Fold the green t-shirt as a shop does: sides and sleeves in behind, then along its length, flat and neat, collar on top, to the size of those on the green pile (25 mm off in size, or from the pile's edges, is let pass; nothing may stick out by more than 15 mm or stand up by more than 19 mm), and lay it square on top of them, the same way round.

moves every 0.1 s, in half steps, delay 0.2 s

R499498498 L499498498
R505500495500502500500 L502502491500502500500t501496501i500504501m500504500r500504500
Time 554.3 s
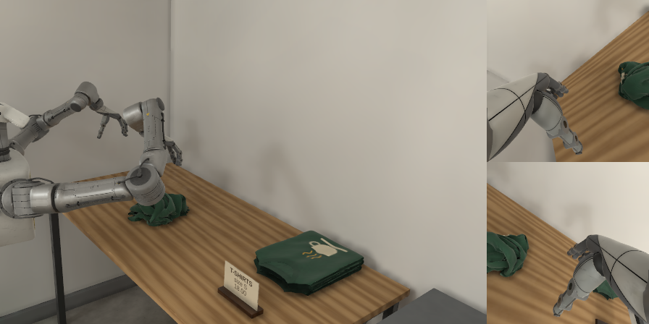C519 R428661695500600500582500557104t509490633i525612635m507613635r489613631e428647605 L356666801500600500418500443104t509510633i525388635m506387635r489387631e263665806

R513500488500506500500e497494490 L504508482500504500500t501493501i500507501m500507500r500507500
R526500481500512500500e494484477 L508516469500508500500t502490500i500510500m500510500r500510500
R535500474500516500500e493484475 L515522457500512500500t502490500i500510500m500511500r500511500
R547502467502522499500 L521528447500514500500t502490500i500510500m500511500r500511500
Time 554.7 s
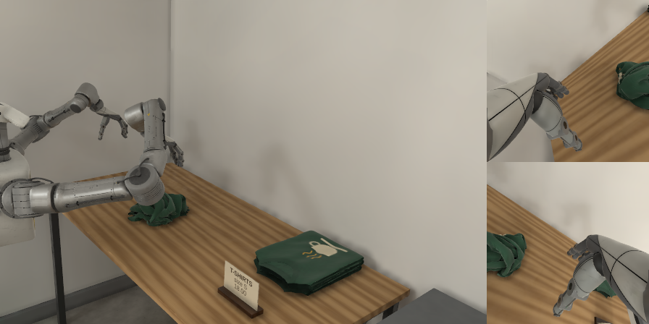C519 R430661694500600500584500554104t509490633i525612635m507613635r489613631e427646603 L357668799500600500416500445095t510505634i525393636m506392635r489392631e264666806

R558504462502526499500 L525536438500518500500t502490500i500510500m500511500r500511500
R564504460500528500500 L529540430500520500500t502490500i500510500m500510500r500510500
R564504458500528500500 L529542428500520500500t500491500i500503500m500502500r500504500
R564504458499528498500 L527540429499520498500t500501500m500501500
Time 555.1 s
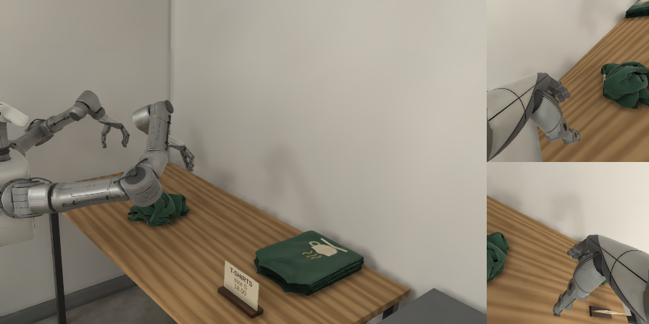C519 R442662687499600500592500539104t509490633i525612635m507613635r489613631e426644597 L362675787500600500410500456069t512492634i525407636m506406635r489406631e268670806

R564502458499530498500 L525540429499520498500t500501500i500501500m500502500r500502500
R564502460499530498500 L525540431500520500500t500494500i500504500
R564504460499528498500 L527542431498520501500t501478497i499512499m500506499r500502500
R564506460499528498500 L527542431498520501500t500499500i500500499m500501500
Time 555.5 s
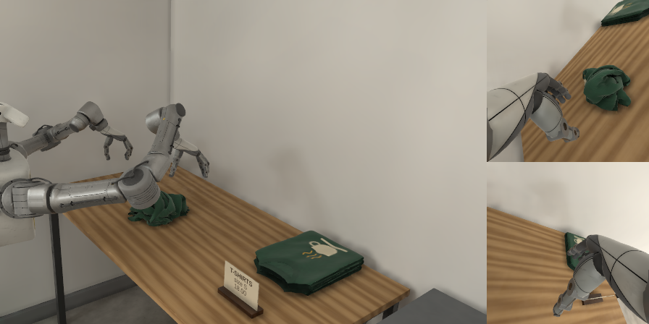C519 R456663678499600500599501517104t509490633i525612635m507613635r489613631e425644593 L368685771500600501405500470063t512489634i525409636m506410635r489410631e277676806

R564504460499528498500 L528544433500518500500i500498500
R562504461500528500500 L527546437499518498500
R562502459499528498500 L525550444499520498500
R562502461499530498500 L525556452500518500500
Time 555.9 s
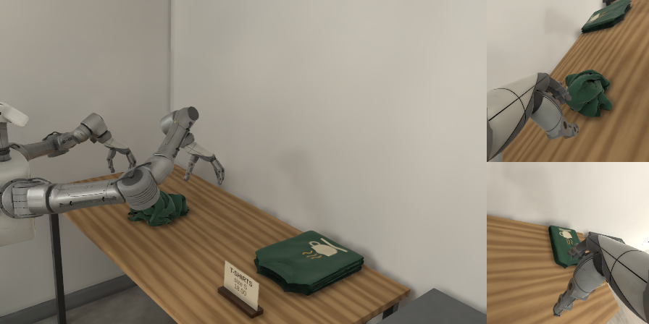C519 R471665670499600500600501496104t509490633i525612635m507613635r489613631e425644591 L375695756500600501401500484056t513484634i525412635m506412635r489411631e287683803

R562502461499530498500 L524562458498512501500
R559502464499526498500 L524562467498508499500
R552502468499522498500 L521558476499506498500
R541502475499520498500 L516550483499506498500
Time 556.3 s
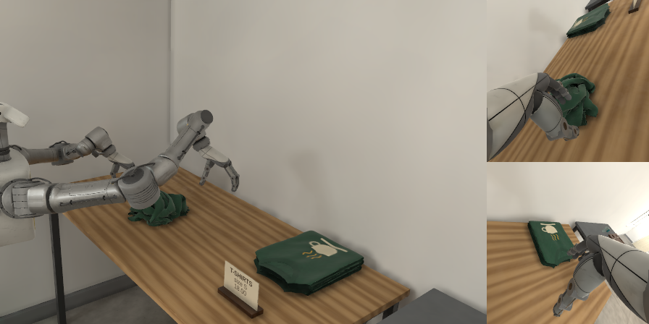C519 R486666661499600500596501473104t509490633i525612635m507613635r489613631e425644592 L381708746499600500400499496059t512487634i525411636m506412635r489411631e295693799

R534500479499516498500 L512544489500506500500
R525498483499512498500 L508534492
R518498489499510498500 L506524492499502498500
R509498494499506498500 L503514495
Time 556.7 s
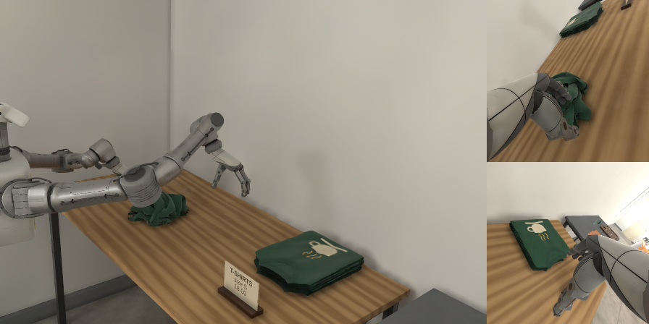C519 R495667655499600500592501460104t509490633i525612635m507613635r489613631e425643595 L385719743499600500400499500059t512487634i525411636m506412635r489411631e297701796

R501498498
hold
hold
hold
hold
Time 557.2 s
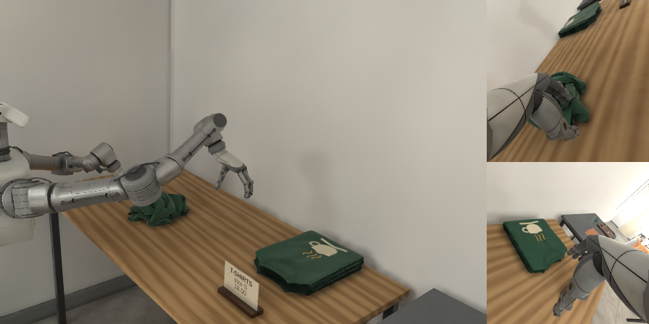C519 R498667654500600500590500457104t509490633i525612635m507613635r489613631e426643597 L386722742500600500400500501059t512487634i525411636m506412635r489411631e297704795

hold
R494494502 L496496501
hold
R494496502 L496498501
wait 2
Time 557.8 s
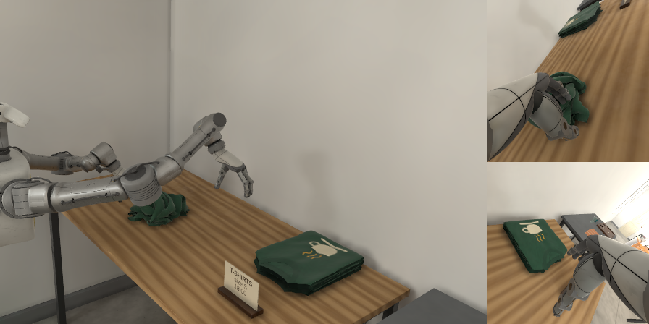C519 R497666654500600500590500457104t509490633i525612635m507613635r489613631e426643597 L386721742500600500400500500059t512487634i525411636m506412635r489411631e297703795

L498500501500504500500
L500502500500508500500
L500502500500512500500
L499504498500516500500
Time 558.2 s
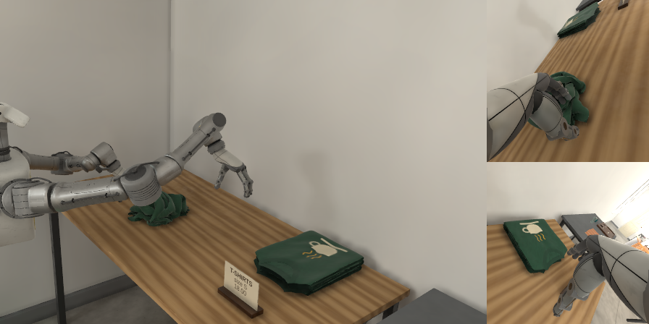C519 R497666654500600500590500457104t509490633i525612635m507613635r489613631e426643597 L386722742500600500400500503059t512487634i525411636m506412635r489411631e296703795

L499506498500522500500
L501508498500524500500
L501510498500524500500
L501510498500526500500
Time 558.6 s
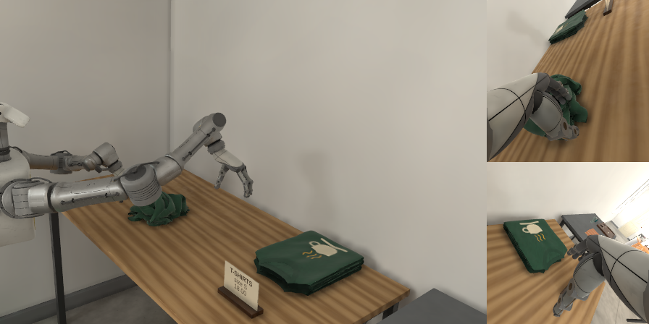C519 R497666654500600500590500457104t509490633i525612635m507613635r489613631e426643597 L386723742500600500401500517059t512487634i525411636m506412635r489411631e295703796

L501508498500526500500
L502508499499526498500
L502508499498526499500
L501508498498524501500
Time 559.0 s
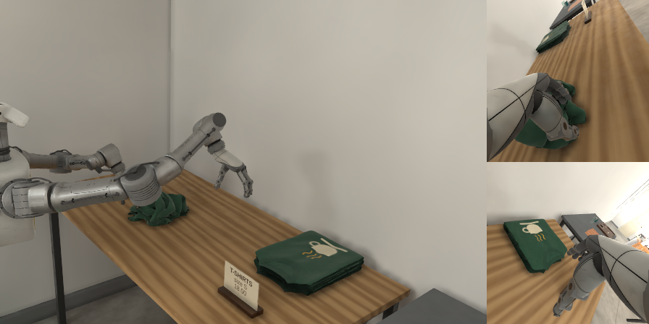C519 R497666654500600500590500457104t509490633i525612635m507613635r489613631e426643597 L387725741500600501407499536059t512487634i525411636m506412635r489411631e294702797

L501508498500524500500
L503510497500526500500
L501508498500526500500
L501508498500526500500
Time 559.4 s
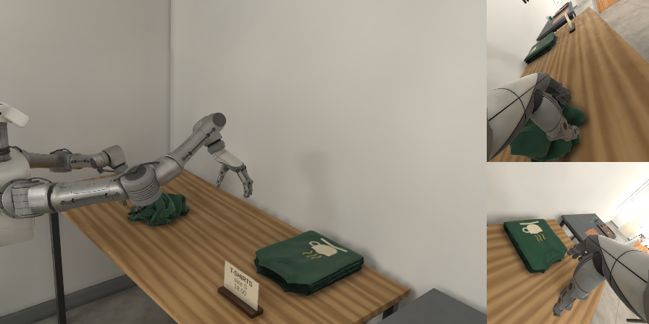C519 R497666654500600500590500457104t509490633i525612635m507613635r489613631e426643597 L388728741500600500415500553059t512487634i525411636m506412635r489411631e294701797

L501508498500526500500
L502510499500524500500
L502514499500522500500
L502518499500520500500
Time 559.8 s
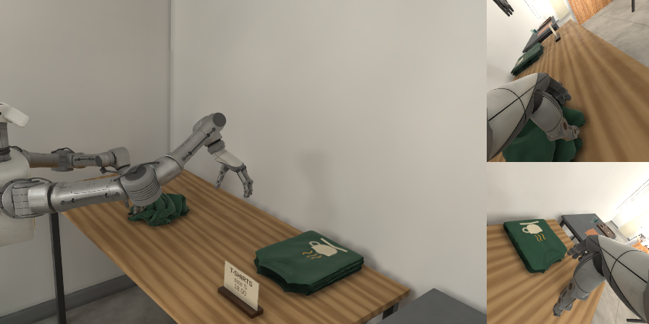C519 R497666654500600500590500457104t509490633i525612635m507613635r489613631e426643597 L389730740500600500428500569059t512487634i525411636m506412635r489411631e296700797

L500522500500512500500
L500526500
L498528501
L498526501500500500500
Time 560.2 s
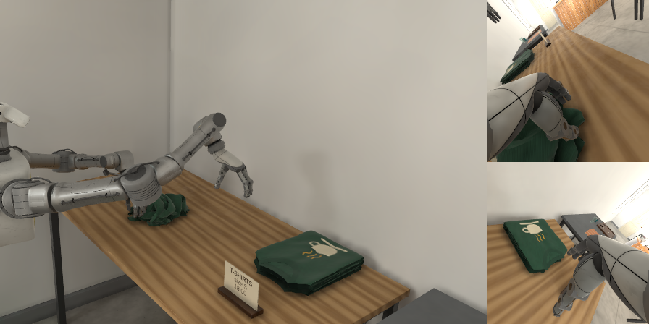C519 R497666654500600500590500457104t509490633i525612635m507613635r489613631e426643597 L390735740500600500436500577059t512487634i525411636m506412635r489411631e298701796

L498520501
L498514501
hold
hold
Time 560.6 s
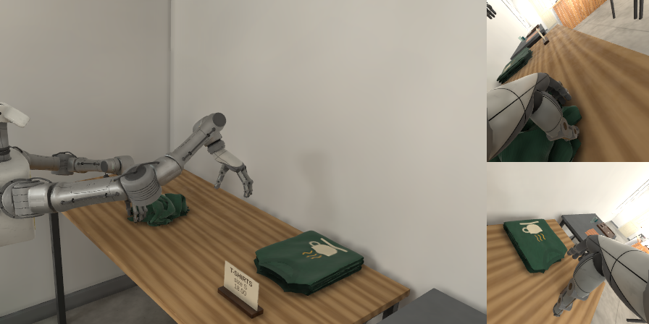C519 R497666654500600500590500457104t509490633i525612635m507613635r489613631e426643596 L390740740500600500437500577059t512487634i525411636m506412635r489411631e297704795

L498500501
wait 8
Lr499499501
Lt500498500i500501500m500501500r500501500
Lt501495500i500504500m500505500r500505500
hold
Lt501496500i500505500m500505500r500505500
Lt501496500i500505500m500505500r500505500
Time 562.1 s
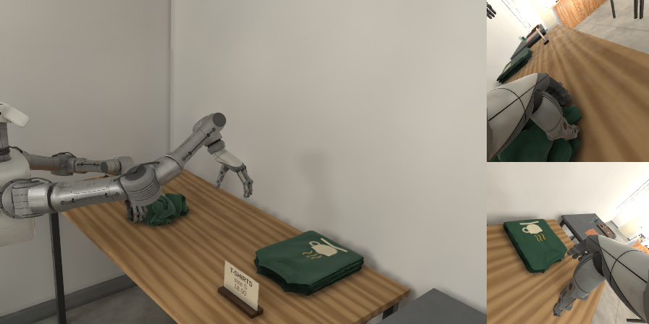C519 R497666654500600500590500457104t509490633i525612635m507613635r489613631e426643597 L390740740500600500437500577054t513484634i525414636m506414635r489413631e297704795

Li500506500m500505500r500505500
Lt501496500i500506500m500505500r500505500
L498500501t501496500i500506500m500505500r500505500
Li500506500m500505500r500505500
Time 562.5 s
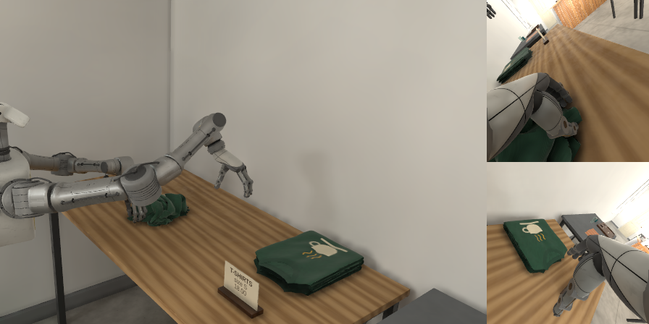C519 R497666654500600500590500457104t509490633i525612635m507613635r489613631e426643597 L390741740500600500437500577043t514479634i525420636m506420635r489418631e297704795

Lt501496500i500506500m500505500r500505500
Lt501496500i500506500m500505500r500505500
Li500506500m500505500r500505500
Lt501496500i500506500m500505500r500505500
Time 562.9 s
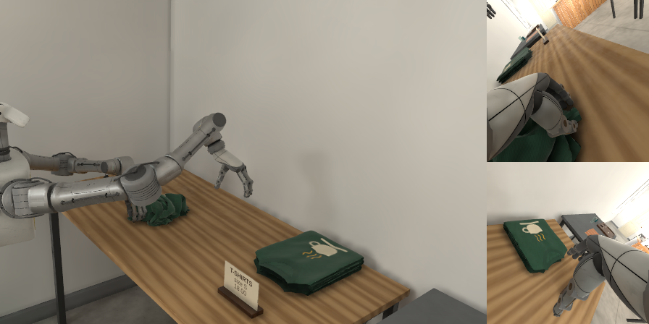C519 R497666654500600500590500457104t509490633i525612635m507613635r489613631e426643597 L390741740500600500437500577032t514475634i525427636m506427635r489423631e297704795

Lt501496500i500506500m500505500r500505500
Lt501496500i500506500m500505500r500505500
Lt501496500i500507500m500505500r500505500
Lt501496500i500507499m500505500r500505500
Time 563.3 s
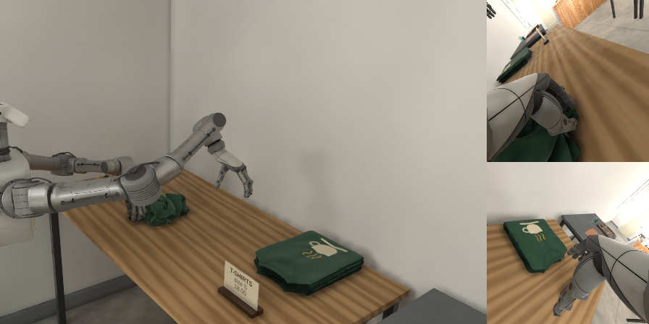C519 R497666654500600500590500457104t509490633i525612635m507613635r489613631e426643597 L390741740500600500437500577021t515471634i525435636m506433635r489427631e297704795

Lt501495500i500507499m500505500r500505500
Lt501495500i500506500m500505500r500506500
Lt501495500i500505500m500505500r500506500
Lt501495500i500506499m500506500r500506500
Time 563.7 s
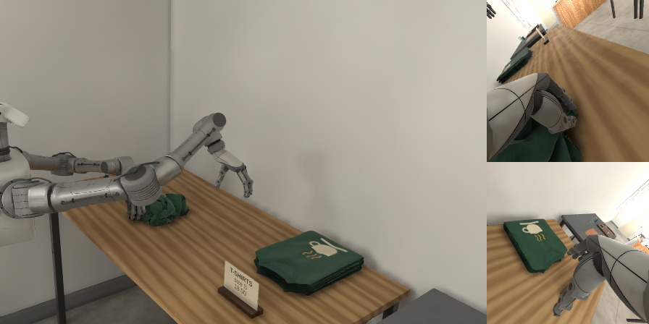C519 R497666654500600500590500457104t509490633i525612635m507613635r489613631e426643597 L390740740500600500437500577010t516467634i525443635m506439636r489432632e297704795

Lt501494500m500506500r500506499
Lt501492500m500506500r500506499
Lt501491498i499504499m500503498r500507500
Lt503475492i496512495m500508496r499509500
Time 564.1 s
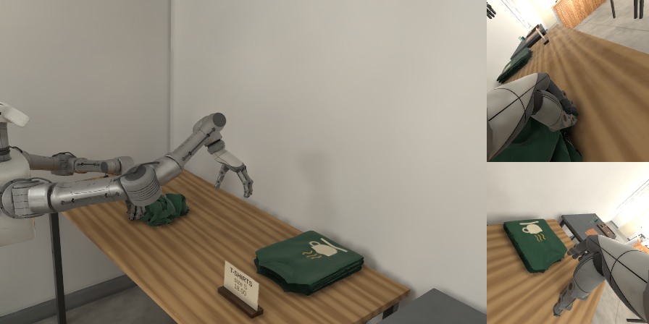C519 R497666654500600500590500457104t509490633i525612635m507613635r489613631e426643597 L390740740500600500437500577004t516466635i525447635m506444637r489438632e297704795

Lt505462483i494519491m499513493r499509500
Lt506457479i493522488m499515492r500507499
Lt506458479r501508496
Lt506458480i493522489r501508496
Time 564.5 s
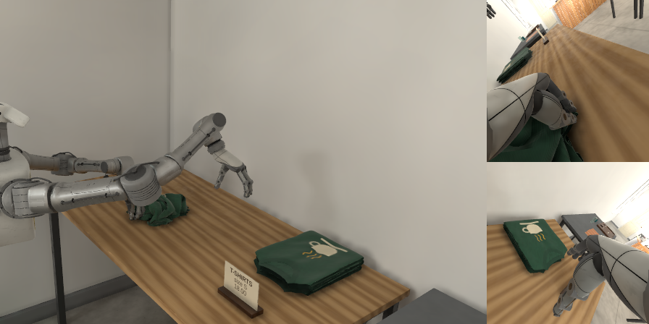C519 R497666654500600500590500457104t509490633i525612635m507613635r489613631e426643597 L390740740500600500437500577001t516464635i525447635m506445636r488445633e297704795

Lt505459480m503512493
Lt505460480r500502499
Lt505460480r500501499
Lt505460480
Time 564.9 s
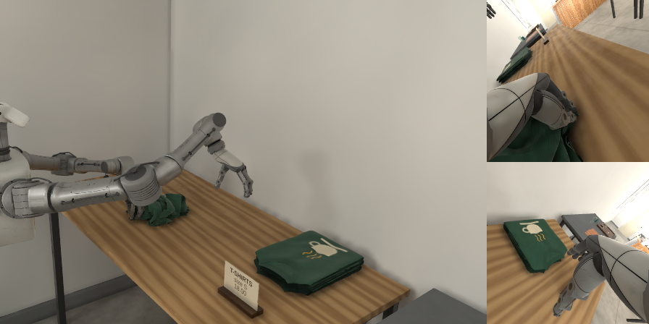C519 R497666654500600500590500457104t509490633i525612635m507613635r489613631e426643597 L390740740500600500437499577000t516462635i525448635m502447635r489451629e297704795

Lt505460480
Lt505460480
Lt505460480
Lt505460480
Lt505460480
Lt505460480
Lt505460480
Lt505460480
Lt505460480
Lt505460480
Lt505460480
Lt505460480
Lt505460480
Lt505460480
Lt505460480
Lt505460480
Lt505460480
Lt505460480
Lt505460480
Lt505460480
Lt505460480
Lt505460480
Lt505460480
Lt505460480
Lt505460480
Lt505460480
Lt505460480
L496494501t505460480
L496484501500498500500t505460480
L496472499499496498500t505460480
L496462499499494498500t505460480
L496452499500492500500t505460480
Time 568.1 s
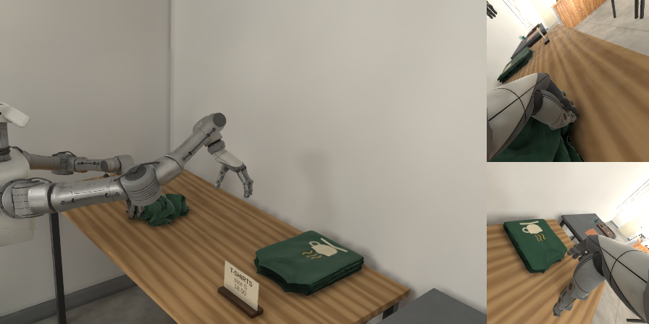C519 R497666654500600500590500457104t509490633i525612635m507613635r489613631e426643597 L390738740499600500436499577000t516462635i525448635m503446636r489452629e297703795

L494442500500492500500t505460480
L494432500500492500500t505460480
L494424502500490500500t505460480
L494420502498488501500t505460480
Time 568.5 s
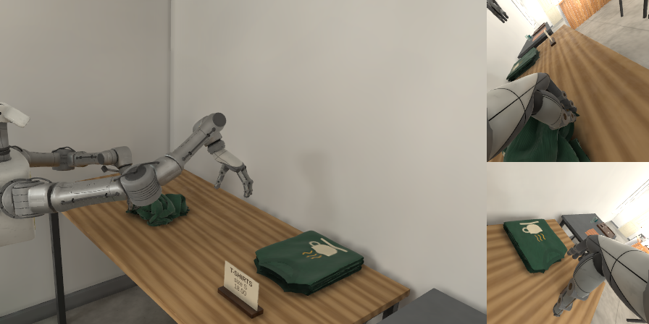C519 R497666654500600500590500457104t509490633i525612635m507613635r489613631e426643597 L389727740500600500431500573000t516462635i526448635m503447635r489452629e297698797

L497420503498488501500t505460480
L497420505499488496500t505460480
L498422507497490490500t505461480
L498422509495490487500t505461480
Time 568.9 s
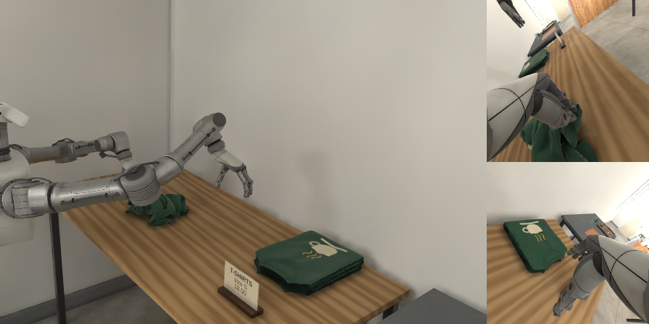C519 R497666654500600500590500457104t509490633i525612635m507613635r489613631e426643597 L389710741500600500425501566000t517462635i526448635m503447635r489452629e299689799

L499422511492490486500t505461480
L499422513492490486500t505461481
L499422513494490485500t505461481
L501422512493490483500t505461481
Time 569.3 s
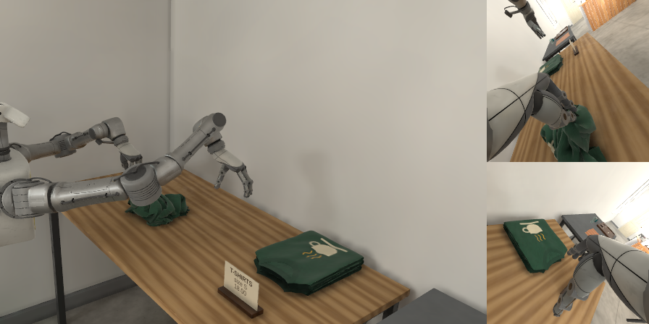C519 R497666654500600500590500457104t509490633i525612635m507613635r489613631e426643597 L390693743510599496421511560000t517461635i526447635m503447635r489452628e297682801

L501422512493490483500t505461481
L502424514493490483500t505461481
L502424514493490483500t505461481
L501422512494490485500t505461481
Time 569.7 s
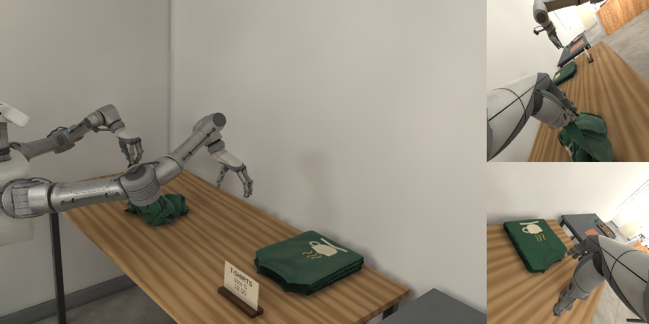C519 R497666654500600500590500457104t509490633i525612635m507613635r489613631e426643597 L391676745523597492418524553000t517461635i526447635m503447635r489452628e294677802

L501422512492490486500t505461481
L501424512492490484500t505461481
L502424514493490483500t505461481
L502424514493490483500t505461481
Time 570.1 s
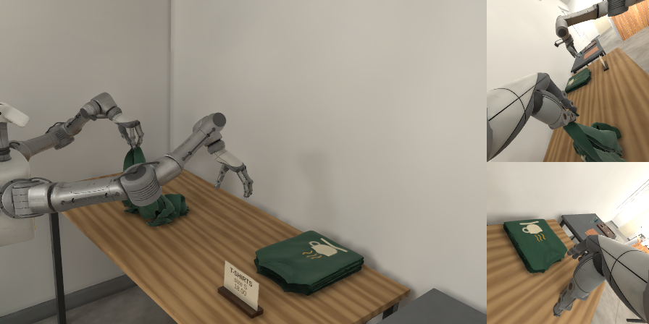C519 R497666654500600500590500457104t509490633i525612635m507613635r489613631e426643597 L392658748535593489418536545000t517461635i526447635m503447635r489452628e293672803

L503422512493490483500t505462481
L503424512493490483500t505462481
L501424512493490483500t505462481
L501424512493490483500t505462481
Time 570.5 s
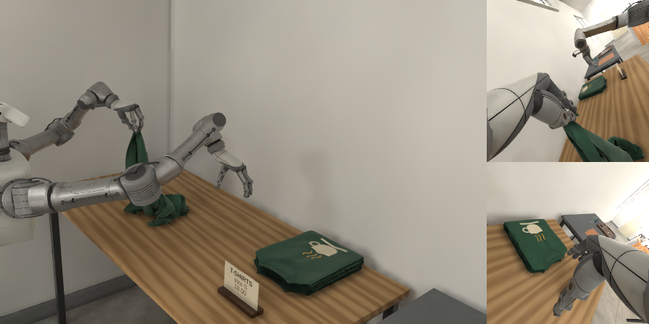C519 R497666654500600500590500457104t509490633i525612635m507613635r489613631e426643597 L394641751547587487420548537000t517460635i526447635m503447635r489452628e293667803

L501422512493488483500t505462481
L501424512493490483500t505462481
L503424510493490483500t505462481
L503424512493490483500t505462481
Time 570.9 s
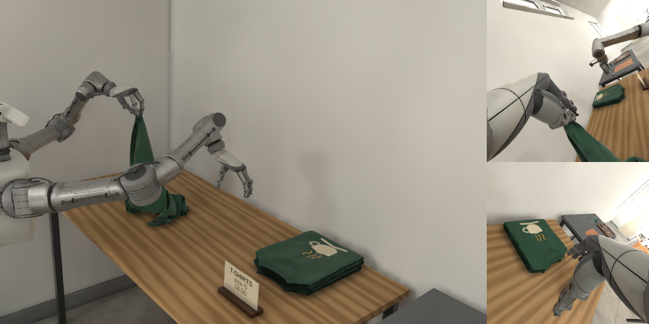C519 R497666654500600500590500457104t509490633i525612635m507613635r489613631e426643597 L395624754558580487424559528000t517460635i526447635m503447635r489452628e295662802

L501422512493490483500t505462481
L501422512493488483500t505462481
L501424512493488483500t505462481
L501430510493490483500t505462481
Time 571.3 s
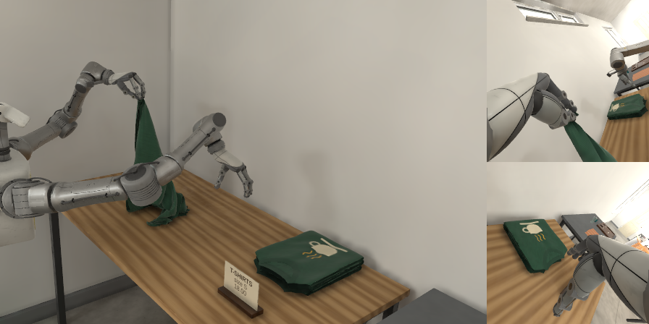C519 R497666654500600500590500457104t509490633i525612635m507613635r489613631e426643597 L397607757568572488430569519000t517460635i526447635m503447635r489452628e298656801

L500436508494492485500t505462481
L500444508495492487500t505462481
L500452508495494489500t505462481
L500460506497494490500t505462481
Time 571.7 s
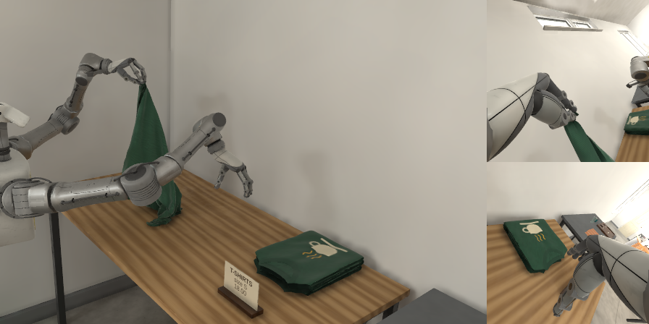C519 R497666654500600500590500457104t509490633i525612635m507613635r489613631e426643597 L398592759576564490437577511000t517460635i526447635m503447635r489452628e301651799

L499466504498494492500t505462481
L499474502498496494500t505462481
L497482503498498494500t505462481
L496488501t505462481
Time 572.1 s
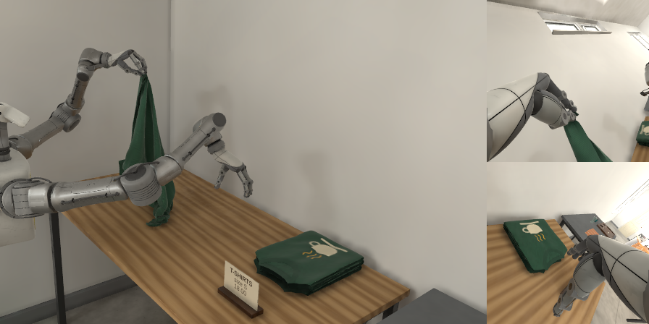C519 R497666654500600500590500457104t509490633i525612635m507613635r489613631e426643597 L399584760581559492442581506000t517460635i526447635m503447635r489452628e303648797

Lt505462481
Lt505462481
Lt505462481
Lt505462481
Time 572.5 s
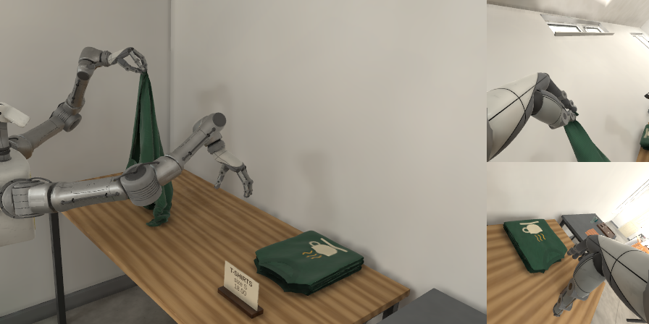C519 R497666654500600500590500457104t509490633i525612635m507613635r489613631e426643597 L399582761582557492443582506000t517460635i526447635m503447635r489452628e304647797

Lt505462481
Lt505462481
L496498499t505462481
Lt505462481
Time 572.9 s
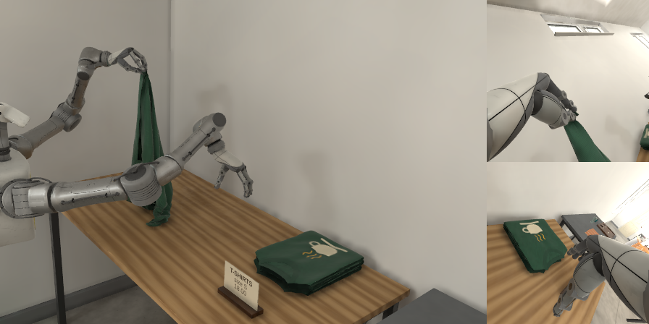C519 R497666654500600500590500457104t509490633i525612635m507613635r489613631e426643596 L399582761582557492443582506000t517460635i526447635m503447635r489452628e304647797

Lt505462481
Lt505462481
Lt505462481
Lt505462481
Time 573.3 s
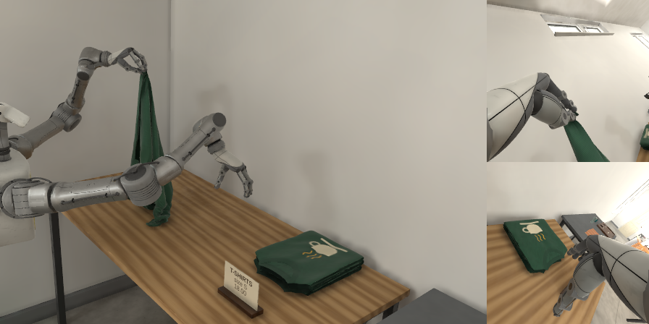C519 R497666654500600500590500457104t509490633i525612635m507613635r489613631e426643596 L399582761582557492443582506000t517460635i526447635m503447635r489452628e304647797

Lt505462481
Lt505462481
Lt505462481
Lt505462481
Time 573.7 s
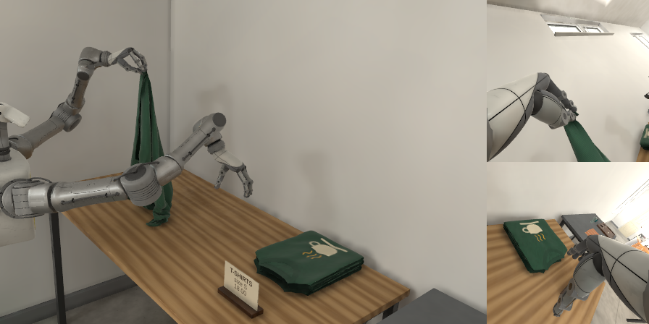C519 R497666654500600500590500457104t509490633i525612635m507613635r489613631e426643596 L399582761582557492443582506000t517460635i526447635m503447635r489452628e304647797

Lt505462481
Lt505462481
Lt505462481
Lt505462481
Lt505462481
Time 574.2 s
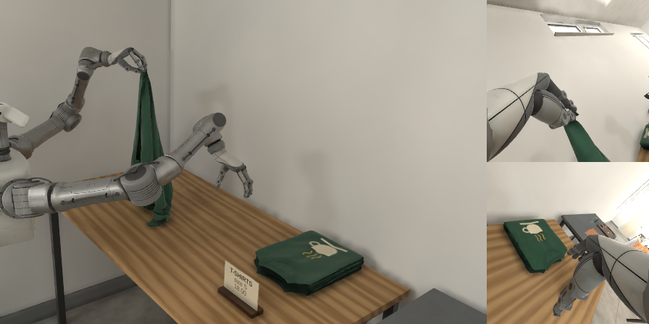C519 R497666654500600500590500457104t509490633i525612635m507613635r489613631e426643596 L399582761582557492443582506000t517460635i526447635m503447635r489452628e304647797

Lt505462481
Lt505462481
Lt505462481
Lt505462481
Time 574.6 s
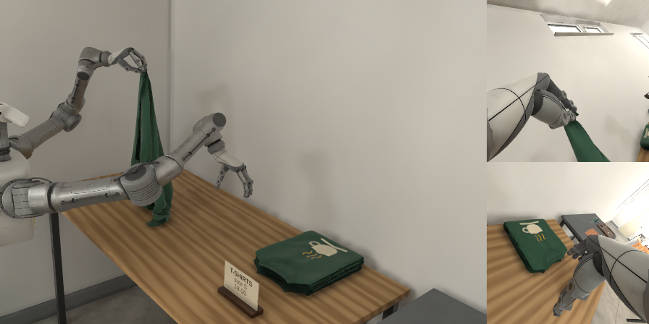C519 R497666654500600500590500457104t509490633i525612635m507613635r489613631e426643596 L399582761582557492443582506000t517460635i526447635m503447635r489452628e304647797

Lt505462481
Lt505462481
Lt505462481
Lt505462481
Lt505462481
Lt505462481
Lt505462481
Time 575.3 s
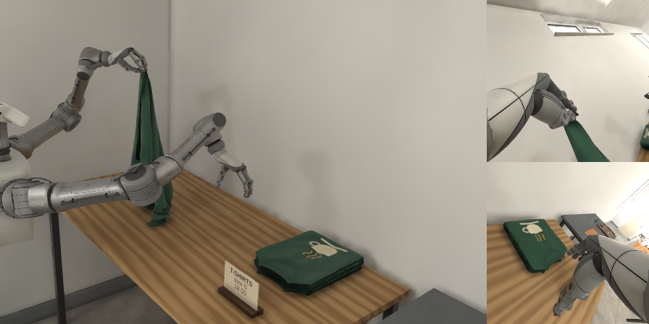C519 R497666654500600500590500457104t509490633i525612635m507613635r489613631e426643596 L399582761582557492443582506000t517460635i526447635m503447635r489452628e304647797

Lt505462481
Lt505462481
Lt505462481
Lt505462481
R495500503501500502500 Lt505462481
R490506509503496503500 Lt505462481
R483510515508494506500 Lt505462481
R476516521510492508500 L496498499t505462481
R470520529513488511500 Lt505462481
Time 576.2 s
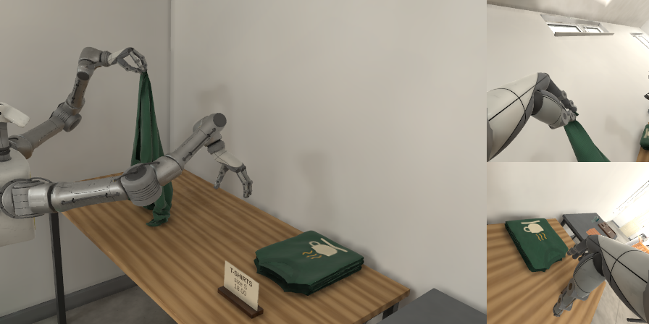C519 R496667655499600501591502458104t509490633i525612635m507613635r489613631e426643597 L399582761582557492443582506000t517460635i526447635m503447635r489452628e304647797

R464524536516486514500e502510499 Lt505462481
R454526539517486518500 Lt505462481
R445524543521484524500 Lt505462481
R436524548526482526500e502518493 Lt505462481
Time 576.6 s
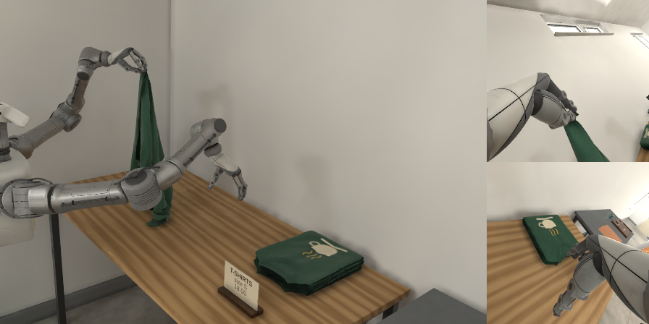C519 R490672662490599510593513466104t509490633i525612635m507613635r489613631e426646595 L399582761582557492443582506000t517460635i526447635m503447635r489452628e304647797

R428524550529482530500e501518489 Lt505462481
R418516549531482533500e504524491 Lt505462481
R409508549534482536500e503528489 Lt505462481
R405500546535484540500e500528485 Lt505462481
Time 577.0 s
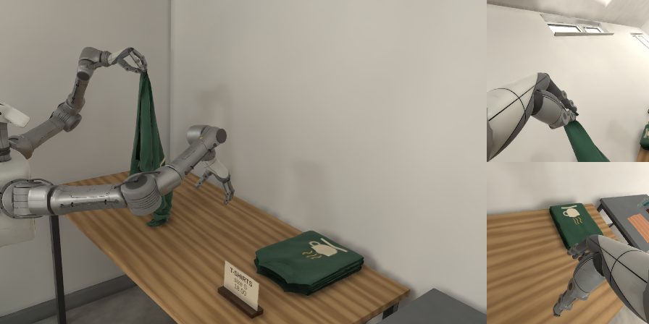C519 R476678673469592525592535483104t509490633i525612635m507613635r489613631e426650592 L399582761582557492443582506000t517460635i526447635m503447635r489452628e304647797

R400490543537484546500e501528487 Lt505462481
R398476537538486552500e501532487 Lt505462481
R400462530539488556500e500530485 Lt505462481
R405448523539490560500e497530480 Lt505462481
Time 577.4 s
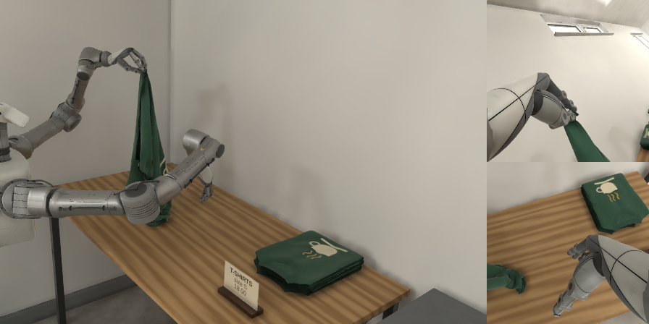C519 R454678684441570540578562506104t509490633i525612635m507613635r489613631e426655588 L399582761582557492443582506000t517460635i526447635m503447635r489452628e304647797

R413434515539494562500e497532482 Lt505462481
R427424507538496566500e494530477 Lt505462481
R445416496536498573500e494530477 Lt505462481
R464410489532500576500e494534479 Lt505462481e502502499
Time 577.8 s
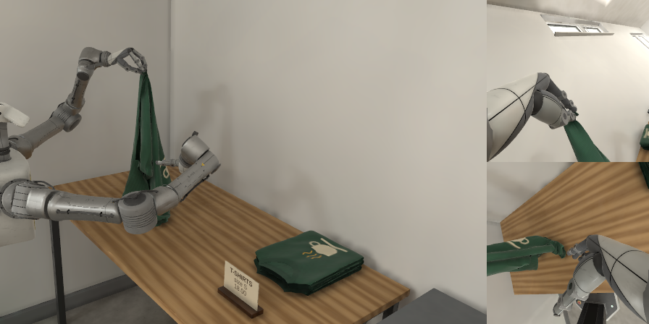C519 R433665690417526549545584532104t509490633i525612635m507613635r489613631e425661583 L399582761582557492443582506000t517460635i526447635m503447635r489452628e304647797

R485408483529502579500e492530479 Lt505462481
R508414477526504582500e492532477 Lt505462481
R532420473524506585500e491530475 Lt505462481
R552434470521506588500e490530476 Lt505462481
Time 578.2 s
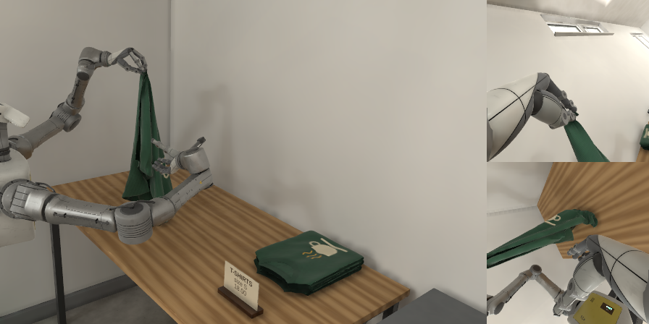C519 R425644688419466549497585553104t509490633i525612635m507613635r489613631e423666577 L399582761582557492443582506000t517460635i526447635m503447635r489452628e304647797

R570450467519506588500e487526474 Lt505462481
R585462463514508585500e487518473 Lt505462481
R595472461512508584500e482516470 Lt505462481
R598480464506508587500e484512471 Lt505462481
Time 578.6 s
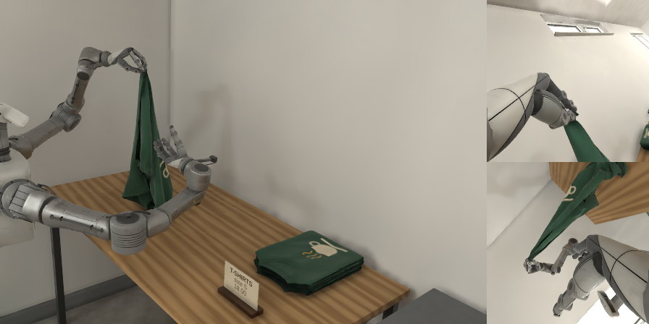C519 R438627681460419543452558566104t509490633i525612635m507613635r489613631e420671571 L399582761582557492443582506000t517460635i526447635m503447635r489452628e304647797

R599492476494504597500e481502468 Lt505462481
R593512498481494610500e485500473 Lt505462481
R572534520473482619500e486494477 Lt505462481
R542556534473474619500e490498484 Lt505462481
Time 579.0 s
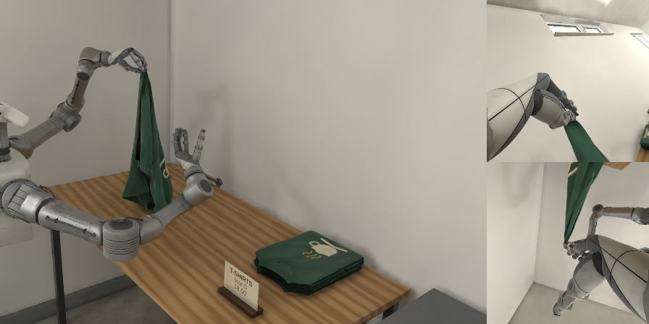C519 R462623674521411541430516570104t509490633i525612635m507613635r489613631e416672563 L399582760582557492443582506000t517460634i526447635m503447635r489452628e304647797

R514568538473470617500e493496487 Lt505462481
R487576537474468612500e493494487 Lt505462481
R463580531476468606500e493494487 Lt505462481
R445576527476470599500e495496489 Lt505462481
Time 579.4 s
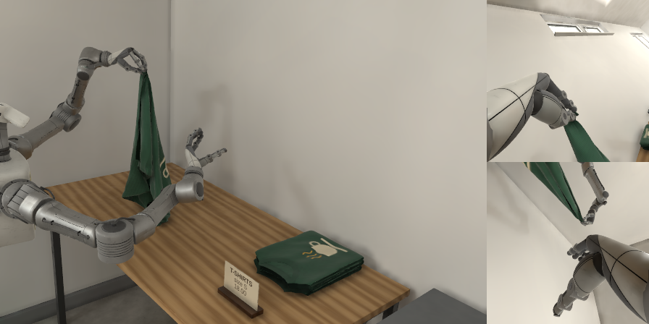C519 R476636682569465564428463558104t509490633i525612635m507613635r489613631e414671559 L399582761582557492443582506000t517460634i526447635m503447635r489452628e304647797

R433570522476474589500e496496493 Lt505462481
R425564515476476581500e496494493 Lt505462481e500502500
R420556511476478573500e497498497 Lt505462481
R422546508477482564500e500500500 Lt505462481
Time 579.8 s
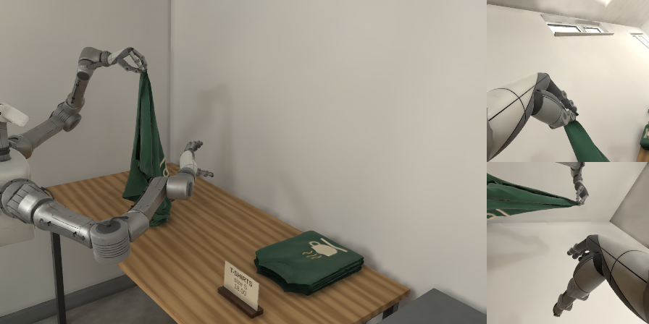C519 R465656688555528579458428555104t509490633i525612635m507613635r489613631e411670556 L399582760582557492443582506000t517460634i526447635m503447635r489452628e304647797

R426536503479484555500 Lt505462481
R434530499483486546500 Lt505462481
R444524498484490535500 Lt505462481
R458516497486492526500 Lt505462481
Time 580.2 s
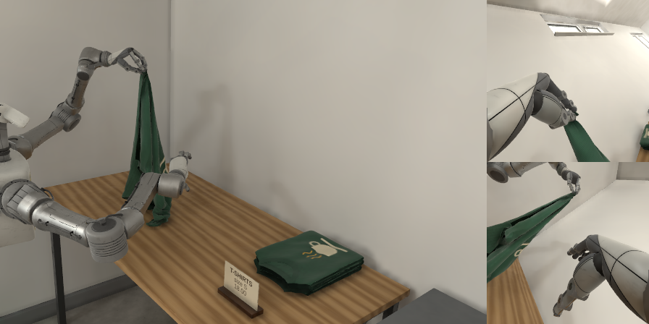C519 R448669689521561577488424564104t509490633i525612635m507613635r489613631e410668554 L399582761582557492443582506000t517460634i526447635m503447635r489452628e304647797

R470508497492494519500 Lt505462481
R483504498496496509500 Lt505462481
Lt505462481
Lt505462481
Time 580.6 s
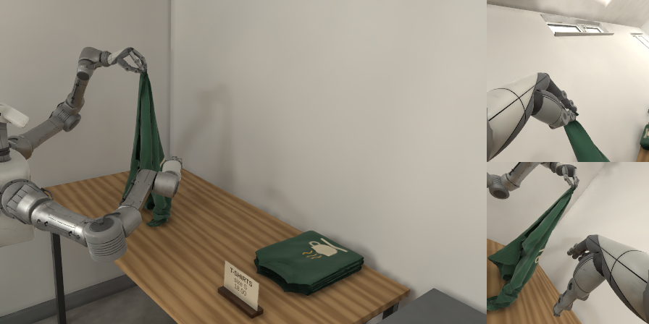C519 R438674688502570571500429570104t509490633i525612635m507613635r489613631e409667553 L399582761582557492443582506000t517460634i526447635m503447635r489452628e304647797

R496498501500500500500 Lt505462481
Lt505462481
Lt505462481
Lt505462481
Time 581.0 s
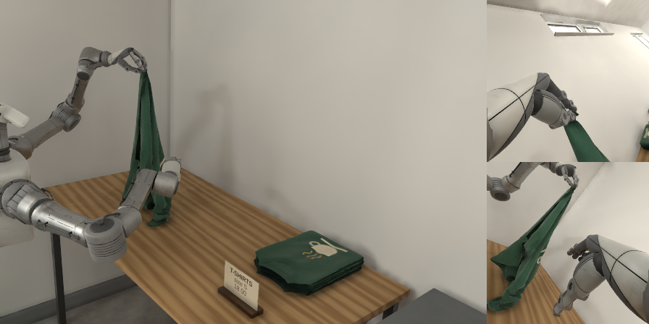C519 R437674688501571571500429571104t509490633i525612635m507613635r489613631e409667553 L399582761582557492443582506000t517460634i526447635m503447635r489452628e304647797

Lt505462481
Rt500502501i500498501m500498500r500498500 Lt505462481
R496494501501500504500t501505501i500495501m500494500r500494500 L496492499t505462481
R495490503504500507500t501508501i500491501m500491500r500491500 L496486499499500498500t505462481
R493486506506500509500t502510500i500492499m500490500r500490500 L496480499499500496500t505462481
R492484508507500511500t502510500m500489500r500490500 L496474501498498494500t505462481
R490480511510500514500t502509500m500489500r500489500 L496468501500498494500t505462481
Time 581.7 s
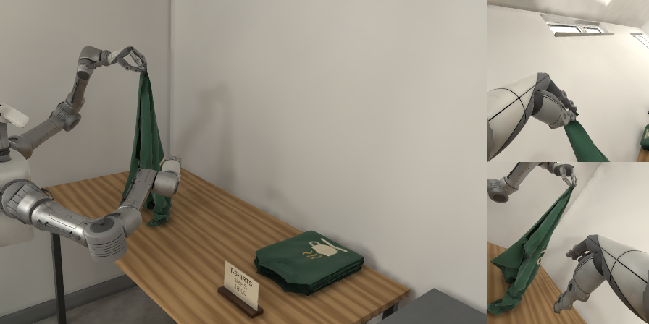C519 R437673689499570572503428570095t509495634i525604637m506607635r489608631e409668553 L399581760582557492444582506000t517460634i526447635m503447635r489452628e304646797

R488478511511500518500t501509500i500497499m500489500r500489500 L496464501500500494500t505462481
R488476511511498520500t502510500i500493500m500489500r500489500 L496460499500500492500t505462481
R487476514511498518500t502509500i500490500m500495500r500495500 L494462502498500492500t505462481
R489478513511500518500t500503500i500489500m500495500r500496500 L496462499498500492500t505462481
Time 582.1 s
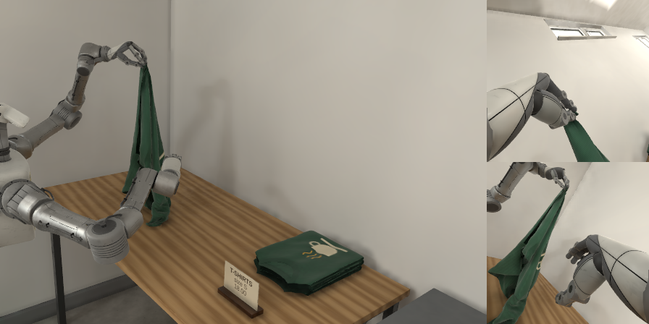C519 R435669691491564576511425565074t511507634i525600635m506594635r489594631e410669554 L399574760584553492447585505000t517460634i526447635m503447635r489452628e306644795

R489476513513500519500t500503500i500495500m500498500r500498500 L496462499500500492500t505462481
R487476512513500519500t500498500i500499500m500499500 L496462499500498494500t505462481
R487478512511500518500t500508499i500497500m500498499 L496460499500498494500t505462481
R487478512511500518500t500501500i500498500m500499500 L496462499500500492500t505462481
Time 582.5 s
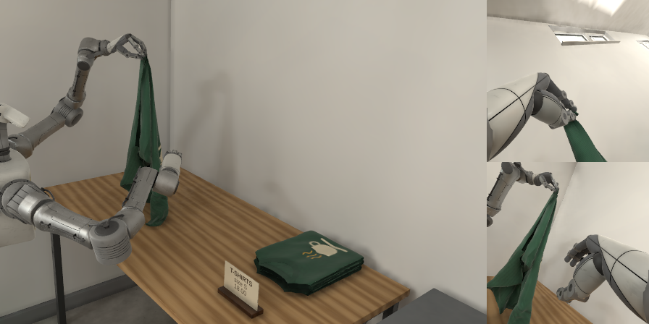C519 R433664694482555581521421558057t513514634i525588635m506586635r489587631e412671556 L399566760587549491452587505000t517460634i526447635m503447635r489452628e308640793

R489476513513500517500t500505500i500497500m500498500 L494462502498500492500t505462481
R489476513511498518500t500498500m500501500 L494462502498500492500t505462481
R487478514511498520500m500501500 L496460499500500492500t505462481
R487478514511500520500 L496460499500500492500t505462481
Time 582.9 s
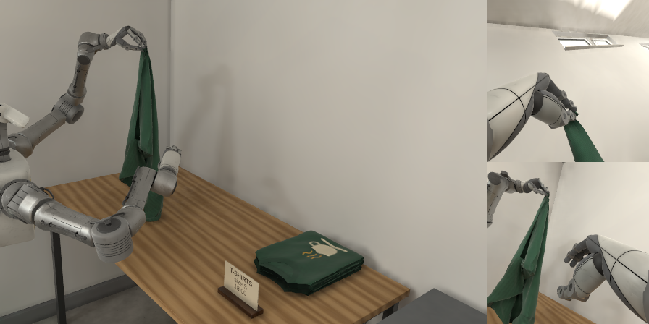C519 R430659697475545586533420551052t513517634i525586635m506585635r489587631e413669558 L399558760589545491455589504000t517460634i526447635m503447635r489452628e309636791

R487476514511500518500 L496462499500500492500t505462481
R487476512513500517500 L494462500500498492500t505462481
R487478512513500517500 L496462501498498492500t505462481
R487478514511500520500 L496462499498500492500t505462481
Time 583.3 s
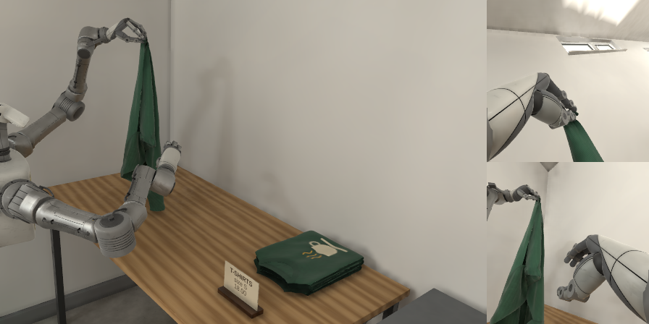C519 R428654700468533589544422545053t513516634i525585635m506586635r489587631e414666560 L399549760591540491460592504000t517460634i526447636m503447635r489452628e311632788

R487478514511500518500 L496464499500500494500t505462481
R487480512510498516500 L496466501500500494500t505462481
R488482511508498514500 L496470499498500494500t505462481
R492486508507500511500 L496474499498500494500t505462481
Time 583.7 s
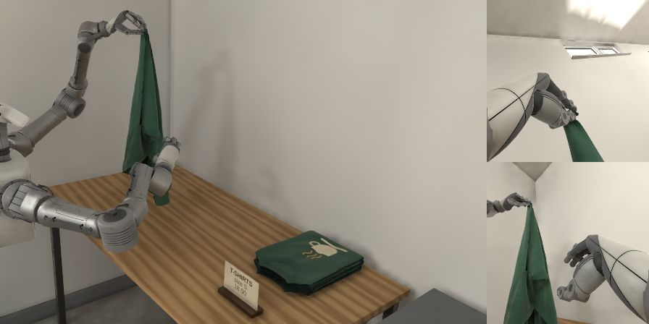C519 R426649703464520591555425537054t513516634i525585635m506586635r489587631e416664563 L399541760593535491465594503000t517460634i526447636m503447635r489452628e313628785

R491488506506500509500 L496478499t505462481
R491490506504500507500 L496484499501498496500t505462481
R493492504503500505500 L496490501t505462481
L494494502499500498500t505462481
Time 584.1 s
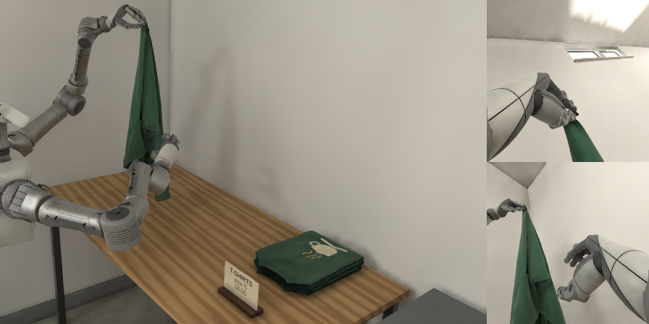C519 R424646705462511592561429534054t513516634i525585635m506586635r489587631e417664565 L400536760594532491468595503000t517460634i526447636m503447635r489452628e314624783

Lt505462481
Lt505462481
Lt505462481
Lt505462481
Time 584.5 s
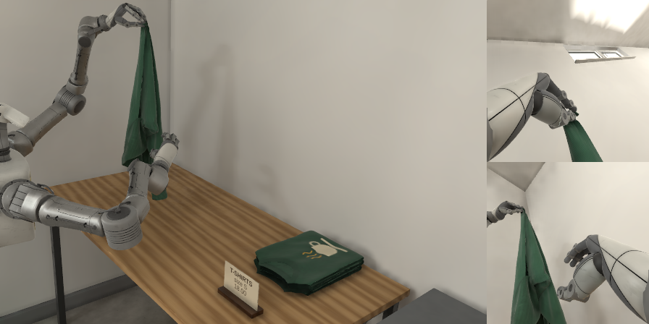C519 R424645706462508592563430533054t513516634i525585635m506586635r489587631e418664566 L399535760595531491469595503000t517460634i526447636m503447635r489452628e314624783

Lt505462481
Lt505462481
Lt505462481
Lt505462481
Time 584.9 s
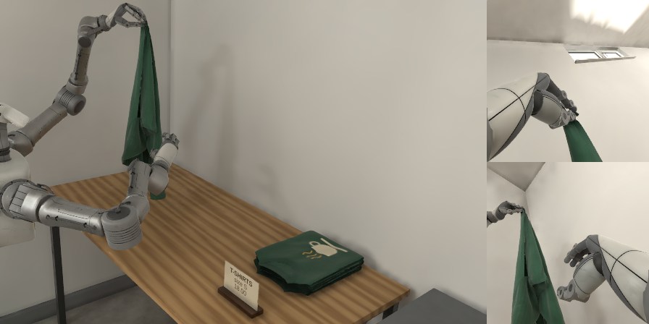C519 R424645706462509592563430533054t513516634i525585635m506586635r489587631e418664566 L399535760595531491469595503000t517460634i526447636m503447635r489452628e314624783

Lt505462481
Lt505462481
Lt505462481
Lt505462481
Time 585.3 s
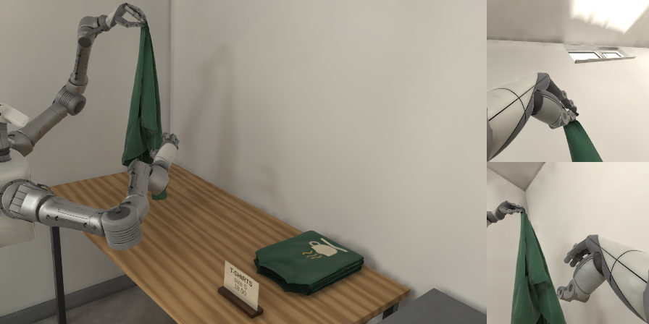C519 R424645706462509592563430533054t513516634i525585635m506586635r489587631e418664566 L399535760595531491469595503000t517460634i526447636m503447635r489452628e314624783

Lt505462481
Lt505462481
Lt505462481
Lt505462481
Lt505462481
Lt505462481
Lt505462481
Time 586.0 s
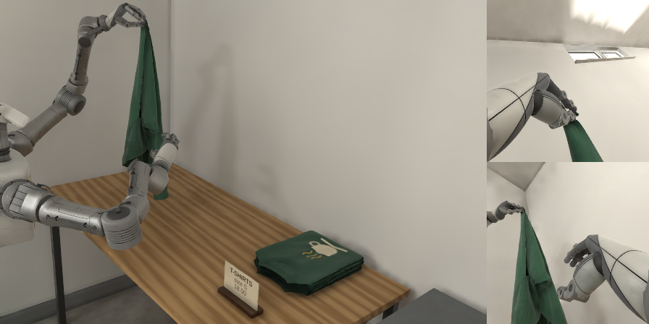C519 R424645706462509592563430533054t513516634i525585635m506586635r489587631e418664566 L399535760595531491469595503000t517460634i526447636m503447635r489452628e314624783

Lt505462481
Lt505462481
Lt505462481
Lt505462481
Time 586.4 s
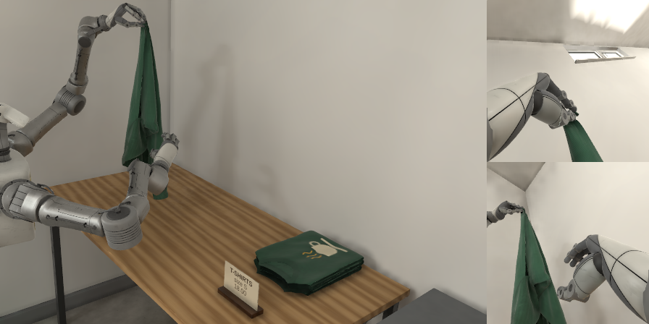C519 R424645706462509592563430533054t513516634i525585635m506586635r489587631e418664566 L399535760595531491469595503000t517460634i526447636m503447635r489452628e314624783

Lt505462481
Lt505462481
Lt505462481
Lt505462481
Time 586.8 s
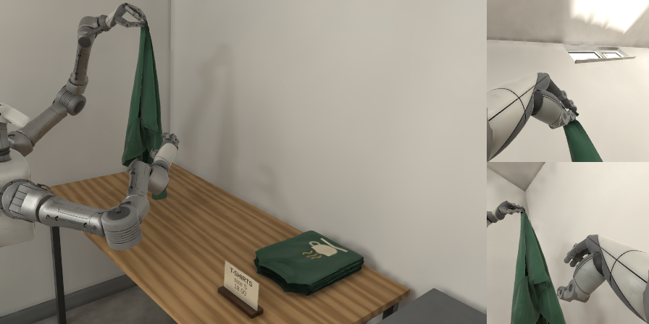C519 R424645706462509592563430533054t513516634i525585635m506586635r489587631e418664566 L399535760595531491469595503000t517460634i526447636m503447635r489452628e314624783

Lt505462481
Lt505462481
Lt505462481
Lt505462481
Lt505462481
Lt505462481
Lt505462481
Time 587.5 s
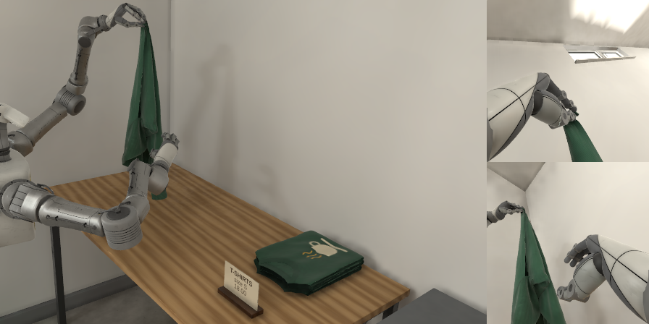C519 R424645706462509592563430533054t513516634i525585635m506586635r489587631e418664566 L399535760595531491469595503000t517460634i526447636m503447635r489452628e314624783

Lt505462481
Lt505462481
Lt505462481
Lt505462481
Lt505462481
Lt505462481
Lt505462481
Lt505462481
Lt505462481
Lt505462481
Lt505462481
Lt505462481
Lt505462481
Lt505462481
Lt505462481
Rt500502500i500498500m500499500r500498500 Lt505462481
R497496505499498502500t501505500i500495500m500495500r500495500 Lt505462481
R499494511497496503500r500495500 Lt505462481
R499494519497494505500t501504500i500495500m500495500r500495500 Lt505462481
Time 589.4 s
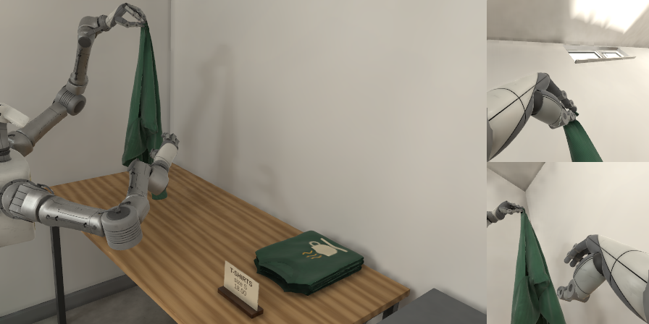C519 R424645706462509592563430533052t513517634i525585635m506585635r489586631e418664566 L399535760595531491469595503000t517460634i526447636m503447635r489452628e314624783

R500492525496492507500t501503500i500495500m500495500r500495500 Lt505462481
R502490531494488510500t500503500 Lt505462481
R503488534492486510500t500499500i501500500m500501500 Lt505462481
R501490535493488512500t500507499i500496499m500498499 Lt505462481
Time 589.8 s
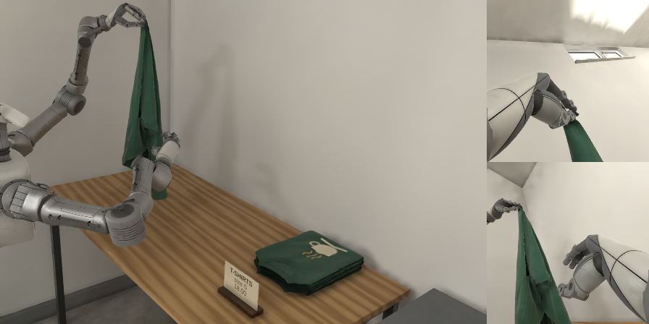C519 R424643711456509589565434539040t514522634i525578635m506579635r489579631e420663569 L399535760595531491469595503000t517460634i526447636m503447635r489452628e314624783

R501490535493488512500t500500501i501500500m500499500 Lt505462481
R501488537492486510500t500501500i500499500m500500501 Lt505462481
R501490537492486510500t500508499i499496500m500498500 Lt505462481
R503490536493488512500t500501500i500501500m500499500 Lt505462481
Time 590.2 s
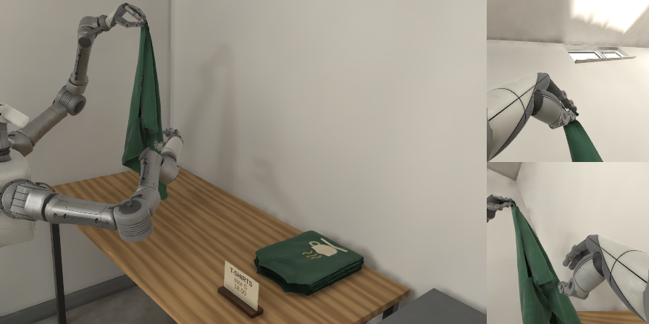C519 R425642718446510583566443549036t514525634i525576635m506577635r489578631e423663578 L399535760595531491469595503000t517460634i526447636m503447635r489452628e314624783

R503490536493488512500t500499500m500499500 Lt505462481
R501490535495488512500 Lt505462481
R501490535495488512500m500501500 Lt505462481
R501490537492486510500 Lt505462481
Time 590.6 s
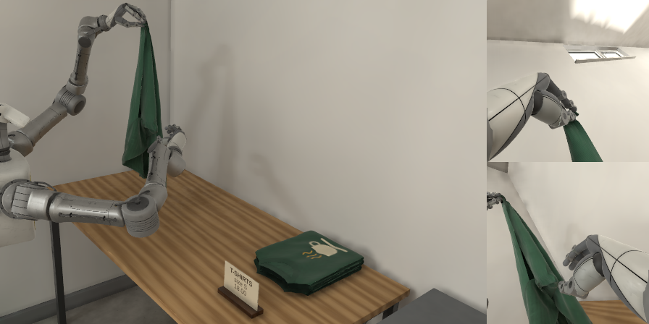C519 R426640726436508577565452559035t515526634i525577635m506577635r489578631e427665587 L399535761595531491469595503000t517460634i526447636m503447635r489452628e314624783

R498490538492486510500e510518555 Lt505462481
R489492536494490510500e509518549 Lt505462481
R482496536496494507500 Lt505462481
R472498536 Lt505462481
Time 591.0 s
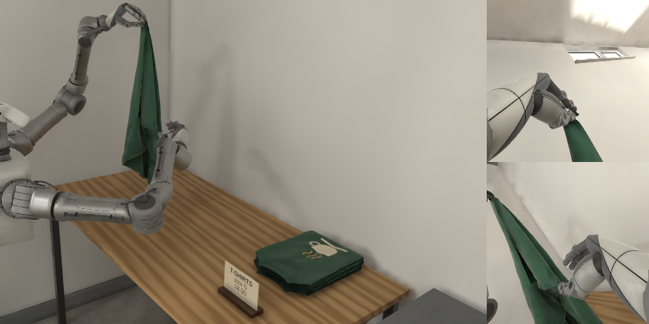C519 R426638735428506569562460568037t514524634i525577635m506577635r489578631e429667598 L399534761595531491469595503000t517460634i526447636m503447635r489452628e314624783

R466496536 Lt505462481
R463500532500500500500 Lt505462481
R464500530 Lt505462481
R467500525 Lt505462481
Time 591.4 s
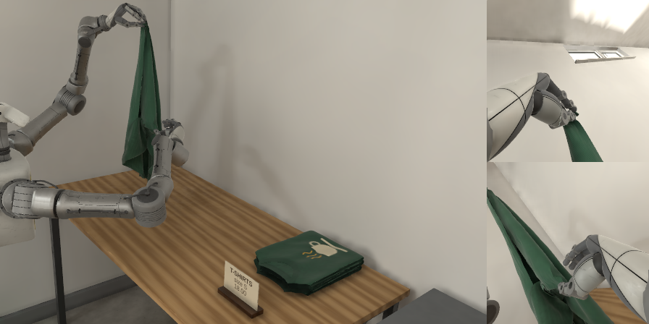C519 R420638743426505567561463570037t514524634i525577635m506577635r489578631e430665606 L399535761595531491469595503000t517460634i526447636m503447635r489452628e314624783

R471500522 Lt505462481
R475500517 Lt505462481
R481500513 Lt505462481
R484498510 Lt505462481
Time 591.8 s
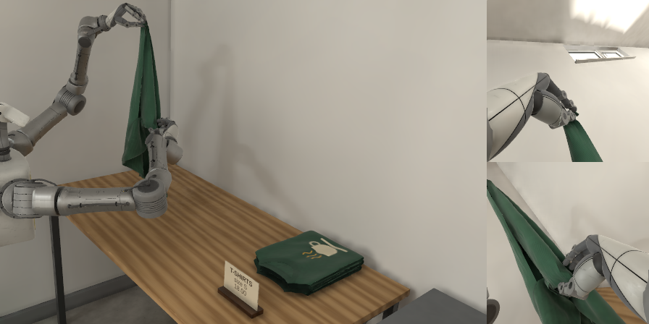C519 R413639748426505567561463570037t514524634i525577635m506577635r489578631e430660610 L399535761595531491469595503000t517460634i526447636m503447635r489452628e314624783

R487498507 Lt505462481
Lt505462481
Lt505462481
Lt505462481
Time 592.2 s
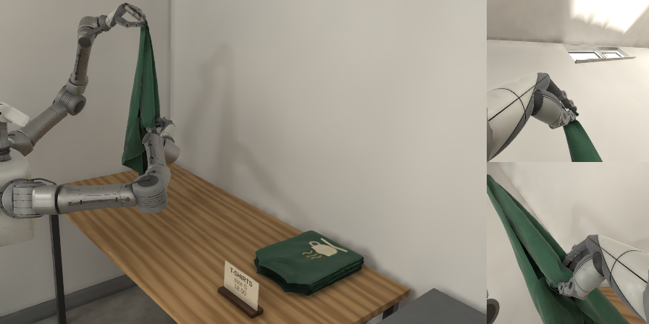C519 R411639751426506567561463570037t514524634i525577635m506577635r489578631e430657612 L399535761595531491469595503000t517460634i526447636m503447635r489452628e314624783

Lt505462481
Lt505462481
Lt505462481
Lt505462481
R497498497 Lt505462481
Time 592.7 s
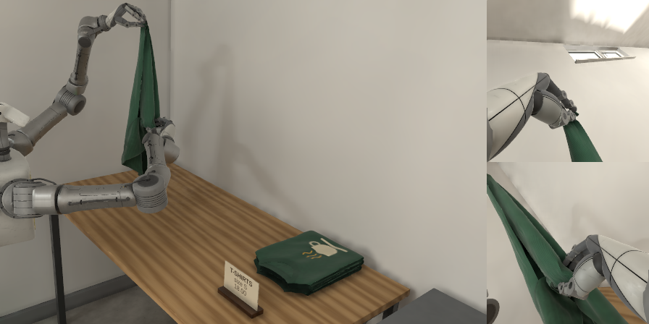C519 R411639751426506567561463570037t514524634i525577635m506577635r489578631e430656612 L399535761595531491469595503000t517460634i526447636m503447635r489452628e314624783

Lt505462481
Lt505462481
Lt505462481
Lt505462481
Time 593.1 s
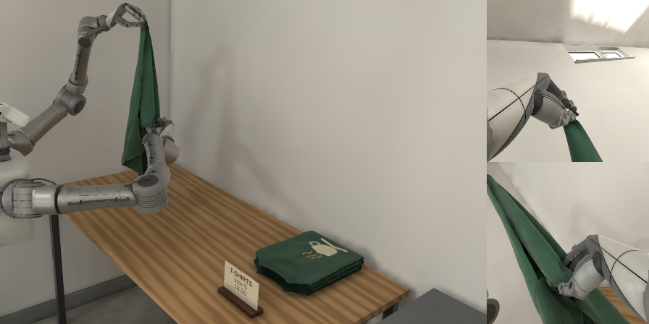C519 R411639750426506567561463570037t514524634i525577635m506577635r489578631e430656612 L399535761595531491469595503000t517460634i526447636m503447635r489452628e314624783

Lt505462481
Lt505462481
Lt505462481
Lt505462481
Lt505462481
Lt505462481
Lt505462481
Lt505462481
Lt505462481
Lt505462481
Rm500499500r500499500 Lt505462481
Rt501504500i500496500m500496500r500495500 Lt505462481
Rm500495500 Lt505462481
Ri500496500m500495500r500495500 Lt505462481
Rt500503500i500496500m500495500r500495500 Lt505462481
Rt500503500i500496500m500495500r500495500 Lt505462481
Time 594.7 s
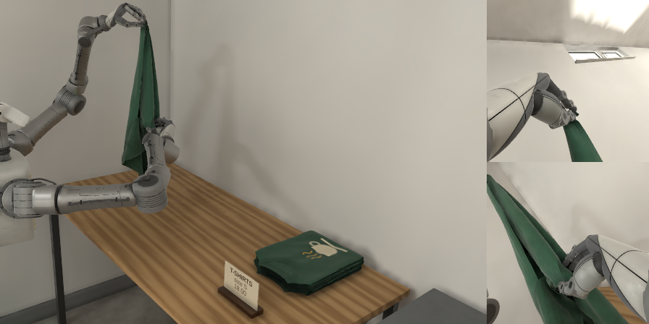C519 R411639750426506567561463570031t515527634i525574635m506574635r489574631e430656612 L399535761595531491469595503000t517460634i526447636m503447635r489452628e314624783

Ri500496500m500495500r500495500 Lt505462481
Rt500503500i500496500m500495500r500495500 Lt505462481
Rt500503500i500496500m500495500r500495500 Lt505462481
Rt501503500i500496500m500495500r500495500 Lt505462481
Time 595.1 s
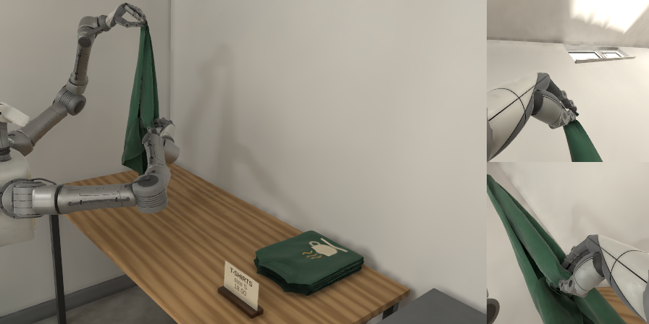C519 R411639750426506567561463570023t515530634i525570635m506568635r489568631e430656612 L399535761595531491469595503000t517460634i526447636m503447635r489452628e314624783

Rt501504500i500495500m500495500r500495500 Lt505462481
Ri500495500m500495500r500495500 Lt505462481
Rt501504500i500495500m500495500r500495500 Lt505462481
Rt501503500i500495500m500495500r500495500 Lt505462481
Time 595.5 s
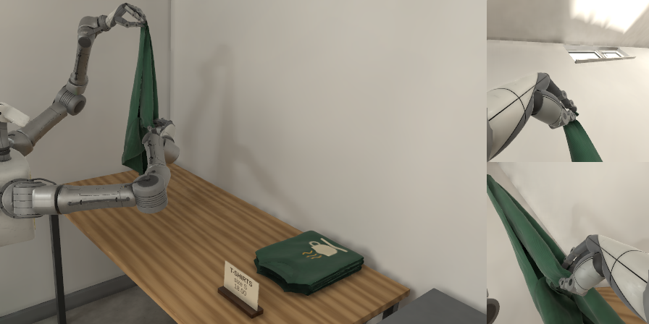C519 R411639750426506567561463570014t516534634i525565635m506562635r489562631e430656612 L399535761595531491469595503000t517460634i526447636m503447635r489452628e314624783

Rt501504500i500495500m500495500r500495500 Lt505462481
Ri499495500m500495500r500494500 Lt505462481
Rt501504501i499494500m500495500 Lt505462481
Rt501505500i499494499 Lt505462481
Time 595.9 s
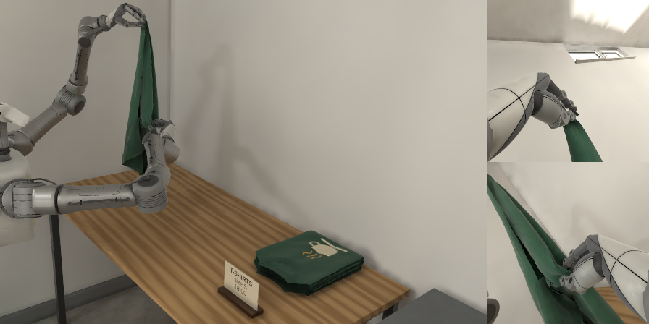C519 R411639750426506567561463570004t516537634i525559636m506556636r489556632e430656612 L399535761595531491469595503000t517460634i526447636m503447635r489452628e314624783

Rt501507500i500494499m500496499 Lt505462481
Rt501508498m500496498 Lt505462481
Rt503523492i497488495m499491495 Lt505462481
Rt505537483i494481491m499487492 Lt505462481
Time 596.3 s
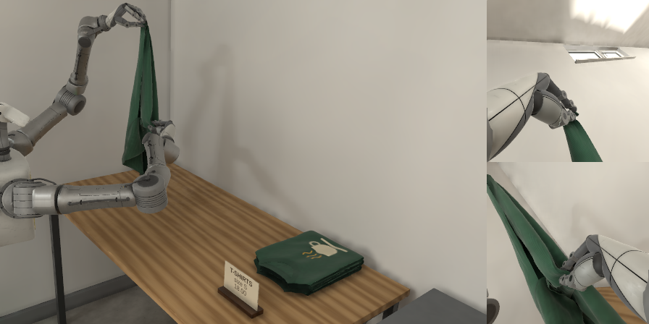C519 R411639750426506567561463570002t516537636i525555636m507555637r489552632e430656612 L399535761595531491469595503000t517460634i526447636m503447635r489452628e314624783

Rt506543479i493478489m499485491 Lt505462481
Rt506543478 Lt505462481
R496496499t506542479 Lt505462481
Rt506541479 Lt505462481
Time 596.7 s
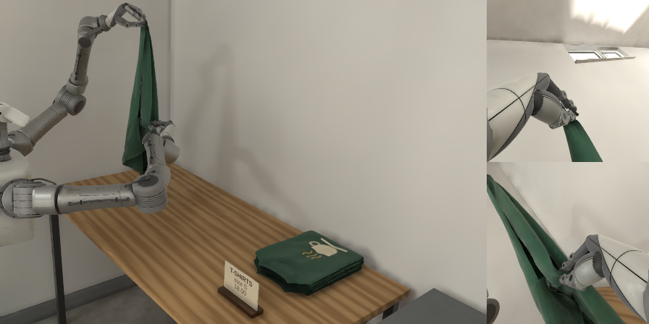C519 R411639750426506567561463570000t516538635i526553635m508556637r489552632e430656612 L399535761595531491469595503000t517460634i526447636m503447635r489452628e314624783

Rt506541479 Lt505462481
R495496497t506541479 Lt505462481
Rt505541479 Lt505462481
R496496499t505541479i493478489 Lt505462481
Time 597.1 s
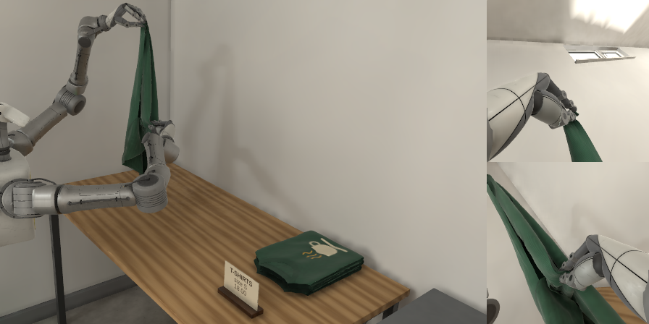C519 R411639751426506567561463570000t517539635i526553636m503554636r489551631e430656612 L399535761595531491469595503000t517460634i526447636m503447635r489452628e314624783

Rt505541479 Lt505462481
R496496499t505541479 Lt505462481
Rt505541480 Lt505462481
Rt505541480 Lt505462481
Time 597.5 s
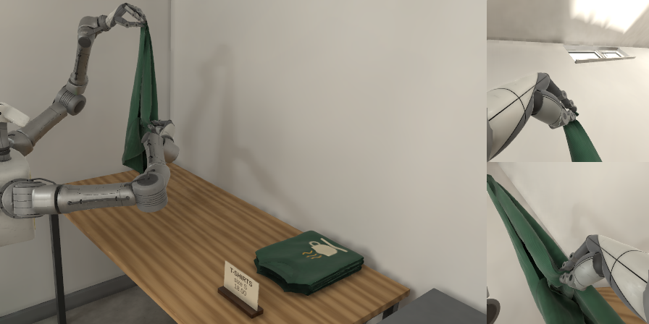C519 R410638751426506567561463570000t517540635i525554636m503553636r489551631e430655612 L399535761595531491469595503000t517460634i526447636m503447635r489452628e314624783

R496496499t505540480m502487493 Lt505462481
Rt505540480 Lt505462481
R496496499t505540480 Lt505462481
Rt505540480 Lt505462481
Rt505540479 Lt505462481
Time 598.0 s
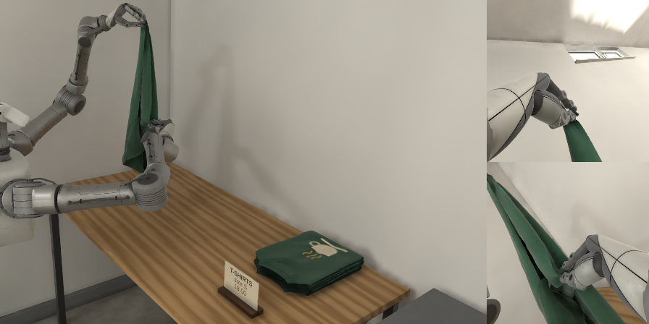C519 R410638751426506567561463570000t517540635i525554636m505553636r489551631e430655612 L399535761595531491469595503000t517460634i526447636m503447635r489452628e314624783

R497496497t505540479 Lt505462481
Rt505540479 Lt505462481
Rt505540479 Lt505462481
Rt505540479 Lt505462481
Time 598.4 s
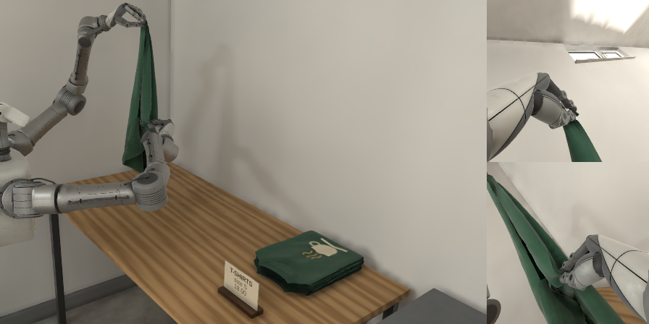C519 R410637750426506567561463570000t517540635i525554636m505554636r489551631e430654612 L399535761595531491469595503000t517460634i526447636m503447635r489452628e314624783

Rt505540479 Lt505462481
Rt505540480 Lt505462481
Rt505540480 Lt505462481
R494496500t505540479 L498496501t505462481
R489496499501500498500t505540479 L502496506t505462481
R484492500503502495500t505540479 L504494514500498500500t505462481
R479490499502502493500t505540479 L505494519500496500500t505462481
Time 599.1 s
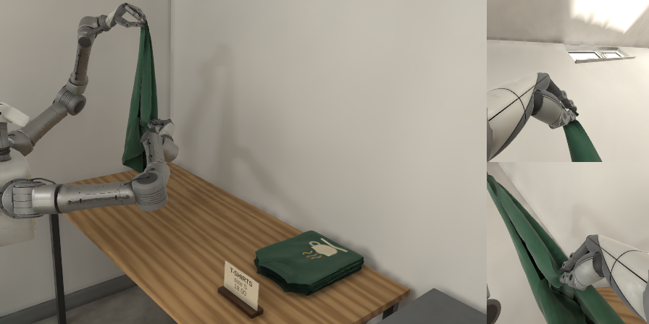C519 R410637750426506567561463570000t517540635i525554636m505554636r489551631e429654612 L399535761595531491469595503000t517460634i526447636m503447635r489452628e314624783

R473486499503502489500t505540479 L507492527t505462481
R467484498505504486500t505540479 L511492534501496498500t505462481
R461480500505504486500t505540480 L515492542499494498500t505462481
R453474502506504484500t505540480 L519494547500492500500t505462481
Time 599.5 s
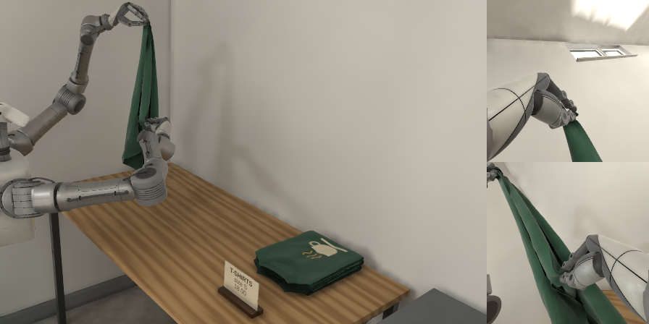C519 R406636751428508568560458568000t517540635i525554636m505554636r489551631e429649612 L401534766595531493469595502000t517460634i526447636m503447635r489452628e314623782

R451470501506504482500t505540479 L520494551500492500500t505462481
R451470501506504482500t505540479 L518496551500492500500t505462481
R451468503506504482500t505540479 L518498551502492499500t505462481
R453466502506504482500t505540480 L520500551501492498500t505462481
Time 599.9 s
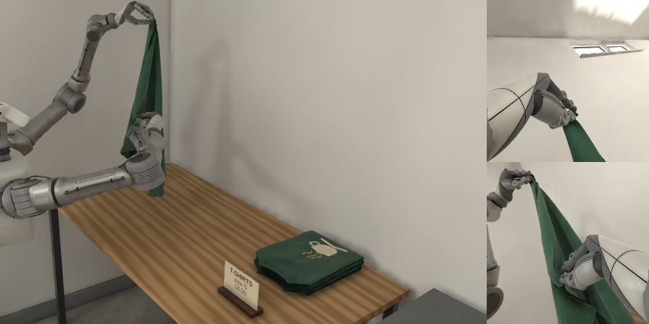C519 R397631751431513571557448564000t517540635i525554636m505553636r489551631e425636613 L406533776595531497469595500000t517460634i526447636m503447635r489452628e315621781

R453466502508504481500t505540480 L519502549499492498500t505462481
R453464504508504481500t505540480 L517502547500492500500t505462481
R452462506506504482500t505540479 L516504545500492500500t505462481
R452458506506504482500t505540479e463440518 L516506545499492498500t505462481
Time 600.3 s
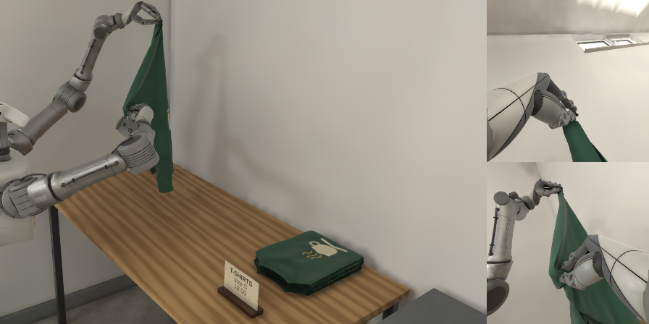C519 R387624752436518574551438559000t517540635i525555636m505553636r489551631e420623615 L411533788595531502469595499000t517460634i526447636m503447635r489452628e316619779

R454458506506504482500t505540479 L516506545501492498500t505462481
R454456506508504481500t505540480 L514508544502492499500t505462481
R456456507508504481500t505540480 L513510542500492500500t505462481
R459456509506506482500t505540479e455446516 L515512542499492498500t505462481
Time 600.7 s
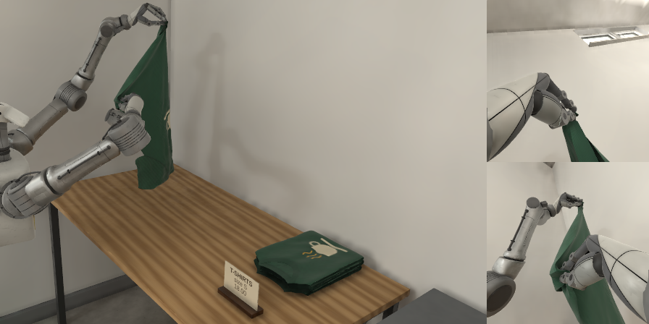C519 R378616754441523577544429555000t517540635i525555636m505553636r489551631e412609618 L415535800595531507469595498000t517460634i526447636m503447635r489452628e318617777

R459454509506506482500t505540479e446442516 L515514540501492498500t505462481
R457452509508504481500t505540479e451450517 L511514541502492499500t505462481
R459450511508504481500t505540479e457460516 L510514539500492500500t505462481
R462450512506504482500t505539479e457462516 L510516537500492500500t505462481
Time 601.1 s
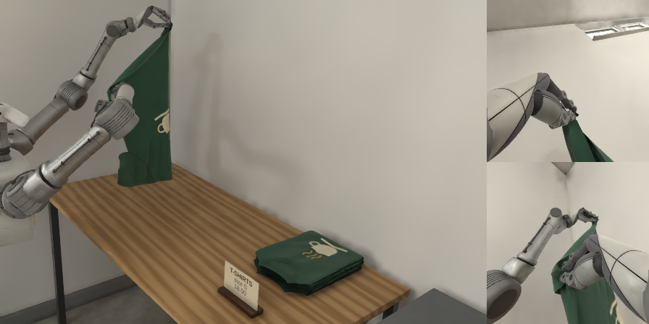C519 R369607757448527581536421550000t517541635i525555636m505553636r489551631e402597621 L419538810594531512470595496000t517460634i526447636m503447635r489452628e319616774

R464448512506504482500t505539480e446458516 L511520534500492500500t505462481
R462446514508504481500t505539480e442458517 L509520535502492499500t505462481
R462446514508504481500t505539480 L507522533502492499500t505462481
R463446516508504481500t505539480 L504520532499492498500t505462481
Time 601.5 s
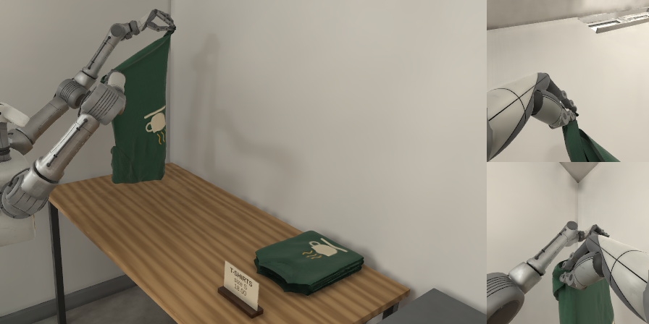C519 R362596760454530584526414545000t517541635i525555636m505553636r489551631e390587623 L421542819593531517469595494000t517460634i526447635m503447635r489452628e320614772

R467446517508506481500t505539480 L507522527499494498500t505462481e502464467
R467444517508506481500t505539480 L505526528502494499500t505462481e494478485
R467440515508504483500t505539480 L496524526502492499500t505462481e494514518
R468440519508504481500t505539480 L499530527500492500500t505462481e502524524
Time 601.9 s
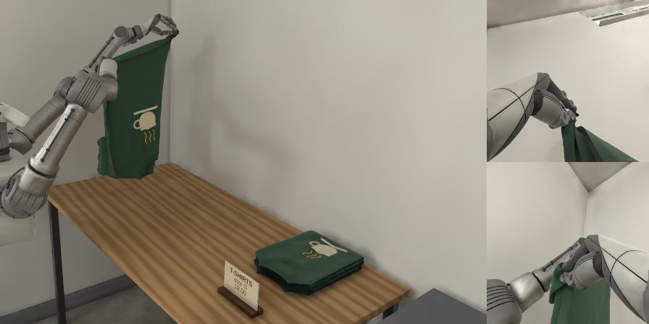C519 R355585765462532587515409539000t517541635i525555636m505553636r489551631e378580626 L424547828593531522470595493000t517460634i526447635m503447635r489452628e321609767

R473446522506504482500t505539480 L501530527500492500500t505462481e505518513
R476448519506504484500t505539480 L500526523500494500500t505462481e504520515
R476450512507502486500t505539480 L500524515502494499500t505462481r500499501e501530529
R480456511507502488500t505539480 L499520511t505462481e500536531
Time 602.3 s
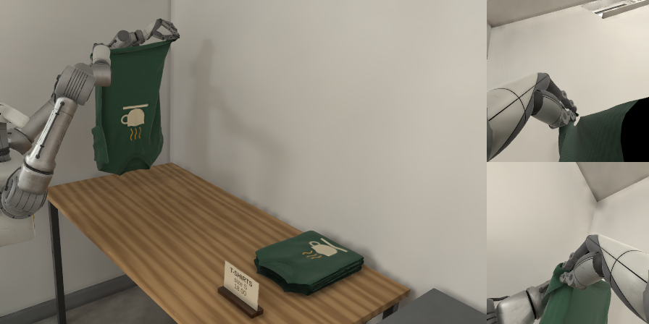C519 R349573771469532589504406535000t517541635i525555636m505553636r489551631e369576630 L423553836591531527471595491000t517460634i526447635m503447635r489452628e320611770

R482462511506502490500t505539480 L500520508502496499500t505462481e501534527
R486468508504500491500t505539480 L500518506t505462481r500501500e502528522
R488474503504500493500t505539480 L501516502501496498500t505462481
R490480501505500495500t505539480 L502510499t505462481
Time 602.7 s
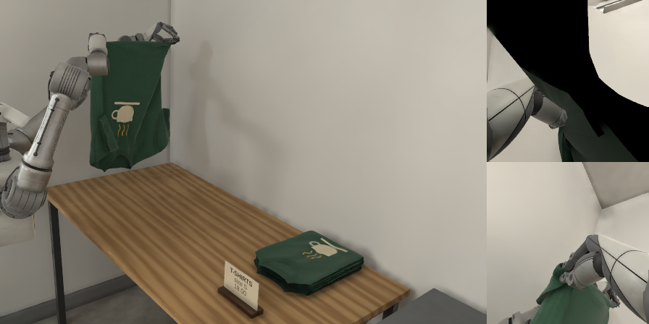C519 R346564775475532591496405532000t517541635i525555636m505553636r489551631e363574634 L423557840590531530470595490000t517460634i526447636m503447635r489452629e318617775

R491486498t505539480 L501508498t505462481
Rt505539480 Lt505462481
R494494493t505539480 Lt505462481
Rt505539480 Lt505462481
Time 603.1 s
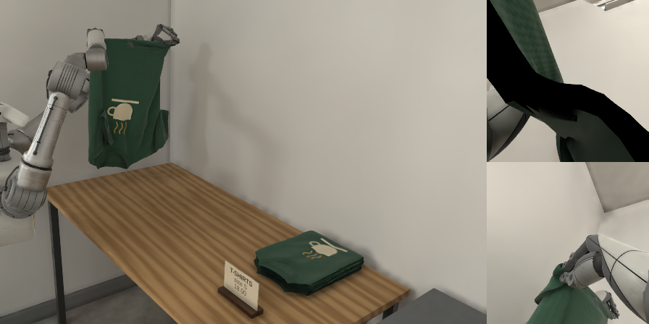C519 R345560777477531592492405530000t517541635i525555636m505553636r489551631e361574636 L423558842590530532471595490000t517460634i526447636m503447635r489453629e318620778

Rt505539480 Lt505462481
R494496493t505539480 L500504494t505462481
R490496494t505539480 L495504497500498500500t505462481 B500500498
R485496498500496500500t505539480 L486504504t505462481 B500499495
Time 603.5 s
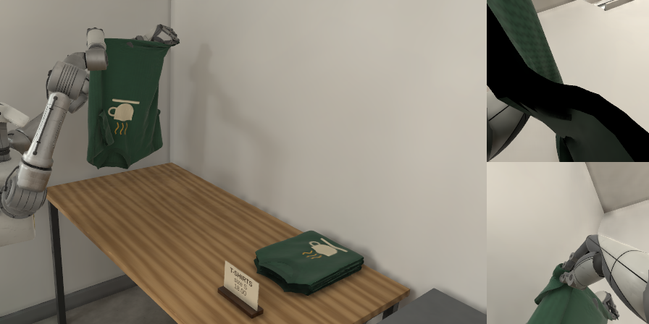C519 R345560777477531592492405530000t517541635i525555636m505553636r489551631e361574637 L423558842590530532471595490000t517460634i526447636m503447635r489453629e318620778

R480496501t505539480 L479502508502496499500t505462481 B500499493
R476496502502494499500t505539480 L473502513502496499500t505462481 B500498491
R469496506502492499500t505539480 L466504519502496499500t505462481 B501498488
R467496509502492499500t505539480 L459504523502494499500t505462481 B501498485
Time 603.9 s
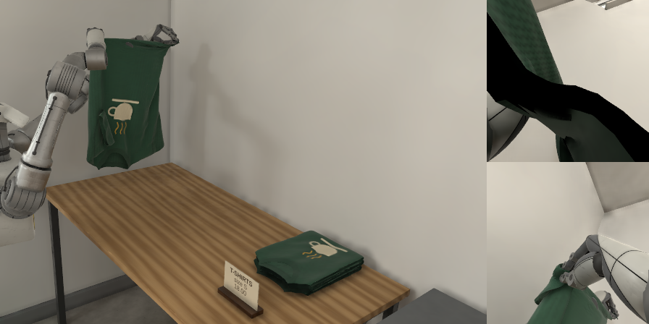C519 R345560777477531592493405531000t517541635i525555636m505553636r489551631e360574637 L422558842589531532471595489000t517460634i526447635m503447635r489453629e317622780

R464496512502492499500t505539480 L455504526500494500500t505462481 B500497483
R458496513500490500500t505539480 L448504532499492498500t505462481 B500497482
R453494510500490500500t505539480 L441498534501492498500t505462481 B501497481
R452496515502490499500t505539480 L438500539502492499500t505462481 B501496479
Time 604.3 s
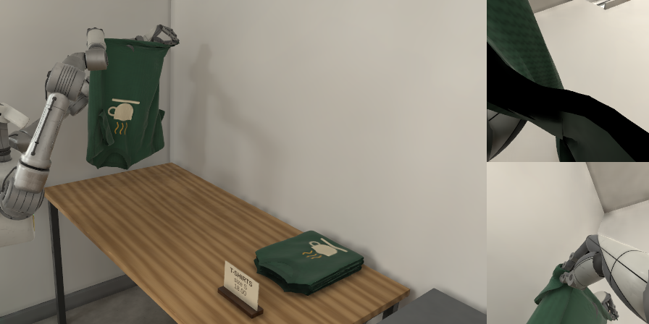C519 R345560778477531592492405530000t517541635i525555636m505553636r489551631e360575637 L422559842589531532471595490000t517460634i526447635m503447635r489453629e317625784

R451498519502488501500t505539480 L435502542500492500500t505462481 B501496478
R453498517501488502500t505539480 L434502540500490500500t505462481 B501496478
R451498517501490502500t505539480 L433500543502490499500t505462481e455508526 B501496477
R449496518502490499500t505539480 L433500543502490499500t505462481 B500496477
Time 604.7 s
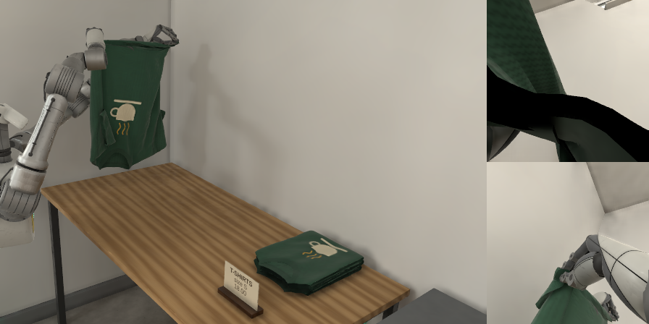C519 R344560777477531592492405530000t517541635i525555636m505553636r489551631e359577637 L422559842590531532471595490000t517460634i526447635m503447635r489453629e318628787

R449494518502488499500t505539480 L430498539500492500500t505462481 B500497478
R451496517501488502500t505539480 L432498541500492500500t505462481 B501497478
R455498516501490502500t505539480 L438500541500490500500t505462481 B501496479
R460498515501490502500t505539480 L446502537500492500500t505462481 B501496480
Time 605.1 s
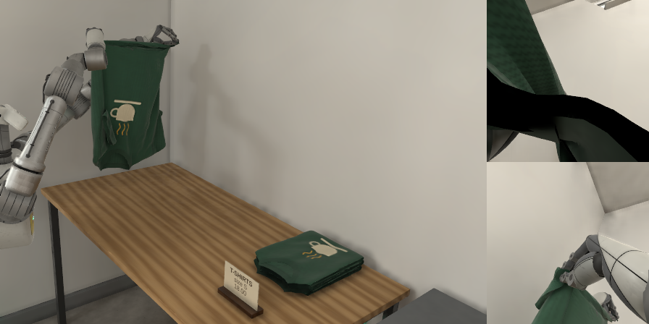C519 R344560777477531592491405530000t517541635i525555636m505553636r489551631e358579637 L422559842590531532471595490000t517460634i526447635m503447635r489453629e318630789

R460496513502490501500t505539480 L446498531502492499500t505462481 B500497481
R461496510502492499500t505539480 L447498528502492499500t505462481 B500497483
R463496510500492500500t505539480 L451498527500494500500t505462481 B500497485
R469496508t505539480 L461498523500496500500t505462481 B501498487
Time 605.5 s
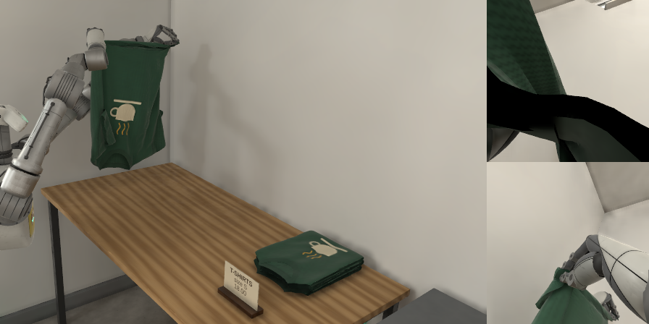C519 R345560777476531592492405530000t517541635i525555636m505553636r489551631e358582637 L423559842590530532471595490000t517460634i526447635m503447635r489453629e320631790

R478496504502494501500t505539480 L471500516500496500500t505462481 B501499489
R482498503t505539480 L478500512500496500500t505462481 B500499492
R488498501501496502500t505539480 L486500508t505462481 B500499495
Rt505539480 L490496501502498499500t505462481
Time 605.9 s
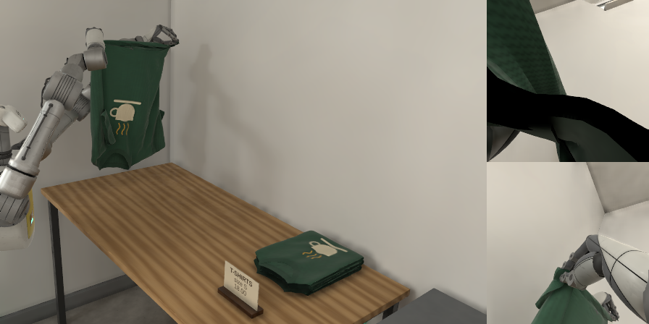C519 R344560777477531592492405530000t517541635i525555636m505553636r489551631e358583638 L422559842590531532471595490000t517460634i526447635m503447635r489453629e321632790

Rt505539480 Lt505462481
R496496493t505539480 Lt505462481
Rt505539480 L500500494t505462481
Rt505539480 Lt505462481
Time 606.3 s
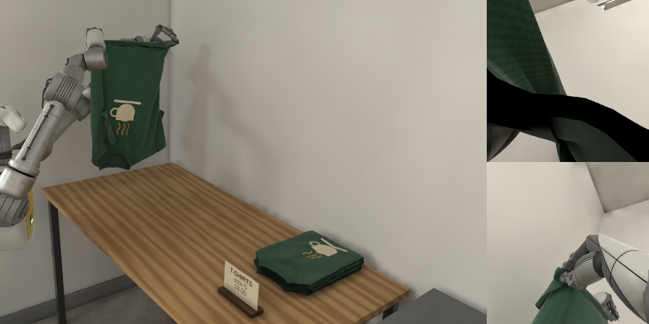C519 R344560777476531592492405530000t517541635i525555636m505553636r489551631e358584638 L422559842590531532471595490000t517460634i526447635m503447635r489453629e321632790

Rt505539480 Lt505462481
Rt505539480 Lt505462481
Rt505539480 Lt505462481
Rt505539480 Lt505462481
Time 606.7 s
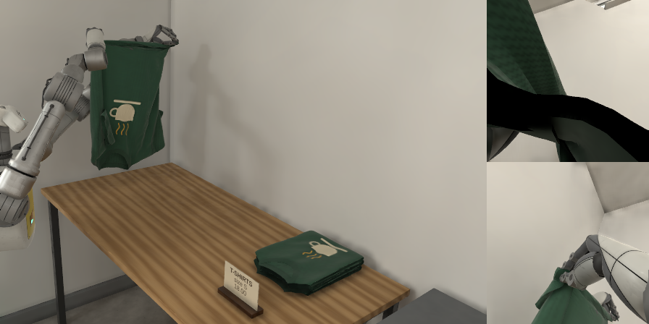C519 R344560778476531592492405530000t517541635i525555636m505553636r489551631e358584638 L422559843589531532471595490000t517460634i526447635m503447635r489453629e321632790

Rt505539480 Lt505462481
Rt505539480 Lt505462481
R497498495500500500500t505539480 L497496495t505462481
Rt505539480 Lt505462481
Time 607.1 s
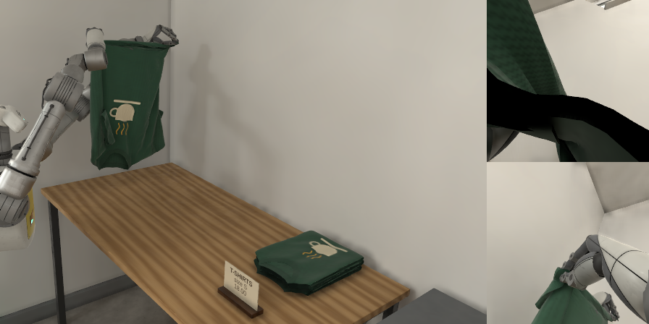C519 R344560778476531592492405530000t517541635i525555636m505553636r489551631e357584638 L422559843589531532471595490000t517460634i526447635m503447635r489453629e321632790

Rt505539480 Lt505462481
Rt505539480 Lt505462481
Rt505539480 Lt505462481
Rt505539480 Lt505462481
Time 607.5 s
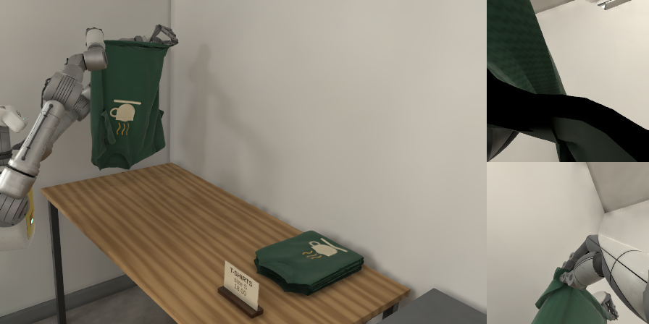C519 R344560778477531592492405530000t517541635i525555636m505553636r489551631e357584638 L421559843589531532471595490000t517460634i526447635m503447635r489453629e321632790

Rt505539480 Lt505462481
Rt505539480 Lt505462481
Rt505539480 Lt505462481
Rt505539480 Lt505462481
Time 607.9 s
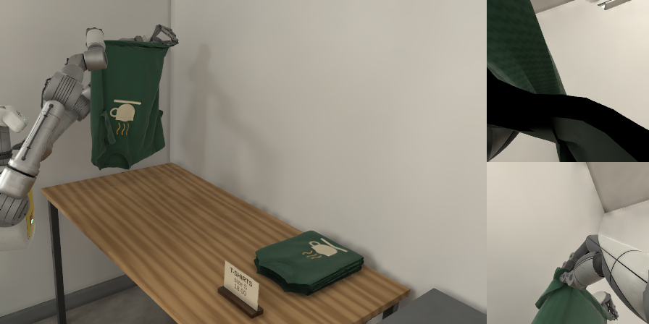C519 R344560778477531592492405530000t517541635i525555636m505553636r489551631e357584638 L421559843589531532471595490000t517460634i526447635m503447635r489453629e321632790

Rt505539480 Lt505462481
Rt505539480 Lt505462481
Rt505539480 Lt505462481
Rt505539480 Lt505462481
Rt505539480 Lt505462481
Rt505539480 Lt505462481
Rt505539480 Lt505462481
R498500494t505539480 L500502494500500500500t505462481
R498506494496498501500t505539480 L500508494501502502500t505462481
R496512493492498502500t505539480 L500514494500504506500t505462481
R496518493490498503500t505539480 L500520494498506509500t505462481
R496524493486496502500t505539480 L500524494497508513500t505462481
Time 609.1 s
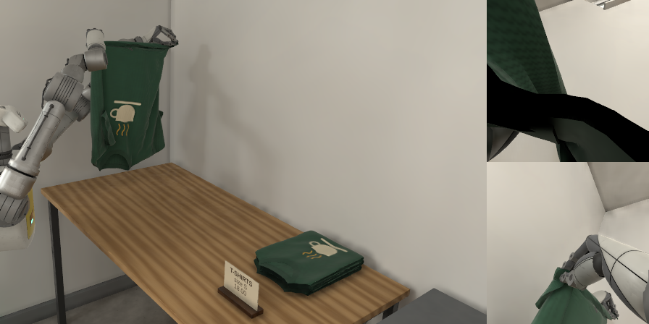C519 R344561778477533591492406532000t517541635i525555636m505553636r489551631e357584638 L421561843589532531470595490000t517460634i526447635m503447635r489453629e320633790

R498530492482496503500t505539480 L500532494498510515500t505462481
R500534492481496505500t505539480 L500538494498512515500t505462481
R498536492480496503500t505539480 L498540494496512518500t505462481
R496538493480496503500t505539480 L498538494497512519500t505462480
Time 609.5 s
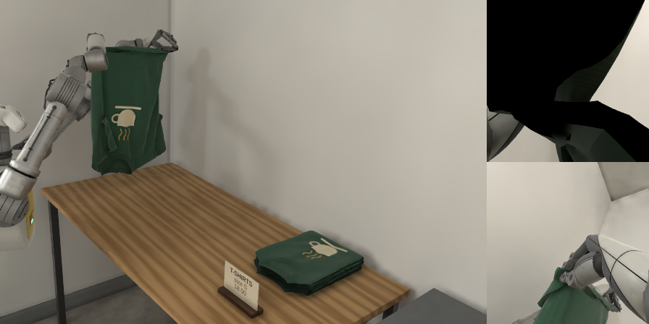C519 R344568777475543587493410543000t517541635i525555636m505553636r489551631e360585637 L422567842588541525460591490000t517460634i526447635m503447635r489453629e319632791

R496536493480496503500t505539480 L500536494496512518500t505462480
R498536492480496503500t505539480 L500538494496512518500t505462480
R498536492480496503500t505539480 L500540494496512518500t505462480
R498534494483496505500t505539480 L500536494498512517500t505462480
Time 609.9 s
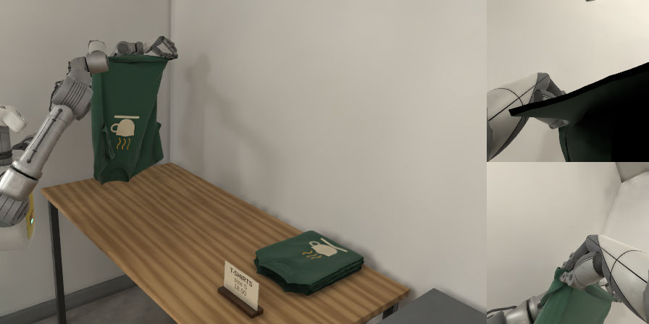C519 R344577777472555579494417555000t517541635i525555636m505553636r489551631e364587637 L421577842584552516448585492000t517460634i526447635m503447635r489453629e319632790

R498530494485496504500t505539480 L500530494498512515500t505462480
R498524492486496502500t505539480 L500526492497510513500t505462481
R498520492488498501500t505539480 L500522492499508511500t505462481
R496516493490498503500t505539480 L498518492500506508500t505462481
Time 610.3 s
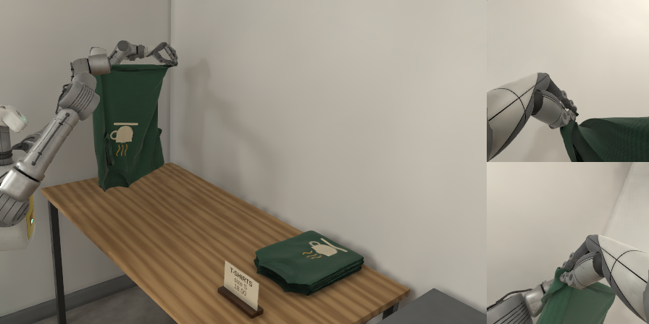C519 R344585777469564571494425565000t517541635i525555636m505553636r489551631e369590639 L422585842578562508438579495000t517460634i526447635m503448635r489453629e322629789

R496512493492498502500t505539480 L498512492500504506500t505462481
R497506495t505539480 L498508494499502504500t505462481
R498500494498498501500t505539480 Lt505462481
Rt505539480 Lt505462481
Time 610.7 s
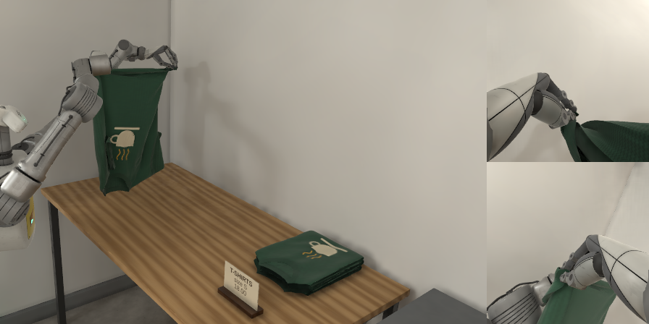C519 R344589777468568566494429570000t517541635i525555636m505553636r489551631e370592640 L422589842575566504434575496000t517460634i526447635m503448635r489453629e324628787

Rt505539480 Lt505462481
Rt505539480 Lt505462481
Rt505539480 Lt505462481
Rt505539480 Lt505462481
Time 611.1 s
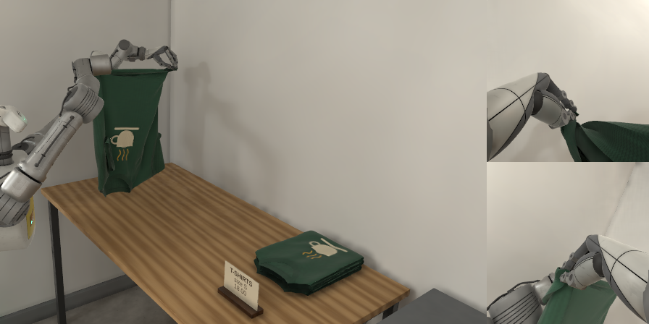C519 R344589777468568566494429570000t517541635i525555636m505553636r489551631e371593641 L422589842575566504434575496000t517460634i526447635m503448635r489453629e324628787

Rt505539480 Lt505462481
Rt505539480 Lt505462481
Rt505539480 Lt505462481
Rt505539480 Lt505462481
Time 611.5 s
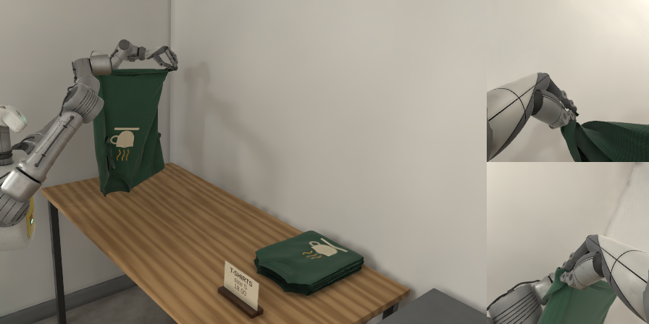C519 R344589777468568566494429571000t517541635i525555636m505553636r489551631e371593641 L422589842575566504434575496000t517460634i526447635m503448635r489453629e324628787

Rt505539480 Lt505462481
Rt505539480 Lt505462481
Rt505539480 Lt505462481
Rt505539480 Lt505462481
Rt505539480 Lt505462481
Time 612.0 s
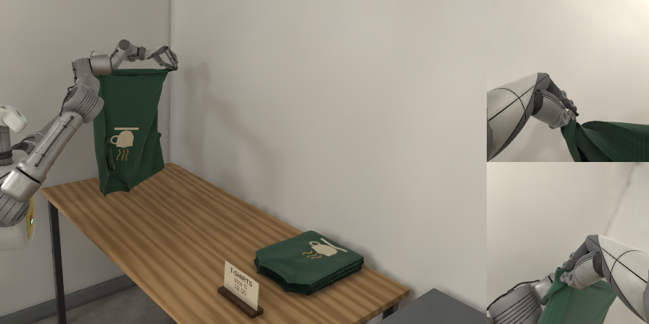C519 R344589777468568566494429571000t517541635i525555636m505553636r489551631e371593641 L422589842575566504434575496000t517460634i526447635m503448635r489453629e324628787

Rt505539480 Lt505462481
Rt505539480 Lt505462481
Rt505539480 Lt505462481
Rt505539480 Lt505462481
Rt505539480e519520509 Lt505462481
Rt505539480e533532514 Lt505462481
Rt505539480e538542519 Lt505462481
R498498494t505539480e539550523 Lt505462481
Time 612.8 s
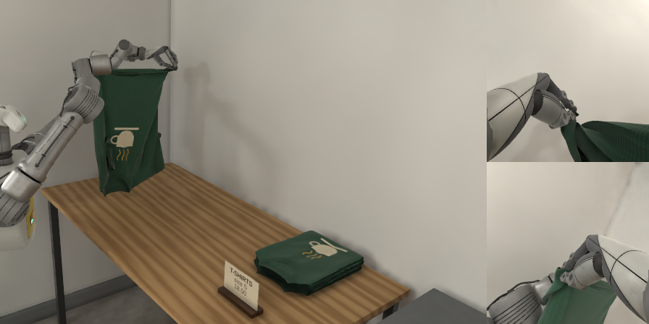C519 R344589777468568566494429571000t517541635i525555636m505553636r489551631e372594641 L422589841575566504434575496000t517460634i526447635m503448635r489453629e324628787

Rt505539480e540556527 Lt505462481
Rt505539480e540564533 Lt505462481
R498500492t505539480e535564532 L498500492502502501500t505462481
R500512492499500502500t505539480e524546521 L503512487t505462481
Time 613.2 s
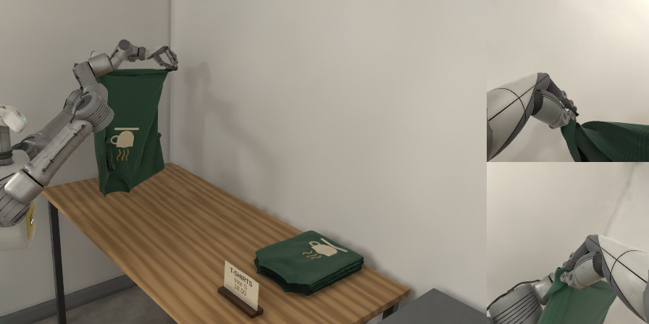C519 R344590777468569565494430571000t517541635i525555636m505553636r489551631e379602644 L422589842575566504434575496000t517460634i526447635m503448635r489453629e324628787

R504526491495498503500t505539480e519528508 L509524481501502502500t505462481
R505542488493498504500t505539480 L512538476501502504500t505462481
R507554486490498503500t505539480 L520550468502502506500t505462481
R512568482488496503500t505539480 L529562459501504504500t505462481e481548524
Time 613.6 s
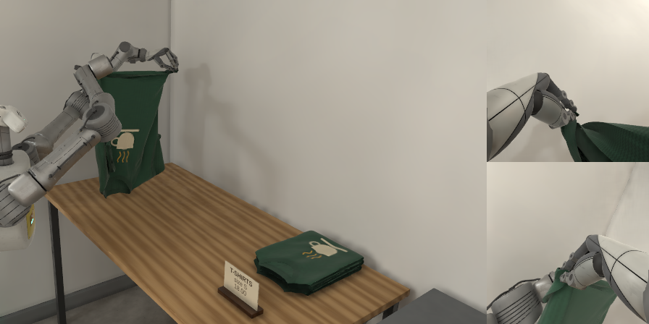C519 R344593776467570564494431572000t517541635i525555636m505553636r489551631e385610647 L423592840574567503433574497000t517460634i526447635m503448635r489453629e323631789

R519578476486496504500t505539480 L535570452501504502500t505462481e479550524
R523578469488500503500t505539480 L536572449501502502500t505462481e478548520
R525574462490504501500t505539480 L538572447t505462481e484542517
R528570456491508498500t505539480 L537568445t505462481e491538513
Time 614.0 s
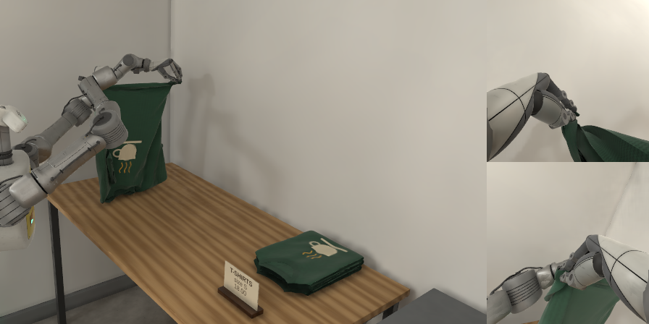C519 R347608774465574558494437577000t517541635i525555636m505553636r489551631e391616645 L429605833572569503431572498000t517460634i526447635m503448635r489453629e317641794

R532568450491510498500t505539480 L539568442t505462481e496536509
R534568448491508498500t505539480 L539568442t505462481
R536568447491508498500t505539480 L539570444t505462481
R536568449491508498500t505539480 L539570444t505462481
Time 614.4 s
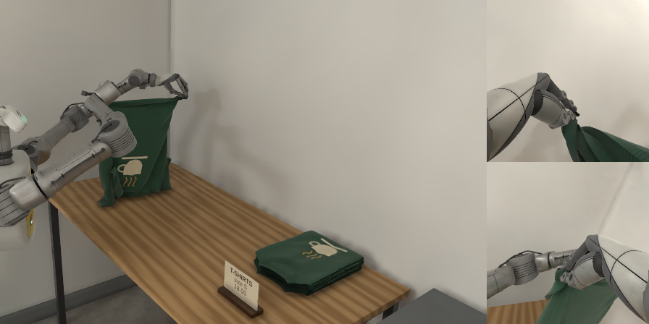C519 R354624765469578555498442581000t517541635i525555636m505553636r489551631e400620636 L437620822572570503430572498000t517460634i526447635m503448635r489453629e313649797

R534566450491508498500t505539480 L541570444t505462481
R534566448491510498500t505539480 L539568444t505462481
R536566447491510498500t505539480 L539568442t505462481
R536566447491508498500t505539480 L539568442t505462481
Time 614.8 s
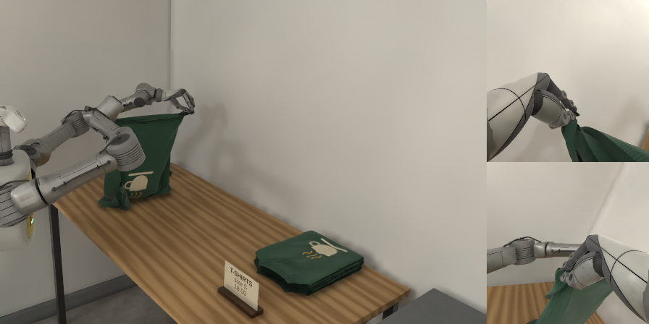C519 R362639755474581552502446584000t517541635i525555636m505553636r489551631e408629627 L446636812572570503430572498000t517460634i526447635m503448635r489453629e314656798

R536566449491508496500t505539480 L541570442t505462481
R538568449491510496500t505539480 L541570442t505462481
R536568449491510498500t505539480 L539568444t505462481
R536566449491508498500t505539480 L537566445t505462481
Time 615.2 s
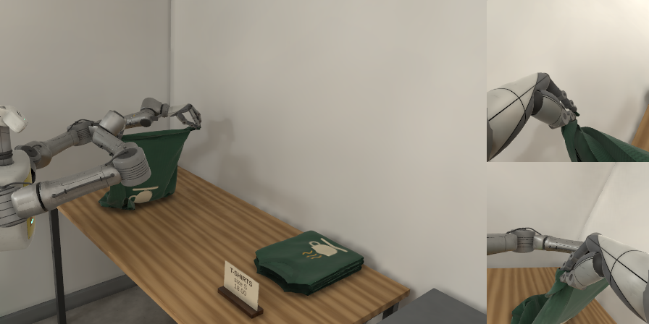C519 R371654745480585549507451587000t517541635i525555636m505553636r489551631e415638617 L455651801571570503430571498000t517460634i526447635m503448635r489453629e320667798

R536566449491508498500t505539480 L537566445t505462481
R534566450491510498500t505539480 L539566444t505462481
R536568447491510498500t505539480 L539568444t505462481
R536566449493508498500t505539480 L539568444t505462481
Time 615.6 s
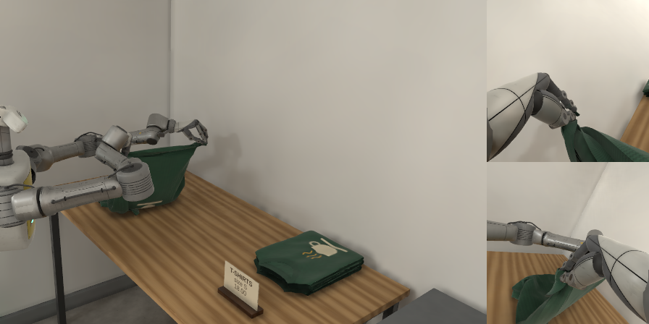C519 R379668734485588545513456589000t517542635i525555636m505553636r489551631e419647608 L464666790571570503430571499000t517460634i526447635m503448635r489453629e328681794

R536566449493510498500t505539480 L537568445t505462481
R536568449491510498500t505538480 L538566447t505462481
R536568449491510496500t505538480 L538566447t505462481
R536566449491510496500t505538480 L538564447t505462481
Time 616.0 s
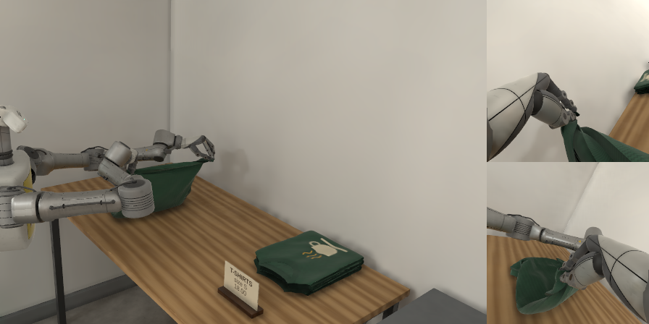C519 R388683724490590542519460590000t517542635i525555636m505553636r489551631e421656598 L473682779571570502430571499000t517460634i526447635m503448635r489453629e337695787

R536568449491510498500t505538480e500530452 L538566447t505462481
R536568449491510498500t505538480 L538566447t505462481
R536566449491510498500t505538480 L538566449t505462481
R536566449493510498500t505538480 L540564448t505462481
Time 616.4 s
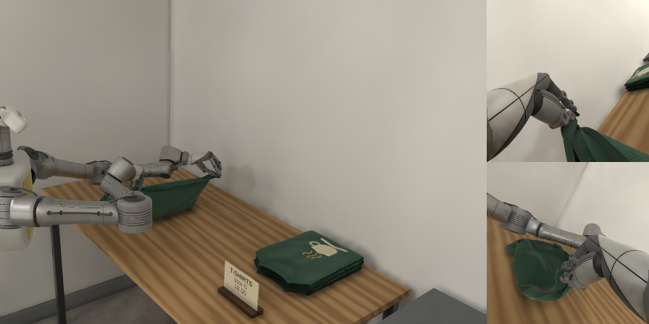C519 R396698714496593537524465591000t517542635i525555636m505553636r489551631e422664588 L482697767571570502430571499000t517460634i526447635m503448635r489453629e345708776

R538566449493510498500t505538480 L540564446t505462481
R540564446491510498500t505538480 L540562446t505462481
R542562446491510498500t505538480 L542560446t505462481
R543558443491516498500t505538480 L545554443501500502500t505462481
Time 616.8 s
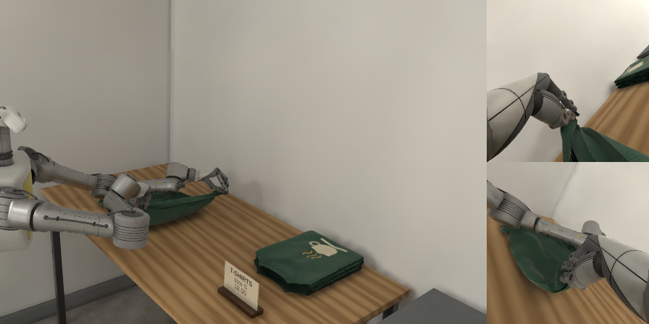C519 R405713703500595532530470590000t517542635i525555636m505553636r489551631e421673578 L490712756571570502430571499000t517460634i526447635m503448635r489453629e352718762

R542554441491520498500t505538480e486524456 L546550440501502504500t505462481
R544550439491522498500t505538480e485522458 L546548440501502504500t505462481
R546546440493522498500t505538480e484518457 L545544443499502504500t505462481
R543542445493520498500t505538480e485518460 L542540446499502504500t505462481
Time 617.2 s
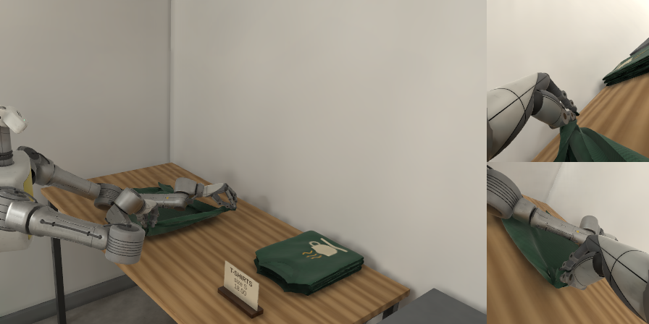C519 R415725691504596526539474588000t517542635i525555636m505553636r489551631e418679568 L501725744570571502429570499000t517460634i526447635m503448635r489453629e361722746

R535536452493516498500t505538480 L537530453501502504500t505462481
R529530459494514500500t505538480 L530524463t505462481
R524524467496512499500t505539480 L521520472501502502500t505462481
R518520475496510499500t505539480 L515516478t505462481
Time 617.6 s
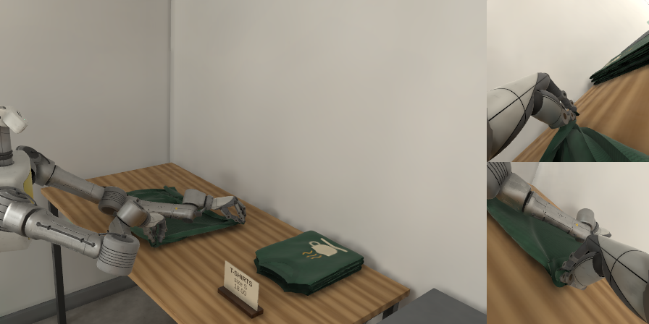C519 R424734680509597521551478583000t517541635i525555636m505553636r489551631e415683560 L510735732567574500426567500000t517460634i526447635m503448635r489453629e371718730

R512516482t505539480 L509508485t505462481
Rt505539480 L500504492t505462481
R500508494498502501500t505539480 Lt505462481
Rt505539480 Lt505462481
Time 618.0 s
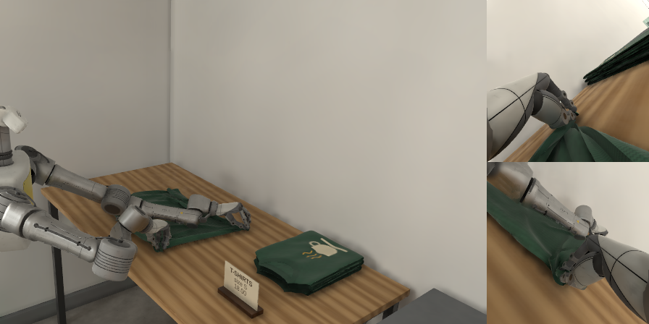C519 R429738675511598518556479580000t517541635i525556636m505553636r489551631e413684557 L515739726567574500426567501000t517460634i526447635m503448635r489453629e376711719

Rt505539480 L497498503t505462480
R499508496498502501500t505539480 Lt505462481
Rt505539480 Lt505462481
Rt505539480 Lt505462481
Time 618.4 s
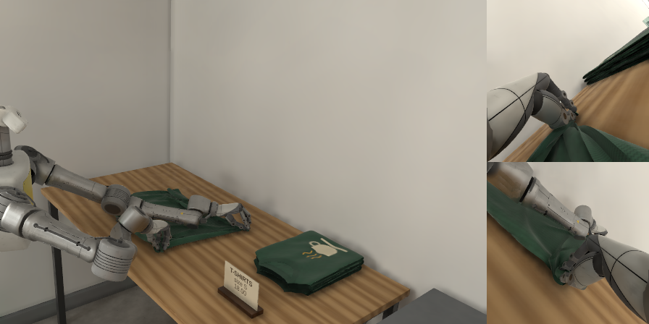C519 R429738674511598518556479580000t517541635i525556636m505553636r489551631e413684556 L515739726567574500426567501000t517460634i526447635m503448635r489453629e377711718

Rt505537481i494477489m500488493r500501500 Lt504464483i493521490m503510495r500499500
Rt502521491i498493497m501500497r499509501 Lt502480491i497505497m503500498r500492502
Rt498495498i500513501m500515500r500522501 Lt498505499i501487500m501482500r500473504
Rt497480499i500523499m499522500r500526500 Lt497520500i500479500m499476501r500469503
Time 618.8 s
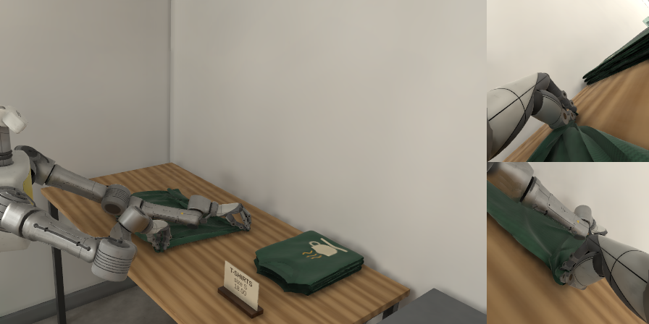C519 R429738674511598518556479580000t517541635i525556636m508554636r489552631e413684556 L515739726567574500426567501000t517460634i526447635m506447635r489453629e377711718

Rt496476500i499521499m499519499r500517499 Lt496523500i500476499m500480500r500479500
Rt497480501i499520497m499516499r500510499 Lt496522500i498481499m501485500r500491499
Rt499493500i498513497m499508499r500505500 Lt497521500i499492499m500494499r500495499
Rt500500501m500504501 Lt497520501i499498500m500497500
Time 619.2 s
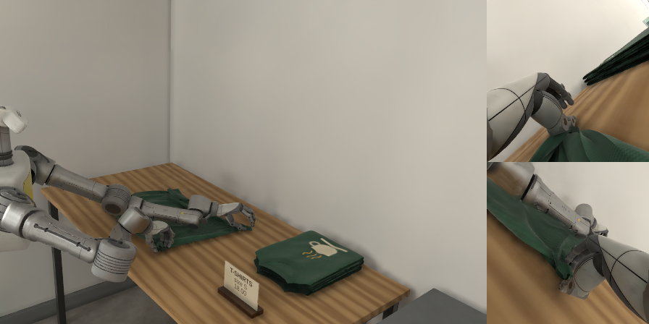C519 R429739674511598517556479580036t514524634i525577636m507575635r489577632e413685556 L515738726567574500426567502028t516468633i526424635m506424635r489423632e377710718

Rt500502500 L493506504499500502500t497520501i500501501
Ri501496501 Lt497520502
Ri501494502 Lt496521502
Ri501494502 L493508504500500500500
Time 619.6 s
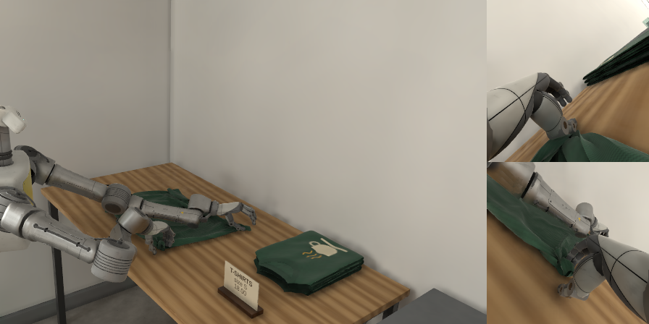C519 R429739674511598517557479580047t514521634i523587633m506581636r489581632e413685556 L515738726567575500425567502038t515474632i525419635m506419635r489419631e377710718

Ri501496501 Lt496521502
Ri500497501
hold
Ri500498500
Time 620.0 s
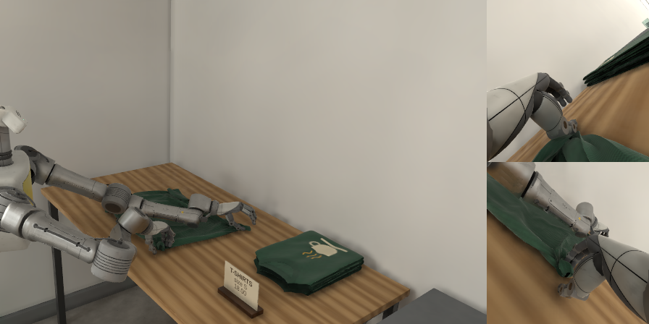C519 R429739674511598517557479580043t514521634i525581635m506581636r489581632e413685556 L515737726567574500426567502040t514475633i525420636m506419635r489419631e377710719

Ri500498500
R501502502
R501502504 Lt496521501
hold
Lt496522502
hold
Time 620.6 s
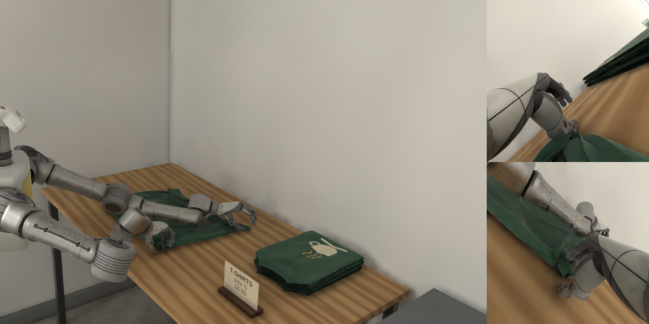C519 R429739674511598517557479580042t514521634i525579636m506581636r489581632e413685557 L515737726567574500426567502040t514475633i525420636m506419635r489419631e377710719

hold
R500498500 L491504506t496523500
R500494500i500500499 L491492504t496524500
R501488502 L487472505t496523499
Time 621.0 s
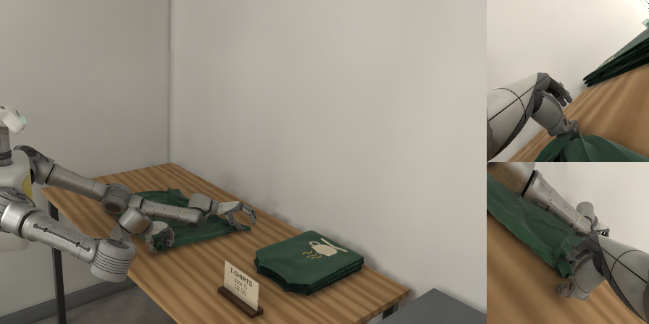C519 R429739674511598517557479580042t514521634i525579636m506581636r489581632e413685557 L515737725567574500426567502040t514476635i525420636m506419635r489419631e377710719

R500484500 L483452505
R498478499i500501500 L475434509t499508499
R497474497 L466424513499500502500t502488500
R499474498 L454424520500500506500t503482500
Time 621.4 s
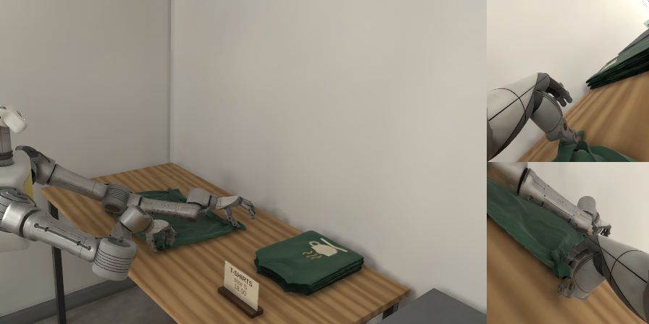C519 R430737674511598517557480580042t514521634i525579635m506581636r489581632e413683556 L513729726566575500425566501063t511498634i525420636m506419635r489419631e374713726

R499474498 L446434529500500508500t503483500e473480588
R499474498 L439440537499500511500e469476587
R499474498 L433444543499502511500t501496500e466476583
R501474496 L431446543499502511500e463474578
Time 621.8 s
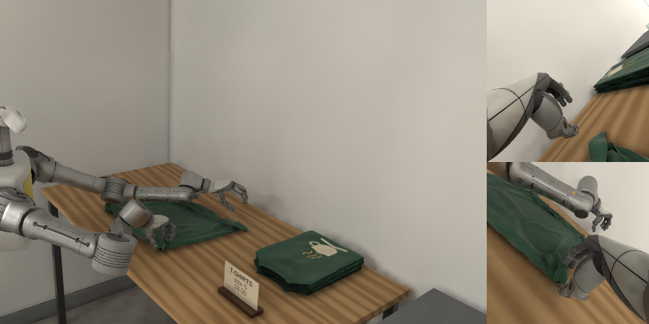C519 R430731673511598517557479580043t514521634i525580635m506581636r489581632e413679555 L503714732563578500422563501046t513482634i525420636m506419635r489419631e368712744

R501474496 L429446545499500511500e464468574
R499474496 L431446545499500511500
R499476496 L431446545501500512500
R498476494500498500500e501472498 L432450549501500512500
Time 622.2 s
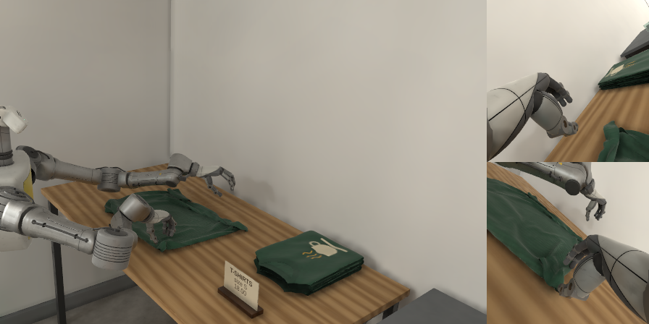C519 R430726672511598517557479580043t514521634i525580635m506581636r489581632e413675554 L488703741557582500418557500043t514479634i525420636m506419635r489419631e360707762

R500474494500496500500e498472494 L431454553499500511500
R500476494500494500500 L432462557499500511500
R500474494502494499500 L433468561500502508500
R500476494501492498500 L435478567500504506500
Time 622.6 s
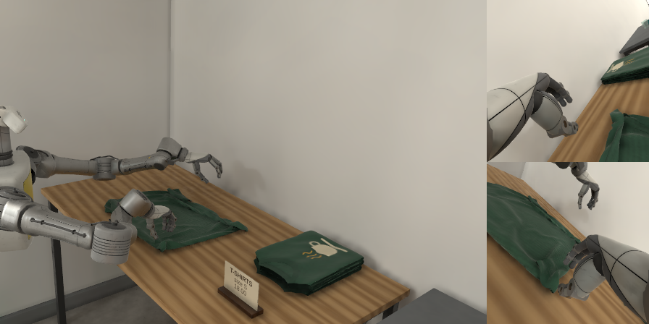C519 R431720671511598518555479581043t514521634i525580635m506581636r489581632e413669553 L473693752550586500414550500043t514479634i525420636m506419635r489419631e350699776

R498476494500490500500 L434486571500504506500
R500476494500492500500 L434488573500504506500
R500476494502492499500 L434488573500504506500
R500476492502492499500 L436490571500504506500
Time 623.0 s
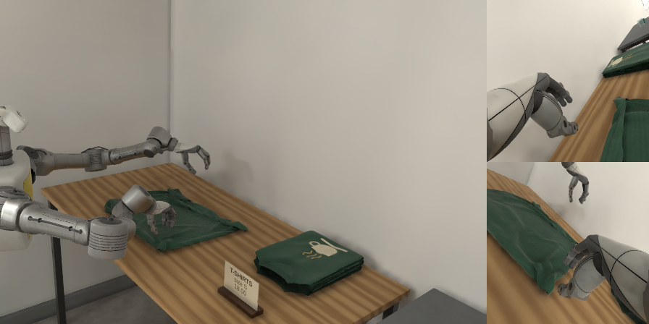C519 R431715670510598519549479584043t514521634i525580635m506581636r489581632e411665550 L459689767546589499411546502043t514479634i525420636m506419635r489419631e337694787

R499476490500492500500 L436490571502504506500
R500476492500492500500 L436490573502504506500
R500476492502492499500 L436490573500504506500
R500476492502490499500 L436490571500502506500
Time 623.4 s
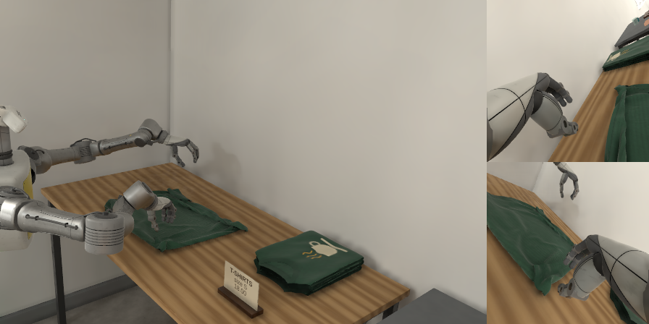C519 R431710668509598520544478587043t514521634i525580635m506581636r489581632e410660548 L445688783543590498410543505043t514479634i525420636m506419635r489419631e321687796

R499476490501490498500 L435490569502502506500
R501476489499492498500 L436490571502504506500
R499478490500492500500e491466498 L436490571500504506500
R500476492500492500500e491466498 L436490571500504508500
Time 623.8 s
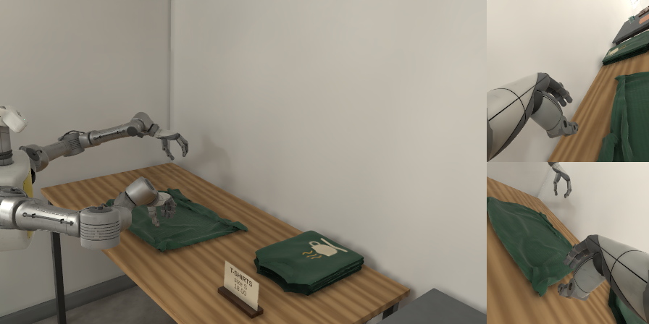C519 R431705667509597522538477590043t514521634i525580635m506581636r489581632e408654545 L430686799539592497408539508043t514479634i525420636m506419635r489419631e306680800

R500476492500492500500 L438488570500504508500
R499476490502492499500 L437488568502504506500
R499478490502492499500 L435490569502502506500
R499476490500490500500e496488501 L436490571502502506500e477478500
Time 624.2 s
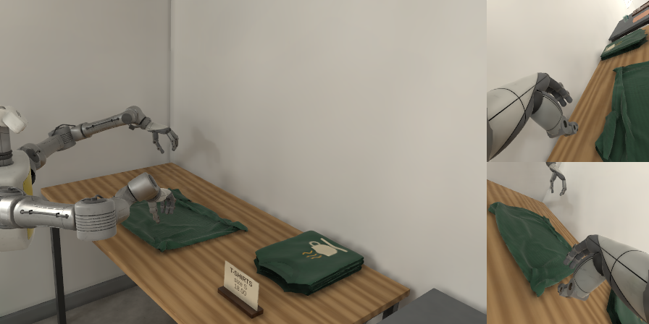C519 R432700666507597522532477592043t514521634i525580635m506581636r489581632e405648544 L417684815534594496407535511043t514479634i525420636m506419635r489419631e296674802

R499476490500490500500e492474500 L436490571500504506500e486480502
R501476489502492499500e490468501 L436490571500504506500
R502476491502492499500 L435492569502504508500
R500478492502492499500 L442490563502502508500
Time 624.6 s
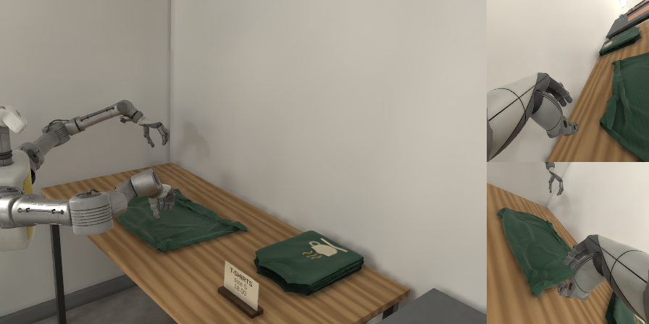C519 R432695664506597523525476594043t514521634i525580635m506581636r489581632e403643543 L402683831531595495406531513043t514479634i525420636m506419635r489419631e289669802

R500480492500494500500 L448492555502502506500
R500484492500494500500 L456492547501502504500
R498486494 L464492536501502504500
R498490494500496500500 L472494526
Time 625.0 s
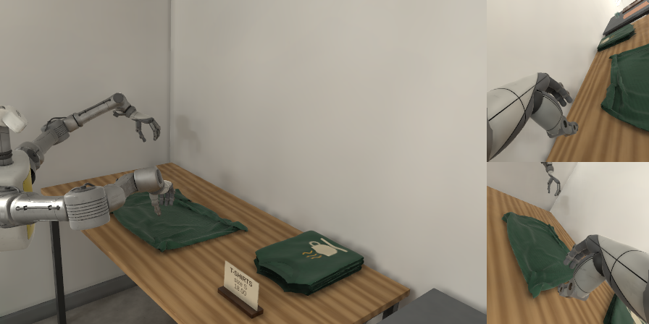C519 R432691663505597525520475595043t514521634i525580635m506581636r489581632e401639542 L390681845527596495405528516043t514479634i525420636m506419635r489419631e288667802

R498492494 L478496520501500504500
L486496510
L496496501
hold
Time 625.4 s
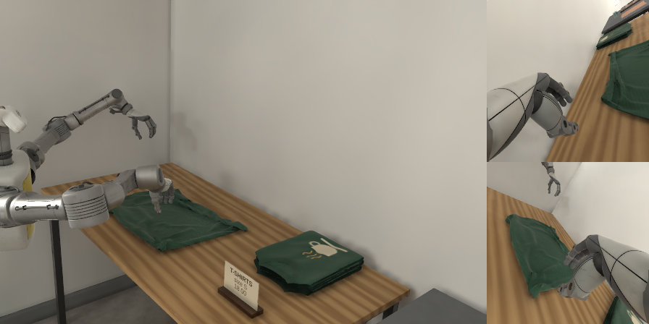C519 R432689662504597525517475595043t514521634i525580635m506581636r489581632e400637541 L384681852525597495405526517043t514479634i525420636m506419635r489419631e290666802

hold
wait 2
R499498496
R498498494 L498496494
R498498494
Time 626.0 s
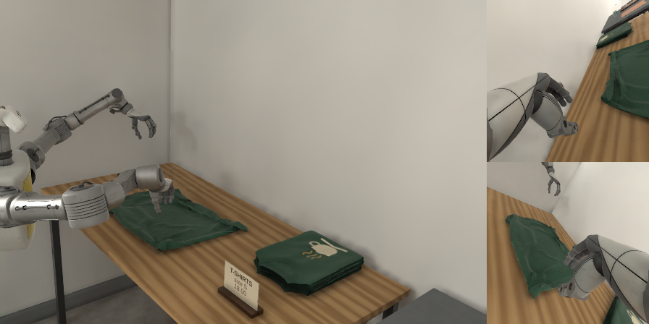C519 R432689662504597525517475595043t514521634i525580635m506581636r489581632e400637541 L384680852525597495405525516043t514479634i525420636m506419635r489419631e291665802

L498496494
hold
hold
L495504487t500502500i500498500m500498500r500498500
R497498497 L489510474501498502500t499505500i500494500m500495500r500495500
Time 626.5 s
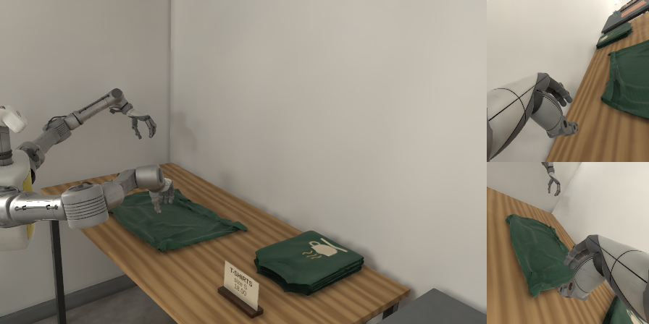C519 R432689661504597525518475595043t514521634i525580635m506581636r489581632e400637541 L384680851525597495405525516043t514479634i525420636m506419635r489419631e290665802

L482518461501498504500t499507500i500492500m500493500r500493500
L479524450502496506500r500494500
L473532437500496506500m500497500e427466488
L469538428500496506500e425440481
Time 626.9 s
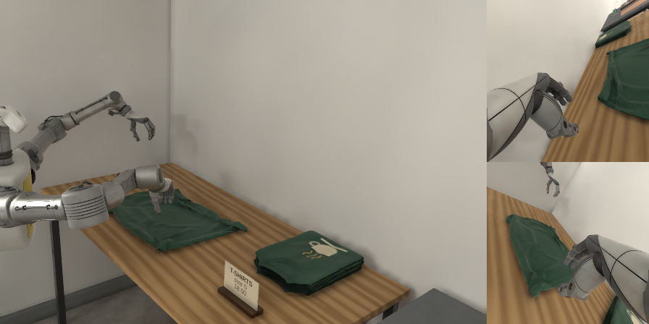C519 R432689661504597525517475595043t514521634i525580635m506581636r489581632e400637541 L383683847523597496404524516052t513483634i525415636m506415635r489414631e283665802

L469536428500496508500e441412472
L473534430500498508500e476358455
L475536430500496506500e508336442
L471540423500494508500e511378447
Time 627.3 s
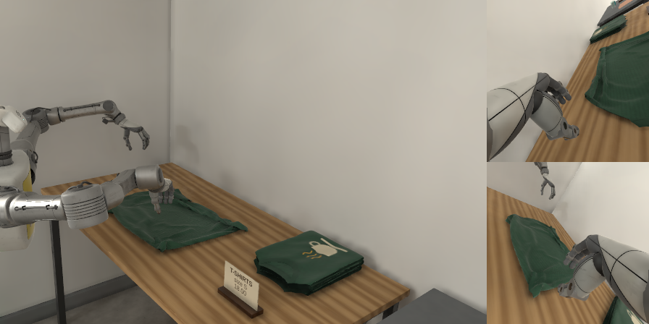C519 R432689661504597525517475595043t514521634i525580635m506581636r489581632e400637541 L377691833518598498402518512058t513486634i525412636m506412635r489411631e267650797

L464536427500494508500e492432461
L462542425500494508500e490456470
L464542427500494508500e493462473
L468540424500496508500e507458471
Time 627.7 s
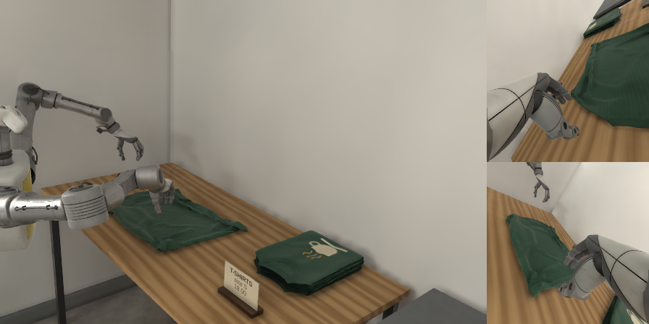C519 R432689661504597525518475595043t514521634i525580635m506581636r489581632e400637541 L371701817512599499401512509058t513486634i525412636m506412635r489411631e268623786

L469540423500496508500e526448466
L469542423500494508500e547440459
L470546427500494508500e564446460
L474554434500496508500
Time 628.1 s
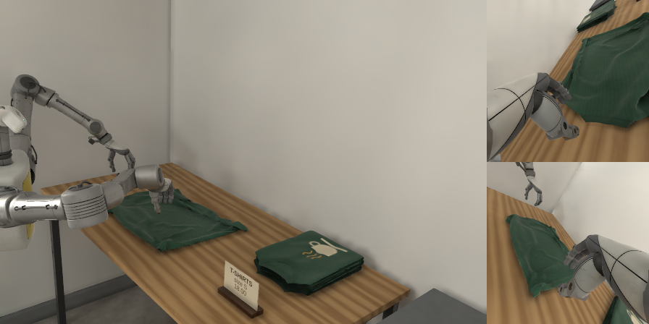C519 R432689661504597525517475595043t514521634i525580635m506581636r489581632e400637541 L364710801506600500400506504058t513486634i525412636m506412635r489411631e269612778

L479558445500498506500
L483560459
L488556470e558514509
L492552477e552522515
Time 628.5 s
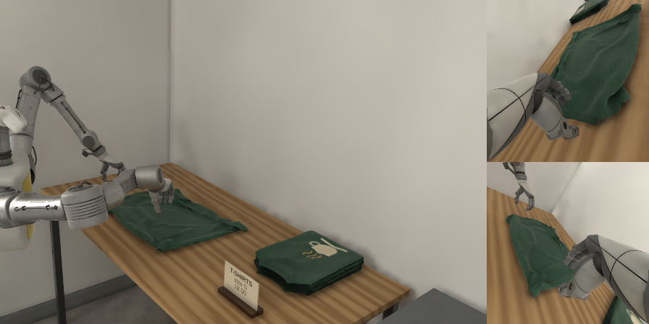C519 R432689661504597525518475595043t514521634i525580635m506581636r489581632e400637541 L358722787500600500400500501058t513486634i525412636m506412635r489411631e285602770

L493546483
L495538487
L495530489
L497522490
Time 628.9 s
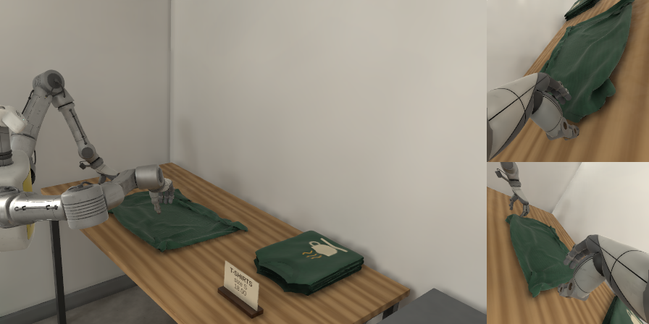C519 R432689661504597525518475595043t514521634i525580635m506581636r489581632e400637541 L356735781500600500400500501058t513486634i525412636m506412635r489411631e297605772

L497512495
hold
hold
hold
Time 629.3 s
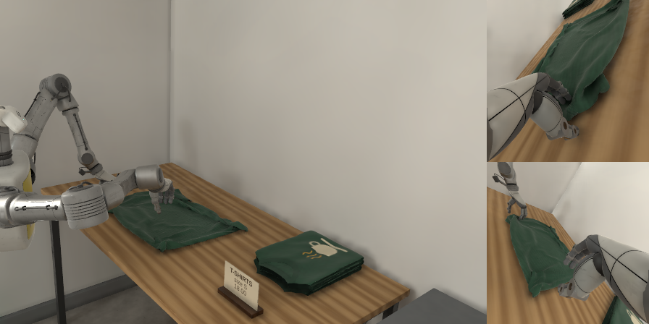C519 R432689661504597525518475595043t514521634i525580635m506581636r489581632e400637541 L356740780500600500400500501058t513486634i525412636m506412635r489411631e302608774

hold
hold
L500500500
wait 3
Lt501496500i500504500m500503500r500503500
Lt501494500i500505500m500505500r500505500
Lr500505500
Lt501496500i500505500m500505500r500505500
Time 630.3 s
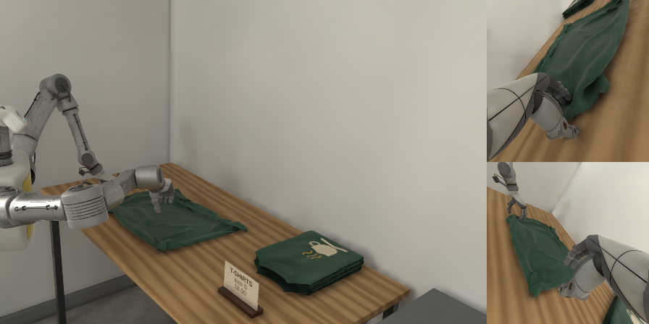C519 R432689661504597525518475595043t514521634i525580635m506581636r489581632e400637541 L356740780500600500400500501057t513486634i525412636m506412635r489411631e302608774

Lt501496500i500505500m500505500r500505500
Lt501496500i500505500m500505500r500505500
Lt501496500i500506500m500505500r500505500
Lt501496500i500506500m500505500r500505500
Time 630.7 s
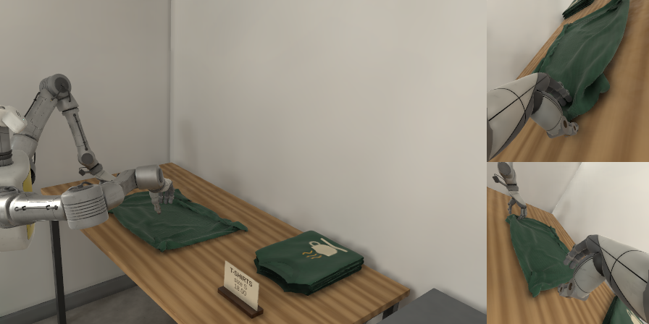C519 R432689661504597525518475595043t514521634i525580635m506581636r489581632e400637541 L356740780500600500400500501045t514479634i525417636m506419635r489418631e302608774

Lt501496500i500506500m500505500r500505500
Lt501496500i500506500m500505500r500505500
Lt501495500i500507500m500505500r500505500
Li500507499m500505500r500505500
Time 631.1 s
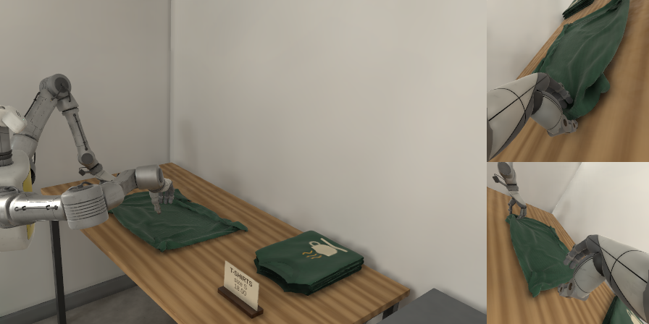C519 R432689661504597525518475595043t514521634i525580635m506581636r489581632e400637541 L356740780500600500400500501035t514475634i525423636m506425635r489424631e302608774

Lt501495500i500507499m500505500r500505500
Lt501496500i500507499m500505500r500505500
Lt501495500m500505500r500505500
Lt501495500i500505500m500505500r500505500
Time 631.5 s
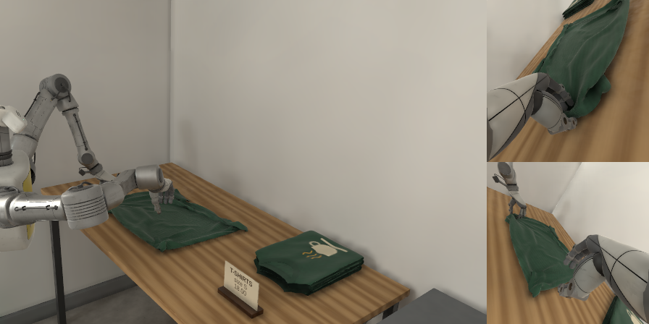C519 R432689661504597525518475595043t514521634i525580635m506581636r489581632e400637541 L356740780500600500400500501023t515470634i525429635m506431635r489430631e302608774

Lt501495500i500505500m500505500r500505500
Lt501495500i500505500m500505500r500505500
Lt501495500i499506500m500505500r500505500
Lt501495500i499506500m500505500r500505500
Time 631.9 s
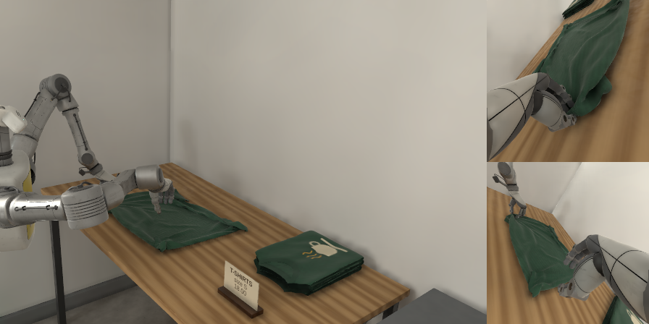C519 R432689661504597525518475595043t514521634i525580635m506581636r489581632e400637541 L356740780500600500400500501012t516464634i525434636m506437635r489437631e302608774

Lt501495500i499507500m500505500r500505500
Lt501494500i500508499m500506500r500505500
Lt501493500i500509499m500506500r500505500
Lt501492499i500509498m500506499r500504500
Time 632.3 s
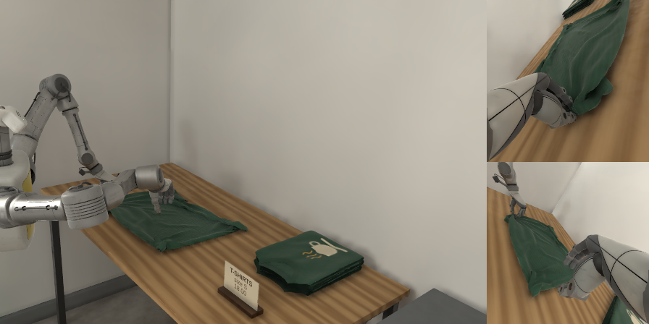C519 R432689661504597525518475595043t514521634i525580635m506581636r489581632e400637541 L356740780500600500400500501004t517460635i525439637m506442636r489443631e302608774

Lt502487496i498509497m500505497r500503500
Lt504471489i496516494m499510495
Lt506458480i493523490m499514493
Lt506456477i493525488m498515492
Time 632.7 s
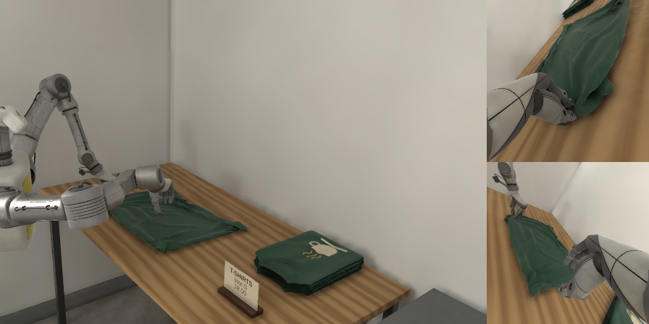C519 R432689661504597525518475595043t514521634i525580635m506581636r489581632e400637541 L356740780500600500400500501000t517460636i526443637m507445637r489448632e302608774

Lt506456478
Lt506456478
Lt506456478i493524488
Lt506457478
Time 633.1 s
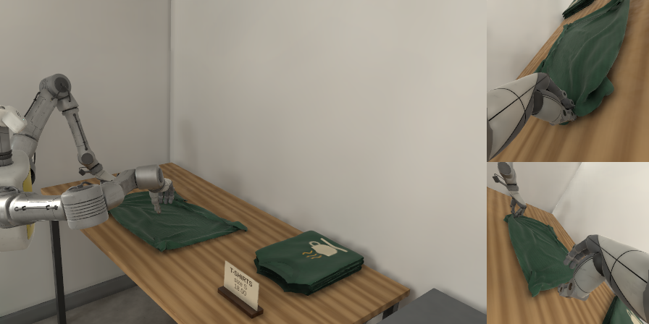C519 R432689661504597525518475595043t514521634i525580635m506581636r489581632e400637541 L356740780500600500400500501000t517459636i526445636m510445637r489449632e302608774

Lt506457478
Lt506457478
Lt506457478
R498496501 L498500499t506457478
R498492501e501490504 L498494499t506457478e503496503
R498484499e501482502 L498486499t506457478e503488503
R498474499e502476501 L498476501t506457478e505480503
R498468499e502470501 L498466499t506457478e504470501
R498462499e502464501 L499460498t506457478e504464501
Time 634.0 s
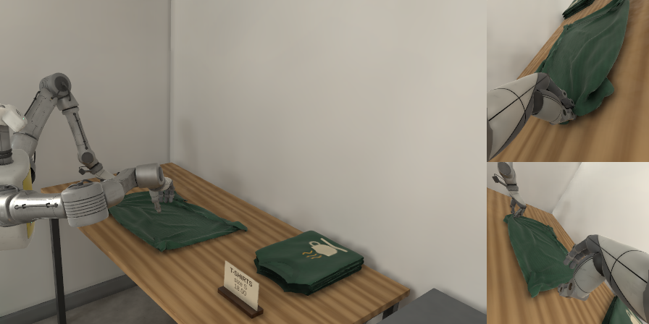C519 R432687661504597525518475595043t514521634i525580635m506581636r489581632e400635541 L356739780500600500400500501000t517458636i526444636m510444637r489449632e302607774

R498454499e501460502 L499454498t506457477e502460499
R499448498e501456502 L498448499t506457477e495454497
R499450498e501458502 L498450499t506457478e497456497
R498456499e502462501 L498456499t506457478e502460499
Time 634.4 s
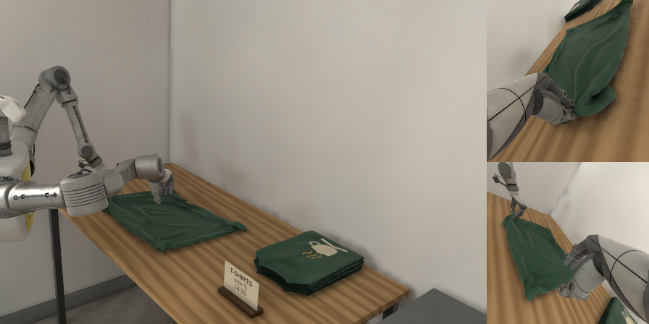C519 R432679661504597525518475595043t514521634i525580635m506581636r489581632e400627541 L356730780500600500400500501000t517458636i526444636m510444637r489449632e302598774

R498462499e502462501 L500460500t506457478e504462501
R498462499e502462501 L500458500t506457478e504462501
R498458499e502462501 L498458499t506457478e504460501
R498456499e502460501 L498456499t506457478e504460501
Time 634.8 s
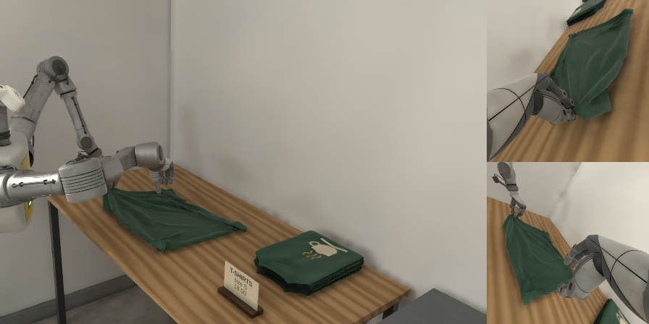C519 R432669661504597525518475595043t514521634i525580635m506581636r489581632e400618541 L356720780500600500400500501000t517458636i526444636m510444637r489449632e301589773

R498454499e502458501 L498454499t506457478e502460499
R498458499e502460501 L498456499t506457478e504460501
R498458499e502460501 L498458499t506457478e504460501
R498458499e503460503 L498458499t506457478e504462501
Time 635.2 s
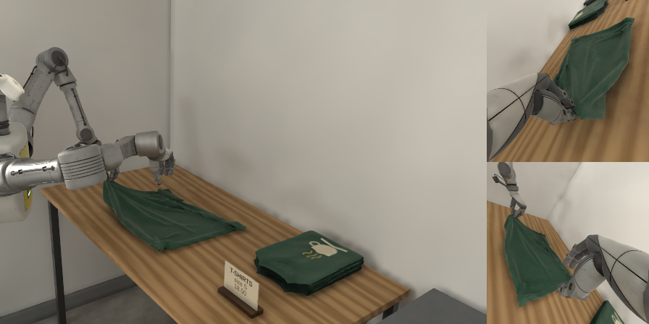C519 R432660661504597525518475595043t514521634i525580635m506581636r489581632e400609541 L356711780500600500400500501000t517458636i526444636m510444637r489449632e301579773

R498456499e502460501 L498456499t506457478e502460499
R498458499e502460501 L498456499t506457478e504460501
R498456499e503458503 L498456499t506457478e504460501
R498458499e503460503 L500458500t506457478e504462501
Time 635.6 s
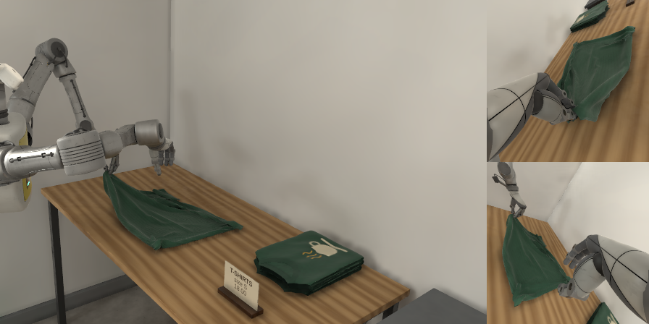C519 R432650661504597525518475595043t514521634i525580635m506581636r489581632e400600541 L356702780500600500400500501000t517458636i526444636m510444637r489449632e301570773

R498462499e502462501 L500460500t506457478e504464501
R498460499e502462501 L498458499t506457478e502462499
R498458499e502462501 L498458499t506457478e502462499
R498462499e502464501 L498460499t506457478e504464501
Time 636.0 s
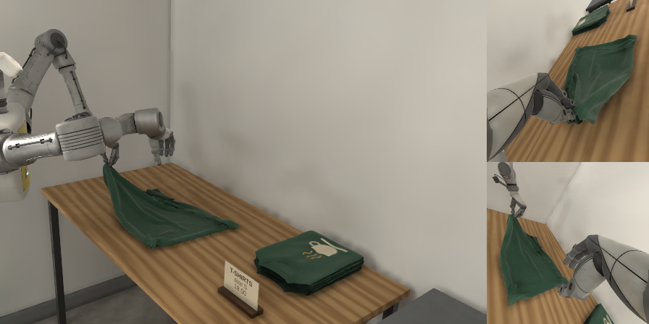C519 R432642661504597525518475595043t514521634i525580635m506581636r489581632e400590541 L356693780500600500400500501000t517458636i526444636m510444637r489449632e301561773

R498462499e502464501 L498460499t506457478e504464501
R498460499e502464501 L498458499t506457478e504462501
R498458499e502462501 L498458499t506457478e504462501
R497458497e502460501 L498458499t506457478e504462501
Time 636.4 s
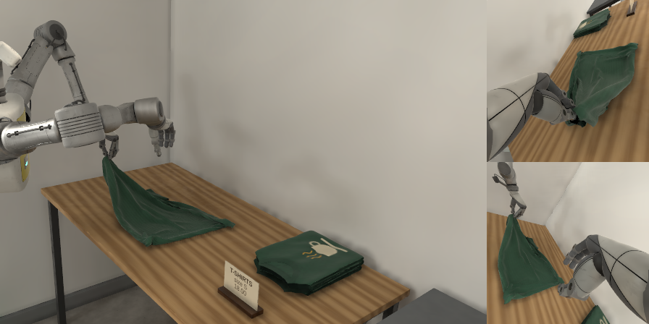C519 R432633661504597525518475595043t514521634i525580635m506581636r489581632e400582541 L356684780500600500400500501000t517458636i526444636m510444637r489449632e301553773

R498458499e502460501 L498458499t506457478e504462501
R498458499e503460503 L498456499t506457478e502460501
R498456499e503460503 L498456499t506457478e502460501
R498456499e502460501 L498456499t506457478e504460501
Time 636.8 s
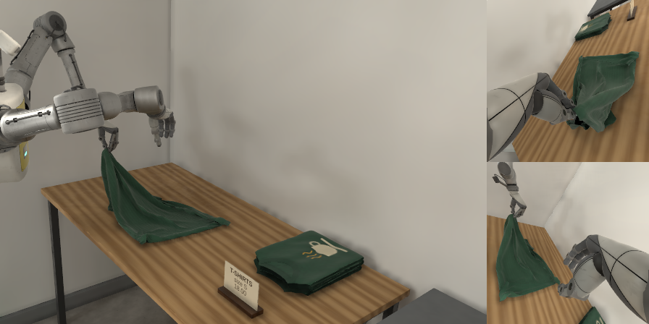C519 R432624661504597525518475595043t514521634i525580635m506581636r489581632e400573541 L356675780500600500400500501000t517458636i526444636m510444637r489449632e301544773

R498462499e503462503 L498460499t506457478e507462502
R498468499e505464503 L498466499t506457478e512468505
R498476499e503472503 L498474499t506457478e512476505
R498484499e502482501 L497484497t506457478e507486502
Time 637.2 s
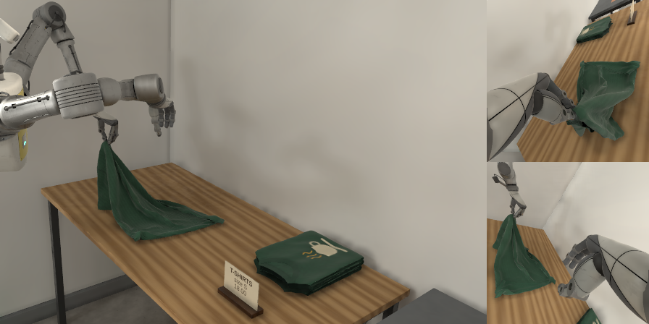C519 R432615661504597525518475595043t514521634i525580635m506581636r489581632e400564541 L356666780500600500400500501000t517458636i526444636m510444637r489449632e301535773

L498490499t506457478e502496501
L498494499t506457478e502500499
Lt506457478
R497496497 Lt506457478
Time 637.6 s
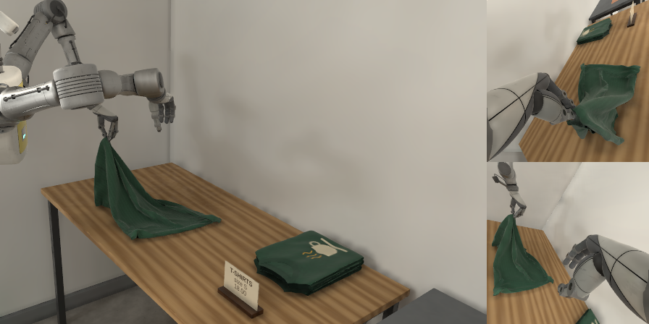C519 R432612661504597525518475595043t514521634i525580635m506581636r489581632e400559541 L356663780500600500400500501000t517458636i526444636m510444637r489449632e302531774

Lt506457478
Lt506457478
Lt506457478
Lt506457478
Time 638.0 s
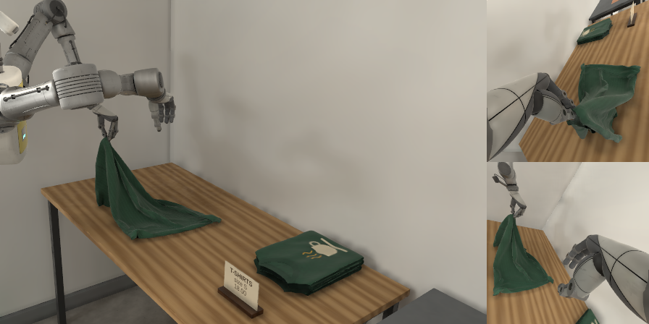C519 R432612661504597525518475595043t514521634i525580635m506581636r489581632e400559541 L356663780500600500400500501000t517458636i526444636m510444637r489449632e302531774

Lt506457478
Lt506457478
Lt506457478
Lt506457478
Lt506457478
Lt506457478
Lt506457478 B494498500
R498498499 Lt506457478 B483495500
Lt506457478 B469490500
Lt506457478 B458487500
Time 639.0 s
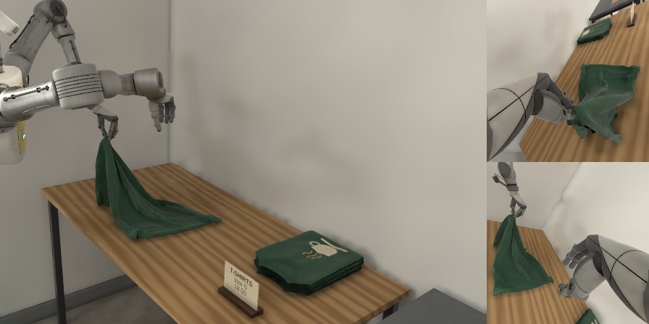C519 R432612661504597525518475595043t514521634i525580635m506581636r489581632e399559540 L356663780500600500400500501000t517458636i526444636m510444637r489449632e301531773

Lt506457478 B449484500
Lt506457478 B445483500
Lt506457478 B445483500
Lt506457478 B449484500
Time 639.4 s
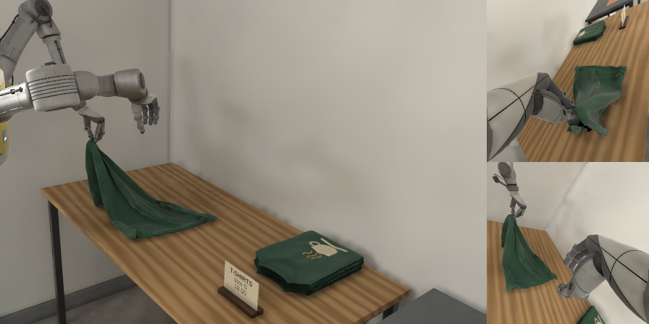C519 R416611650504597525517475595043t514521634i525580635m506581636r489581632e384559529 L340663769500600500400500501000t517458636i526444636m510444637r489449632e286530763

Lt506457478 B457486500
Lt506457478 B468490500
Lt506457478 B481494500
Lt506457478
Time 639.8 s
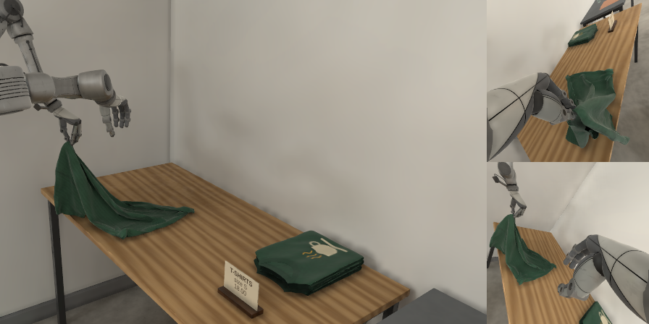C519 R397611637505597525517475595043t514521634i525580635m506581636r489581632e365559517 L321663755500600500400500501000t517458636i526444636m510444637r489449632e268531750

Lt506457478
Lt506457478
Lt506457478
Lt506457478
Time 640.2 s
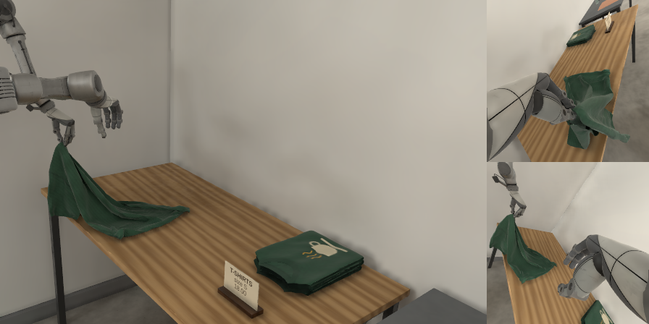C519 R393612634505597525518475595043t514521634i525580635m506581636r489581632e361559514 L317663753500600500400500501000t517458636i526444636m510444637r489449632e264531747

Lt506457478
Lt506457478
Lt506457478
Lt506457478
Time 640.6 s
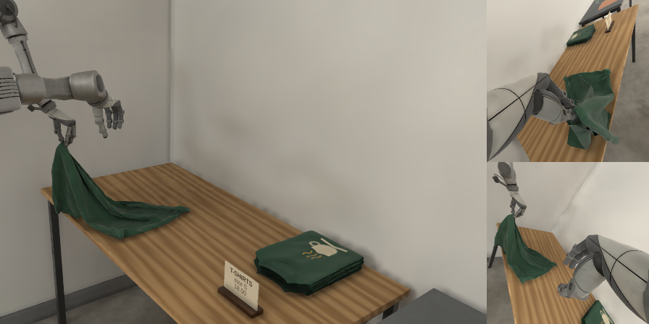C519 R393611634504597525517475595043t514521634i525580635m506581636r489581632e361559514 L317663753500600500400500501000t517458636i526444636m510444637r489449632e263531747

Lt506457478
Lt506457478
Lt506457478
Lt506457478
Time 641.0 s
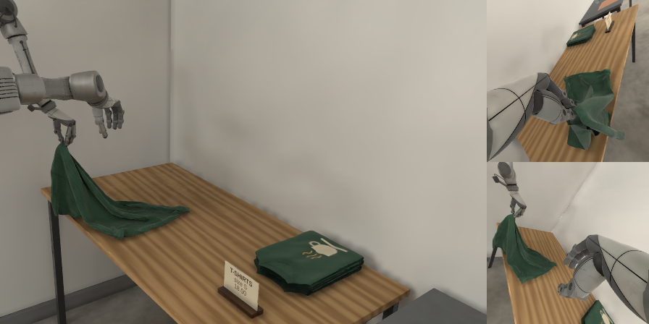C519 R394612634504597525518475595043t514521634i525580635m506581636r489581632e361559514 L317663753500600500400500501000t517458636i526444636m510444637r489449632e263531747

Lt506457478
Lt506457478
Lt506457478
Lt506457478
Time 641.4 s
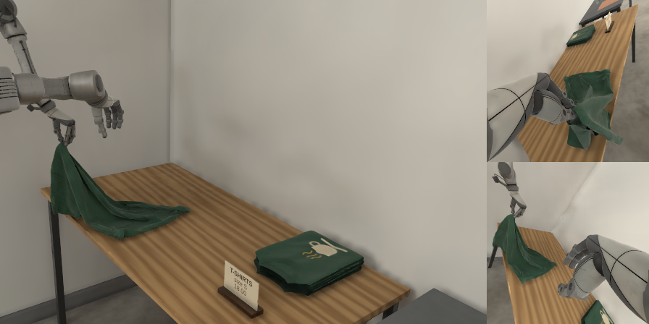C519 R393611634505597525517475595043t514521634i525580635m506581636r489581632e361559514 L317663753500600500400500501000t517458636i526444636m510444637r489449632e263531747

Lt506457478
Lt506457478
Lt506457478
Lt506457478
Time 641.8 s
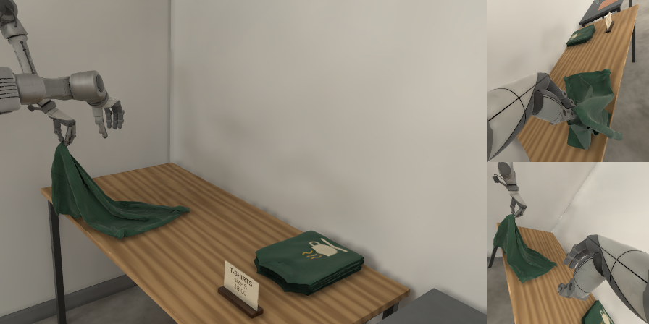C519 R393612634504597525518475595043t514521634i525580635m506581636r489581632e361559514 L317663753500600500400500501000t517458636i526444636m510444637r489449632e263531747

Lt506457478
Lt506457478
Lt506457478
Lt506457478
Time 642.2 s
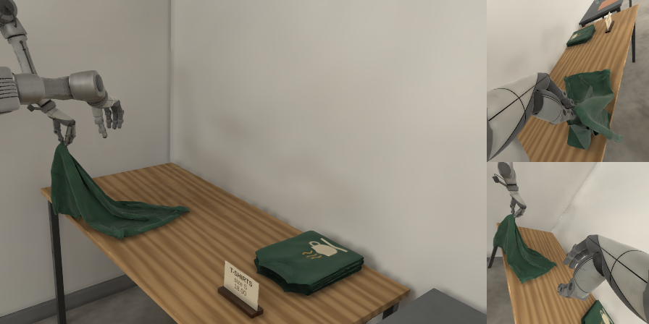C519 R393612634504597525518475595043t514521634i525580635m506581636r489581632e361559514 L317663753500600500400500501000t517458636i526444636m510444637r489449632e263531747

Lt506457478
Lt506457478
Lt506457478
Lt506457478
Lt506457478
Lt506457478
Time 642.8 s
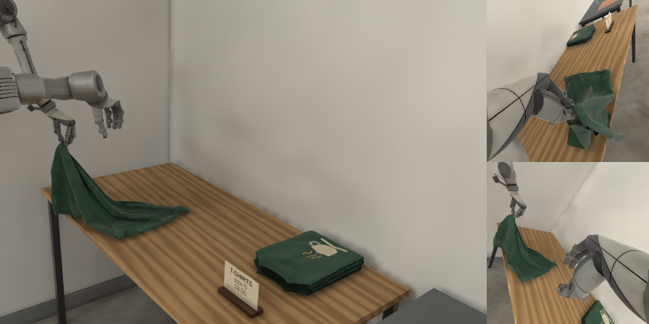C519 R393612634504597525517475595043t514521634i525580635m506581636r489581632e361559514 L317663753500600500400500501000t517458636i526444636m510444637r489449632e263531747

Lt506457478
Lt506457478 B497499500
Lt506457478 B487496500
Lt506457478 B474492500
Lt506457478 B468490500
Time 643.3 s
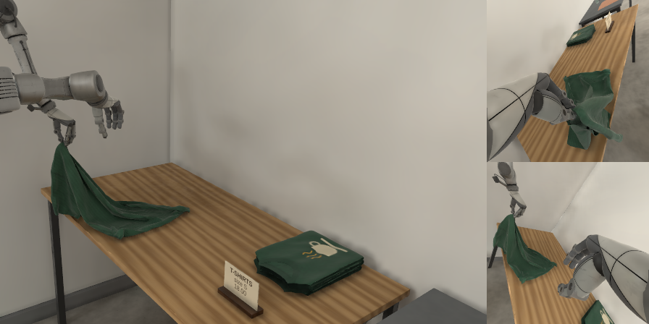C519 R393612634504597525518475595043t514521634i525580635m506581636r489581632e360559514 L317663753500600500400500501000t517458636i526444636m510444637r489449632e263531747

Lt506457478 B472491500
Lt506457478 B484495500
Lt506457478
Lt506457478
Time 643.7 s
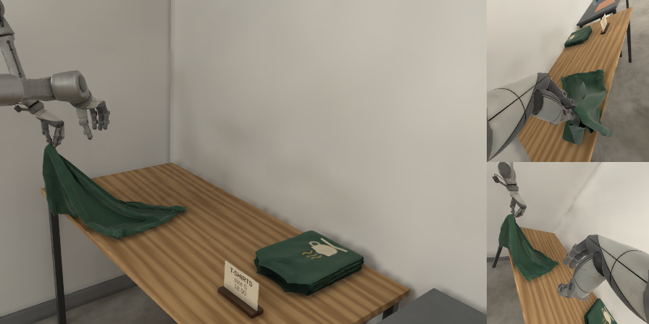C519 R381611626505597525517475595043t514521634i525580635m506581636r489581632e350559506 L305662745500600500400500501000t517458636i526444636m510444637r489449632e252530740

Lt506457478
Lt506457478
Lt506457478
Lt506457478
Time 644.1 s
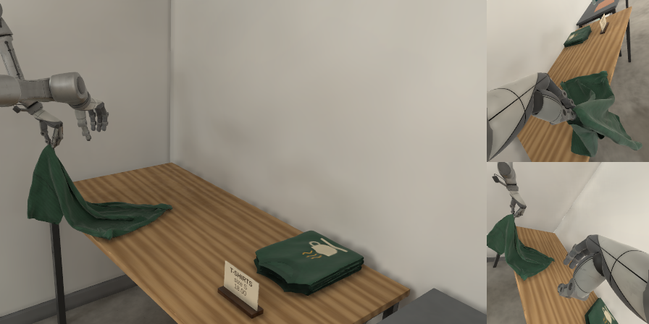C519 R383613627504597524518475595043t514521634i525580635m506581636r489581632e350560507 L307664746499600500400499501000t517458636i526444636m510444637r489449632e252531739

Lt506457478
Lt506457478
Lt506457478
Lt506457478
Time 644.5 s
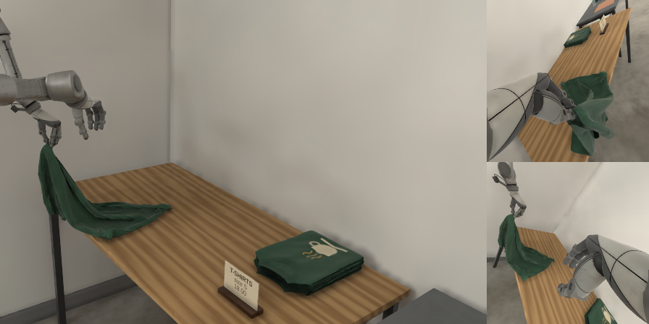C519 R380611626505597525517475595043t514521634i525580635m506581636r489581632e349559506 L304662745500600500400500501000t517458636i526444636m510444637r489449632e251531739

R496500499 L496500499t506457478
R490506494e500512500 L493506496t506457478e502512499
R492518494e502526501 L493518496t506457478e502526499
R497532497e503536503 L497530497t506457478e502536499
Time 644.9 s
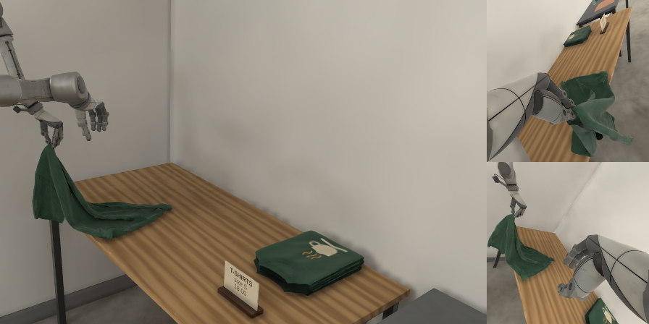C519 R382612627504597525518475595043t514521634i525580635m506581636r489581632e350559506 L306663746500600500400500501000t517458636i526444636m510444637r489449632e252531739

R500542500e503542505 L501540498t506457478e507544502
R500552500e505548503 L502550499t506457478e512550505
R500548500e505546503 L498548501t506457478e512548505
R498538499e503540503 L498538499t506457478e504542501
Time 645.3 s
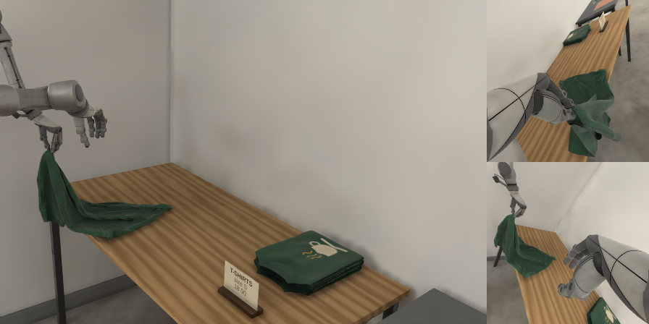C519 R381619626504597525517475595043t514521634i525580635m506581636r489581632e349566506 L305670745500600500400500501000t517458636i526444636m510444637r489449632e252538739

R495534497e501538502 L495534497t506457478e502540499
R495538495e502542501 L495536497t506457478e502542499
R497540497e503544503 L498538499t506457478e504542501
R498538499e503542503 L499536498t506457478e504542499
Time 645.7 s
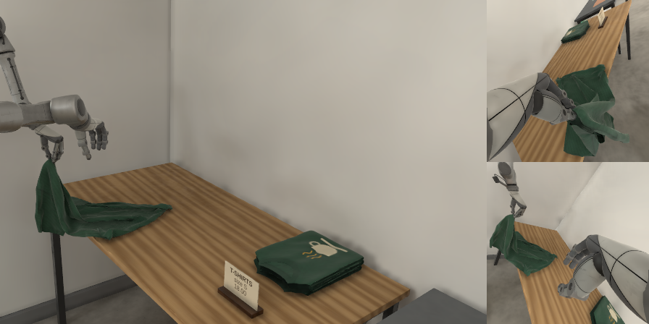C519 R382629626504597525517475595043t514521634i525580635m506581636r489581632e350576506 L306680745500600500400500501000t517458636i526444636m510444637r489449632e253548740

R500538500e503540503 L499538498t506457478e502542499
R498540499e503542503 L498540499t506457478e502544501
R496540499e503542503 L498538499t506457478e504542501
R498534499e503540503 L498534499t506457478e502538499
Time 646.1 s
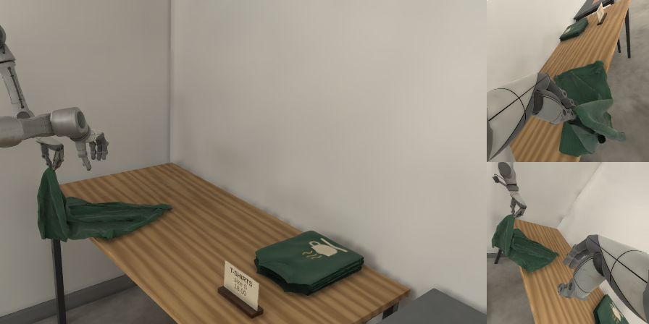C519 R382638626504597525517475595043t514521634i525580635m506581636r489581632e350585506 L306689745500600500400500501000t517458636i526444636m510444637r489449632e253557740

R498536499e503540503 L498536499t506457478e504540499
R498540499e503542503 L498538499t506457478e504542501
R498538499e503540503 L499536498t506457478e502540499
R498536499e501540502 L499536498t506457478e502542499
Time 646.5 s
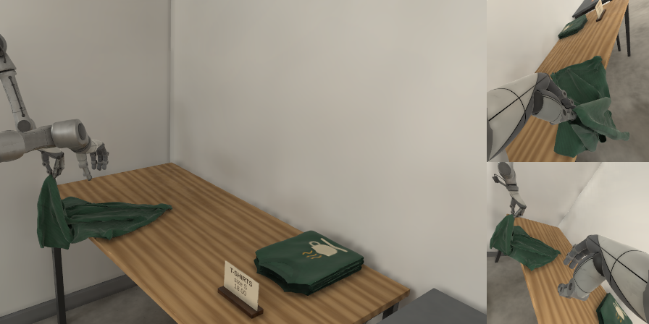C519 R381647626504597525517475595043t514521634i525580635m506581636r489581632e350594506 L305698745500600500400500501000t517458636i526444636m510444637r489449632e253565740

R498538499e501542502 L498538499t506457478e502542499
R498534499e501540502 L498532499t506457478e498538499
R498522499e501532502 L498522499t506457478e495530495
R498510499 L498510499t506457478e499516496
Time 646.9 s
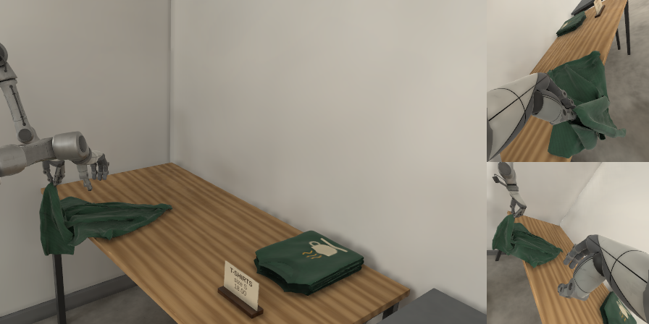C519 R381656626504597525517475595043t514521634i525580635m506581636r489581632e350602506 L305707745500600500400500501000t517458636i526444636m510444637r489449632e253574740

L498502499t506457478
Lt506457478
Lt506457478
Lt506457478
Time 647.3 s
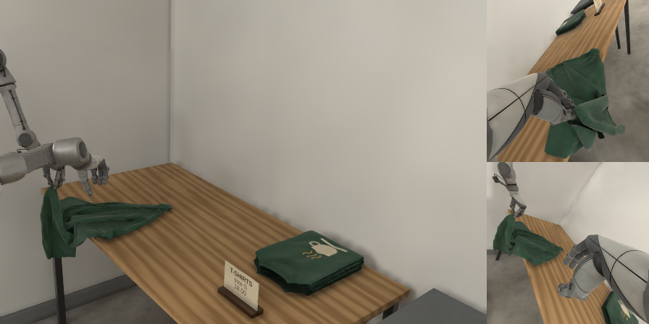C519 R381659626504597525518475595043t514521634i525580635m506581636r489581632e349607506 L306710745500600500400500501000t517458636i526444636m510444637r489449632e252578739

Lt506457478
Lt506457478
Lt506457478
Lt506457478
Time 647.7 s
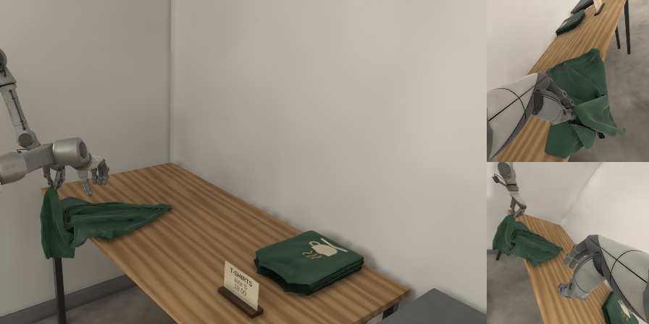C519 R381659626504597525518475595043t514521634i525580635m506581636r489581632e349607506 L306710745500600500400500501000t517458636i526444636m510444637r489449632e252578739

Lt506457478
Lt506457478
Lt506457478
Lt506457478
Lt506457478
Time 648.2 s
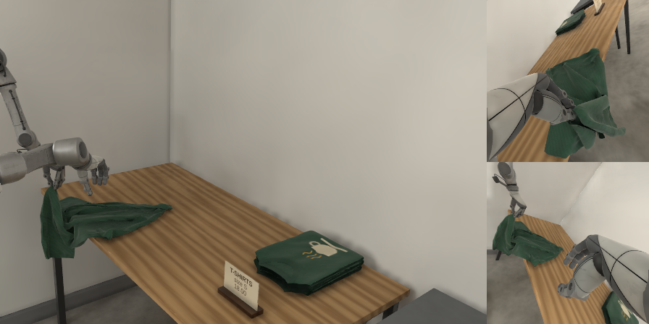C519 R381659626504597525517475595043t514521634i525580635m506581636r489581632e349607506 L306710745500600500400500501000t517458636i526444636m510444637r489449632e252578739

Lt506457478
Lt506457478
Lt506457478
Lt506457478
Lt506457478
Lt506457478
Lt506457478
L502500501t506457478
L509502504t506457478
L517504508t506457478
L524506514t506457478
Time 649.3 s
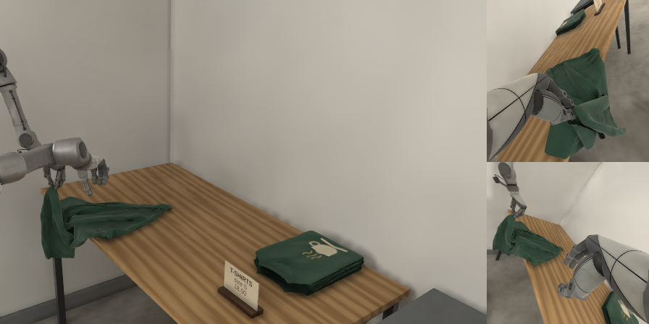C519 R381659626504597525517475595043t514521634i525580635m506581636r489581632e349607506 L306711745500600500400500501000t517458636i526444636m510444637r489449632e252578739

L534508518t506457478
L541510520t506457478
L543514522t506457478
L541516520t506457478
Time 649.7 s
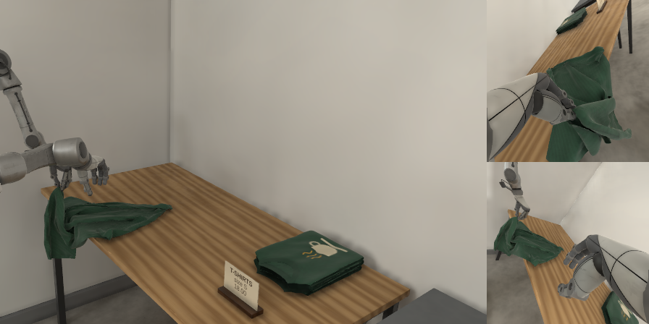C519 R381659626504597525518475595043t514521634i525580635m506581636r489581632e349607506 L313713749500600500400500501000t517458636i526444636m510444637r489449632e256581740

L541520520t506457478
L538524519t506457478
L538528517t506457478
L535530516t506457478
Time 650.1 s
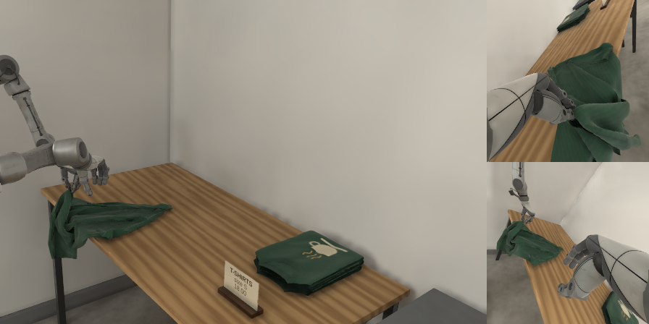C519 R381659626504597525518475595043t514521634i525580635m506581636r489581632e349607506 L322717754499600500400499501000t517458636i526444636m510444637r489449632e262587743

L531530515t506457478
L526528512t506457478e518540514
L521522509t506457477e512536513
L514514507t506457477e508524508
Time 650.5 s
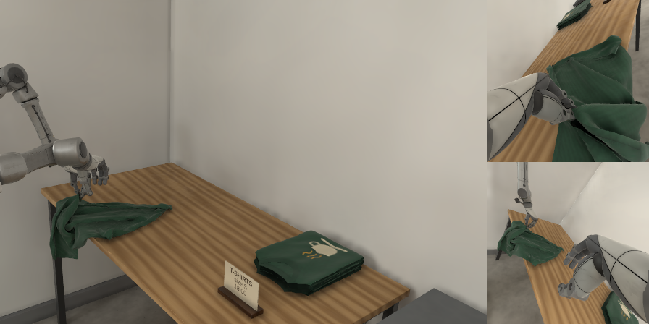C519 R382659626504597525518475595043t514521634i525580635m506581636r489581632e349607506 L330725757499600500400499501000t517458636i526444636m510444637r489449632e268595745

L507506502t506457478
Lt506457478
Lt506457478
Lt506457477
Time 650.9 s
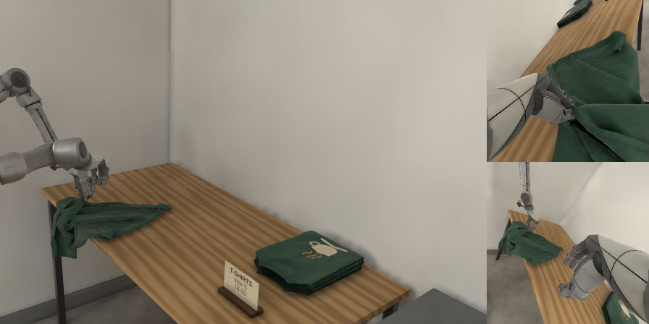C519 R381659626504597525517475595043t514521634i525580635m506581636r489581632e349607506 L333728759500600500400500501000t517458636i526444636m510444637r489449632e270600747

Lt506457477
Lt506457478
Lt506457478
Lt506457478
Lt506457477
Lt506457477
Lt506457478
Lt506457478
Lt506457478
Lt506457477
Lt506457477
Lt506457478
Lt506457478
Lt506457478
Lt506457477
Lt506457477
Lt506457478
Lt506457478
Lt506457478
Lt506457477
Lt506457477
Lt506457478
Lt506457478
Lt506457478
Lt506457477
Lt506457477
Lt506457478
Lt506457478
Lt506457478
Lt506457477
Lt506457477
Lt506457478 B505501500
Lt506457478 B516504500
Lt506457478 B529507500
Lt506457478 B538509500
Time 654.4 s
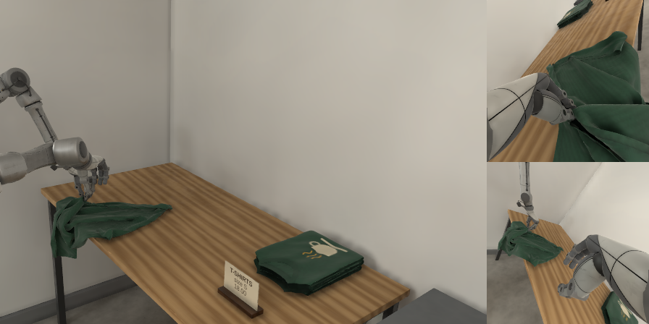C519 R382658627505597525517475595043t514521634i525580635m506581636r489581632e350607506 L334727759500600500400500501000t517458636i526444636m510444637r489449632e270600747

R507504504 Lt506457478 B543510500
Lt506457478 B544510499
Lt506457478 B540510499
Lt506457478 B533508500
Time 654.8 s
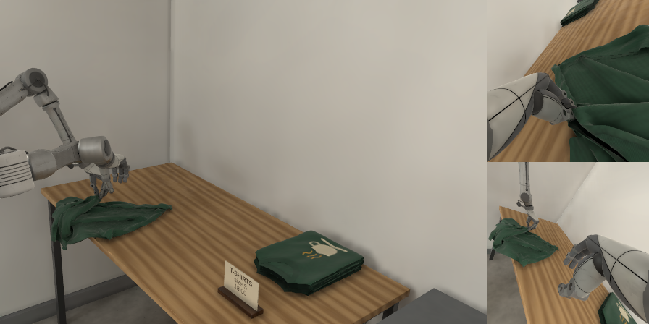C519 R399660636504597525518475595043t514521634i525580635m506581636r489581632e364607515 L350728769499600500400499501000t517458636i526444636m510444637r489449632e284600755

Lt506457478 B523505500
Lt506457478 B511502500
Lt506457478
Lt506457478
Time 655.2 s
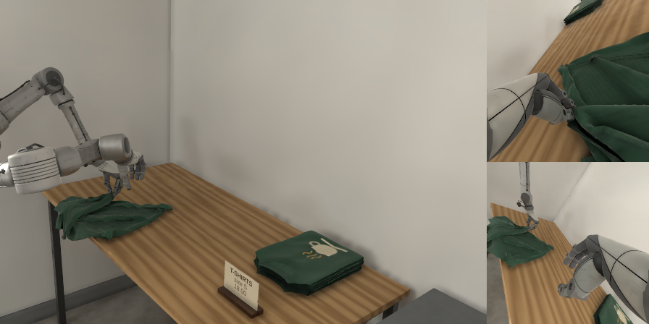C519 R410659643504597524518475595043t514521634i525580635m506581636r489581632e376607522 L362728775499600500400499501000t517458636i526444636m510444637r489449632e297600763

Lt506457478
Lt506457478
Lt506457478
Lt506457478
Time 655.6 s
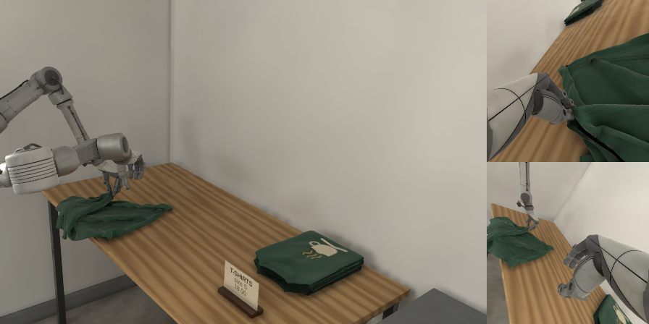C519 R409658642505597525518475595043t514521634i525580635m506581636r489581632e377607522 L361727775500600500400500501000t517458636i526444636m510444637r489449632e298600763

Lt506457478
Lt506457478
Lt506457478
Lt506457478
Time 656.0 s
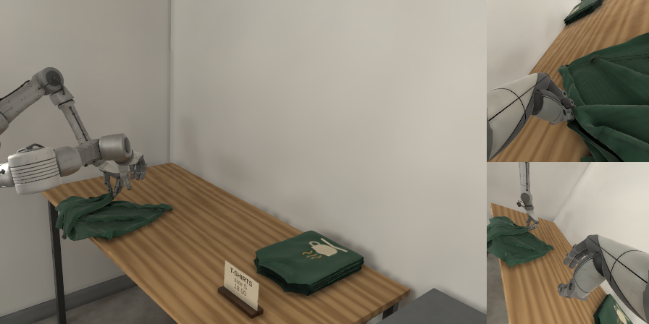C519 R410659642504597525518475595043t514521634i525580635m506581636r489581632e377607522 L361728775500600500400500501000t517458636i526444636m510444637r489449632e298600763

Lt505461481i494521490m496514493r500498500
Lt501482491i497505497m497501496r500488501
Lt498510498i499485500m498483499r500478501
Lt496522499i500479500m498475500r500475500
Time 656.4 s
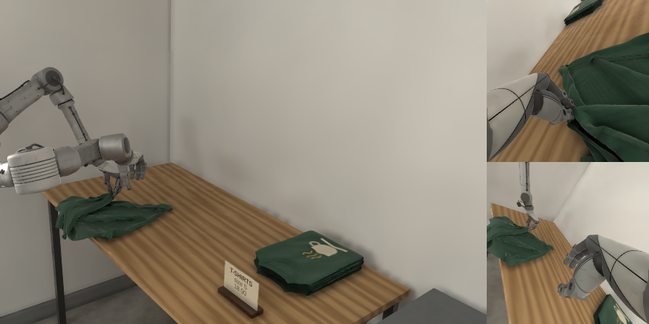C519 R410659642504597525518475595043t514521634i525580635m506581636r489581632e377607522 L361728775500600500400500501000t517458636i526444636m509444637r489448631e298600763

Lt496526499i499479499m498478499r500484499
Lt497517500i500485499m499488499r500490499
Lt499505500i500494499m500497499
Lt500499500
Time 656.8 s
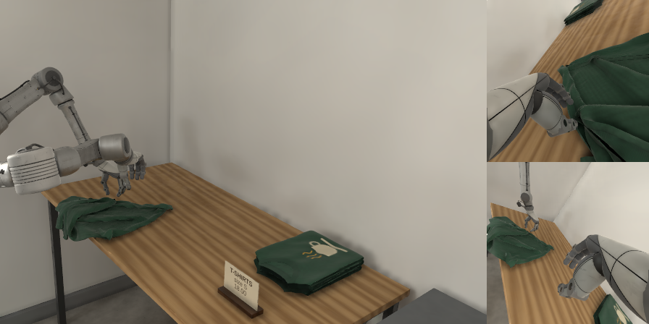C519 R409659642504597525518475595043t514521634i525580635m506581636r489581632e377607522 L361728775500600500400500501040t514478634i525423636m506421635r489423632e298600763

hold
Lt500499500i500501500
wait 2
L498490499
L495480497
L495468495
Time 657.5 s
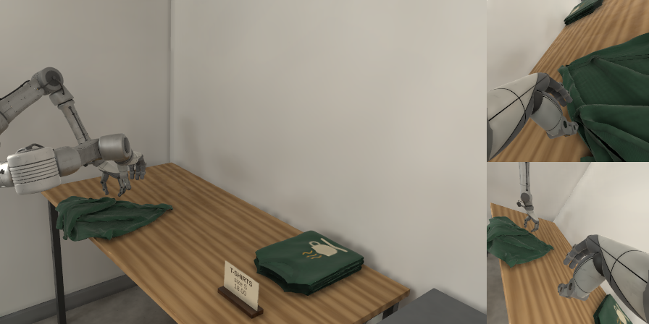C519 R409659642504597525518475595043t514521634i525580635m506581636r489581632e377607522 L361728775500600500400500501043t514479634i525420635m507419635r489419631e298600763

L493460496
L489450497
L486444495
L482442494
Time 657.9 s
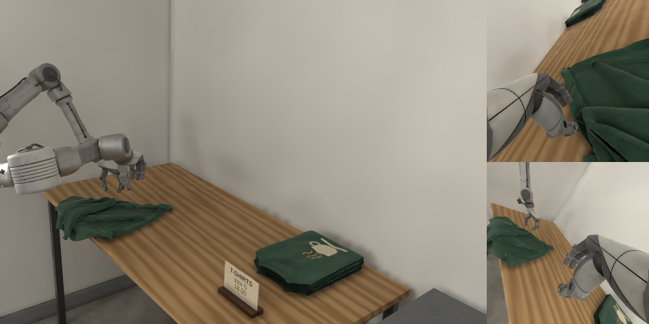C519 R409659642504597525518475595043t514521634i525580635m506581636r489581632e377607522 L360722775500600500400500501043t514479634i525420635m507419635r489419631e295595762

L478444493
L475444492
L473446493
L475452492
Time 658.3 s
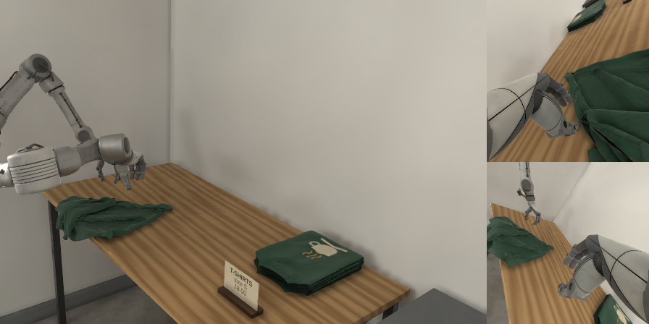C519 R409659642504597525518475595043t514521634i525580635m506581636r489581632e377607522 L357710774500600500400500501043t514479634i525420635m507419635r489419631e287586760

L478458493
L480464495
L484470496
L488478495
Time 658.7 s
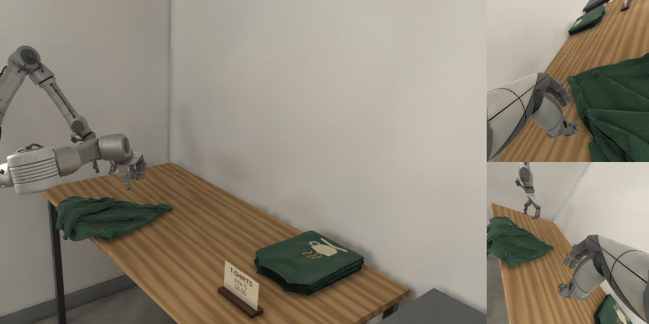C519 R409659642504597525518475595043t514521634i525580635m506581636r489581632e377607522 L352699772500600500400500501043t514479634i525420635m507419635r489419631e278579756

L491484496
hold
hold
hold
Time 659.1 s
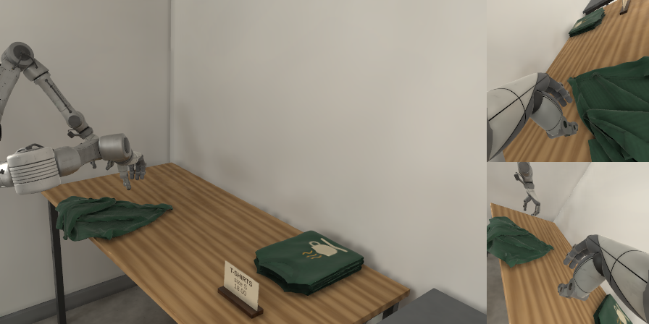C519 R409659642504597525518475595043t514521634i525580635m506581636r489581632e377607522 L349694772500600500400500501043t514479634i525420635m507419635r489419631e273576755

hold
B501499504
B504496516
B509491532
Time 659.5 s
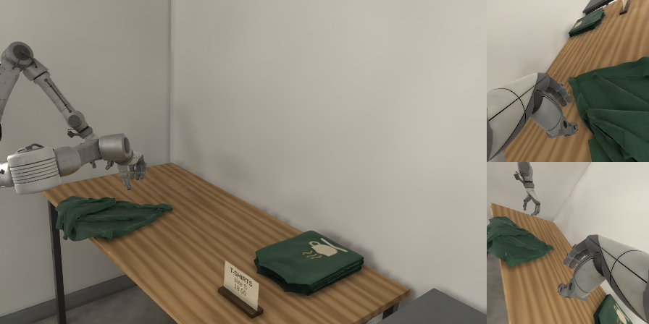C519 R409659643504597525518475595043t514521634i525580635m506581636r489581632e377607522 L349694772500600500400500501043t514479634i525420635m507419635r489419631e273576755

B513487547
B516484558
B517483565
B518482567
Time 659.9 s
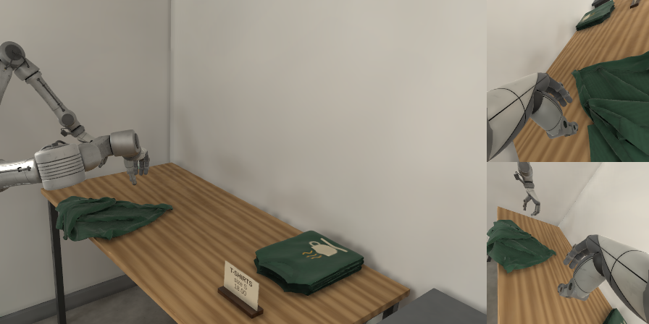C519 R412659656502597525507475597043t514521634i525580635m506581636r489581632e390607531 L337694778500600500401500490043t514479634i525420635m507419635r489419631e266576753

B517483563
B515485556
B512488545
B508492530
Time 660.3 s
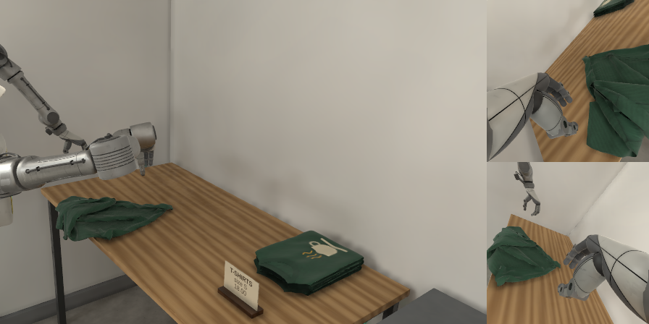C519 R413659680497597525488475596043t514521634i525580635m506581636r489581632e416607553 L316694784500600500404500470043t514479634i525420635m507419635r489419631e250576746

B503497513
hold
hold
B500500500
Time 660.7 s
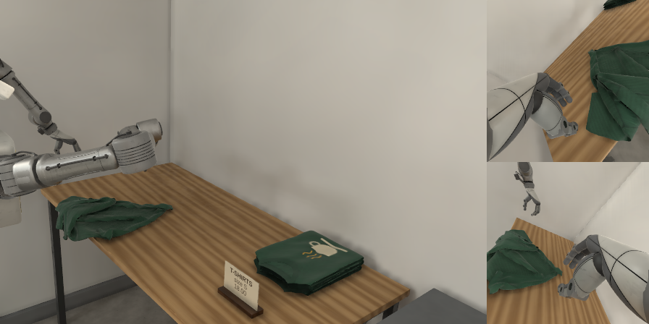C519 R412659689495597524480475595043t514521634i525580635m506581636r489581632e427607565 L307694786500600500407500463043t514479634i525420635m507419635r489419631e243576741

L501500496498500501500
L500502492496502499500
L495502489493504498500
L492502484489506499500
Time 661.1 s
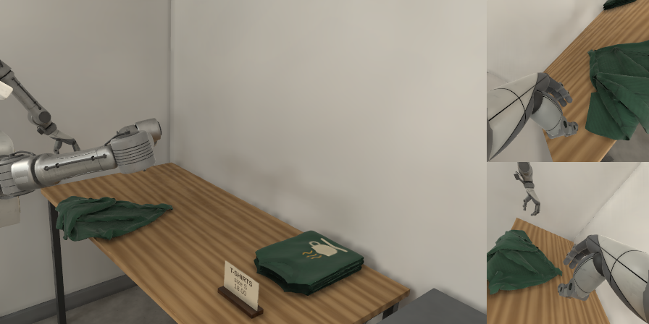C519 R412659689495597525480475595043t514521634i525580635m506581636r489581632e427607565 L307694785500600499407499464043t514479634i525420635m507419635r489419631e242576741

L491504480487508499500e446538516
L490506478487510499500e435550519
L490510478488510501500e429562521
L490512478488510503500e425576520
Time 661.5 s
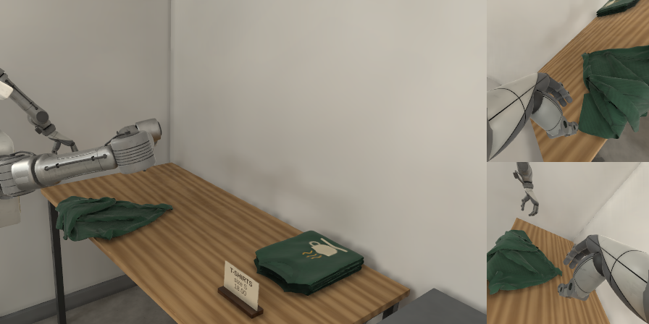C519 R412659689495597525480475595043t514521634i525580635m506581636r489581632e427607565 L306696781500600491405497469043t514479634i525420635m507419635r489419631e233581744

L489512480490510503500e423590520
L490514486495508503500e427602519
L492516492497504505500e432614518
L494518500501502504500e440628514
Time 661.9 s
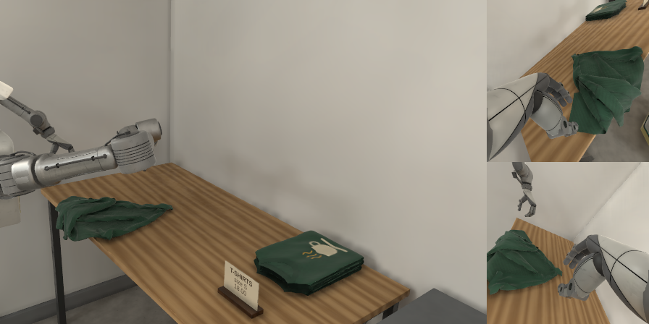C519 R412659689495597525480475595043t514521634i525580635m506581636r489581632e427607565 L304699777497598483403493476043t514479634i525420635m507419635r489419631e217597748

L500518506505498505500e449638511
L503518512510492506500e463642508
Re501500504 L510516516511488503500e481644505
L515512519513484503500e497646503
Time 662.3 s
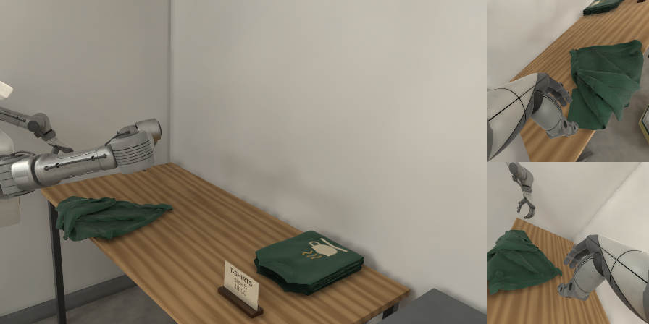C519 R412659689495597525481475595043t514521634i525580635m506581636r489581632e427607565 L303704779493599484404489476043t514479634i525420635m507419635r489419631e204623751

L518508522515478500500e510638499
L521506524514474498500e522628496
L520502522512472499500e534620495
L519498518510472497500e540606494
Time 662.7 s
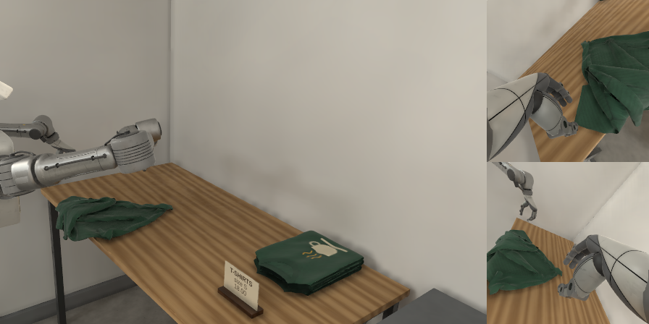C519 R412659689495597524480475595043t514521634i525580635m506581636r489581632e427607565 L306707784494600492408491461043t514479634i525420635m507419635r489419631e202654751

L518498514509472496500e541594491
L515496510507474496500e543580491
L512496507505478497500e539564492
L509496504505482497500e535550493
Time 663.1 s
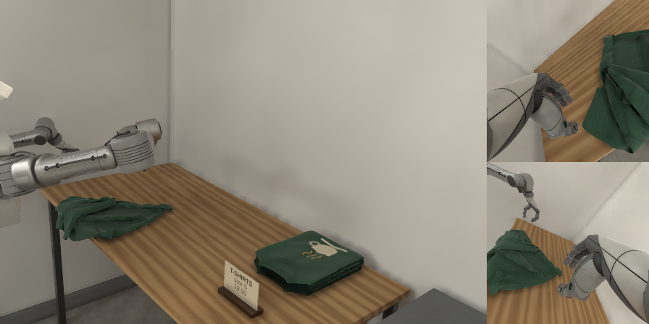C519 R412659689495597524481475595043t514521634i525580635m506581636r489581632e427607565 L311707789498600497419496441043t514479634i525420635m507419635r489419631e209678749

L507496502503486497500e530536496
L504496501502490499500
hold
hold
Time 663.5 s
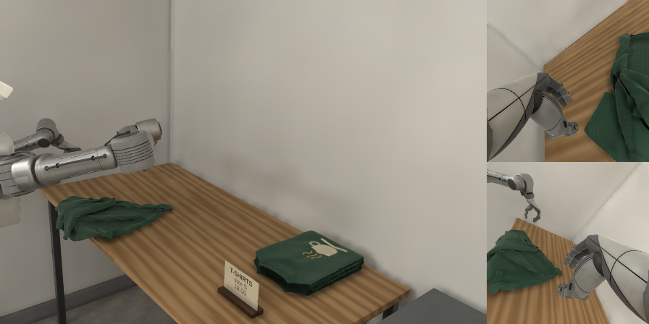C519 R412659689495597524481475595043t514521634i525580635m506581636r489581632e427607565 L313707790500600499428500431043t514479634i525420635m507419635r489419631e216689747

hold
hold
R500506506t500497500i500503500m500502499r500502500 L499500498500498500500t500498500i500501500m500502500r500502500
R501514518499502498500t499495500i500506500m500505499r500505500 L499504496t500496500m500501500
R502524531497504497500t499495500 L501508496500496500500t501488498i500506499m500503499
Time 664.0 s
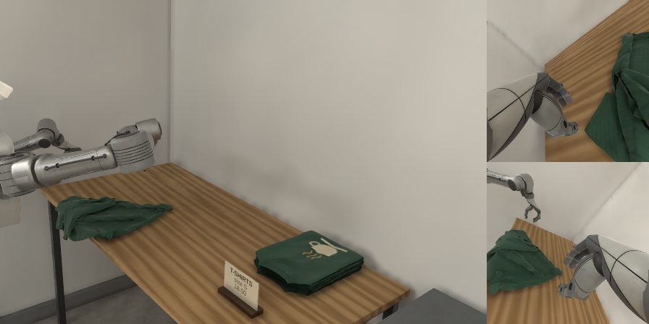C519 R412659689495597525481475595043t514521634i525580635m506581636r489581632e427607565 L313707790500600500428500430043t514479634i525420635m507419635r489419631e217690747

R502532539497504495500m500503500 L501512496500494500500t500499500i500499500m499500500
R505540550497504495500 L500516494500492500500t500493499i500504500m500503500
R507546558497506495500 L500518494500490500500t499505501i500498501m500500501
R506548563498506492500 L502518493502490499500
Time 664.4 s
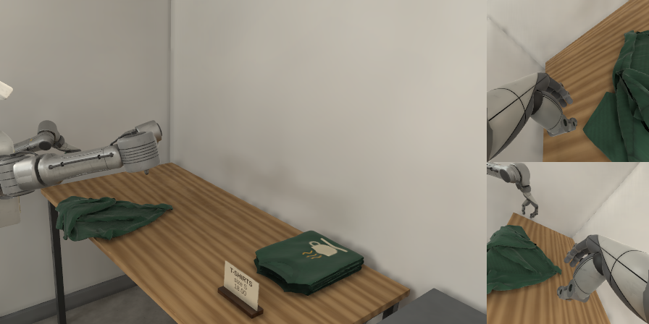C519 R413665697498597522482478596053t513516634i525586635m506585635r489586632e429609573 L313709790500600500431500427034t515472633i525423635m506421635r489421631e217691746

R506550563498506492500 L502520493502490499500
R506550563498506492500 L500520494500490500500
R508550562498506492500 L500518494500490500500
R508550562498508492500 L502518491500490500500
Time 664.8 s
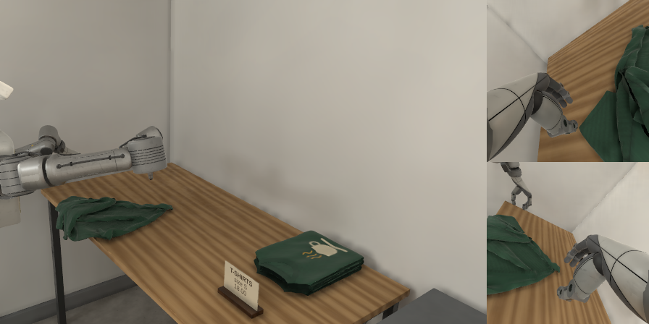C519 R414676711503598519485482597053t513516634i525586635m506586635r489586632e432616589 L314714789500600500437500422038t514476634i525422636m507422636r489421631e218695744

R506550563496508493500 L502518491500490500500
R507550564496506493500e489536577 L502520493500490500500
R507550564498506492500e485534576 L500520494500490500500
R508550562498506492500 L500518494500490500500
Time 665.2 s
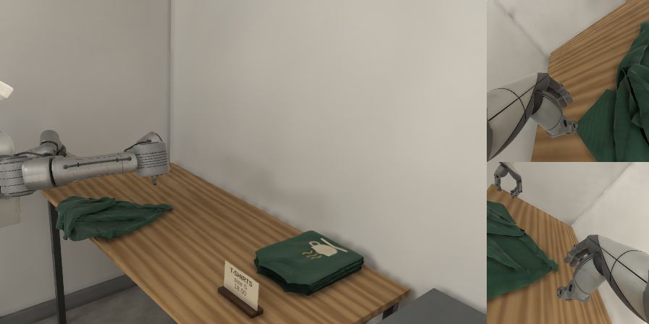C519 R416688726509598515490486598053t513516634i525586635m506586635r489586632e432625605 L314718788500600500443500418038t514476634i525422636m507422636r489421631e220699742

R508550562498506492500 L502518491500490500500
R508548562498506492500 L504518491500490500500
R506548563498506492500 L502520493500490500500
R507548564498508492500 L501522496500490500500
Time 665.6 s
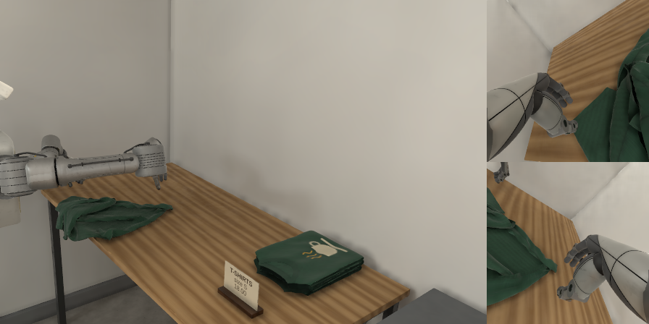C519 R418700740514598512493489599053t513516634i525586635m506586635r489586632e428632621 L314723787500600500450500413038t514476634i525422636m507422636r489421631e221702740

R509550564498508492500 L501522496502492499500
R508550562498506492500 L501522496502494499500
R508550560498506492500 L500522494
R507552556498506492500 L500522494
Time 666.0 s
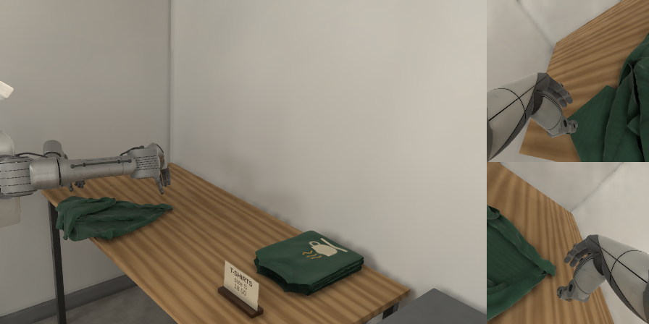C519 R420711755519598508498493600053t513516634i525586635m506586635r489586632e420641637 L315729786500600500456500410038t514476634i525422636m507422636r489421631e223706737

R506556548498504492500e435542569 L499524496
R505558536 L499524498
R504556524 L499520498
R504554514 L501516496
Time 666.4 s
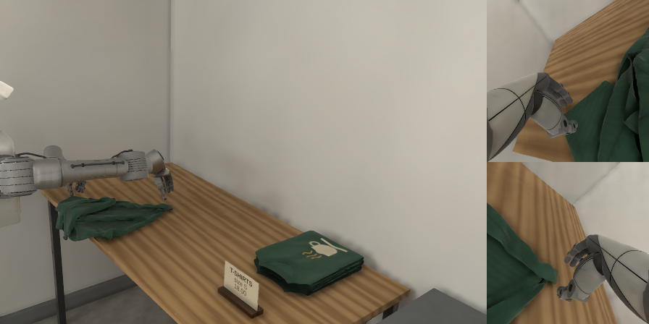C519 R422723767524597504501495600053t513516634i525586635m506586635r489586632e408649652 L315734786500600500457500410038t514476634i525422636m507422636r489421631e223708734

R504546509 L501514496
R502540506 L499512498
R499532504 L499510498
R499522502 L499506498
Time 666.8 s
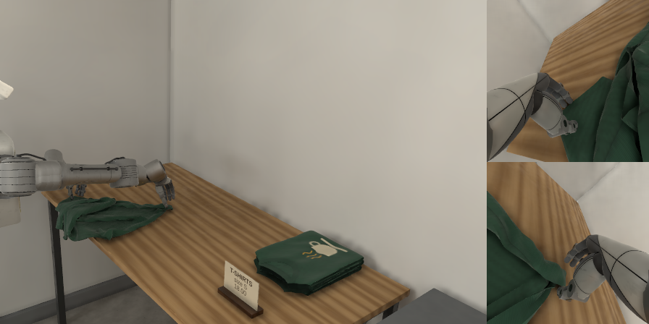C519 R423735771524597505501495600053t513516634i525586635m506586635r489586632e398659659 L315739786500600500457500410038t514476634i525422636m507422636r489421631e223710732

R500512500 L499504498
R499506496
R498500494
hold
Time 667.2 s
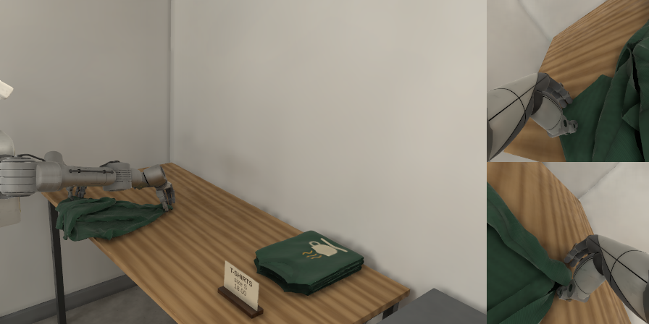C519 R423740772524597505501495600053t513516634i525586635m506586635r489586632e392664663 L315740786500600500457500410038t514476634i525422636m507422636r489421631e223711732

hold
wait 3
R496494493
hold
hold
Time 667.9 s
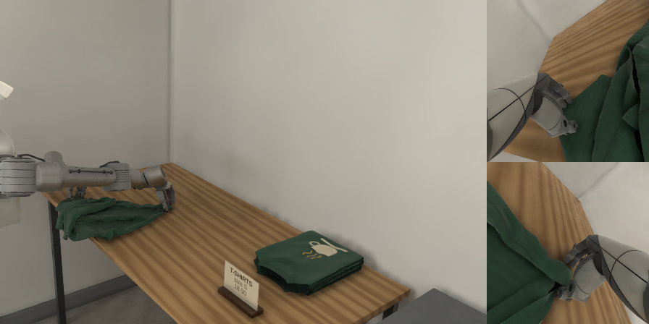C519 R423740772524597505501495600053t513516634i525586635m506586635r489586632e391664663 L315740786500600500457500410038t514476634i525422636m507422636r489421631e223711732

hold
Rt501504500i500497500m500497500r500496500 Lt501496500i500504500m500504500r500504500
Rt501506500i500496500m500496500r500495500 Lt501495500i500506500m500506500r500505500
Ri500495500m500496500r500494500 Lr500505500
Rt501504500i500496500m500496500r500494500 Lt501496500i500506500m500506500r500505500
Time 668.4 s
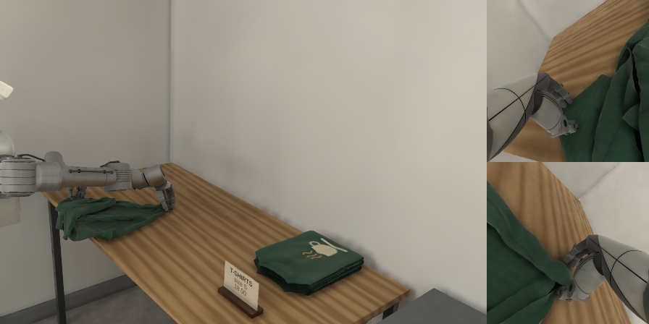C519 R423740772524597505501495600052t513517634i525585635m506585635r489585632e392664663 L315740786500600500457500410037t514476634i525422636m507422636r489422631e223711732

Rt501503500i500496500m500496500r500494500 Lt501496500i500506500m500506500r500505500
Rt500503500i500496500m500496500r500494500 Li500506500m500506500r500505500
Rt500503500i500496500m500496500r500494500 Lt501496500i500506500m500506500r500505500
Rt500503500i500496500m500496500r500494500 Lt501496500i500506500m500506500r500505500
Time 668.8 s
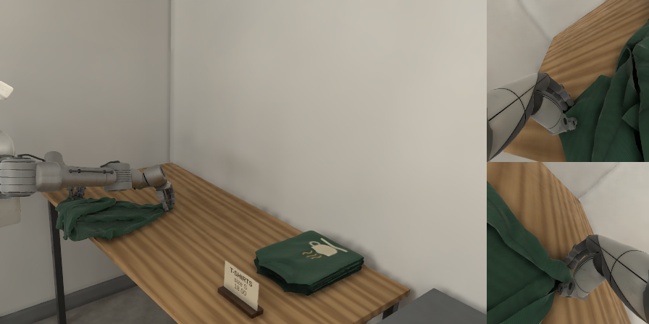C519 R423740772524597505501495600041t514523634i525580635m506580635r489577632e392664663 L315740786500600500457500410023t515470634i525430636m507430636r489429631e223711732

Rt501503500i500496500m500496500r500494500 Li500506500m500506500r500505500
Rt501504500i500496500m500496500r500494500 Lt501496500i500506499m500506499r500505500
Ri500496500m500496500r500494500 Lt501496500i500506499m500506499r500505500
Rt501504500i500496500m500496500r500494499 Lt501496500i500506500m500506500r500505500
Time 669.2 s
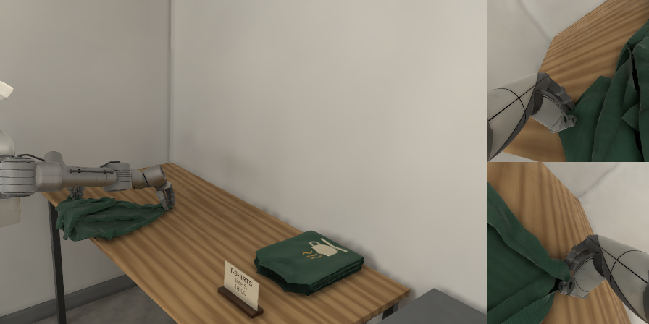C519 R423740772524597505501495600033t515526634i525575635m506575635r489570632e392664663 L315740786500600500457500410012t516466634i525437636m507438636r489435631e223711732

Rt501504500i500496500m500496500r500494499 Lt501495500r500505500
Ri500496500m500496500r500494500 Lt501495500i500505500m500505500r500505500
Rt501504500i500496500m500496500 Lt501494500i500506499m500506500r500505500
Rt501504500i500496500m500496500r500495500 Lt501494500m500505499r500506500
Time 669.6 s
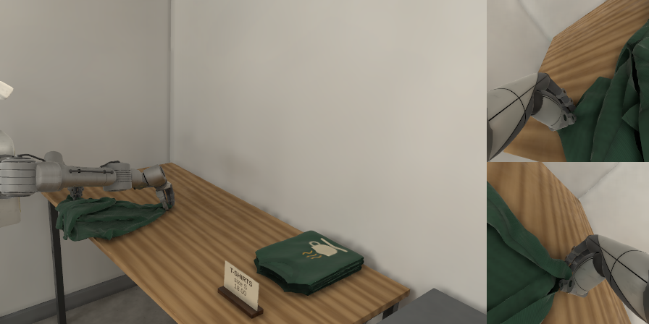C519 R423740772524597505501495600024t515530634i525570635m506570635r489563631e392664663 L315740786500600500457500410003t516463635i525444636m507444636r489441632e223711732

Rt501504500i500496500m500496500r500494500 Lt501495499i499503499m499503499
Rt501504500i500496500m500496500r500494500 Lt503479493i497509496m499508496
Rt501504500i500496500m500496500r500495500 Lt504466486i495516493m499512494
Rt501504500i500496500m500496500 Lt506457478i493521489m499515492
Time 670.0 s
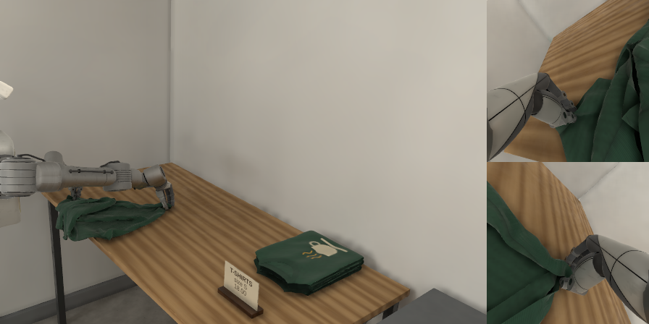C519 R423740772524597505501495600015t516534634i525565635m506565635r489556631e392664663 L315740786500600500457500410000t516462636i525448635m507445637r489447632e223711732

Rt501504500i500495500m500496500 Lt506457478
Rt501505500i500495500m500495500 Lt506457478
Rt501505500i500494500m500495500 Lt506458479
Rt501506500i500494500m500495500 Lt506459479i492521489
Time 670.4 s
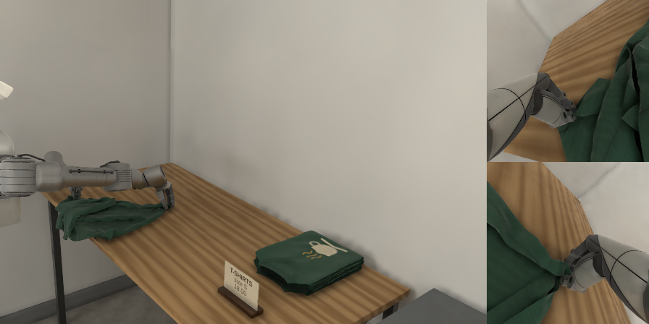C519 R423740772524597505501495600007t516538634i525561636m506560635r489551632e392664663 L315740786500600500457500410000t517460635i526448635m506447636r489448632e223711732

Rt501507500i499493499m500494500 Lt506459479
Rt501503499i499492498m500494499 Lt506459479
Rt502519494i497488496m500494497 Lt506459479
Rt504534486i495481492m499489494 Lt506459479
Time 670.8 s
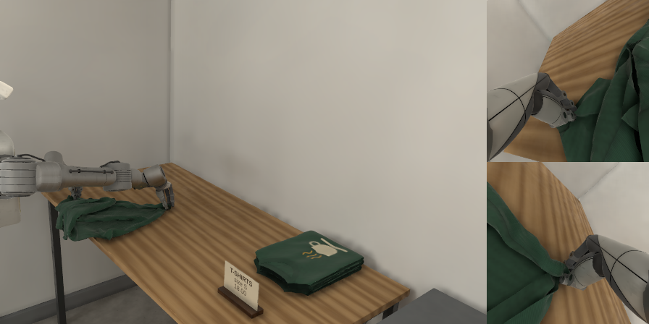C519 R423740772524597505501495600003t516538636i526558637m507557637r489551631e392664663 L315740786500600500457500410000t517460635i526447635m505447636r489448632e223711732

Rt506545478i493476488m499486492 Lt506459479
Rt506544478 Lt506459479
Rt506544478i492478489 Lt506459479
Rt506543478 Lt506459479
Rt506543479 Lt506459479
Rt506543479 Lt506459479
Rt506543479 Lt506459479
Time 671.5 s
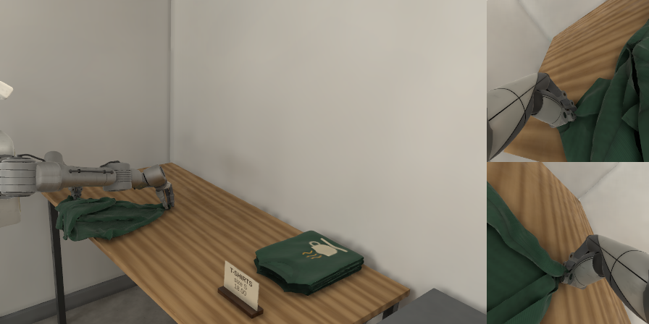C519 R423740772524597505501495600000t517540636i526555636m506557637r489551631e392664663 L315740786500600500457500410000t517460635i526447635m505447636r489448632e223711732

Rt506542478i493476488 Lt506459479
Rt506542478 Lt506459479
R500496492500502500500t506542478 L501498498t506459479
R505496488t506541478 L504496501500502500500t506459479
R510494485501502502500t506541479 L511492503500504500500t506459479
R514492482502504501500t506541479 L517490508502504499500t506459479
R521488478502506501500t506541479 L521486511501506498500t505459479
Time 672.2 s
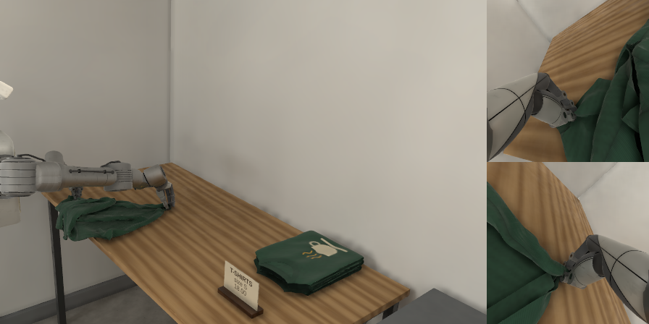C519 R424740771524597504502495600000t517541635i525555636m506555636r489551631e393664662 L316740786500600500456500410000t517460635i526447635m505447636r489448632e223711732

R528486472502506501500t506541479e530488480 L526482512501508498500t505459479
R531486469502508501500t506541479e531486477 L531480515501508498500t505459479
R534484464502508501500t506541479 L536478519503510497500t505459479
R538482463503510503500t506541479 L541476520503510497500t505459479
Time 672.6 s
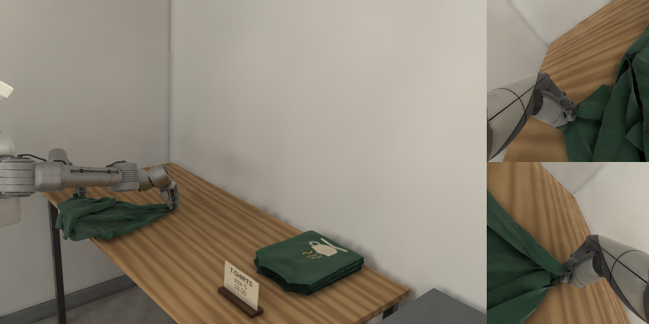C519 R429738767524597505506493600000t517541635i525556636m506555636r489551631e399662658 L321737789501600501451501413000t517460635i526447635m505447636r489448632e227709735

R540482463503510503500t506541479 L541476520503510497500t505459479
R537484461503510503500t506541479 L542476518503512497500t505459479
R535484462503510503500t506541479 L542476518503512497500t505459479
R535482462502510501500t506541479 L541478516503510495500t505459479
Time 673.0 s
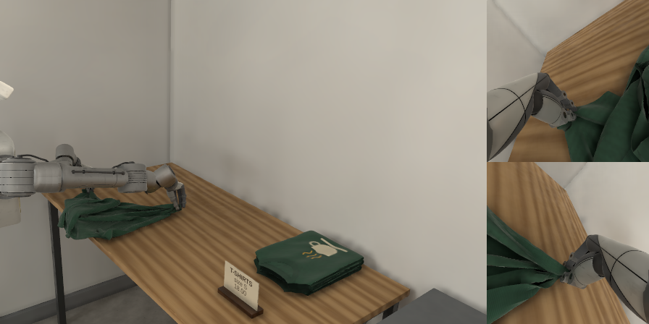C519 R438735760522597505514491599000t517541635i525556636m506555636r489551631e408660650 L330733795503600502445504417000t517460635i526447635m505447636r489448632e233707741

R535482462502510501500t506541479 L541478516503510495500t505459479
R533484462503510503500t506541479 L543478514501512498500t505459479
R533484460503510503500t506541479e522490474 L543478514501512498500t505460479
R533484460502510501500t506541479 L543478514503510497500t505460479
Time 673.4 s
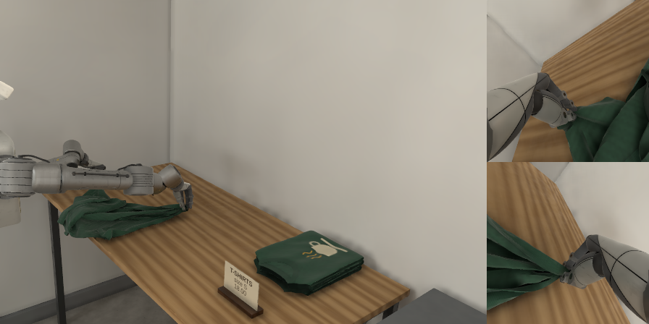C519 R446731752521598506522490597000t517541635i525556636m506555636r489551631e415658642 L340729799506600504438506422000t517459635i526447635m505447636r489448632e240705746

R529482461502510501500t506541479 L542478512503510497500t505460479
R527484460503510503500t506541479 L542478510503512495500t505460479
R527484460503510503500t506541479 L541478508503512495500t505460479
R527484460502510501500t506541479 L543480507503510497500t505460479
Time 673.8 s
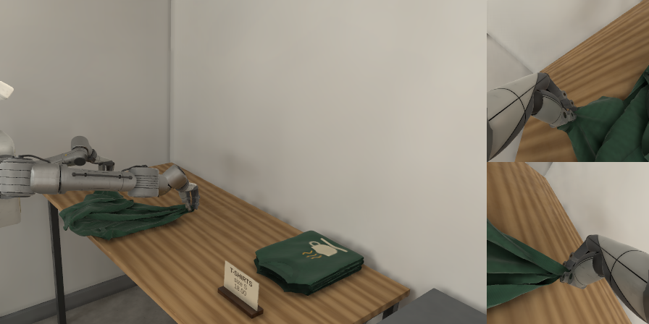C519 R453728744520598506530488595000t517541635i525556636m506555636r489551631e421656634 L349724802508600504432509428000t517459635i526447635m505447636r489448632e248702750

R525484460502510501500t506541479 L543480505503510497500t505460479
R522484459503508503500t506541479 L542480503503512497500t505460479
R520484458503508503500t506541479e516488473 L544480503503512497500t505460479
R520482458503510503500t506541479 L544480501503510497500t505460479
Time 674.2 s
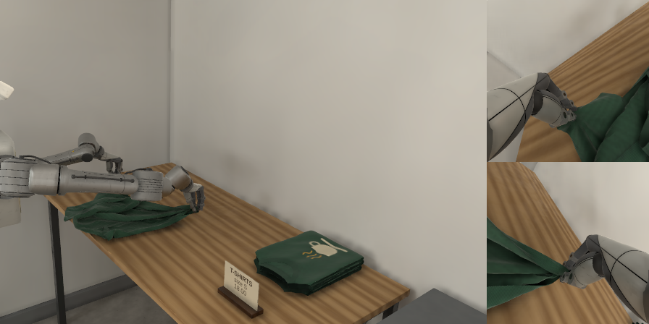C519 R459725736519598507537486592000t517541635i525556636m506555636r489551631e425656625 L359720804510599506426511434000t517459635i526447635m505447636r489448632e255699753

R520482458502510501500t506541479 L543482497501510496500t505460479
R518486458501510502500t506541479 L542482495501510496500t505460479
R516484459503510503500t506541479 L543482497503510497500t505460480
R514484457503510503500t506541479 L544484495503512497500t505460480
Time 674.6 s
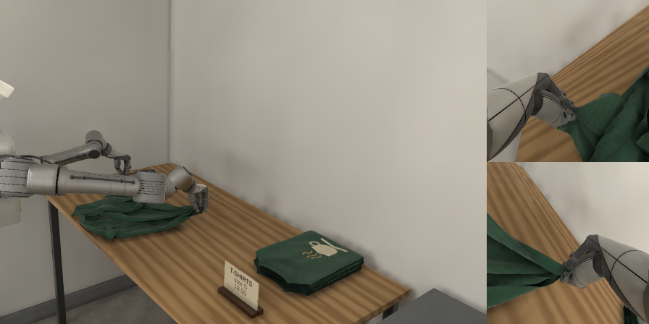C519 R463722727518598508544485589000t517541635i525556636m506555636r489551631e429653616 L369717805513599506421514440000t517459635i526447635m505447636r489448632e263697755

R513484455503510503500t506541479 L543484491503512497500t505460479
R512482458503510503500t506541479 L543482491503510497500t505460479
R509484456502510501500t506541479 L543484489503510495500t505460480
R507484457502510501500t506541479 L544484488503512495500t505460480
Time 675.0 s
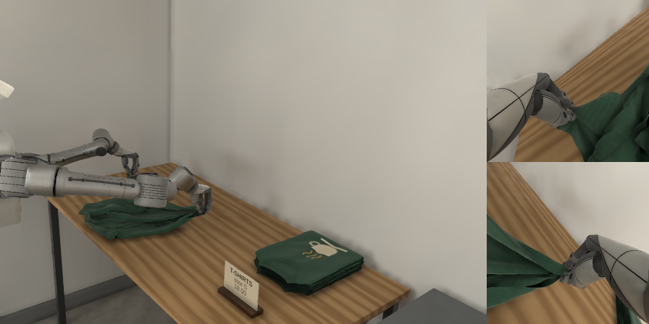C519 R467718718516598509551484585000t517541635i526555636m506554636r489551631e431652607 L379714804515599507416516448000t517459635i526447635m505447636r489448632e270694757

R507484457503510503500t506541479 L544484486501512498500t505460480
R507484457501510504500t506541479e506484467 L543484484501510498500t505460479
R505484455501510502500t506541479 L543484482503510497500t505460479
R503482456502510501500t506541479 L543486482503512497500t505460479
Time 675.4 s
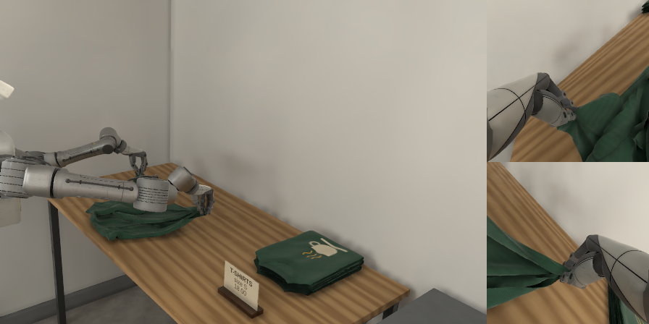C519 R468715709515598509558484580000t517541635i526556636m506554636r489551631e433652598 L389711801518598506413519455000t517459635i526447635m504447636r489448632e278692757

R501482456503510503500t506541479 L543484482503512495500t505460480
R501484456503510503500t506541479 L542486481503510495500t505460480
R501484456502510501500t506541479 L544488478503510497500t505460479
R499484459502510501500t506541479 L542488479501510498500t505460479
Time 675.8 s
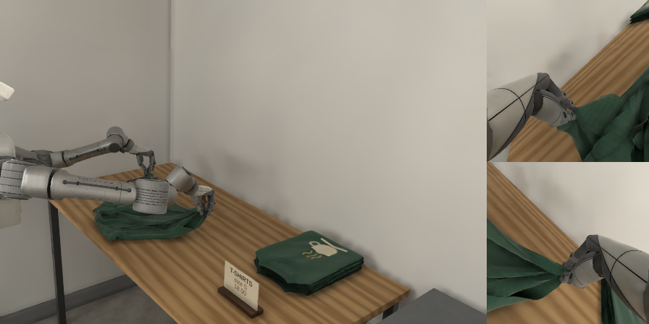C519 R469712700514598510564483575000t517541635i526556636m506554636r489551631e434649589 L399708798521598507410522463000t517459635i526447635m504447636r489448632e285690757

R499486463501508504500t506541479 L538488480501510498500t505460479
R500488467501508504500t506541479 L535488483501510498500t505460479
R499488471502506501500t506541479 L529490484501508498500t505460480
R498490476502506501500t506541479 L523492486501506498500t505460480
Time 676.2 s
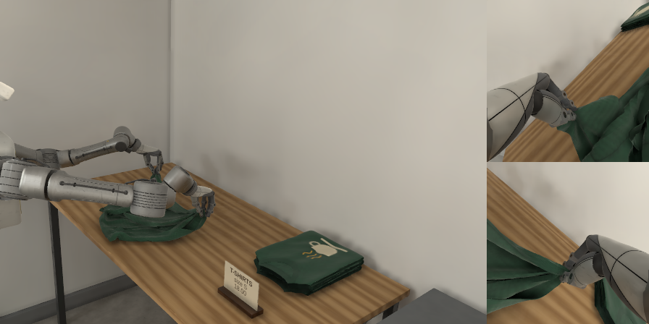C519 R470709692513599511569483570000t517541635i526556636m506554636r489551631e434647581 L409706794523597506407523471000t517459635i526447635m504447636r489448632e293687756

R497490480t506541479 L519492487501504498500t505460479
R498492484500504500500t506541479 L516492490501504498500t505460479
R497494488t506541479 L511494493t505460479
R496496493t506541479 L505496497499502498500t505460479
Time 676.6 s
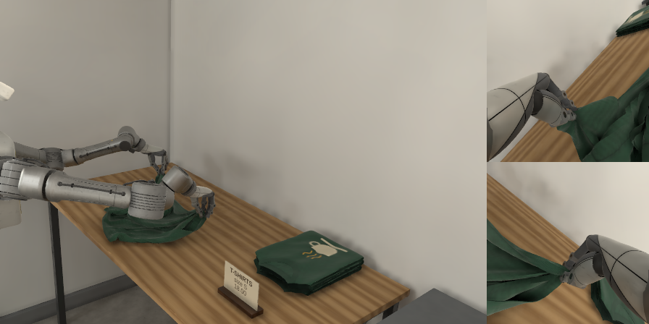C519 R470707687513598512572482567000t517541635i526556636m506554636r489551631e434646576 L415705791524597506406525475000t517459635i526447635m504447636r489448632e298686755

R497496497t506541479 Lt505460479
Rt506541479 Lt505460479
Rt506541479 Lt505460479
Rt506541479 Lt505460479
Rt506541479 Lt505460479
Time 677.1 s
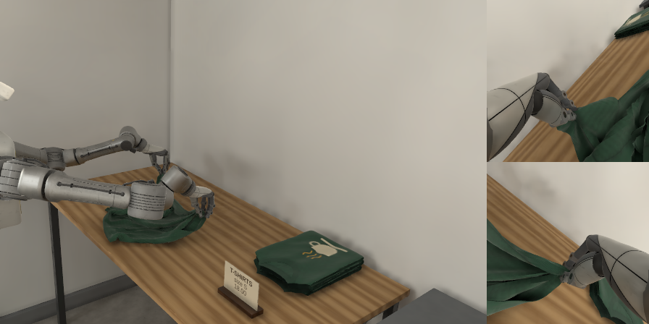C519 R469707685513598512573483566000t517541635i526556636m506554636r489551631e434646574 L416704790525597506406526476000t517459635i526447635m504447636r489448632e299685755

Rt506541479 Lt505460479
R499498502t506541479 L496498499t505460479
Rt506541479 Lt505460479
R499498502t506541479 Lt505460479
Rt506541479 Lt505460479
Rt506541479 Lt505460479
Rt506541479e500494508 Lt505460479e504490501
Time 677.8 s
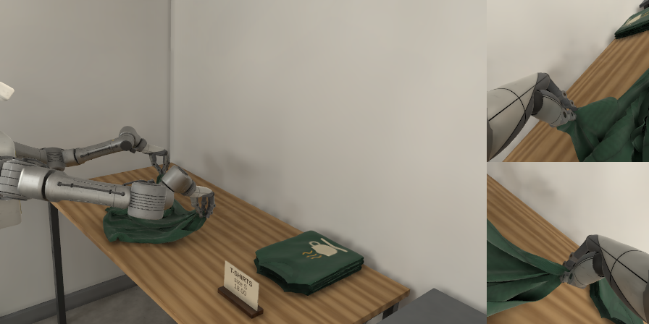C519 R470707686513598512573483566000t517541635i526556636m506554636r489551631e434646575 L416704790525597506406526476000t517459635i526447635m504447636r489448632e299685755

R498496499t506541479 Lt505460479
Rt506541479 L496496499t505460479
Rt506541479e501508504 Lt505460479e509506502
Rt506541479e501512504 Lt505460479e511510503
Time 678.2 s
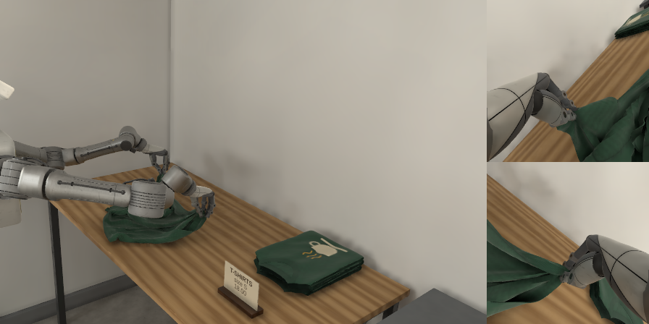C519 R470707686513598512573483566000t517541635i526556636m506554636r489551631e434645575 L416704790525597506406526476000t517459635i526447635m504447636r489448632e299684755

R498496499t506541479e501512504 Lt505460479e511512503
Rt506541479e501512504 Lt505460479e512510505
Rt506541479e501516504 L498494499t505460479e512514505
Rt506541479e502516506 Lt505460479e512516507
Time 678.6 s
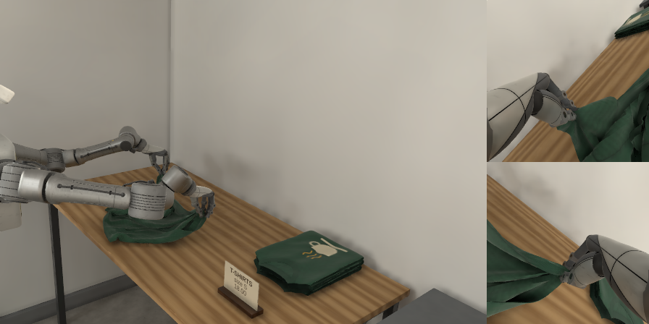C519 R470707686513598512573482566000t517541635i526556636m506554636r489551631e434647575 L416705790525597506406526476000t517459635i526447635m504447636r489448632e299687756

Rt506541479e501518504 Lt505460479e512516507
Rt506541479e501518504 Lt505460479e512516505
Rt506541479e499516504 Lt505460479e512514505
Rt506541479e500518506 Lt505460479e512514505
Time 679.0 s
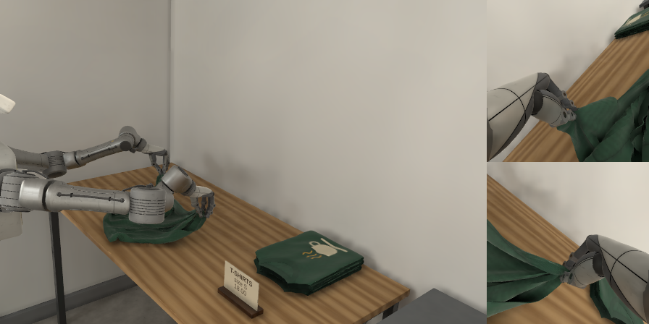C519 R470707686513598512573482566000t517541635i526556636m506554636r489551631e434650574 L416704790525597506406526476000t517459635i526447635m504447636r489448632e300691757

Rt506541479e500518506 Lt505460479e514516505
Rt506541479e500520506 Lt505460479e514516505
Rt506541479e500520506 Lt505460479e514516505
R498498499t506541479e500518506 L498498499t505460479e513514503
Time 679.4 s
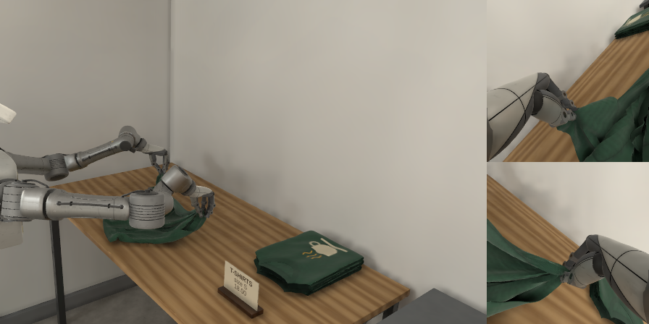C519 R470707686513598512573482566000t517541635i526556636m506554636r489551631e434653574 L416704790525597506406526476000t517459635i526447635m504447636r489448632e301695759

Rt506541479e500516506 Lt505460479e511512501
Rt506541479e500512506 Lt505460479e511508501
Rt506541479 Lt505460479
Rt506541479 Lt505460479
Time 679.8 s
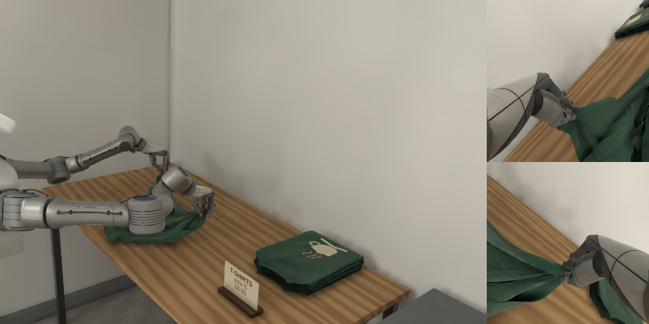C519 R470707686513598512573483566000t517541635i526556636m506554636r489551631e433657574 L416704790525597506406526476000t517459635i526447635m504447636r489448632e302698760

R498500499t506541479 Lt505460479
Rt506541479 Lt505460479
Rt506541479 Lt505460479
Rt506541479 Lt505460479
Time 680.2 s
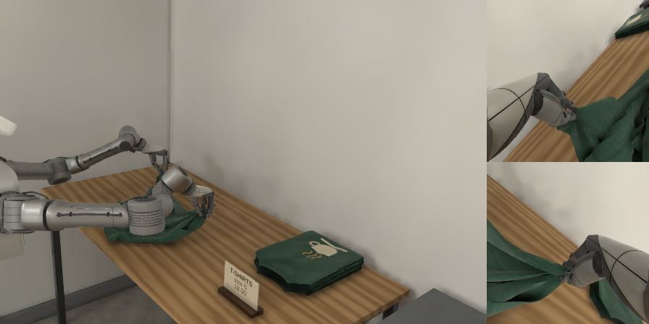C519 R470706686513598512573482566000t517541635i526556636m506554636r489551631e433657574 L416704790525597506406526476000t517459635i526447635m504447636r489448632e303699760

Rt506541479 Lt505460479
R498494499t506541479 L498494499t505460479
R497488497t506541479 L495486495t505460479
R495478495502500499500t506541479 L490476494501500498500t505460479
R494470493t506541479 L487466491t505460479
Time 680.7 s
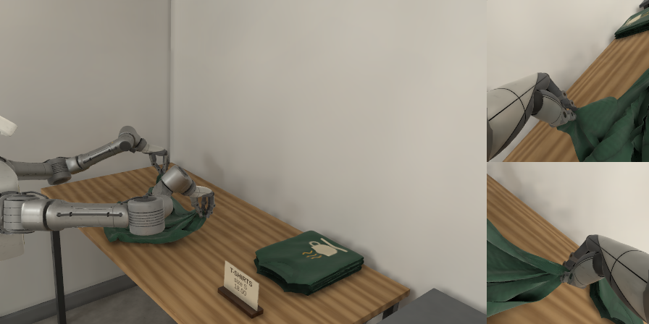C519 R469706686513598512573483566000t517541635i526556636m506554636r489551631e433657574 L416704790525597506406526476000t517459635i526447635m504447636r489448632e303699760

R492460492501500498500t506541479 L484454488501502498500t505460479
R491450490503498497500t506541479 L482444486501502496500t505460479
R489442488503498497500t506541479 L479434485500502494500t505460479
R488436485503498497500t506541479 L476424481500502494500t505460479
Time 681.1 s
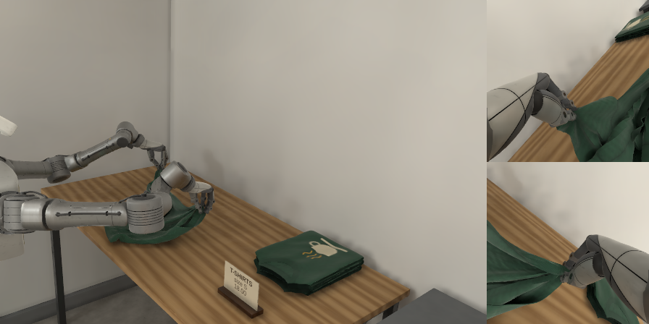C519 R469701685514598513573481566000t517542635i526556636m506554636r489551631e433655572 L414697789527596507407527477000t517459635i526447635m504447636r489448632e301697761

R484430486505498495500t506541479 L474418478502502493500t505460479
R485428483505498495500t506541479 L474418478502502491500t505460479
R483430484503498497500t506541479 L472418479500502492500t505460479
R484430486505498497500t506541479e488470487 L472418479500502494500t505460479
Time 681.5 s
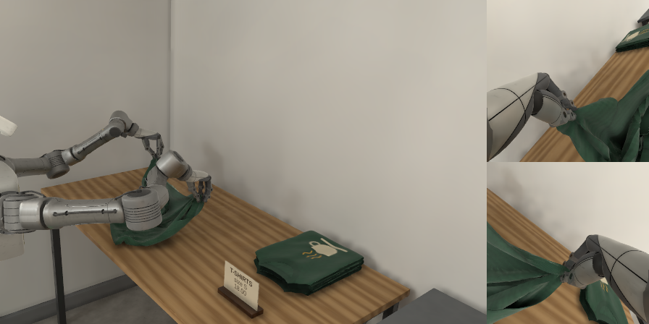C519 R466687682517597516571477567000t517542635i526556636m506554636r489551631e431649567 L409681785532595508408532478000t517459635i526447635m504447636r489448632e299692764

R483432484505498497500t506541479 L470418479502500493500t505460479
R481432482503498495500t506541479 L469420475500500494500t505460479
R480432480503498495500t506541479 L469420475500502494500t505460479
R478432481505500497500t506541479 L469420475502502493500t505460479
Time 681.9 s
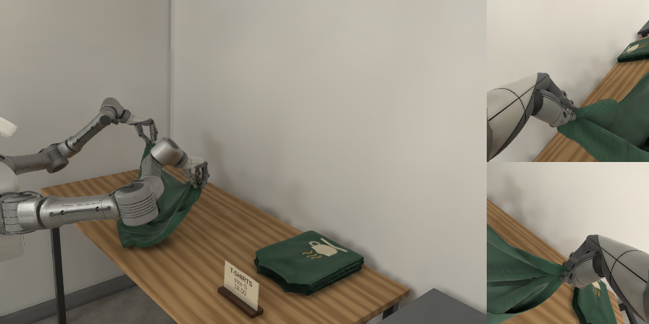C519 R463672679519596520569472567000t517542635i526556636m506554636r489551631e428643563 L404663780537592508410538479000t517459635i526447635m504447636r489448632e298686766

R476432481505498497500t505541479 L466422474502502493500t505460479
R478434479503498497500t505541479 L464422472500502492500t505460479
R475436478503498497500t505541479 L464424472500502492500t505460479
R474436478505498495500t505541479e486476485 L463424470502502493500t505460479
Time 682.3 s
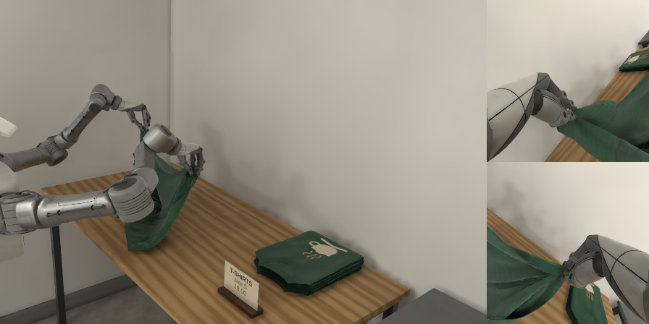C519 R459657675522595523567468567000t517542635i526556636m506554636r489551631e425638559 L397646775542590509412543481000t517459635i526447635m504447636r489448632e296678768

R474436478505498495500t505541479 L461426469502502493500t505460479
R471436477503498497500t505541479 L459424469502502493500t505460479
R469438475503498497500t505541479 L459426469500502494500t505460479
R467440476505498495500t505541479 L456428468500502492500t505460479
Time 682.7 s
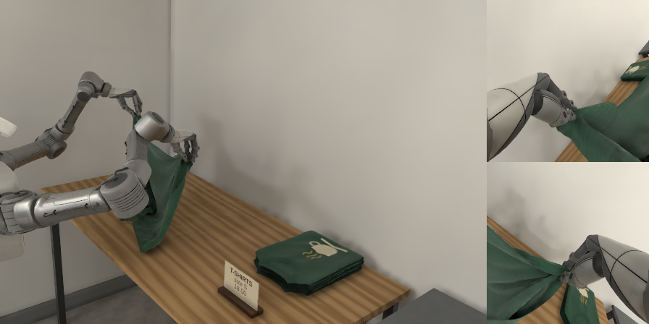C519 R454643671525593527565463566000t517542635i526556636m506554636r489551631e422633554 L390629769547588510414548482000t517459635i526447635m504447636r489448632e295670769

R466442474505498495500t505541479 L456428466502502491500t505460479
R466440472503498497500t505541479 L453428465502502493500t505460479
R466440472503498497500t505541479 L453430465500502494500t505460479
R464442472505498497500t505540479 L453430463500502494500t505460479
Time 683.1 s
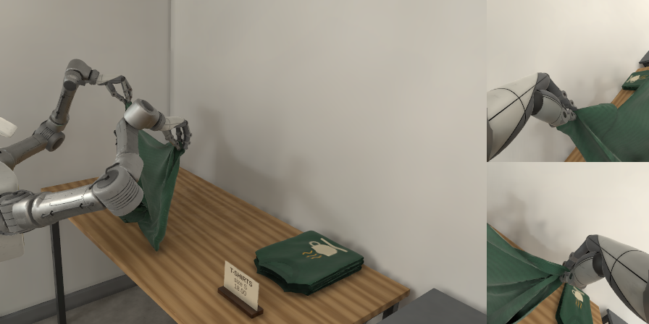C519 R448630665528591530563459566000t517542635i526556636m506554636r489551631e419629550 L381613762553584510417554484000t517459635i526447635m504447636r489448632e294661769

R461442471505498497500t505540479e484482486 L451432463502502493500t505460479
R461444471503498495500t505541479e484480486 L451432461502500491500t505460479
R461444469503498495500t505541479 L449432462500500492500t505460479
R459444469503498497500t505541479 L449434462500502494500t505460479
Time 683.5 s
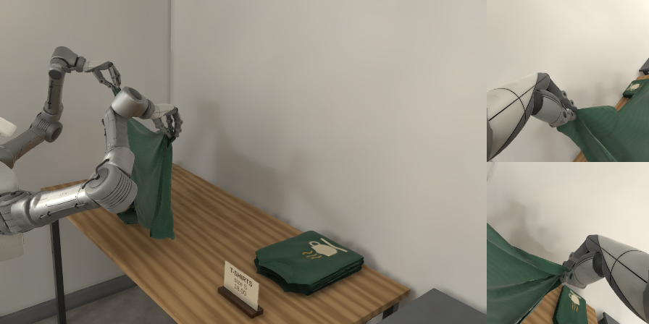C519 R440618660530589534561455565000t517542635i526556636m506554636r489551631e415626546 L371598754557582510420558486000t517459635i526447635m504447636r489448632e292651768

R461446471505498497500t505540479 L451436461502502493500t505460479
R464452472t505540479 L453440465502502493500t505460479
R467458476503500497500t505540479 L459448469500502494500t505460479
R470462479503498497500t505540479 L464456472501502496500t505460479
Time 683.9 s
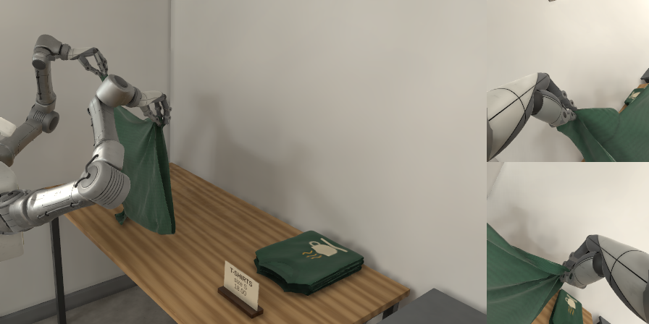C519 R432606653532587537558451565000t517542635i526556636m506554636r489551631e412623543 L361584745561578511423562487000t517459635i526447635m504447636r489448632e290640766

R475468482501498498500t505540479 L469462477501500496500t505460479
R479472485501500498500t505540479 L474466480501500496500t505460479e476472494
R482478488t505540479 L479474483t505460479e467478498
R485484491t505540479 L482480488t505460479e481482497
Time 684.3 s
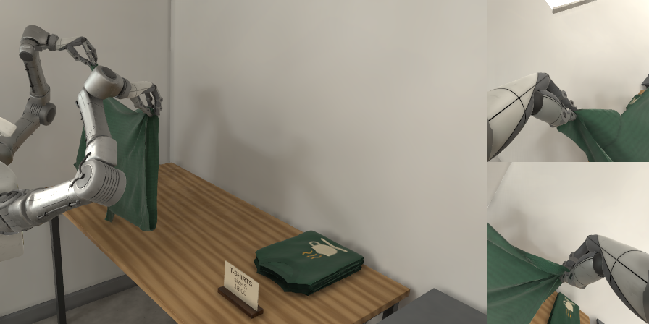C519 R426598648534586539557448564000t517542635i526556636m506554636r489551631e410621542 L353574739565576511425565488000t517459635i526447635m504447636r489448632e288632764

R490488494502498499500t505540479 L488486493499502498500t505460479
Rt505540479 Lt505460479
R498498499500500500500t505540479 Lt505460479
Rt505540479 Lt505460479
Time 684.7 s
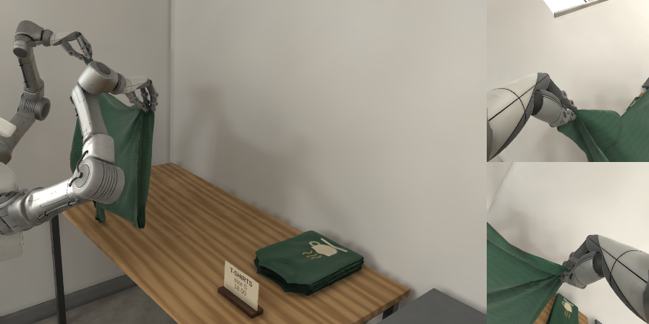C519 R423594647534585540556447564000t517542635i526556636m506554636r489551631e409620542 L350569737566575511426566488000t517459635i526447635m504447636r489448632e283628763

Rt505540479 Lt505460479
Rt505540479 Lt505460479
Rt505540479 Lt505460479
Rt505540479 Lt505460479
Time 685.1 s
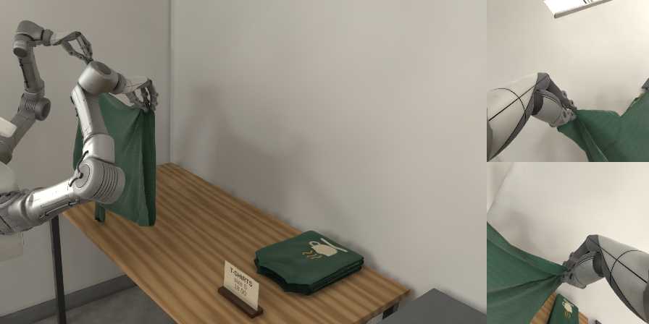C519 R423594647534585540556447564000t517542635i526556636m506554636r489551631e409620542 L350569737566575511426567488000t517459635i526447635m504447636r489448632e283628763

Rt505540479 Lt505460479
Rt505540479 Lt505460479
Rt505540479 Lt505460479
Rt505540479 Lt505460479
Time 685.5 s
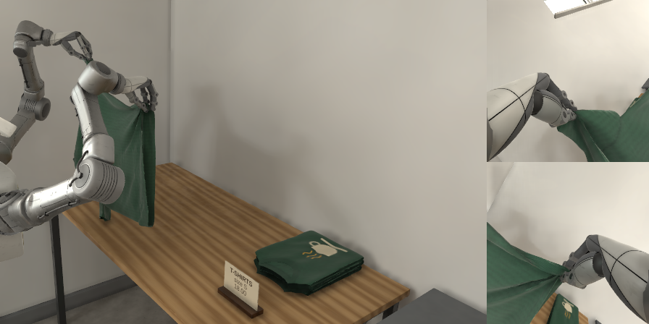C519 R423594647534585540556447564000t517542635i526556636m506554636r489551631e409620542 L350569737566575511426567488000t517459635i526447635m504447636r489448632e283628763

Rt505540479 Lt505460479
Rt505540479 Lt505460479
Rt505540479 Lt505460479
Rt505540479 Lt505460479
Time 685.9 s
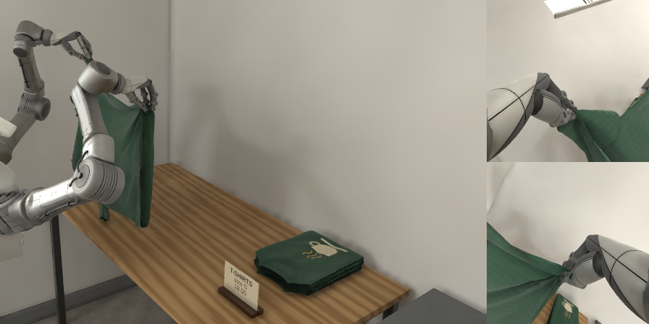C519 R423594647534585540556447564000t517542635i526556636m506554636r489551631e409620542 L350569737566575511426567488000t517459635i526447635m504447636r489448632e283628763

Rt505540479 Lt505460479
Rt505540479 Lt505460479
Rt505540479 Lt505460479
Rt505540479 Lt505460479
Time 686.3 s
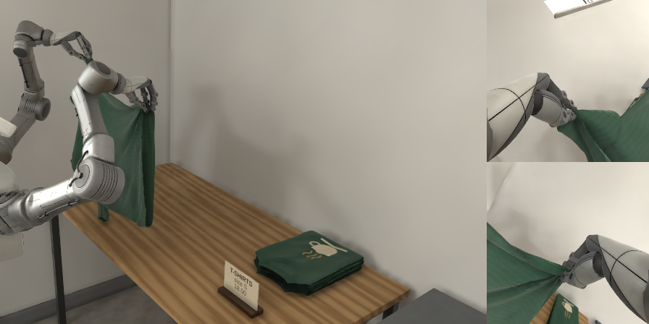C519 R423594647534585540556447564000t517542635i526556636m506554636r489551631e409620542 L350569737566575511426567488000t517459635i526447635m504447636r489448632e283628763

Rt505540479 Lt505460479
Rt505540479 Lt505460479
Rt505540479 Lt505460479
Rt505540479 Lt505460479
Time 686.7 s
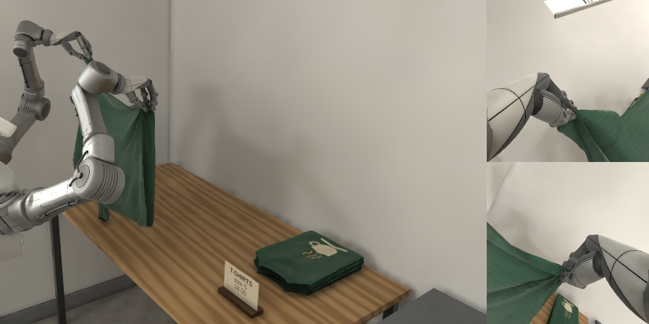C519 R423594647534585540556447564000t517542635i526556636m506554636r489551631e409620542 L350569737566575511426567488000t517459635i526447635m504447636r489448632e283628763

Rt505540479 Lt505460479
Rt505540479 Lt505460479
Rt505540479 Lt505460479
Rt505540479 Lt505460479
Rt505540479 Lt505460479
Rt505540479 Lt505460479
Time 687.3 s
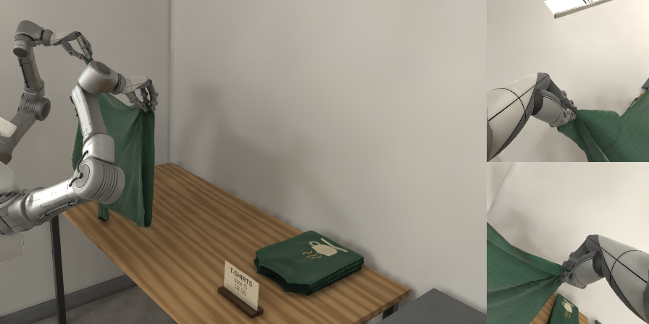C519 R423594647534585540556447564000t517542635i526556636m506554636r489551631e409620542 L350569737566575511426567488000t517459635i526447635m504447636r489448632e283628763

Rt505540479 Lt505460479
Rt505540479 Lt505460479
Rt505540479 Lt505460479
Rt505540479 Lt505460479
Rt505540479 Lt505460479
Rt505540479 Lt505460479
Rt505540479 Lt505460479
Rt505540479 Lt505460479
Rt505540479 Lt505460479
Rt505540479 Lt505460479
Rt505540479 Lt505460479
Rt505540479 Lt505460479
Rt505540479 Lt505460479 B493500500
Rt505540479 Lt505460479 B480500500
Rt505540479 Lt505460479 B465500500
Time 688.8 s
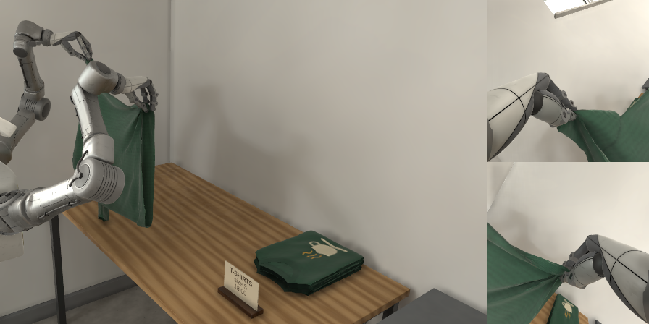C519 R423594647534585540556447564000t517542635i526556636m506554636r489551631e409620542 L350569737566575511426567488000t517459635i526447635m504447636r489448632e283628763

Rt505540479 Lt505460479 B453500500
Rt505540479 Lt505460479 B445500500
Rt505540479 Lt505460479 B443501500
Rt505540479 Lt505460479 B447501500
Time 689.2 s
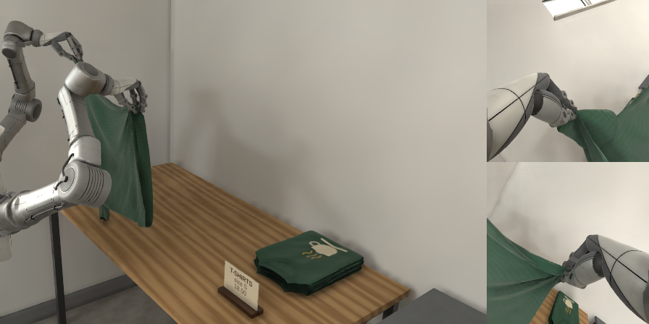C519 R413594638534585540556447564000t517542635i526556636m506554636r489551631e398620532 L340569728566575510426567488000t517459635i526447635m504447636r489448632e272628754

Rt505540479 Lt505460479 B455500500
Rt505540479 Lt505460479 B466500500
Rt505540479 Lt505460479 B481500500
Rt505540479 Lt505460479
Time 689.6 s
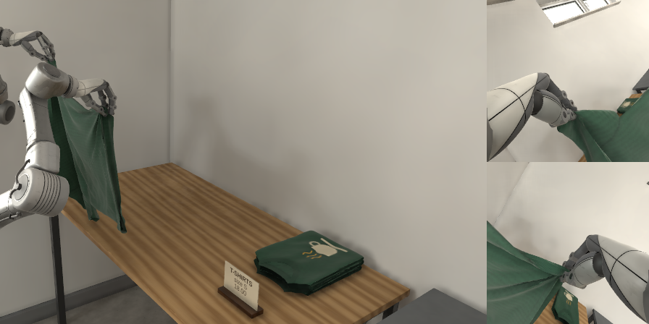C519 R393594623534585540556447564000t517542635i526556636m506554636r489551631e380620519 L320569713566574511427567488000t517459635i526447635m504447636r489448632e255628740

Rt505540479 Lt505460479
Rt505540479 Lt505460479
Rt505540479 Lt505460479
Rt505540479 Lt505460479
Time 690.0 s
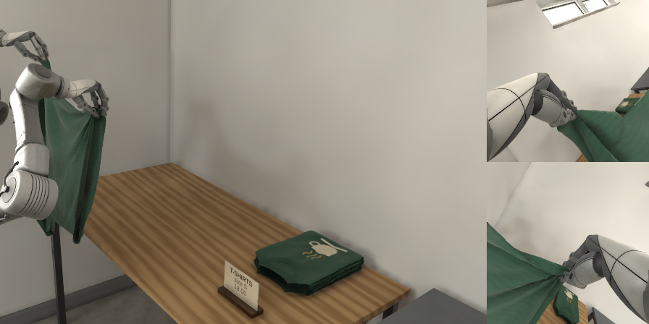C519 R391594621534585540556447564000t517542635i526556636m506554636r489551631e377620516 L318569711566575511426567488000t517459635i526447635m504447636r489448632e251628737

Rt505540479 Lt505460479
Rt505540479 Lt505460479
Rt505540479 Lt505460479
Rt505540479 Lt505460479
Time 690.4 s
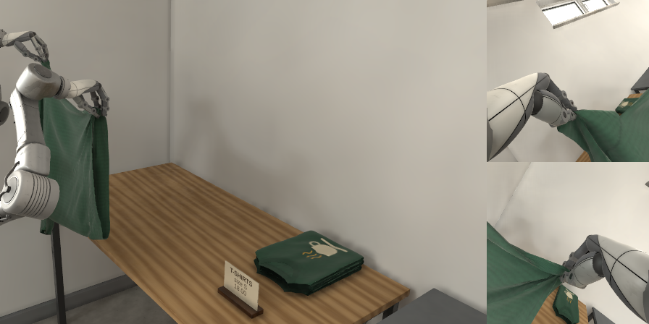C519 R390594620534585540556447564000t517542635i526556636m506554636r489551631e377620515 L317569710566574511426567489000t517459635i526447635m504447636r489448632e251628737

Rt505540479 Lt505460479
Rt505540479 Lt505460479
Rt505540479 Lt505460479
Rt505540479 Lt505460479
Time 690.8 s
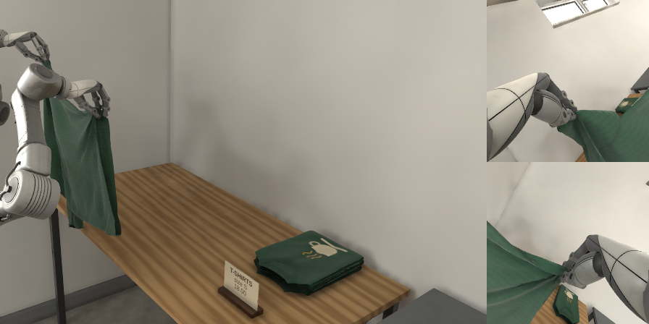C519 R391594621534585540556447564000t517542635i526556636m506554636r489551631e377620515 L318569711566575511426567488000t517459635i526447635m504447636r489448632e251628737

Rt505540479 Lt505460479
Rt505540479 Lt505460479
Rt505540479 Lt505460479
Rt505540479 Lt505460479
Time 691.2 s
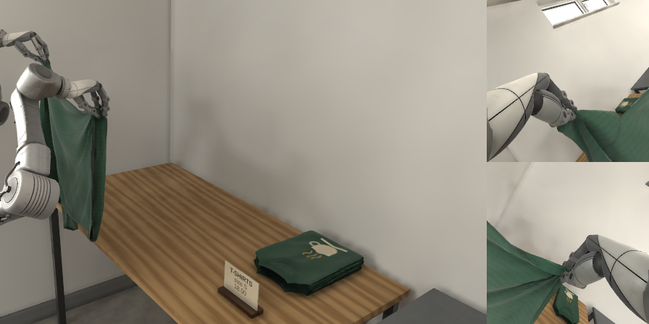C519 R391594620534585540556447564000t517542635i526556636m506554636r489551631e377620515 L318569710566575511426567488000t517459635i526447635m504447636r489448632e251628737

Rt505540479 Lt505460479
Rt505540479 Lt505460479
Rt505540479 Lt505460479
Rt505540479 Lt505460479
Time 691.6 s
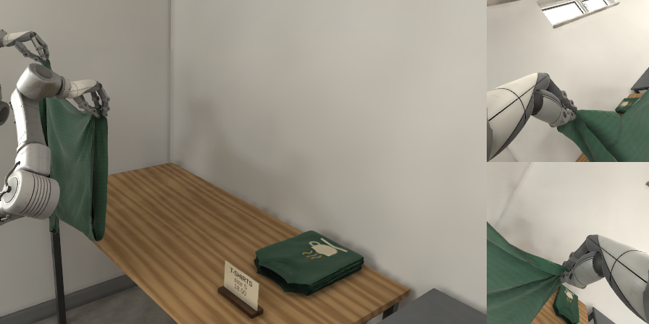C519 R391594620534585540556447564000t517542635i526556636m506554636r489551631e377620515 L317569710566575511426567488000t517459635i526447635m504447636r489448632e251628737

Rt505540479 Lt505460479
Rt505540479 Lt505460479
Rt505540479 Lt505460479
Rt505540479 Lt505460479
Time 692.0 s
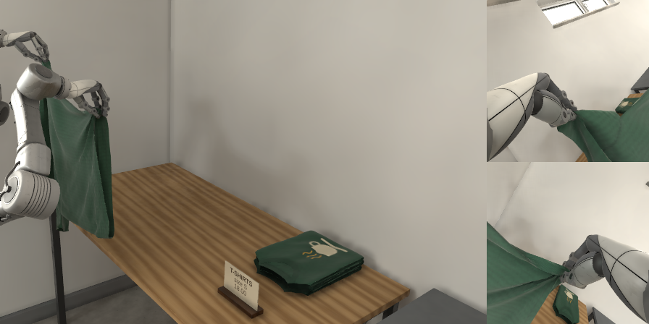C519 R391594620534585540556447564000t517542635i526556636m506554636r489551631e377620515 L318569710566575511426567488000t517459635i526447635m504447636r489448632e251628737

Rt505540479 Lt505460479
Rt505540479 Lt505460479
Rt505540479 Lt505460479
Rt505540479 Lt505460479
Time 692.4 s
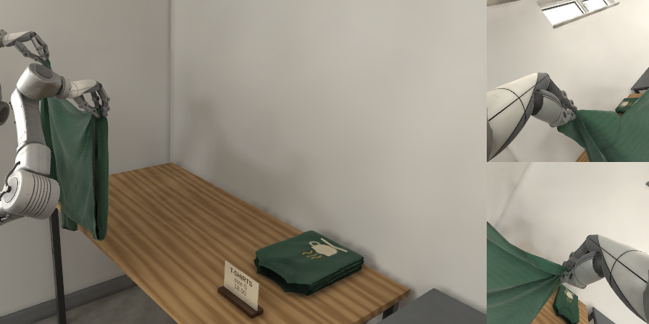C519 R391594620534585540556447564000t517542635i526556636m506554636r489551631e377620515 L318569710566575511426567488000t517459635i526447635m504447636r489448632e251628737

Rt505540479 Lt505460479
Rt505540479 Lt505460479
Rt505540479 Lt505460479
Rt505540479 Lt505460479
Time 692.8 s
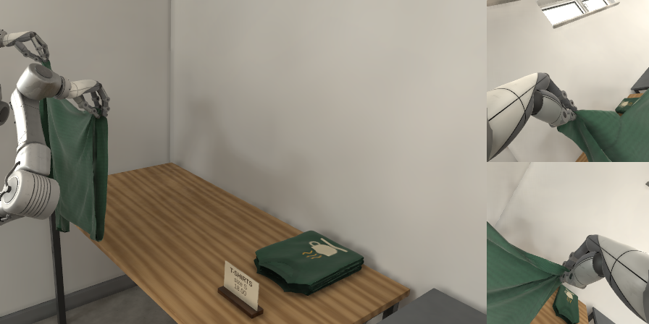C519 R391594620534585540556447564000t517542635i526556636m506554636r489551631e377620515 L318569710566575511426567488000t517459635i526447635m504447636r489448632e251628737

Rt505540479 Lt505460479
Rt505540479 Lt505460479
R498502499t505540479 L498504499t505460479
R500512500498500501500t505540479 L500512500t505460479
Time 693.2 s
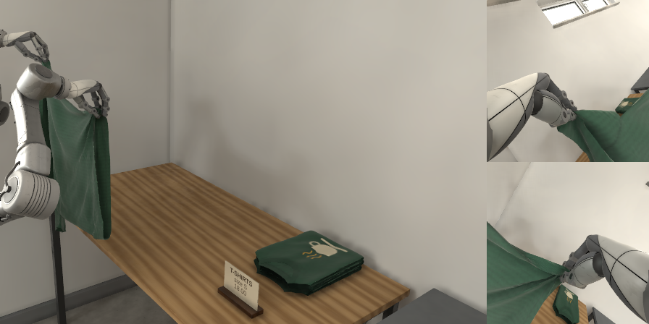C519 R391594620534585540556447564000t517542635i526556636m506554636r489551631e377620515 L318569710566575511426567488000t517459635i526447635m504447636r489448632e251628737

R503522503497498503500t505540479 L501524504499500502500t505460479
R505532505497498503500t505540479 L504538507499500504500t505460479
R508544506495498503500t505540479 L506548509499500504500t505460479
R510554508495496503500t505540479 L508560508500500506500t505460479
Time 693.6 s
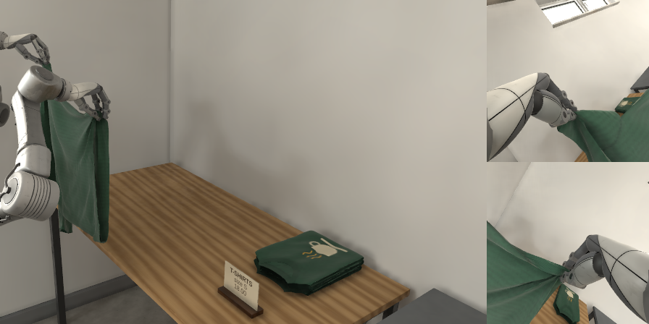C519 R391597621533586539556449565000t517542635i526556636m506554636r489551631e377621515 L318572711565575510426566488000t517459635i526447635m504447636r489448632e251630738

R511560510493496506500t505540479 L509568510500500506500t505460479
R511562510493498506500t505540479 L509570512500500506500t505460479
R511562510493498506500t505541479 L509570512498500507500t505460479
R511560510493496506500t505541479 L509568510498500507500t505460479
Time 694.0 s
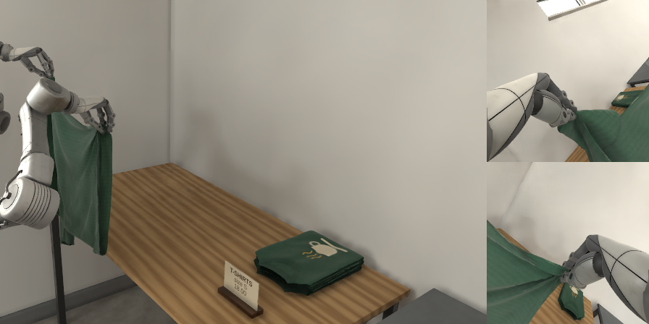C519 R394609623529588536556453568000t517542635i526556636m506554636r489551631e377624512 L320586713562578510423563488000t517459635i526447635m504447636r489448632e249640742

R512562507493496506500t505540479 L509568510500500506500t505460479
R512562507493496506500t505540479 L511568512500500508500t505460479
R511562510493496504500t505540479 L514568513498500509500t505460479e498556509
R514560513493496504500t505541479 L517566516498500507500t505460479
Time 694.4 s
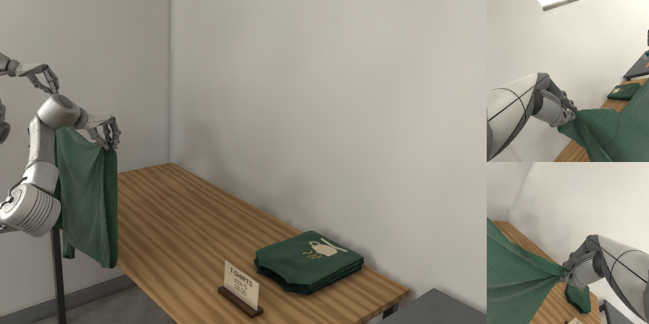C519 R397623625525591532556460572000t517542635i526556636m506554636r489551631e378628510 L323602716559580510421559487000t517459635i526447635m504447636r489448632e246652745

R516560514493496506500t505541479e508508506 L520562520500500506500t505460479
R518558514493498506500t505541479e508506508 L522560521500500506500t505460479
R519556516495500503500t505541479 L526558522499500504500t505460479
R522556519497500503500t505541479 L531554525499498504500t505460479
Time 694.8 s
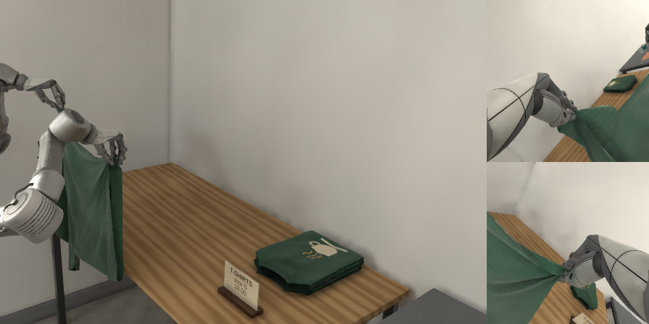C519 R400637628520594527556466576000t517542635i526556636m506554636r489551631e379631510 L327617720554584509418555486000t517459635i526447635m504447636r489448632e245663746

R524554521499502502500t505541479 L535552530500498506500t505460479
R526550522498504501500t505541479 L537550532499498504500t505460479
R529550523498504501500t505541479 L537550532499498504500t505460479
R529550525t505541479 L537550532499498504500t505460479
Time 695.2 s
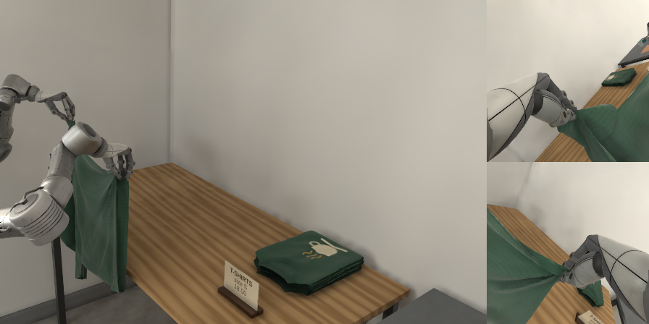C519 R405650632518595524557470577000t517542635i526556636m506554636r489551631e382633513 L334630726551586509415551485000t517459635i526447635m504447636r489448632e245672746

R529550525500504500500t505541479 L539550531499498504500t505461479
R529548525498504501500t505541479 L539550531501498504500t505461479
R530548527498504501500t505541479 L538550533501498504500t505461479
R530548527t505541479 L537548532499498504500t505461480
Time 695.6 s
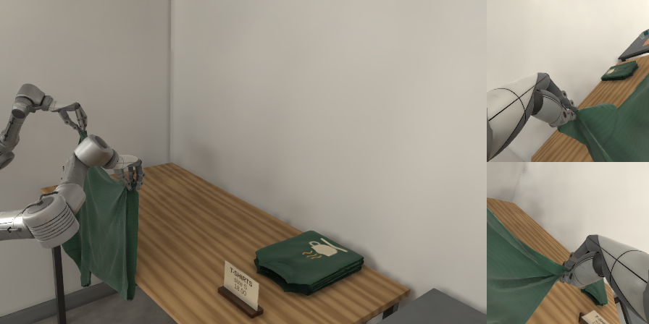C519 R412662637517596523559471575000t517542635i526556636m506554636r489551631e387638518 L343642733547588508414548484000t517459635i526447635m504447636r489448632e247679745

R529546525500504500500t505541479e519518532 L537546530499498504500t505461480
R526540522t505541479 L532542527501498502500t505461480
R521534517500502500500t505541479 L526536522501498502500t505461479
R516530514498502501500t505541479 L522528519501498502500t505461479
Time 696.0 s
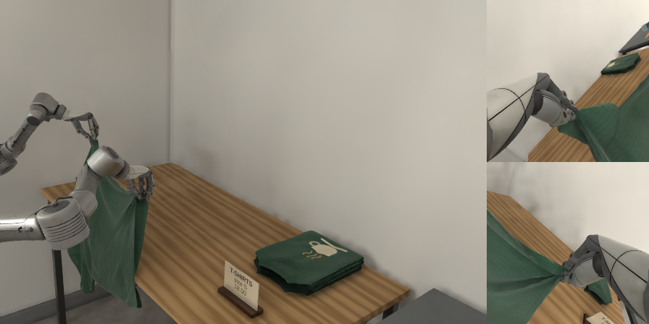C519 R419673644517596521562473574000t517542635i526556636m506554636r489551631e391642525 L352653740543590509412544482000t517459635i526447635m504447636r489448632e250685744

R513522511500502500500t505541479 L516522514501498502500t505461480
R508514508t505541479 L511516510t505461480
R505508505t505541479 L505508505500500500500t505461480
Rt505541479 L501502502t505461479
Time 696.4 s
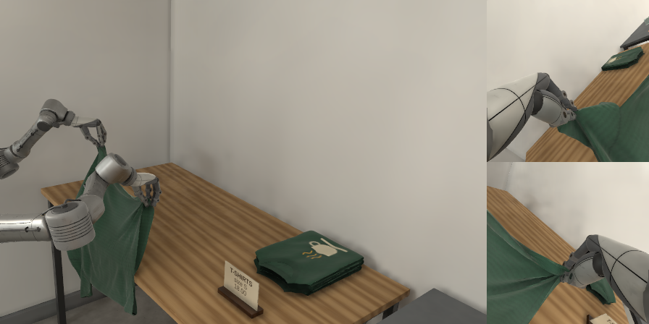C519 R424680647517597520563474573000t517542635i526556636m506554636r489551631e394645529 L358660745542590509411543481000t517459635i526447635m504447636r489448632e252688743

Rt505541479 Lt505461479
Rt505541479 Lt505461480
Rt505541479 Lt505461480
Rt505541479 Lt505461480
Rt505541479 Lt505461479
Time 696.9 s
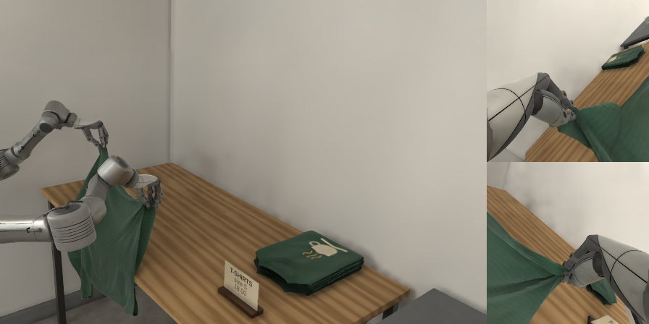C519 R425681648517596520563474573000t517542635i526556636m506554636r489551631e394646530 L359662746541591509411542481000t517459635i526447635m504447636r489448632e253689743

Rt505541479 Lt505461479
Rt505541479 Lt505461480
Rt505541479 Lt505461480
Rt505541479 Lt505461480
Rt505541479 Lt505461479
Rt505541479 Lt505461479
Rt505541479 Lt505461480
Rt505541479 Lt505461480
Rt505541479 Lt505461480 B503500500
Rt505541479 Lt505461479 B510499500
Rt505541479 Lt505461479 B518498500
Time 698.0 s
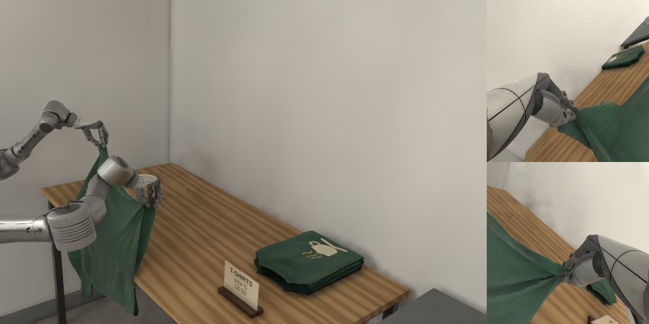C519 R425681648517596520563474573000t517542635i526556636m506554636r489551631e394646530 L359662746541591509411542481000t517458635i526447635m504447636r489448632e252689743

Rt505541479 Lt505461480 B526498500
Rt505541479 Lt505461480 B533497500
Rt505541479 Lt505461480 B539496500
Rt505541479 Lt505461479 B544496501
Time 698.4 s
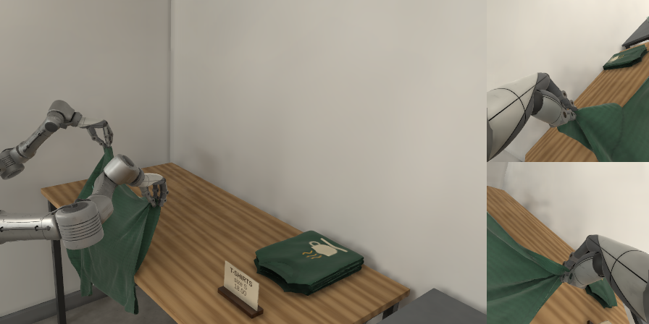C519 R431681652517596520563473573000t517542635i526556636m506554636r489551631e401646534 L364662750542591509411543481000t517459635i526447635m504447636r489448632e259689747

Rt505541479 Lt505461479 B548496501
Rt505541479 Lt505461480 B551496500
Rt505541479 Lt505461480 B552495500
Rt505541479 Lt505461480 B553495500
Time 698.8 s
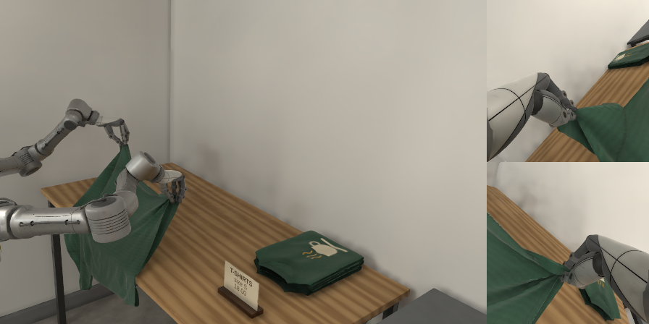C519 R447681663517596520563473573000t517542635i526556636m506554636r489551631e416646545 L380662761542591509412543481000t517459635i526447635m504447636r489448632e274689758

Rt505541479 Lt505461479 B552495500
Rt505541479 Lt505461479 B550496500
Rt505541479 Lt505461480 B547496500
Rt505541479 Lt505461480 B544496500
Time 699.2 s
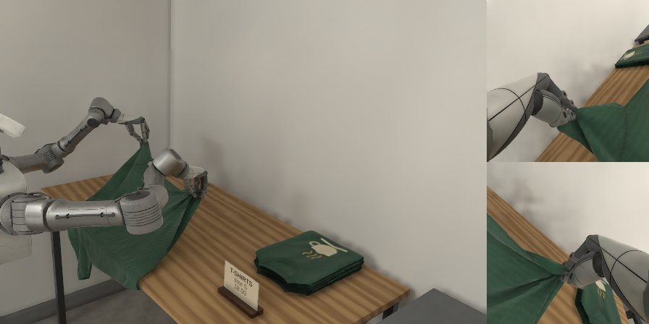C519 R466682676517596520563474573000t517542635i526556636m506554636r489551631e436646558 L400662774541591509411542481000t517459635i526447635m504447636r489448632e293689771

Rt505541479 Lt505461480 B539497501
Rt505541479 Lt505461479 B532497501
Rt505541479 Lt505461479 B525498500
Rt505541479 Lt505461480 B518498500
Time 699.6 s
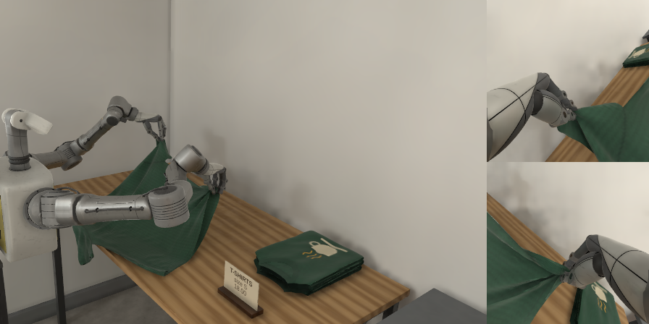C519 R482682688517596520563474573000t517542635i526556636m506554636r489551631e452646569 L416662785541591509411542481000t517458635i526447635m504447636r489448632e309688782

Rt505541479 Lt505461480 B510499500
Rt505541479 Lt505461480
Rt505541479 Lt505461479
Rt505541479 Lt505461479
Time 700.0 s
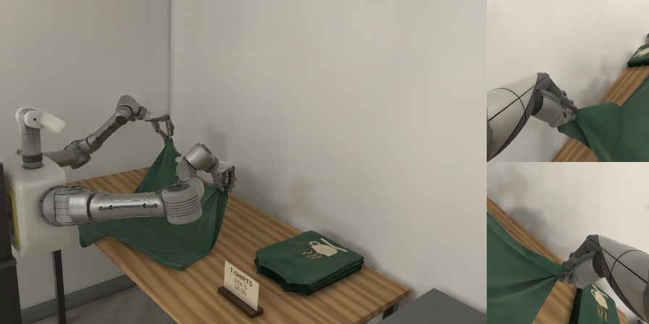C519 R489682692517596520563474573000t517542635i526556636m506554636r489551631e459646573 L423662790541591509411542481000t517458635i526447635m504447636r489448632e316688787

Rt505541479 Lt505461480
Rt505541479 Lt505461480
Rt505541479 Lt505461480
Rt505541479 Lt505461479
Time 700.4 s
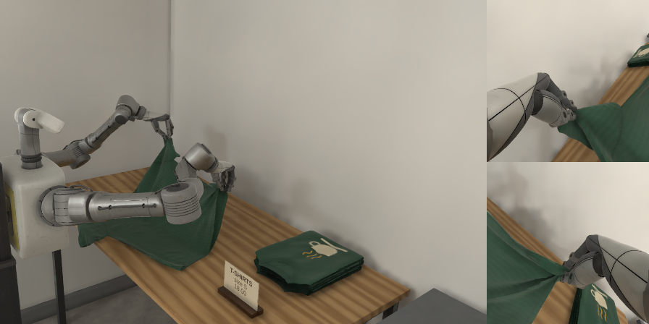C519 R489681692517596520563473573000t517542635i526556636m506554636r489551631e459646574 L422662790542591509412543481000t517459635i526447635m504447636r489448632e316689787

Rt505541479 Lt505461479
Rt505541479 Lt505461480
Rt505541479 Lt505461480
Rt505541479 Lt505461480
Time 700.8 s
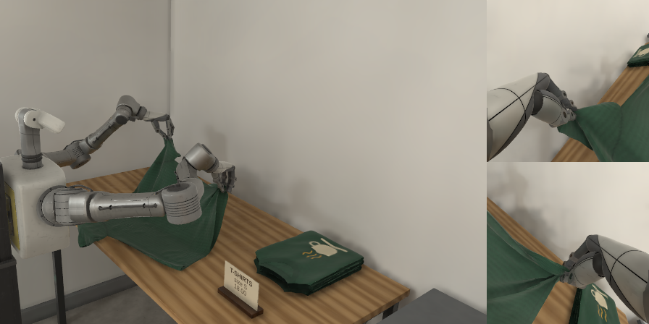C519 R489681692517596520563474573000t517542635i526556636m506554636r489551631e459646574 L422662790541591509412542481000t517459635i526447635m504447636r489448632e316689787

Rt505541479 Lt505461479
Rt505541479 Lt505461479
Rt505541479 Lt505461480
Rt505541479 Lt505461480
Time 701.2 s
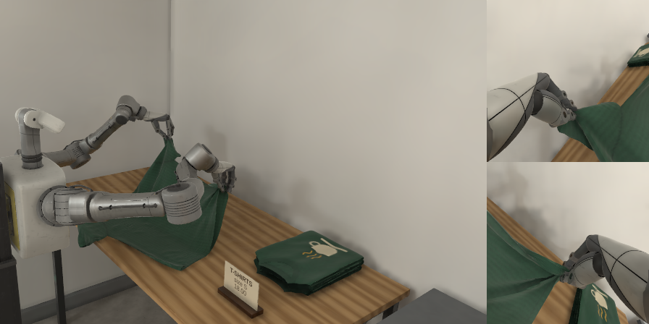C519 R489681692517596520563474573000t517542635i526556636m506554636r489551631e459646574 L422662790541591509411542481000t517459635i526447635m504447636r489448632e316689787

Rt505541479 Lt505461480
Rt505541479 Lt505461479
R498500501t505541479 L500500500t505461479
R501504502t505541479 L503504505t505461480
R505510505500502500500t505541479 L509510510500498500500t505461480
R508516508t505541479 L514514515499496498500t505461480
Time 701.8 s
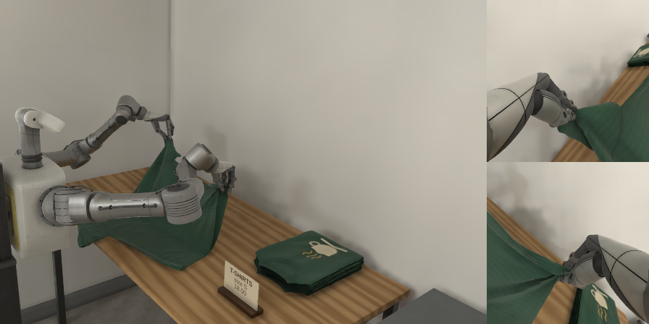C519 R489682692517596520563474573000t517542635i526556636m506554636r489551631e459646574 L422662790541591509412542481000t517459635i526447635m504447636r489448632e316689787

R511520512500502500500t505541479 L522518519501496498500t505461479
R514524515500504500500t505541479 L525524524501496498500t505461479
R515528517500504500500t505541479 L527526526501496498500t505461480
R515530517500504500500t505541479 L528528528501494498500t505461480
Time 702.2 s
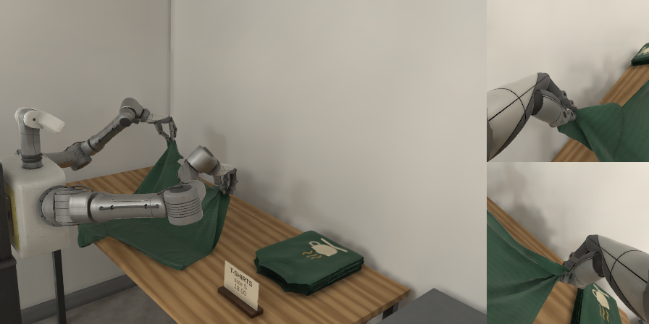C519 R491685694517596520564474573000t517542635i526556636m506554636r489551631e460649576 L426665794542590510412543479000t517459635i526447635m504447636r489448632e318690786

R515530517500504500500t505541479 L530528527t505461480
R517528516t505541479 L530528527501496498500t505461479
R516528514499504498500t505541479 L528528528501494498500t505461479
R516528514t505541479 L530528527501494496500t505461480
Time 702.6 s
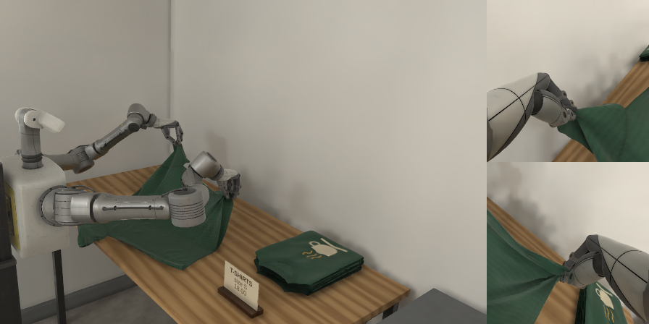C519 R495692698517597519566474571000t517542635i526556636m506554636r489551631e462653581 L433672800542590512413544476000t517458635i526447635m504447636r489448632e321694784

R516526514502504499500t505541479 L530526527501494496500t505461480
R518528512502504499500t505541479 L529528523501494498500t505461480
R519528509500504500500t505541479 L528530521501496498500t505461479
R521526509500504500500t505541479e505514519 L529530517501496498500t505461479
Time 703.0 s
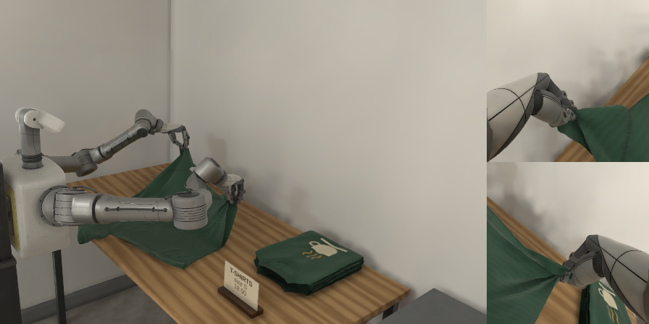C519 R499699702518597519568474569000t517542635i526556636m506554636r489551631e464657585 L440679806544589514415546473000t517458635i526447635m504447636r489448632e326696782

R524524506t505541479 L530532513501498498500t505461480
R524524504500502500500t505541479 L531534508501500496500t505461480
R525526502500504500500t505541479 L532536504501500496500t505461480
R527526499t505541479 L532536502503502495500t505461479
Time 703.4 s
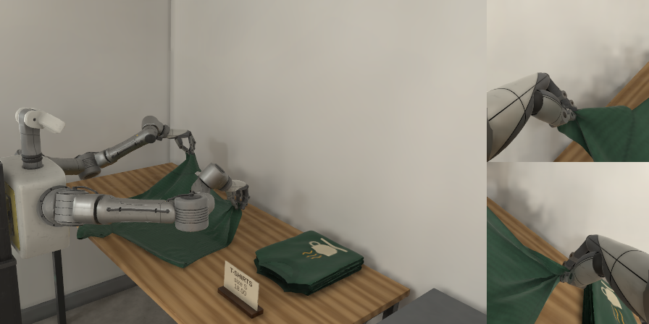C519 R504705704518597518569474567000t517542635i526556636m506554636r489551631e465661588 L447686811544588515416547471000t517459635i526447635m504447636r489448632e330699779

R527524499501504498500t505540479 L531536500t505461479
R527522499t505540479 L531538498501502496500t505461480
R527524499500502500500t505541479 L532538496501502496500t505461480
R529524499500504500500t505541479 L532538498501502496500t505461480
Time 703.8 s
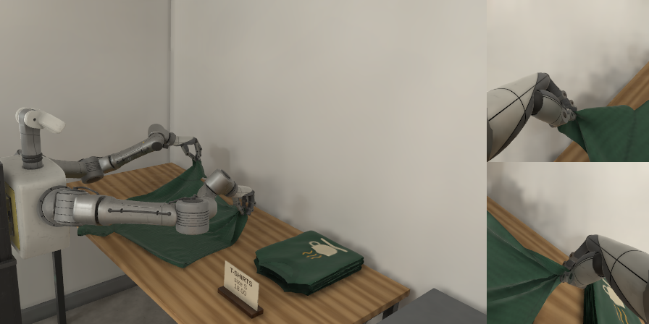C519 R511711704519597518571474565000t517542635i526556636m506554636r489551631e465665590 L455694812547587516417549473000t517459635i526447635m504447636r489448632e335703776

R529522499t505541479 L531536498t505461479
R527522499500504500500t505540479 L531538498503502495500t505461479
R526522497t505540479 L531536498t505461480
R522520498499502498500t505541479 L526532497t505461480
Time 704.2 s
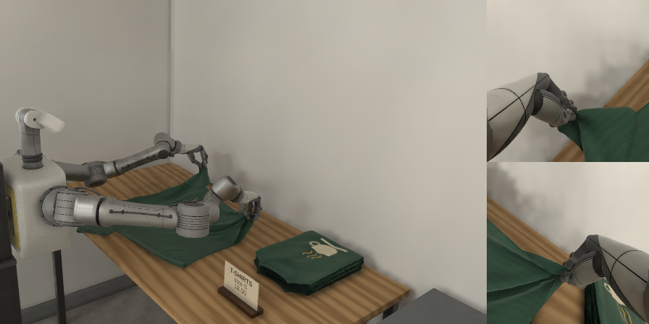C519 R517717704519597517572474564000t517542635i526556636m506554636r489551631e466668593 L463703811549586515418551474000t517458635i526447635m504447636r489448632e340706772

R518516499501502498500t505541479 L522524498501500498500t505461480
R515512500t505541479 L518520497t505461479
R512510499500502500500t505540479 L512516499501502498500t505461479
R508506498t505540479 L508512498t505461480
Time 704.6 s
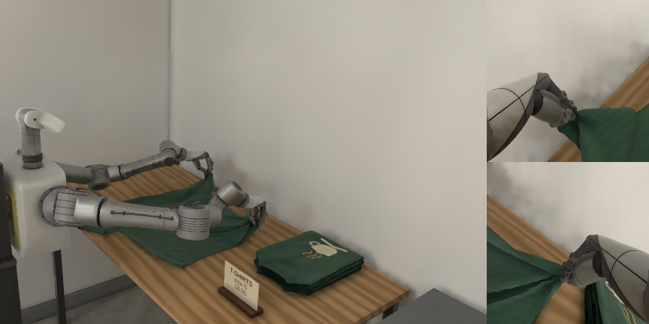C519 R523722704520597517574474562000t517542635i526556636m506554636r489551631e466671595 L470711811551585516419553476000t517458635i526447635m504447636r489448632e344707768

R504504499t505541479 L504506499499500498500t505461480
Rt505541479 Lt505461480
Rt505541479 Lt505461479
Rt505540479 Lt505461479
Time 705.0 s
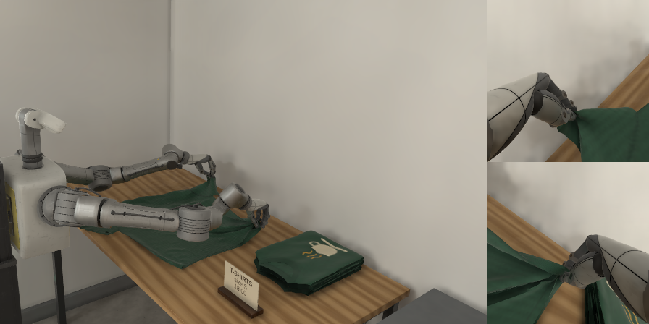C519 R526724704520597517574474562000t517542635i526556636m506554636r489551631e466673596 L472714811552584515419554476000t517458635i526447635m504447636r489448632e346708767

Rt505540479 Lt505461480
Rt505541479 Lt505461480
Rt505541479 Lt505461480
Rt505541479 Lt505461479
Rt505540479 L498494499t505461479
R498498501t505540479 L495488495t505461480
R497500503t505541479e501498512 L492478492501500502500t505461480
R497502503t505541479 L487470491t505461480
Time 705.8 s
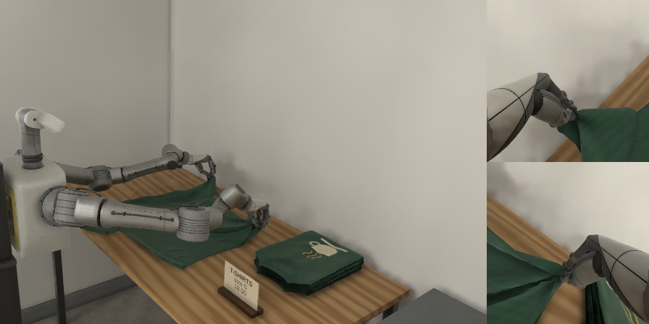C519 R526724704520597517574474562000t517542635i526556636m506554636r489551631e466673596 L472714811552584515419554476000t517459635i526447635m504447636r489448632e346708767

R497502505498502501500t505541479 L486460487499500502500t505461479
R497504505t505540479 L483452484497500505500t505461479
R498506507t505540479 L483444482t505461480
R499506504499500502500t505541479 L481442482499500504500t505461480
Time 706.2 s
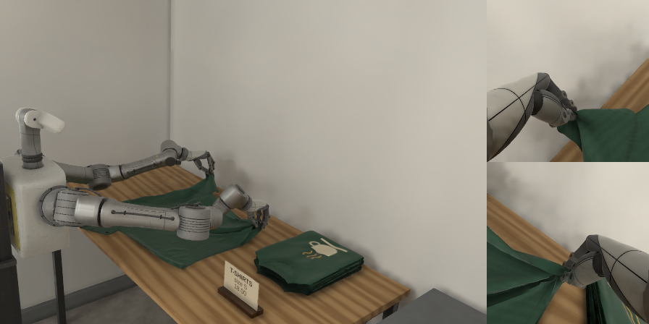C519 R526725705520597516575475562000t517542635i526556636m506554636r489551631e466672597 L470708809551585515419553476000t517458635i526447635m504447636r489448632e345706768

R500506506t505541479 L481444482499500504500t505461480
R498506507t505541479 L481444482497502505500t505461479
R496506507t505540479 L481444482497502505500t505461479
R498506507498500501500t505540479 L481442482499500504500t505461480
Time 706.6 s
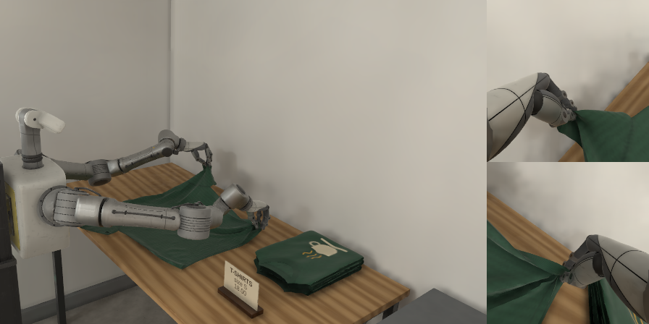C519 R526727706518597515575476562000t517542635i526556636m506554636r489551631e466673599 L467696805548586515417550475000t517458635i526447635m504447636r489448632e344702771

R500506506t505541479 L481442482499500504500t505461480
R500506506t505541479 L481444482497500505500t505461480
R495506505499500502500t505541479 L481444482497500505500t505461479
R495504505t505541479 L483450484499500504500t505461479
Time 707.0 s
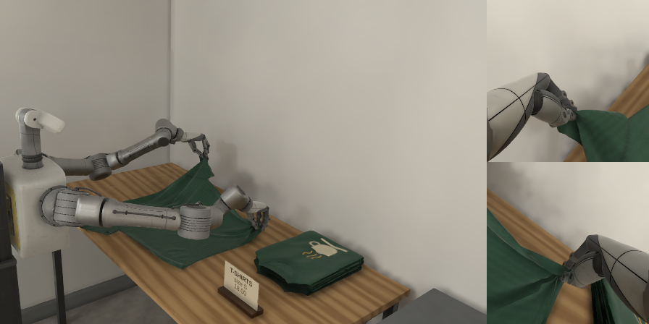C519 R526729708518597514575477562000t517542635i526556636m506554636r489551631e466674601 L463684801545588513415547475000t517458635i526447635m504447636r489448632e344696773

R499502504t505541479 L486456487499500504500t505461480
R499502504t505541479 L489464488t505461480
R499502502t505541479 L489472490501500502500t505461480
Rt505541479 L490480494501500502500t505461479
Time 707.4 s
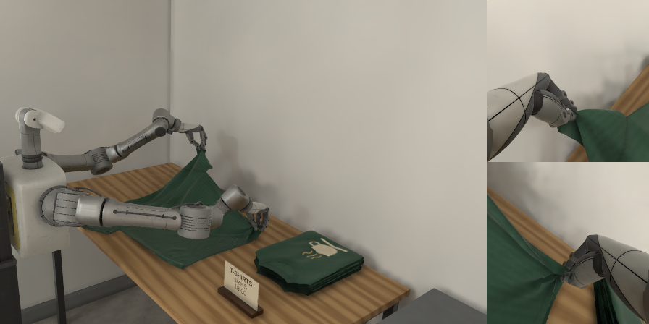C519 R526731709517598513575479562000t517542635i526556636m506554636r489551631e466675603 L460674798542590512414544474000t517458635i526447635m504447636r489448632e345689775

R496500501t505541479 L493486496t505461479
Rt505541479 L495490497t505461480
Rt505541479 Lt505461480
Rt505541479 Lt505461480
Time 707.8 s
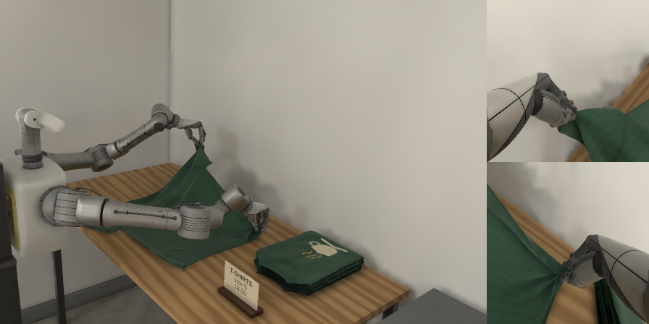C519 R526731710517598513575479562000t517542635i526556636m506554636r489551631e466675604 L458669796541590513413543474000t517458635i526447635m504447636r489448632e345687775

Rt505541479 Lt505461480
Rt505541479 Lt505461479
Rt505541479 Lt505461479
Rt505541479 Lt505461480
Rt505541479 Lt505461480
Rt505541479 Lt505461480
Rt505541479 L498500499t505461480
Rt505541479 L499506498500502500500t505461479
Rt505541479 L501514498t505461479
Rt505541479 L501522496498504501500t505461480
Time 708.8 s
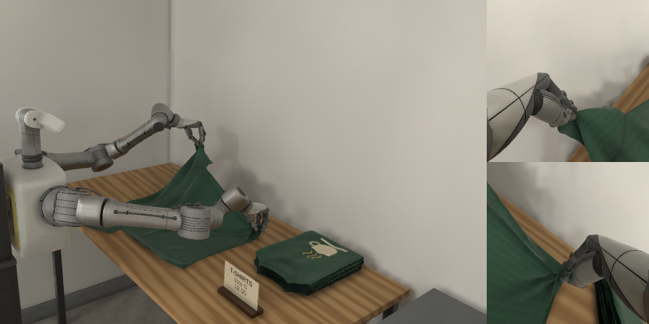C519 R526731710517598513575479562000t517542635i526556636m506554636r489551631e466676604 L459669796541590512413543475000t517458635i526447635m504447636r489448632e345687775

Rt505541479 L502530493498506501500t505461480
Rt505541479 L506540492500506500500t505461480
Rt505541479 L508546492500508500500t505461480e497520497
Rt505541479 L508548492500508500500t505461479
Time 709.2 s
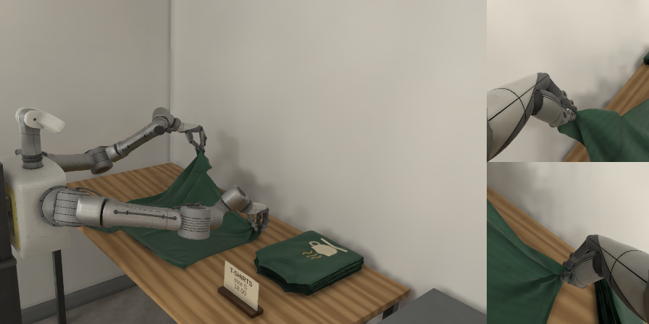C519 R526731710517598513575479562000t517542635i526556636m506554636r489551631e466676604 L460676795541591510412542477000t517458635i526447635m504447636r489448632e345689775

Rt505541479 L508548492500508500500t505461479
Rt505541479 L509548487500508500500t505461480
Rt505541479 L512546484499508498500t505461480
Rt505541479 L514542482499508498500t505461480
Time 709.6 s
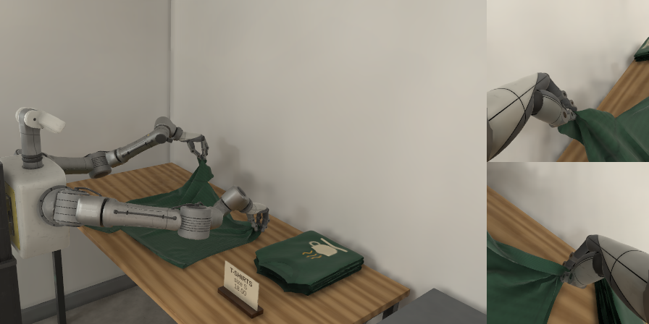C519 R526731710517598513575479562000t517542635i526556636m506554636r489551631e466676604 L462687793541591508411542483000t517458635i526447635m504447636r489448632e344695774

Rt505541479 L515540479500510500500t505461480
Rt505541479 L516538475500510500500t505461480
Rt505541479 L518538473500510500500t505461480
Rt505541479 L520538472500510500500t505461480
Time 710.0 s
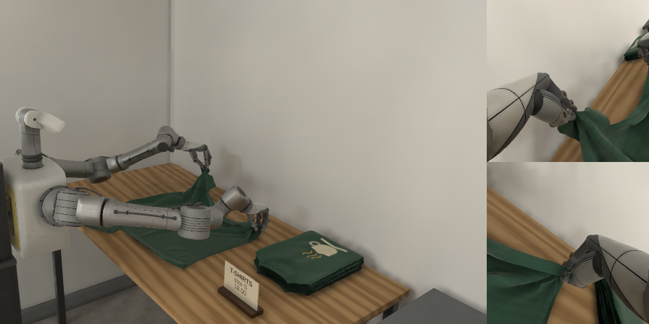C519 R526731710517598513575479562000t517542635i526556636m506554636r489551631e466676604 L466696789542591505410542489000t517458635i526447635m504447636r489448632e344700772

Rt505541479 L520536472500510500500t505461480
Rt505541479 L520536472500510500500t505461480
Rt505541479 L518536475500510500500t505461480
Rt505541479 L520536472499510498500t505461480
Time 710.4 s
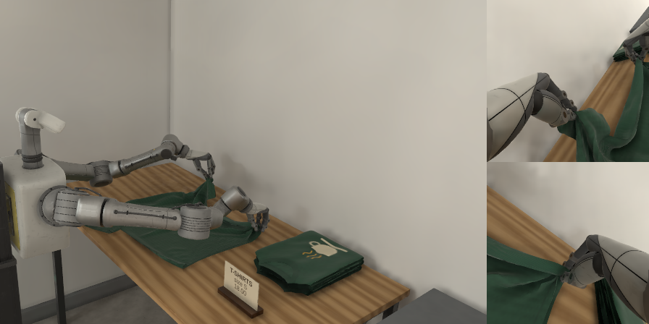C519 R526731710517598513575479562000t517542635i526556636m506554636r489551631e466676604 L471705783542591502409542496000t517458635i526447635m504447636r489448632e347703769

Rt505541479 L518538473499508498500t505461480
Rt505541479 L518538475500510500500t505461480
Rt505541479 L517540479500510500500t505461480
Rt505541479 L515540486501506502500t505461480
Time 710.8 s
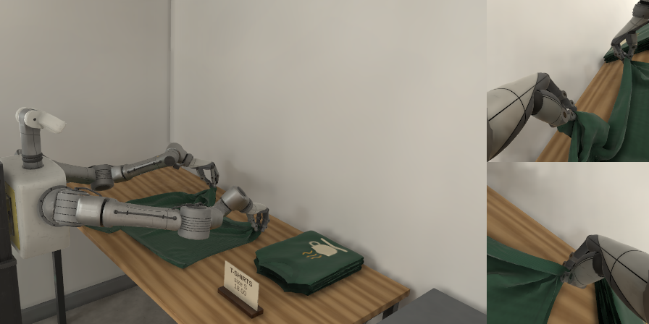C519 R526731710517598513575479562000t517542635i526556636m506554636r489551631e466676604 L476714777542591499409542502000t517458635i526447635m504447636r489448632e349706766

Rt505541479 L513542488499504504500t505461480
Rt505541479 L513538493499504504500t505461480
Rt505541479 L509534496501504504500t505461480
Rt505541479 L505530497t505461480
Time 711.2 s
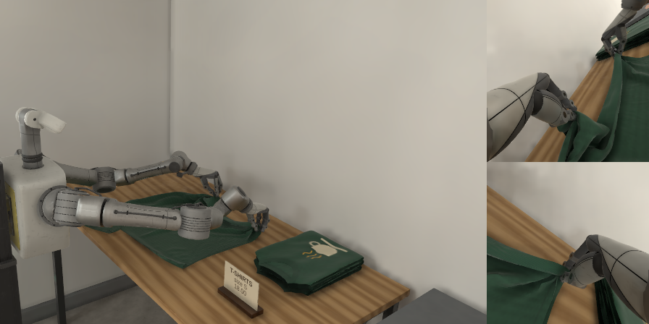C519 R526731710517598513575479562000t517542635i526556636m506554636r489551631e466676604 L480724773540592496409540507000t517458635i526447635m504447636r489448632e352707762

Rt505541479 L503524497501502502500t505461480
Rt505541479 L502516499t505461480
Rt505541479 L500510500501500502500t505461480
Rt505541479 Lt505461480
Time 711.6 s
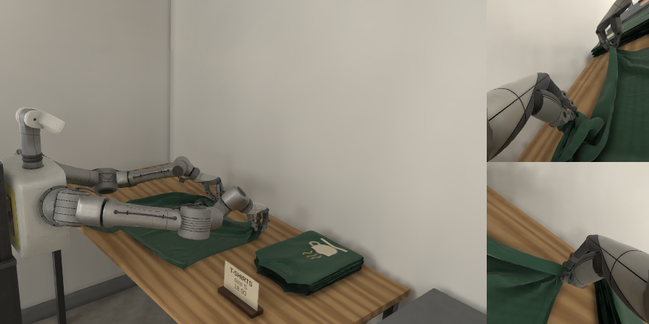C519 R526731710517598513575479562000t517542635i526556636m506554636r489551631e466676604 L482730773538593496408538509000t517458635i526447635m504447636r489448632e355708760

Rt505541479 Lt505461480
Rt505541479 Lt505461480
Rt505541479 L498498499t505461480
Rt505541479 Lt505461480
Rt505541479 L498498492501500502500t505461480
Rt505541479 L498500484501502504500t505461480
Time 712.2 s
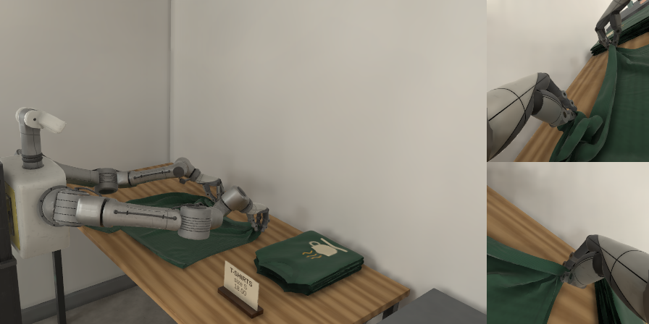C519 R526731710517598513575479562000t517542635i526556636m506554636r489551631e466676604 L482732773537593496408537509000t517458635i526447635m504447636r489448632e356708759

Rt505541479 L498500476502502506500t505461480
Rt505541479 L501502471500502508500t505461480
Rt505541479 L502502467501504510500t505461480
Rt505541479 L502502467503504510500t505461480
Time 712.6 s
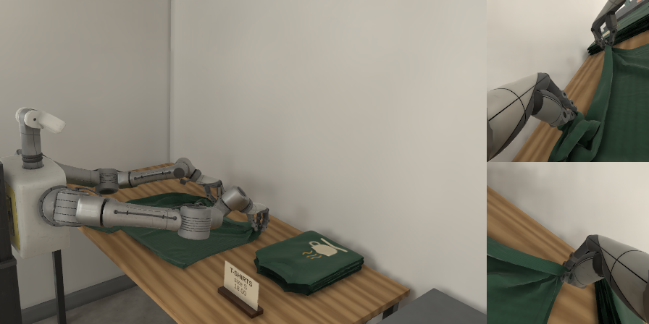C519 R526731710517598513575479562000t517542635i526556636m506554636r489551631e466676604 L482732769534594496406534510000t517458635i526447635m504447636r489448632e357708758

Rt505541479 L501500471502502508500t505461480
Rt505541479 L498500478500502506500t505461480
Rt505541479 L496500486t505461480
Rt505541479 Lt505461480
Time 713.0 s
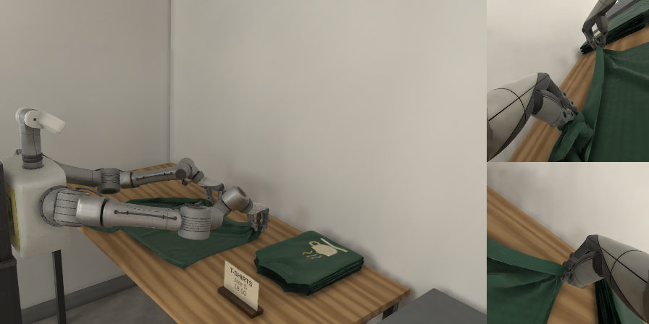C519 R526731710517598513575479562000t517542635i526556636m506554636r489551631e466676604 L483733762527596497405527512000t517458635i526447635m504447636r489448632e360706756

Rt505541479 Lt505461480
Rt505541479 Lt505461480
Rt505541479 Lt505461480
Rt505541479 Lt504467484i494517492m501509494r500497500
Rt505541479 Lt500488494i499498500m502493499r500492500
Rt505541479 Lt498511499i500482501m502483500r500481501
Rt505541479 Lt497519500i500479501m501480500r500479500
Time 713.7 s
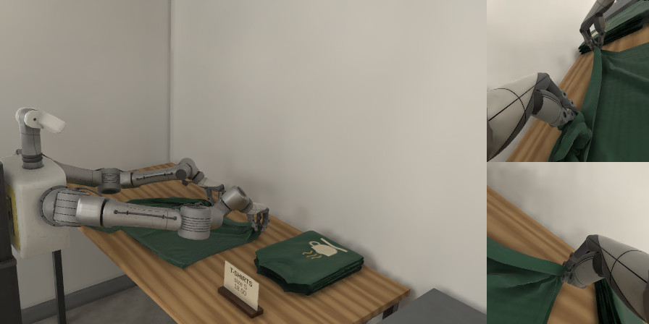C519 R526731710517598514575479562000t517542635i526556636m506554636r489551631e466676604 L483734761526597496404526513000t517458635i526447635m505447636r489448632e360706756

Rt505541479 Lt496525501i499477499m500483499
Rt505541479 Lt498514500i498488498m500488499r500490499
Rt505541479 Lt499504500i499496499m500495500
Rt505541479 Lm500498500r500497500
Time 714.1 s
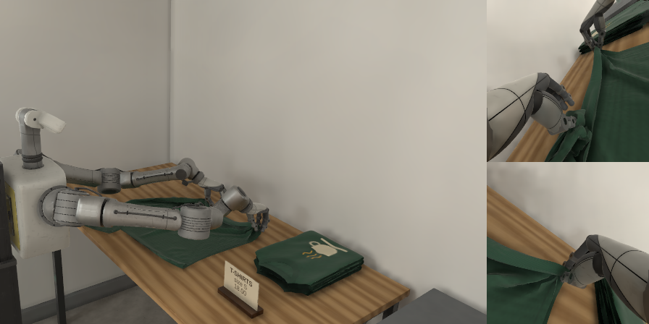C519 R526731710517598514575479562000t517542635i526556636m506554636r489551631e466676604 L483734761526597496404526513030t515473634i526426637m506427636r489427632e360706756

Rt505541479
Rt505541479
Rt505541479
Rt505541479
Rt505541479
Rt505541479
Rt505541479
Rt505541479 L498490499
Rt505541479 L498478499
Rt505541479 L494462502
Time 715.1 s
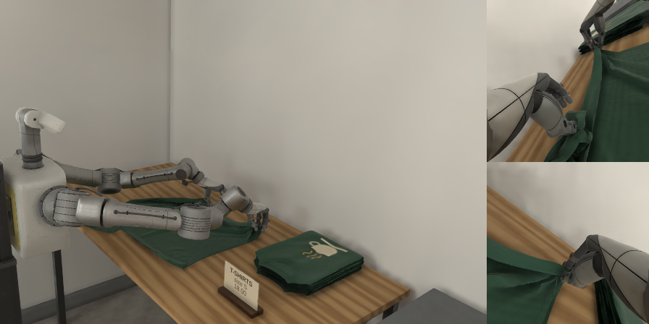C519 R526731710517598513575479562000t517542635i526556636m506554636r489551631e466676604 L483734761526597496404526513039t514477634i525422636m506422635r489422631e360706756

Rt505541479 L491452506
Rt505541479 L487444514
Rt505541479 L479440524501498502500
Rt505541479 L469446541501496502500
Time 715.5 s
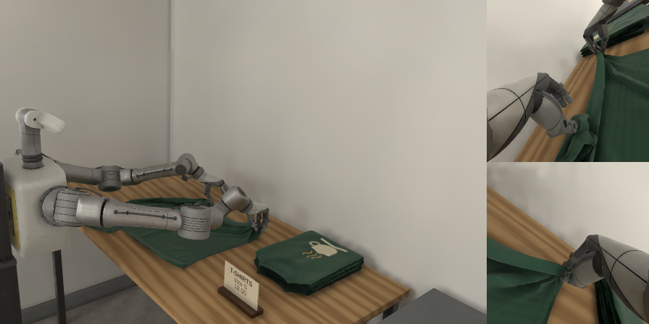C519 R526731710517598514575479562000t517542635i526556636m506554636r489551631e466676604 L483727762526596496404526513039t514477634i525422636m506422635r489422631e360703757

Rt505541479 L460454554501494502500
Rt505541479 L455464564499492502500
Rt505541479 L451468567499494502500
Rt505541479 L450470569501494504500
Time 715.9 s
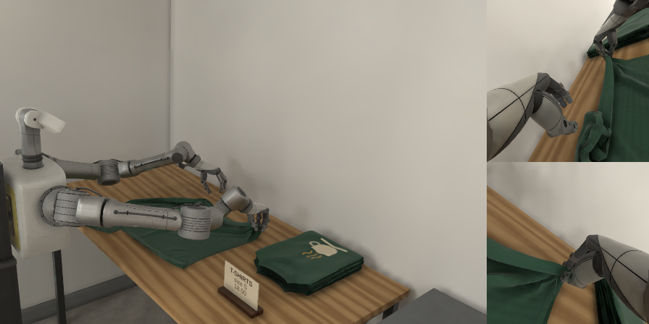C519 R526731710517598514575479562000t517542635i526556636m506554636r489551631e466676604 L477715771525597498404525510039t514477634i525422636m506422635r489422631e357698763

Rt505541479 L450470569501492504500
Rt505541479 L450470569501494504500e474472527
Rt505541479 L450470569501494504500e474468527
Rt505541479 L450470569499492502500
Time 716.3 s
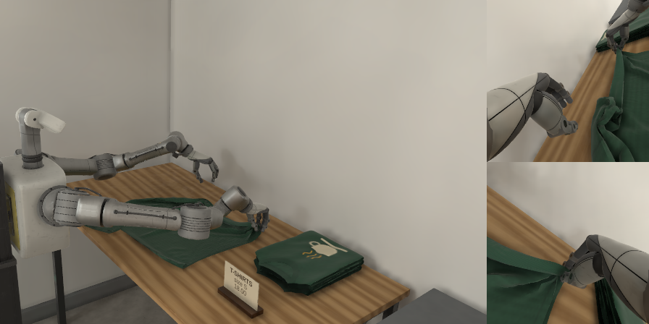C519 R526731710517598514575479562000t517542635i526556636m506554636r489551631e466676604 L466709786523597499403523505039t514477634i525422636m506422635r489422631e350694770

Rt505541479 L450470571499492502500
Rt505541479 L450470571501494504500
Rt505541479 L452470569501494504500
Rt505541479 L455470564501494502500
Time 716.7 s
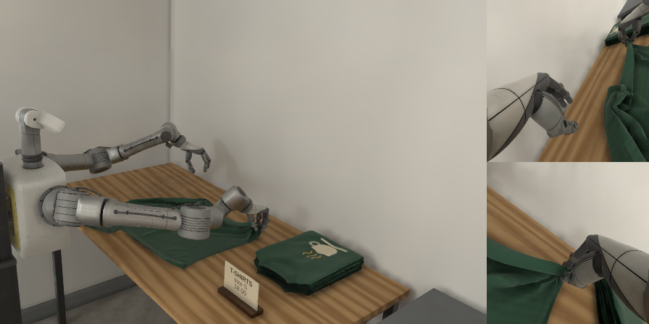C519 R526731710517598514575479562000t517542635i526556636m506554636r489551631e466676604 L456703802521598500402521499039t514477634i525422636m506422635r489422631e343689776

Rt505541479 L457474557501494502500
Rt505541479 L465480547501494502500
Rt505541479 L471482539501496502500
Rt505541479 L477484529501498502500
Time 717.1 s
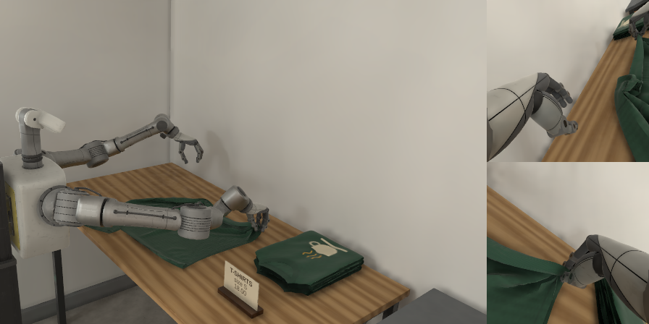C519 R526731710517598513575479562000t517542635i526556636m506554636r489551631e466676604 L446697816519598501402519495039t514477634i525422636m506422635r489422631e338683780

Rt505541479 L483488521501498502500
Rt505541479 L488494511
Rt505541479 L495496503500498500500
Rt505541479
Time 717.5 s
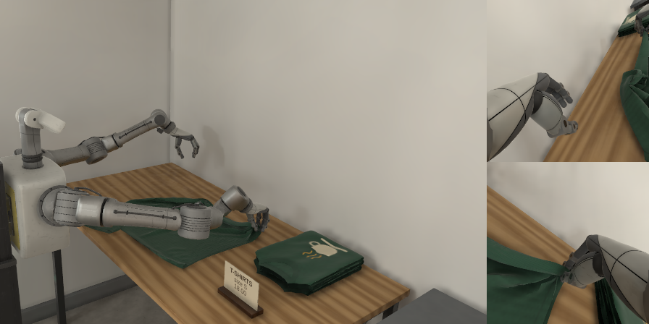C519 R526731710517598513575479562000t517542635i526556636m506554636r489551631e466676604 L441694823517598501402517493039t514477634i525422636m506422635r489422631e337680781

Rt505541479
Rt505541479
Rt505541479
Rt505541479
Rt505541479 L499498496
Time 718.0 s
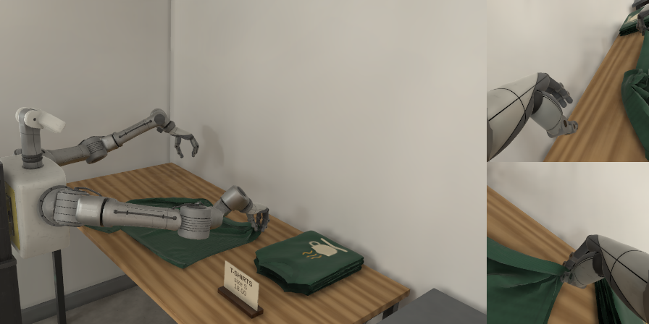C519 R526731710517598513575479562000t517542635i526556636m506554636r489551631e466676604 L441694824517598501402517492039t514477634i525422636m506422635r489422631e337679781

Rt505541479
Rt505541479 L497498497
Rt505541479
Rt505541479
Rt505541479 L499500496t500498500i500502500m500502500r500501500
Rt505541479 L502506491501504502500t500495500i500503500m500501500
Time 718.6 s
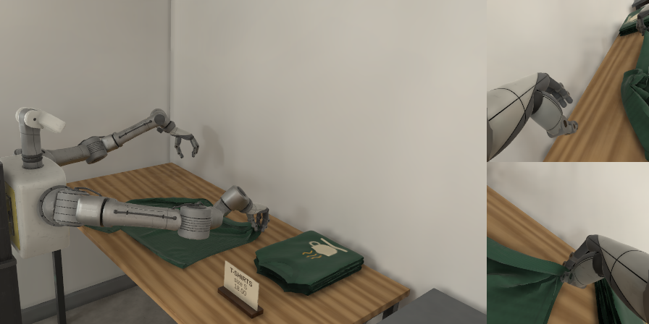C519 R526731710517598513575479562000t517542635i526556636m506554636r489551631e466676604 L441694824517598501402517492039t514477634i525422636m506422635r489422631e337679781

Rt505541479 L506514484501506502500t501490499i499505499m500502500
Rt505541479 L512520474501508504500t500498500i500501500
Rt505541479 L514528467501512504500t500503500i500499500
Rt505541479 L520536458502516506500
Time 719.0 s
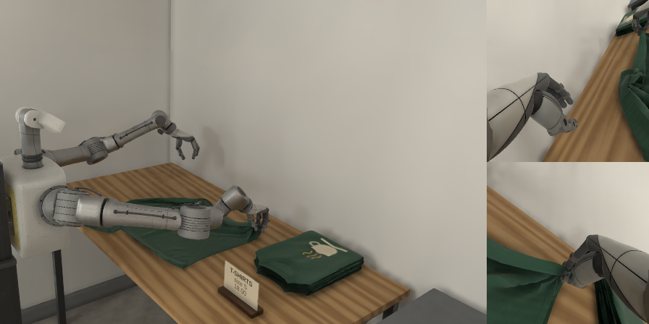C519 R526731710517598513575479562000t517542635i526556636m506554636r489551631e466676604 L442696821516599501401516495030t515471634i524426635m506423635r489423631e338680780

Rt505541479 L523542453502518508500
Rt505541479 L524544450500518508500t500501500
Rt505541479 L526544450500518506500
Rt505541479 L526544450502518506500
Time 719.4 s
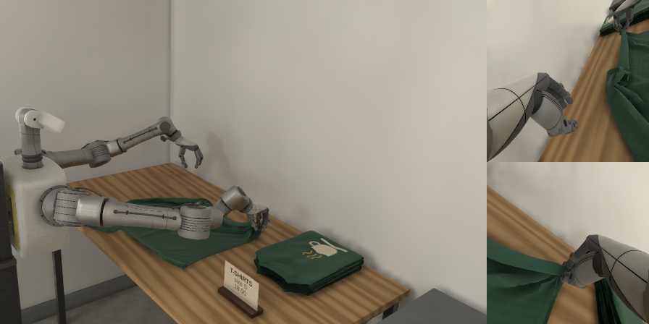C519 R526731710517598513575479562000t517542635i526556636m506554636r489551631e466676604 L447705812511599501401511508035t514475634i525424635m506424635r489423631e342683778

Rt505541479 L524544450502518508500
Rt505541479 L524544450502520508500
Rt505541479 L524544450500520506500
Rt505541479 L523544453500518506500
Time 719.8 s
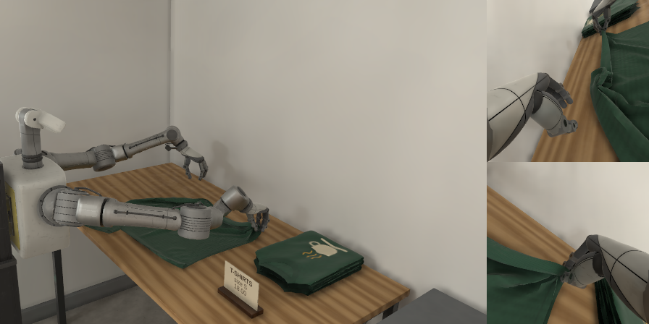C519 R526731710517598513575479562000t517542635i526556636m506554636r489551631e466676604 L453715801505600500403505522035t514475634i525424635m506424635r489423631e348686773

Rt505541479 L520546459502516506500
Rt505541479 L515548469501512504500
Rt505541479 L508548477501508502500
Rt505541479 L502544485500506500500
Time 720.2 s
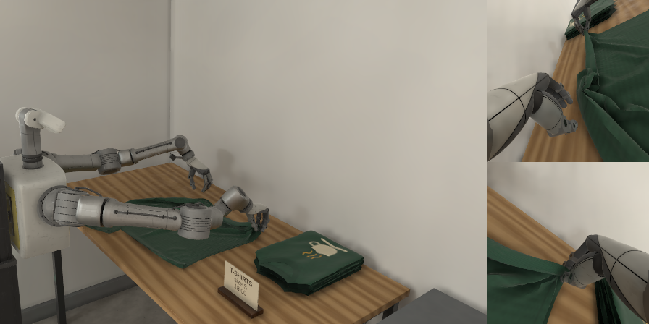C519 R526731710517598513575479562000t517542635i526556636m506554636r489551631e466676604 L459726792500600500406500535035t514475634i525424635m506424635r489423631e356687767

Rt505541479 L500540492500504500500
Rt505541479 L500532494500504500500
Rt505541479 L500526494
Rt505541479 L497518495
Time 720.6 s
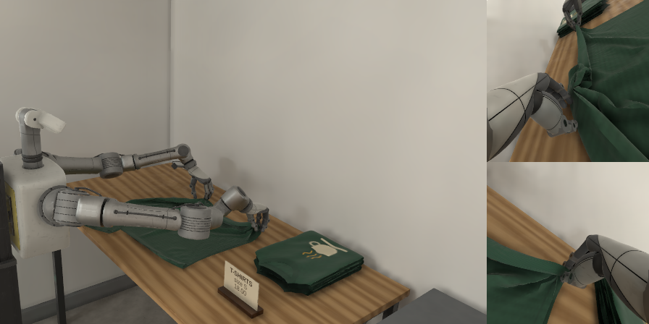C519 R526731710517598513575479562000t517542635i526556636m506554636r489551631e466676604 L460736790499600500408500539035t514475634i525424635m506424635r489423631e359690763

Rt505541479 L495512495502502499500
Rt505541479
Rt505541479
Rt505541479 L496500499
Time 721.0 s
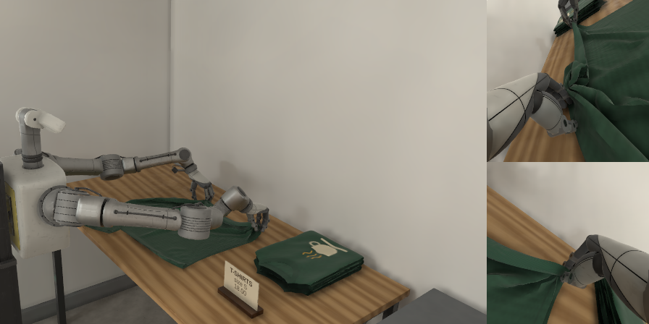C519 R526731710517598513575479562000t517542635i526556636m506554636r489551631e466676604 L461740789500600501408499540035t514475634i525424635m506424635r489423631e361692762

Rt505541479
Rt505541479 Li500499500
Rt505541479 Lt500499500i500501500r500501500
Rt505541479 Lt501496500i500504500m500504500r500505500
Rt505541479 Lt501495500
Rt505541479 Li500504500m500504500r500505500
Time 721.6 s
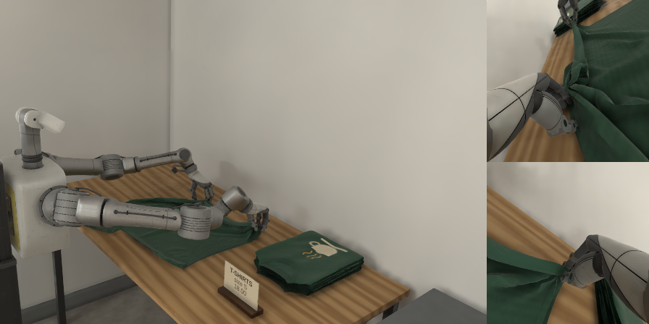C519 R526731710517598513575479562000t517542635i526556636m506554636r489551631e466676604 L461740789500600501408500540034t514475634i525424635m506424635r489423631e361692762

Rt505541479 Lt501496500i500505500m500504500r500505500
Rt505541479 Lt501497500m500504500r500505500
Rt505541479 Lt501497500i500505500m500504500r500505500
Rt505541479 Lt501497500i500505500m500505500r500505500
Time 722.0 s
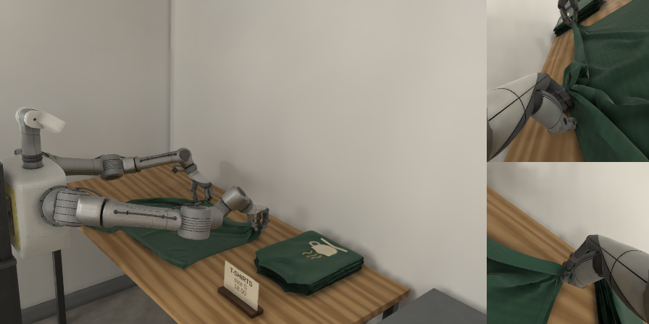C519 R526731710517598514575479562000t517542635i526556636m506554636r489551631e466676604 L461740789500600501408500540024t515470634i525429635m506429635r489430631e361692762

Rt505541479 Lt501497500i500505500r500505500
Rt505541479 Lt501496500i500505500m500505500r500505500
Rt505541479 Li500505500m500505500r500505500
Rt505541479 Lt501496500i500506500m500505500r500505500
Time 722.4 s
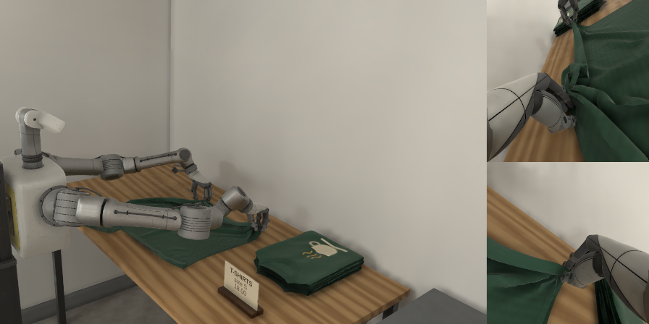C519 R526731710517598514575479562000t517542635i526556636m506554636r489551631e466676604 L461740789500600501408499540015t516466634i525435636m506435635r489436631e361692762

Rt505541479 Lt501496500i500506500m500505500r500505500
Rt505541479 Li500506500m500505500r500505500
Rt505541479 Lt501496500i500506499m500505500r500505500
Rt505541479 Li500507499m500505500r500505500
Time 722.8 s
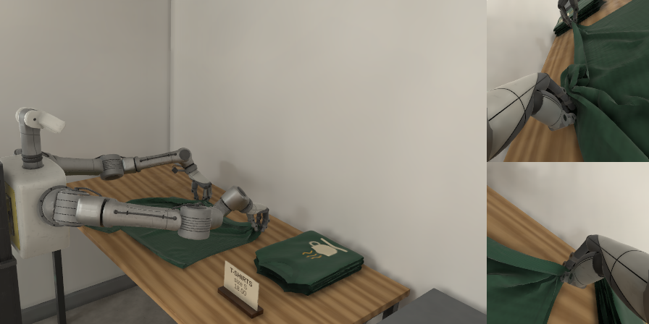C519 R526731710517598514575479562000t517542635i526556636m506554636r489551631e466676604 L461740789500600501408499540004t517461634i525441636m506441635r489442632e361692762

Rt505541479 Lt501496501i500506499m500505500r500504500
Rt505541479 Lt501496500m500505500
Rt505541479 Lt501495500m500503500
Rt505541479 Lt501493499
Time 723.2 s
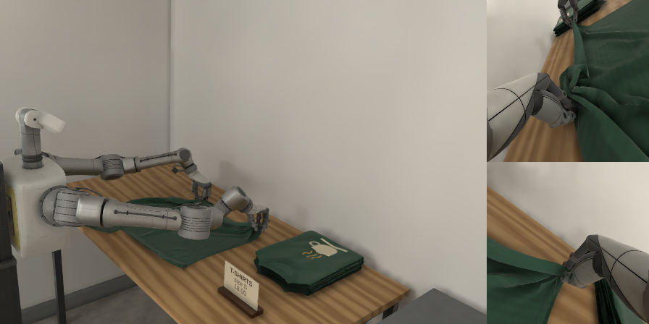C519 R526731710517598513575479562000t517542635i526556636m506554636r489551631e466676604 L461740789500600501408499540000t517458635i526447635m506447636r489448632e361692762

Rt505541479
Rt505541479 Lt501493499
Rt505541479 Lt502486495i497508497m500505497
Rt505541479 Lt503472487i495516493m499509495
Rt505541479 Lt505460478i493522488m499513492
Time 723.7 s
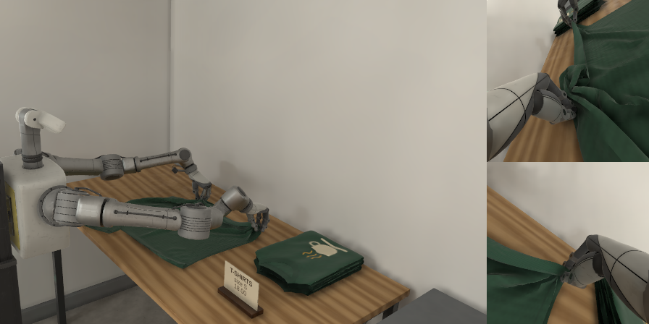C519 R526731710517598513575479562000t517542635i526556636m506554636r489551631e466676604 L461740789500600501408499540000t517456636i526447635m506448636r489448632e361692762

Rt505541479 Lt505462479m499512493
Rt505541479 Lt505463479i494523488
Rt505541479 Lt504466481m500504498
Rt505541479 Lt504467482
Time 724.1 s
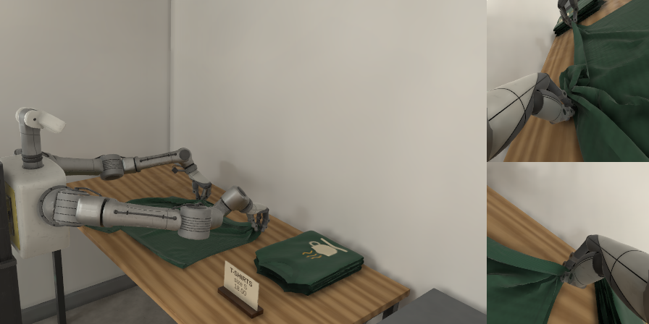C519 R526731710517598513575479562000t517542635i526556636m506554636r489551631e466676604 L461740789500600501408499540000t519450633i526445636m505457631r489448632e361692762

Rt505541479 Lt504468482
Rt505541479 Lt504468482
Rt505541479 Lt504468482
Rt505541479 Lt504468482
Rt505541479 Lt504468482
Rt505541479 Lt504468482
Rt505541479 L494494500499498498500t504468482
R498498501t505541479 L493490504499496498500t504468482
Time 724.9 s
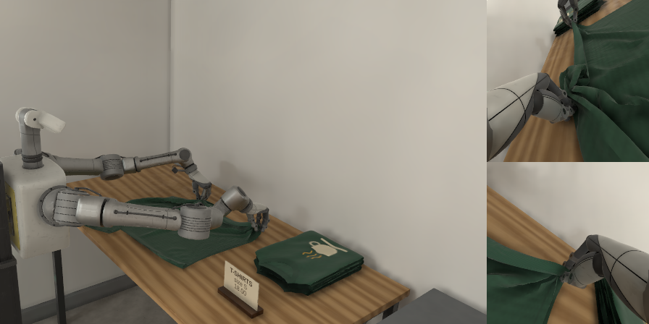C519 R526731710517598513575479562000t517542635i526556636m506554636r489551631e466676604 L461740789500600501408499540000t519449633i527445636m506457631r489448632e361692762

R500498500498502501500t505541479 L488482511499494496500t504468482
R500498500t505541479 L487474514497490497500t504468482
R501498502500500500500t505541479 L484470519497488495500t504468482
Rt505541479 L485464522498486494500t504468482e480492520
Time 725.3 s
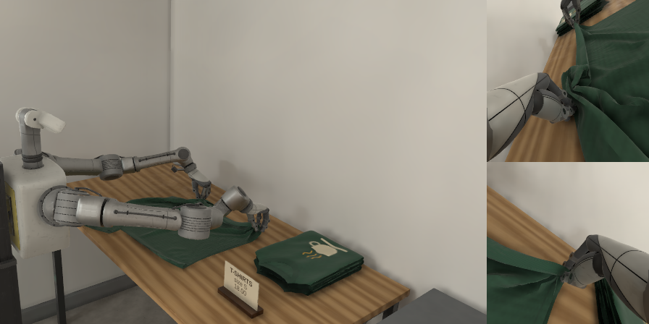C519 R526732710516598513576479562000t517542635i526556636m506554636r489551631e466675604 L460738790501600500407501538000t519449633i527444636m506457631r489448632e359693763

R502500499t505541479 L484462525498486494500t504468482
R502500499498500501500t505541479 L482462525498486494500t499505501i498500499m500488504r500496500
R502500501499500502500t505541479 L482468525498484494500t499506501i499500500
R501500502t505541479 L482472527497484495500i499500500m500488505
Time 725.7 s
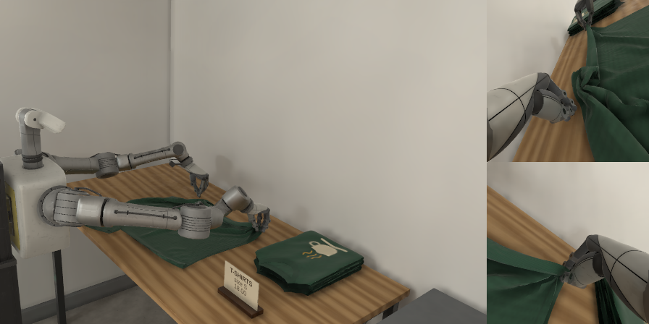C519 R527732710516598513576479562000t517542635i526556636m506554636r489551631e466676605 L458731795505600499404505528000t519449633i527444636m506457631r489448632e353692769

R502500499t505541479 L482478527498486494500t501498498i499505498m500494503
R502500499t505541479 L482484527500486494500t500500499i499504499m500495503
R502500499t505541479 L482490527499484496500t500499499
R502500499t505541479 L481494530499484496500
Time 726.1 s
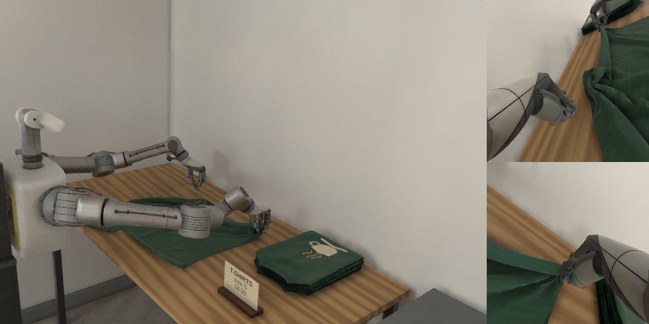C519 R528733710515598512576481562000t517542635i526556636m506554636r489551631e466676606 L455725801509600498402509517000t518452633i526443637m506451633r489445632e347693772

R502500501t505541479 L481496530501484496500
R501500502498500501500t505541479 L479498530501484496500
R500500500t505541479 L479500530499484496500
R502500499t505541479 L481500530499484496500
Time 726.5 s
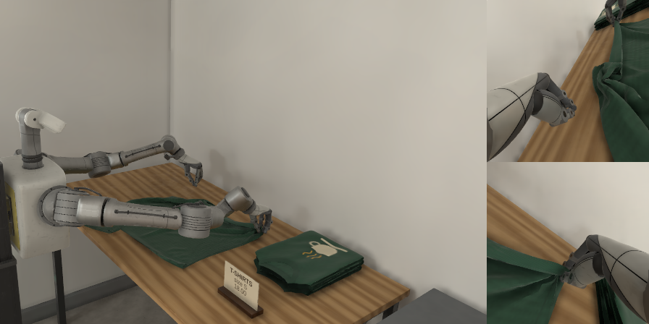C519 R529733711515598512576481562000t517542635i526556636m506554636r489551631e466676607 L451724808512599500401512505000t518452633i526443637m506450633r489444632e342695775

R502500499501500502500t505541479 L481500530501486496500
R502500499t505541479 L481502530501486496500
R502500499t505541479 L482506527499484496500t500500499m499495503
R502500499t505541479 L483512523501486496500
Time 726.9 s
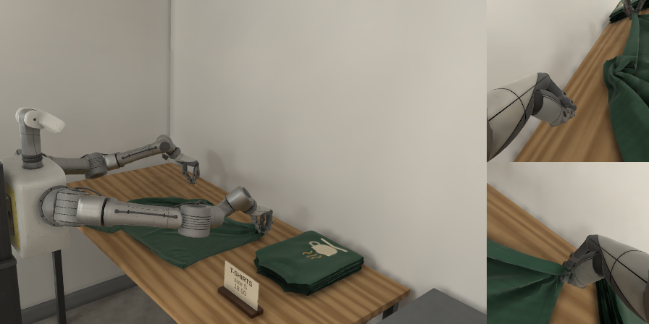C519 R530734711514598512576482562000t517542635i526556636m506554636r489551631e466676608 L448724815515599501401515493000t518452633i526443637m506450633r489444632e338697776

R502502499t505541479 L485520521501488498500m499495502
R502500501498500501500t505541479 L485526521500490500500m500498500
R502500499t505541479 L486530518500492500500
R502500499t505541479 L489528513500494500500m501500500
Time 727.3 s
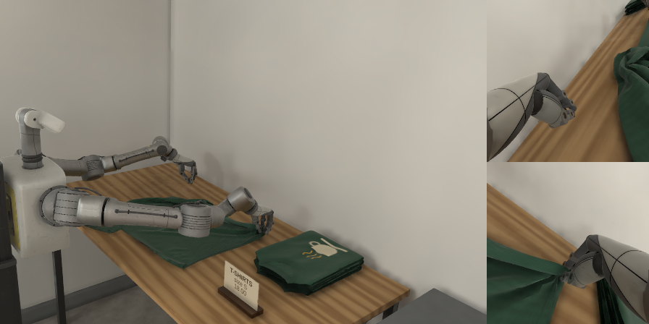C519 R530734711514598512576482562000t517542635i526556636m506554636r489551631e466676609 L444727821518598503403518482000t518454632i526444636m505446636r489444632e334700777

Rt505541479 L492524508500494500500m501501500
Rt505541479 L491520506
R500498500t505541479 L493516506500496500500
Rt505541479 L495510503
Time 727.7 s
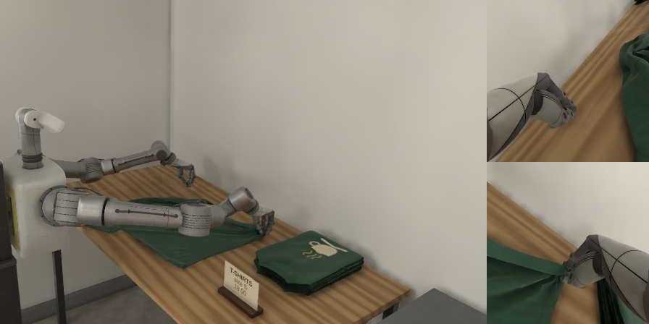C519 R531735711513599511576483562000t517542635i526556636m506554636r489551631e466676610 L442734825517598503404518477000t518454632i526444636m505445635r489444632e333703777

Rt505541479 L496504501
Rt505541479 L498500499
R498498499t505541479
Rt505541479
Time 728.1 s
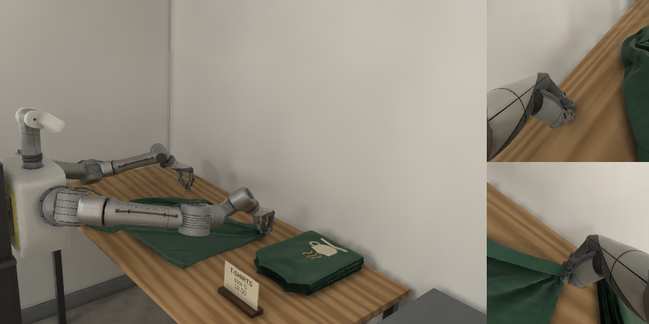C519 R532735711513599511576483562000t517542635i526556636m506554636r489551631e466676610 L441737826517598503405517475000t518454632i526444636m506446635r489444632e333704776

Rt505541479 Li500501500
Rt505541479 L499494496500502500500t500502501i501496501m501496501r500496500
Rt505541479 L500492492501504502500t497515502i501486502m501483502r500488500
Rt505541479 L501488487501508504500t496525501i501476501m500479501r500476501
Rt505541479 L504486482501512504500t496524500i501477500m500477500r500482500
Rt505541479 L505482478502514506500t498514499i499484498m500487498
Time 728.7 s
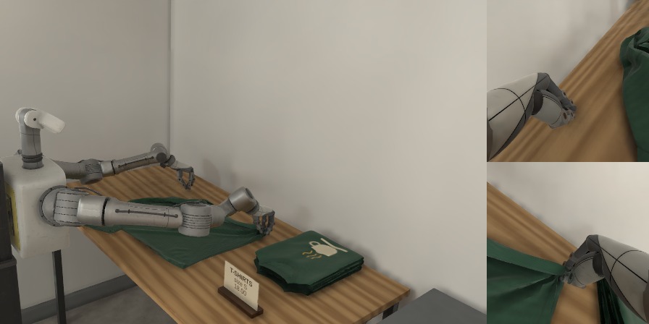C519 R531735711513599511576483562000t517542635i526556636m506554636r489551631e466676610 L442736825517599503404517477000t517458633i526442637m507441636r489440632e333704776

Rt505541479 L505480474500518508500i499492498m500493499r500494499
Rt505541479 L507478473500520508500t500501500
Rt505541479 L507478473500518506500i499500499
Rt505541479 L507476473500518506500t500499501
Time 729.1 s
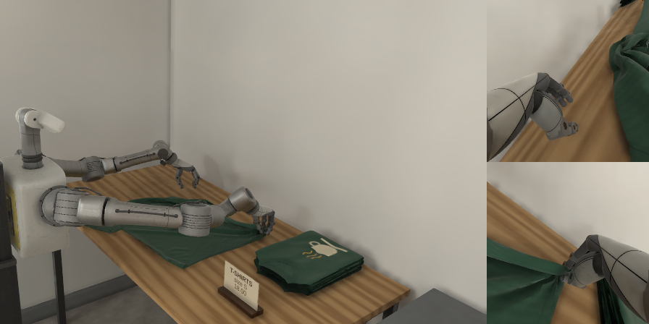C519 R531735711513599511576483562000t517542635i526556636m506554636r489551631e466676610 L443733821512599502402513488045t514480633i526419637m507419635r489422632e336700776

R498498499t505541479 L505478474500518508500
Rt505541479 L505478474500518508500
Rt505541479 L507478473500520508500
Rt505541479 L508480469500520508500
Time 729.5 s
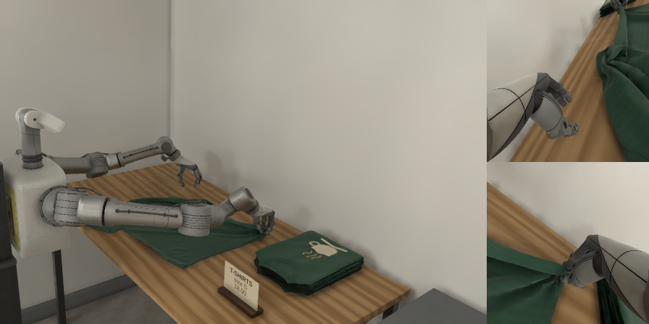C519 R531735711513599511576483562000t517542635i526556636m506554636r489551631e466676610 L445729815507600501400507502045t514480634i525419636m506419635r489418631e340695776

Rt505541479 L507486465500518508500
Rt505541479 L506494461499518504500
Rt505541479 L509500456501520502500
Rt505541479 L510508450500520500500
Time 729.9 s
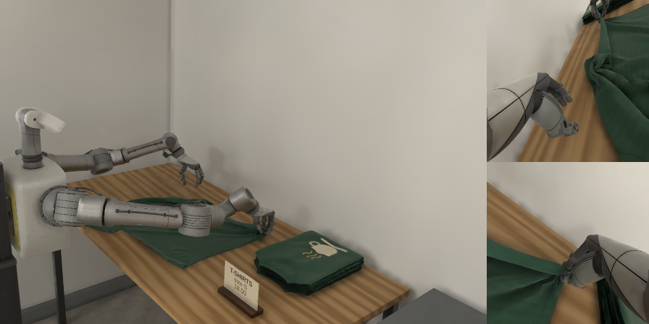C519 R532735711513599511576483562000t517542635i526556636m506554636r489551631e466676610 L447726809501600501401501517045t514480634i525419636m506419635r489418631e346690774

Rt505541479 L509510448498520501500
Rt505541479 L508516450500520500500
Rt505541479 L509518454500520500500
Rt505541479 L507524463498516501500e517502485
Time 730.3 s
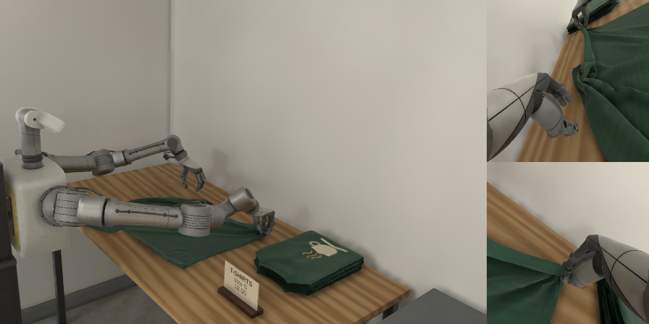C519 R532735711513599511576483562000t517542635i526556636m506554636r489551631e466676610 L449727799500600501405500531045t514480634i525419636m506419635r489418631e348691772

Rt505541479 L504526476500510500500
Rt505541479 L500528485
Rt505541479 L498530492
Rt505541479 L497528495
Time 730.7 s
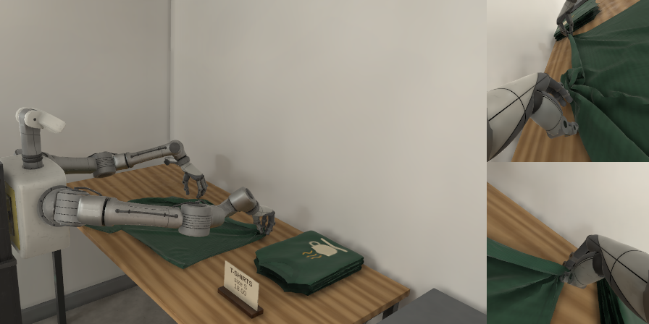C519 R532735711513599511576483562000t517542635i526556636m506554636r489551631e466676610 L452732791500600501410500543045t514480634i525419636m506419635r489418631e350693770

Rt505541479 L497524497
Rt505541479 L498516499
Rt505541479 L498512499
Rt505541479
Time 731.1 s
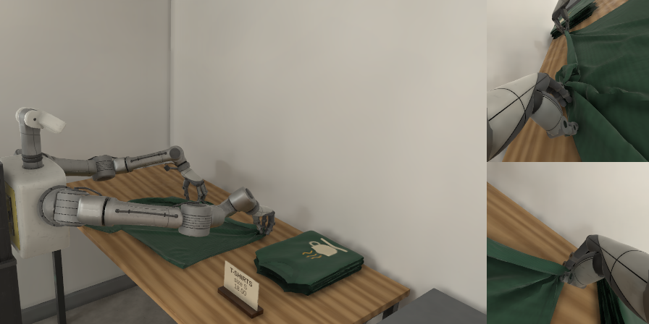C519 R532735711513599511576483562000t517542635i526556636m506554636r489551631e466676610 L452739790500600501410500543045t514480634i525419636m506419635r489418631e350697769

Rt505541479 L496504501
Rt505541479
Rt505541479
Rt505541479 Lt500499500i500501500m500501500r500501500
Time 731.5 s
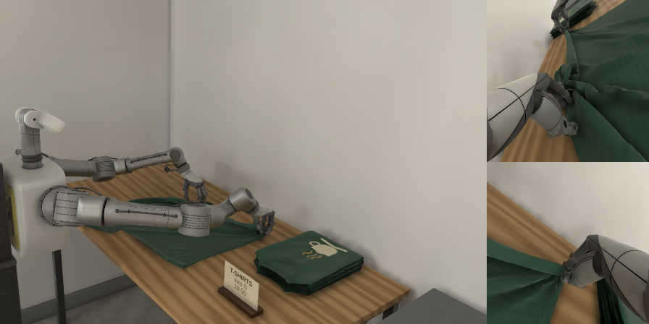C519 R531735711513599511576483562000t517542635i526556636m506554636r489551631e466676610 L452740790501600501410500543044t514480634i525419635m506419635r489418631e350697769

Rt505541479 Lt501495500i500504500m500505500r500505500
Rt505541479 Li500505500
Rt505541479 Lt501495500m500505500r500505500
Rt505541479 Lt501495500i500505500m500505500r500505500
Rt505541479 Li500505500m500505500r500505500
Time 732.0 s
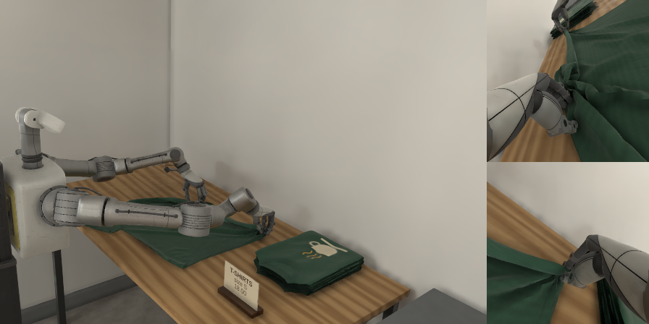C519 R532735711513599511576483562000t517542635i526556636m506554636r489551631e466677610 L452740790501600501410500543037t514476634i525421635m506423635r489423631e350697769

Rt505541479 Lt501496500i500505500m500505500r500505500
Rt505541479 Lt501495500i499506500m500505500r500505500
Rt505541479 Li499506500m500505500r500505500
Rt505541479 Lt501496500i500506500m500505500r500505500
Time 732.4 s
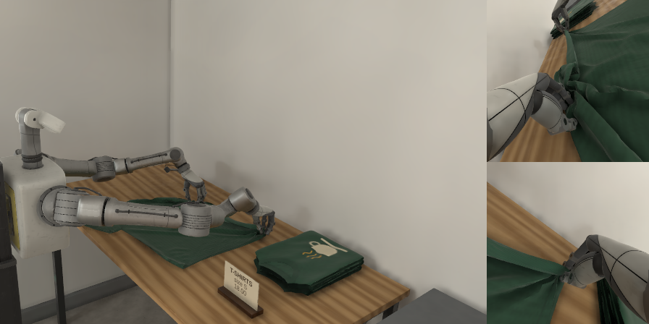C519 R532735711513599511576483562000t517542635i526556636m506554636r489551631e466676610 L452740790501600501410500543028t515471634i525424636m506429635r489429631e350697769

Rt505541479 Lt501496500i500507500m500505500r500505500
Rt505541479 Lt501495500i500507500m500505500r500505500
Rt505541479 Lt501495500i500507500m500506500r500505500
Rt505541479 Lt501495500i500508499m500506500r500505500
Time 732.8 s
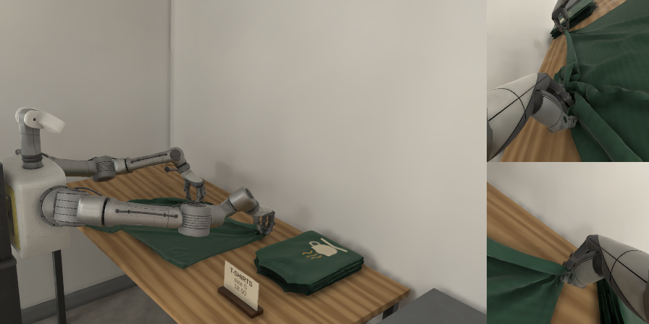C519 R532735711513599511576483562000t517542635i526556636m506554636r489551631e466676610 L452740790501600501410500543018t516467634i525430636m506435636r489435631e350697769

Rt505541479 Lt501495500i500508499m500506500r500505500
Rt505541479 Lt501495500i500508499m500506500r500505500
Rt505541479 Lt501494500i499507500m500506500r500505500
Rt505541479 Lt501494499i499501499m500506499r500505500
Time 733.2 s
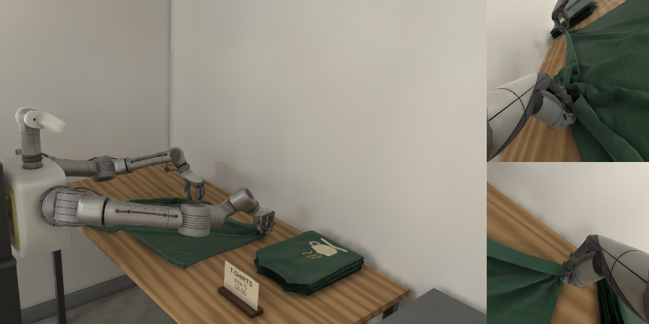C519 R532735711513599511576483562000t517542635i526556636m506554636r489551631e466676610 L452740790501600501410500543006t516462635i525437636m506442636r489441631e350697769

Rt505541479 Lt501493499m500505499r500505500
Rt505541479 Lt501495499i500501499m500502499
Rt505541479 L496504499500500500500t502485495i499511497m500505497
Rt505541479 Lt503472488i497518494m499509495
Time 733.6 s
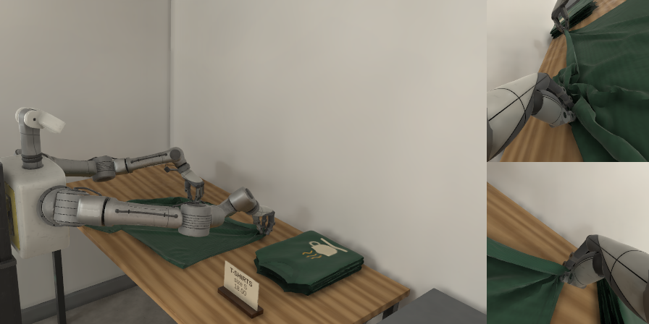C519 R532735711513599511576483562000t517542635i526556636m506554636r489551631e466676610 L452740790500600501410500543001t517460635i525438635m507446637r489447632e350697769

Rt505541479 Lt505461479i495524489m499513492
Rt505541479 Lt505462480i495521490
Rt505541479 Lt505463480
Rt505541479 Lt505464481
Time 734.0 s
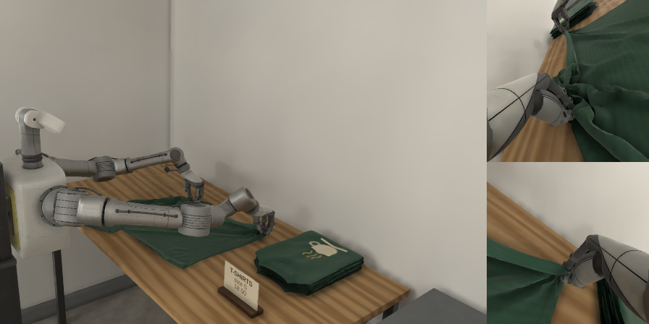C519 R532735711513599511576483562000t517542635i526556636m506554636r489551631e466676610 L452740790501600501410500543000t517456634i526442635m506445636r489448632e350697769

Rt505541479 Lt505464481
Rt505541479 Lt505464481
Rt505541479 Lt505464481
Rt505541479 Lt505464481
Rt505541479 L495500503500498500500t505464481
Rt505541479 L493494506499496498500t505464481
Rt505541479 L490486509499494498500t505464481
Rt505541479 L488478511499492496500t505464481
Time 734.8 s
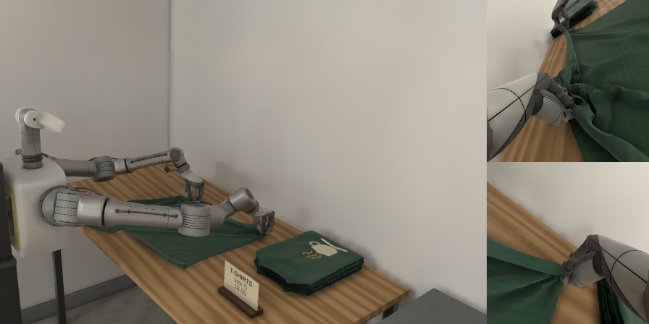C519 R532735711513599511576483562000t517542635i526556636m506554636r489551631e466676610 L452740790500600500409500542000t518455634i528443635m506445636r489448632e350697769

Rt505541479 L488470516498490494500t505464481
Rt505541479 L486466518497488495500t505465481
Rt505541479 L485464521497486495500t505465481
Rt505541479 L485466521497486495500t505465481
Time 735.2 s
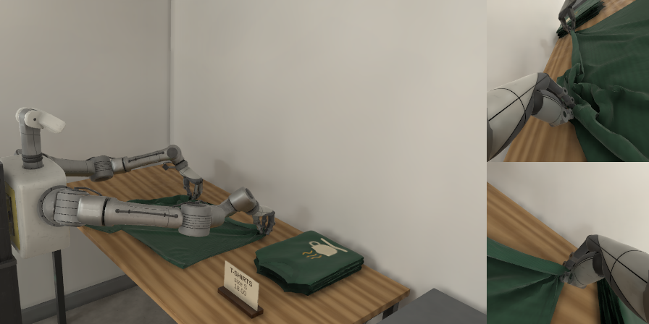C519 R532735711513599511576483562000t517542635i526556636m506554636r489551631e466676610 L450736793503600500407503537000t518455634i528443635m506445636r489448632e346698771

Rt505541479 L485470521498486494500t505464481
Rt505541479 L485474521499486496500t505464481
Rt505541479 L483480523499486496500t505465481
Rt505541479 L483486523499486496500t505465481
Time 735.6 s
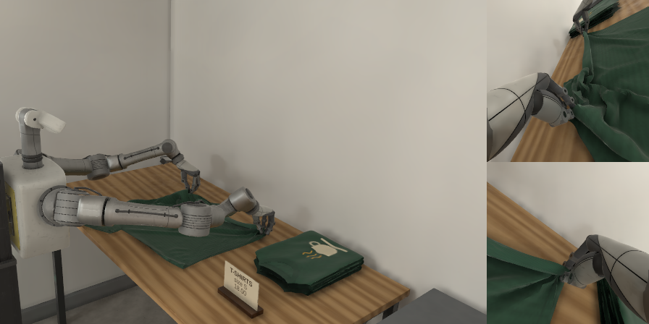C519 R532735711513599511576483562000t517542635i526556636m506554636r489551631e466676610 L448729797507600498404508527000t518455634i528443635m506445636r489448632e341697774

Rt505541479 L482492525499486496500t505465481
Rt505541479 L482494527501486496500t505465481
Rt505541479 L482498525501486496500t505465481
Rt505541479 L482498525499484496500t505465481
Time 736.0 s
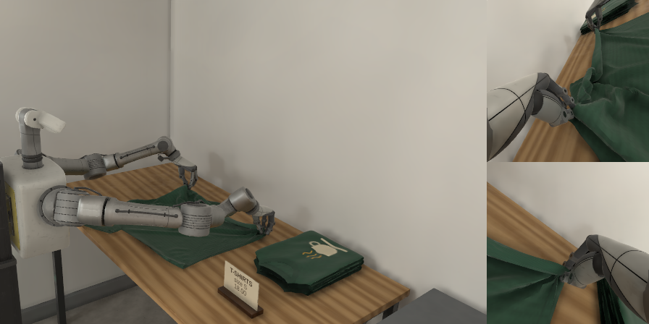C519 R532735711513599511576483562000t517542635i526556636m506554636r489551631e466676610 L445726803510599498402510516000t518455634i528443635m506445636r489448632e337698777

Rt505541479 L482498527499484496500t505465481
Rt505541479 L482498525501486496500t505465481
Rt505541479 L484498525501486496500t505465481
Rt505541479 L482500525501486496500t505465481
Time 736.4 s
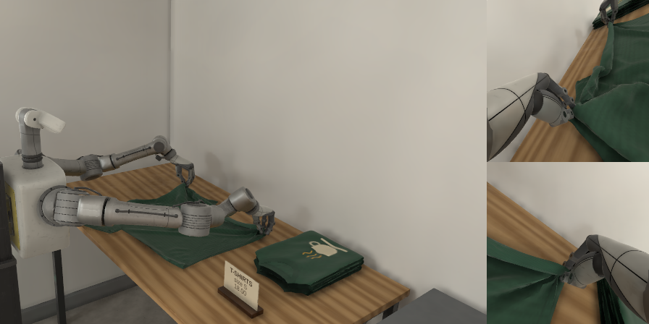C519 R532735711513599511576483562000t517542635i526556636m506554636r489551631e466676610 L441726809513599499401513504000t518455634i528443635m506445636r489448632e332700778

Rt505541479 L482504525501486496500t505465481
Rt505541479 L483508523499486496500t505465481
Rt505541479 L485514522499486498500t505465481
Rt505541479 L487520520500488500500t505465481
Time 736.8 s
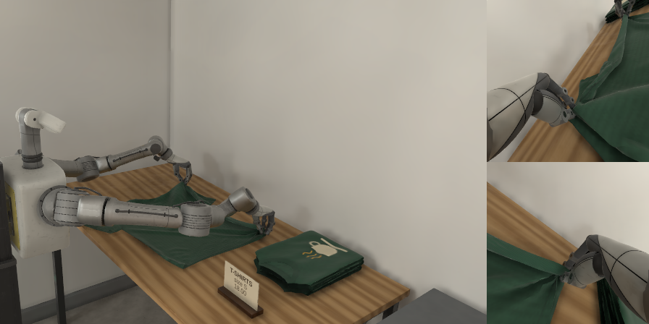C519 R531735711513599511576483562000t517542635i526556636m506554636r489551631e466676610 L438726815516599501402516494000t518455634i528443635m506445636r489448632e328703779

Rt505541479 L488522518502490499500t505465481
Rt505541479 L490522515502490499500t505465481e496506499
Rt505541479 L490520511500492500500t505465481
Rt505541479 L490518509500494500500t505465481
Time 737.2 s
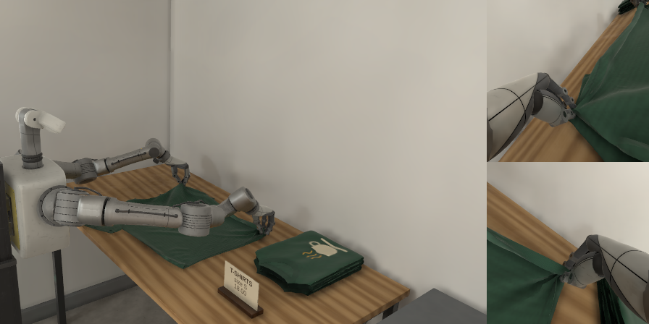C519 R531735711513599511576483562000t517542635i526556636m506554636r489551631e466676610 L436731820517599503403517484000t518455634i528443635m506445636r489448632e325705779

Rt505541479 L492514508500496500500t505465481
Rt505541479 L495508505500496500500t505465481
Rt505541479 L496504501t505465481
Rt505541479 Lt505465481
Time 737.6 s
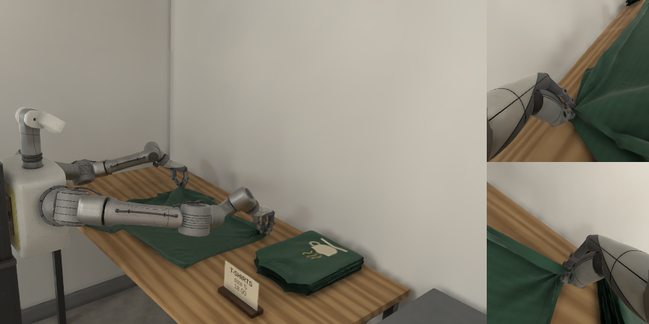C519 R531735711513599511576483562000t517542635i526556636m506554636r489551631e466676610 L434735823517599503404517480000t518455634i528443635m506446636r489448632e324707779

Rt505541479 Lt505465481
Rt505541479 Lt505465481
Rt505541479 Lt504465481i493520491
Rt505541479 Lt503474487i494513494m500507496r500496501
Rt505541479 L498500501501500502500t499497497i497497499m501492499r499484501
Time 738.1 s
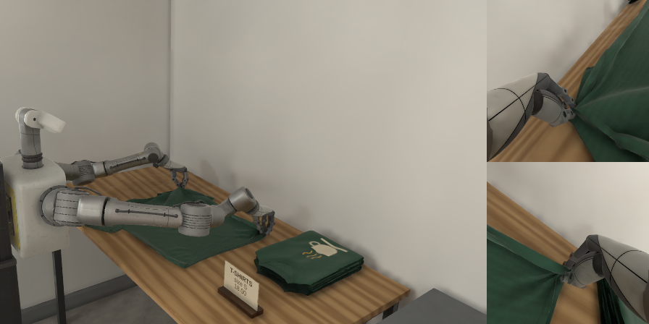C519 R531735711513599511576483562000t517542635i526556636m506554636r489551631e466676610 L434736823517599504404517479000t518455634i528443635m506446636r489448632e324707779

Rt505541479 Lt497518500i500483499m501477501r500473502
Rt505541479 L499500498499500502500t496523501i500480500m500480500r500482499
Rt505541479 L499502498499500504500t496524502i500481500m500483500
Rt505541479 L500502500500500506500t498511500i500492500m500494499r500496498
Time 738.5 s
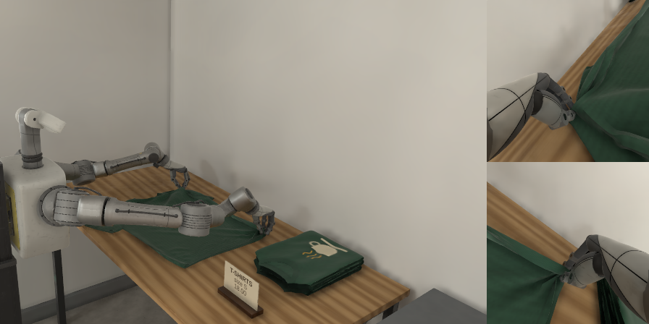C519 R532735711513599511576483562000t517542635i526556636m506554636r489551631e466676610 L434736823516599504404516478013t517461633i525433635m507432636r488429633e324707779

Rt505541479 L500502500500500506500t500502500i500499500
Rt505541479 L500502500499500504500i500502500
Rt505541479 L500502500499500504500
Rt505541479 L500502500499500504500
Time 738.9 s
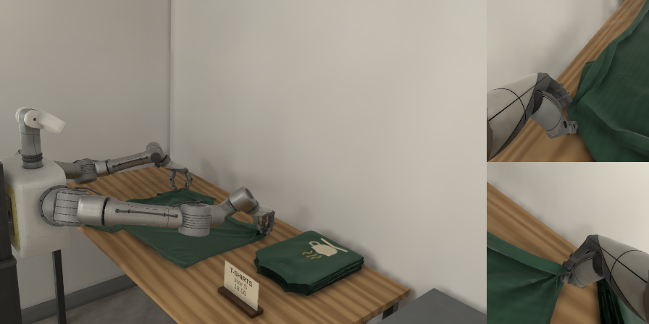C519 R532735711513599511576483562000t517542635i526556636m506554636r489551631e466676610 L434737823511599503403511478040t514477634i525421635m507422635r489422631e326705778

Rt505541479 L499500498499500504500
Rt505541479 L499500498
Rt505541479 L498500499501500502500
Rt505541479 L498500501
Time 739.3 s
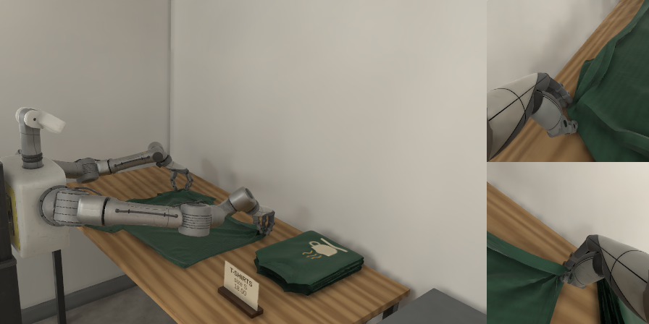C519 R532735711513599511576483562000t517542635i526556636m506554636r489551631e466676610 L434738824508600502403508478039t514477634i525422635m507422635r489422631e328704778

Rt505541479
Rt505541479
Rt505541479
Rt505541479
Rt505541479
Rt505541479 L498490499
Rt505541479 L499480498
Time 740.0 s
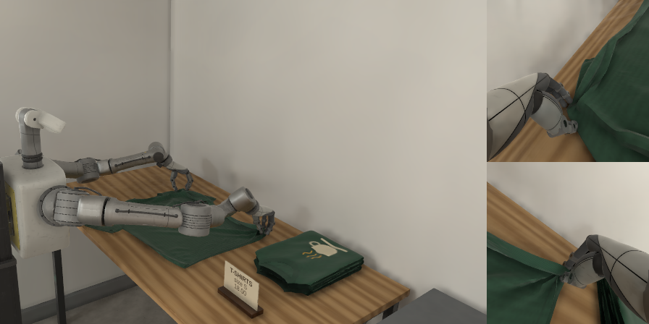C519 R531735711513599511576483562000t517542635i526556636m506554636r489551631e466676610 L434739824507600502403508478039t514477634i525422635m507422635r489422631e329704778

Rt505541479 L501468498
Rt505541479 L502460499
Rt505541479 L507450502
Rt505541479 L512442505
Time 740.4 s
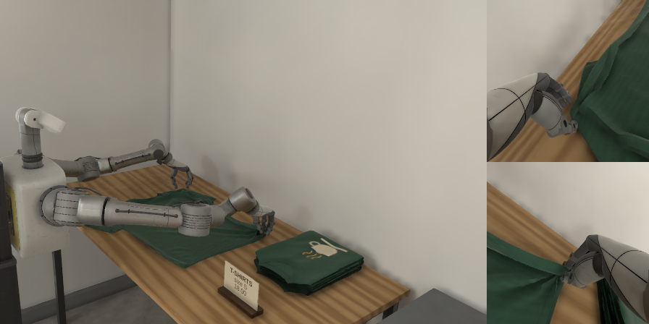C519 R531735711513599511576483562000t517542635i526556636m506554636r489551631e466676610 L435734824507600502403508478039t514477634i525422635m507422635r489422631e329702778

Rt505541479 L518440512501500496500
Rt505541479 L521444517502500491500
Rt505541479 L522454519503500489500
Rt505541479 L522460519503500489500
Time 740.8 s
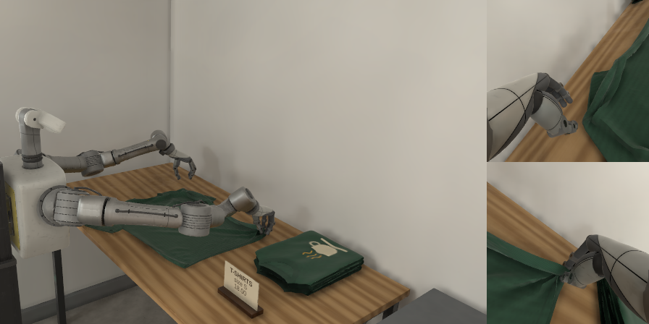C519 R532735711513599511576483562000t517542635i526556636m506554636r489551631e466676610 L438722826509600502403510478039t514477634i525422635m507422635r489422631e334695779

Rt505541479 L519468518501500489500
Rt505541479 L516472514502500491500
Rt505541479 L511478510502500493500
Rt505541479 L506484507501500496500
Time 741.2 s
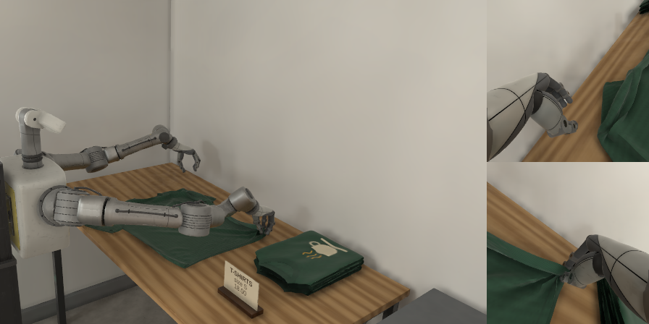C519 R532735711513599511576483562000t517542635i526556636m506554636r489551631e466676610 L444714831517598503404517479039t514477634i525422635m507422635r489422631e339690778

Rt505541479 L503490503501500498500
Rt505541479
Rt505541479
Rt505541479
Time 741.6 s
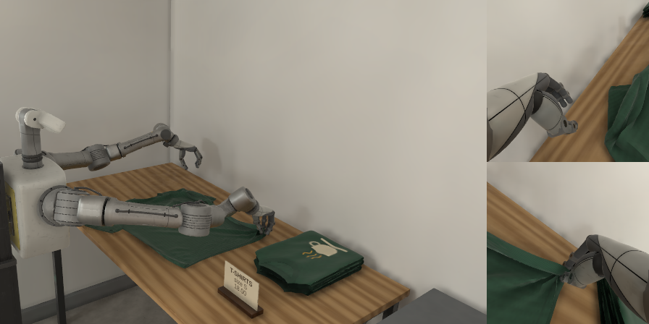C519 R532735711513599511576483562000t517542635i526556636m506554636r489551631e466676610 L446712832520598504404520479039t514477634i525422635m507422635r489422631e341687778

Rt505541479 Lt500501500i500499500m500499500r500498500
Rt505541479 L500500492502502499500t500502500i500498500m500498500
Rt505541479 L505504486502504501500r500498500
Rt505541479 L511508480505508503500
Rt505541479 L518512473507510504500
Rt505541479 L526516464507514504500
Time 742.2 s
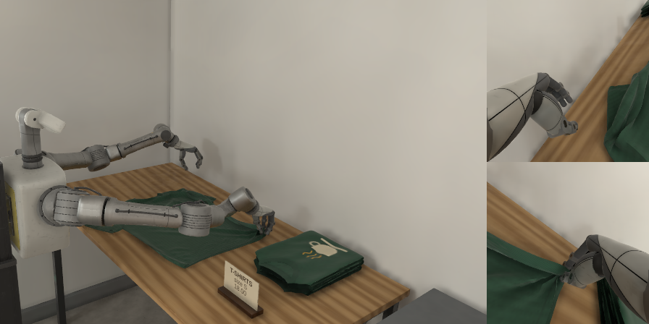C519 R531735711513599511576483562000t517542635i526556636m506554636r489551631e466676610 L446712831519598505404520481041t514478634i525420635m507420635r489420631e341687777

Rt505541479 L529520459510516506500
Rt505541479 L530520457510516506500
Rt505541479 L530522457510516508500
Rt505541479 L530522457512518507500
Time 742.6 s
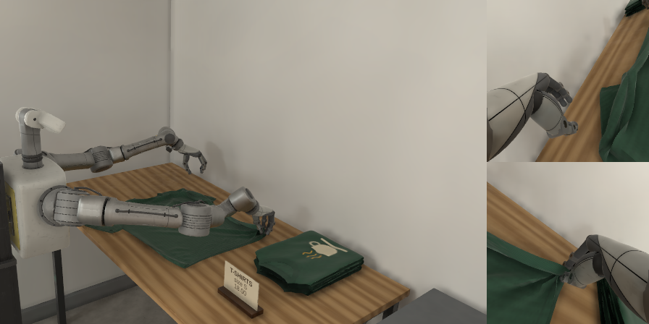C519 R532735711513599511576483562000t517542635i526556636m506554636r489551631e466676610 L452716825516598509402517492042t514478634i525420635m507420635r489419631e345688775

Rt505541479 L530520457512518505500
Rt505541479 L530520457510516506500
Rt505541479 L531522459510516506500
Rt505541479 L529526459510516506500
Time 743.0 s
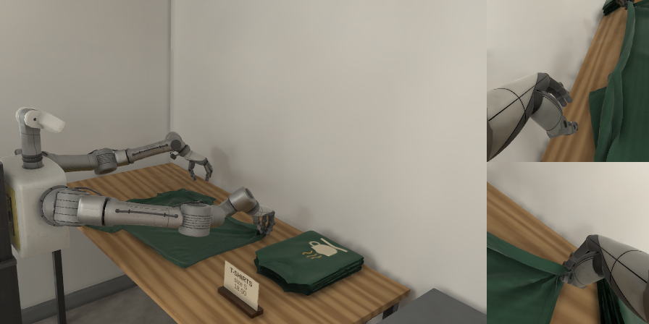C519 R532735711513599511576483562000t517542635i526556636m506554636r489551631e466676610 L459721816513598516401512506042t514478634i525420635m507420635r489419631e352689770

Rt505541479 L524530465510516506500
Rt505541479 L518534475507510504500
Rt505541479 L514536482
Rt505541479 L509534487
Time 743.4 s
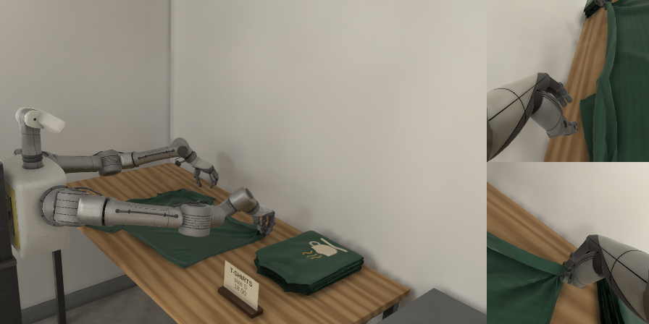C519 R532735711513599511576483562000t517542635i526556636m506554636r489551631e466676610 L466728808510597522402506519042t514478634i525420635m507420635r489419631e359689765

Rt505541479 L506532490
Rt505541479 L504528493
Rt505541479 L502524493
Rt505541479 L500516494
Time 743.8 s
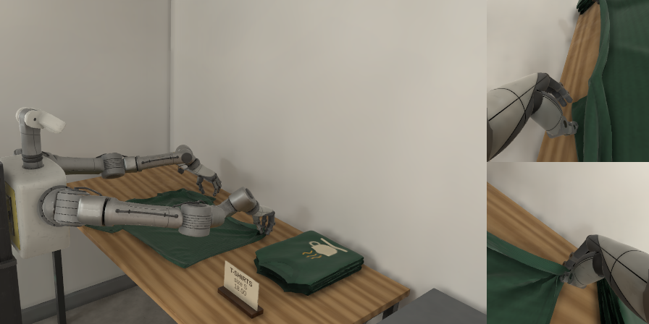C519 R532735711513599511576483562000t517542635i526556636m506554636r489551631e466676610 L470736805510597523402505520042t514478634i525420635m507420635r489419631e363690760

Rt505541479 L498510494
Rt505541479 L495504497
Rt505541479
Rt505541479
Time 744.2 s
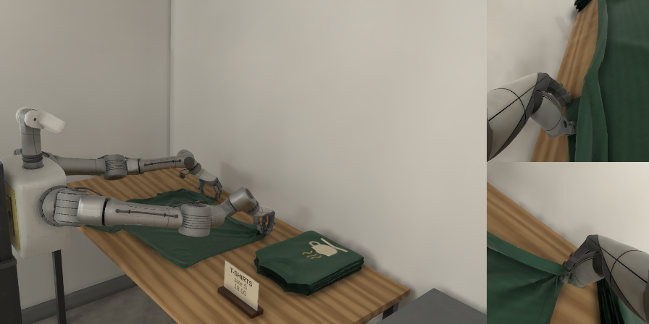C519 R532735711513599511576483562000t517542635i526556636m506554636r489551631e466676610 L471740805510597523402505520042t514479634i525420635m507420635r489419631e366690757

Rt505541479
Rt505541479 Lt500499500m500501500r500501500
Rt505541479 Lt501495500i500504500m500504500r500504500
Rt505541479 Lm500505500r500505500
Rt505541479 Lt501495500i500504500m500505500r500505500
Rt505541479 Lt501496500i500504500m500505500r500505500
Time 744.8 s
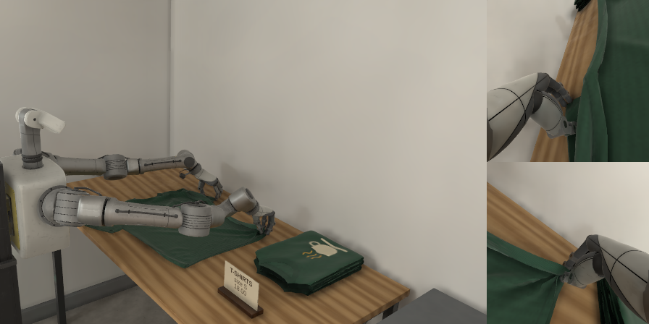C519 R532735711513599511576483562000t517542635i526556636m506554636r489551631e466676610 L471740805510597523402505520041t514478634i525420635m507421635r489421631e366690757

Rt505541479 Lt501496500i500504500m500505500r500505500
Rt505541479 Lt501496500i500504500m500505500r500505500
Rt505541479 Lt501496500i500504500m500505500r500505500
Rt505541479 Lt501495500i500504500m500505500r500505500
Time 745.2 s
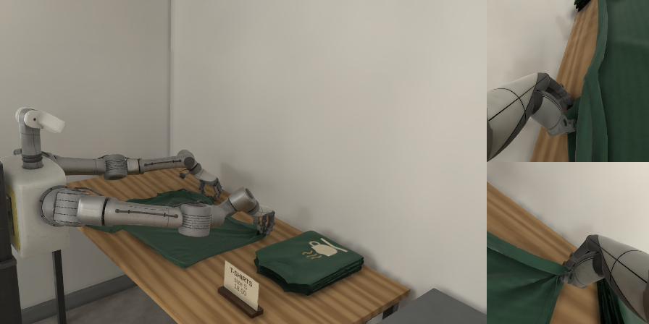C519 R532735711513599511576483562000t517542635i526556636m506554636r489551631e466676610 L471740805510597523402505520031t515474634i525426635m507427635r489427631e366690757

Rt505541479 Lt501495500i500504500m500505500r500505500
Rt505541479 Lt501495500i500505500m500505500r500505500
Rt505541479 Lt501495500i500505500m500505500r500505500
Rt505541479 Lt501495500i500505500m500505500r500505500
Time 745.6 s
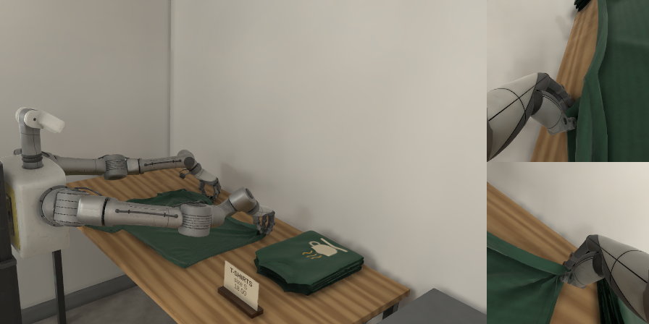C519 R532735711513599511576483562000t517542635i526556636m506554636r489551631e466676610 L471740805510597523402505520021t515470634i525431635m507434635r489433631e366690757

Rt505541479 Lt501495500i500505500m500505500r500505500
Rt505541479 Lt501495500i500505500m500505500r500505500
Rt505541479 Lt501494500i500505500m500505500r500505500
Rt505541479 Lt501494500i500505500m500505500r500505500
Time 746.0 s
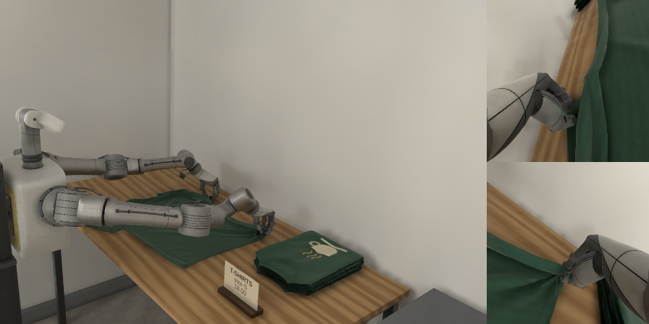C519 R532735711513599511576483562000t517542635i526556636m506554636r489551631e466676610 L471740805510597523402505520011t516465635i525437635m507440635r489439631e366690757

Rt505541479 Lt501494500i500506500m500505500r500505500
Rt505541479 Lt501493500i500506500m500506500r500505500
Rt505541479 Li500507499
Rt505541479 Lt501490497i499506498m499504498
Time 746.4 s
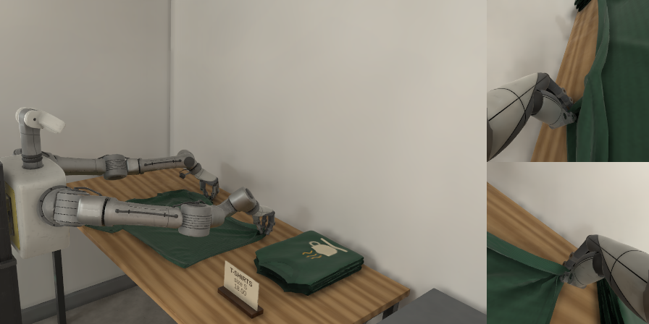C519 R532735711513599511576483562000t517542635i526556636m506554636r489551631e466676610 L471740805510597523402505520003t516462635i525441636m507444636r489446631e366690757

Rt505541479 Lt503474491i496514495m498510495
Rt505541479 Lt505460482i494520491m498513493
Rt505541479 Lt506455478i494523489m499515492
Rt505541479 Lt506456478
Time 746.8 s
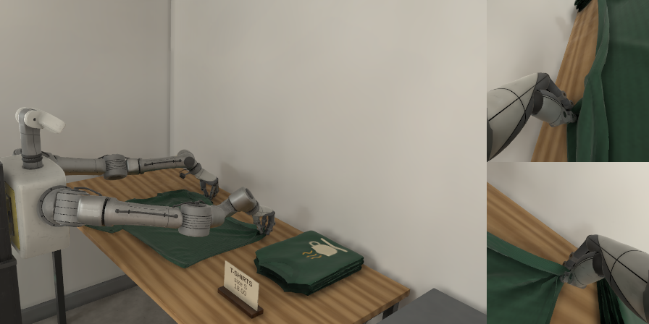C519 R532735711513599511576483562000t517542635i526556636m506554636r489551631e466676610 L471740805510597523402505520000t516462636i525446636m507445637r489449631e366690757

Rt505541479 Lt506457478i493522489
Rt505541479 Lt506458478
Rt505541479 Lt506458478
Rt505541479 Lt506458478
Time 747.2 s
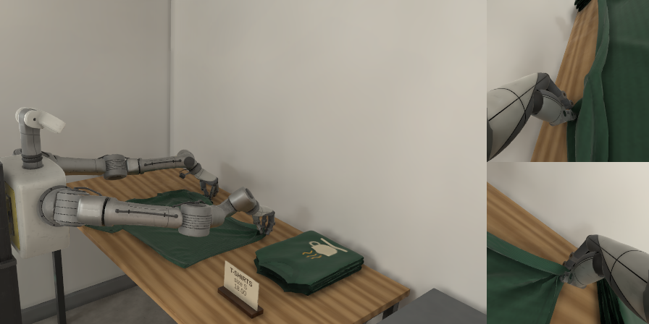C519 R532735711513599511576483562000t517542635i526556636m506554636r489551631e466676610 L471740805510597523402505520000t517459636i526446636m503447637r489449631e366690757

Rt505541479 Lt506458478
Rt505541479 Lt506458478
Rt505541479 Lt506458478
Rt505541479 L493500498t506458478
Rt505541479 L494496502499498498500t506458478
Rt505541479 L495492505497496497500t506459478
Rt505541479 L494488508497494495500t506459478
Rt505541479 L494484508497492495500t506459478
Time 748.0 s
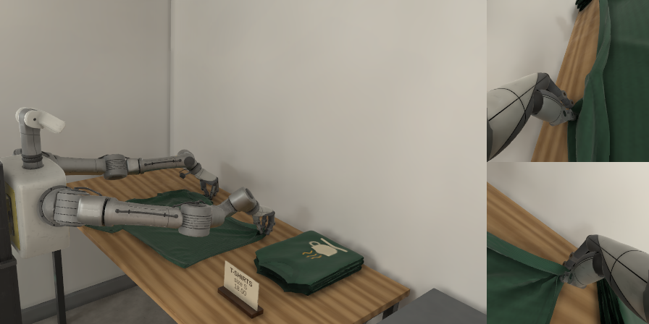C519 R532735711513599511576483562000t517542635i526556636m506554636r489551631e466676610 L471740806510597522402506519000t517458635i526446636m503447637r489449631e366690757

Rt505541479 L493480512497490495500t506459479
Rt505541479 L495476514496490493500t506459479
Rt505541479 L496480516496490493500t506459479
Rt505541479 L496480516496490493500t506459479
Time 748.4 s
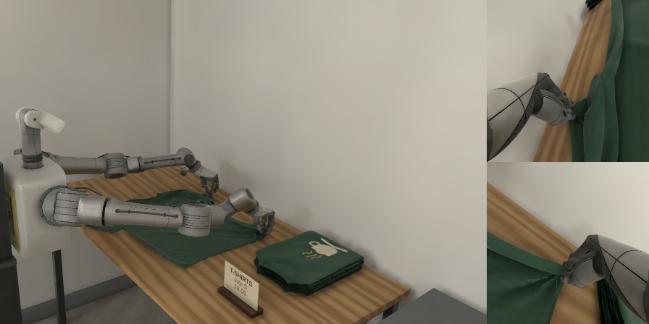C519 R532735711513599511576483562000t517542635i526556636m506554636r489551631e466676610 L472737808513597520401510513000t517458635i526446636m503447637r489449631e366688757

Rt505541479 L495478512496490493500t506459479
Rt505541479 L493482512497492495500t506459479
Rt505541479 L493486514497492495500t506459479
Rt505541479 L495486512496490493500t506459479e508482492
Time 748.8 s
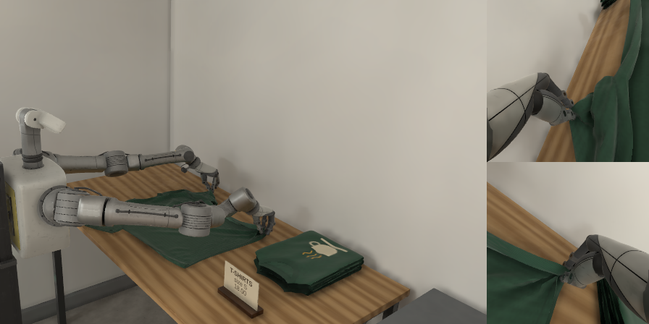C519 R532735711513599511576483562000t517542635i526556636m506554636r489551631e466676610 L473733813516597518401515505000t517458635i526446636m503447637r489449631e367686758

Rt505541479 L492490510498490492500t506459479e489508507
Rt505541479 L488494511499492490500t506459479
Rt505541479 L488498511499492490500t506459479
Rt505541479 L489500513497492490500t506459479
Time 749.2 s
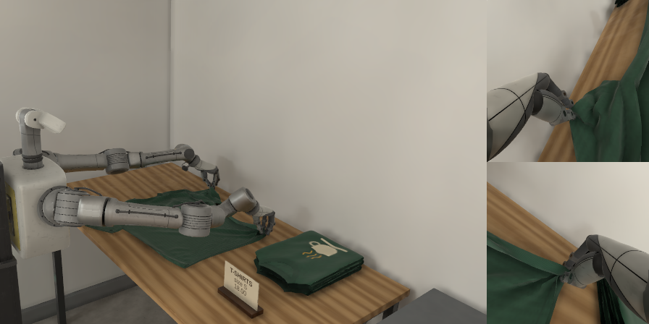C519 R532735711513599511576483562000t517542635i526556636m506554636r489551631e466676610 L473731816520596517402521498000t517458635i526446636m503447637r489449631e368683757

Rt505541479 L490498511497492490500t506459479
Rt505541479 L490498511500490492500t506459479
Rt505541479 L489500513500490492500t506459479
Rt505541479 L491498513499492490500t505460479
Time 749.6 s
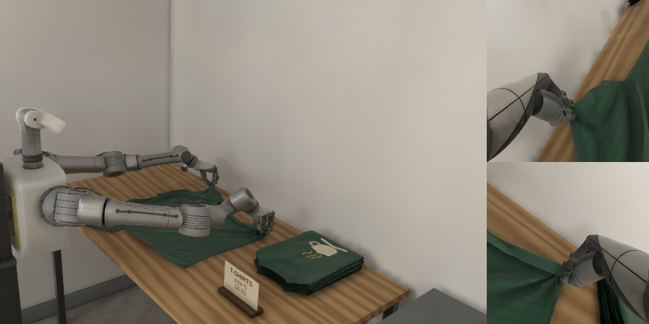C519 R532735711513599511576483562000t517542635i526556636m506554636r489551631e466676610 L473731820525595517404527491000t517457635i527445636m503447637r489449631e364687760

Rt505541479 L491500513497492490500t505460479
Rt505541479 L493500512497492490500t505460479m502514492
Rt505541479 L492500510500492492500t505460479
Rt505541479 L490500511500492492500t505460479
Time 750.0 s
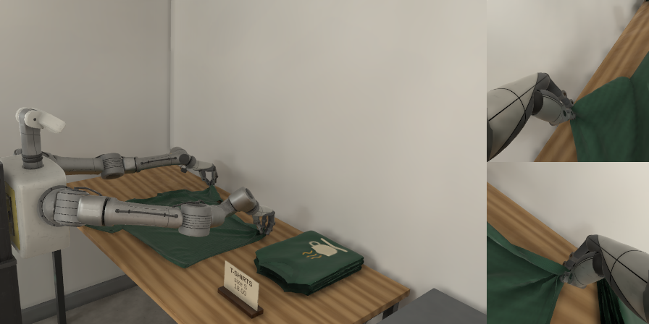C519 R532735711513599511576483562000t517542635i526556636m506554636r489551631e466676610 L472731824531594518407533484000t517457635i527445636m503447637r489449631e361690762

Rt505541479 L491500513499490490500t505460479
Rt505541479 L493502512499490490500t505460479
Rt505541479 L492506510497492490500t505460479
Rt505541479 L493508506498494494500t505460479
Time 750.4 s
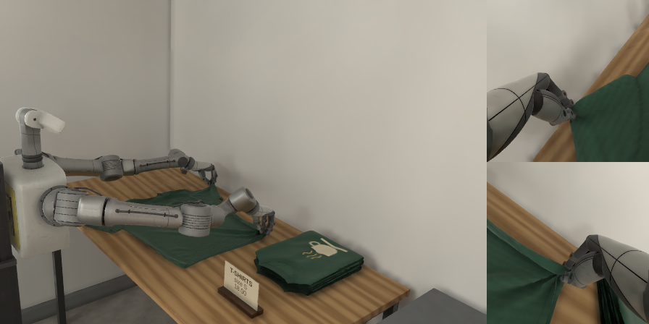C519 R532735711513599511576483562000t517542635i526556636m506554636r489551631e466676610 L472732828536591520411539478000t517457635i527445636m506446637r489449631e360693762

Rt505541479 L493512504t505460479
Rt505541479 L494510502t505460479
Rt505541479 L493510498t505460479
Rt505541479 L494506493t505460479
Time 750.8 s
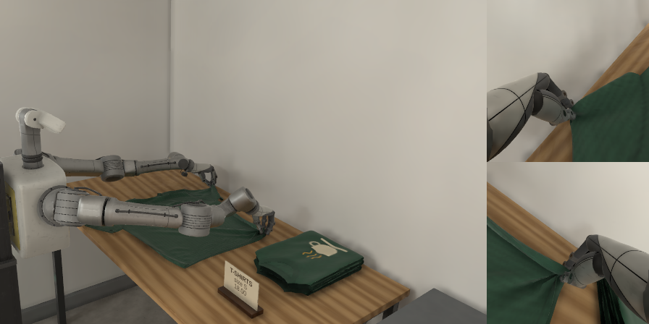C519 R532735711513599511576483562000t517542635i526556636m506554636r489551631e466676610 L472735830538590520413542475000t517457635i527445636m506446637r489449631e362693760

Rt505541479 L490506494t505460479e509482496
Rt505541479 L489500497t505460479e502486501
Rt505541479 L487498499499498498500t505460479e501496502
Rt505541479 Lt505460479e500502500
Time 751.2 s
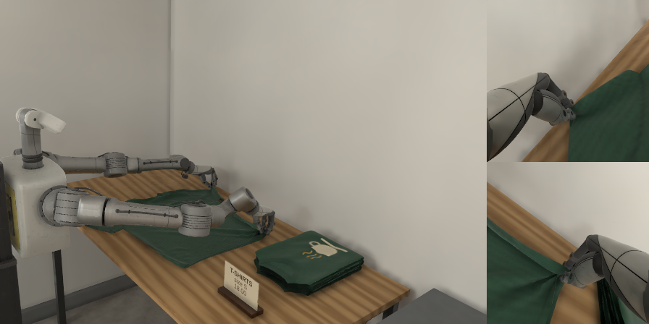C519 R532735711513599511576483562000t517542635i526556636m506554636r489551631e466676610 L473737831538590520413542475000t517457635i527445636m506446637r489449631e366688758

Rt505541479 L490496492500500500500t505460479
Rt505541479 Lt505460479
Rt505541479 Lt505460479
Rt505541479 L489496490t505460479e497512503
R496494499t505541479 L489492488498502501500t505460479e476526512
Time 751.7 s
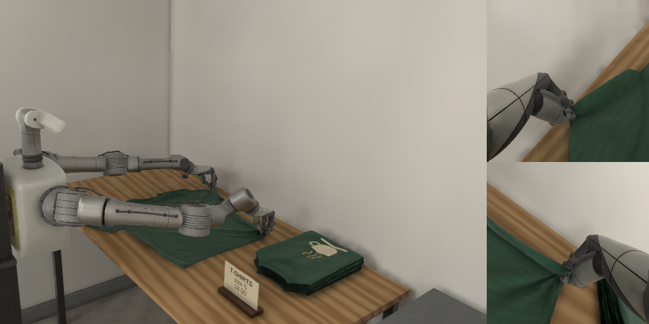C519 R532735711513599511576483562000t517542635i526556636m506554636r489551631e466676610 L473737831538590520413543474000t517457635i527445636m506446637r489449631e366687758

R495492497t505541479 L485482490t505460479e462538529
R495490495501500498500t505541479 L481472491500500500500t505460479e455538533
R493484496503500497500t505541479 L478462487500500500500t505460479e458526528
R492484494503498497500t505541479 L476458479499502502500t505460479
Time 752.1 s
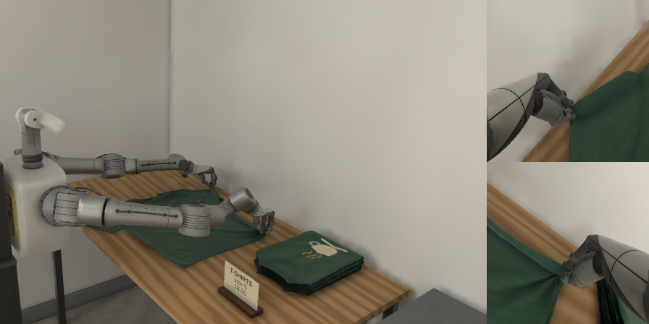C519 R531735711513599511576483562000t517542635i526556636m506554636r489551631e466676610 L472736830538591519413542475000t517457635i527445636m506446637r489449631e361692762

R492482492505498495500t505541479 L474454478t505460479
R490482492t505541479 L474454478498502501500t505460479
R490484492503500497500t505540479 L471456477497502503500t505460479
R490484492505498495500t505540479 L469458475t505460479
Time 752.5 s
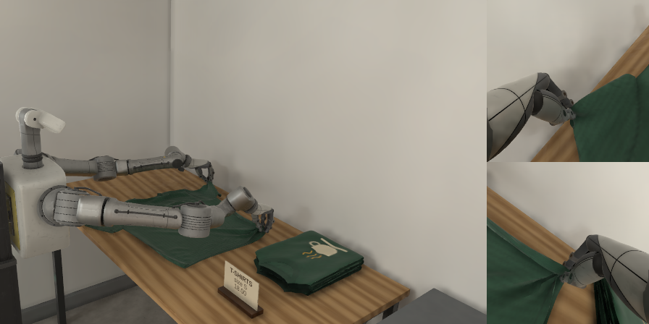C519 R530732710516598514575479562000t517542635i526556636m506554636r489551631e466676606 L468727827537591519412540475000t517457635i527445636m506446637r489449631e350697769

R490486492505498495500t505541479 L469458475499502502500t505460479
R489486490503500497500t505541479e499498490 L468462473497504503500t505460479
R489486490503500497500t505541479e499496490 L468466473t505460479
R487488491505498495500t505540479e498504486 L466468472497502503500t505460479
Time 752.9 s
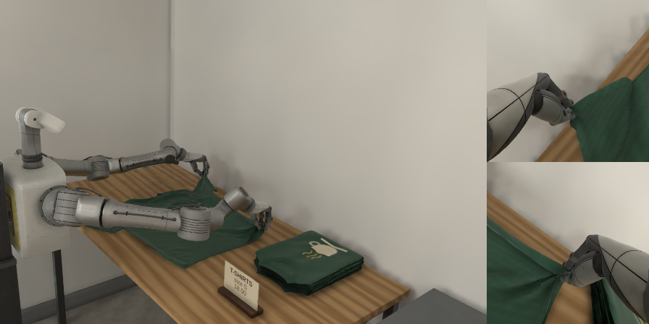C519 R529729709519597517574474562000t517542635i526556636m506554636r489551631e466676602 L461718822535592518411539475000t517457635i527445636m506446637r489449631e341699774

R487490491505498495500t505540479e498508486 L463472470497502503500t505460479
R487492489503500497500t505540479e499508490 L463474468497502503500t505460479
R487494489503500497500t505541479e499506490 L461480471497502503500t505460479
R487492489503498495500t505541479 L461482471497504503500t505460479
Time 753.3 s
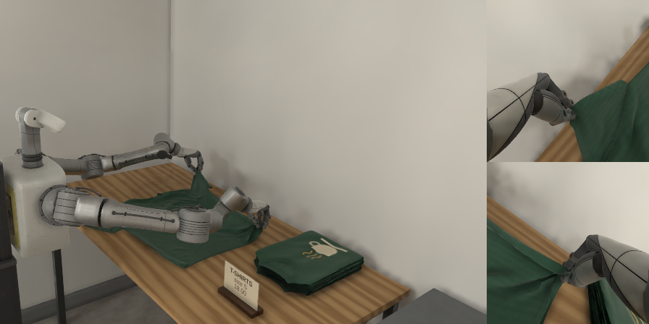C519 R527726707523595520573470562000t517542635i526556636m506554636r489551631e466676597 L454711816534593516410537475000t517457635i527445636m506446637r489449631e333699778

R487492489503498495500t505540479 L463486468497504503500t505460479
R487496489505500497500t505540479 L461490469497502503500t505460479
R487498489505500497500t505540479 L460494467497502503500t505460479
R487498489503498495500t505540479 L460498467497504505500t505460479
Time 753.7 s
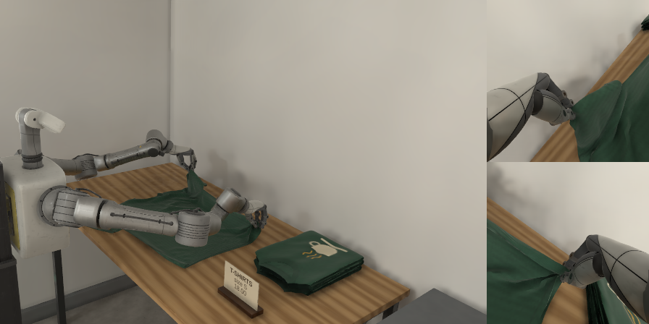C519 R524725705525594522571466562000t517542635i526556636m506554636r489551631e466676593 L446708810532594514409535476000t517457635i527445636m506446637r489449631e325701781

R487500489503498495500t505540479 L463500468t505460479e471500508
R487502491505500497500t505540479 L461506469497502503500t505460479
R487504491505500497500t505540479 L463510468497502503500t505460479
R487504489503498495500t505540479 L463514470497502503500t505460479
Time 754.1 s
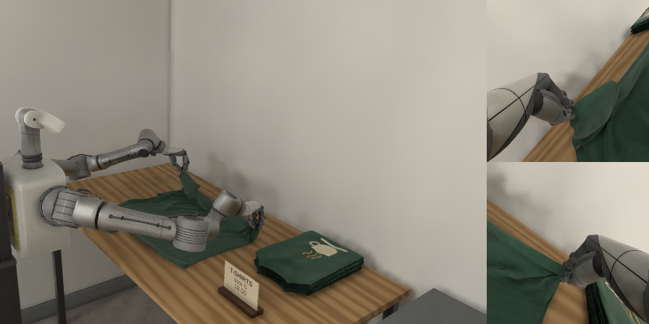C519 R522725703528593525570462561000t517542635i526556636m506554636r489551631e465679589 L437707803530594512408533477000t517457635i527445636m506446637r489449631e317702782

R487506489503498495500t505540479 L463516470497502503500t505460479
R487506491505500495500t505540479 L464520472497502503500t505460479
R489508490t505540479 L464522474497502505500t505460479
R489508490503498497500t505540479 L466526474t505460479
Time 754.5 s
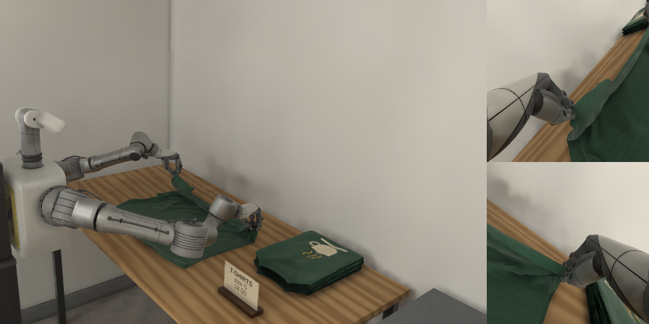C519 R519726701531591528568458560000t517542635i526556636m506554636r489551631e464682585 L429710796529595510408531477000t517457635i527445636m506446637r489449631e310705783

R489510490505498495500t505540479 L469528475497502503500t505460479
R489510490505498495500t505540479 L471530477497504503500t505460479
R490512492503498495500t505540479 L472532479t505460479
R492512492503500497500t505540479 L474534480499502502500t505460479
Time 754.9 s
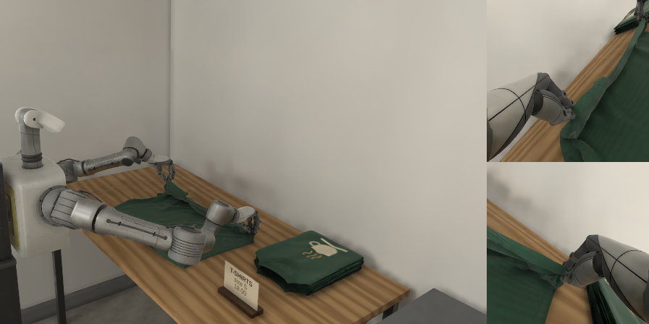C519 R517729699534589531566454559000t517542635i526556636m506554636r489551631e463686582 L422716790527596508407528478000t517457635i527445636m506446637r489449631e303709782

R492512494505500497500t505540479 L476534481497502505500t505460479
R494512493t505540479 L479532483t505460479
R494510493503500497500t505540479 L482530486499502502500t505460479
R495506495503500495500t505540479 L487524491t505460479
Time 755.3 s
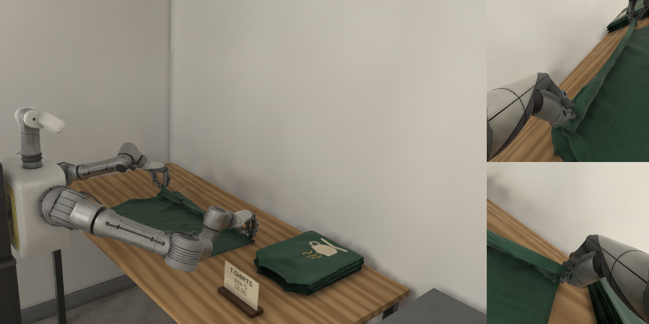C519 R516731698536587534564450558000t517542635i526556636m506554636r489551631e461690580 L416724786525597506406526479000t517457635i527445636m506446637r489449631e297713781

R495506497t505540479 L490518492498500501500t505460479
R496504499502498499500t505540479 L492514494498500501500t505460478
R496502499502498499500t505540479 L495508495t505460478
R498500499t505540479 L497502497t505460479
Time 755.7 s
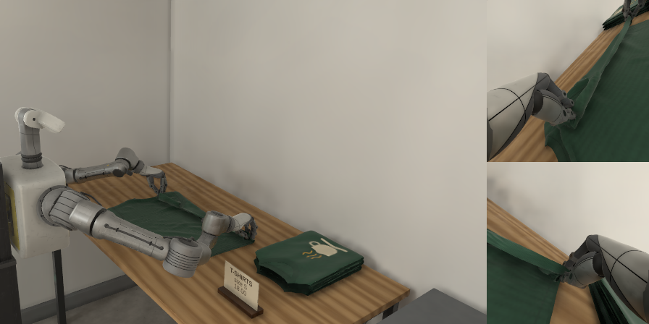C519 R515734697539585535563448557000t517542635i526556636m506554636r489551631e460694578 L413730784524597505405525479000t517457635i527445636m506446637r489449631e294716779

Rt505540479 Lt505460479
Rt505540479 Lt505460479
Rt505540479 Lt505460479
Rt505540479 Lt505460479
Rt505540479 Lt505460479
Rt505540479 Lt505460479
R498498499t505540479 L497500497500498500500t505460479
R497500497t505540479 L498504494500496500500t505460479
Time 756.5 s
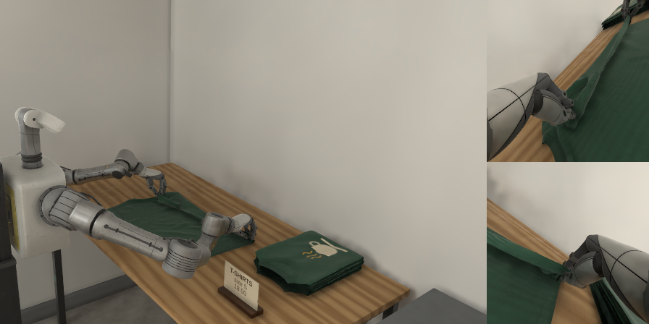C519 R515734697538585536563448558000t517542635i526556636m506554636r489551631e460694578 L413731783524597505405524479000t517457635i527445636m506445637r489449631e293717779

R495500497t505540479 L500506492502494499500t505460479
R495500497t505540479e501500502 L499506490501492498500t505460479
R495502497t505540479e501500502 L497508488501490498500t505460479
R493502498t505540479e501500502 L499510488499490498500t505460479
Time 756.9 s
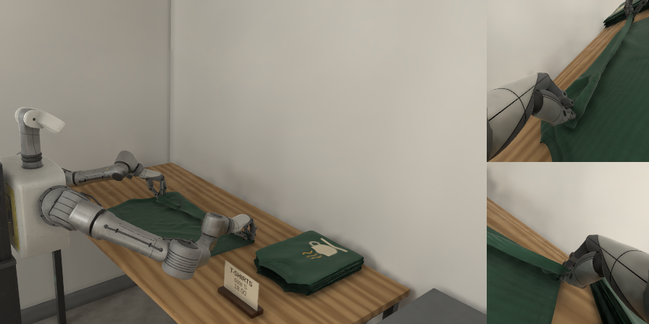C519 R514734696538585536563448558000t517542635i526556636m506554636r489551631e460695578 L413732782524597506406525476000t517457635i527445636m506445637r489449631e294719778

R493502496t505540479 L501510487499490498500t505460479
R495502497t505540479 L499508488502490499500t505460479
R495502497t505540479 L499506488501492498500t505460479
R495500497t505540479 L497506490501494498500t505460479
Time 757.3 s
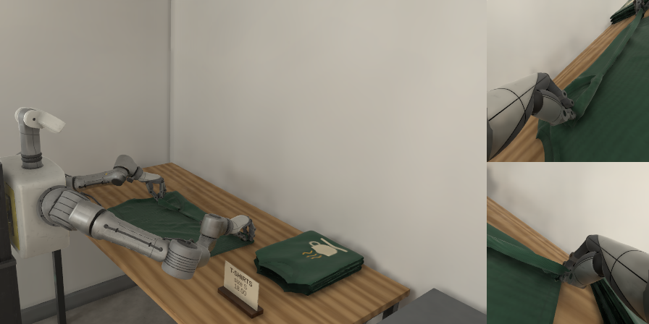C519 R513735696538585536563448558000t517542635i526556636m506554636r489551631e459694577 L413735779525597508409526469000t517457635i527445636m506445637r489449631e295723775

Rt505540479 L498506492502494499500t505460479
R498498499t505540479 L500504494500496500500t505460479
R498500499t505540479 L499502496500496500500t505460479
Rt505540479 L498500499t505460479
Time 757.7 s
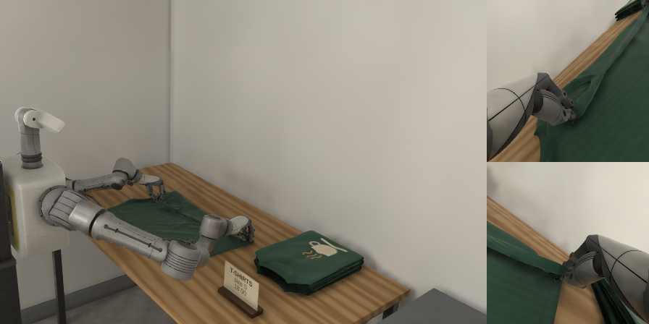C519 R513736696538585536563448558000t517542635i526556636m506554636r489551631e459695577 L413736777525596510410527465000t517457635i527445636m506445637r489449631e296727773

Rt505540479 Lt505460479
Rt505540479 Lt505460478
Rt505540479 Lt505460478
Rt505540479 Lt505460479
Rt505540479i493476488m499488493 Lt505461480r500499500
Rt503528487i496485493m500496495r500506501 Lt503473487i495513494m500507494r500494501
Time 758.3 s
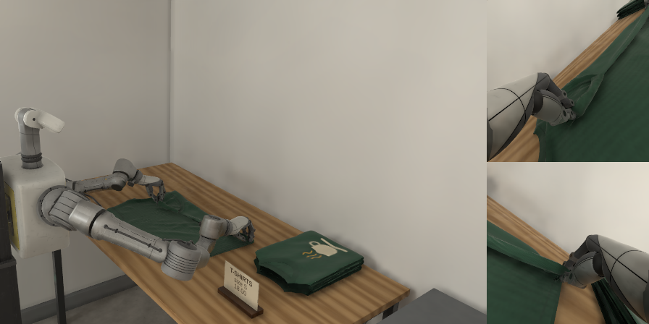C519 R513736695538585536563448558000t517542635i526556636m506554636r489551631e459695577 L413737777525596511411527463000t517457635i527445636m506445637r489449631e296727772

Rt500504496i499504498m502511499r500511500 Lt499497496i499494500m500492497r500485501
Rt497485500i499514499m503519501r500520501 Lt497516499i499483499m500483498r500481501
Rt497481500i500518499m501518501r500518500 Lt497520500i500482499m500485499r500482499
Rt497480501i499517500m501515501r500511499 Lt497521501i499484498m500486500
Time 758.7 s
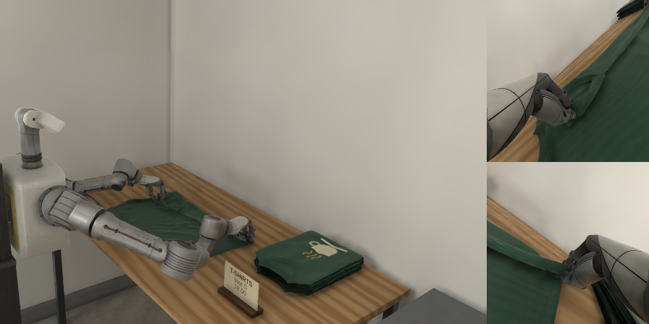C519 R513736695538585536563448558000t518544633i526560636m506559634r489559632e459695577 L413737777525596511411527463000t518455633i526440637m507441635r489440632e296727772

Rt499492500i499508500m500506500r500507499 Lt499508500i499493499m500494500r500494499
Rt500499500i499501500 Lt500501500i499499500
hold
Rm500499500
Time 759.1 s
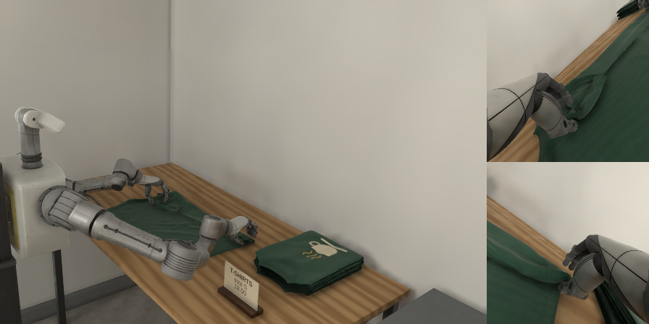C519 R513736695538585536563448558036t514525634i525577635m507576635r489574631e459695577 L413737777525596511411527463035t514476634i525424634m506425635r489425631e296727772

Lt500499500
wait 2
R494492493 L492492494
R493486487 L485482490
R489480482 L479470491
R486472479 L475460492
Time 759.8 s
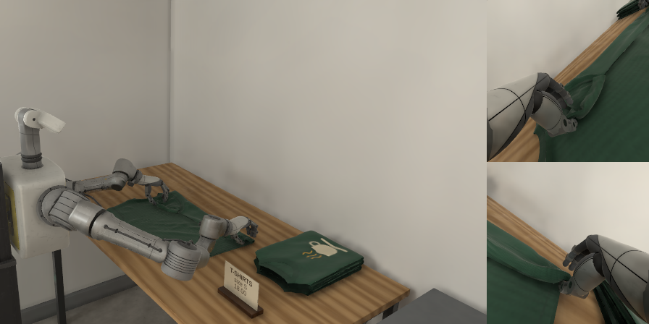C519 R513736695538585536563448558033t515526634i525575635m506575635r489576631e459694576 L413736777525596511411527463033t515474634i525425635m506425635r489424631e296727772

R488462476 L472446497
R490454476 L472436505
R491448482 L475438517498504501500
R492446486 L477446531499508502500
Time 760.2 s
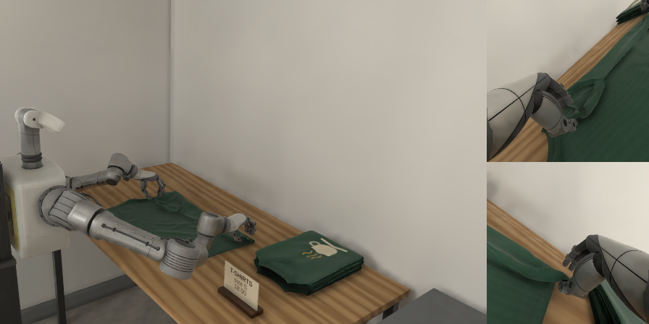C519 R511730691538585536563447558033t515526634i525575635m506575635r489576631e459690571 L408728775525596511411527463033t515474634i525425635m506425635r489424631e294724775

R490448486496496501500e503446489 L480458549499514504500
R488452485493490504500e500442484 L481472561500522506500
R486458485491486506500e498444486 L480480567500524506500
R483460484491486506500e496440485 L481480569500524506500
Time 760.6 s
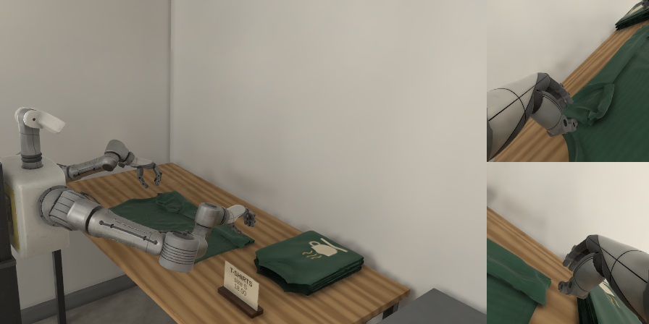C519 R509719687538585535562448559033t515526634i525575635m506575635r489576631e459680567 L404716782524597509408525469033t515474634i525425635m506425635r489424631e289713780

R481462482489486507500e494440485 L481482571500526506500
R481462482490484509500 L483482571500526506500
R481462484490484509500 L483480569500524506500
R483460484489484507500 L483480569500524506500
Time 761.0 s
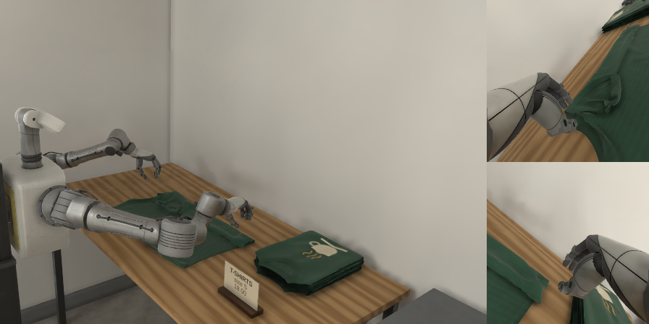C519 R505710683530590533558455568033t515526634i525575635m506575635r489576631e457667563 L400712797520598504403520487033t515474634i525425635m506425635r489424631e284701785

R481460484489484507500 L483482569500526508500
R483462484489484507500 L483482569500526508500
R484466486491486506500 L485484560500522506500
R484470488493488506500 L487486551502518506500
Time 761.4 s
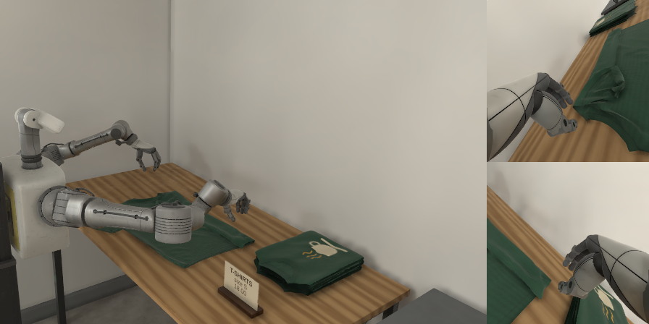C519 R501703680521593529551464578033t515526634i525575635m506575635r489576631e455655560 L396708813515599500401515506033t515474634i525425635m506425635r489424631e287692788

R489474488493490506500 L488488542501516504500
R491478490493492506500 L491488536501514504500
R492484492495494503500 L493492527501510504500
R492488494 L494494518501506502500
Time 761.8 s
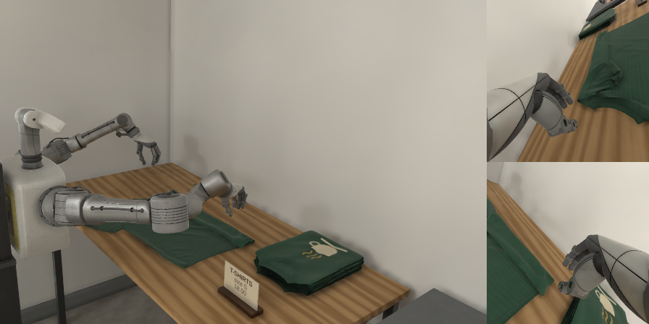C519 R498696677514596525544471585033t515526634i525575635m506575635r489576631e452647559 L393706825511599497403511522033t515474634i525425635m506425635r489424631e295687789

R495494495498498501500
L498496501
hold
hold
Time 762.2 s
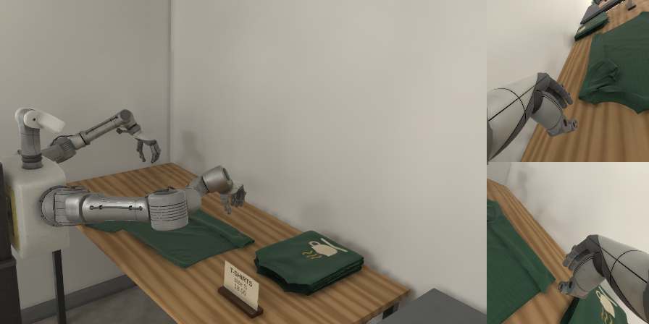C519 R497694676512597523542474587033t515526634i525575635m506575635r489576631e451645558 L392705829509600497404510527033t515474634i525425635m506425635r489424631e299684790

L503502495501502502500t500499500i500501500m500501500r500501500
L508508492501504502500t501496500i500504500m500505500r500505500
L514514490501508502500t501493500i500508500m500508500r500508500
L517518487502510501500t502490500i500510500m500510500r500511500
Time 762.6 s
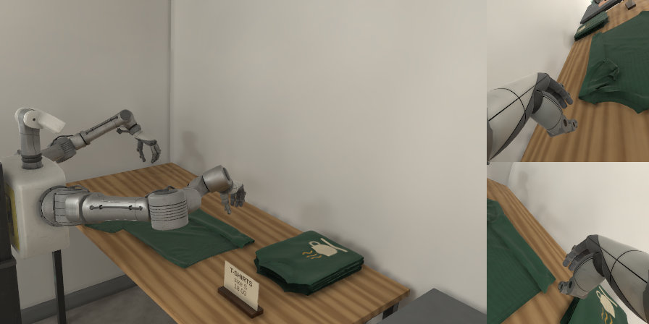C519 R497694676512597523542474587033t515526634i525575635m506575635r489576631e451645558 L392705829509600497404509528032t515474634i525425635m506425635r489425631e299684790

L525524483502510501500t500497500i500502500m500501500r500505500
L528528480502512501500t501485496i499507498m500503499r500504500
L530530480501514504500t500501500i500502500m500502500
L530530482501514504500t500499501i500503501m500504501
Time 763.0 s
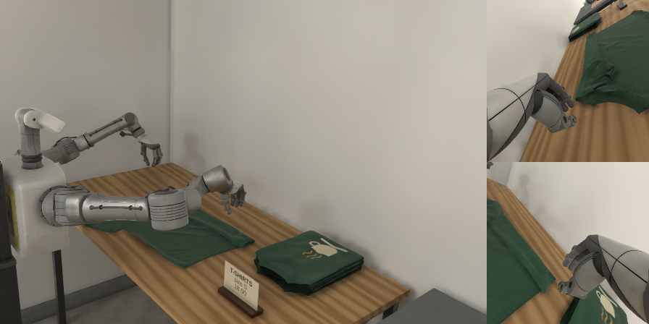C519 R497694676512597523542474587033t515526634i525575635m506575635r489576631e451645558 L397709827507600497406507534015t516465634i525434635m506434635r489435631e304686789

L532530479503516503500t499504502i501499501m500500501r500501500
L530530480503516503500t501488496i499507497m500503498
L528530480503514503500t500500501i500501500m500501500
L530530480502514501500t500497500i500502500m500502500
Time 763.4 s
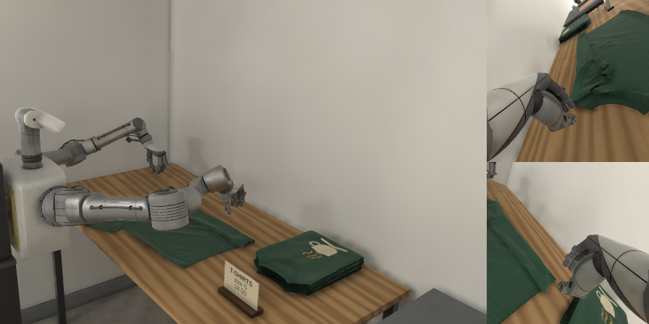C519 R497694676512597523542474587033t515526634i525575635m506575635r489576631e451645558 L404717823504600498411504545011t516463634i525436636m506436636r489436631e312687788

L530528482502514501500t500492497i499505499m500503499
L528530482501514504500t500502500i500499500m500500501
L524534481501512504500m500499500
L520534482502512501500m500498501
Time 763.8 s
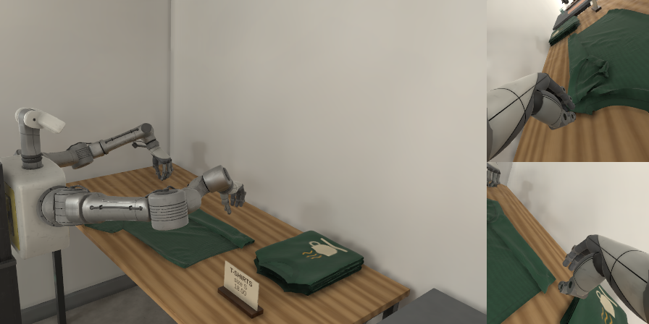C519 R497694676512597523542474587033t515526634i525575635m506575635r489576631e451645558 L411724819502600499416502554002t517458633i524440635m506438635r489436631e321689785

L513534486t499503501
L510532489
L506530492
L504526493500500500500
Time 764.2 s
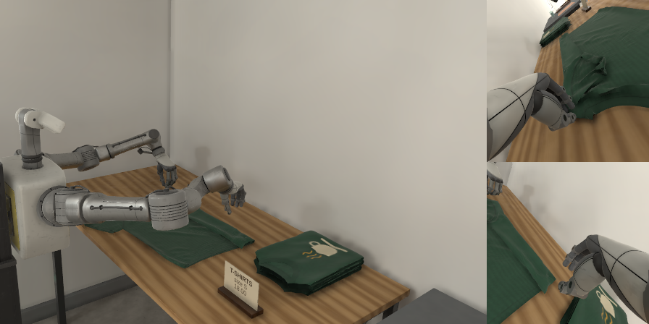C519 R497694676512597523542474587033t515526634i525575635m506575635r489576631e451645558 L416732815500600500421500561008t517461634i524437635m506437635r489436631e328691783

L500522494
L498518494
L499512496
L499508498
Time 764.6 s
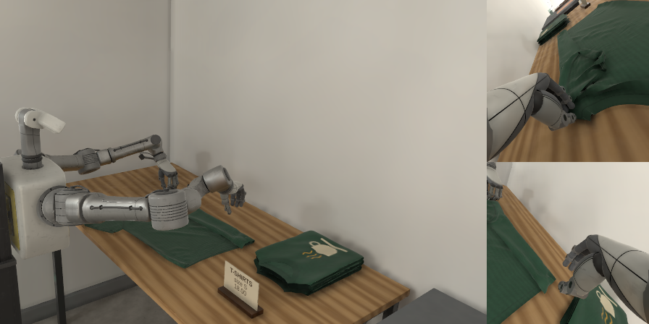C519 R497694676512597523542474587033t515526634i525575635m506575635r489576631e451645558 L417738814499600500421500561008t517462634i524437635m506437635r489436631e329694781

hold
hold
hold
L496498501
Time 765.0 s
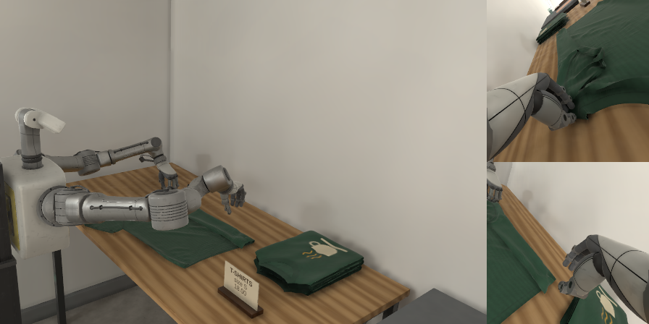C519 R497694676512597523542474587033t515526634i525575635m506575635r489576631e451645558 L417740814499600500421500561008t517462634i524437635m506437635r489436631e329695781

L495498503
L493498506i501499501
L490498509
L488498511
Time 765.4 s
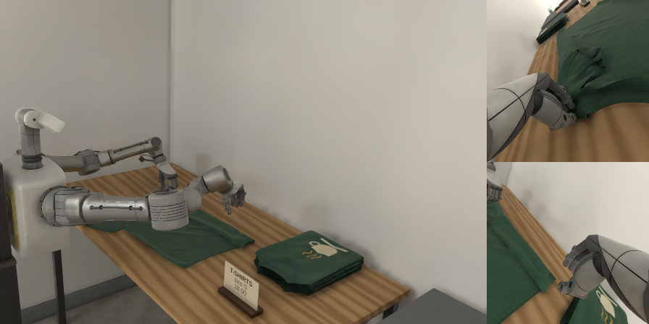C519 R497694676512597523542474587033t515526634i525575635m506575635r489576631e451645558 L417740814500600500421500561008t517462634i525437635m506437635r489436631e329695781

L489500513i500501500
L489500513
L488500511
L490498509
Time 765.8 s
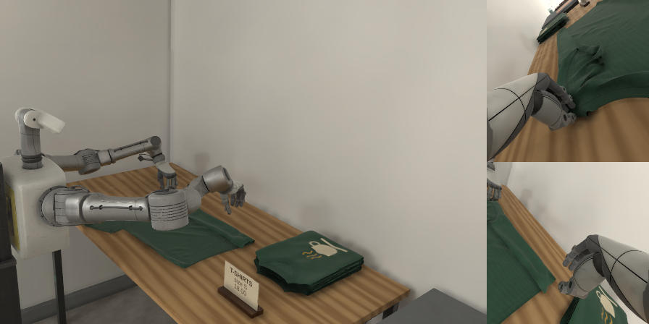C519 R497694676512597523542474587033t515526634i525575635m506575635r489576631e451645558 L415740817500600500421500561009t517462634i525436636m506437635r489436631e329694781

L492498508i499501499
L493500506
L495498503i499501499
hold
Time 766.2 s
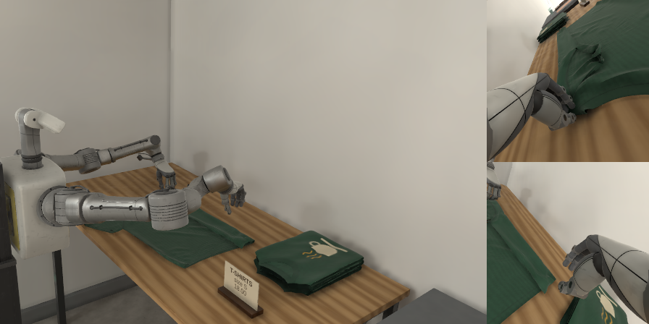C519 R497694676512597523542474587033t515526634i525575635m506575635r489576631e451645558 L414740819500600500421500561008t517462634i525437635m506437635r489436631e330693781

L498498499
hold
Li501499500
hold
L498490499
L498480499
L498468499
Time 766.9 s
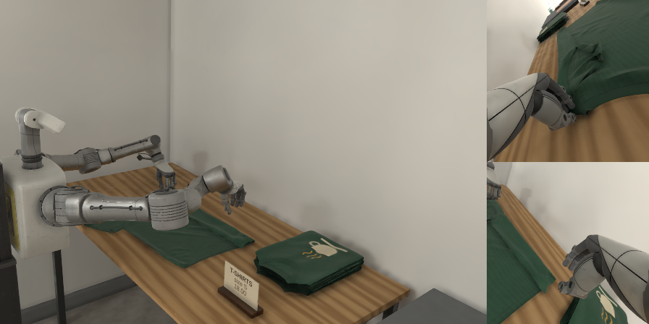C519 R497694676512597523542474587033t515526634i525575635m506575635r489576631e451645558 L413740820500600500421500561008t517462634i525437635m506437635r489436631e330693781

L495462497e503478505
L491458498500496500500e492478508
L487460497500490500500
L482466496500486500500
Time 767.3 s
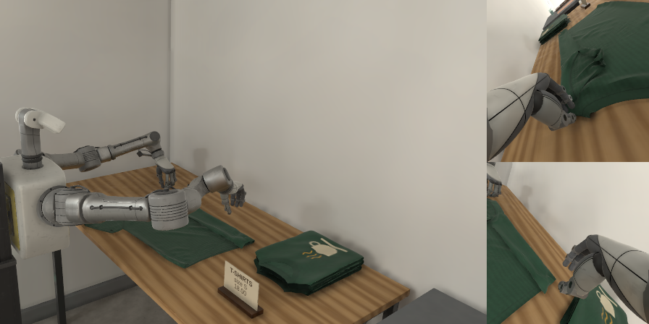C519 R497694676512597523542474587033t515526634i525575635m506575635r489576631e451645558 L413734820500600500421500561009t517462634i525437635m506437635r489436631e329690782

L479474497500482500500
L477476500499480498500
L477478498499480498500
L479478497500480500500
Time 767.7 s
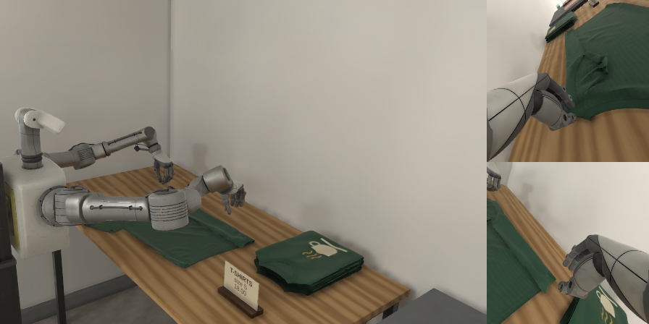C519 R497694676512597523542474587033t515526634i525575635m506575635r489576631e451645558 L410727820499600501415499553009t517462634i525437635m506437635r489436631e321689785

L479478497500480500500
L477478498499480498500
L477478498498480499500
L479480499498482501500
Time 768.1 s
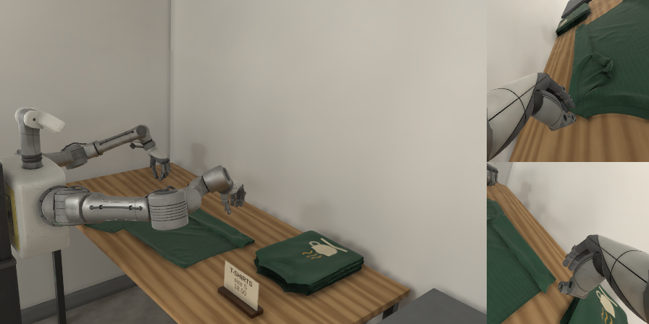C519 R497694676512597523542474587033t515526634i525575635m506575635r489576631e451645558 L406723819499600501408499539009t517462634i525437635m506437635r489436631e312690787

L483484498500484500500
L485486498500486500500
L487488497500490500500
L489490499500492500500
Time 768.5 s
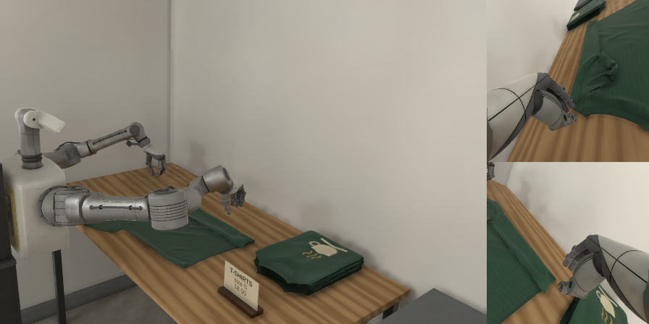C519 R497694676512597523542474587033t515526634i525575635m506575635r489576631e451645558 L402718819500600500403500525009t517462634i525437635m506437635r489436631e304691788

L493492498500494500500
hold
L498496499
hold
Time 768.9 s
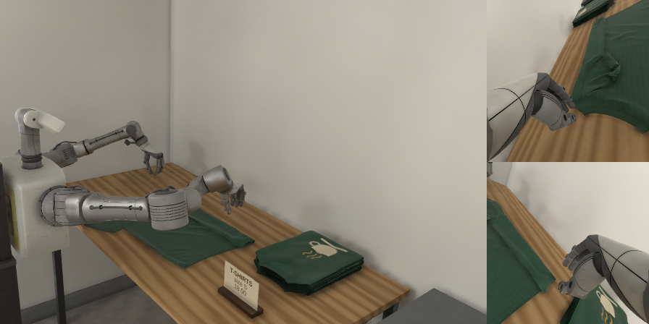C519 R497694676512597523542474587033t515526634i525575635m506575635r489576631e451645558 L400717819500600500402500519009t517462634i525437635m506437635r489436631e301690788

hold
L503502495500498500500
L507504488500494500500
L512506482499492498500
L515508478499490498500
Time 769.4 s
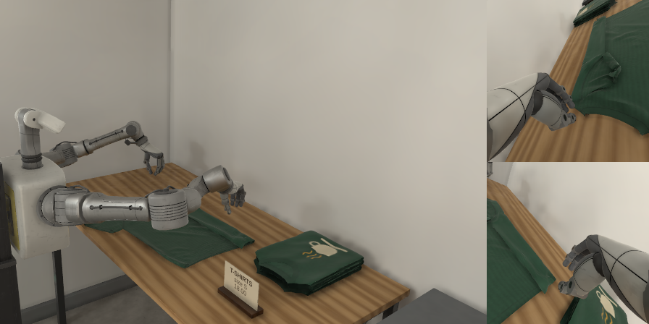C519 R497694676512597523542474587033t515526634i525575635m506575635r489576631e451645558 L400717818500600500401500517009t517462634i525437635m506437635r489436631e301690788

L520512472500486500500
L525514469500484500500
L526516466500484500500
L526514466502484499500
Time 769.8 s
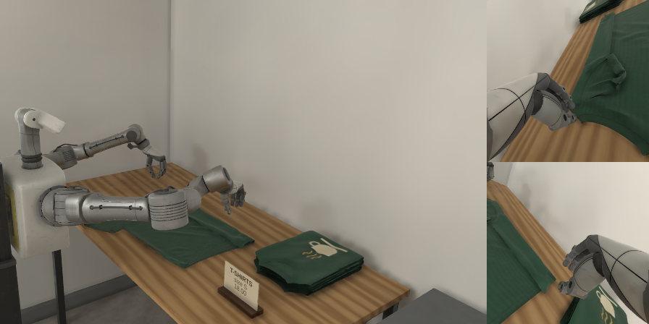C519 R497694676512597523542474587033t515526634i525575635m506575635r489576631e451645558 L405719813500600500400500508009t517462634i525437635m506437635r489436631e301693788

L526514466502484499500
L526516466500484500500
L526516466499482498500
L526516464499482498500
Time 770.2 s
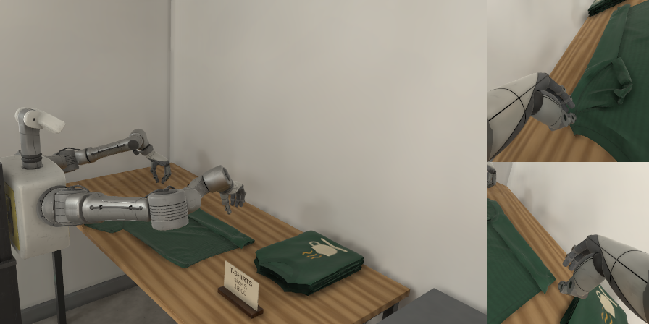C519 R497694676512597523542474587033t515526634i525575635m506575635r489576631e451645558 L411723806500600500400500495009t517462634i525437635m506437635r489436631e304697787

L524514465500484500500
L524514467500484500500
L526514466500484500500
L526516466500484500500
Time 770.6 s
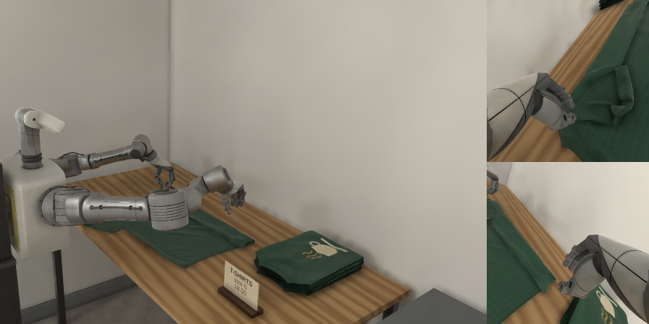C519 R497694676512597523542474587033t515526634i525575635m506575635r489576631e451645558 L417727799500600500402500482009t517462634i525437635m506437635r489436631e308701785

L524516467499484498500
L520518468499484498500
L512522468502490499500
L506526467502496499500
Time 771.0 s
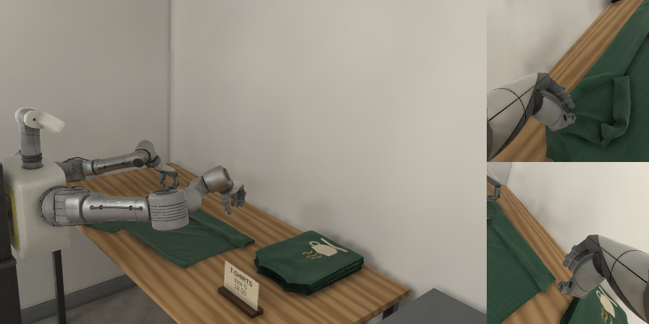C519 R497694676512597523542474587033t515526634i525575635m506575635r489576631e451645558 L423731791500600499405500470009t517462634i525437635m506437635r489436631e313706782

L495526466500498500500e500516492
L487524466
L479514466
L472506464
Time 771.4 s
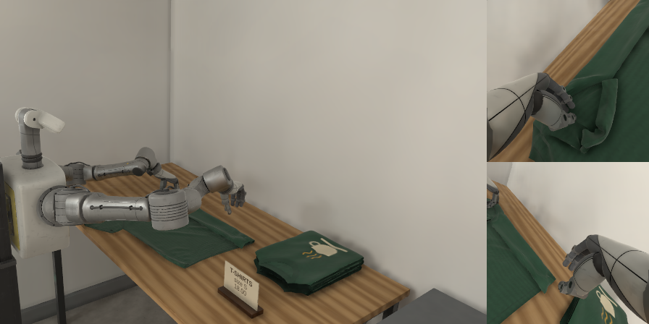C519 R497694676512597523542474587033t515526634i525575635m506575635r489576631e451645558 L424736784500600500406500466009t517462634i525437635m506437635r489436631e315711780

L468502465
L466500465
L466500464
L468500463
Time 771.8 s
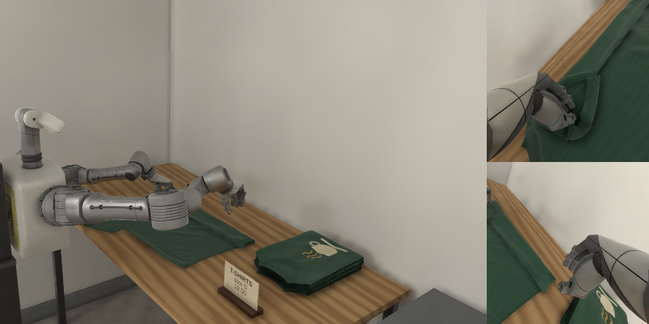C519 R497694676512597523542474587033t515526634i525575635m506575635r489576631e451645558 L418738777501600500406501466009t517462634i525437635m506437635r489436631e310714779

L468500463
L466498464
L466498464
L468494465
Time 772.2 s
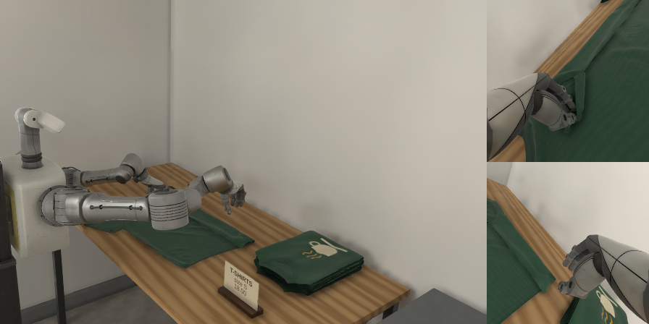C519 R497694676512597523542474587033t515526634i525575635m506575635r489576631e451645558 L411738768501600500406501466009t517462634i525437635m506437635r489436631e305716778

L469490469
L470482473
L475472482
L478464493
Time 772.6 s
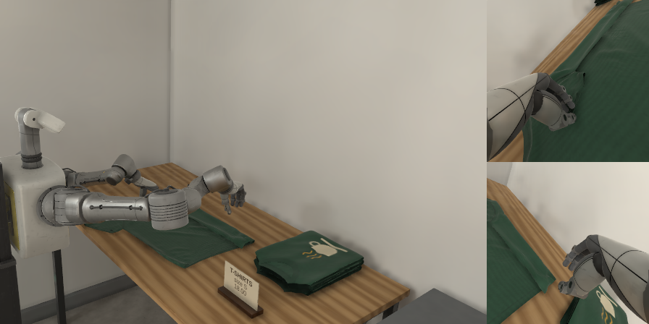C519 R497694676512597523542474587033t515526634i525575635m506575635r489576631e451645558 L404737761501600500406501466009t517462634i525437635m506437635r489436631e301718778

L483462498
L485464500
L490468503
L490476503
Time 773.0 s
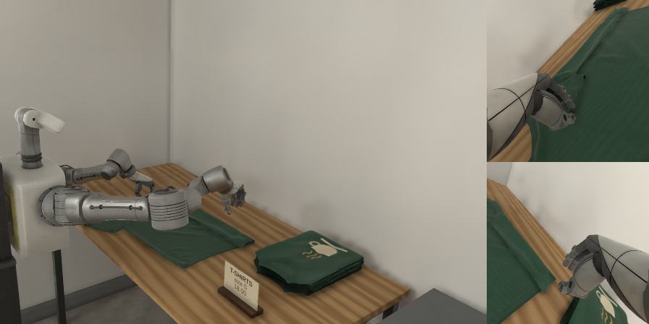C519 R497694676512597523542474587033t515526634i525575635m506575635r489576631e452645558 L400730759501600500406501466009t517462634i525437635m506437635r489436631e299715779

L492482500
L494484502
hold
hold
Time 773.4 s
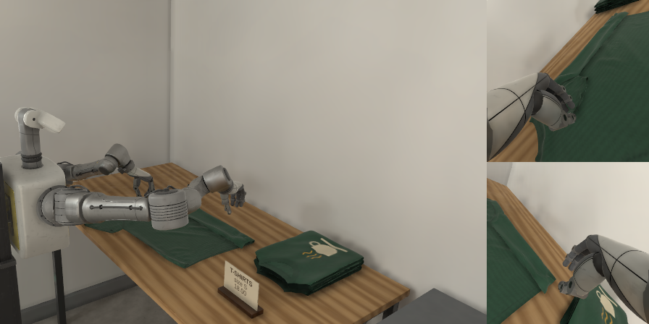C519 R497694676512597523542474587033t515526634i525575635m506575635r489576631e452645558 L399725760500600500406500466009t517462634i525437635m506437635r489436631e299712781

hold
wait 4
B496500500
B486500500
B471500500
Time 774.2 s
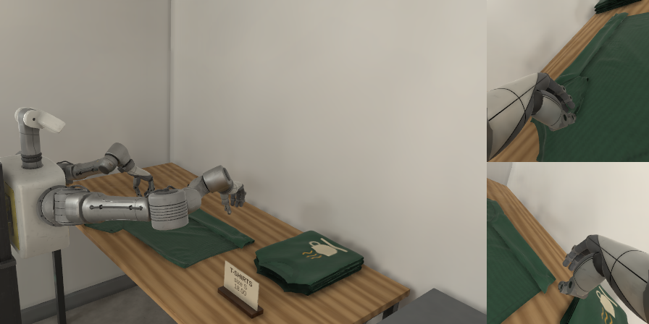C519 R497694676512597523542474587033t515526634i525575635m506575635r489576631e451645558 L398724760500600500406500466009t517462634i525437635m506437635r489436631e299711781

B458500499
B448500499
B443500499
B443500500
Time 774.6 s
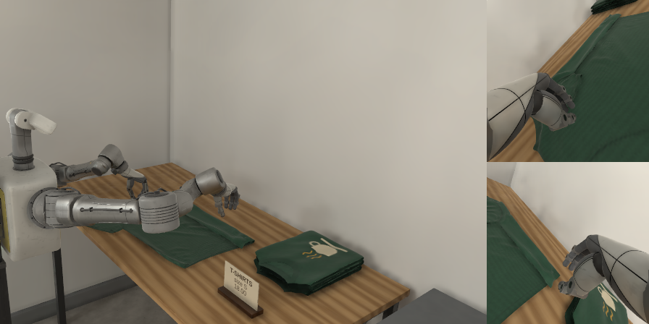C519 R488694669511597523542475587033t515526634i525575635m506575635r489576631e442644550 L390724753500600500406500466009t517462634i525437635m506437635r489436631e290711774

L501502504 B448500500
B456500499
B468500499
B483500500
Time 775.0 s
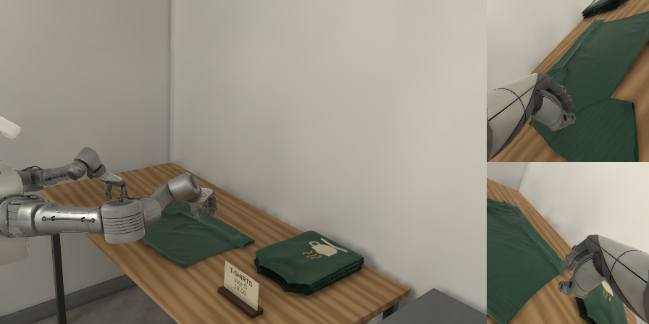C519 R469694652512597523542474587033t515526634i525575635m506575635r489576631e424645535 L371724737500600500406500467009t517462634i525437635m506437635r489436631e272711759

hold
hold
hold
hold
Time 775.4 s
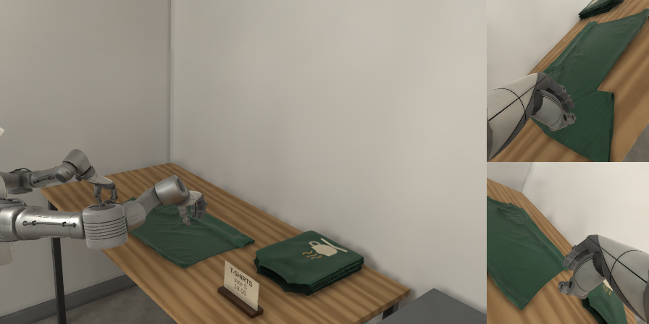C519 R462694647512597523542474587033t515526634i525575635m506575635r489576631e417645530 L364724731500600500406500467009t517462634i525437635m506437635r489436631e265711753

hold
hold
hold
hold
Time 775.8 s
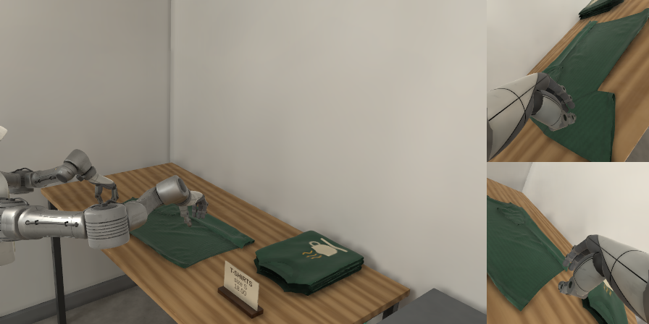C519 R462694647512597523542474587033t515526634i525575635m506575635r489576631e417645529 L364724731500600500406500467009t517462634i525437635m506437635r489436631e265711753

hold
hold
hold
hold
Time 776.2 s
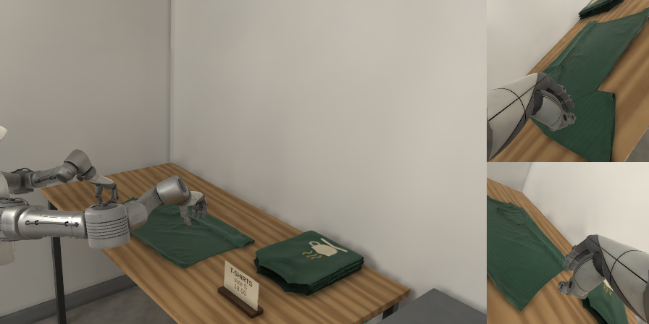C519 R462694647512597523542474587033t515526634i525575635m506575635r489576631e417645530 L364724731500600500406500467009t517462634i525437635m506437635r489436631e265711753

hold
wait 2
R496502501500496500500t499497500i500503500m500504500r500503500 L498500499500502500500t499504500i500496500m500496500r500496500
R496506501498492501500t499495500i500505500m500506500r500505500 L495500497500506500500t499508500i500493500m500492500r500492500
R494510502496490499500m500505500 L495500497500508500500t498510500i500490500m500490500r500490500
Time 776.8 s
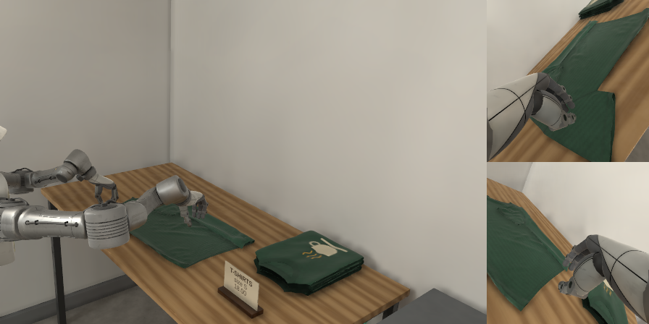C519 R462694647512597523542474587033t515526634i525575635m506575635r489576631e417645529 L364724731500600500406500467009t517462634i525437635m506437635r489436631e265711753

R493514504496486499500 L495500497500510500500t498511500i500489501m500489500r500489500
R493518504496482499500 L493502496500514500500t498510500i500489501m500490500r500490500
R493522504494478500500 L492502494500516500500
R491524506494476500500 L492502494499518498500
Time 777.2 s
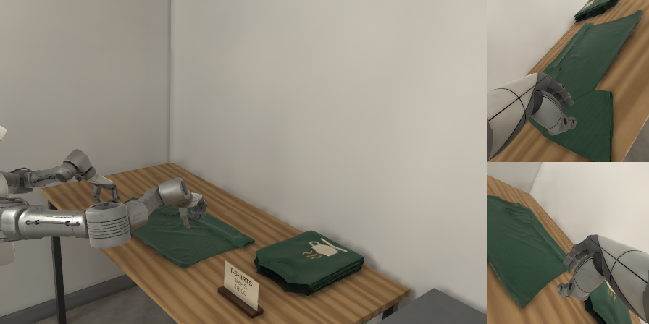C519 R462697647510597522535476591042t514522634i525580635m506580635r489581631e417645531 L364725731500600500404500472028t515472634i525427635m506427635r489426631e264711753

R491524506494476500500 L492504494499518498500
R491524504494478500500 L492504494500518500500t500501500
R491524506494478500500 L492502494500518500500
R491524506494476500500 L492502494500516500500
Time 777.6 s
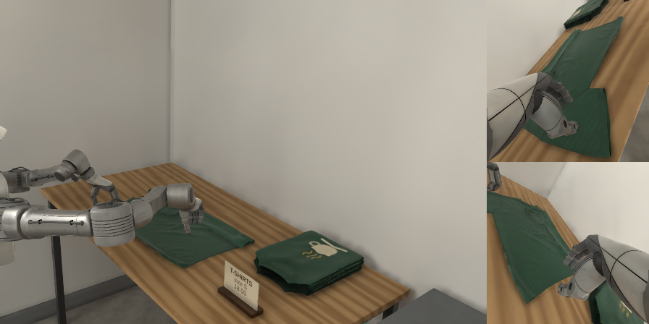C519 R460702649507598519518480596043t514521634i525580635m506580635r489581631e419645534 L362726730500600500401501485042t514478634i525420636m506420635r489420631e260710754

R491524506494476500500 L492502494500516500500
R491524504494476500500 L492502494500518500500
R489524505494476500500 L492504494500518500500
R489524507494478500500 L492504494500516500500
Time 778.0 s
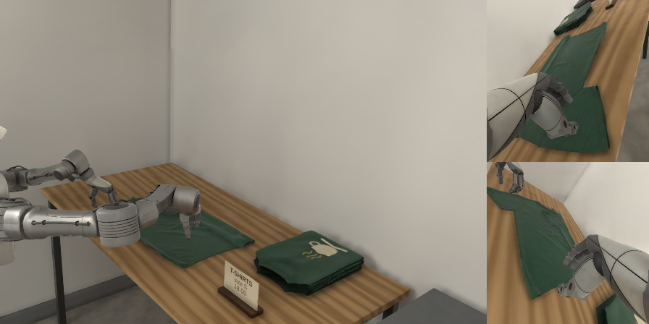C519 R459708650504599515501485599043t514521634i525580635m506580635r489581631e422648539 L361727728500600500400500498042t514479634i525419636m506420635r489419631e258709754

R491524506492478500500 L492502494498516501500
R493522506492476500500e513510534 L492502494498518501500
R491524504494476500500e513514532 L492502494500518500500
R491524504494478500500e512520530 L492504492500518500500
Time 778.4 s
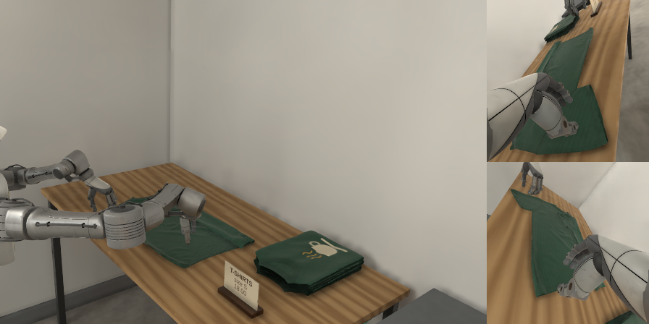C519 R457714651502599510483490598043t514521634i525580635m506580635r489581631e425652544 L360728727500600500401500512043t514479634i525419636m506420635r489419631e256708754

R491524506494478500500e514520536 L494502491500518500500
R491524506494476500500 L492504494500516500500
R491526504494476500500 L492506494500516500500
R491528504494478500500 L492510494500516500500
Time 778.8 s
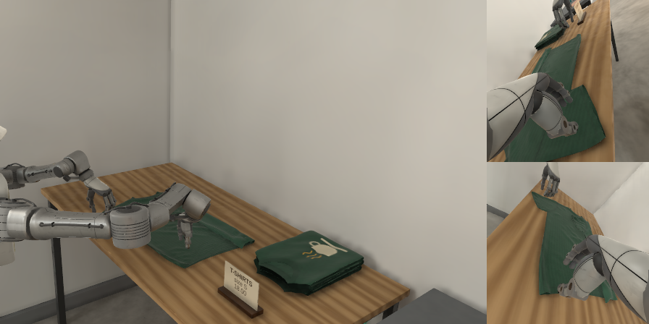C519 R455720652501600506466495594043t514521634i525580635m506580635r489581631e427655550 L359728725500600500403500526043t514479634i525419636m506420635r489419631e255707755

R491530506494478500500 L492516494500516500500
R491534504496484499500 L492522494
R490538503 L492524494
R492538500498498501500 L492524494
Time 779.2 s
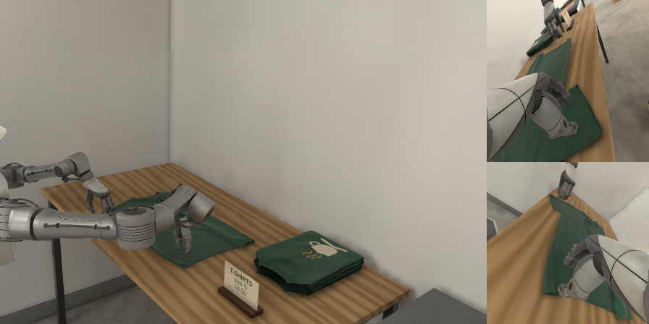C519 R454727653500600501449499586043t514521634i525580635m506580635r489581631e430660557 L357731724500600501407500537043t514479634i525419636m506420635r489419631e253707755

R494536500 L492524494
R494532500 L493522496
R494526500e503508510 L495520497
R496520499 L495516497
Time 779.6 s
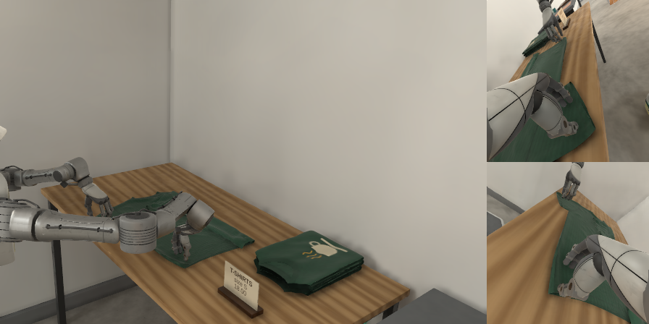C519 R452735654499600500446500584043t514521634i525580635m506580635r489581631e430664559 L356737723500600500408500538043t514479634i525419636m506420635r489419631e251710753

R498512501 L496508499
R498508499 L498502499
hold
Li499501499
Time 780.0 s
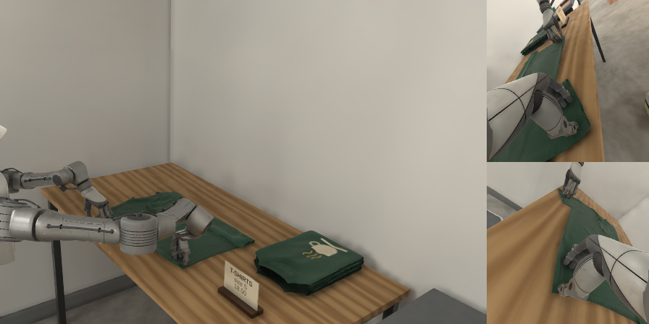C519 R452740654500600500446500584043t514521634i525580635m506580635r489581631e430666560 L355740723500600500408500538043t514479634i525419636m506420635r489419631e250712752

hold
Rt500503500i500499500m500499500r500499500 Lt500498500i500503500m500502500r500502500
Rt501506500i500495500m500495500r500495500 Lt501495500i500504500m500505500r500505500
hold
Rt501505500i500495500m500495500r500495500 Lt501496500i500505500m500505500r500505500
Rt501504500i500495500m500495500r500495500 Lt501496500i500504500m500505500r500505500
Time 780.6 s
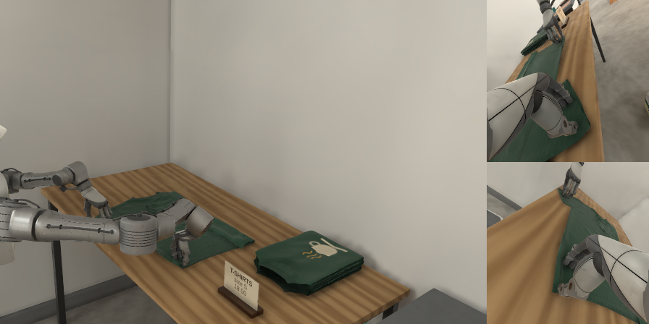C519 R452740654500600500446500584040t514523634i525579635m506579635r489579631e430666560 L355741723500600500407500538039t514477634i525421635m506422635r489421631e250712752

Rt501504500i500495500m500495500r500495500 Li500504500m500505500r500505500
Rt501504500i500495500m500495500r500495500 Lt501496500i500505500m500505500r500505500
Rt501504500i500495500m500495500r500495500 Lt501496500m500505500r500505500
Rt501505500i500495500m500495500r500495500 Lt501496500i500505500m500505500r500505500
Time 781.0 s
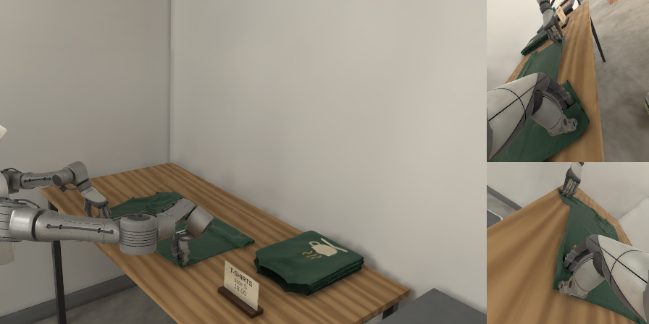C519 R452740654500600500446500584030t515527634i525573635m506572635r489573631e430666560 L355741723500600500407500538029t515472634i525426635m506428635r489428631e250712752

Rt501505500i500494500m500495500r500495500 Lt501496500i500505500m500505500r500505500
R498502499t501505500i500494500m500495500r500495500 Lt501496500i500505500m500506500r500505500
Rt501505500i500493500m500495500r500495500 Lt501496500i500505500m500506500r500505500
Rt501505500i500493499m500495500r500495500 Lt501496500i500506500m500506500r500505500
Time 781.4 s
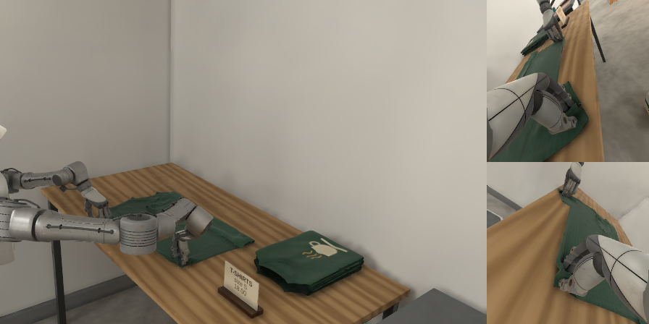C519 R452740654500600500446500584020t515531634i525568636m506567635r489567631e430666560 L355740723500600500407500538020t516468634i525431636m506433636r489434631e250712752

Rt501505500i500492499m500495500r500495500 Lt501496500i500506500m500506499r500505500
Rt501505500i499492499m500494500r500495500 Lt501496500i500506499m500507499r500505500
Rt501506500m500494500r500495500 Lt501496500i500507499m500507499r500505500
Rt501506499i499492499m500494499r500495500 Lt501496500i500506500m500506500r500505500
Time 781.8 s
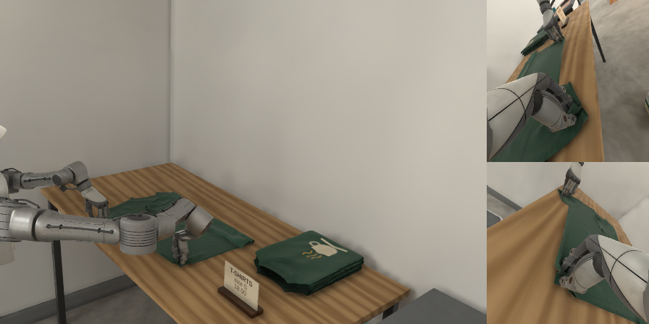C519 R452740654500600500446500584010t516536635i526562636m506561636r489560631e430666560 L355740723500600500407500538010t516464634i525437636m507438636r489440631e250712752

Rt501507499i500492498m500494499r500495500 Lt501495500i500505500m500506499r500506500
Rt501508499i500492498m500493499r500495500 Lt501495500i500506500m500507499
Rt502516495i497490496m499495497 Lt501493500i500506499m500502499
Rt504531487i495483493m499491495 Lt501491497i499506498m499505498
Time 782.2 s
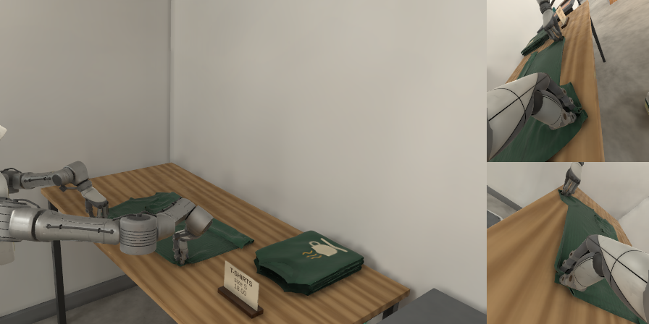C519 R452740654500600500446500584003t516538635i526557636m507557636r489555632e430666560 L355740723500600501408500538002t517461635i525443636m507443637r489446632e250712752

Rt506542479i493476489m499486492 Lt503475490i496513494m499510495
Rt506541479 Lt505462482i494521491m499515493
Rt506541479i492478489 Lt506459479i494523489m499516492
Rt506542479i493478489 Lt505459479i494523489m497515492
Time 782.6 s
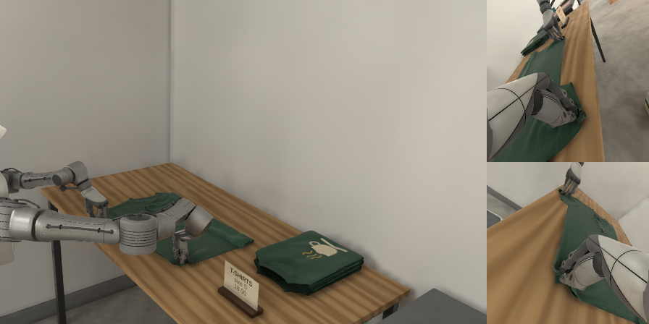C519 R452740654500600500446500584000t517540635i527554636m507557636r489552632e430666560 L355740723500600501408500538000t517460635i526445636m507444637r489448632e250712752

Rt506542479 Lt506459479
Rt506542479 Lt505460479
Rt506542479 Lt505460479
Rt506542479m496484492 Lt505460479
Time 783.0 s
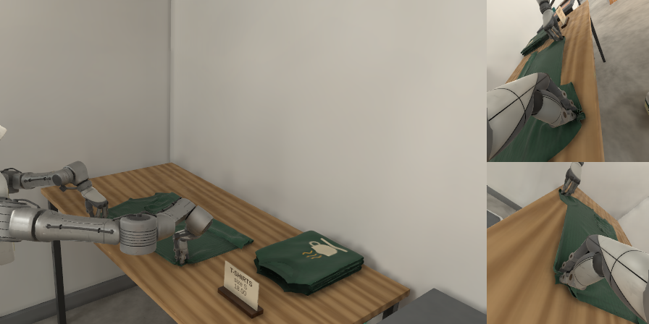C519 R452740654500600500447500585000t517540635i526554636m510557637r489552632e430666560 L355740723500600501408500538000t517458635i526446636m505447636r489449632e250712752

Rt506542479 Lt505460479
Rt506542479 Lt505460479
Rt505541479 Lt505460479
Rt505540479 Lt505461479
Rt505540479 Lt505461480
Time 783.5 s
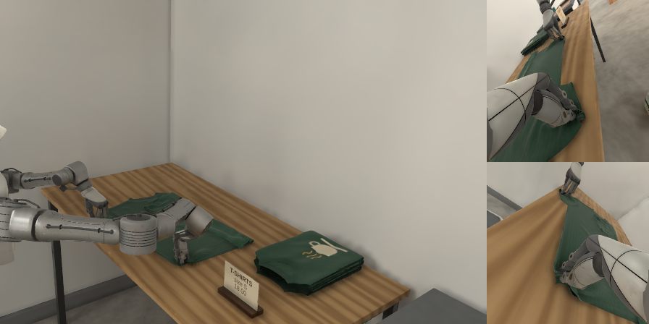C519 R452740654500600500446500584000t517541635i526554636m502554636r489549631e430666560 L355740723500600501408500538000t517458635i526446636m505447636r489449632e250712752

Rt505540479 Lt505461480
Rt505540479 Lt505461480
Rt505540479 Lt505461480
Rt505540479 Lt505461480
Rt505540479 Lt505461480
Rt505540479 Lt505461480
R499500498t505540479 L501496502t505461480
R500498500t505540479 L503490503499500498500t505461480
R500494500t505540479 L505478505t505461480
R502490501t505540479 L508468508499500498500t505461480
R502486501t505540479 L513458511499500498500t505461480
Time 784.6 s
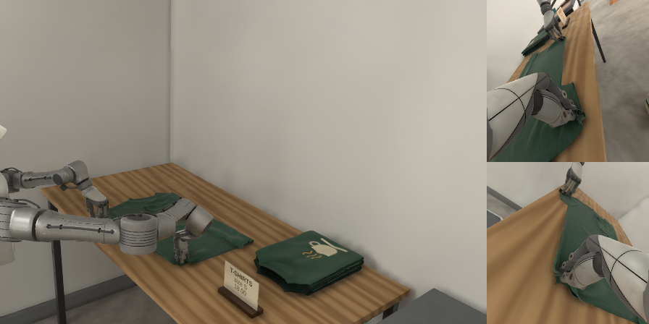C519 R452740654500600500446500584000t517541635i526554636m502554636r489549631e431666560 L356739723501600500408501538000t517458635i526446636m505447636r489449632e250711753

R503482503t505540479 L516452514499500496500t505461480
R505480505t505540479 L519448516t505461480
R505480505t505540479 L522448519499500496500t505461480
R507480504t505540479 L524450521t505461480
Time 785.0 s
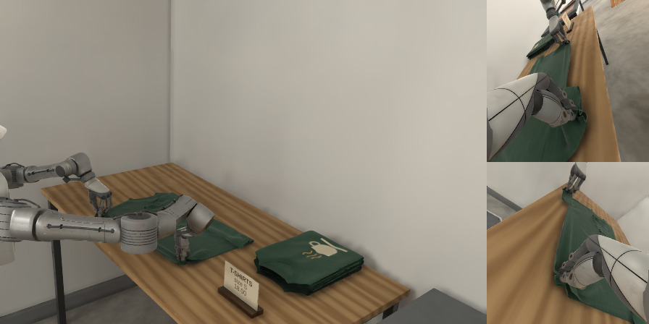C519 R453737655500600500446500584000t517541635i526554636m502554636r489549631e431665560 L359730726503600500408503538000t517458635i526446636m505447636r489449632e253707755

R508482506t505540479 L526452522501500496500t505461480
R506484507t505540479 L528454521t505461480
R506484507t505540479 L529458523499500496500t505461480
R508484506t505540479 L529460525499500496500t505461480
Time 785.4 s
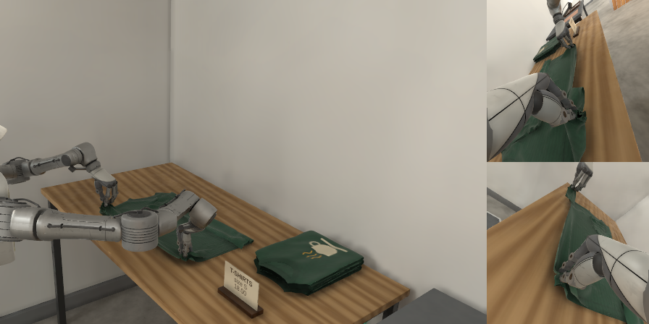C519 R455733657500600500446500584000t517541635i526554636m502554636r489549631e431664562 L366719731505600500408505538000t517457635i526446636m505447636r489449632e259701757

R508486506t505540479 L530462527501500496500t505461480
R508488508t505540479 L532464527501500496500t505461480
R508488508t505540479 L534468526499500496500t505461480
R510488508499500498500t505540479 L536472528499500496500t505461480
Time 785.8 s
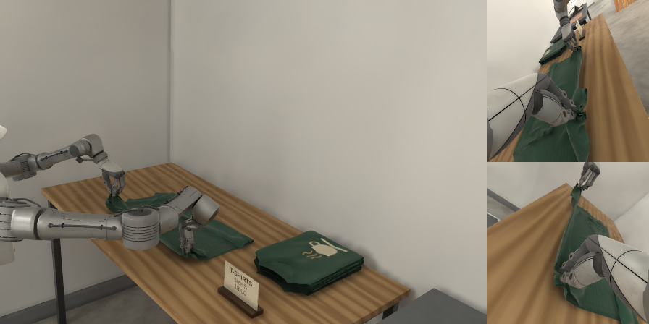C519 R457731658499600500446500584000t517541635i526554636m502554636r489549631e431663564 L373711737507600499408507538000t517457635i526446636m505447636r489449632e266696758

R510488508t505540479 L535476530501500496500t505461480
R510490508t505540479 L535480530501500496500t505461479
R508492508t505540479 L537484530501500496500t505461479
R508494508t505540479 L537488532501500496500t505461479
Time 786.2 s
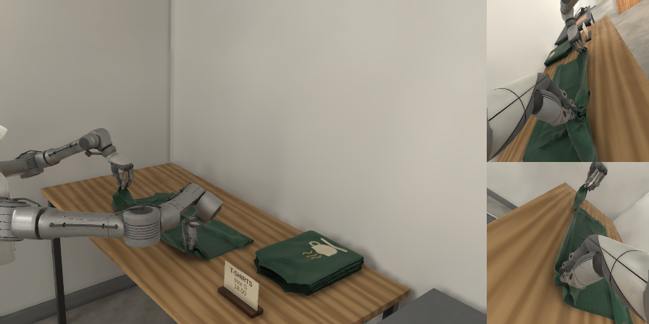C519 R460728660500600500446500584000t517541635i526554636m502554636r489549631e431663567 L381705743510599498408510539000t517457635i526446636m505447636r489449632e273693759

R510496508t505540479 L537490532501500496500t505461480
R510496508t505540479 L537494530501500496500t505462480
R509496510t505540479e501502527 L537498530501500496500t505462480
R509498510t505540479e501502529 L537502530501500496500t505462479m500513493
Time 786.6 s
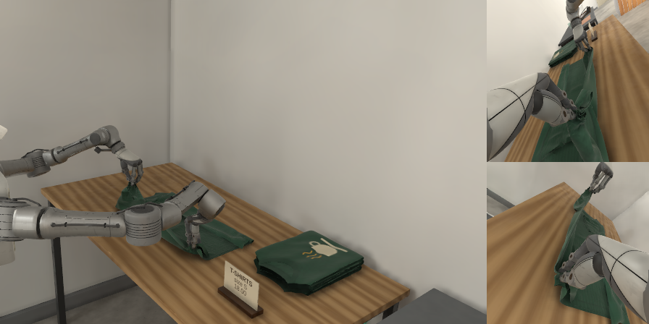C519 R462728662500600499446500584000t517541635i526554636m502554636r489549631e432663570 L390703750512599498409512539000t517457635i526445636m505447636r489449632e281691758

R510498508t505540479e501504527 L537506530499500496500t505462479
R510500508t505540479 L537508530501498496500t505462480
R508502508t505540479 L536512528501498496500t505461480
R508504506t505540479 L532518529501500496500t505461480
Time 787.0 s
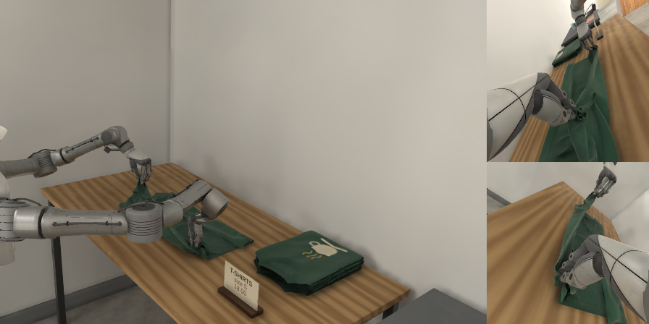C519 R465728664500600499446500584000t517541635i526554636m502554636r489549631e432663574 L399704757515599497409515539000t517457635i526446636m508447636r489449632e289690756

R508504506t505540479 L532520527501500496500t505461480
R508504508t505540479 L531524525501500496500t505461479
R508506506t505540479 L531526525501500496500t505461479
R508508506t505540479 L529528523501500496500t505461479
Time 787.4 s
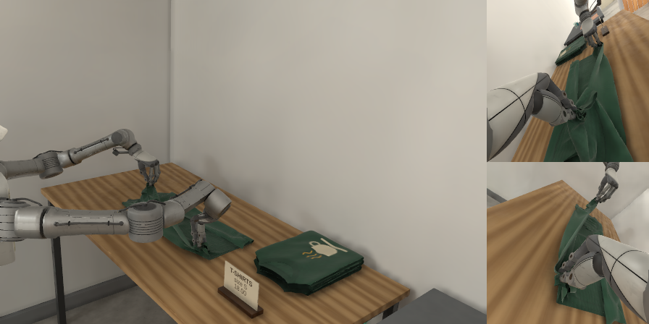C519 R467729666500600500446500584000t517541635i526554636m502554636r489549631e432665578 L407709764517598497410517539000t517457635i526446636m508447636r489449632e296690754

R506508507t505540479 L528530521501500496500t505461479
R506506507t505540479 L526536522501500496500t505461479
R505508505t505540479 L524536521501498496500t505461479
R505508505t505540479 L524536519501498496500t505461479
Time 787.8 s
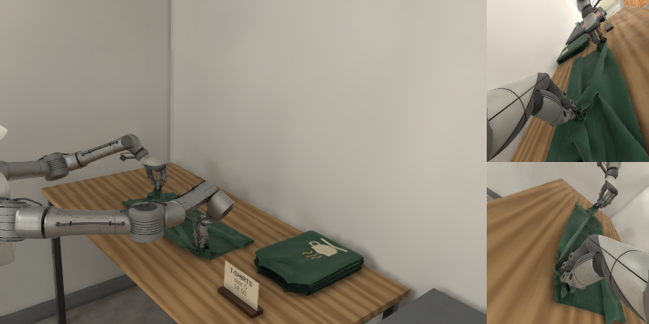C519 R469731668500600500446500584000t517541635i526554636m502554636r489549631e432667581 L414716769520598496410520540000t517457635i526446636m508447636r489449632e303690750

R505508505t505540479 L521538517501500496500t505461479
R503508503t505540479 L519538516501500496500t505461479
R501508504t505540479 L514534513t505461479
R501506502t505540479 L510526508501500498500t505461479
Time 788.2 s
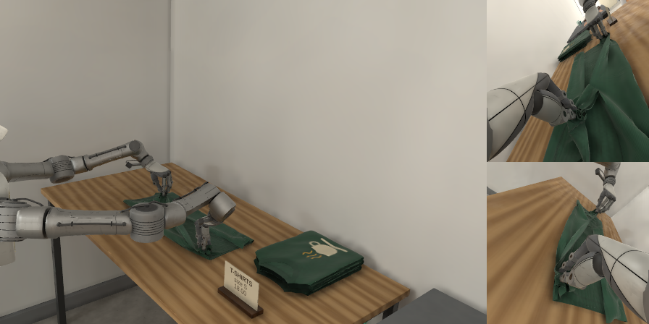C519 R471733670500600500446500584000t517541635i526554636m502554636r489549631e431668585 L420725774523597496411522539000t517457635i526446636m508447636r489449632e311691746

R500504500t505540479 L506520507501500496500t505461479
R500502500t505540479 L503516503t505461479
R498502501t505540479 L501512502t505461479
R498500501t505540479 L499506498t505461479
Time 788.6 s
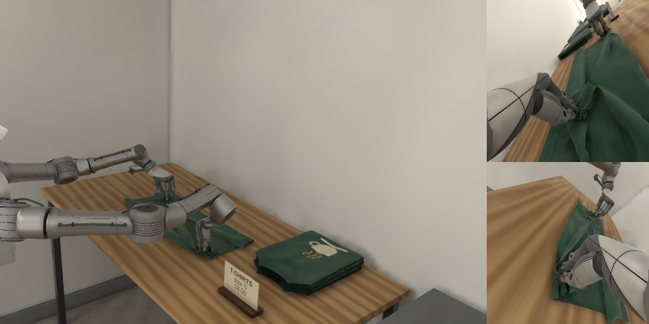C519 R472735670500600500446500584000t517541635i526554636m502554636r489549631e431670586 L423731776525597496411524540000t517457635i526446636m508447636r489449632e316691742

Rt505540479 Lt505461479i492523488
Rt505540479 Lt505461479
Rt505540479 Lt505461479
Rt505540479 Lt505461480
Rt505540479 Lt505461480i492523489
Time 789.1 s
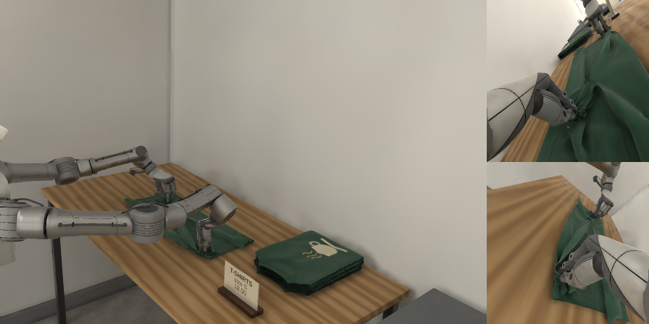C519 R472736670500600500446500584000t517541635i526554636m502554636r489549631e431670587 L424733776525597496411524539000t517457635i527446636m508447636r489449632e318691741

Rt505540479 Lt505461480
Rt505540479 L493496496t505461479
Rt505540479 Lt505461479i492523488
Rt505540479 Lt505461479
Rt505540479 Lt505461479
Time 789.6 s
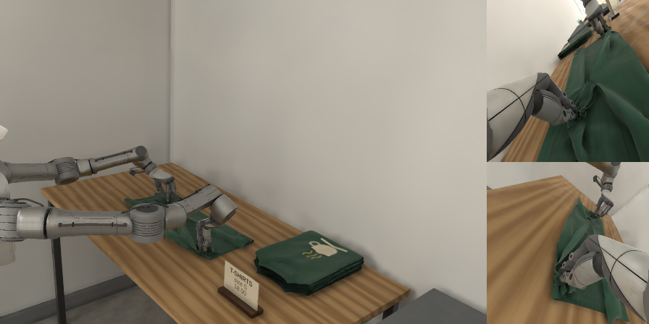C519 R472736670500600500446500584000t517541635i526554636m502554636r489549631e431670587 L423733776525597496411524540000t517457635i526445636m508447636r489449632e317691742

Rt505540479 Lt505461479
Rt505540479 Lt505461479
Rt505540479 Lt505461479
R495498497t505540479 Lt505461479
Rt505540479 L493498496t505461479 B501500500
R492498494t505540479 L490498492t505461479 B503500500
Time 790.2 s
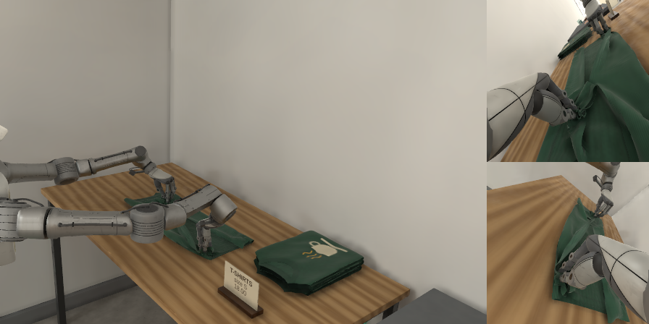C519 R472736670500600500446500584000t517541635i526554636m502554636r489549631e431670587 L423733776525597496411524539000t517456635i527445636m508447636r489449632e317691742

R490498492t505540479 L488498493t505461479 B505500500
R489498490t505540479 L487498491t505461479 B506500500
R487498489t505540479 L485498490t505461479 B508500500
R482498488t505540479e502494485 L482496486t505461479 B509500500
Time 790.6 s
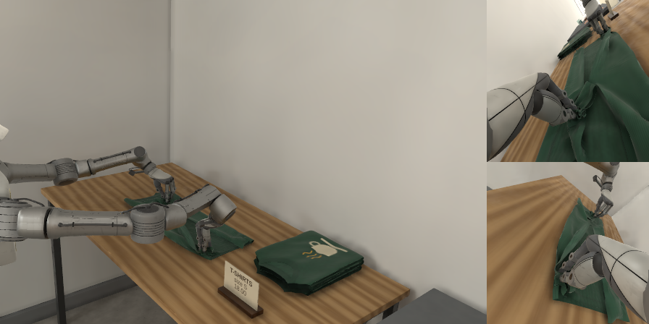C519 R472735670500600500446501584000t517541635i526554636m502554636r489549631e432670586 L423733776525597496411524539000t517456635i527445636m508447636r489449632e315693743

R482498486t505540479 L481498484t505461479 B510500500
R479498485t505540479 L479498485t505461479 B511500500
R479498483t505540479 L477498483t505461479 B512500500
R478498481t505540479 L476498481t505461479 B513500500
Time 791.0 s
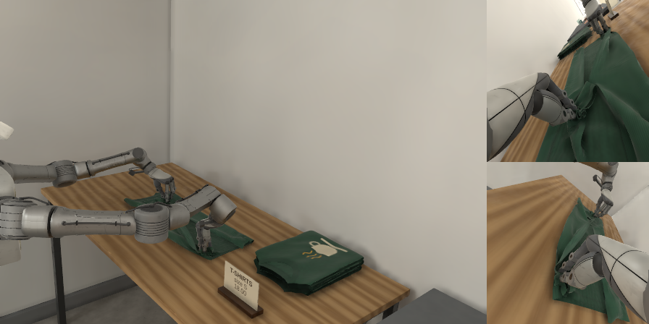C519 R472736670500600500447501584000t517541635i526554636m502554636r489549631e436668583 L423733776525597496411524539000t517456635i527445636m508447636r489449632e312697748

R476498479t505540479 L475498482t505461479 B514500501
R474498480t505540479 L474498480t505461479 B515500501
R474498480t505540479 L474500480t505461479 B515500500
R472498480t505540479 L474498478t505461479e473510509 B516500500
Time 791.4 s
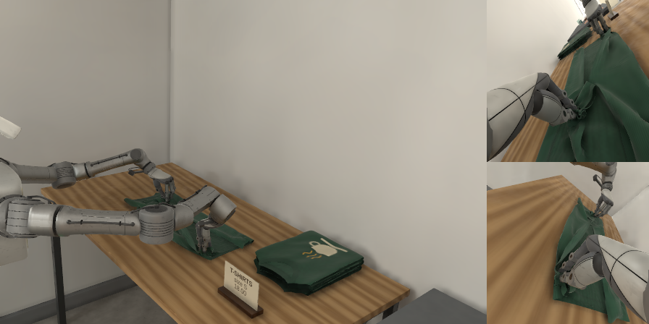C519 R472736670501600500446501584000t517541635i526554636m502554636r489549631e440667580 L422732775525597497411524539000t517456635i527445636m508447636r489449632e310702754

R472498479t505540479e496490476 L472498479t505461479 B516500500
R474498478t505540479 L472498479t505461479 B516500500
R472498479t505540479 L472498479t505461479 B516500500
R471496477t505540479 L472498479t505461479 B517500500
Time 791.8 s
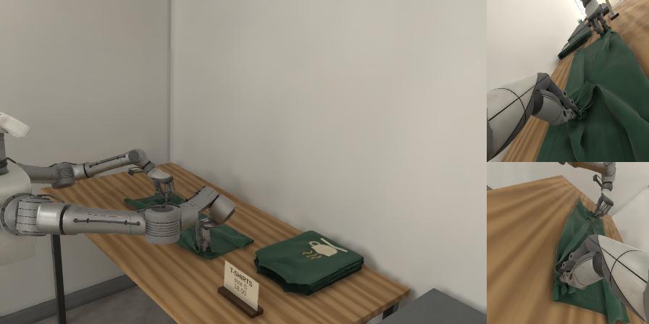C519 R471736670501600500446501584000t517541635i526554636m502554636r489549631e445665577 L422732776525597497411524539000t517456635i527445636m508447636r489449632e307705761

R474498478t505540479 L474500478t505461479 B516500500
R474500480t505540479 L474498480t505461479 B516500500
R474498478t505540479 L474498480t505461479 B515500501
R476498479t505540479 L475498482t505461479 B515500501
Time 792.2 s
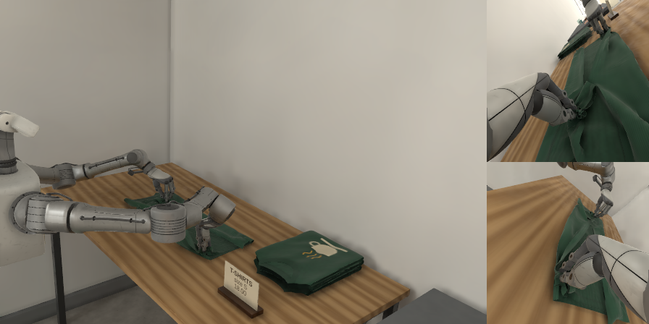C519 R471735670501600500446501584000t517541635i526554636m502554636r489549631e449663575 L422733775525597497411524539000t517456635i527445636m508447636r489449632e306708767

R476498481t505540479 L476498481t505461479 B514500500
R477498483t505540479 L479498483t505461479 B513500500
R479498483t505540479e497492488 L479500485t505461479 B512500500
R482498486t505540479e498494492 L480498487t505461479 B511500500
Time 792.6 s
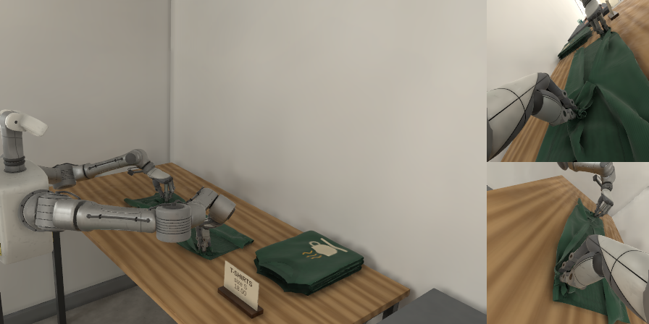C519 R471735670500600500446501584000t517541635i526554636m502554636r489549631e453662574 L422732776525597497411524539000t517456635i527445636m508447636r489449632e305710771

R484498488t505540479e498498494 L482498486t505461479 B509500500
R484498488t505540479e498500492 L484498488t505461479 B508500500
R487496489t505540479e499498496 L487498489t505461479 B507500500
R490498492t505540479 L490498492t505461479 B506500500
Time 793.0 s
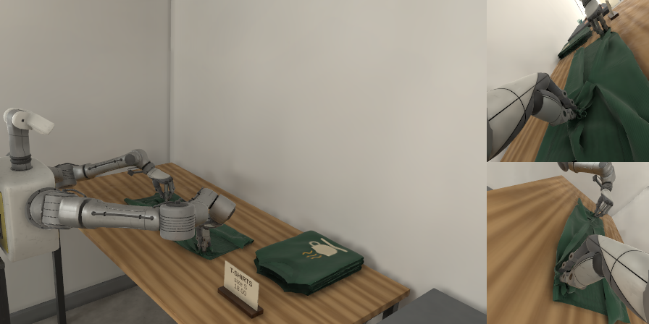C519 R471736670500600499446501584000t517541635i526554636m502554636r489549631e456660573 L422733776525597496411524539000t517456635i527445636m508447636r489449632e304711775

R493500496t505540479 L493500496t505461479 B504500500
R495498495t505540479 L493498498t505461479 B503500500
Rt505540479 L495498497t505461479
Rt505540479 Lt505461479
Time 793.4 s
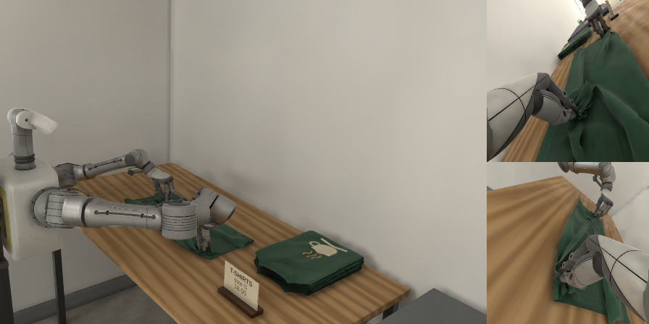C519 R471736670500600500446500584000t517541635i526554636m502554636r489549631e458659573 L422733776525597496411524539000t517456635i527445636m508447636r489449632e304712776

Rt505540479 Lt505461479
Rt505540479 Lt505461479
Rt505540479 Lt505461479
Rt505540479 Lt505461479
Rt505540479 Lt505461479
Rt505540479 Lt505461479
Rt505540479 Lt505461479
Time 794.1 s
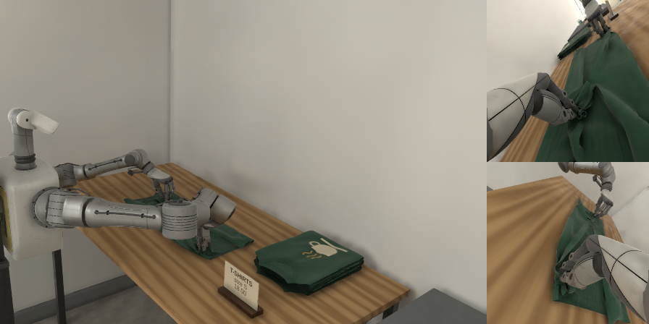C519 R471735670500600500446500584000t517541635i526554636m502554636r489549631e458659573 L422733776525597496411524539000t517456635i527445636m508447636r489449632e304712777

Rt505540479 Lt505461479
Rt505540479 Lt505461479
R498496499499500502500t505540479 L495494495t505461479
R495496497497500503500t505540479 L490488492499500502500t505461479
R492494494495500505500t505540479 L484482488495500505500t505461479
R490492492492500510500t505540479 L479478483494500508500t505461479
R490490492489500513500t505540479 L474474478494500510500t505461479
R489488490487500514500t505540479 L471468475492500510500t505461480
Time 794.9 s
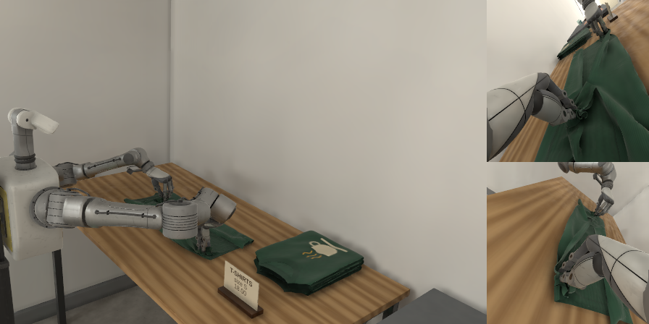C519 R471735670497600497446501584000t517541635i526554636m502554636r489549631e458659573 L420731774523597495411523539000t517456635i527445636m508447636r489449632e303711777

R489488488487500514500t505540479 L466464474490500511500t505461480
R487488489488500516500t505540479 L466464474490500511500t505461480
R487490489488502516500t505540479 L468464473490500511500t505461479
R487492489488502516500t505540479 L468464473489502513500t505461479
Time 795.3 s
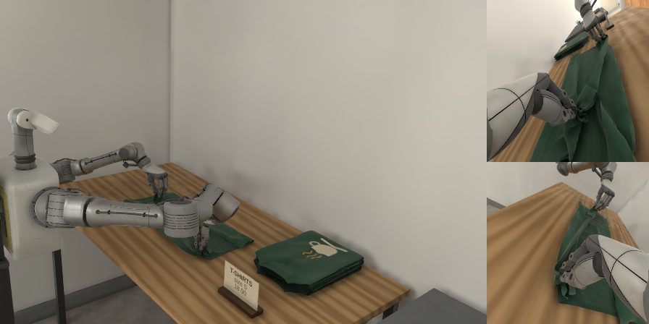C519 R468733667487599489446503584000t517541635i526554636m502554636r489549631e459659576 L414724769516598489409518537000t517456635i527445636m508447636r489449632e301707779

R487492489488500516500t505540479 L466466474489502513500t505461479
R487492491488498516500t505540479 L466466474489500513500t505461479
R489494490486500516500t505540479 L466466474489500513500t505461479
R489494490486500516500t505540479 L466468472489500513500t505461479
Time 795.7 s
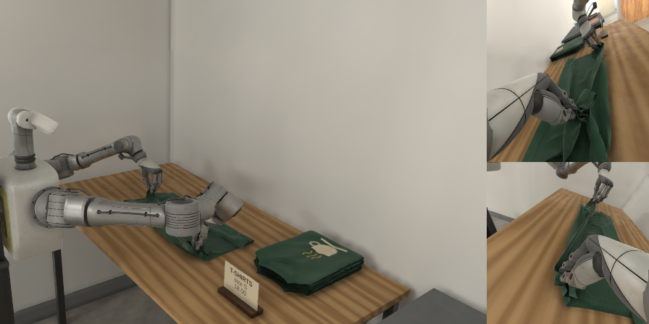C519 R465731665475595480446504584000t517542635i526554636m502554636r489549631e459660579 L406717762507598482408513537000t517456635i527445636m508447636r489449632e299702781

R488494493488500516500t505540479e505500528 L466468472489500513500t505461479
R490496492487500514500t505540479e505504526 L466468472489500513500t505461479
R490498492487500514500t505540479e504510524 L464472474489500513500t505461479
R487502491488500516500t505540480 L464478472489500513500t505461479
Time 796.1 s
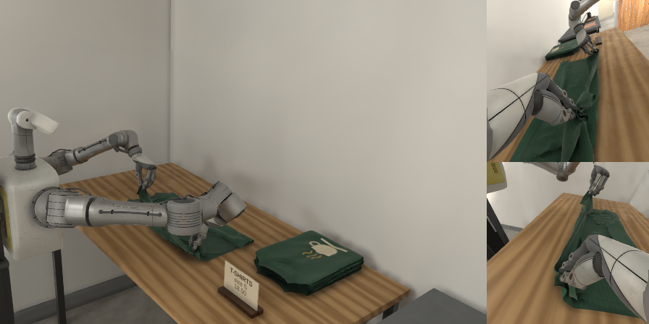C519 R462730662464588471446506584000t517542635i526554636m502554636r489549631e460660583 L399710756497597474407507536000t517456635i527445636m508447636r489449632e297698783

R490502492488500516500t505540480 L468486473489500513500t505461479
R492502494489500513500t505540479 L471494477492500510500t505461479
R495504495492500510500t505540479 L474500480494500508500t505462479
R495504495494500508500t505540479 L476502481495502505500t505462479
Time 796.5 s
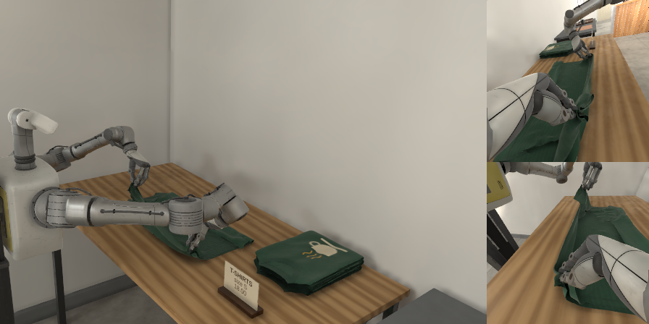C519 R460730661454581463445507583000t517542635i526554636m502554636r489549631e461662587 L391705750488594467406501535000t517456635i527445636m508447637r489449632e294695784

R495502497495498505500t505540479 L482502486495500503500t505462479
R495502497497500503500t505540479 L487502491497500503500t505462479
R496500499497500503500t505540479 L492502494t505462479
Rt505540479 Lt505462479
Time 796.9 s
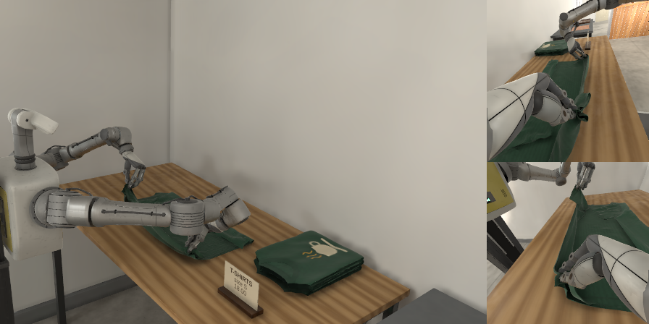C519 R459731660449575458444508583000t517542635i526554636m502554636r489549631e462665589 L386706746484592463406498535000t517456635i527445636m508447637r489449632e291695784

Rt505540479 L498498499t505462479
Rt505540479 L498498499498500501500t505462479
Rt505540479 Lt505462479
Rt505540479 Lt505462479
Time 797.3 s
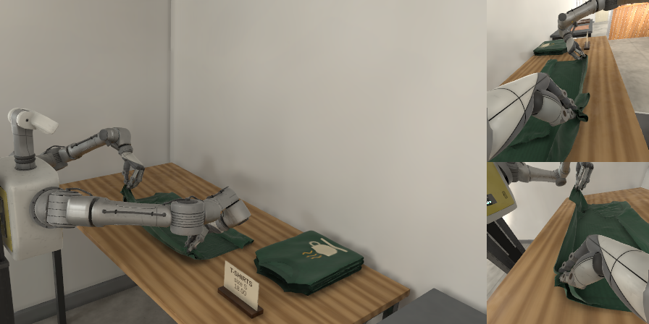C519 R459731660448574457444508582000t517542635i526554636m502554636r489549631e462665590 L385706745483591463407497536000t517456635i527445636m508447637r489449632e291695784

Rt505540479 L498498501t505462479
Rt505540479 Lt505462479
Rt505540479 Lt505462479
Rt505540479 Lt505461479
Rt505540479 Lt505462479
Rt505540479 L500498500t505462479
R499498498t505540479 L505496505499500502500t505462479
R502498499499500502500t505540479 L513494511t505462479
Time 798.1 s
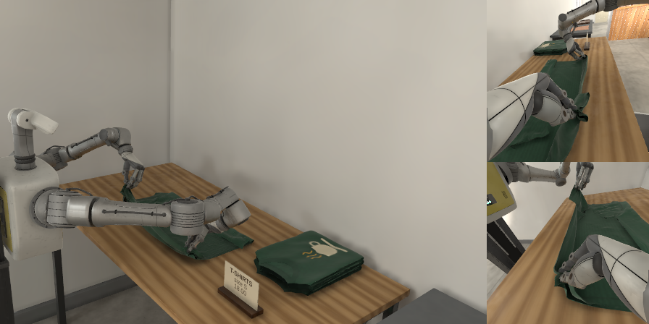C519 R459731660448574457444508582000t517542635i526554636m502554636r489549631e462665590 L385706745483591462407497536000t517456635i527445636m508447637r489449632e291695784

R502498501t505540479 L521494517497500505500t505462479
R503498503497500505500t505540479 L526496522496500507500t505462479
R505498505495500505500t505540479 L531500525494500508500t505462479
R505500505495500505500t505540479 L534508528495500505500t505462479
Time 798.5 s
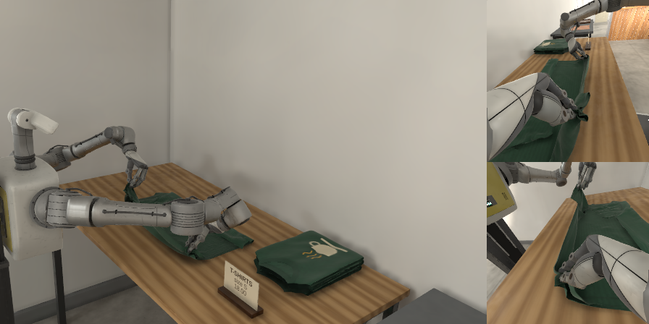C519 R459731660447573457444508582000t517542635i526554636m502554636r489549631e462665591 L389705748480589460407495536000t517456635i527445636m508447637r489449632e295694784

R505500505495500505500t505540479 L536514528497500505500t505462479
R505498505495500505500t505540479 L534520528497500505500t505462479
R505498505496500507500t505540479 L532524527497500505500t505462479
R505500505496500507500t505540479 L532528527497500505500t505462479
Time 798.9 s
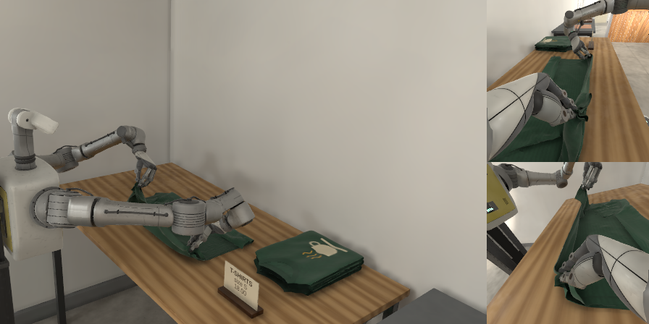C519 R461731661444569454444509582000t517542635i526554636m502554636r489549631e462667595 L397708755475587457407492536000t517456635i527445636m508447637r489449632e304694783

R505502505493500506500t505540479 L532530527497498505500t505462479
R506500507493500506500t505540479 L531532525497498503500t505462479
R506500507495500505500t505540479 L529532523497500503500t505462480
R507502504495500505500t505540479 L527534524497500505500t505462480
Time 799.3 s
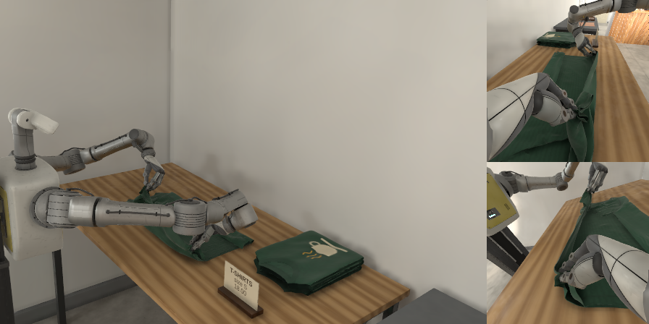C519 R463731662440564451444509582000t517542635i526554636m502554636r489549631e462670600 L404714761472584454407489536000t517456635i527445636m508446637r489449632e312695781

R508502506495500505500t505540479 L529534523t505462480
R506502507495500505500t505540479 L526534522499500502500t505462480
R505502505495498505500t505540479 L522530519499500502500t505462480
R505502505t505540479 L519524516499500502500t505462480
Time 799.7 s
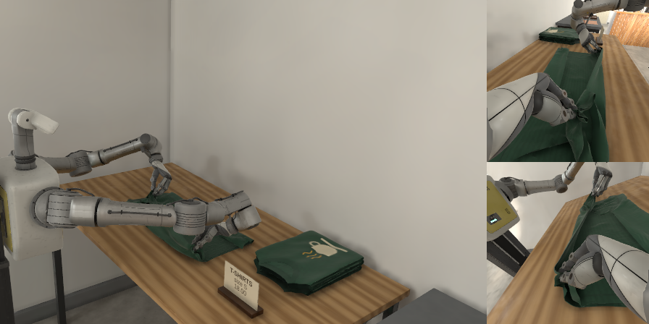C519 R465731664437559449443510582000t517542635i526554636m502554636r489549631e462672605 L411722766469582451408487537000t517456635i527445636m508446637r489449632e320696779

R503500503497500503500t505540479 L516520512t505462480
R501500502497500503500t505540479e497508528 L513516509501500502500t505462480
R501500502499500502500t505540479e496506526 L508510506t505462480
Rt505540479e497506521 L503506503t505462480
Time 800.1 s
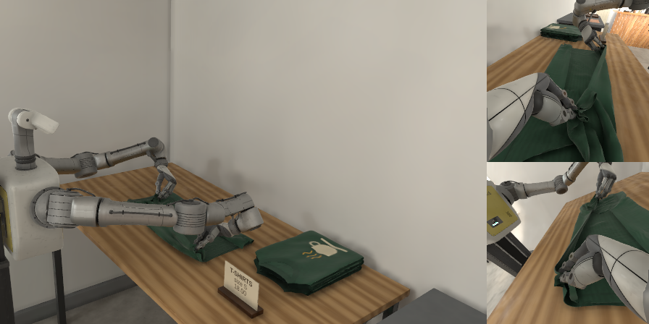C519 R466732665436556447443510581000t517542635i526554636m502554636r489549631e462675610 L415728770468580450408486537000t517456635i527445636m508446637r489449632e327697776

Rt505540479 Lt505462480
Rt505540479 Lt505462480
Rt505540479 L498498499t505462480
Rt505540479 Lt505462480
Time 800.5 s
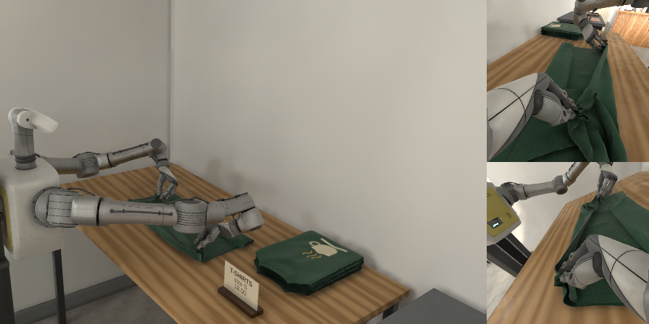C519 R466732665435555447442510581000t517542635i526554636m502554636r489549631e461674612 L416729770467580450408486537000t517456635i527445636m508446637r489449632e330696775

Rt505540479 Lt505462480
Rt505540479 Lt505462480
Rt505540479 L500498500t505462480
R498498499t505540479 Lt505462480
Rt505540479 Lt505462480
Rt505540479 Lt505462480
Rt505540479 Lt505462480
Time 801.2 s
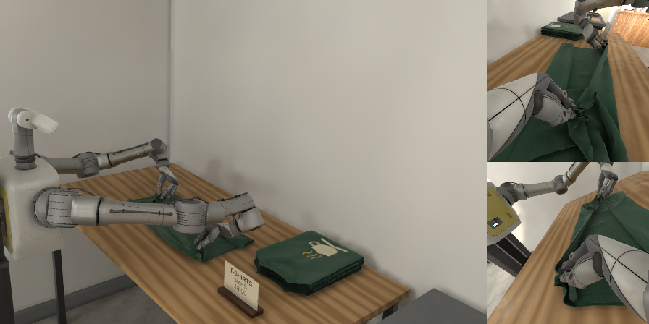C519 R466732665435555447442510581000t517542635i526554636m502554636r489549631e461675612 L417729771467580450408486537000t517456635i527445636m508446637r489449632e330696775

Rt505540479 Lt505462480
Rt505540479 Lt505462480
Rt505540479 Lt505462480
Rt505540479 Lt505462480
Rt505540479 L498498501t505462480
Rt505540479 L501498502t505462480
R500498500t505540479 L503500503498500501500t505462480
R501498502498500501500t505540479 L503502505t505462480
R499498502t505540479 L506502509t505462480
R499500502t505540479 L507502511t505462480
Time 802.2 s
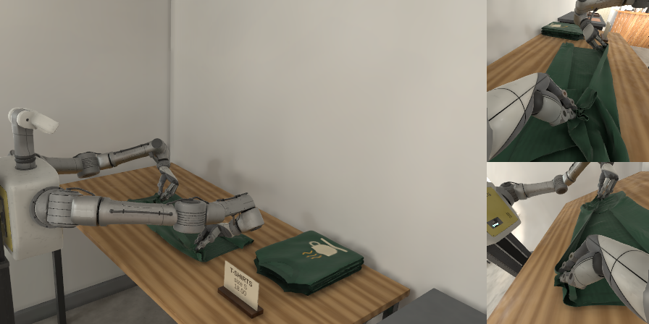C519 R466732666435555447442510581000t517542635i526554636m502554636r489549631e461675612 L417730771467580450408486537000t517456635i527445636m508446637r489449632e331696775

R501500502501500502500t505540479 L507502511t505462480
R501498502t505540479 L509504512t505462480
R501498504t505540479 L509504510500500500500t505462480
R499498502498500501500t505540479 L506502509t505462480
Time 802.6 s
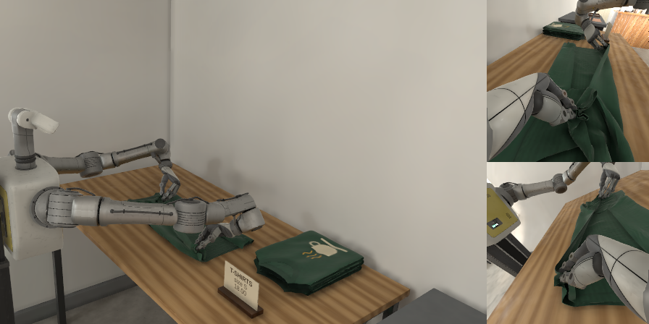C519 R467732666435554447442510581000t517542635i526554636m502554636r489549631e461676614 L419731774467580449408486537000t517456635i527445636m508446637r489449632e335694773

R498498501t505540479 L504502507t505462480
R498498501t505540479 L503502505501500502500t505462480
R498498501t505540479 L501500504t505462480
R498498501t505540479 L501498502t505462480
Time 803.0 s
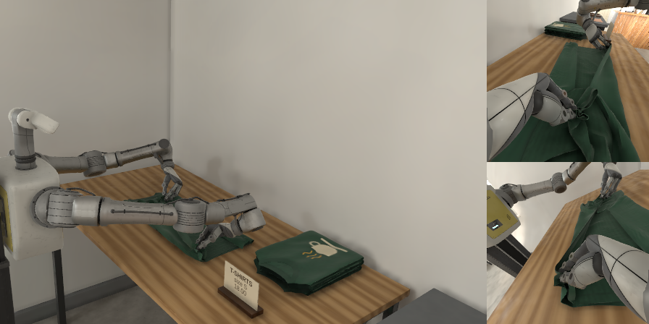C519 R468732667434553447442510581000t517542635i526554636m502554636r489549631e461676616 L421732776467579449408486537000t517456635i527445636m508446637r489449632e339692771

Rt505540479 L498500501t505462480
Rt505540479 Lt505462480
Rt505540479 L498498499t505462480
Rt505540479 Lt505462480
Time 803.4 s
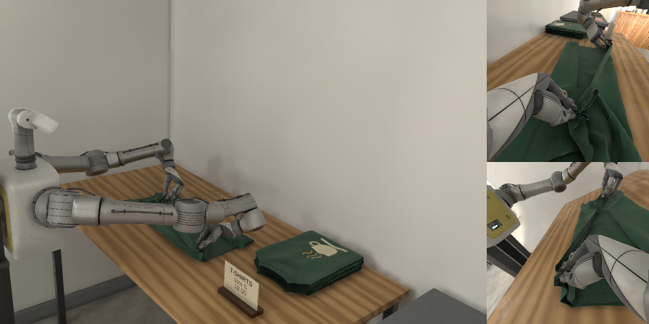C519 R468733667434553447442510581000t517542635i526554636m502554636r489549631e461676617 L422732777466579449408485537000t517456635i527445636m508446637r489449632e341691770

Rt505540479 Lt505462480
Rt505540479 Lt505462480
Rt505540479 Lt505462480
R495498497t505540479 Lt505462480
Rt505540479 Lt505462480
Rt505540479 Lt505462480
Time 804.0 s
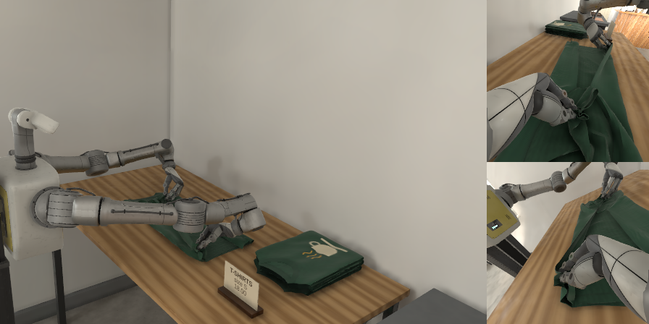C519 R468733667434553447442510581000t517542635i526554636m502554636r489549631e461676617 L422732777466579449408485537000t517456635i527445636m508446637r489449632e342691770

Rt505540479 Lt505462480
Rt505540479 Lt505462480
Rt505540479 Lt505462480
Rt505540479 Lt505462480
Rt505538481i493479490m504488494r500503501 Lt505463481i492522489m497513492r500499500
Rt502523489i497493496m504498497r500508502 Lt502478490i495510495m498503496r500492501
Rt499499498i500509500m502513500r500517501 Lt499503498i498493499m499488500r500486501
Rt497484499i499514499m499520500r500520500 Lt497518500i499481501m499484500r500478500
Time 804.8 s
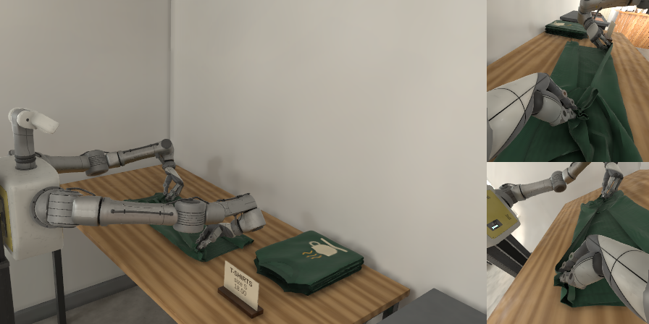C519 R468733667434553447442510581000t517542635i526554636m504554636r489550631e461676616 L422732777466579449408485537000t517456635i527445636m508446637r489449632e342691770

Rt497481500i499519499m499517499r500514499 Lt497521500i499482499m499481499
Rt497483501i499516499m500511499r500509499 Lt497518501i499484499r500489499
Rt499494500i499508500m500503499r500506500 Lt499506500i499495499m500494499
Rt500500501
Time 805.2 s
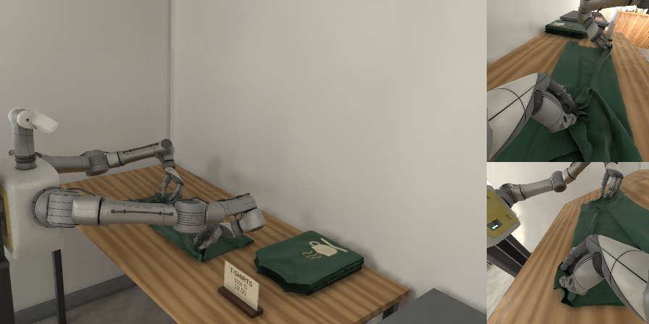C519 R468733667434553446442510581022t515532634i525567635m507572636r489570632e461676616 L422732777466579449408485537022t515468634i525429636m506431636r489428632e342691770

Rt500501500 Lt500498500i500502500
Rt500501500i500499500
hold
hold
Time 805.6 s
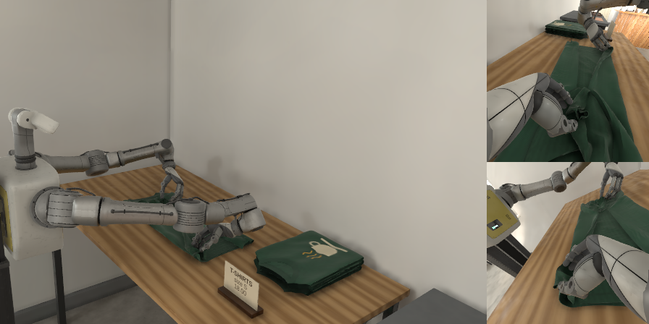C519 R468733667434553446442510581033t514526634i525576635m507575635r489575632e461676616 L422732777466579449408485537034t514475634i524424635m506425635r489424631e342691770

Ri500501500m500501500
Rt500504499i500499500m500499500r500496500
Rt501509499i500496500m500498500
R498496501t501511498i500495499 L498496499499500498500
R502492501503500497500t500508498i500495499m500498499r500498500 L501492502501500496500
R505490505506500492500t500503500m500498500r500497500 L504488507505500495500
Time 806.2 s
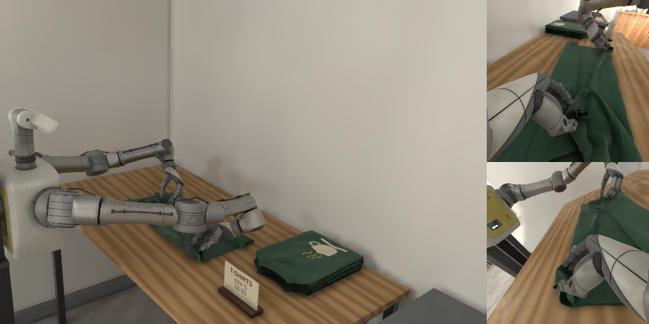C519 R468733667434553446442510581026t516532633i525573635m507574635r489572632e461676616 L422732777466579449408485537032t515474634i524425635m506425635r489424631e342691770

R508486508509500487500t498490502i500504501m500502501r500504500 L505484511506500492500
R513480511510500485500 L505480513508500490500
R516476514514500484500 L506476515509498487500
R511480512513500486500 L505478513509498487500
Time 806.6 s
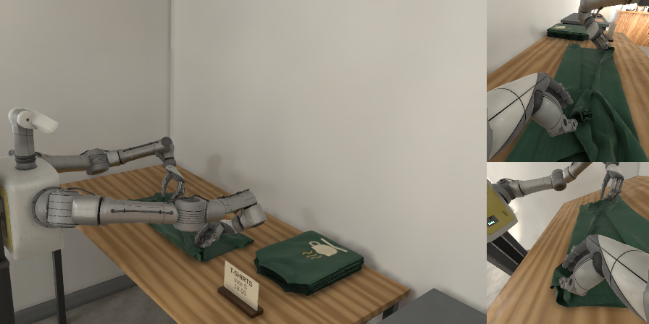C519 R470731669438560449443510582025t516532634i525572635m507574635r489572632e461674616 L424730780470582452408488537032t515474634i524425635m506425635r489424631e342690770

R503490503506500492500
L498496499
hold
hold
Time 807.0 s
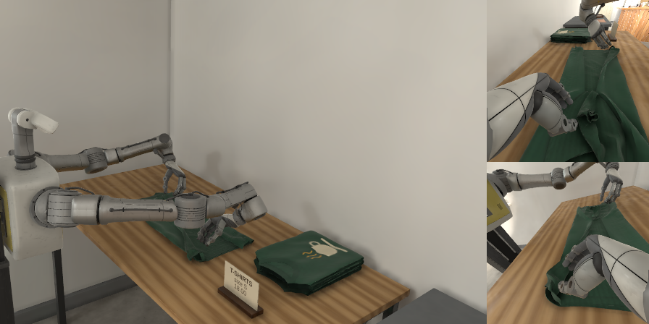C519 R473728671443568454444509582032t515526634i525574635m507575636r489575632e461671614 L426727782476586456407493536032t515474634i524425635m506425635r489424631e340689772

hold
R496494499503502497500t501505500i500497500m500496500r500496500 L495496497504498499500t501497500i501502500m500503500r500504500
R494490502506506492500t501508500i500494500m500492500r500492500 L495494497508496498500t501493500i501506500m500507500r500507500
R494484502507510488500t502511500i500491500m500489500r500489500 L495490495509494496500t502490500i500509500m500510500r500510500
R494480502510514485500t501505500i500495500m500494500r500494500 L494488493513492495500t501493500m500504500r500504500
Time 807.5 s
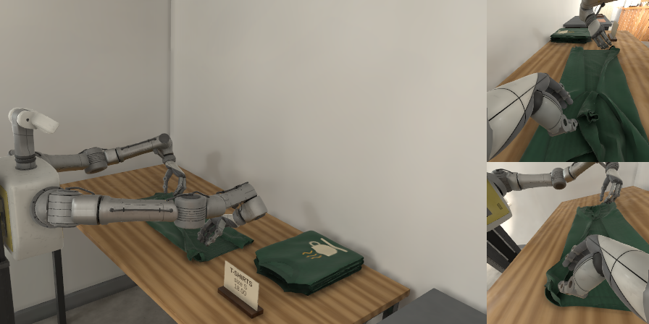C519 R473728671443569455444508583031t515527634i525574635m507575636r489575632e462670613 L426727782476587457407492535031t515473634i525425635m506425635r489425631e339689772

R494478502513518480500t501504500i500495500m500495500r500495500 L494486491517490493500t501491498i499504499m500502499r500504500
R494474502517520477500t500502499i500498499m500498499 L494484491521488492500t500501500i500500501m500501500
R493472504519520476500t501511496i499494498m499496498 L492484492521488492500t500499500i500502500m500504500r500503500
R493474504518520475500t500501500i500498500m500499500 L494484491520488491500t500494498i500504499m500502499r500502500
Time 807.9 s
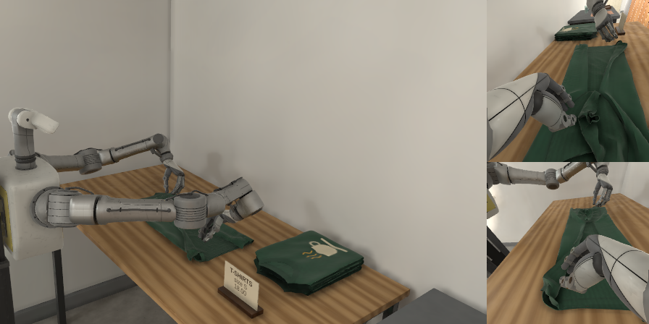C519 R472725673448578465454508588014t516536634i525566635m507565636r489565632e462665601 L426725781482592465405492529014t516463634i525434635m506433635r489433631e331692776

R491476504516522475500t500505499i500498500m500498500e488464437 L494484491520488491500t502477491i498513495m500506497
R489476505517522477500t500511496i500494498m500496498 L494484491521488492500t500501501i500501501m500501501r500501500
R485482506509524479500t499497501i500501501m500501500 L494484491521488492500t499499500i500501500m500501500
R481490507502528483500t499494502 L494486491521488492500t499498499i500503499m500501500
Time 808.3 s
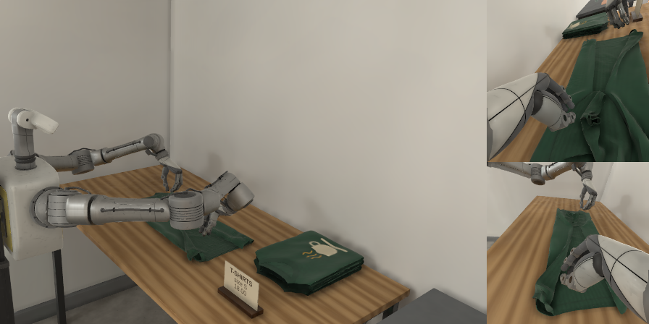C519 R471720674460590483469504595006t517541633i524563635m507562635r489563632e460657585 L425722780491597479402495519001t518455631i524439634m506436634r489436631e322694779

R476496510496532486500i500503502 L493488489521488492500t499503501i501500500m500501500
R473498513493532489500 L492490486519488493500t499507502i501497501m500499501
R471498514493532487500 L489494482511482495500t498508503i501497502
R470500512493534487500e492466500 L488498478504478499500i500498501
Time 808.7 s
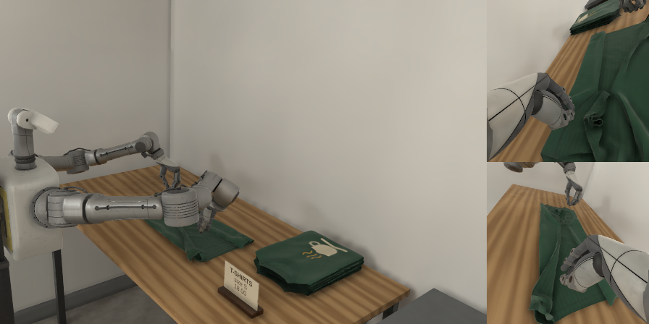C519 R468718677470595492490505599008t517539634i524563636m507563635r489563632e457650576 L424719779497600494400498509000t518454631i524440634m506438634r489436631e317695780

R470500512493534487500 L485502475501476502500
R471498514493532489500 L484504471501474502500
R471500514493532489500 L484504471499474502500
R471500514493534487500 L484506471499476504500
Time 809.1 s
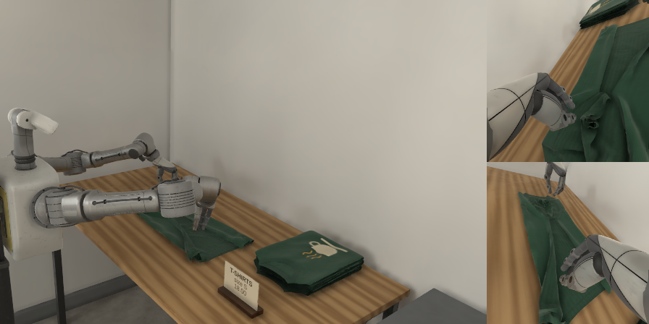C519 R463718680477597493516511598009t517538634i524563636m507563635r489563632e455643575 L422719775499600500400499493009t516462634i525437635m506437635r489436631e314697780

R471500514493534487500 L482506472499476504500
R473500513493534489500 L482504472499474502500
R473500513493534489500 L484506471499474502500
R471502514493532487500 L485508473501476504500
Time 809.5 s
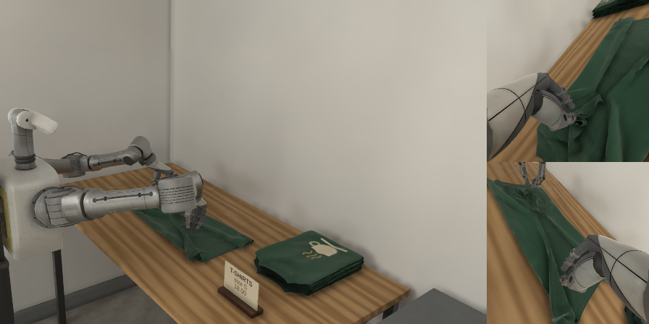C519 R457719683484598492541514590009t517538634i524563636m507563635r489563632e455641577 L419720768497600499404497473009t516462634i525437635m506437635r489437631e314700779

R471508516494532491500e510500555 L485514475499476504500
R472516518495534495500 L488520476497474505500
R472526520494536500500 L489528482497474505500
R475534521493534504500 L492532486497476505500
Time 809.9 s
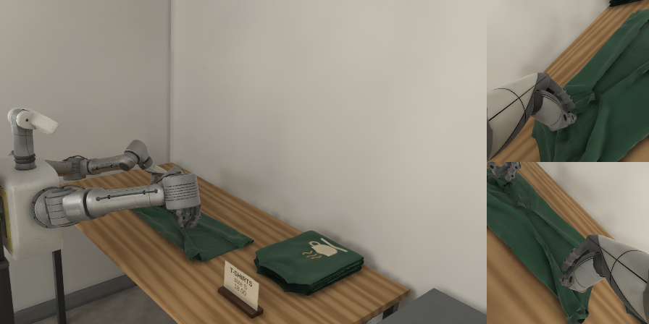C519 R451720686489599490563514576009t517538634i524563636m507563635r489563632e458642586 L415722763496600497411495455009t516462634i525437635m506437635r489437631e316703778

R478536520495530505500 L495532487497478505500
R481536515497526505500 L496532491499482504500
R488536509499516502500 L497530495501490502500
R493536506498506501500 L498526499500494500500e497508497
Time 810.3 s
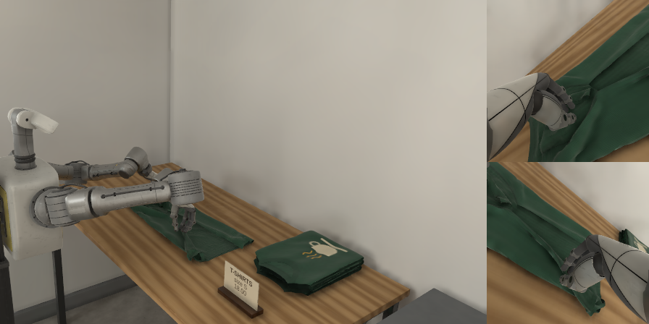C519 R446727691485598489580519557009t517538634i524563636m507563635r489563632e460645599 L414729759493600494421491439009t516462634i525437635m506437635r489437631e318708775

R497530503 L498520501e498504499
R499522502 L499514502500500500500
R499512498
R499502498 L499500498
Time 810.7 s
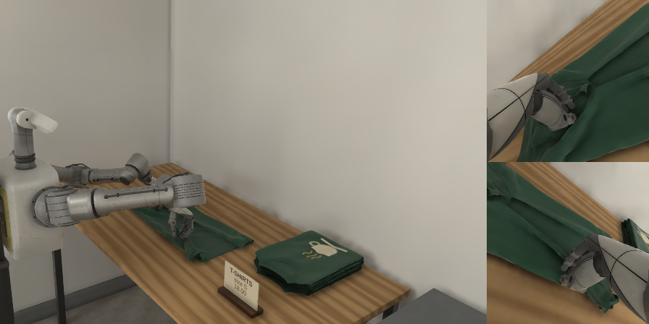C519 R444735692483598489584521551009t517538634i524563636m507563635r489563632e461650605 L414735759492599493425490435009t516462634i525437635m506437635r489437631e318710774

hold
hold
hold
hold
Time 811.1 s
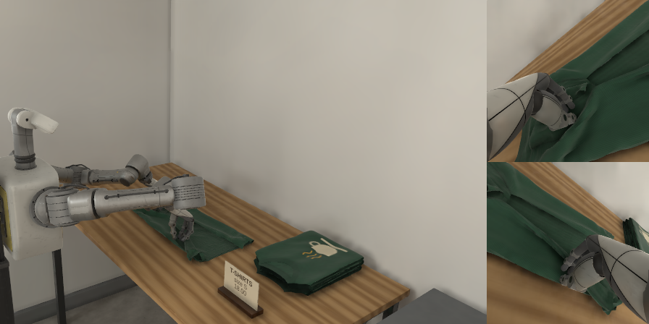C519 R444737692483598489584521551009t517538634i524563636m507563635r489563632e461652605 L414737759492599493425490435009t516462634i525437635m506437635r489437631e318711774

hold
R500498500
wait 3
R502500499500502500500 L501500504
R508500500 L503500510
R515502500 L506500515
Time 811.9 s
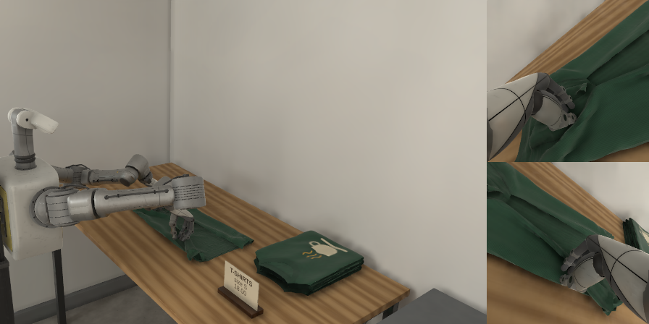C519 R445737693483598489584521551009t517538634i524563636m507563635r489563632e461652605 L414737759492599493425490435009t516462634i525437635m506437635r489437631e318711774

R518502499 L509498520
R522502498e499498498 L512498528
R527500499e500496494 L513498532
R531498498e500500494 L513500534
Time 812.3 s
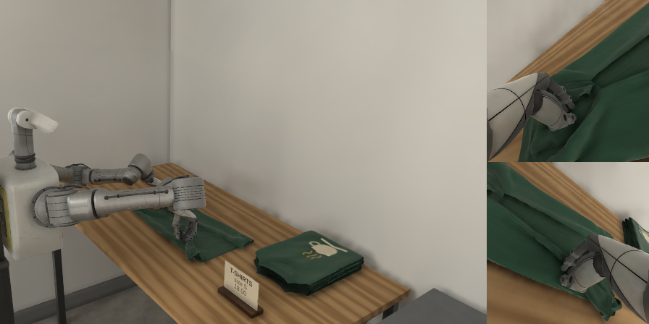C519 R448737693482598489584521550009t517538634i524563636m507563635r489563632e461652604 L416737763492599493425489435009t516462634i525437635m506437635r489437631e318710774

R531500498e502502491 L515498533500500500500
R529500499e501502496 L513498534
R529498499e500498494 L513498534
R531498498 L513498534
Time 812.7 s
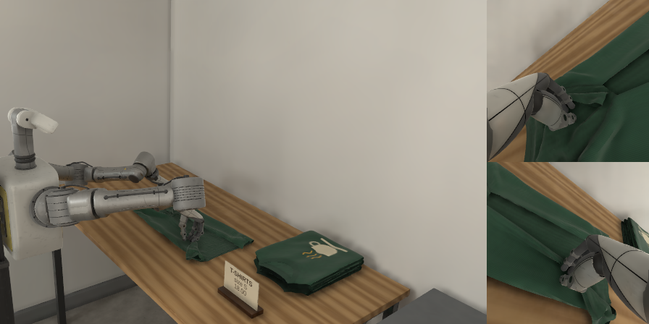C519 R455738693482598489584521550009t517538634i524563636m507563635r489563632e461651603 L419737771492599493425489435009t516462634i525437635m506437635r489437631e319708775

R531498498 L515496533
R531498498 L515496533
R528496497 L513498534
R526492497 L513498534
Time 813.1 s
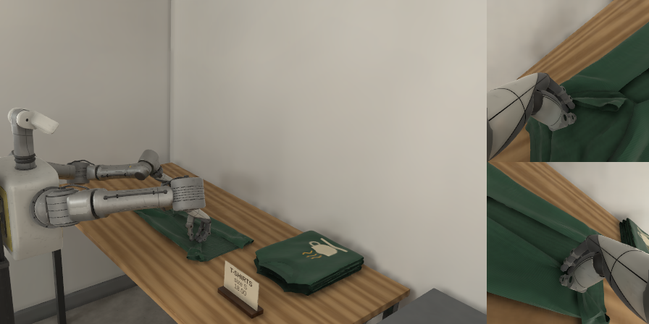C519 R462738693482598489584521550009t517538634i524563636m507563635r489563632e461651601 L423737779492599493425489435009t516462634i525437635m506437635r489437631e321706775

R525488500 L513496534
R522484498 L513496532
R518478497 L513496532
R513474495 L510488530
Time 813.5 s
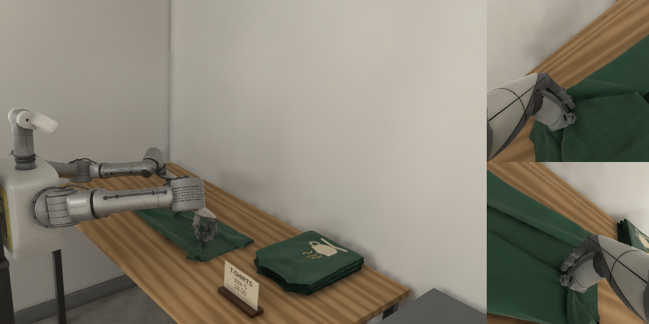C519 R468736692482598489584521550009t517538634i524563636m507563635r489563632e461651600 L426737786492599493425489435009t516462634i525437635m506437635r489437631e323704775

R510474489 L507482527
R506476484 L503476526
R503476481 L498472523
R500476477 L492470519
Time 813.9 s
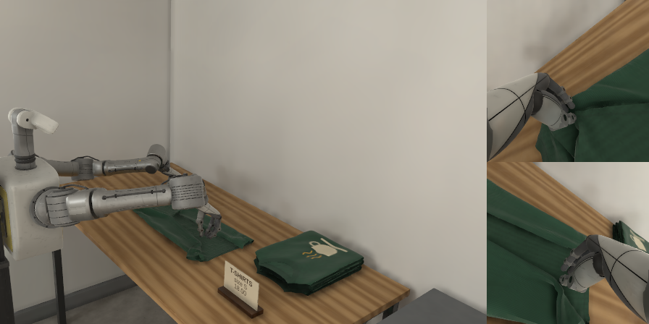C519 R472731691482598489584521550009t517538634i524563636m507563635r489563632e460648598 L428734793492599493425489435009t516462634i525437635m506437635r489437631e326701775

R498476476 L488470516
R498476478 L483468515
R498476478501500502500e494482485 L481466513
R498476478 L479468514
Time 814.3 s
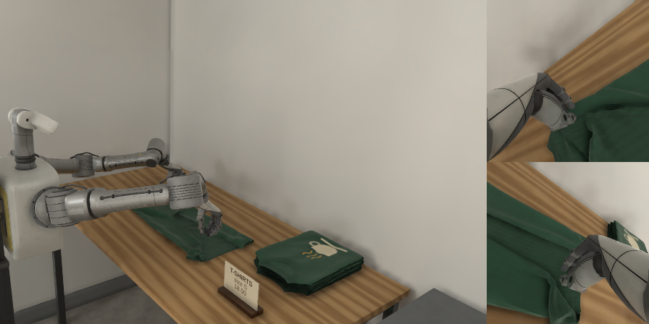C519 R472726686483598489584520550009t517538634i524563636m507563635r489563632e459645592 L427728797492599493425489435009t516462634i525437635m506437635r489437631e325698776

R500476477 L479468514
R498480478 L482470511
R499482482 L484474508
R500484485 L486480508
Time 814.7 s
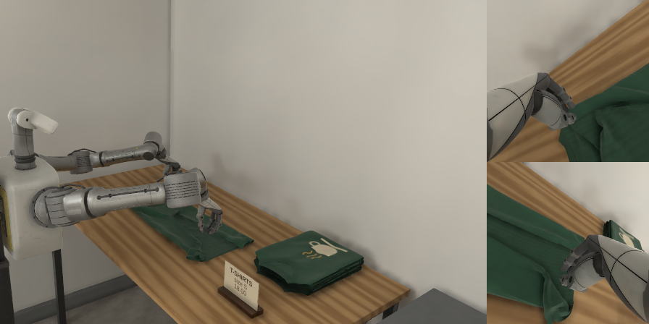C519 R472721681482598490584521550009t517538634i524563636m507563635r489563632e458642587 L423721801492599493425489435009t516462634i525437635m506437635r489437631e322694779

R499486488 L489484505
R497490490 L491486504e499486504
R498492492 L493488504
hold
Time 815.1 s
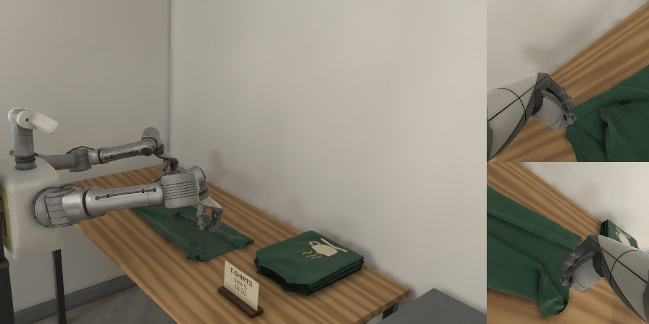C519 R472719678482598490584521550009t517538634i524563636m507563635r489563632e457640583 L420718802492599493425489435009t516462634i525437635m506437635r489437631e321692780

hold
hold
R490500503
R481502507500502500500
R470506510
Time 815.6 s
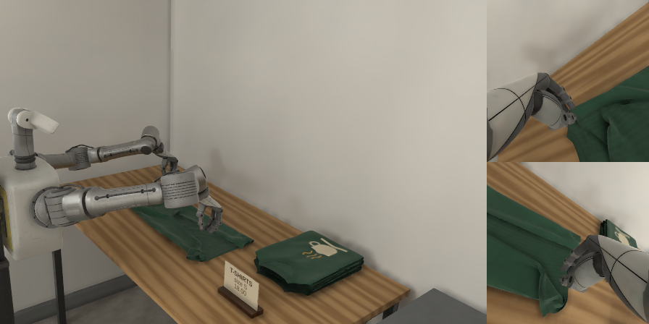C519 R472718678482598490584521550009t517538634i524563636m507563635r489563632e456640582 L420717803492599493425489435009t516462634i525437635m506437635r489437631e320690780

R462510514499502498500
R453512519499502498500
R446516522500504500500
R445522521500504500500
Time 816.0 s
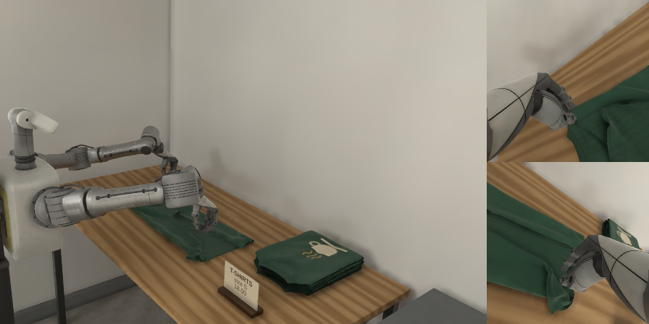C519 R467720680482598490585521549009t517538634i524563636m507563635r489563632e457641585 L420717803492599493425489435009t516462634i525437635m506437635r489437631e320690780

R451530517500506500500e507512544
R460538513500508500500
R467544509500510500500
R478544502500508500500
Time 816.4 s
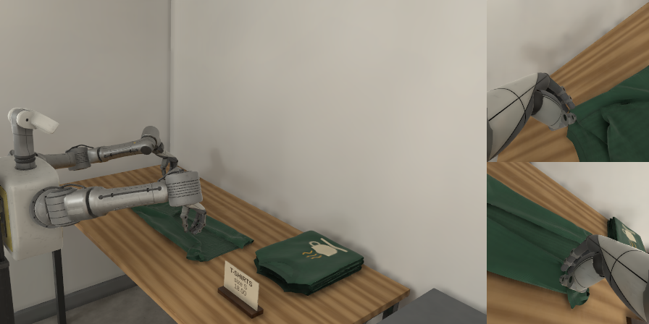C519 R456725685482598490587521546009t517538634i524563636m507563635r489563632e459643593 L420717803492599493425489435009t516462634i525437635m506437635r489437631e320690780

R487538499
R493530498
R497520497
R499510496
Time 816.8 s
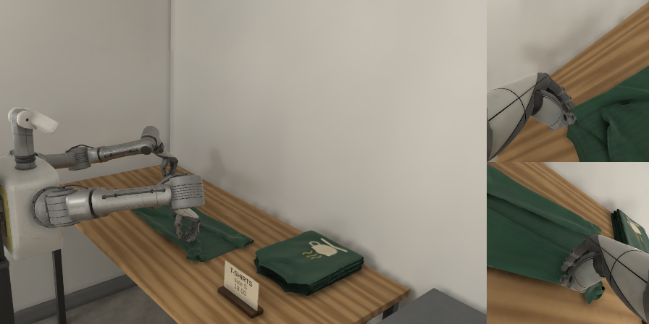C519 R451734686482598491589521541009t517538634i524563636m507563635r489563632e460649598 L420717803492599493425489435009t516462634i525437635m506437635r489437631e320690780

hold
hold
R503498495
R508498490
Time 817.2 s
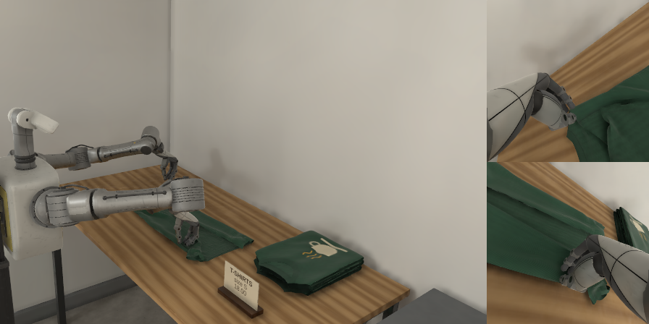C519 R450737686482598491589521541009t517538634i524563636m507563635r489563632e461651598 L420717803492599493425489435009t516462634i525437635m506437635r489437631e320690780

R514498484
R517500479
R524500473
R529500470e496494470
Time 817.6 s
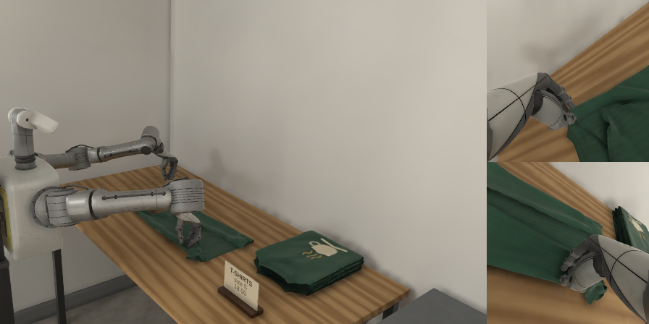C519 R453737683482598491589521541009t517538634i524563636m507563635r489563632e461651596 L420717803492599493425489435009t516462634i525437635m506437635r489437631e320690780

R532498473
R535498476500502500500
R536498478
R538498480
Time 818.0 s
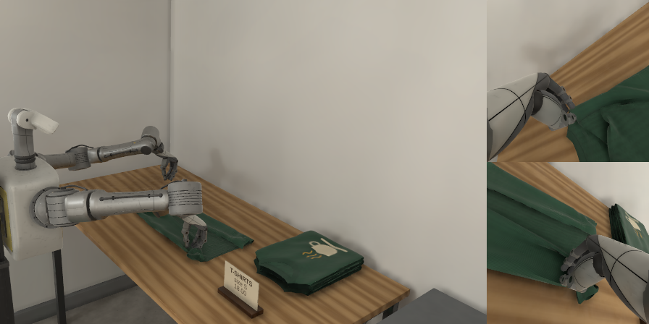C519 R460738678481598491589521541009t517538634i524563636m507563635r489563632e460650589 L420717803492599493425489435009t516462634i525437635m506437635r489437631e320690780

R540498485502500499500
R539498492
R542498493
R542498493
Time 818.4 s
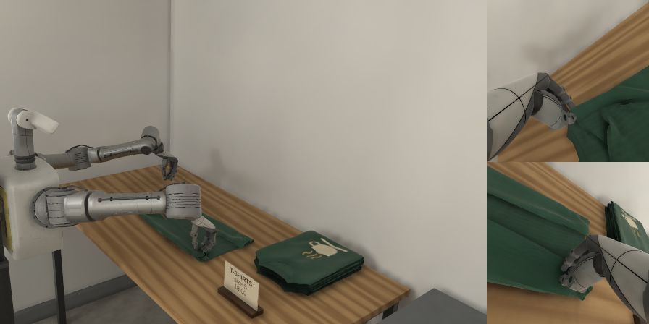C519 R469738674481598492589521541009t517538634i524563636m507563635r489563632e459650584 L420717803492599493425489435009t516462634i525437635m506437635r489437631e320690780

R542498495
R540496496e501494510
R536490497e500492508
R535482499
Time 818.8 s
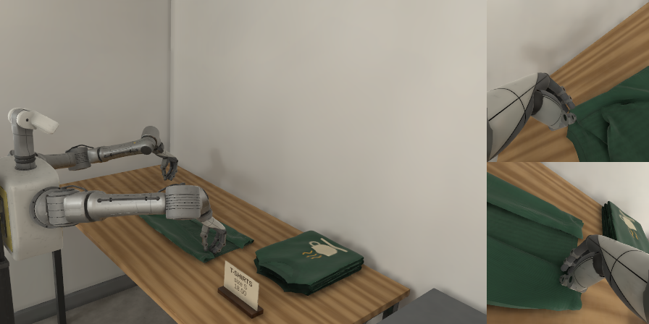C519 R478738673481598492589521541009t517538634i524563636m507563635r489563632e459650582 L420717803492599493425489435009t516462634i525437635m506437635r489437631e320690780

R529474499
R519466501500498500500 L498498499
R506464507499494498500
R495464514499490498500
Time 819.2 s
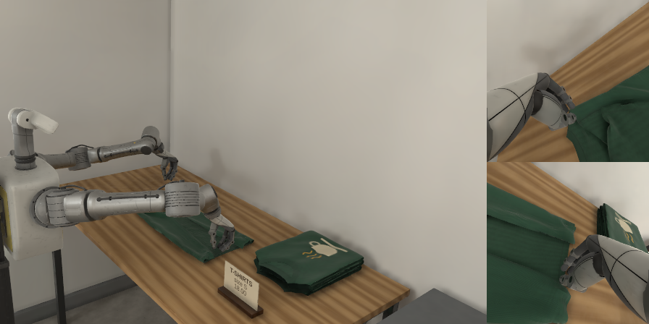C519 R486734673481598492589521541009t517538634i524563636m507563635r489563632e458648582 L420717803492599493425489435009t516462634i525437635m506437635r489437631e320690780

R486464518501488498500
R480464520501486498500
R478464518501484498500
R478466518501486498500
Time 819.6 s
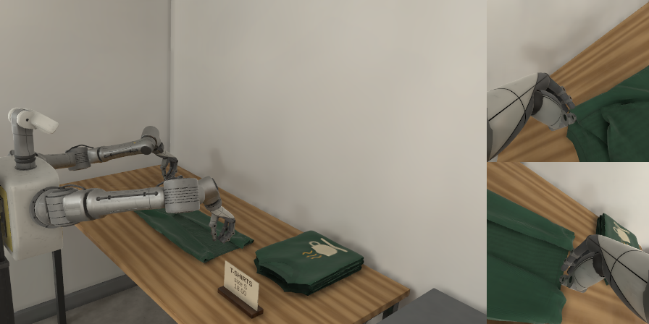C519 R485726676483598491586519548009t517538634i524563636m507563635r489563632e458645583 L420717803492599493425489435009t516462634i525437635m506437635r489437631e320690780

R480468518502488499500
R481472515500488500500
R485478512499490498500
R488480509500492500500e499488511
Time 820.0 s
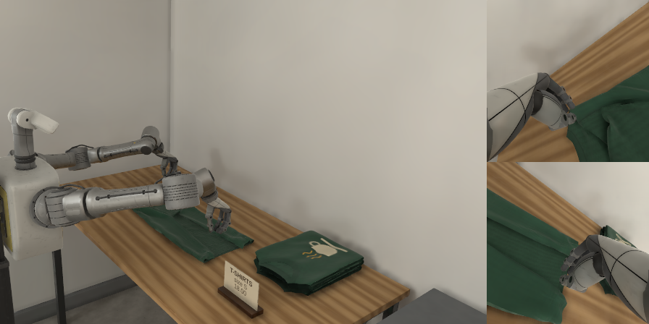C519 R481719680485598490580518557009t517538634i524563636m507563635r489563632e457642583 L420717803492599493425489435009t516462634i525437635m506437635r489437631e320690780

R491484506500494500500e499488511
R493488504
R495494503502498499500
hold
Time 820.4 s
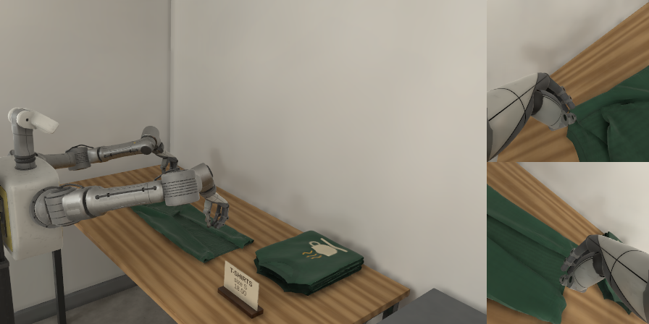C519 R479716682486598489577518561009t517538634i524563636m507563635r489563632e456639584 L420717803492599493425489435009t516462634i525437635m506437635r489437631e320690780

R498498499
hold
hold
hold
R490498509 L498496501500504500500t499503500i500496500m500496500r500496500
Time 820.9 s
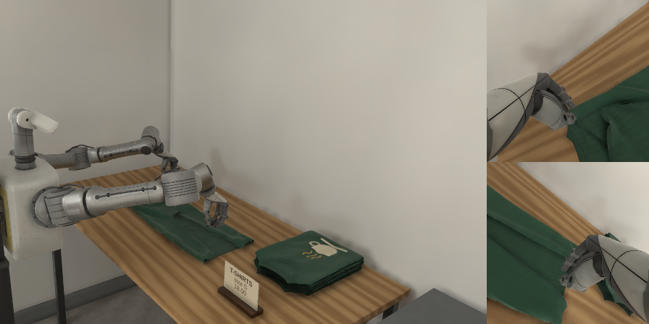C519 R478715682486599490577517562009t517538634i524563636m507563635r489563632e456639584 L420717803492599493425489435009t516462634i525437635m506437635r489437631e320690780

R481498522500498500500 L496496501501510498500t499507500i500493500m500493500r500493500
R472498534499494498500 L497494503501516498500t498510500i500490500m500490500r500490500
R462498545499492498500 L497494505501522498500t498511500i500489500m500489500r500489500
R451498558502490499500 L496492507501526496500t498511500i500489500m500489500r500489500
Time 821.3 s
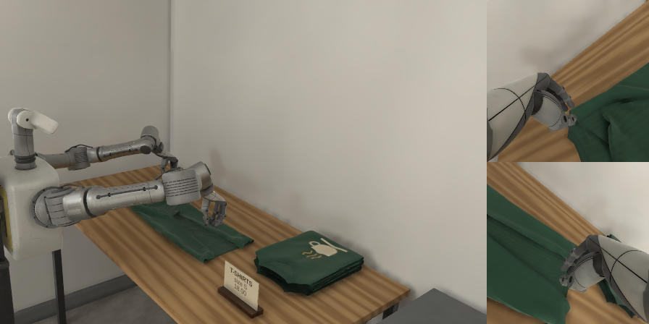C519 R476715686487599489576517563009t517538634i524563636m507563635r489563632e457639586 L420716803492600494422490439018t516466634i525432635m506432635r489432631e319690781

R446498568502488499500e504500569 L494492510501530496500
R443498573501488498500e501498576 L494490510501532496500
R441498573501488498500e499502577 L496490509501534496500
R440498572502488499500e497504575 L496490507501534496500
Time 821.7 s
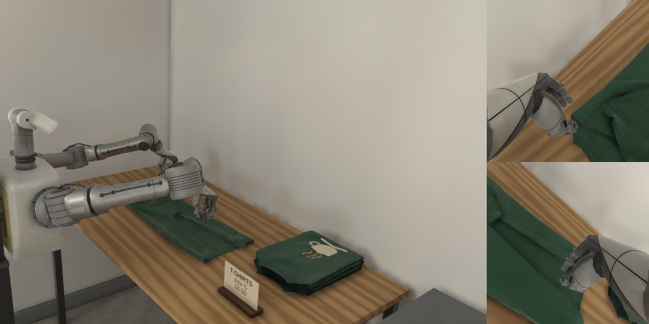C519 R465715699489599489571516569009t517538634i524563636m507563635r489563632e458639598 L419715805494600496410493457042t514478634i525420635m506420635r489420631e316689782

R442498571502488499500 L496490507501532496500
R442498571502488499500 L496490507501532496500
R442500569502488499500 L498490507500534494500
R444502569502488499500e483506577 L498490507501534496500
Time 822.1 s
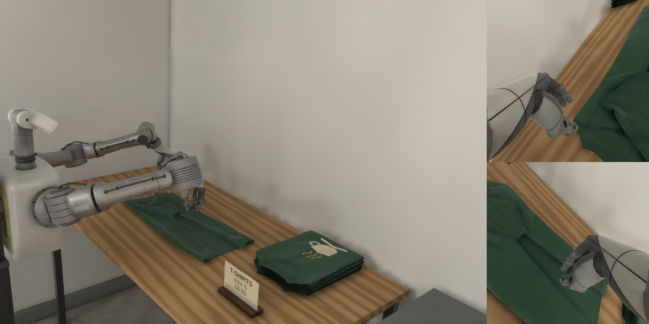C519 R453715716491599488564515575009t517538634i524563636m507563635r489563632e457639614 L419713807496600499402496481043t514479634i525420635m506419635r489419631e315688783

R442502571502488499500 L496492507501532496500
R442502571502488499500 L495492505501532496500
R444504571502488499500 L495494503501532498500
R446508568502488499500 L496496499502532499500
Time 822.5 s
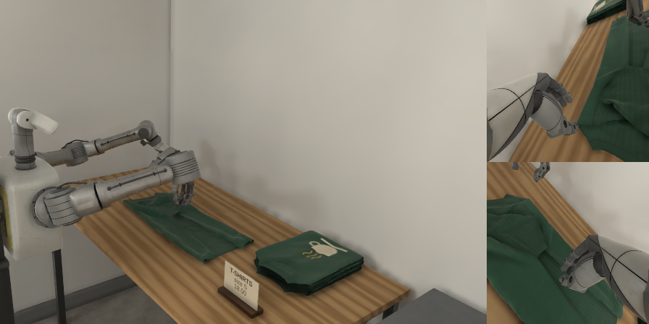C519 R440716732492599488557515581009t517538634i524563636m507563635r489563632e454640630 L419712809500600500400500507043t514479634i525420635m506419635r489419631e315686783

R444508569502488499500e466514575 L495498497500534500500
R444506571502490499500e460512577 L495498497500534500500
R442506571502490499500e458518575 L493500498500534500500
R442506569502488499500e455520572 L493500498501532502500
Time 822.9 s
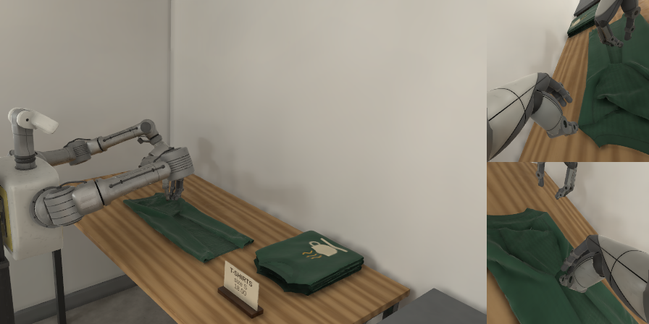C519 R428718748493599487549515586009t517538634i524563636m507563635r489563632e447643647 L418712810501600500405501532043t514479634i525420635m506419635r489419631e319684782

R446508568502488499500 L495498497501532502500
R448516561502490499500 L495498495500534500500
R452528554502492499500 L495498497500532500500
R463538539 L495500497501528502500
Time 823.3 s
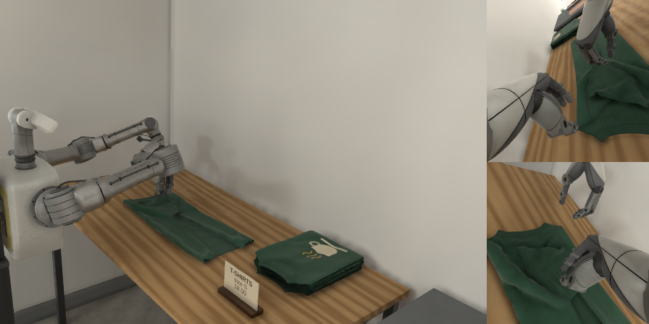C519 R416720764494599486542515590009t517538634i524563636m507563635r489563632e437646662 L417712810500600500417500555043t514479634i525420635m506419635r489419631e325680781

R473546522 L495498495501526502500
R481548507e485536521 L497498495502522501500
R486542502e489528513 L497498497502518499500
R491532498e494524508 L495498495500512500500
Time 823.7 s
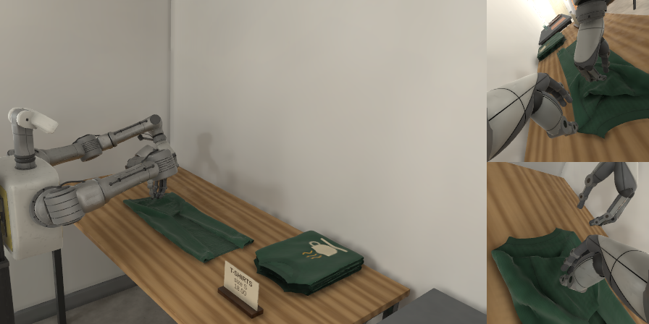C519 R408730772495599486540515591009t517538634i524563636m507563635r489563632e430654672 L416713810500600500430500572043t514479634i525420635m506419635r489419631e333676778

R493524496e497522505 L495498495501508502500
R497512495e499514502
L498496494500502500500
hold
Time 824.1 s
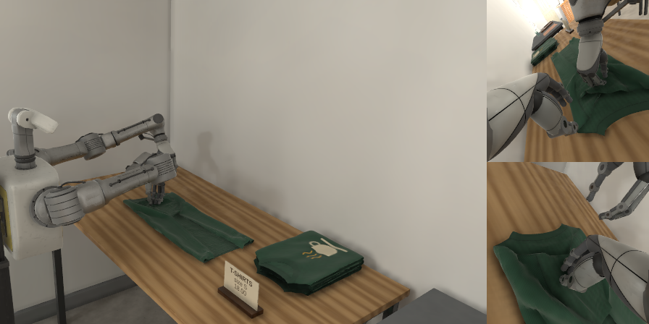C519 R406736773495599487540514591009t517538634i524563636m507563635r489563632e428658674 L415713811500600500437500578043t514479634i525420635m506419635r489419631e337673776

hold
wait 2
L498498492
R501498496 L497498490
hold
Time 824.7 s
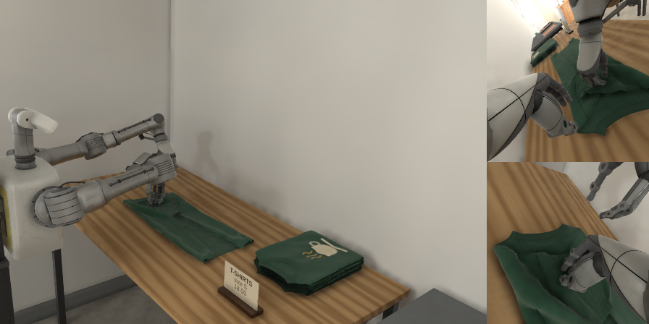C519 R406736772495599487540514591009t517538634i524563636m507563635r489563632e428658674 L415713811500600500437500578043t514479634i525420635m506419635r489419631e338673775

hold
hold
R496498491500498500500
R490498486
R485498483
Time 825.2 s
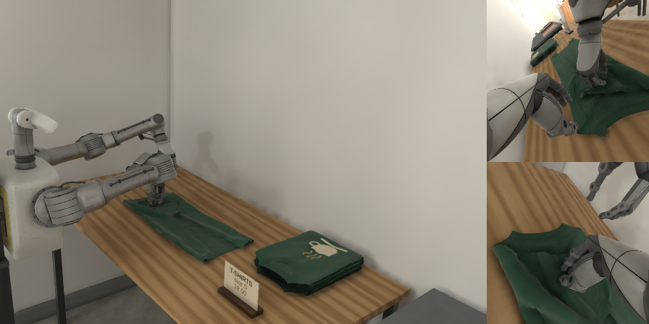C519 R406737772495599487540514591009t517538634i524563636m507563635r489563632e429658674 L415713810500600500437500578043t514479634i525420635m506419635r489419631e337673776

R480500478501500502500
R476502471
R473502468
R470502466500498500500
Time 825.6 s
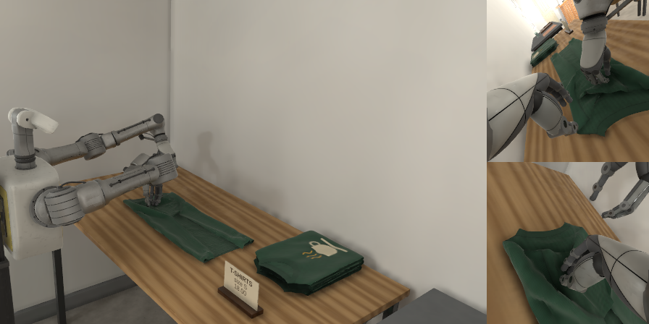C519 R403737769495599487539514591009t517538634i524563636m507563635r489563632e430658672 L415713810500600500437500578043t514479634i525420635m506419635r489419631e337673776

R470500464e505492495
R472500464
R470498466
R470498466
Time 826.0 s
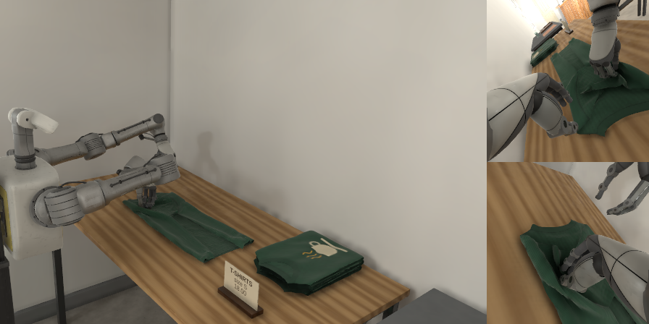C519 R397737762495599487538514591009t517538634i524563636m507563635r489563632e432656670 L415713810500600500437500578043t514479634i525420635m506419635r489419631e337673776

R470496466
R473490470
R477482475
R482474480
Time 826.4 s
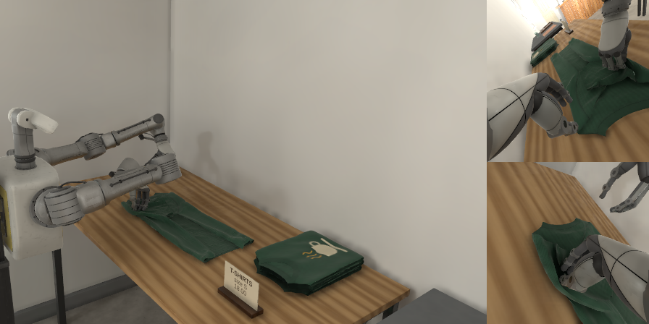C519 R391737755495599487538514591009t517538634i524563636m507563635r489563632e434656668 L415713810500600500437500578043t514479634i525420635m506419635r489419631e337673776

R488470485
R493472489502494499500e502480493
R497474495504488499500
R502476499504486499500
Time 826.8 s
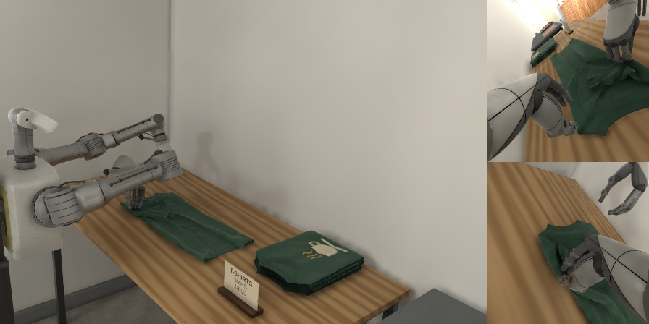C519 R387732751495599487538514591009t517538634i524563636m507563635r489563632e434652667 L415713810500600500437500578043t514479634i525420635m506419635r489419631e337673776

R505478503504486501500
R505480503504486501500
R504480501504486499500
R502480501504486499500
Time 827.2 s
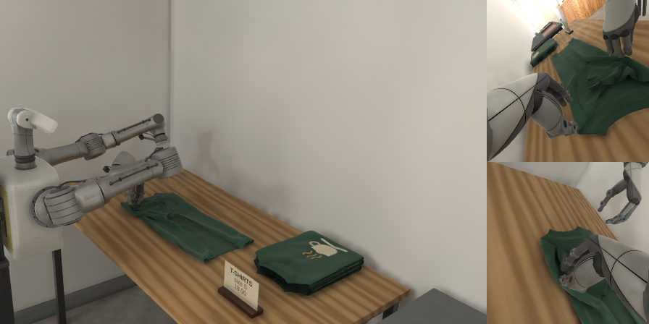C519 R387728752496599490529511595009t517538634i524563636m507563635r489563632e436649665 L415713810500600500437500578043t514479634i525420635m506419635r489419631e337673776

R503480503504484501500
R505480503504486499500
R504480501506486498500
R502478501506486500500
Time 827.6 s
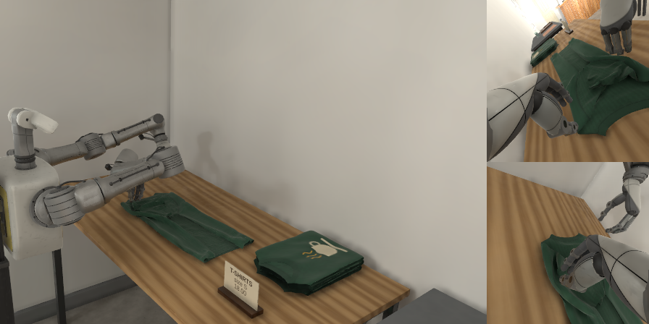C519 R388723753498600493518508598009t517538634i524563636m507563635r489563632e438647662 L415713810500600500437500578043t514479634i525420635m506419635r489419631e337673776

R502478501504486501500
R505480503504486499500
R505480503504486499500
R502482501504488499500e502490493
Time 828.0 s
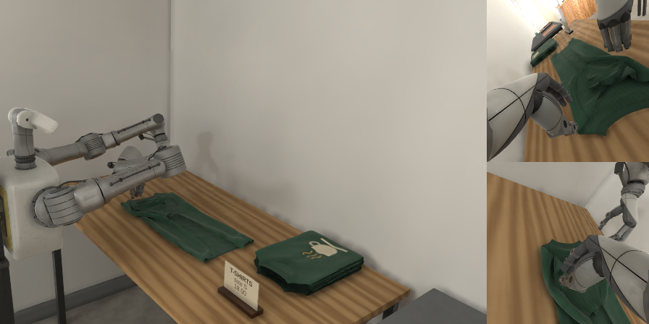C519 R389719754499600496507504600009t517538634i524563636m507563635r489563632e439646660 L415713810500600500437500578043t514479634i525420635m506419635r489419631e337673776

R502484501504488499500e501490496
R502486499502490501500
R502488499502494501500
R502492499502496499500
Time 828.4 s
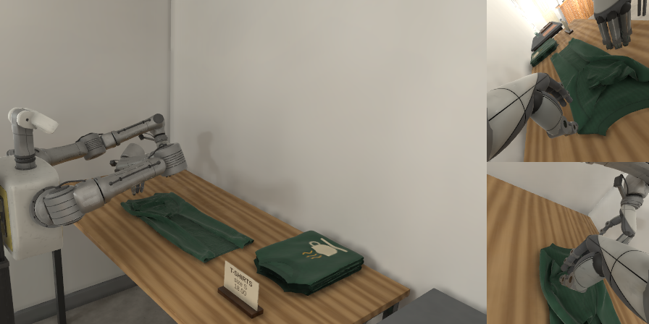C519 R390716755500600499497501600009t517538634i524563636m507563635r489563632e440643658 L415713810500600500437500578043t514479634i525420635m506419635r489419631e337673776

R502494499502496499500
hold
hold
R499498496
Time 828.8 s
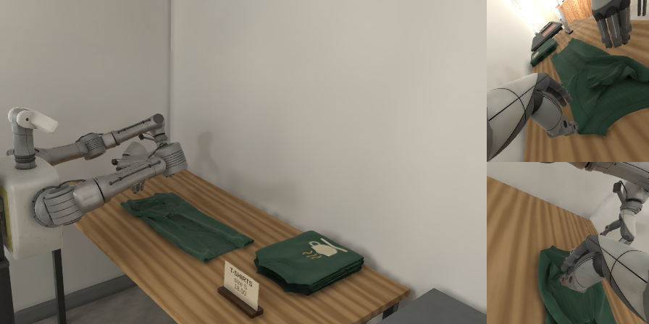C519 R390714756500600500493500600009t517538634i524563636m507563635r489563632e440642657 L415713810500600500437500578043t514479634i525420635m506419635r489419631e337673776

hold
Rt500498500i500502500m500501500r500502500 Lt501496500i500502500m500501500r500502500
R500498494500498500500t499495500i500505500m500505500r500505500 L498500486t500498500i500501500r500504500
R501498489500494500500t499492500i500508500m500508500r500509500 L498504478t501490499i500504500m500502500
R500496485500492500500t498490500i500510500m500511500r500510500 L498508468t500499500i500501500m500501500r500501500
R501496481500490500500t498489500i500511500m500511500r500511500 L499512457t500499500r500501500
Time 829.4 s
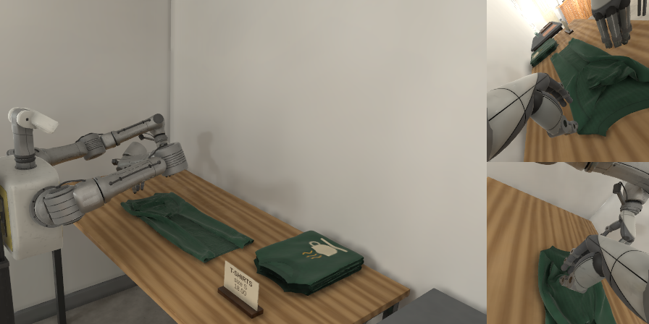C519 R390714755500600500492500600012t516537634i524565636m507565635r489565632e440642657 L415713809500600500437500578040t514477634i525421635m506420635r489421631e336674776

R503496479500486500500t498490500i500510500m500509500r500509500 L500516446t500503500i500501500m500502500
R504498474500484500500 L501518440
R504498474500482500500 L500518438
R504496474500482500500m500501500 L500520438e478528504
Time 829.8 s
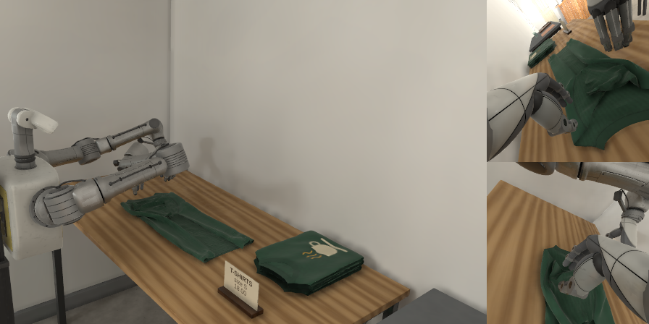C519 R391714752500600500484500599037t514524634i524577636m507578635r489578632e442642654 L415716801500600500437500578036t514474634i525422635m506421635r489423631e329682779

R504496474500484500500 L499522440
R502496475500484500500 L498526445
R503496472500482500500e506488484 L499532449
R503496472500482500500e504486484 L497540455
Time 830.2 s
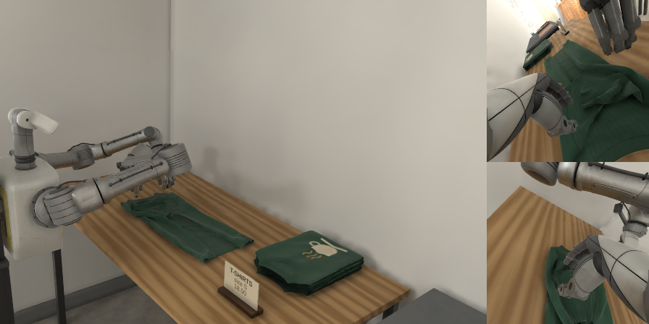C519 R391713747500600500471500596043t514521634i524580636m507580635r489580632e445640649 L415721788500600501437499578036t514475634i525424635m506423635r489423631e323689780

R504496476500484500500e505490486 L495540466
R501498479500488500500 L496538478
R502498483498490501500 L496534486
R502498485498490501500 L497530490
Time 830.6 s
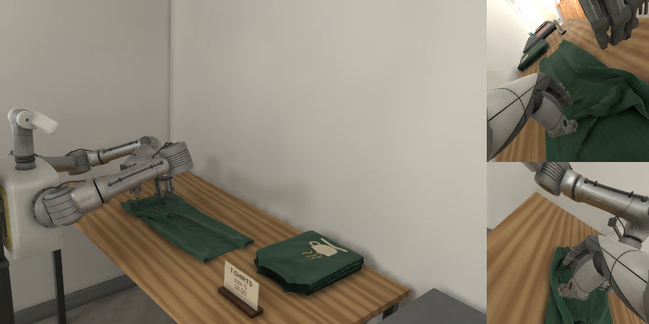C519 R392713742500600501459499591043t514521634i524580636m507580635r489580632e446638645 L415730779500600500437500578036t514475634i525424635m506423635r489423631e319696779

R501496487 L498522494
R499498490500496500500 L499514496
L499506498
hold
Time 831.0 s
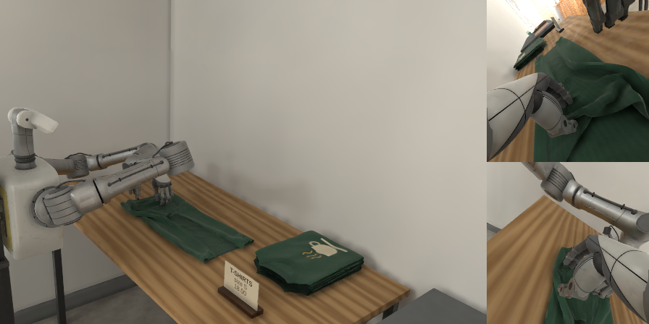C519 R393713739500600500453500588043t514521634i524580636m507580635r489580632e447637643 L415737777500600500437500578036t514475634i525424635m506423635r489423631e318700778

hold
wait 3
L500498500
hold
hold
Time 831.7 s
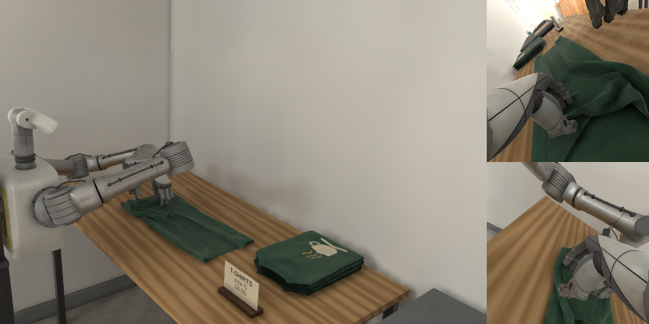C519 R393713739500600500452500588043t514521634i524580636m507580635r489580632e447637643 L415738777500600500437500578036t514475634i525424635m506423635r489423631e318700778

hold
Lt500497500i500503500m500503500r500504500
Lt501496500i500505500m500504500r500505500
Li500505500m500504500r500505500
Lt501496500i500505500m500504500r500505500
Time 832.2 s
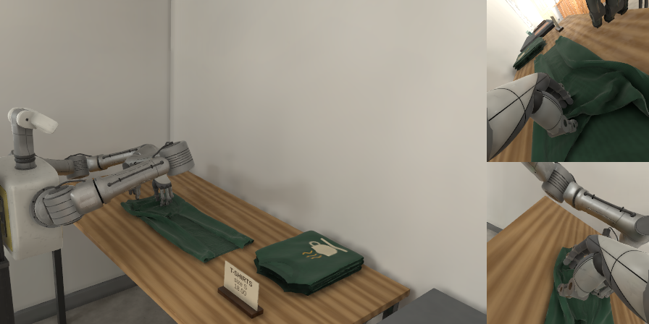C519 R393713739500600500452500588043t514521634i524580636m507580635r489580632e447637643 L415738777500600500437500578033t515474634i525425635m506424635r489425631e318700778

Li500505500m500504500r500505500
Lt500497500i500505500m500504500r500505500
Lt501497500i500505500m500504500r500505500
Lt501497500i500505500m500504500r500505500
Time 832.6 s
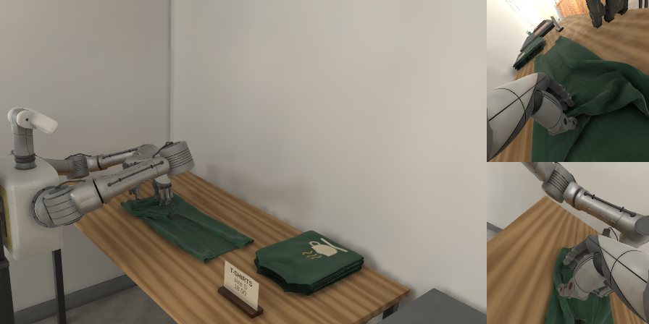C519 R393713739500600500452500588043t514521634i524580636m507580635r489580632e447637643 L415738777500600500437500578023t515470634i525432635m506430635r489432631e318700778

Lt501496500i500505500m500504500r500505500
Li500505500m500504500r500505500
Lt501496500i500506500m500504500r500505500
Lt501497500i500506500m500504500r500506500
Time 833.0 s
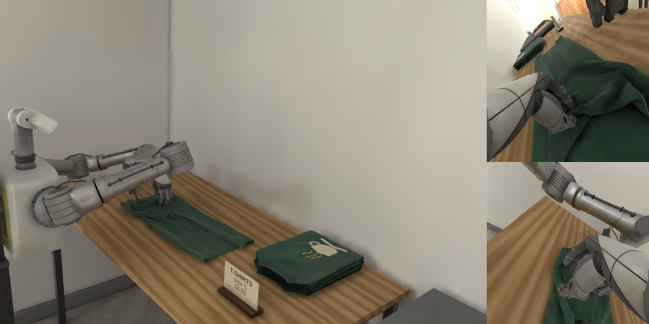C519 R393713739500600500452500588043t514521634i524580636m507580635r489580632e447637643 L415738777500600500437500578014t516466634i525438636m506434635r489438632e318700778

Lt501496500i500506499m500504500r500506500
Li500506499m500504500r500506500
Lt501496500i500505499m500505500r500505500
Lm500505500
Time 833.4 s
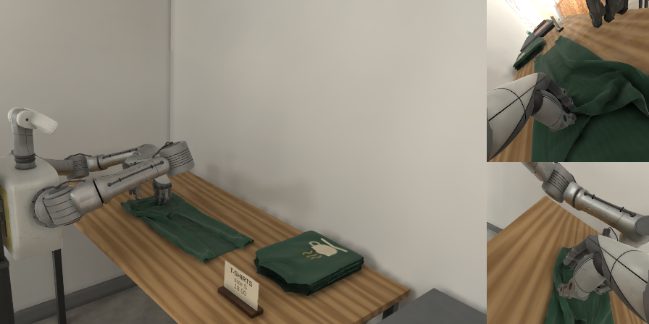C519 R393713739500600500452500588043t514521634i524580636m507580635r489580632e447637643 L415738777500600500437500578004t517462634i525445635m506439635r489445632e318700778

Lt501495500m500505500
Lt501494500m500505500
Lt501493500m500506500
Lt501490497i498505498m500503498
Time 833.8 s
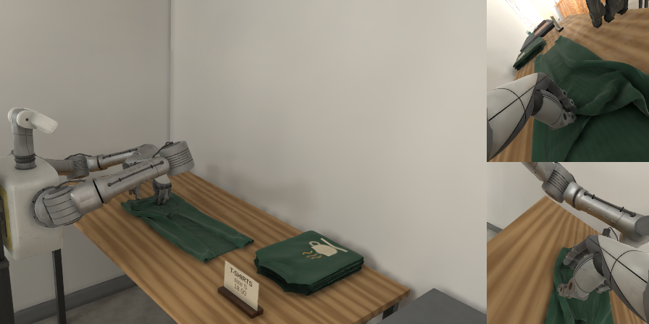C519 R393713739500600500452500588043t514521634i524580636m507580635r489580632e447637643 L415738777500600500437500578000t517461635i526446636m506444636r489449632e318700778

Lt503475490i496514494m499508495
Lt505462482i493522490m499512493
Lt506459479i493524488m499514493
Lt505460479
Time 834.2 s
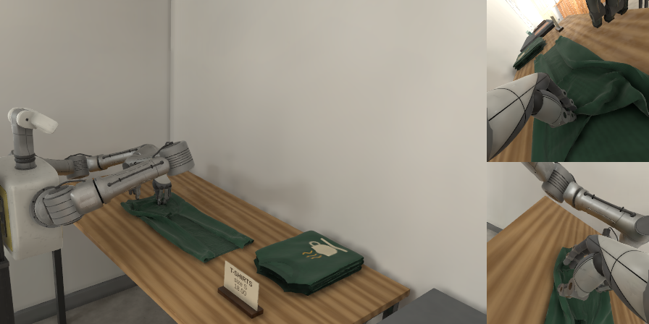C519 R393713739500600500452500588043t514521634i524580636m507580635r489580632e447637643 L415738777500600500437500578000t517460635i526446636m506445636r489449632e318700778

Lt505460480
Lt505461479
Lt505461480
Lt505461480
Lt505461480
L501494498t505461480
L504492499t505461480
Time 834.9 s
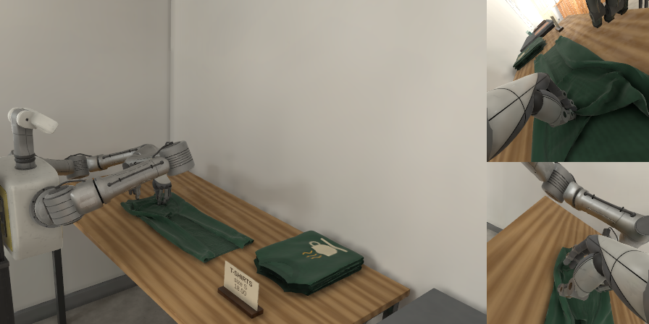C519 R393713739500600500452500588043t514521634i524580636m507580635r489580632e447637643 L415738777500600500437500578000t517458635i526446636m506446636r489449632e318700778

L506488500t505461480
L508486500t505461480
L513484501502498499500t505461480
L516484504t505461480
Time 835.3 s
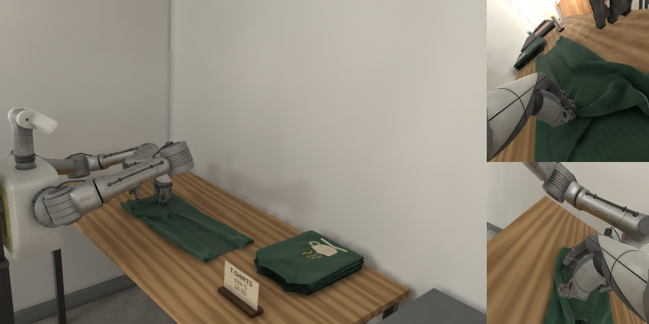C519 R393713739500600500452500588043t514521634i524580636m507580635r489580632e447637643 L416736778500600500437500578000t517458635i526446636m506446636r489449632e319699778

L519488508t505461480
L520492507t505461480
L523496508t505461480
L520500507t505461480
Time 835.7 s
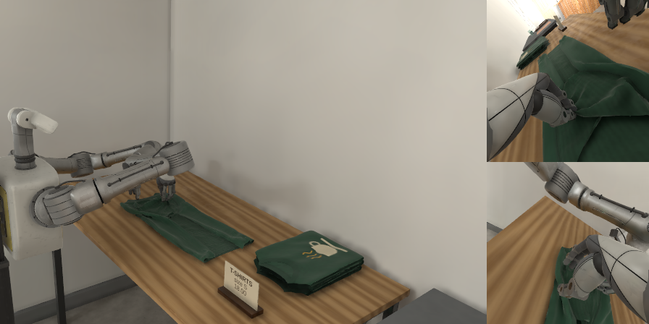C519 R393713739500600500452500588043t514521634i524580636m507580635r489580632e447637643 L420734780500600500437500577000t517458635i526446636m506446636r489449632e323697777

L516500506t505461480
L514500505t505461480
L511500503t505461480
L509498502t505461480
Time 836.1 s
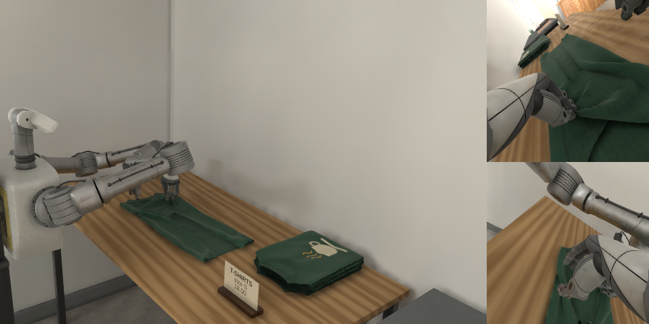C519 R393713739500600500452500588043t514521634i524580636m507580635r489580632e447637643 L424734782500600500437500577000t517458635i526446636m506446636r489449632e329695776

Lt505461480
L501498498t505461480
Lt505461480
Lt505461480
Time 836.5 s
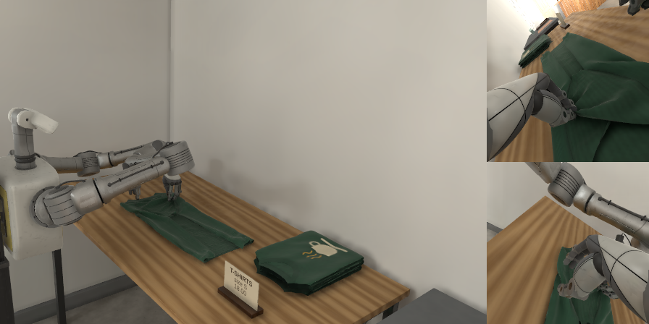C519 R393713739500600500452500588043t514521634i524580636m507580635r489580632e447637643 L426734783500600501437500577000t517458635i526446636m506446636r489449632e331695775

Lt505461480
Lt505461480
Lt505461480
Lt505461480
Lt505461480
L499498498t505461480
L503502503t505461480
L506504509498500501500t505461480
L507506511t505461480
L504506509500502500500t505461480
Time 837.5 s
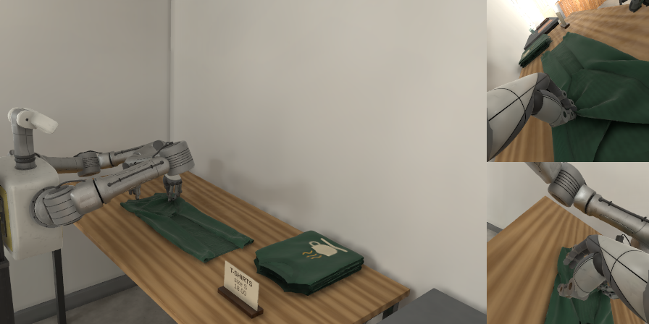C519 R393713739500600500452500588043t514521634i524580636m507580635r489580632e447637643 L426735784500600500437500577000t517458635i526446636m506446636r489449632e332695775

Lt505461480
Lt505461480
Lt505461480
Lt505461480
Lt505461480
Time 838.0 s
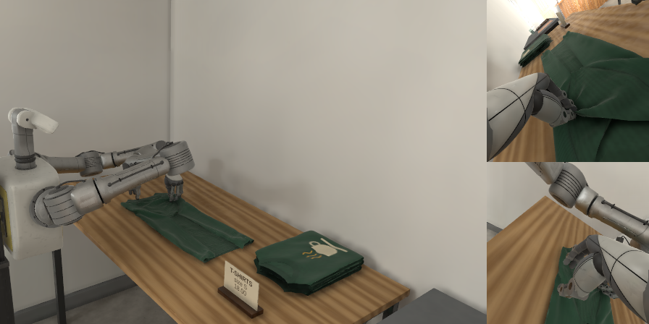C519 R393713739500600500452500588043t514521634i524580636m507580635r489580632e447637643 L427736785500600500437500578000t517458635i526446636m506446636r489449632e335694773

Lt504466483i494520490m500509494r500497500
Lt501487493i498502497m501495498r500492500
Lt498512499i500483500m501476502r500475500
Lt496522500i500481500m500475500r500474500
Lt496526501i499476500m499479500
Lt497515500i499485499m499492498r500491499
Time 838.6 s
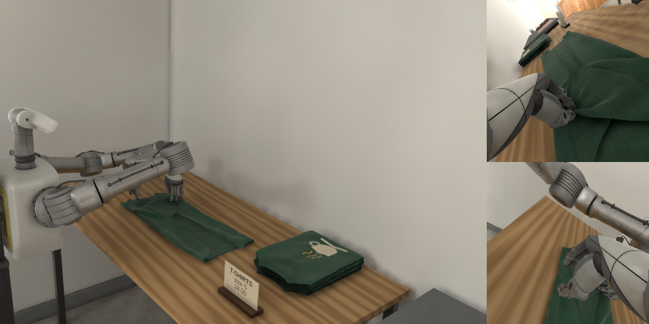C519 R393713739500600500452500588043t514521634i524580636m507580635r489580632e447637643 L427736785500600500437500578000t518456633i525441635m507439635r489440632e335694773

Lt499504500i499493500
Lr500499500
Li500501500
hold
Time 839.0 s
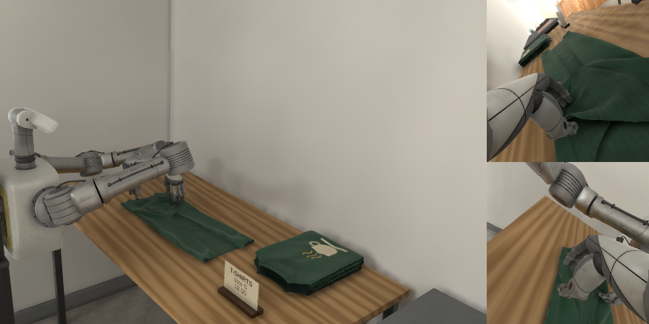C519 R393713739500600500452500588043t514521634i524580636m507580635r489580632e447637643 L427736785500600500437500578044t514480634i525419635m506419635r489419631e335694773

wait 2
L498490501
L499480502
L496470507
L493464514
L490460525
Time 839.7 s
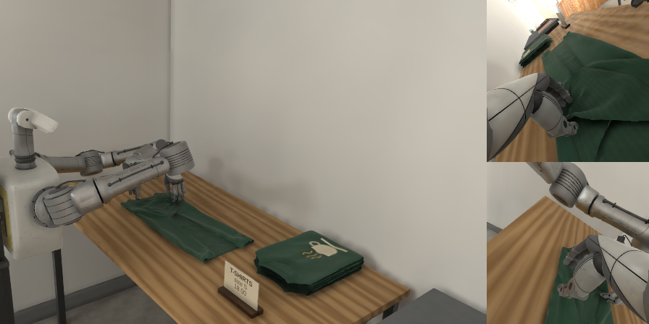C519 R393713739500600500452500588043t514521634i524580636m507580635r489580632e447637643 L427735786500600500437500578043t514479634i525420635m506419635r489419631e335693774

L486458535
L485462543
L484468548
L485472543
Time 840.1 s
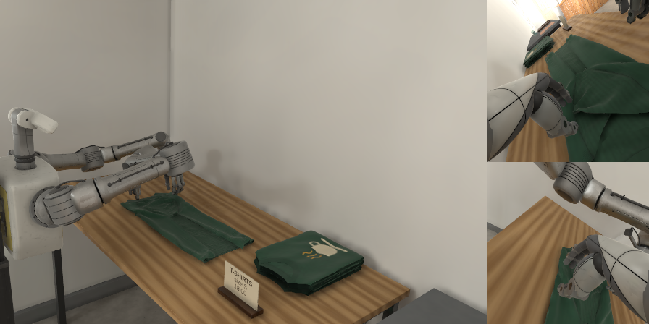C519 R393713739500600500452500588043t514521634i524580636m507580635r489580632e447637643 L425727792500600500437500578043t514479634i525420635m506419635r489419631e336687775

L485474539
L488478532
L490482523
L490486517
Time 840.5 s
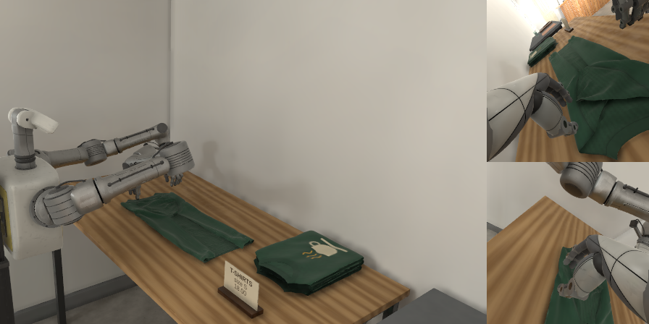C519 R393713739500600500452500588043t514521634i524580636m507580635r489580632e447637643 L422721803500600499437501578043t514479634i525420635m506419635r489419631e339679774

L493490512
hold
L497496495
hold
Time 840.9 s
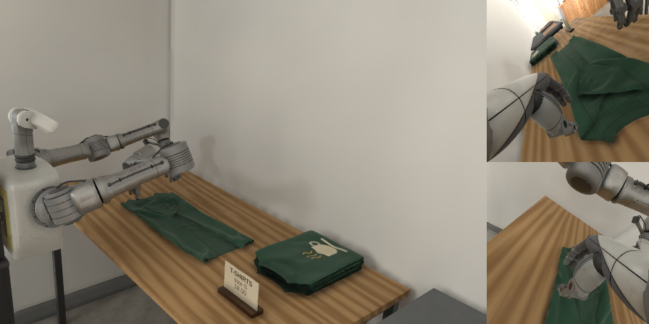C519 R393713739500600500452500588043t514521634i524580636m507580635r489580632e447636643 L421718808500600499437501578043t514479634i525420635m506419635r489419631e344673772

hold
hold
hold
R497498497 L494496493500498500500
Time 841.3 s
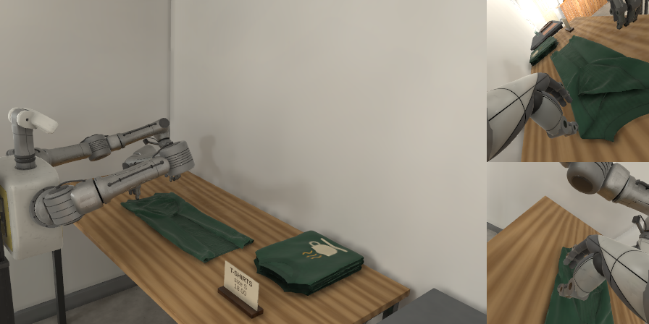C519 R393713739500600500452500588043t514521634i524580636m507580635r489580632e447636643 L421718808500600500437500578043t514479634i525420635m506419635r489419631e344673772

R491498498500498500500 L486496495 B501500497
R484498500500496500500 L475498500500498500500 B503500494
R478500502500496500500 L468498504500496500500 B505500491
R474500503500496500500 L458500507500494500500 B506500488
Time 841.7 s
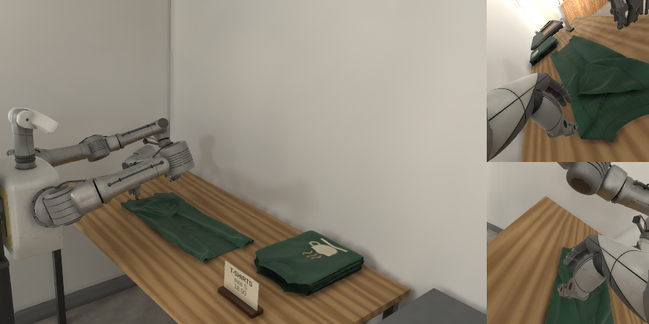C519 R392712739500600500451500587043t514521634i524580636m507580635r489580632e447636643 L420718808500600500437500578043t514479634i525420635m506419635r489419631e342674773

R468498504500494500500 L450498507500494500500e439516528 B507500486
R460498504502492499500 L442496509500492500500e435518527 B508501484
R456498505502492499500 L437496510500492500500e434516526 B509501482
R454498506500492500500 L433500513500492500500e431518522 B510500480
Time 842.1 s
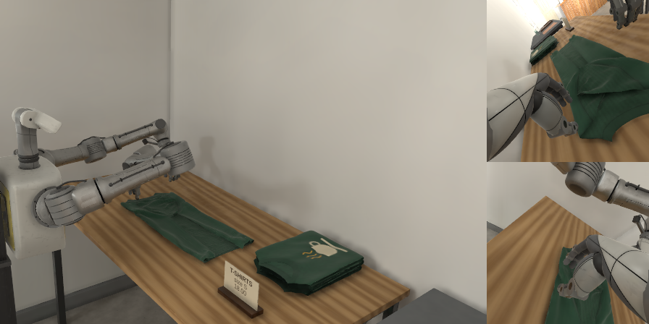C519 R392713739500600500451500587043t514521634i524580636m507580635r489580632e448637644 L420718808500600500437500577043t514479634i525420635m506419635r489419631e337679780

R452498506500492500500 L429498514500492500500 B511500479
R450500505500492500500 L427498515498492501500 B511500478
R448498505500490500500 L425498515498490501500 B511500477
R448498505500490500500e481498532 L425498514500490500500 B511500477
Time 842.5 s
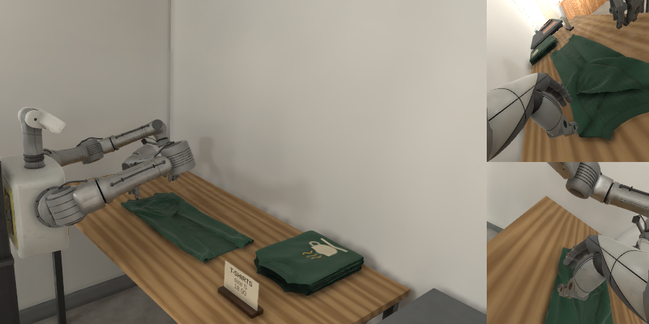C519 R392713739500600500451500587043t514521634i524580636m507580635r489580632e448637645 L419718808500600501437500577043t514479634i525420635m506419635r489419631e331683788

R450498507501492502500e481498532 L427496513500492500500 B511501478
R452500506501492502500 L431498514498492501500 B511501480
R456498505500492500500 L438498514498492501500 B510500481
R460498504500492500500 L443498513500492500500 B509500482
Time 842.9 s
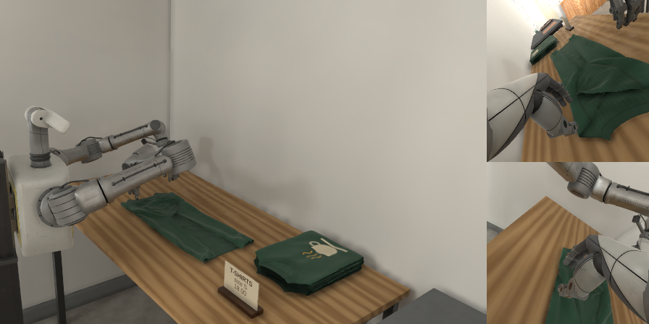C519 R392713739500600500451500587043t514521634i524580636m507580635r489580632e449636645 L419718808500600501436500577043t514479634i525420635m506419635r489419631e328685794

R463498501502494499500 L448496507500494500500 B507500484
R468498502502496499500 L454496506499496502500 B506500487
R476498502500496500500 L465496507501496502500 B505500490
R484498500500496500500 L476498504 B504500493
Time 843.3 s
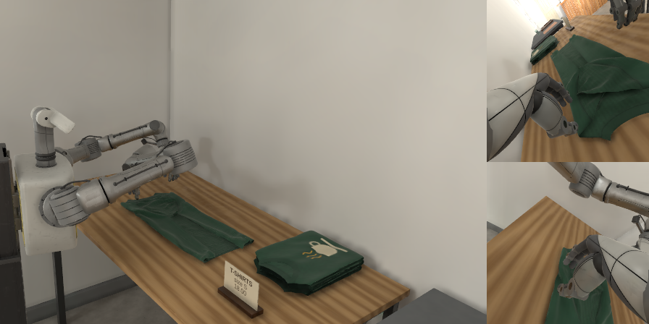C519 R392713739500600500451500587043t514521634i524580636m507580635r489580632e450636646 L419718808500600500436500577043t514479634i525420635m506419635r489419631e326685798

R489500499 L486500502500498500500 B503500495
hold
L497496497
hold
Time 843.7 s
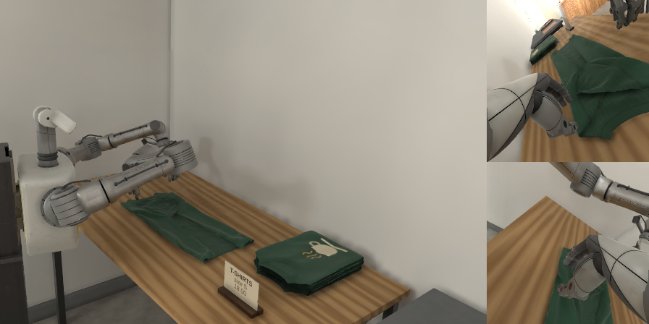C519 R392713739500600500451500587043t514521634i524580636m507580635r489580632e450636646 L419718809500600500436500577043t514479634i525420635m506419635r489419631e326684799

hold
R499498498
hold
hold
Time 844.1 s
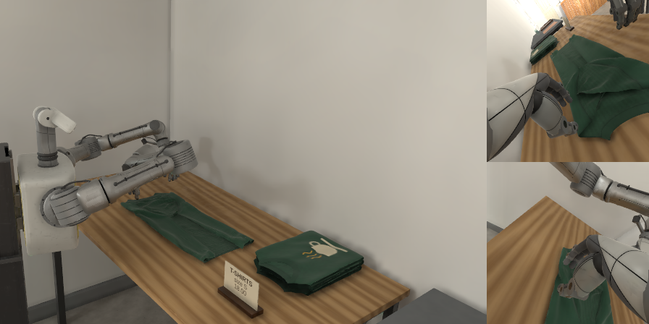C519 R392713739500600500451500587043t514521634i524580636m507580635r489580632e450636646 L419718809500600500436500577043t514479634i525420635m506419635r489419631e326684799

R498498499
R495500505500498500500 L499502496
R494504516 L499506496499500498500
R489508530499496498500 L501512496498500499500
R485510539499494498500 L501516496498500499500
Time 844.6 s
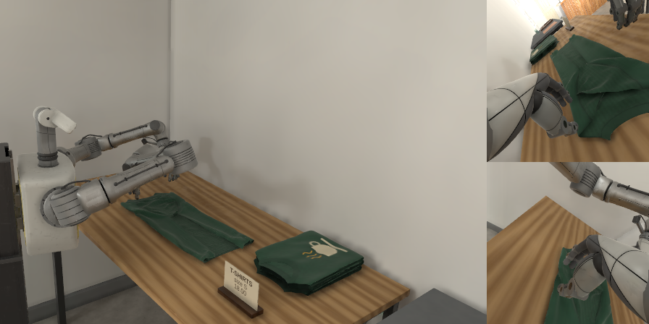C519 R392713740500600500450500587043t514521634i524580636m507580635r489580632e450637647 L419718808500600500436500577043t514479634i525420635m506419635r489419631e326684799

R482512550498492499500 L503522495497500497500
R482514558498490499500 L502524493497502497500
R481516561499490498500 L500526494497502497500
R479516561499490498500 L501526496497500497500
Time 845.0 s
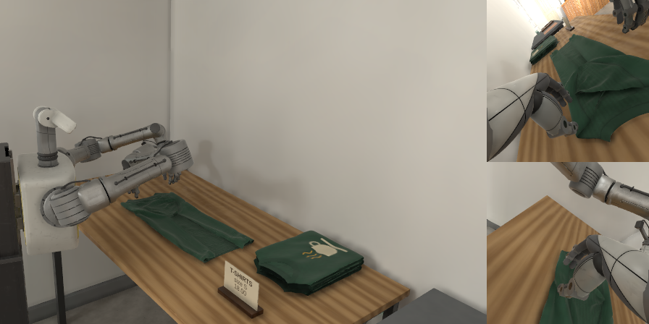C519 R389715749501600498447502585043t514521634i524580636m507580635r489580632e445639655 L420722808501600498436502577043t514479634i525420635m506419635r489419631e326687799

R481518561499490498500e455540557 L501524496
R480520559499490498500e452542554 L501526496
R483528552499492498500e454548547 L500528494
R485536543e457546542 L500526494
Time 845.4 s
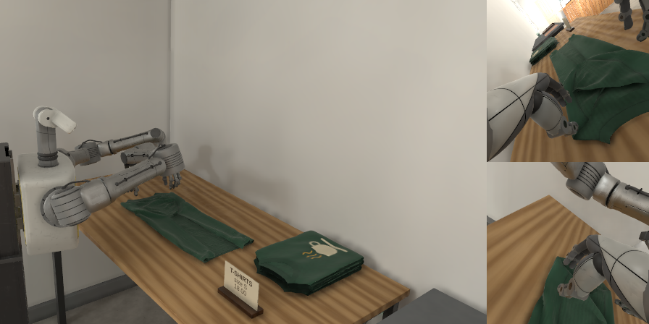C519 R385720763502600496440504580043t514521634i524580636m507580635r489580632e436647668 L420728807503600496437505577043t514479634i525420635m506419635r489419631e326690798

R489542530 L501522496
R492546519 L499520498
R496544509e487550514 L499518498
R497538505502500499500e494556508 L499516496
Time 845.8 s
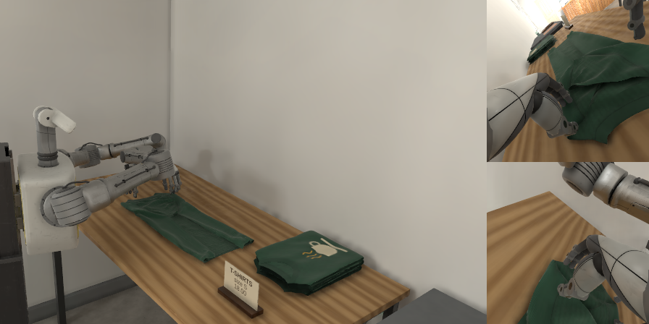C519 R382728773503600495437505577043t514521634i524580636m507580635r489580632e427656677 L421735807503600496437505577043t514479634i525420635m506419635r489419631e326693797

R496532501e495544505 L499512496
R499526498e493530504 L499508498e505508497
R499520498 L498506499e506502498
R499514498 L499504498
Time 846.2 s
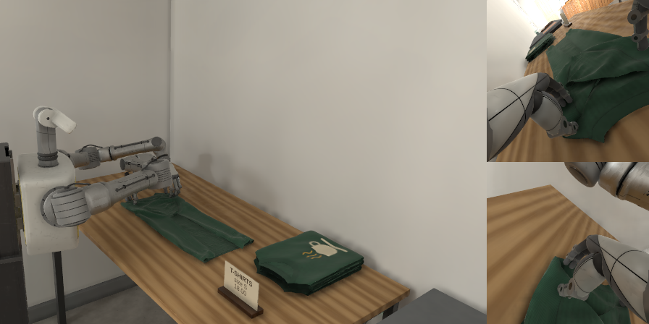C519 R381737776503600496437505577043t514521634i524580636m507580635r489580632e426666678 L421739807503600496437505577043t514479634i525420635m506419635r489419631e326695797

R497506497
hold
Ri501500500 Lm501501501
hold
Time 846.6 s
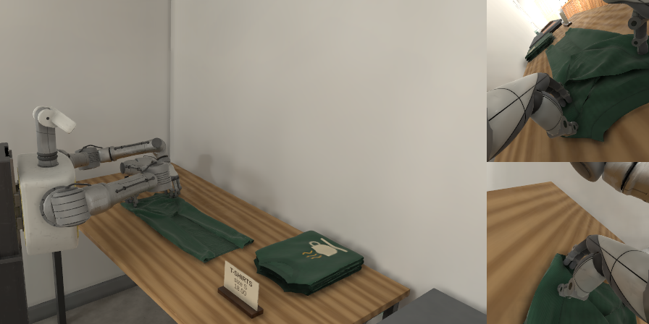C519 R381740776503600496437505577043t514521634i524580636m507580635r489580632e425668678 L421740807503600496437505577043t514479634i525420635m506419635r489419631e326695797

Rt500503500i501498500m500499501r500497500 Lt500498500r500502500
Rt501506500i500495500m500496500r500494500 Lt501495500i500504500m500504500r500505500
Rm500495500 Lm500506499r500505500
Rt501505500i500494500m500495500r500494500 Lt501495500i500504500r500505500
Rt501505500i500494500m500495500r500494500 Lt501496500i500504500m500506500r500505500
Rt501505500i500494500m500495500r500494500 Lt501496500i500504500r500505500
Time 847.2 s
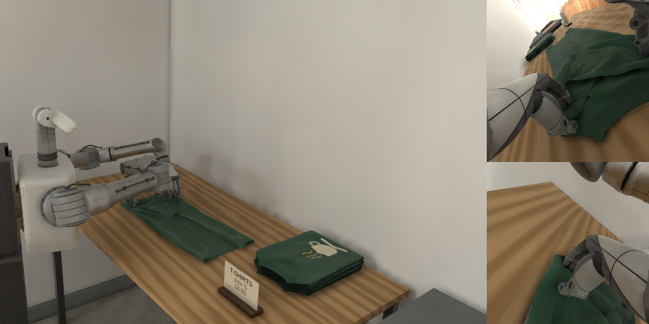C519 R381740776503600496437505578036t514525634i525576636m507577635r489576632e425668678 L421740807504600496437505577037t514476634i525422635m507423636r489424631e326695797

Rt501505500i500494500m500495500r500494500 Lt501496500i500504500m500505500r500505500
Rt501505500i500494500m500495500r500494500 Lt501495500i500504500m500506500r500505500
Rt501506500i500494500m500495500r500494500 Lt501495500i500504500r500505500
Rt501506500i500494500m500495500r500494499 Lt501495500i500505500m500506500r500505500
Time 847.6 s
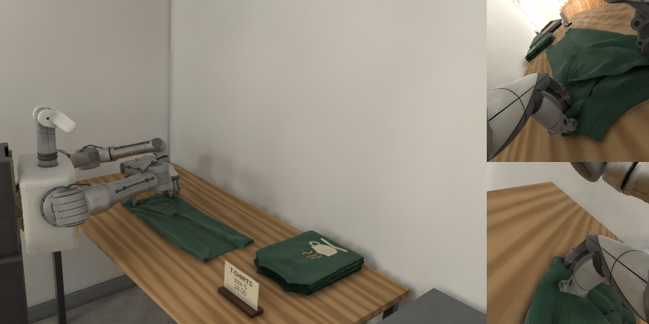C519 R381740776503600496437505577025t515529635i525570636m507571635r489569632e425668678 L421740807503600496437505577029t515472634i525426635m507428636r489429631e326695797

Rt501507500i500494500m500495500r500494499 Lt501495500i500505500m500506500r500505500
Rt501507500i500493500m500495500r500494500 Lt501495500i500505500m500506500r500505500
Rt501508499i500493499m500494499 L498500499t501495500i500506500m500506500r500505500
Rt502509499i500493499m500494499r500495500 Lt501494500i500506500m499507499r500505500
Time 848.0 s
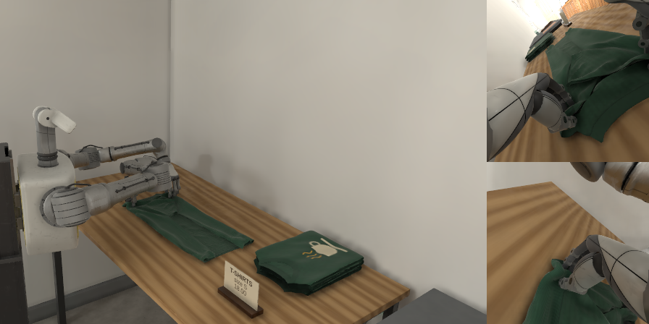C519 R381740776503600496437505577016t516533635i525563636m507566636r489561631e425668678 L421740807504600496437505577019t516467635i525430636m507433636r489435631e326695797

Rt501505499i500493499m500494500r500494500 Lt501494500i500506500m499507499r500505500
Rm500495500 Lt501494499i500507499m500507499r500505500
Ri499494499m499494500 Lt501494500i500507500m500506500r500505500
Rm499493499 Lt501495500i500507500m500506500r500506500
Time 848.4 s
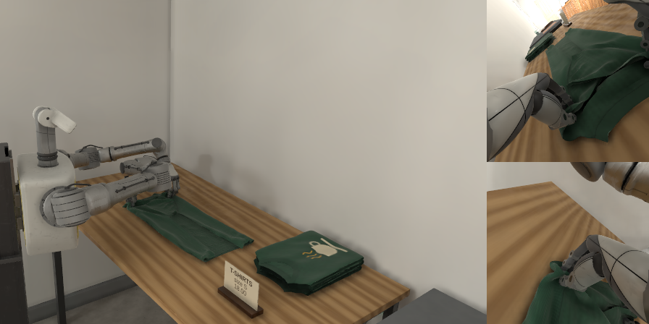C519 R381740776503600496437505577007t516536636i526557636m507561636r489555632e425668678 L421740807504600496437505577007t517461635i525436636m506440636r489442632e326695797

Rm500493499 Lt501494500i500507500m500506500
Rt501507498m500497498r500499500 Lt501492499i499509498m500502499
Rt503522493i497491496m500495496 L498502499t502488496i498508497m500505497
Rt504535486i495484492m499491494 Lt503473489i496515494m499510495
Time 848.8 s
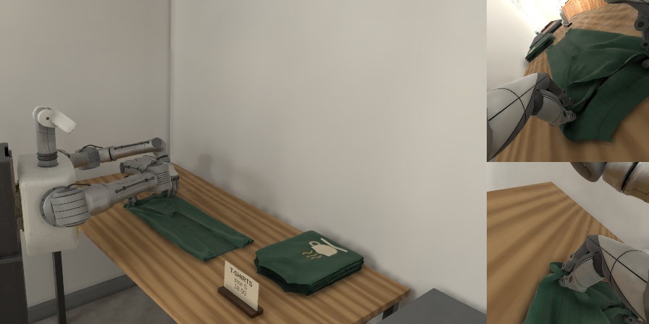C519 R381740776503600496437505577004t516535636i525552635m506556637r489552632e425668679 L421740807504600496437505577001t517460636i526442637m507444637r489448632e326695797

Rt506544479i494479489m499488493 Lt505460481i494522490m498514493
Rt506543479m499488494 Lt506458478i494524488m498515492
Rt506541480 Lt506458478
Rt505540480 Lt506459478
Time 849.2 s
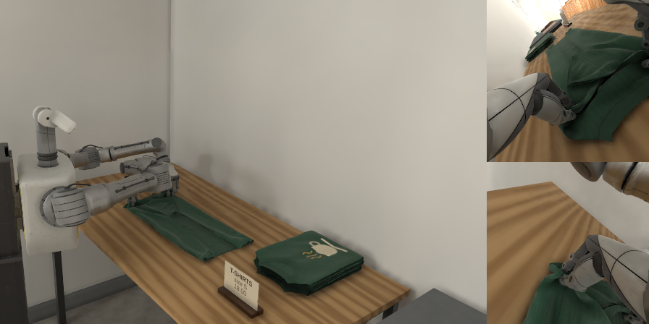C519 R381740776503600496437505577000t516538635i526552635m507556635r489551632e425668679 L421740807504600496437505577000t517458635i526444636m506445636r489449632e326695797

Rt505540480 Lt505460479m498514493
Rt505540480 Lt505460479
Rt505540480 Lt505460479
Rt505540480 Lt505460479
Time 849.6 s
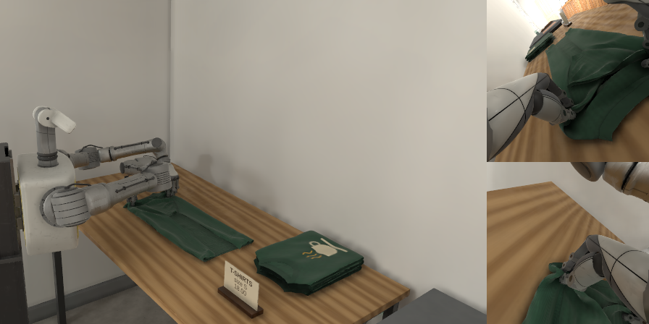C519 R381740776503600496437505577000t517539635i525553635m509556635r489551632e425668679 L421740807504600496437505577000t517456635i526444636m509445636r489449632e326695797

Rt505540480 Lt505460479
Rt505540480 Lt505460479
R500494494t505540480 L501494496t505460479
R504486491t505540480 L502486493t505460479
R507476488t505540480 L505478488t505460479
R509468485t505540480 L507468486t505460479
R512460482t505540480 L509460481t505460479
R515458478t505540480e514462490 L515456478t505460479
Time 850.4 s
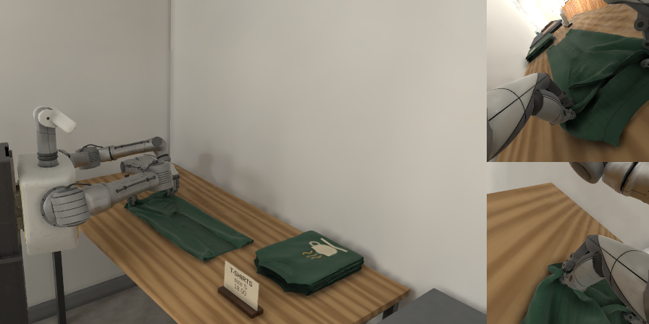C519 R382738775503600496437505577000t517539635i525553635m509556635r489551632e427667677 L421738806503600496437505577000t517456635i526444636m509445636r489449632e326694797

R520458472t505540480e519460485 L518456475t505460479
R520458472t505540480e522470480 L518460473498502501500t505460479
R516464475t505540480 L516466475t505460479
R513472480t505540480 L515472479t505460479
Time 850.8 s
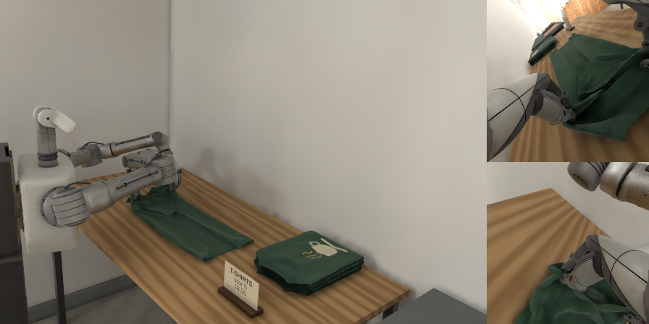C519 R386729770503600496437505577000t517539635i525553635m509556635r489551632e432659673 L425729802503600496437505577000t517456635i526444636m509445636r489449632e328691798

R510478485t505540480 L510478485t505460479
R507484488t505540480 L505484488t505460479
R504490491t505540480 L502490493t505460479
Rt505540480 Lt505460479
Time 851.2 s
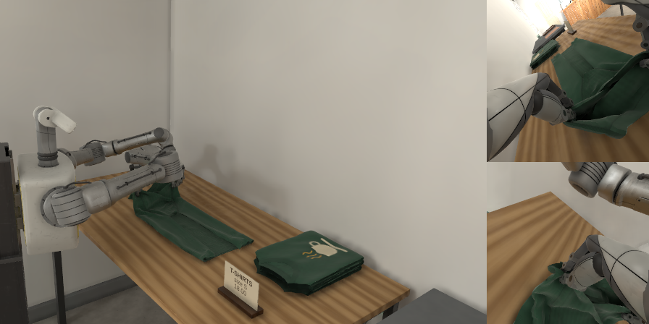C519 R389723766503600496437505577000t517539635i525553635m509556635r489551632e436654669 L428723798503600495437505578000t517456635i526444636m509445636r489449632e332690798

Rt505540480 Lt505460479
Rt505540480 Lt505460479
Rt505540480 Lt505460479
Rt505540480 Lt505460479
Rt505540480 Lt505460479
Rt505540480e499516504 Lt505460479
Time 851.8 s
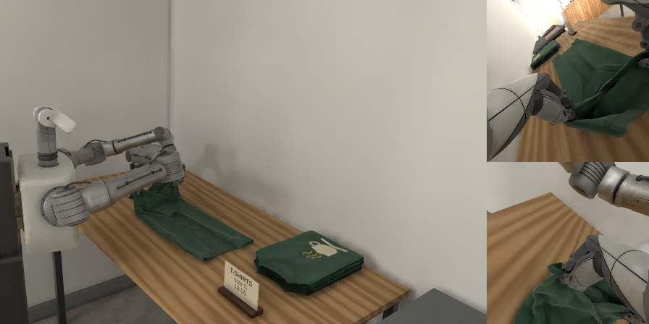C519 R390722766503600496437505577000t517539635i525553635m509556635r489551632e437654668 L429722797503600495437506578000t517456635i526444636m509445636r489449632e332689798

Rt505540480e504536501 Lt505460479
Rt505540480e506546498 Lt505460479
R494504502t505540480 L496502501t505460479
R488512509t505540480 L490510509t505460479
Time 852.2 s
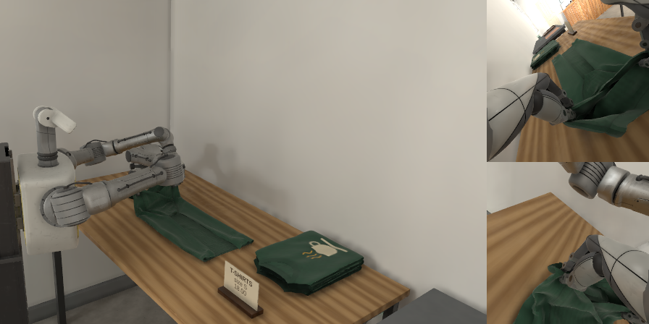C519 R390722766503600496437505577000t517539635i525553635m509555635r489551632e437657668 L429722797503600495437506578000t517456635i526444636m509445636r489449632e332689798

R482522517t505540480e474506526 L482520517499498498500t505460479
R475530523t505540480e465502532 L478530525t505460479
R474536527t505540480e460506535 L477536529499498498500t505460479
R476540527t505540480e459514533 L476540527499500498500t505460479
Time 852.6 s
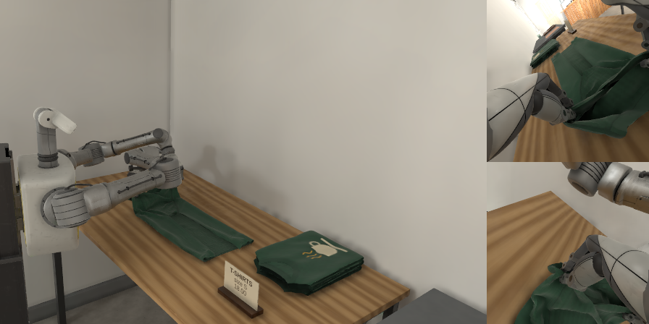C519 R387726769503600496437505577000t517539635i525553635m509555635r489551632e435661671 L426726800504600495437506577000t517456635i526444636m509445636r489449632e330691798

R480540520t505540480e466528530 L478540520t505460479
R485536514t505540480e474540519 L485534514500500500500t505460479e500510500
R490528509501500498500t505540480e481544513 L490526509t505460479e499512498
R493520504t505540480e487540507 L493518504t505460479
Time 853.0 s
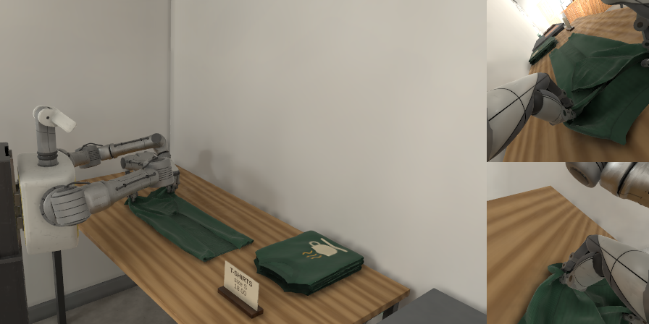C519 R382735775503600495437505577000t517539635i525553635m509555635r489551632e427663677 L421735806505600494437507577000t517456635i526444636m509445636r489449632e326693797

R494510500t505540480 L494510502t505460479
Rt505540480 Lt505460479
Rt505540480 Lt505460479
R499498498t505540480 Lt505460479
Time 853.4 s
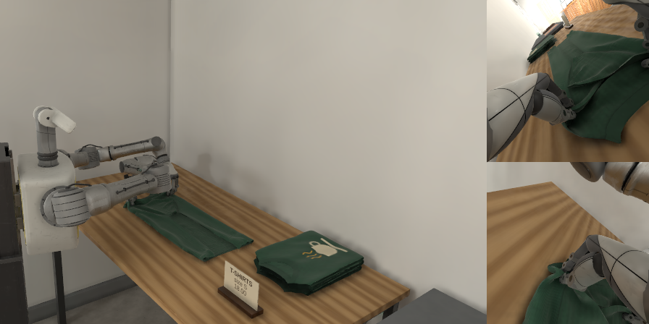C519 R381739776504600496437506577000t517539635i525553635m509556635r489551632e425670678 L420739808505600494437507577000t517456635i526444636m509445636r489449632e325695797

Rt505540480 Lt505460479
Rt505540480 Lt505460479
Rt505540480 Lt505460479
Rt505540480 Lt505460479
Rt505540480 Lt505460479
Rt505540480 Lt505460479
Rt505540480 Lt505460479
Rt505540480 Lt505460479
Rt505540480 Lt505460479
Rt505540480 Lt505460479
Rt505540480 Lt505460479
Rt505540480 Lt505460479
Rt505540480 L499496498499494498500t505460479
Rt505540480 L499496498497488495500t505460479
Rt505540480 L498496499494482491500t505460479
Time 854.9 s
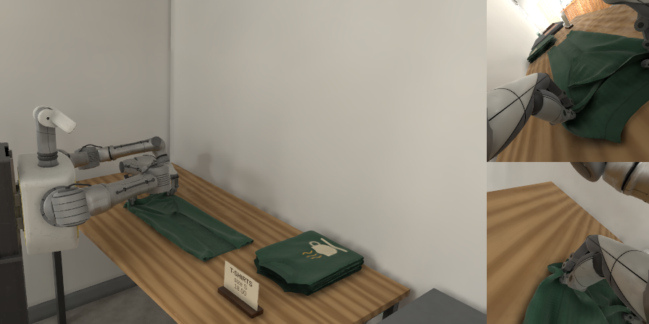C519 R381739776504600496437506577000t517539635i525553635m509556635r489551632e425670679 L420739808505600494436507577000t517456635i526444636m509445636r489449632e325695797

Rt505540480 L498498499491476490500t505460479
Rt505540480 L498496499489474488500t505460479
Rt505540480 L499496498491474488500t505459479
Rt505540480 L499498498493478489500t505459479
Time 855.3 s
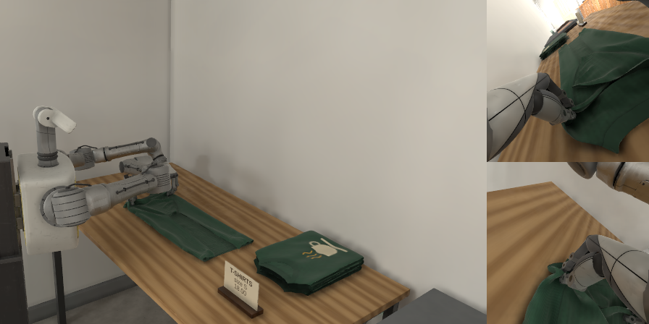C519 R381739776504600496437506577000t517539635i525553635m509556635r489551632e425670679 L421738808512599490426516565000t517457635i525444636m509445636r489449632e319696797

Rt505540480 L499498498494484493500t505459479
Rt505540480 L499498498497492497500t505460478
Rt505540480 L499496498t505460478
Rt505540480 Lt505460478
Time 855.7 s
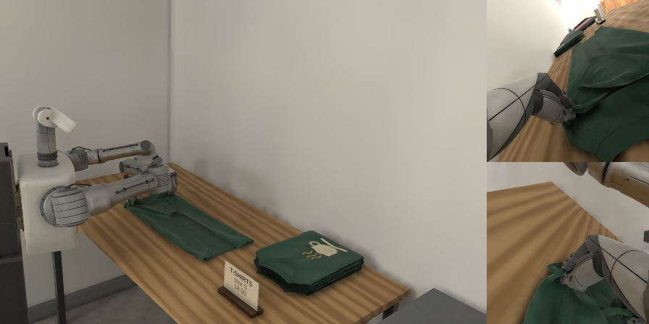C519 R381739776504600496437506577000t517539635i525553635m509556635r489551632e425670679 L421738808520597487419524553000t517456635i525444636m509445637r489449632e312698796

Rt505540480 Lt505460478
Rt505540480 Lt504467484
Rt505540480 Lt499505498
Rt505540480 Lt498513500
Rt505540480 Lt498515500
Rt505540480 Lt498515499
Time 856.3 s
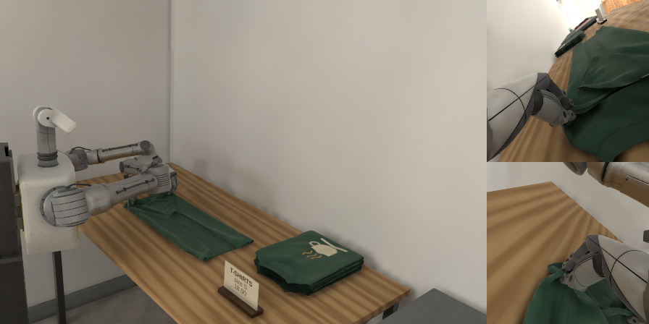C519 R381739776504600496437506577000t517539635i525553635m509556635r489551632e425670679 L421738808520597487419524553000t516463635i524449634m508449635r489449632e312698796

Rt505540480
Rt505540480 Lt499505499
Rt505540480
Rt505540480
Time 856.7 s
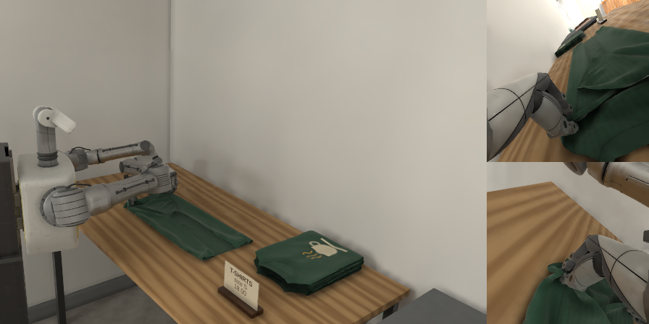C519 R381739776504600496437506577000t517539635i525553635m509556635r489551632e425670679 L421738808520597487419524553003t513482635i520466626m505459629r489449632e312698796

Rt505540480
Rt505540480
Rt505540480
Rt505540480
Rt505540480
Rt505540480 L499500496
Rt505540480 L497506497
Rt505540480 L497508497
Rt505540480 L499508496
Rt505540480 L499508496498498501500
Rt505540480
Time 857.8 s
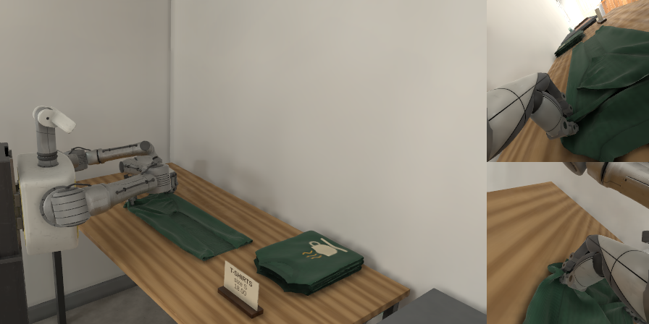C519 R381739776504600496437506577000t517539635i525553635m509556635r489551632e425670679 L421739808520597488419524553002t513481634i520466625m505459629r489449632e312698796

Rt505540480 L499508496498500499500
Rt505540480
Rt505540480
Rt505540480
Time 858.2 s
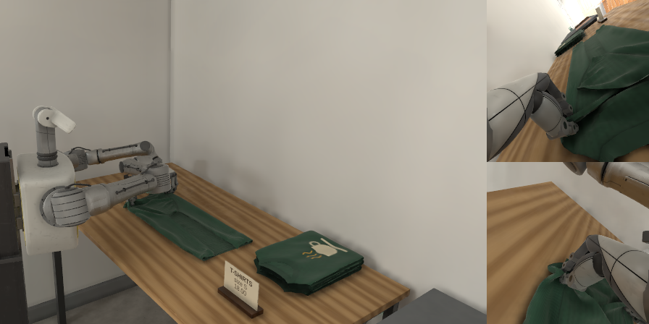C519 R381739776504600496437506577000t517539635i525553635m509556635r489551632e425670679 L421739808520597488418524552002t513481634i520466625m505459629r489449632e312698796

Rt505540480
Rt505540480
Rt505540480
Rt505540480
Rt505540480
Rt505540480
Rt505540480
Rt505540480
Rt505540480
Rt505540480
Rt505540480
Rt505540480
Rt505540480
Rt505540480
Rt505540480
Rt505540480
Rt505540480
Rt505540480
Rt505540480 L499508496500502500500
Rt505540480 L500506494501506502500
Rt505540480 L504504491502512506500
Rt505540480 L507502488504518507500
Rt505540480 L509500485506520509500t500499500
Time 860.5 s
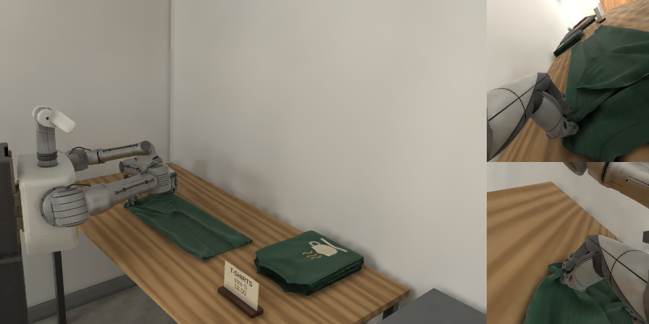C519 R381739776504600496437506577000t517539635i525553635m509556635r489551632e425670679 L421739808519597488419522554002t513481634i520466625m505459629r489449632e313698796

Rt505540480 L510500485508520508500
Rt505540480 L507500488508518508500
Rt505540480 L506498490506514507500
Rt505540480 L504498491503508503500
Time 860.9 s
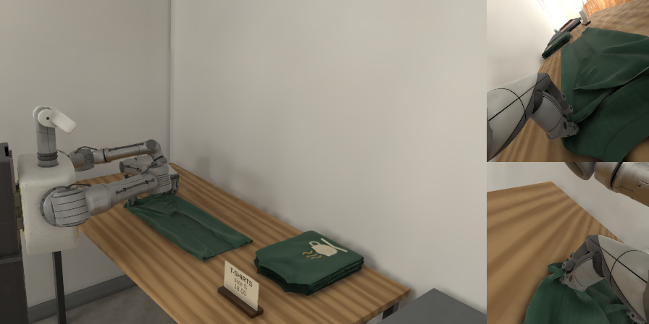C519 R381739776504600496437506577000t517539635i525553635m509556635r489551632e425670679 L422739805511599491426514566003t513483634i520467625m505459629r489449632e320697797

Rt505540480
Rt505540480
Rt505540480
Rt505540480
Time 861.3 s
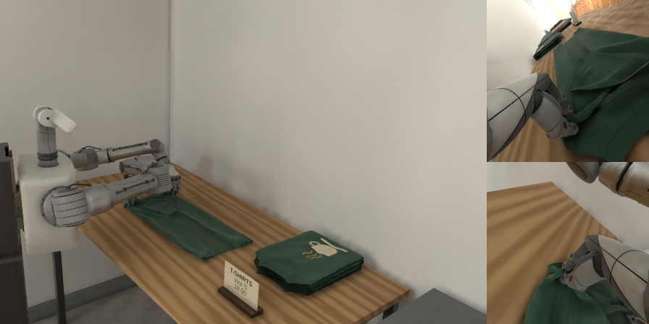C519 R381739776504600496437506577000t517539635i525553635m509556635r489551632e425670679 L423739804507600493431510571003t513482634i520467625m505459629r489449632e324697797

Rt505540480 L498498499t503480500i505468511m502477506r500485500
Rt505540480 Lt503480499i505451510m502476505r500481500
Rt505540480 L496498501501500502500t502486499i504455507m501475505r500480500
Rt505540480 L495496503t499505499i501478501m499484501r500484500
Rt505540480 L495496503t498514500i500491500m499484501r500489500
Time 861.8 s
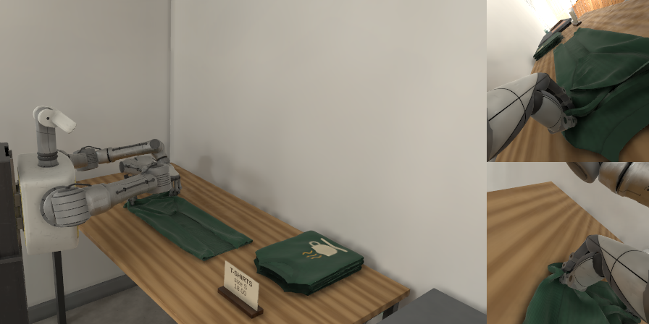C519 R381739776504600496437506577000t517539635i525553635m509556635r489551632e425670679 L423740805507600493431510571014t516466634i524432635m507439634r489435631e324697797

Rt505540480 L494496502i500498501r500492500
Rt505540480 L494496502i500500501
Rt505540480 L495494503502500499500i500502500m500497500
Rt505540480 L495494503
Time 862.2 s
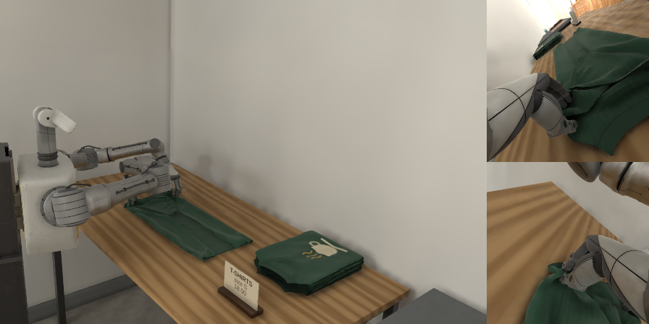C519 R381739776504600496437506577000t517539635i525553635m509556635r489551632e425670679 L422739806506600493431509571041t514477634i525418635m506422635r489421632e323696797

Rt505540480 L495496503
Rt505540480
Rt505540480 L496496501
Rt505540480
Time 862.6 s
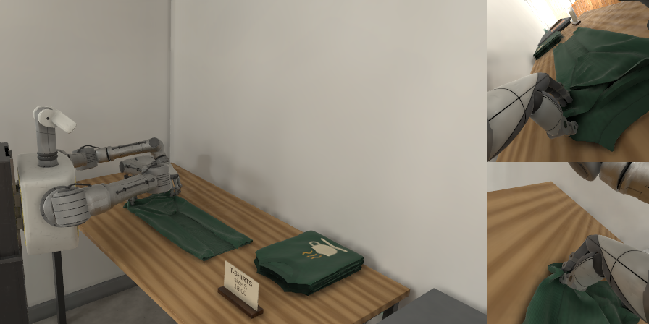C519 R381739776504600496437506577000t517539635i525553635m509556635r489551632e425670679 L421739807506600494430509571042t514479634i525420635m506420635r489420632e323696797

Rt505540480
Rt505540480
Rt505540480
Rt505540480
Rt505540480 L499500498
Rt505540480 L499506496501500502500
Rt505540480 L499508496
Rt505540480 L499506496
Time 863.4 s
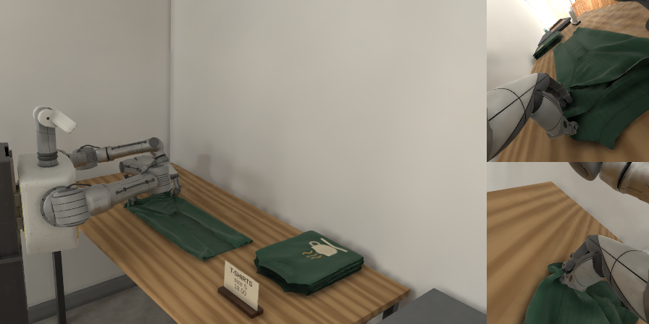C519 R381739776504600496437506577000t517539635i525553635m509556635r489551632e425670679 L421739807506600494431509571042t514479634i525420635m506420635r489420632e323696797

Rt505540480 L499504496
Rt505540480
Rt505540480
Rt505540480
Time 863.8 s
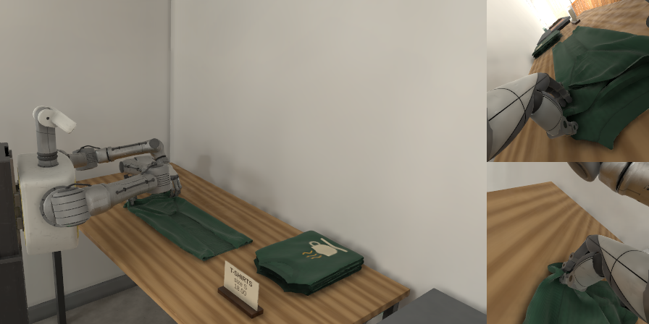C519 R381739776504600496437506577000t517539635i525553635m509556635r489551632e425670679 L421740807505600494430508571043t514479634i525420635m506420635r489420632e323696797

Rt505540480
Rt505540480 Lt500497500i500503500m500503500r500504500
Rt505540480 Lt501496500i500504500m500505500r500505500
Rt505540480 Li500504500r500505500
Rt505540480 Lt501496500i500504500m500505500r500506500
Rt505540480 Lt501496500i500504500m500505500r500506500
Rt505540480 Li500504500r500506500
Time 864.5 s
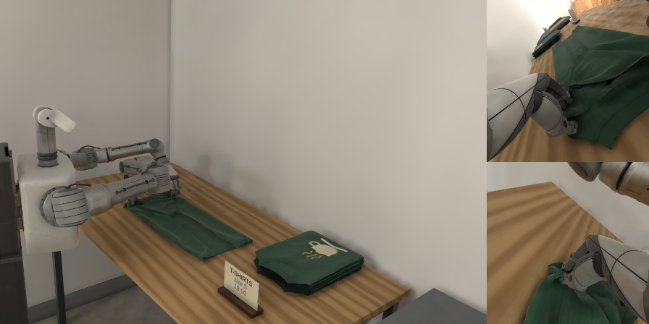C519 R381739776504600496437506577000t517539635i525553635m509556635r489551632e425670679 L421740807505600494430508571037t514477634i525423635m506424635r489424632e323696797

Rt505540480 Lt501496500i500504500m500505500r500506500
Rt505540480 Li500504500m500505500r500506500
Rt505540480 Lt501496500i500504500m500505500r500506500
Rt505540480 Lt501496500i500504500m500505500r500506500
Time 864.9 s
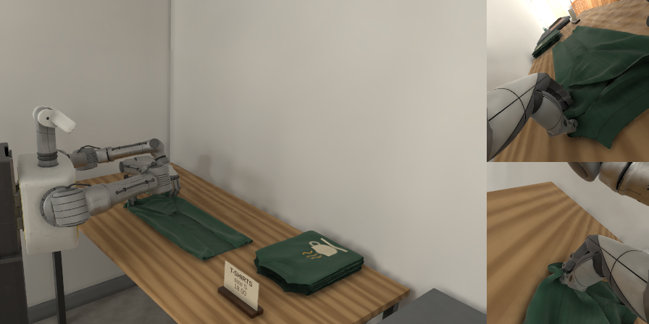C519 R381739776504600496437506577000t517539635i525553635m509556635r489551632e425670679 L421740807505600494430508571030t515474634i525428635m506429635r489431632e323696797

Rt505540480 Lt501496500i500505500m500505500r500506500
Rt505540480 Lt501495500i500505500m500505500r500506500
Rt505540480 Lt501495500i500505500m500506500r500506500
Rt505540480 Lt501495500i500505500m500506500r500506500
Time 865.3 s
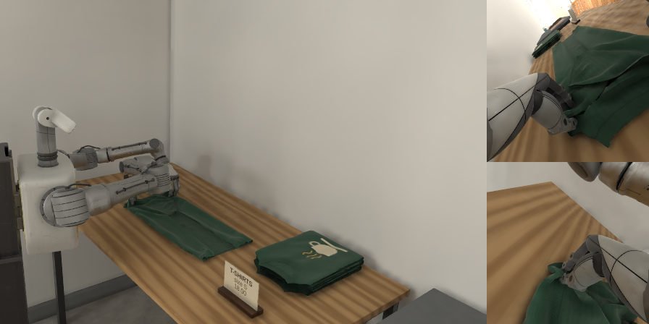C519 R381739776504600496437506577000t517539635i525553635m509556635r489551632e425670679 L421740807505600494430508571022t515471634i525432635m506434636r489439632e323696797

Rt505540480 Lt501495500i500506500m500506499r500506499
Rt505540480 Lt501494500i500506500m500507499
Rt505540480 Lt501494500i500506500m500507499
Rt505540480 Lt501493500i500507500
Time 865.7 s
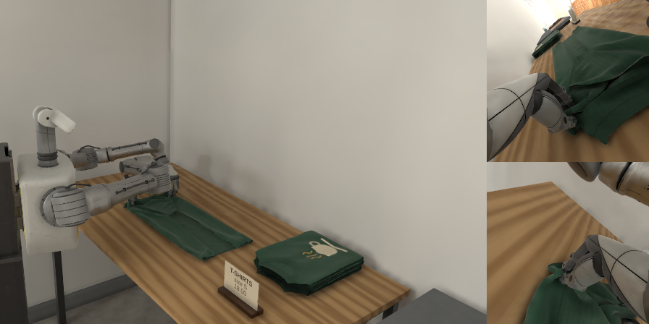C519 R381739776504600496437506577000t517539635i525553635m509556635r489551632e425670679 L421740807506600494430508571013t516468634i525438636m507439636r489446632e323696797

Rt505540480 Lt501493500i500507499m500507499r500501500
Rt505540480 Lt501492499i500507498m500502499
Rt505540480 Lt501490497i499506498m499504498
Rt505540480 Lt503475491i496513495m499509496
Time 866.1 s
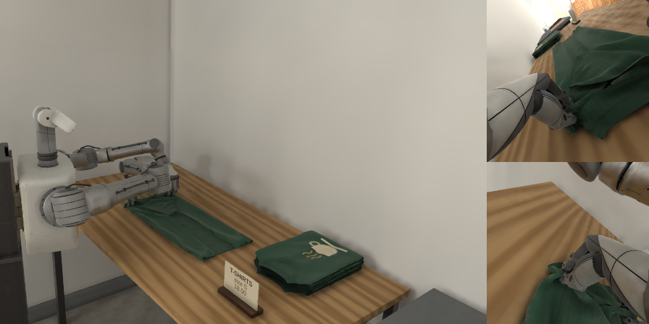C519 R381739776504600496437506577000t517539635i525553635m509556635r489551632e425670679 L421740807506600494430508571004t516464635i526443636m507443637r489448631e323696797

Rt505540480 Lt505463483i494520491m499514493
Rt505540480 Lt505459480i494522489m499515493
Rt505540480 Lt506459479
Rt505540480 Lt506459480i494521489
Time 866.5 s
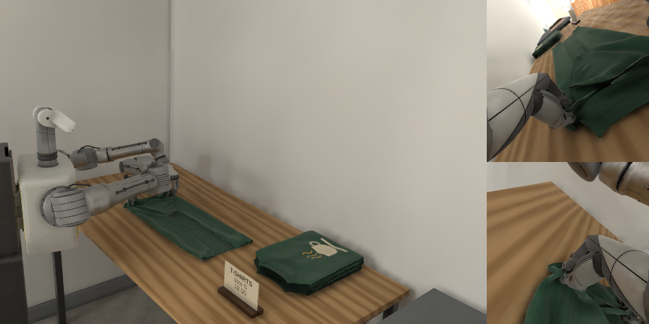C519 R381739776504600496437506577000t517539635i525553635m509555635r489551632e425670679 L421740807506600494430508571001t516462635i525447635m507443636r489449631e323696797

Rt505540480 L499504496t505459480i494522489
Rt505540480 Lt505459480
Rt505540480 Lt505459480m497515492
Rt505540480 L500504494t506459480
Rt505540480 Lt506459480
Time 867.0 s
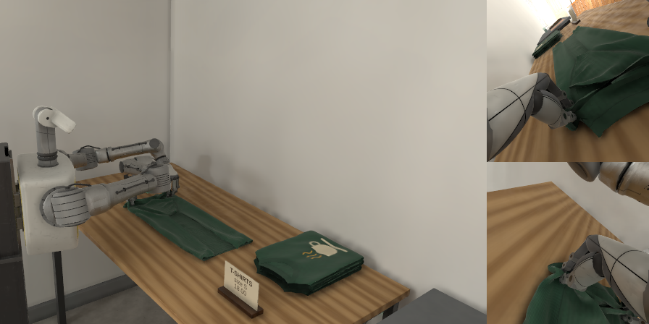C519 R381739776504600496437506577000t517539635i525553635m509555635r489551632e425670679 L421740807506600494430508571000t516461635i526447636m508443637r489449631e323696797

Rt505540480 Lt506459480
Rt505540480 Lt506459480
Rt505540480 L501504496t506459480
Rt505540480 Lt506459480
Rt505540480 L500504494t506459480
Rt505540480 Lt506459480
Rt505540480 Lt506459480
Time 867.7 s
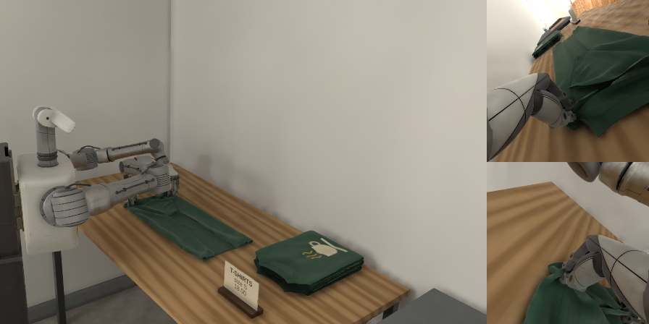C519 R381739776504600496437506577000t517539635i525553635m509555635r489551632e425670679 L421740807505600494430508571000t517461635i526446636m507443636r489449631e323696797

Rt505540480 L501504496t506459480
Rt505540480 Lt506459480
Rt505540480 Lt506459480
Rt505540480 Lt506459480
Rt505540480 Lt506459480
Rt505540480 Lt506459480
Rt505540480 Lt506459480
Rt505540480 Lt506459480
Rt505540480 Lt506459480
Rt505540480 Lt506459480
Rt505540480 Lt506459480
Rt505540480 Lt506459480
R501494496501500502500t505540480 L500500494502502499500t506459480
R506486490501500504500t505540480e507486496 L505490488503504503500t506459480
R512476482503500503500t505540480e518468489 L510478485505506505500t506459480e521486503
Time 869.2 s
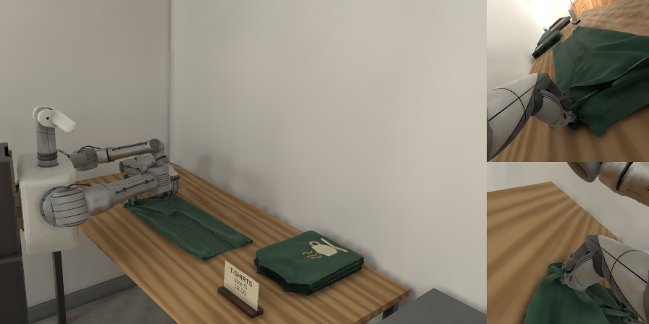C519 R381739776504600496437506577000t517539635i525553635m508555635r489551632e425670679 L421740806506600494430508571000t517461635i526446636m506444636r489449631e323696797

R516462473505500505500t505540480e530468480 L515460479508506506500t506459480
R522450467505500505500t505540480e539474469 L520446472510506508500t506459480
R529440459503500503500t505540480e541470467 L527438462t506459480
R533434454t505540480e541462460 L532430456t506459480
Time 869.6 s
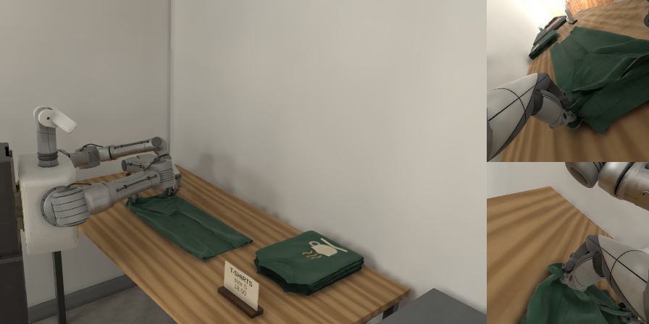C519 R383734773501600498437502577000t517539635i525553635m508555635r489551632e430664675 L424736804502600498433503574000t517461635i526446636m506444636r489449631e326693797

R533432454t505540480e539466459 L533430454t506459480
R535432453t505540480e536468457 L535432452t506459479
R537434451t505540480e534468456 L535434452t506459479m499515492
R537434451t505540480e533474454 L537432451t506459479
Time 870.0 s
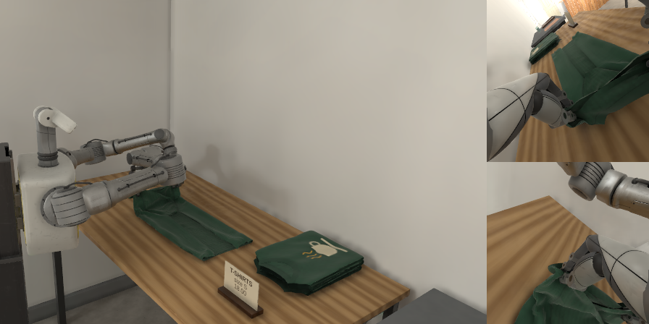C519 R390720765500600500437500578000t517539635i525553635m508555635r489551632e440655666 L430721796500600501434500575000t517461635i526446636m506444636r489449631e333688798

R539434451t505540480e533482452 L536432449t506459479
R538436449t505540480 L536436449t506459480
R538438449t505540480 L538438449t506459480m500514493
R540438448t505540480 L540438448t506459480
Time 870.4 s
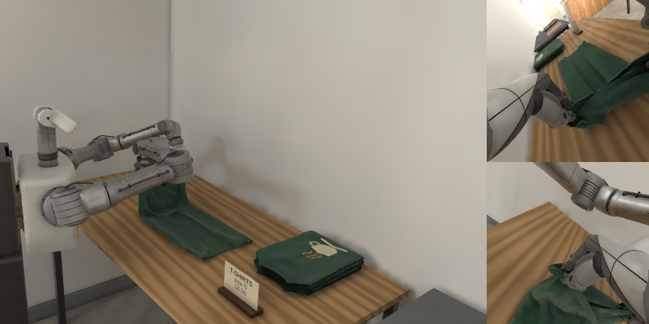C519 R399706754500600500437500578000t517539635i525553635m509555635r489551632e448648654 L439707785500600500434500575000t517461635i526446636m505445636r489449631e342683797

R542442446t505540480 L542440446t506459479i492523488
R542446446t505540480 L539446444t506459479
R537452451t505540480e517482454 L536452449t506459479m497515492
R532458458t505540480e512482460 L532458456t506459479
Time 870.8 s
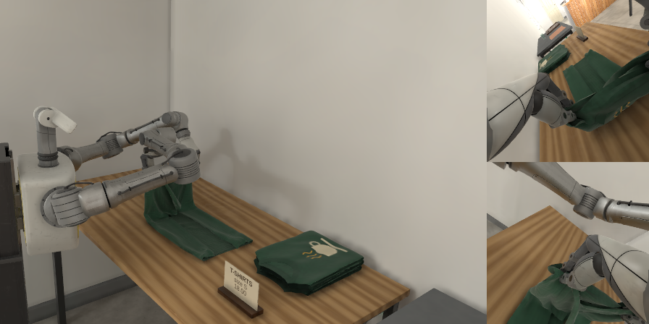C519 R408693743500600500437500578000t517539635i525553635m509556636r489551632e454643642 L448694774500600500434500575000t517461635i526446636m509445636r489449631e354677794

R526466464t505540480 L526464464t506459479
R520472472t505540480 L519472470t506459480
R515478478t505540480 L515480478499502498500t506459479m501513493
R510486483t505540480 L510486485t506459479
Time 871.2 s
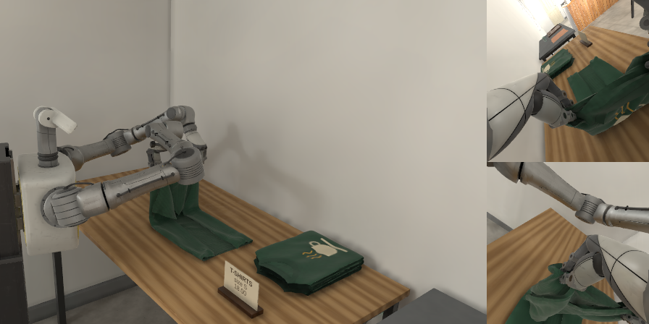C519 R415684734500600500437500577000t517539635i525553635m509556636r489551632e457639632 L455685765500600500434500575000t517460635i526446636m504447636r489449631e363673791

Rt505540480 L504490491500500500500t506459479
Rt505540480 Lt506459479
Rt505540480 L497498497t506459479
Rt505540480 Lt506459479
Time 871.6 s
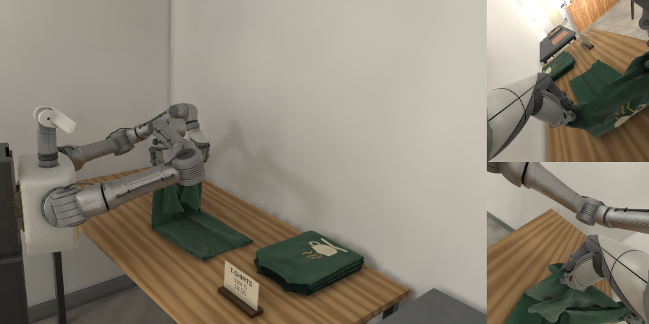C519 R418681731500600500437500577000t517539635i525553635m509556636r489551632e458638629 L458682761500600500435500576000t517460635i526447636m509446636r489449631e367671789

Rt505540480 Lt506459479
Rt505540480 Lt506459479
Rt505540480 Lt506459479
Rt505540480 Lt506459479
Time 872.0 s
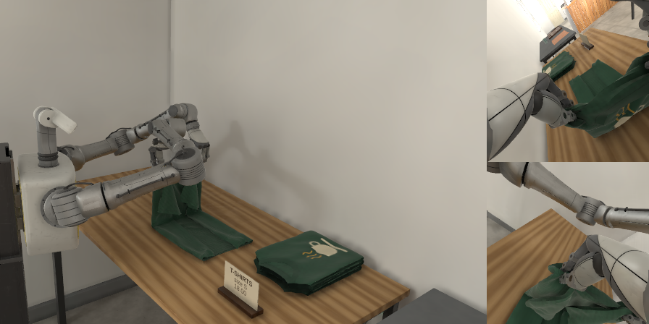C519 R418681731500600499437500577000t517539635i525553635m509556636r489551632e458638629 L458682761500600500435500576000t517460635i526447636m509446636r489449631e367671789

Rt505540480 Lt506459479
Rt505540480 Lt506459479
Rt505540480 Lt506459479
Rt505540480 Lt506459479
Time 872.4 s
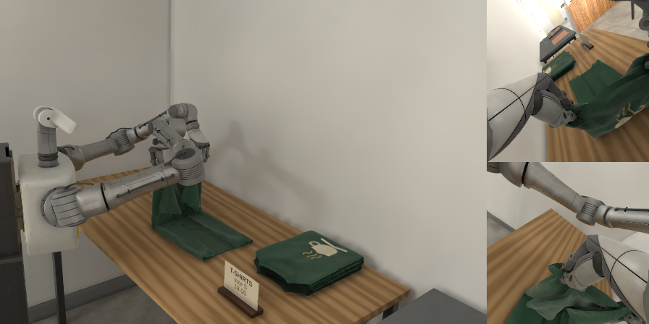C519 R418681731500600499437500577000t517539635i525553635m509556636r489551632e458638629 L458682761500600500435500576000t517460635i526447636m509446636r489449631e367671789

Rt505540480 Lt506459479
Rt505540480 Lt506459479
Rt505540480 Lt506459479
Rt505540480 Lt506459479
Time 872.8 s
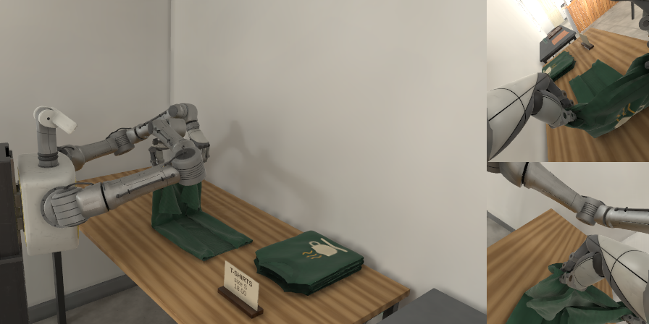C519 R418681731500600499437500577000t517539635i525553635m509556636r489551632e458638629 L458682761500600500435500576000t517460635i526447636m509446636r489449631e367671789

Rt505540480 Lt506459479
Rt505540480 Lt506459479
Rt505540480 Lt506459479
Rt505540480 Lt506459479
Rt505540480 Lt506459479
Rt505540480 Lt506459479
Rt505540480 Lt506459479
Rt505540480 Lt506459479
Rt505540480 Lt506459479
R502496493t505540480 L502498493t506459479
R509496485t505540480 L509496485t506459479
R516498473t505540480 L517494477t506459479
R525498462502500499500t505540480 L524496467t506459479
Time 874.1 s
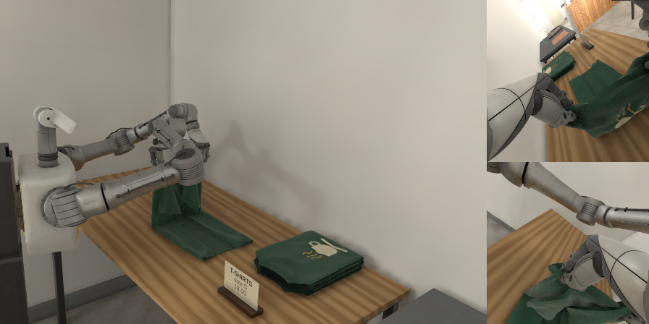C519 R418681731500600499437500577000t517539635i525553635m509556636r489551632e458638629 L458682761500600500435500576000t517460635i526447636m509446636r489449631e367671789

R531500454t505540480 L532502458t506459479
R538510447t505540480e515512448 L537512451500498500500t506459479
R541522444t505540480e516516444 L540524448t506459479
R542534446t505540480 L540536448t506459479
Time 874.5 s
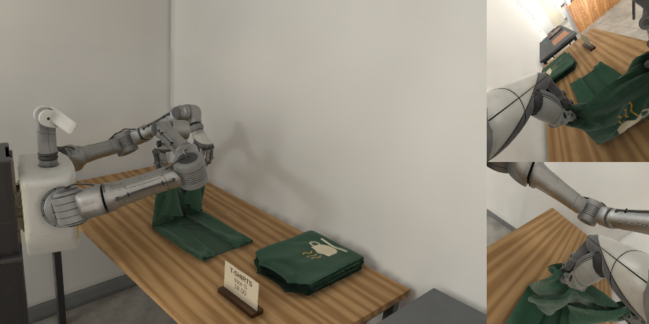C519 R424681724500600500437500578000t517539635i525553635m509556636r489551632e461640621 L463682755500600500435500576000t517460635i526447636m509446636r489449631e373671786

R540542448t505540480 L537544451t506459479
R538550449t505540480 L535548452t506459479
R537552451t505540480 L535548452t506459479
R537552451t505540480 L535550452t506459479
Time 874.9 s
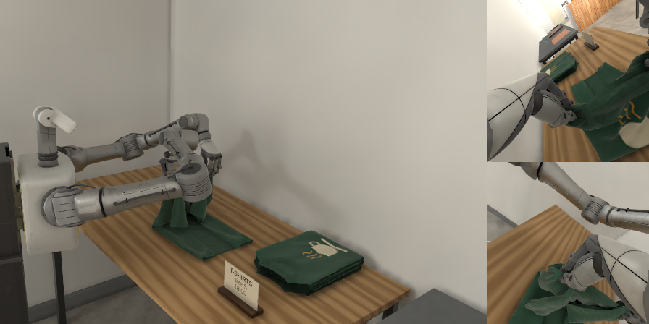C519 R433688712500600501437499577000t517539635i525553635m509556636r489551632e465644608 L472690744499600500434500575000t517460635i526447636m509446636r489449631e380675780

R537550451t505540480e505528455 L535550452t506459479
R537552451t505540480 L535552453t506459479
R535554453t505540480 L534552456t506459479
R535556453t505540480 L534552456t506459479
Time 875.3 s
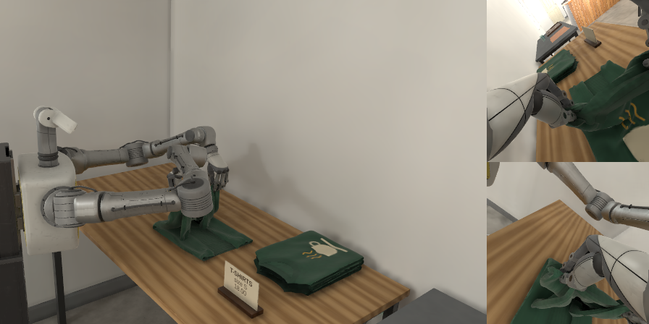C519 R442700701500600501437499577000t517539635i525553635m509556636r489551632e466652597 L481701734499600500434500575000t517460635i526447636m509446636r489449631e387681774

R533554454t505540480 L532552456t506459479
R534556456t505540480 L532552456t506459479
R532554458t505540480 L530552457t506459479e527516462
R529548461t505540480 L527548462t506459479
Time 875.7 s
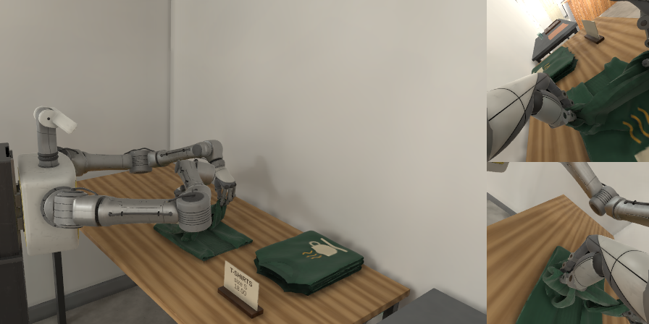C519 R450713691500600501437499577000t517539635i525553635m509556636r489551632e467659586 L489713724499600500434500575000t517460635i526447636m509446636r489449631e393686766

R522540467t505540480e496516478 L523538469t506459479
R518534475t505540480 L518532475t506459479
R515526479t505540480 L513524480t506459479
R510518485t505540480 L509518485t506459479
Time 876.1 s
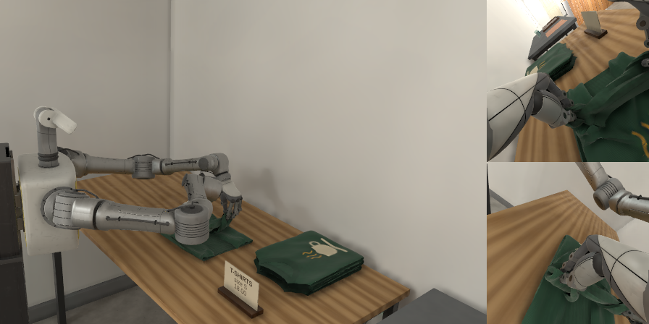C519 R457724683500600501437499577000t517539635i525553635m509556636r489551632e466665579 L496724716499600500434500575000t517460635i526447636m509446636r489449631e398690758

R506512490t505540480 L506510490t506459479
Rt505540480 L501504496t506459479
Rt505540480 Lt506459479
R498498501t505540480 Lt506459479
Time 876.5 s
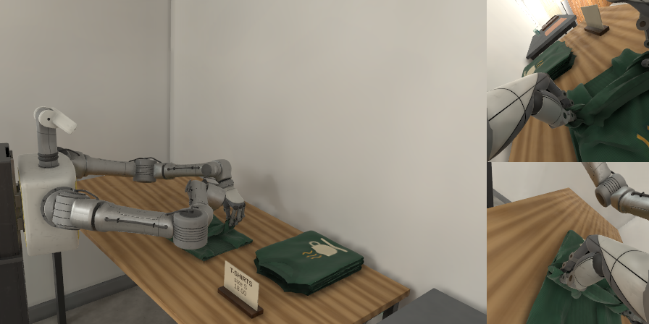C519 R460729679500600500437499577000t517539635i525553635m509556636r489551632e465667576 L499729712500600500434500575000t517460635i526447636m509446636r489449631e400692754

Rt505540480 Lt506459479
Rt505540480 Lt506459479
Rt505540480 Lt506459479
R497498503t505540480 L496498501t506459479
Rt505540480 L495498503t506459479
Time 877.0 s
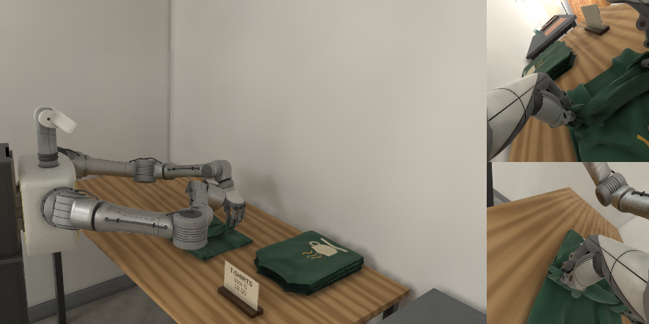C519 R460729679500600500437500577000t517539635i525553635m509556636r489551632e465667576 L499729712500600500434500575000t517460635i526447636m509446636r489449631e400692754

Rt505540480 Lt506459479
R496498501t505540480 Lt506459479
Rt505540480 Lt506459479
Rt505540480 Lt506459479
Rt505540480 Lt506459479
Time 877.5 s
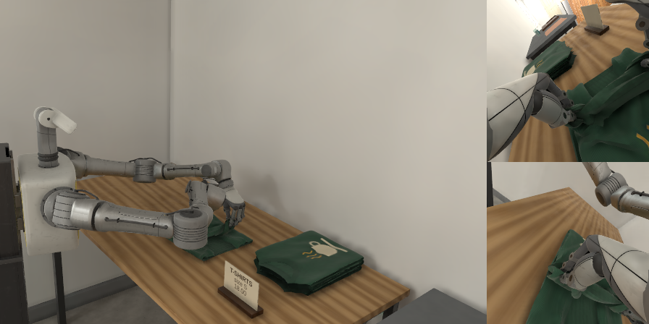C519 R460729679500600500437500577000t517540635i525553635m509556636r489551632e465667576 L498729712500600500434500575000t517460635i526447636m509446636r489449631e400692755

Rt505540480 Lt506459479
Rt505540480 Lt506459479
Rt505540480 Lt506459479
Rt505540480 Lt506459479
Rt505540480 Lt506459479
Rt505540480 Lt506459479
Rt505540480 Lt506459479
Rt505540480 Lt506459479
Rt505540480 Lt506459479
Rt505540480 Lt506459479
Rt505540480 Lt506459479
Rt505540480 Lt506459479
Rt505540480 Lt506459479
Rt505540480 Lt506459479
Rt505540480 Lt506459479
Rt505540480 Lt506459479
Rt505540480 Lt506459479
Rt505540480 Lt506459479
Rt505540480 Lt506459479
Rt505540480 Lt506459479
Rt505540480 Lt506459479
Rt505540480 Lt506459479
Rt505540480 Lt506459479
Rt505540480 Lt506459479
Rt505540480 Lt506459479
Rt505540480 Lt506459479
Rt505540480 Lt506459479
Rt505540480 L498498499t506459479
R499500498502500499500t505540480 L499500498t506459479
R501500496502500501500t505540480 L501500498502500501500t506459479
R502502493503500503500t505540480 L503500495505500503500t506459479
R504502493505500505500t505540480 L502502493505500503500t506459479
R504504491508500506500t505540480 L504504493505500505500t506459479
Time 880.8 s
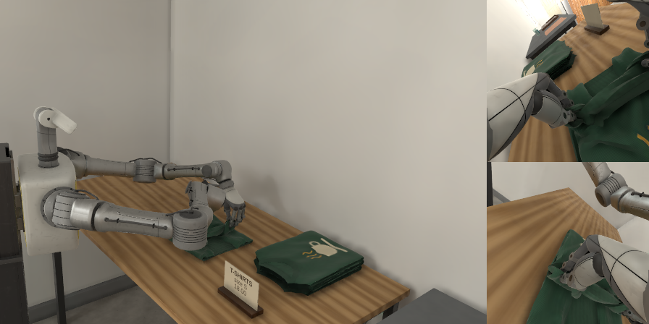C519 R460729679499600501437498577000t517540635i525553635m509556636r489551632e465668576 L499730712499600501434499575000t517460635i526447636m509446636r489449631e400692754

R504506491508500506500t505540480 L506504492505500505500t506459479
R506504490508500506500t505540480 L508504490507500504500t506459479
R506504490508500506500t505540480 L506504490507500504500t506459479
R505504488508500506500t505540480 L506504490507502504500t506459479
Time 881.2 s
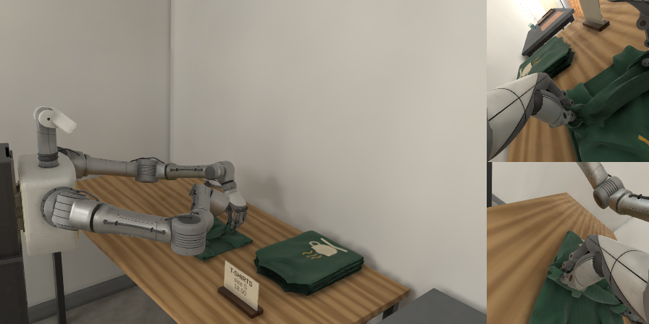C519 R461731677495600507437492577000t517540635i525553635m509556636r489551632e464671572 L500731710496600505434494575000t517460635i526447636m509446636r489449631e403690750

R506504490508500506500t505540480 L506502492507502504500t506459479
R506506490508500506500t505540480 L506502490505500505500t506459479
R504506491508500506500t505540480 L506504492505500505500t506459479
R504504493506500507500t505540480 L506504492507500504500t506459479
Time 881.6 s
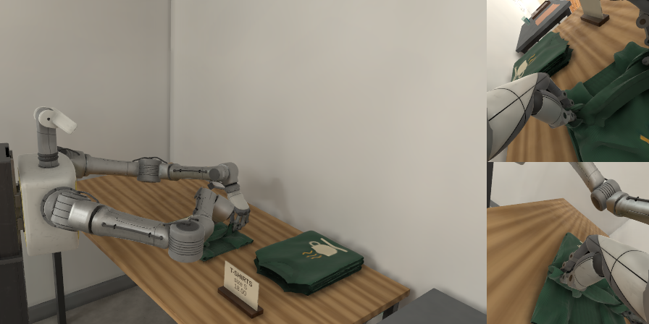C519 R463732675490599513437484576000t517540635i525553635m509556636r489551632e463674569 L502732709492599510435487575000t517460635i526447636m509446636r489449631e407687744

R502504493505500505500t505540480 L504502493t506459479
R500502494505500503500t505540480 L501502496504500501500t506459479
R501502496503500503500t505540480 L499500498502500501500t506459479
R501500498t505540480 L499500498502500501500t506459479
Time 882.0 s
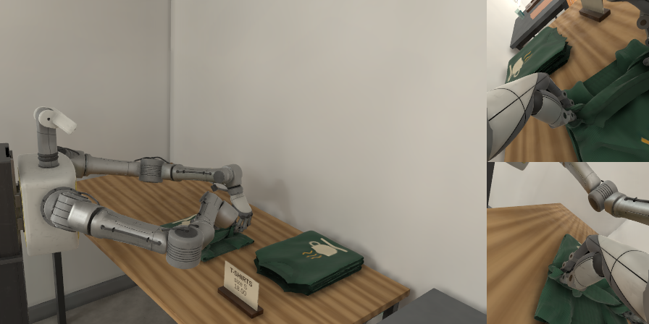C519 R464733674486597518438477575000t517540635i525553635m509556636r489551632e462678566 L504733707488598514435482574000t517460635i526447636m509446636r489449631e410685738

R499500498501500502500t505540480 L499500498t506459479
Rt505540480 Lt506459479
Rt505540480 L496498501500500500500t506459479
Rt505540480 L496498501t506459479
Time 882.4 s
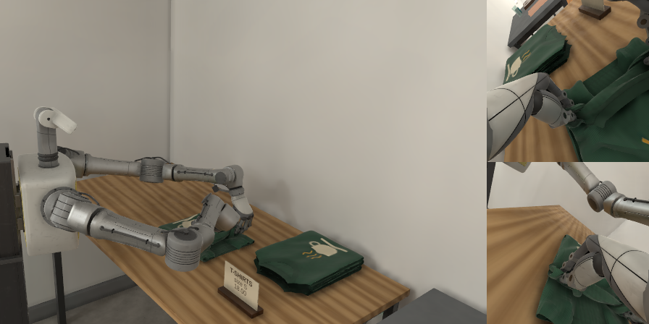C519 R465734673484597520439474575000t517540635i525553635m509556636r489551632e461679565 L505734706487598516436479574000t517460635i526447636m509446636r489449631e411684736

Rt505540480 Lt506459479
Rt505540480 Lt506459479
Rt505540480 Lt506459479
Rt505540480 Lt506459479
Rt505540480 Lt506459479
Rt505540480 Lt506459479
Rt505540480 Lt506459479
Rt505540480 Lt506459479
R497496503499500498500t505540480 L495494503498500499500t506459479
R493492506495500495500t505539480 L491490506495500495500t506459479
R488486509489500490500t505540480 L486484510492500492500t506459479
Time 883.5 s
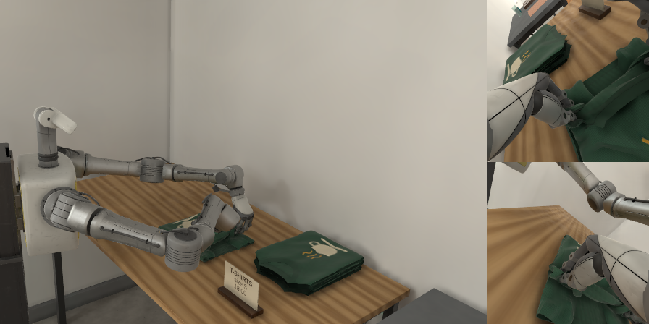C519 R465734673484597520439474575000t517540635i525553635m509556636r489551632e461679565 L505734706487598516436480574000t517460635i526447636m509446636r489449631e411684736

R485480514486500487500t505540480e510468524 L482476517487500491500t506459479
R482472519484500486500t505540480e513456532 L479466522484500488500t506459479
R479466522481500482500t505540480 L474460526481500484500t506459479
R476458527481500484500t505540480 L469452531484500488500t506459479
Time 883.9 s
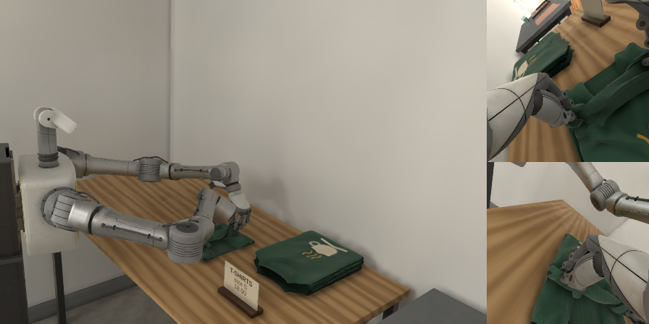C519 R463731675491599512437485577000t517540635i525553635m509556636r489551632e463674568 L502730709493599509435489575000t517460635i526447636m509446636r489449631e407686743

R471450532487500491500t505540480 L468446535t506459479
R466442536495500495500t505540480 L467440538t506459479
R465436538t505540480 L467436540t506459479
R463432541t505540480 L465434540t506459479
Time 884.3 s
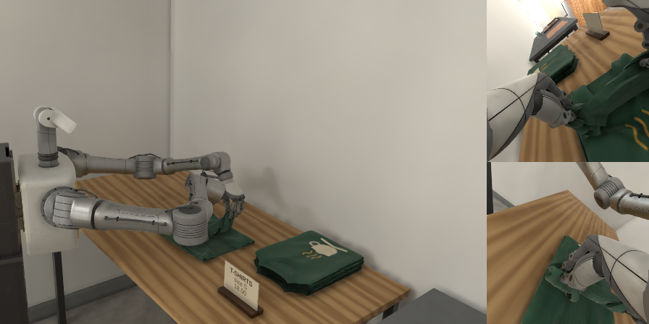C519 R458721681500600500437500577000t517540635i525553635m509556636r489551632e465664576 L497719715501600501434500575000t517460635i526447636m509446636r489449631e400688756

R462432543t505540480e503462545 L465434540t506459479
R464432543t505540480 L467432540t506459479e481462530
R465430540t505539480 L467432538t506459479
R466434536t505539480 L469436533t506459479
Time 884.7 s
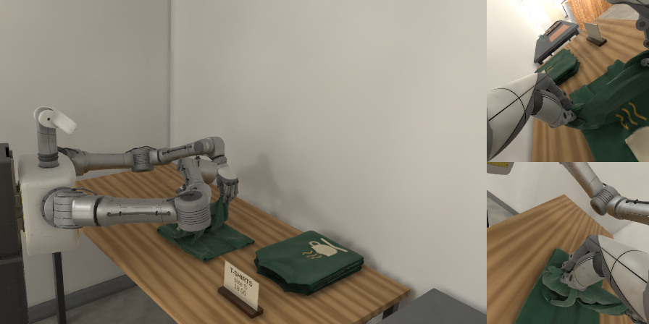C519 R451707690501600500437500577000t517540635i525553635m509556636r489551632e466656584 L490706724501600500434500575000t517460635i526447636m509446636r489449631e395683765

R471442530t505540480 L475442529t506459479
R478450525t505540480 L478450525t506459479
R481458522t505539480 L480460520t506459479
R484466517t505539480 L486468516t506459479
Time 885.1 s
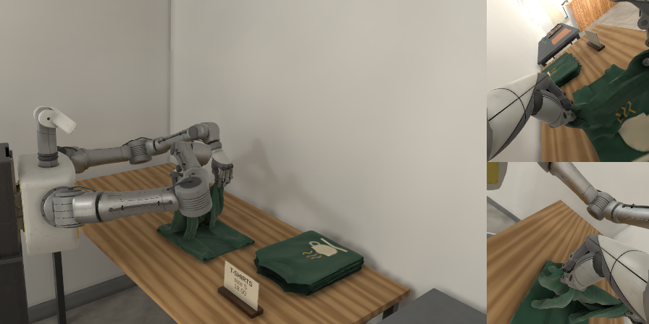C519 R444693698501600500437500577000t517540635i525553635m509556636r489551632e466648592 L484693731501600500434500575000t517460635i526447636m509446636r489449631e391675771

R486476510t505540480 L488476511t506459479
R491486504t505540480 L493486506t506459479
Rt505539480 L496494501t506459479
Rt505539480 Lt506459479
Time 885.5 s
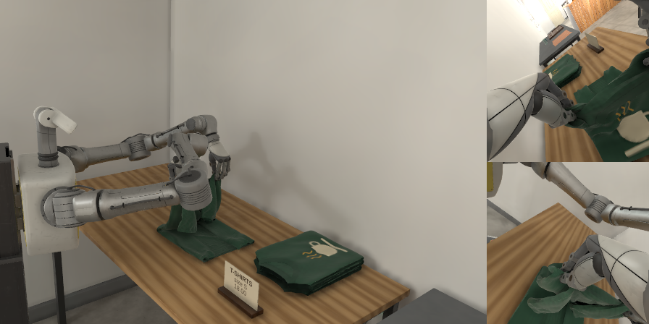C519 R441687701501600500437500577000t517540635i525553635m509556636r489551632e465645597 L481687735500600500434500575000t517460635i526447636m509446636r489449631e389672773

Rt505539480 Lt506459479
R498498499t505539480 Lt506459479
Rt505539480 Lt506459479
Rt505539480 Lt506459479
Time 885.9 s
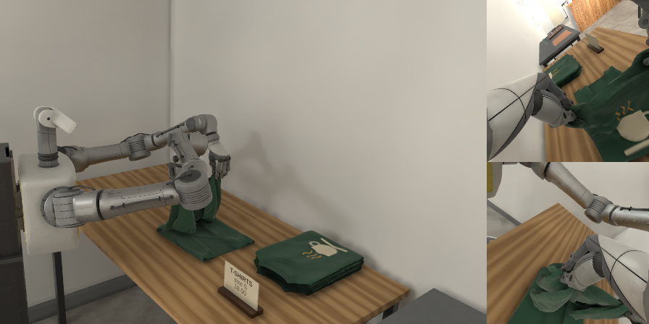C519 R441687701500600500437500577000t517540635i525553635m509556636r489551632e465644597 L481687735500600500434500575000t517460635i526447636m509446636r489449631e389671773

Rt505539480 L497498497t506459479
Rt505539480 Lt506459479
Rt505539480 Lt506459479
Rt505539480 Lt506459479
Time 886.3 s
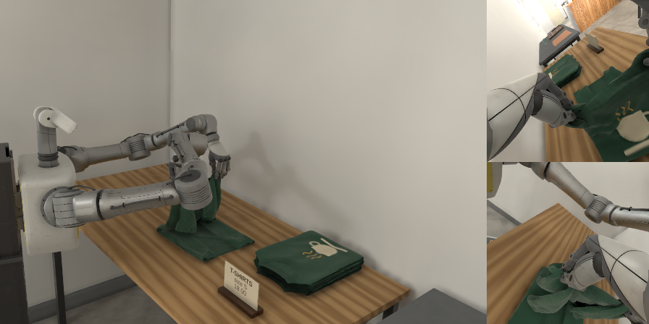C519 R441687701501600500437500577000t517540635i525553635m509556636r489551632e465644597 L481687735500600500434500575000t517460635i526447636m509446636r489449631e389671773

Rt505539480 Lt506459479
Rt505539480 Lt506459479
Rt505539480 Lt506459479
Rt505539480 Lt506459479
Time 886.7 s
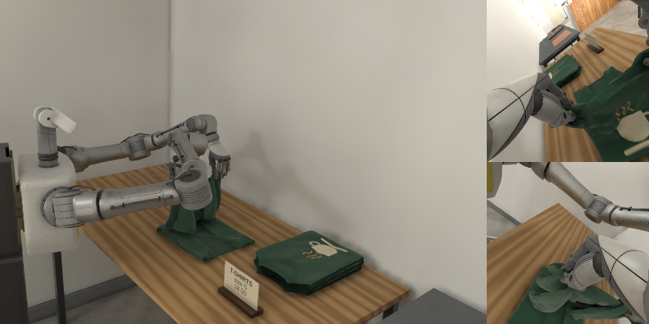C519 R441687701501600500437500577000t517540635i525553635m509556636r489551632e465644597 L481687735500600500434500575000t517460635i526447636m509446636r489449631e389671773

Rt505539480 Lt506459479
Rt505539480 Lt506459479
Rt505539480 Lt506459479
Rt505539480 Lt506459479
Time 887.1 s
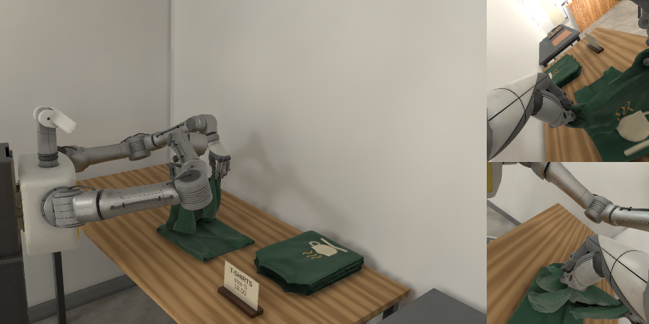C519 R441687701501600500437500577000t517540635i525553635m509556636r489551632e465644597 L481687735500600500434500575000t517460635i526447636m509446636r489449631e389671773

Rt505539480 Lt506459479
Rt505539480 Lt506459479
Rt505539480 Lt506459479
Rt505539480 Lt506459479
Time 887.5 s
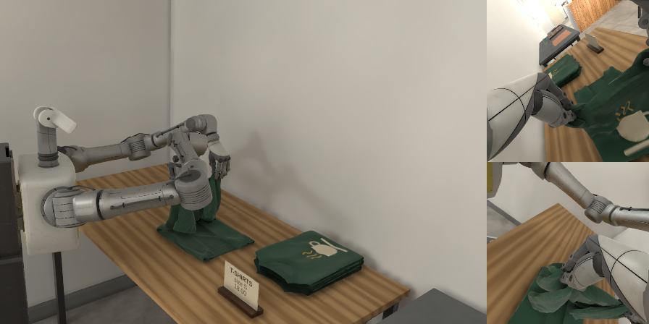C519 R441687701501600500437500577000t517540635i525553635m509556636r489551632e465644597 L481687735500600500434500575000t517460635i526447636m509446636r489449631e389671773

Rt505539480 Lt506459479
Rt505539480 Lt506459479
Rt505539480 Lt506459479
Rt505539480 Lt506459479
Rt505539480 Lt506459479
Rt505539480 Lt506459479
Rt505539480 Lt506459479
Rt505539480 Lt506459479
Rt505539480 Lt506459479
Rt505539480 Lt506459479
Rt505539480 Lt506459479
Rt505539480 Lt506459479
Rt505539480 Lt506459479
Rt505539480 Lt506459479
Rt505539480 Lt506459479
Rt505539480 Lt506459479
R498496499t505539480 Lt506459479
R496490501t505539480 L496490501t506459479
R493482504t505539480 L493480506t506459479
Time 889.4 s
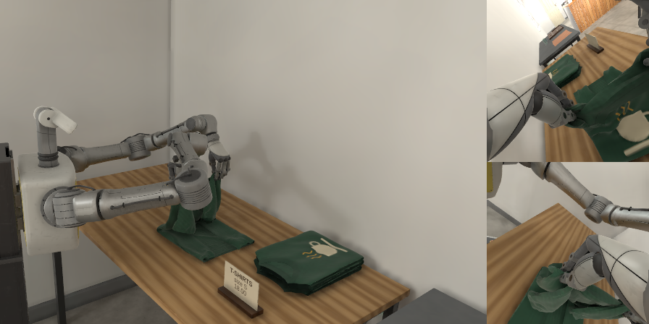C519 R441687701500600500437500577000t517540635i525553635m509556636r489551632e465644597 L481687735500600500434500575000t517460635i526447636m509446636r489449631e389671773

R491474506t505539480 L490474509498500501500t506459479
R490470509t505539480 L490470509t506459479
R490470509t505539480e496484516 L490472509t506459479
R492474508498502501500t505539480e495484514 L491474506t506459479
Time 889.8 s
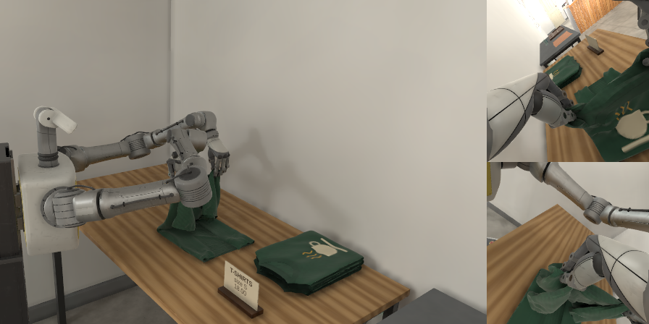C519 R440683703500600500437500577000t517540635i525553635m509556636r489551632e465643598 L480683736500600499434500575000t517460635i526447636m509446636r489449631e388670774

R495484503t505539480e499496511 L495484503t506459479
R498494501500500500500t505539480e500500506 L496494501t506459479
Rt505539480 Lt506459479
R498498499t505539480 Lt506459479
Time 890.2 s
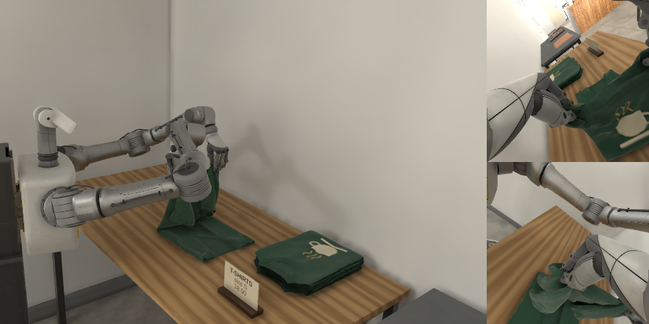C519 R439678704500600499437501578000t517540635i525553635m509556636r489551632e464640601 L478679738500600499434500575000t517460635i526447636m509446636r489449631e388667774

Rt505539480 Lt506459479
Rt505539480 L498496499t506459479
Rt505539480 Lt506459479
Rt505539480 Lt506459479
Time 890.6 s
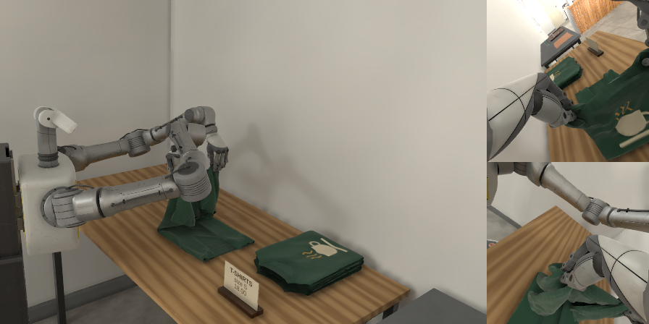C519 R439678704500600500437500578000t517540635i525553635m509556636r489551632e464639601 L478679738500600499434500575000t517460635i526447636m509446636r489449631e388667774

R499494496t505539480 L501494496t506459479
R501490496t505539480 L503490495t506459479
R500488494t505539480 L502484493502500499500t506459479
R500486494t505539480 L502482491t506459479
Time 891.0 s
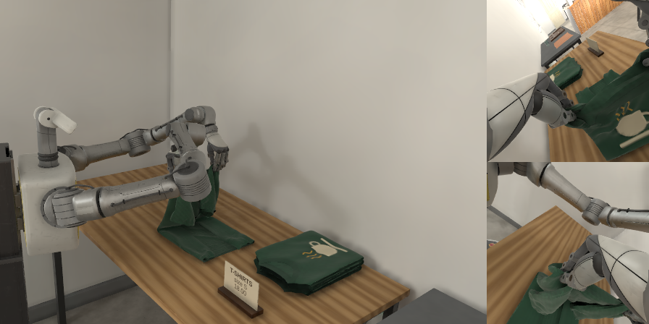C519 R439678704500600500437500578000t517540635i525553635m509556636r489551632e464639600 L479678737500600499434500575000t517460635i526447636m509446636r489449631e388667774

R500488494500498500500t505539480 L502484491t506459479
R501492496t505539480 L500490494t506459479
R499496498t505539480 Lt506459479
Rt505539480 L499496498t506459479
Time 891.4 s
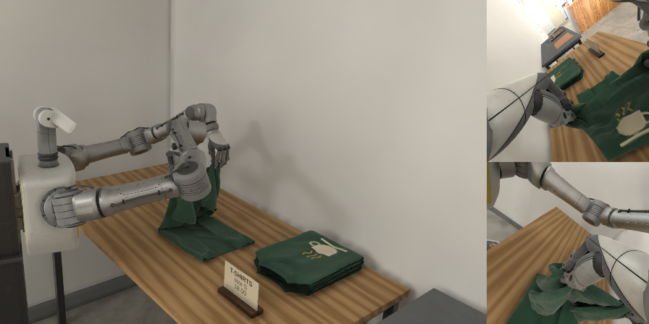C519 R440676703500600500436500577000t517540635i525553635m509556636r489551632e463638600 L480675736500600500434500575000t517460635i526447636m509446636r489449631e389664772

Rt505539480 Lt506459479
Rt505539480 Lt506459479
Rt505539480 Lt506459479
Rt505539480 Lt506459479
Rt505539480 Lt506459479
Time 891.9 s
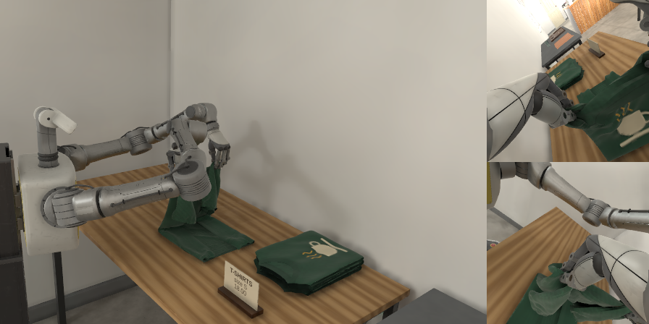C519 R440675703500600500436500577000t517540635i525553635m509556636r489551632e463638600 L480675736500600500434500575000t517460635i526447636m509446636r489449631e390664772

Rt505539480 Lt506459479
Rt505539480 Lt506459479
Rt505539480 Lt506459479
Rt505539480 Lt506459479
Rt505539480 Lt506459479
Rt505539480 Lt506459479
Rt505539480 Lt506459479
Rt505539480 Lt506459479
Rt505539480 Lt506459479
Rt505539480 Lt506459479
Rt505539480 Lt506459479
Rt505539480 Lt506459479
Rt505539480 Lt506459479
R500502494t505539480 L501504496t506459479
R505512488t505539480 L504512491t506459479
R512524482t505539480 L510522483t506459479
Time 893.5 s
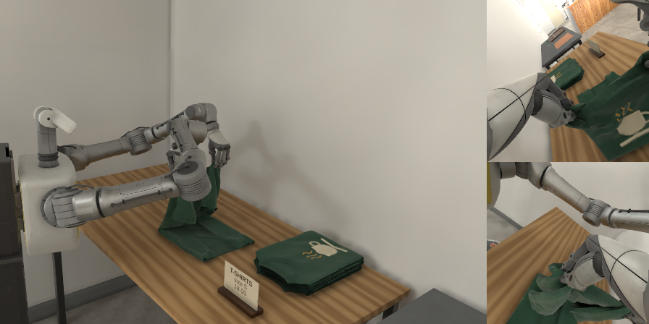C519 R440676703500600500436500577000t517540635i525553635m509556636r489551632e463638600 L480675736500600500434500575000t517460635i526447636m509446636r489449631e390664772

R518532475t505539480 L516534475t506459479
R522542467502500499500t505539480 L523546469t506459479
R527554462t505539480 L528554464t506459479
R531560459t505539480e504532460 L531560459t506459479
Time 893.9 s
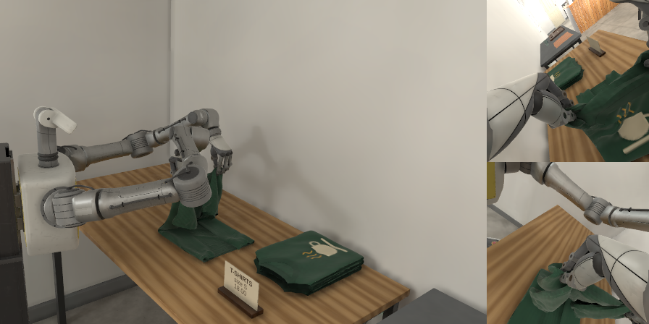C519 R443682699500600500437500577000t517540635i525553635m509556636r489551632e464642596 L483681732500600500434500575000t517460635i526447636m509446636r489449631e392667770

R532562458t505539480 L532564458t506459479
R531562459t505539480 L531564459t506459479
R531562459t505539480 L529562461t506459479
R531562459t505539480 L529562461t506459479e522526465
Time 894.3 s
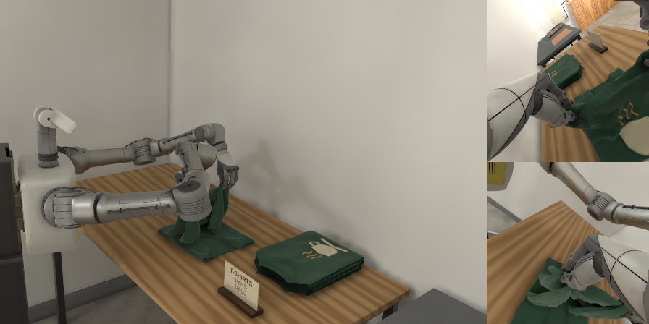C519 R451695690500600501437500577000t517540635i525553635m509556636r489551632e465649586 L491695723499600500434499575000t517460635i526447636m509446636r489449631e396674764

R529564461t505539480 L529564461t506459479e519526464
R529564461500500500500t505539480 L530564463501498498500t506459479e523526461
R527564462502500501500t505539480 L530564463504498499500t506459479
R526562464505500503500t505539480 L528562464505500503500t506459479
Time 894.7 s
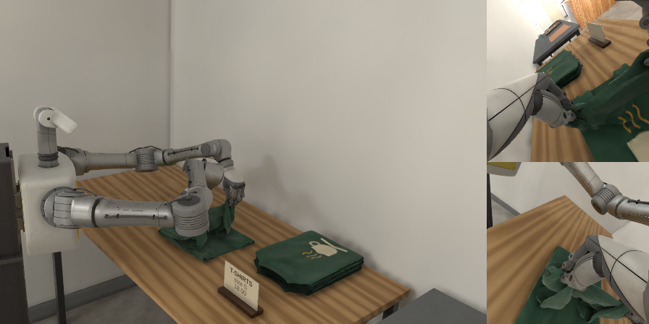C519 R458710681500600501437499577000t517540635i525553635m509556636r489551632e465657578 L498710715499600500434499575000t517460635i526447636m509446636r489449631e401680757

R525558469505502505500t505539480 L524556467505500505500t506459479
R520552472505500505500t505539480e497532480 L520550474507500502500t506459479
R517544477505500503500t505539480 L517544477507500502500t506459479
R514536482503500503500t505539480 L512536482505500503500t506459479
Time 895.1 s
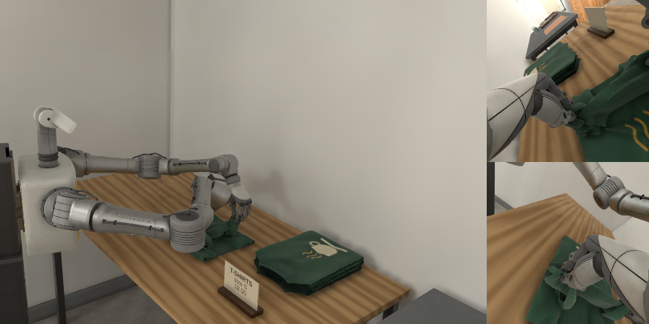C519 R464724674496600505437494577000t517540635i525553635m509556636r489551632e463666570 L504723707496600504434494575000t517460635i526447636m509446636r489449631e406684747

R510530483503500503500t505539480 L510530485t506459479
R509524487502500501500t505539480 L507524488502500501500t506459479
R506516490t505539480 L504516491t506459479
R501510496500500500500t505539480 L501508496502500499500t506459479
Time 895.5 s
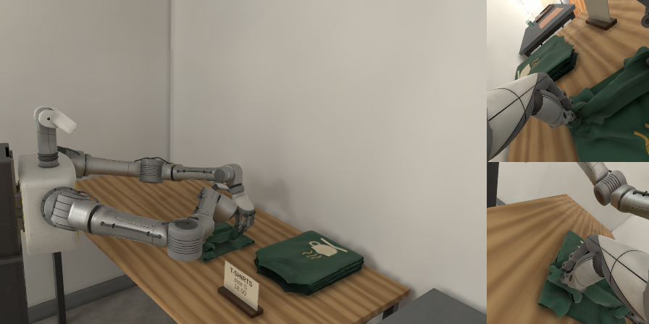C519 R467732670494600508437490577000t517540635i525553635m509556636r489551632e462671567 L508732703494600507434491575000t517460635i526447636m509446636r489449631e410685738

Rt505539480 L498502499t506459479
R498500501500500500500t505539480 Lt506459479
Rt505539480 L496498501t506459479
Rt505539480 Lt506459479
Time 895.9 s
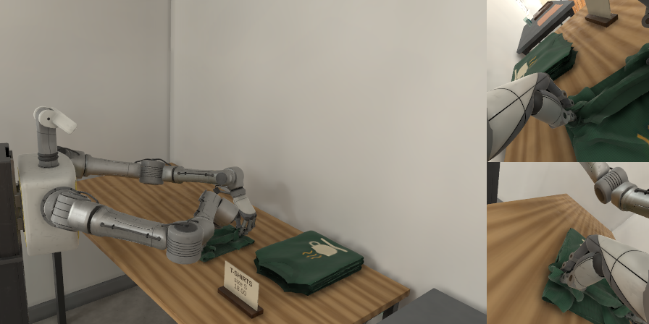C519 R468734669494599508437490577000t517540635i525553635m509556636r489551632e462673566 L509734702494599508434490574000t517460635i526447636m509446636r489449631e411685735

Rt505539480 Lt506459479
Rt505539480 Lt506459479
Rt505539480 Lt506459479
Rt504534484i495482491m497491495r500503500 Lt505464483i494518491m497510494r500497501
Rt501514494i499502500m498503498r500508500 Lt501484493i498502497m498497497r500488501
Rt498493499i500515500m499515499r500519500 Lt498507499i499484500m498484499r500482501
Rt498485500i500519501m500514500r500522500 Lt498515500i500481500m499485500r500481500
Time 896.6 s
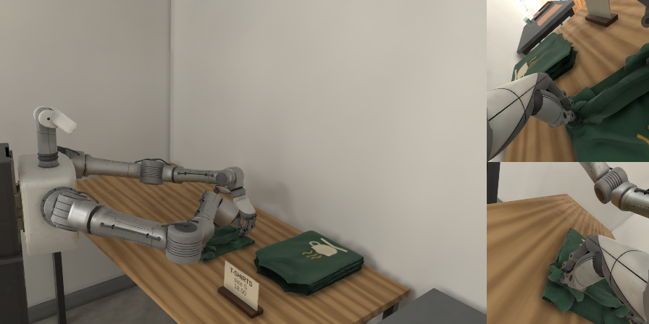C519 R468734668494599508437489577000t517540635i525554636m507556636r489552631e462673566 L509734702494599508434490574000t517460635i526446636m508446636r489447631e411685735

Rt497482501i499520500m500517500r500516500 Lt497519500i499481499m499483500r500488499
Rt498487500i500511499m499509500r500508500 Lt498512500i499489500r500492499
Rt499496500i500503499m500504500 Lt499503500i500497500m500495500
Rt500501500
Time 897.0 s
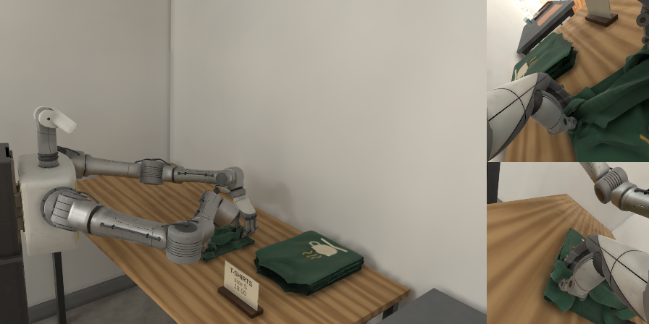C519 R468734668493599508437489577031t515527634i525575636m507574635r489574631e462673566 L509734702494599508434490574030t515473634i525426635m507427635r489427631e411685735

Li500502500
Lm500501500
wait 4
R497498503
L495496503
hold
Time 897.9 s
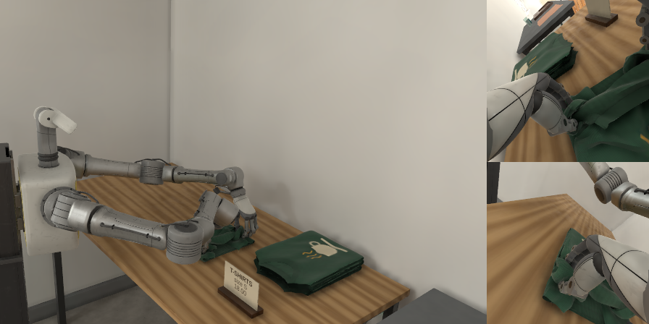C519 R468734668494599508437489577033t515526634i525575635m507575635r489575631e462673566 L509734702494599508434490574032t515474634i525425635m507425635r489424631e411685735

L496498501
hold
hold
hold
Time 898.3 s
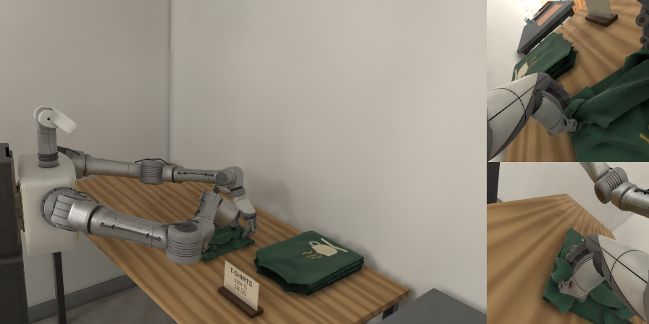C519 R468734669494599508437489577033t515526634i525575635m507575635r489575631e462673566 L509734703494599508434490574032t515474634i525425635m507425635r489424631e411685735

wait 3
L496498501499500498500
R498498501497500497500 L496498501497500497500
R498498501495500495500 L494498500495500495500
R498496501492500494500 L494498500492500494500
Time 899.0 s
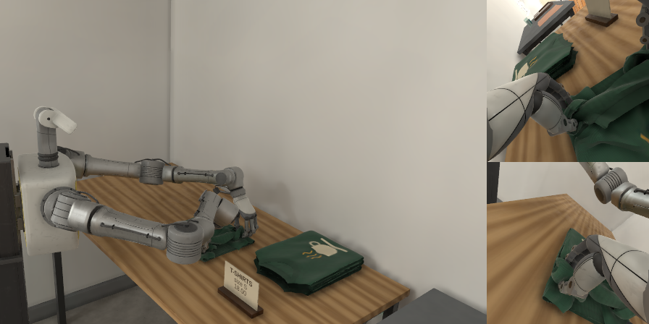C519 R468734669494599508437490577033t515526634i525575635m507575635r489575631e462673566 L509734702494600508434490575032t515474634i525425635m507425635r489424631e411685735

R498496501492500492500 L496498499490502492500
R498498501490500492500 L498498499490502492500
R498498499490500492500 L496500499490500492500
R499498498489500490500 L496500499487500491500
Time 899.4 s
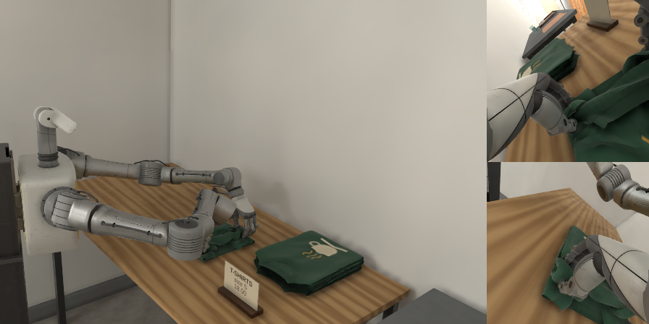C519 R469734668499600502437498577033t515526634i525575635m507575635r489575631e462671567 L509734702499600502434498575032t515474634i525425635m507425635r489424631e409688739

R499498498489500490500 L495498497487500491500
R498498499489500490500e505480517 L497500497489500490500
R503498495489500490500 L502498493490500492500
R510498489490500492500 L505498488490500492500
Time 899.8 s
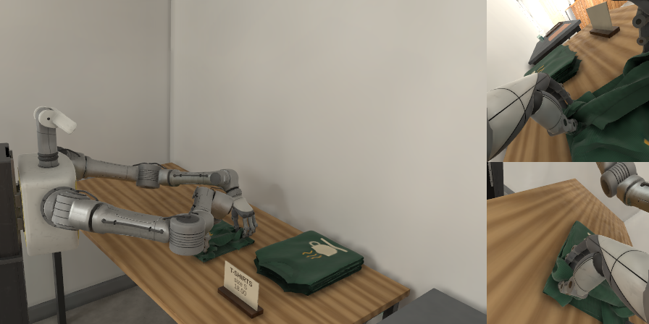C519 R469734667505600494437508577033t515526634i525575635m507575635r489575631e463669570 L509734701506600493435509575032t515474634i525425635m507425635r489424631e406693742

R513500480490500494500 L513500480492500492500
R518500475492500492500 L518502475492500492500
R521500472492500492500 L521500470492500494500
R521500470 L521500470495500495500
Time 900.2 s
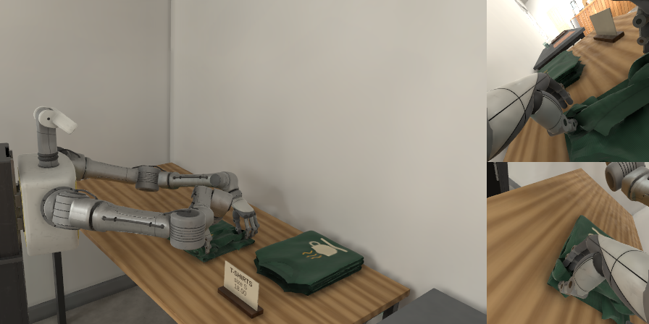C519 R472734664511598486438517576033t515526634i525575635m507575635r489575631e464665571 L512734697511598486435518574032t515474634i525425635m507425635r489424631e406696742

R521500470497500497500 L521500470497500497500
R521502470 L521502470
R521500470 L521500472
R521500470 L521496472
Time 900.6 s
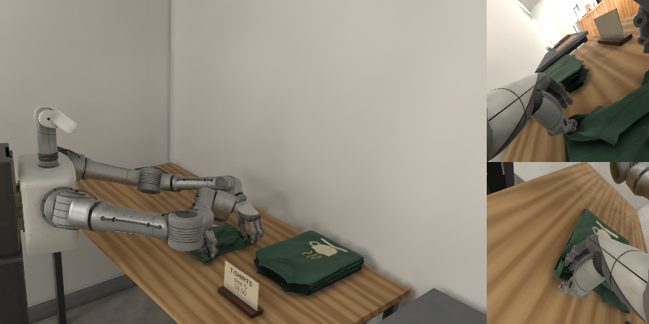C519 R478734657514598483438522576033t515526634i525575635m507575635r489575631e462664567 L518735691514597483436522574032t515474634i525425635m507425635r489424631e409694734

R521496472 L520492472t500499500
R518492475 L516488473
R512480482 L507478480
R506470490 L499468488
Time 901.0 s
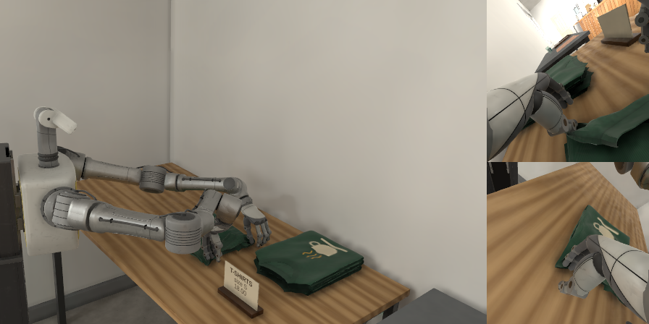C519 R483734650514598483438522576033t515526634i525575635m507575635r489575631e461664563 L523735684514597482436522574033t514474634i525425635m507425635r489424631e414688721

R501466498 L493464496
R500468500 L491466498
R499472498e502484506 L492472500
R499478498 L491478498
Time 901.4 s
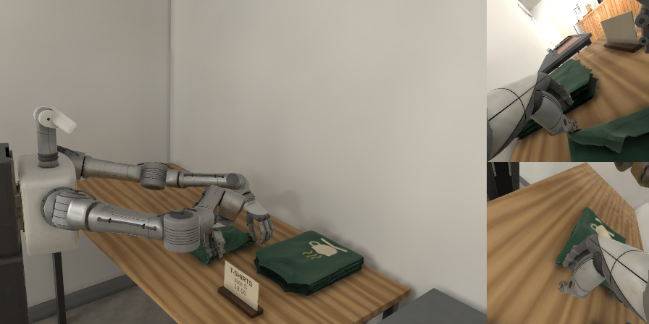C519 R485729648514598483438522576033t515526634i525575635m507575635r489575631e460662561 L525729682514597483436522574032t515474634i525425635m507425635r489424631e416681715

R498484499 L491482498
R498486501 L491486498
L492490500
hold
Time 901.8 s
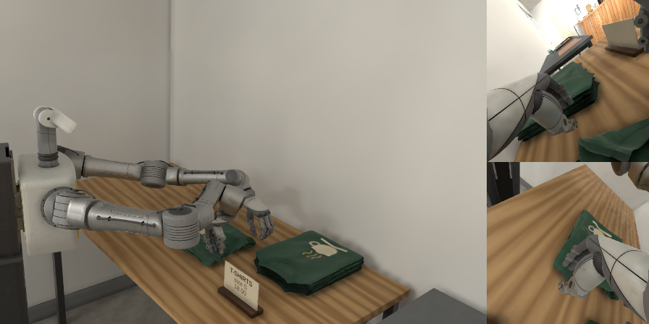C519 R485725648514598483438522576033t515526634i525575635m507575635r489575631e460659561 L525725681514598483436522574032t515473634i525425635m507425635r489424631e416680716

hold
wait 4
R496496501501502502500 L485498506t501497500i500503500m500503500r500502500
R494494500502506501500 L476498510502502501500t501493500i500506500m500507500r500506500
R492494500504508501500 L467498515505504505500t502490500i500509500m500510500r500509500
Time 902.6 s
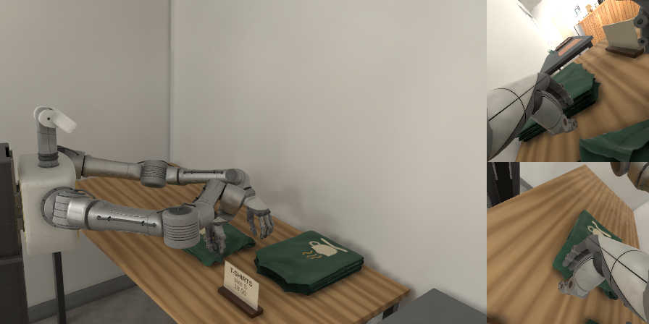C519 R485724648514598483438522576033t515526634i525575635m507575635r489575631e460658561 L525724681514597483436522574032t515473634i525425635m507425635r489424631e416680716

R489492499505510503500 L461498516508504506500t501495500i500505500m500505500r500510500e490508542
R489492497505512505500 L452500523510506508500t501496500i500505500m500505500r500504500
R487490497507514504500 L447500528511506510500t500497499i500502499m500501499r500504500
R487490497509514504500 L444500529511506510500t501486495i499508497m500505498
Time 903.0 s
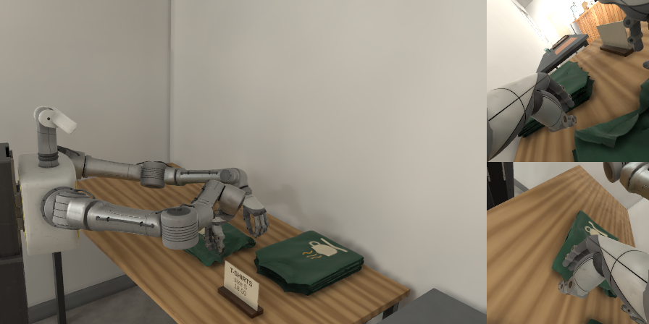C519 R484723648511598485443519580033t515526634i525575635m507575635r489575631e459658559 L519724684511598487437517576015t516465634i525433635m507434635r489433631e414684727

R487490497509514504500 L444500529511506510500t500499500i500502500m500502500
R487490497508514506500 L446504529511506510500t500496499i500502500m500501500
R487490497508516506500 L449506526511508510500t500488496i499506498m500503499
R487492497509516504500 L453516519508506508500t499503502i500499501m500500501
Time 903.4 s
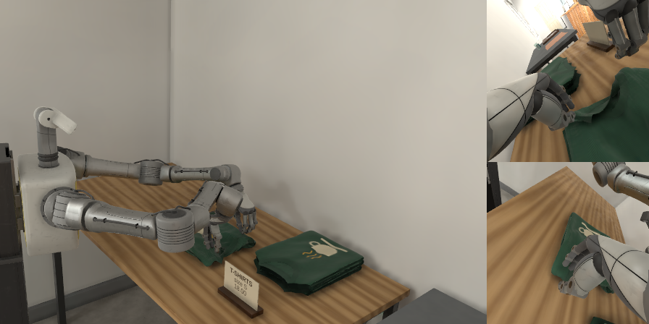C519 R481721647507599490451512586033t515526634i525575635m507575635r489575631e456658554 L508725691504600495440507579002t518457632i524439634m507438634r489437631e409688739

R485492498509514504500 L457526511t499498500i500501500m500502500
R487492497507512504500 L470532506t498509503i501496502m500498501
R489492499505510505500 L484532500i501499501
R493494498505508503500 L491526496
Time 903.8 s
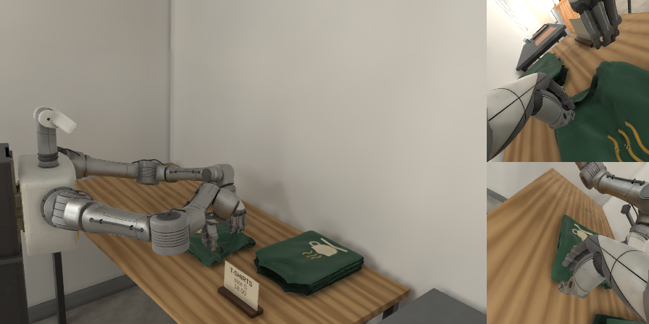C519 R479720646502600496461504592033t515526634i525575635m507575635r489575631e453657548 L498729695500600501442499582002t517457633i524439635m507438635r489437631e404691747

R494496500502506501500 L495518495
L498508499
R496498501
hold
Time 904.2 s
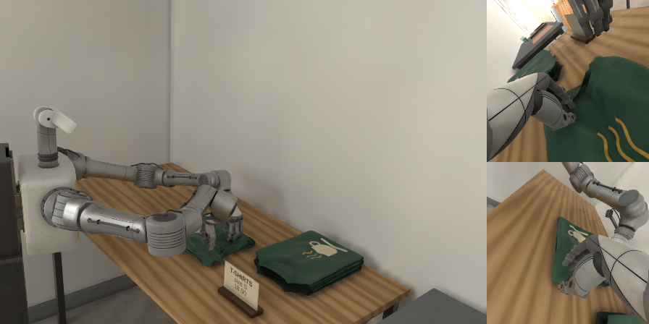C519 R477719646500600500467500594033t515526634i525575635m507575635r489575631e451657546 L496735694499600501442499582008t517462634i525437636m507437635r489437631e403695748

hold
L501498496
L506498490
L509498487
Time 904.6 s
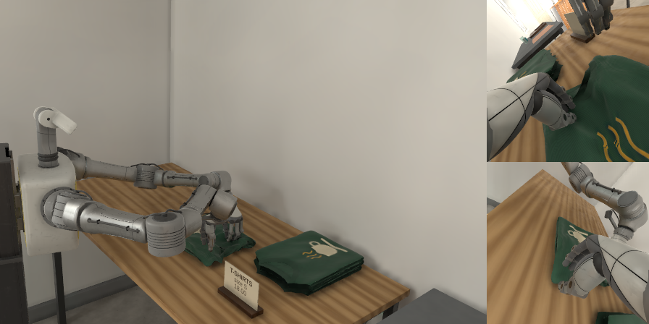C519 R477719646500600499467500594033t515526634i525575635m507575635r489575631e451657546 L496736694499600501442499582008t516462634i525437636m507437635r489437631e403696748

L514498484
L519498478502500499500
L522498474
L524500473
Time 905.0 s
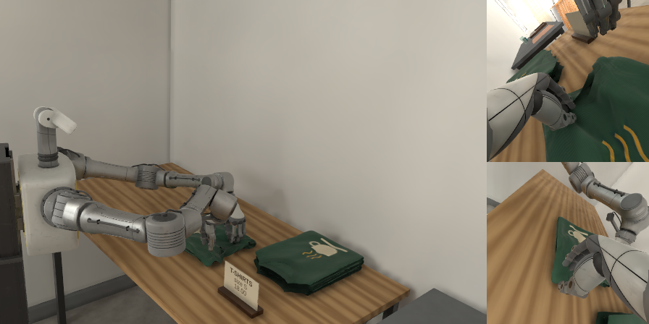C519 R477719646500600499467501594033t515526634i525575635m507575635r489575631e451657546 L499736691499600501442499582008t516462634i525437636m507437635r489437631e405695744

L524500473
L524500473
L524498473
L524498473
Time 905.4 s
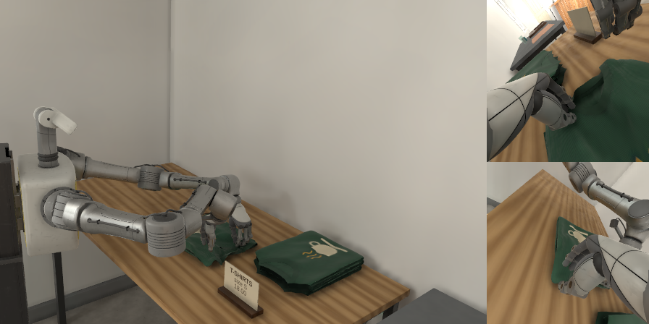C519 R477719646500600499467501594033t515526634i525575635m507575635r489575631e451657546 L505736685499600502443498582008t516462634i525437636m507437635r489437631e410692734

L526498473
L524500473
L522500474e521454414
L517494477e519440400
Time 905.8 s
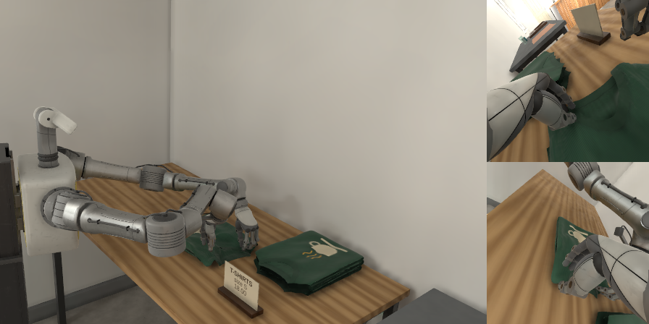C519 R477719646500600499467501594033t515526634i525575635m507575635r489575631e451657546 L512737679499600501443498582008t516462634i525437636m507437635r489437631e414687722

L507488486e513446401
Le506474434
hold
hold
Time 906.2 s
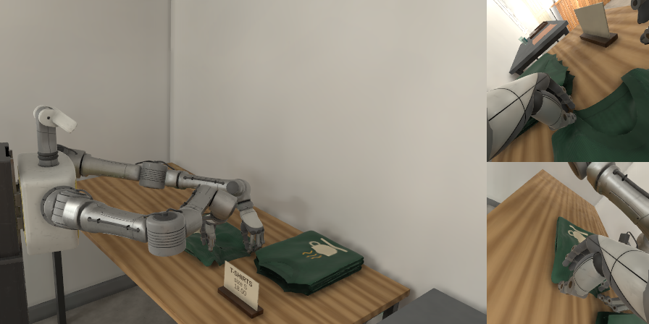C519 R477719646500600499467500594033t515526634i525575635m507575635r489575631e451656546 L516736674499600501443498582008t516462634i525438636m507437635r489437631e417676703

hold
hold
hold
R498498499 L487488505500498500500t500503500i500497500m500497500r500497500e496528571
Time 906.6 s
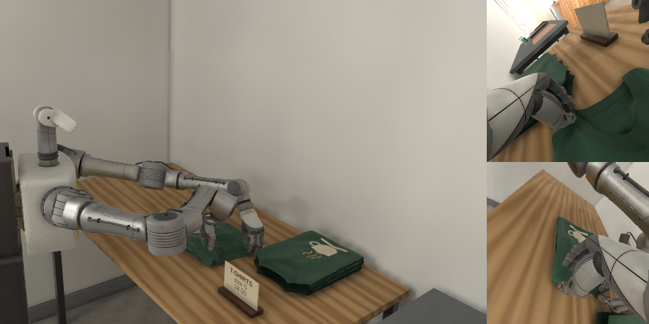C519 R477719646500600499467501594033t515526634i525575635m507575635r489575631e451656546 L516736674499600502443498582008t516462634i525438636m507437635r489437631e417675699

R495496497 L478484512499496498500t499506500i500493500m500494500r500493500e495540621
R496496499 L468490519498496499500t499509500i500490500m500491500r500490500e487526609
R494494493 L462478522496492499500t498511500i500489500m500489500r500489500e479516594
R492494486 L453472525496486499500t498511500i500489500m500489500r500489500
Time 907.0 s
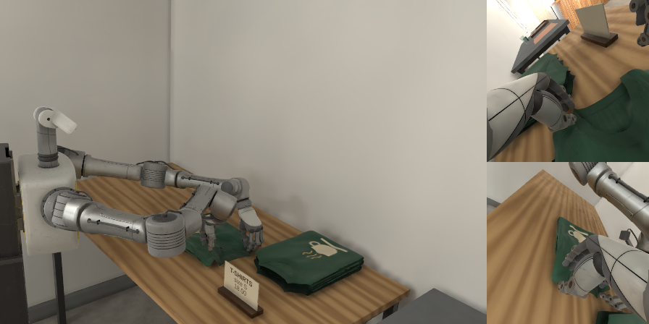C519 R477719646500600500467500594033t515526634i525575635m507575635r489575631e451656545 L514734676500600502441498581016t516466634i525433636m507433635r489432631e417680714

R490492484 L446468531498476501500t498511500i500489500m500489500r500489500
R488492487 L443468536498468501500t498511499i500489499m500489500r500489500
R490492486 L441470534498464501500t498512499i500489499m500489500r500489500
R492492484 L443474534498464501500t498512500i500489500m500488500r500489500
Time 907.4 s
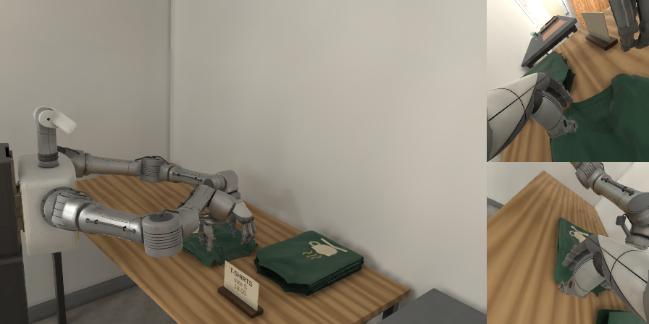C519 R475718643500600500467500594033t515526634i525575635m507575635r489575631e449655543 L505728682500600501430500571043t514479634i525419636m507419635r489418631e411683737

R491492482 L452476529499466502500t498512500i500488500m500489500r500489500
R489492482 L461482523499466502500t498511500i500489500m500489500r500489500
R489492482 L469488516501464502500t498511500i500489500m500489500r500489500
R490492484 L474496513501464502500t498511500i499490500m500489500r500489500
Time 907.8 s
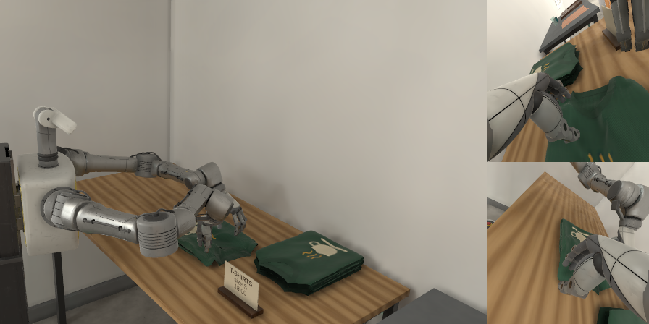C519 R474716639500600500467500594033t515526634i525575635m507575635r489575631e446654540 L494723688501600500413501550072t511493634i525405635m507405635r489405631e402684754

R492492484 L478496510500466500500t498511499i500489500m500489500r500490500
R492492484 L480496509500466500500t499508499i499494500m500491500r500492500
R490492484 L478496510500464500500i500496500r500494500
R490492484 L478496510500464500500i500498500r500497500
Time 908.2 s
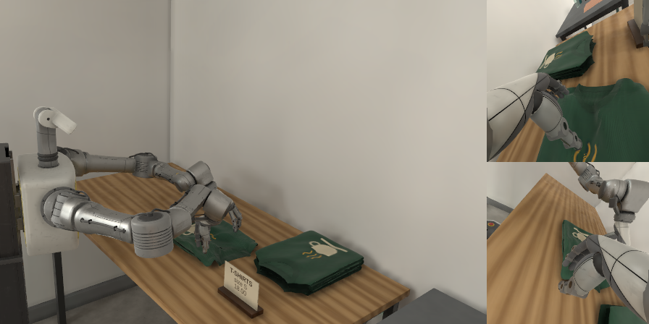C519 R472715635500600500467500594033t515526634i525575635m507575635r489575631e444653537 L488722691500600500403500525100t509507634i525390635m507391635r489391631e399686758

R490490484 L478496510501466502500
R490490484 L480498509501466502500
R490492484502500499500 L482498509500466500500e508500490
R490492484 L483500507502466499500
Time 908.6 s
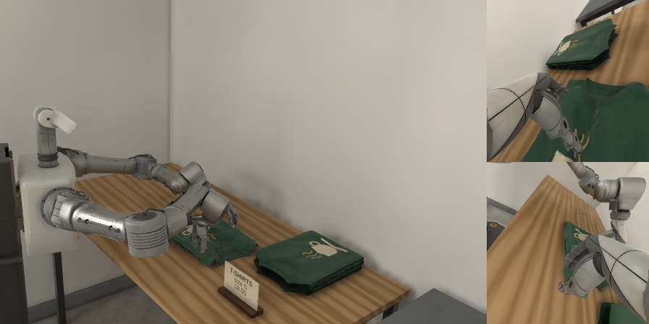C519 R471713631500600500467500594033t515526634i525575635m507575635r489575631e441651534 L484721693500600500400500497104t509510633i525389635m507388635r489387631e399688758

R489492482 L487502505502464499500
R489492482 L492506502501464502500
R492492484 L494508500501466502500
R492492484 L492506502500466500500
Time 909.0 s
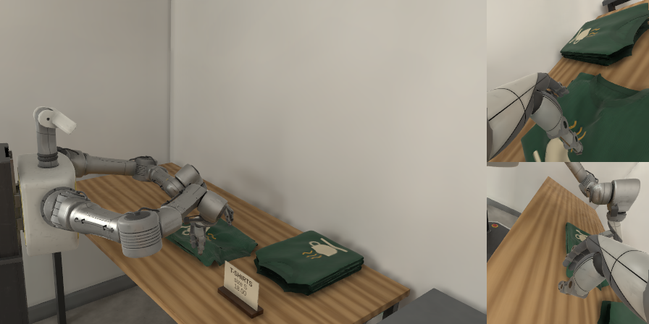C519 R469712628500600501467500594033t515526634i525575635m507575635r489575631e437649531 L481722695501600500405500470104t509510633i525390636m507388635r489387631e400690756

R490492486 L492506502500470500500
R491492488 L494506502502474499500
R494494491 L494504502502478499500
R494496493 L494502502500482500500e509498485
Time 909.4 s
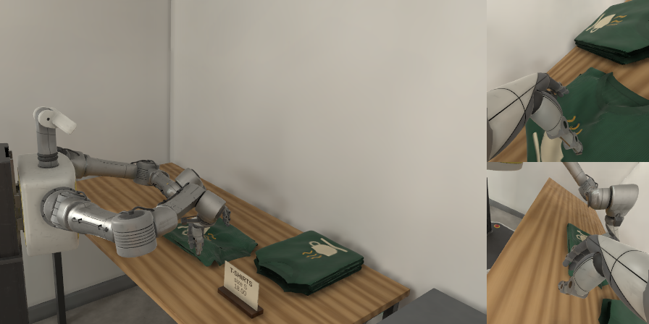C519 R467711624500600501467500594033t515526634i525575635m507575635r489575631e434648528 L480724695500600500415500448104t509510633i525390636m507388635r489387631e402692750

R494496493 L496502501500488500500
L498500501500492500500
hold
R498498501 L496498501500498500500
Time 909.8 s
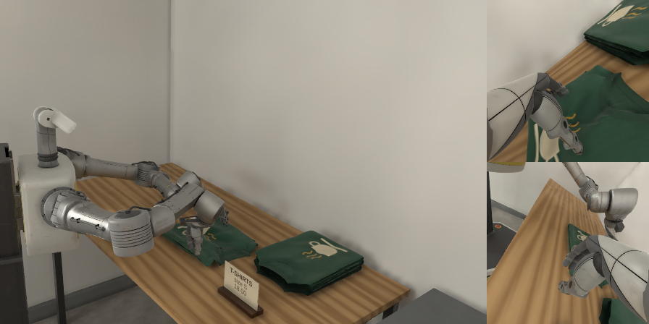C519 R467710622500600501467500594033t515526634i525575635m507575635r489575631e432647527 L480725695500600500422500438104t509510633i525390636m507388635r489387631e404693747

hold
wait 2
Lt499504499i500492497m500497499r500499500
Lt498514494i500483492m500488494r500493496
Lt497523487i500473482m500478485r500487492
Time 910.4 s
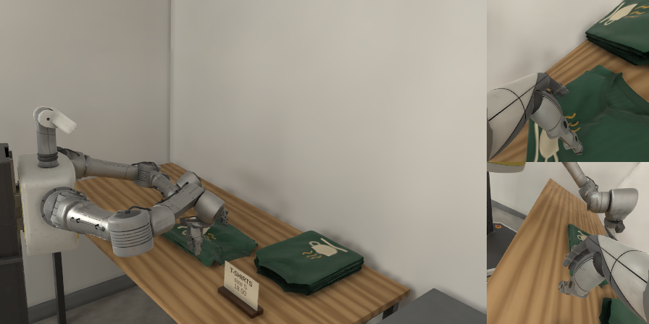C519 R467710622500600500467500594033t515526634i525575635m507575635r489575631e432647527 L480725695500600500423500436104t509510633i525390636m507388635r489387631e404693747

Lt498524484i500475480m500477483r500478485
Li500483484m500481483r500479483
Lt499508493i500492490m499490490r500486488
Lt500503497r500493493
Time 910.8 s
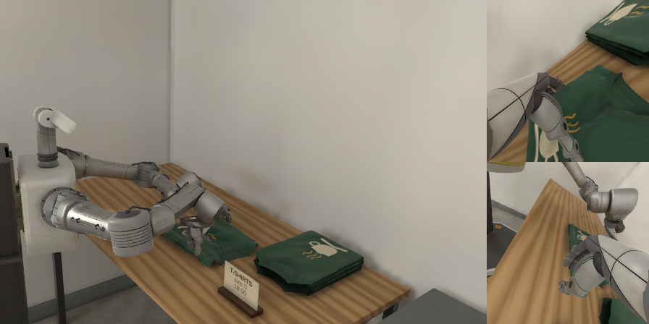C519 R467710622500600500467500594033t515526634i525575635m507575635r489575631e432647527 L480725695500600500423500437104t506532622i525366622m507368623r489374624e404693747

Lr500495495
L498502501m500499499
L499514502
L499530502
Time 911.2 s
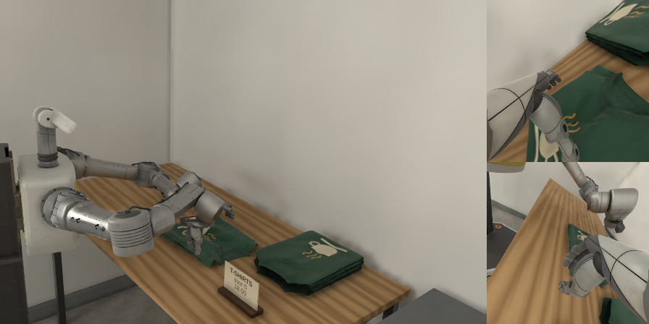C519 R467710622500600500467500594033t515526634i525575635m507575635r489575631e432647527 L480725695500600500423500437104t506539615i525358612m506358613r488359610e404693747

L498542501
L500548500
L500550500500502500500
L498548501
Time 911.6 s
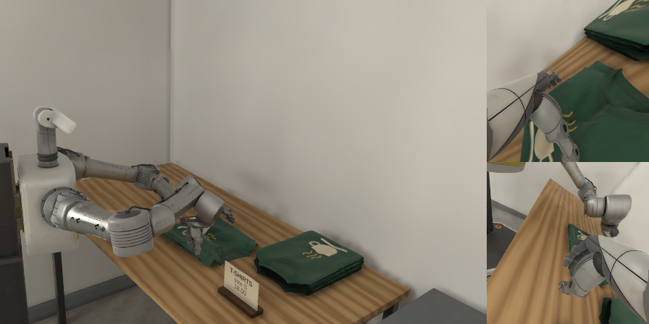C519 R467710622500600500467500594033t515526634i525575635m507575635r489575631e432647527 L480731695500600500423500436104t506539615i525358612m506357612r488357608e403696746

L498538501500500500500
L498526501e499506496
hold
hold
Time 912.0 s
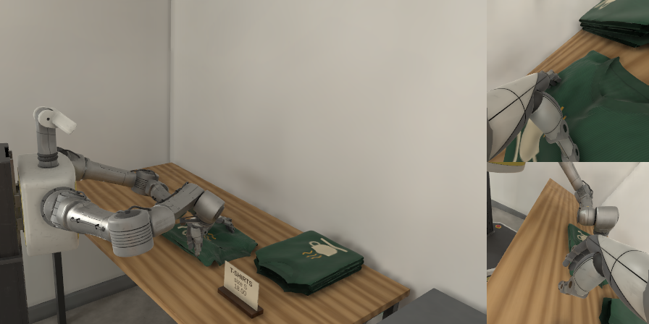C519 R467710622500600500467500594033t515526634i525575635m507575635r489575631e432647527 L481741695500600500422500437104t506539615i525358612m506357612r488357608e402702745

hold
L499504502
L499506502i501500501
L496506501m500501501
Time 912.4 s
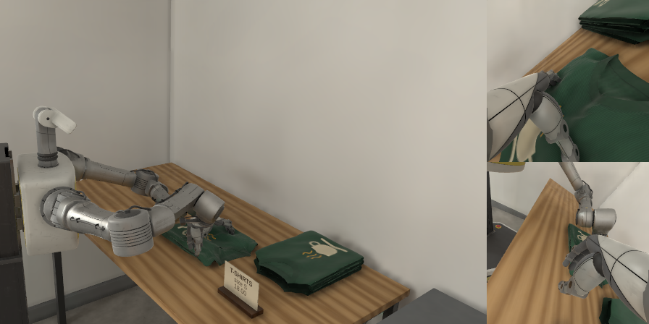C519 R467710622500600500467500594033t515526634i525575635m507575635r489575631e432646527 L481743695500600500422500437104t506539614i524357611m506357612r488356608e402701746

hold
L498504501
Li500501500
hold
hold
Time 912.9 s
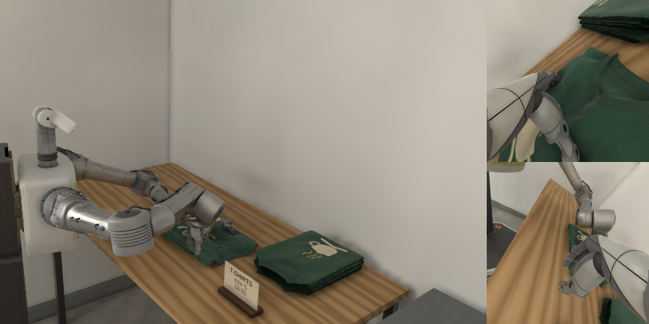C519 R467710622500600500467500594033t515526634i525575635m507575635r489575631e432646527 L481744695500600500422500437104t506539614i525357611m507357612r489356608e401702746

L494504502500502500500
L492506502500504500500i500501501
L490506503500508500500
L488504503500510500500
L485504504500512500500
L483506505500516500500i500502502m500502501
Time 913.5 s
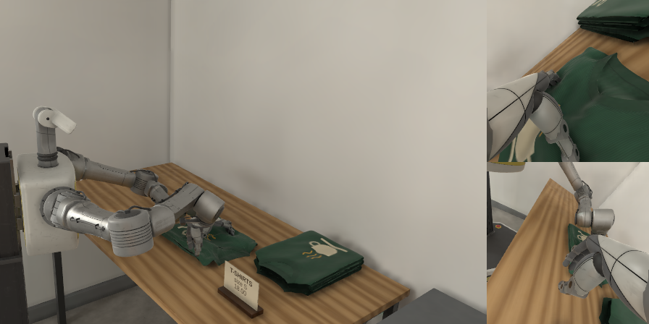C519 R467710622500600500467500594033t515526634i525575635m507575635r489575631e432646527 L480744695500600500421500439104t506540614i525357611m506357612r489356608e401702747

L483506505500516500500
L483504505500516500500
L483504505498516501500
L483506505498516501500i500503501
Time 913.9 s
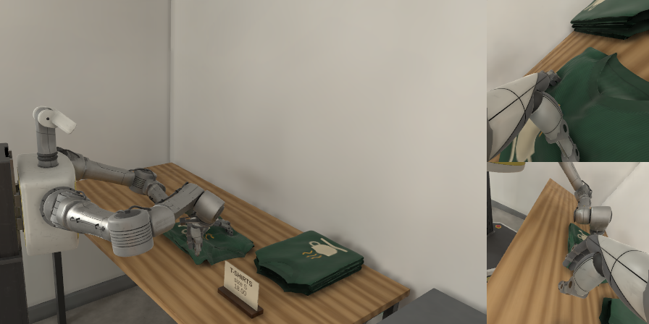C519 R467710622500600500467500594033t515526634i525575635m507575635r489575631e432646527 L477744696500600501415500447104t506540614i525357611m506357612r488356608e398702751

L481506505500518500500
L483504505500516500500i501503502
L484504502500514500500
L486506504500512500500
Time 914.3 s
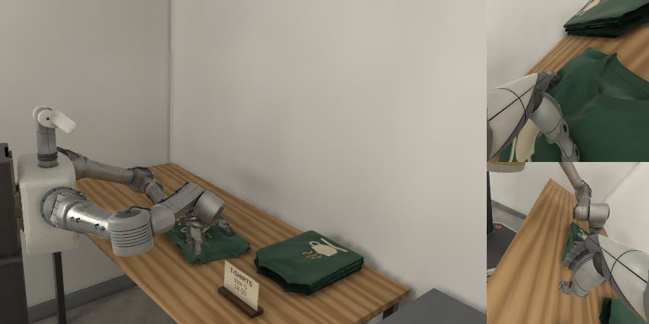C519 R467710622500600500467500594033t515526634i525575635m507575635r489575631e432646527 L474744697500600500409500457104t506540614i525358611m506357612r488356608e395702756

L488504503498510501500m501502502
L492504502498508501500
hold
hold
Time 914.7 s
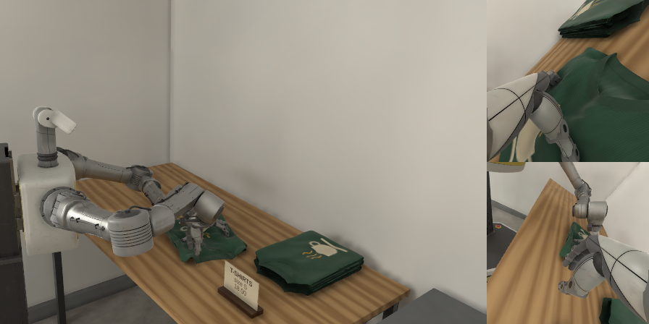C519 R467710622500600500467500594033t515526634i525575635m507575635r489575631e432646527 L472744697500600500406500465104t506539614i525358612m506357612r489356608e393702759

hold
Lm500502501
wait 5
Li500501501
hold
hold
Lt500499501
hold
hold
Li501502502
hold
Lm501502501
hold
hold
hold
Li501502501
hold
hold
Lm500501501
hold
hold
Li500501501
hold
L494506500500504500500
L492506500500506500500
L488504503500510500500
L486504502500514500500
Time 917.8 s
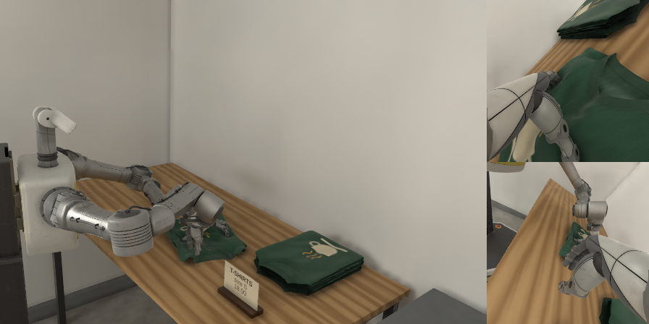C519 R467710622500600500467500594033t515526634i525575635m507575635r489575631e432646527 L472744697500600500406500467104t506539614i525357612m506357612r488356608e393702759

L484506502500516500500
L480506503500520500500e485492522
L478504504498522501500
L478504504498522501500m501502502
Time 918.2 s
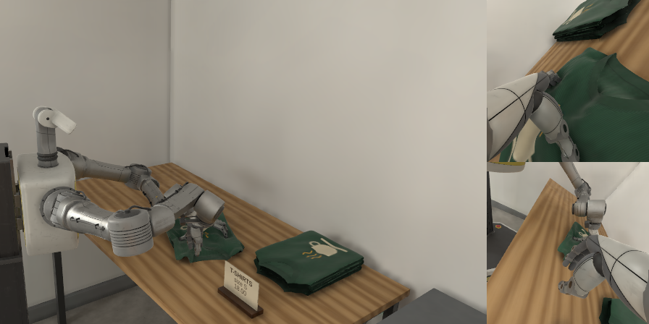C519 R467710622500600500467500594033t515526634i525575635m507575635r489575631e432646527 L470744698500600501403500475104t506539614i525357612m506357612r488356608e391701762

L480506503500524500500i501502502
L480506503500524500500
L480504501498522501500m501502501
L480506501499522502500i501502501
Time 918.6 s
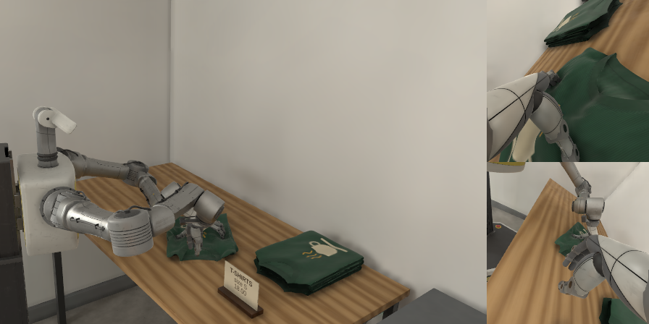C519 R467710622500600500467500594033t515526634i525575635m507575635r489575631e432647527 L467744698500600500400500490104t506539614i525357612m506357612r489356608e387699767

L479506499500524500500
L482504501500524500500
L482504501498524501500i501502501
L481504499498524501500
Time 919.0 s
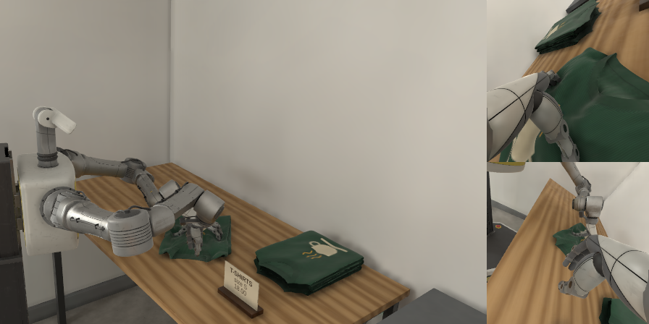C519 R467710622500600500467500594033t515526634i525575635m507575635r489575631e432647527 L463744698500600500400500507104t506539614i525358612m507357612r489356608e384698771

L483506498500522500500
L485506498500522500500
L483504498501524502500
L482504496499524502500
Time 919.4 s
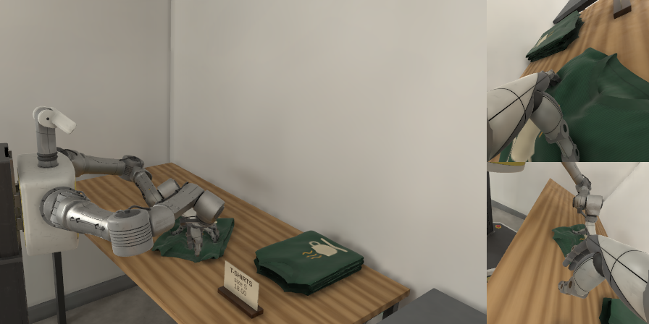C519 R467710622500600500467500594033t515526634i525575635m507575635r489575631e432647527 L460744698500600500403500523104t506539614i525358612m507357612r489356608e381696775

L484504496498524501500i501501501
L484504496500522500500
L484506496500522500500
L486506495498524501500e498484507
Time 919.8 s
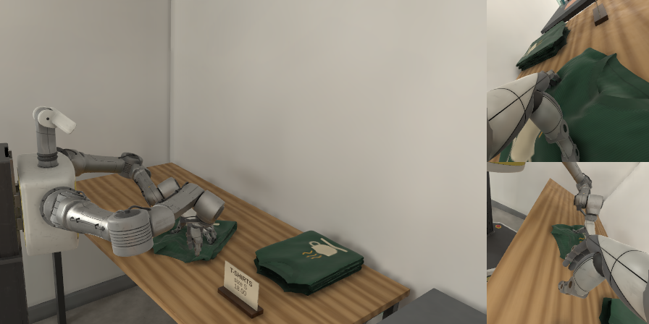C519 R467710622500600500467500594033t515526634i525575635m507575635r489575631e432647527 L457744697500600500408500539104t506539614i525358612m507358612r489356608e379694777

L486504495499524502500e502478506
L486504495501524502500m500501500e501484504
L486504493500524500500e499486504
L486504493498522501500
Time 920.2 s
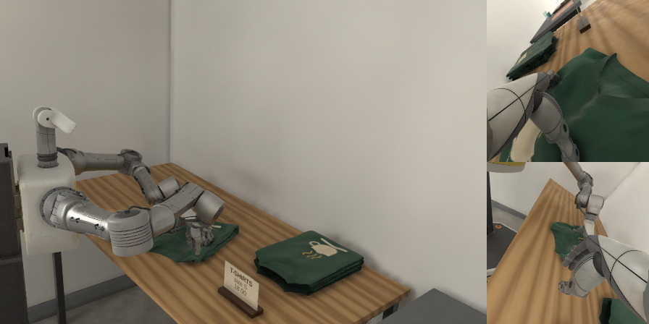C519 R467710622500600500467500594033t515526634i525575635m507575635r489575631e432647527 L455744696500600500415500553104t506539614i525358612m507357612r489356608e378690779

L486504493498522501500m501501501
L488504493500524500500
L488504495501522502500
L489504497501518502500
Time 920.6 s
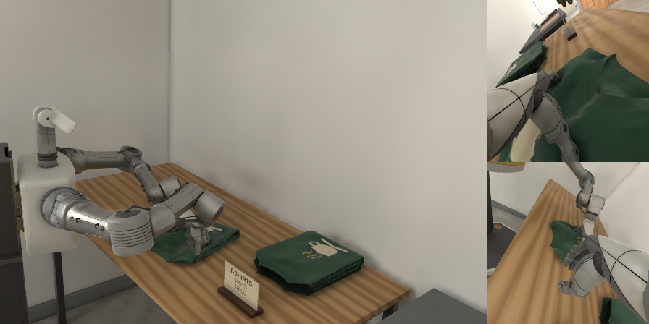C519 R467710622500600500467500594033t515526634i525575635m507575635r489575631e432647527 L453744694500600500425500566104t506539614i525358612m506358612r489356608e378687780

L491504496500516500500i501501501
L493504498498512501500
L494504500498508501500
L494504500500506500500i500500501
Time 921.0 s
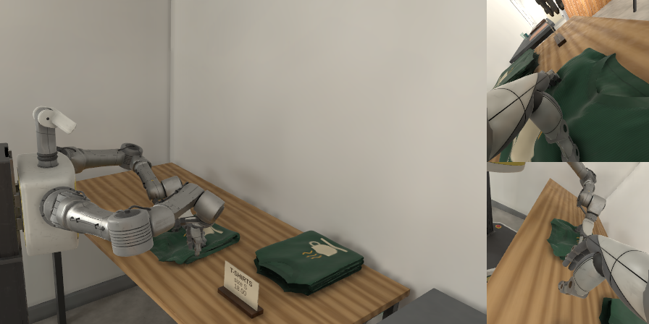C519 R467710622500600500467500594033t515526634i525575635m507575635r489575631e432647527 L451744693500600500434500575104t506539614i525358612m506358612r489356608e379684780

Lm501500501
hold
Li501501501
hold
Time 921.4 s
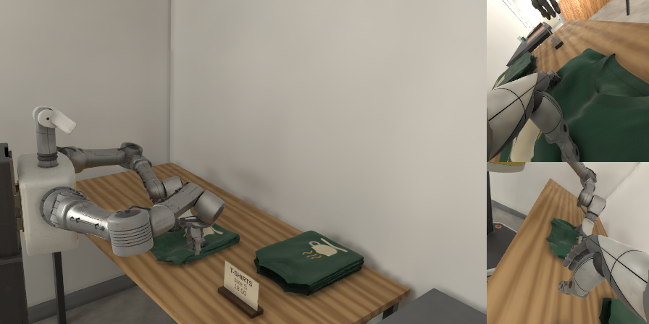C519 R467710622500600500467500594033t515526634i525575635m507575635r489575631e432647527 L451744693500600500437500577104t506539614i524357612m507357612r489356608e379683780

L498506501
B499500500
B498499500
L496504501m500501501 B496499500
B495499500
Li502501500 B494499500
B493498500
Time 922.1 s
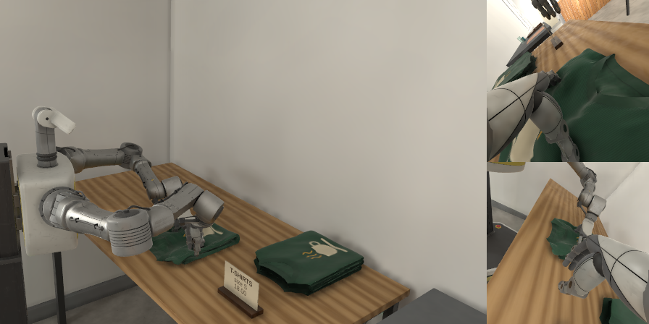C519 R466710622500600500467500594033t515526634i525575635m507575635r489575631e431647526 L450744692500600500437500577104t506540614i524357612m507357612r489356608e378683779

B492498500
Lm501502501 B492498500
Li501501501 B491498500
B490497500
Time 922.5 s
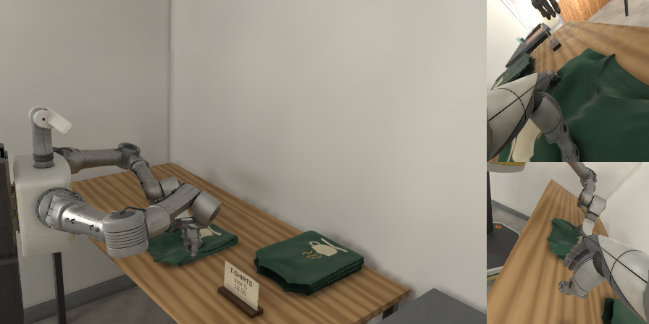C519 R464710620500600500467500594033t515526634i525575635m507575635r489575631e429646524 L448744690500600500437500578104t506539614i525357611m506357612r489356608e376683777

B490497500
B490497500
R498498501 Li500501501 B490498500
B491498500
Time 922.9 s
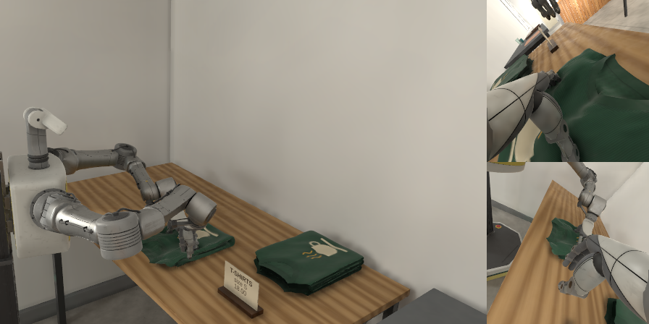C519 R460710617500600500467500594033t515526634i525575635m507575635r489575631e425646521 L445744688500600500437500578104t506539614i525358612m506357612r489356608e373683774

B491498500
B491497501
B491497501
B492498500
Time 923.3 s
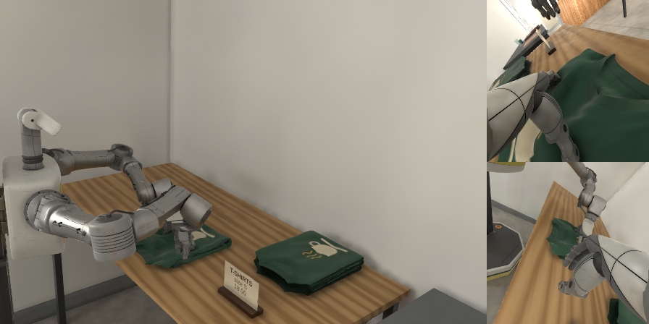C519 R457710614500600500467500594033t515526634i525575635m507575635r489575631e422646519 L441744685500600500437500578104t506540614i525358612m506357612r489356608e369683772

Lt500498501 B493499499
B494499500
B494498500
B496499500
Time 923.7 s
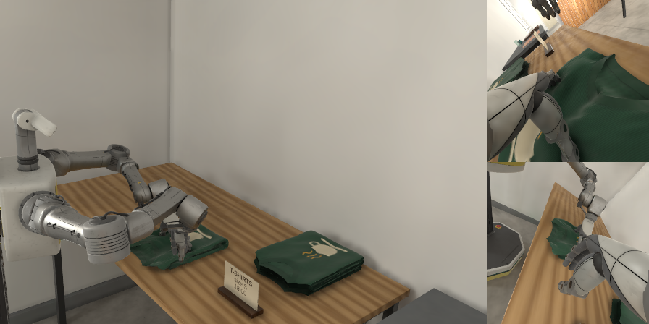C519 R454710612500600500467500594033t515526634i525575635m507575635r489575631e419646516 L438744682500600500437500578104t506539614i525358612m506357612r489356608e366683769

Lt500499501i501501500 B497499500
hold
hold
B499500500
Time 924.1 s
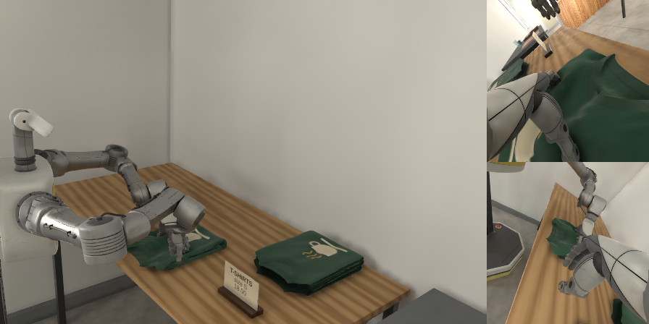C519 R452710610500600500467500594033t515526634i525575635m507575635r489575631e418646515 L437744681500600500437500578104t506539615i525358612m506357612r489356608e365683768

Lm501501500 B497500500
Li500500501 B496499500
B494498500
B493498500
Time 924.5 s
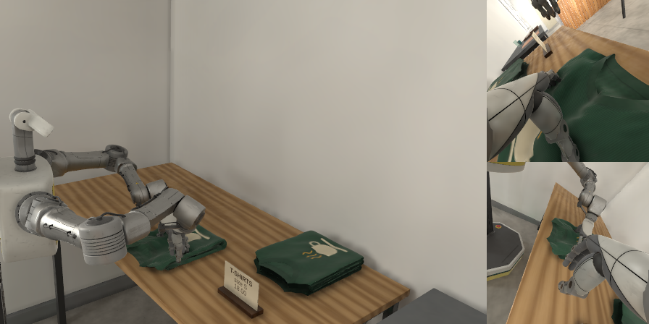C519 R452710610500600500467500594033t515526634i525575635m507575635r489575631e417646515 L436744681500600500437500578104t506539614i525358611m506357612r489356608e364683768

Lm501501501 B492498500
B491498500
B491498500
B491498500
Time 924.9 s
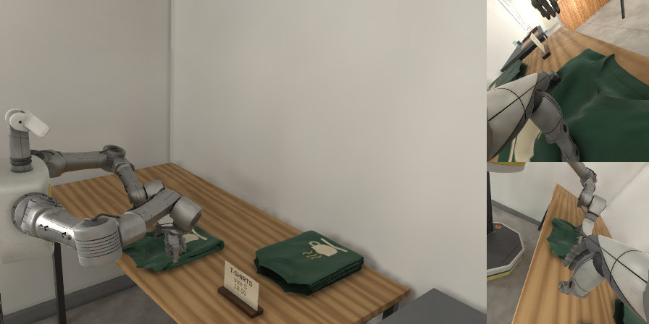C519 R450710608500600500467500594033t515526634i525575635m507575635r489575631e415646513 L434744679500600500437500578104t506539614i525357612m507357612r488356608e362683766

Li501501501m501501502 B490497500
B490497501
B491498501
B492498500
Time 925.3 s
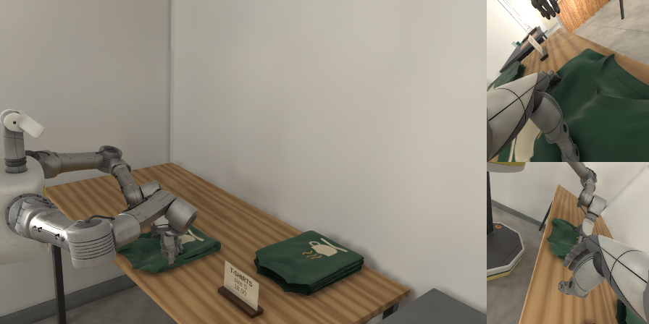C519 R446710605500600500467500594033t515526634i525575635m507575635r489575631e412646510 L431744676500600500437500578104t506540614i525357612m507357612r489356608e359683763

B493498500
B494498500
Li501502501 B495499500
B496499500
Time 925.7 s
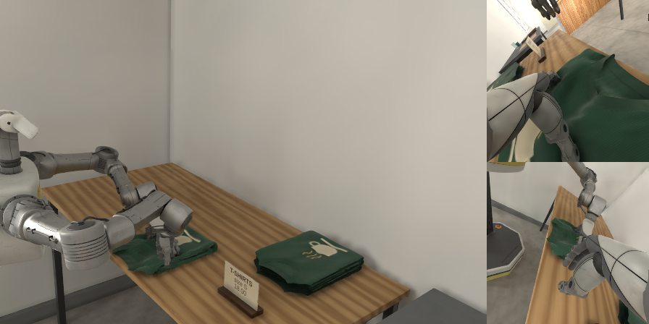C519 R443710603500600500467500594033t515526634i525575635m507575635r489575631e409646508 L428744674500600500437500578104t506539614i525357612m507357613r489356608e355683761

hold
hold
Lm500502500 B499500500
B498500500
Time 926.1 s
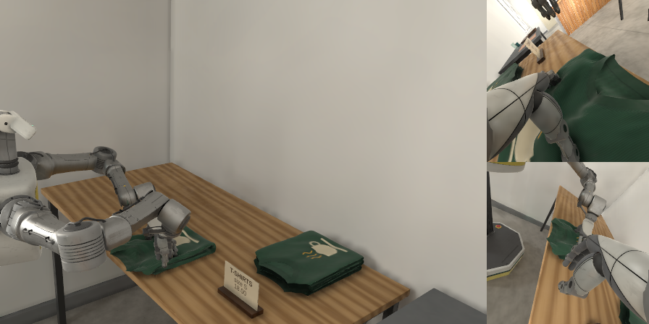C519 R442710602500600500467500594033t515526634i525575635m507575635r489575631e408647506 L426744673500600500437500577104t506539614i525358612m507357613r489356608e354683759

B496499500
B495499500
B494498500
B493498500
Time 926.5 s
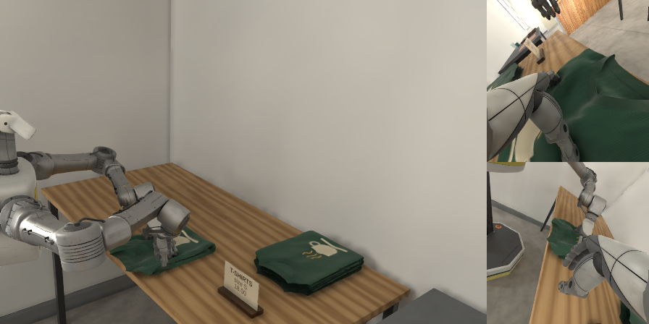C519 R441710602500600500467500594033t515526634i525575635m507575635r489575631e407646506 L426744672500600500437500578104t506540614i525358612m506358612r489356608e353683759

Lt500498502i501500501m501500501 B492498500
Li501500500 B492498500
B491498500
B490498500
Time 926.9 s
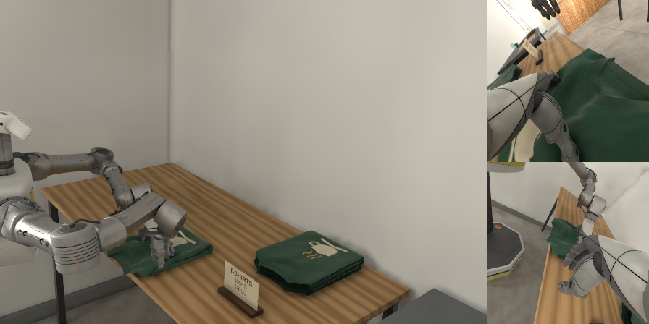C519 R439710599500600500467500594033t515526634i525575635m507575635r489575631e404646504 L423744670500600500437500578104t506539614i525358612m506358612r489356608e351683757

B490497500
Li501501501 B490497500
B490497500
B490498500
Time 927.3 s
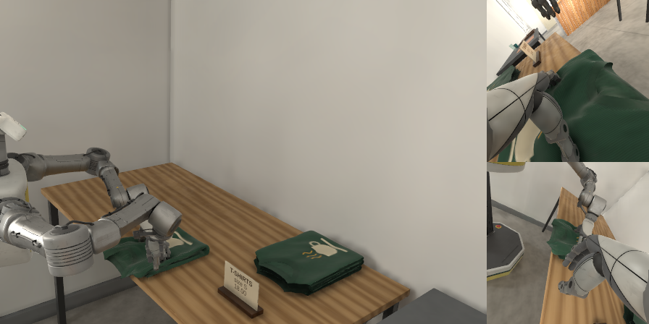C519 R436710597500600500467500594033t515526634i525575635m507575635r489575631e401646501 L420744668500600500437500578104t506539614i525357611m507357612r489356608e348683754

B491498500
B491498500
B492498500
Lm500502501 B493498500
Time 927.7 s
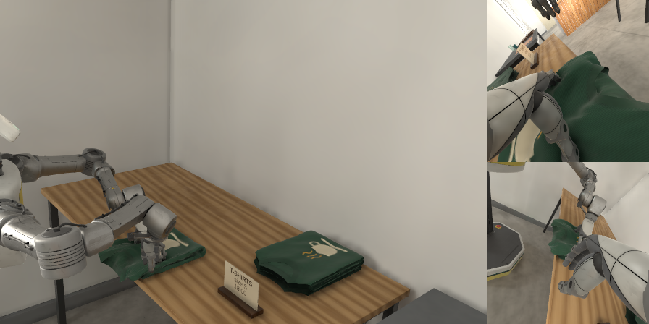C519 R432710594500600500467500594033t515526634i525575635m507575635r489575631e398646498 L416744665500600500437500578104t506539614i525357611m507357612r489356608e344683751

B494498500
Li501501501 B494498500
B496499500
B497500500
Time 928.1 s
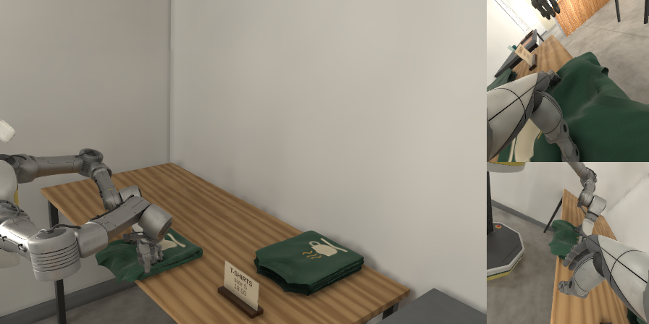C519 R430710592500600500467500594033t515526634i525575635m507575635r489575631e395646496 L414744662500600500437500578104t506539614i525358612m506357612r489356608e342683749

Li501501501
Lm501501501
B498499500
B496498500
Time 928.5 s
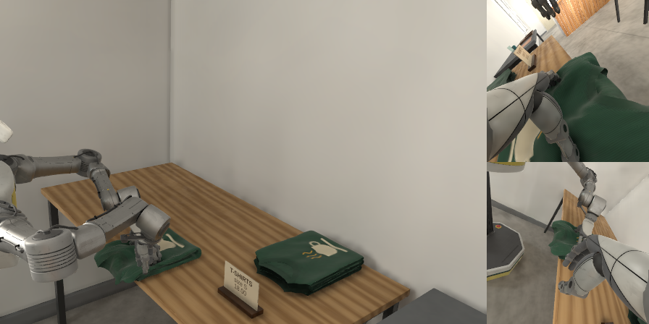C519 R428710591500600500467500594033t515526634i525575635m507575635r489575631e394647495 L413744662500600500437500578104t506539615i525358612m506357612r489356608e341683748

B494498501
B492498500
B491498500
B491498500
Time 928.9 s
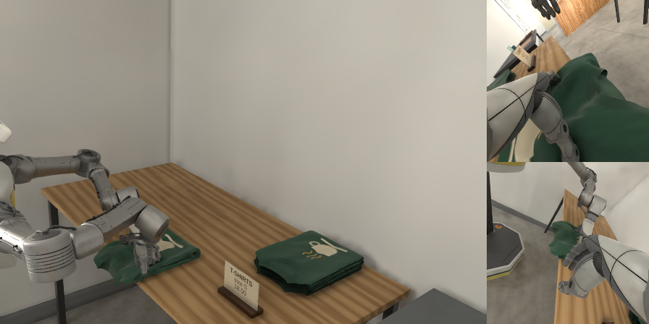C519 R427710590500600500467500594033t515526634i525575635m507575635r489575631e393646494 L412744661500600500437500577104t506539615i525358612m506357612r489356608e339683747

B492498500
B493498500
B495499500
hold
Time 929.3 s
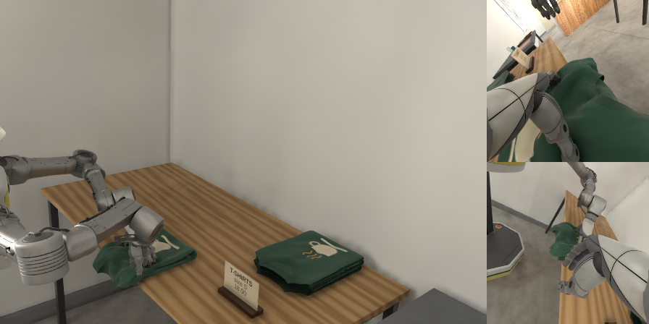C519 R424710587500600500467500594033t515526634i525575635m507575635r489575631e390646492 L408744658500600500437500577104t506539615i525358612m506357612r489356608e336683745

hold
hold
Lt500498501
Li500501501
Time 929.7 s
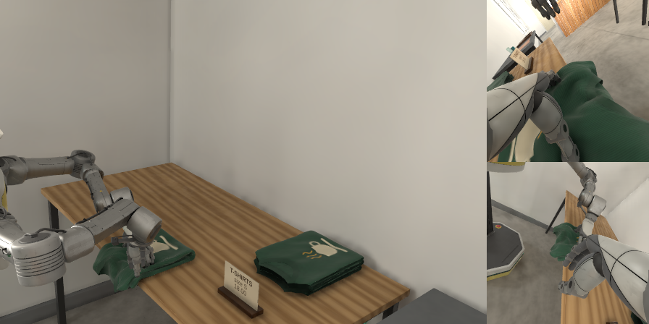C519 R423710587500600500467500594033t515526634i525575635m507575635r489575631e389647491 L407744657500600500437500577104t506539615i525358612m507357612r489356608e335683744

hold
hold
L498498501
hold
Lt500499501
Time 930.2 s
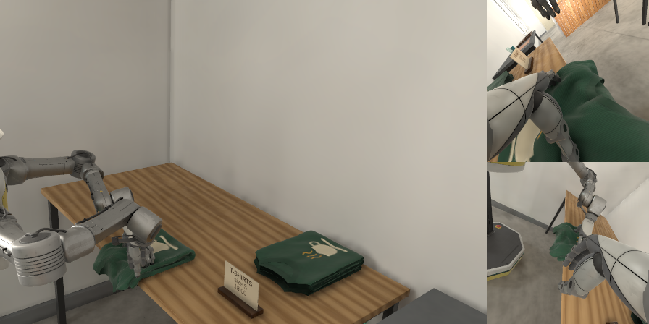C519 R423710587500600500467500594033t515526634i525575635m507575635r489575631e389646491 L407744657500600500437500577104t506539615i525358612m507357612r489356608e335683744

Lm500500501
hold
Lt500499501
hold
Li500501500
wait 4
Li499500501m500501500
hold
Lm500500499
hold
hold
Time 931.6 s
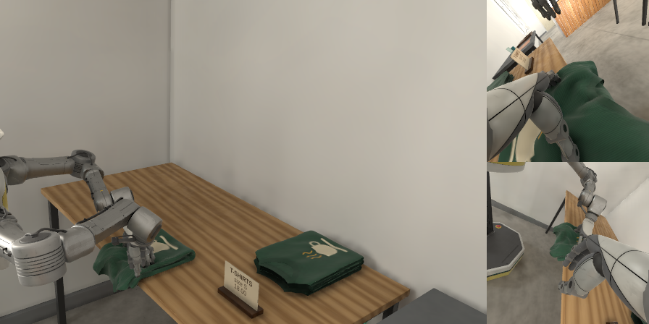C519 R423710587500600500467500594033t515526634i525575635m507575635r489575631e389646491 L407744657500600500437500577104t506539614i524358612m507357612r489356608e335683744

hold
Li500501500
hold
Lm500501501
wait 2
L494502500i501500500
L491502496
L490502494
L490500494
L493500496m500500501
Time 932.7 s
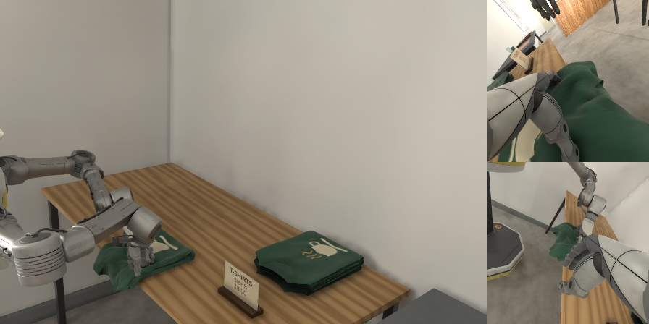C519 R423710587500600500467500594033t515526634i525575635m507575635r489575631e389646491 L407744657500600500437500577104t506539614i525358611m506357612r489356608e335683744

hold
L496502499
hold
hold
Lm501501500
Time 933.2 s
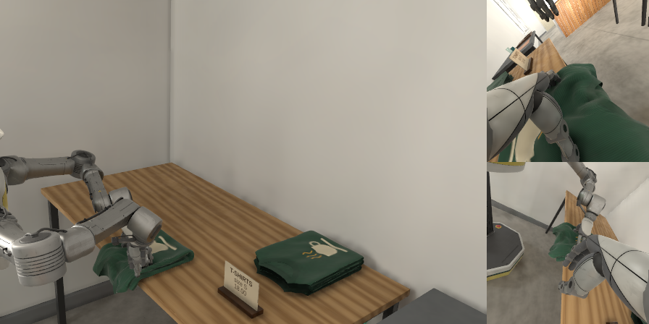C519 R423710587500600500467500594033t515526634i525575635m507575635r489575631e389646491 L406744656500600500437500577104t506539614i525358611m506357613r489356608e335683744

hold
Li500500501 B499499501
L499502502
L499500502i500501501 B498498502
L501500504 B497496502
L502502506500502500500 B496495503
L503502505 B496495504
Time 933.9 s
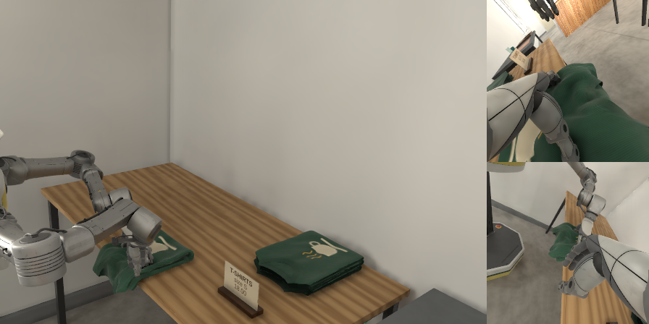C519 R423710586500600500466500594033t515526634i525575635m507575635r489575631e389646491 L406744656500600500437500577104t506539614i525357612m506357612r489356608e334683744

L504502507500502500500 B495495505
L504500509 B494494505
L506500509500502500500 B494493505
L506502509500504500500 B494492506
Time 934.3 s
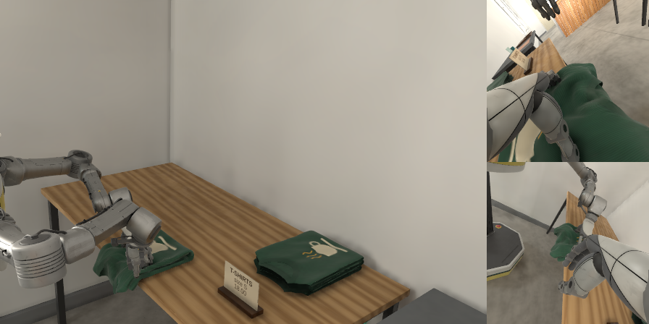C519 R423710585500600500465500594033t515526634i525575635m507575635r489575631e389646489 L406744656500600500437500577104t506539615i525358612m506357612r489356608e332682741

L509502510 B493491507
L509502512500502500500 B492491507
L507502513500504500500m501500501 B492490507
L510500514t500499501 B491490508
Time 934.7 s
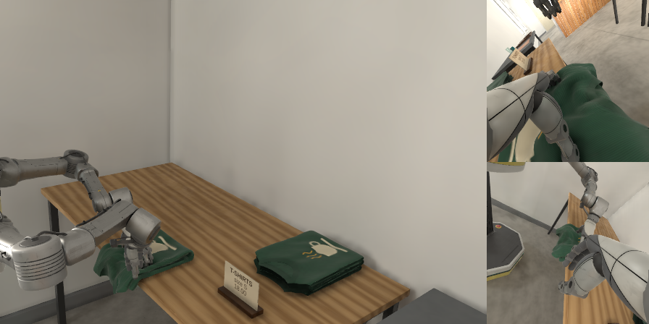C519 R422710584500600500464500593033t515526634i525575635m507575635r489575631e391646487 L406744656500600500437500577104t506539615i525358612m506357612r489356608e329681738

L512502513500504500500 B491489508
L512502513 B491489508
L512500513500504500500 B490488509
L512500513500504500500m500501500 B490488510
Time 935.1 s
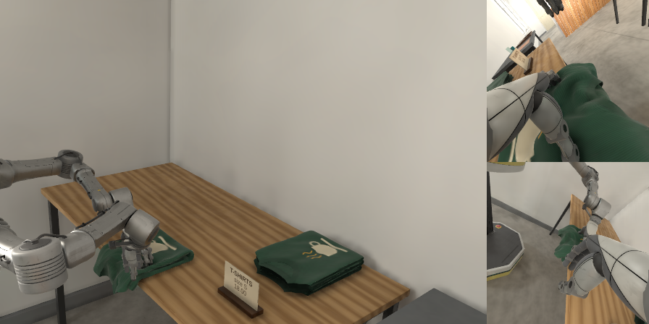C519 R421710581500600500461500592033t515526634i525575635m507575635r489575631e392646484 L406744656500600500437500578104t506539614i525358612m507357612r489356608e325680733

L512502515500504500500 B490488510
L514502515500504500500 B489488509
L515500517500504500500 B489487509
L513500517502504499500 B489487510
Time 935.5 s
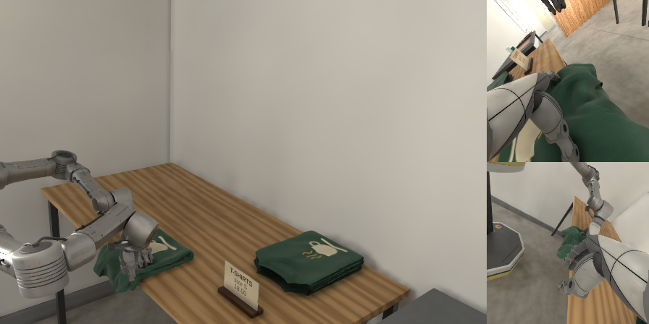C519 R420710578500600500459500591033t515526634i525575635m507575635r489575631e394646480 L406744656500600500437500577104t506539614i525358612m507357612r489356608e321679727

L514502515500504500500 B489487510
L514502515500504500500 B489487510
L512502515500504500500 B490487510
L512502515500504500500 B490487510
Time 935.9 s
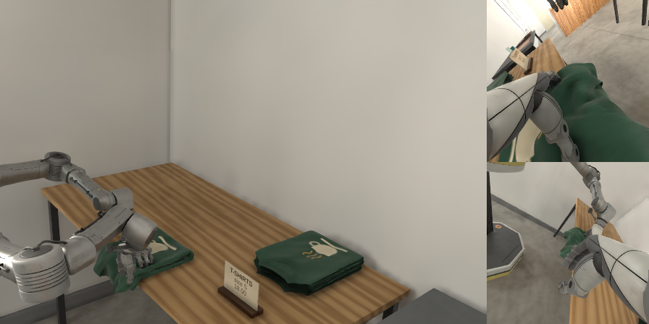C519 R419710575500600500456500590033t515526634i525575635m507575635r489575631e395646476 L406744656500600500437500577104t506539614i525358612m507357612r489356608e317678720

L515502517500504500500e511496493 B489487509
L514500515500504500500 B489488509
L512500513500504500500i499500500 B490488509
L512502515500504500500 B490488509
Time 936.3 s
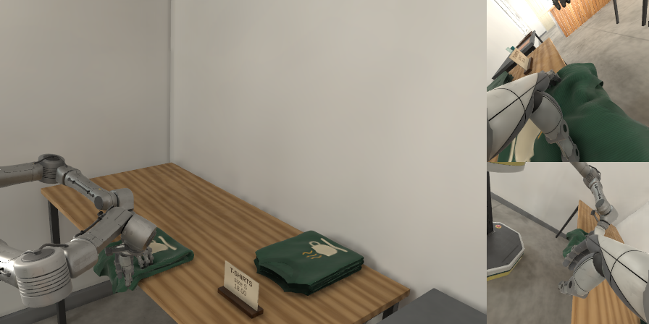C519 R418710572500600500453500588033t515526634i525575635m507575635r489575631e398646473 L406744656500600500437500577104t506539614i525358612m507357612r489356608e313678713

L514502515500504500500 B490489509
L511500512500504500500 B491489509
L509502512500504500500 B491489508
L512502513500504500500 B492490508
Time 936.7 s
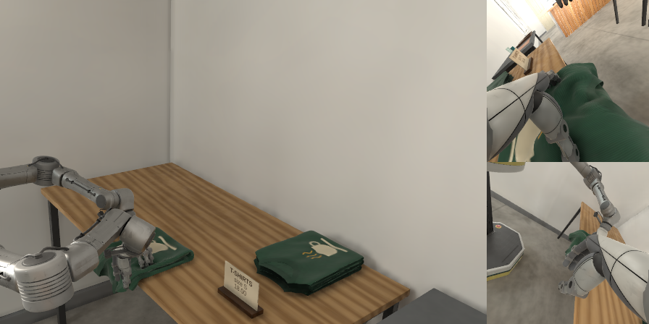C519 R417710569500600500451500587033t515526634i525575635m507575635r489575631e399646469 L406744656500600500437500577104t506539614i525357612m507357612r489356608e310678706

L509500512i500501500 B492491507
L509502510500502500500 B492491507
L509502510500504500500m499500501 B493491507
L506500509 B494492506
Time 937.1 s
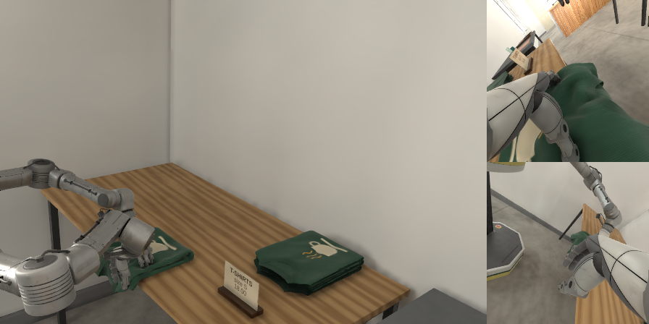C519 R416710567500600500449500586033t515526634i525575635m507575635r489575631e401646466 L406744656500600500437500577104t506539614i525357612m507357612r489356608e309679699

L506502509500502500500 B494493505
L506502509 B495494505
L504500507 B495495504
L503502505500502500500i501500501 B496496503
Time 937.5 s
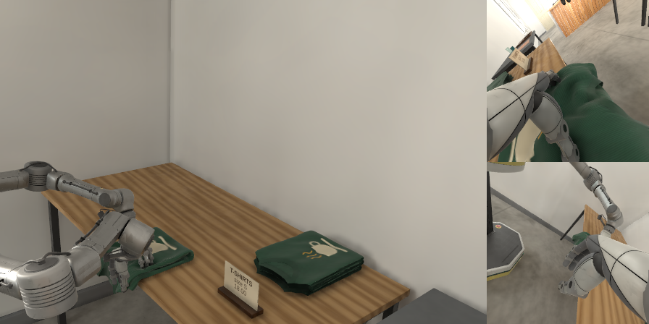C519 R416710565500600500447500585033t515526634i525575635m507575635r489575631e403646464 L406744656500600500437500577104t506539614i525358611m506357613r489356608e308679694

L503502503m500501500 B497496503
L501502504 B498497503
B498498502
L499500502500502500500i500501501
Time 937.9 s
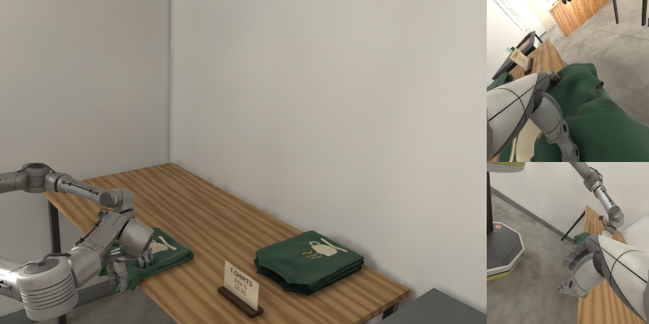C519 R416710564500600500446500584033t515526634i525575635m507575635r489575631e404646463 L406744656500600500437500577104t506539614i525357612m506357613r489356608e307680691

hold
L498502501
hold
hold
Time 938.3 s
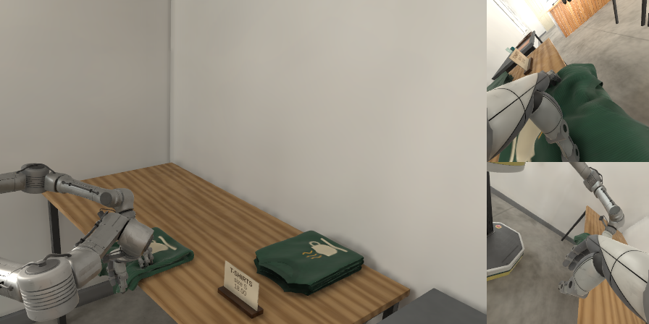C519 R415710564500600500446500584033t515526634i525575635m507575635r489575631e404646463 L406743656500600500437500578104t506539615i525358612m507357612r489356608e307680690

L498498501
Li500501500
hold
hold
hold
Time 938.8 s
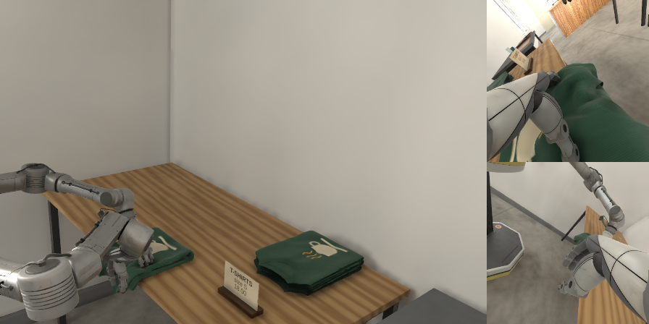C519 R416710564500600500446500584033t515526634i525575635m507575635r489575631e404646463 L406743656500600500437500578104t506539615i525358612m507357612r489356608e307680690

hold
Li499500501
Lm499500501
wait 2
L498498501i500501500
R498500501e505498505 L498492501e503496497
Re505492505 L498484501m500501500e503488497
Re508488506 L496478501e503482497
Re508484506 L496474499e503476497
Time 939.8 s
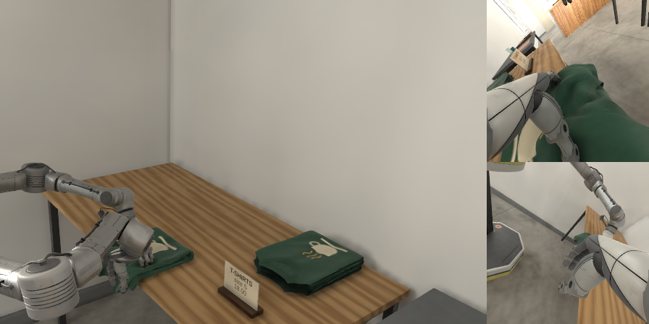C519 R416710564500600500446500584033t515526634i525575635m507575635r489575631e404646463 L406742656500600500437500578104t506539615i525358612m506357613r489356608e307679690

Re508482506 L498468499t500500499i500499500e503470497
Re508480508 L498464501t500501499m500499499e505468497
Re510480508 L498460501e503468497
Re510478508 L496458499e503464497
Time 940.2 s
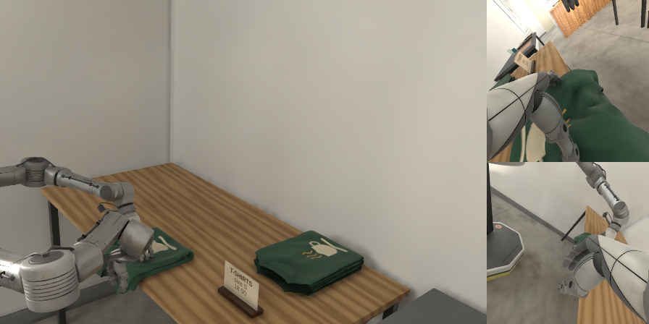C519 R416710564500600500446500584033t515526634i525575635m507575635r489575631e405642463 L406736656500600500437500578104t506539615i525358612m506358613r489356608e307673690

Re511478510 L496458499e503462497
Re510478508 L498458501e505462497
Re511478510 L498458501e505462497
Re511478510 L498458499e505462497
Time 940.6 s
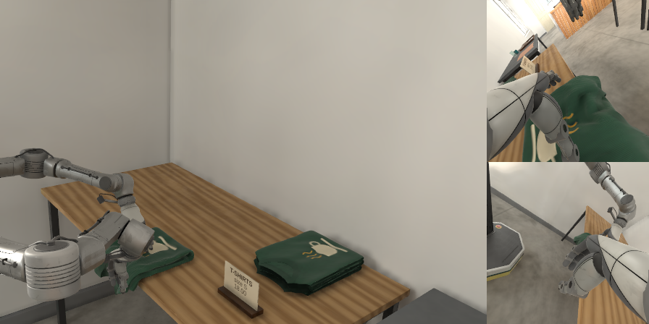C519 R416710564500600500446500584033t515526634i525575635m507575635r489575631e406636464 L406727656500600500437500578104t506539614i525357612m506357612r489356608e307665690

Re511480510 L496462501e503466497
Re508484508 L496466501e503470497
Re508488508 L498470499e505474497
Re506490507 L498474499e505480497
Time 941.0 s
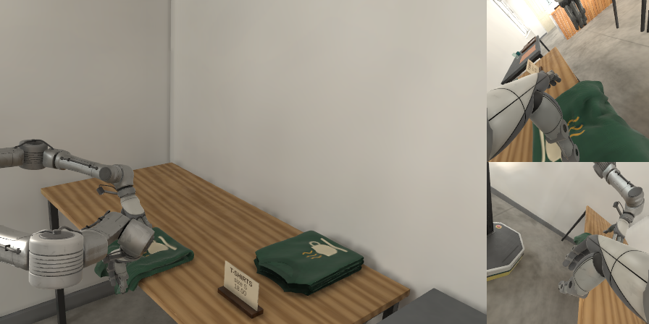C519 R416710564500600500446500584033t515526634i525575635m507575635r489575631e408631465 L406719657500600500437500578104t506539614i525357612m506357612r489356608e307656690

R496496501e506492507 L498480501e505484497
R496494501e505496505 L496486501e503492497
Le505496497
hold
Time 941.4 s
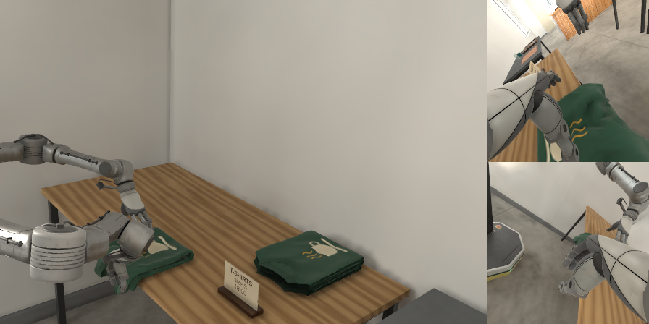C519 R415710564500600500446500584033t515526634i525575635m507575635r489575631e408628466 L406714656500600500437500578104t506539614i525357612m506357612r489356608e307651690

hold
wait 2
Lt500498502i500503503m500501501
Lt501491508i501509510m500507507r500503504
Lt502482514i500520518m500515515r500512511
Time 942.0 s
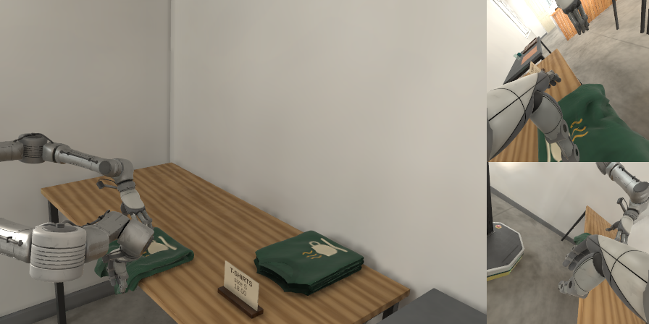C519 R416710564500600500446500584033t515526634i525575635m507575635r489575631e408628466 L406714656500600500437500578104t506539614i525357612m506357612r489356608e307650690

Lt502477515i500523518m500525520r500521518
Lt502479511i500520512m500518514r500523517
Li500514507m500512508r500515511
Lm500508504r500509505
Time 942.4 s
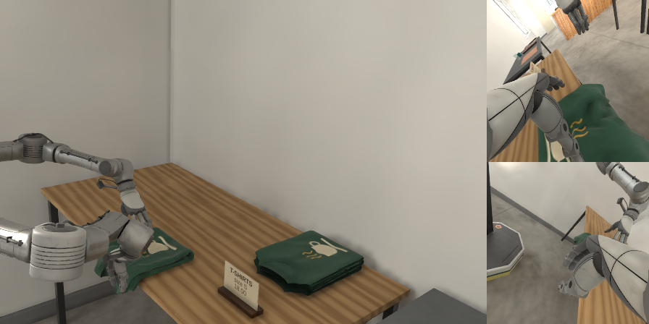C519 R415710564500600500446500584033t515526634i525575635m507575635r489575631e408628466 L406714656500600500437500578104t507523627i525374628m506371626r489367619e307650690

Lr500506503
Rt500499500i500501500m500501500r500502500
R496500501499498498500t499495500i500505500m500504500r500505500 L494498500502502499500
R495500503497494497500t499492500i500508500m500508500r500508500 L489498499504504501500
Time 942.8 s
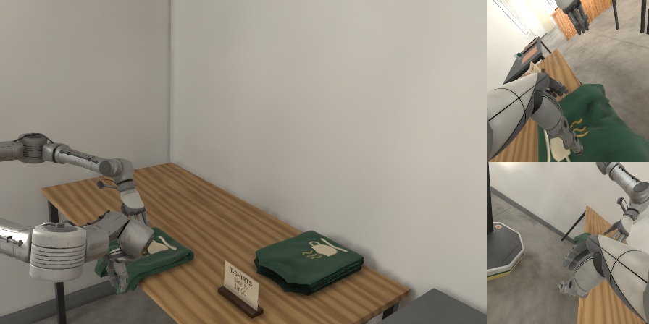C519 R415710564500600500446500584033t515526634i525575635m507575635r489575631e408628466 L406714656500600500437500578104t509511633i525388635m506386635r489384630e307650690

R494502508496490493500t498490500i500510500m500510500r500510500 L483498498507508502500
R492502510496488491500t498489500i500511500m500511500r500511500 L477498500509512502500
R490504511493484489500t498489500i500511500m500511500r500511500 L473500499511516503500
R489506513493480487500t498489500i500511500m500511500r500511500 L468500496514518505500
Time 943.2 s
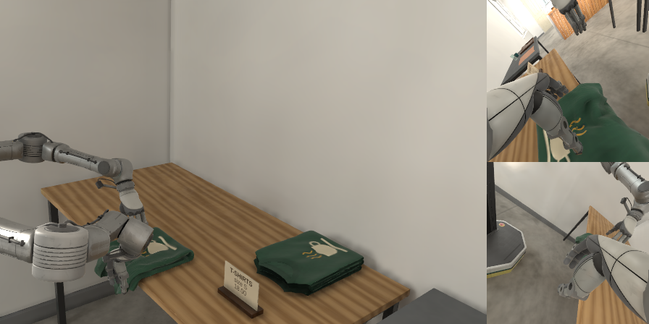C519 R415711564503600499443503582047t513519634i525583635m507583635r488583631e409628467 L405714656499600503440497580104t509510633i525388635m506387635r489386631e307649690

R489508513492478486500t498489500i500511500m500511500r500511500 L466500497516520506500
R489506513492478486500t498489500i500511500m500511500r500511500 L466498497516520504500
R489506513490478486500t498489499i500511500m500511500r500511500 L464498497516520504500
R489506513490478486500t498489499i500511500m500511500r500510500 L465500499516520506500
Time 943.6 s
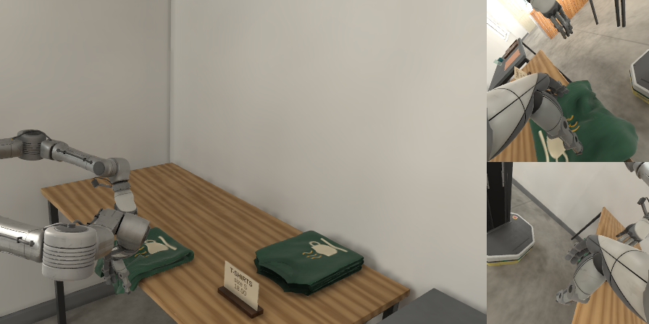C519 R414713567512599494432512572074t511506634i525597636m507596635r488597632e413631472 L398714656497599514451487586104t509510633i525388635m506387635r489386631e306646691

R488506516492478486500t499491499i500505500m500509500r500509500 L466502497516520506500
R487508514492478486500i500504499 L466500497516520504500
R488508511492478486500 L464500497516520504500
R489506513493478487500 L464500497516520506500
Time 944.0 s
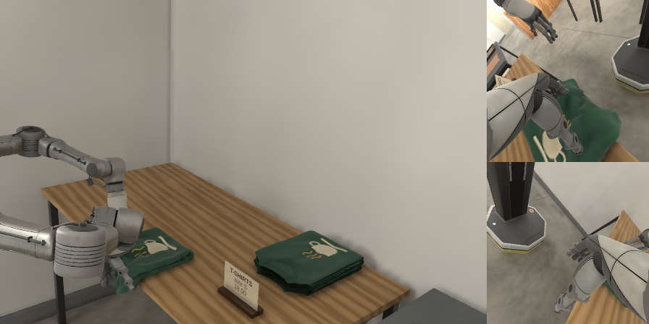C519 R413714570524597491423525559102t509492633i525610635m507610635r488610632e416633479 L391714656497596526466474590104t509510633i525388635m506387635r489386631e305643692

R489506513493480487500 L467500498516520506500
R489508513490480486500i500501500 L465500499516520504500e502482499
R489508513490478486500 L464500497516520504500
R488508511492478486500 L464502497516520506500
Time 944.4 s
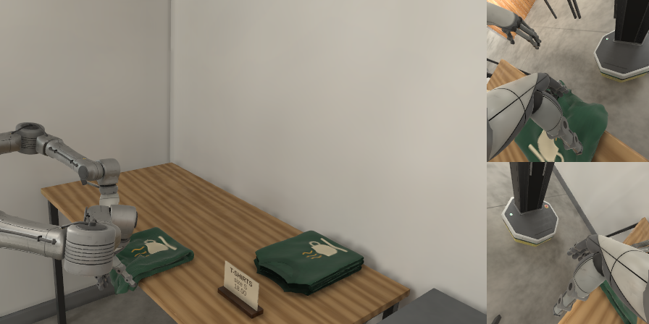C519 R412716572535593490417536544104t509490633i525612635m507612635r488613632e419636486 L384715656498592538481462591104t509510633i525388635m506387635r489386631e304640693

R488508511492478486500 L464502497516520506500
R488508511492478486500e511506543 L464502497516520504500
R488508511492478486500 L467504498516520504500
R487508514492480486500 L467506498516518504500
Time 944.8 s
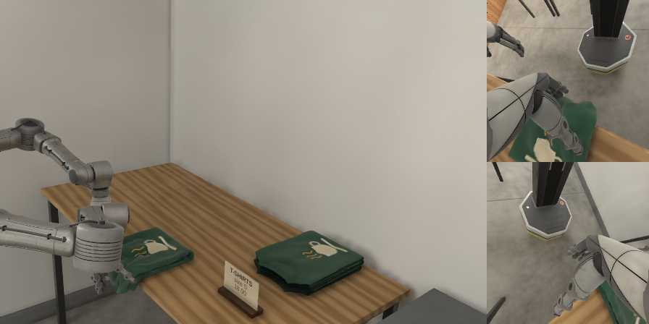C519 R410718575547588491416547527104t509490633i525613635m507612635r488613632e421639494 L377715656502587550497451587104t509510633i525388635m506387635r489386631e304637693

R487510514494480485500 L470510497516516500500
R487514514497482482500 L473514499519516495500
R487516514501484479500 L473516499521516492500
R486518516503484479500 L473518499519514493500
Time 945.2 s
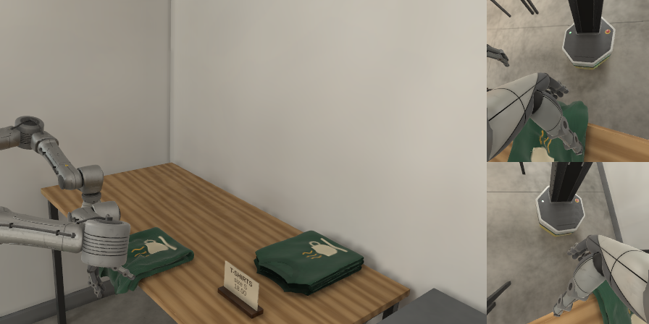C519 R409721578557582494419558510104t509490633i525613635m507612635r488613632e423641502 L371717656509580559509440580104t509510633i525388635m506387635r489386631e303636693

R486518516503484479500 L475520498519514493500
R486518516503484479500 L475520500521516492500
R486518516505484478500 L475520500521516492500
R486518516505484478500 L475520498518514491500
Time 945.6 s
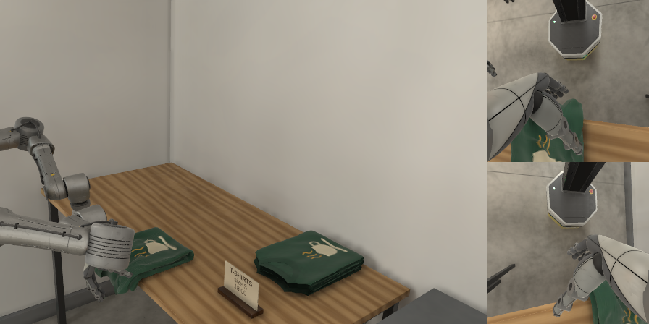C519 R407724582570571503428570501104t509490633i525613635m507612635r488613632e424647508 L366720657520569569514428568104t509510633i525388635m506387635r489386631e303637694

R488518516505484478500 L473520499518514491500
R488518516503484479500 L473520501519516493500
R488520516503484479500 L475520500521516492500
R488520518505484478500 L475520500521514492500
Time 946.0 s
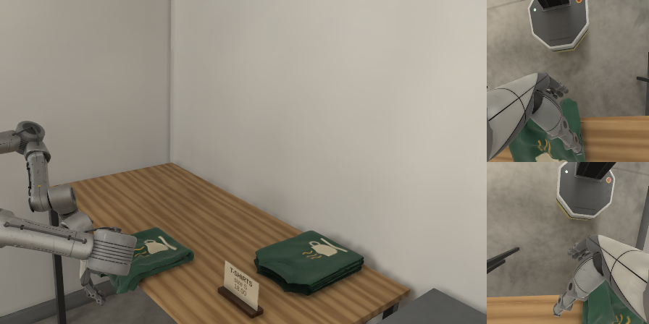C519 R405728586580559514441581496104t509490633i525613635m507612635r488613632e423655514 L361725657533557576517418554104t509510633i525388635m506387635r489386631e302642694

R488520516505484478500 L475520500519514493500
R487520514503484479500 L475520500519516493500
R488518516503484479500 L476520502521516492500
R488518516505484478500 L476522502521514492500
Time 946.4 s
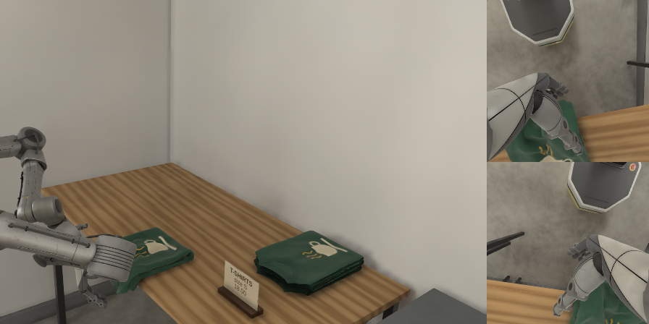C519 R403732591586544525456589492104t509490633i525613635m507612635r488613632e421663520 L357729658545543579517410539104t509510633i525388635m506387635r489386631e302648693

R488520516505484478500 L481522499518516491500
R488520516505482480500 L487520497516518490500
R488518518506480484500 L493522498512520491500
R488516518507478488500 L499522496510522491500e499516496
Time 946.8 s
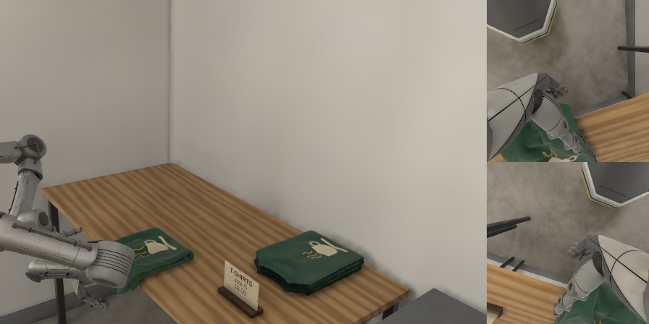C519 R401736595588529537473596490104t509490633i525613635m507612635r488613632e419670525 L353733658556528578515404523104t509510633i525388635m506387635r489386631e302655692

R486516518508476490500 L502524493510522489500e503514495
R488518518508476490500 L504524493508522490500e497518497
R488518518510476489500 L505524495508522492500e482528503
R486516518510476489500 L503522497510522491500e470536506
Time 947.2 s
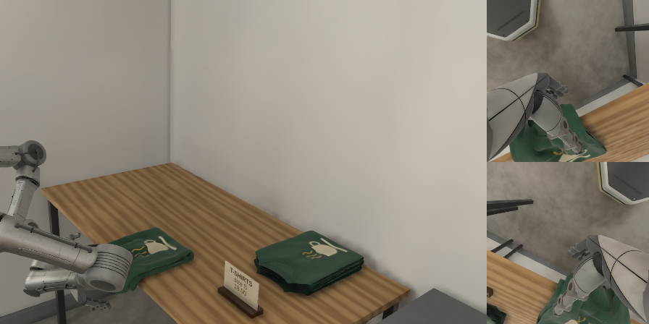C519 R398740600584517552485598492104t509490633i525613635m507612635r488613632e417674527 L353738657570516570510401513104t509510633i525388635m506387635r489386631e302659691

R488516518508478490500 L501520498508522490500e461538508
R491514515506482490500 L501518498506520490500e460536506
R493510512504484493500 L503516497506516492500e468530504
R492508510504486493500 L501512498507512494500e476524502
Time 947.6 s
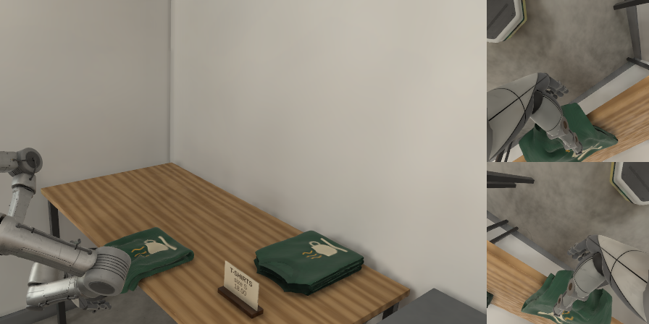C519 R395744605574507567494600497104t509490633i525613635m507612635r488613632e416677528 L355743655581507558505400505104t509510633i525388635m506387635r489386631e296667692

R494506508503490495500 L499508498505510497500e480516503
R495504505501492498500 L499506498503508497500e482512503
hold
R500500500 L499500498
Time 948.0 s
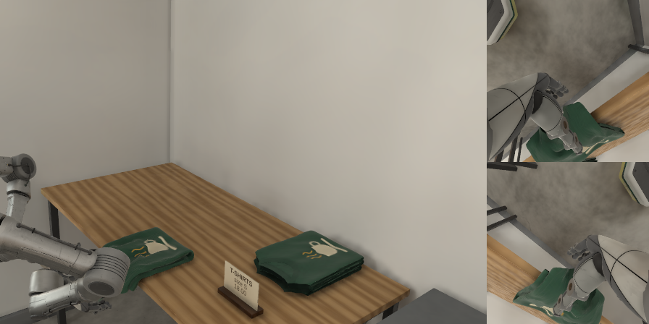C519 R394746607567501574499600499104t509490633i525613635m507612635r488613632e416678529 L356746655587501550501400501104t509510633i525388635m506387635r489386631e290672693

hold
hold
hold
hold
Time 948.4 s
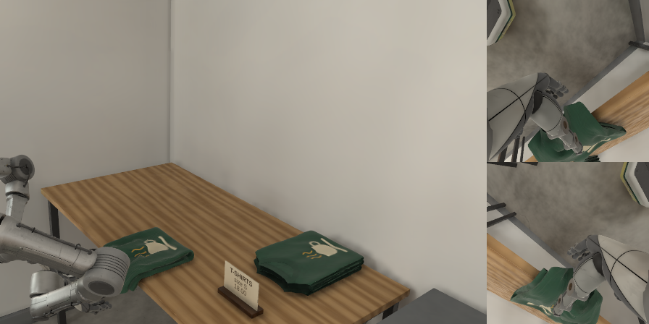C519 R394746608566500575500600500104t509490633i525613635m507612635r488613632e416678529 L356746655588500548500400500104t509510633i525388635m506387635r489386631e289673693

L499498498
R499498498502500499500 L501498498
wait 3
R498500499501500498500 L498500501501500498500
R498502499 L499502498
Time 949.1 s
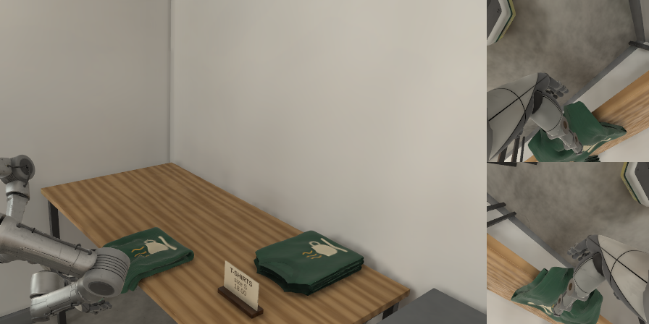C519 R394746608566500575500600500104t509490633i525613635m507612635r488613632e416678528 L356746654588500548500400500104t509510633i525388635m506387635r489386631e289673693

R498504499503500495500 L499506498503500495500
R498506499504500493500 L499506498504500493500
R498508501506500492500 L499508498506500492500e492526492
R498510501508500492500 L499510498508500492500e485532491
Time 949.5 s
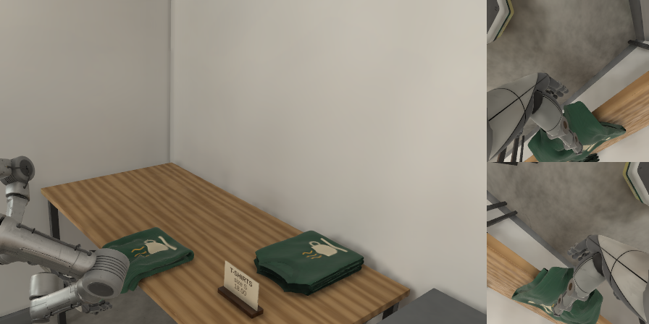C519 R394746608566497575502600502104t509490633i525613635m507612635r488613632e415679528 L356747654588497548498400499104t509510633i525388635m506387635r489386631e289675692

R498510501508500492500 L499510498508500492500e485534490
R498510499508500490500 L499510498508500490500e485532490
R498510499508500490500 L499510498508500490500
R498510501508500490500 L499510496508500490500
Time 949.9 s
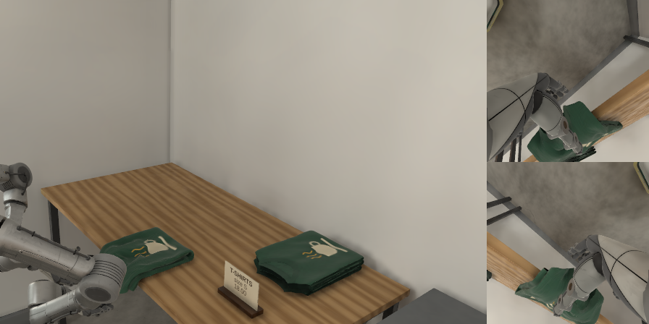C519 R394748608566489575508599507104t509490633i525613635m507612635r488613632e413683529 L357749654587490548492401494104t509510633i525388635m506387635r489386631e287681690

R498510501508500490500 L499510496508500492500
R498510501506500492500 L499510498508500492500
R498510501506500492500 L499510498508500490500
R496510501508500490500 L499510498508500490500
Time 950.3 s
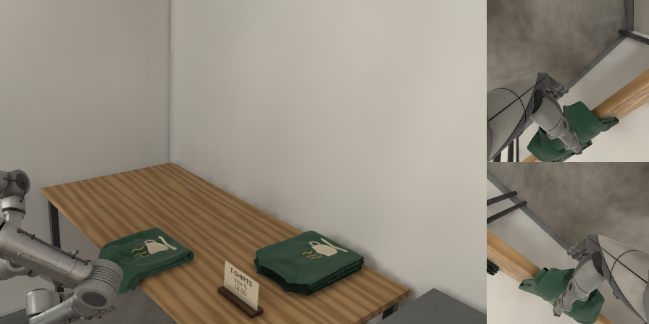C519 R393751608564480574516598513104t509490633i525613635m507612635r488613632e410688530 L357751654586480547484402488104t509510633i525388635m506387635r489386631e286687687

R498510501508500490500 L501508498508500490500
R498510501508500490500 L501510498508500492500e490524486
R498510501508500490500 L501510498508500492500e482528488
R498508501508500492500 L502508499508500490500e486526487
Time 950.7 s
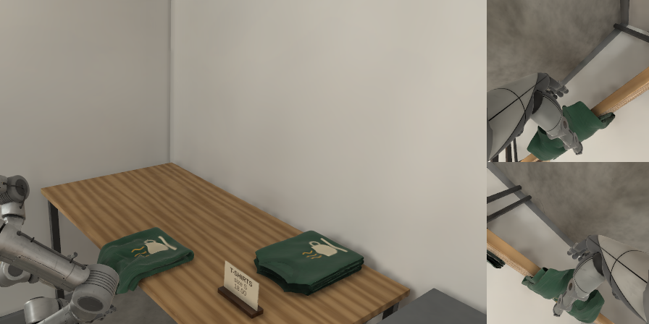C519 R393753609563471573523596518104t509490633i525613635m507612635r488613632e407693531 L357753654584471546477404482104t509510633i525388635m506387635r489386631e286692684

R501508504508500492500 L504508501508500490500e495518487
R506506509508500490500e488516501 L509508502508500492500
R509506510506500490500e488518495 L512508505506500492500
R509506510506500492500e488518495 L514506507506500490500
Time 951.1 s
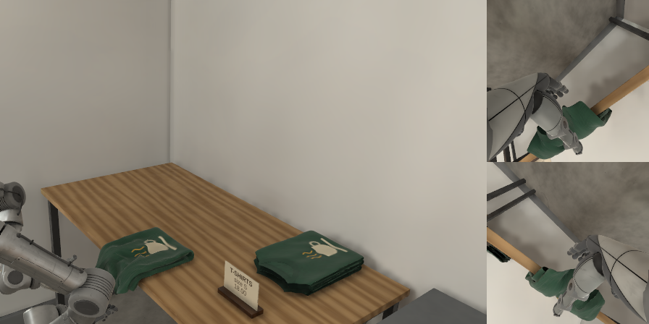C519 R393755609560462570530592524104t509490633i525613635m507612635r488613632e404696532 L358755654581462544470408476104t509510633i525388635m506387635r489386631e283697681

R510504514508500492500 L516504506508500490500
R512506513508500490500 L516504506508500492500
R512506513508500490500 L514504507508500492500
R511506512506500492500 L514506507508500492500
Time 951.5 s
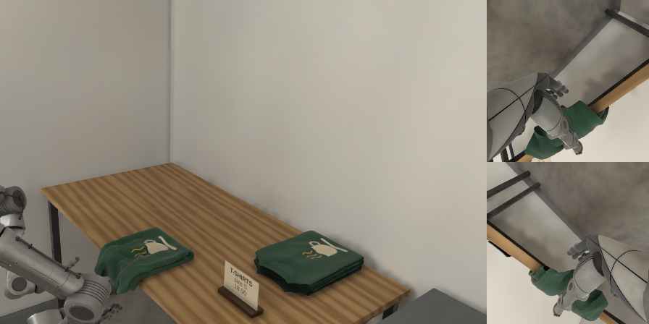C519 R395756612557454568536589529104t509490633i525613635m507612635r488613632e401700532 L361756655578454542463412471104t509510633i525388635m506387635r489386631e285700678

R509504512506498492500 L516506506508500492500
R512502513508500490500 L517504508506500490500
R514500515506500492500 L519502509506500492500
R517498516505500495500 L520498513507500494500
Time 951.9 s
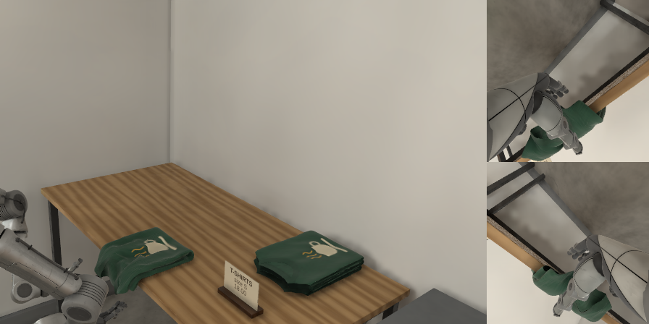C519 R398757615553447565542584534104t509490633i525613635m507612635r488613632e399703534 L365757657575446538457416465104t509510633i525388635m506387635r489386631e287703674

R522496519505500495500 L523494517505500495500
R524494521505500495500 L524494519503500495500
R526492520503500495500 L524492521503500495500
R524490519503500495500 L524490519503500497500
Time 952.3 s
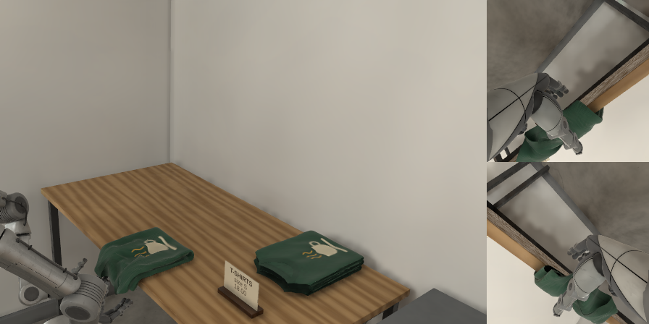C519 R402757619550440563547580538104t509490633i525613635m507612635r488613632e397704537 L369757660572440536453421462104t509510633i525388635m506387635r489386631e289704672

R518488514 L519488516503500497500
R511486510501500498500 L513486511
R508486506 L508484506e512486505
R503486503 L503484503
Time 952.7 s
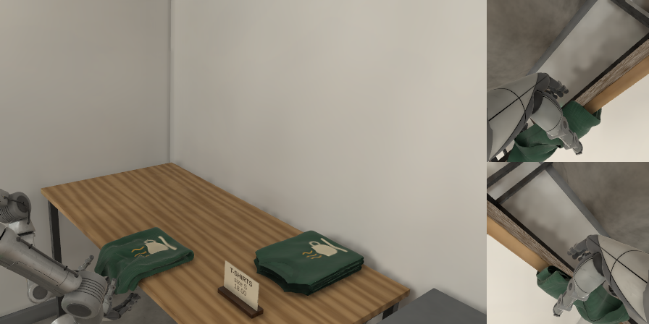C519 R407755623548437561550577540104t509490633i525613635m507612635r488613632e397703539 L375755664570437534450423460104t509510633i525388635m506387635r489386631e292703672

R502486501 L501488502
R500488500 L498492501
L499494498
L499496498
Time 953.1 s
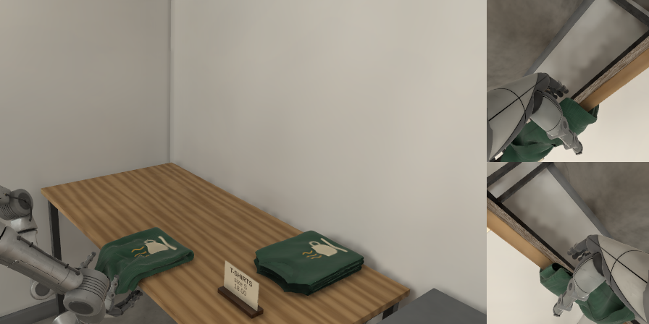C519 R409752624548437561550577540104t509490633i525613635m507612635r488613632e399701540 L376753665570437534450423460104t509510633i525388635m506387635r489386631e293700673

hold
hold
R500498500t501505501i500494501m500497500r500497500 L500494500t501494501i500505501m500504500r500504500
R500494500t501509501i500491501m500493500r500493500 L500490500502502499500t501491501i500509501m500507500r500507500
R499490498t502511500i500489500m500490500r500490500e506492507 L498488499t502489501i500511501m500510500r500510500
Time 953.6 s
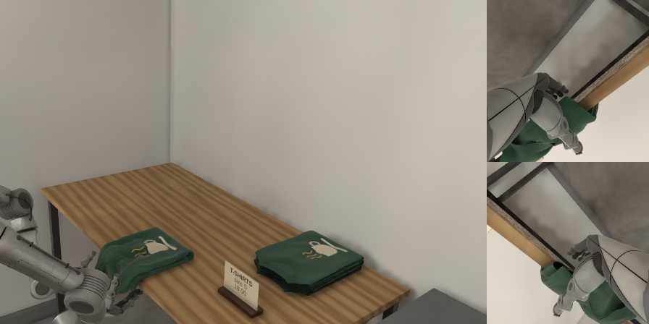C519 R409752624548437561550577540104t509490633i525613635m507612635r488613632e399701540 L376752665570437534450423460104t509510633i525388635m506387635r489386631e293700674

R497488497t502510500i500489500m500489500r500489500 L497488497t502489500i500510500m501511500r500511500
R498488499t502509500i500490500m500489500r500489500 L497488497t502490500i500509500m501511500r500511500
R497486497t502510500i500489500m500489500r500489500 L498488499t502491500i500509500m500511500r500511500
R495488497t502511500i500489500m500489500r500489500 L495488497t502491500i500509500m500511500r500511500
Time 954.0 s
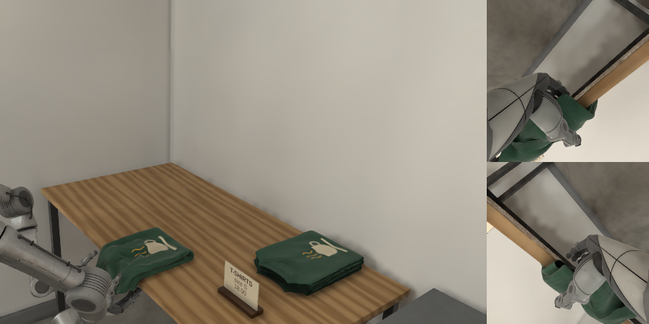C519 R409750624548437561550577540083t511502634i525600635m507602635r488603632e400699540 L376750665570437533450423460083t511498634i525400636m506397635r489397631e293699675

R495490497t500501500i500501500m499500500r500494500 L495488495t501496500i500504500m500506500r500505500
R495490495t500510500i500495500m500497500r500494500 L495492495t500491500i500503500r500504500
R492492494t500499500i500498500m500498500r500499500 L493494496t500501500i500500499m500501500r500501500
R492496494t501504500m500495500r500497500 L492494494t500498500i500503500m500504500r500504500
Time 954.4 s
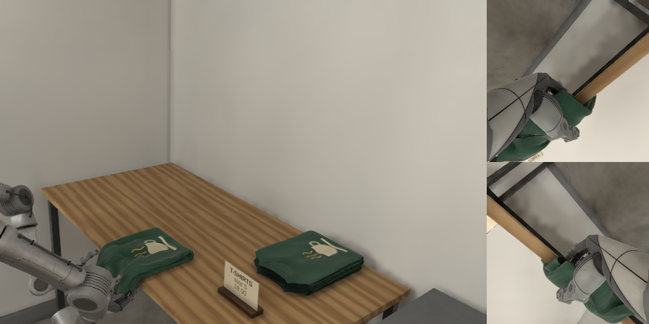C519 R408748624548437561550577540061t512512634i525588636m507590635r488590632e401698540 L375748664570437533450423460061t512488634i525410636m507410635r489410631e292698676

R493496496t500501500m500499500r500498500 L492496494t500495499m500503499r500505500
R495496495t500508499i500496499m500499499r500495500 L495496495t500491499i500504500m500503499
R495494495t500508499 L495494495t500493499r500504500
R497492497t500508499i500495499m500497499r500496500 L497492497t500495499i500505499m500502500r500504500
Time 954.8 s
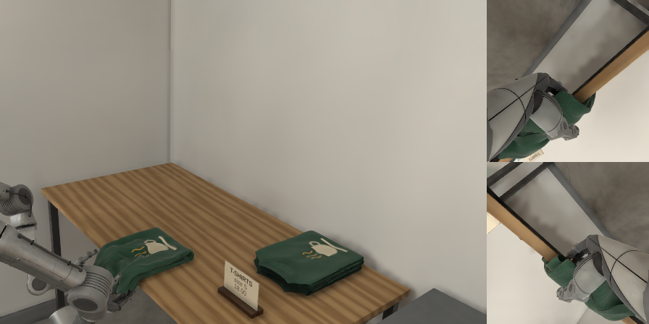C519 R407747623548437561550577540057t513515634i525587636m507588635r489587632e401698539 L374747663570437533450423460056t513485634i525412636m507413635r489413631e292698677

R499492498t499496501i500502501m500498501r500502500 L498490499t499505501i500503500m500500501r500498500
R500492500t499494501 L500490500t499506501
R501490502 L502490501
R502488501 L501490502
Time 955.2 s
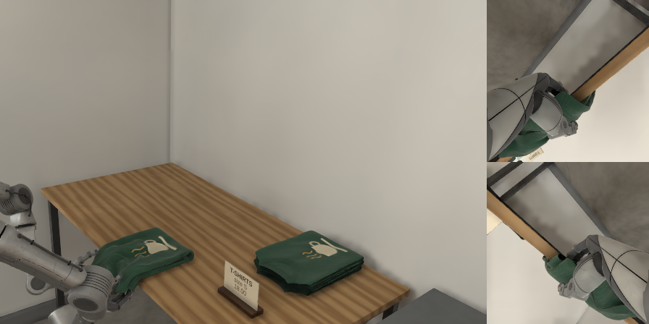C519 R406746622548437561550577540046t514522633i525583635m507586635r489583632e402698538 L374746663570437533450423460047t514478633i525415635m507415635r489417631e292697677

R500486500 L498488501
R498486499 L500486500
R498488499 L499488498
R499492498 L499492498
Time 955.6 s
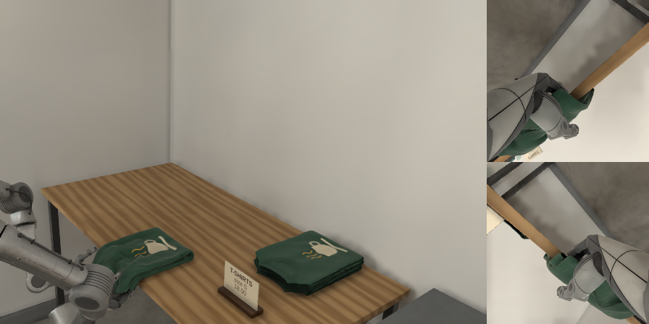C519 R407744623548437561550577540053t513516634i525586636m507586636r489586632e403696538 L374744663570437533450423460053t513484634i525414636m507414636r489414631e292696678

R500494500 L499494498
hold
R498496499 L498496499
hold
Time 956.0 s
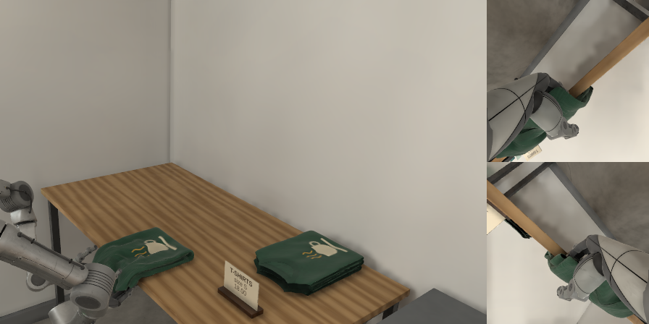C519 R407742623548437561550577540053t513516634i525586636m507586636r489586632e404695538 L374742663570437533450423460053t513484634i525414636m507414636r489414631e292695679

hold
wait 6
R500498500501500502500t500502500i500498500m500498500r500498500 L500500500498498501500t500498500i500502500m500502500r500501500
R501498502499500504500t501506500i500495500m500495500r500495500 Lt501494500i500505500m500505500r500505500
R502498501i500494500m500494500r500494500 L502500499497500503500i500505500m500505500
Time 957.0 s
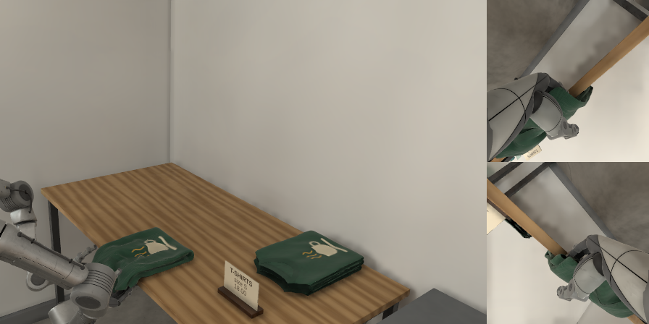C519 R407742623548437561550577540053t513516634i525586636m507586636r489586632e404695538 L374742663570437533450424460053t513484634i525414636m507414636r489414631e291695679

R502500501497500503500t501505500i500494500m500494500r500494499 L502500501497500505500t501495500i500506500m500505500r500505500
R502500501497498503500t501504500i500493500m500494500r500494499 L503500503497500505500t501496500i500506500m500505500r500505500
R502500501497498503500t501504500i500493500m500494500r500494500 Lt501496500i500506500m500505500r500505500
R502500501497500505500t501504500i500493500m500494500 L501500502499500502500t501496500i500506500m500505500r500505500
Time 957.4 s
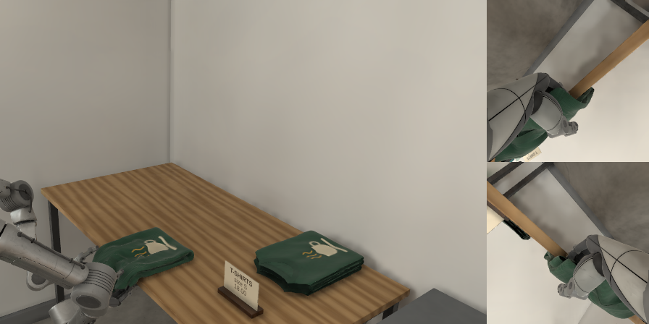C519 R407743623550439562548578539042t514522634i525580636m507580636r489580632e404695538 L375743664571439535452422461043t514478634i525419636m507419636r489418631e291694679

R501500502t501504500i500493500m500494500r500496500 L502500501497500503500t501496500i500506500m500505500r500505500
R501500502497500503500t501504500i500493500m500494500r500495500 L502500501497500503500t501496500i500506500m500505500r500505500
R501500502497500503500t501505500i500493500m500494500r500495500 L501500502497500503500t501496500i500506500m500506500r500505500e507492502
R501500502497500503500t501505500i500493499m500494499r500495500 L501500502497500505500t501496500i500506500m500506500r500505500
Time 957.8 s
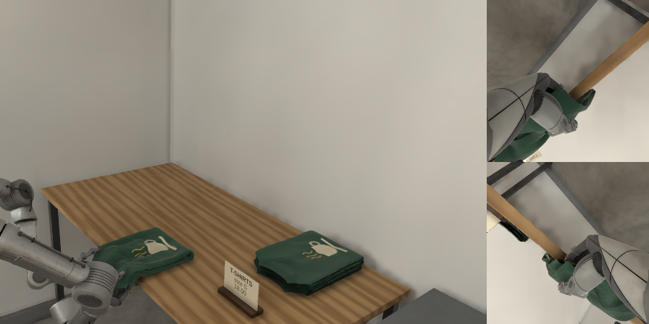C519 R408743624551441563546581538030t515526634i525572636m507573636r489574632e405694537 L376743664572441536454420463031t515474634i525427636m507425636r489425631e291694680

R502502499497500503500t501505500i500493499m500494499r500495500 L502500501t501496500i500507500m500506500r500505500
R502502499497500505500t501505500i500493500m500494500r500495500 L502500501499500502500t501496500i500507500m500506500r500505500
R502500501t501505500i500495500m500495500r500495500 L502500501497500503500t501496500i500507500m500506500r500505500
R502500501499500502500t501505500i500494500m500495500r500495500 L501500502497500505500t501496500i500507499m500506499r500505500
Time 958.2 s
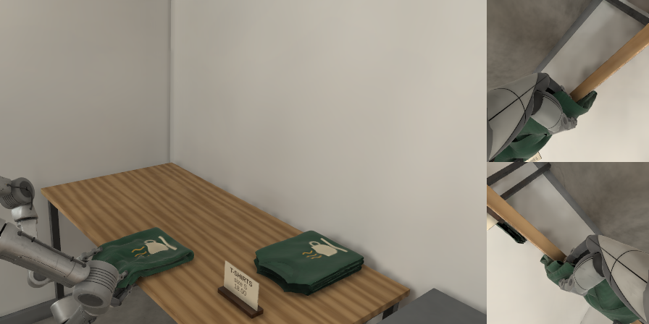C519 R409744624552445565544583535016t515532634i525563635m507566635r489568631e406693537 L376744665574444537456418464019t515469634i525434636m507432636r489431631e292692681

R501500502497500503500t501506500i500493500m500494500r500494500e502492508 L500500500497500503500t501495500i500508499m500506499r500505500
Rt501506500r500494500 L500500500t501495500i500507499m500506500r500505500
R500500500t501508499i499493498m500494499r500494500 Lt501494500i500507499m500505500r500505500
Rt501504499m500493499r500494500 L499500498t501495500m500506500r500505500
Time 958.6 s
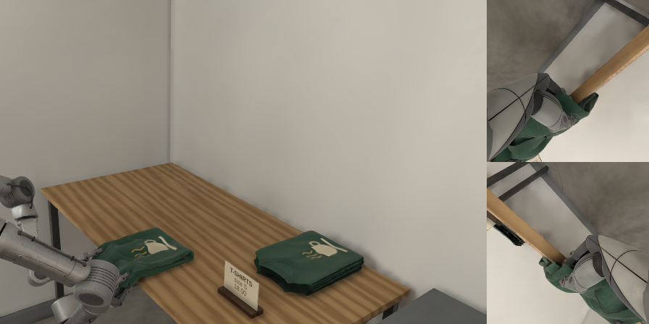C519 R409744625554447566541584534008t516535635i526558636m507560636r489562632e406692537 L377744665575447539458416466009t516466635i525441636m507439635r489437631e292691681

Ri499497499m500493499r500494500 Lt501497499i499506498m500507499r500505500
Rt501509498i499497499m500497499r500495499 Li499503499m500507499r500506500
Rt503524493i497490496m499495496 Lt503479494i497510496m499506497r500507500
Rt505537486i495483492m499492494 Lt505464487i495517492m499508494
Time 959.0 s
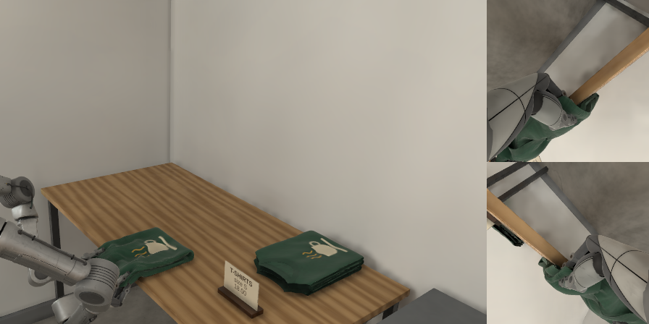C519 R410745625554448566541585534006t515533636i525553635m507556637r489555632e406692538 L377745665575447539458416467007t516467636i526445636m507443637r489442632e292692681

Rt506545479i493477489m499488493 Lt506454479i493523488m499511492
Rt506544479 Lt506457479
Rt506543479 Lt506458480i495525488
Rt506544479m497487493 Lt506458480r500508496
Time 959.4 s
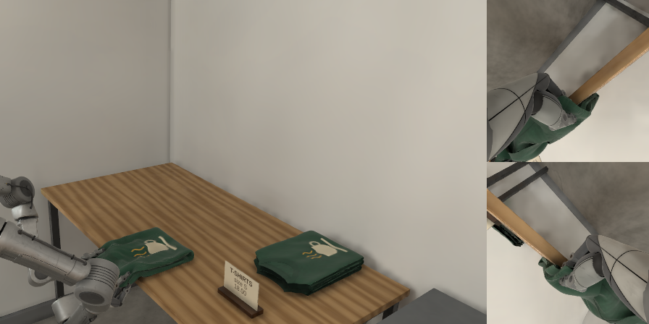C519 R410745625554448566541585534004t516536635i526554636m507557636r489553632e406692538 L377745665575447539458416467004t516464635i524444636m507443636r489446633e292692681

Rt506544479 Lt506458480
Rt506544479m498486493 Lt506457480m496514493
Rt506544479 Lt506457480
Rt506544479 Lt506457480
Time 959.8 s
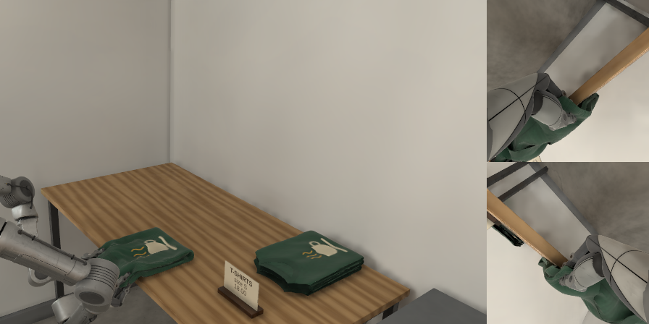C519 R410745625554448566541585534003t516536635i526554635m505557636r488553632e406692538 L377745665575447539458416467003t516464635i526445636m509443636r489448632e292692681

Rt506544479 Lt506457480
Rt506544479 Lt506457480
Rt506544479 Lt506457480
Rt506544479 Lt506457480
R498496499t506544479 L498496499501500502500t506457479
R498494499499500502500t506544479 L498494499499500502500t506457479
R500490500497500505500t506544479 L500492500497500505500t506457479
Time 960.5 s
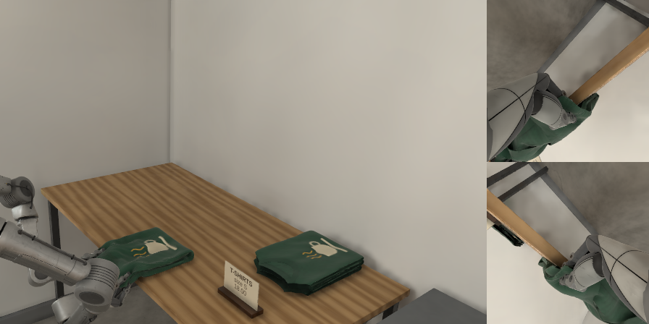C519 R410745625554448566541585534003t516536635i526554636m507557636r488553632e406692538 L377745666575447539458416467003t516463635i526444636m505443636r488449632e292692681

R500488500495500505500t506543479 L500488500496500507500t506457479
R499486498494500508500t506543479 L498484501494500508500t506457479
R499482498492500510500t506543479 L498482501492500508500t506457479
R499478498490500511500t506543479 L500480500490500511500t506458479
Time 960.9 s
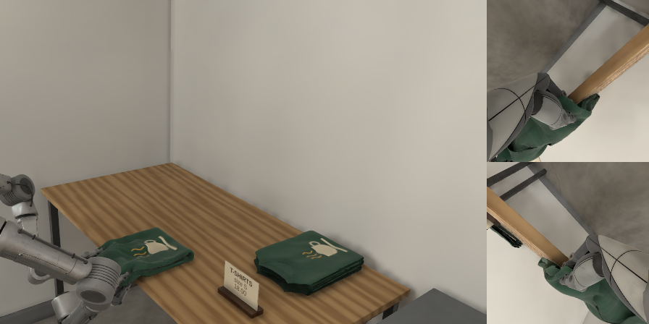C519 R410743625555451567539587532003t516536635i526554636m507557636r488553632e408690537 L377743666577451540461413468003t516463635i526444636m505443636r488449632e292689683

R500478500490502511500t506543479 L500478500491500513500t506458479
R500478500492502510500t506543479 L498478501491500513500t506458479
R502478499492500510500t506543479 L500478500490500511500t506458479
R502476501490500511500t506543479 L502476501492500510500t506458479
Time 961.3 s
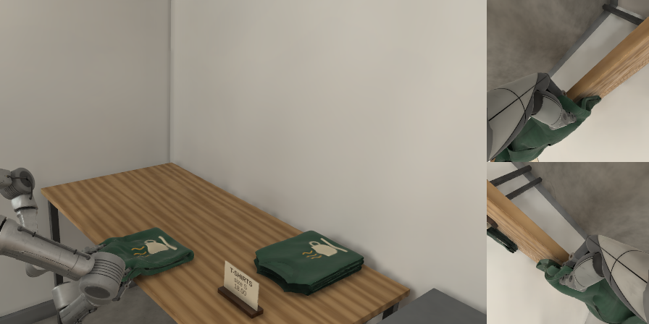C519 R410740625560460570531592525003t516537635i526554636m507557637r488553632e411684535 L377740666581460543469409474003t516463635i526444636m505443637r488449632e291684687

R505474503490500511500t506543479 L503474503490500511500t506458479
R503472505490500511500t506543479 L503472505490500511500t506458479
R505468505490500511500t506543479 L505470505490500511500t506458479
R507468504492500510500t506543479e517458502 L508468506490500511500t506458479e507456517
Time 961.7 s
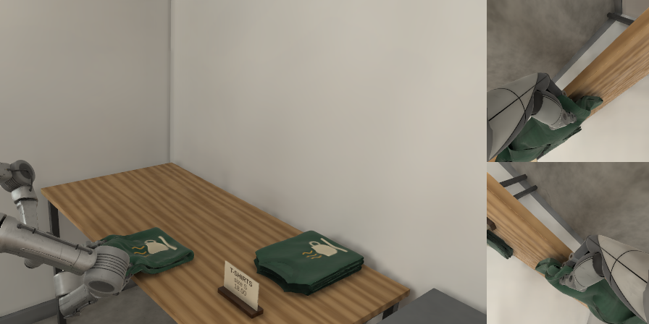C519 R411736626563471572523595519003t516537635i526554636m507557637r488553632e415678533 L378736667584471546477405481003t516463635i526444636m505443637r488449632e290678691

R510466506492500510500t506543479 L510466506490500511500t506458479
R510466508491500513500t506543479 L510464508491500513500t506458479
R511464510491500513500t506543479 L511462510491500513500t506458479
R511462510490500511500t506543479 L511462510490500511500t506458479
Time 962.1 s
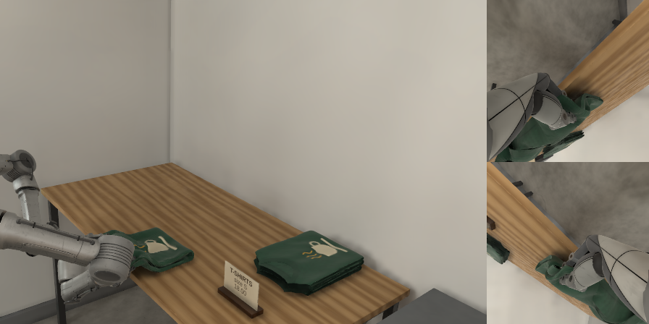C519 R413729627564481574515598512003t516537635i526554636m507557637r488553632e418669533 L380730668586482547485402488003t516463635i526444636m505443637r488449632e290669694

R511462510490500511500t506543479 L513464509490500511500t506458479
R511464510492500510500t506543479 L513466509492500510500t506458479
R510468508492500510500t506543479 L510468508492500510500t506458479
R510472506492500508500t506543479 L508472506494500508500t506458479
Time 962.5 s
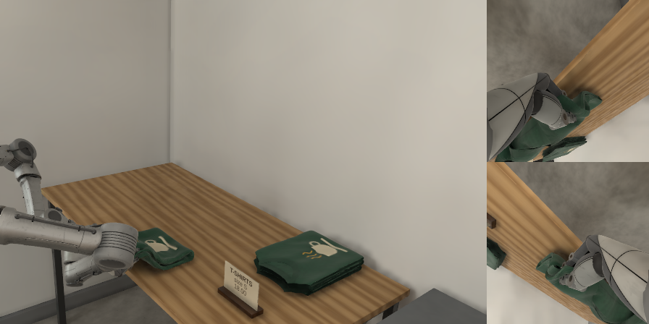C519 R416722630566492575506600505003t516537635i526554636m507558637r488553632e421659532 L383723671587493548495400495003t516463635i526444636m505443637r488449632e290658697

R508476506495502505500t506543479 L505476505495500505500t506458479
R503482505497500505500t506543479 L505480503495500505500t506458479
R502486501497500505500t506543479 L503484503495500505500t506458479
R502490499497500503500t506543479 L502488501t506458479
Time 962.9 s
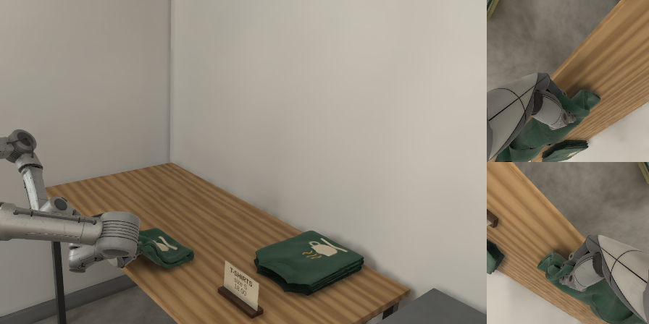C519 R418717631566500575500600500003t516537635i526555636m507558637r488553632e423651532 L385717672588501548501400500003t516463635i526444636m505443637r488449632e290651698

R500494500t506543479 Lt506458479
Rt506543479 Lt506458479
Rt506543479 Lt506458479
Rt506543479 Lt506458479
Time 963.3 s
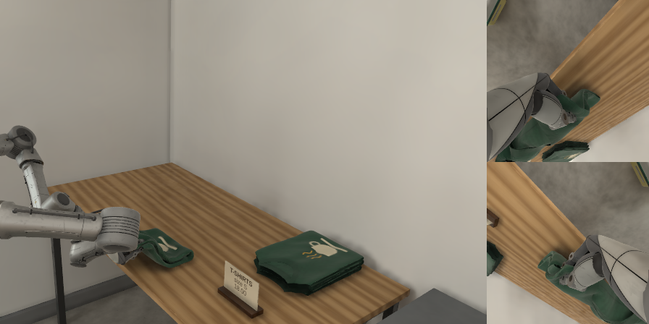C519 R419715632566503575497600498003t516538635i526555636m507558637r488553632e423648532 L386715673588504548503400502003t516463635i526444636m505443637r488449632e290648699

Rt506543479 Lt506458479
Rt506543479 Lt506458479
Rt506543479 Lt506458479
Rt506542479 Lt506458479
Rt506542479 Lt506458479
Rt506543479 Lt506458479
Rt506543479 Lt506458479
Rt506543479 Lt506458479
Rt506542479 Lt506458479
Rt506542479 Lt506458479
Rt506542479 Lt506458479
Rt506543479 Lt506458479
Rt506543479 Lt506458479
Rt506542479 Lt506458479
Rt506542479 Lt506458479
Rt506542479 Lt506458479
Rt506543479 Lt506458479
Rt506543479 Lt506458479
Rt506542479 Lt506458479
Rt506542479 Lt506458479
Rt506542479 Lt506458479
Rt506542479 Lt506458479
Rt506542479 Lt506458479
Rt506542479 Lt506458479
Rt506542479 Lt506458479
Rt506542479 Lt506458479
Rt506542479 Lt506458479
Rt506542479 Lt506458479
Rt506542479 Lt506458479
Rt506542479 Lt506458479
Rt506542479 Lt506458479
R500496500t506542479 L500496500t506458479
R503490503499500502500t506542479 L503490503499500502500t506458479
R507482504t506542479 L506484507497500503500t506458479
R510476508497500505500t506542479 L510476508497500505500t506458479
R514470513495500505500t506542479 L513470511495500505500t506458479
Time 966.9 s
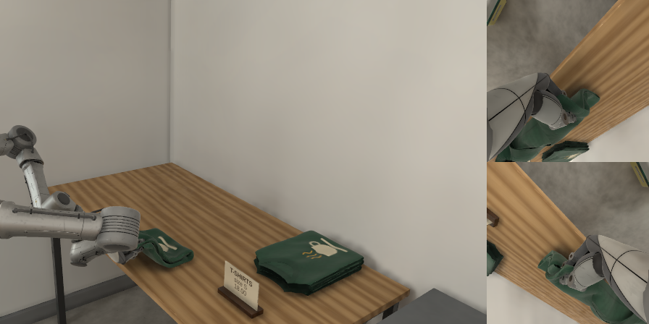C519 R419714632566504575496600498003t516538635i526555636m507558637r488553632e423647532 L386714673587505548504400502003t516463635i526444636m505443637r488449632e291647699

R519464516494500508500t506542479 L518464514493500506500t506458479
R521460517494500508500t506542479 L521460517494500508500t506458479
R523458517494502508500t506542479 L522458519494500508500t506458479
R522460515492502508500t506542479 L522458519492500508500t506458479
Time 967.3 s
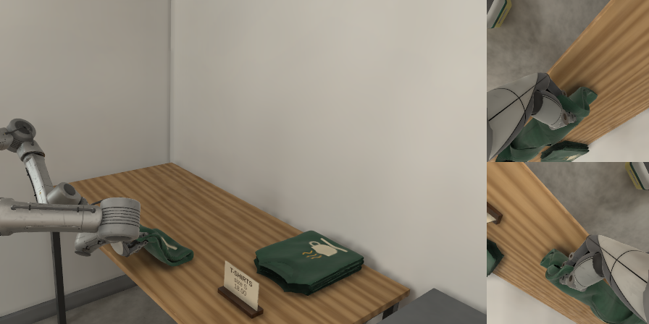C519 R422709635565509575492600494003t516538635i526555636m507558637r488553632e424640533 L390709676587510548508400506003t516463635i526444636m505443637r488449632e291640699

R521460517492500508500t506542479 L521460517492500508500t506458479e512446491
R521458517494500508500t506542479 L521460517494500510500t506458479e512448491
R523458517494500508500t506542479 L521460517494500510500t506458479e512452489
R523460517492500508500t506542479 L521460517494500508500t506458479
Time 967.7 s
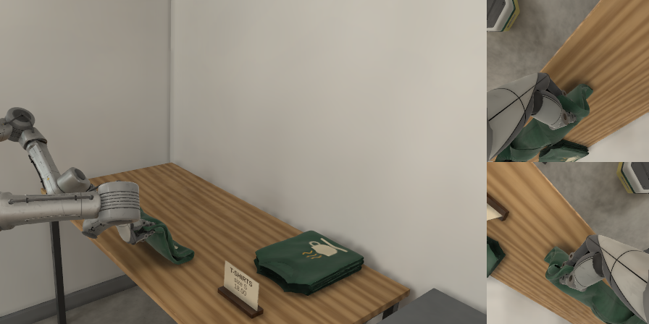C519 R428701639565517574486598489003t516538635i526555636m507558637r488553632e423629534 L395701680586518547514402511003t516463635i526444636m505443637r488449632e292628698

R521460517492500508500t506542479e488448518 L519460518494500508500t506458479
R521458517494500508500t506542479 L522458519492500508500t506458479
R521458517494500508500t506542480 L522460519492500508500t506458479
R523460517494500508500t506542480 L521460517494500508500t506458479
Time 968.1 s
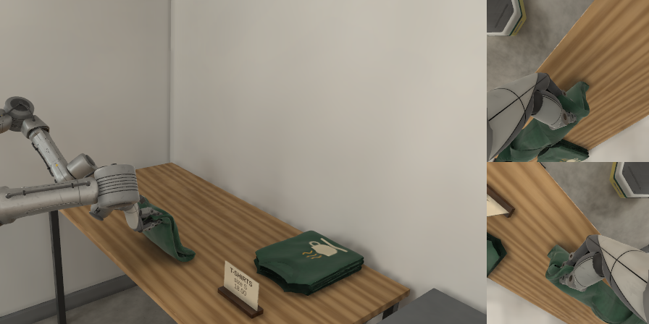C519 R433693643563525573480597484003t516538635i526555636m507558637r488553632e421618536 L400693685585525546520403516003t516463635i526444636m505443637r488449632e293618696

R524460519494500508500t506542479 L521460517496498507500t506458479
R524460519495502505500t506542479 L522460519496498507500t506458479
R522462519495502505500t506542480 L524462519495500505500t506458479
R521462517495500505500t506542480 L523462517495500505500t506458479
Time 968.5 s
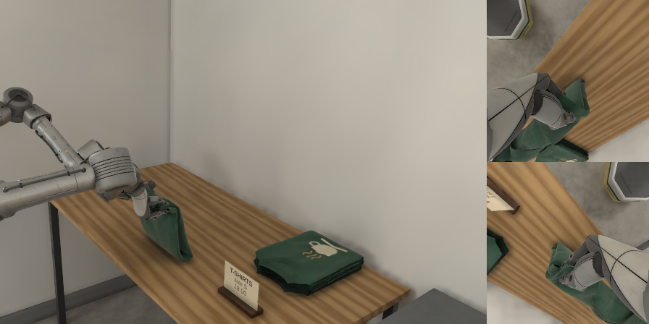C519 R438684648561533572474594479003t516538635i527555636m507558637r488553632e418609539 L405684689583533545526406521003t516463635i526444636m505443637r488449632e295609693

R523460517495500505500t506542480 L522462519495500505500t506458479
R523460517495500505500t506542479 L522460519495500505500t506458479
R521462517495500505500t506542479 L521460517496500507500t506458479
R521460517495500505500t506542479m499484491 L521460515496500507500t506458479
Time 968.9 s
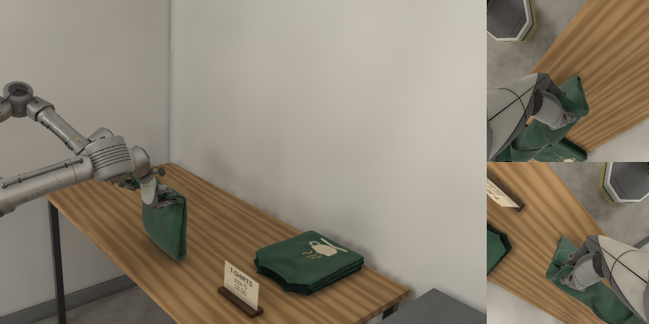C519 R444676652560538570470592476003t516538635i527555636m507559638r488553632e416604543 L411677693582538543530408524003t516463635i526444636m505443637r488449632e298603689

R521458515495502505500t506542479 L519460516495498505500t506458479
R516458514495502505500t506542479e487490528 L518458514497498505500t506458479e524492481
R514456513495500505500t506542479e487492528 L516456512497500505500t506458479e524492481
R513454509497500503500t506542479e490496523 L513454509497500503500t506458479
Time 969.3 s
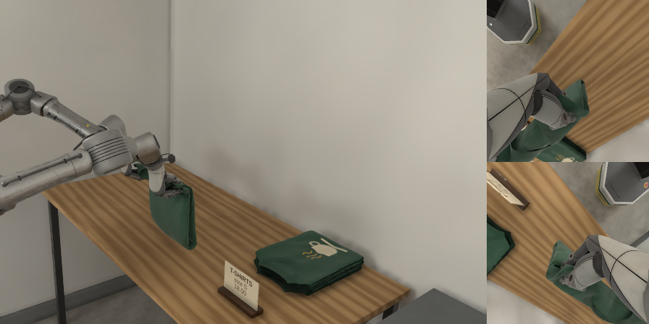C519 R449668656558543569466590473002t516538635i527555636m510558637r488553632e413601547 L416669697580543542534410528003t516463635i526443636m505443637r488449632e302600686

R510456508499500502500t506542479e490496525 L510454508t506458479
R508456508499500502500t506542479 L510456508499500502500t506458479
R508458506t506542479 L508458506499500502500t506458479
R507464504498500501500t506542479 L505464505499498502500t506458479
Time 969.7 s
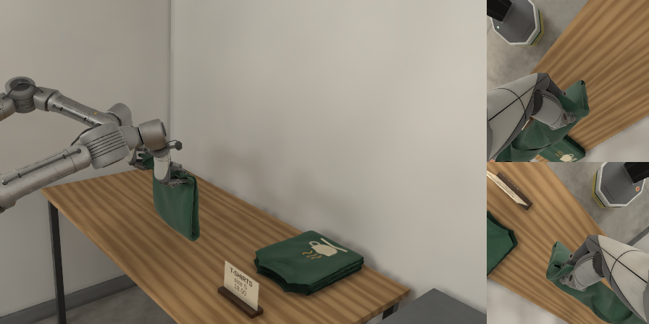C519 R452659659557547568463588471002t516538635i527555636m510558637r488553632e411598551 L419659700579546541537412530003t516462635i526443636m505443637r488449632e305597683

R505470503t506542479 L505470503t506458479
R502476501498502501500t506542479 L502478501499500502500t506458479
R501482502t506542479 L501482502t506458479
R500488500498500501500t506542479 L498486501t506458479
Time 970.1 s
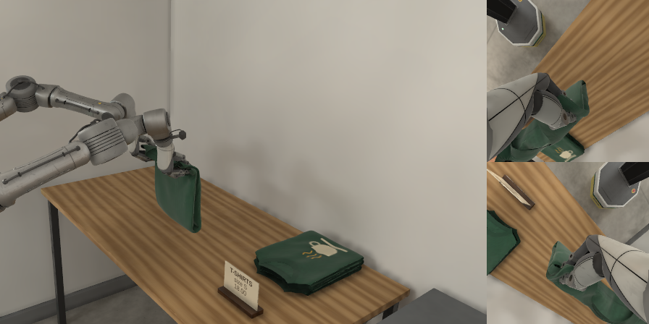C519 R454652660556548567462587469002t516538635i527555636m510558637r488553632e409596553 L421652702577548541538413531003t516462635i526443636m505443637r488449632e307596681

Rt506542479 Lt506458479
Rt506542479 L498498499t506458479
Rt506542479 Lt506458479
Rt506542479 Lt506458479
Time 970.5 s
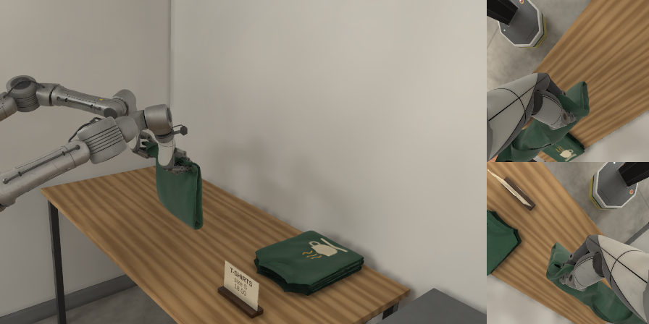C519 R455649661556549567461587469002t516538635i527555636m510558637r488553632e408596554 L422649702577549540539413531003t516462635i526443636m505443637r488449632e308596680

Rt506542479 Lt506458479
Rt506542479 Lt506458479
Rt506542479 L495496497t506458479
R497498497t506542479 Lt506458479
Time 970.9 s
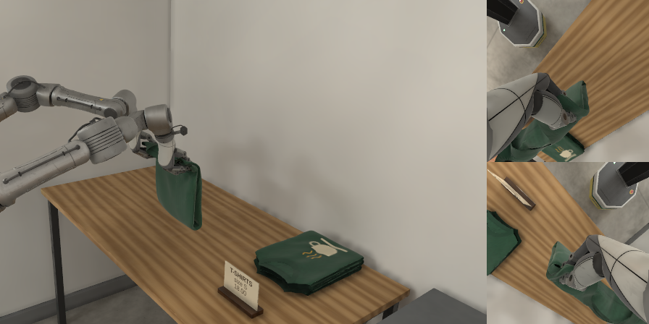C519 R455649661556549567461587469002t516538635i527555636m510558637r488553632e408596554 L422650702577549540539413531003t516462635i526443636m505443637r488449632e308596680

Rt506542479 Lt506458479
Rt506542479 Lt506458479
R497498497t506542479 Lt506458479
Rt506542479 Lt506458479
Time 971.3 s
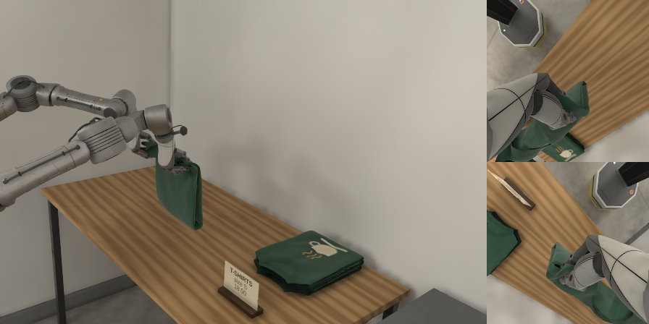C519 R455649661556549567461587469002t516538635i527555636m510558637r488553632e408596554 L421649702577549540539413531003t516462635i526443636m505443637r488449632e307596680

Rt506542479 Lt506458479
Rt506542479 Lt506458479
Rt506542479 Lt506458479 B501499500
Rt506542479 Lt506458479 B504496500
Rt506542479 Lt506458479 B509491500
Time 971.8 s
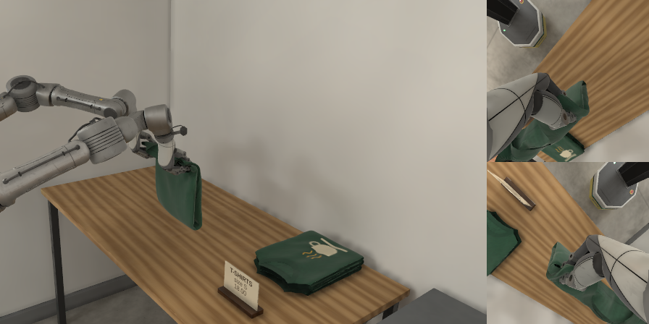C519 R455649661556549567461587469002t516538635i527555636m510558637r488553632e409596554 L421649702577549540539413531003t516462635i526443636m505443637r488449632e307596680

Rt506542479 Lt506458479 B514485500
Rt506542479 Lt506458479 B519479500
Rt506542479 Lt506458479 B524475500
Rt506542479 Lt506458479 B529471500
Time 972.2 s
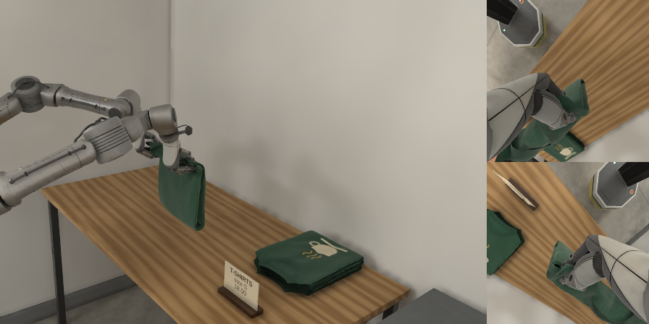C519 R461649660556549566461587469002t516538635i527555636m510558637r488553632e414596554 L427649701577549540539413531003t516462635i526443636m505443637r488449632e313596679

Rt506542479 L497498497t506458479 B532466500
Rt506542479 Lt506458479 B536462500
Rt506542479 Lt506458479 B539459500
Rt506542479 Lt506458479 B542457500
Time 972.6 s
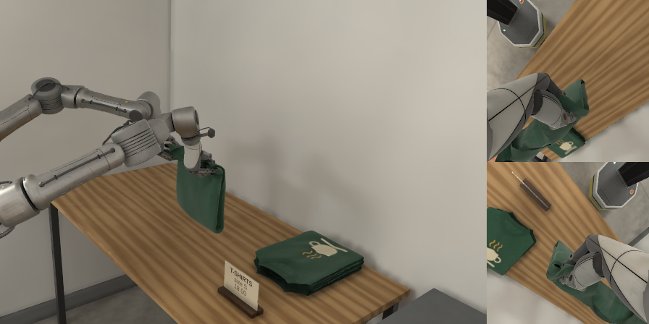C519 R480650657556549567461587468002t516538635i527555636m510558637r488553632e431596551 L447650699577549540539413531003t516462635i526443636m505443637r488449632e330596677

Rt506542479 Lt506458479 B544454500
Rt506542479 Lt506458479 B546452499
Rt506542479 Lt506458479 B547451500
Rt506542479 Lt506458479 B548450500
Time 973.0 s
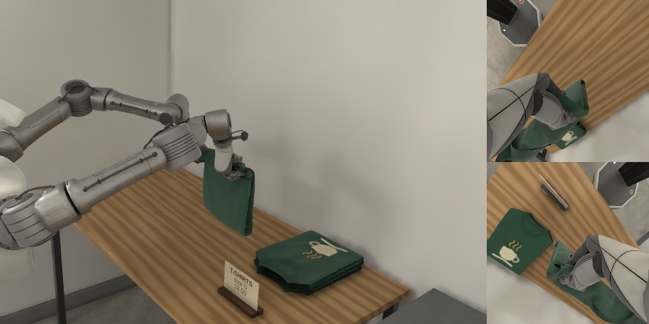C519 R507649654556549567461587469002t516538635i527555636m510558637r488553632e457596548 L474650695577549540539413531003t516462635i526443636m505443637r488449632e356596674

Rt506542479 Lt506458479 B548450500
Rt506542479 Lt506458479 B548450500
Rt506542479 Lt506458479 B547451500
Rt506542479 Lt506458479 B545452499
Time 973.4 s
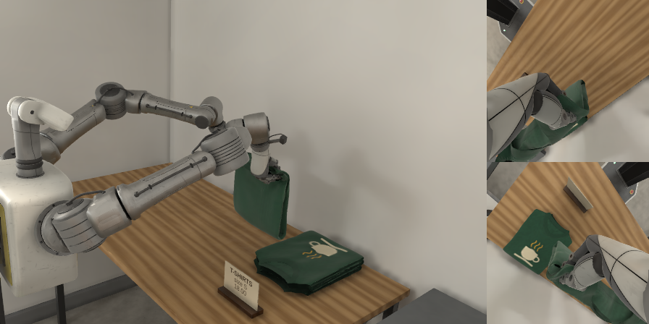C519 R538650649556549567461587469002t516538635i527555636m510558637r488553632e488596544 L504650691577549540539413531003t516462635i526443636m505443637r488449632e387596670

Rt506542479 Lt506458479 B543455499
Rt506542479 Lt506458479 B541457500
Rt506542479 Lt506458479 B539460500
Rt506542479 Lt506458479 B535464500
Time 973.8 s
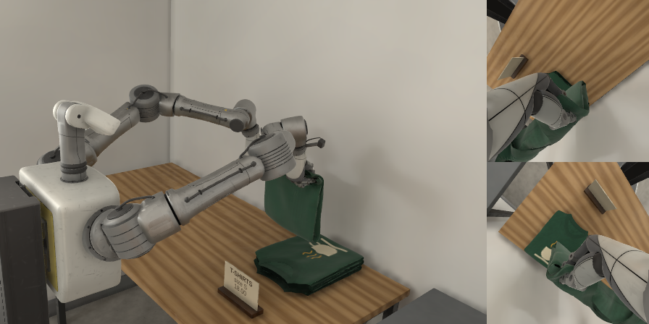C519 R567650645556549567461587469002t516538635i527555636m510558637r488553632e517596539 L533649687577549540539413531003t516462635i526443636m505443637r488449632e416596666

Rt506542479 Lt506458479 B531468500
Rt506542479 Lt506458479 B527472500
Rt506542479 Lt506458479 B523476500
Rt506542479 L494496500t506458479 B518481500
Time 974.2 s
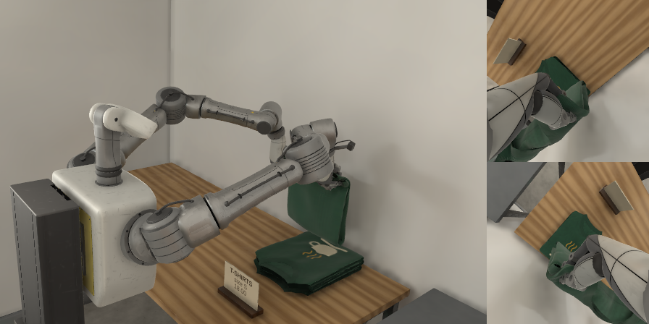C519 R588650643556549567461587469002t516538635i527555636m510558637r488553632e539596536 L555650684577549540539413531003t516462635i526443636m505443637r488449632e438596663

R494496500t506542479 Lt506458479 B513486500
Rt506542479 Lt506458479 B508491500
Rt506542479 Lt506458479
Rt506542479 Lt506458479
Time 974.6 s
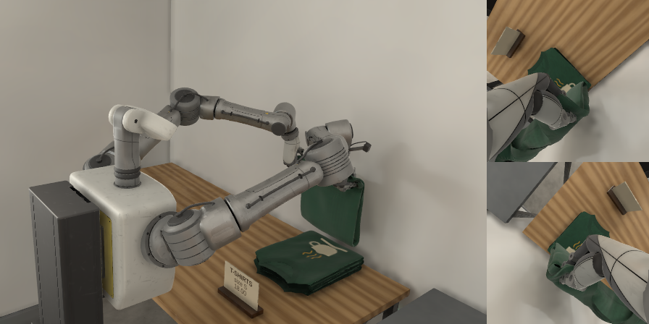C519 R599650641556549567461587469002t516538635i527555636m510558637r488553632e551596535 L565650682577549540539413531003t516462635i526443636m505443637r488449632e450596661

Rt506542479 Lt506458479
Rt506542479 Lt506458479
Rt506542479 Lt506458479
Rt506542479 Lt506458479
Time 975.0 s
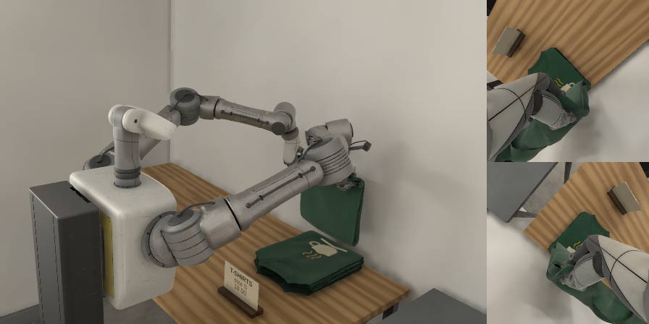C519 R598649641556549567461587469002t516538635i527555636m510558637r488553632e552596534 L565649683577549540539413531003t516462635i526443636m505443637r488449632e451596661

Rt506542479 Lt506458479
Rt506542479 Lt506458479
Rt506542479 Lt506458479
Rt506542479 Lt506458479
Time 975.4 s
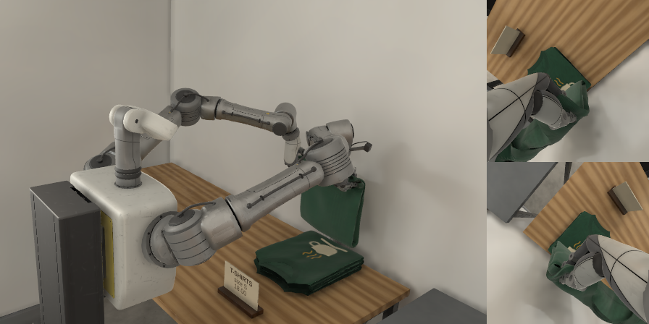C519 R599650641556549566461587469002t516538635i527555636m510558637r488553632e552596535 L566650683577549540539413531003t516462635i526443636m505443637r488449632e451596661

Rt506542479 Lt506458479
Rt506542479 Lt506458479
Rt506542479 Lt506458479
R498498499t506542479 L498498499t506458479
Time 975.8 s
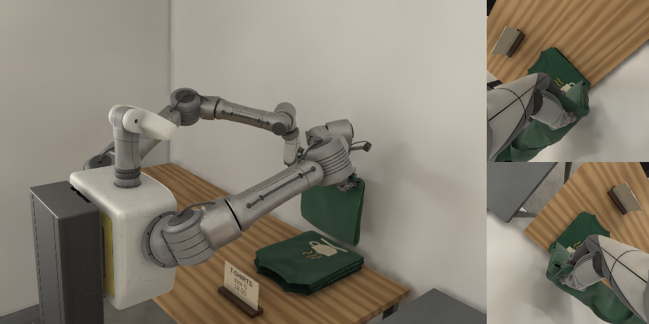C519 R599649641556549566461587469002t516538635i527555636m510558637r488553632e552596535 L565649683577549540539413531003t516462635i526443636m505443637r488449632e451596661

R500498500t506542479 L500498500t506458479
R502500501t506542479 L502500501t506458479
R503502503t506542479 L503502503t506458479
R505502505t506542479 L505502505t506458479
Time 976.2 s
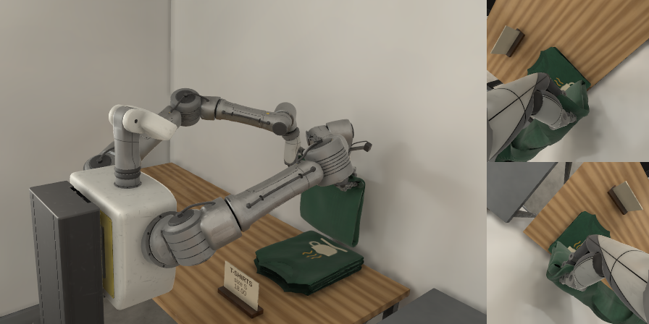C519 R599650641556549566461587469002t516538635i527555636m510558637r488553632e552596535 L566650683577549540539413531003t516462635i526443636m505443637r488449632e452596661

R506502507t506542479 L506502507t506458479
R509504510t506542479 L508504508t506458479
R511504512t506542479 L511504512t506458479
R511504512t506542479 L511504512t506458479
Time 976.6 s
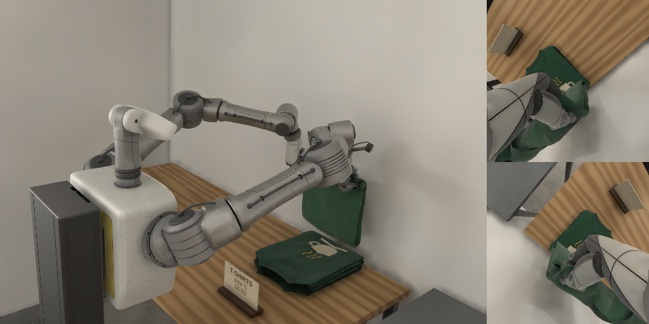C519 R601651643556549566461586469002t516538635i527555636m510558637r488553632e552598537 L568651685577549540539414531003t516462635i526443636m505443637r488449632e454598660

R511506512t506542479 L511504510t506458479
R511506510t506542479 L511504510t506458479
R511504510t506542479 L511506510t506458479
R511504510t506542479 L511506510t506458479
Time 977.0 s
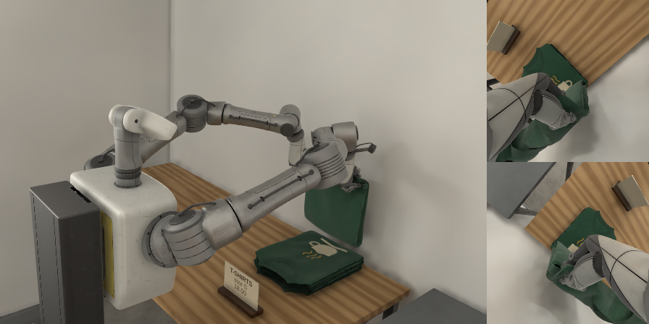C519 R604653646556550566461586469002t516538635i527555636m510558637r488553632e551601542 L571652688577550540539414531003t516462635i526443636m505443637r488449632e457601659

R510508508t506542479 L509508510t506458479
R508510508t506542479 L508510508t506458479
R508508508t506542479 L508510506t506458479
R508510506t506542479 L506508507t506458479
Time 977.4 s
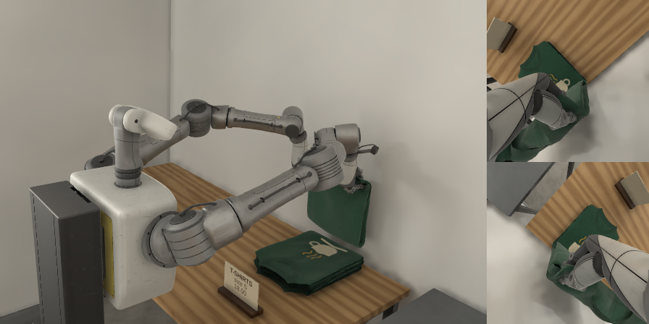C519 R607654649556550566461586469002t516538635i527555636m510558637r488553632e550605546 L574655690577550540539414531003t516462635i526443636m505443637r488449632e461604657

R507512504t506542479 L506510507t506458479
R505512505t506542479 L506512507t506458479
R505514505t506542479 L505514505t506458479
R503514505t506542479 L503514503t506458479
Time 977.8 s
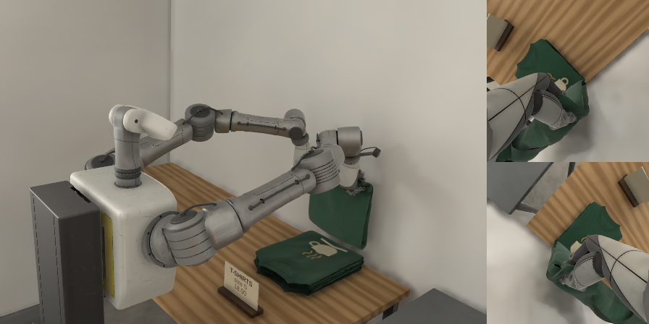C519 R610657651556549567461587469002t516538635i527555636m510558637r488553632e549608550 L576657693577549540539414531003t516462635i526443636m505443637r488449632e464608656

R501512504t506542479 L501512502t506458479
R501510502t506542479 L501510502t506458479
R502510499t506542479 L501510502t506458479
R501508498t506542479 L500508500t506458479
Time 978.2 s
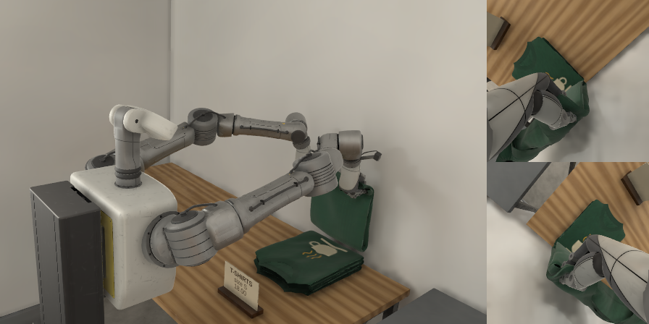C519 R611661653556549566461587469002t516538635i527555636m510558637r488553632e548611553 L578661694577549540539413531003t516462635i526443636m505443637r488449632e466611655

R498506499t506542479 L499506498t506458479e517512485
R498504499t506542479 L498502499t506458479
R497502497t506542479 L496500499t506458479
Rt506542479 Lt506458479
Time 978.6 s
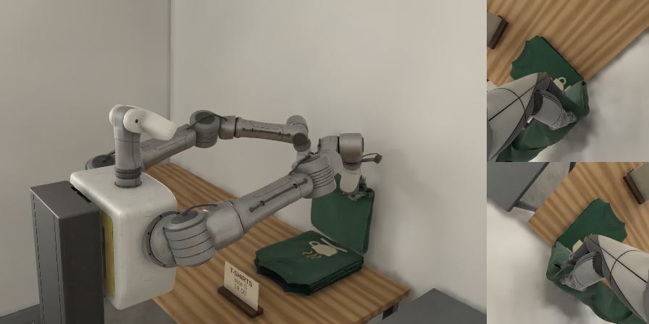C519 R612663654556549567461587469002t516538635i527555636m510558637r488553632e548614555 L579663695577549540539414531003t516462635i526443636m505443637r488449632e468613654

Rt506542479 Lt506458479
Rt506542479 Lt506458479
Rt506542479 Lt506458479
Rt506542479 Lt506458479
Rt506542479 Lt506458479
Rt506542479 Lt506458479
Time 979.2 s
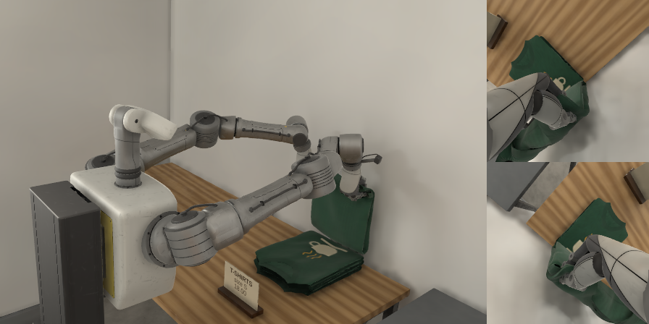C519 R612663654556549566461587469002t516538635i527555636m510558637r488553632e548614555 L579663695577549540539413531003t516462635i526443636m505443637r488449632e468613654

Rt506542479 L495496495t506458479
R494496493t506542479 Lt506458479
Rt506542479 L495496495500502500500t506458479
Rt506542479 Lt506458479
R495498497t506542479 Lt506458479
Rt506542479 Lt506458479
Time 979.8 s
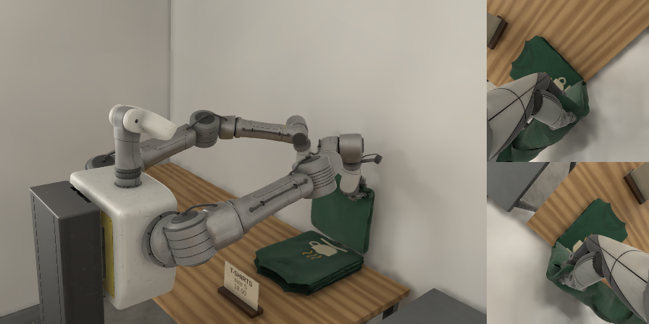C519 R612663653556549566461587469002t516538635i527555636m510558637r488553632e548614554 L579663695578549539539413531003t516462635i526443636m505443637r488449632e468612654

Rt506542479 Lt506458479
Rt506542479 Lt506458479
Rt506542479 Lt506458479
Rt506542479 Lt506458479
Rt506542479 Lt506458479
Rt506542479 Lt506458479
R497500497t506542479 L498500499t506458479
R497504497t506542479e489510520 L498504499t506458479
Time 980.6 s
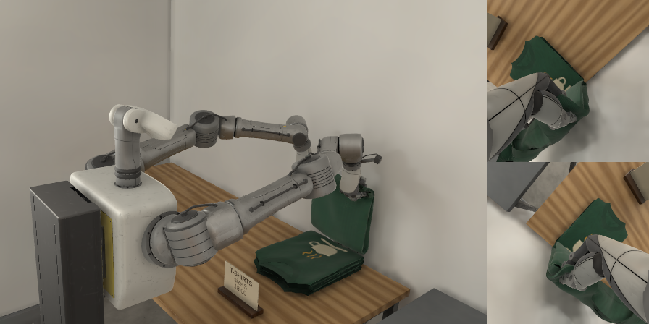C519 R612663654556549566461587469002t516538635i527555636m510558637r488553632e548614555 L579663695577549539540413531003t516462635i526443636m505443637r488449632e468613654

R498510499t506542479 L498508499t506458479
R498510499t506542479 L498510499499500498500t506458479
R497514497t506542479 L495514497t506458479
R495516495t506542479 L493518496t506458479
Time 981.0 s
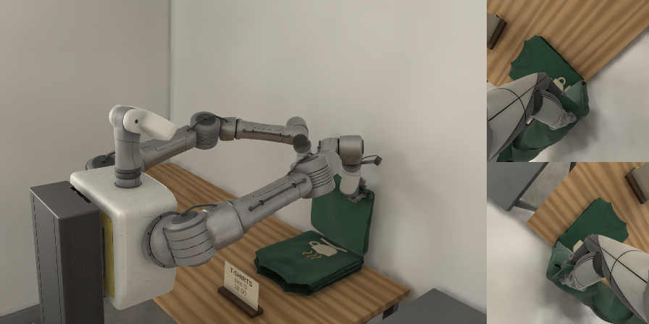C519 R613665654556549566461587469002t516538635i527555636m510558637r488553632e547614555 L579665695578549539539413531003t516462635i526443636m505443637r488449632e469614654

R492518494t506542479 L492520494t506458479
R489520490t506542479 L490520492t506458479
R487518489t506542479 L487516489t506459479
R484516488t506542479 L484516488t506458479
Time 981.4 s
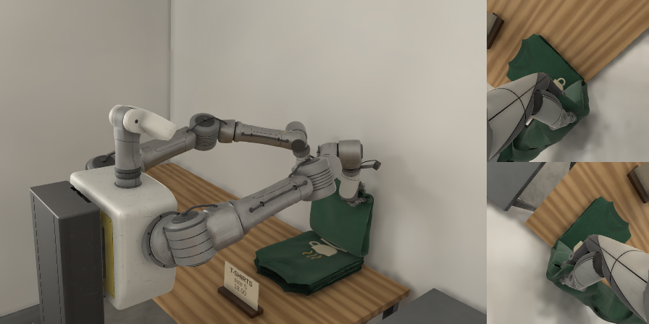C519 R612669654556549566461587469002t516538635i527555636m510558637r488553632e548616555 L579670695578549539539413531003t516462635i526443636m505443637r488449632e468615655

R484516486t506542479 L484516488t506459480e495502503
R484516486t506542479 L482516488t506459480
R482514486t506542479 L483512484t506459480
R484512486t506542479 L482514486t506459480
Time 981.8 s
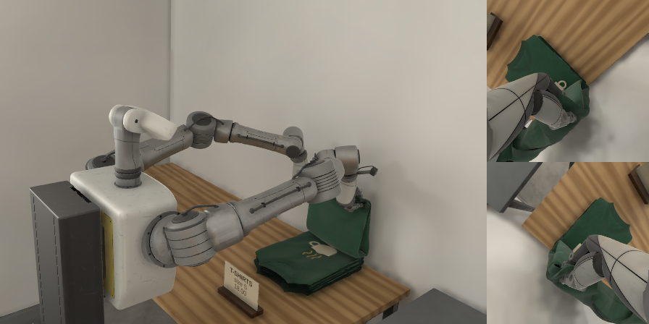C519 R609674652556549566461587469002t516538635i527555636m510558637r488553632e551616551 L576674693578549539539413531003t516462635i526443636m505443637r488449632e464615658

R484512486501500502500t506542479e502500493 L482512486t506459480
R483514484t506542479 L482514486t506459480
R482512486t506542479 L482512486t506459480
R482514486t506542479 L482514486t506459480
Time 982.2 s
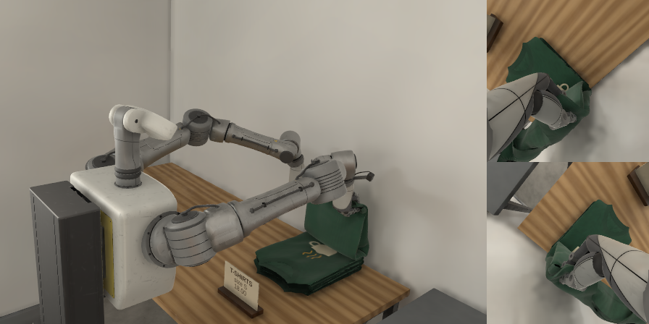C519 R606677649556549567460587469002t516538635i527555636m510558637r488553632e553614547 L573677690578549539539413531003t516462635i526443636m505443637r488449632e461613661

R484514486t506542479 L482514488t506459480
R484514486t506542479 L482514486t506459480
R482514486t506542479 L484514486t506459480
R482514486t506542479 L484514486t506459480
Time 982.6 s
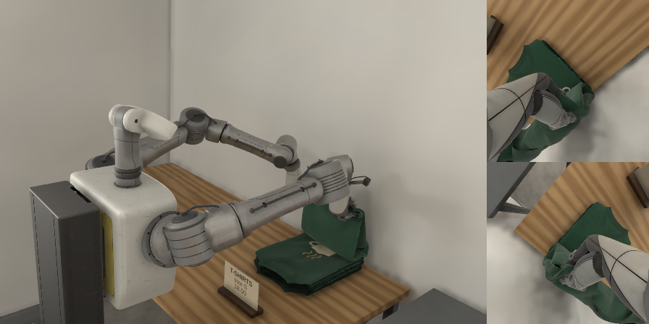C519 R603681647556549567460586469002t516538635i527555636m510558637r488553632e555613543 L570681688578549539539413531003t516462635i526443636m505443637r488449632e458613663

R484514486t506542479 L482512486t506459480
R484514486t506542479 L482512486t506459480
R484514486t506542479 L484514488t506459480e500502500
R484514486t506542479 L482514488t506459480
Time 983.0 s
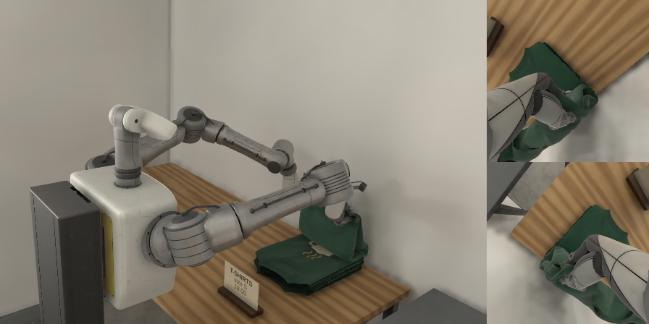C519 R600684644556549567460586469002t516538635i527555636m510558637r488553632e556613540 L567684685578549539539413531003t516462635i526443636m505443637r488449632e455613665

R484512486t506542479 L484512486t506459480
R482512486t506542479e501502498 L482514486t506459480
R482514488t506542479e500502500 L482514486t506459480
R482514486t506542479e500502500 L484514486t506459480
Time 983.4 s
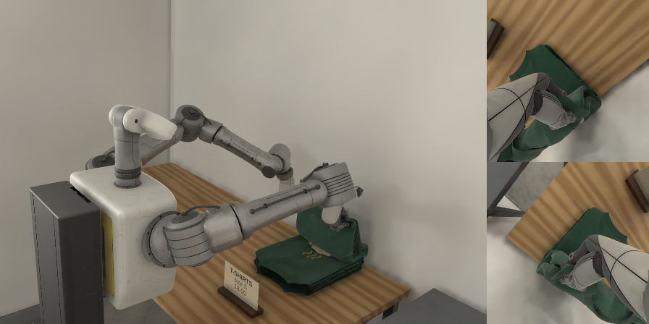C519 R597688641556549567460586469002t516538635i527555636m510558637r488553632e557613537 L563688682578549539539413531003t516462635i526443636m505443637r488449632e453612666

R484514486t506542479e503508495 L484514488t506459480
R486514485t506542479e503510497 L482514488t506459480
R484514486t506542479 L484514488t506459480
R482512488t506542479 L484512486t506459480
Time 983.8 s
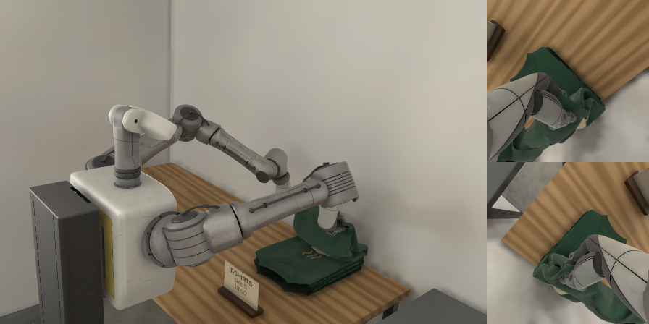C519 R593691639556549567460586469002t516538635i527555636m510558637r488553632e558612536 L560691680578549539539413531003t516462635i526443636m505443637r488449632e451612668

R482514488t506542479 L484512486t506459480
R484516488t506542479 L484514488t506459480
R486516487t506542479 L484516488t506459480
R486514487t506542479 L484516488498500501500t506459480
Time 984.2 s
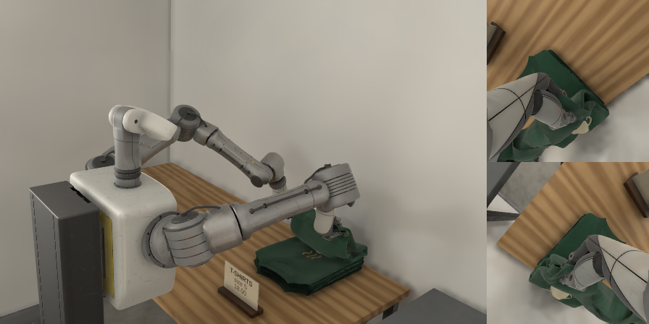C519 R590695637556549567460586469002t516538635i527555636m510558637r488553632e559612534 L557695677578549539539413531003t516462635i526443636m505443637r488449632e450612669

R486514487t506542479 L482516488t506459480
R484514488t506542479 L482514488t506459480
R484514488t506542479 L484516488501500502500t506459480e506506498
R484516488499498502500t506542479 L486516487t506459480e508508498
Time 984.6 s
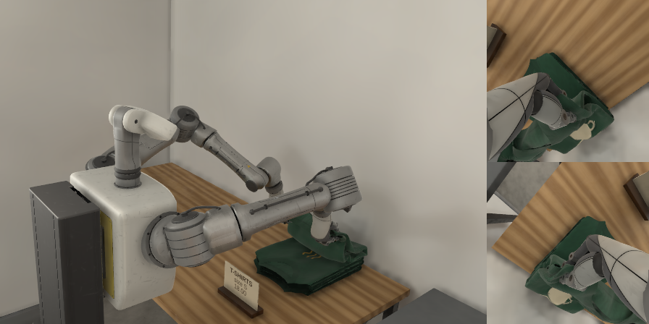C519 R587699634556550566460586469002t516538635i527555636m510558637r488553632e559613532 L554699675578549539539414532003t516462635i526443636m505443637r488449632e448614670

R484518488t506542479 L486514487498500501500t506459480e502510501
R484516488t506542479 L485516490t506459480e501510502
R484514488t506542479 L485514490t506459480
R484516488t506542479 L484514488t506459480
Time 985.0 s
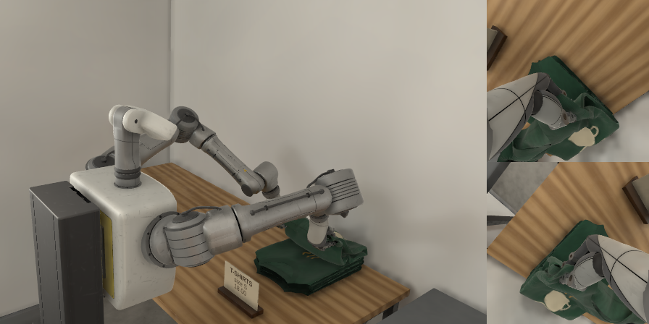C519 R584703632555550567460586468002t516538635i527555636m510558637r488553632e560615531 L551703673577550539539414532003t516462635i526443636m505443637r488449631e448614671

R486516487t506542479 L484516488501500502500t506459480
R486516487t506542479 L484516488t506459480
R486516487498500501500t506542479 L484516486t506459480
R484516488t506542479 L484516488498500501500t506459480
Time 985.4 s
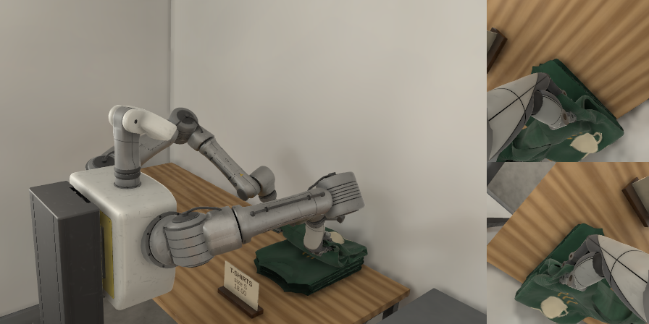C519 R581706630555550567460586468002t516538635i527555636m510558637r488553632e561616530 L548706670577550539540414532003t516462635i526443636m505443637r488449631e447616672

R484514488t506542479e500506506 L485516490t506459480
R484514488t506542479 L485514490t506459480
R484514488501500502500t506542479 L484514488t506459480
R486516487t506542479 L484516488t506459480
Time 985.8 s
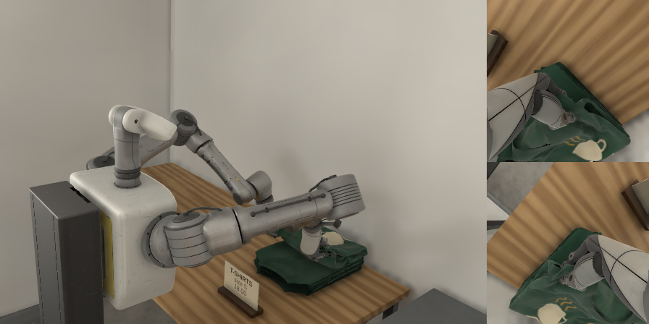C519 R579710627555551566460586468002t516538635i527555636m510558637r488553632e562618529 L545710668577551539540415533003t516462635i526443636m505443637r488449631e446618673

R487516489t506542479 L484516488499500502500t506459480
R484518488498500501500t506542479 L485516490t506459480
R484516488t506542479 L487516489t506459480
R485516490499500502500t506542479 L487516489498500501500t506459480
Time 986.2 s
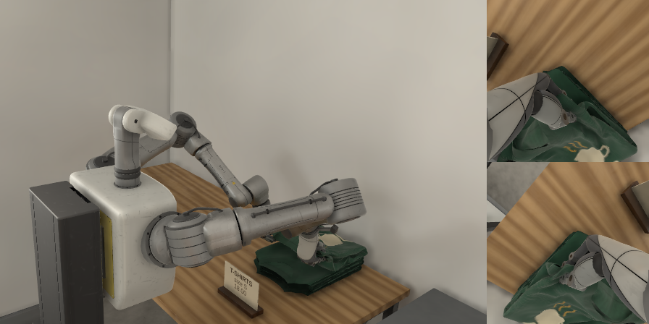C519 R576714625555552566459585468002t516538635i527555636m510558637r488553632e562620528 L542714666576552538541415533003t516462635i526443636m505443637r488449631e445620674

R487516489499500502500t506542479 L484516488499500502500t506459480
R487516489499500502500t506542479 L484516488499500502500t506459480
R487514489t506542479 L489514490t506459480
R487512491498500501500t506542479 L490512492499500502500t506459480
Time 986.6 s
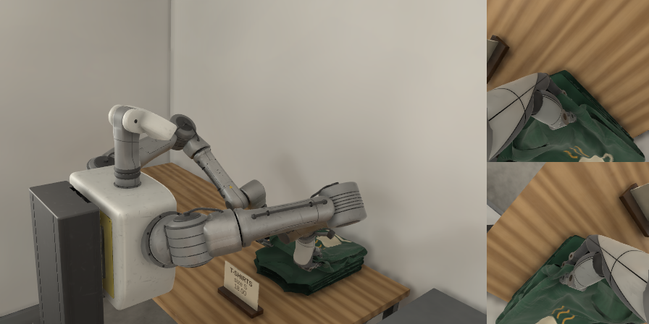C519 R573718623554553565458584467002t516538635i527555636m510558637r488553632e563622528 L540718663576553538542416534003t516462635i526443636m505443637r488449631e445622674

R492510492498500501500t506542479 L490510492t506459480
R492508494499500502500t506542479 L492508492498500501500t506459480
R495506495t506542479 L492506494498500501500t506459480
R495504495t506542479 L495504495t506459480
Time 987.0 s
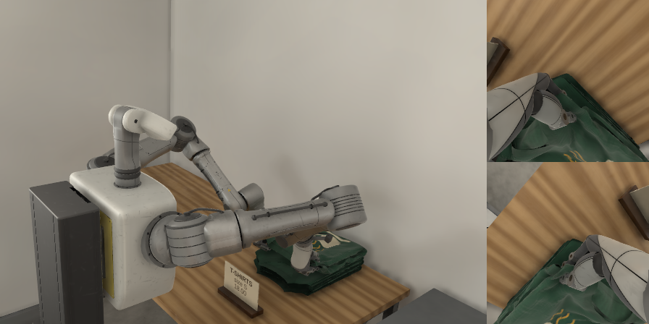C519 R571721621553554565457583466002t516538635i527555636m510558637r488553632e563624527 L538721662575554538543417534003t516462635i526443636m505443637r488449631e444624675

Rt506542479 Lt506459480
Rt506542479 Lt506459480
Rt506542479 L498498499t506459480
Rt506542479 Lt506459480
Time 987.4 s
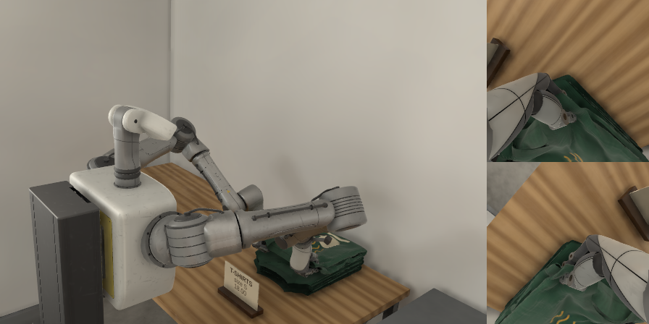C519 R570722621553555565456583466002t516538635i527555636m510558637r488553632e563625527 L537723661575555537543417535003t516462635i526443636m505443637r488450631e444625675

Rt506542479 Lt506459480
Rt506542479 Lt506459480
R500500500t506542479 L500498500t506459480
Rt506542479 Lt506459480
R500500500t506542479 Lt506459480
Rt506542479 Lt506459480
Rt506542479 Lt506459480
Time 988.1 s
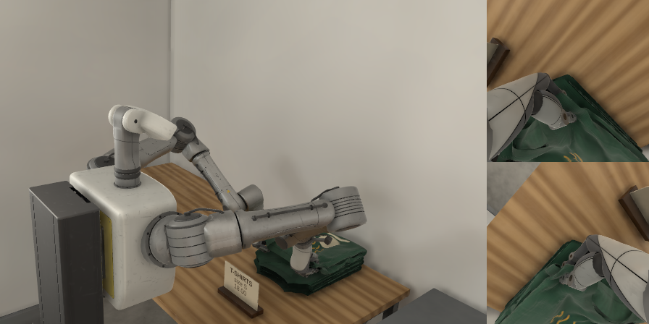C519 R570723621553555565456583466002t516538635i527555636m510558637r488553632e563625527 L537723662575555537543417535003t516462635i526443636m505443637r488450631e444625675

Rt506542479 Lt506459480
Rt506542479 Lt506459480
Rt506542479 Lt506459480
Rt506542479 Lt506459480
Rt506542479 Lt506459480
Rt506542479 Lt506459480
Rt506542479 Lt506459480
Rt506542479 Lt506459480
Rt506542479 Lt506459480
Rt506542479 Lt506459480
Rt506542479 Lt506459480
Rt506542479 Lt506459480
Rt506542479 Lt506459480
Rt506542479 Lt506459480
Rt506542479 Lt506459480
Rt506542479 Lt506459480
Rt506542479 Lt506459480
Rt506542479 Lt506459480
Rt506542479 Lt506459480
Rt506542479 Lt506459480
Rt506542479 Lt506459480
Rt506542479 Lt506459480
Rt506542479 Lt506459480
Rt506542479 Lt506459480
Rt506542479 Lt506459480
Rt506542479 Lt506459480
Rt506542479 Lt506459480
Rt506542479 Lt506459480
Rt506542479 Lt506459480
Rt506542479 Lt506459480
Rt506542479 Lt506459480
Rt506542479 Lt506459480
Rt506542479 Lt506459480
Rt506542479 Lt506459480
Rt506542479 Lt506459480
Rt506542479 Lt506459480
Rt506542479 Lt506459480
Rt506542479 Lt506459480
Rt506542479 Lt506459480
Rt506542479 Lt506459480
Rt506542479 Lt506459480
Rt506542479 Lt506459480
R498500499498500501500t506542479 L498500499t506459480
R497500497t506542479 Lt506459480
R495500495499500502500t506542479 L495502497499500502500t506459480
R495502495499500502500t506542479 L495502495t506459480
R495504495497500503500t506542479 L494504493497500505500t506459480
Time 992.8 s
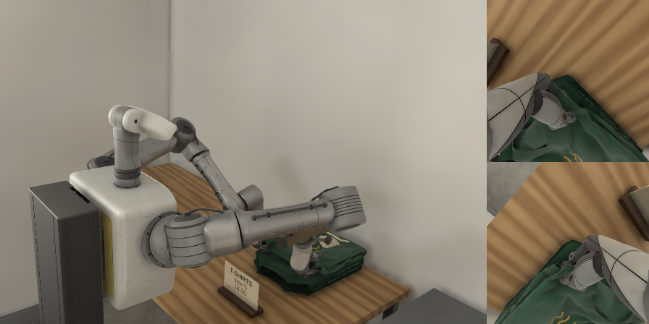C519 R570723621553555564456583465002t516538635i527555636m510558637r488553632e563625528 L537723662575555537543417535003t516462635i526443636m505443637r488450631e444625675

R492506494495500503500t506542479 L492506494497500505500t506459480
R492506494497500503500t506542479 L492504494497500505500t506459480
R492506494497500503500t506542479 L490506494497500505500t506459480
R494506491497500503500t506542479 L493504496497500503500t506459480
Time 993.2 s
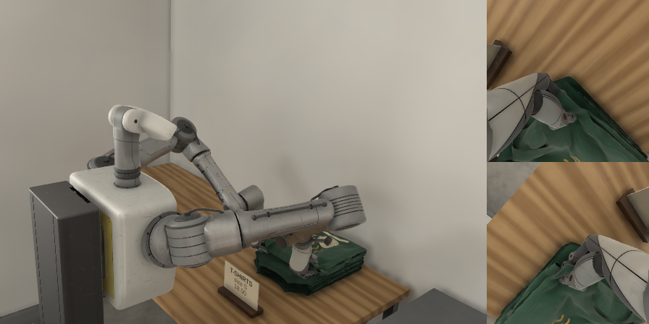C519 R569724620552558563454581463002t516538635i527555636m510558637r488553632e563625528 L536724661573557536545419536003t516462635i526443636m505443637r488450631e445625674

R494506493497500503500t506542479 L495504495497500503500t506459480
Rt506542479 L495504497t506459480
R497504497499500502500t506542479 L495502497t506459480
R497504497t506542479 L497502497501500502500t506459480
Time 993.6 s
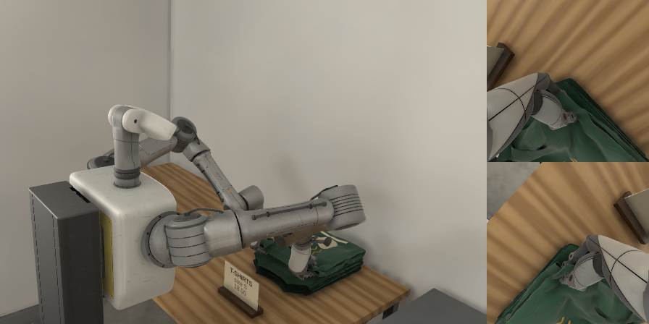C519 R568725619550560562452579462002t516538635i527555636m510558637r488553632e563625529 L535725660572560535548421538003t516462635i526443636m505443637r488450631e445625674

Rt506542479 L498502499t506459480
Rt506542479 Lt506459480
Rt506542479 Lt506459480
Rt506542479 Lt506459480
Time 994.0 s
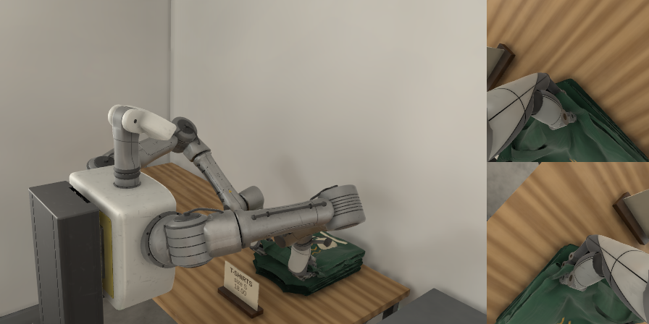C519 R568725619550561562452579462002t516538635i527555636m510558637r488553632e563625529 L535726660572561535548421538003t516462635i526443636m505443637r488450631e446625674

Rt506542479 Lt506459480
Rt506542479 Lt506459480
Rt506542479 Lt506459480
Rt506542479 Lt506459480
Rt506542479 Lt506459480
Rt506542479 Lt506459480
Rt506542479 Lt506459480
Rt506542479 Lt506459480
Rt506542479 Lt506459480
Rt506542479 Lt506459480
Rt506542479 Lt506459480
Rt506542479 Lt506459480
Rt506542479 Lt506459480
Rt506542479 Lt506459480
Rt506542479 Lt506459480
Rt506542479 Lt506459480
Rt506542479 Lt506459480
Rt506542479 Lt506459480
Rt506542479 Lt506459480
Rt506542479 Lt506459480
Rt506542479 Lt506459480
Rt506542479 Lt506459480
Rt506542479 Lt506459480
Rt506542479 Lt506459480
Rt506542479 Lt506459480
Rt506542479 Lt506459480
Rt506542479 Lt506459480
Rt506542479 Lt506459480
Rt506542479 Lt506459480
Rt506542479 Lt506459480
Rt506542479 Lt506459480
Rt506542479 Lt506459480
Rt506542479 Lt506459480
Rt506542479 Lt506459480
Rt506542479 Lt506459480
Rt506542479 Lt506459480
Rt506542479 Lt506459480
Rt506542479 Lt506459480
Rt506542479 Lt506459480
Rt506542479 Lt506459480
Rt506542479 Lt506459480
Rt506542479 Lt506459480
Rt506542479 Lt506459480
Rt506542479 Lt506459480
Rt506542479 Lt506459480
Rt506542479 Lt506459480
Rt506542479 Lt506459480
Rt506542479 Lt506459480
Rt506542479 Lt506459480
Rt506542479 Lt506459480
Rt506542479 Lt506459480
Rt506542479 Lt506459480
Rt506542479 Lt506459480
Rt506542479 Lt506459480
Rt506542479 Lt506459480
Rt506542479 Lt506459480
Rt506541480i492477489m495485492r500499500 Lt505460481i493525488r500503498
R500498500t503526489i496491496m496495496r500508501 L501496502t502475490i497511496m501504496r500493500
R501496502t499499497i500513501m499513499r500519501 L501494502t499500498i499490500m502486499r500479501
R502494501t497482499i499526500m501525500r500528500 L503492503t497518499i499477499m501477498r500467502
R502494501t496477499i499523499m500522499 L501492504t497522499i500475498m501477499r501474500
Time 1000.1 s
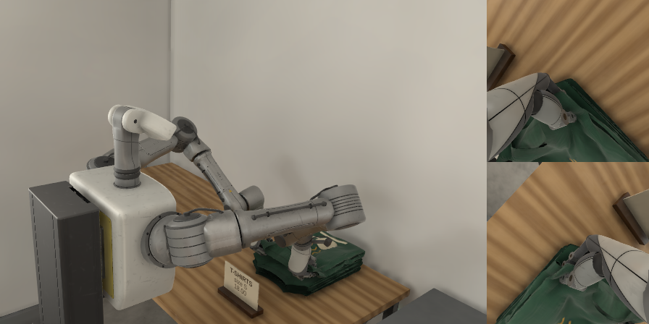C519 R568725619550561562452579462003t517539635i526557637m506559637r488556632e563624529 L535725660571561535548421538004t516462635i526442637m505441637r488446631e446625674

R502494501t496477500i498519498m500520499r500512499 L501492502500500500500t497522500i499479498m501479500r500488499
R500496500t499491500m500518499r500505499 L502494501t499508500i499490499m501479501r500496498
R500496500t500499500i499508499m500519500 L502496501t500501500i499493500m501481501
R500498500m500517501 L501498502t500497500m501483501r500499500
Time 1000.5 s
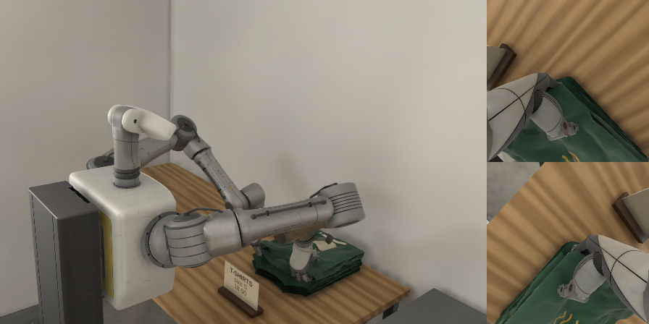C519 R569723619550561562452579462045t513517634i525580635m506575633r488581632e563623529 L536723661572561535548421538045t513483634i525419635m506425633r489418632e446623674

R499500498i500504500m500516502 L498498501m501484501
R498500499t500501500i501502500 L498500499m501486502
R495502495i501498501m500513502 L495502495i501502500m501487502
R492502494i501496501 L492502494
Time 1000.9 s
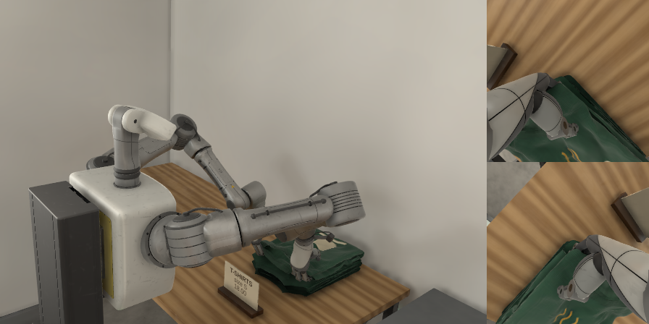C519 R570722620550561562451578462051t513518634i524587635m506583633r488583631e563622529 L536722661571561534548421539050t513482634i524414635m507416633r488416631e446622674

R489504490m500511502 L490502492i500503500m500489502
R487504489i500498500 L487504491m500490502
R486504487m501510502 L484504488m500491502
R484504486m501509502 L482504486m500492501
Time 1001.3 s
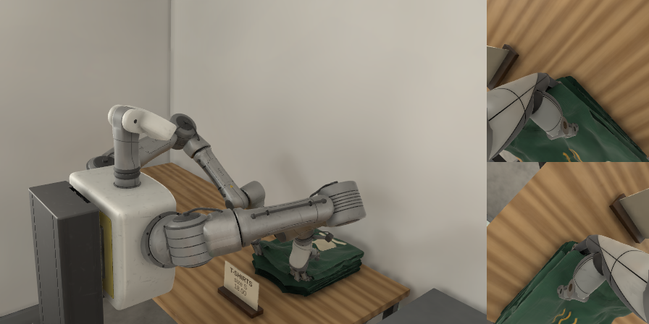C519 R568722619550561562451578462050t513518634i525583636m506585635r488583631e563622528 L535721660571561535548421538050t513481634i525416635m507414635r489417631e445622674

R481504484 L482504486m500492501
R481504484m501508501 L482504486e500500500
R479504485m500507501 L479502485m500492501
R479504483 L479502483m500493501
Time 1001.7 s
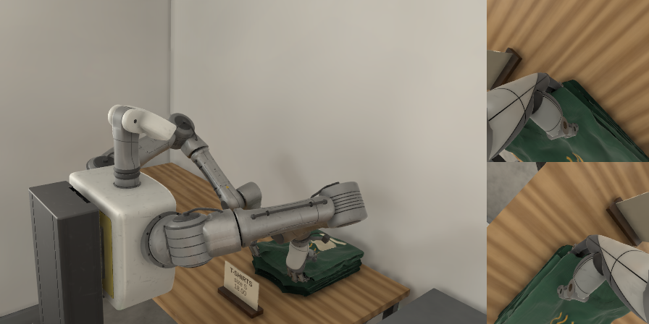C519 R565721616550561562451579462050t513518634i525583635m507585636r488583631e563622527 L532722657571561535548421538049t513481634i524417635m507416636r489417631e444622675

R479504483m500507500 L479504485
R481504482m500507500 L479504485
R479506483e500502500 L479504485
R479506483m500507500 L479504483m500493500
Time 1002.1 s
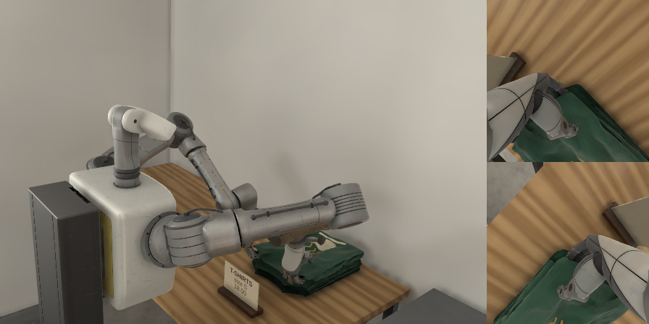C519 R561722613550561562451579462049t513518634i525583635m506584636r488583631e564622525 L528721654571561535548421538048t513481634i524417635m506416636r489417631e442621675

R479504483 L479504485m500493500
R479504483 L479504485
R482504486m501504501 L479504485
R484502486 L482502486m500496501
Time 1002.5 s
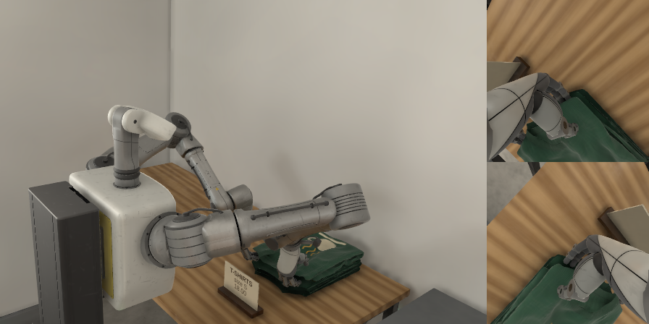C519 R557722610550561562451578461050t513518634i525583635m506586635r488583631e564621523 L524722651571561535549422539049t513481634i524417635m506415636r489417631e440622676

R484500486m500503501 L484500488
R484498486 L484498488m501496501
R484494488m500501501 L485494490m501497500
R487490491m500498500 L487490489m501500500
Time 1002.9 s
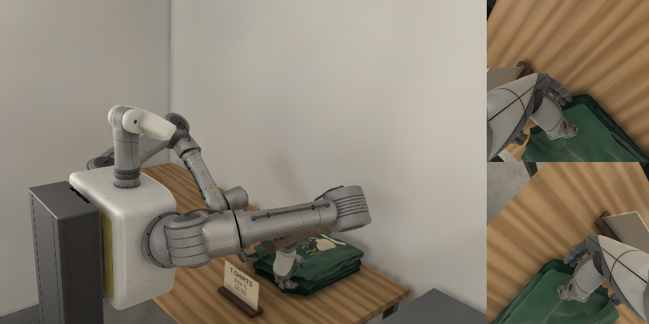C519 R554722607550561562452579461051t513518634i525583635m507587636r488583631e564622522 L520722649571561535549421538050t513481634i524417635m506414636r489417631e439622677

R490486492m500495499 L489484490m500504499
R492482494 L492480492m499505499
R495476495 L495476495
R495476495m500499500 L497476497
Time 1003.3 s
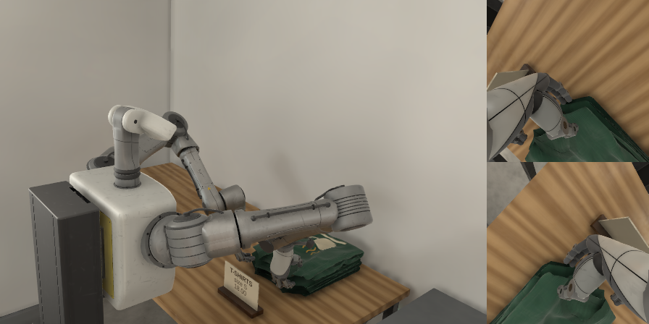C519 R552720605550561562452579462050t513518634i525583635m507585636r488583631e565621520 L518720647571561535548421538049t513481634i524417635m507414636r489417631e437621678

R497484497 L498486499
hold
L499498498
R498500501
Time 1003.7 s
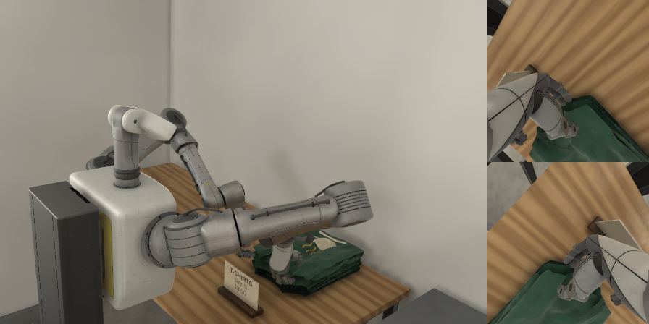C519 R551716605550561562452579462049t513518634i525583635m507583635r488583631e564618519 L517716646571561535548421538048t513481634i524417635m506416635r489417631e436618678

hold
hold
R499496498498502501500 L498496501498498501500
R499494498498506501500 L498494501499494502500
R501490498497510503500 L499490502499490504500
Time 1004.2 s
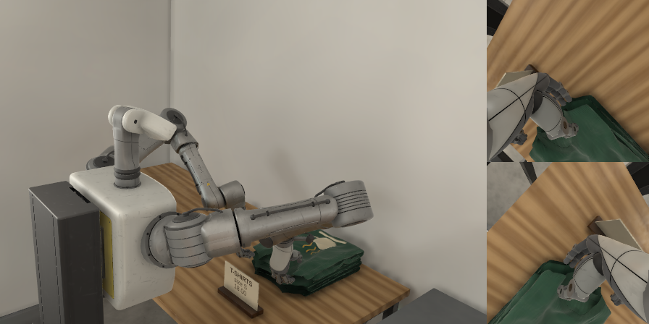C519 R551716605550561562452579462049t513518634i525583635m507583635r488583631e564618519 L518716646571561535548421538048t513481634i524417635m506417635r489417631e436618677

R503486497495514505500 L499486502497486505500
R503482497493518506500 L499484504496482507500
R505480497491522506500 L498480509494478510500
R507478496489524507500 L498478509495476512500
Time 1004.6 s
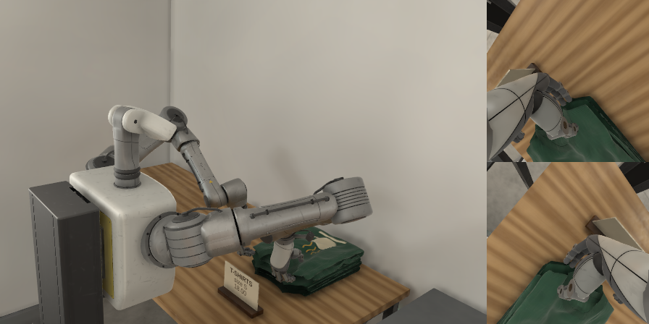C519 R552715605553564556447576463049t513518634i525583635m507583635r488583631e564615520 L517714647567563538548423543048t513481634i524417635m506417635r489417631e437616677

R508476498491526506500 L498478507495476512500
R507478496492526508500 L500478508495476512500
R507478496490524509500 L500478508493476512500e519480485
R507478496490524509500 L500478508495476512500
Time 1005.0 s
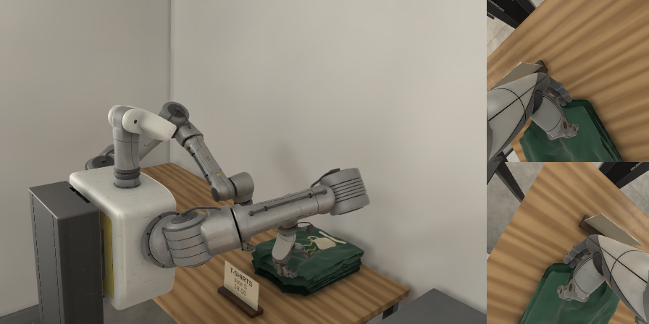C519 R554710604558570542437571469049t513518634i525583635m507583635r488583631e562611523 L517710650554570546545429554048t513481634i524417635m506417635r489417631e439611674

R508476498491524506500 L500478508495476512500
R508476498489524507500 L500478508494474510500
R506478498490524509500 L500478508494474510500
R508480498494526508500e493492514 L500480508494476510500
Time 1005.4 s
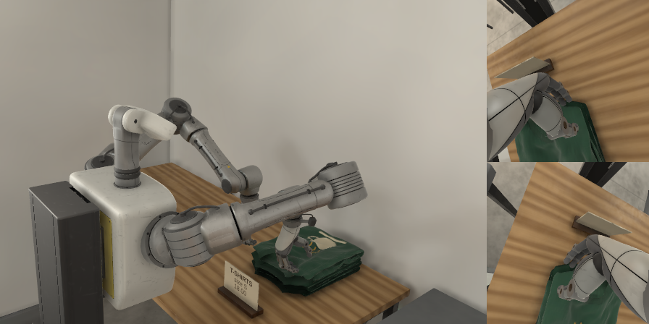C519 R556706602559576526427565476049t513518634i525583635m507583635r488583631e560607525 L517706652539577551540436565048t513481634i524417635m506417635r489417631e442607672

R508482500496526507500 L502482508491476506500
R509484502498524509500 L503484510490476503500
R509488502503524510500 L504488509490474501500
R509488502505526511500 L504490507489474499500
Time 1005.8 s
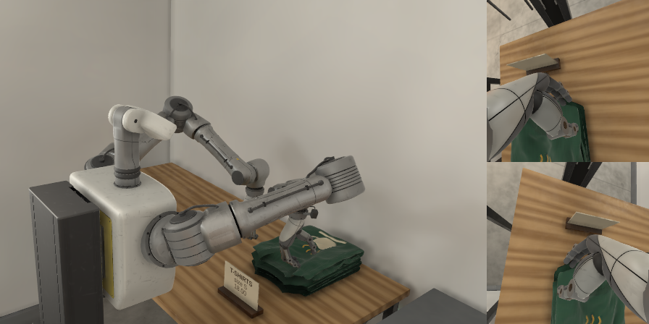C519 R558702602558581510420559488049t513518634i525583635m507583635r488583631e559605527 L516702654524582553530442576048t513481634i524417635m506417635r489417631e443605671

R509488502505526511500 L504488507489476499500
R509488502504524509500 L506488507489476499500e498502501
R509490502504524509500 L506488509489474499500
R509490504505524511500e503504495 L504488509489476497500
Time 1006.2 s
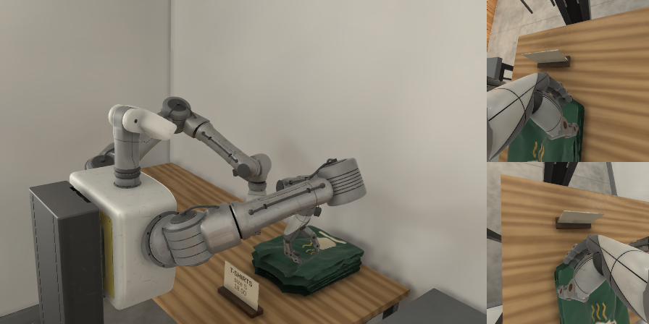C519 R560700602552586501415552505049t513518634i525583635m507583635r488583631e560606525 L517700656514586549515449585048t513481634i524417635m506417635r489417631e441606672

R509488504505526511500 L504490509489476497500
R509488504504526509500 L504490509489474499500
R509490502504524509500 L504488507491476498500
R511488501504524509500 L504488507491476498500
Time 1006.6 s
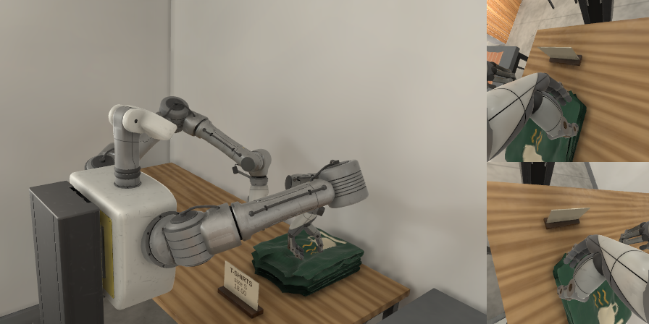C519 R562698603544589495413544523049t513518634i525583635m507583635r488583631e560606523 L519698658506590543497457590048t513481634i524417635m506417635r489417631e439606673

R511488501504524509500 L504488509489476497500
R509490502505524511500 L504490509489474497500
R509490502507526511500 L504490509489474499500
R509490502504526509500e502502493 L504488507489476499500e498504501
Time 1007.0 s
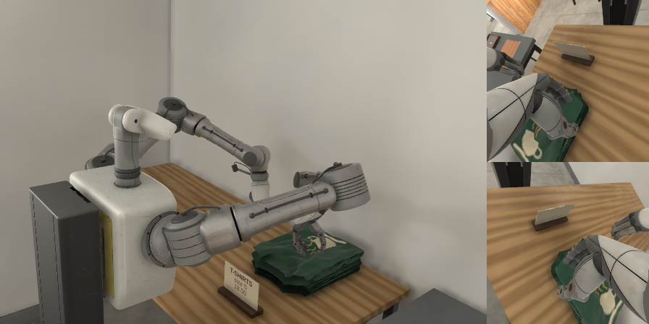C519 R564696604536593490417537541049t513518634i525583635m507583635r488583631e561607520 L520696660500593537479464591048t513481634i524417635m506417635r489417631e437607674

R511488501504524509500e501502498 L504488507489476497500e496502501
R509488502505524511500e503506495 L504488509489476497500
R509488502505524511500 L503488510489476499500
R511490501504526509500 L504488509489476499500
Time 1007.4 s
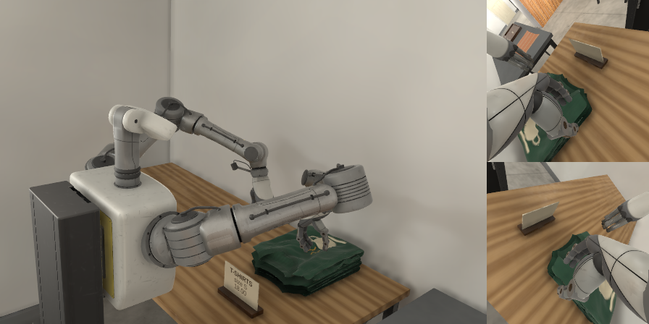C519 R566694604527596488424529558049t513518634i525583635m507583635r488583631e562607517 L521694662495596528461472588048t513481634i524417635m506417635r489417631e435607675

R510490499504526509500 L504490507489474497500
R508490500504524509500 L502490508489474497500
R509488502504524509500 L503490510489476499500
R509490502506526509500 L503492510491476498500
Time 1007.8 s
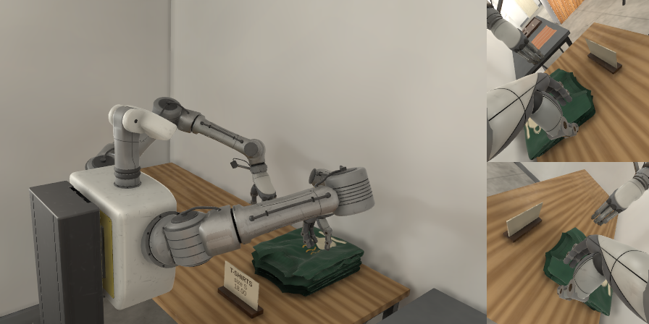C519 R568692605516598487434521573049t513518634i525583635m507583635r488583631e563608514 L522692663492598518445480581048t513481634i524417635m506417635r489417631e432608676

R506492500505526505500e498494492 L502492506495474495500e492494502
R504494499505526503500e497486495 L501494504497474495500e493486498
R504494499506526500500 L501494504499474496500
R504494499506526498500 L501496504499474496500
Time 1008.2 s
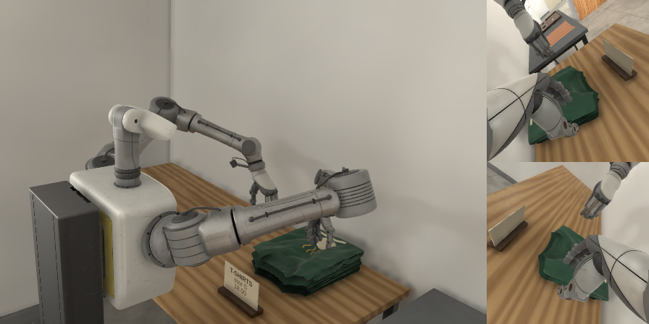C519 R570690606508599488449514585049t513518634i525583635m507583635r488583631e563607511 L523691665491599510430487570048t513481634i524417635m506417635r489417631e429607677

R504496499504526499500 L501494504500474494500
R504496501504526499500 L499496504500472494500
R504496501506526498500e487470505 L499496504501472496500
R502496499506526498500 L501496502501474496500
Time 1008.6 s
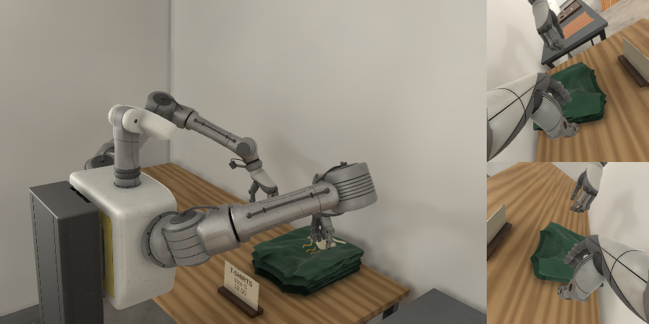C519 R571690606505599490467511594049t513518634i525583635m507583635r488583631e561602509 L524690666492599507417490554048t513481634i524417635m506417635r489417631e427602676

R504494499505528497500 L501494502501474496500e510468483
R504496499503528497500 L501496504499474496500
R504496499504526499500e481468522 L501496504500472494500
R504496501506526498500e482474519 L501498504501472496500e521462472
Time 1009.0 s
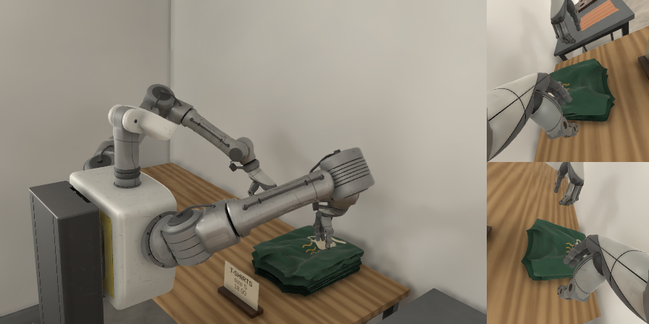C519 R573689606505600493487508599049t513518634i525583635m507583635r488583631e558593510 L524689668494600506407493535048t513481634i524417635m506417635r489417631e426595673

R504496499506528498500e487482514 L501494502501474496500e520470474
R501498498504528499500e504506493 L501496504501474496500e510484485
R499498498504526499500 L500496500499472496500
R502498499506526498500 L500500500498472494500
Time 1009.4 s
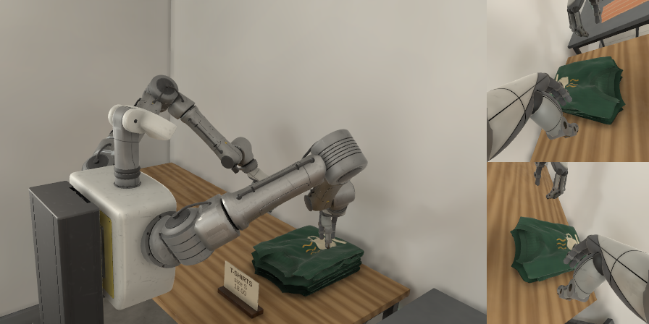C519 R574688607504600495508504600049t513518634i525583635m507583635r488583631e553586513 L525689669497600505401496515048t513481634i524417635m506417635r489417631e430586667

R504496501506528498500 L499498502500474494500
R504496501506528500500 L500496506500474494500
R504496501506528500500 L501494504498472494500
R504496499506526498500 L501496504498472494500
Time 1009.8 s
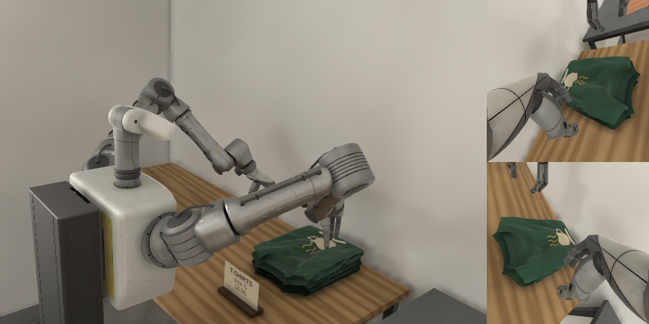C519 R575688607504600497528501596049t513518634i525583635m507583635r488583631e558593507 L526688670499600504400499495048t513481634i524417635m506417635r489417631e424591672

R504494499506526498500 L501496504500474494500
R504496499506526498500 L501496502501474496500
R502498501504526499500 L501496502499474496500
R502496499504528499500 L501498504499474496500
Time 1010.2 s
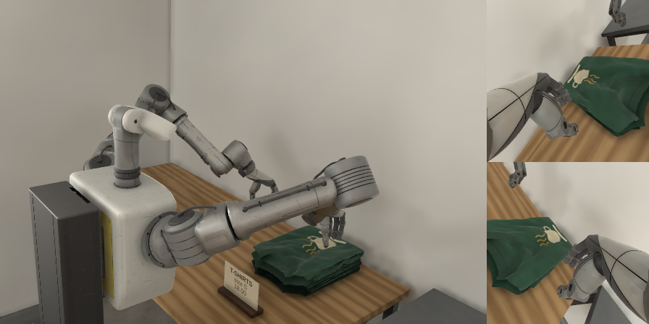C519 R576687607505600501548497588049t513518634i525583635m507583635r488583631e560598504 L526688671502600504403503474048t513481634i524417635m506417635r489417631e421598676

R502496499506528498500e502506514 L501496504501472496500
R504496499504524499500 L501496502501474496500
R504496499504522499500 L501498502499478496500e514504498
R502496499504518499500 L501496502499482496500
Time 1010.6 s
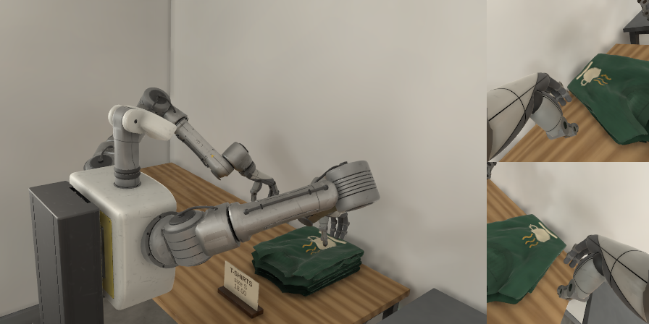C519 R578687608506600503565494576049t513518634i525583635m507583635r488583631e561600505 L527687672505600504411506454048t513481634i524417635m506417635r489417631e422600677

R500498500502514499500 L500496500501484498500
R500498500502512499500 L500498500501488498500
R500498500502510499500 L498498501499492498500
L498498501500496500500
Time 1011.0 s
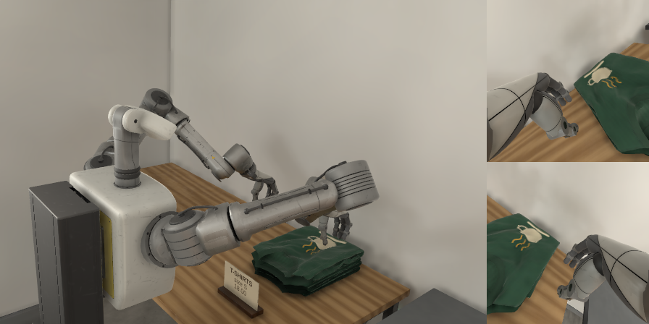C519 R579686608507600505575492565049t513518634i525583635m507583635r488583631e561601507 L527687673507600505419508442048t513481634i524417635m506417635r489417631e424601677

hold
hold
hold
Lt501496501i501494501m500499501
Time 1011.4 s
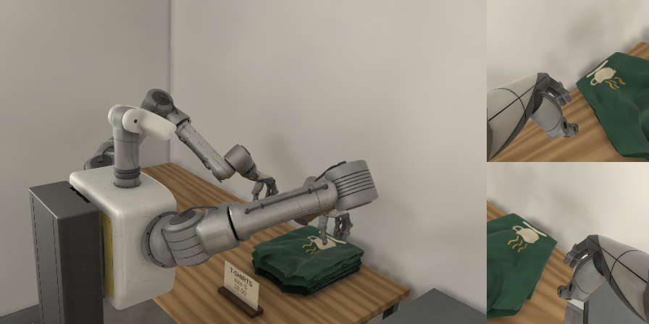C519 R579686608507600505578491562049t513518634i525583635m507583635r488583631e561601507 L528687673507600505422508439048t513481634i524417635m506417635r489417631e424601677

Lt504475500i502477499m500485503r500493501
Lt510446491i503451488m500459501r499475500
Lt515426472i503444477m499437488r496454493
Lt514436465i502459478m498441479r493440477
Lt508464475i501479485r494453475
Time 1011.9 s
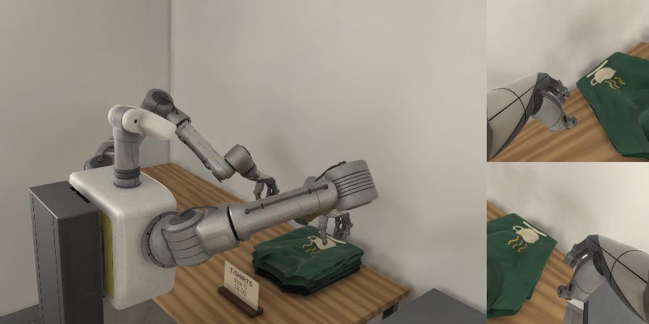C519 R579686608507600505578491562049t513518634i525583635m507583635r488583631e561601507 L528687673507600505422508439046t517459634i526393634m506400638r488408633e424601677

Lt503489491i500490491m499486489
Lt501496497i500492492m500492491r499491492
Lt501497497m500493492r499497497
Rt501504501i500505500m500501500
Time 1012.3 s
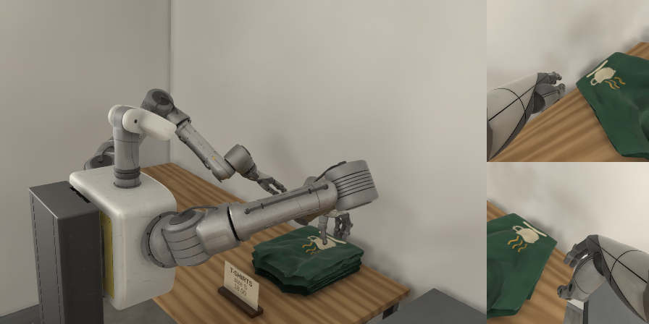C519 R579686608507600505578491562049t513518634i525583635m507583635r488583631e561601507 L528687673507600505421508439036t530398604i529351611m504342618r482347609e424601677

Rt504522501i501526498m500513502r500507501
Rt509550493i503549488m499538502r498528500
Rt514573474i503557477m499569484r496549492
Rt514565467i502542476m498562478r493561476
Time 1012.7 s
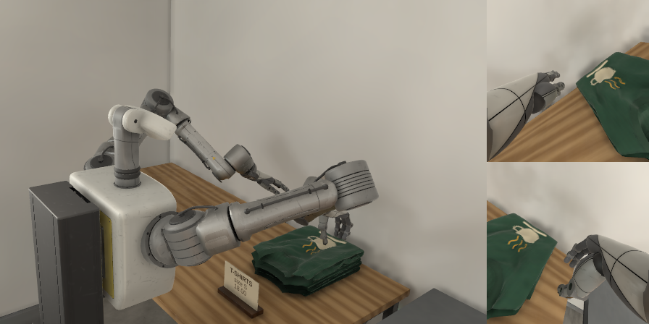C519 R579686608507600505578491562049t514524635i525591636m507586636r488584631e561601507 L528687673507600505421508439039t530395601i529345605m505335610r481344606e424601677

Rt509538476m499537480r494544476
Ri500508492m499512491r497523482
Rt501505495i501506493m500508491r499508492
Rt501504495
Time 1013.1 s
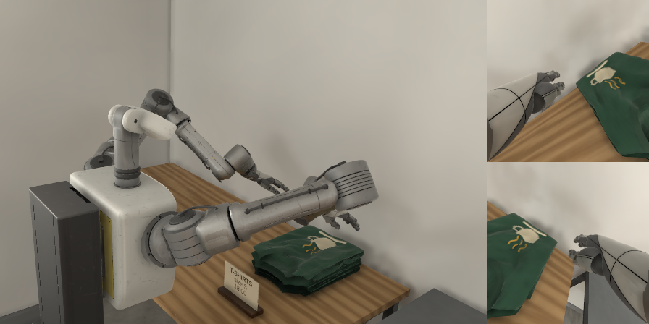C519 R579686608507600505578491562039t529598607i528649611m505658619r482648613e561601507 L528687673507600505421508439039t530395601i529345605m505335610r481344606e424601677

R498502501 L501502496
R499508502501500498500 L505506495501500498500
R498514509503498495500 L509514494503502495500
R497520513505496495500 L512520491504504493500
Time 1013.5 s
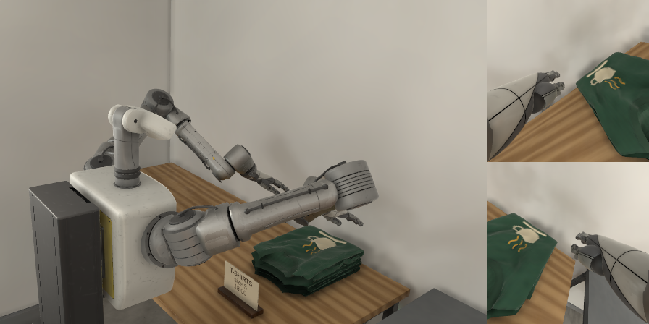C519 R579687608507600505578491562040t530604601i529654605m505665610r481656605e561601508 L528687673507600505422508439039t530395601i529345605m505335610r481344606e425601677

R498528517507494494500 L518526489506506492500
R497534521508492492500 L522532488506506490500e522542507
R498538523510492491500 L523536486505506488500e522546507
R498538523510492491500 L525538485507508488500e522552507
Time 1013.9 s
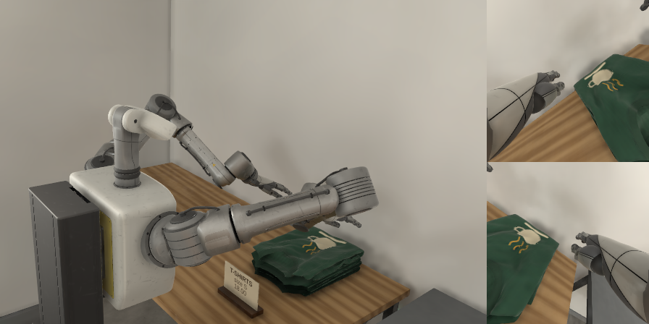C519 R579691612511599509576486564040t530604601i529655604m505665610r481656605e563607509 L531691671511599508420514441039t530395601i529345605m505335610r481344606e427607678

R498538523510492491500 L525538485507508488500e524552504
R498536523510494491500 L523536486505506488500e523552502
R498536523510494491500 L523536486505506488500
R498538523510492491500e505552517 L523536486507508488500
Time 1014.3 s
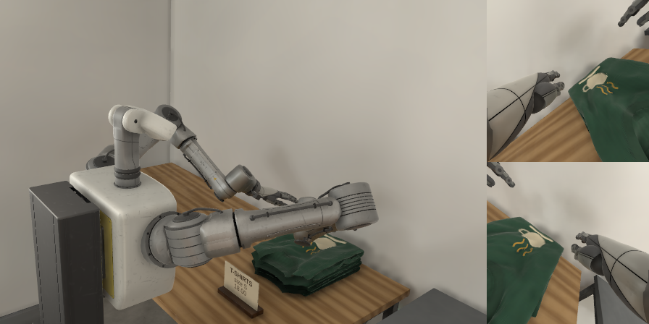C519 R579700618517597516570477567040t530604601i529655604m505665610r481656605e565617512 L537700669520597512419524447039t530395601i529345605m505335610r481344606e432617679

R500538523510492491500 L524536488508508490500
R498538523510492491500 L526538487508506490500
R498538523510492491500 L525538485507506488500
R498538525510494491500 L525536485505508488500
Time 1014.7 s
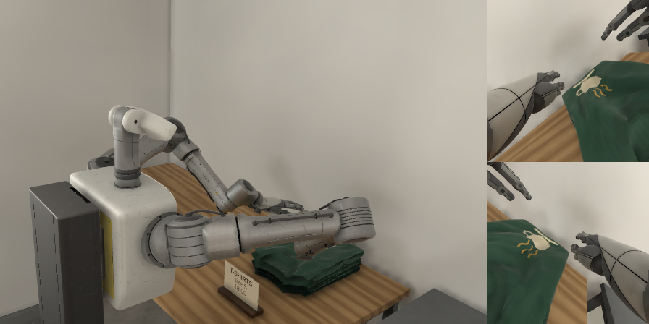C519 R579708624522595524565467569040t530604601i529655604m505666610r481656605e566628516 L543708666529595516418533452039t530395601i529345605m505335610r481344606e436628679

R500538523510494491500 L522538488505508488500
R499538519510492491500e496554516 L518538489507506488500e518554489
R499540513507494494500 L514542490504506491500
R498542507 L509542494
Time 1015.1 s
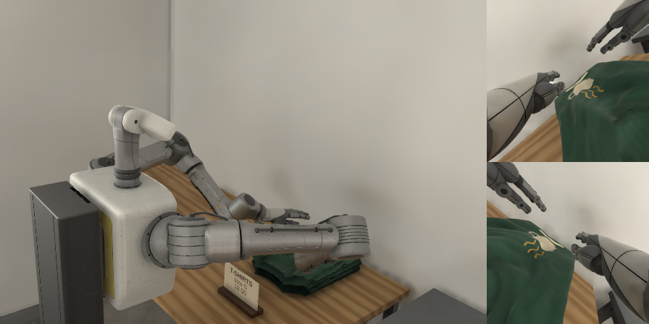C519 R580717630527591532559458570040t530604601i529655604m505666610r481656605e566641518 L550717664537591519419541459039t530395601i529345605m505335610r481344606e439641678

R499538502 L503538495
R498528501 L499528498
R498520499 L499522498
R498518499 L498520499e507514494
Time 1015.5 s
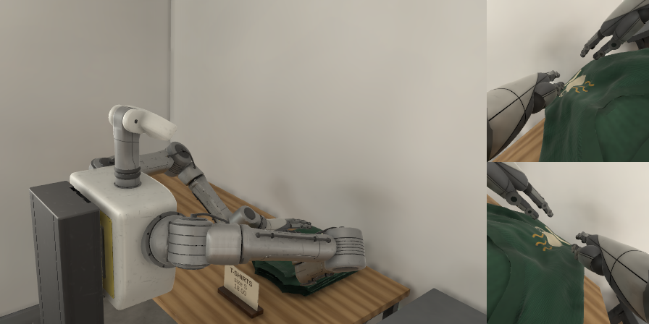C519 R580726632528589535556455570040t530604601i529655604m505666610r481656605e565650520 L552726662541589519419545462039t530395601i529345605m505335610r481344606e441650677

R499516498 L498516501
R499516498e496514507 L499514498502500499500
R498516499e495516512 L499516498
R498514499e496514507 L498516499
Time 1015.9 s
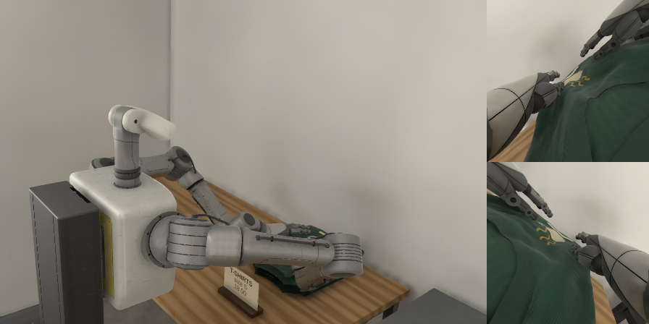C519 R580731632528589535556455570040t530604601i529655604m505666610r481656605e565654520 L552731663541589519420545462039t530395601i529345605m505335610r481344606e441653676

R499512498e496516507 L498512499
R498510499e496514507 L498510499
R498508499 L498508499
R498508499 L498508501
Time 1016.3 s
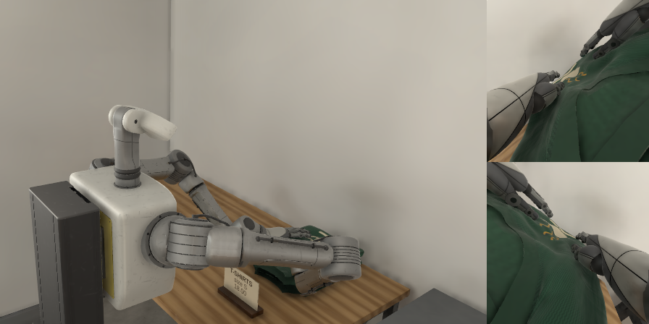C519 R580735632528589535556455570040t530604601i529655604m505666610r481656605e564656521 L552734662541589520420546462039t530395601i529345605m505335610r481344606e442656675

R499508498t500500501 L498508501
R499506498 L498506499
R498504501 L499502498t500501501
L499500498
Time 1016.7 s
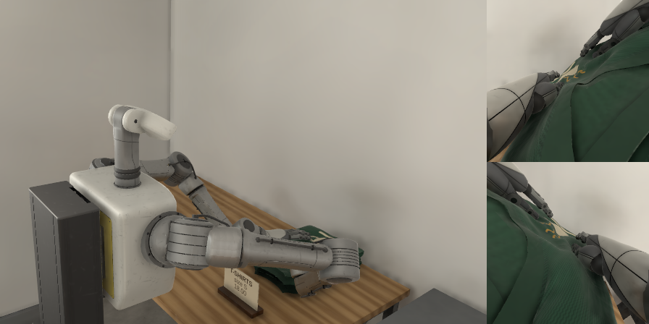C519 R580737632528589535556455570039t531605600i529655604m505666610r481656605e564658521 L552737662541589520420546462039t531395601i529345605m505335610r481344606e442658674

Rt499498503
hold
Rt499497504
Rt500500501 Lt500502502
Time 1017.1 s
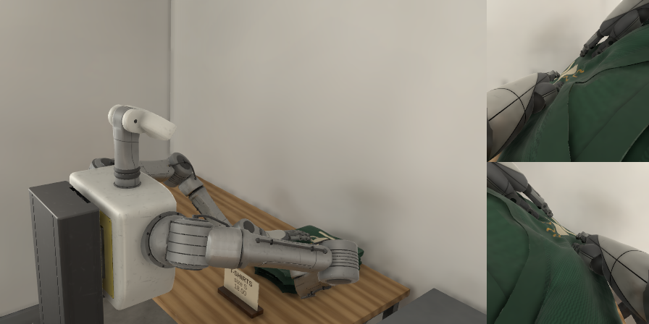C519 R580737632528589535556455570038t531606599i529655604m505666610r481656605e563659521 L552737662541589520420546462038t531395600i529345605m505335610r481344606e442659674

Rt500499501
Rt499496504
Rt500499501
Lt499502502
Rt499498502
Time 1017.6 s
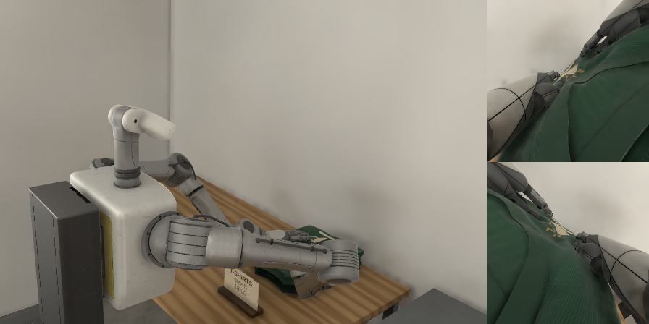C519 R580737632528589535556455570038t531606599i529655604m505666610r481656605e563659521 L552737662541589520420546462039t531395600i529345605m505335610r481344606e442659674

Rt498494507
hold
Rt498494507 Lt500501503
hold
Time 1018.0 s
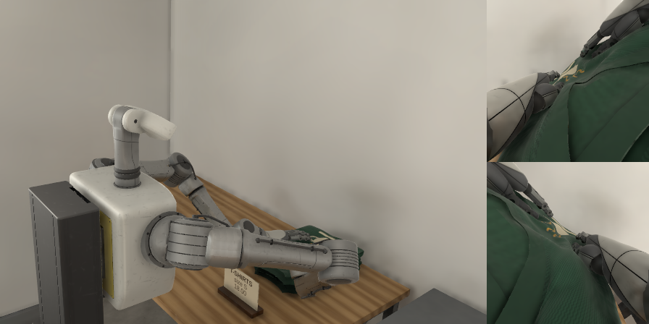C519 R580737632528589535556455570038t531606599i529655604m505666610r481656605e563659521 L552737662541589520420546462039t530396601i529345605m505335610r481344606e442659674

hold
Lt500499499
Lt501497497
Lt499502503
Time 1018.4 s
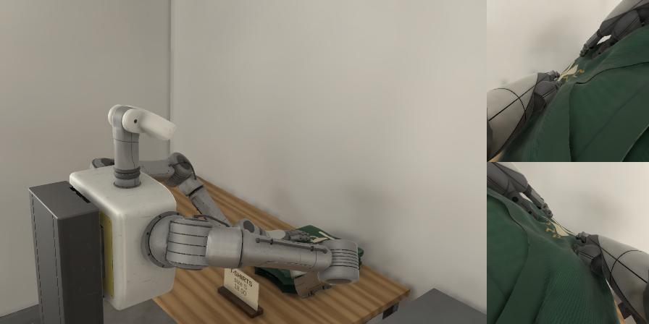C519 R580737632529589535556455570040t530604601i529655604m505666610r481656605e563659521 L552737662541589520420546462040t530396601i529345605m505335610r481344606e442659674

hold
hold
hold
hold
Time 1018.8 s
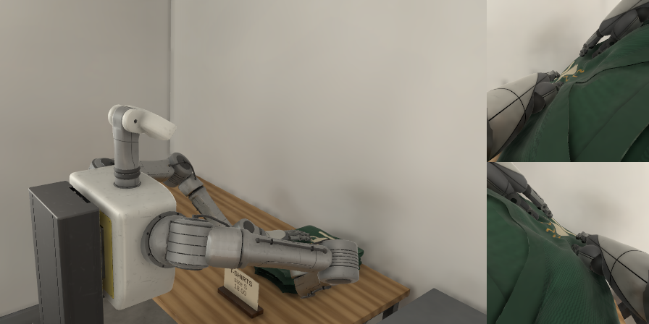C519 R580737632529589535556454570040t530604601i529655604m505666610r481656605e563659521 L552737662541589520420546462039t530395601i529345605m505335610r481344606e442659674

R498506499 L498504501499500502500
R498508499498500501500 L498506501
R498510499497500503500 L498508501499500504500
R498512499 L498508501
R498512499497500503500 L498510501499498502500
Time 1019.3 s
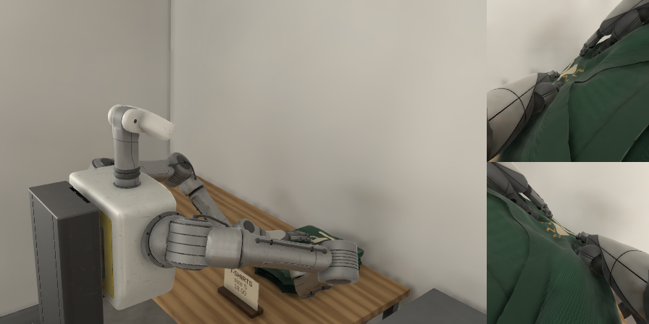C519 R580737632529589535556455570039t531605600i529655604m505666610r481656605e563659521 L552738662541589519419545462039t531395601i529345605m505335610r481344606e442659674

R498514499495500503500t498493508 L498512501497498505500
R498514499 L498510501t499505506
R498514501494498502500t498491510 L500510500499500504500t498506507
R498514501t497490512 L500512500t498507508
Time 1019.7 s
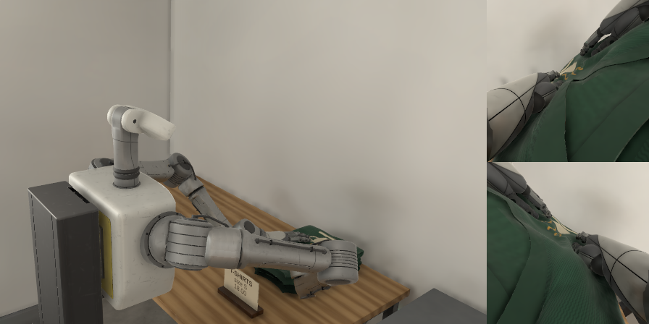C519 R579738632527590534557457570037t531607597i529655604m505666610r481657605e563659522 L552739662539590519419543461036t531393598i529345605m505335610r481344606e442659674

Rt497489513 L500510500497500505500t498508509
R498512501494500502500t497488514 Lt497509511
Rt496487514 L501510502t497510512
Rt496486515 Lt497511513
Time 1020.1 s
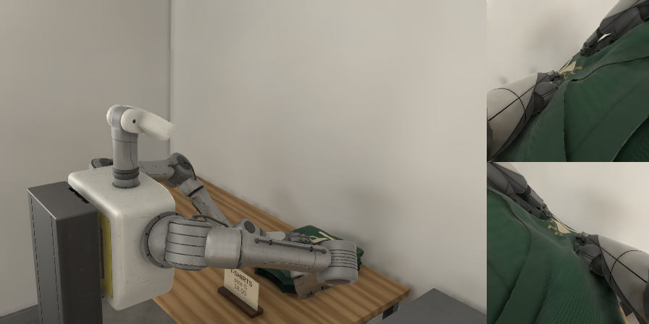C519 R579739631526590534557457570036t531608596i529655604m505666610r481657605e563659522 L552739662538591518418542460035t532392596i529345605m505335610r481344606e443659674

hold
Rt497488514 Lt497512513
Rt497489513 Lt497513514
Rt497490512
Lt496514515
Rt498491511 Lt496514515
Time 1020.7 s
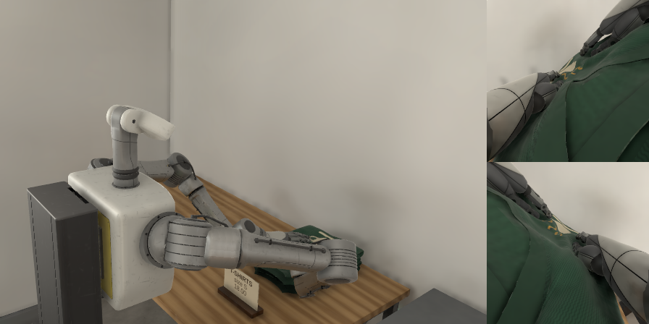C519 R579739632526591533557458570037t531607596i529655604m505666610r481657605e563659522 L552739662538591518418542460037t531393597i529345605m505335610r481344606e443659674

R498512501t498492510 L498510501t496515516
R498506501 L498504501t496515516
R498496501t498493510e502482506 L499496502
R498484501t498493509e503474510 L499486502t496514514e509474502
R498474501494498502500t498493508 L496476501499500504500e509470502
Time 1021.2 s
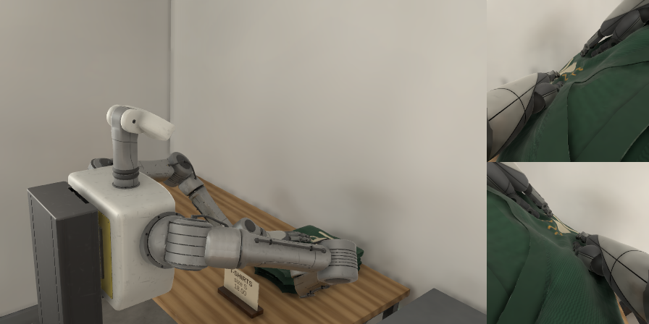C519 R579738631526591533557458571036t531608596i529655604m505666610r481657605e563659522 L552738662538591518418542460039t531395600i529345605m505335610r481344606e443658674

R499462496t499495505 L492464502499502504500e502464506
R498454492497500503500 L488456503499500504500t498506505
R497452490495504503500t500501500 L486452504498496507500t500501501
R498454486493506504500 L485454506496494509500t501495495
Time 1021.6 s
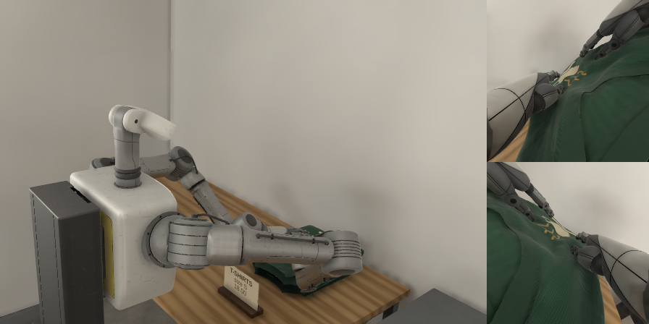C519 R579733632525592531557460572043t530601604i529655604m505666610r481657605e565652522 L552733663536592517417540461048t528405611i529345605m505335610r481344606e443652675

R499456482493506506500t501504496 L482456509496494509500t502491491
R501458479493506506500e503450495 L478458510496494507500t502491490
R498458478493506506500 L477458508496494507500
R498456478491506506500 L478456510496494507500t501496496e494446502
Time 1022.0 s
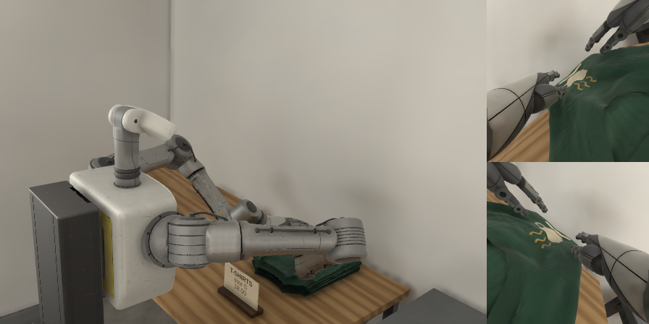C519 R579724628522594526561465572042t530602604i529655604m505666610r481657605e566642520 L548723664530594516417534457046t529402608i529345605m504335610r481344606e441641677

R499456480491506506500 L477456508496494507500
R501458479493506506500 L478458510496494509500
R498460478493506506500e497454495 L478460510496494509500
R500458477493508506500e495448495 L478458510496494509500
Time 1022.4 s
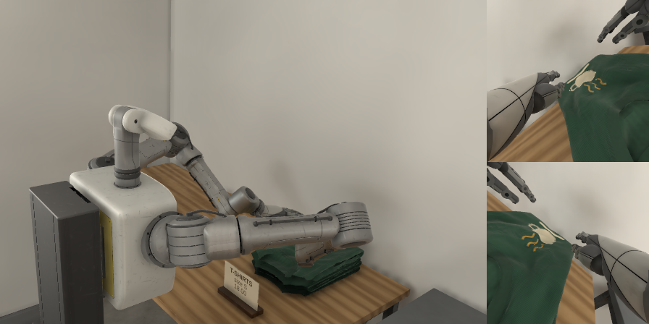C519 R579715624519596520565472570039t530605601i529655604m505666610r481657605e566630518 L543714666525596514417528452040t530396602i529345605m505335610r481344606e438630678

R499456480493506506500 L477458508496494509500
R498458478491506506500 L476458510496494507500
R498458478491506506500 L478458510496494507500
R501458479493506506500 L478458510494494510500
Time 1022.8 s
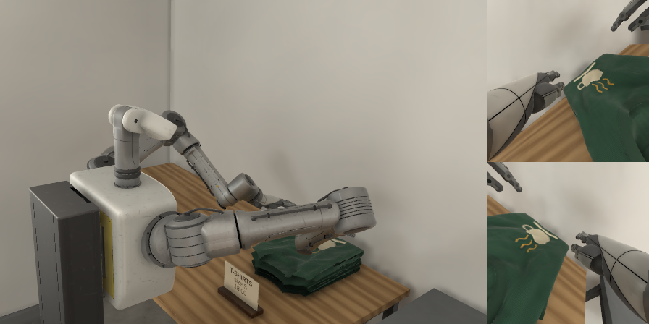C519 R579706619515598515570479568039t530605601i529655604m505666610r481657605e565619515 L538706669518598511418521447039t530396601i529345605m505335610r481344606e435619678

R501458479493506506500e488454495 L477458508494494510500e493450489
R499460480493506506500e487454497 L477460508496494507500e493454487
R499464482493506506500 L479464508498494507500
R500468484495506503500 L483468507498494507500
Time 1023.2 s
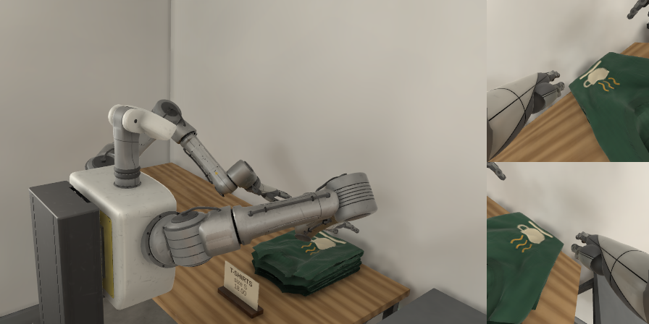C519 R579697614511599509574486566039t530605601i529655604m505666610r481657605e563609513 L533697671511599508419514443039t530396601i529345605m505335610r481344606e431609677

R498474486497504503500 L487474505497496505500
R497480488497502503500 L489480505499498504500
R500484492497502503500 L492484502499498504500
R500490494 L494490502
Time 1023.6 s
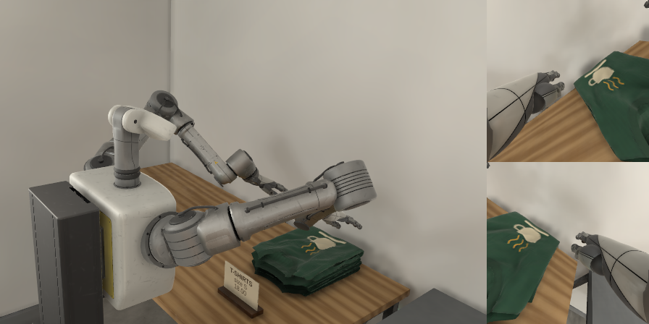C519 R579690610507600505577491563039t530605601i529655604m505666610r481657605e561602511 L530690673507600505421509439039t530396601i529345605m505335610r481344606e428602676

R499494496
hold
hold
R499504502 L501504498
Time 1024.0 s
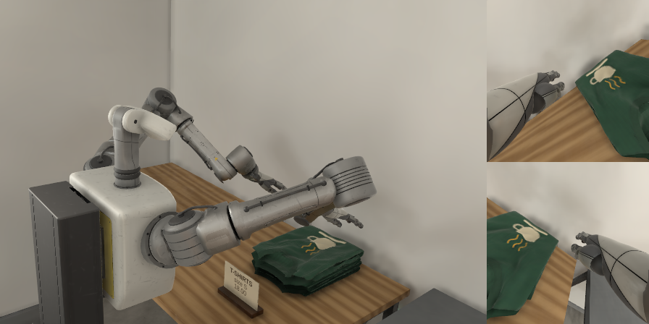C519 R579688609506600504578493562039t530605601i529655604m505666610r481657605e560600510 L529688673505600505422507438039t530396601i529345605m505335610r481344606e427600675

R500512508501500498500 L503510497501500498500
R504520514 L508518498503500495500
R505526517503500497500 L510526497503498495500
R504532522505500495500e508532529 L512534497503500495500
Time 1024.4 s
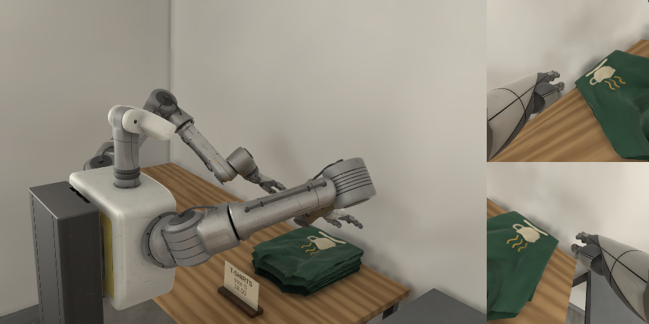C519 R580690611507600504578492562039t530605601i529655604m505666610r481657605e561601511 L529690673506600506422508438039t530396601i529345605m505335610r481344606e428601675

R506536523505500495500 L514540496505500495500
R507538527505500495500 L516542498505500495500
R507542527505500495500 L516542498504500493500e525542502
R507540527507500494500 L517540495504500493500e527540499
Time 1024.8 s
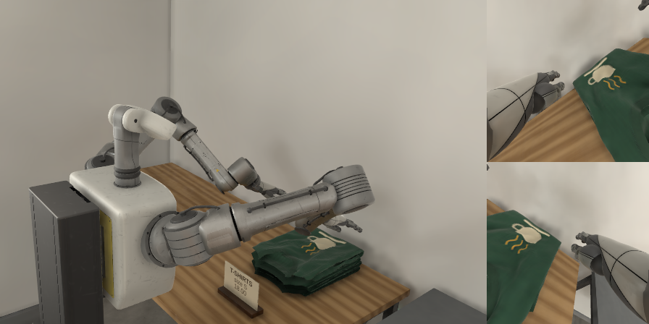C519 R582698616510599507577488562039t530605601i529655604m505666610r481657605e562607516 L533698673509599509422513439039t530396601i529345605m505335610r481344606e431608677

R507538525507500494500 L515540496505500495500
R507540525505500495500 L515540496505500495500
R507542527505500495500e499546535 L516540498504500493500
R507540527507500494500 L516540498504500493500
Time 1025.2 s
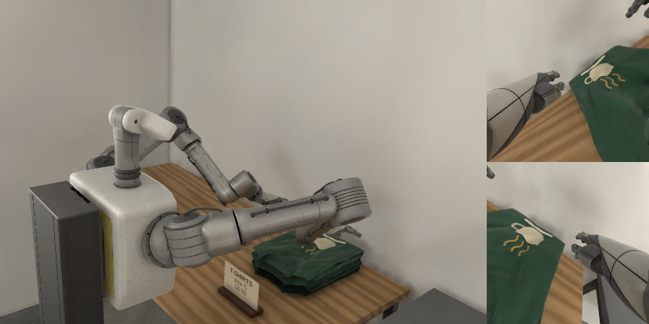C519 R584707622514598510577483562039t530605601i529655604m505666610r481657605e564617522 L537707673514598512423518439039t530396601i529345605m505335610r481344606e436617677

R505538526507500494500 L516542498502500493500
R506540523505500495500 L514542496502500493500
R508540521505502495500 L513540495505500495500e519544495
R504544515 L510542497e517540495
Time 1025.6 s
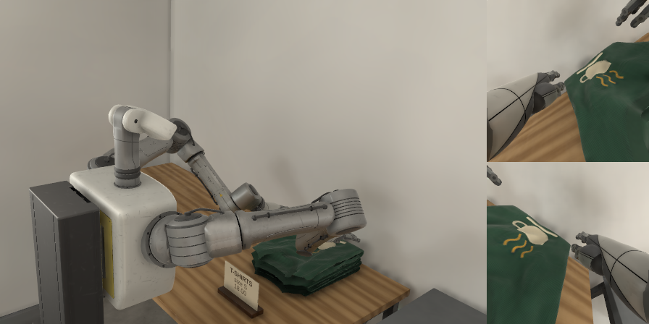C519 R586716629518597514576477561039t530605601i529655604m505666610r481657605e564627528 L541717673518597514424523439039t530396601i529345605m505335610r481344606e440627677

R501544510503500497500 L506542498501500498500
R501536504 L500534500
R498526499e495524512 L499524498e507520496
R497522497 L498520499
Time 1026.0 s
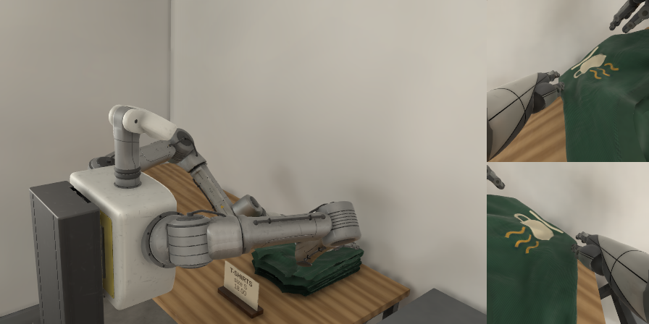C519 R587726632520597516576474560039t530605601i529655604m505666610r481657605e563637532 L543726673520597516424526440039t530396601i529345605m505335610r481344606e443636676

R499520498 L497518497
R499520498 L499520498
R498518499 L499520498
R498516499 L499516498
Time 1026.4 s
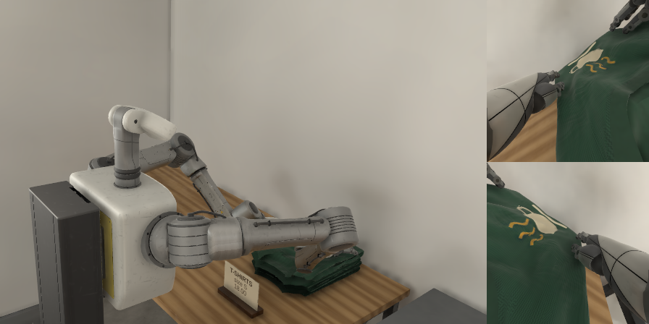C519 R587731632520597516576474560039t530605601i529655604m505666610r481657605e562642533 L543731673520597516424526440039t530396601i529345605m505335610r481344606e443640676

R499514498 L498514499
R499512498 L498512499
R498512499 L498510501
R499512498t499498503 L498508501
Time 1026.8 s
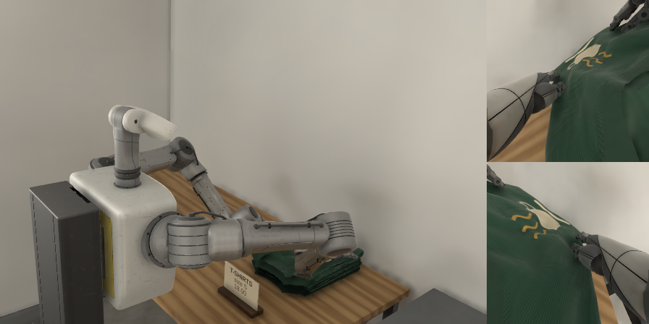C519 R587735632520597516576474560038t531606599i529655604m505666610r481657605e562645533 L543735673520597516424526440039t531395600i529345605m505335610r481344606e444644676

R499510498 L500510500
R499510498498500501500t499496505 L500510500t499502503
R500510500t498495507 Le507504496
Rt498493508 L498506501t499504505
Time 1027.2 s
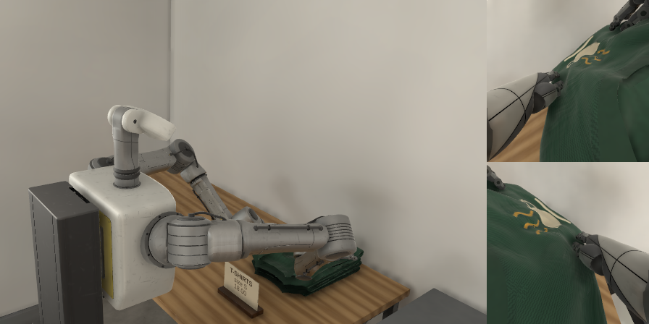C519 R587737632521596517576473560036t531608597i529655604m505666610r481657605e562647533 L544737673521596517425527440037t531393598i529345605m505334610r481344606e444646675

Rt498492509 Lt499505506
Rt497490512
Rt497489512 Lt498506507
Lt498507508
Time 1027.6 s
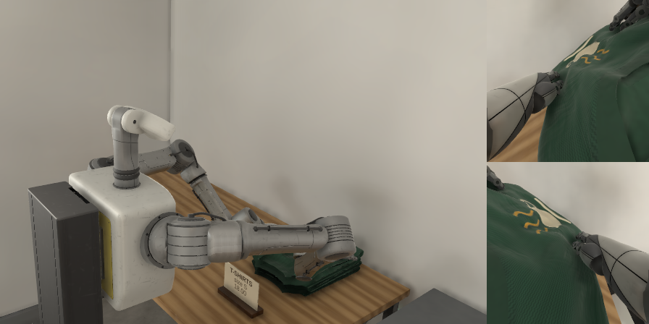C519 R587737633522596517575472559036t531608597i529655604m505666610r481657605e562648533 L544737673521596517425527440037t531393598i529345605m505334610r481344606e444646675

Rt498491510 Lm500500501
R499508498t498491510 Lt498507508
R499500498t497491511 L498502501t498508509
R499488498e498478509 L498498501
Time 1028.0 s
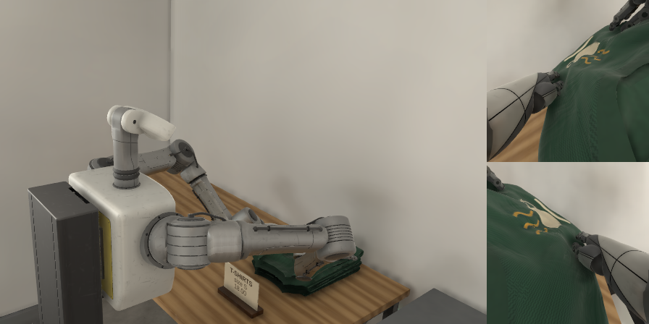C519 R587737633522596518575472559037t531607598i529655604m505666610r481657605e562648533 L544737673522596517425528440038t531393598i529345605m505334609r481344606e444646675

R499474498t497490511 L498494499t498508509
R497462497 L496490499
R498454492498498501500 L496484499m500500499
R498454486498494501500t499498502 L498478499
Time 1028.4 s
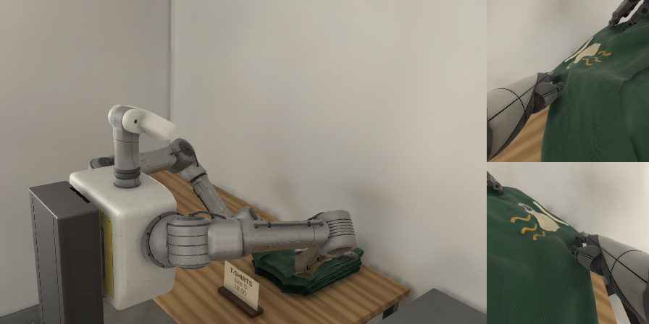C519 R587733633521596517576473560044t529600605i529655604m505666610r481657605e562644533 L544736673521596517425527440040t530396601i529345605m504334610r481344606e444645675

R498464478496486501500t501505496 L498474499e502480499
R498478469495480503500t502507493 L497474497t500502501e502480499
R501486463495478503500t501506495 L499476496t501498498e506484498
R500490461497478503500t501504495 L499476498t501495495m500500501e506482498
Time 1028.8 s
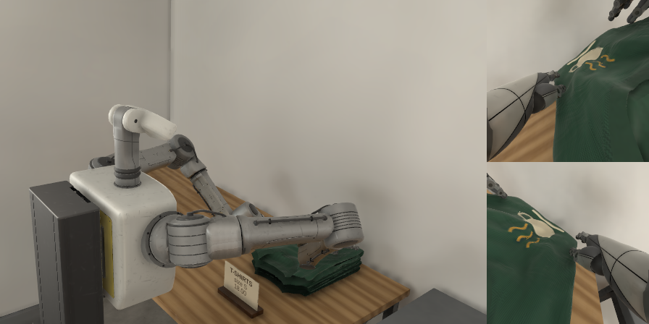C519 R587725629519597516571475566045t529599607i529655604m505666610r481657605e564637528 L543731673521596516425526440045t529401607i529345605m504334610r481344606e443642676

R501492463497478503500 L498474499t501495495e502484501
R500494461497478503500t500501499 L498474499t501496496
R498492461495476503500t500501499 L498476499
R498492461495476503500 L498476499499500502500m500500499
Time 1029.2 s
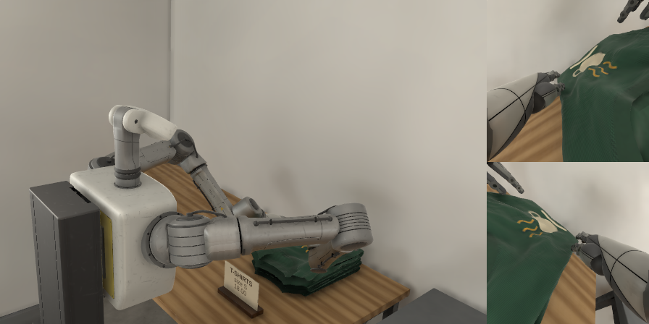C519 R587723621515598516559478578041t530603602i529655604m505666610r481657605e566632519 L543726672520596516425526440041t530397603i529345605m504334610r481344606e443637676

R501490463497478503500 L498474499497500503500
R501492463497478503500 L498474499497500503500m500500499
R501492463495478503500 L498476499497500505500
R499492463495478503500 L498476499
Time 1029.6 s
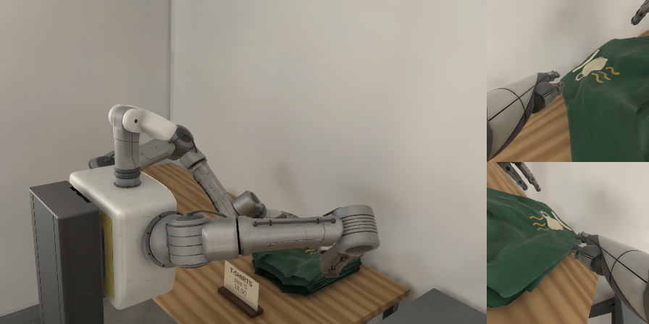C519 R587721613510598515544482588040t530604601i529655604m505666610r481657605e567629509 L543721672519597515424524440039t530395601i529345605m505334610r481344606e442633677

R499492463497478503500 L498476499497500503500e507476494
R499490463497478503500 L497476497497500503500
R501490463497478503500 L497474497497500503500
R499492463494478502500 L496476499497500505500
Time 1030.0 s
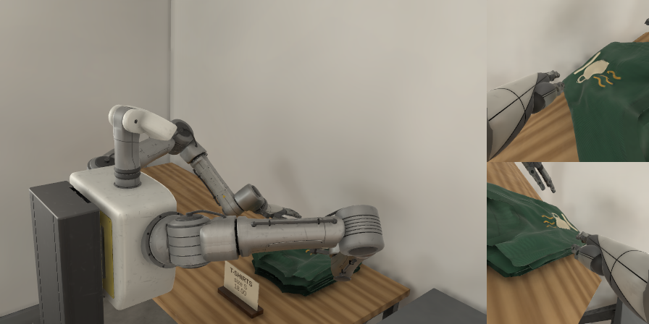C519 R587720605506599513529486595040t530604601i529655604m505666610r481657605e568626501 L543716672516598513424521439039t530395601i529345605m505334610r481344606e442628676

R499492463494478502500 L498476499
R501492465495478503500 L496476499499500502500
R502494468497478503500 L496474499497500503500
R501498471496478501500 L498474499497500505500
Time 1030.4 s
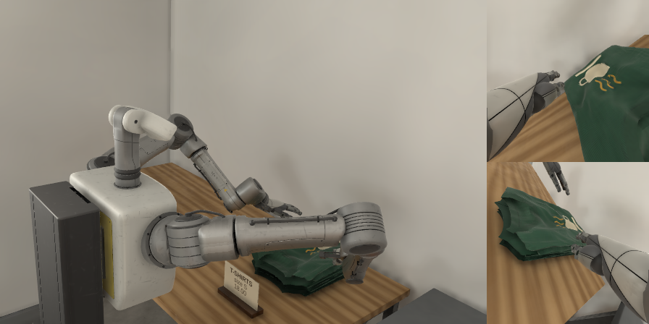C519 R587719596503599510512489599040t530604601i529655604m505666610r481657605e567622496 L543711672514598511423518439039t530395601i529345605m505334610r481344606e442623676

R504502476496478501500 L498476499497500505500
R508506481496478501500 L498476499e506476492
R508508483496478499500e504516514 L496476499499500502500
R509508485496476499500 L495476497497500505500
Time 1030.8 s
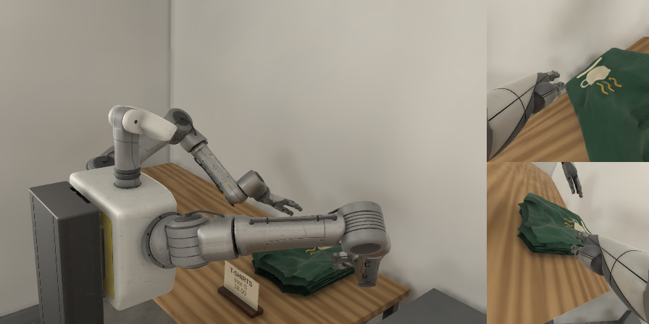C519 R588719590500600508495492600040t530604601i529655604m505666610r481657605e567621494 L542706671511599508423514438039t530395601i529345605m505334610r481344606e441617675

R508508483496476499500 L497476497
R507508486498478499500 L498474499497500503500
R507508486498478499500 L496476499497500503500
R507508486498478499500 L496474499497500503500
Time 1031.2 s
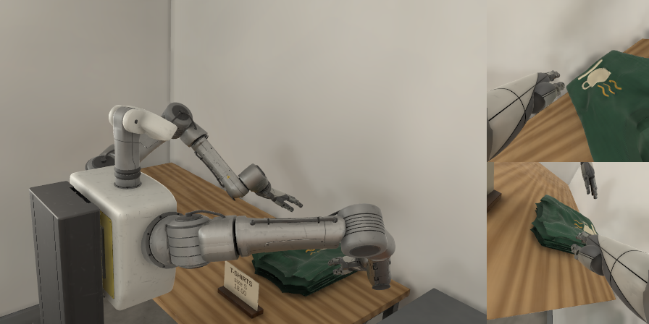C519 R590721587500600505476495597040t530604601i529655604m505666610r481657605e567623496 L542701671508599507422511438039t530395601i529345605m505334610r481344606e441612674

R508508483496478499500 L496476499497500505500
R508508483496478499500 L498476499
R507508486498478499500 L498476499499500502500
R507508486498478501500 L496474499497500503500
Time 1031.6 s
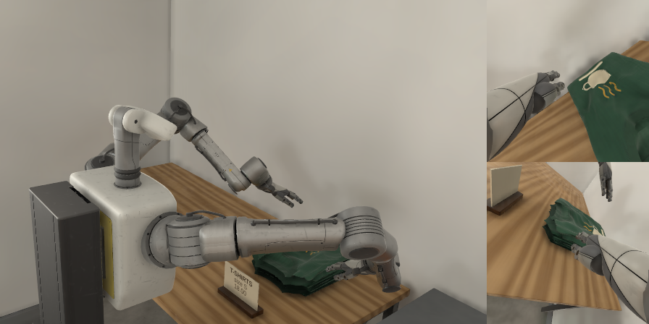C519 R592723584500600503460497592040t530604601i529655604m505666610r481657605e568626498 L542696671505600504422507438039t530395601i529345605m505334610r481344606e440607672

R507508486496478499500 L496474499497500503500e507476488
R505510486496478499500 L496476499497500505500e509478487
R502514491498482499500e501534520 L498478499e508484490
R499520496498486499500e501538512 L498482499499500502500
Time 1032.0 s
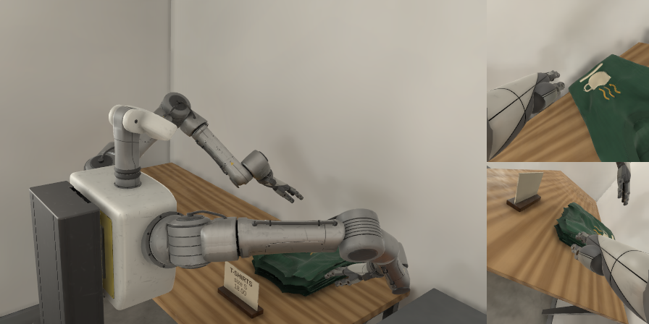C519 R594726580500600501445499583040t530604601i529655604m505666610r481657605e568629501 L541691670503600502422504438039t530395601i529345605m505334610r481344606e440602671

R495524497 L498484499499500502500
R494522502 L496486501
R492520502 L496490501
R493514504 L496492499498500501500
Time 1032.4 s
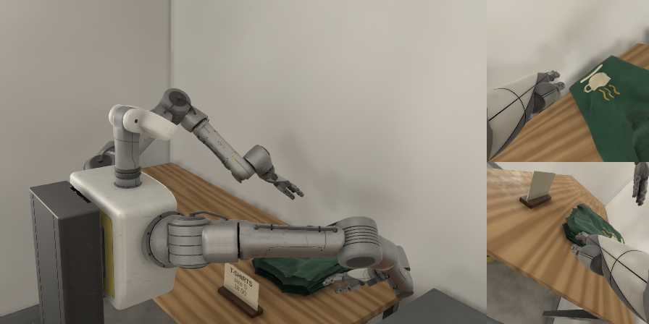C519 R595731579500600500438500578040t530604601i529655604m505666610r481657605e568635503 L541688670501600501422501438039t530395601i529345605m505334610r481344606e440599669

hold
hold
R498498499
hold
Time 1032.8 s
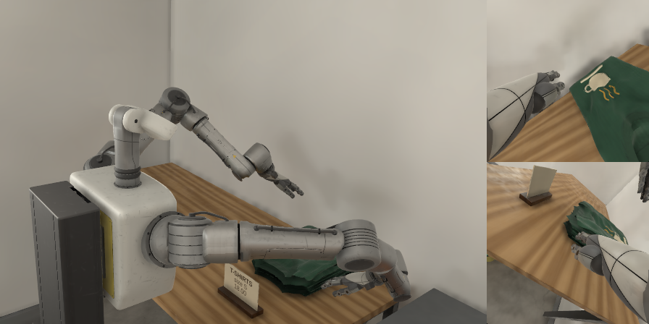C519 R594734580500600500438500578040t530604601i529655604m505666610r481657605e568637504 L541686670501600500422500438039t530395601i529345605m505334610r481344606e440598669

hold
hold
L496498501
hold
R496496501
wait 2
R498498499
R496496501
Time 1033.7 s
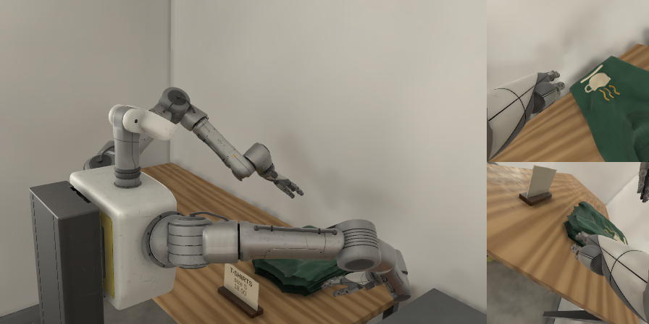C519 R594733580500600500438500578040t530604601i529655604m505666610r481657605e568637504 L541686670501600500422500438039t530395601i529345605m505334610r481344606e440598669

R491494506501500502500
R488492511
R487492514
R487494514
R487496512
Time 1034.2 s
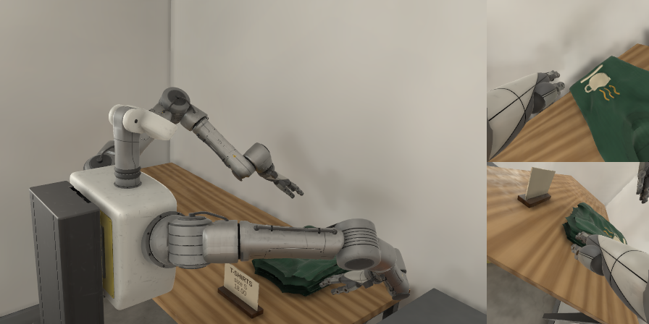C519 R593733582500600500438500578040t530604601i529655604m505666610r481657605e568637505 L541686670500600500422500438039t530395601i529345605m505334610r481344606e440598669

R488496509
R488496509
R490496509
R490498509
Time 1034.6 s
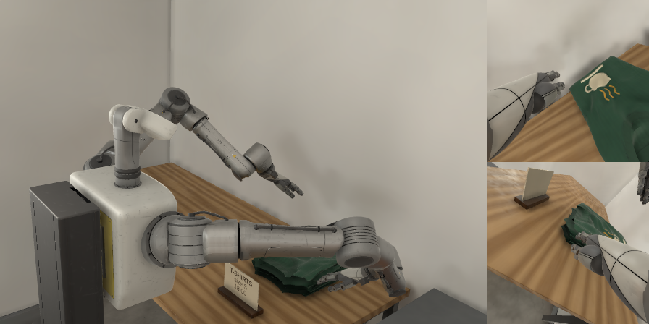C519 R590732584499600500438500578040t530604601i529655604m505666610r481657605e568636506 L541686670501600500422500438039t530395601i529345605m505334610r481344606e440598669

R492498508
R491498506
R491498506m500500501
R493498504
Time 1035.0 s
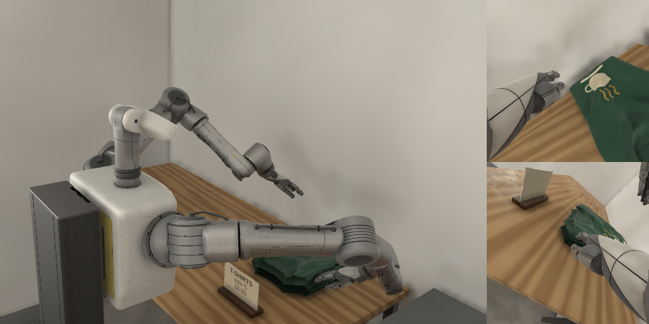C519 R589732586499600500438500578040t530604601i529655604m505666609r481657605e568636507 L541686670501600500422500438039t530395601i529345605m505334610r481344606e440598669

R495498503
R494498502
hold
hold
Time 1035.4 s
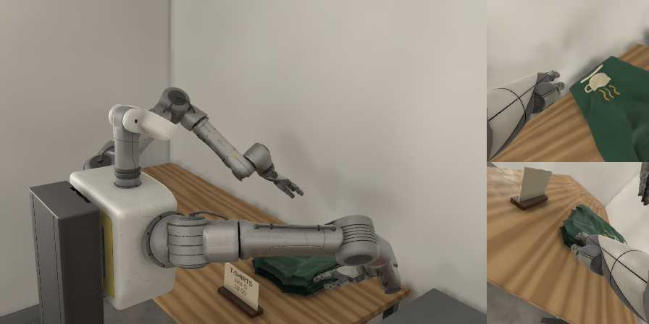C519 R588732588499600500438500578040t530604601i529655604m505666610r481657605e568636508 L541686670501600500422500438039t530395601i529345605m505334610r481344606e440598669

R499498498
R502498493
R505498488
R509496485
R510494483
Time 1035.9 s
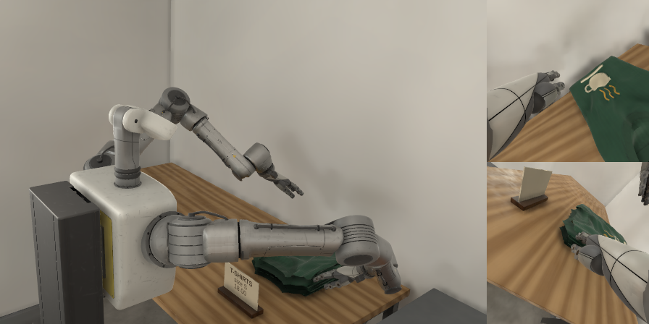C519 R588732587499600500438500578040t530604601i529655604m505666610r481657605e568636508 L541686670501600500422500438039t530395601i529345605m505334610r481344606e440598669

R513492480
R515486478
R515480478
R518474483
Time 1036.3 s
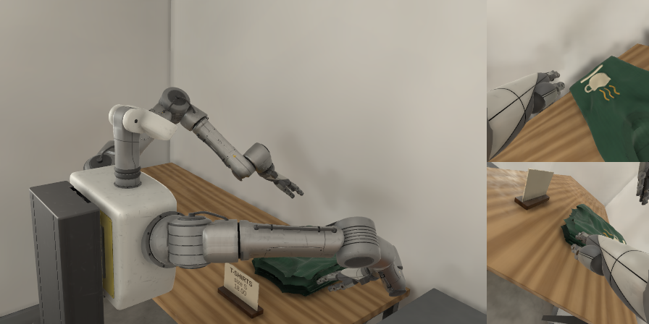C519 R591732583500600500438500578040t530604601i529655604m505666610r481657605e568636505 L541686670501600500422500438039t530395601i529345605m505334610r481344606e440598669

R523468494
R528464503
R530464511
R529466515
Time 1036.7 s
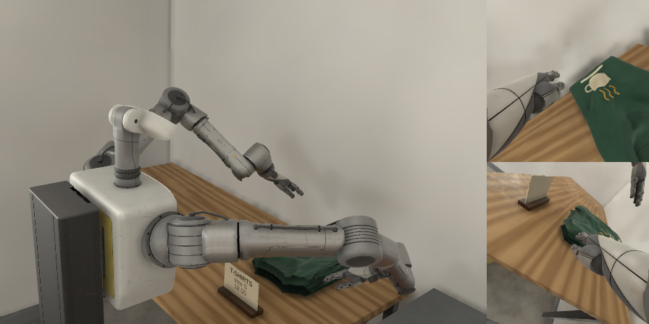C519 R596726580500600500438499578040t530604601i529655604m505666610r481657605e568634504 L541686670501600500422500438039t530395601i529345605m505334610r481344606e440598669

R525468516
R521472515
R516476512
R510482508
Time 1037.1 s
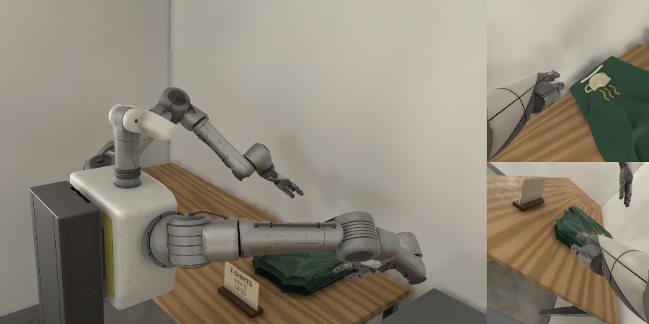C519 R603719583499600500438499578040t530604601i529655604m505666610r481657605e568634508 L541687670500600500422500438039t530395601i529345605m505334610r481344606e440598669

R505488505
R502494501
hold
hold
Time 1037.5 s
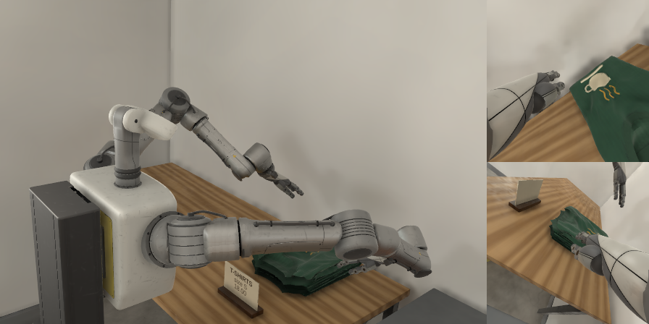C519 R606716585499600500438500578040t530604601i529655604m505666610r481657605e567634512 L541686670501600500422500438039t530395601i529345605m505334610r481344606e440598669

R496496499
hold
hold
Re501530502 Le504504499
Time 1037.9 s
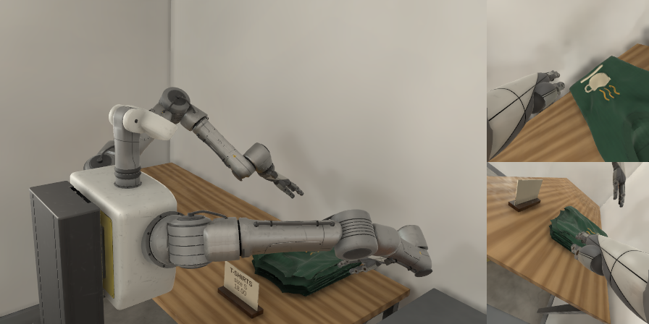C519 R606716585499600500438500578040t530604601i529655604m505666610r481657605e567634512 L541686670501600500422500438039t530395601i529345605m505334610r481344606e440598669

Re503548495
Re501548496
Re498544499
Re496546501
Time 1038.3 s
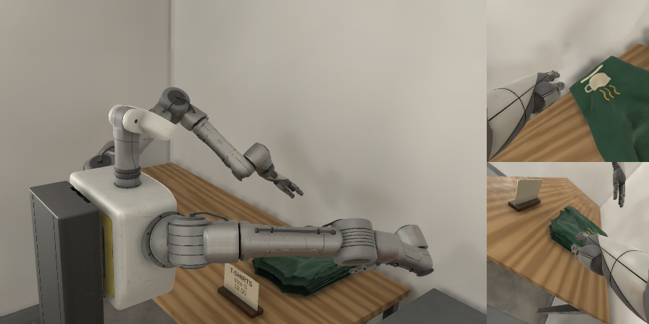C519 R606715585500600500438500578040t530604601i529655604m505666610r481657605e568638510 L541686670501600500422500438039t530395601i529345605m505334610r481344606e439598669

Re495548503
Re494548508
Re492544510
Re493540514
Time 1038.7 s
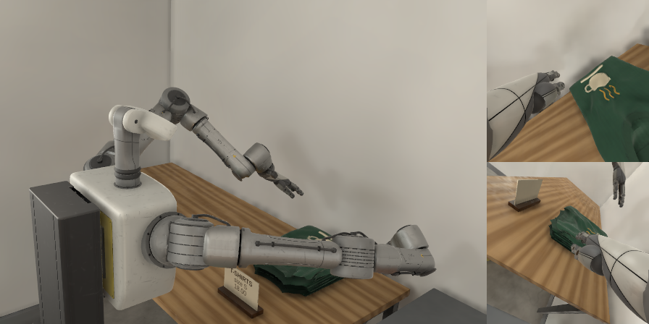C519 R606715585500600500438500578040t530604601i529655604m505666610r481657605e568647508 L541687670501600500422500438039t530395601i529345605m505334610r481344606e439598669

Re492540517
R496498501e491538519
Re491536521
Re492532523
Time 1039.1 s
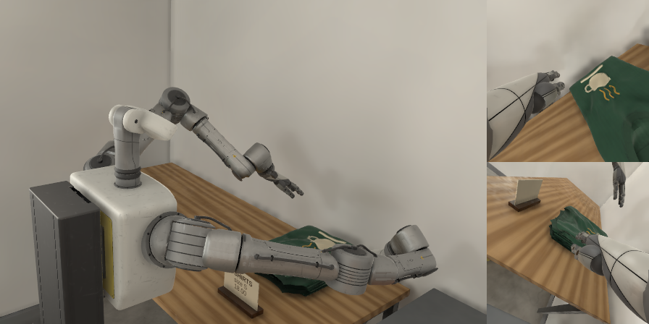C519 R607716585500600500438500578040t530604601i529655604m505666610r481657605e566655507 L541686670501600500422500438039t530395601i529345605m505334610r481344606e440598669

Re490532523
Re488532524
Re490526525
R494492502500502500500 L496498501
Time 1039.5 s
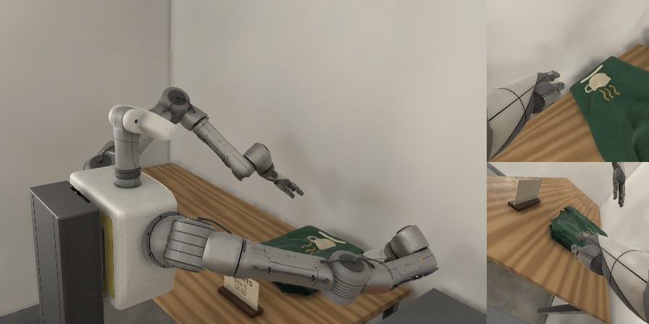C519 R607716585499600500438500578040t530604601i529655604m505666610r481657605e565662509 L541686670501600500422500438039t530395601i529345605m505334610r481344606e440597669

R490488503499506498500 L494498500
R487484505499510498500 L491496498
R483478507500514500500 L489496499
R480472509502518499500e500510485 L489496499501500502500
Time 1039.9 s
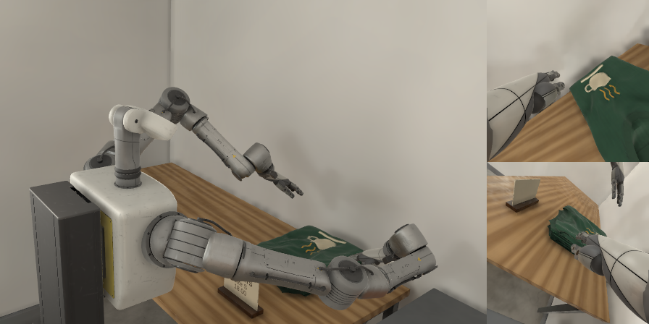C519 R606715586500600500440500580040t530604601i529655604m505666610r481657605e564666509 L541686670500600500422500438039t530395601i529345605m505334610r481344606e439597669

R478472512502522499500 L487496499
R476470512500524500500 L487496499
R476468512500524500500 L486496502
R476468512500522500500 L486494502
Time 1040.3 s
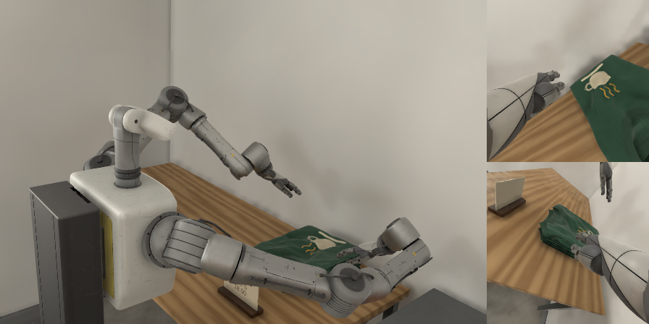C519 R602709588500600500453500588040t530604601i529655604m505666610r481657605e564668503 L539686670500600500422500438039t530395601i529345605m505334610r481344606e438597669

R476468512502522499500 L485494500498500501500
R476470512502524501500 L487496499
R476470510501524502500 L487496499
R476470512500522500500 L487494499
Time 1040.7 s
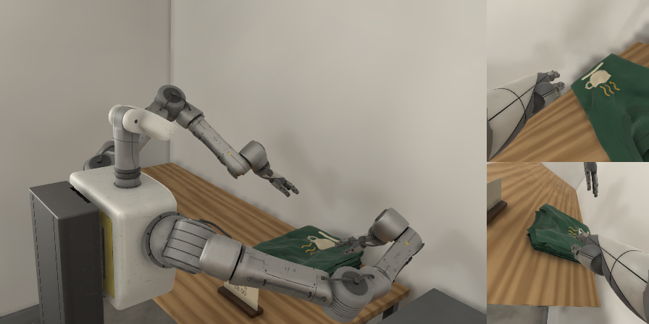C519 R597703591501600500470500595040t530604601i529655604m505666610r481657605e564667498 L536685670499600499422499438039t530395601i529345605m505334610r481344606e436596670

R478470512502522499500 L485494500
R478472510502522499500 L485496500
R478474510500522500500 L487496499499500502500
R480478509500524500500 L487494499
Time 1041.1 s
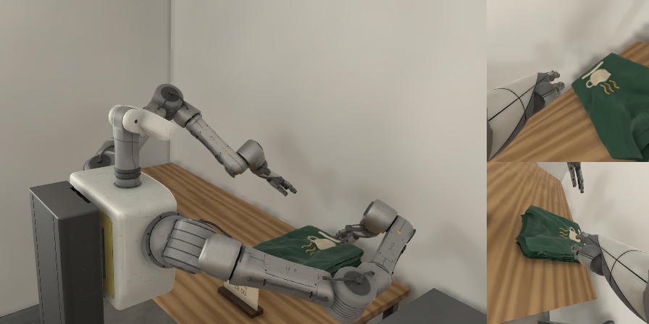C519 R593697594500600500487500599040t530604601i529655604m505666610r481657605e565664494 L534684670499600499422499438039t530395601i529345605m505334610r481344606e434595671

R481480507500524500500 L487494499
R481482507498522501500 L487496499
R483484507498522501500 L485496500
R481486507500522500500e500502508 L485496500
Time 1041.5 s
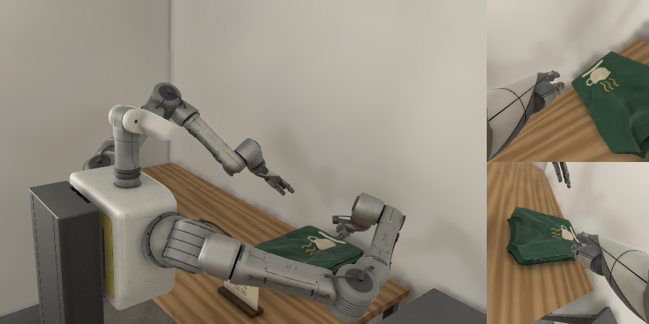C519 R589692596500600500505500600040t530604601i529655604m505666610r481657605e565661491 L532684670498600499422498438039t530395601i529345605m505334610r481344606e432594671

R480486509500520500500e486562535 L487494499
R480486509500520500500e460632577 L487494499
R485488504498524501500e443644600 L488496501499500502500
R486490502496526501500e442610600 L488496501
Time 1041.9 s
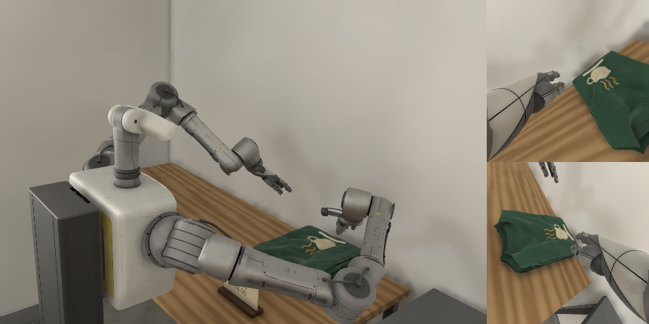C519 R585689598500600499522501598040t530604601i529655604m505666610r481656605e565665494 L529683670498600499422498438039t530395601i529345605m505334610r481344606e429594672

R485490504496524501500e446576593 L487496499
R483488505496522499500e448554586 L485494498
R483486505498522499500e451540581 L487494497
R483486505498522499500e453532574 L487494499
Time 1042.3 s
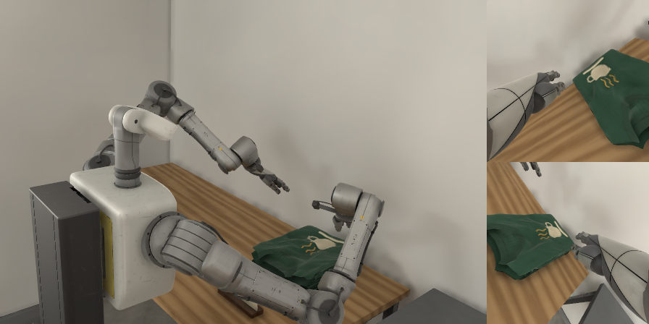C519 R583687599498600499540502592040t530604601i529655604m505666610r481656605e553690513 L527682670497600498422497438039t530395601i529345605m505334610r481344606e428593672

R483488507496522499500e456522569 L487496499
R483488507496522499500e461514564 L487496497499500502500
R485488504498518499500e468508550 L487494497
R489492499498508501500e482504527 L489494499
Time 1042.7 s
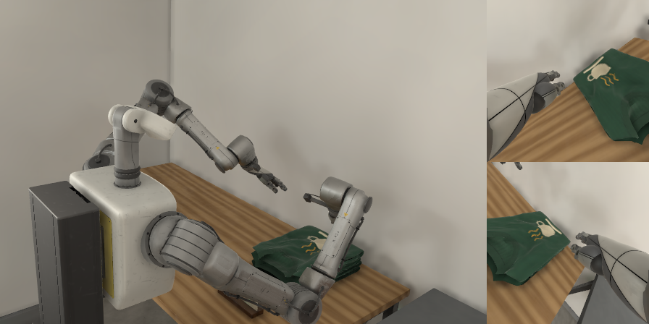C519 R580685600498600498556503583040t530604601i529655604m505666610r481656605e542697529 L524682670497600498422496438039t530395601i529345605m505334610r481344606e425592672

L489494499
R499498498
L497498497
hold
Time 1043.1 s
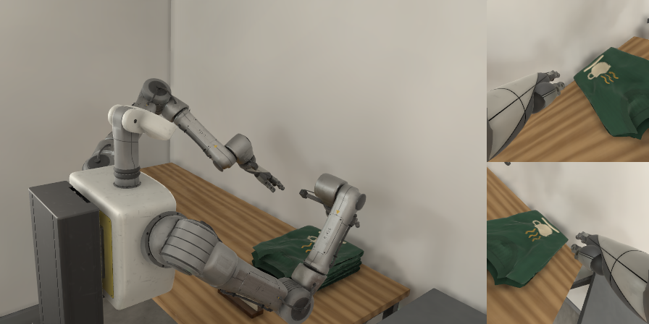C519 R578683600497600498561504579040t530604601i529655604m505666610r481656605e538699535 L522681670496600498422496438039t530395601i529345605m505334610r481344606e423591672

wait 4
R499500496 L499498496
hold
hold
hold
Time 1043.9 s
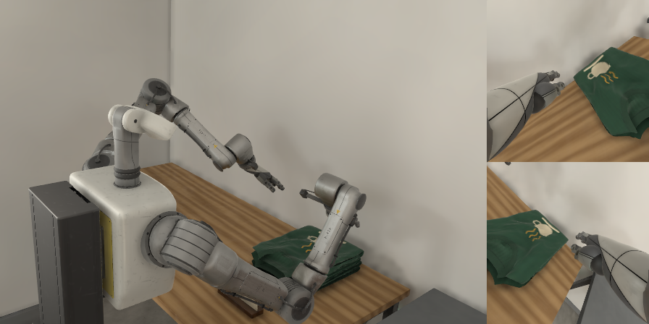C519 R578683600497600497561504579040t530604601i529655604m505666610r481656605e538699535 L522681670496600497422495438039t530395601i529345605m505334610r481344606e423591672

Lt500502502i500501502m500500501
Lt495519517i499509510m501506506r501502502
Lt488555534i498524522m501520517r503509509
Lt482591532i497534524m502536521r505521516
Lt484592517i497532520m501539517r506533521
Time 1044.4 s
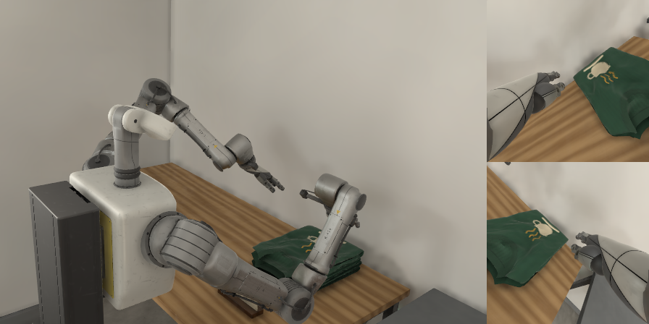C519 R578684600497600497561504579040t530604601i529655604m505666610r481656605e538699535 L522681670496600497422495438042t529399605i528347607m505335611r481344606e423591672

Li498520510m501533510r505531516
Lt495533495m500519504r503521509
Lt498514496r501511503
Lt499507498
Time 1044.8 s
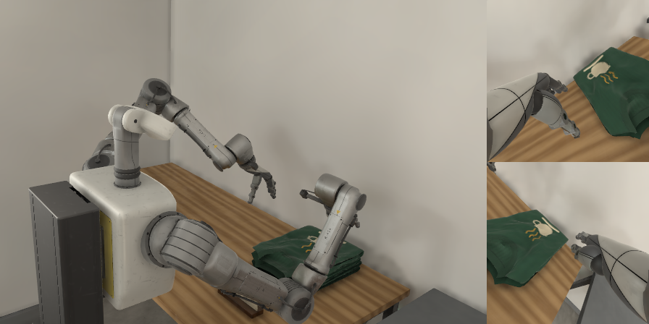C519 R578684600497600497561504579040t530604601i529655604m505666610r481656605e538699535 L522681670496600497422495438098t511496637i525385634m506379634r487376628e423591672

Rt500499502i499499502
Rt495481518i499491511m500494506r500498502
Rt488446533i498479519m501481515r503489510
Rt482410532i497469524m501466521r505480516
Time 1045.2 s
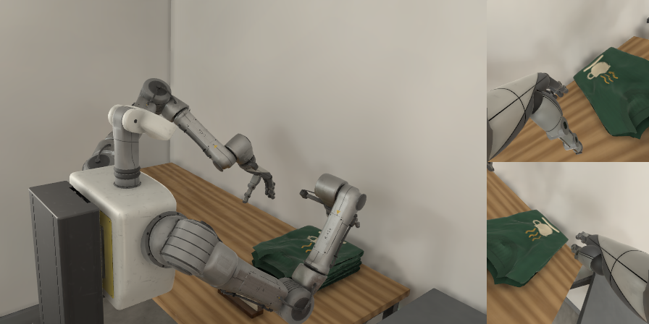C519 R578684600497600497561504579040t530604602i529655605m505666610r481657605e538699535 L522681670496600497422495438104t509510633i525387635m506387635r488387631e423591672

Rt484409517i497470519m501459517r506470519
Ri498479511m501467510r505468516
Rt495466495m501480504r503478510
Rr501488505
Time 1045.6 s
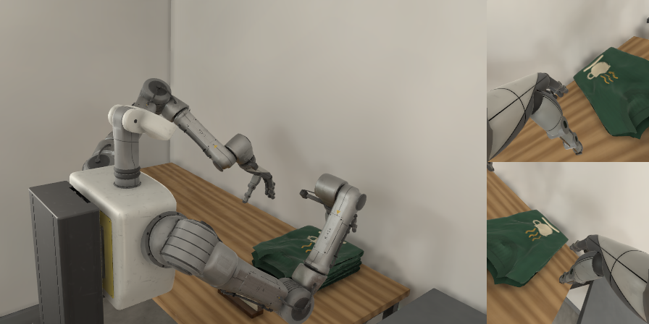C519 R578684600497600497561504579088t514524638i526624630m506632632r486637621e538699535 L522681670496600497422495438104t509510633i525387635m506387635r488387631e423591672

Rt499493498
hold
hold
hold
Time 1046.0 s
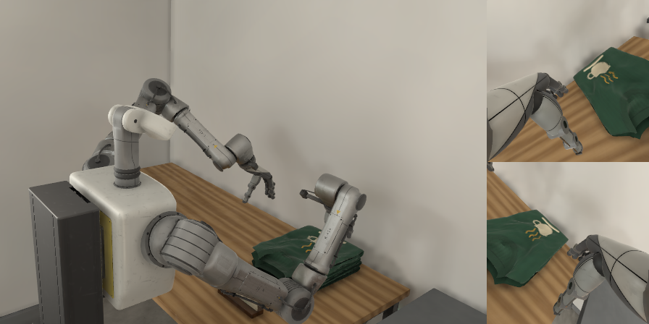C519 R578684600497600497561504579104t509491633i525611635m507613636r488614631e538699535 L522681670496600497422495438104t509510633i525387635m506387635r488387631e423591672

hold
hold
hold
hold
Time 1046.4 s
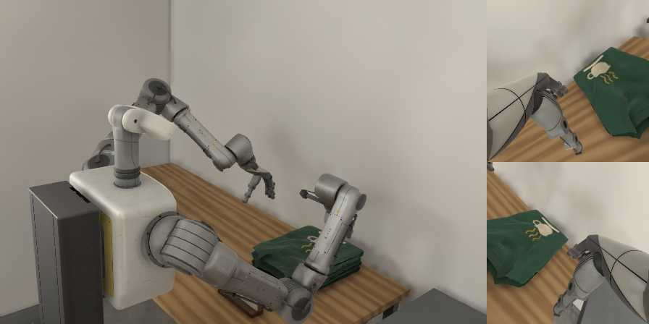C519 R578684600497600497561504579104t509490633i525611635m507613636r488613632e538699535 L522681670496600497422495438104t509510633i525387635m506387635r488387631e423591672

hold
hold
hold
hold
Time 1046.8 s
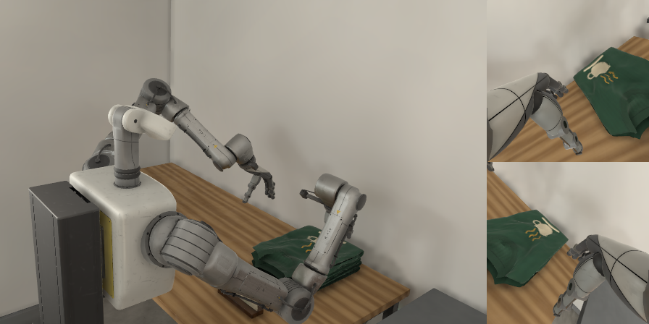C519 R578684600497600497561504579104t509490633i525611635m507613636r488613632e538699535 L522681670496600497422495438104t509510633i525387635m506387635r488387631e423591672

done
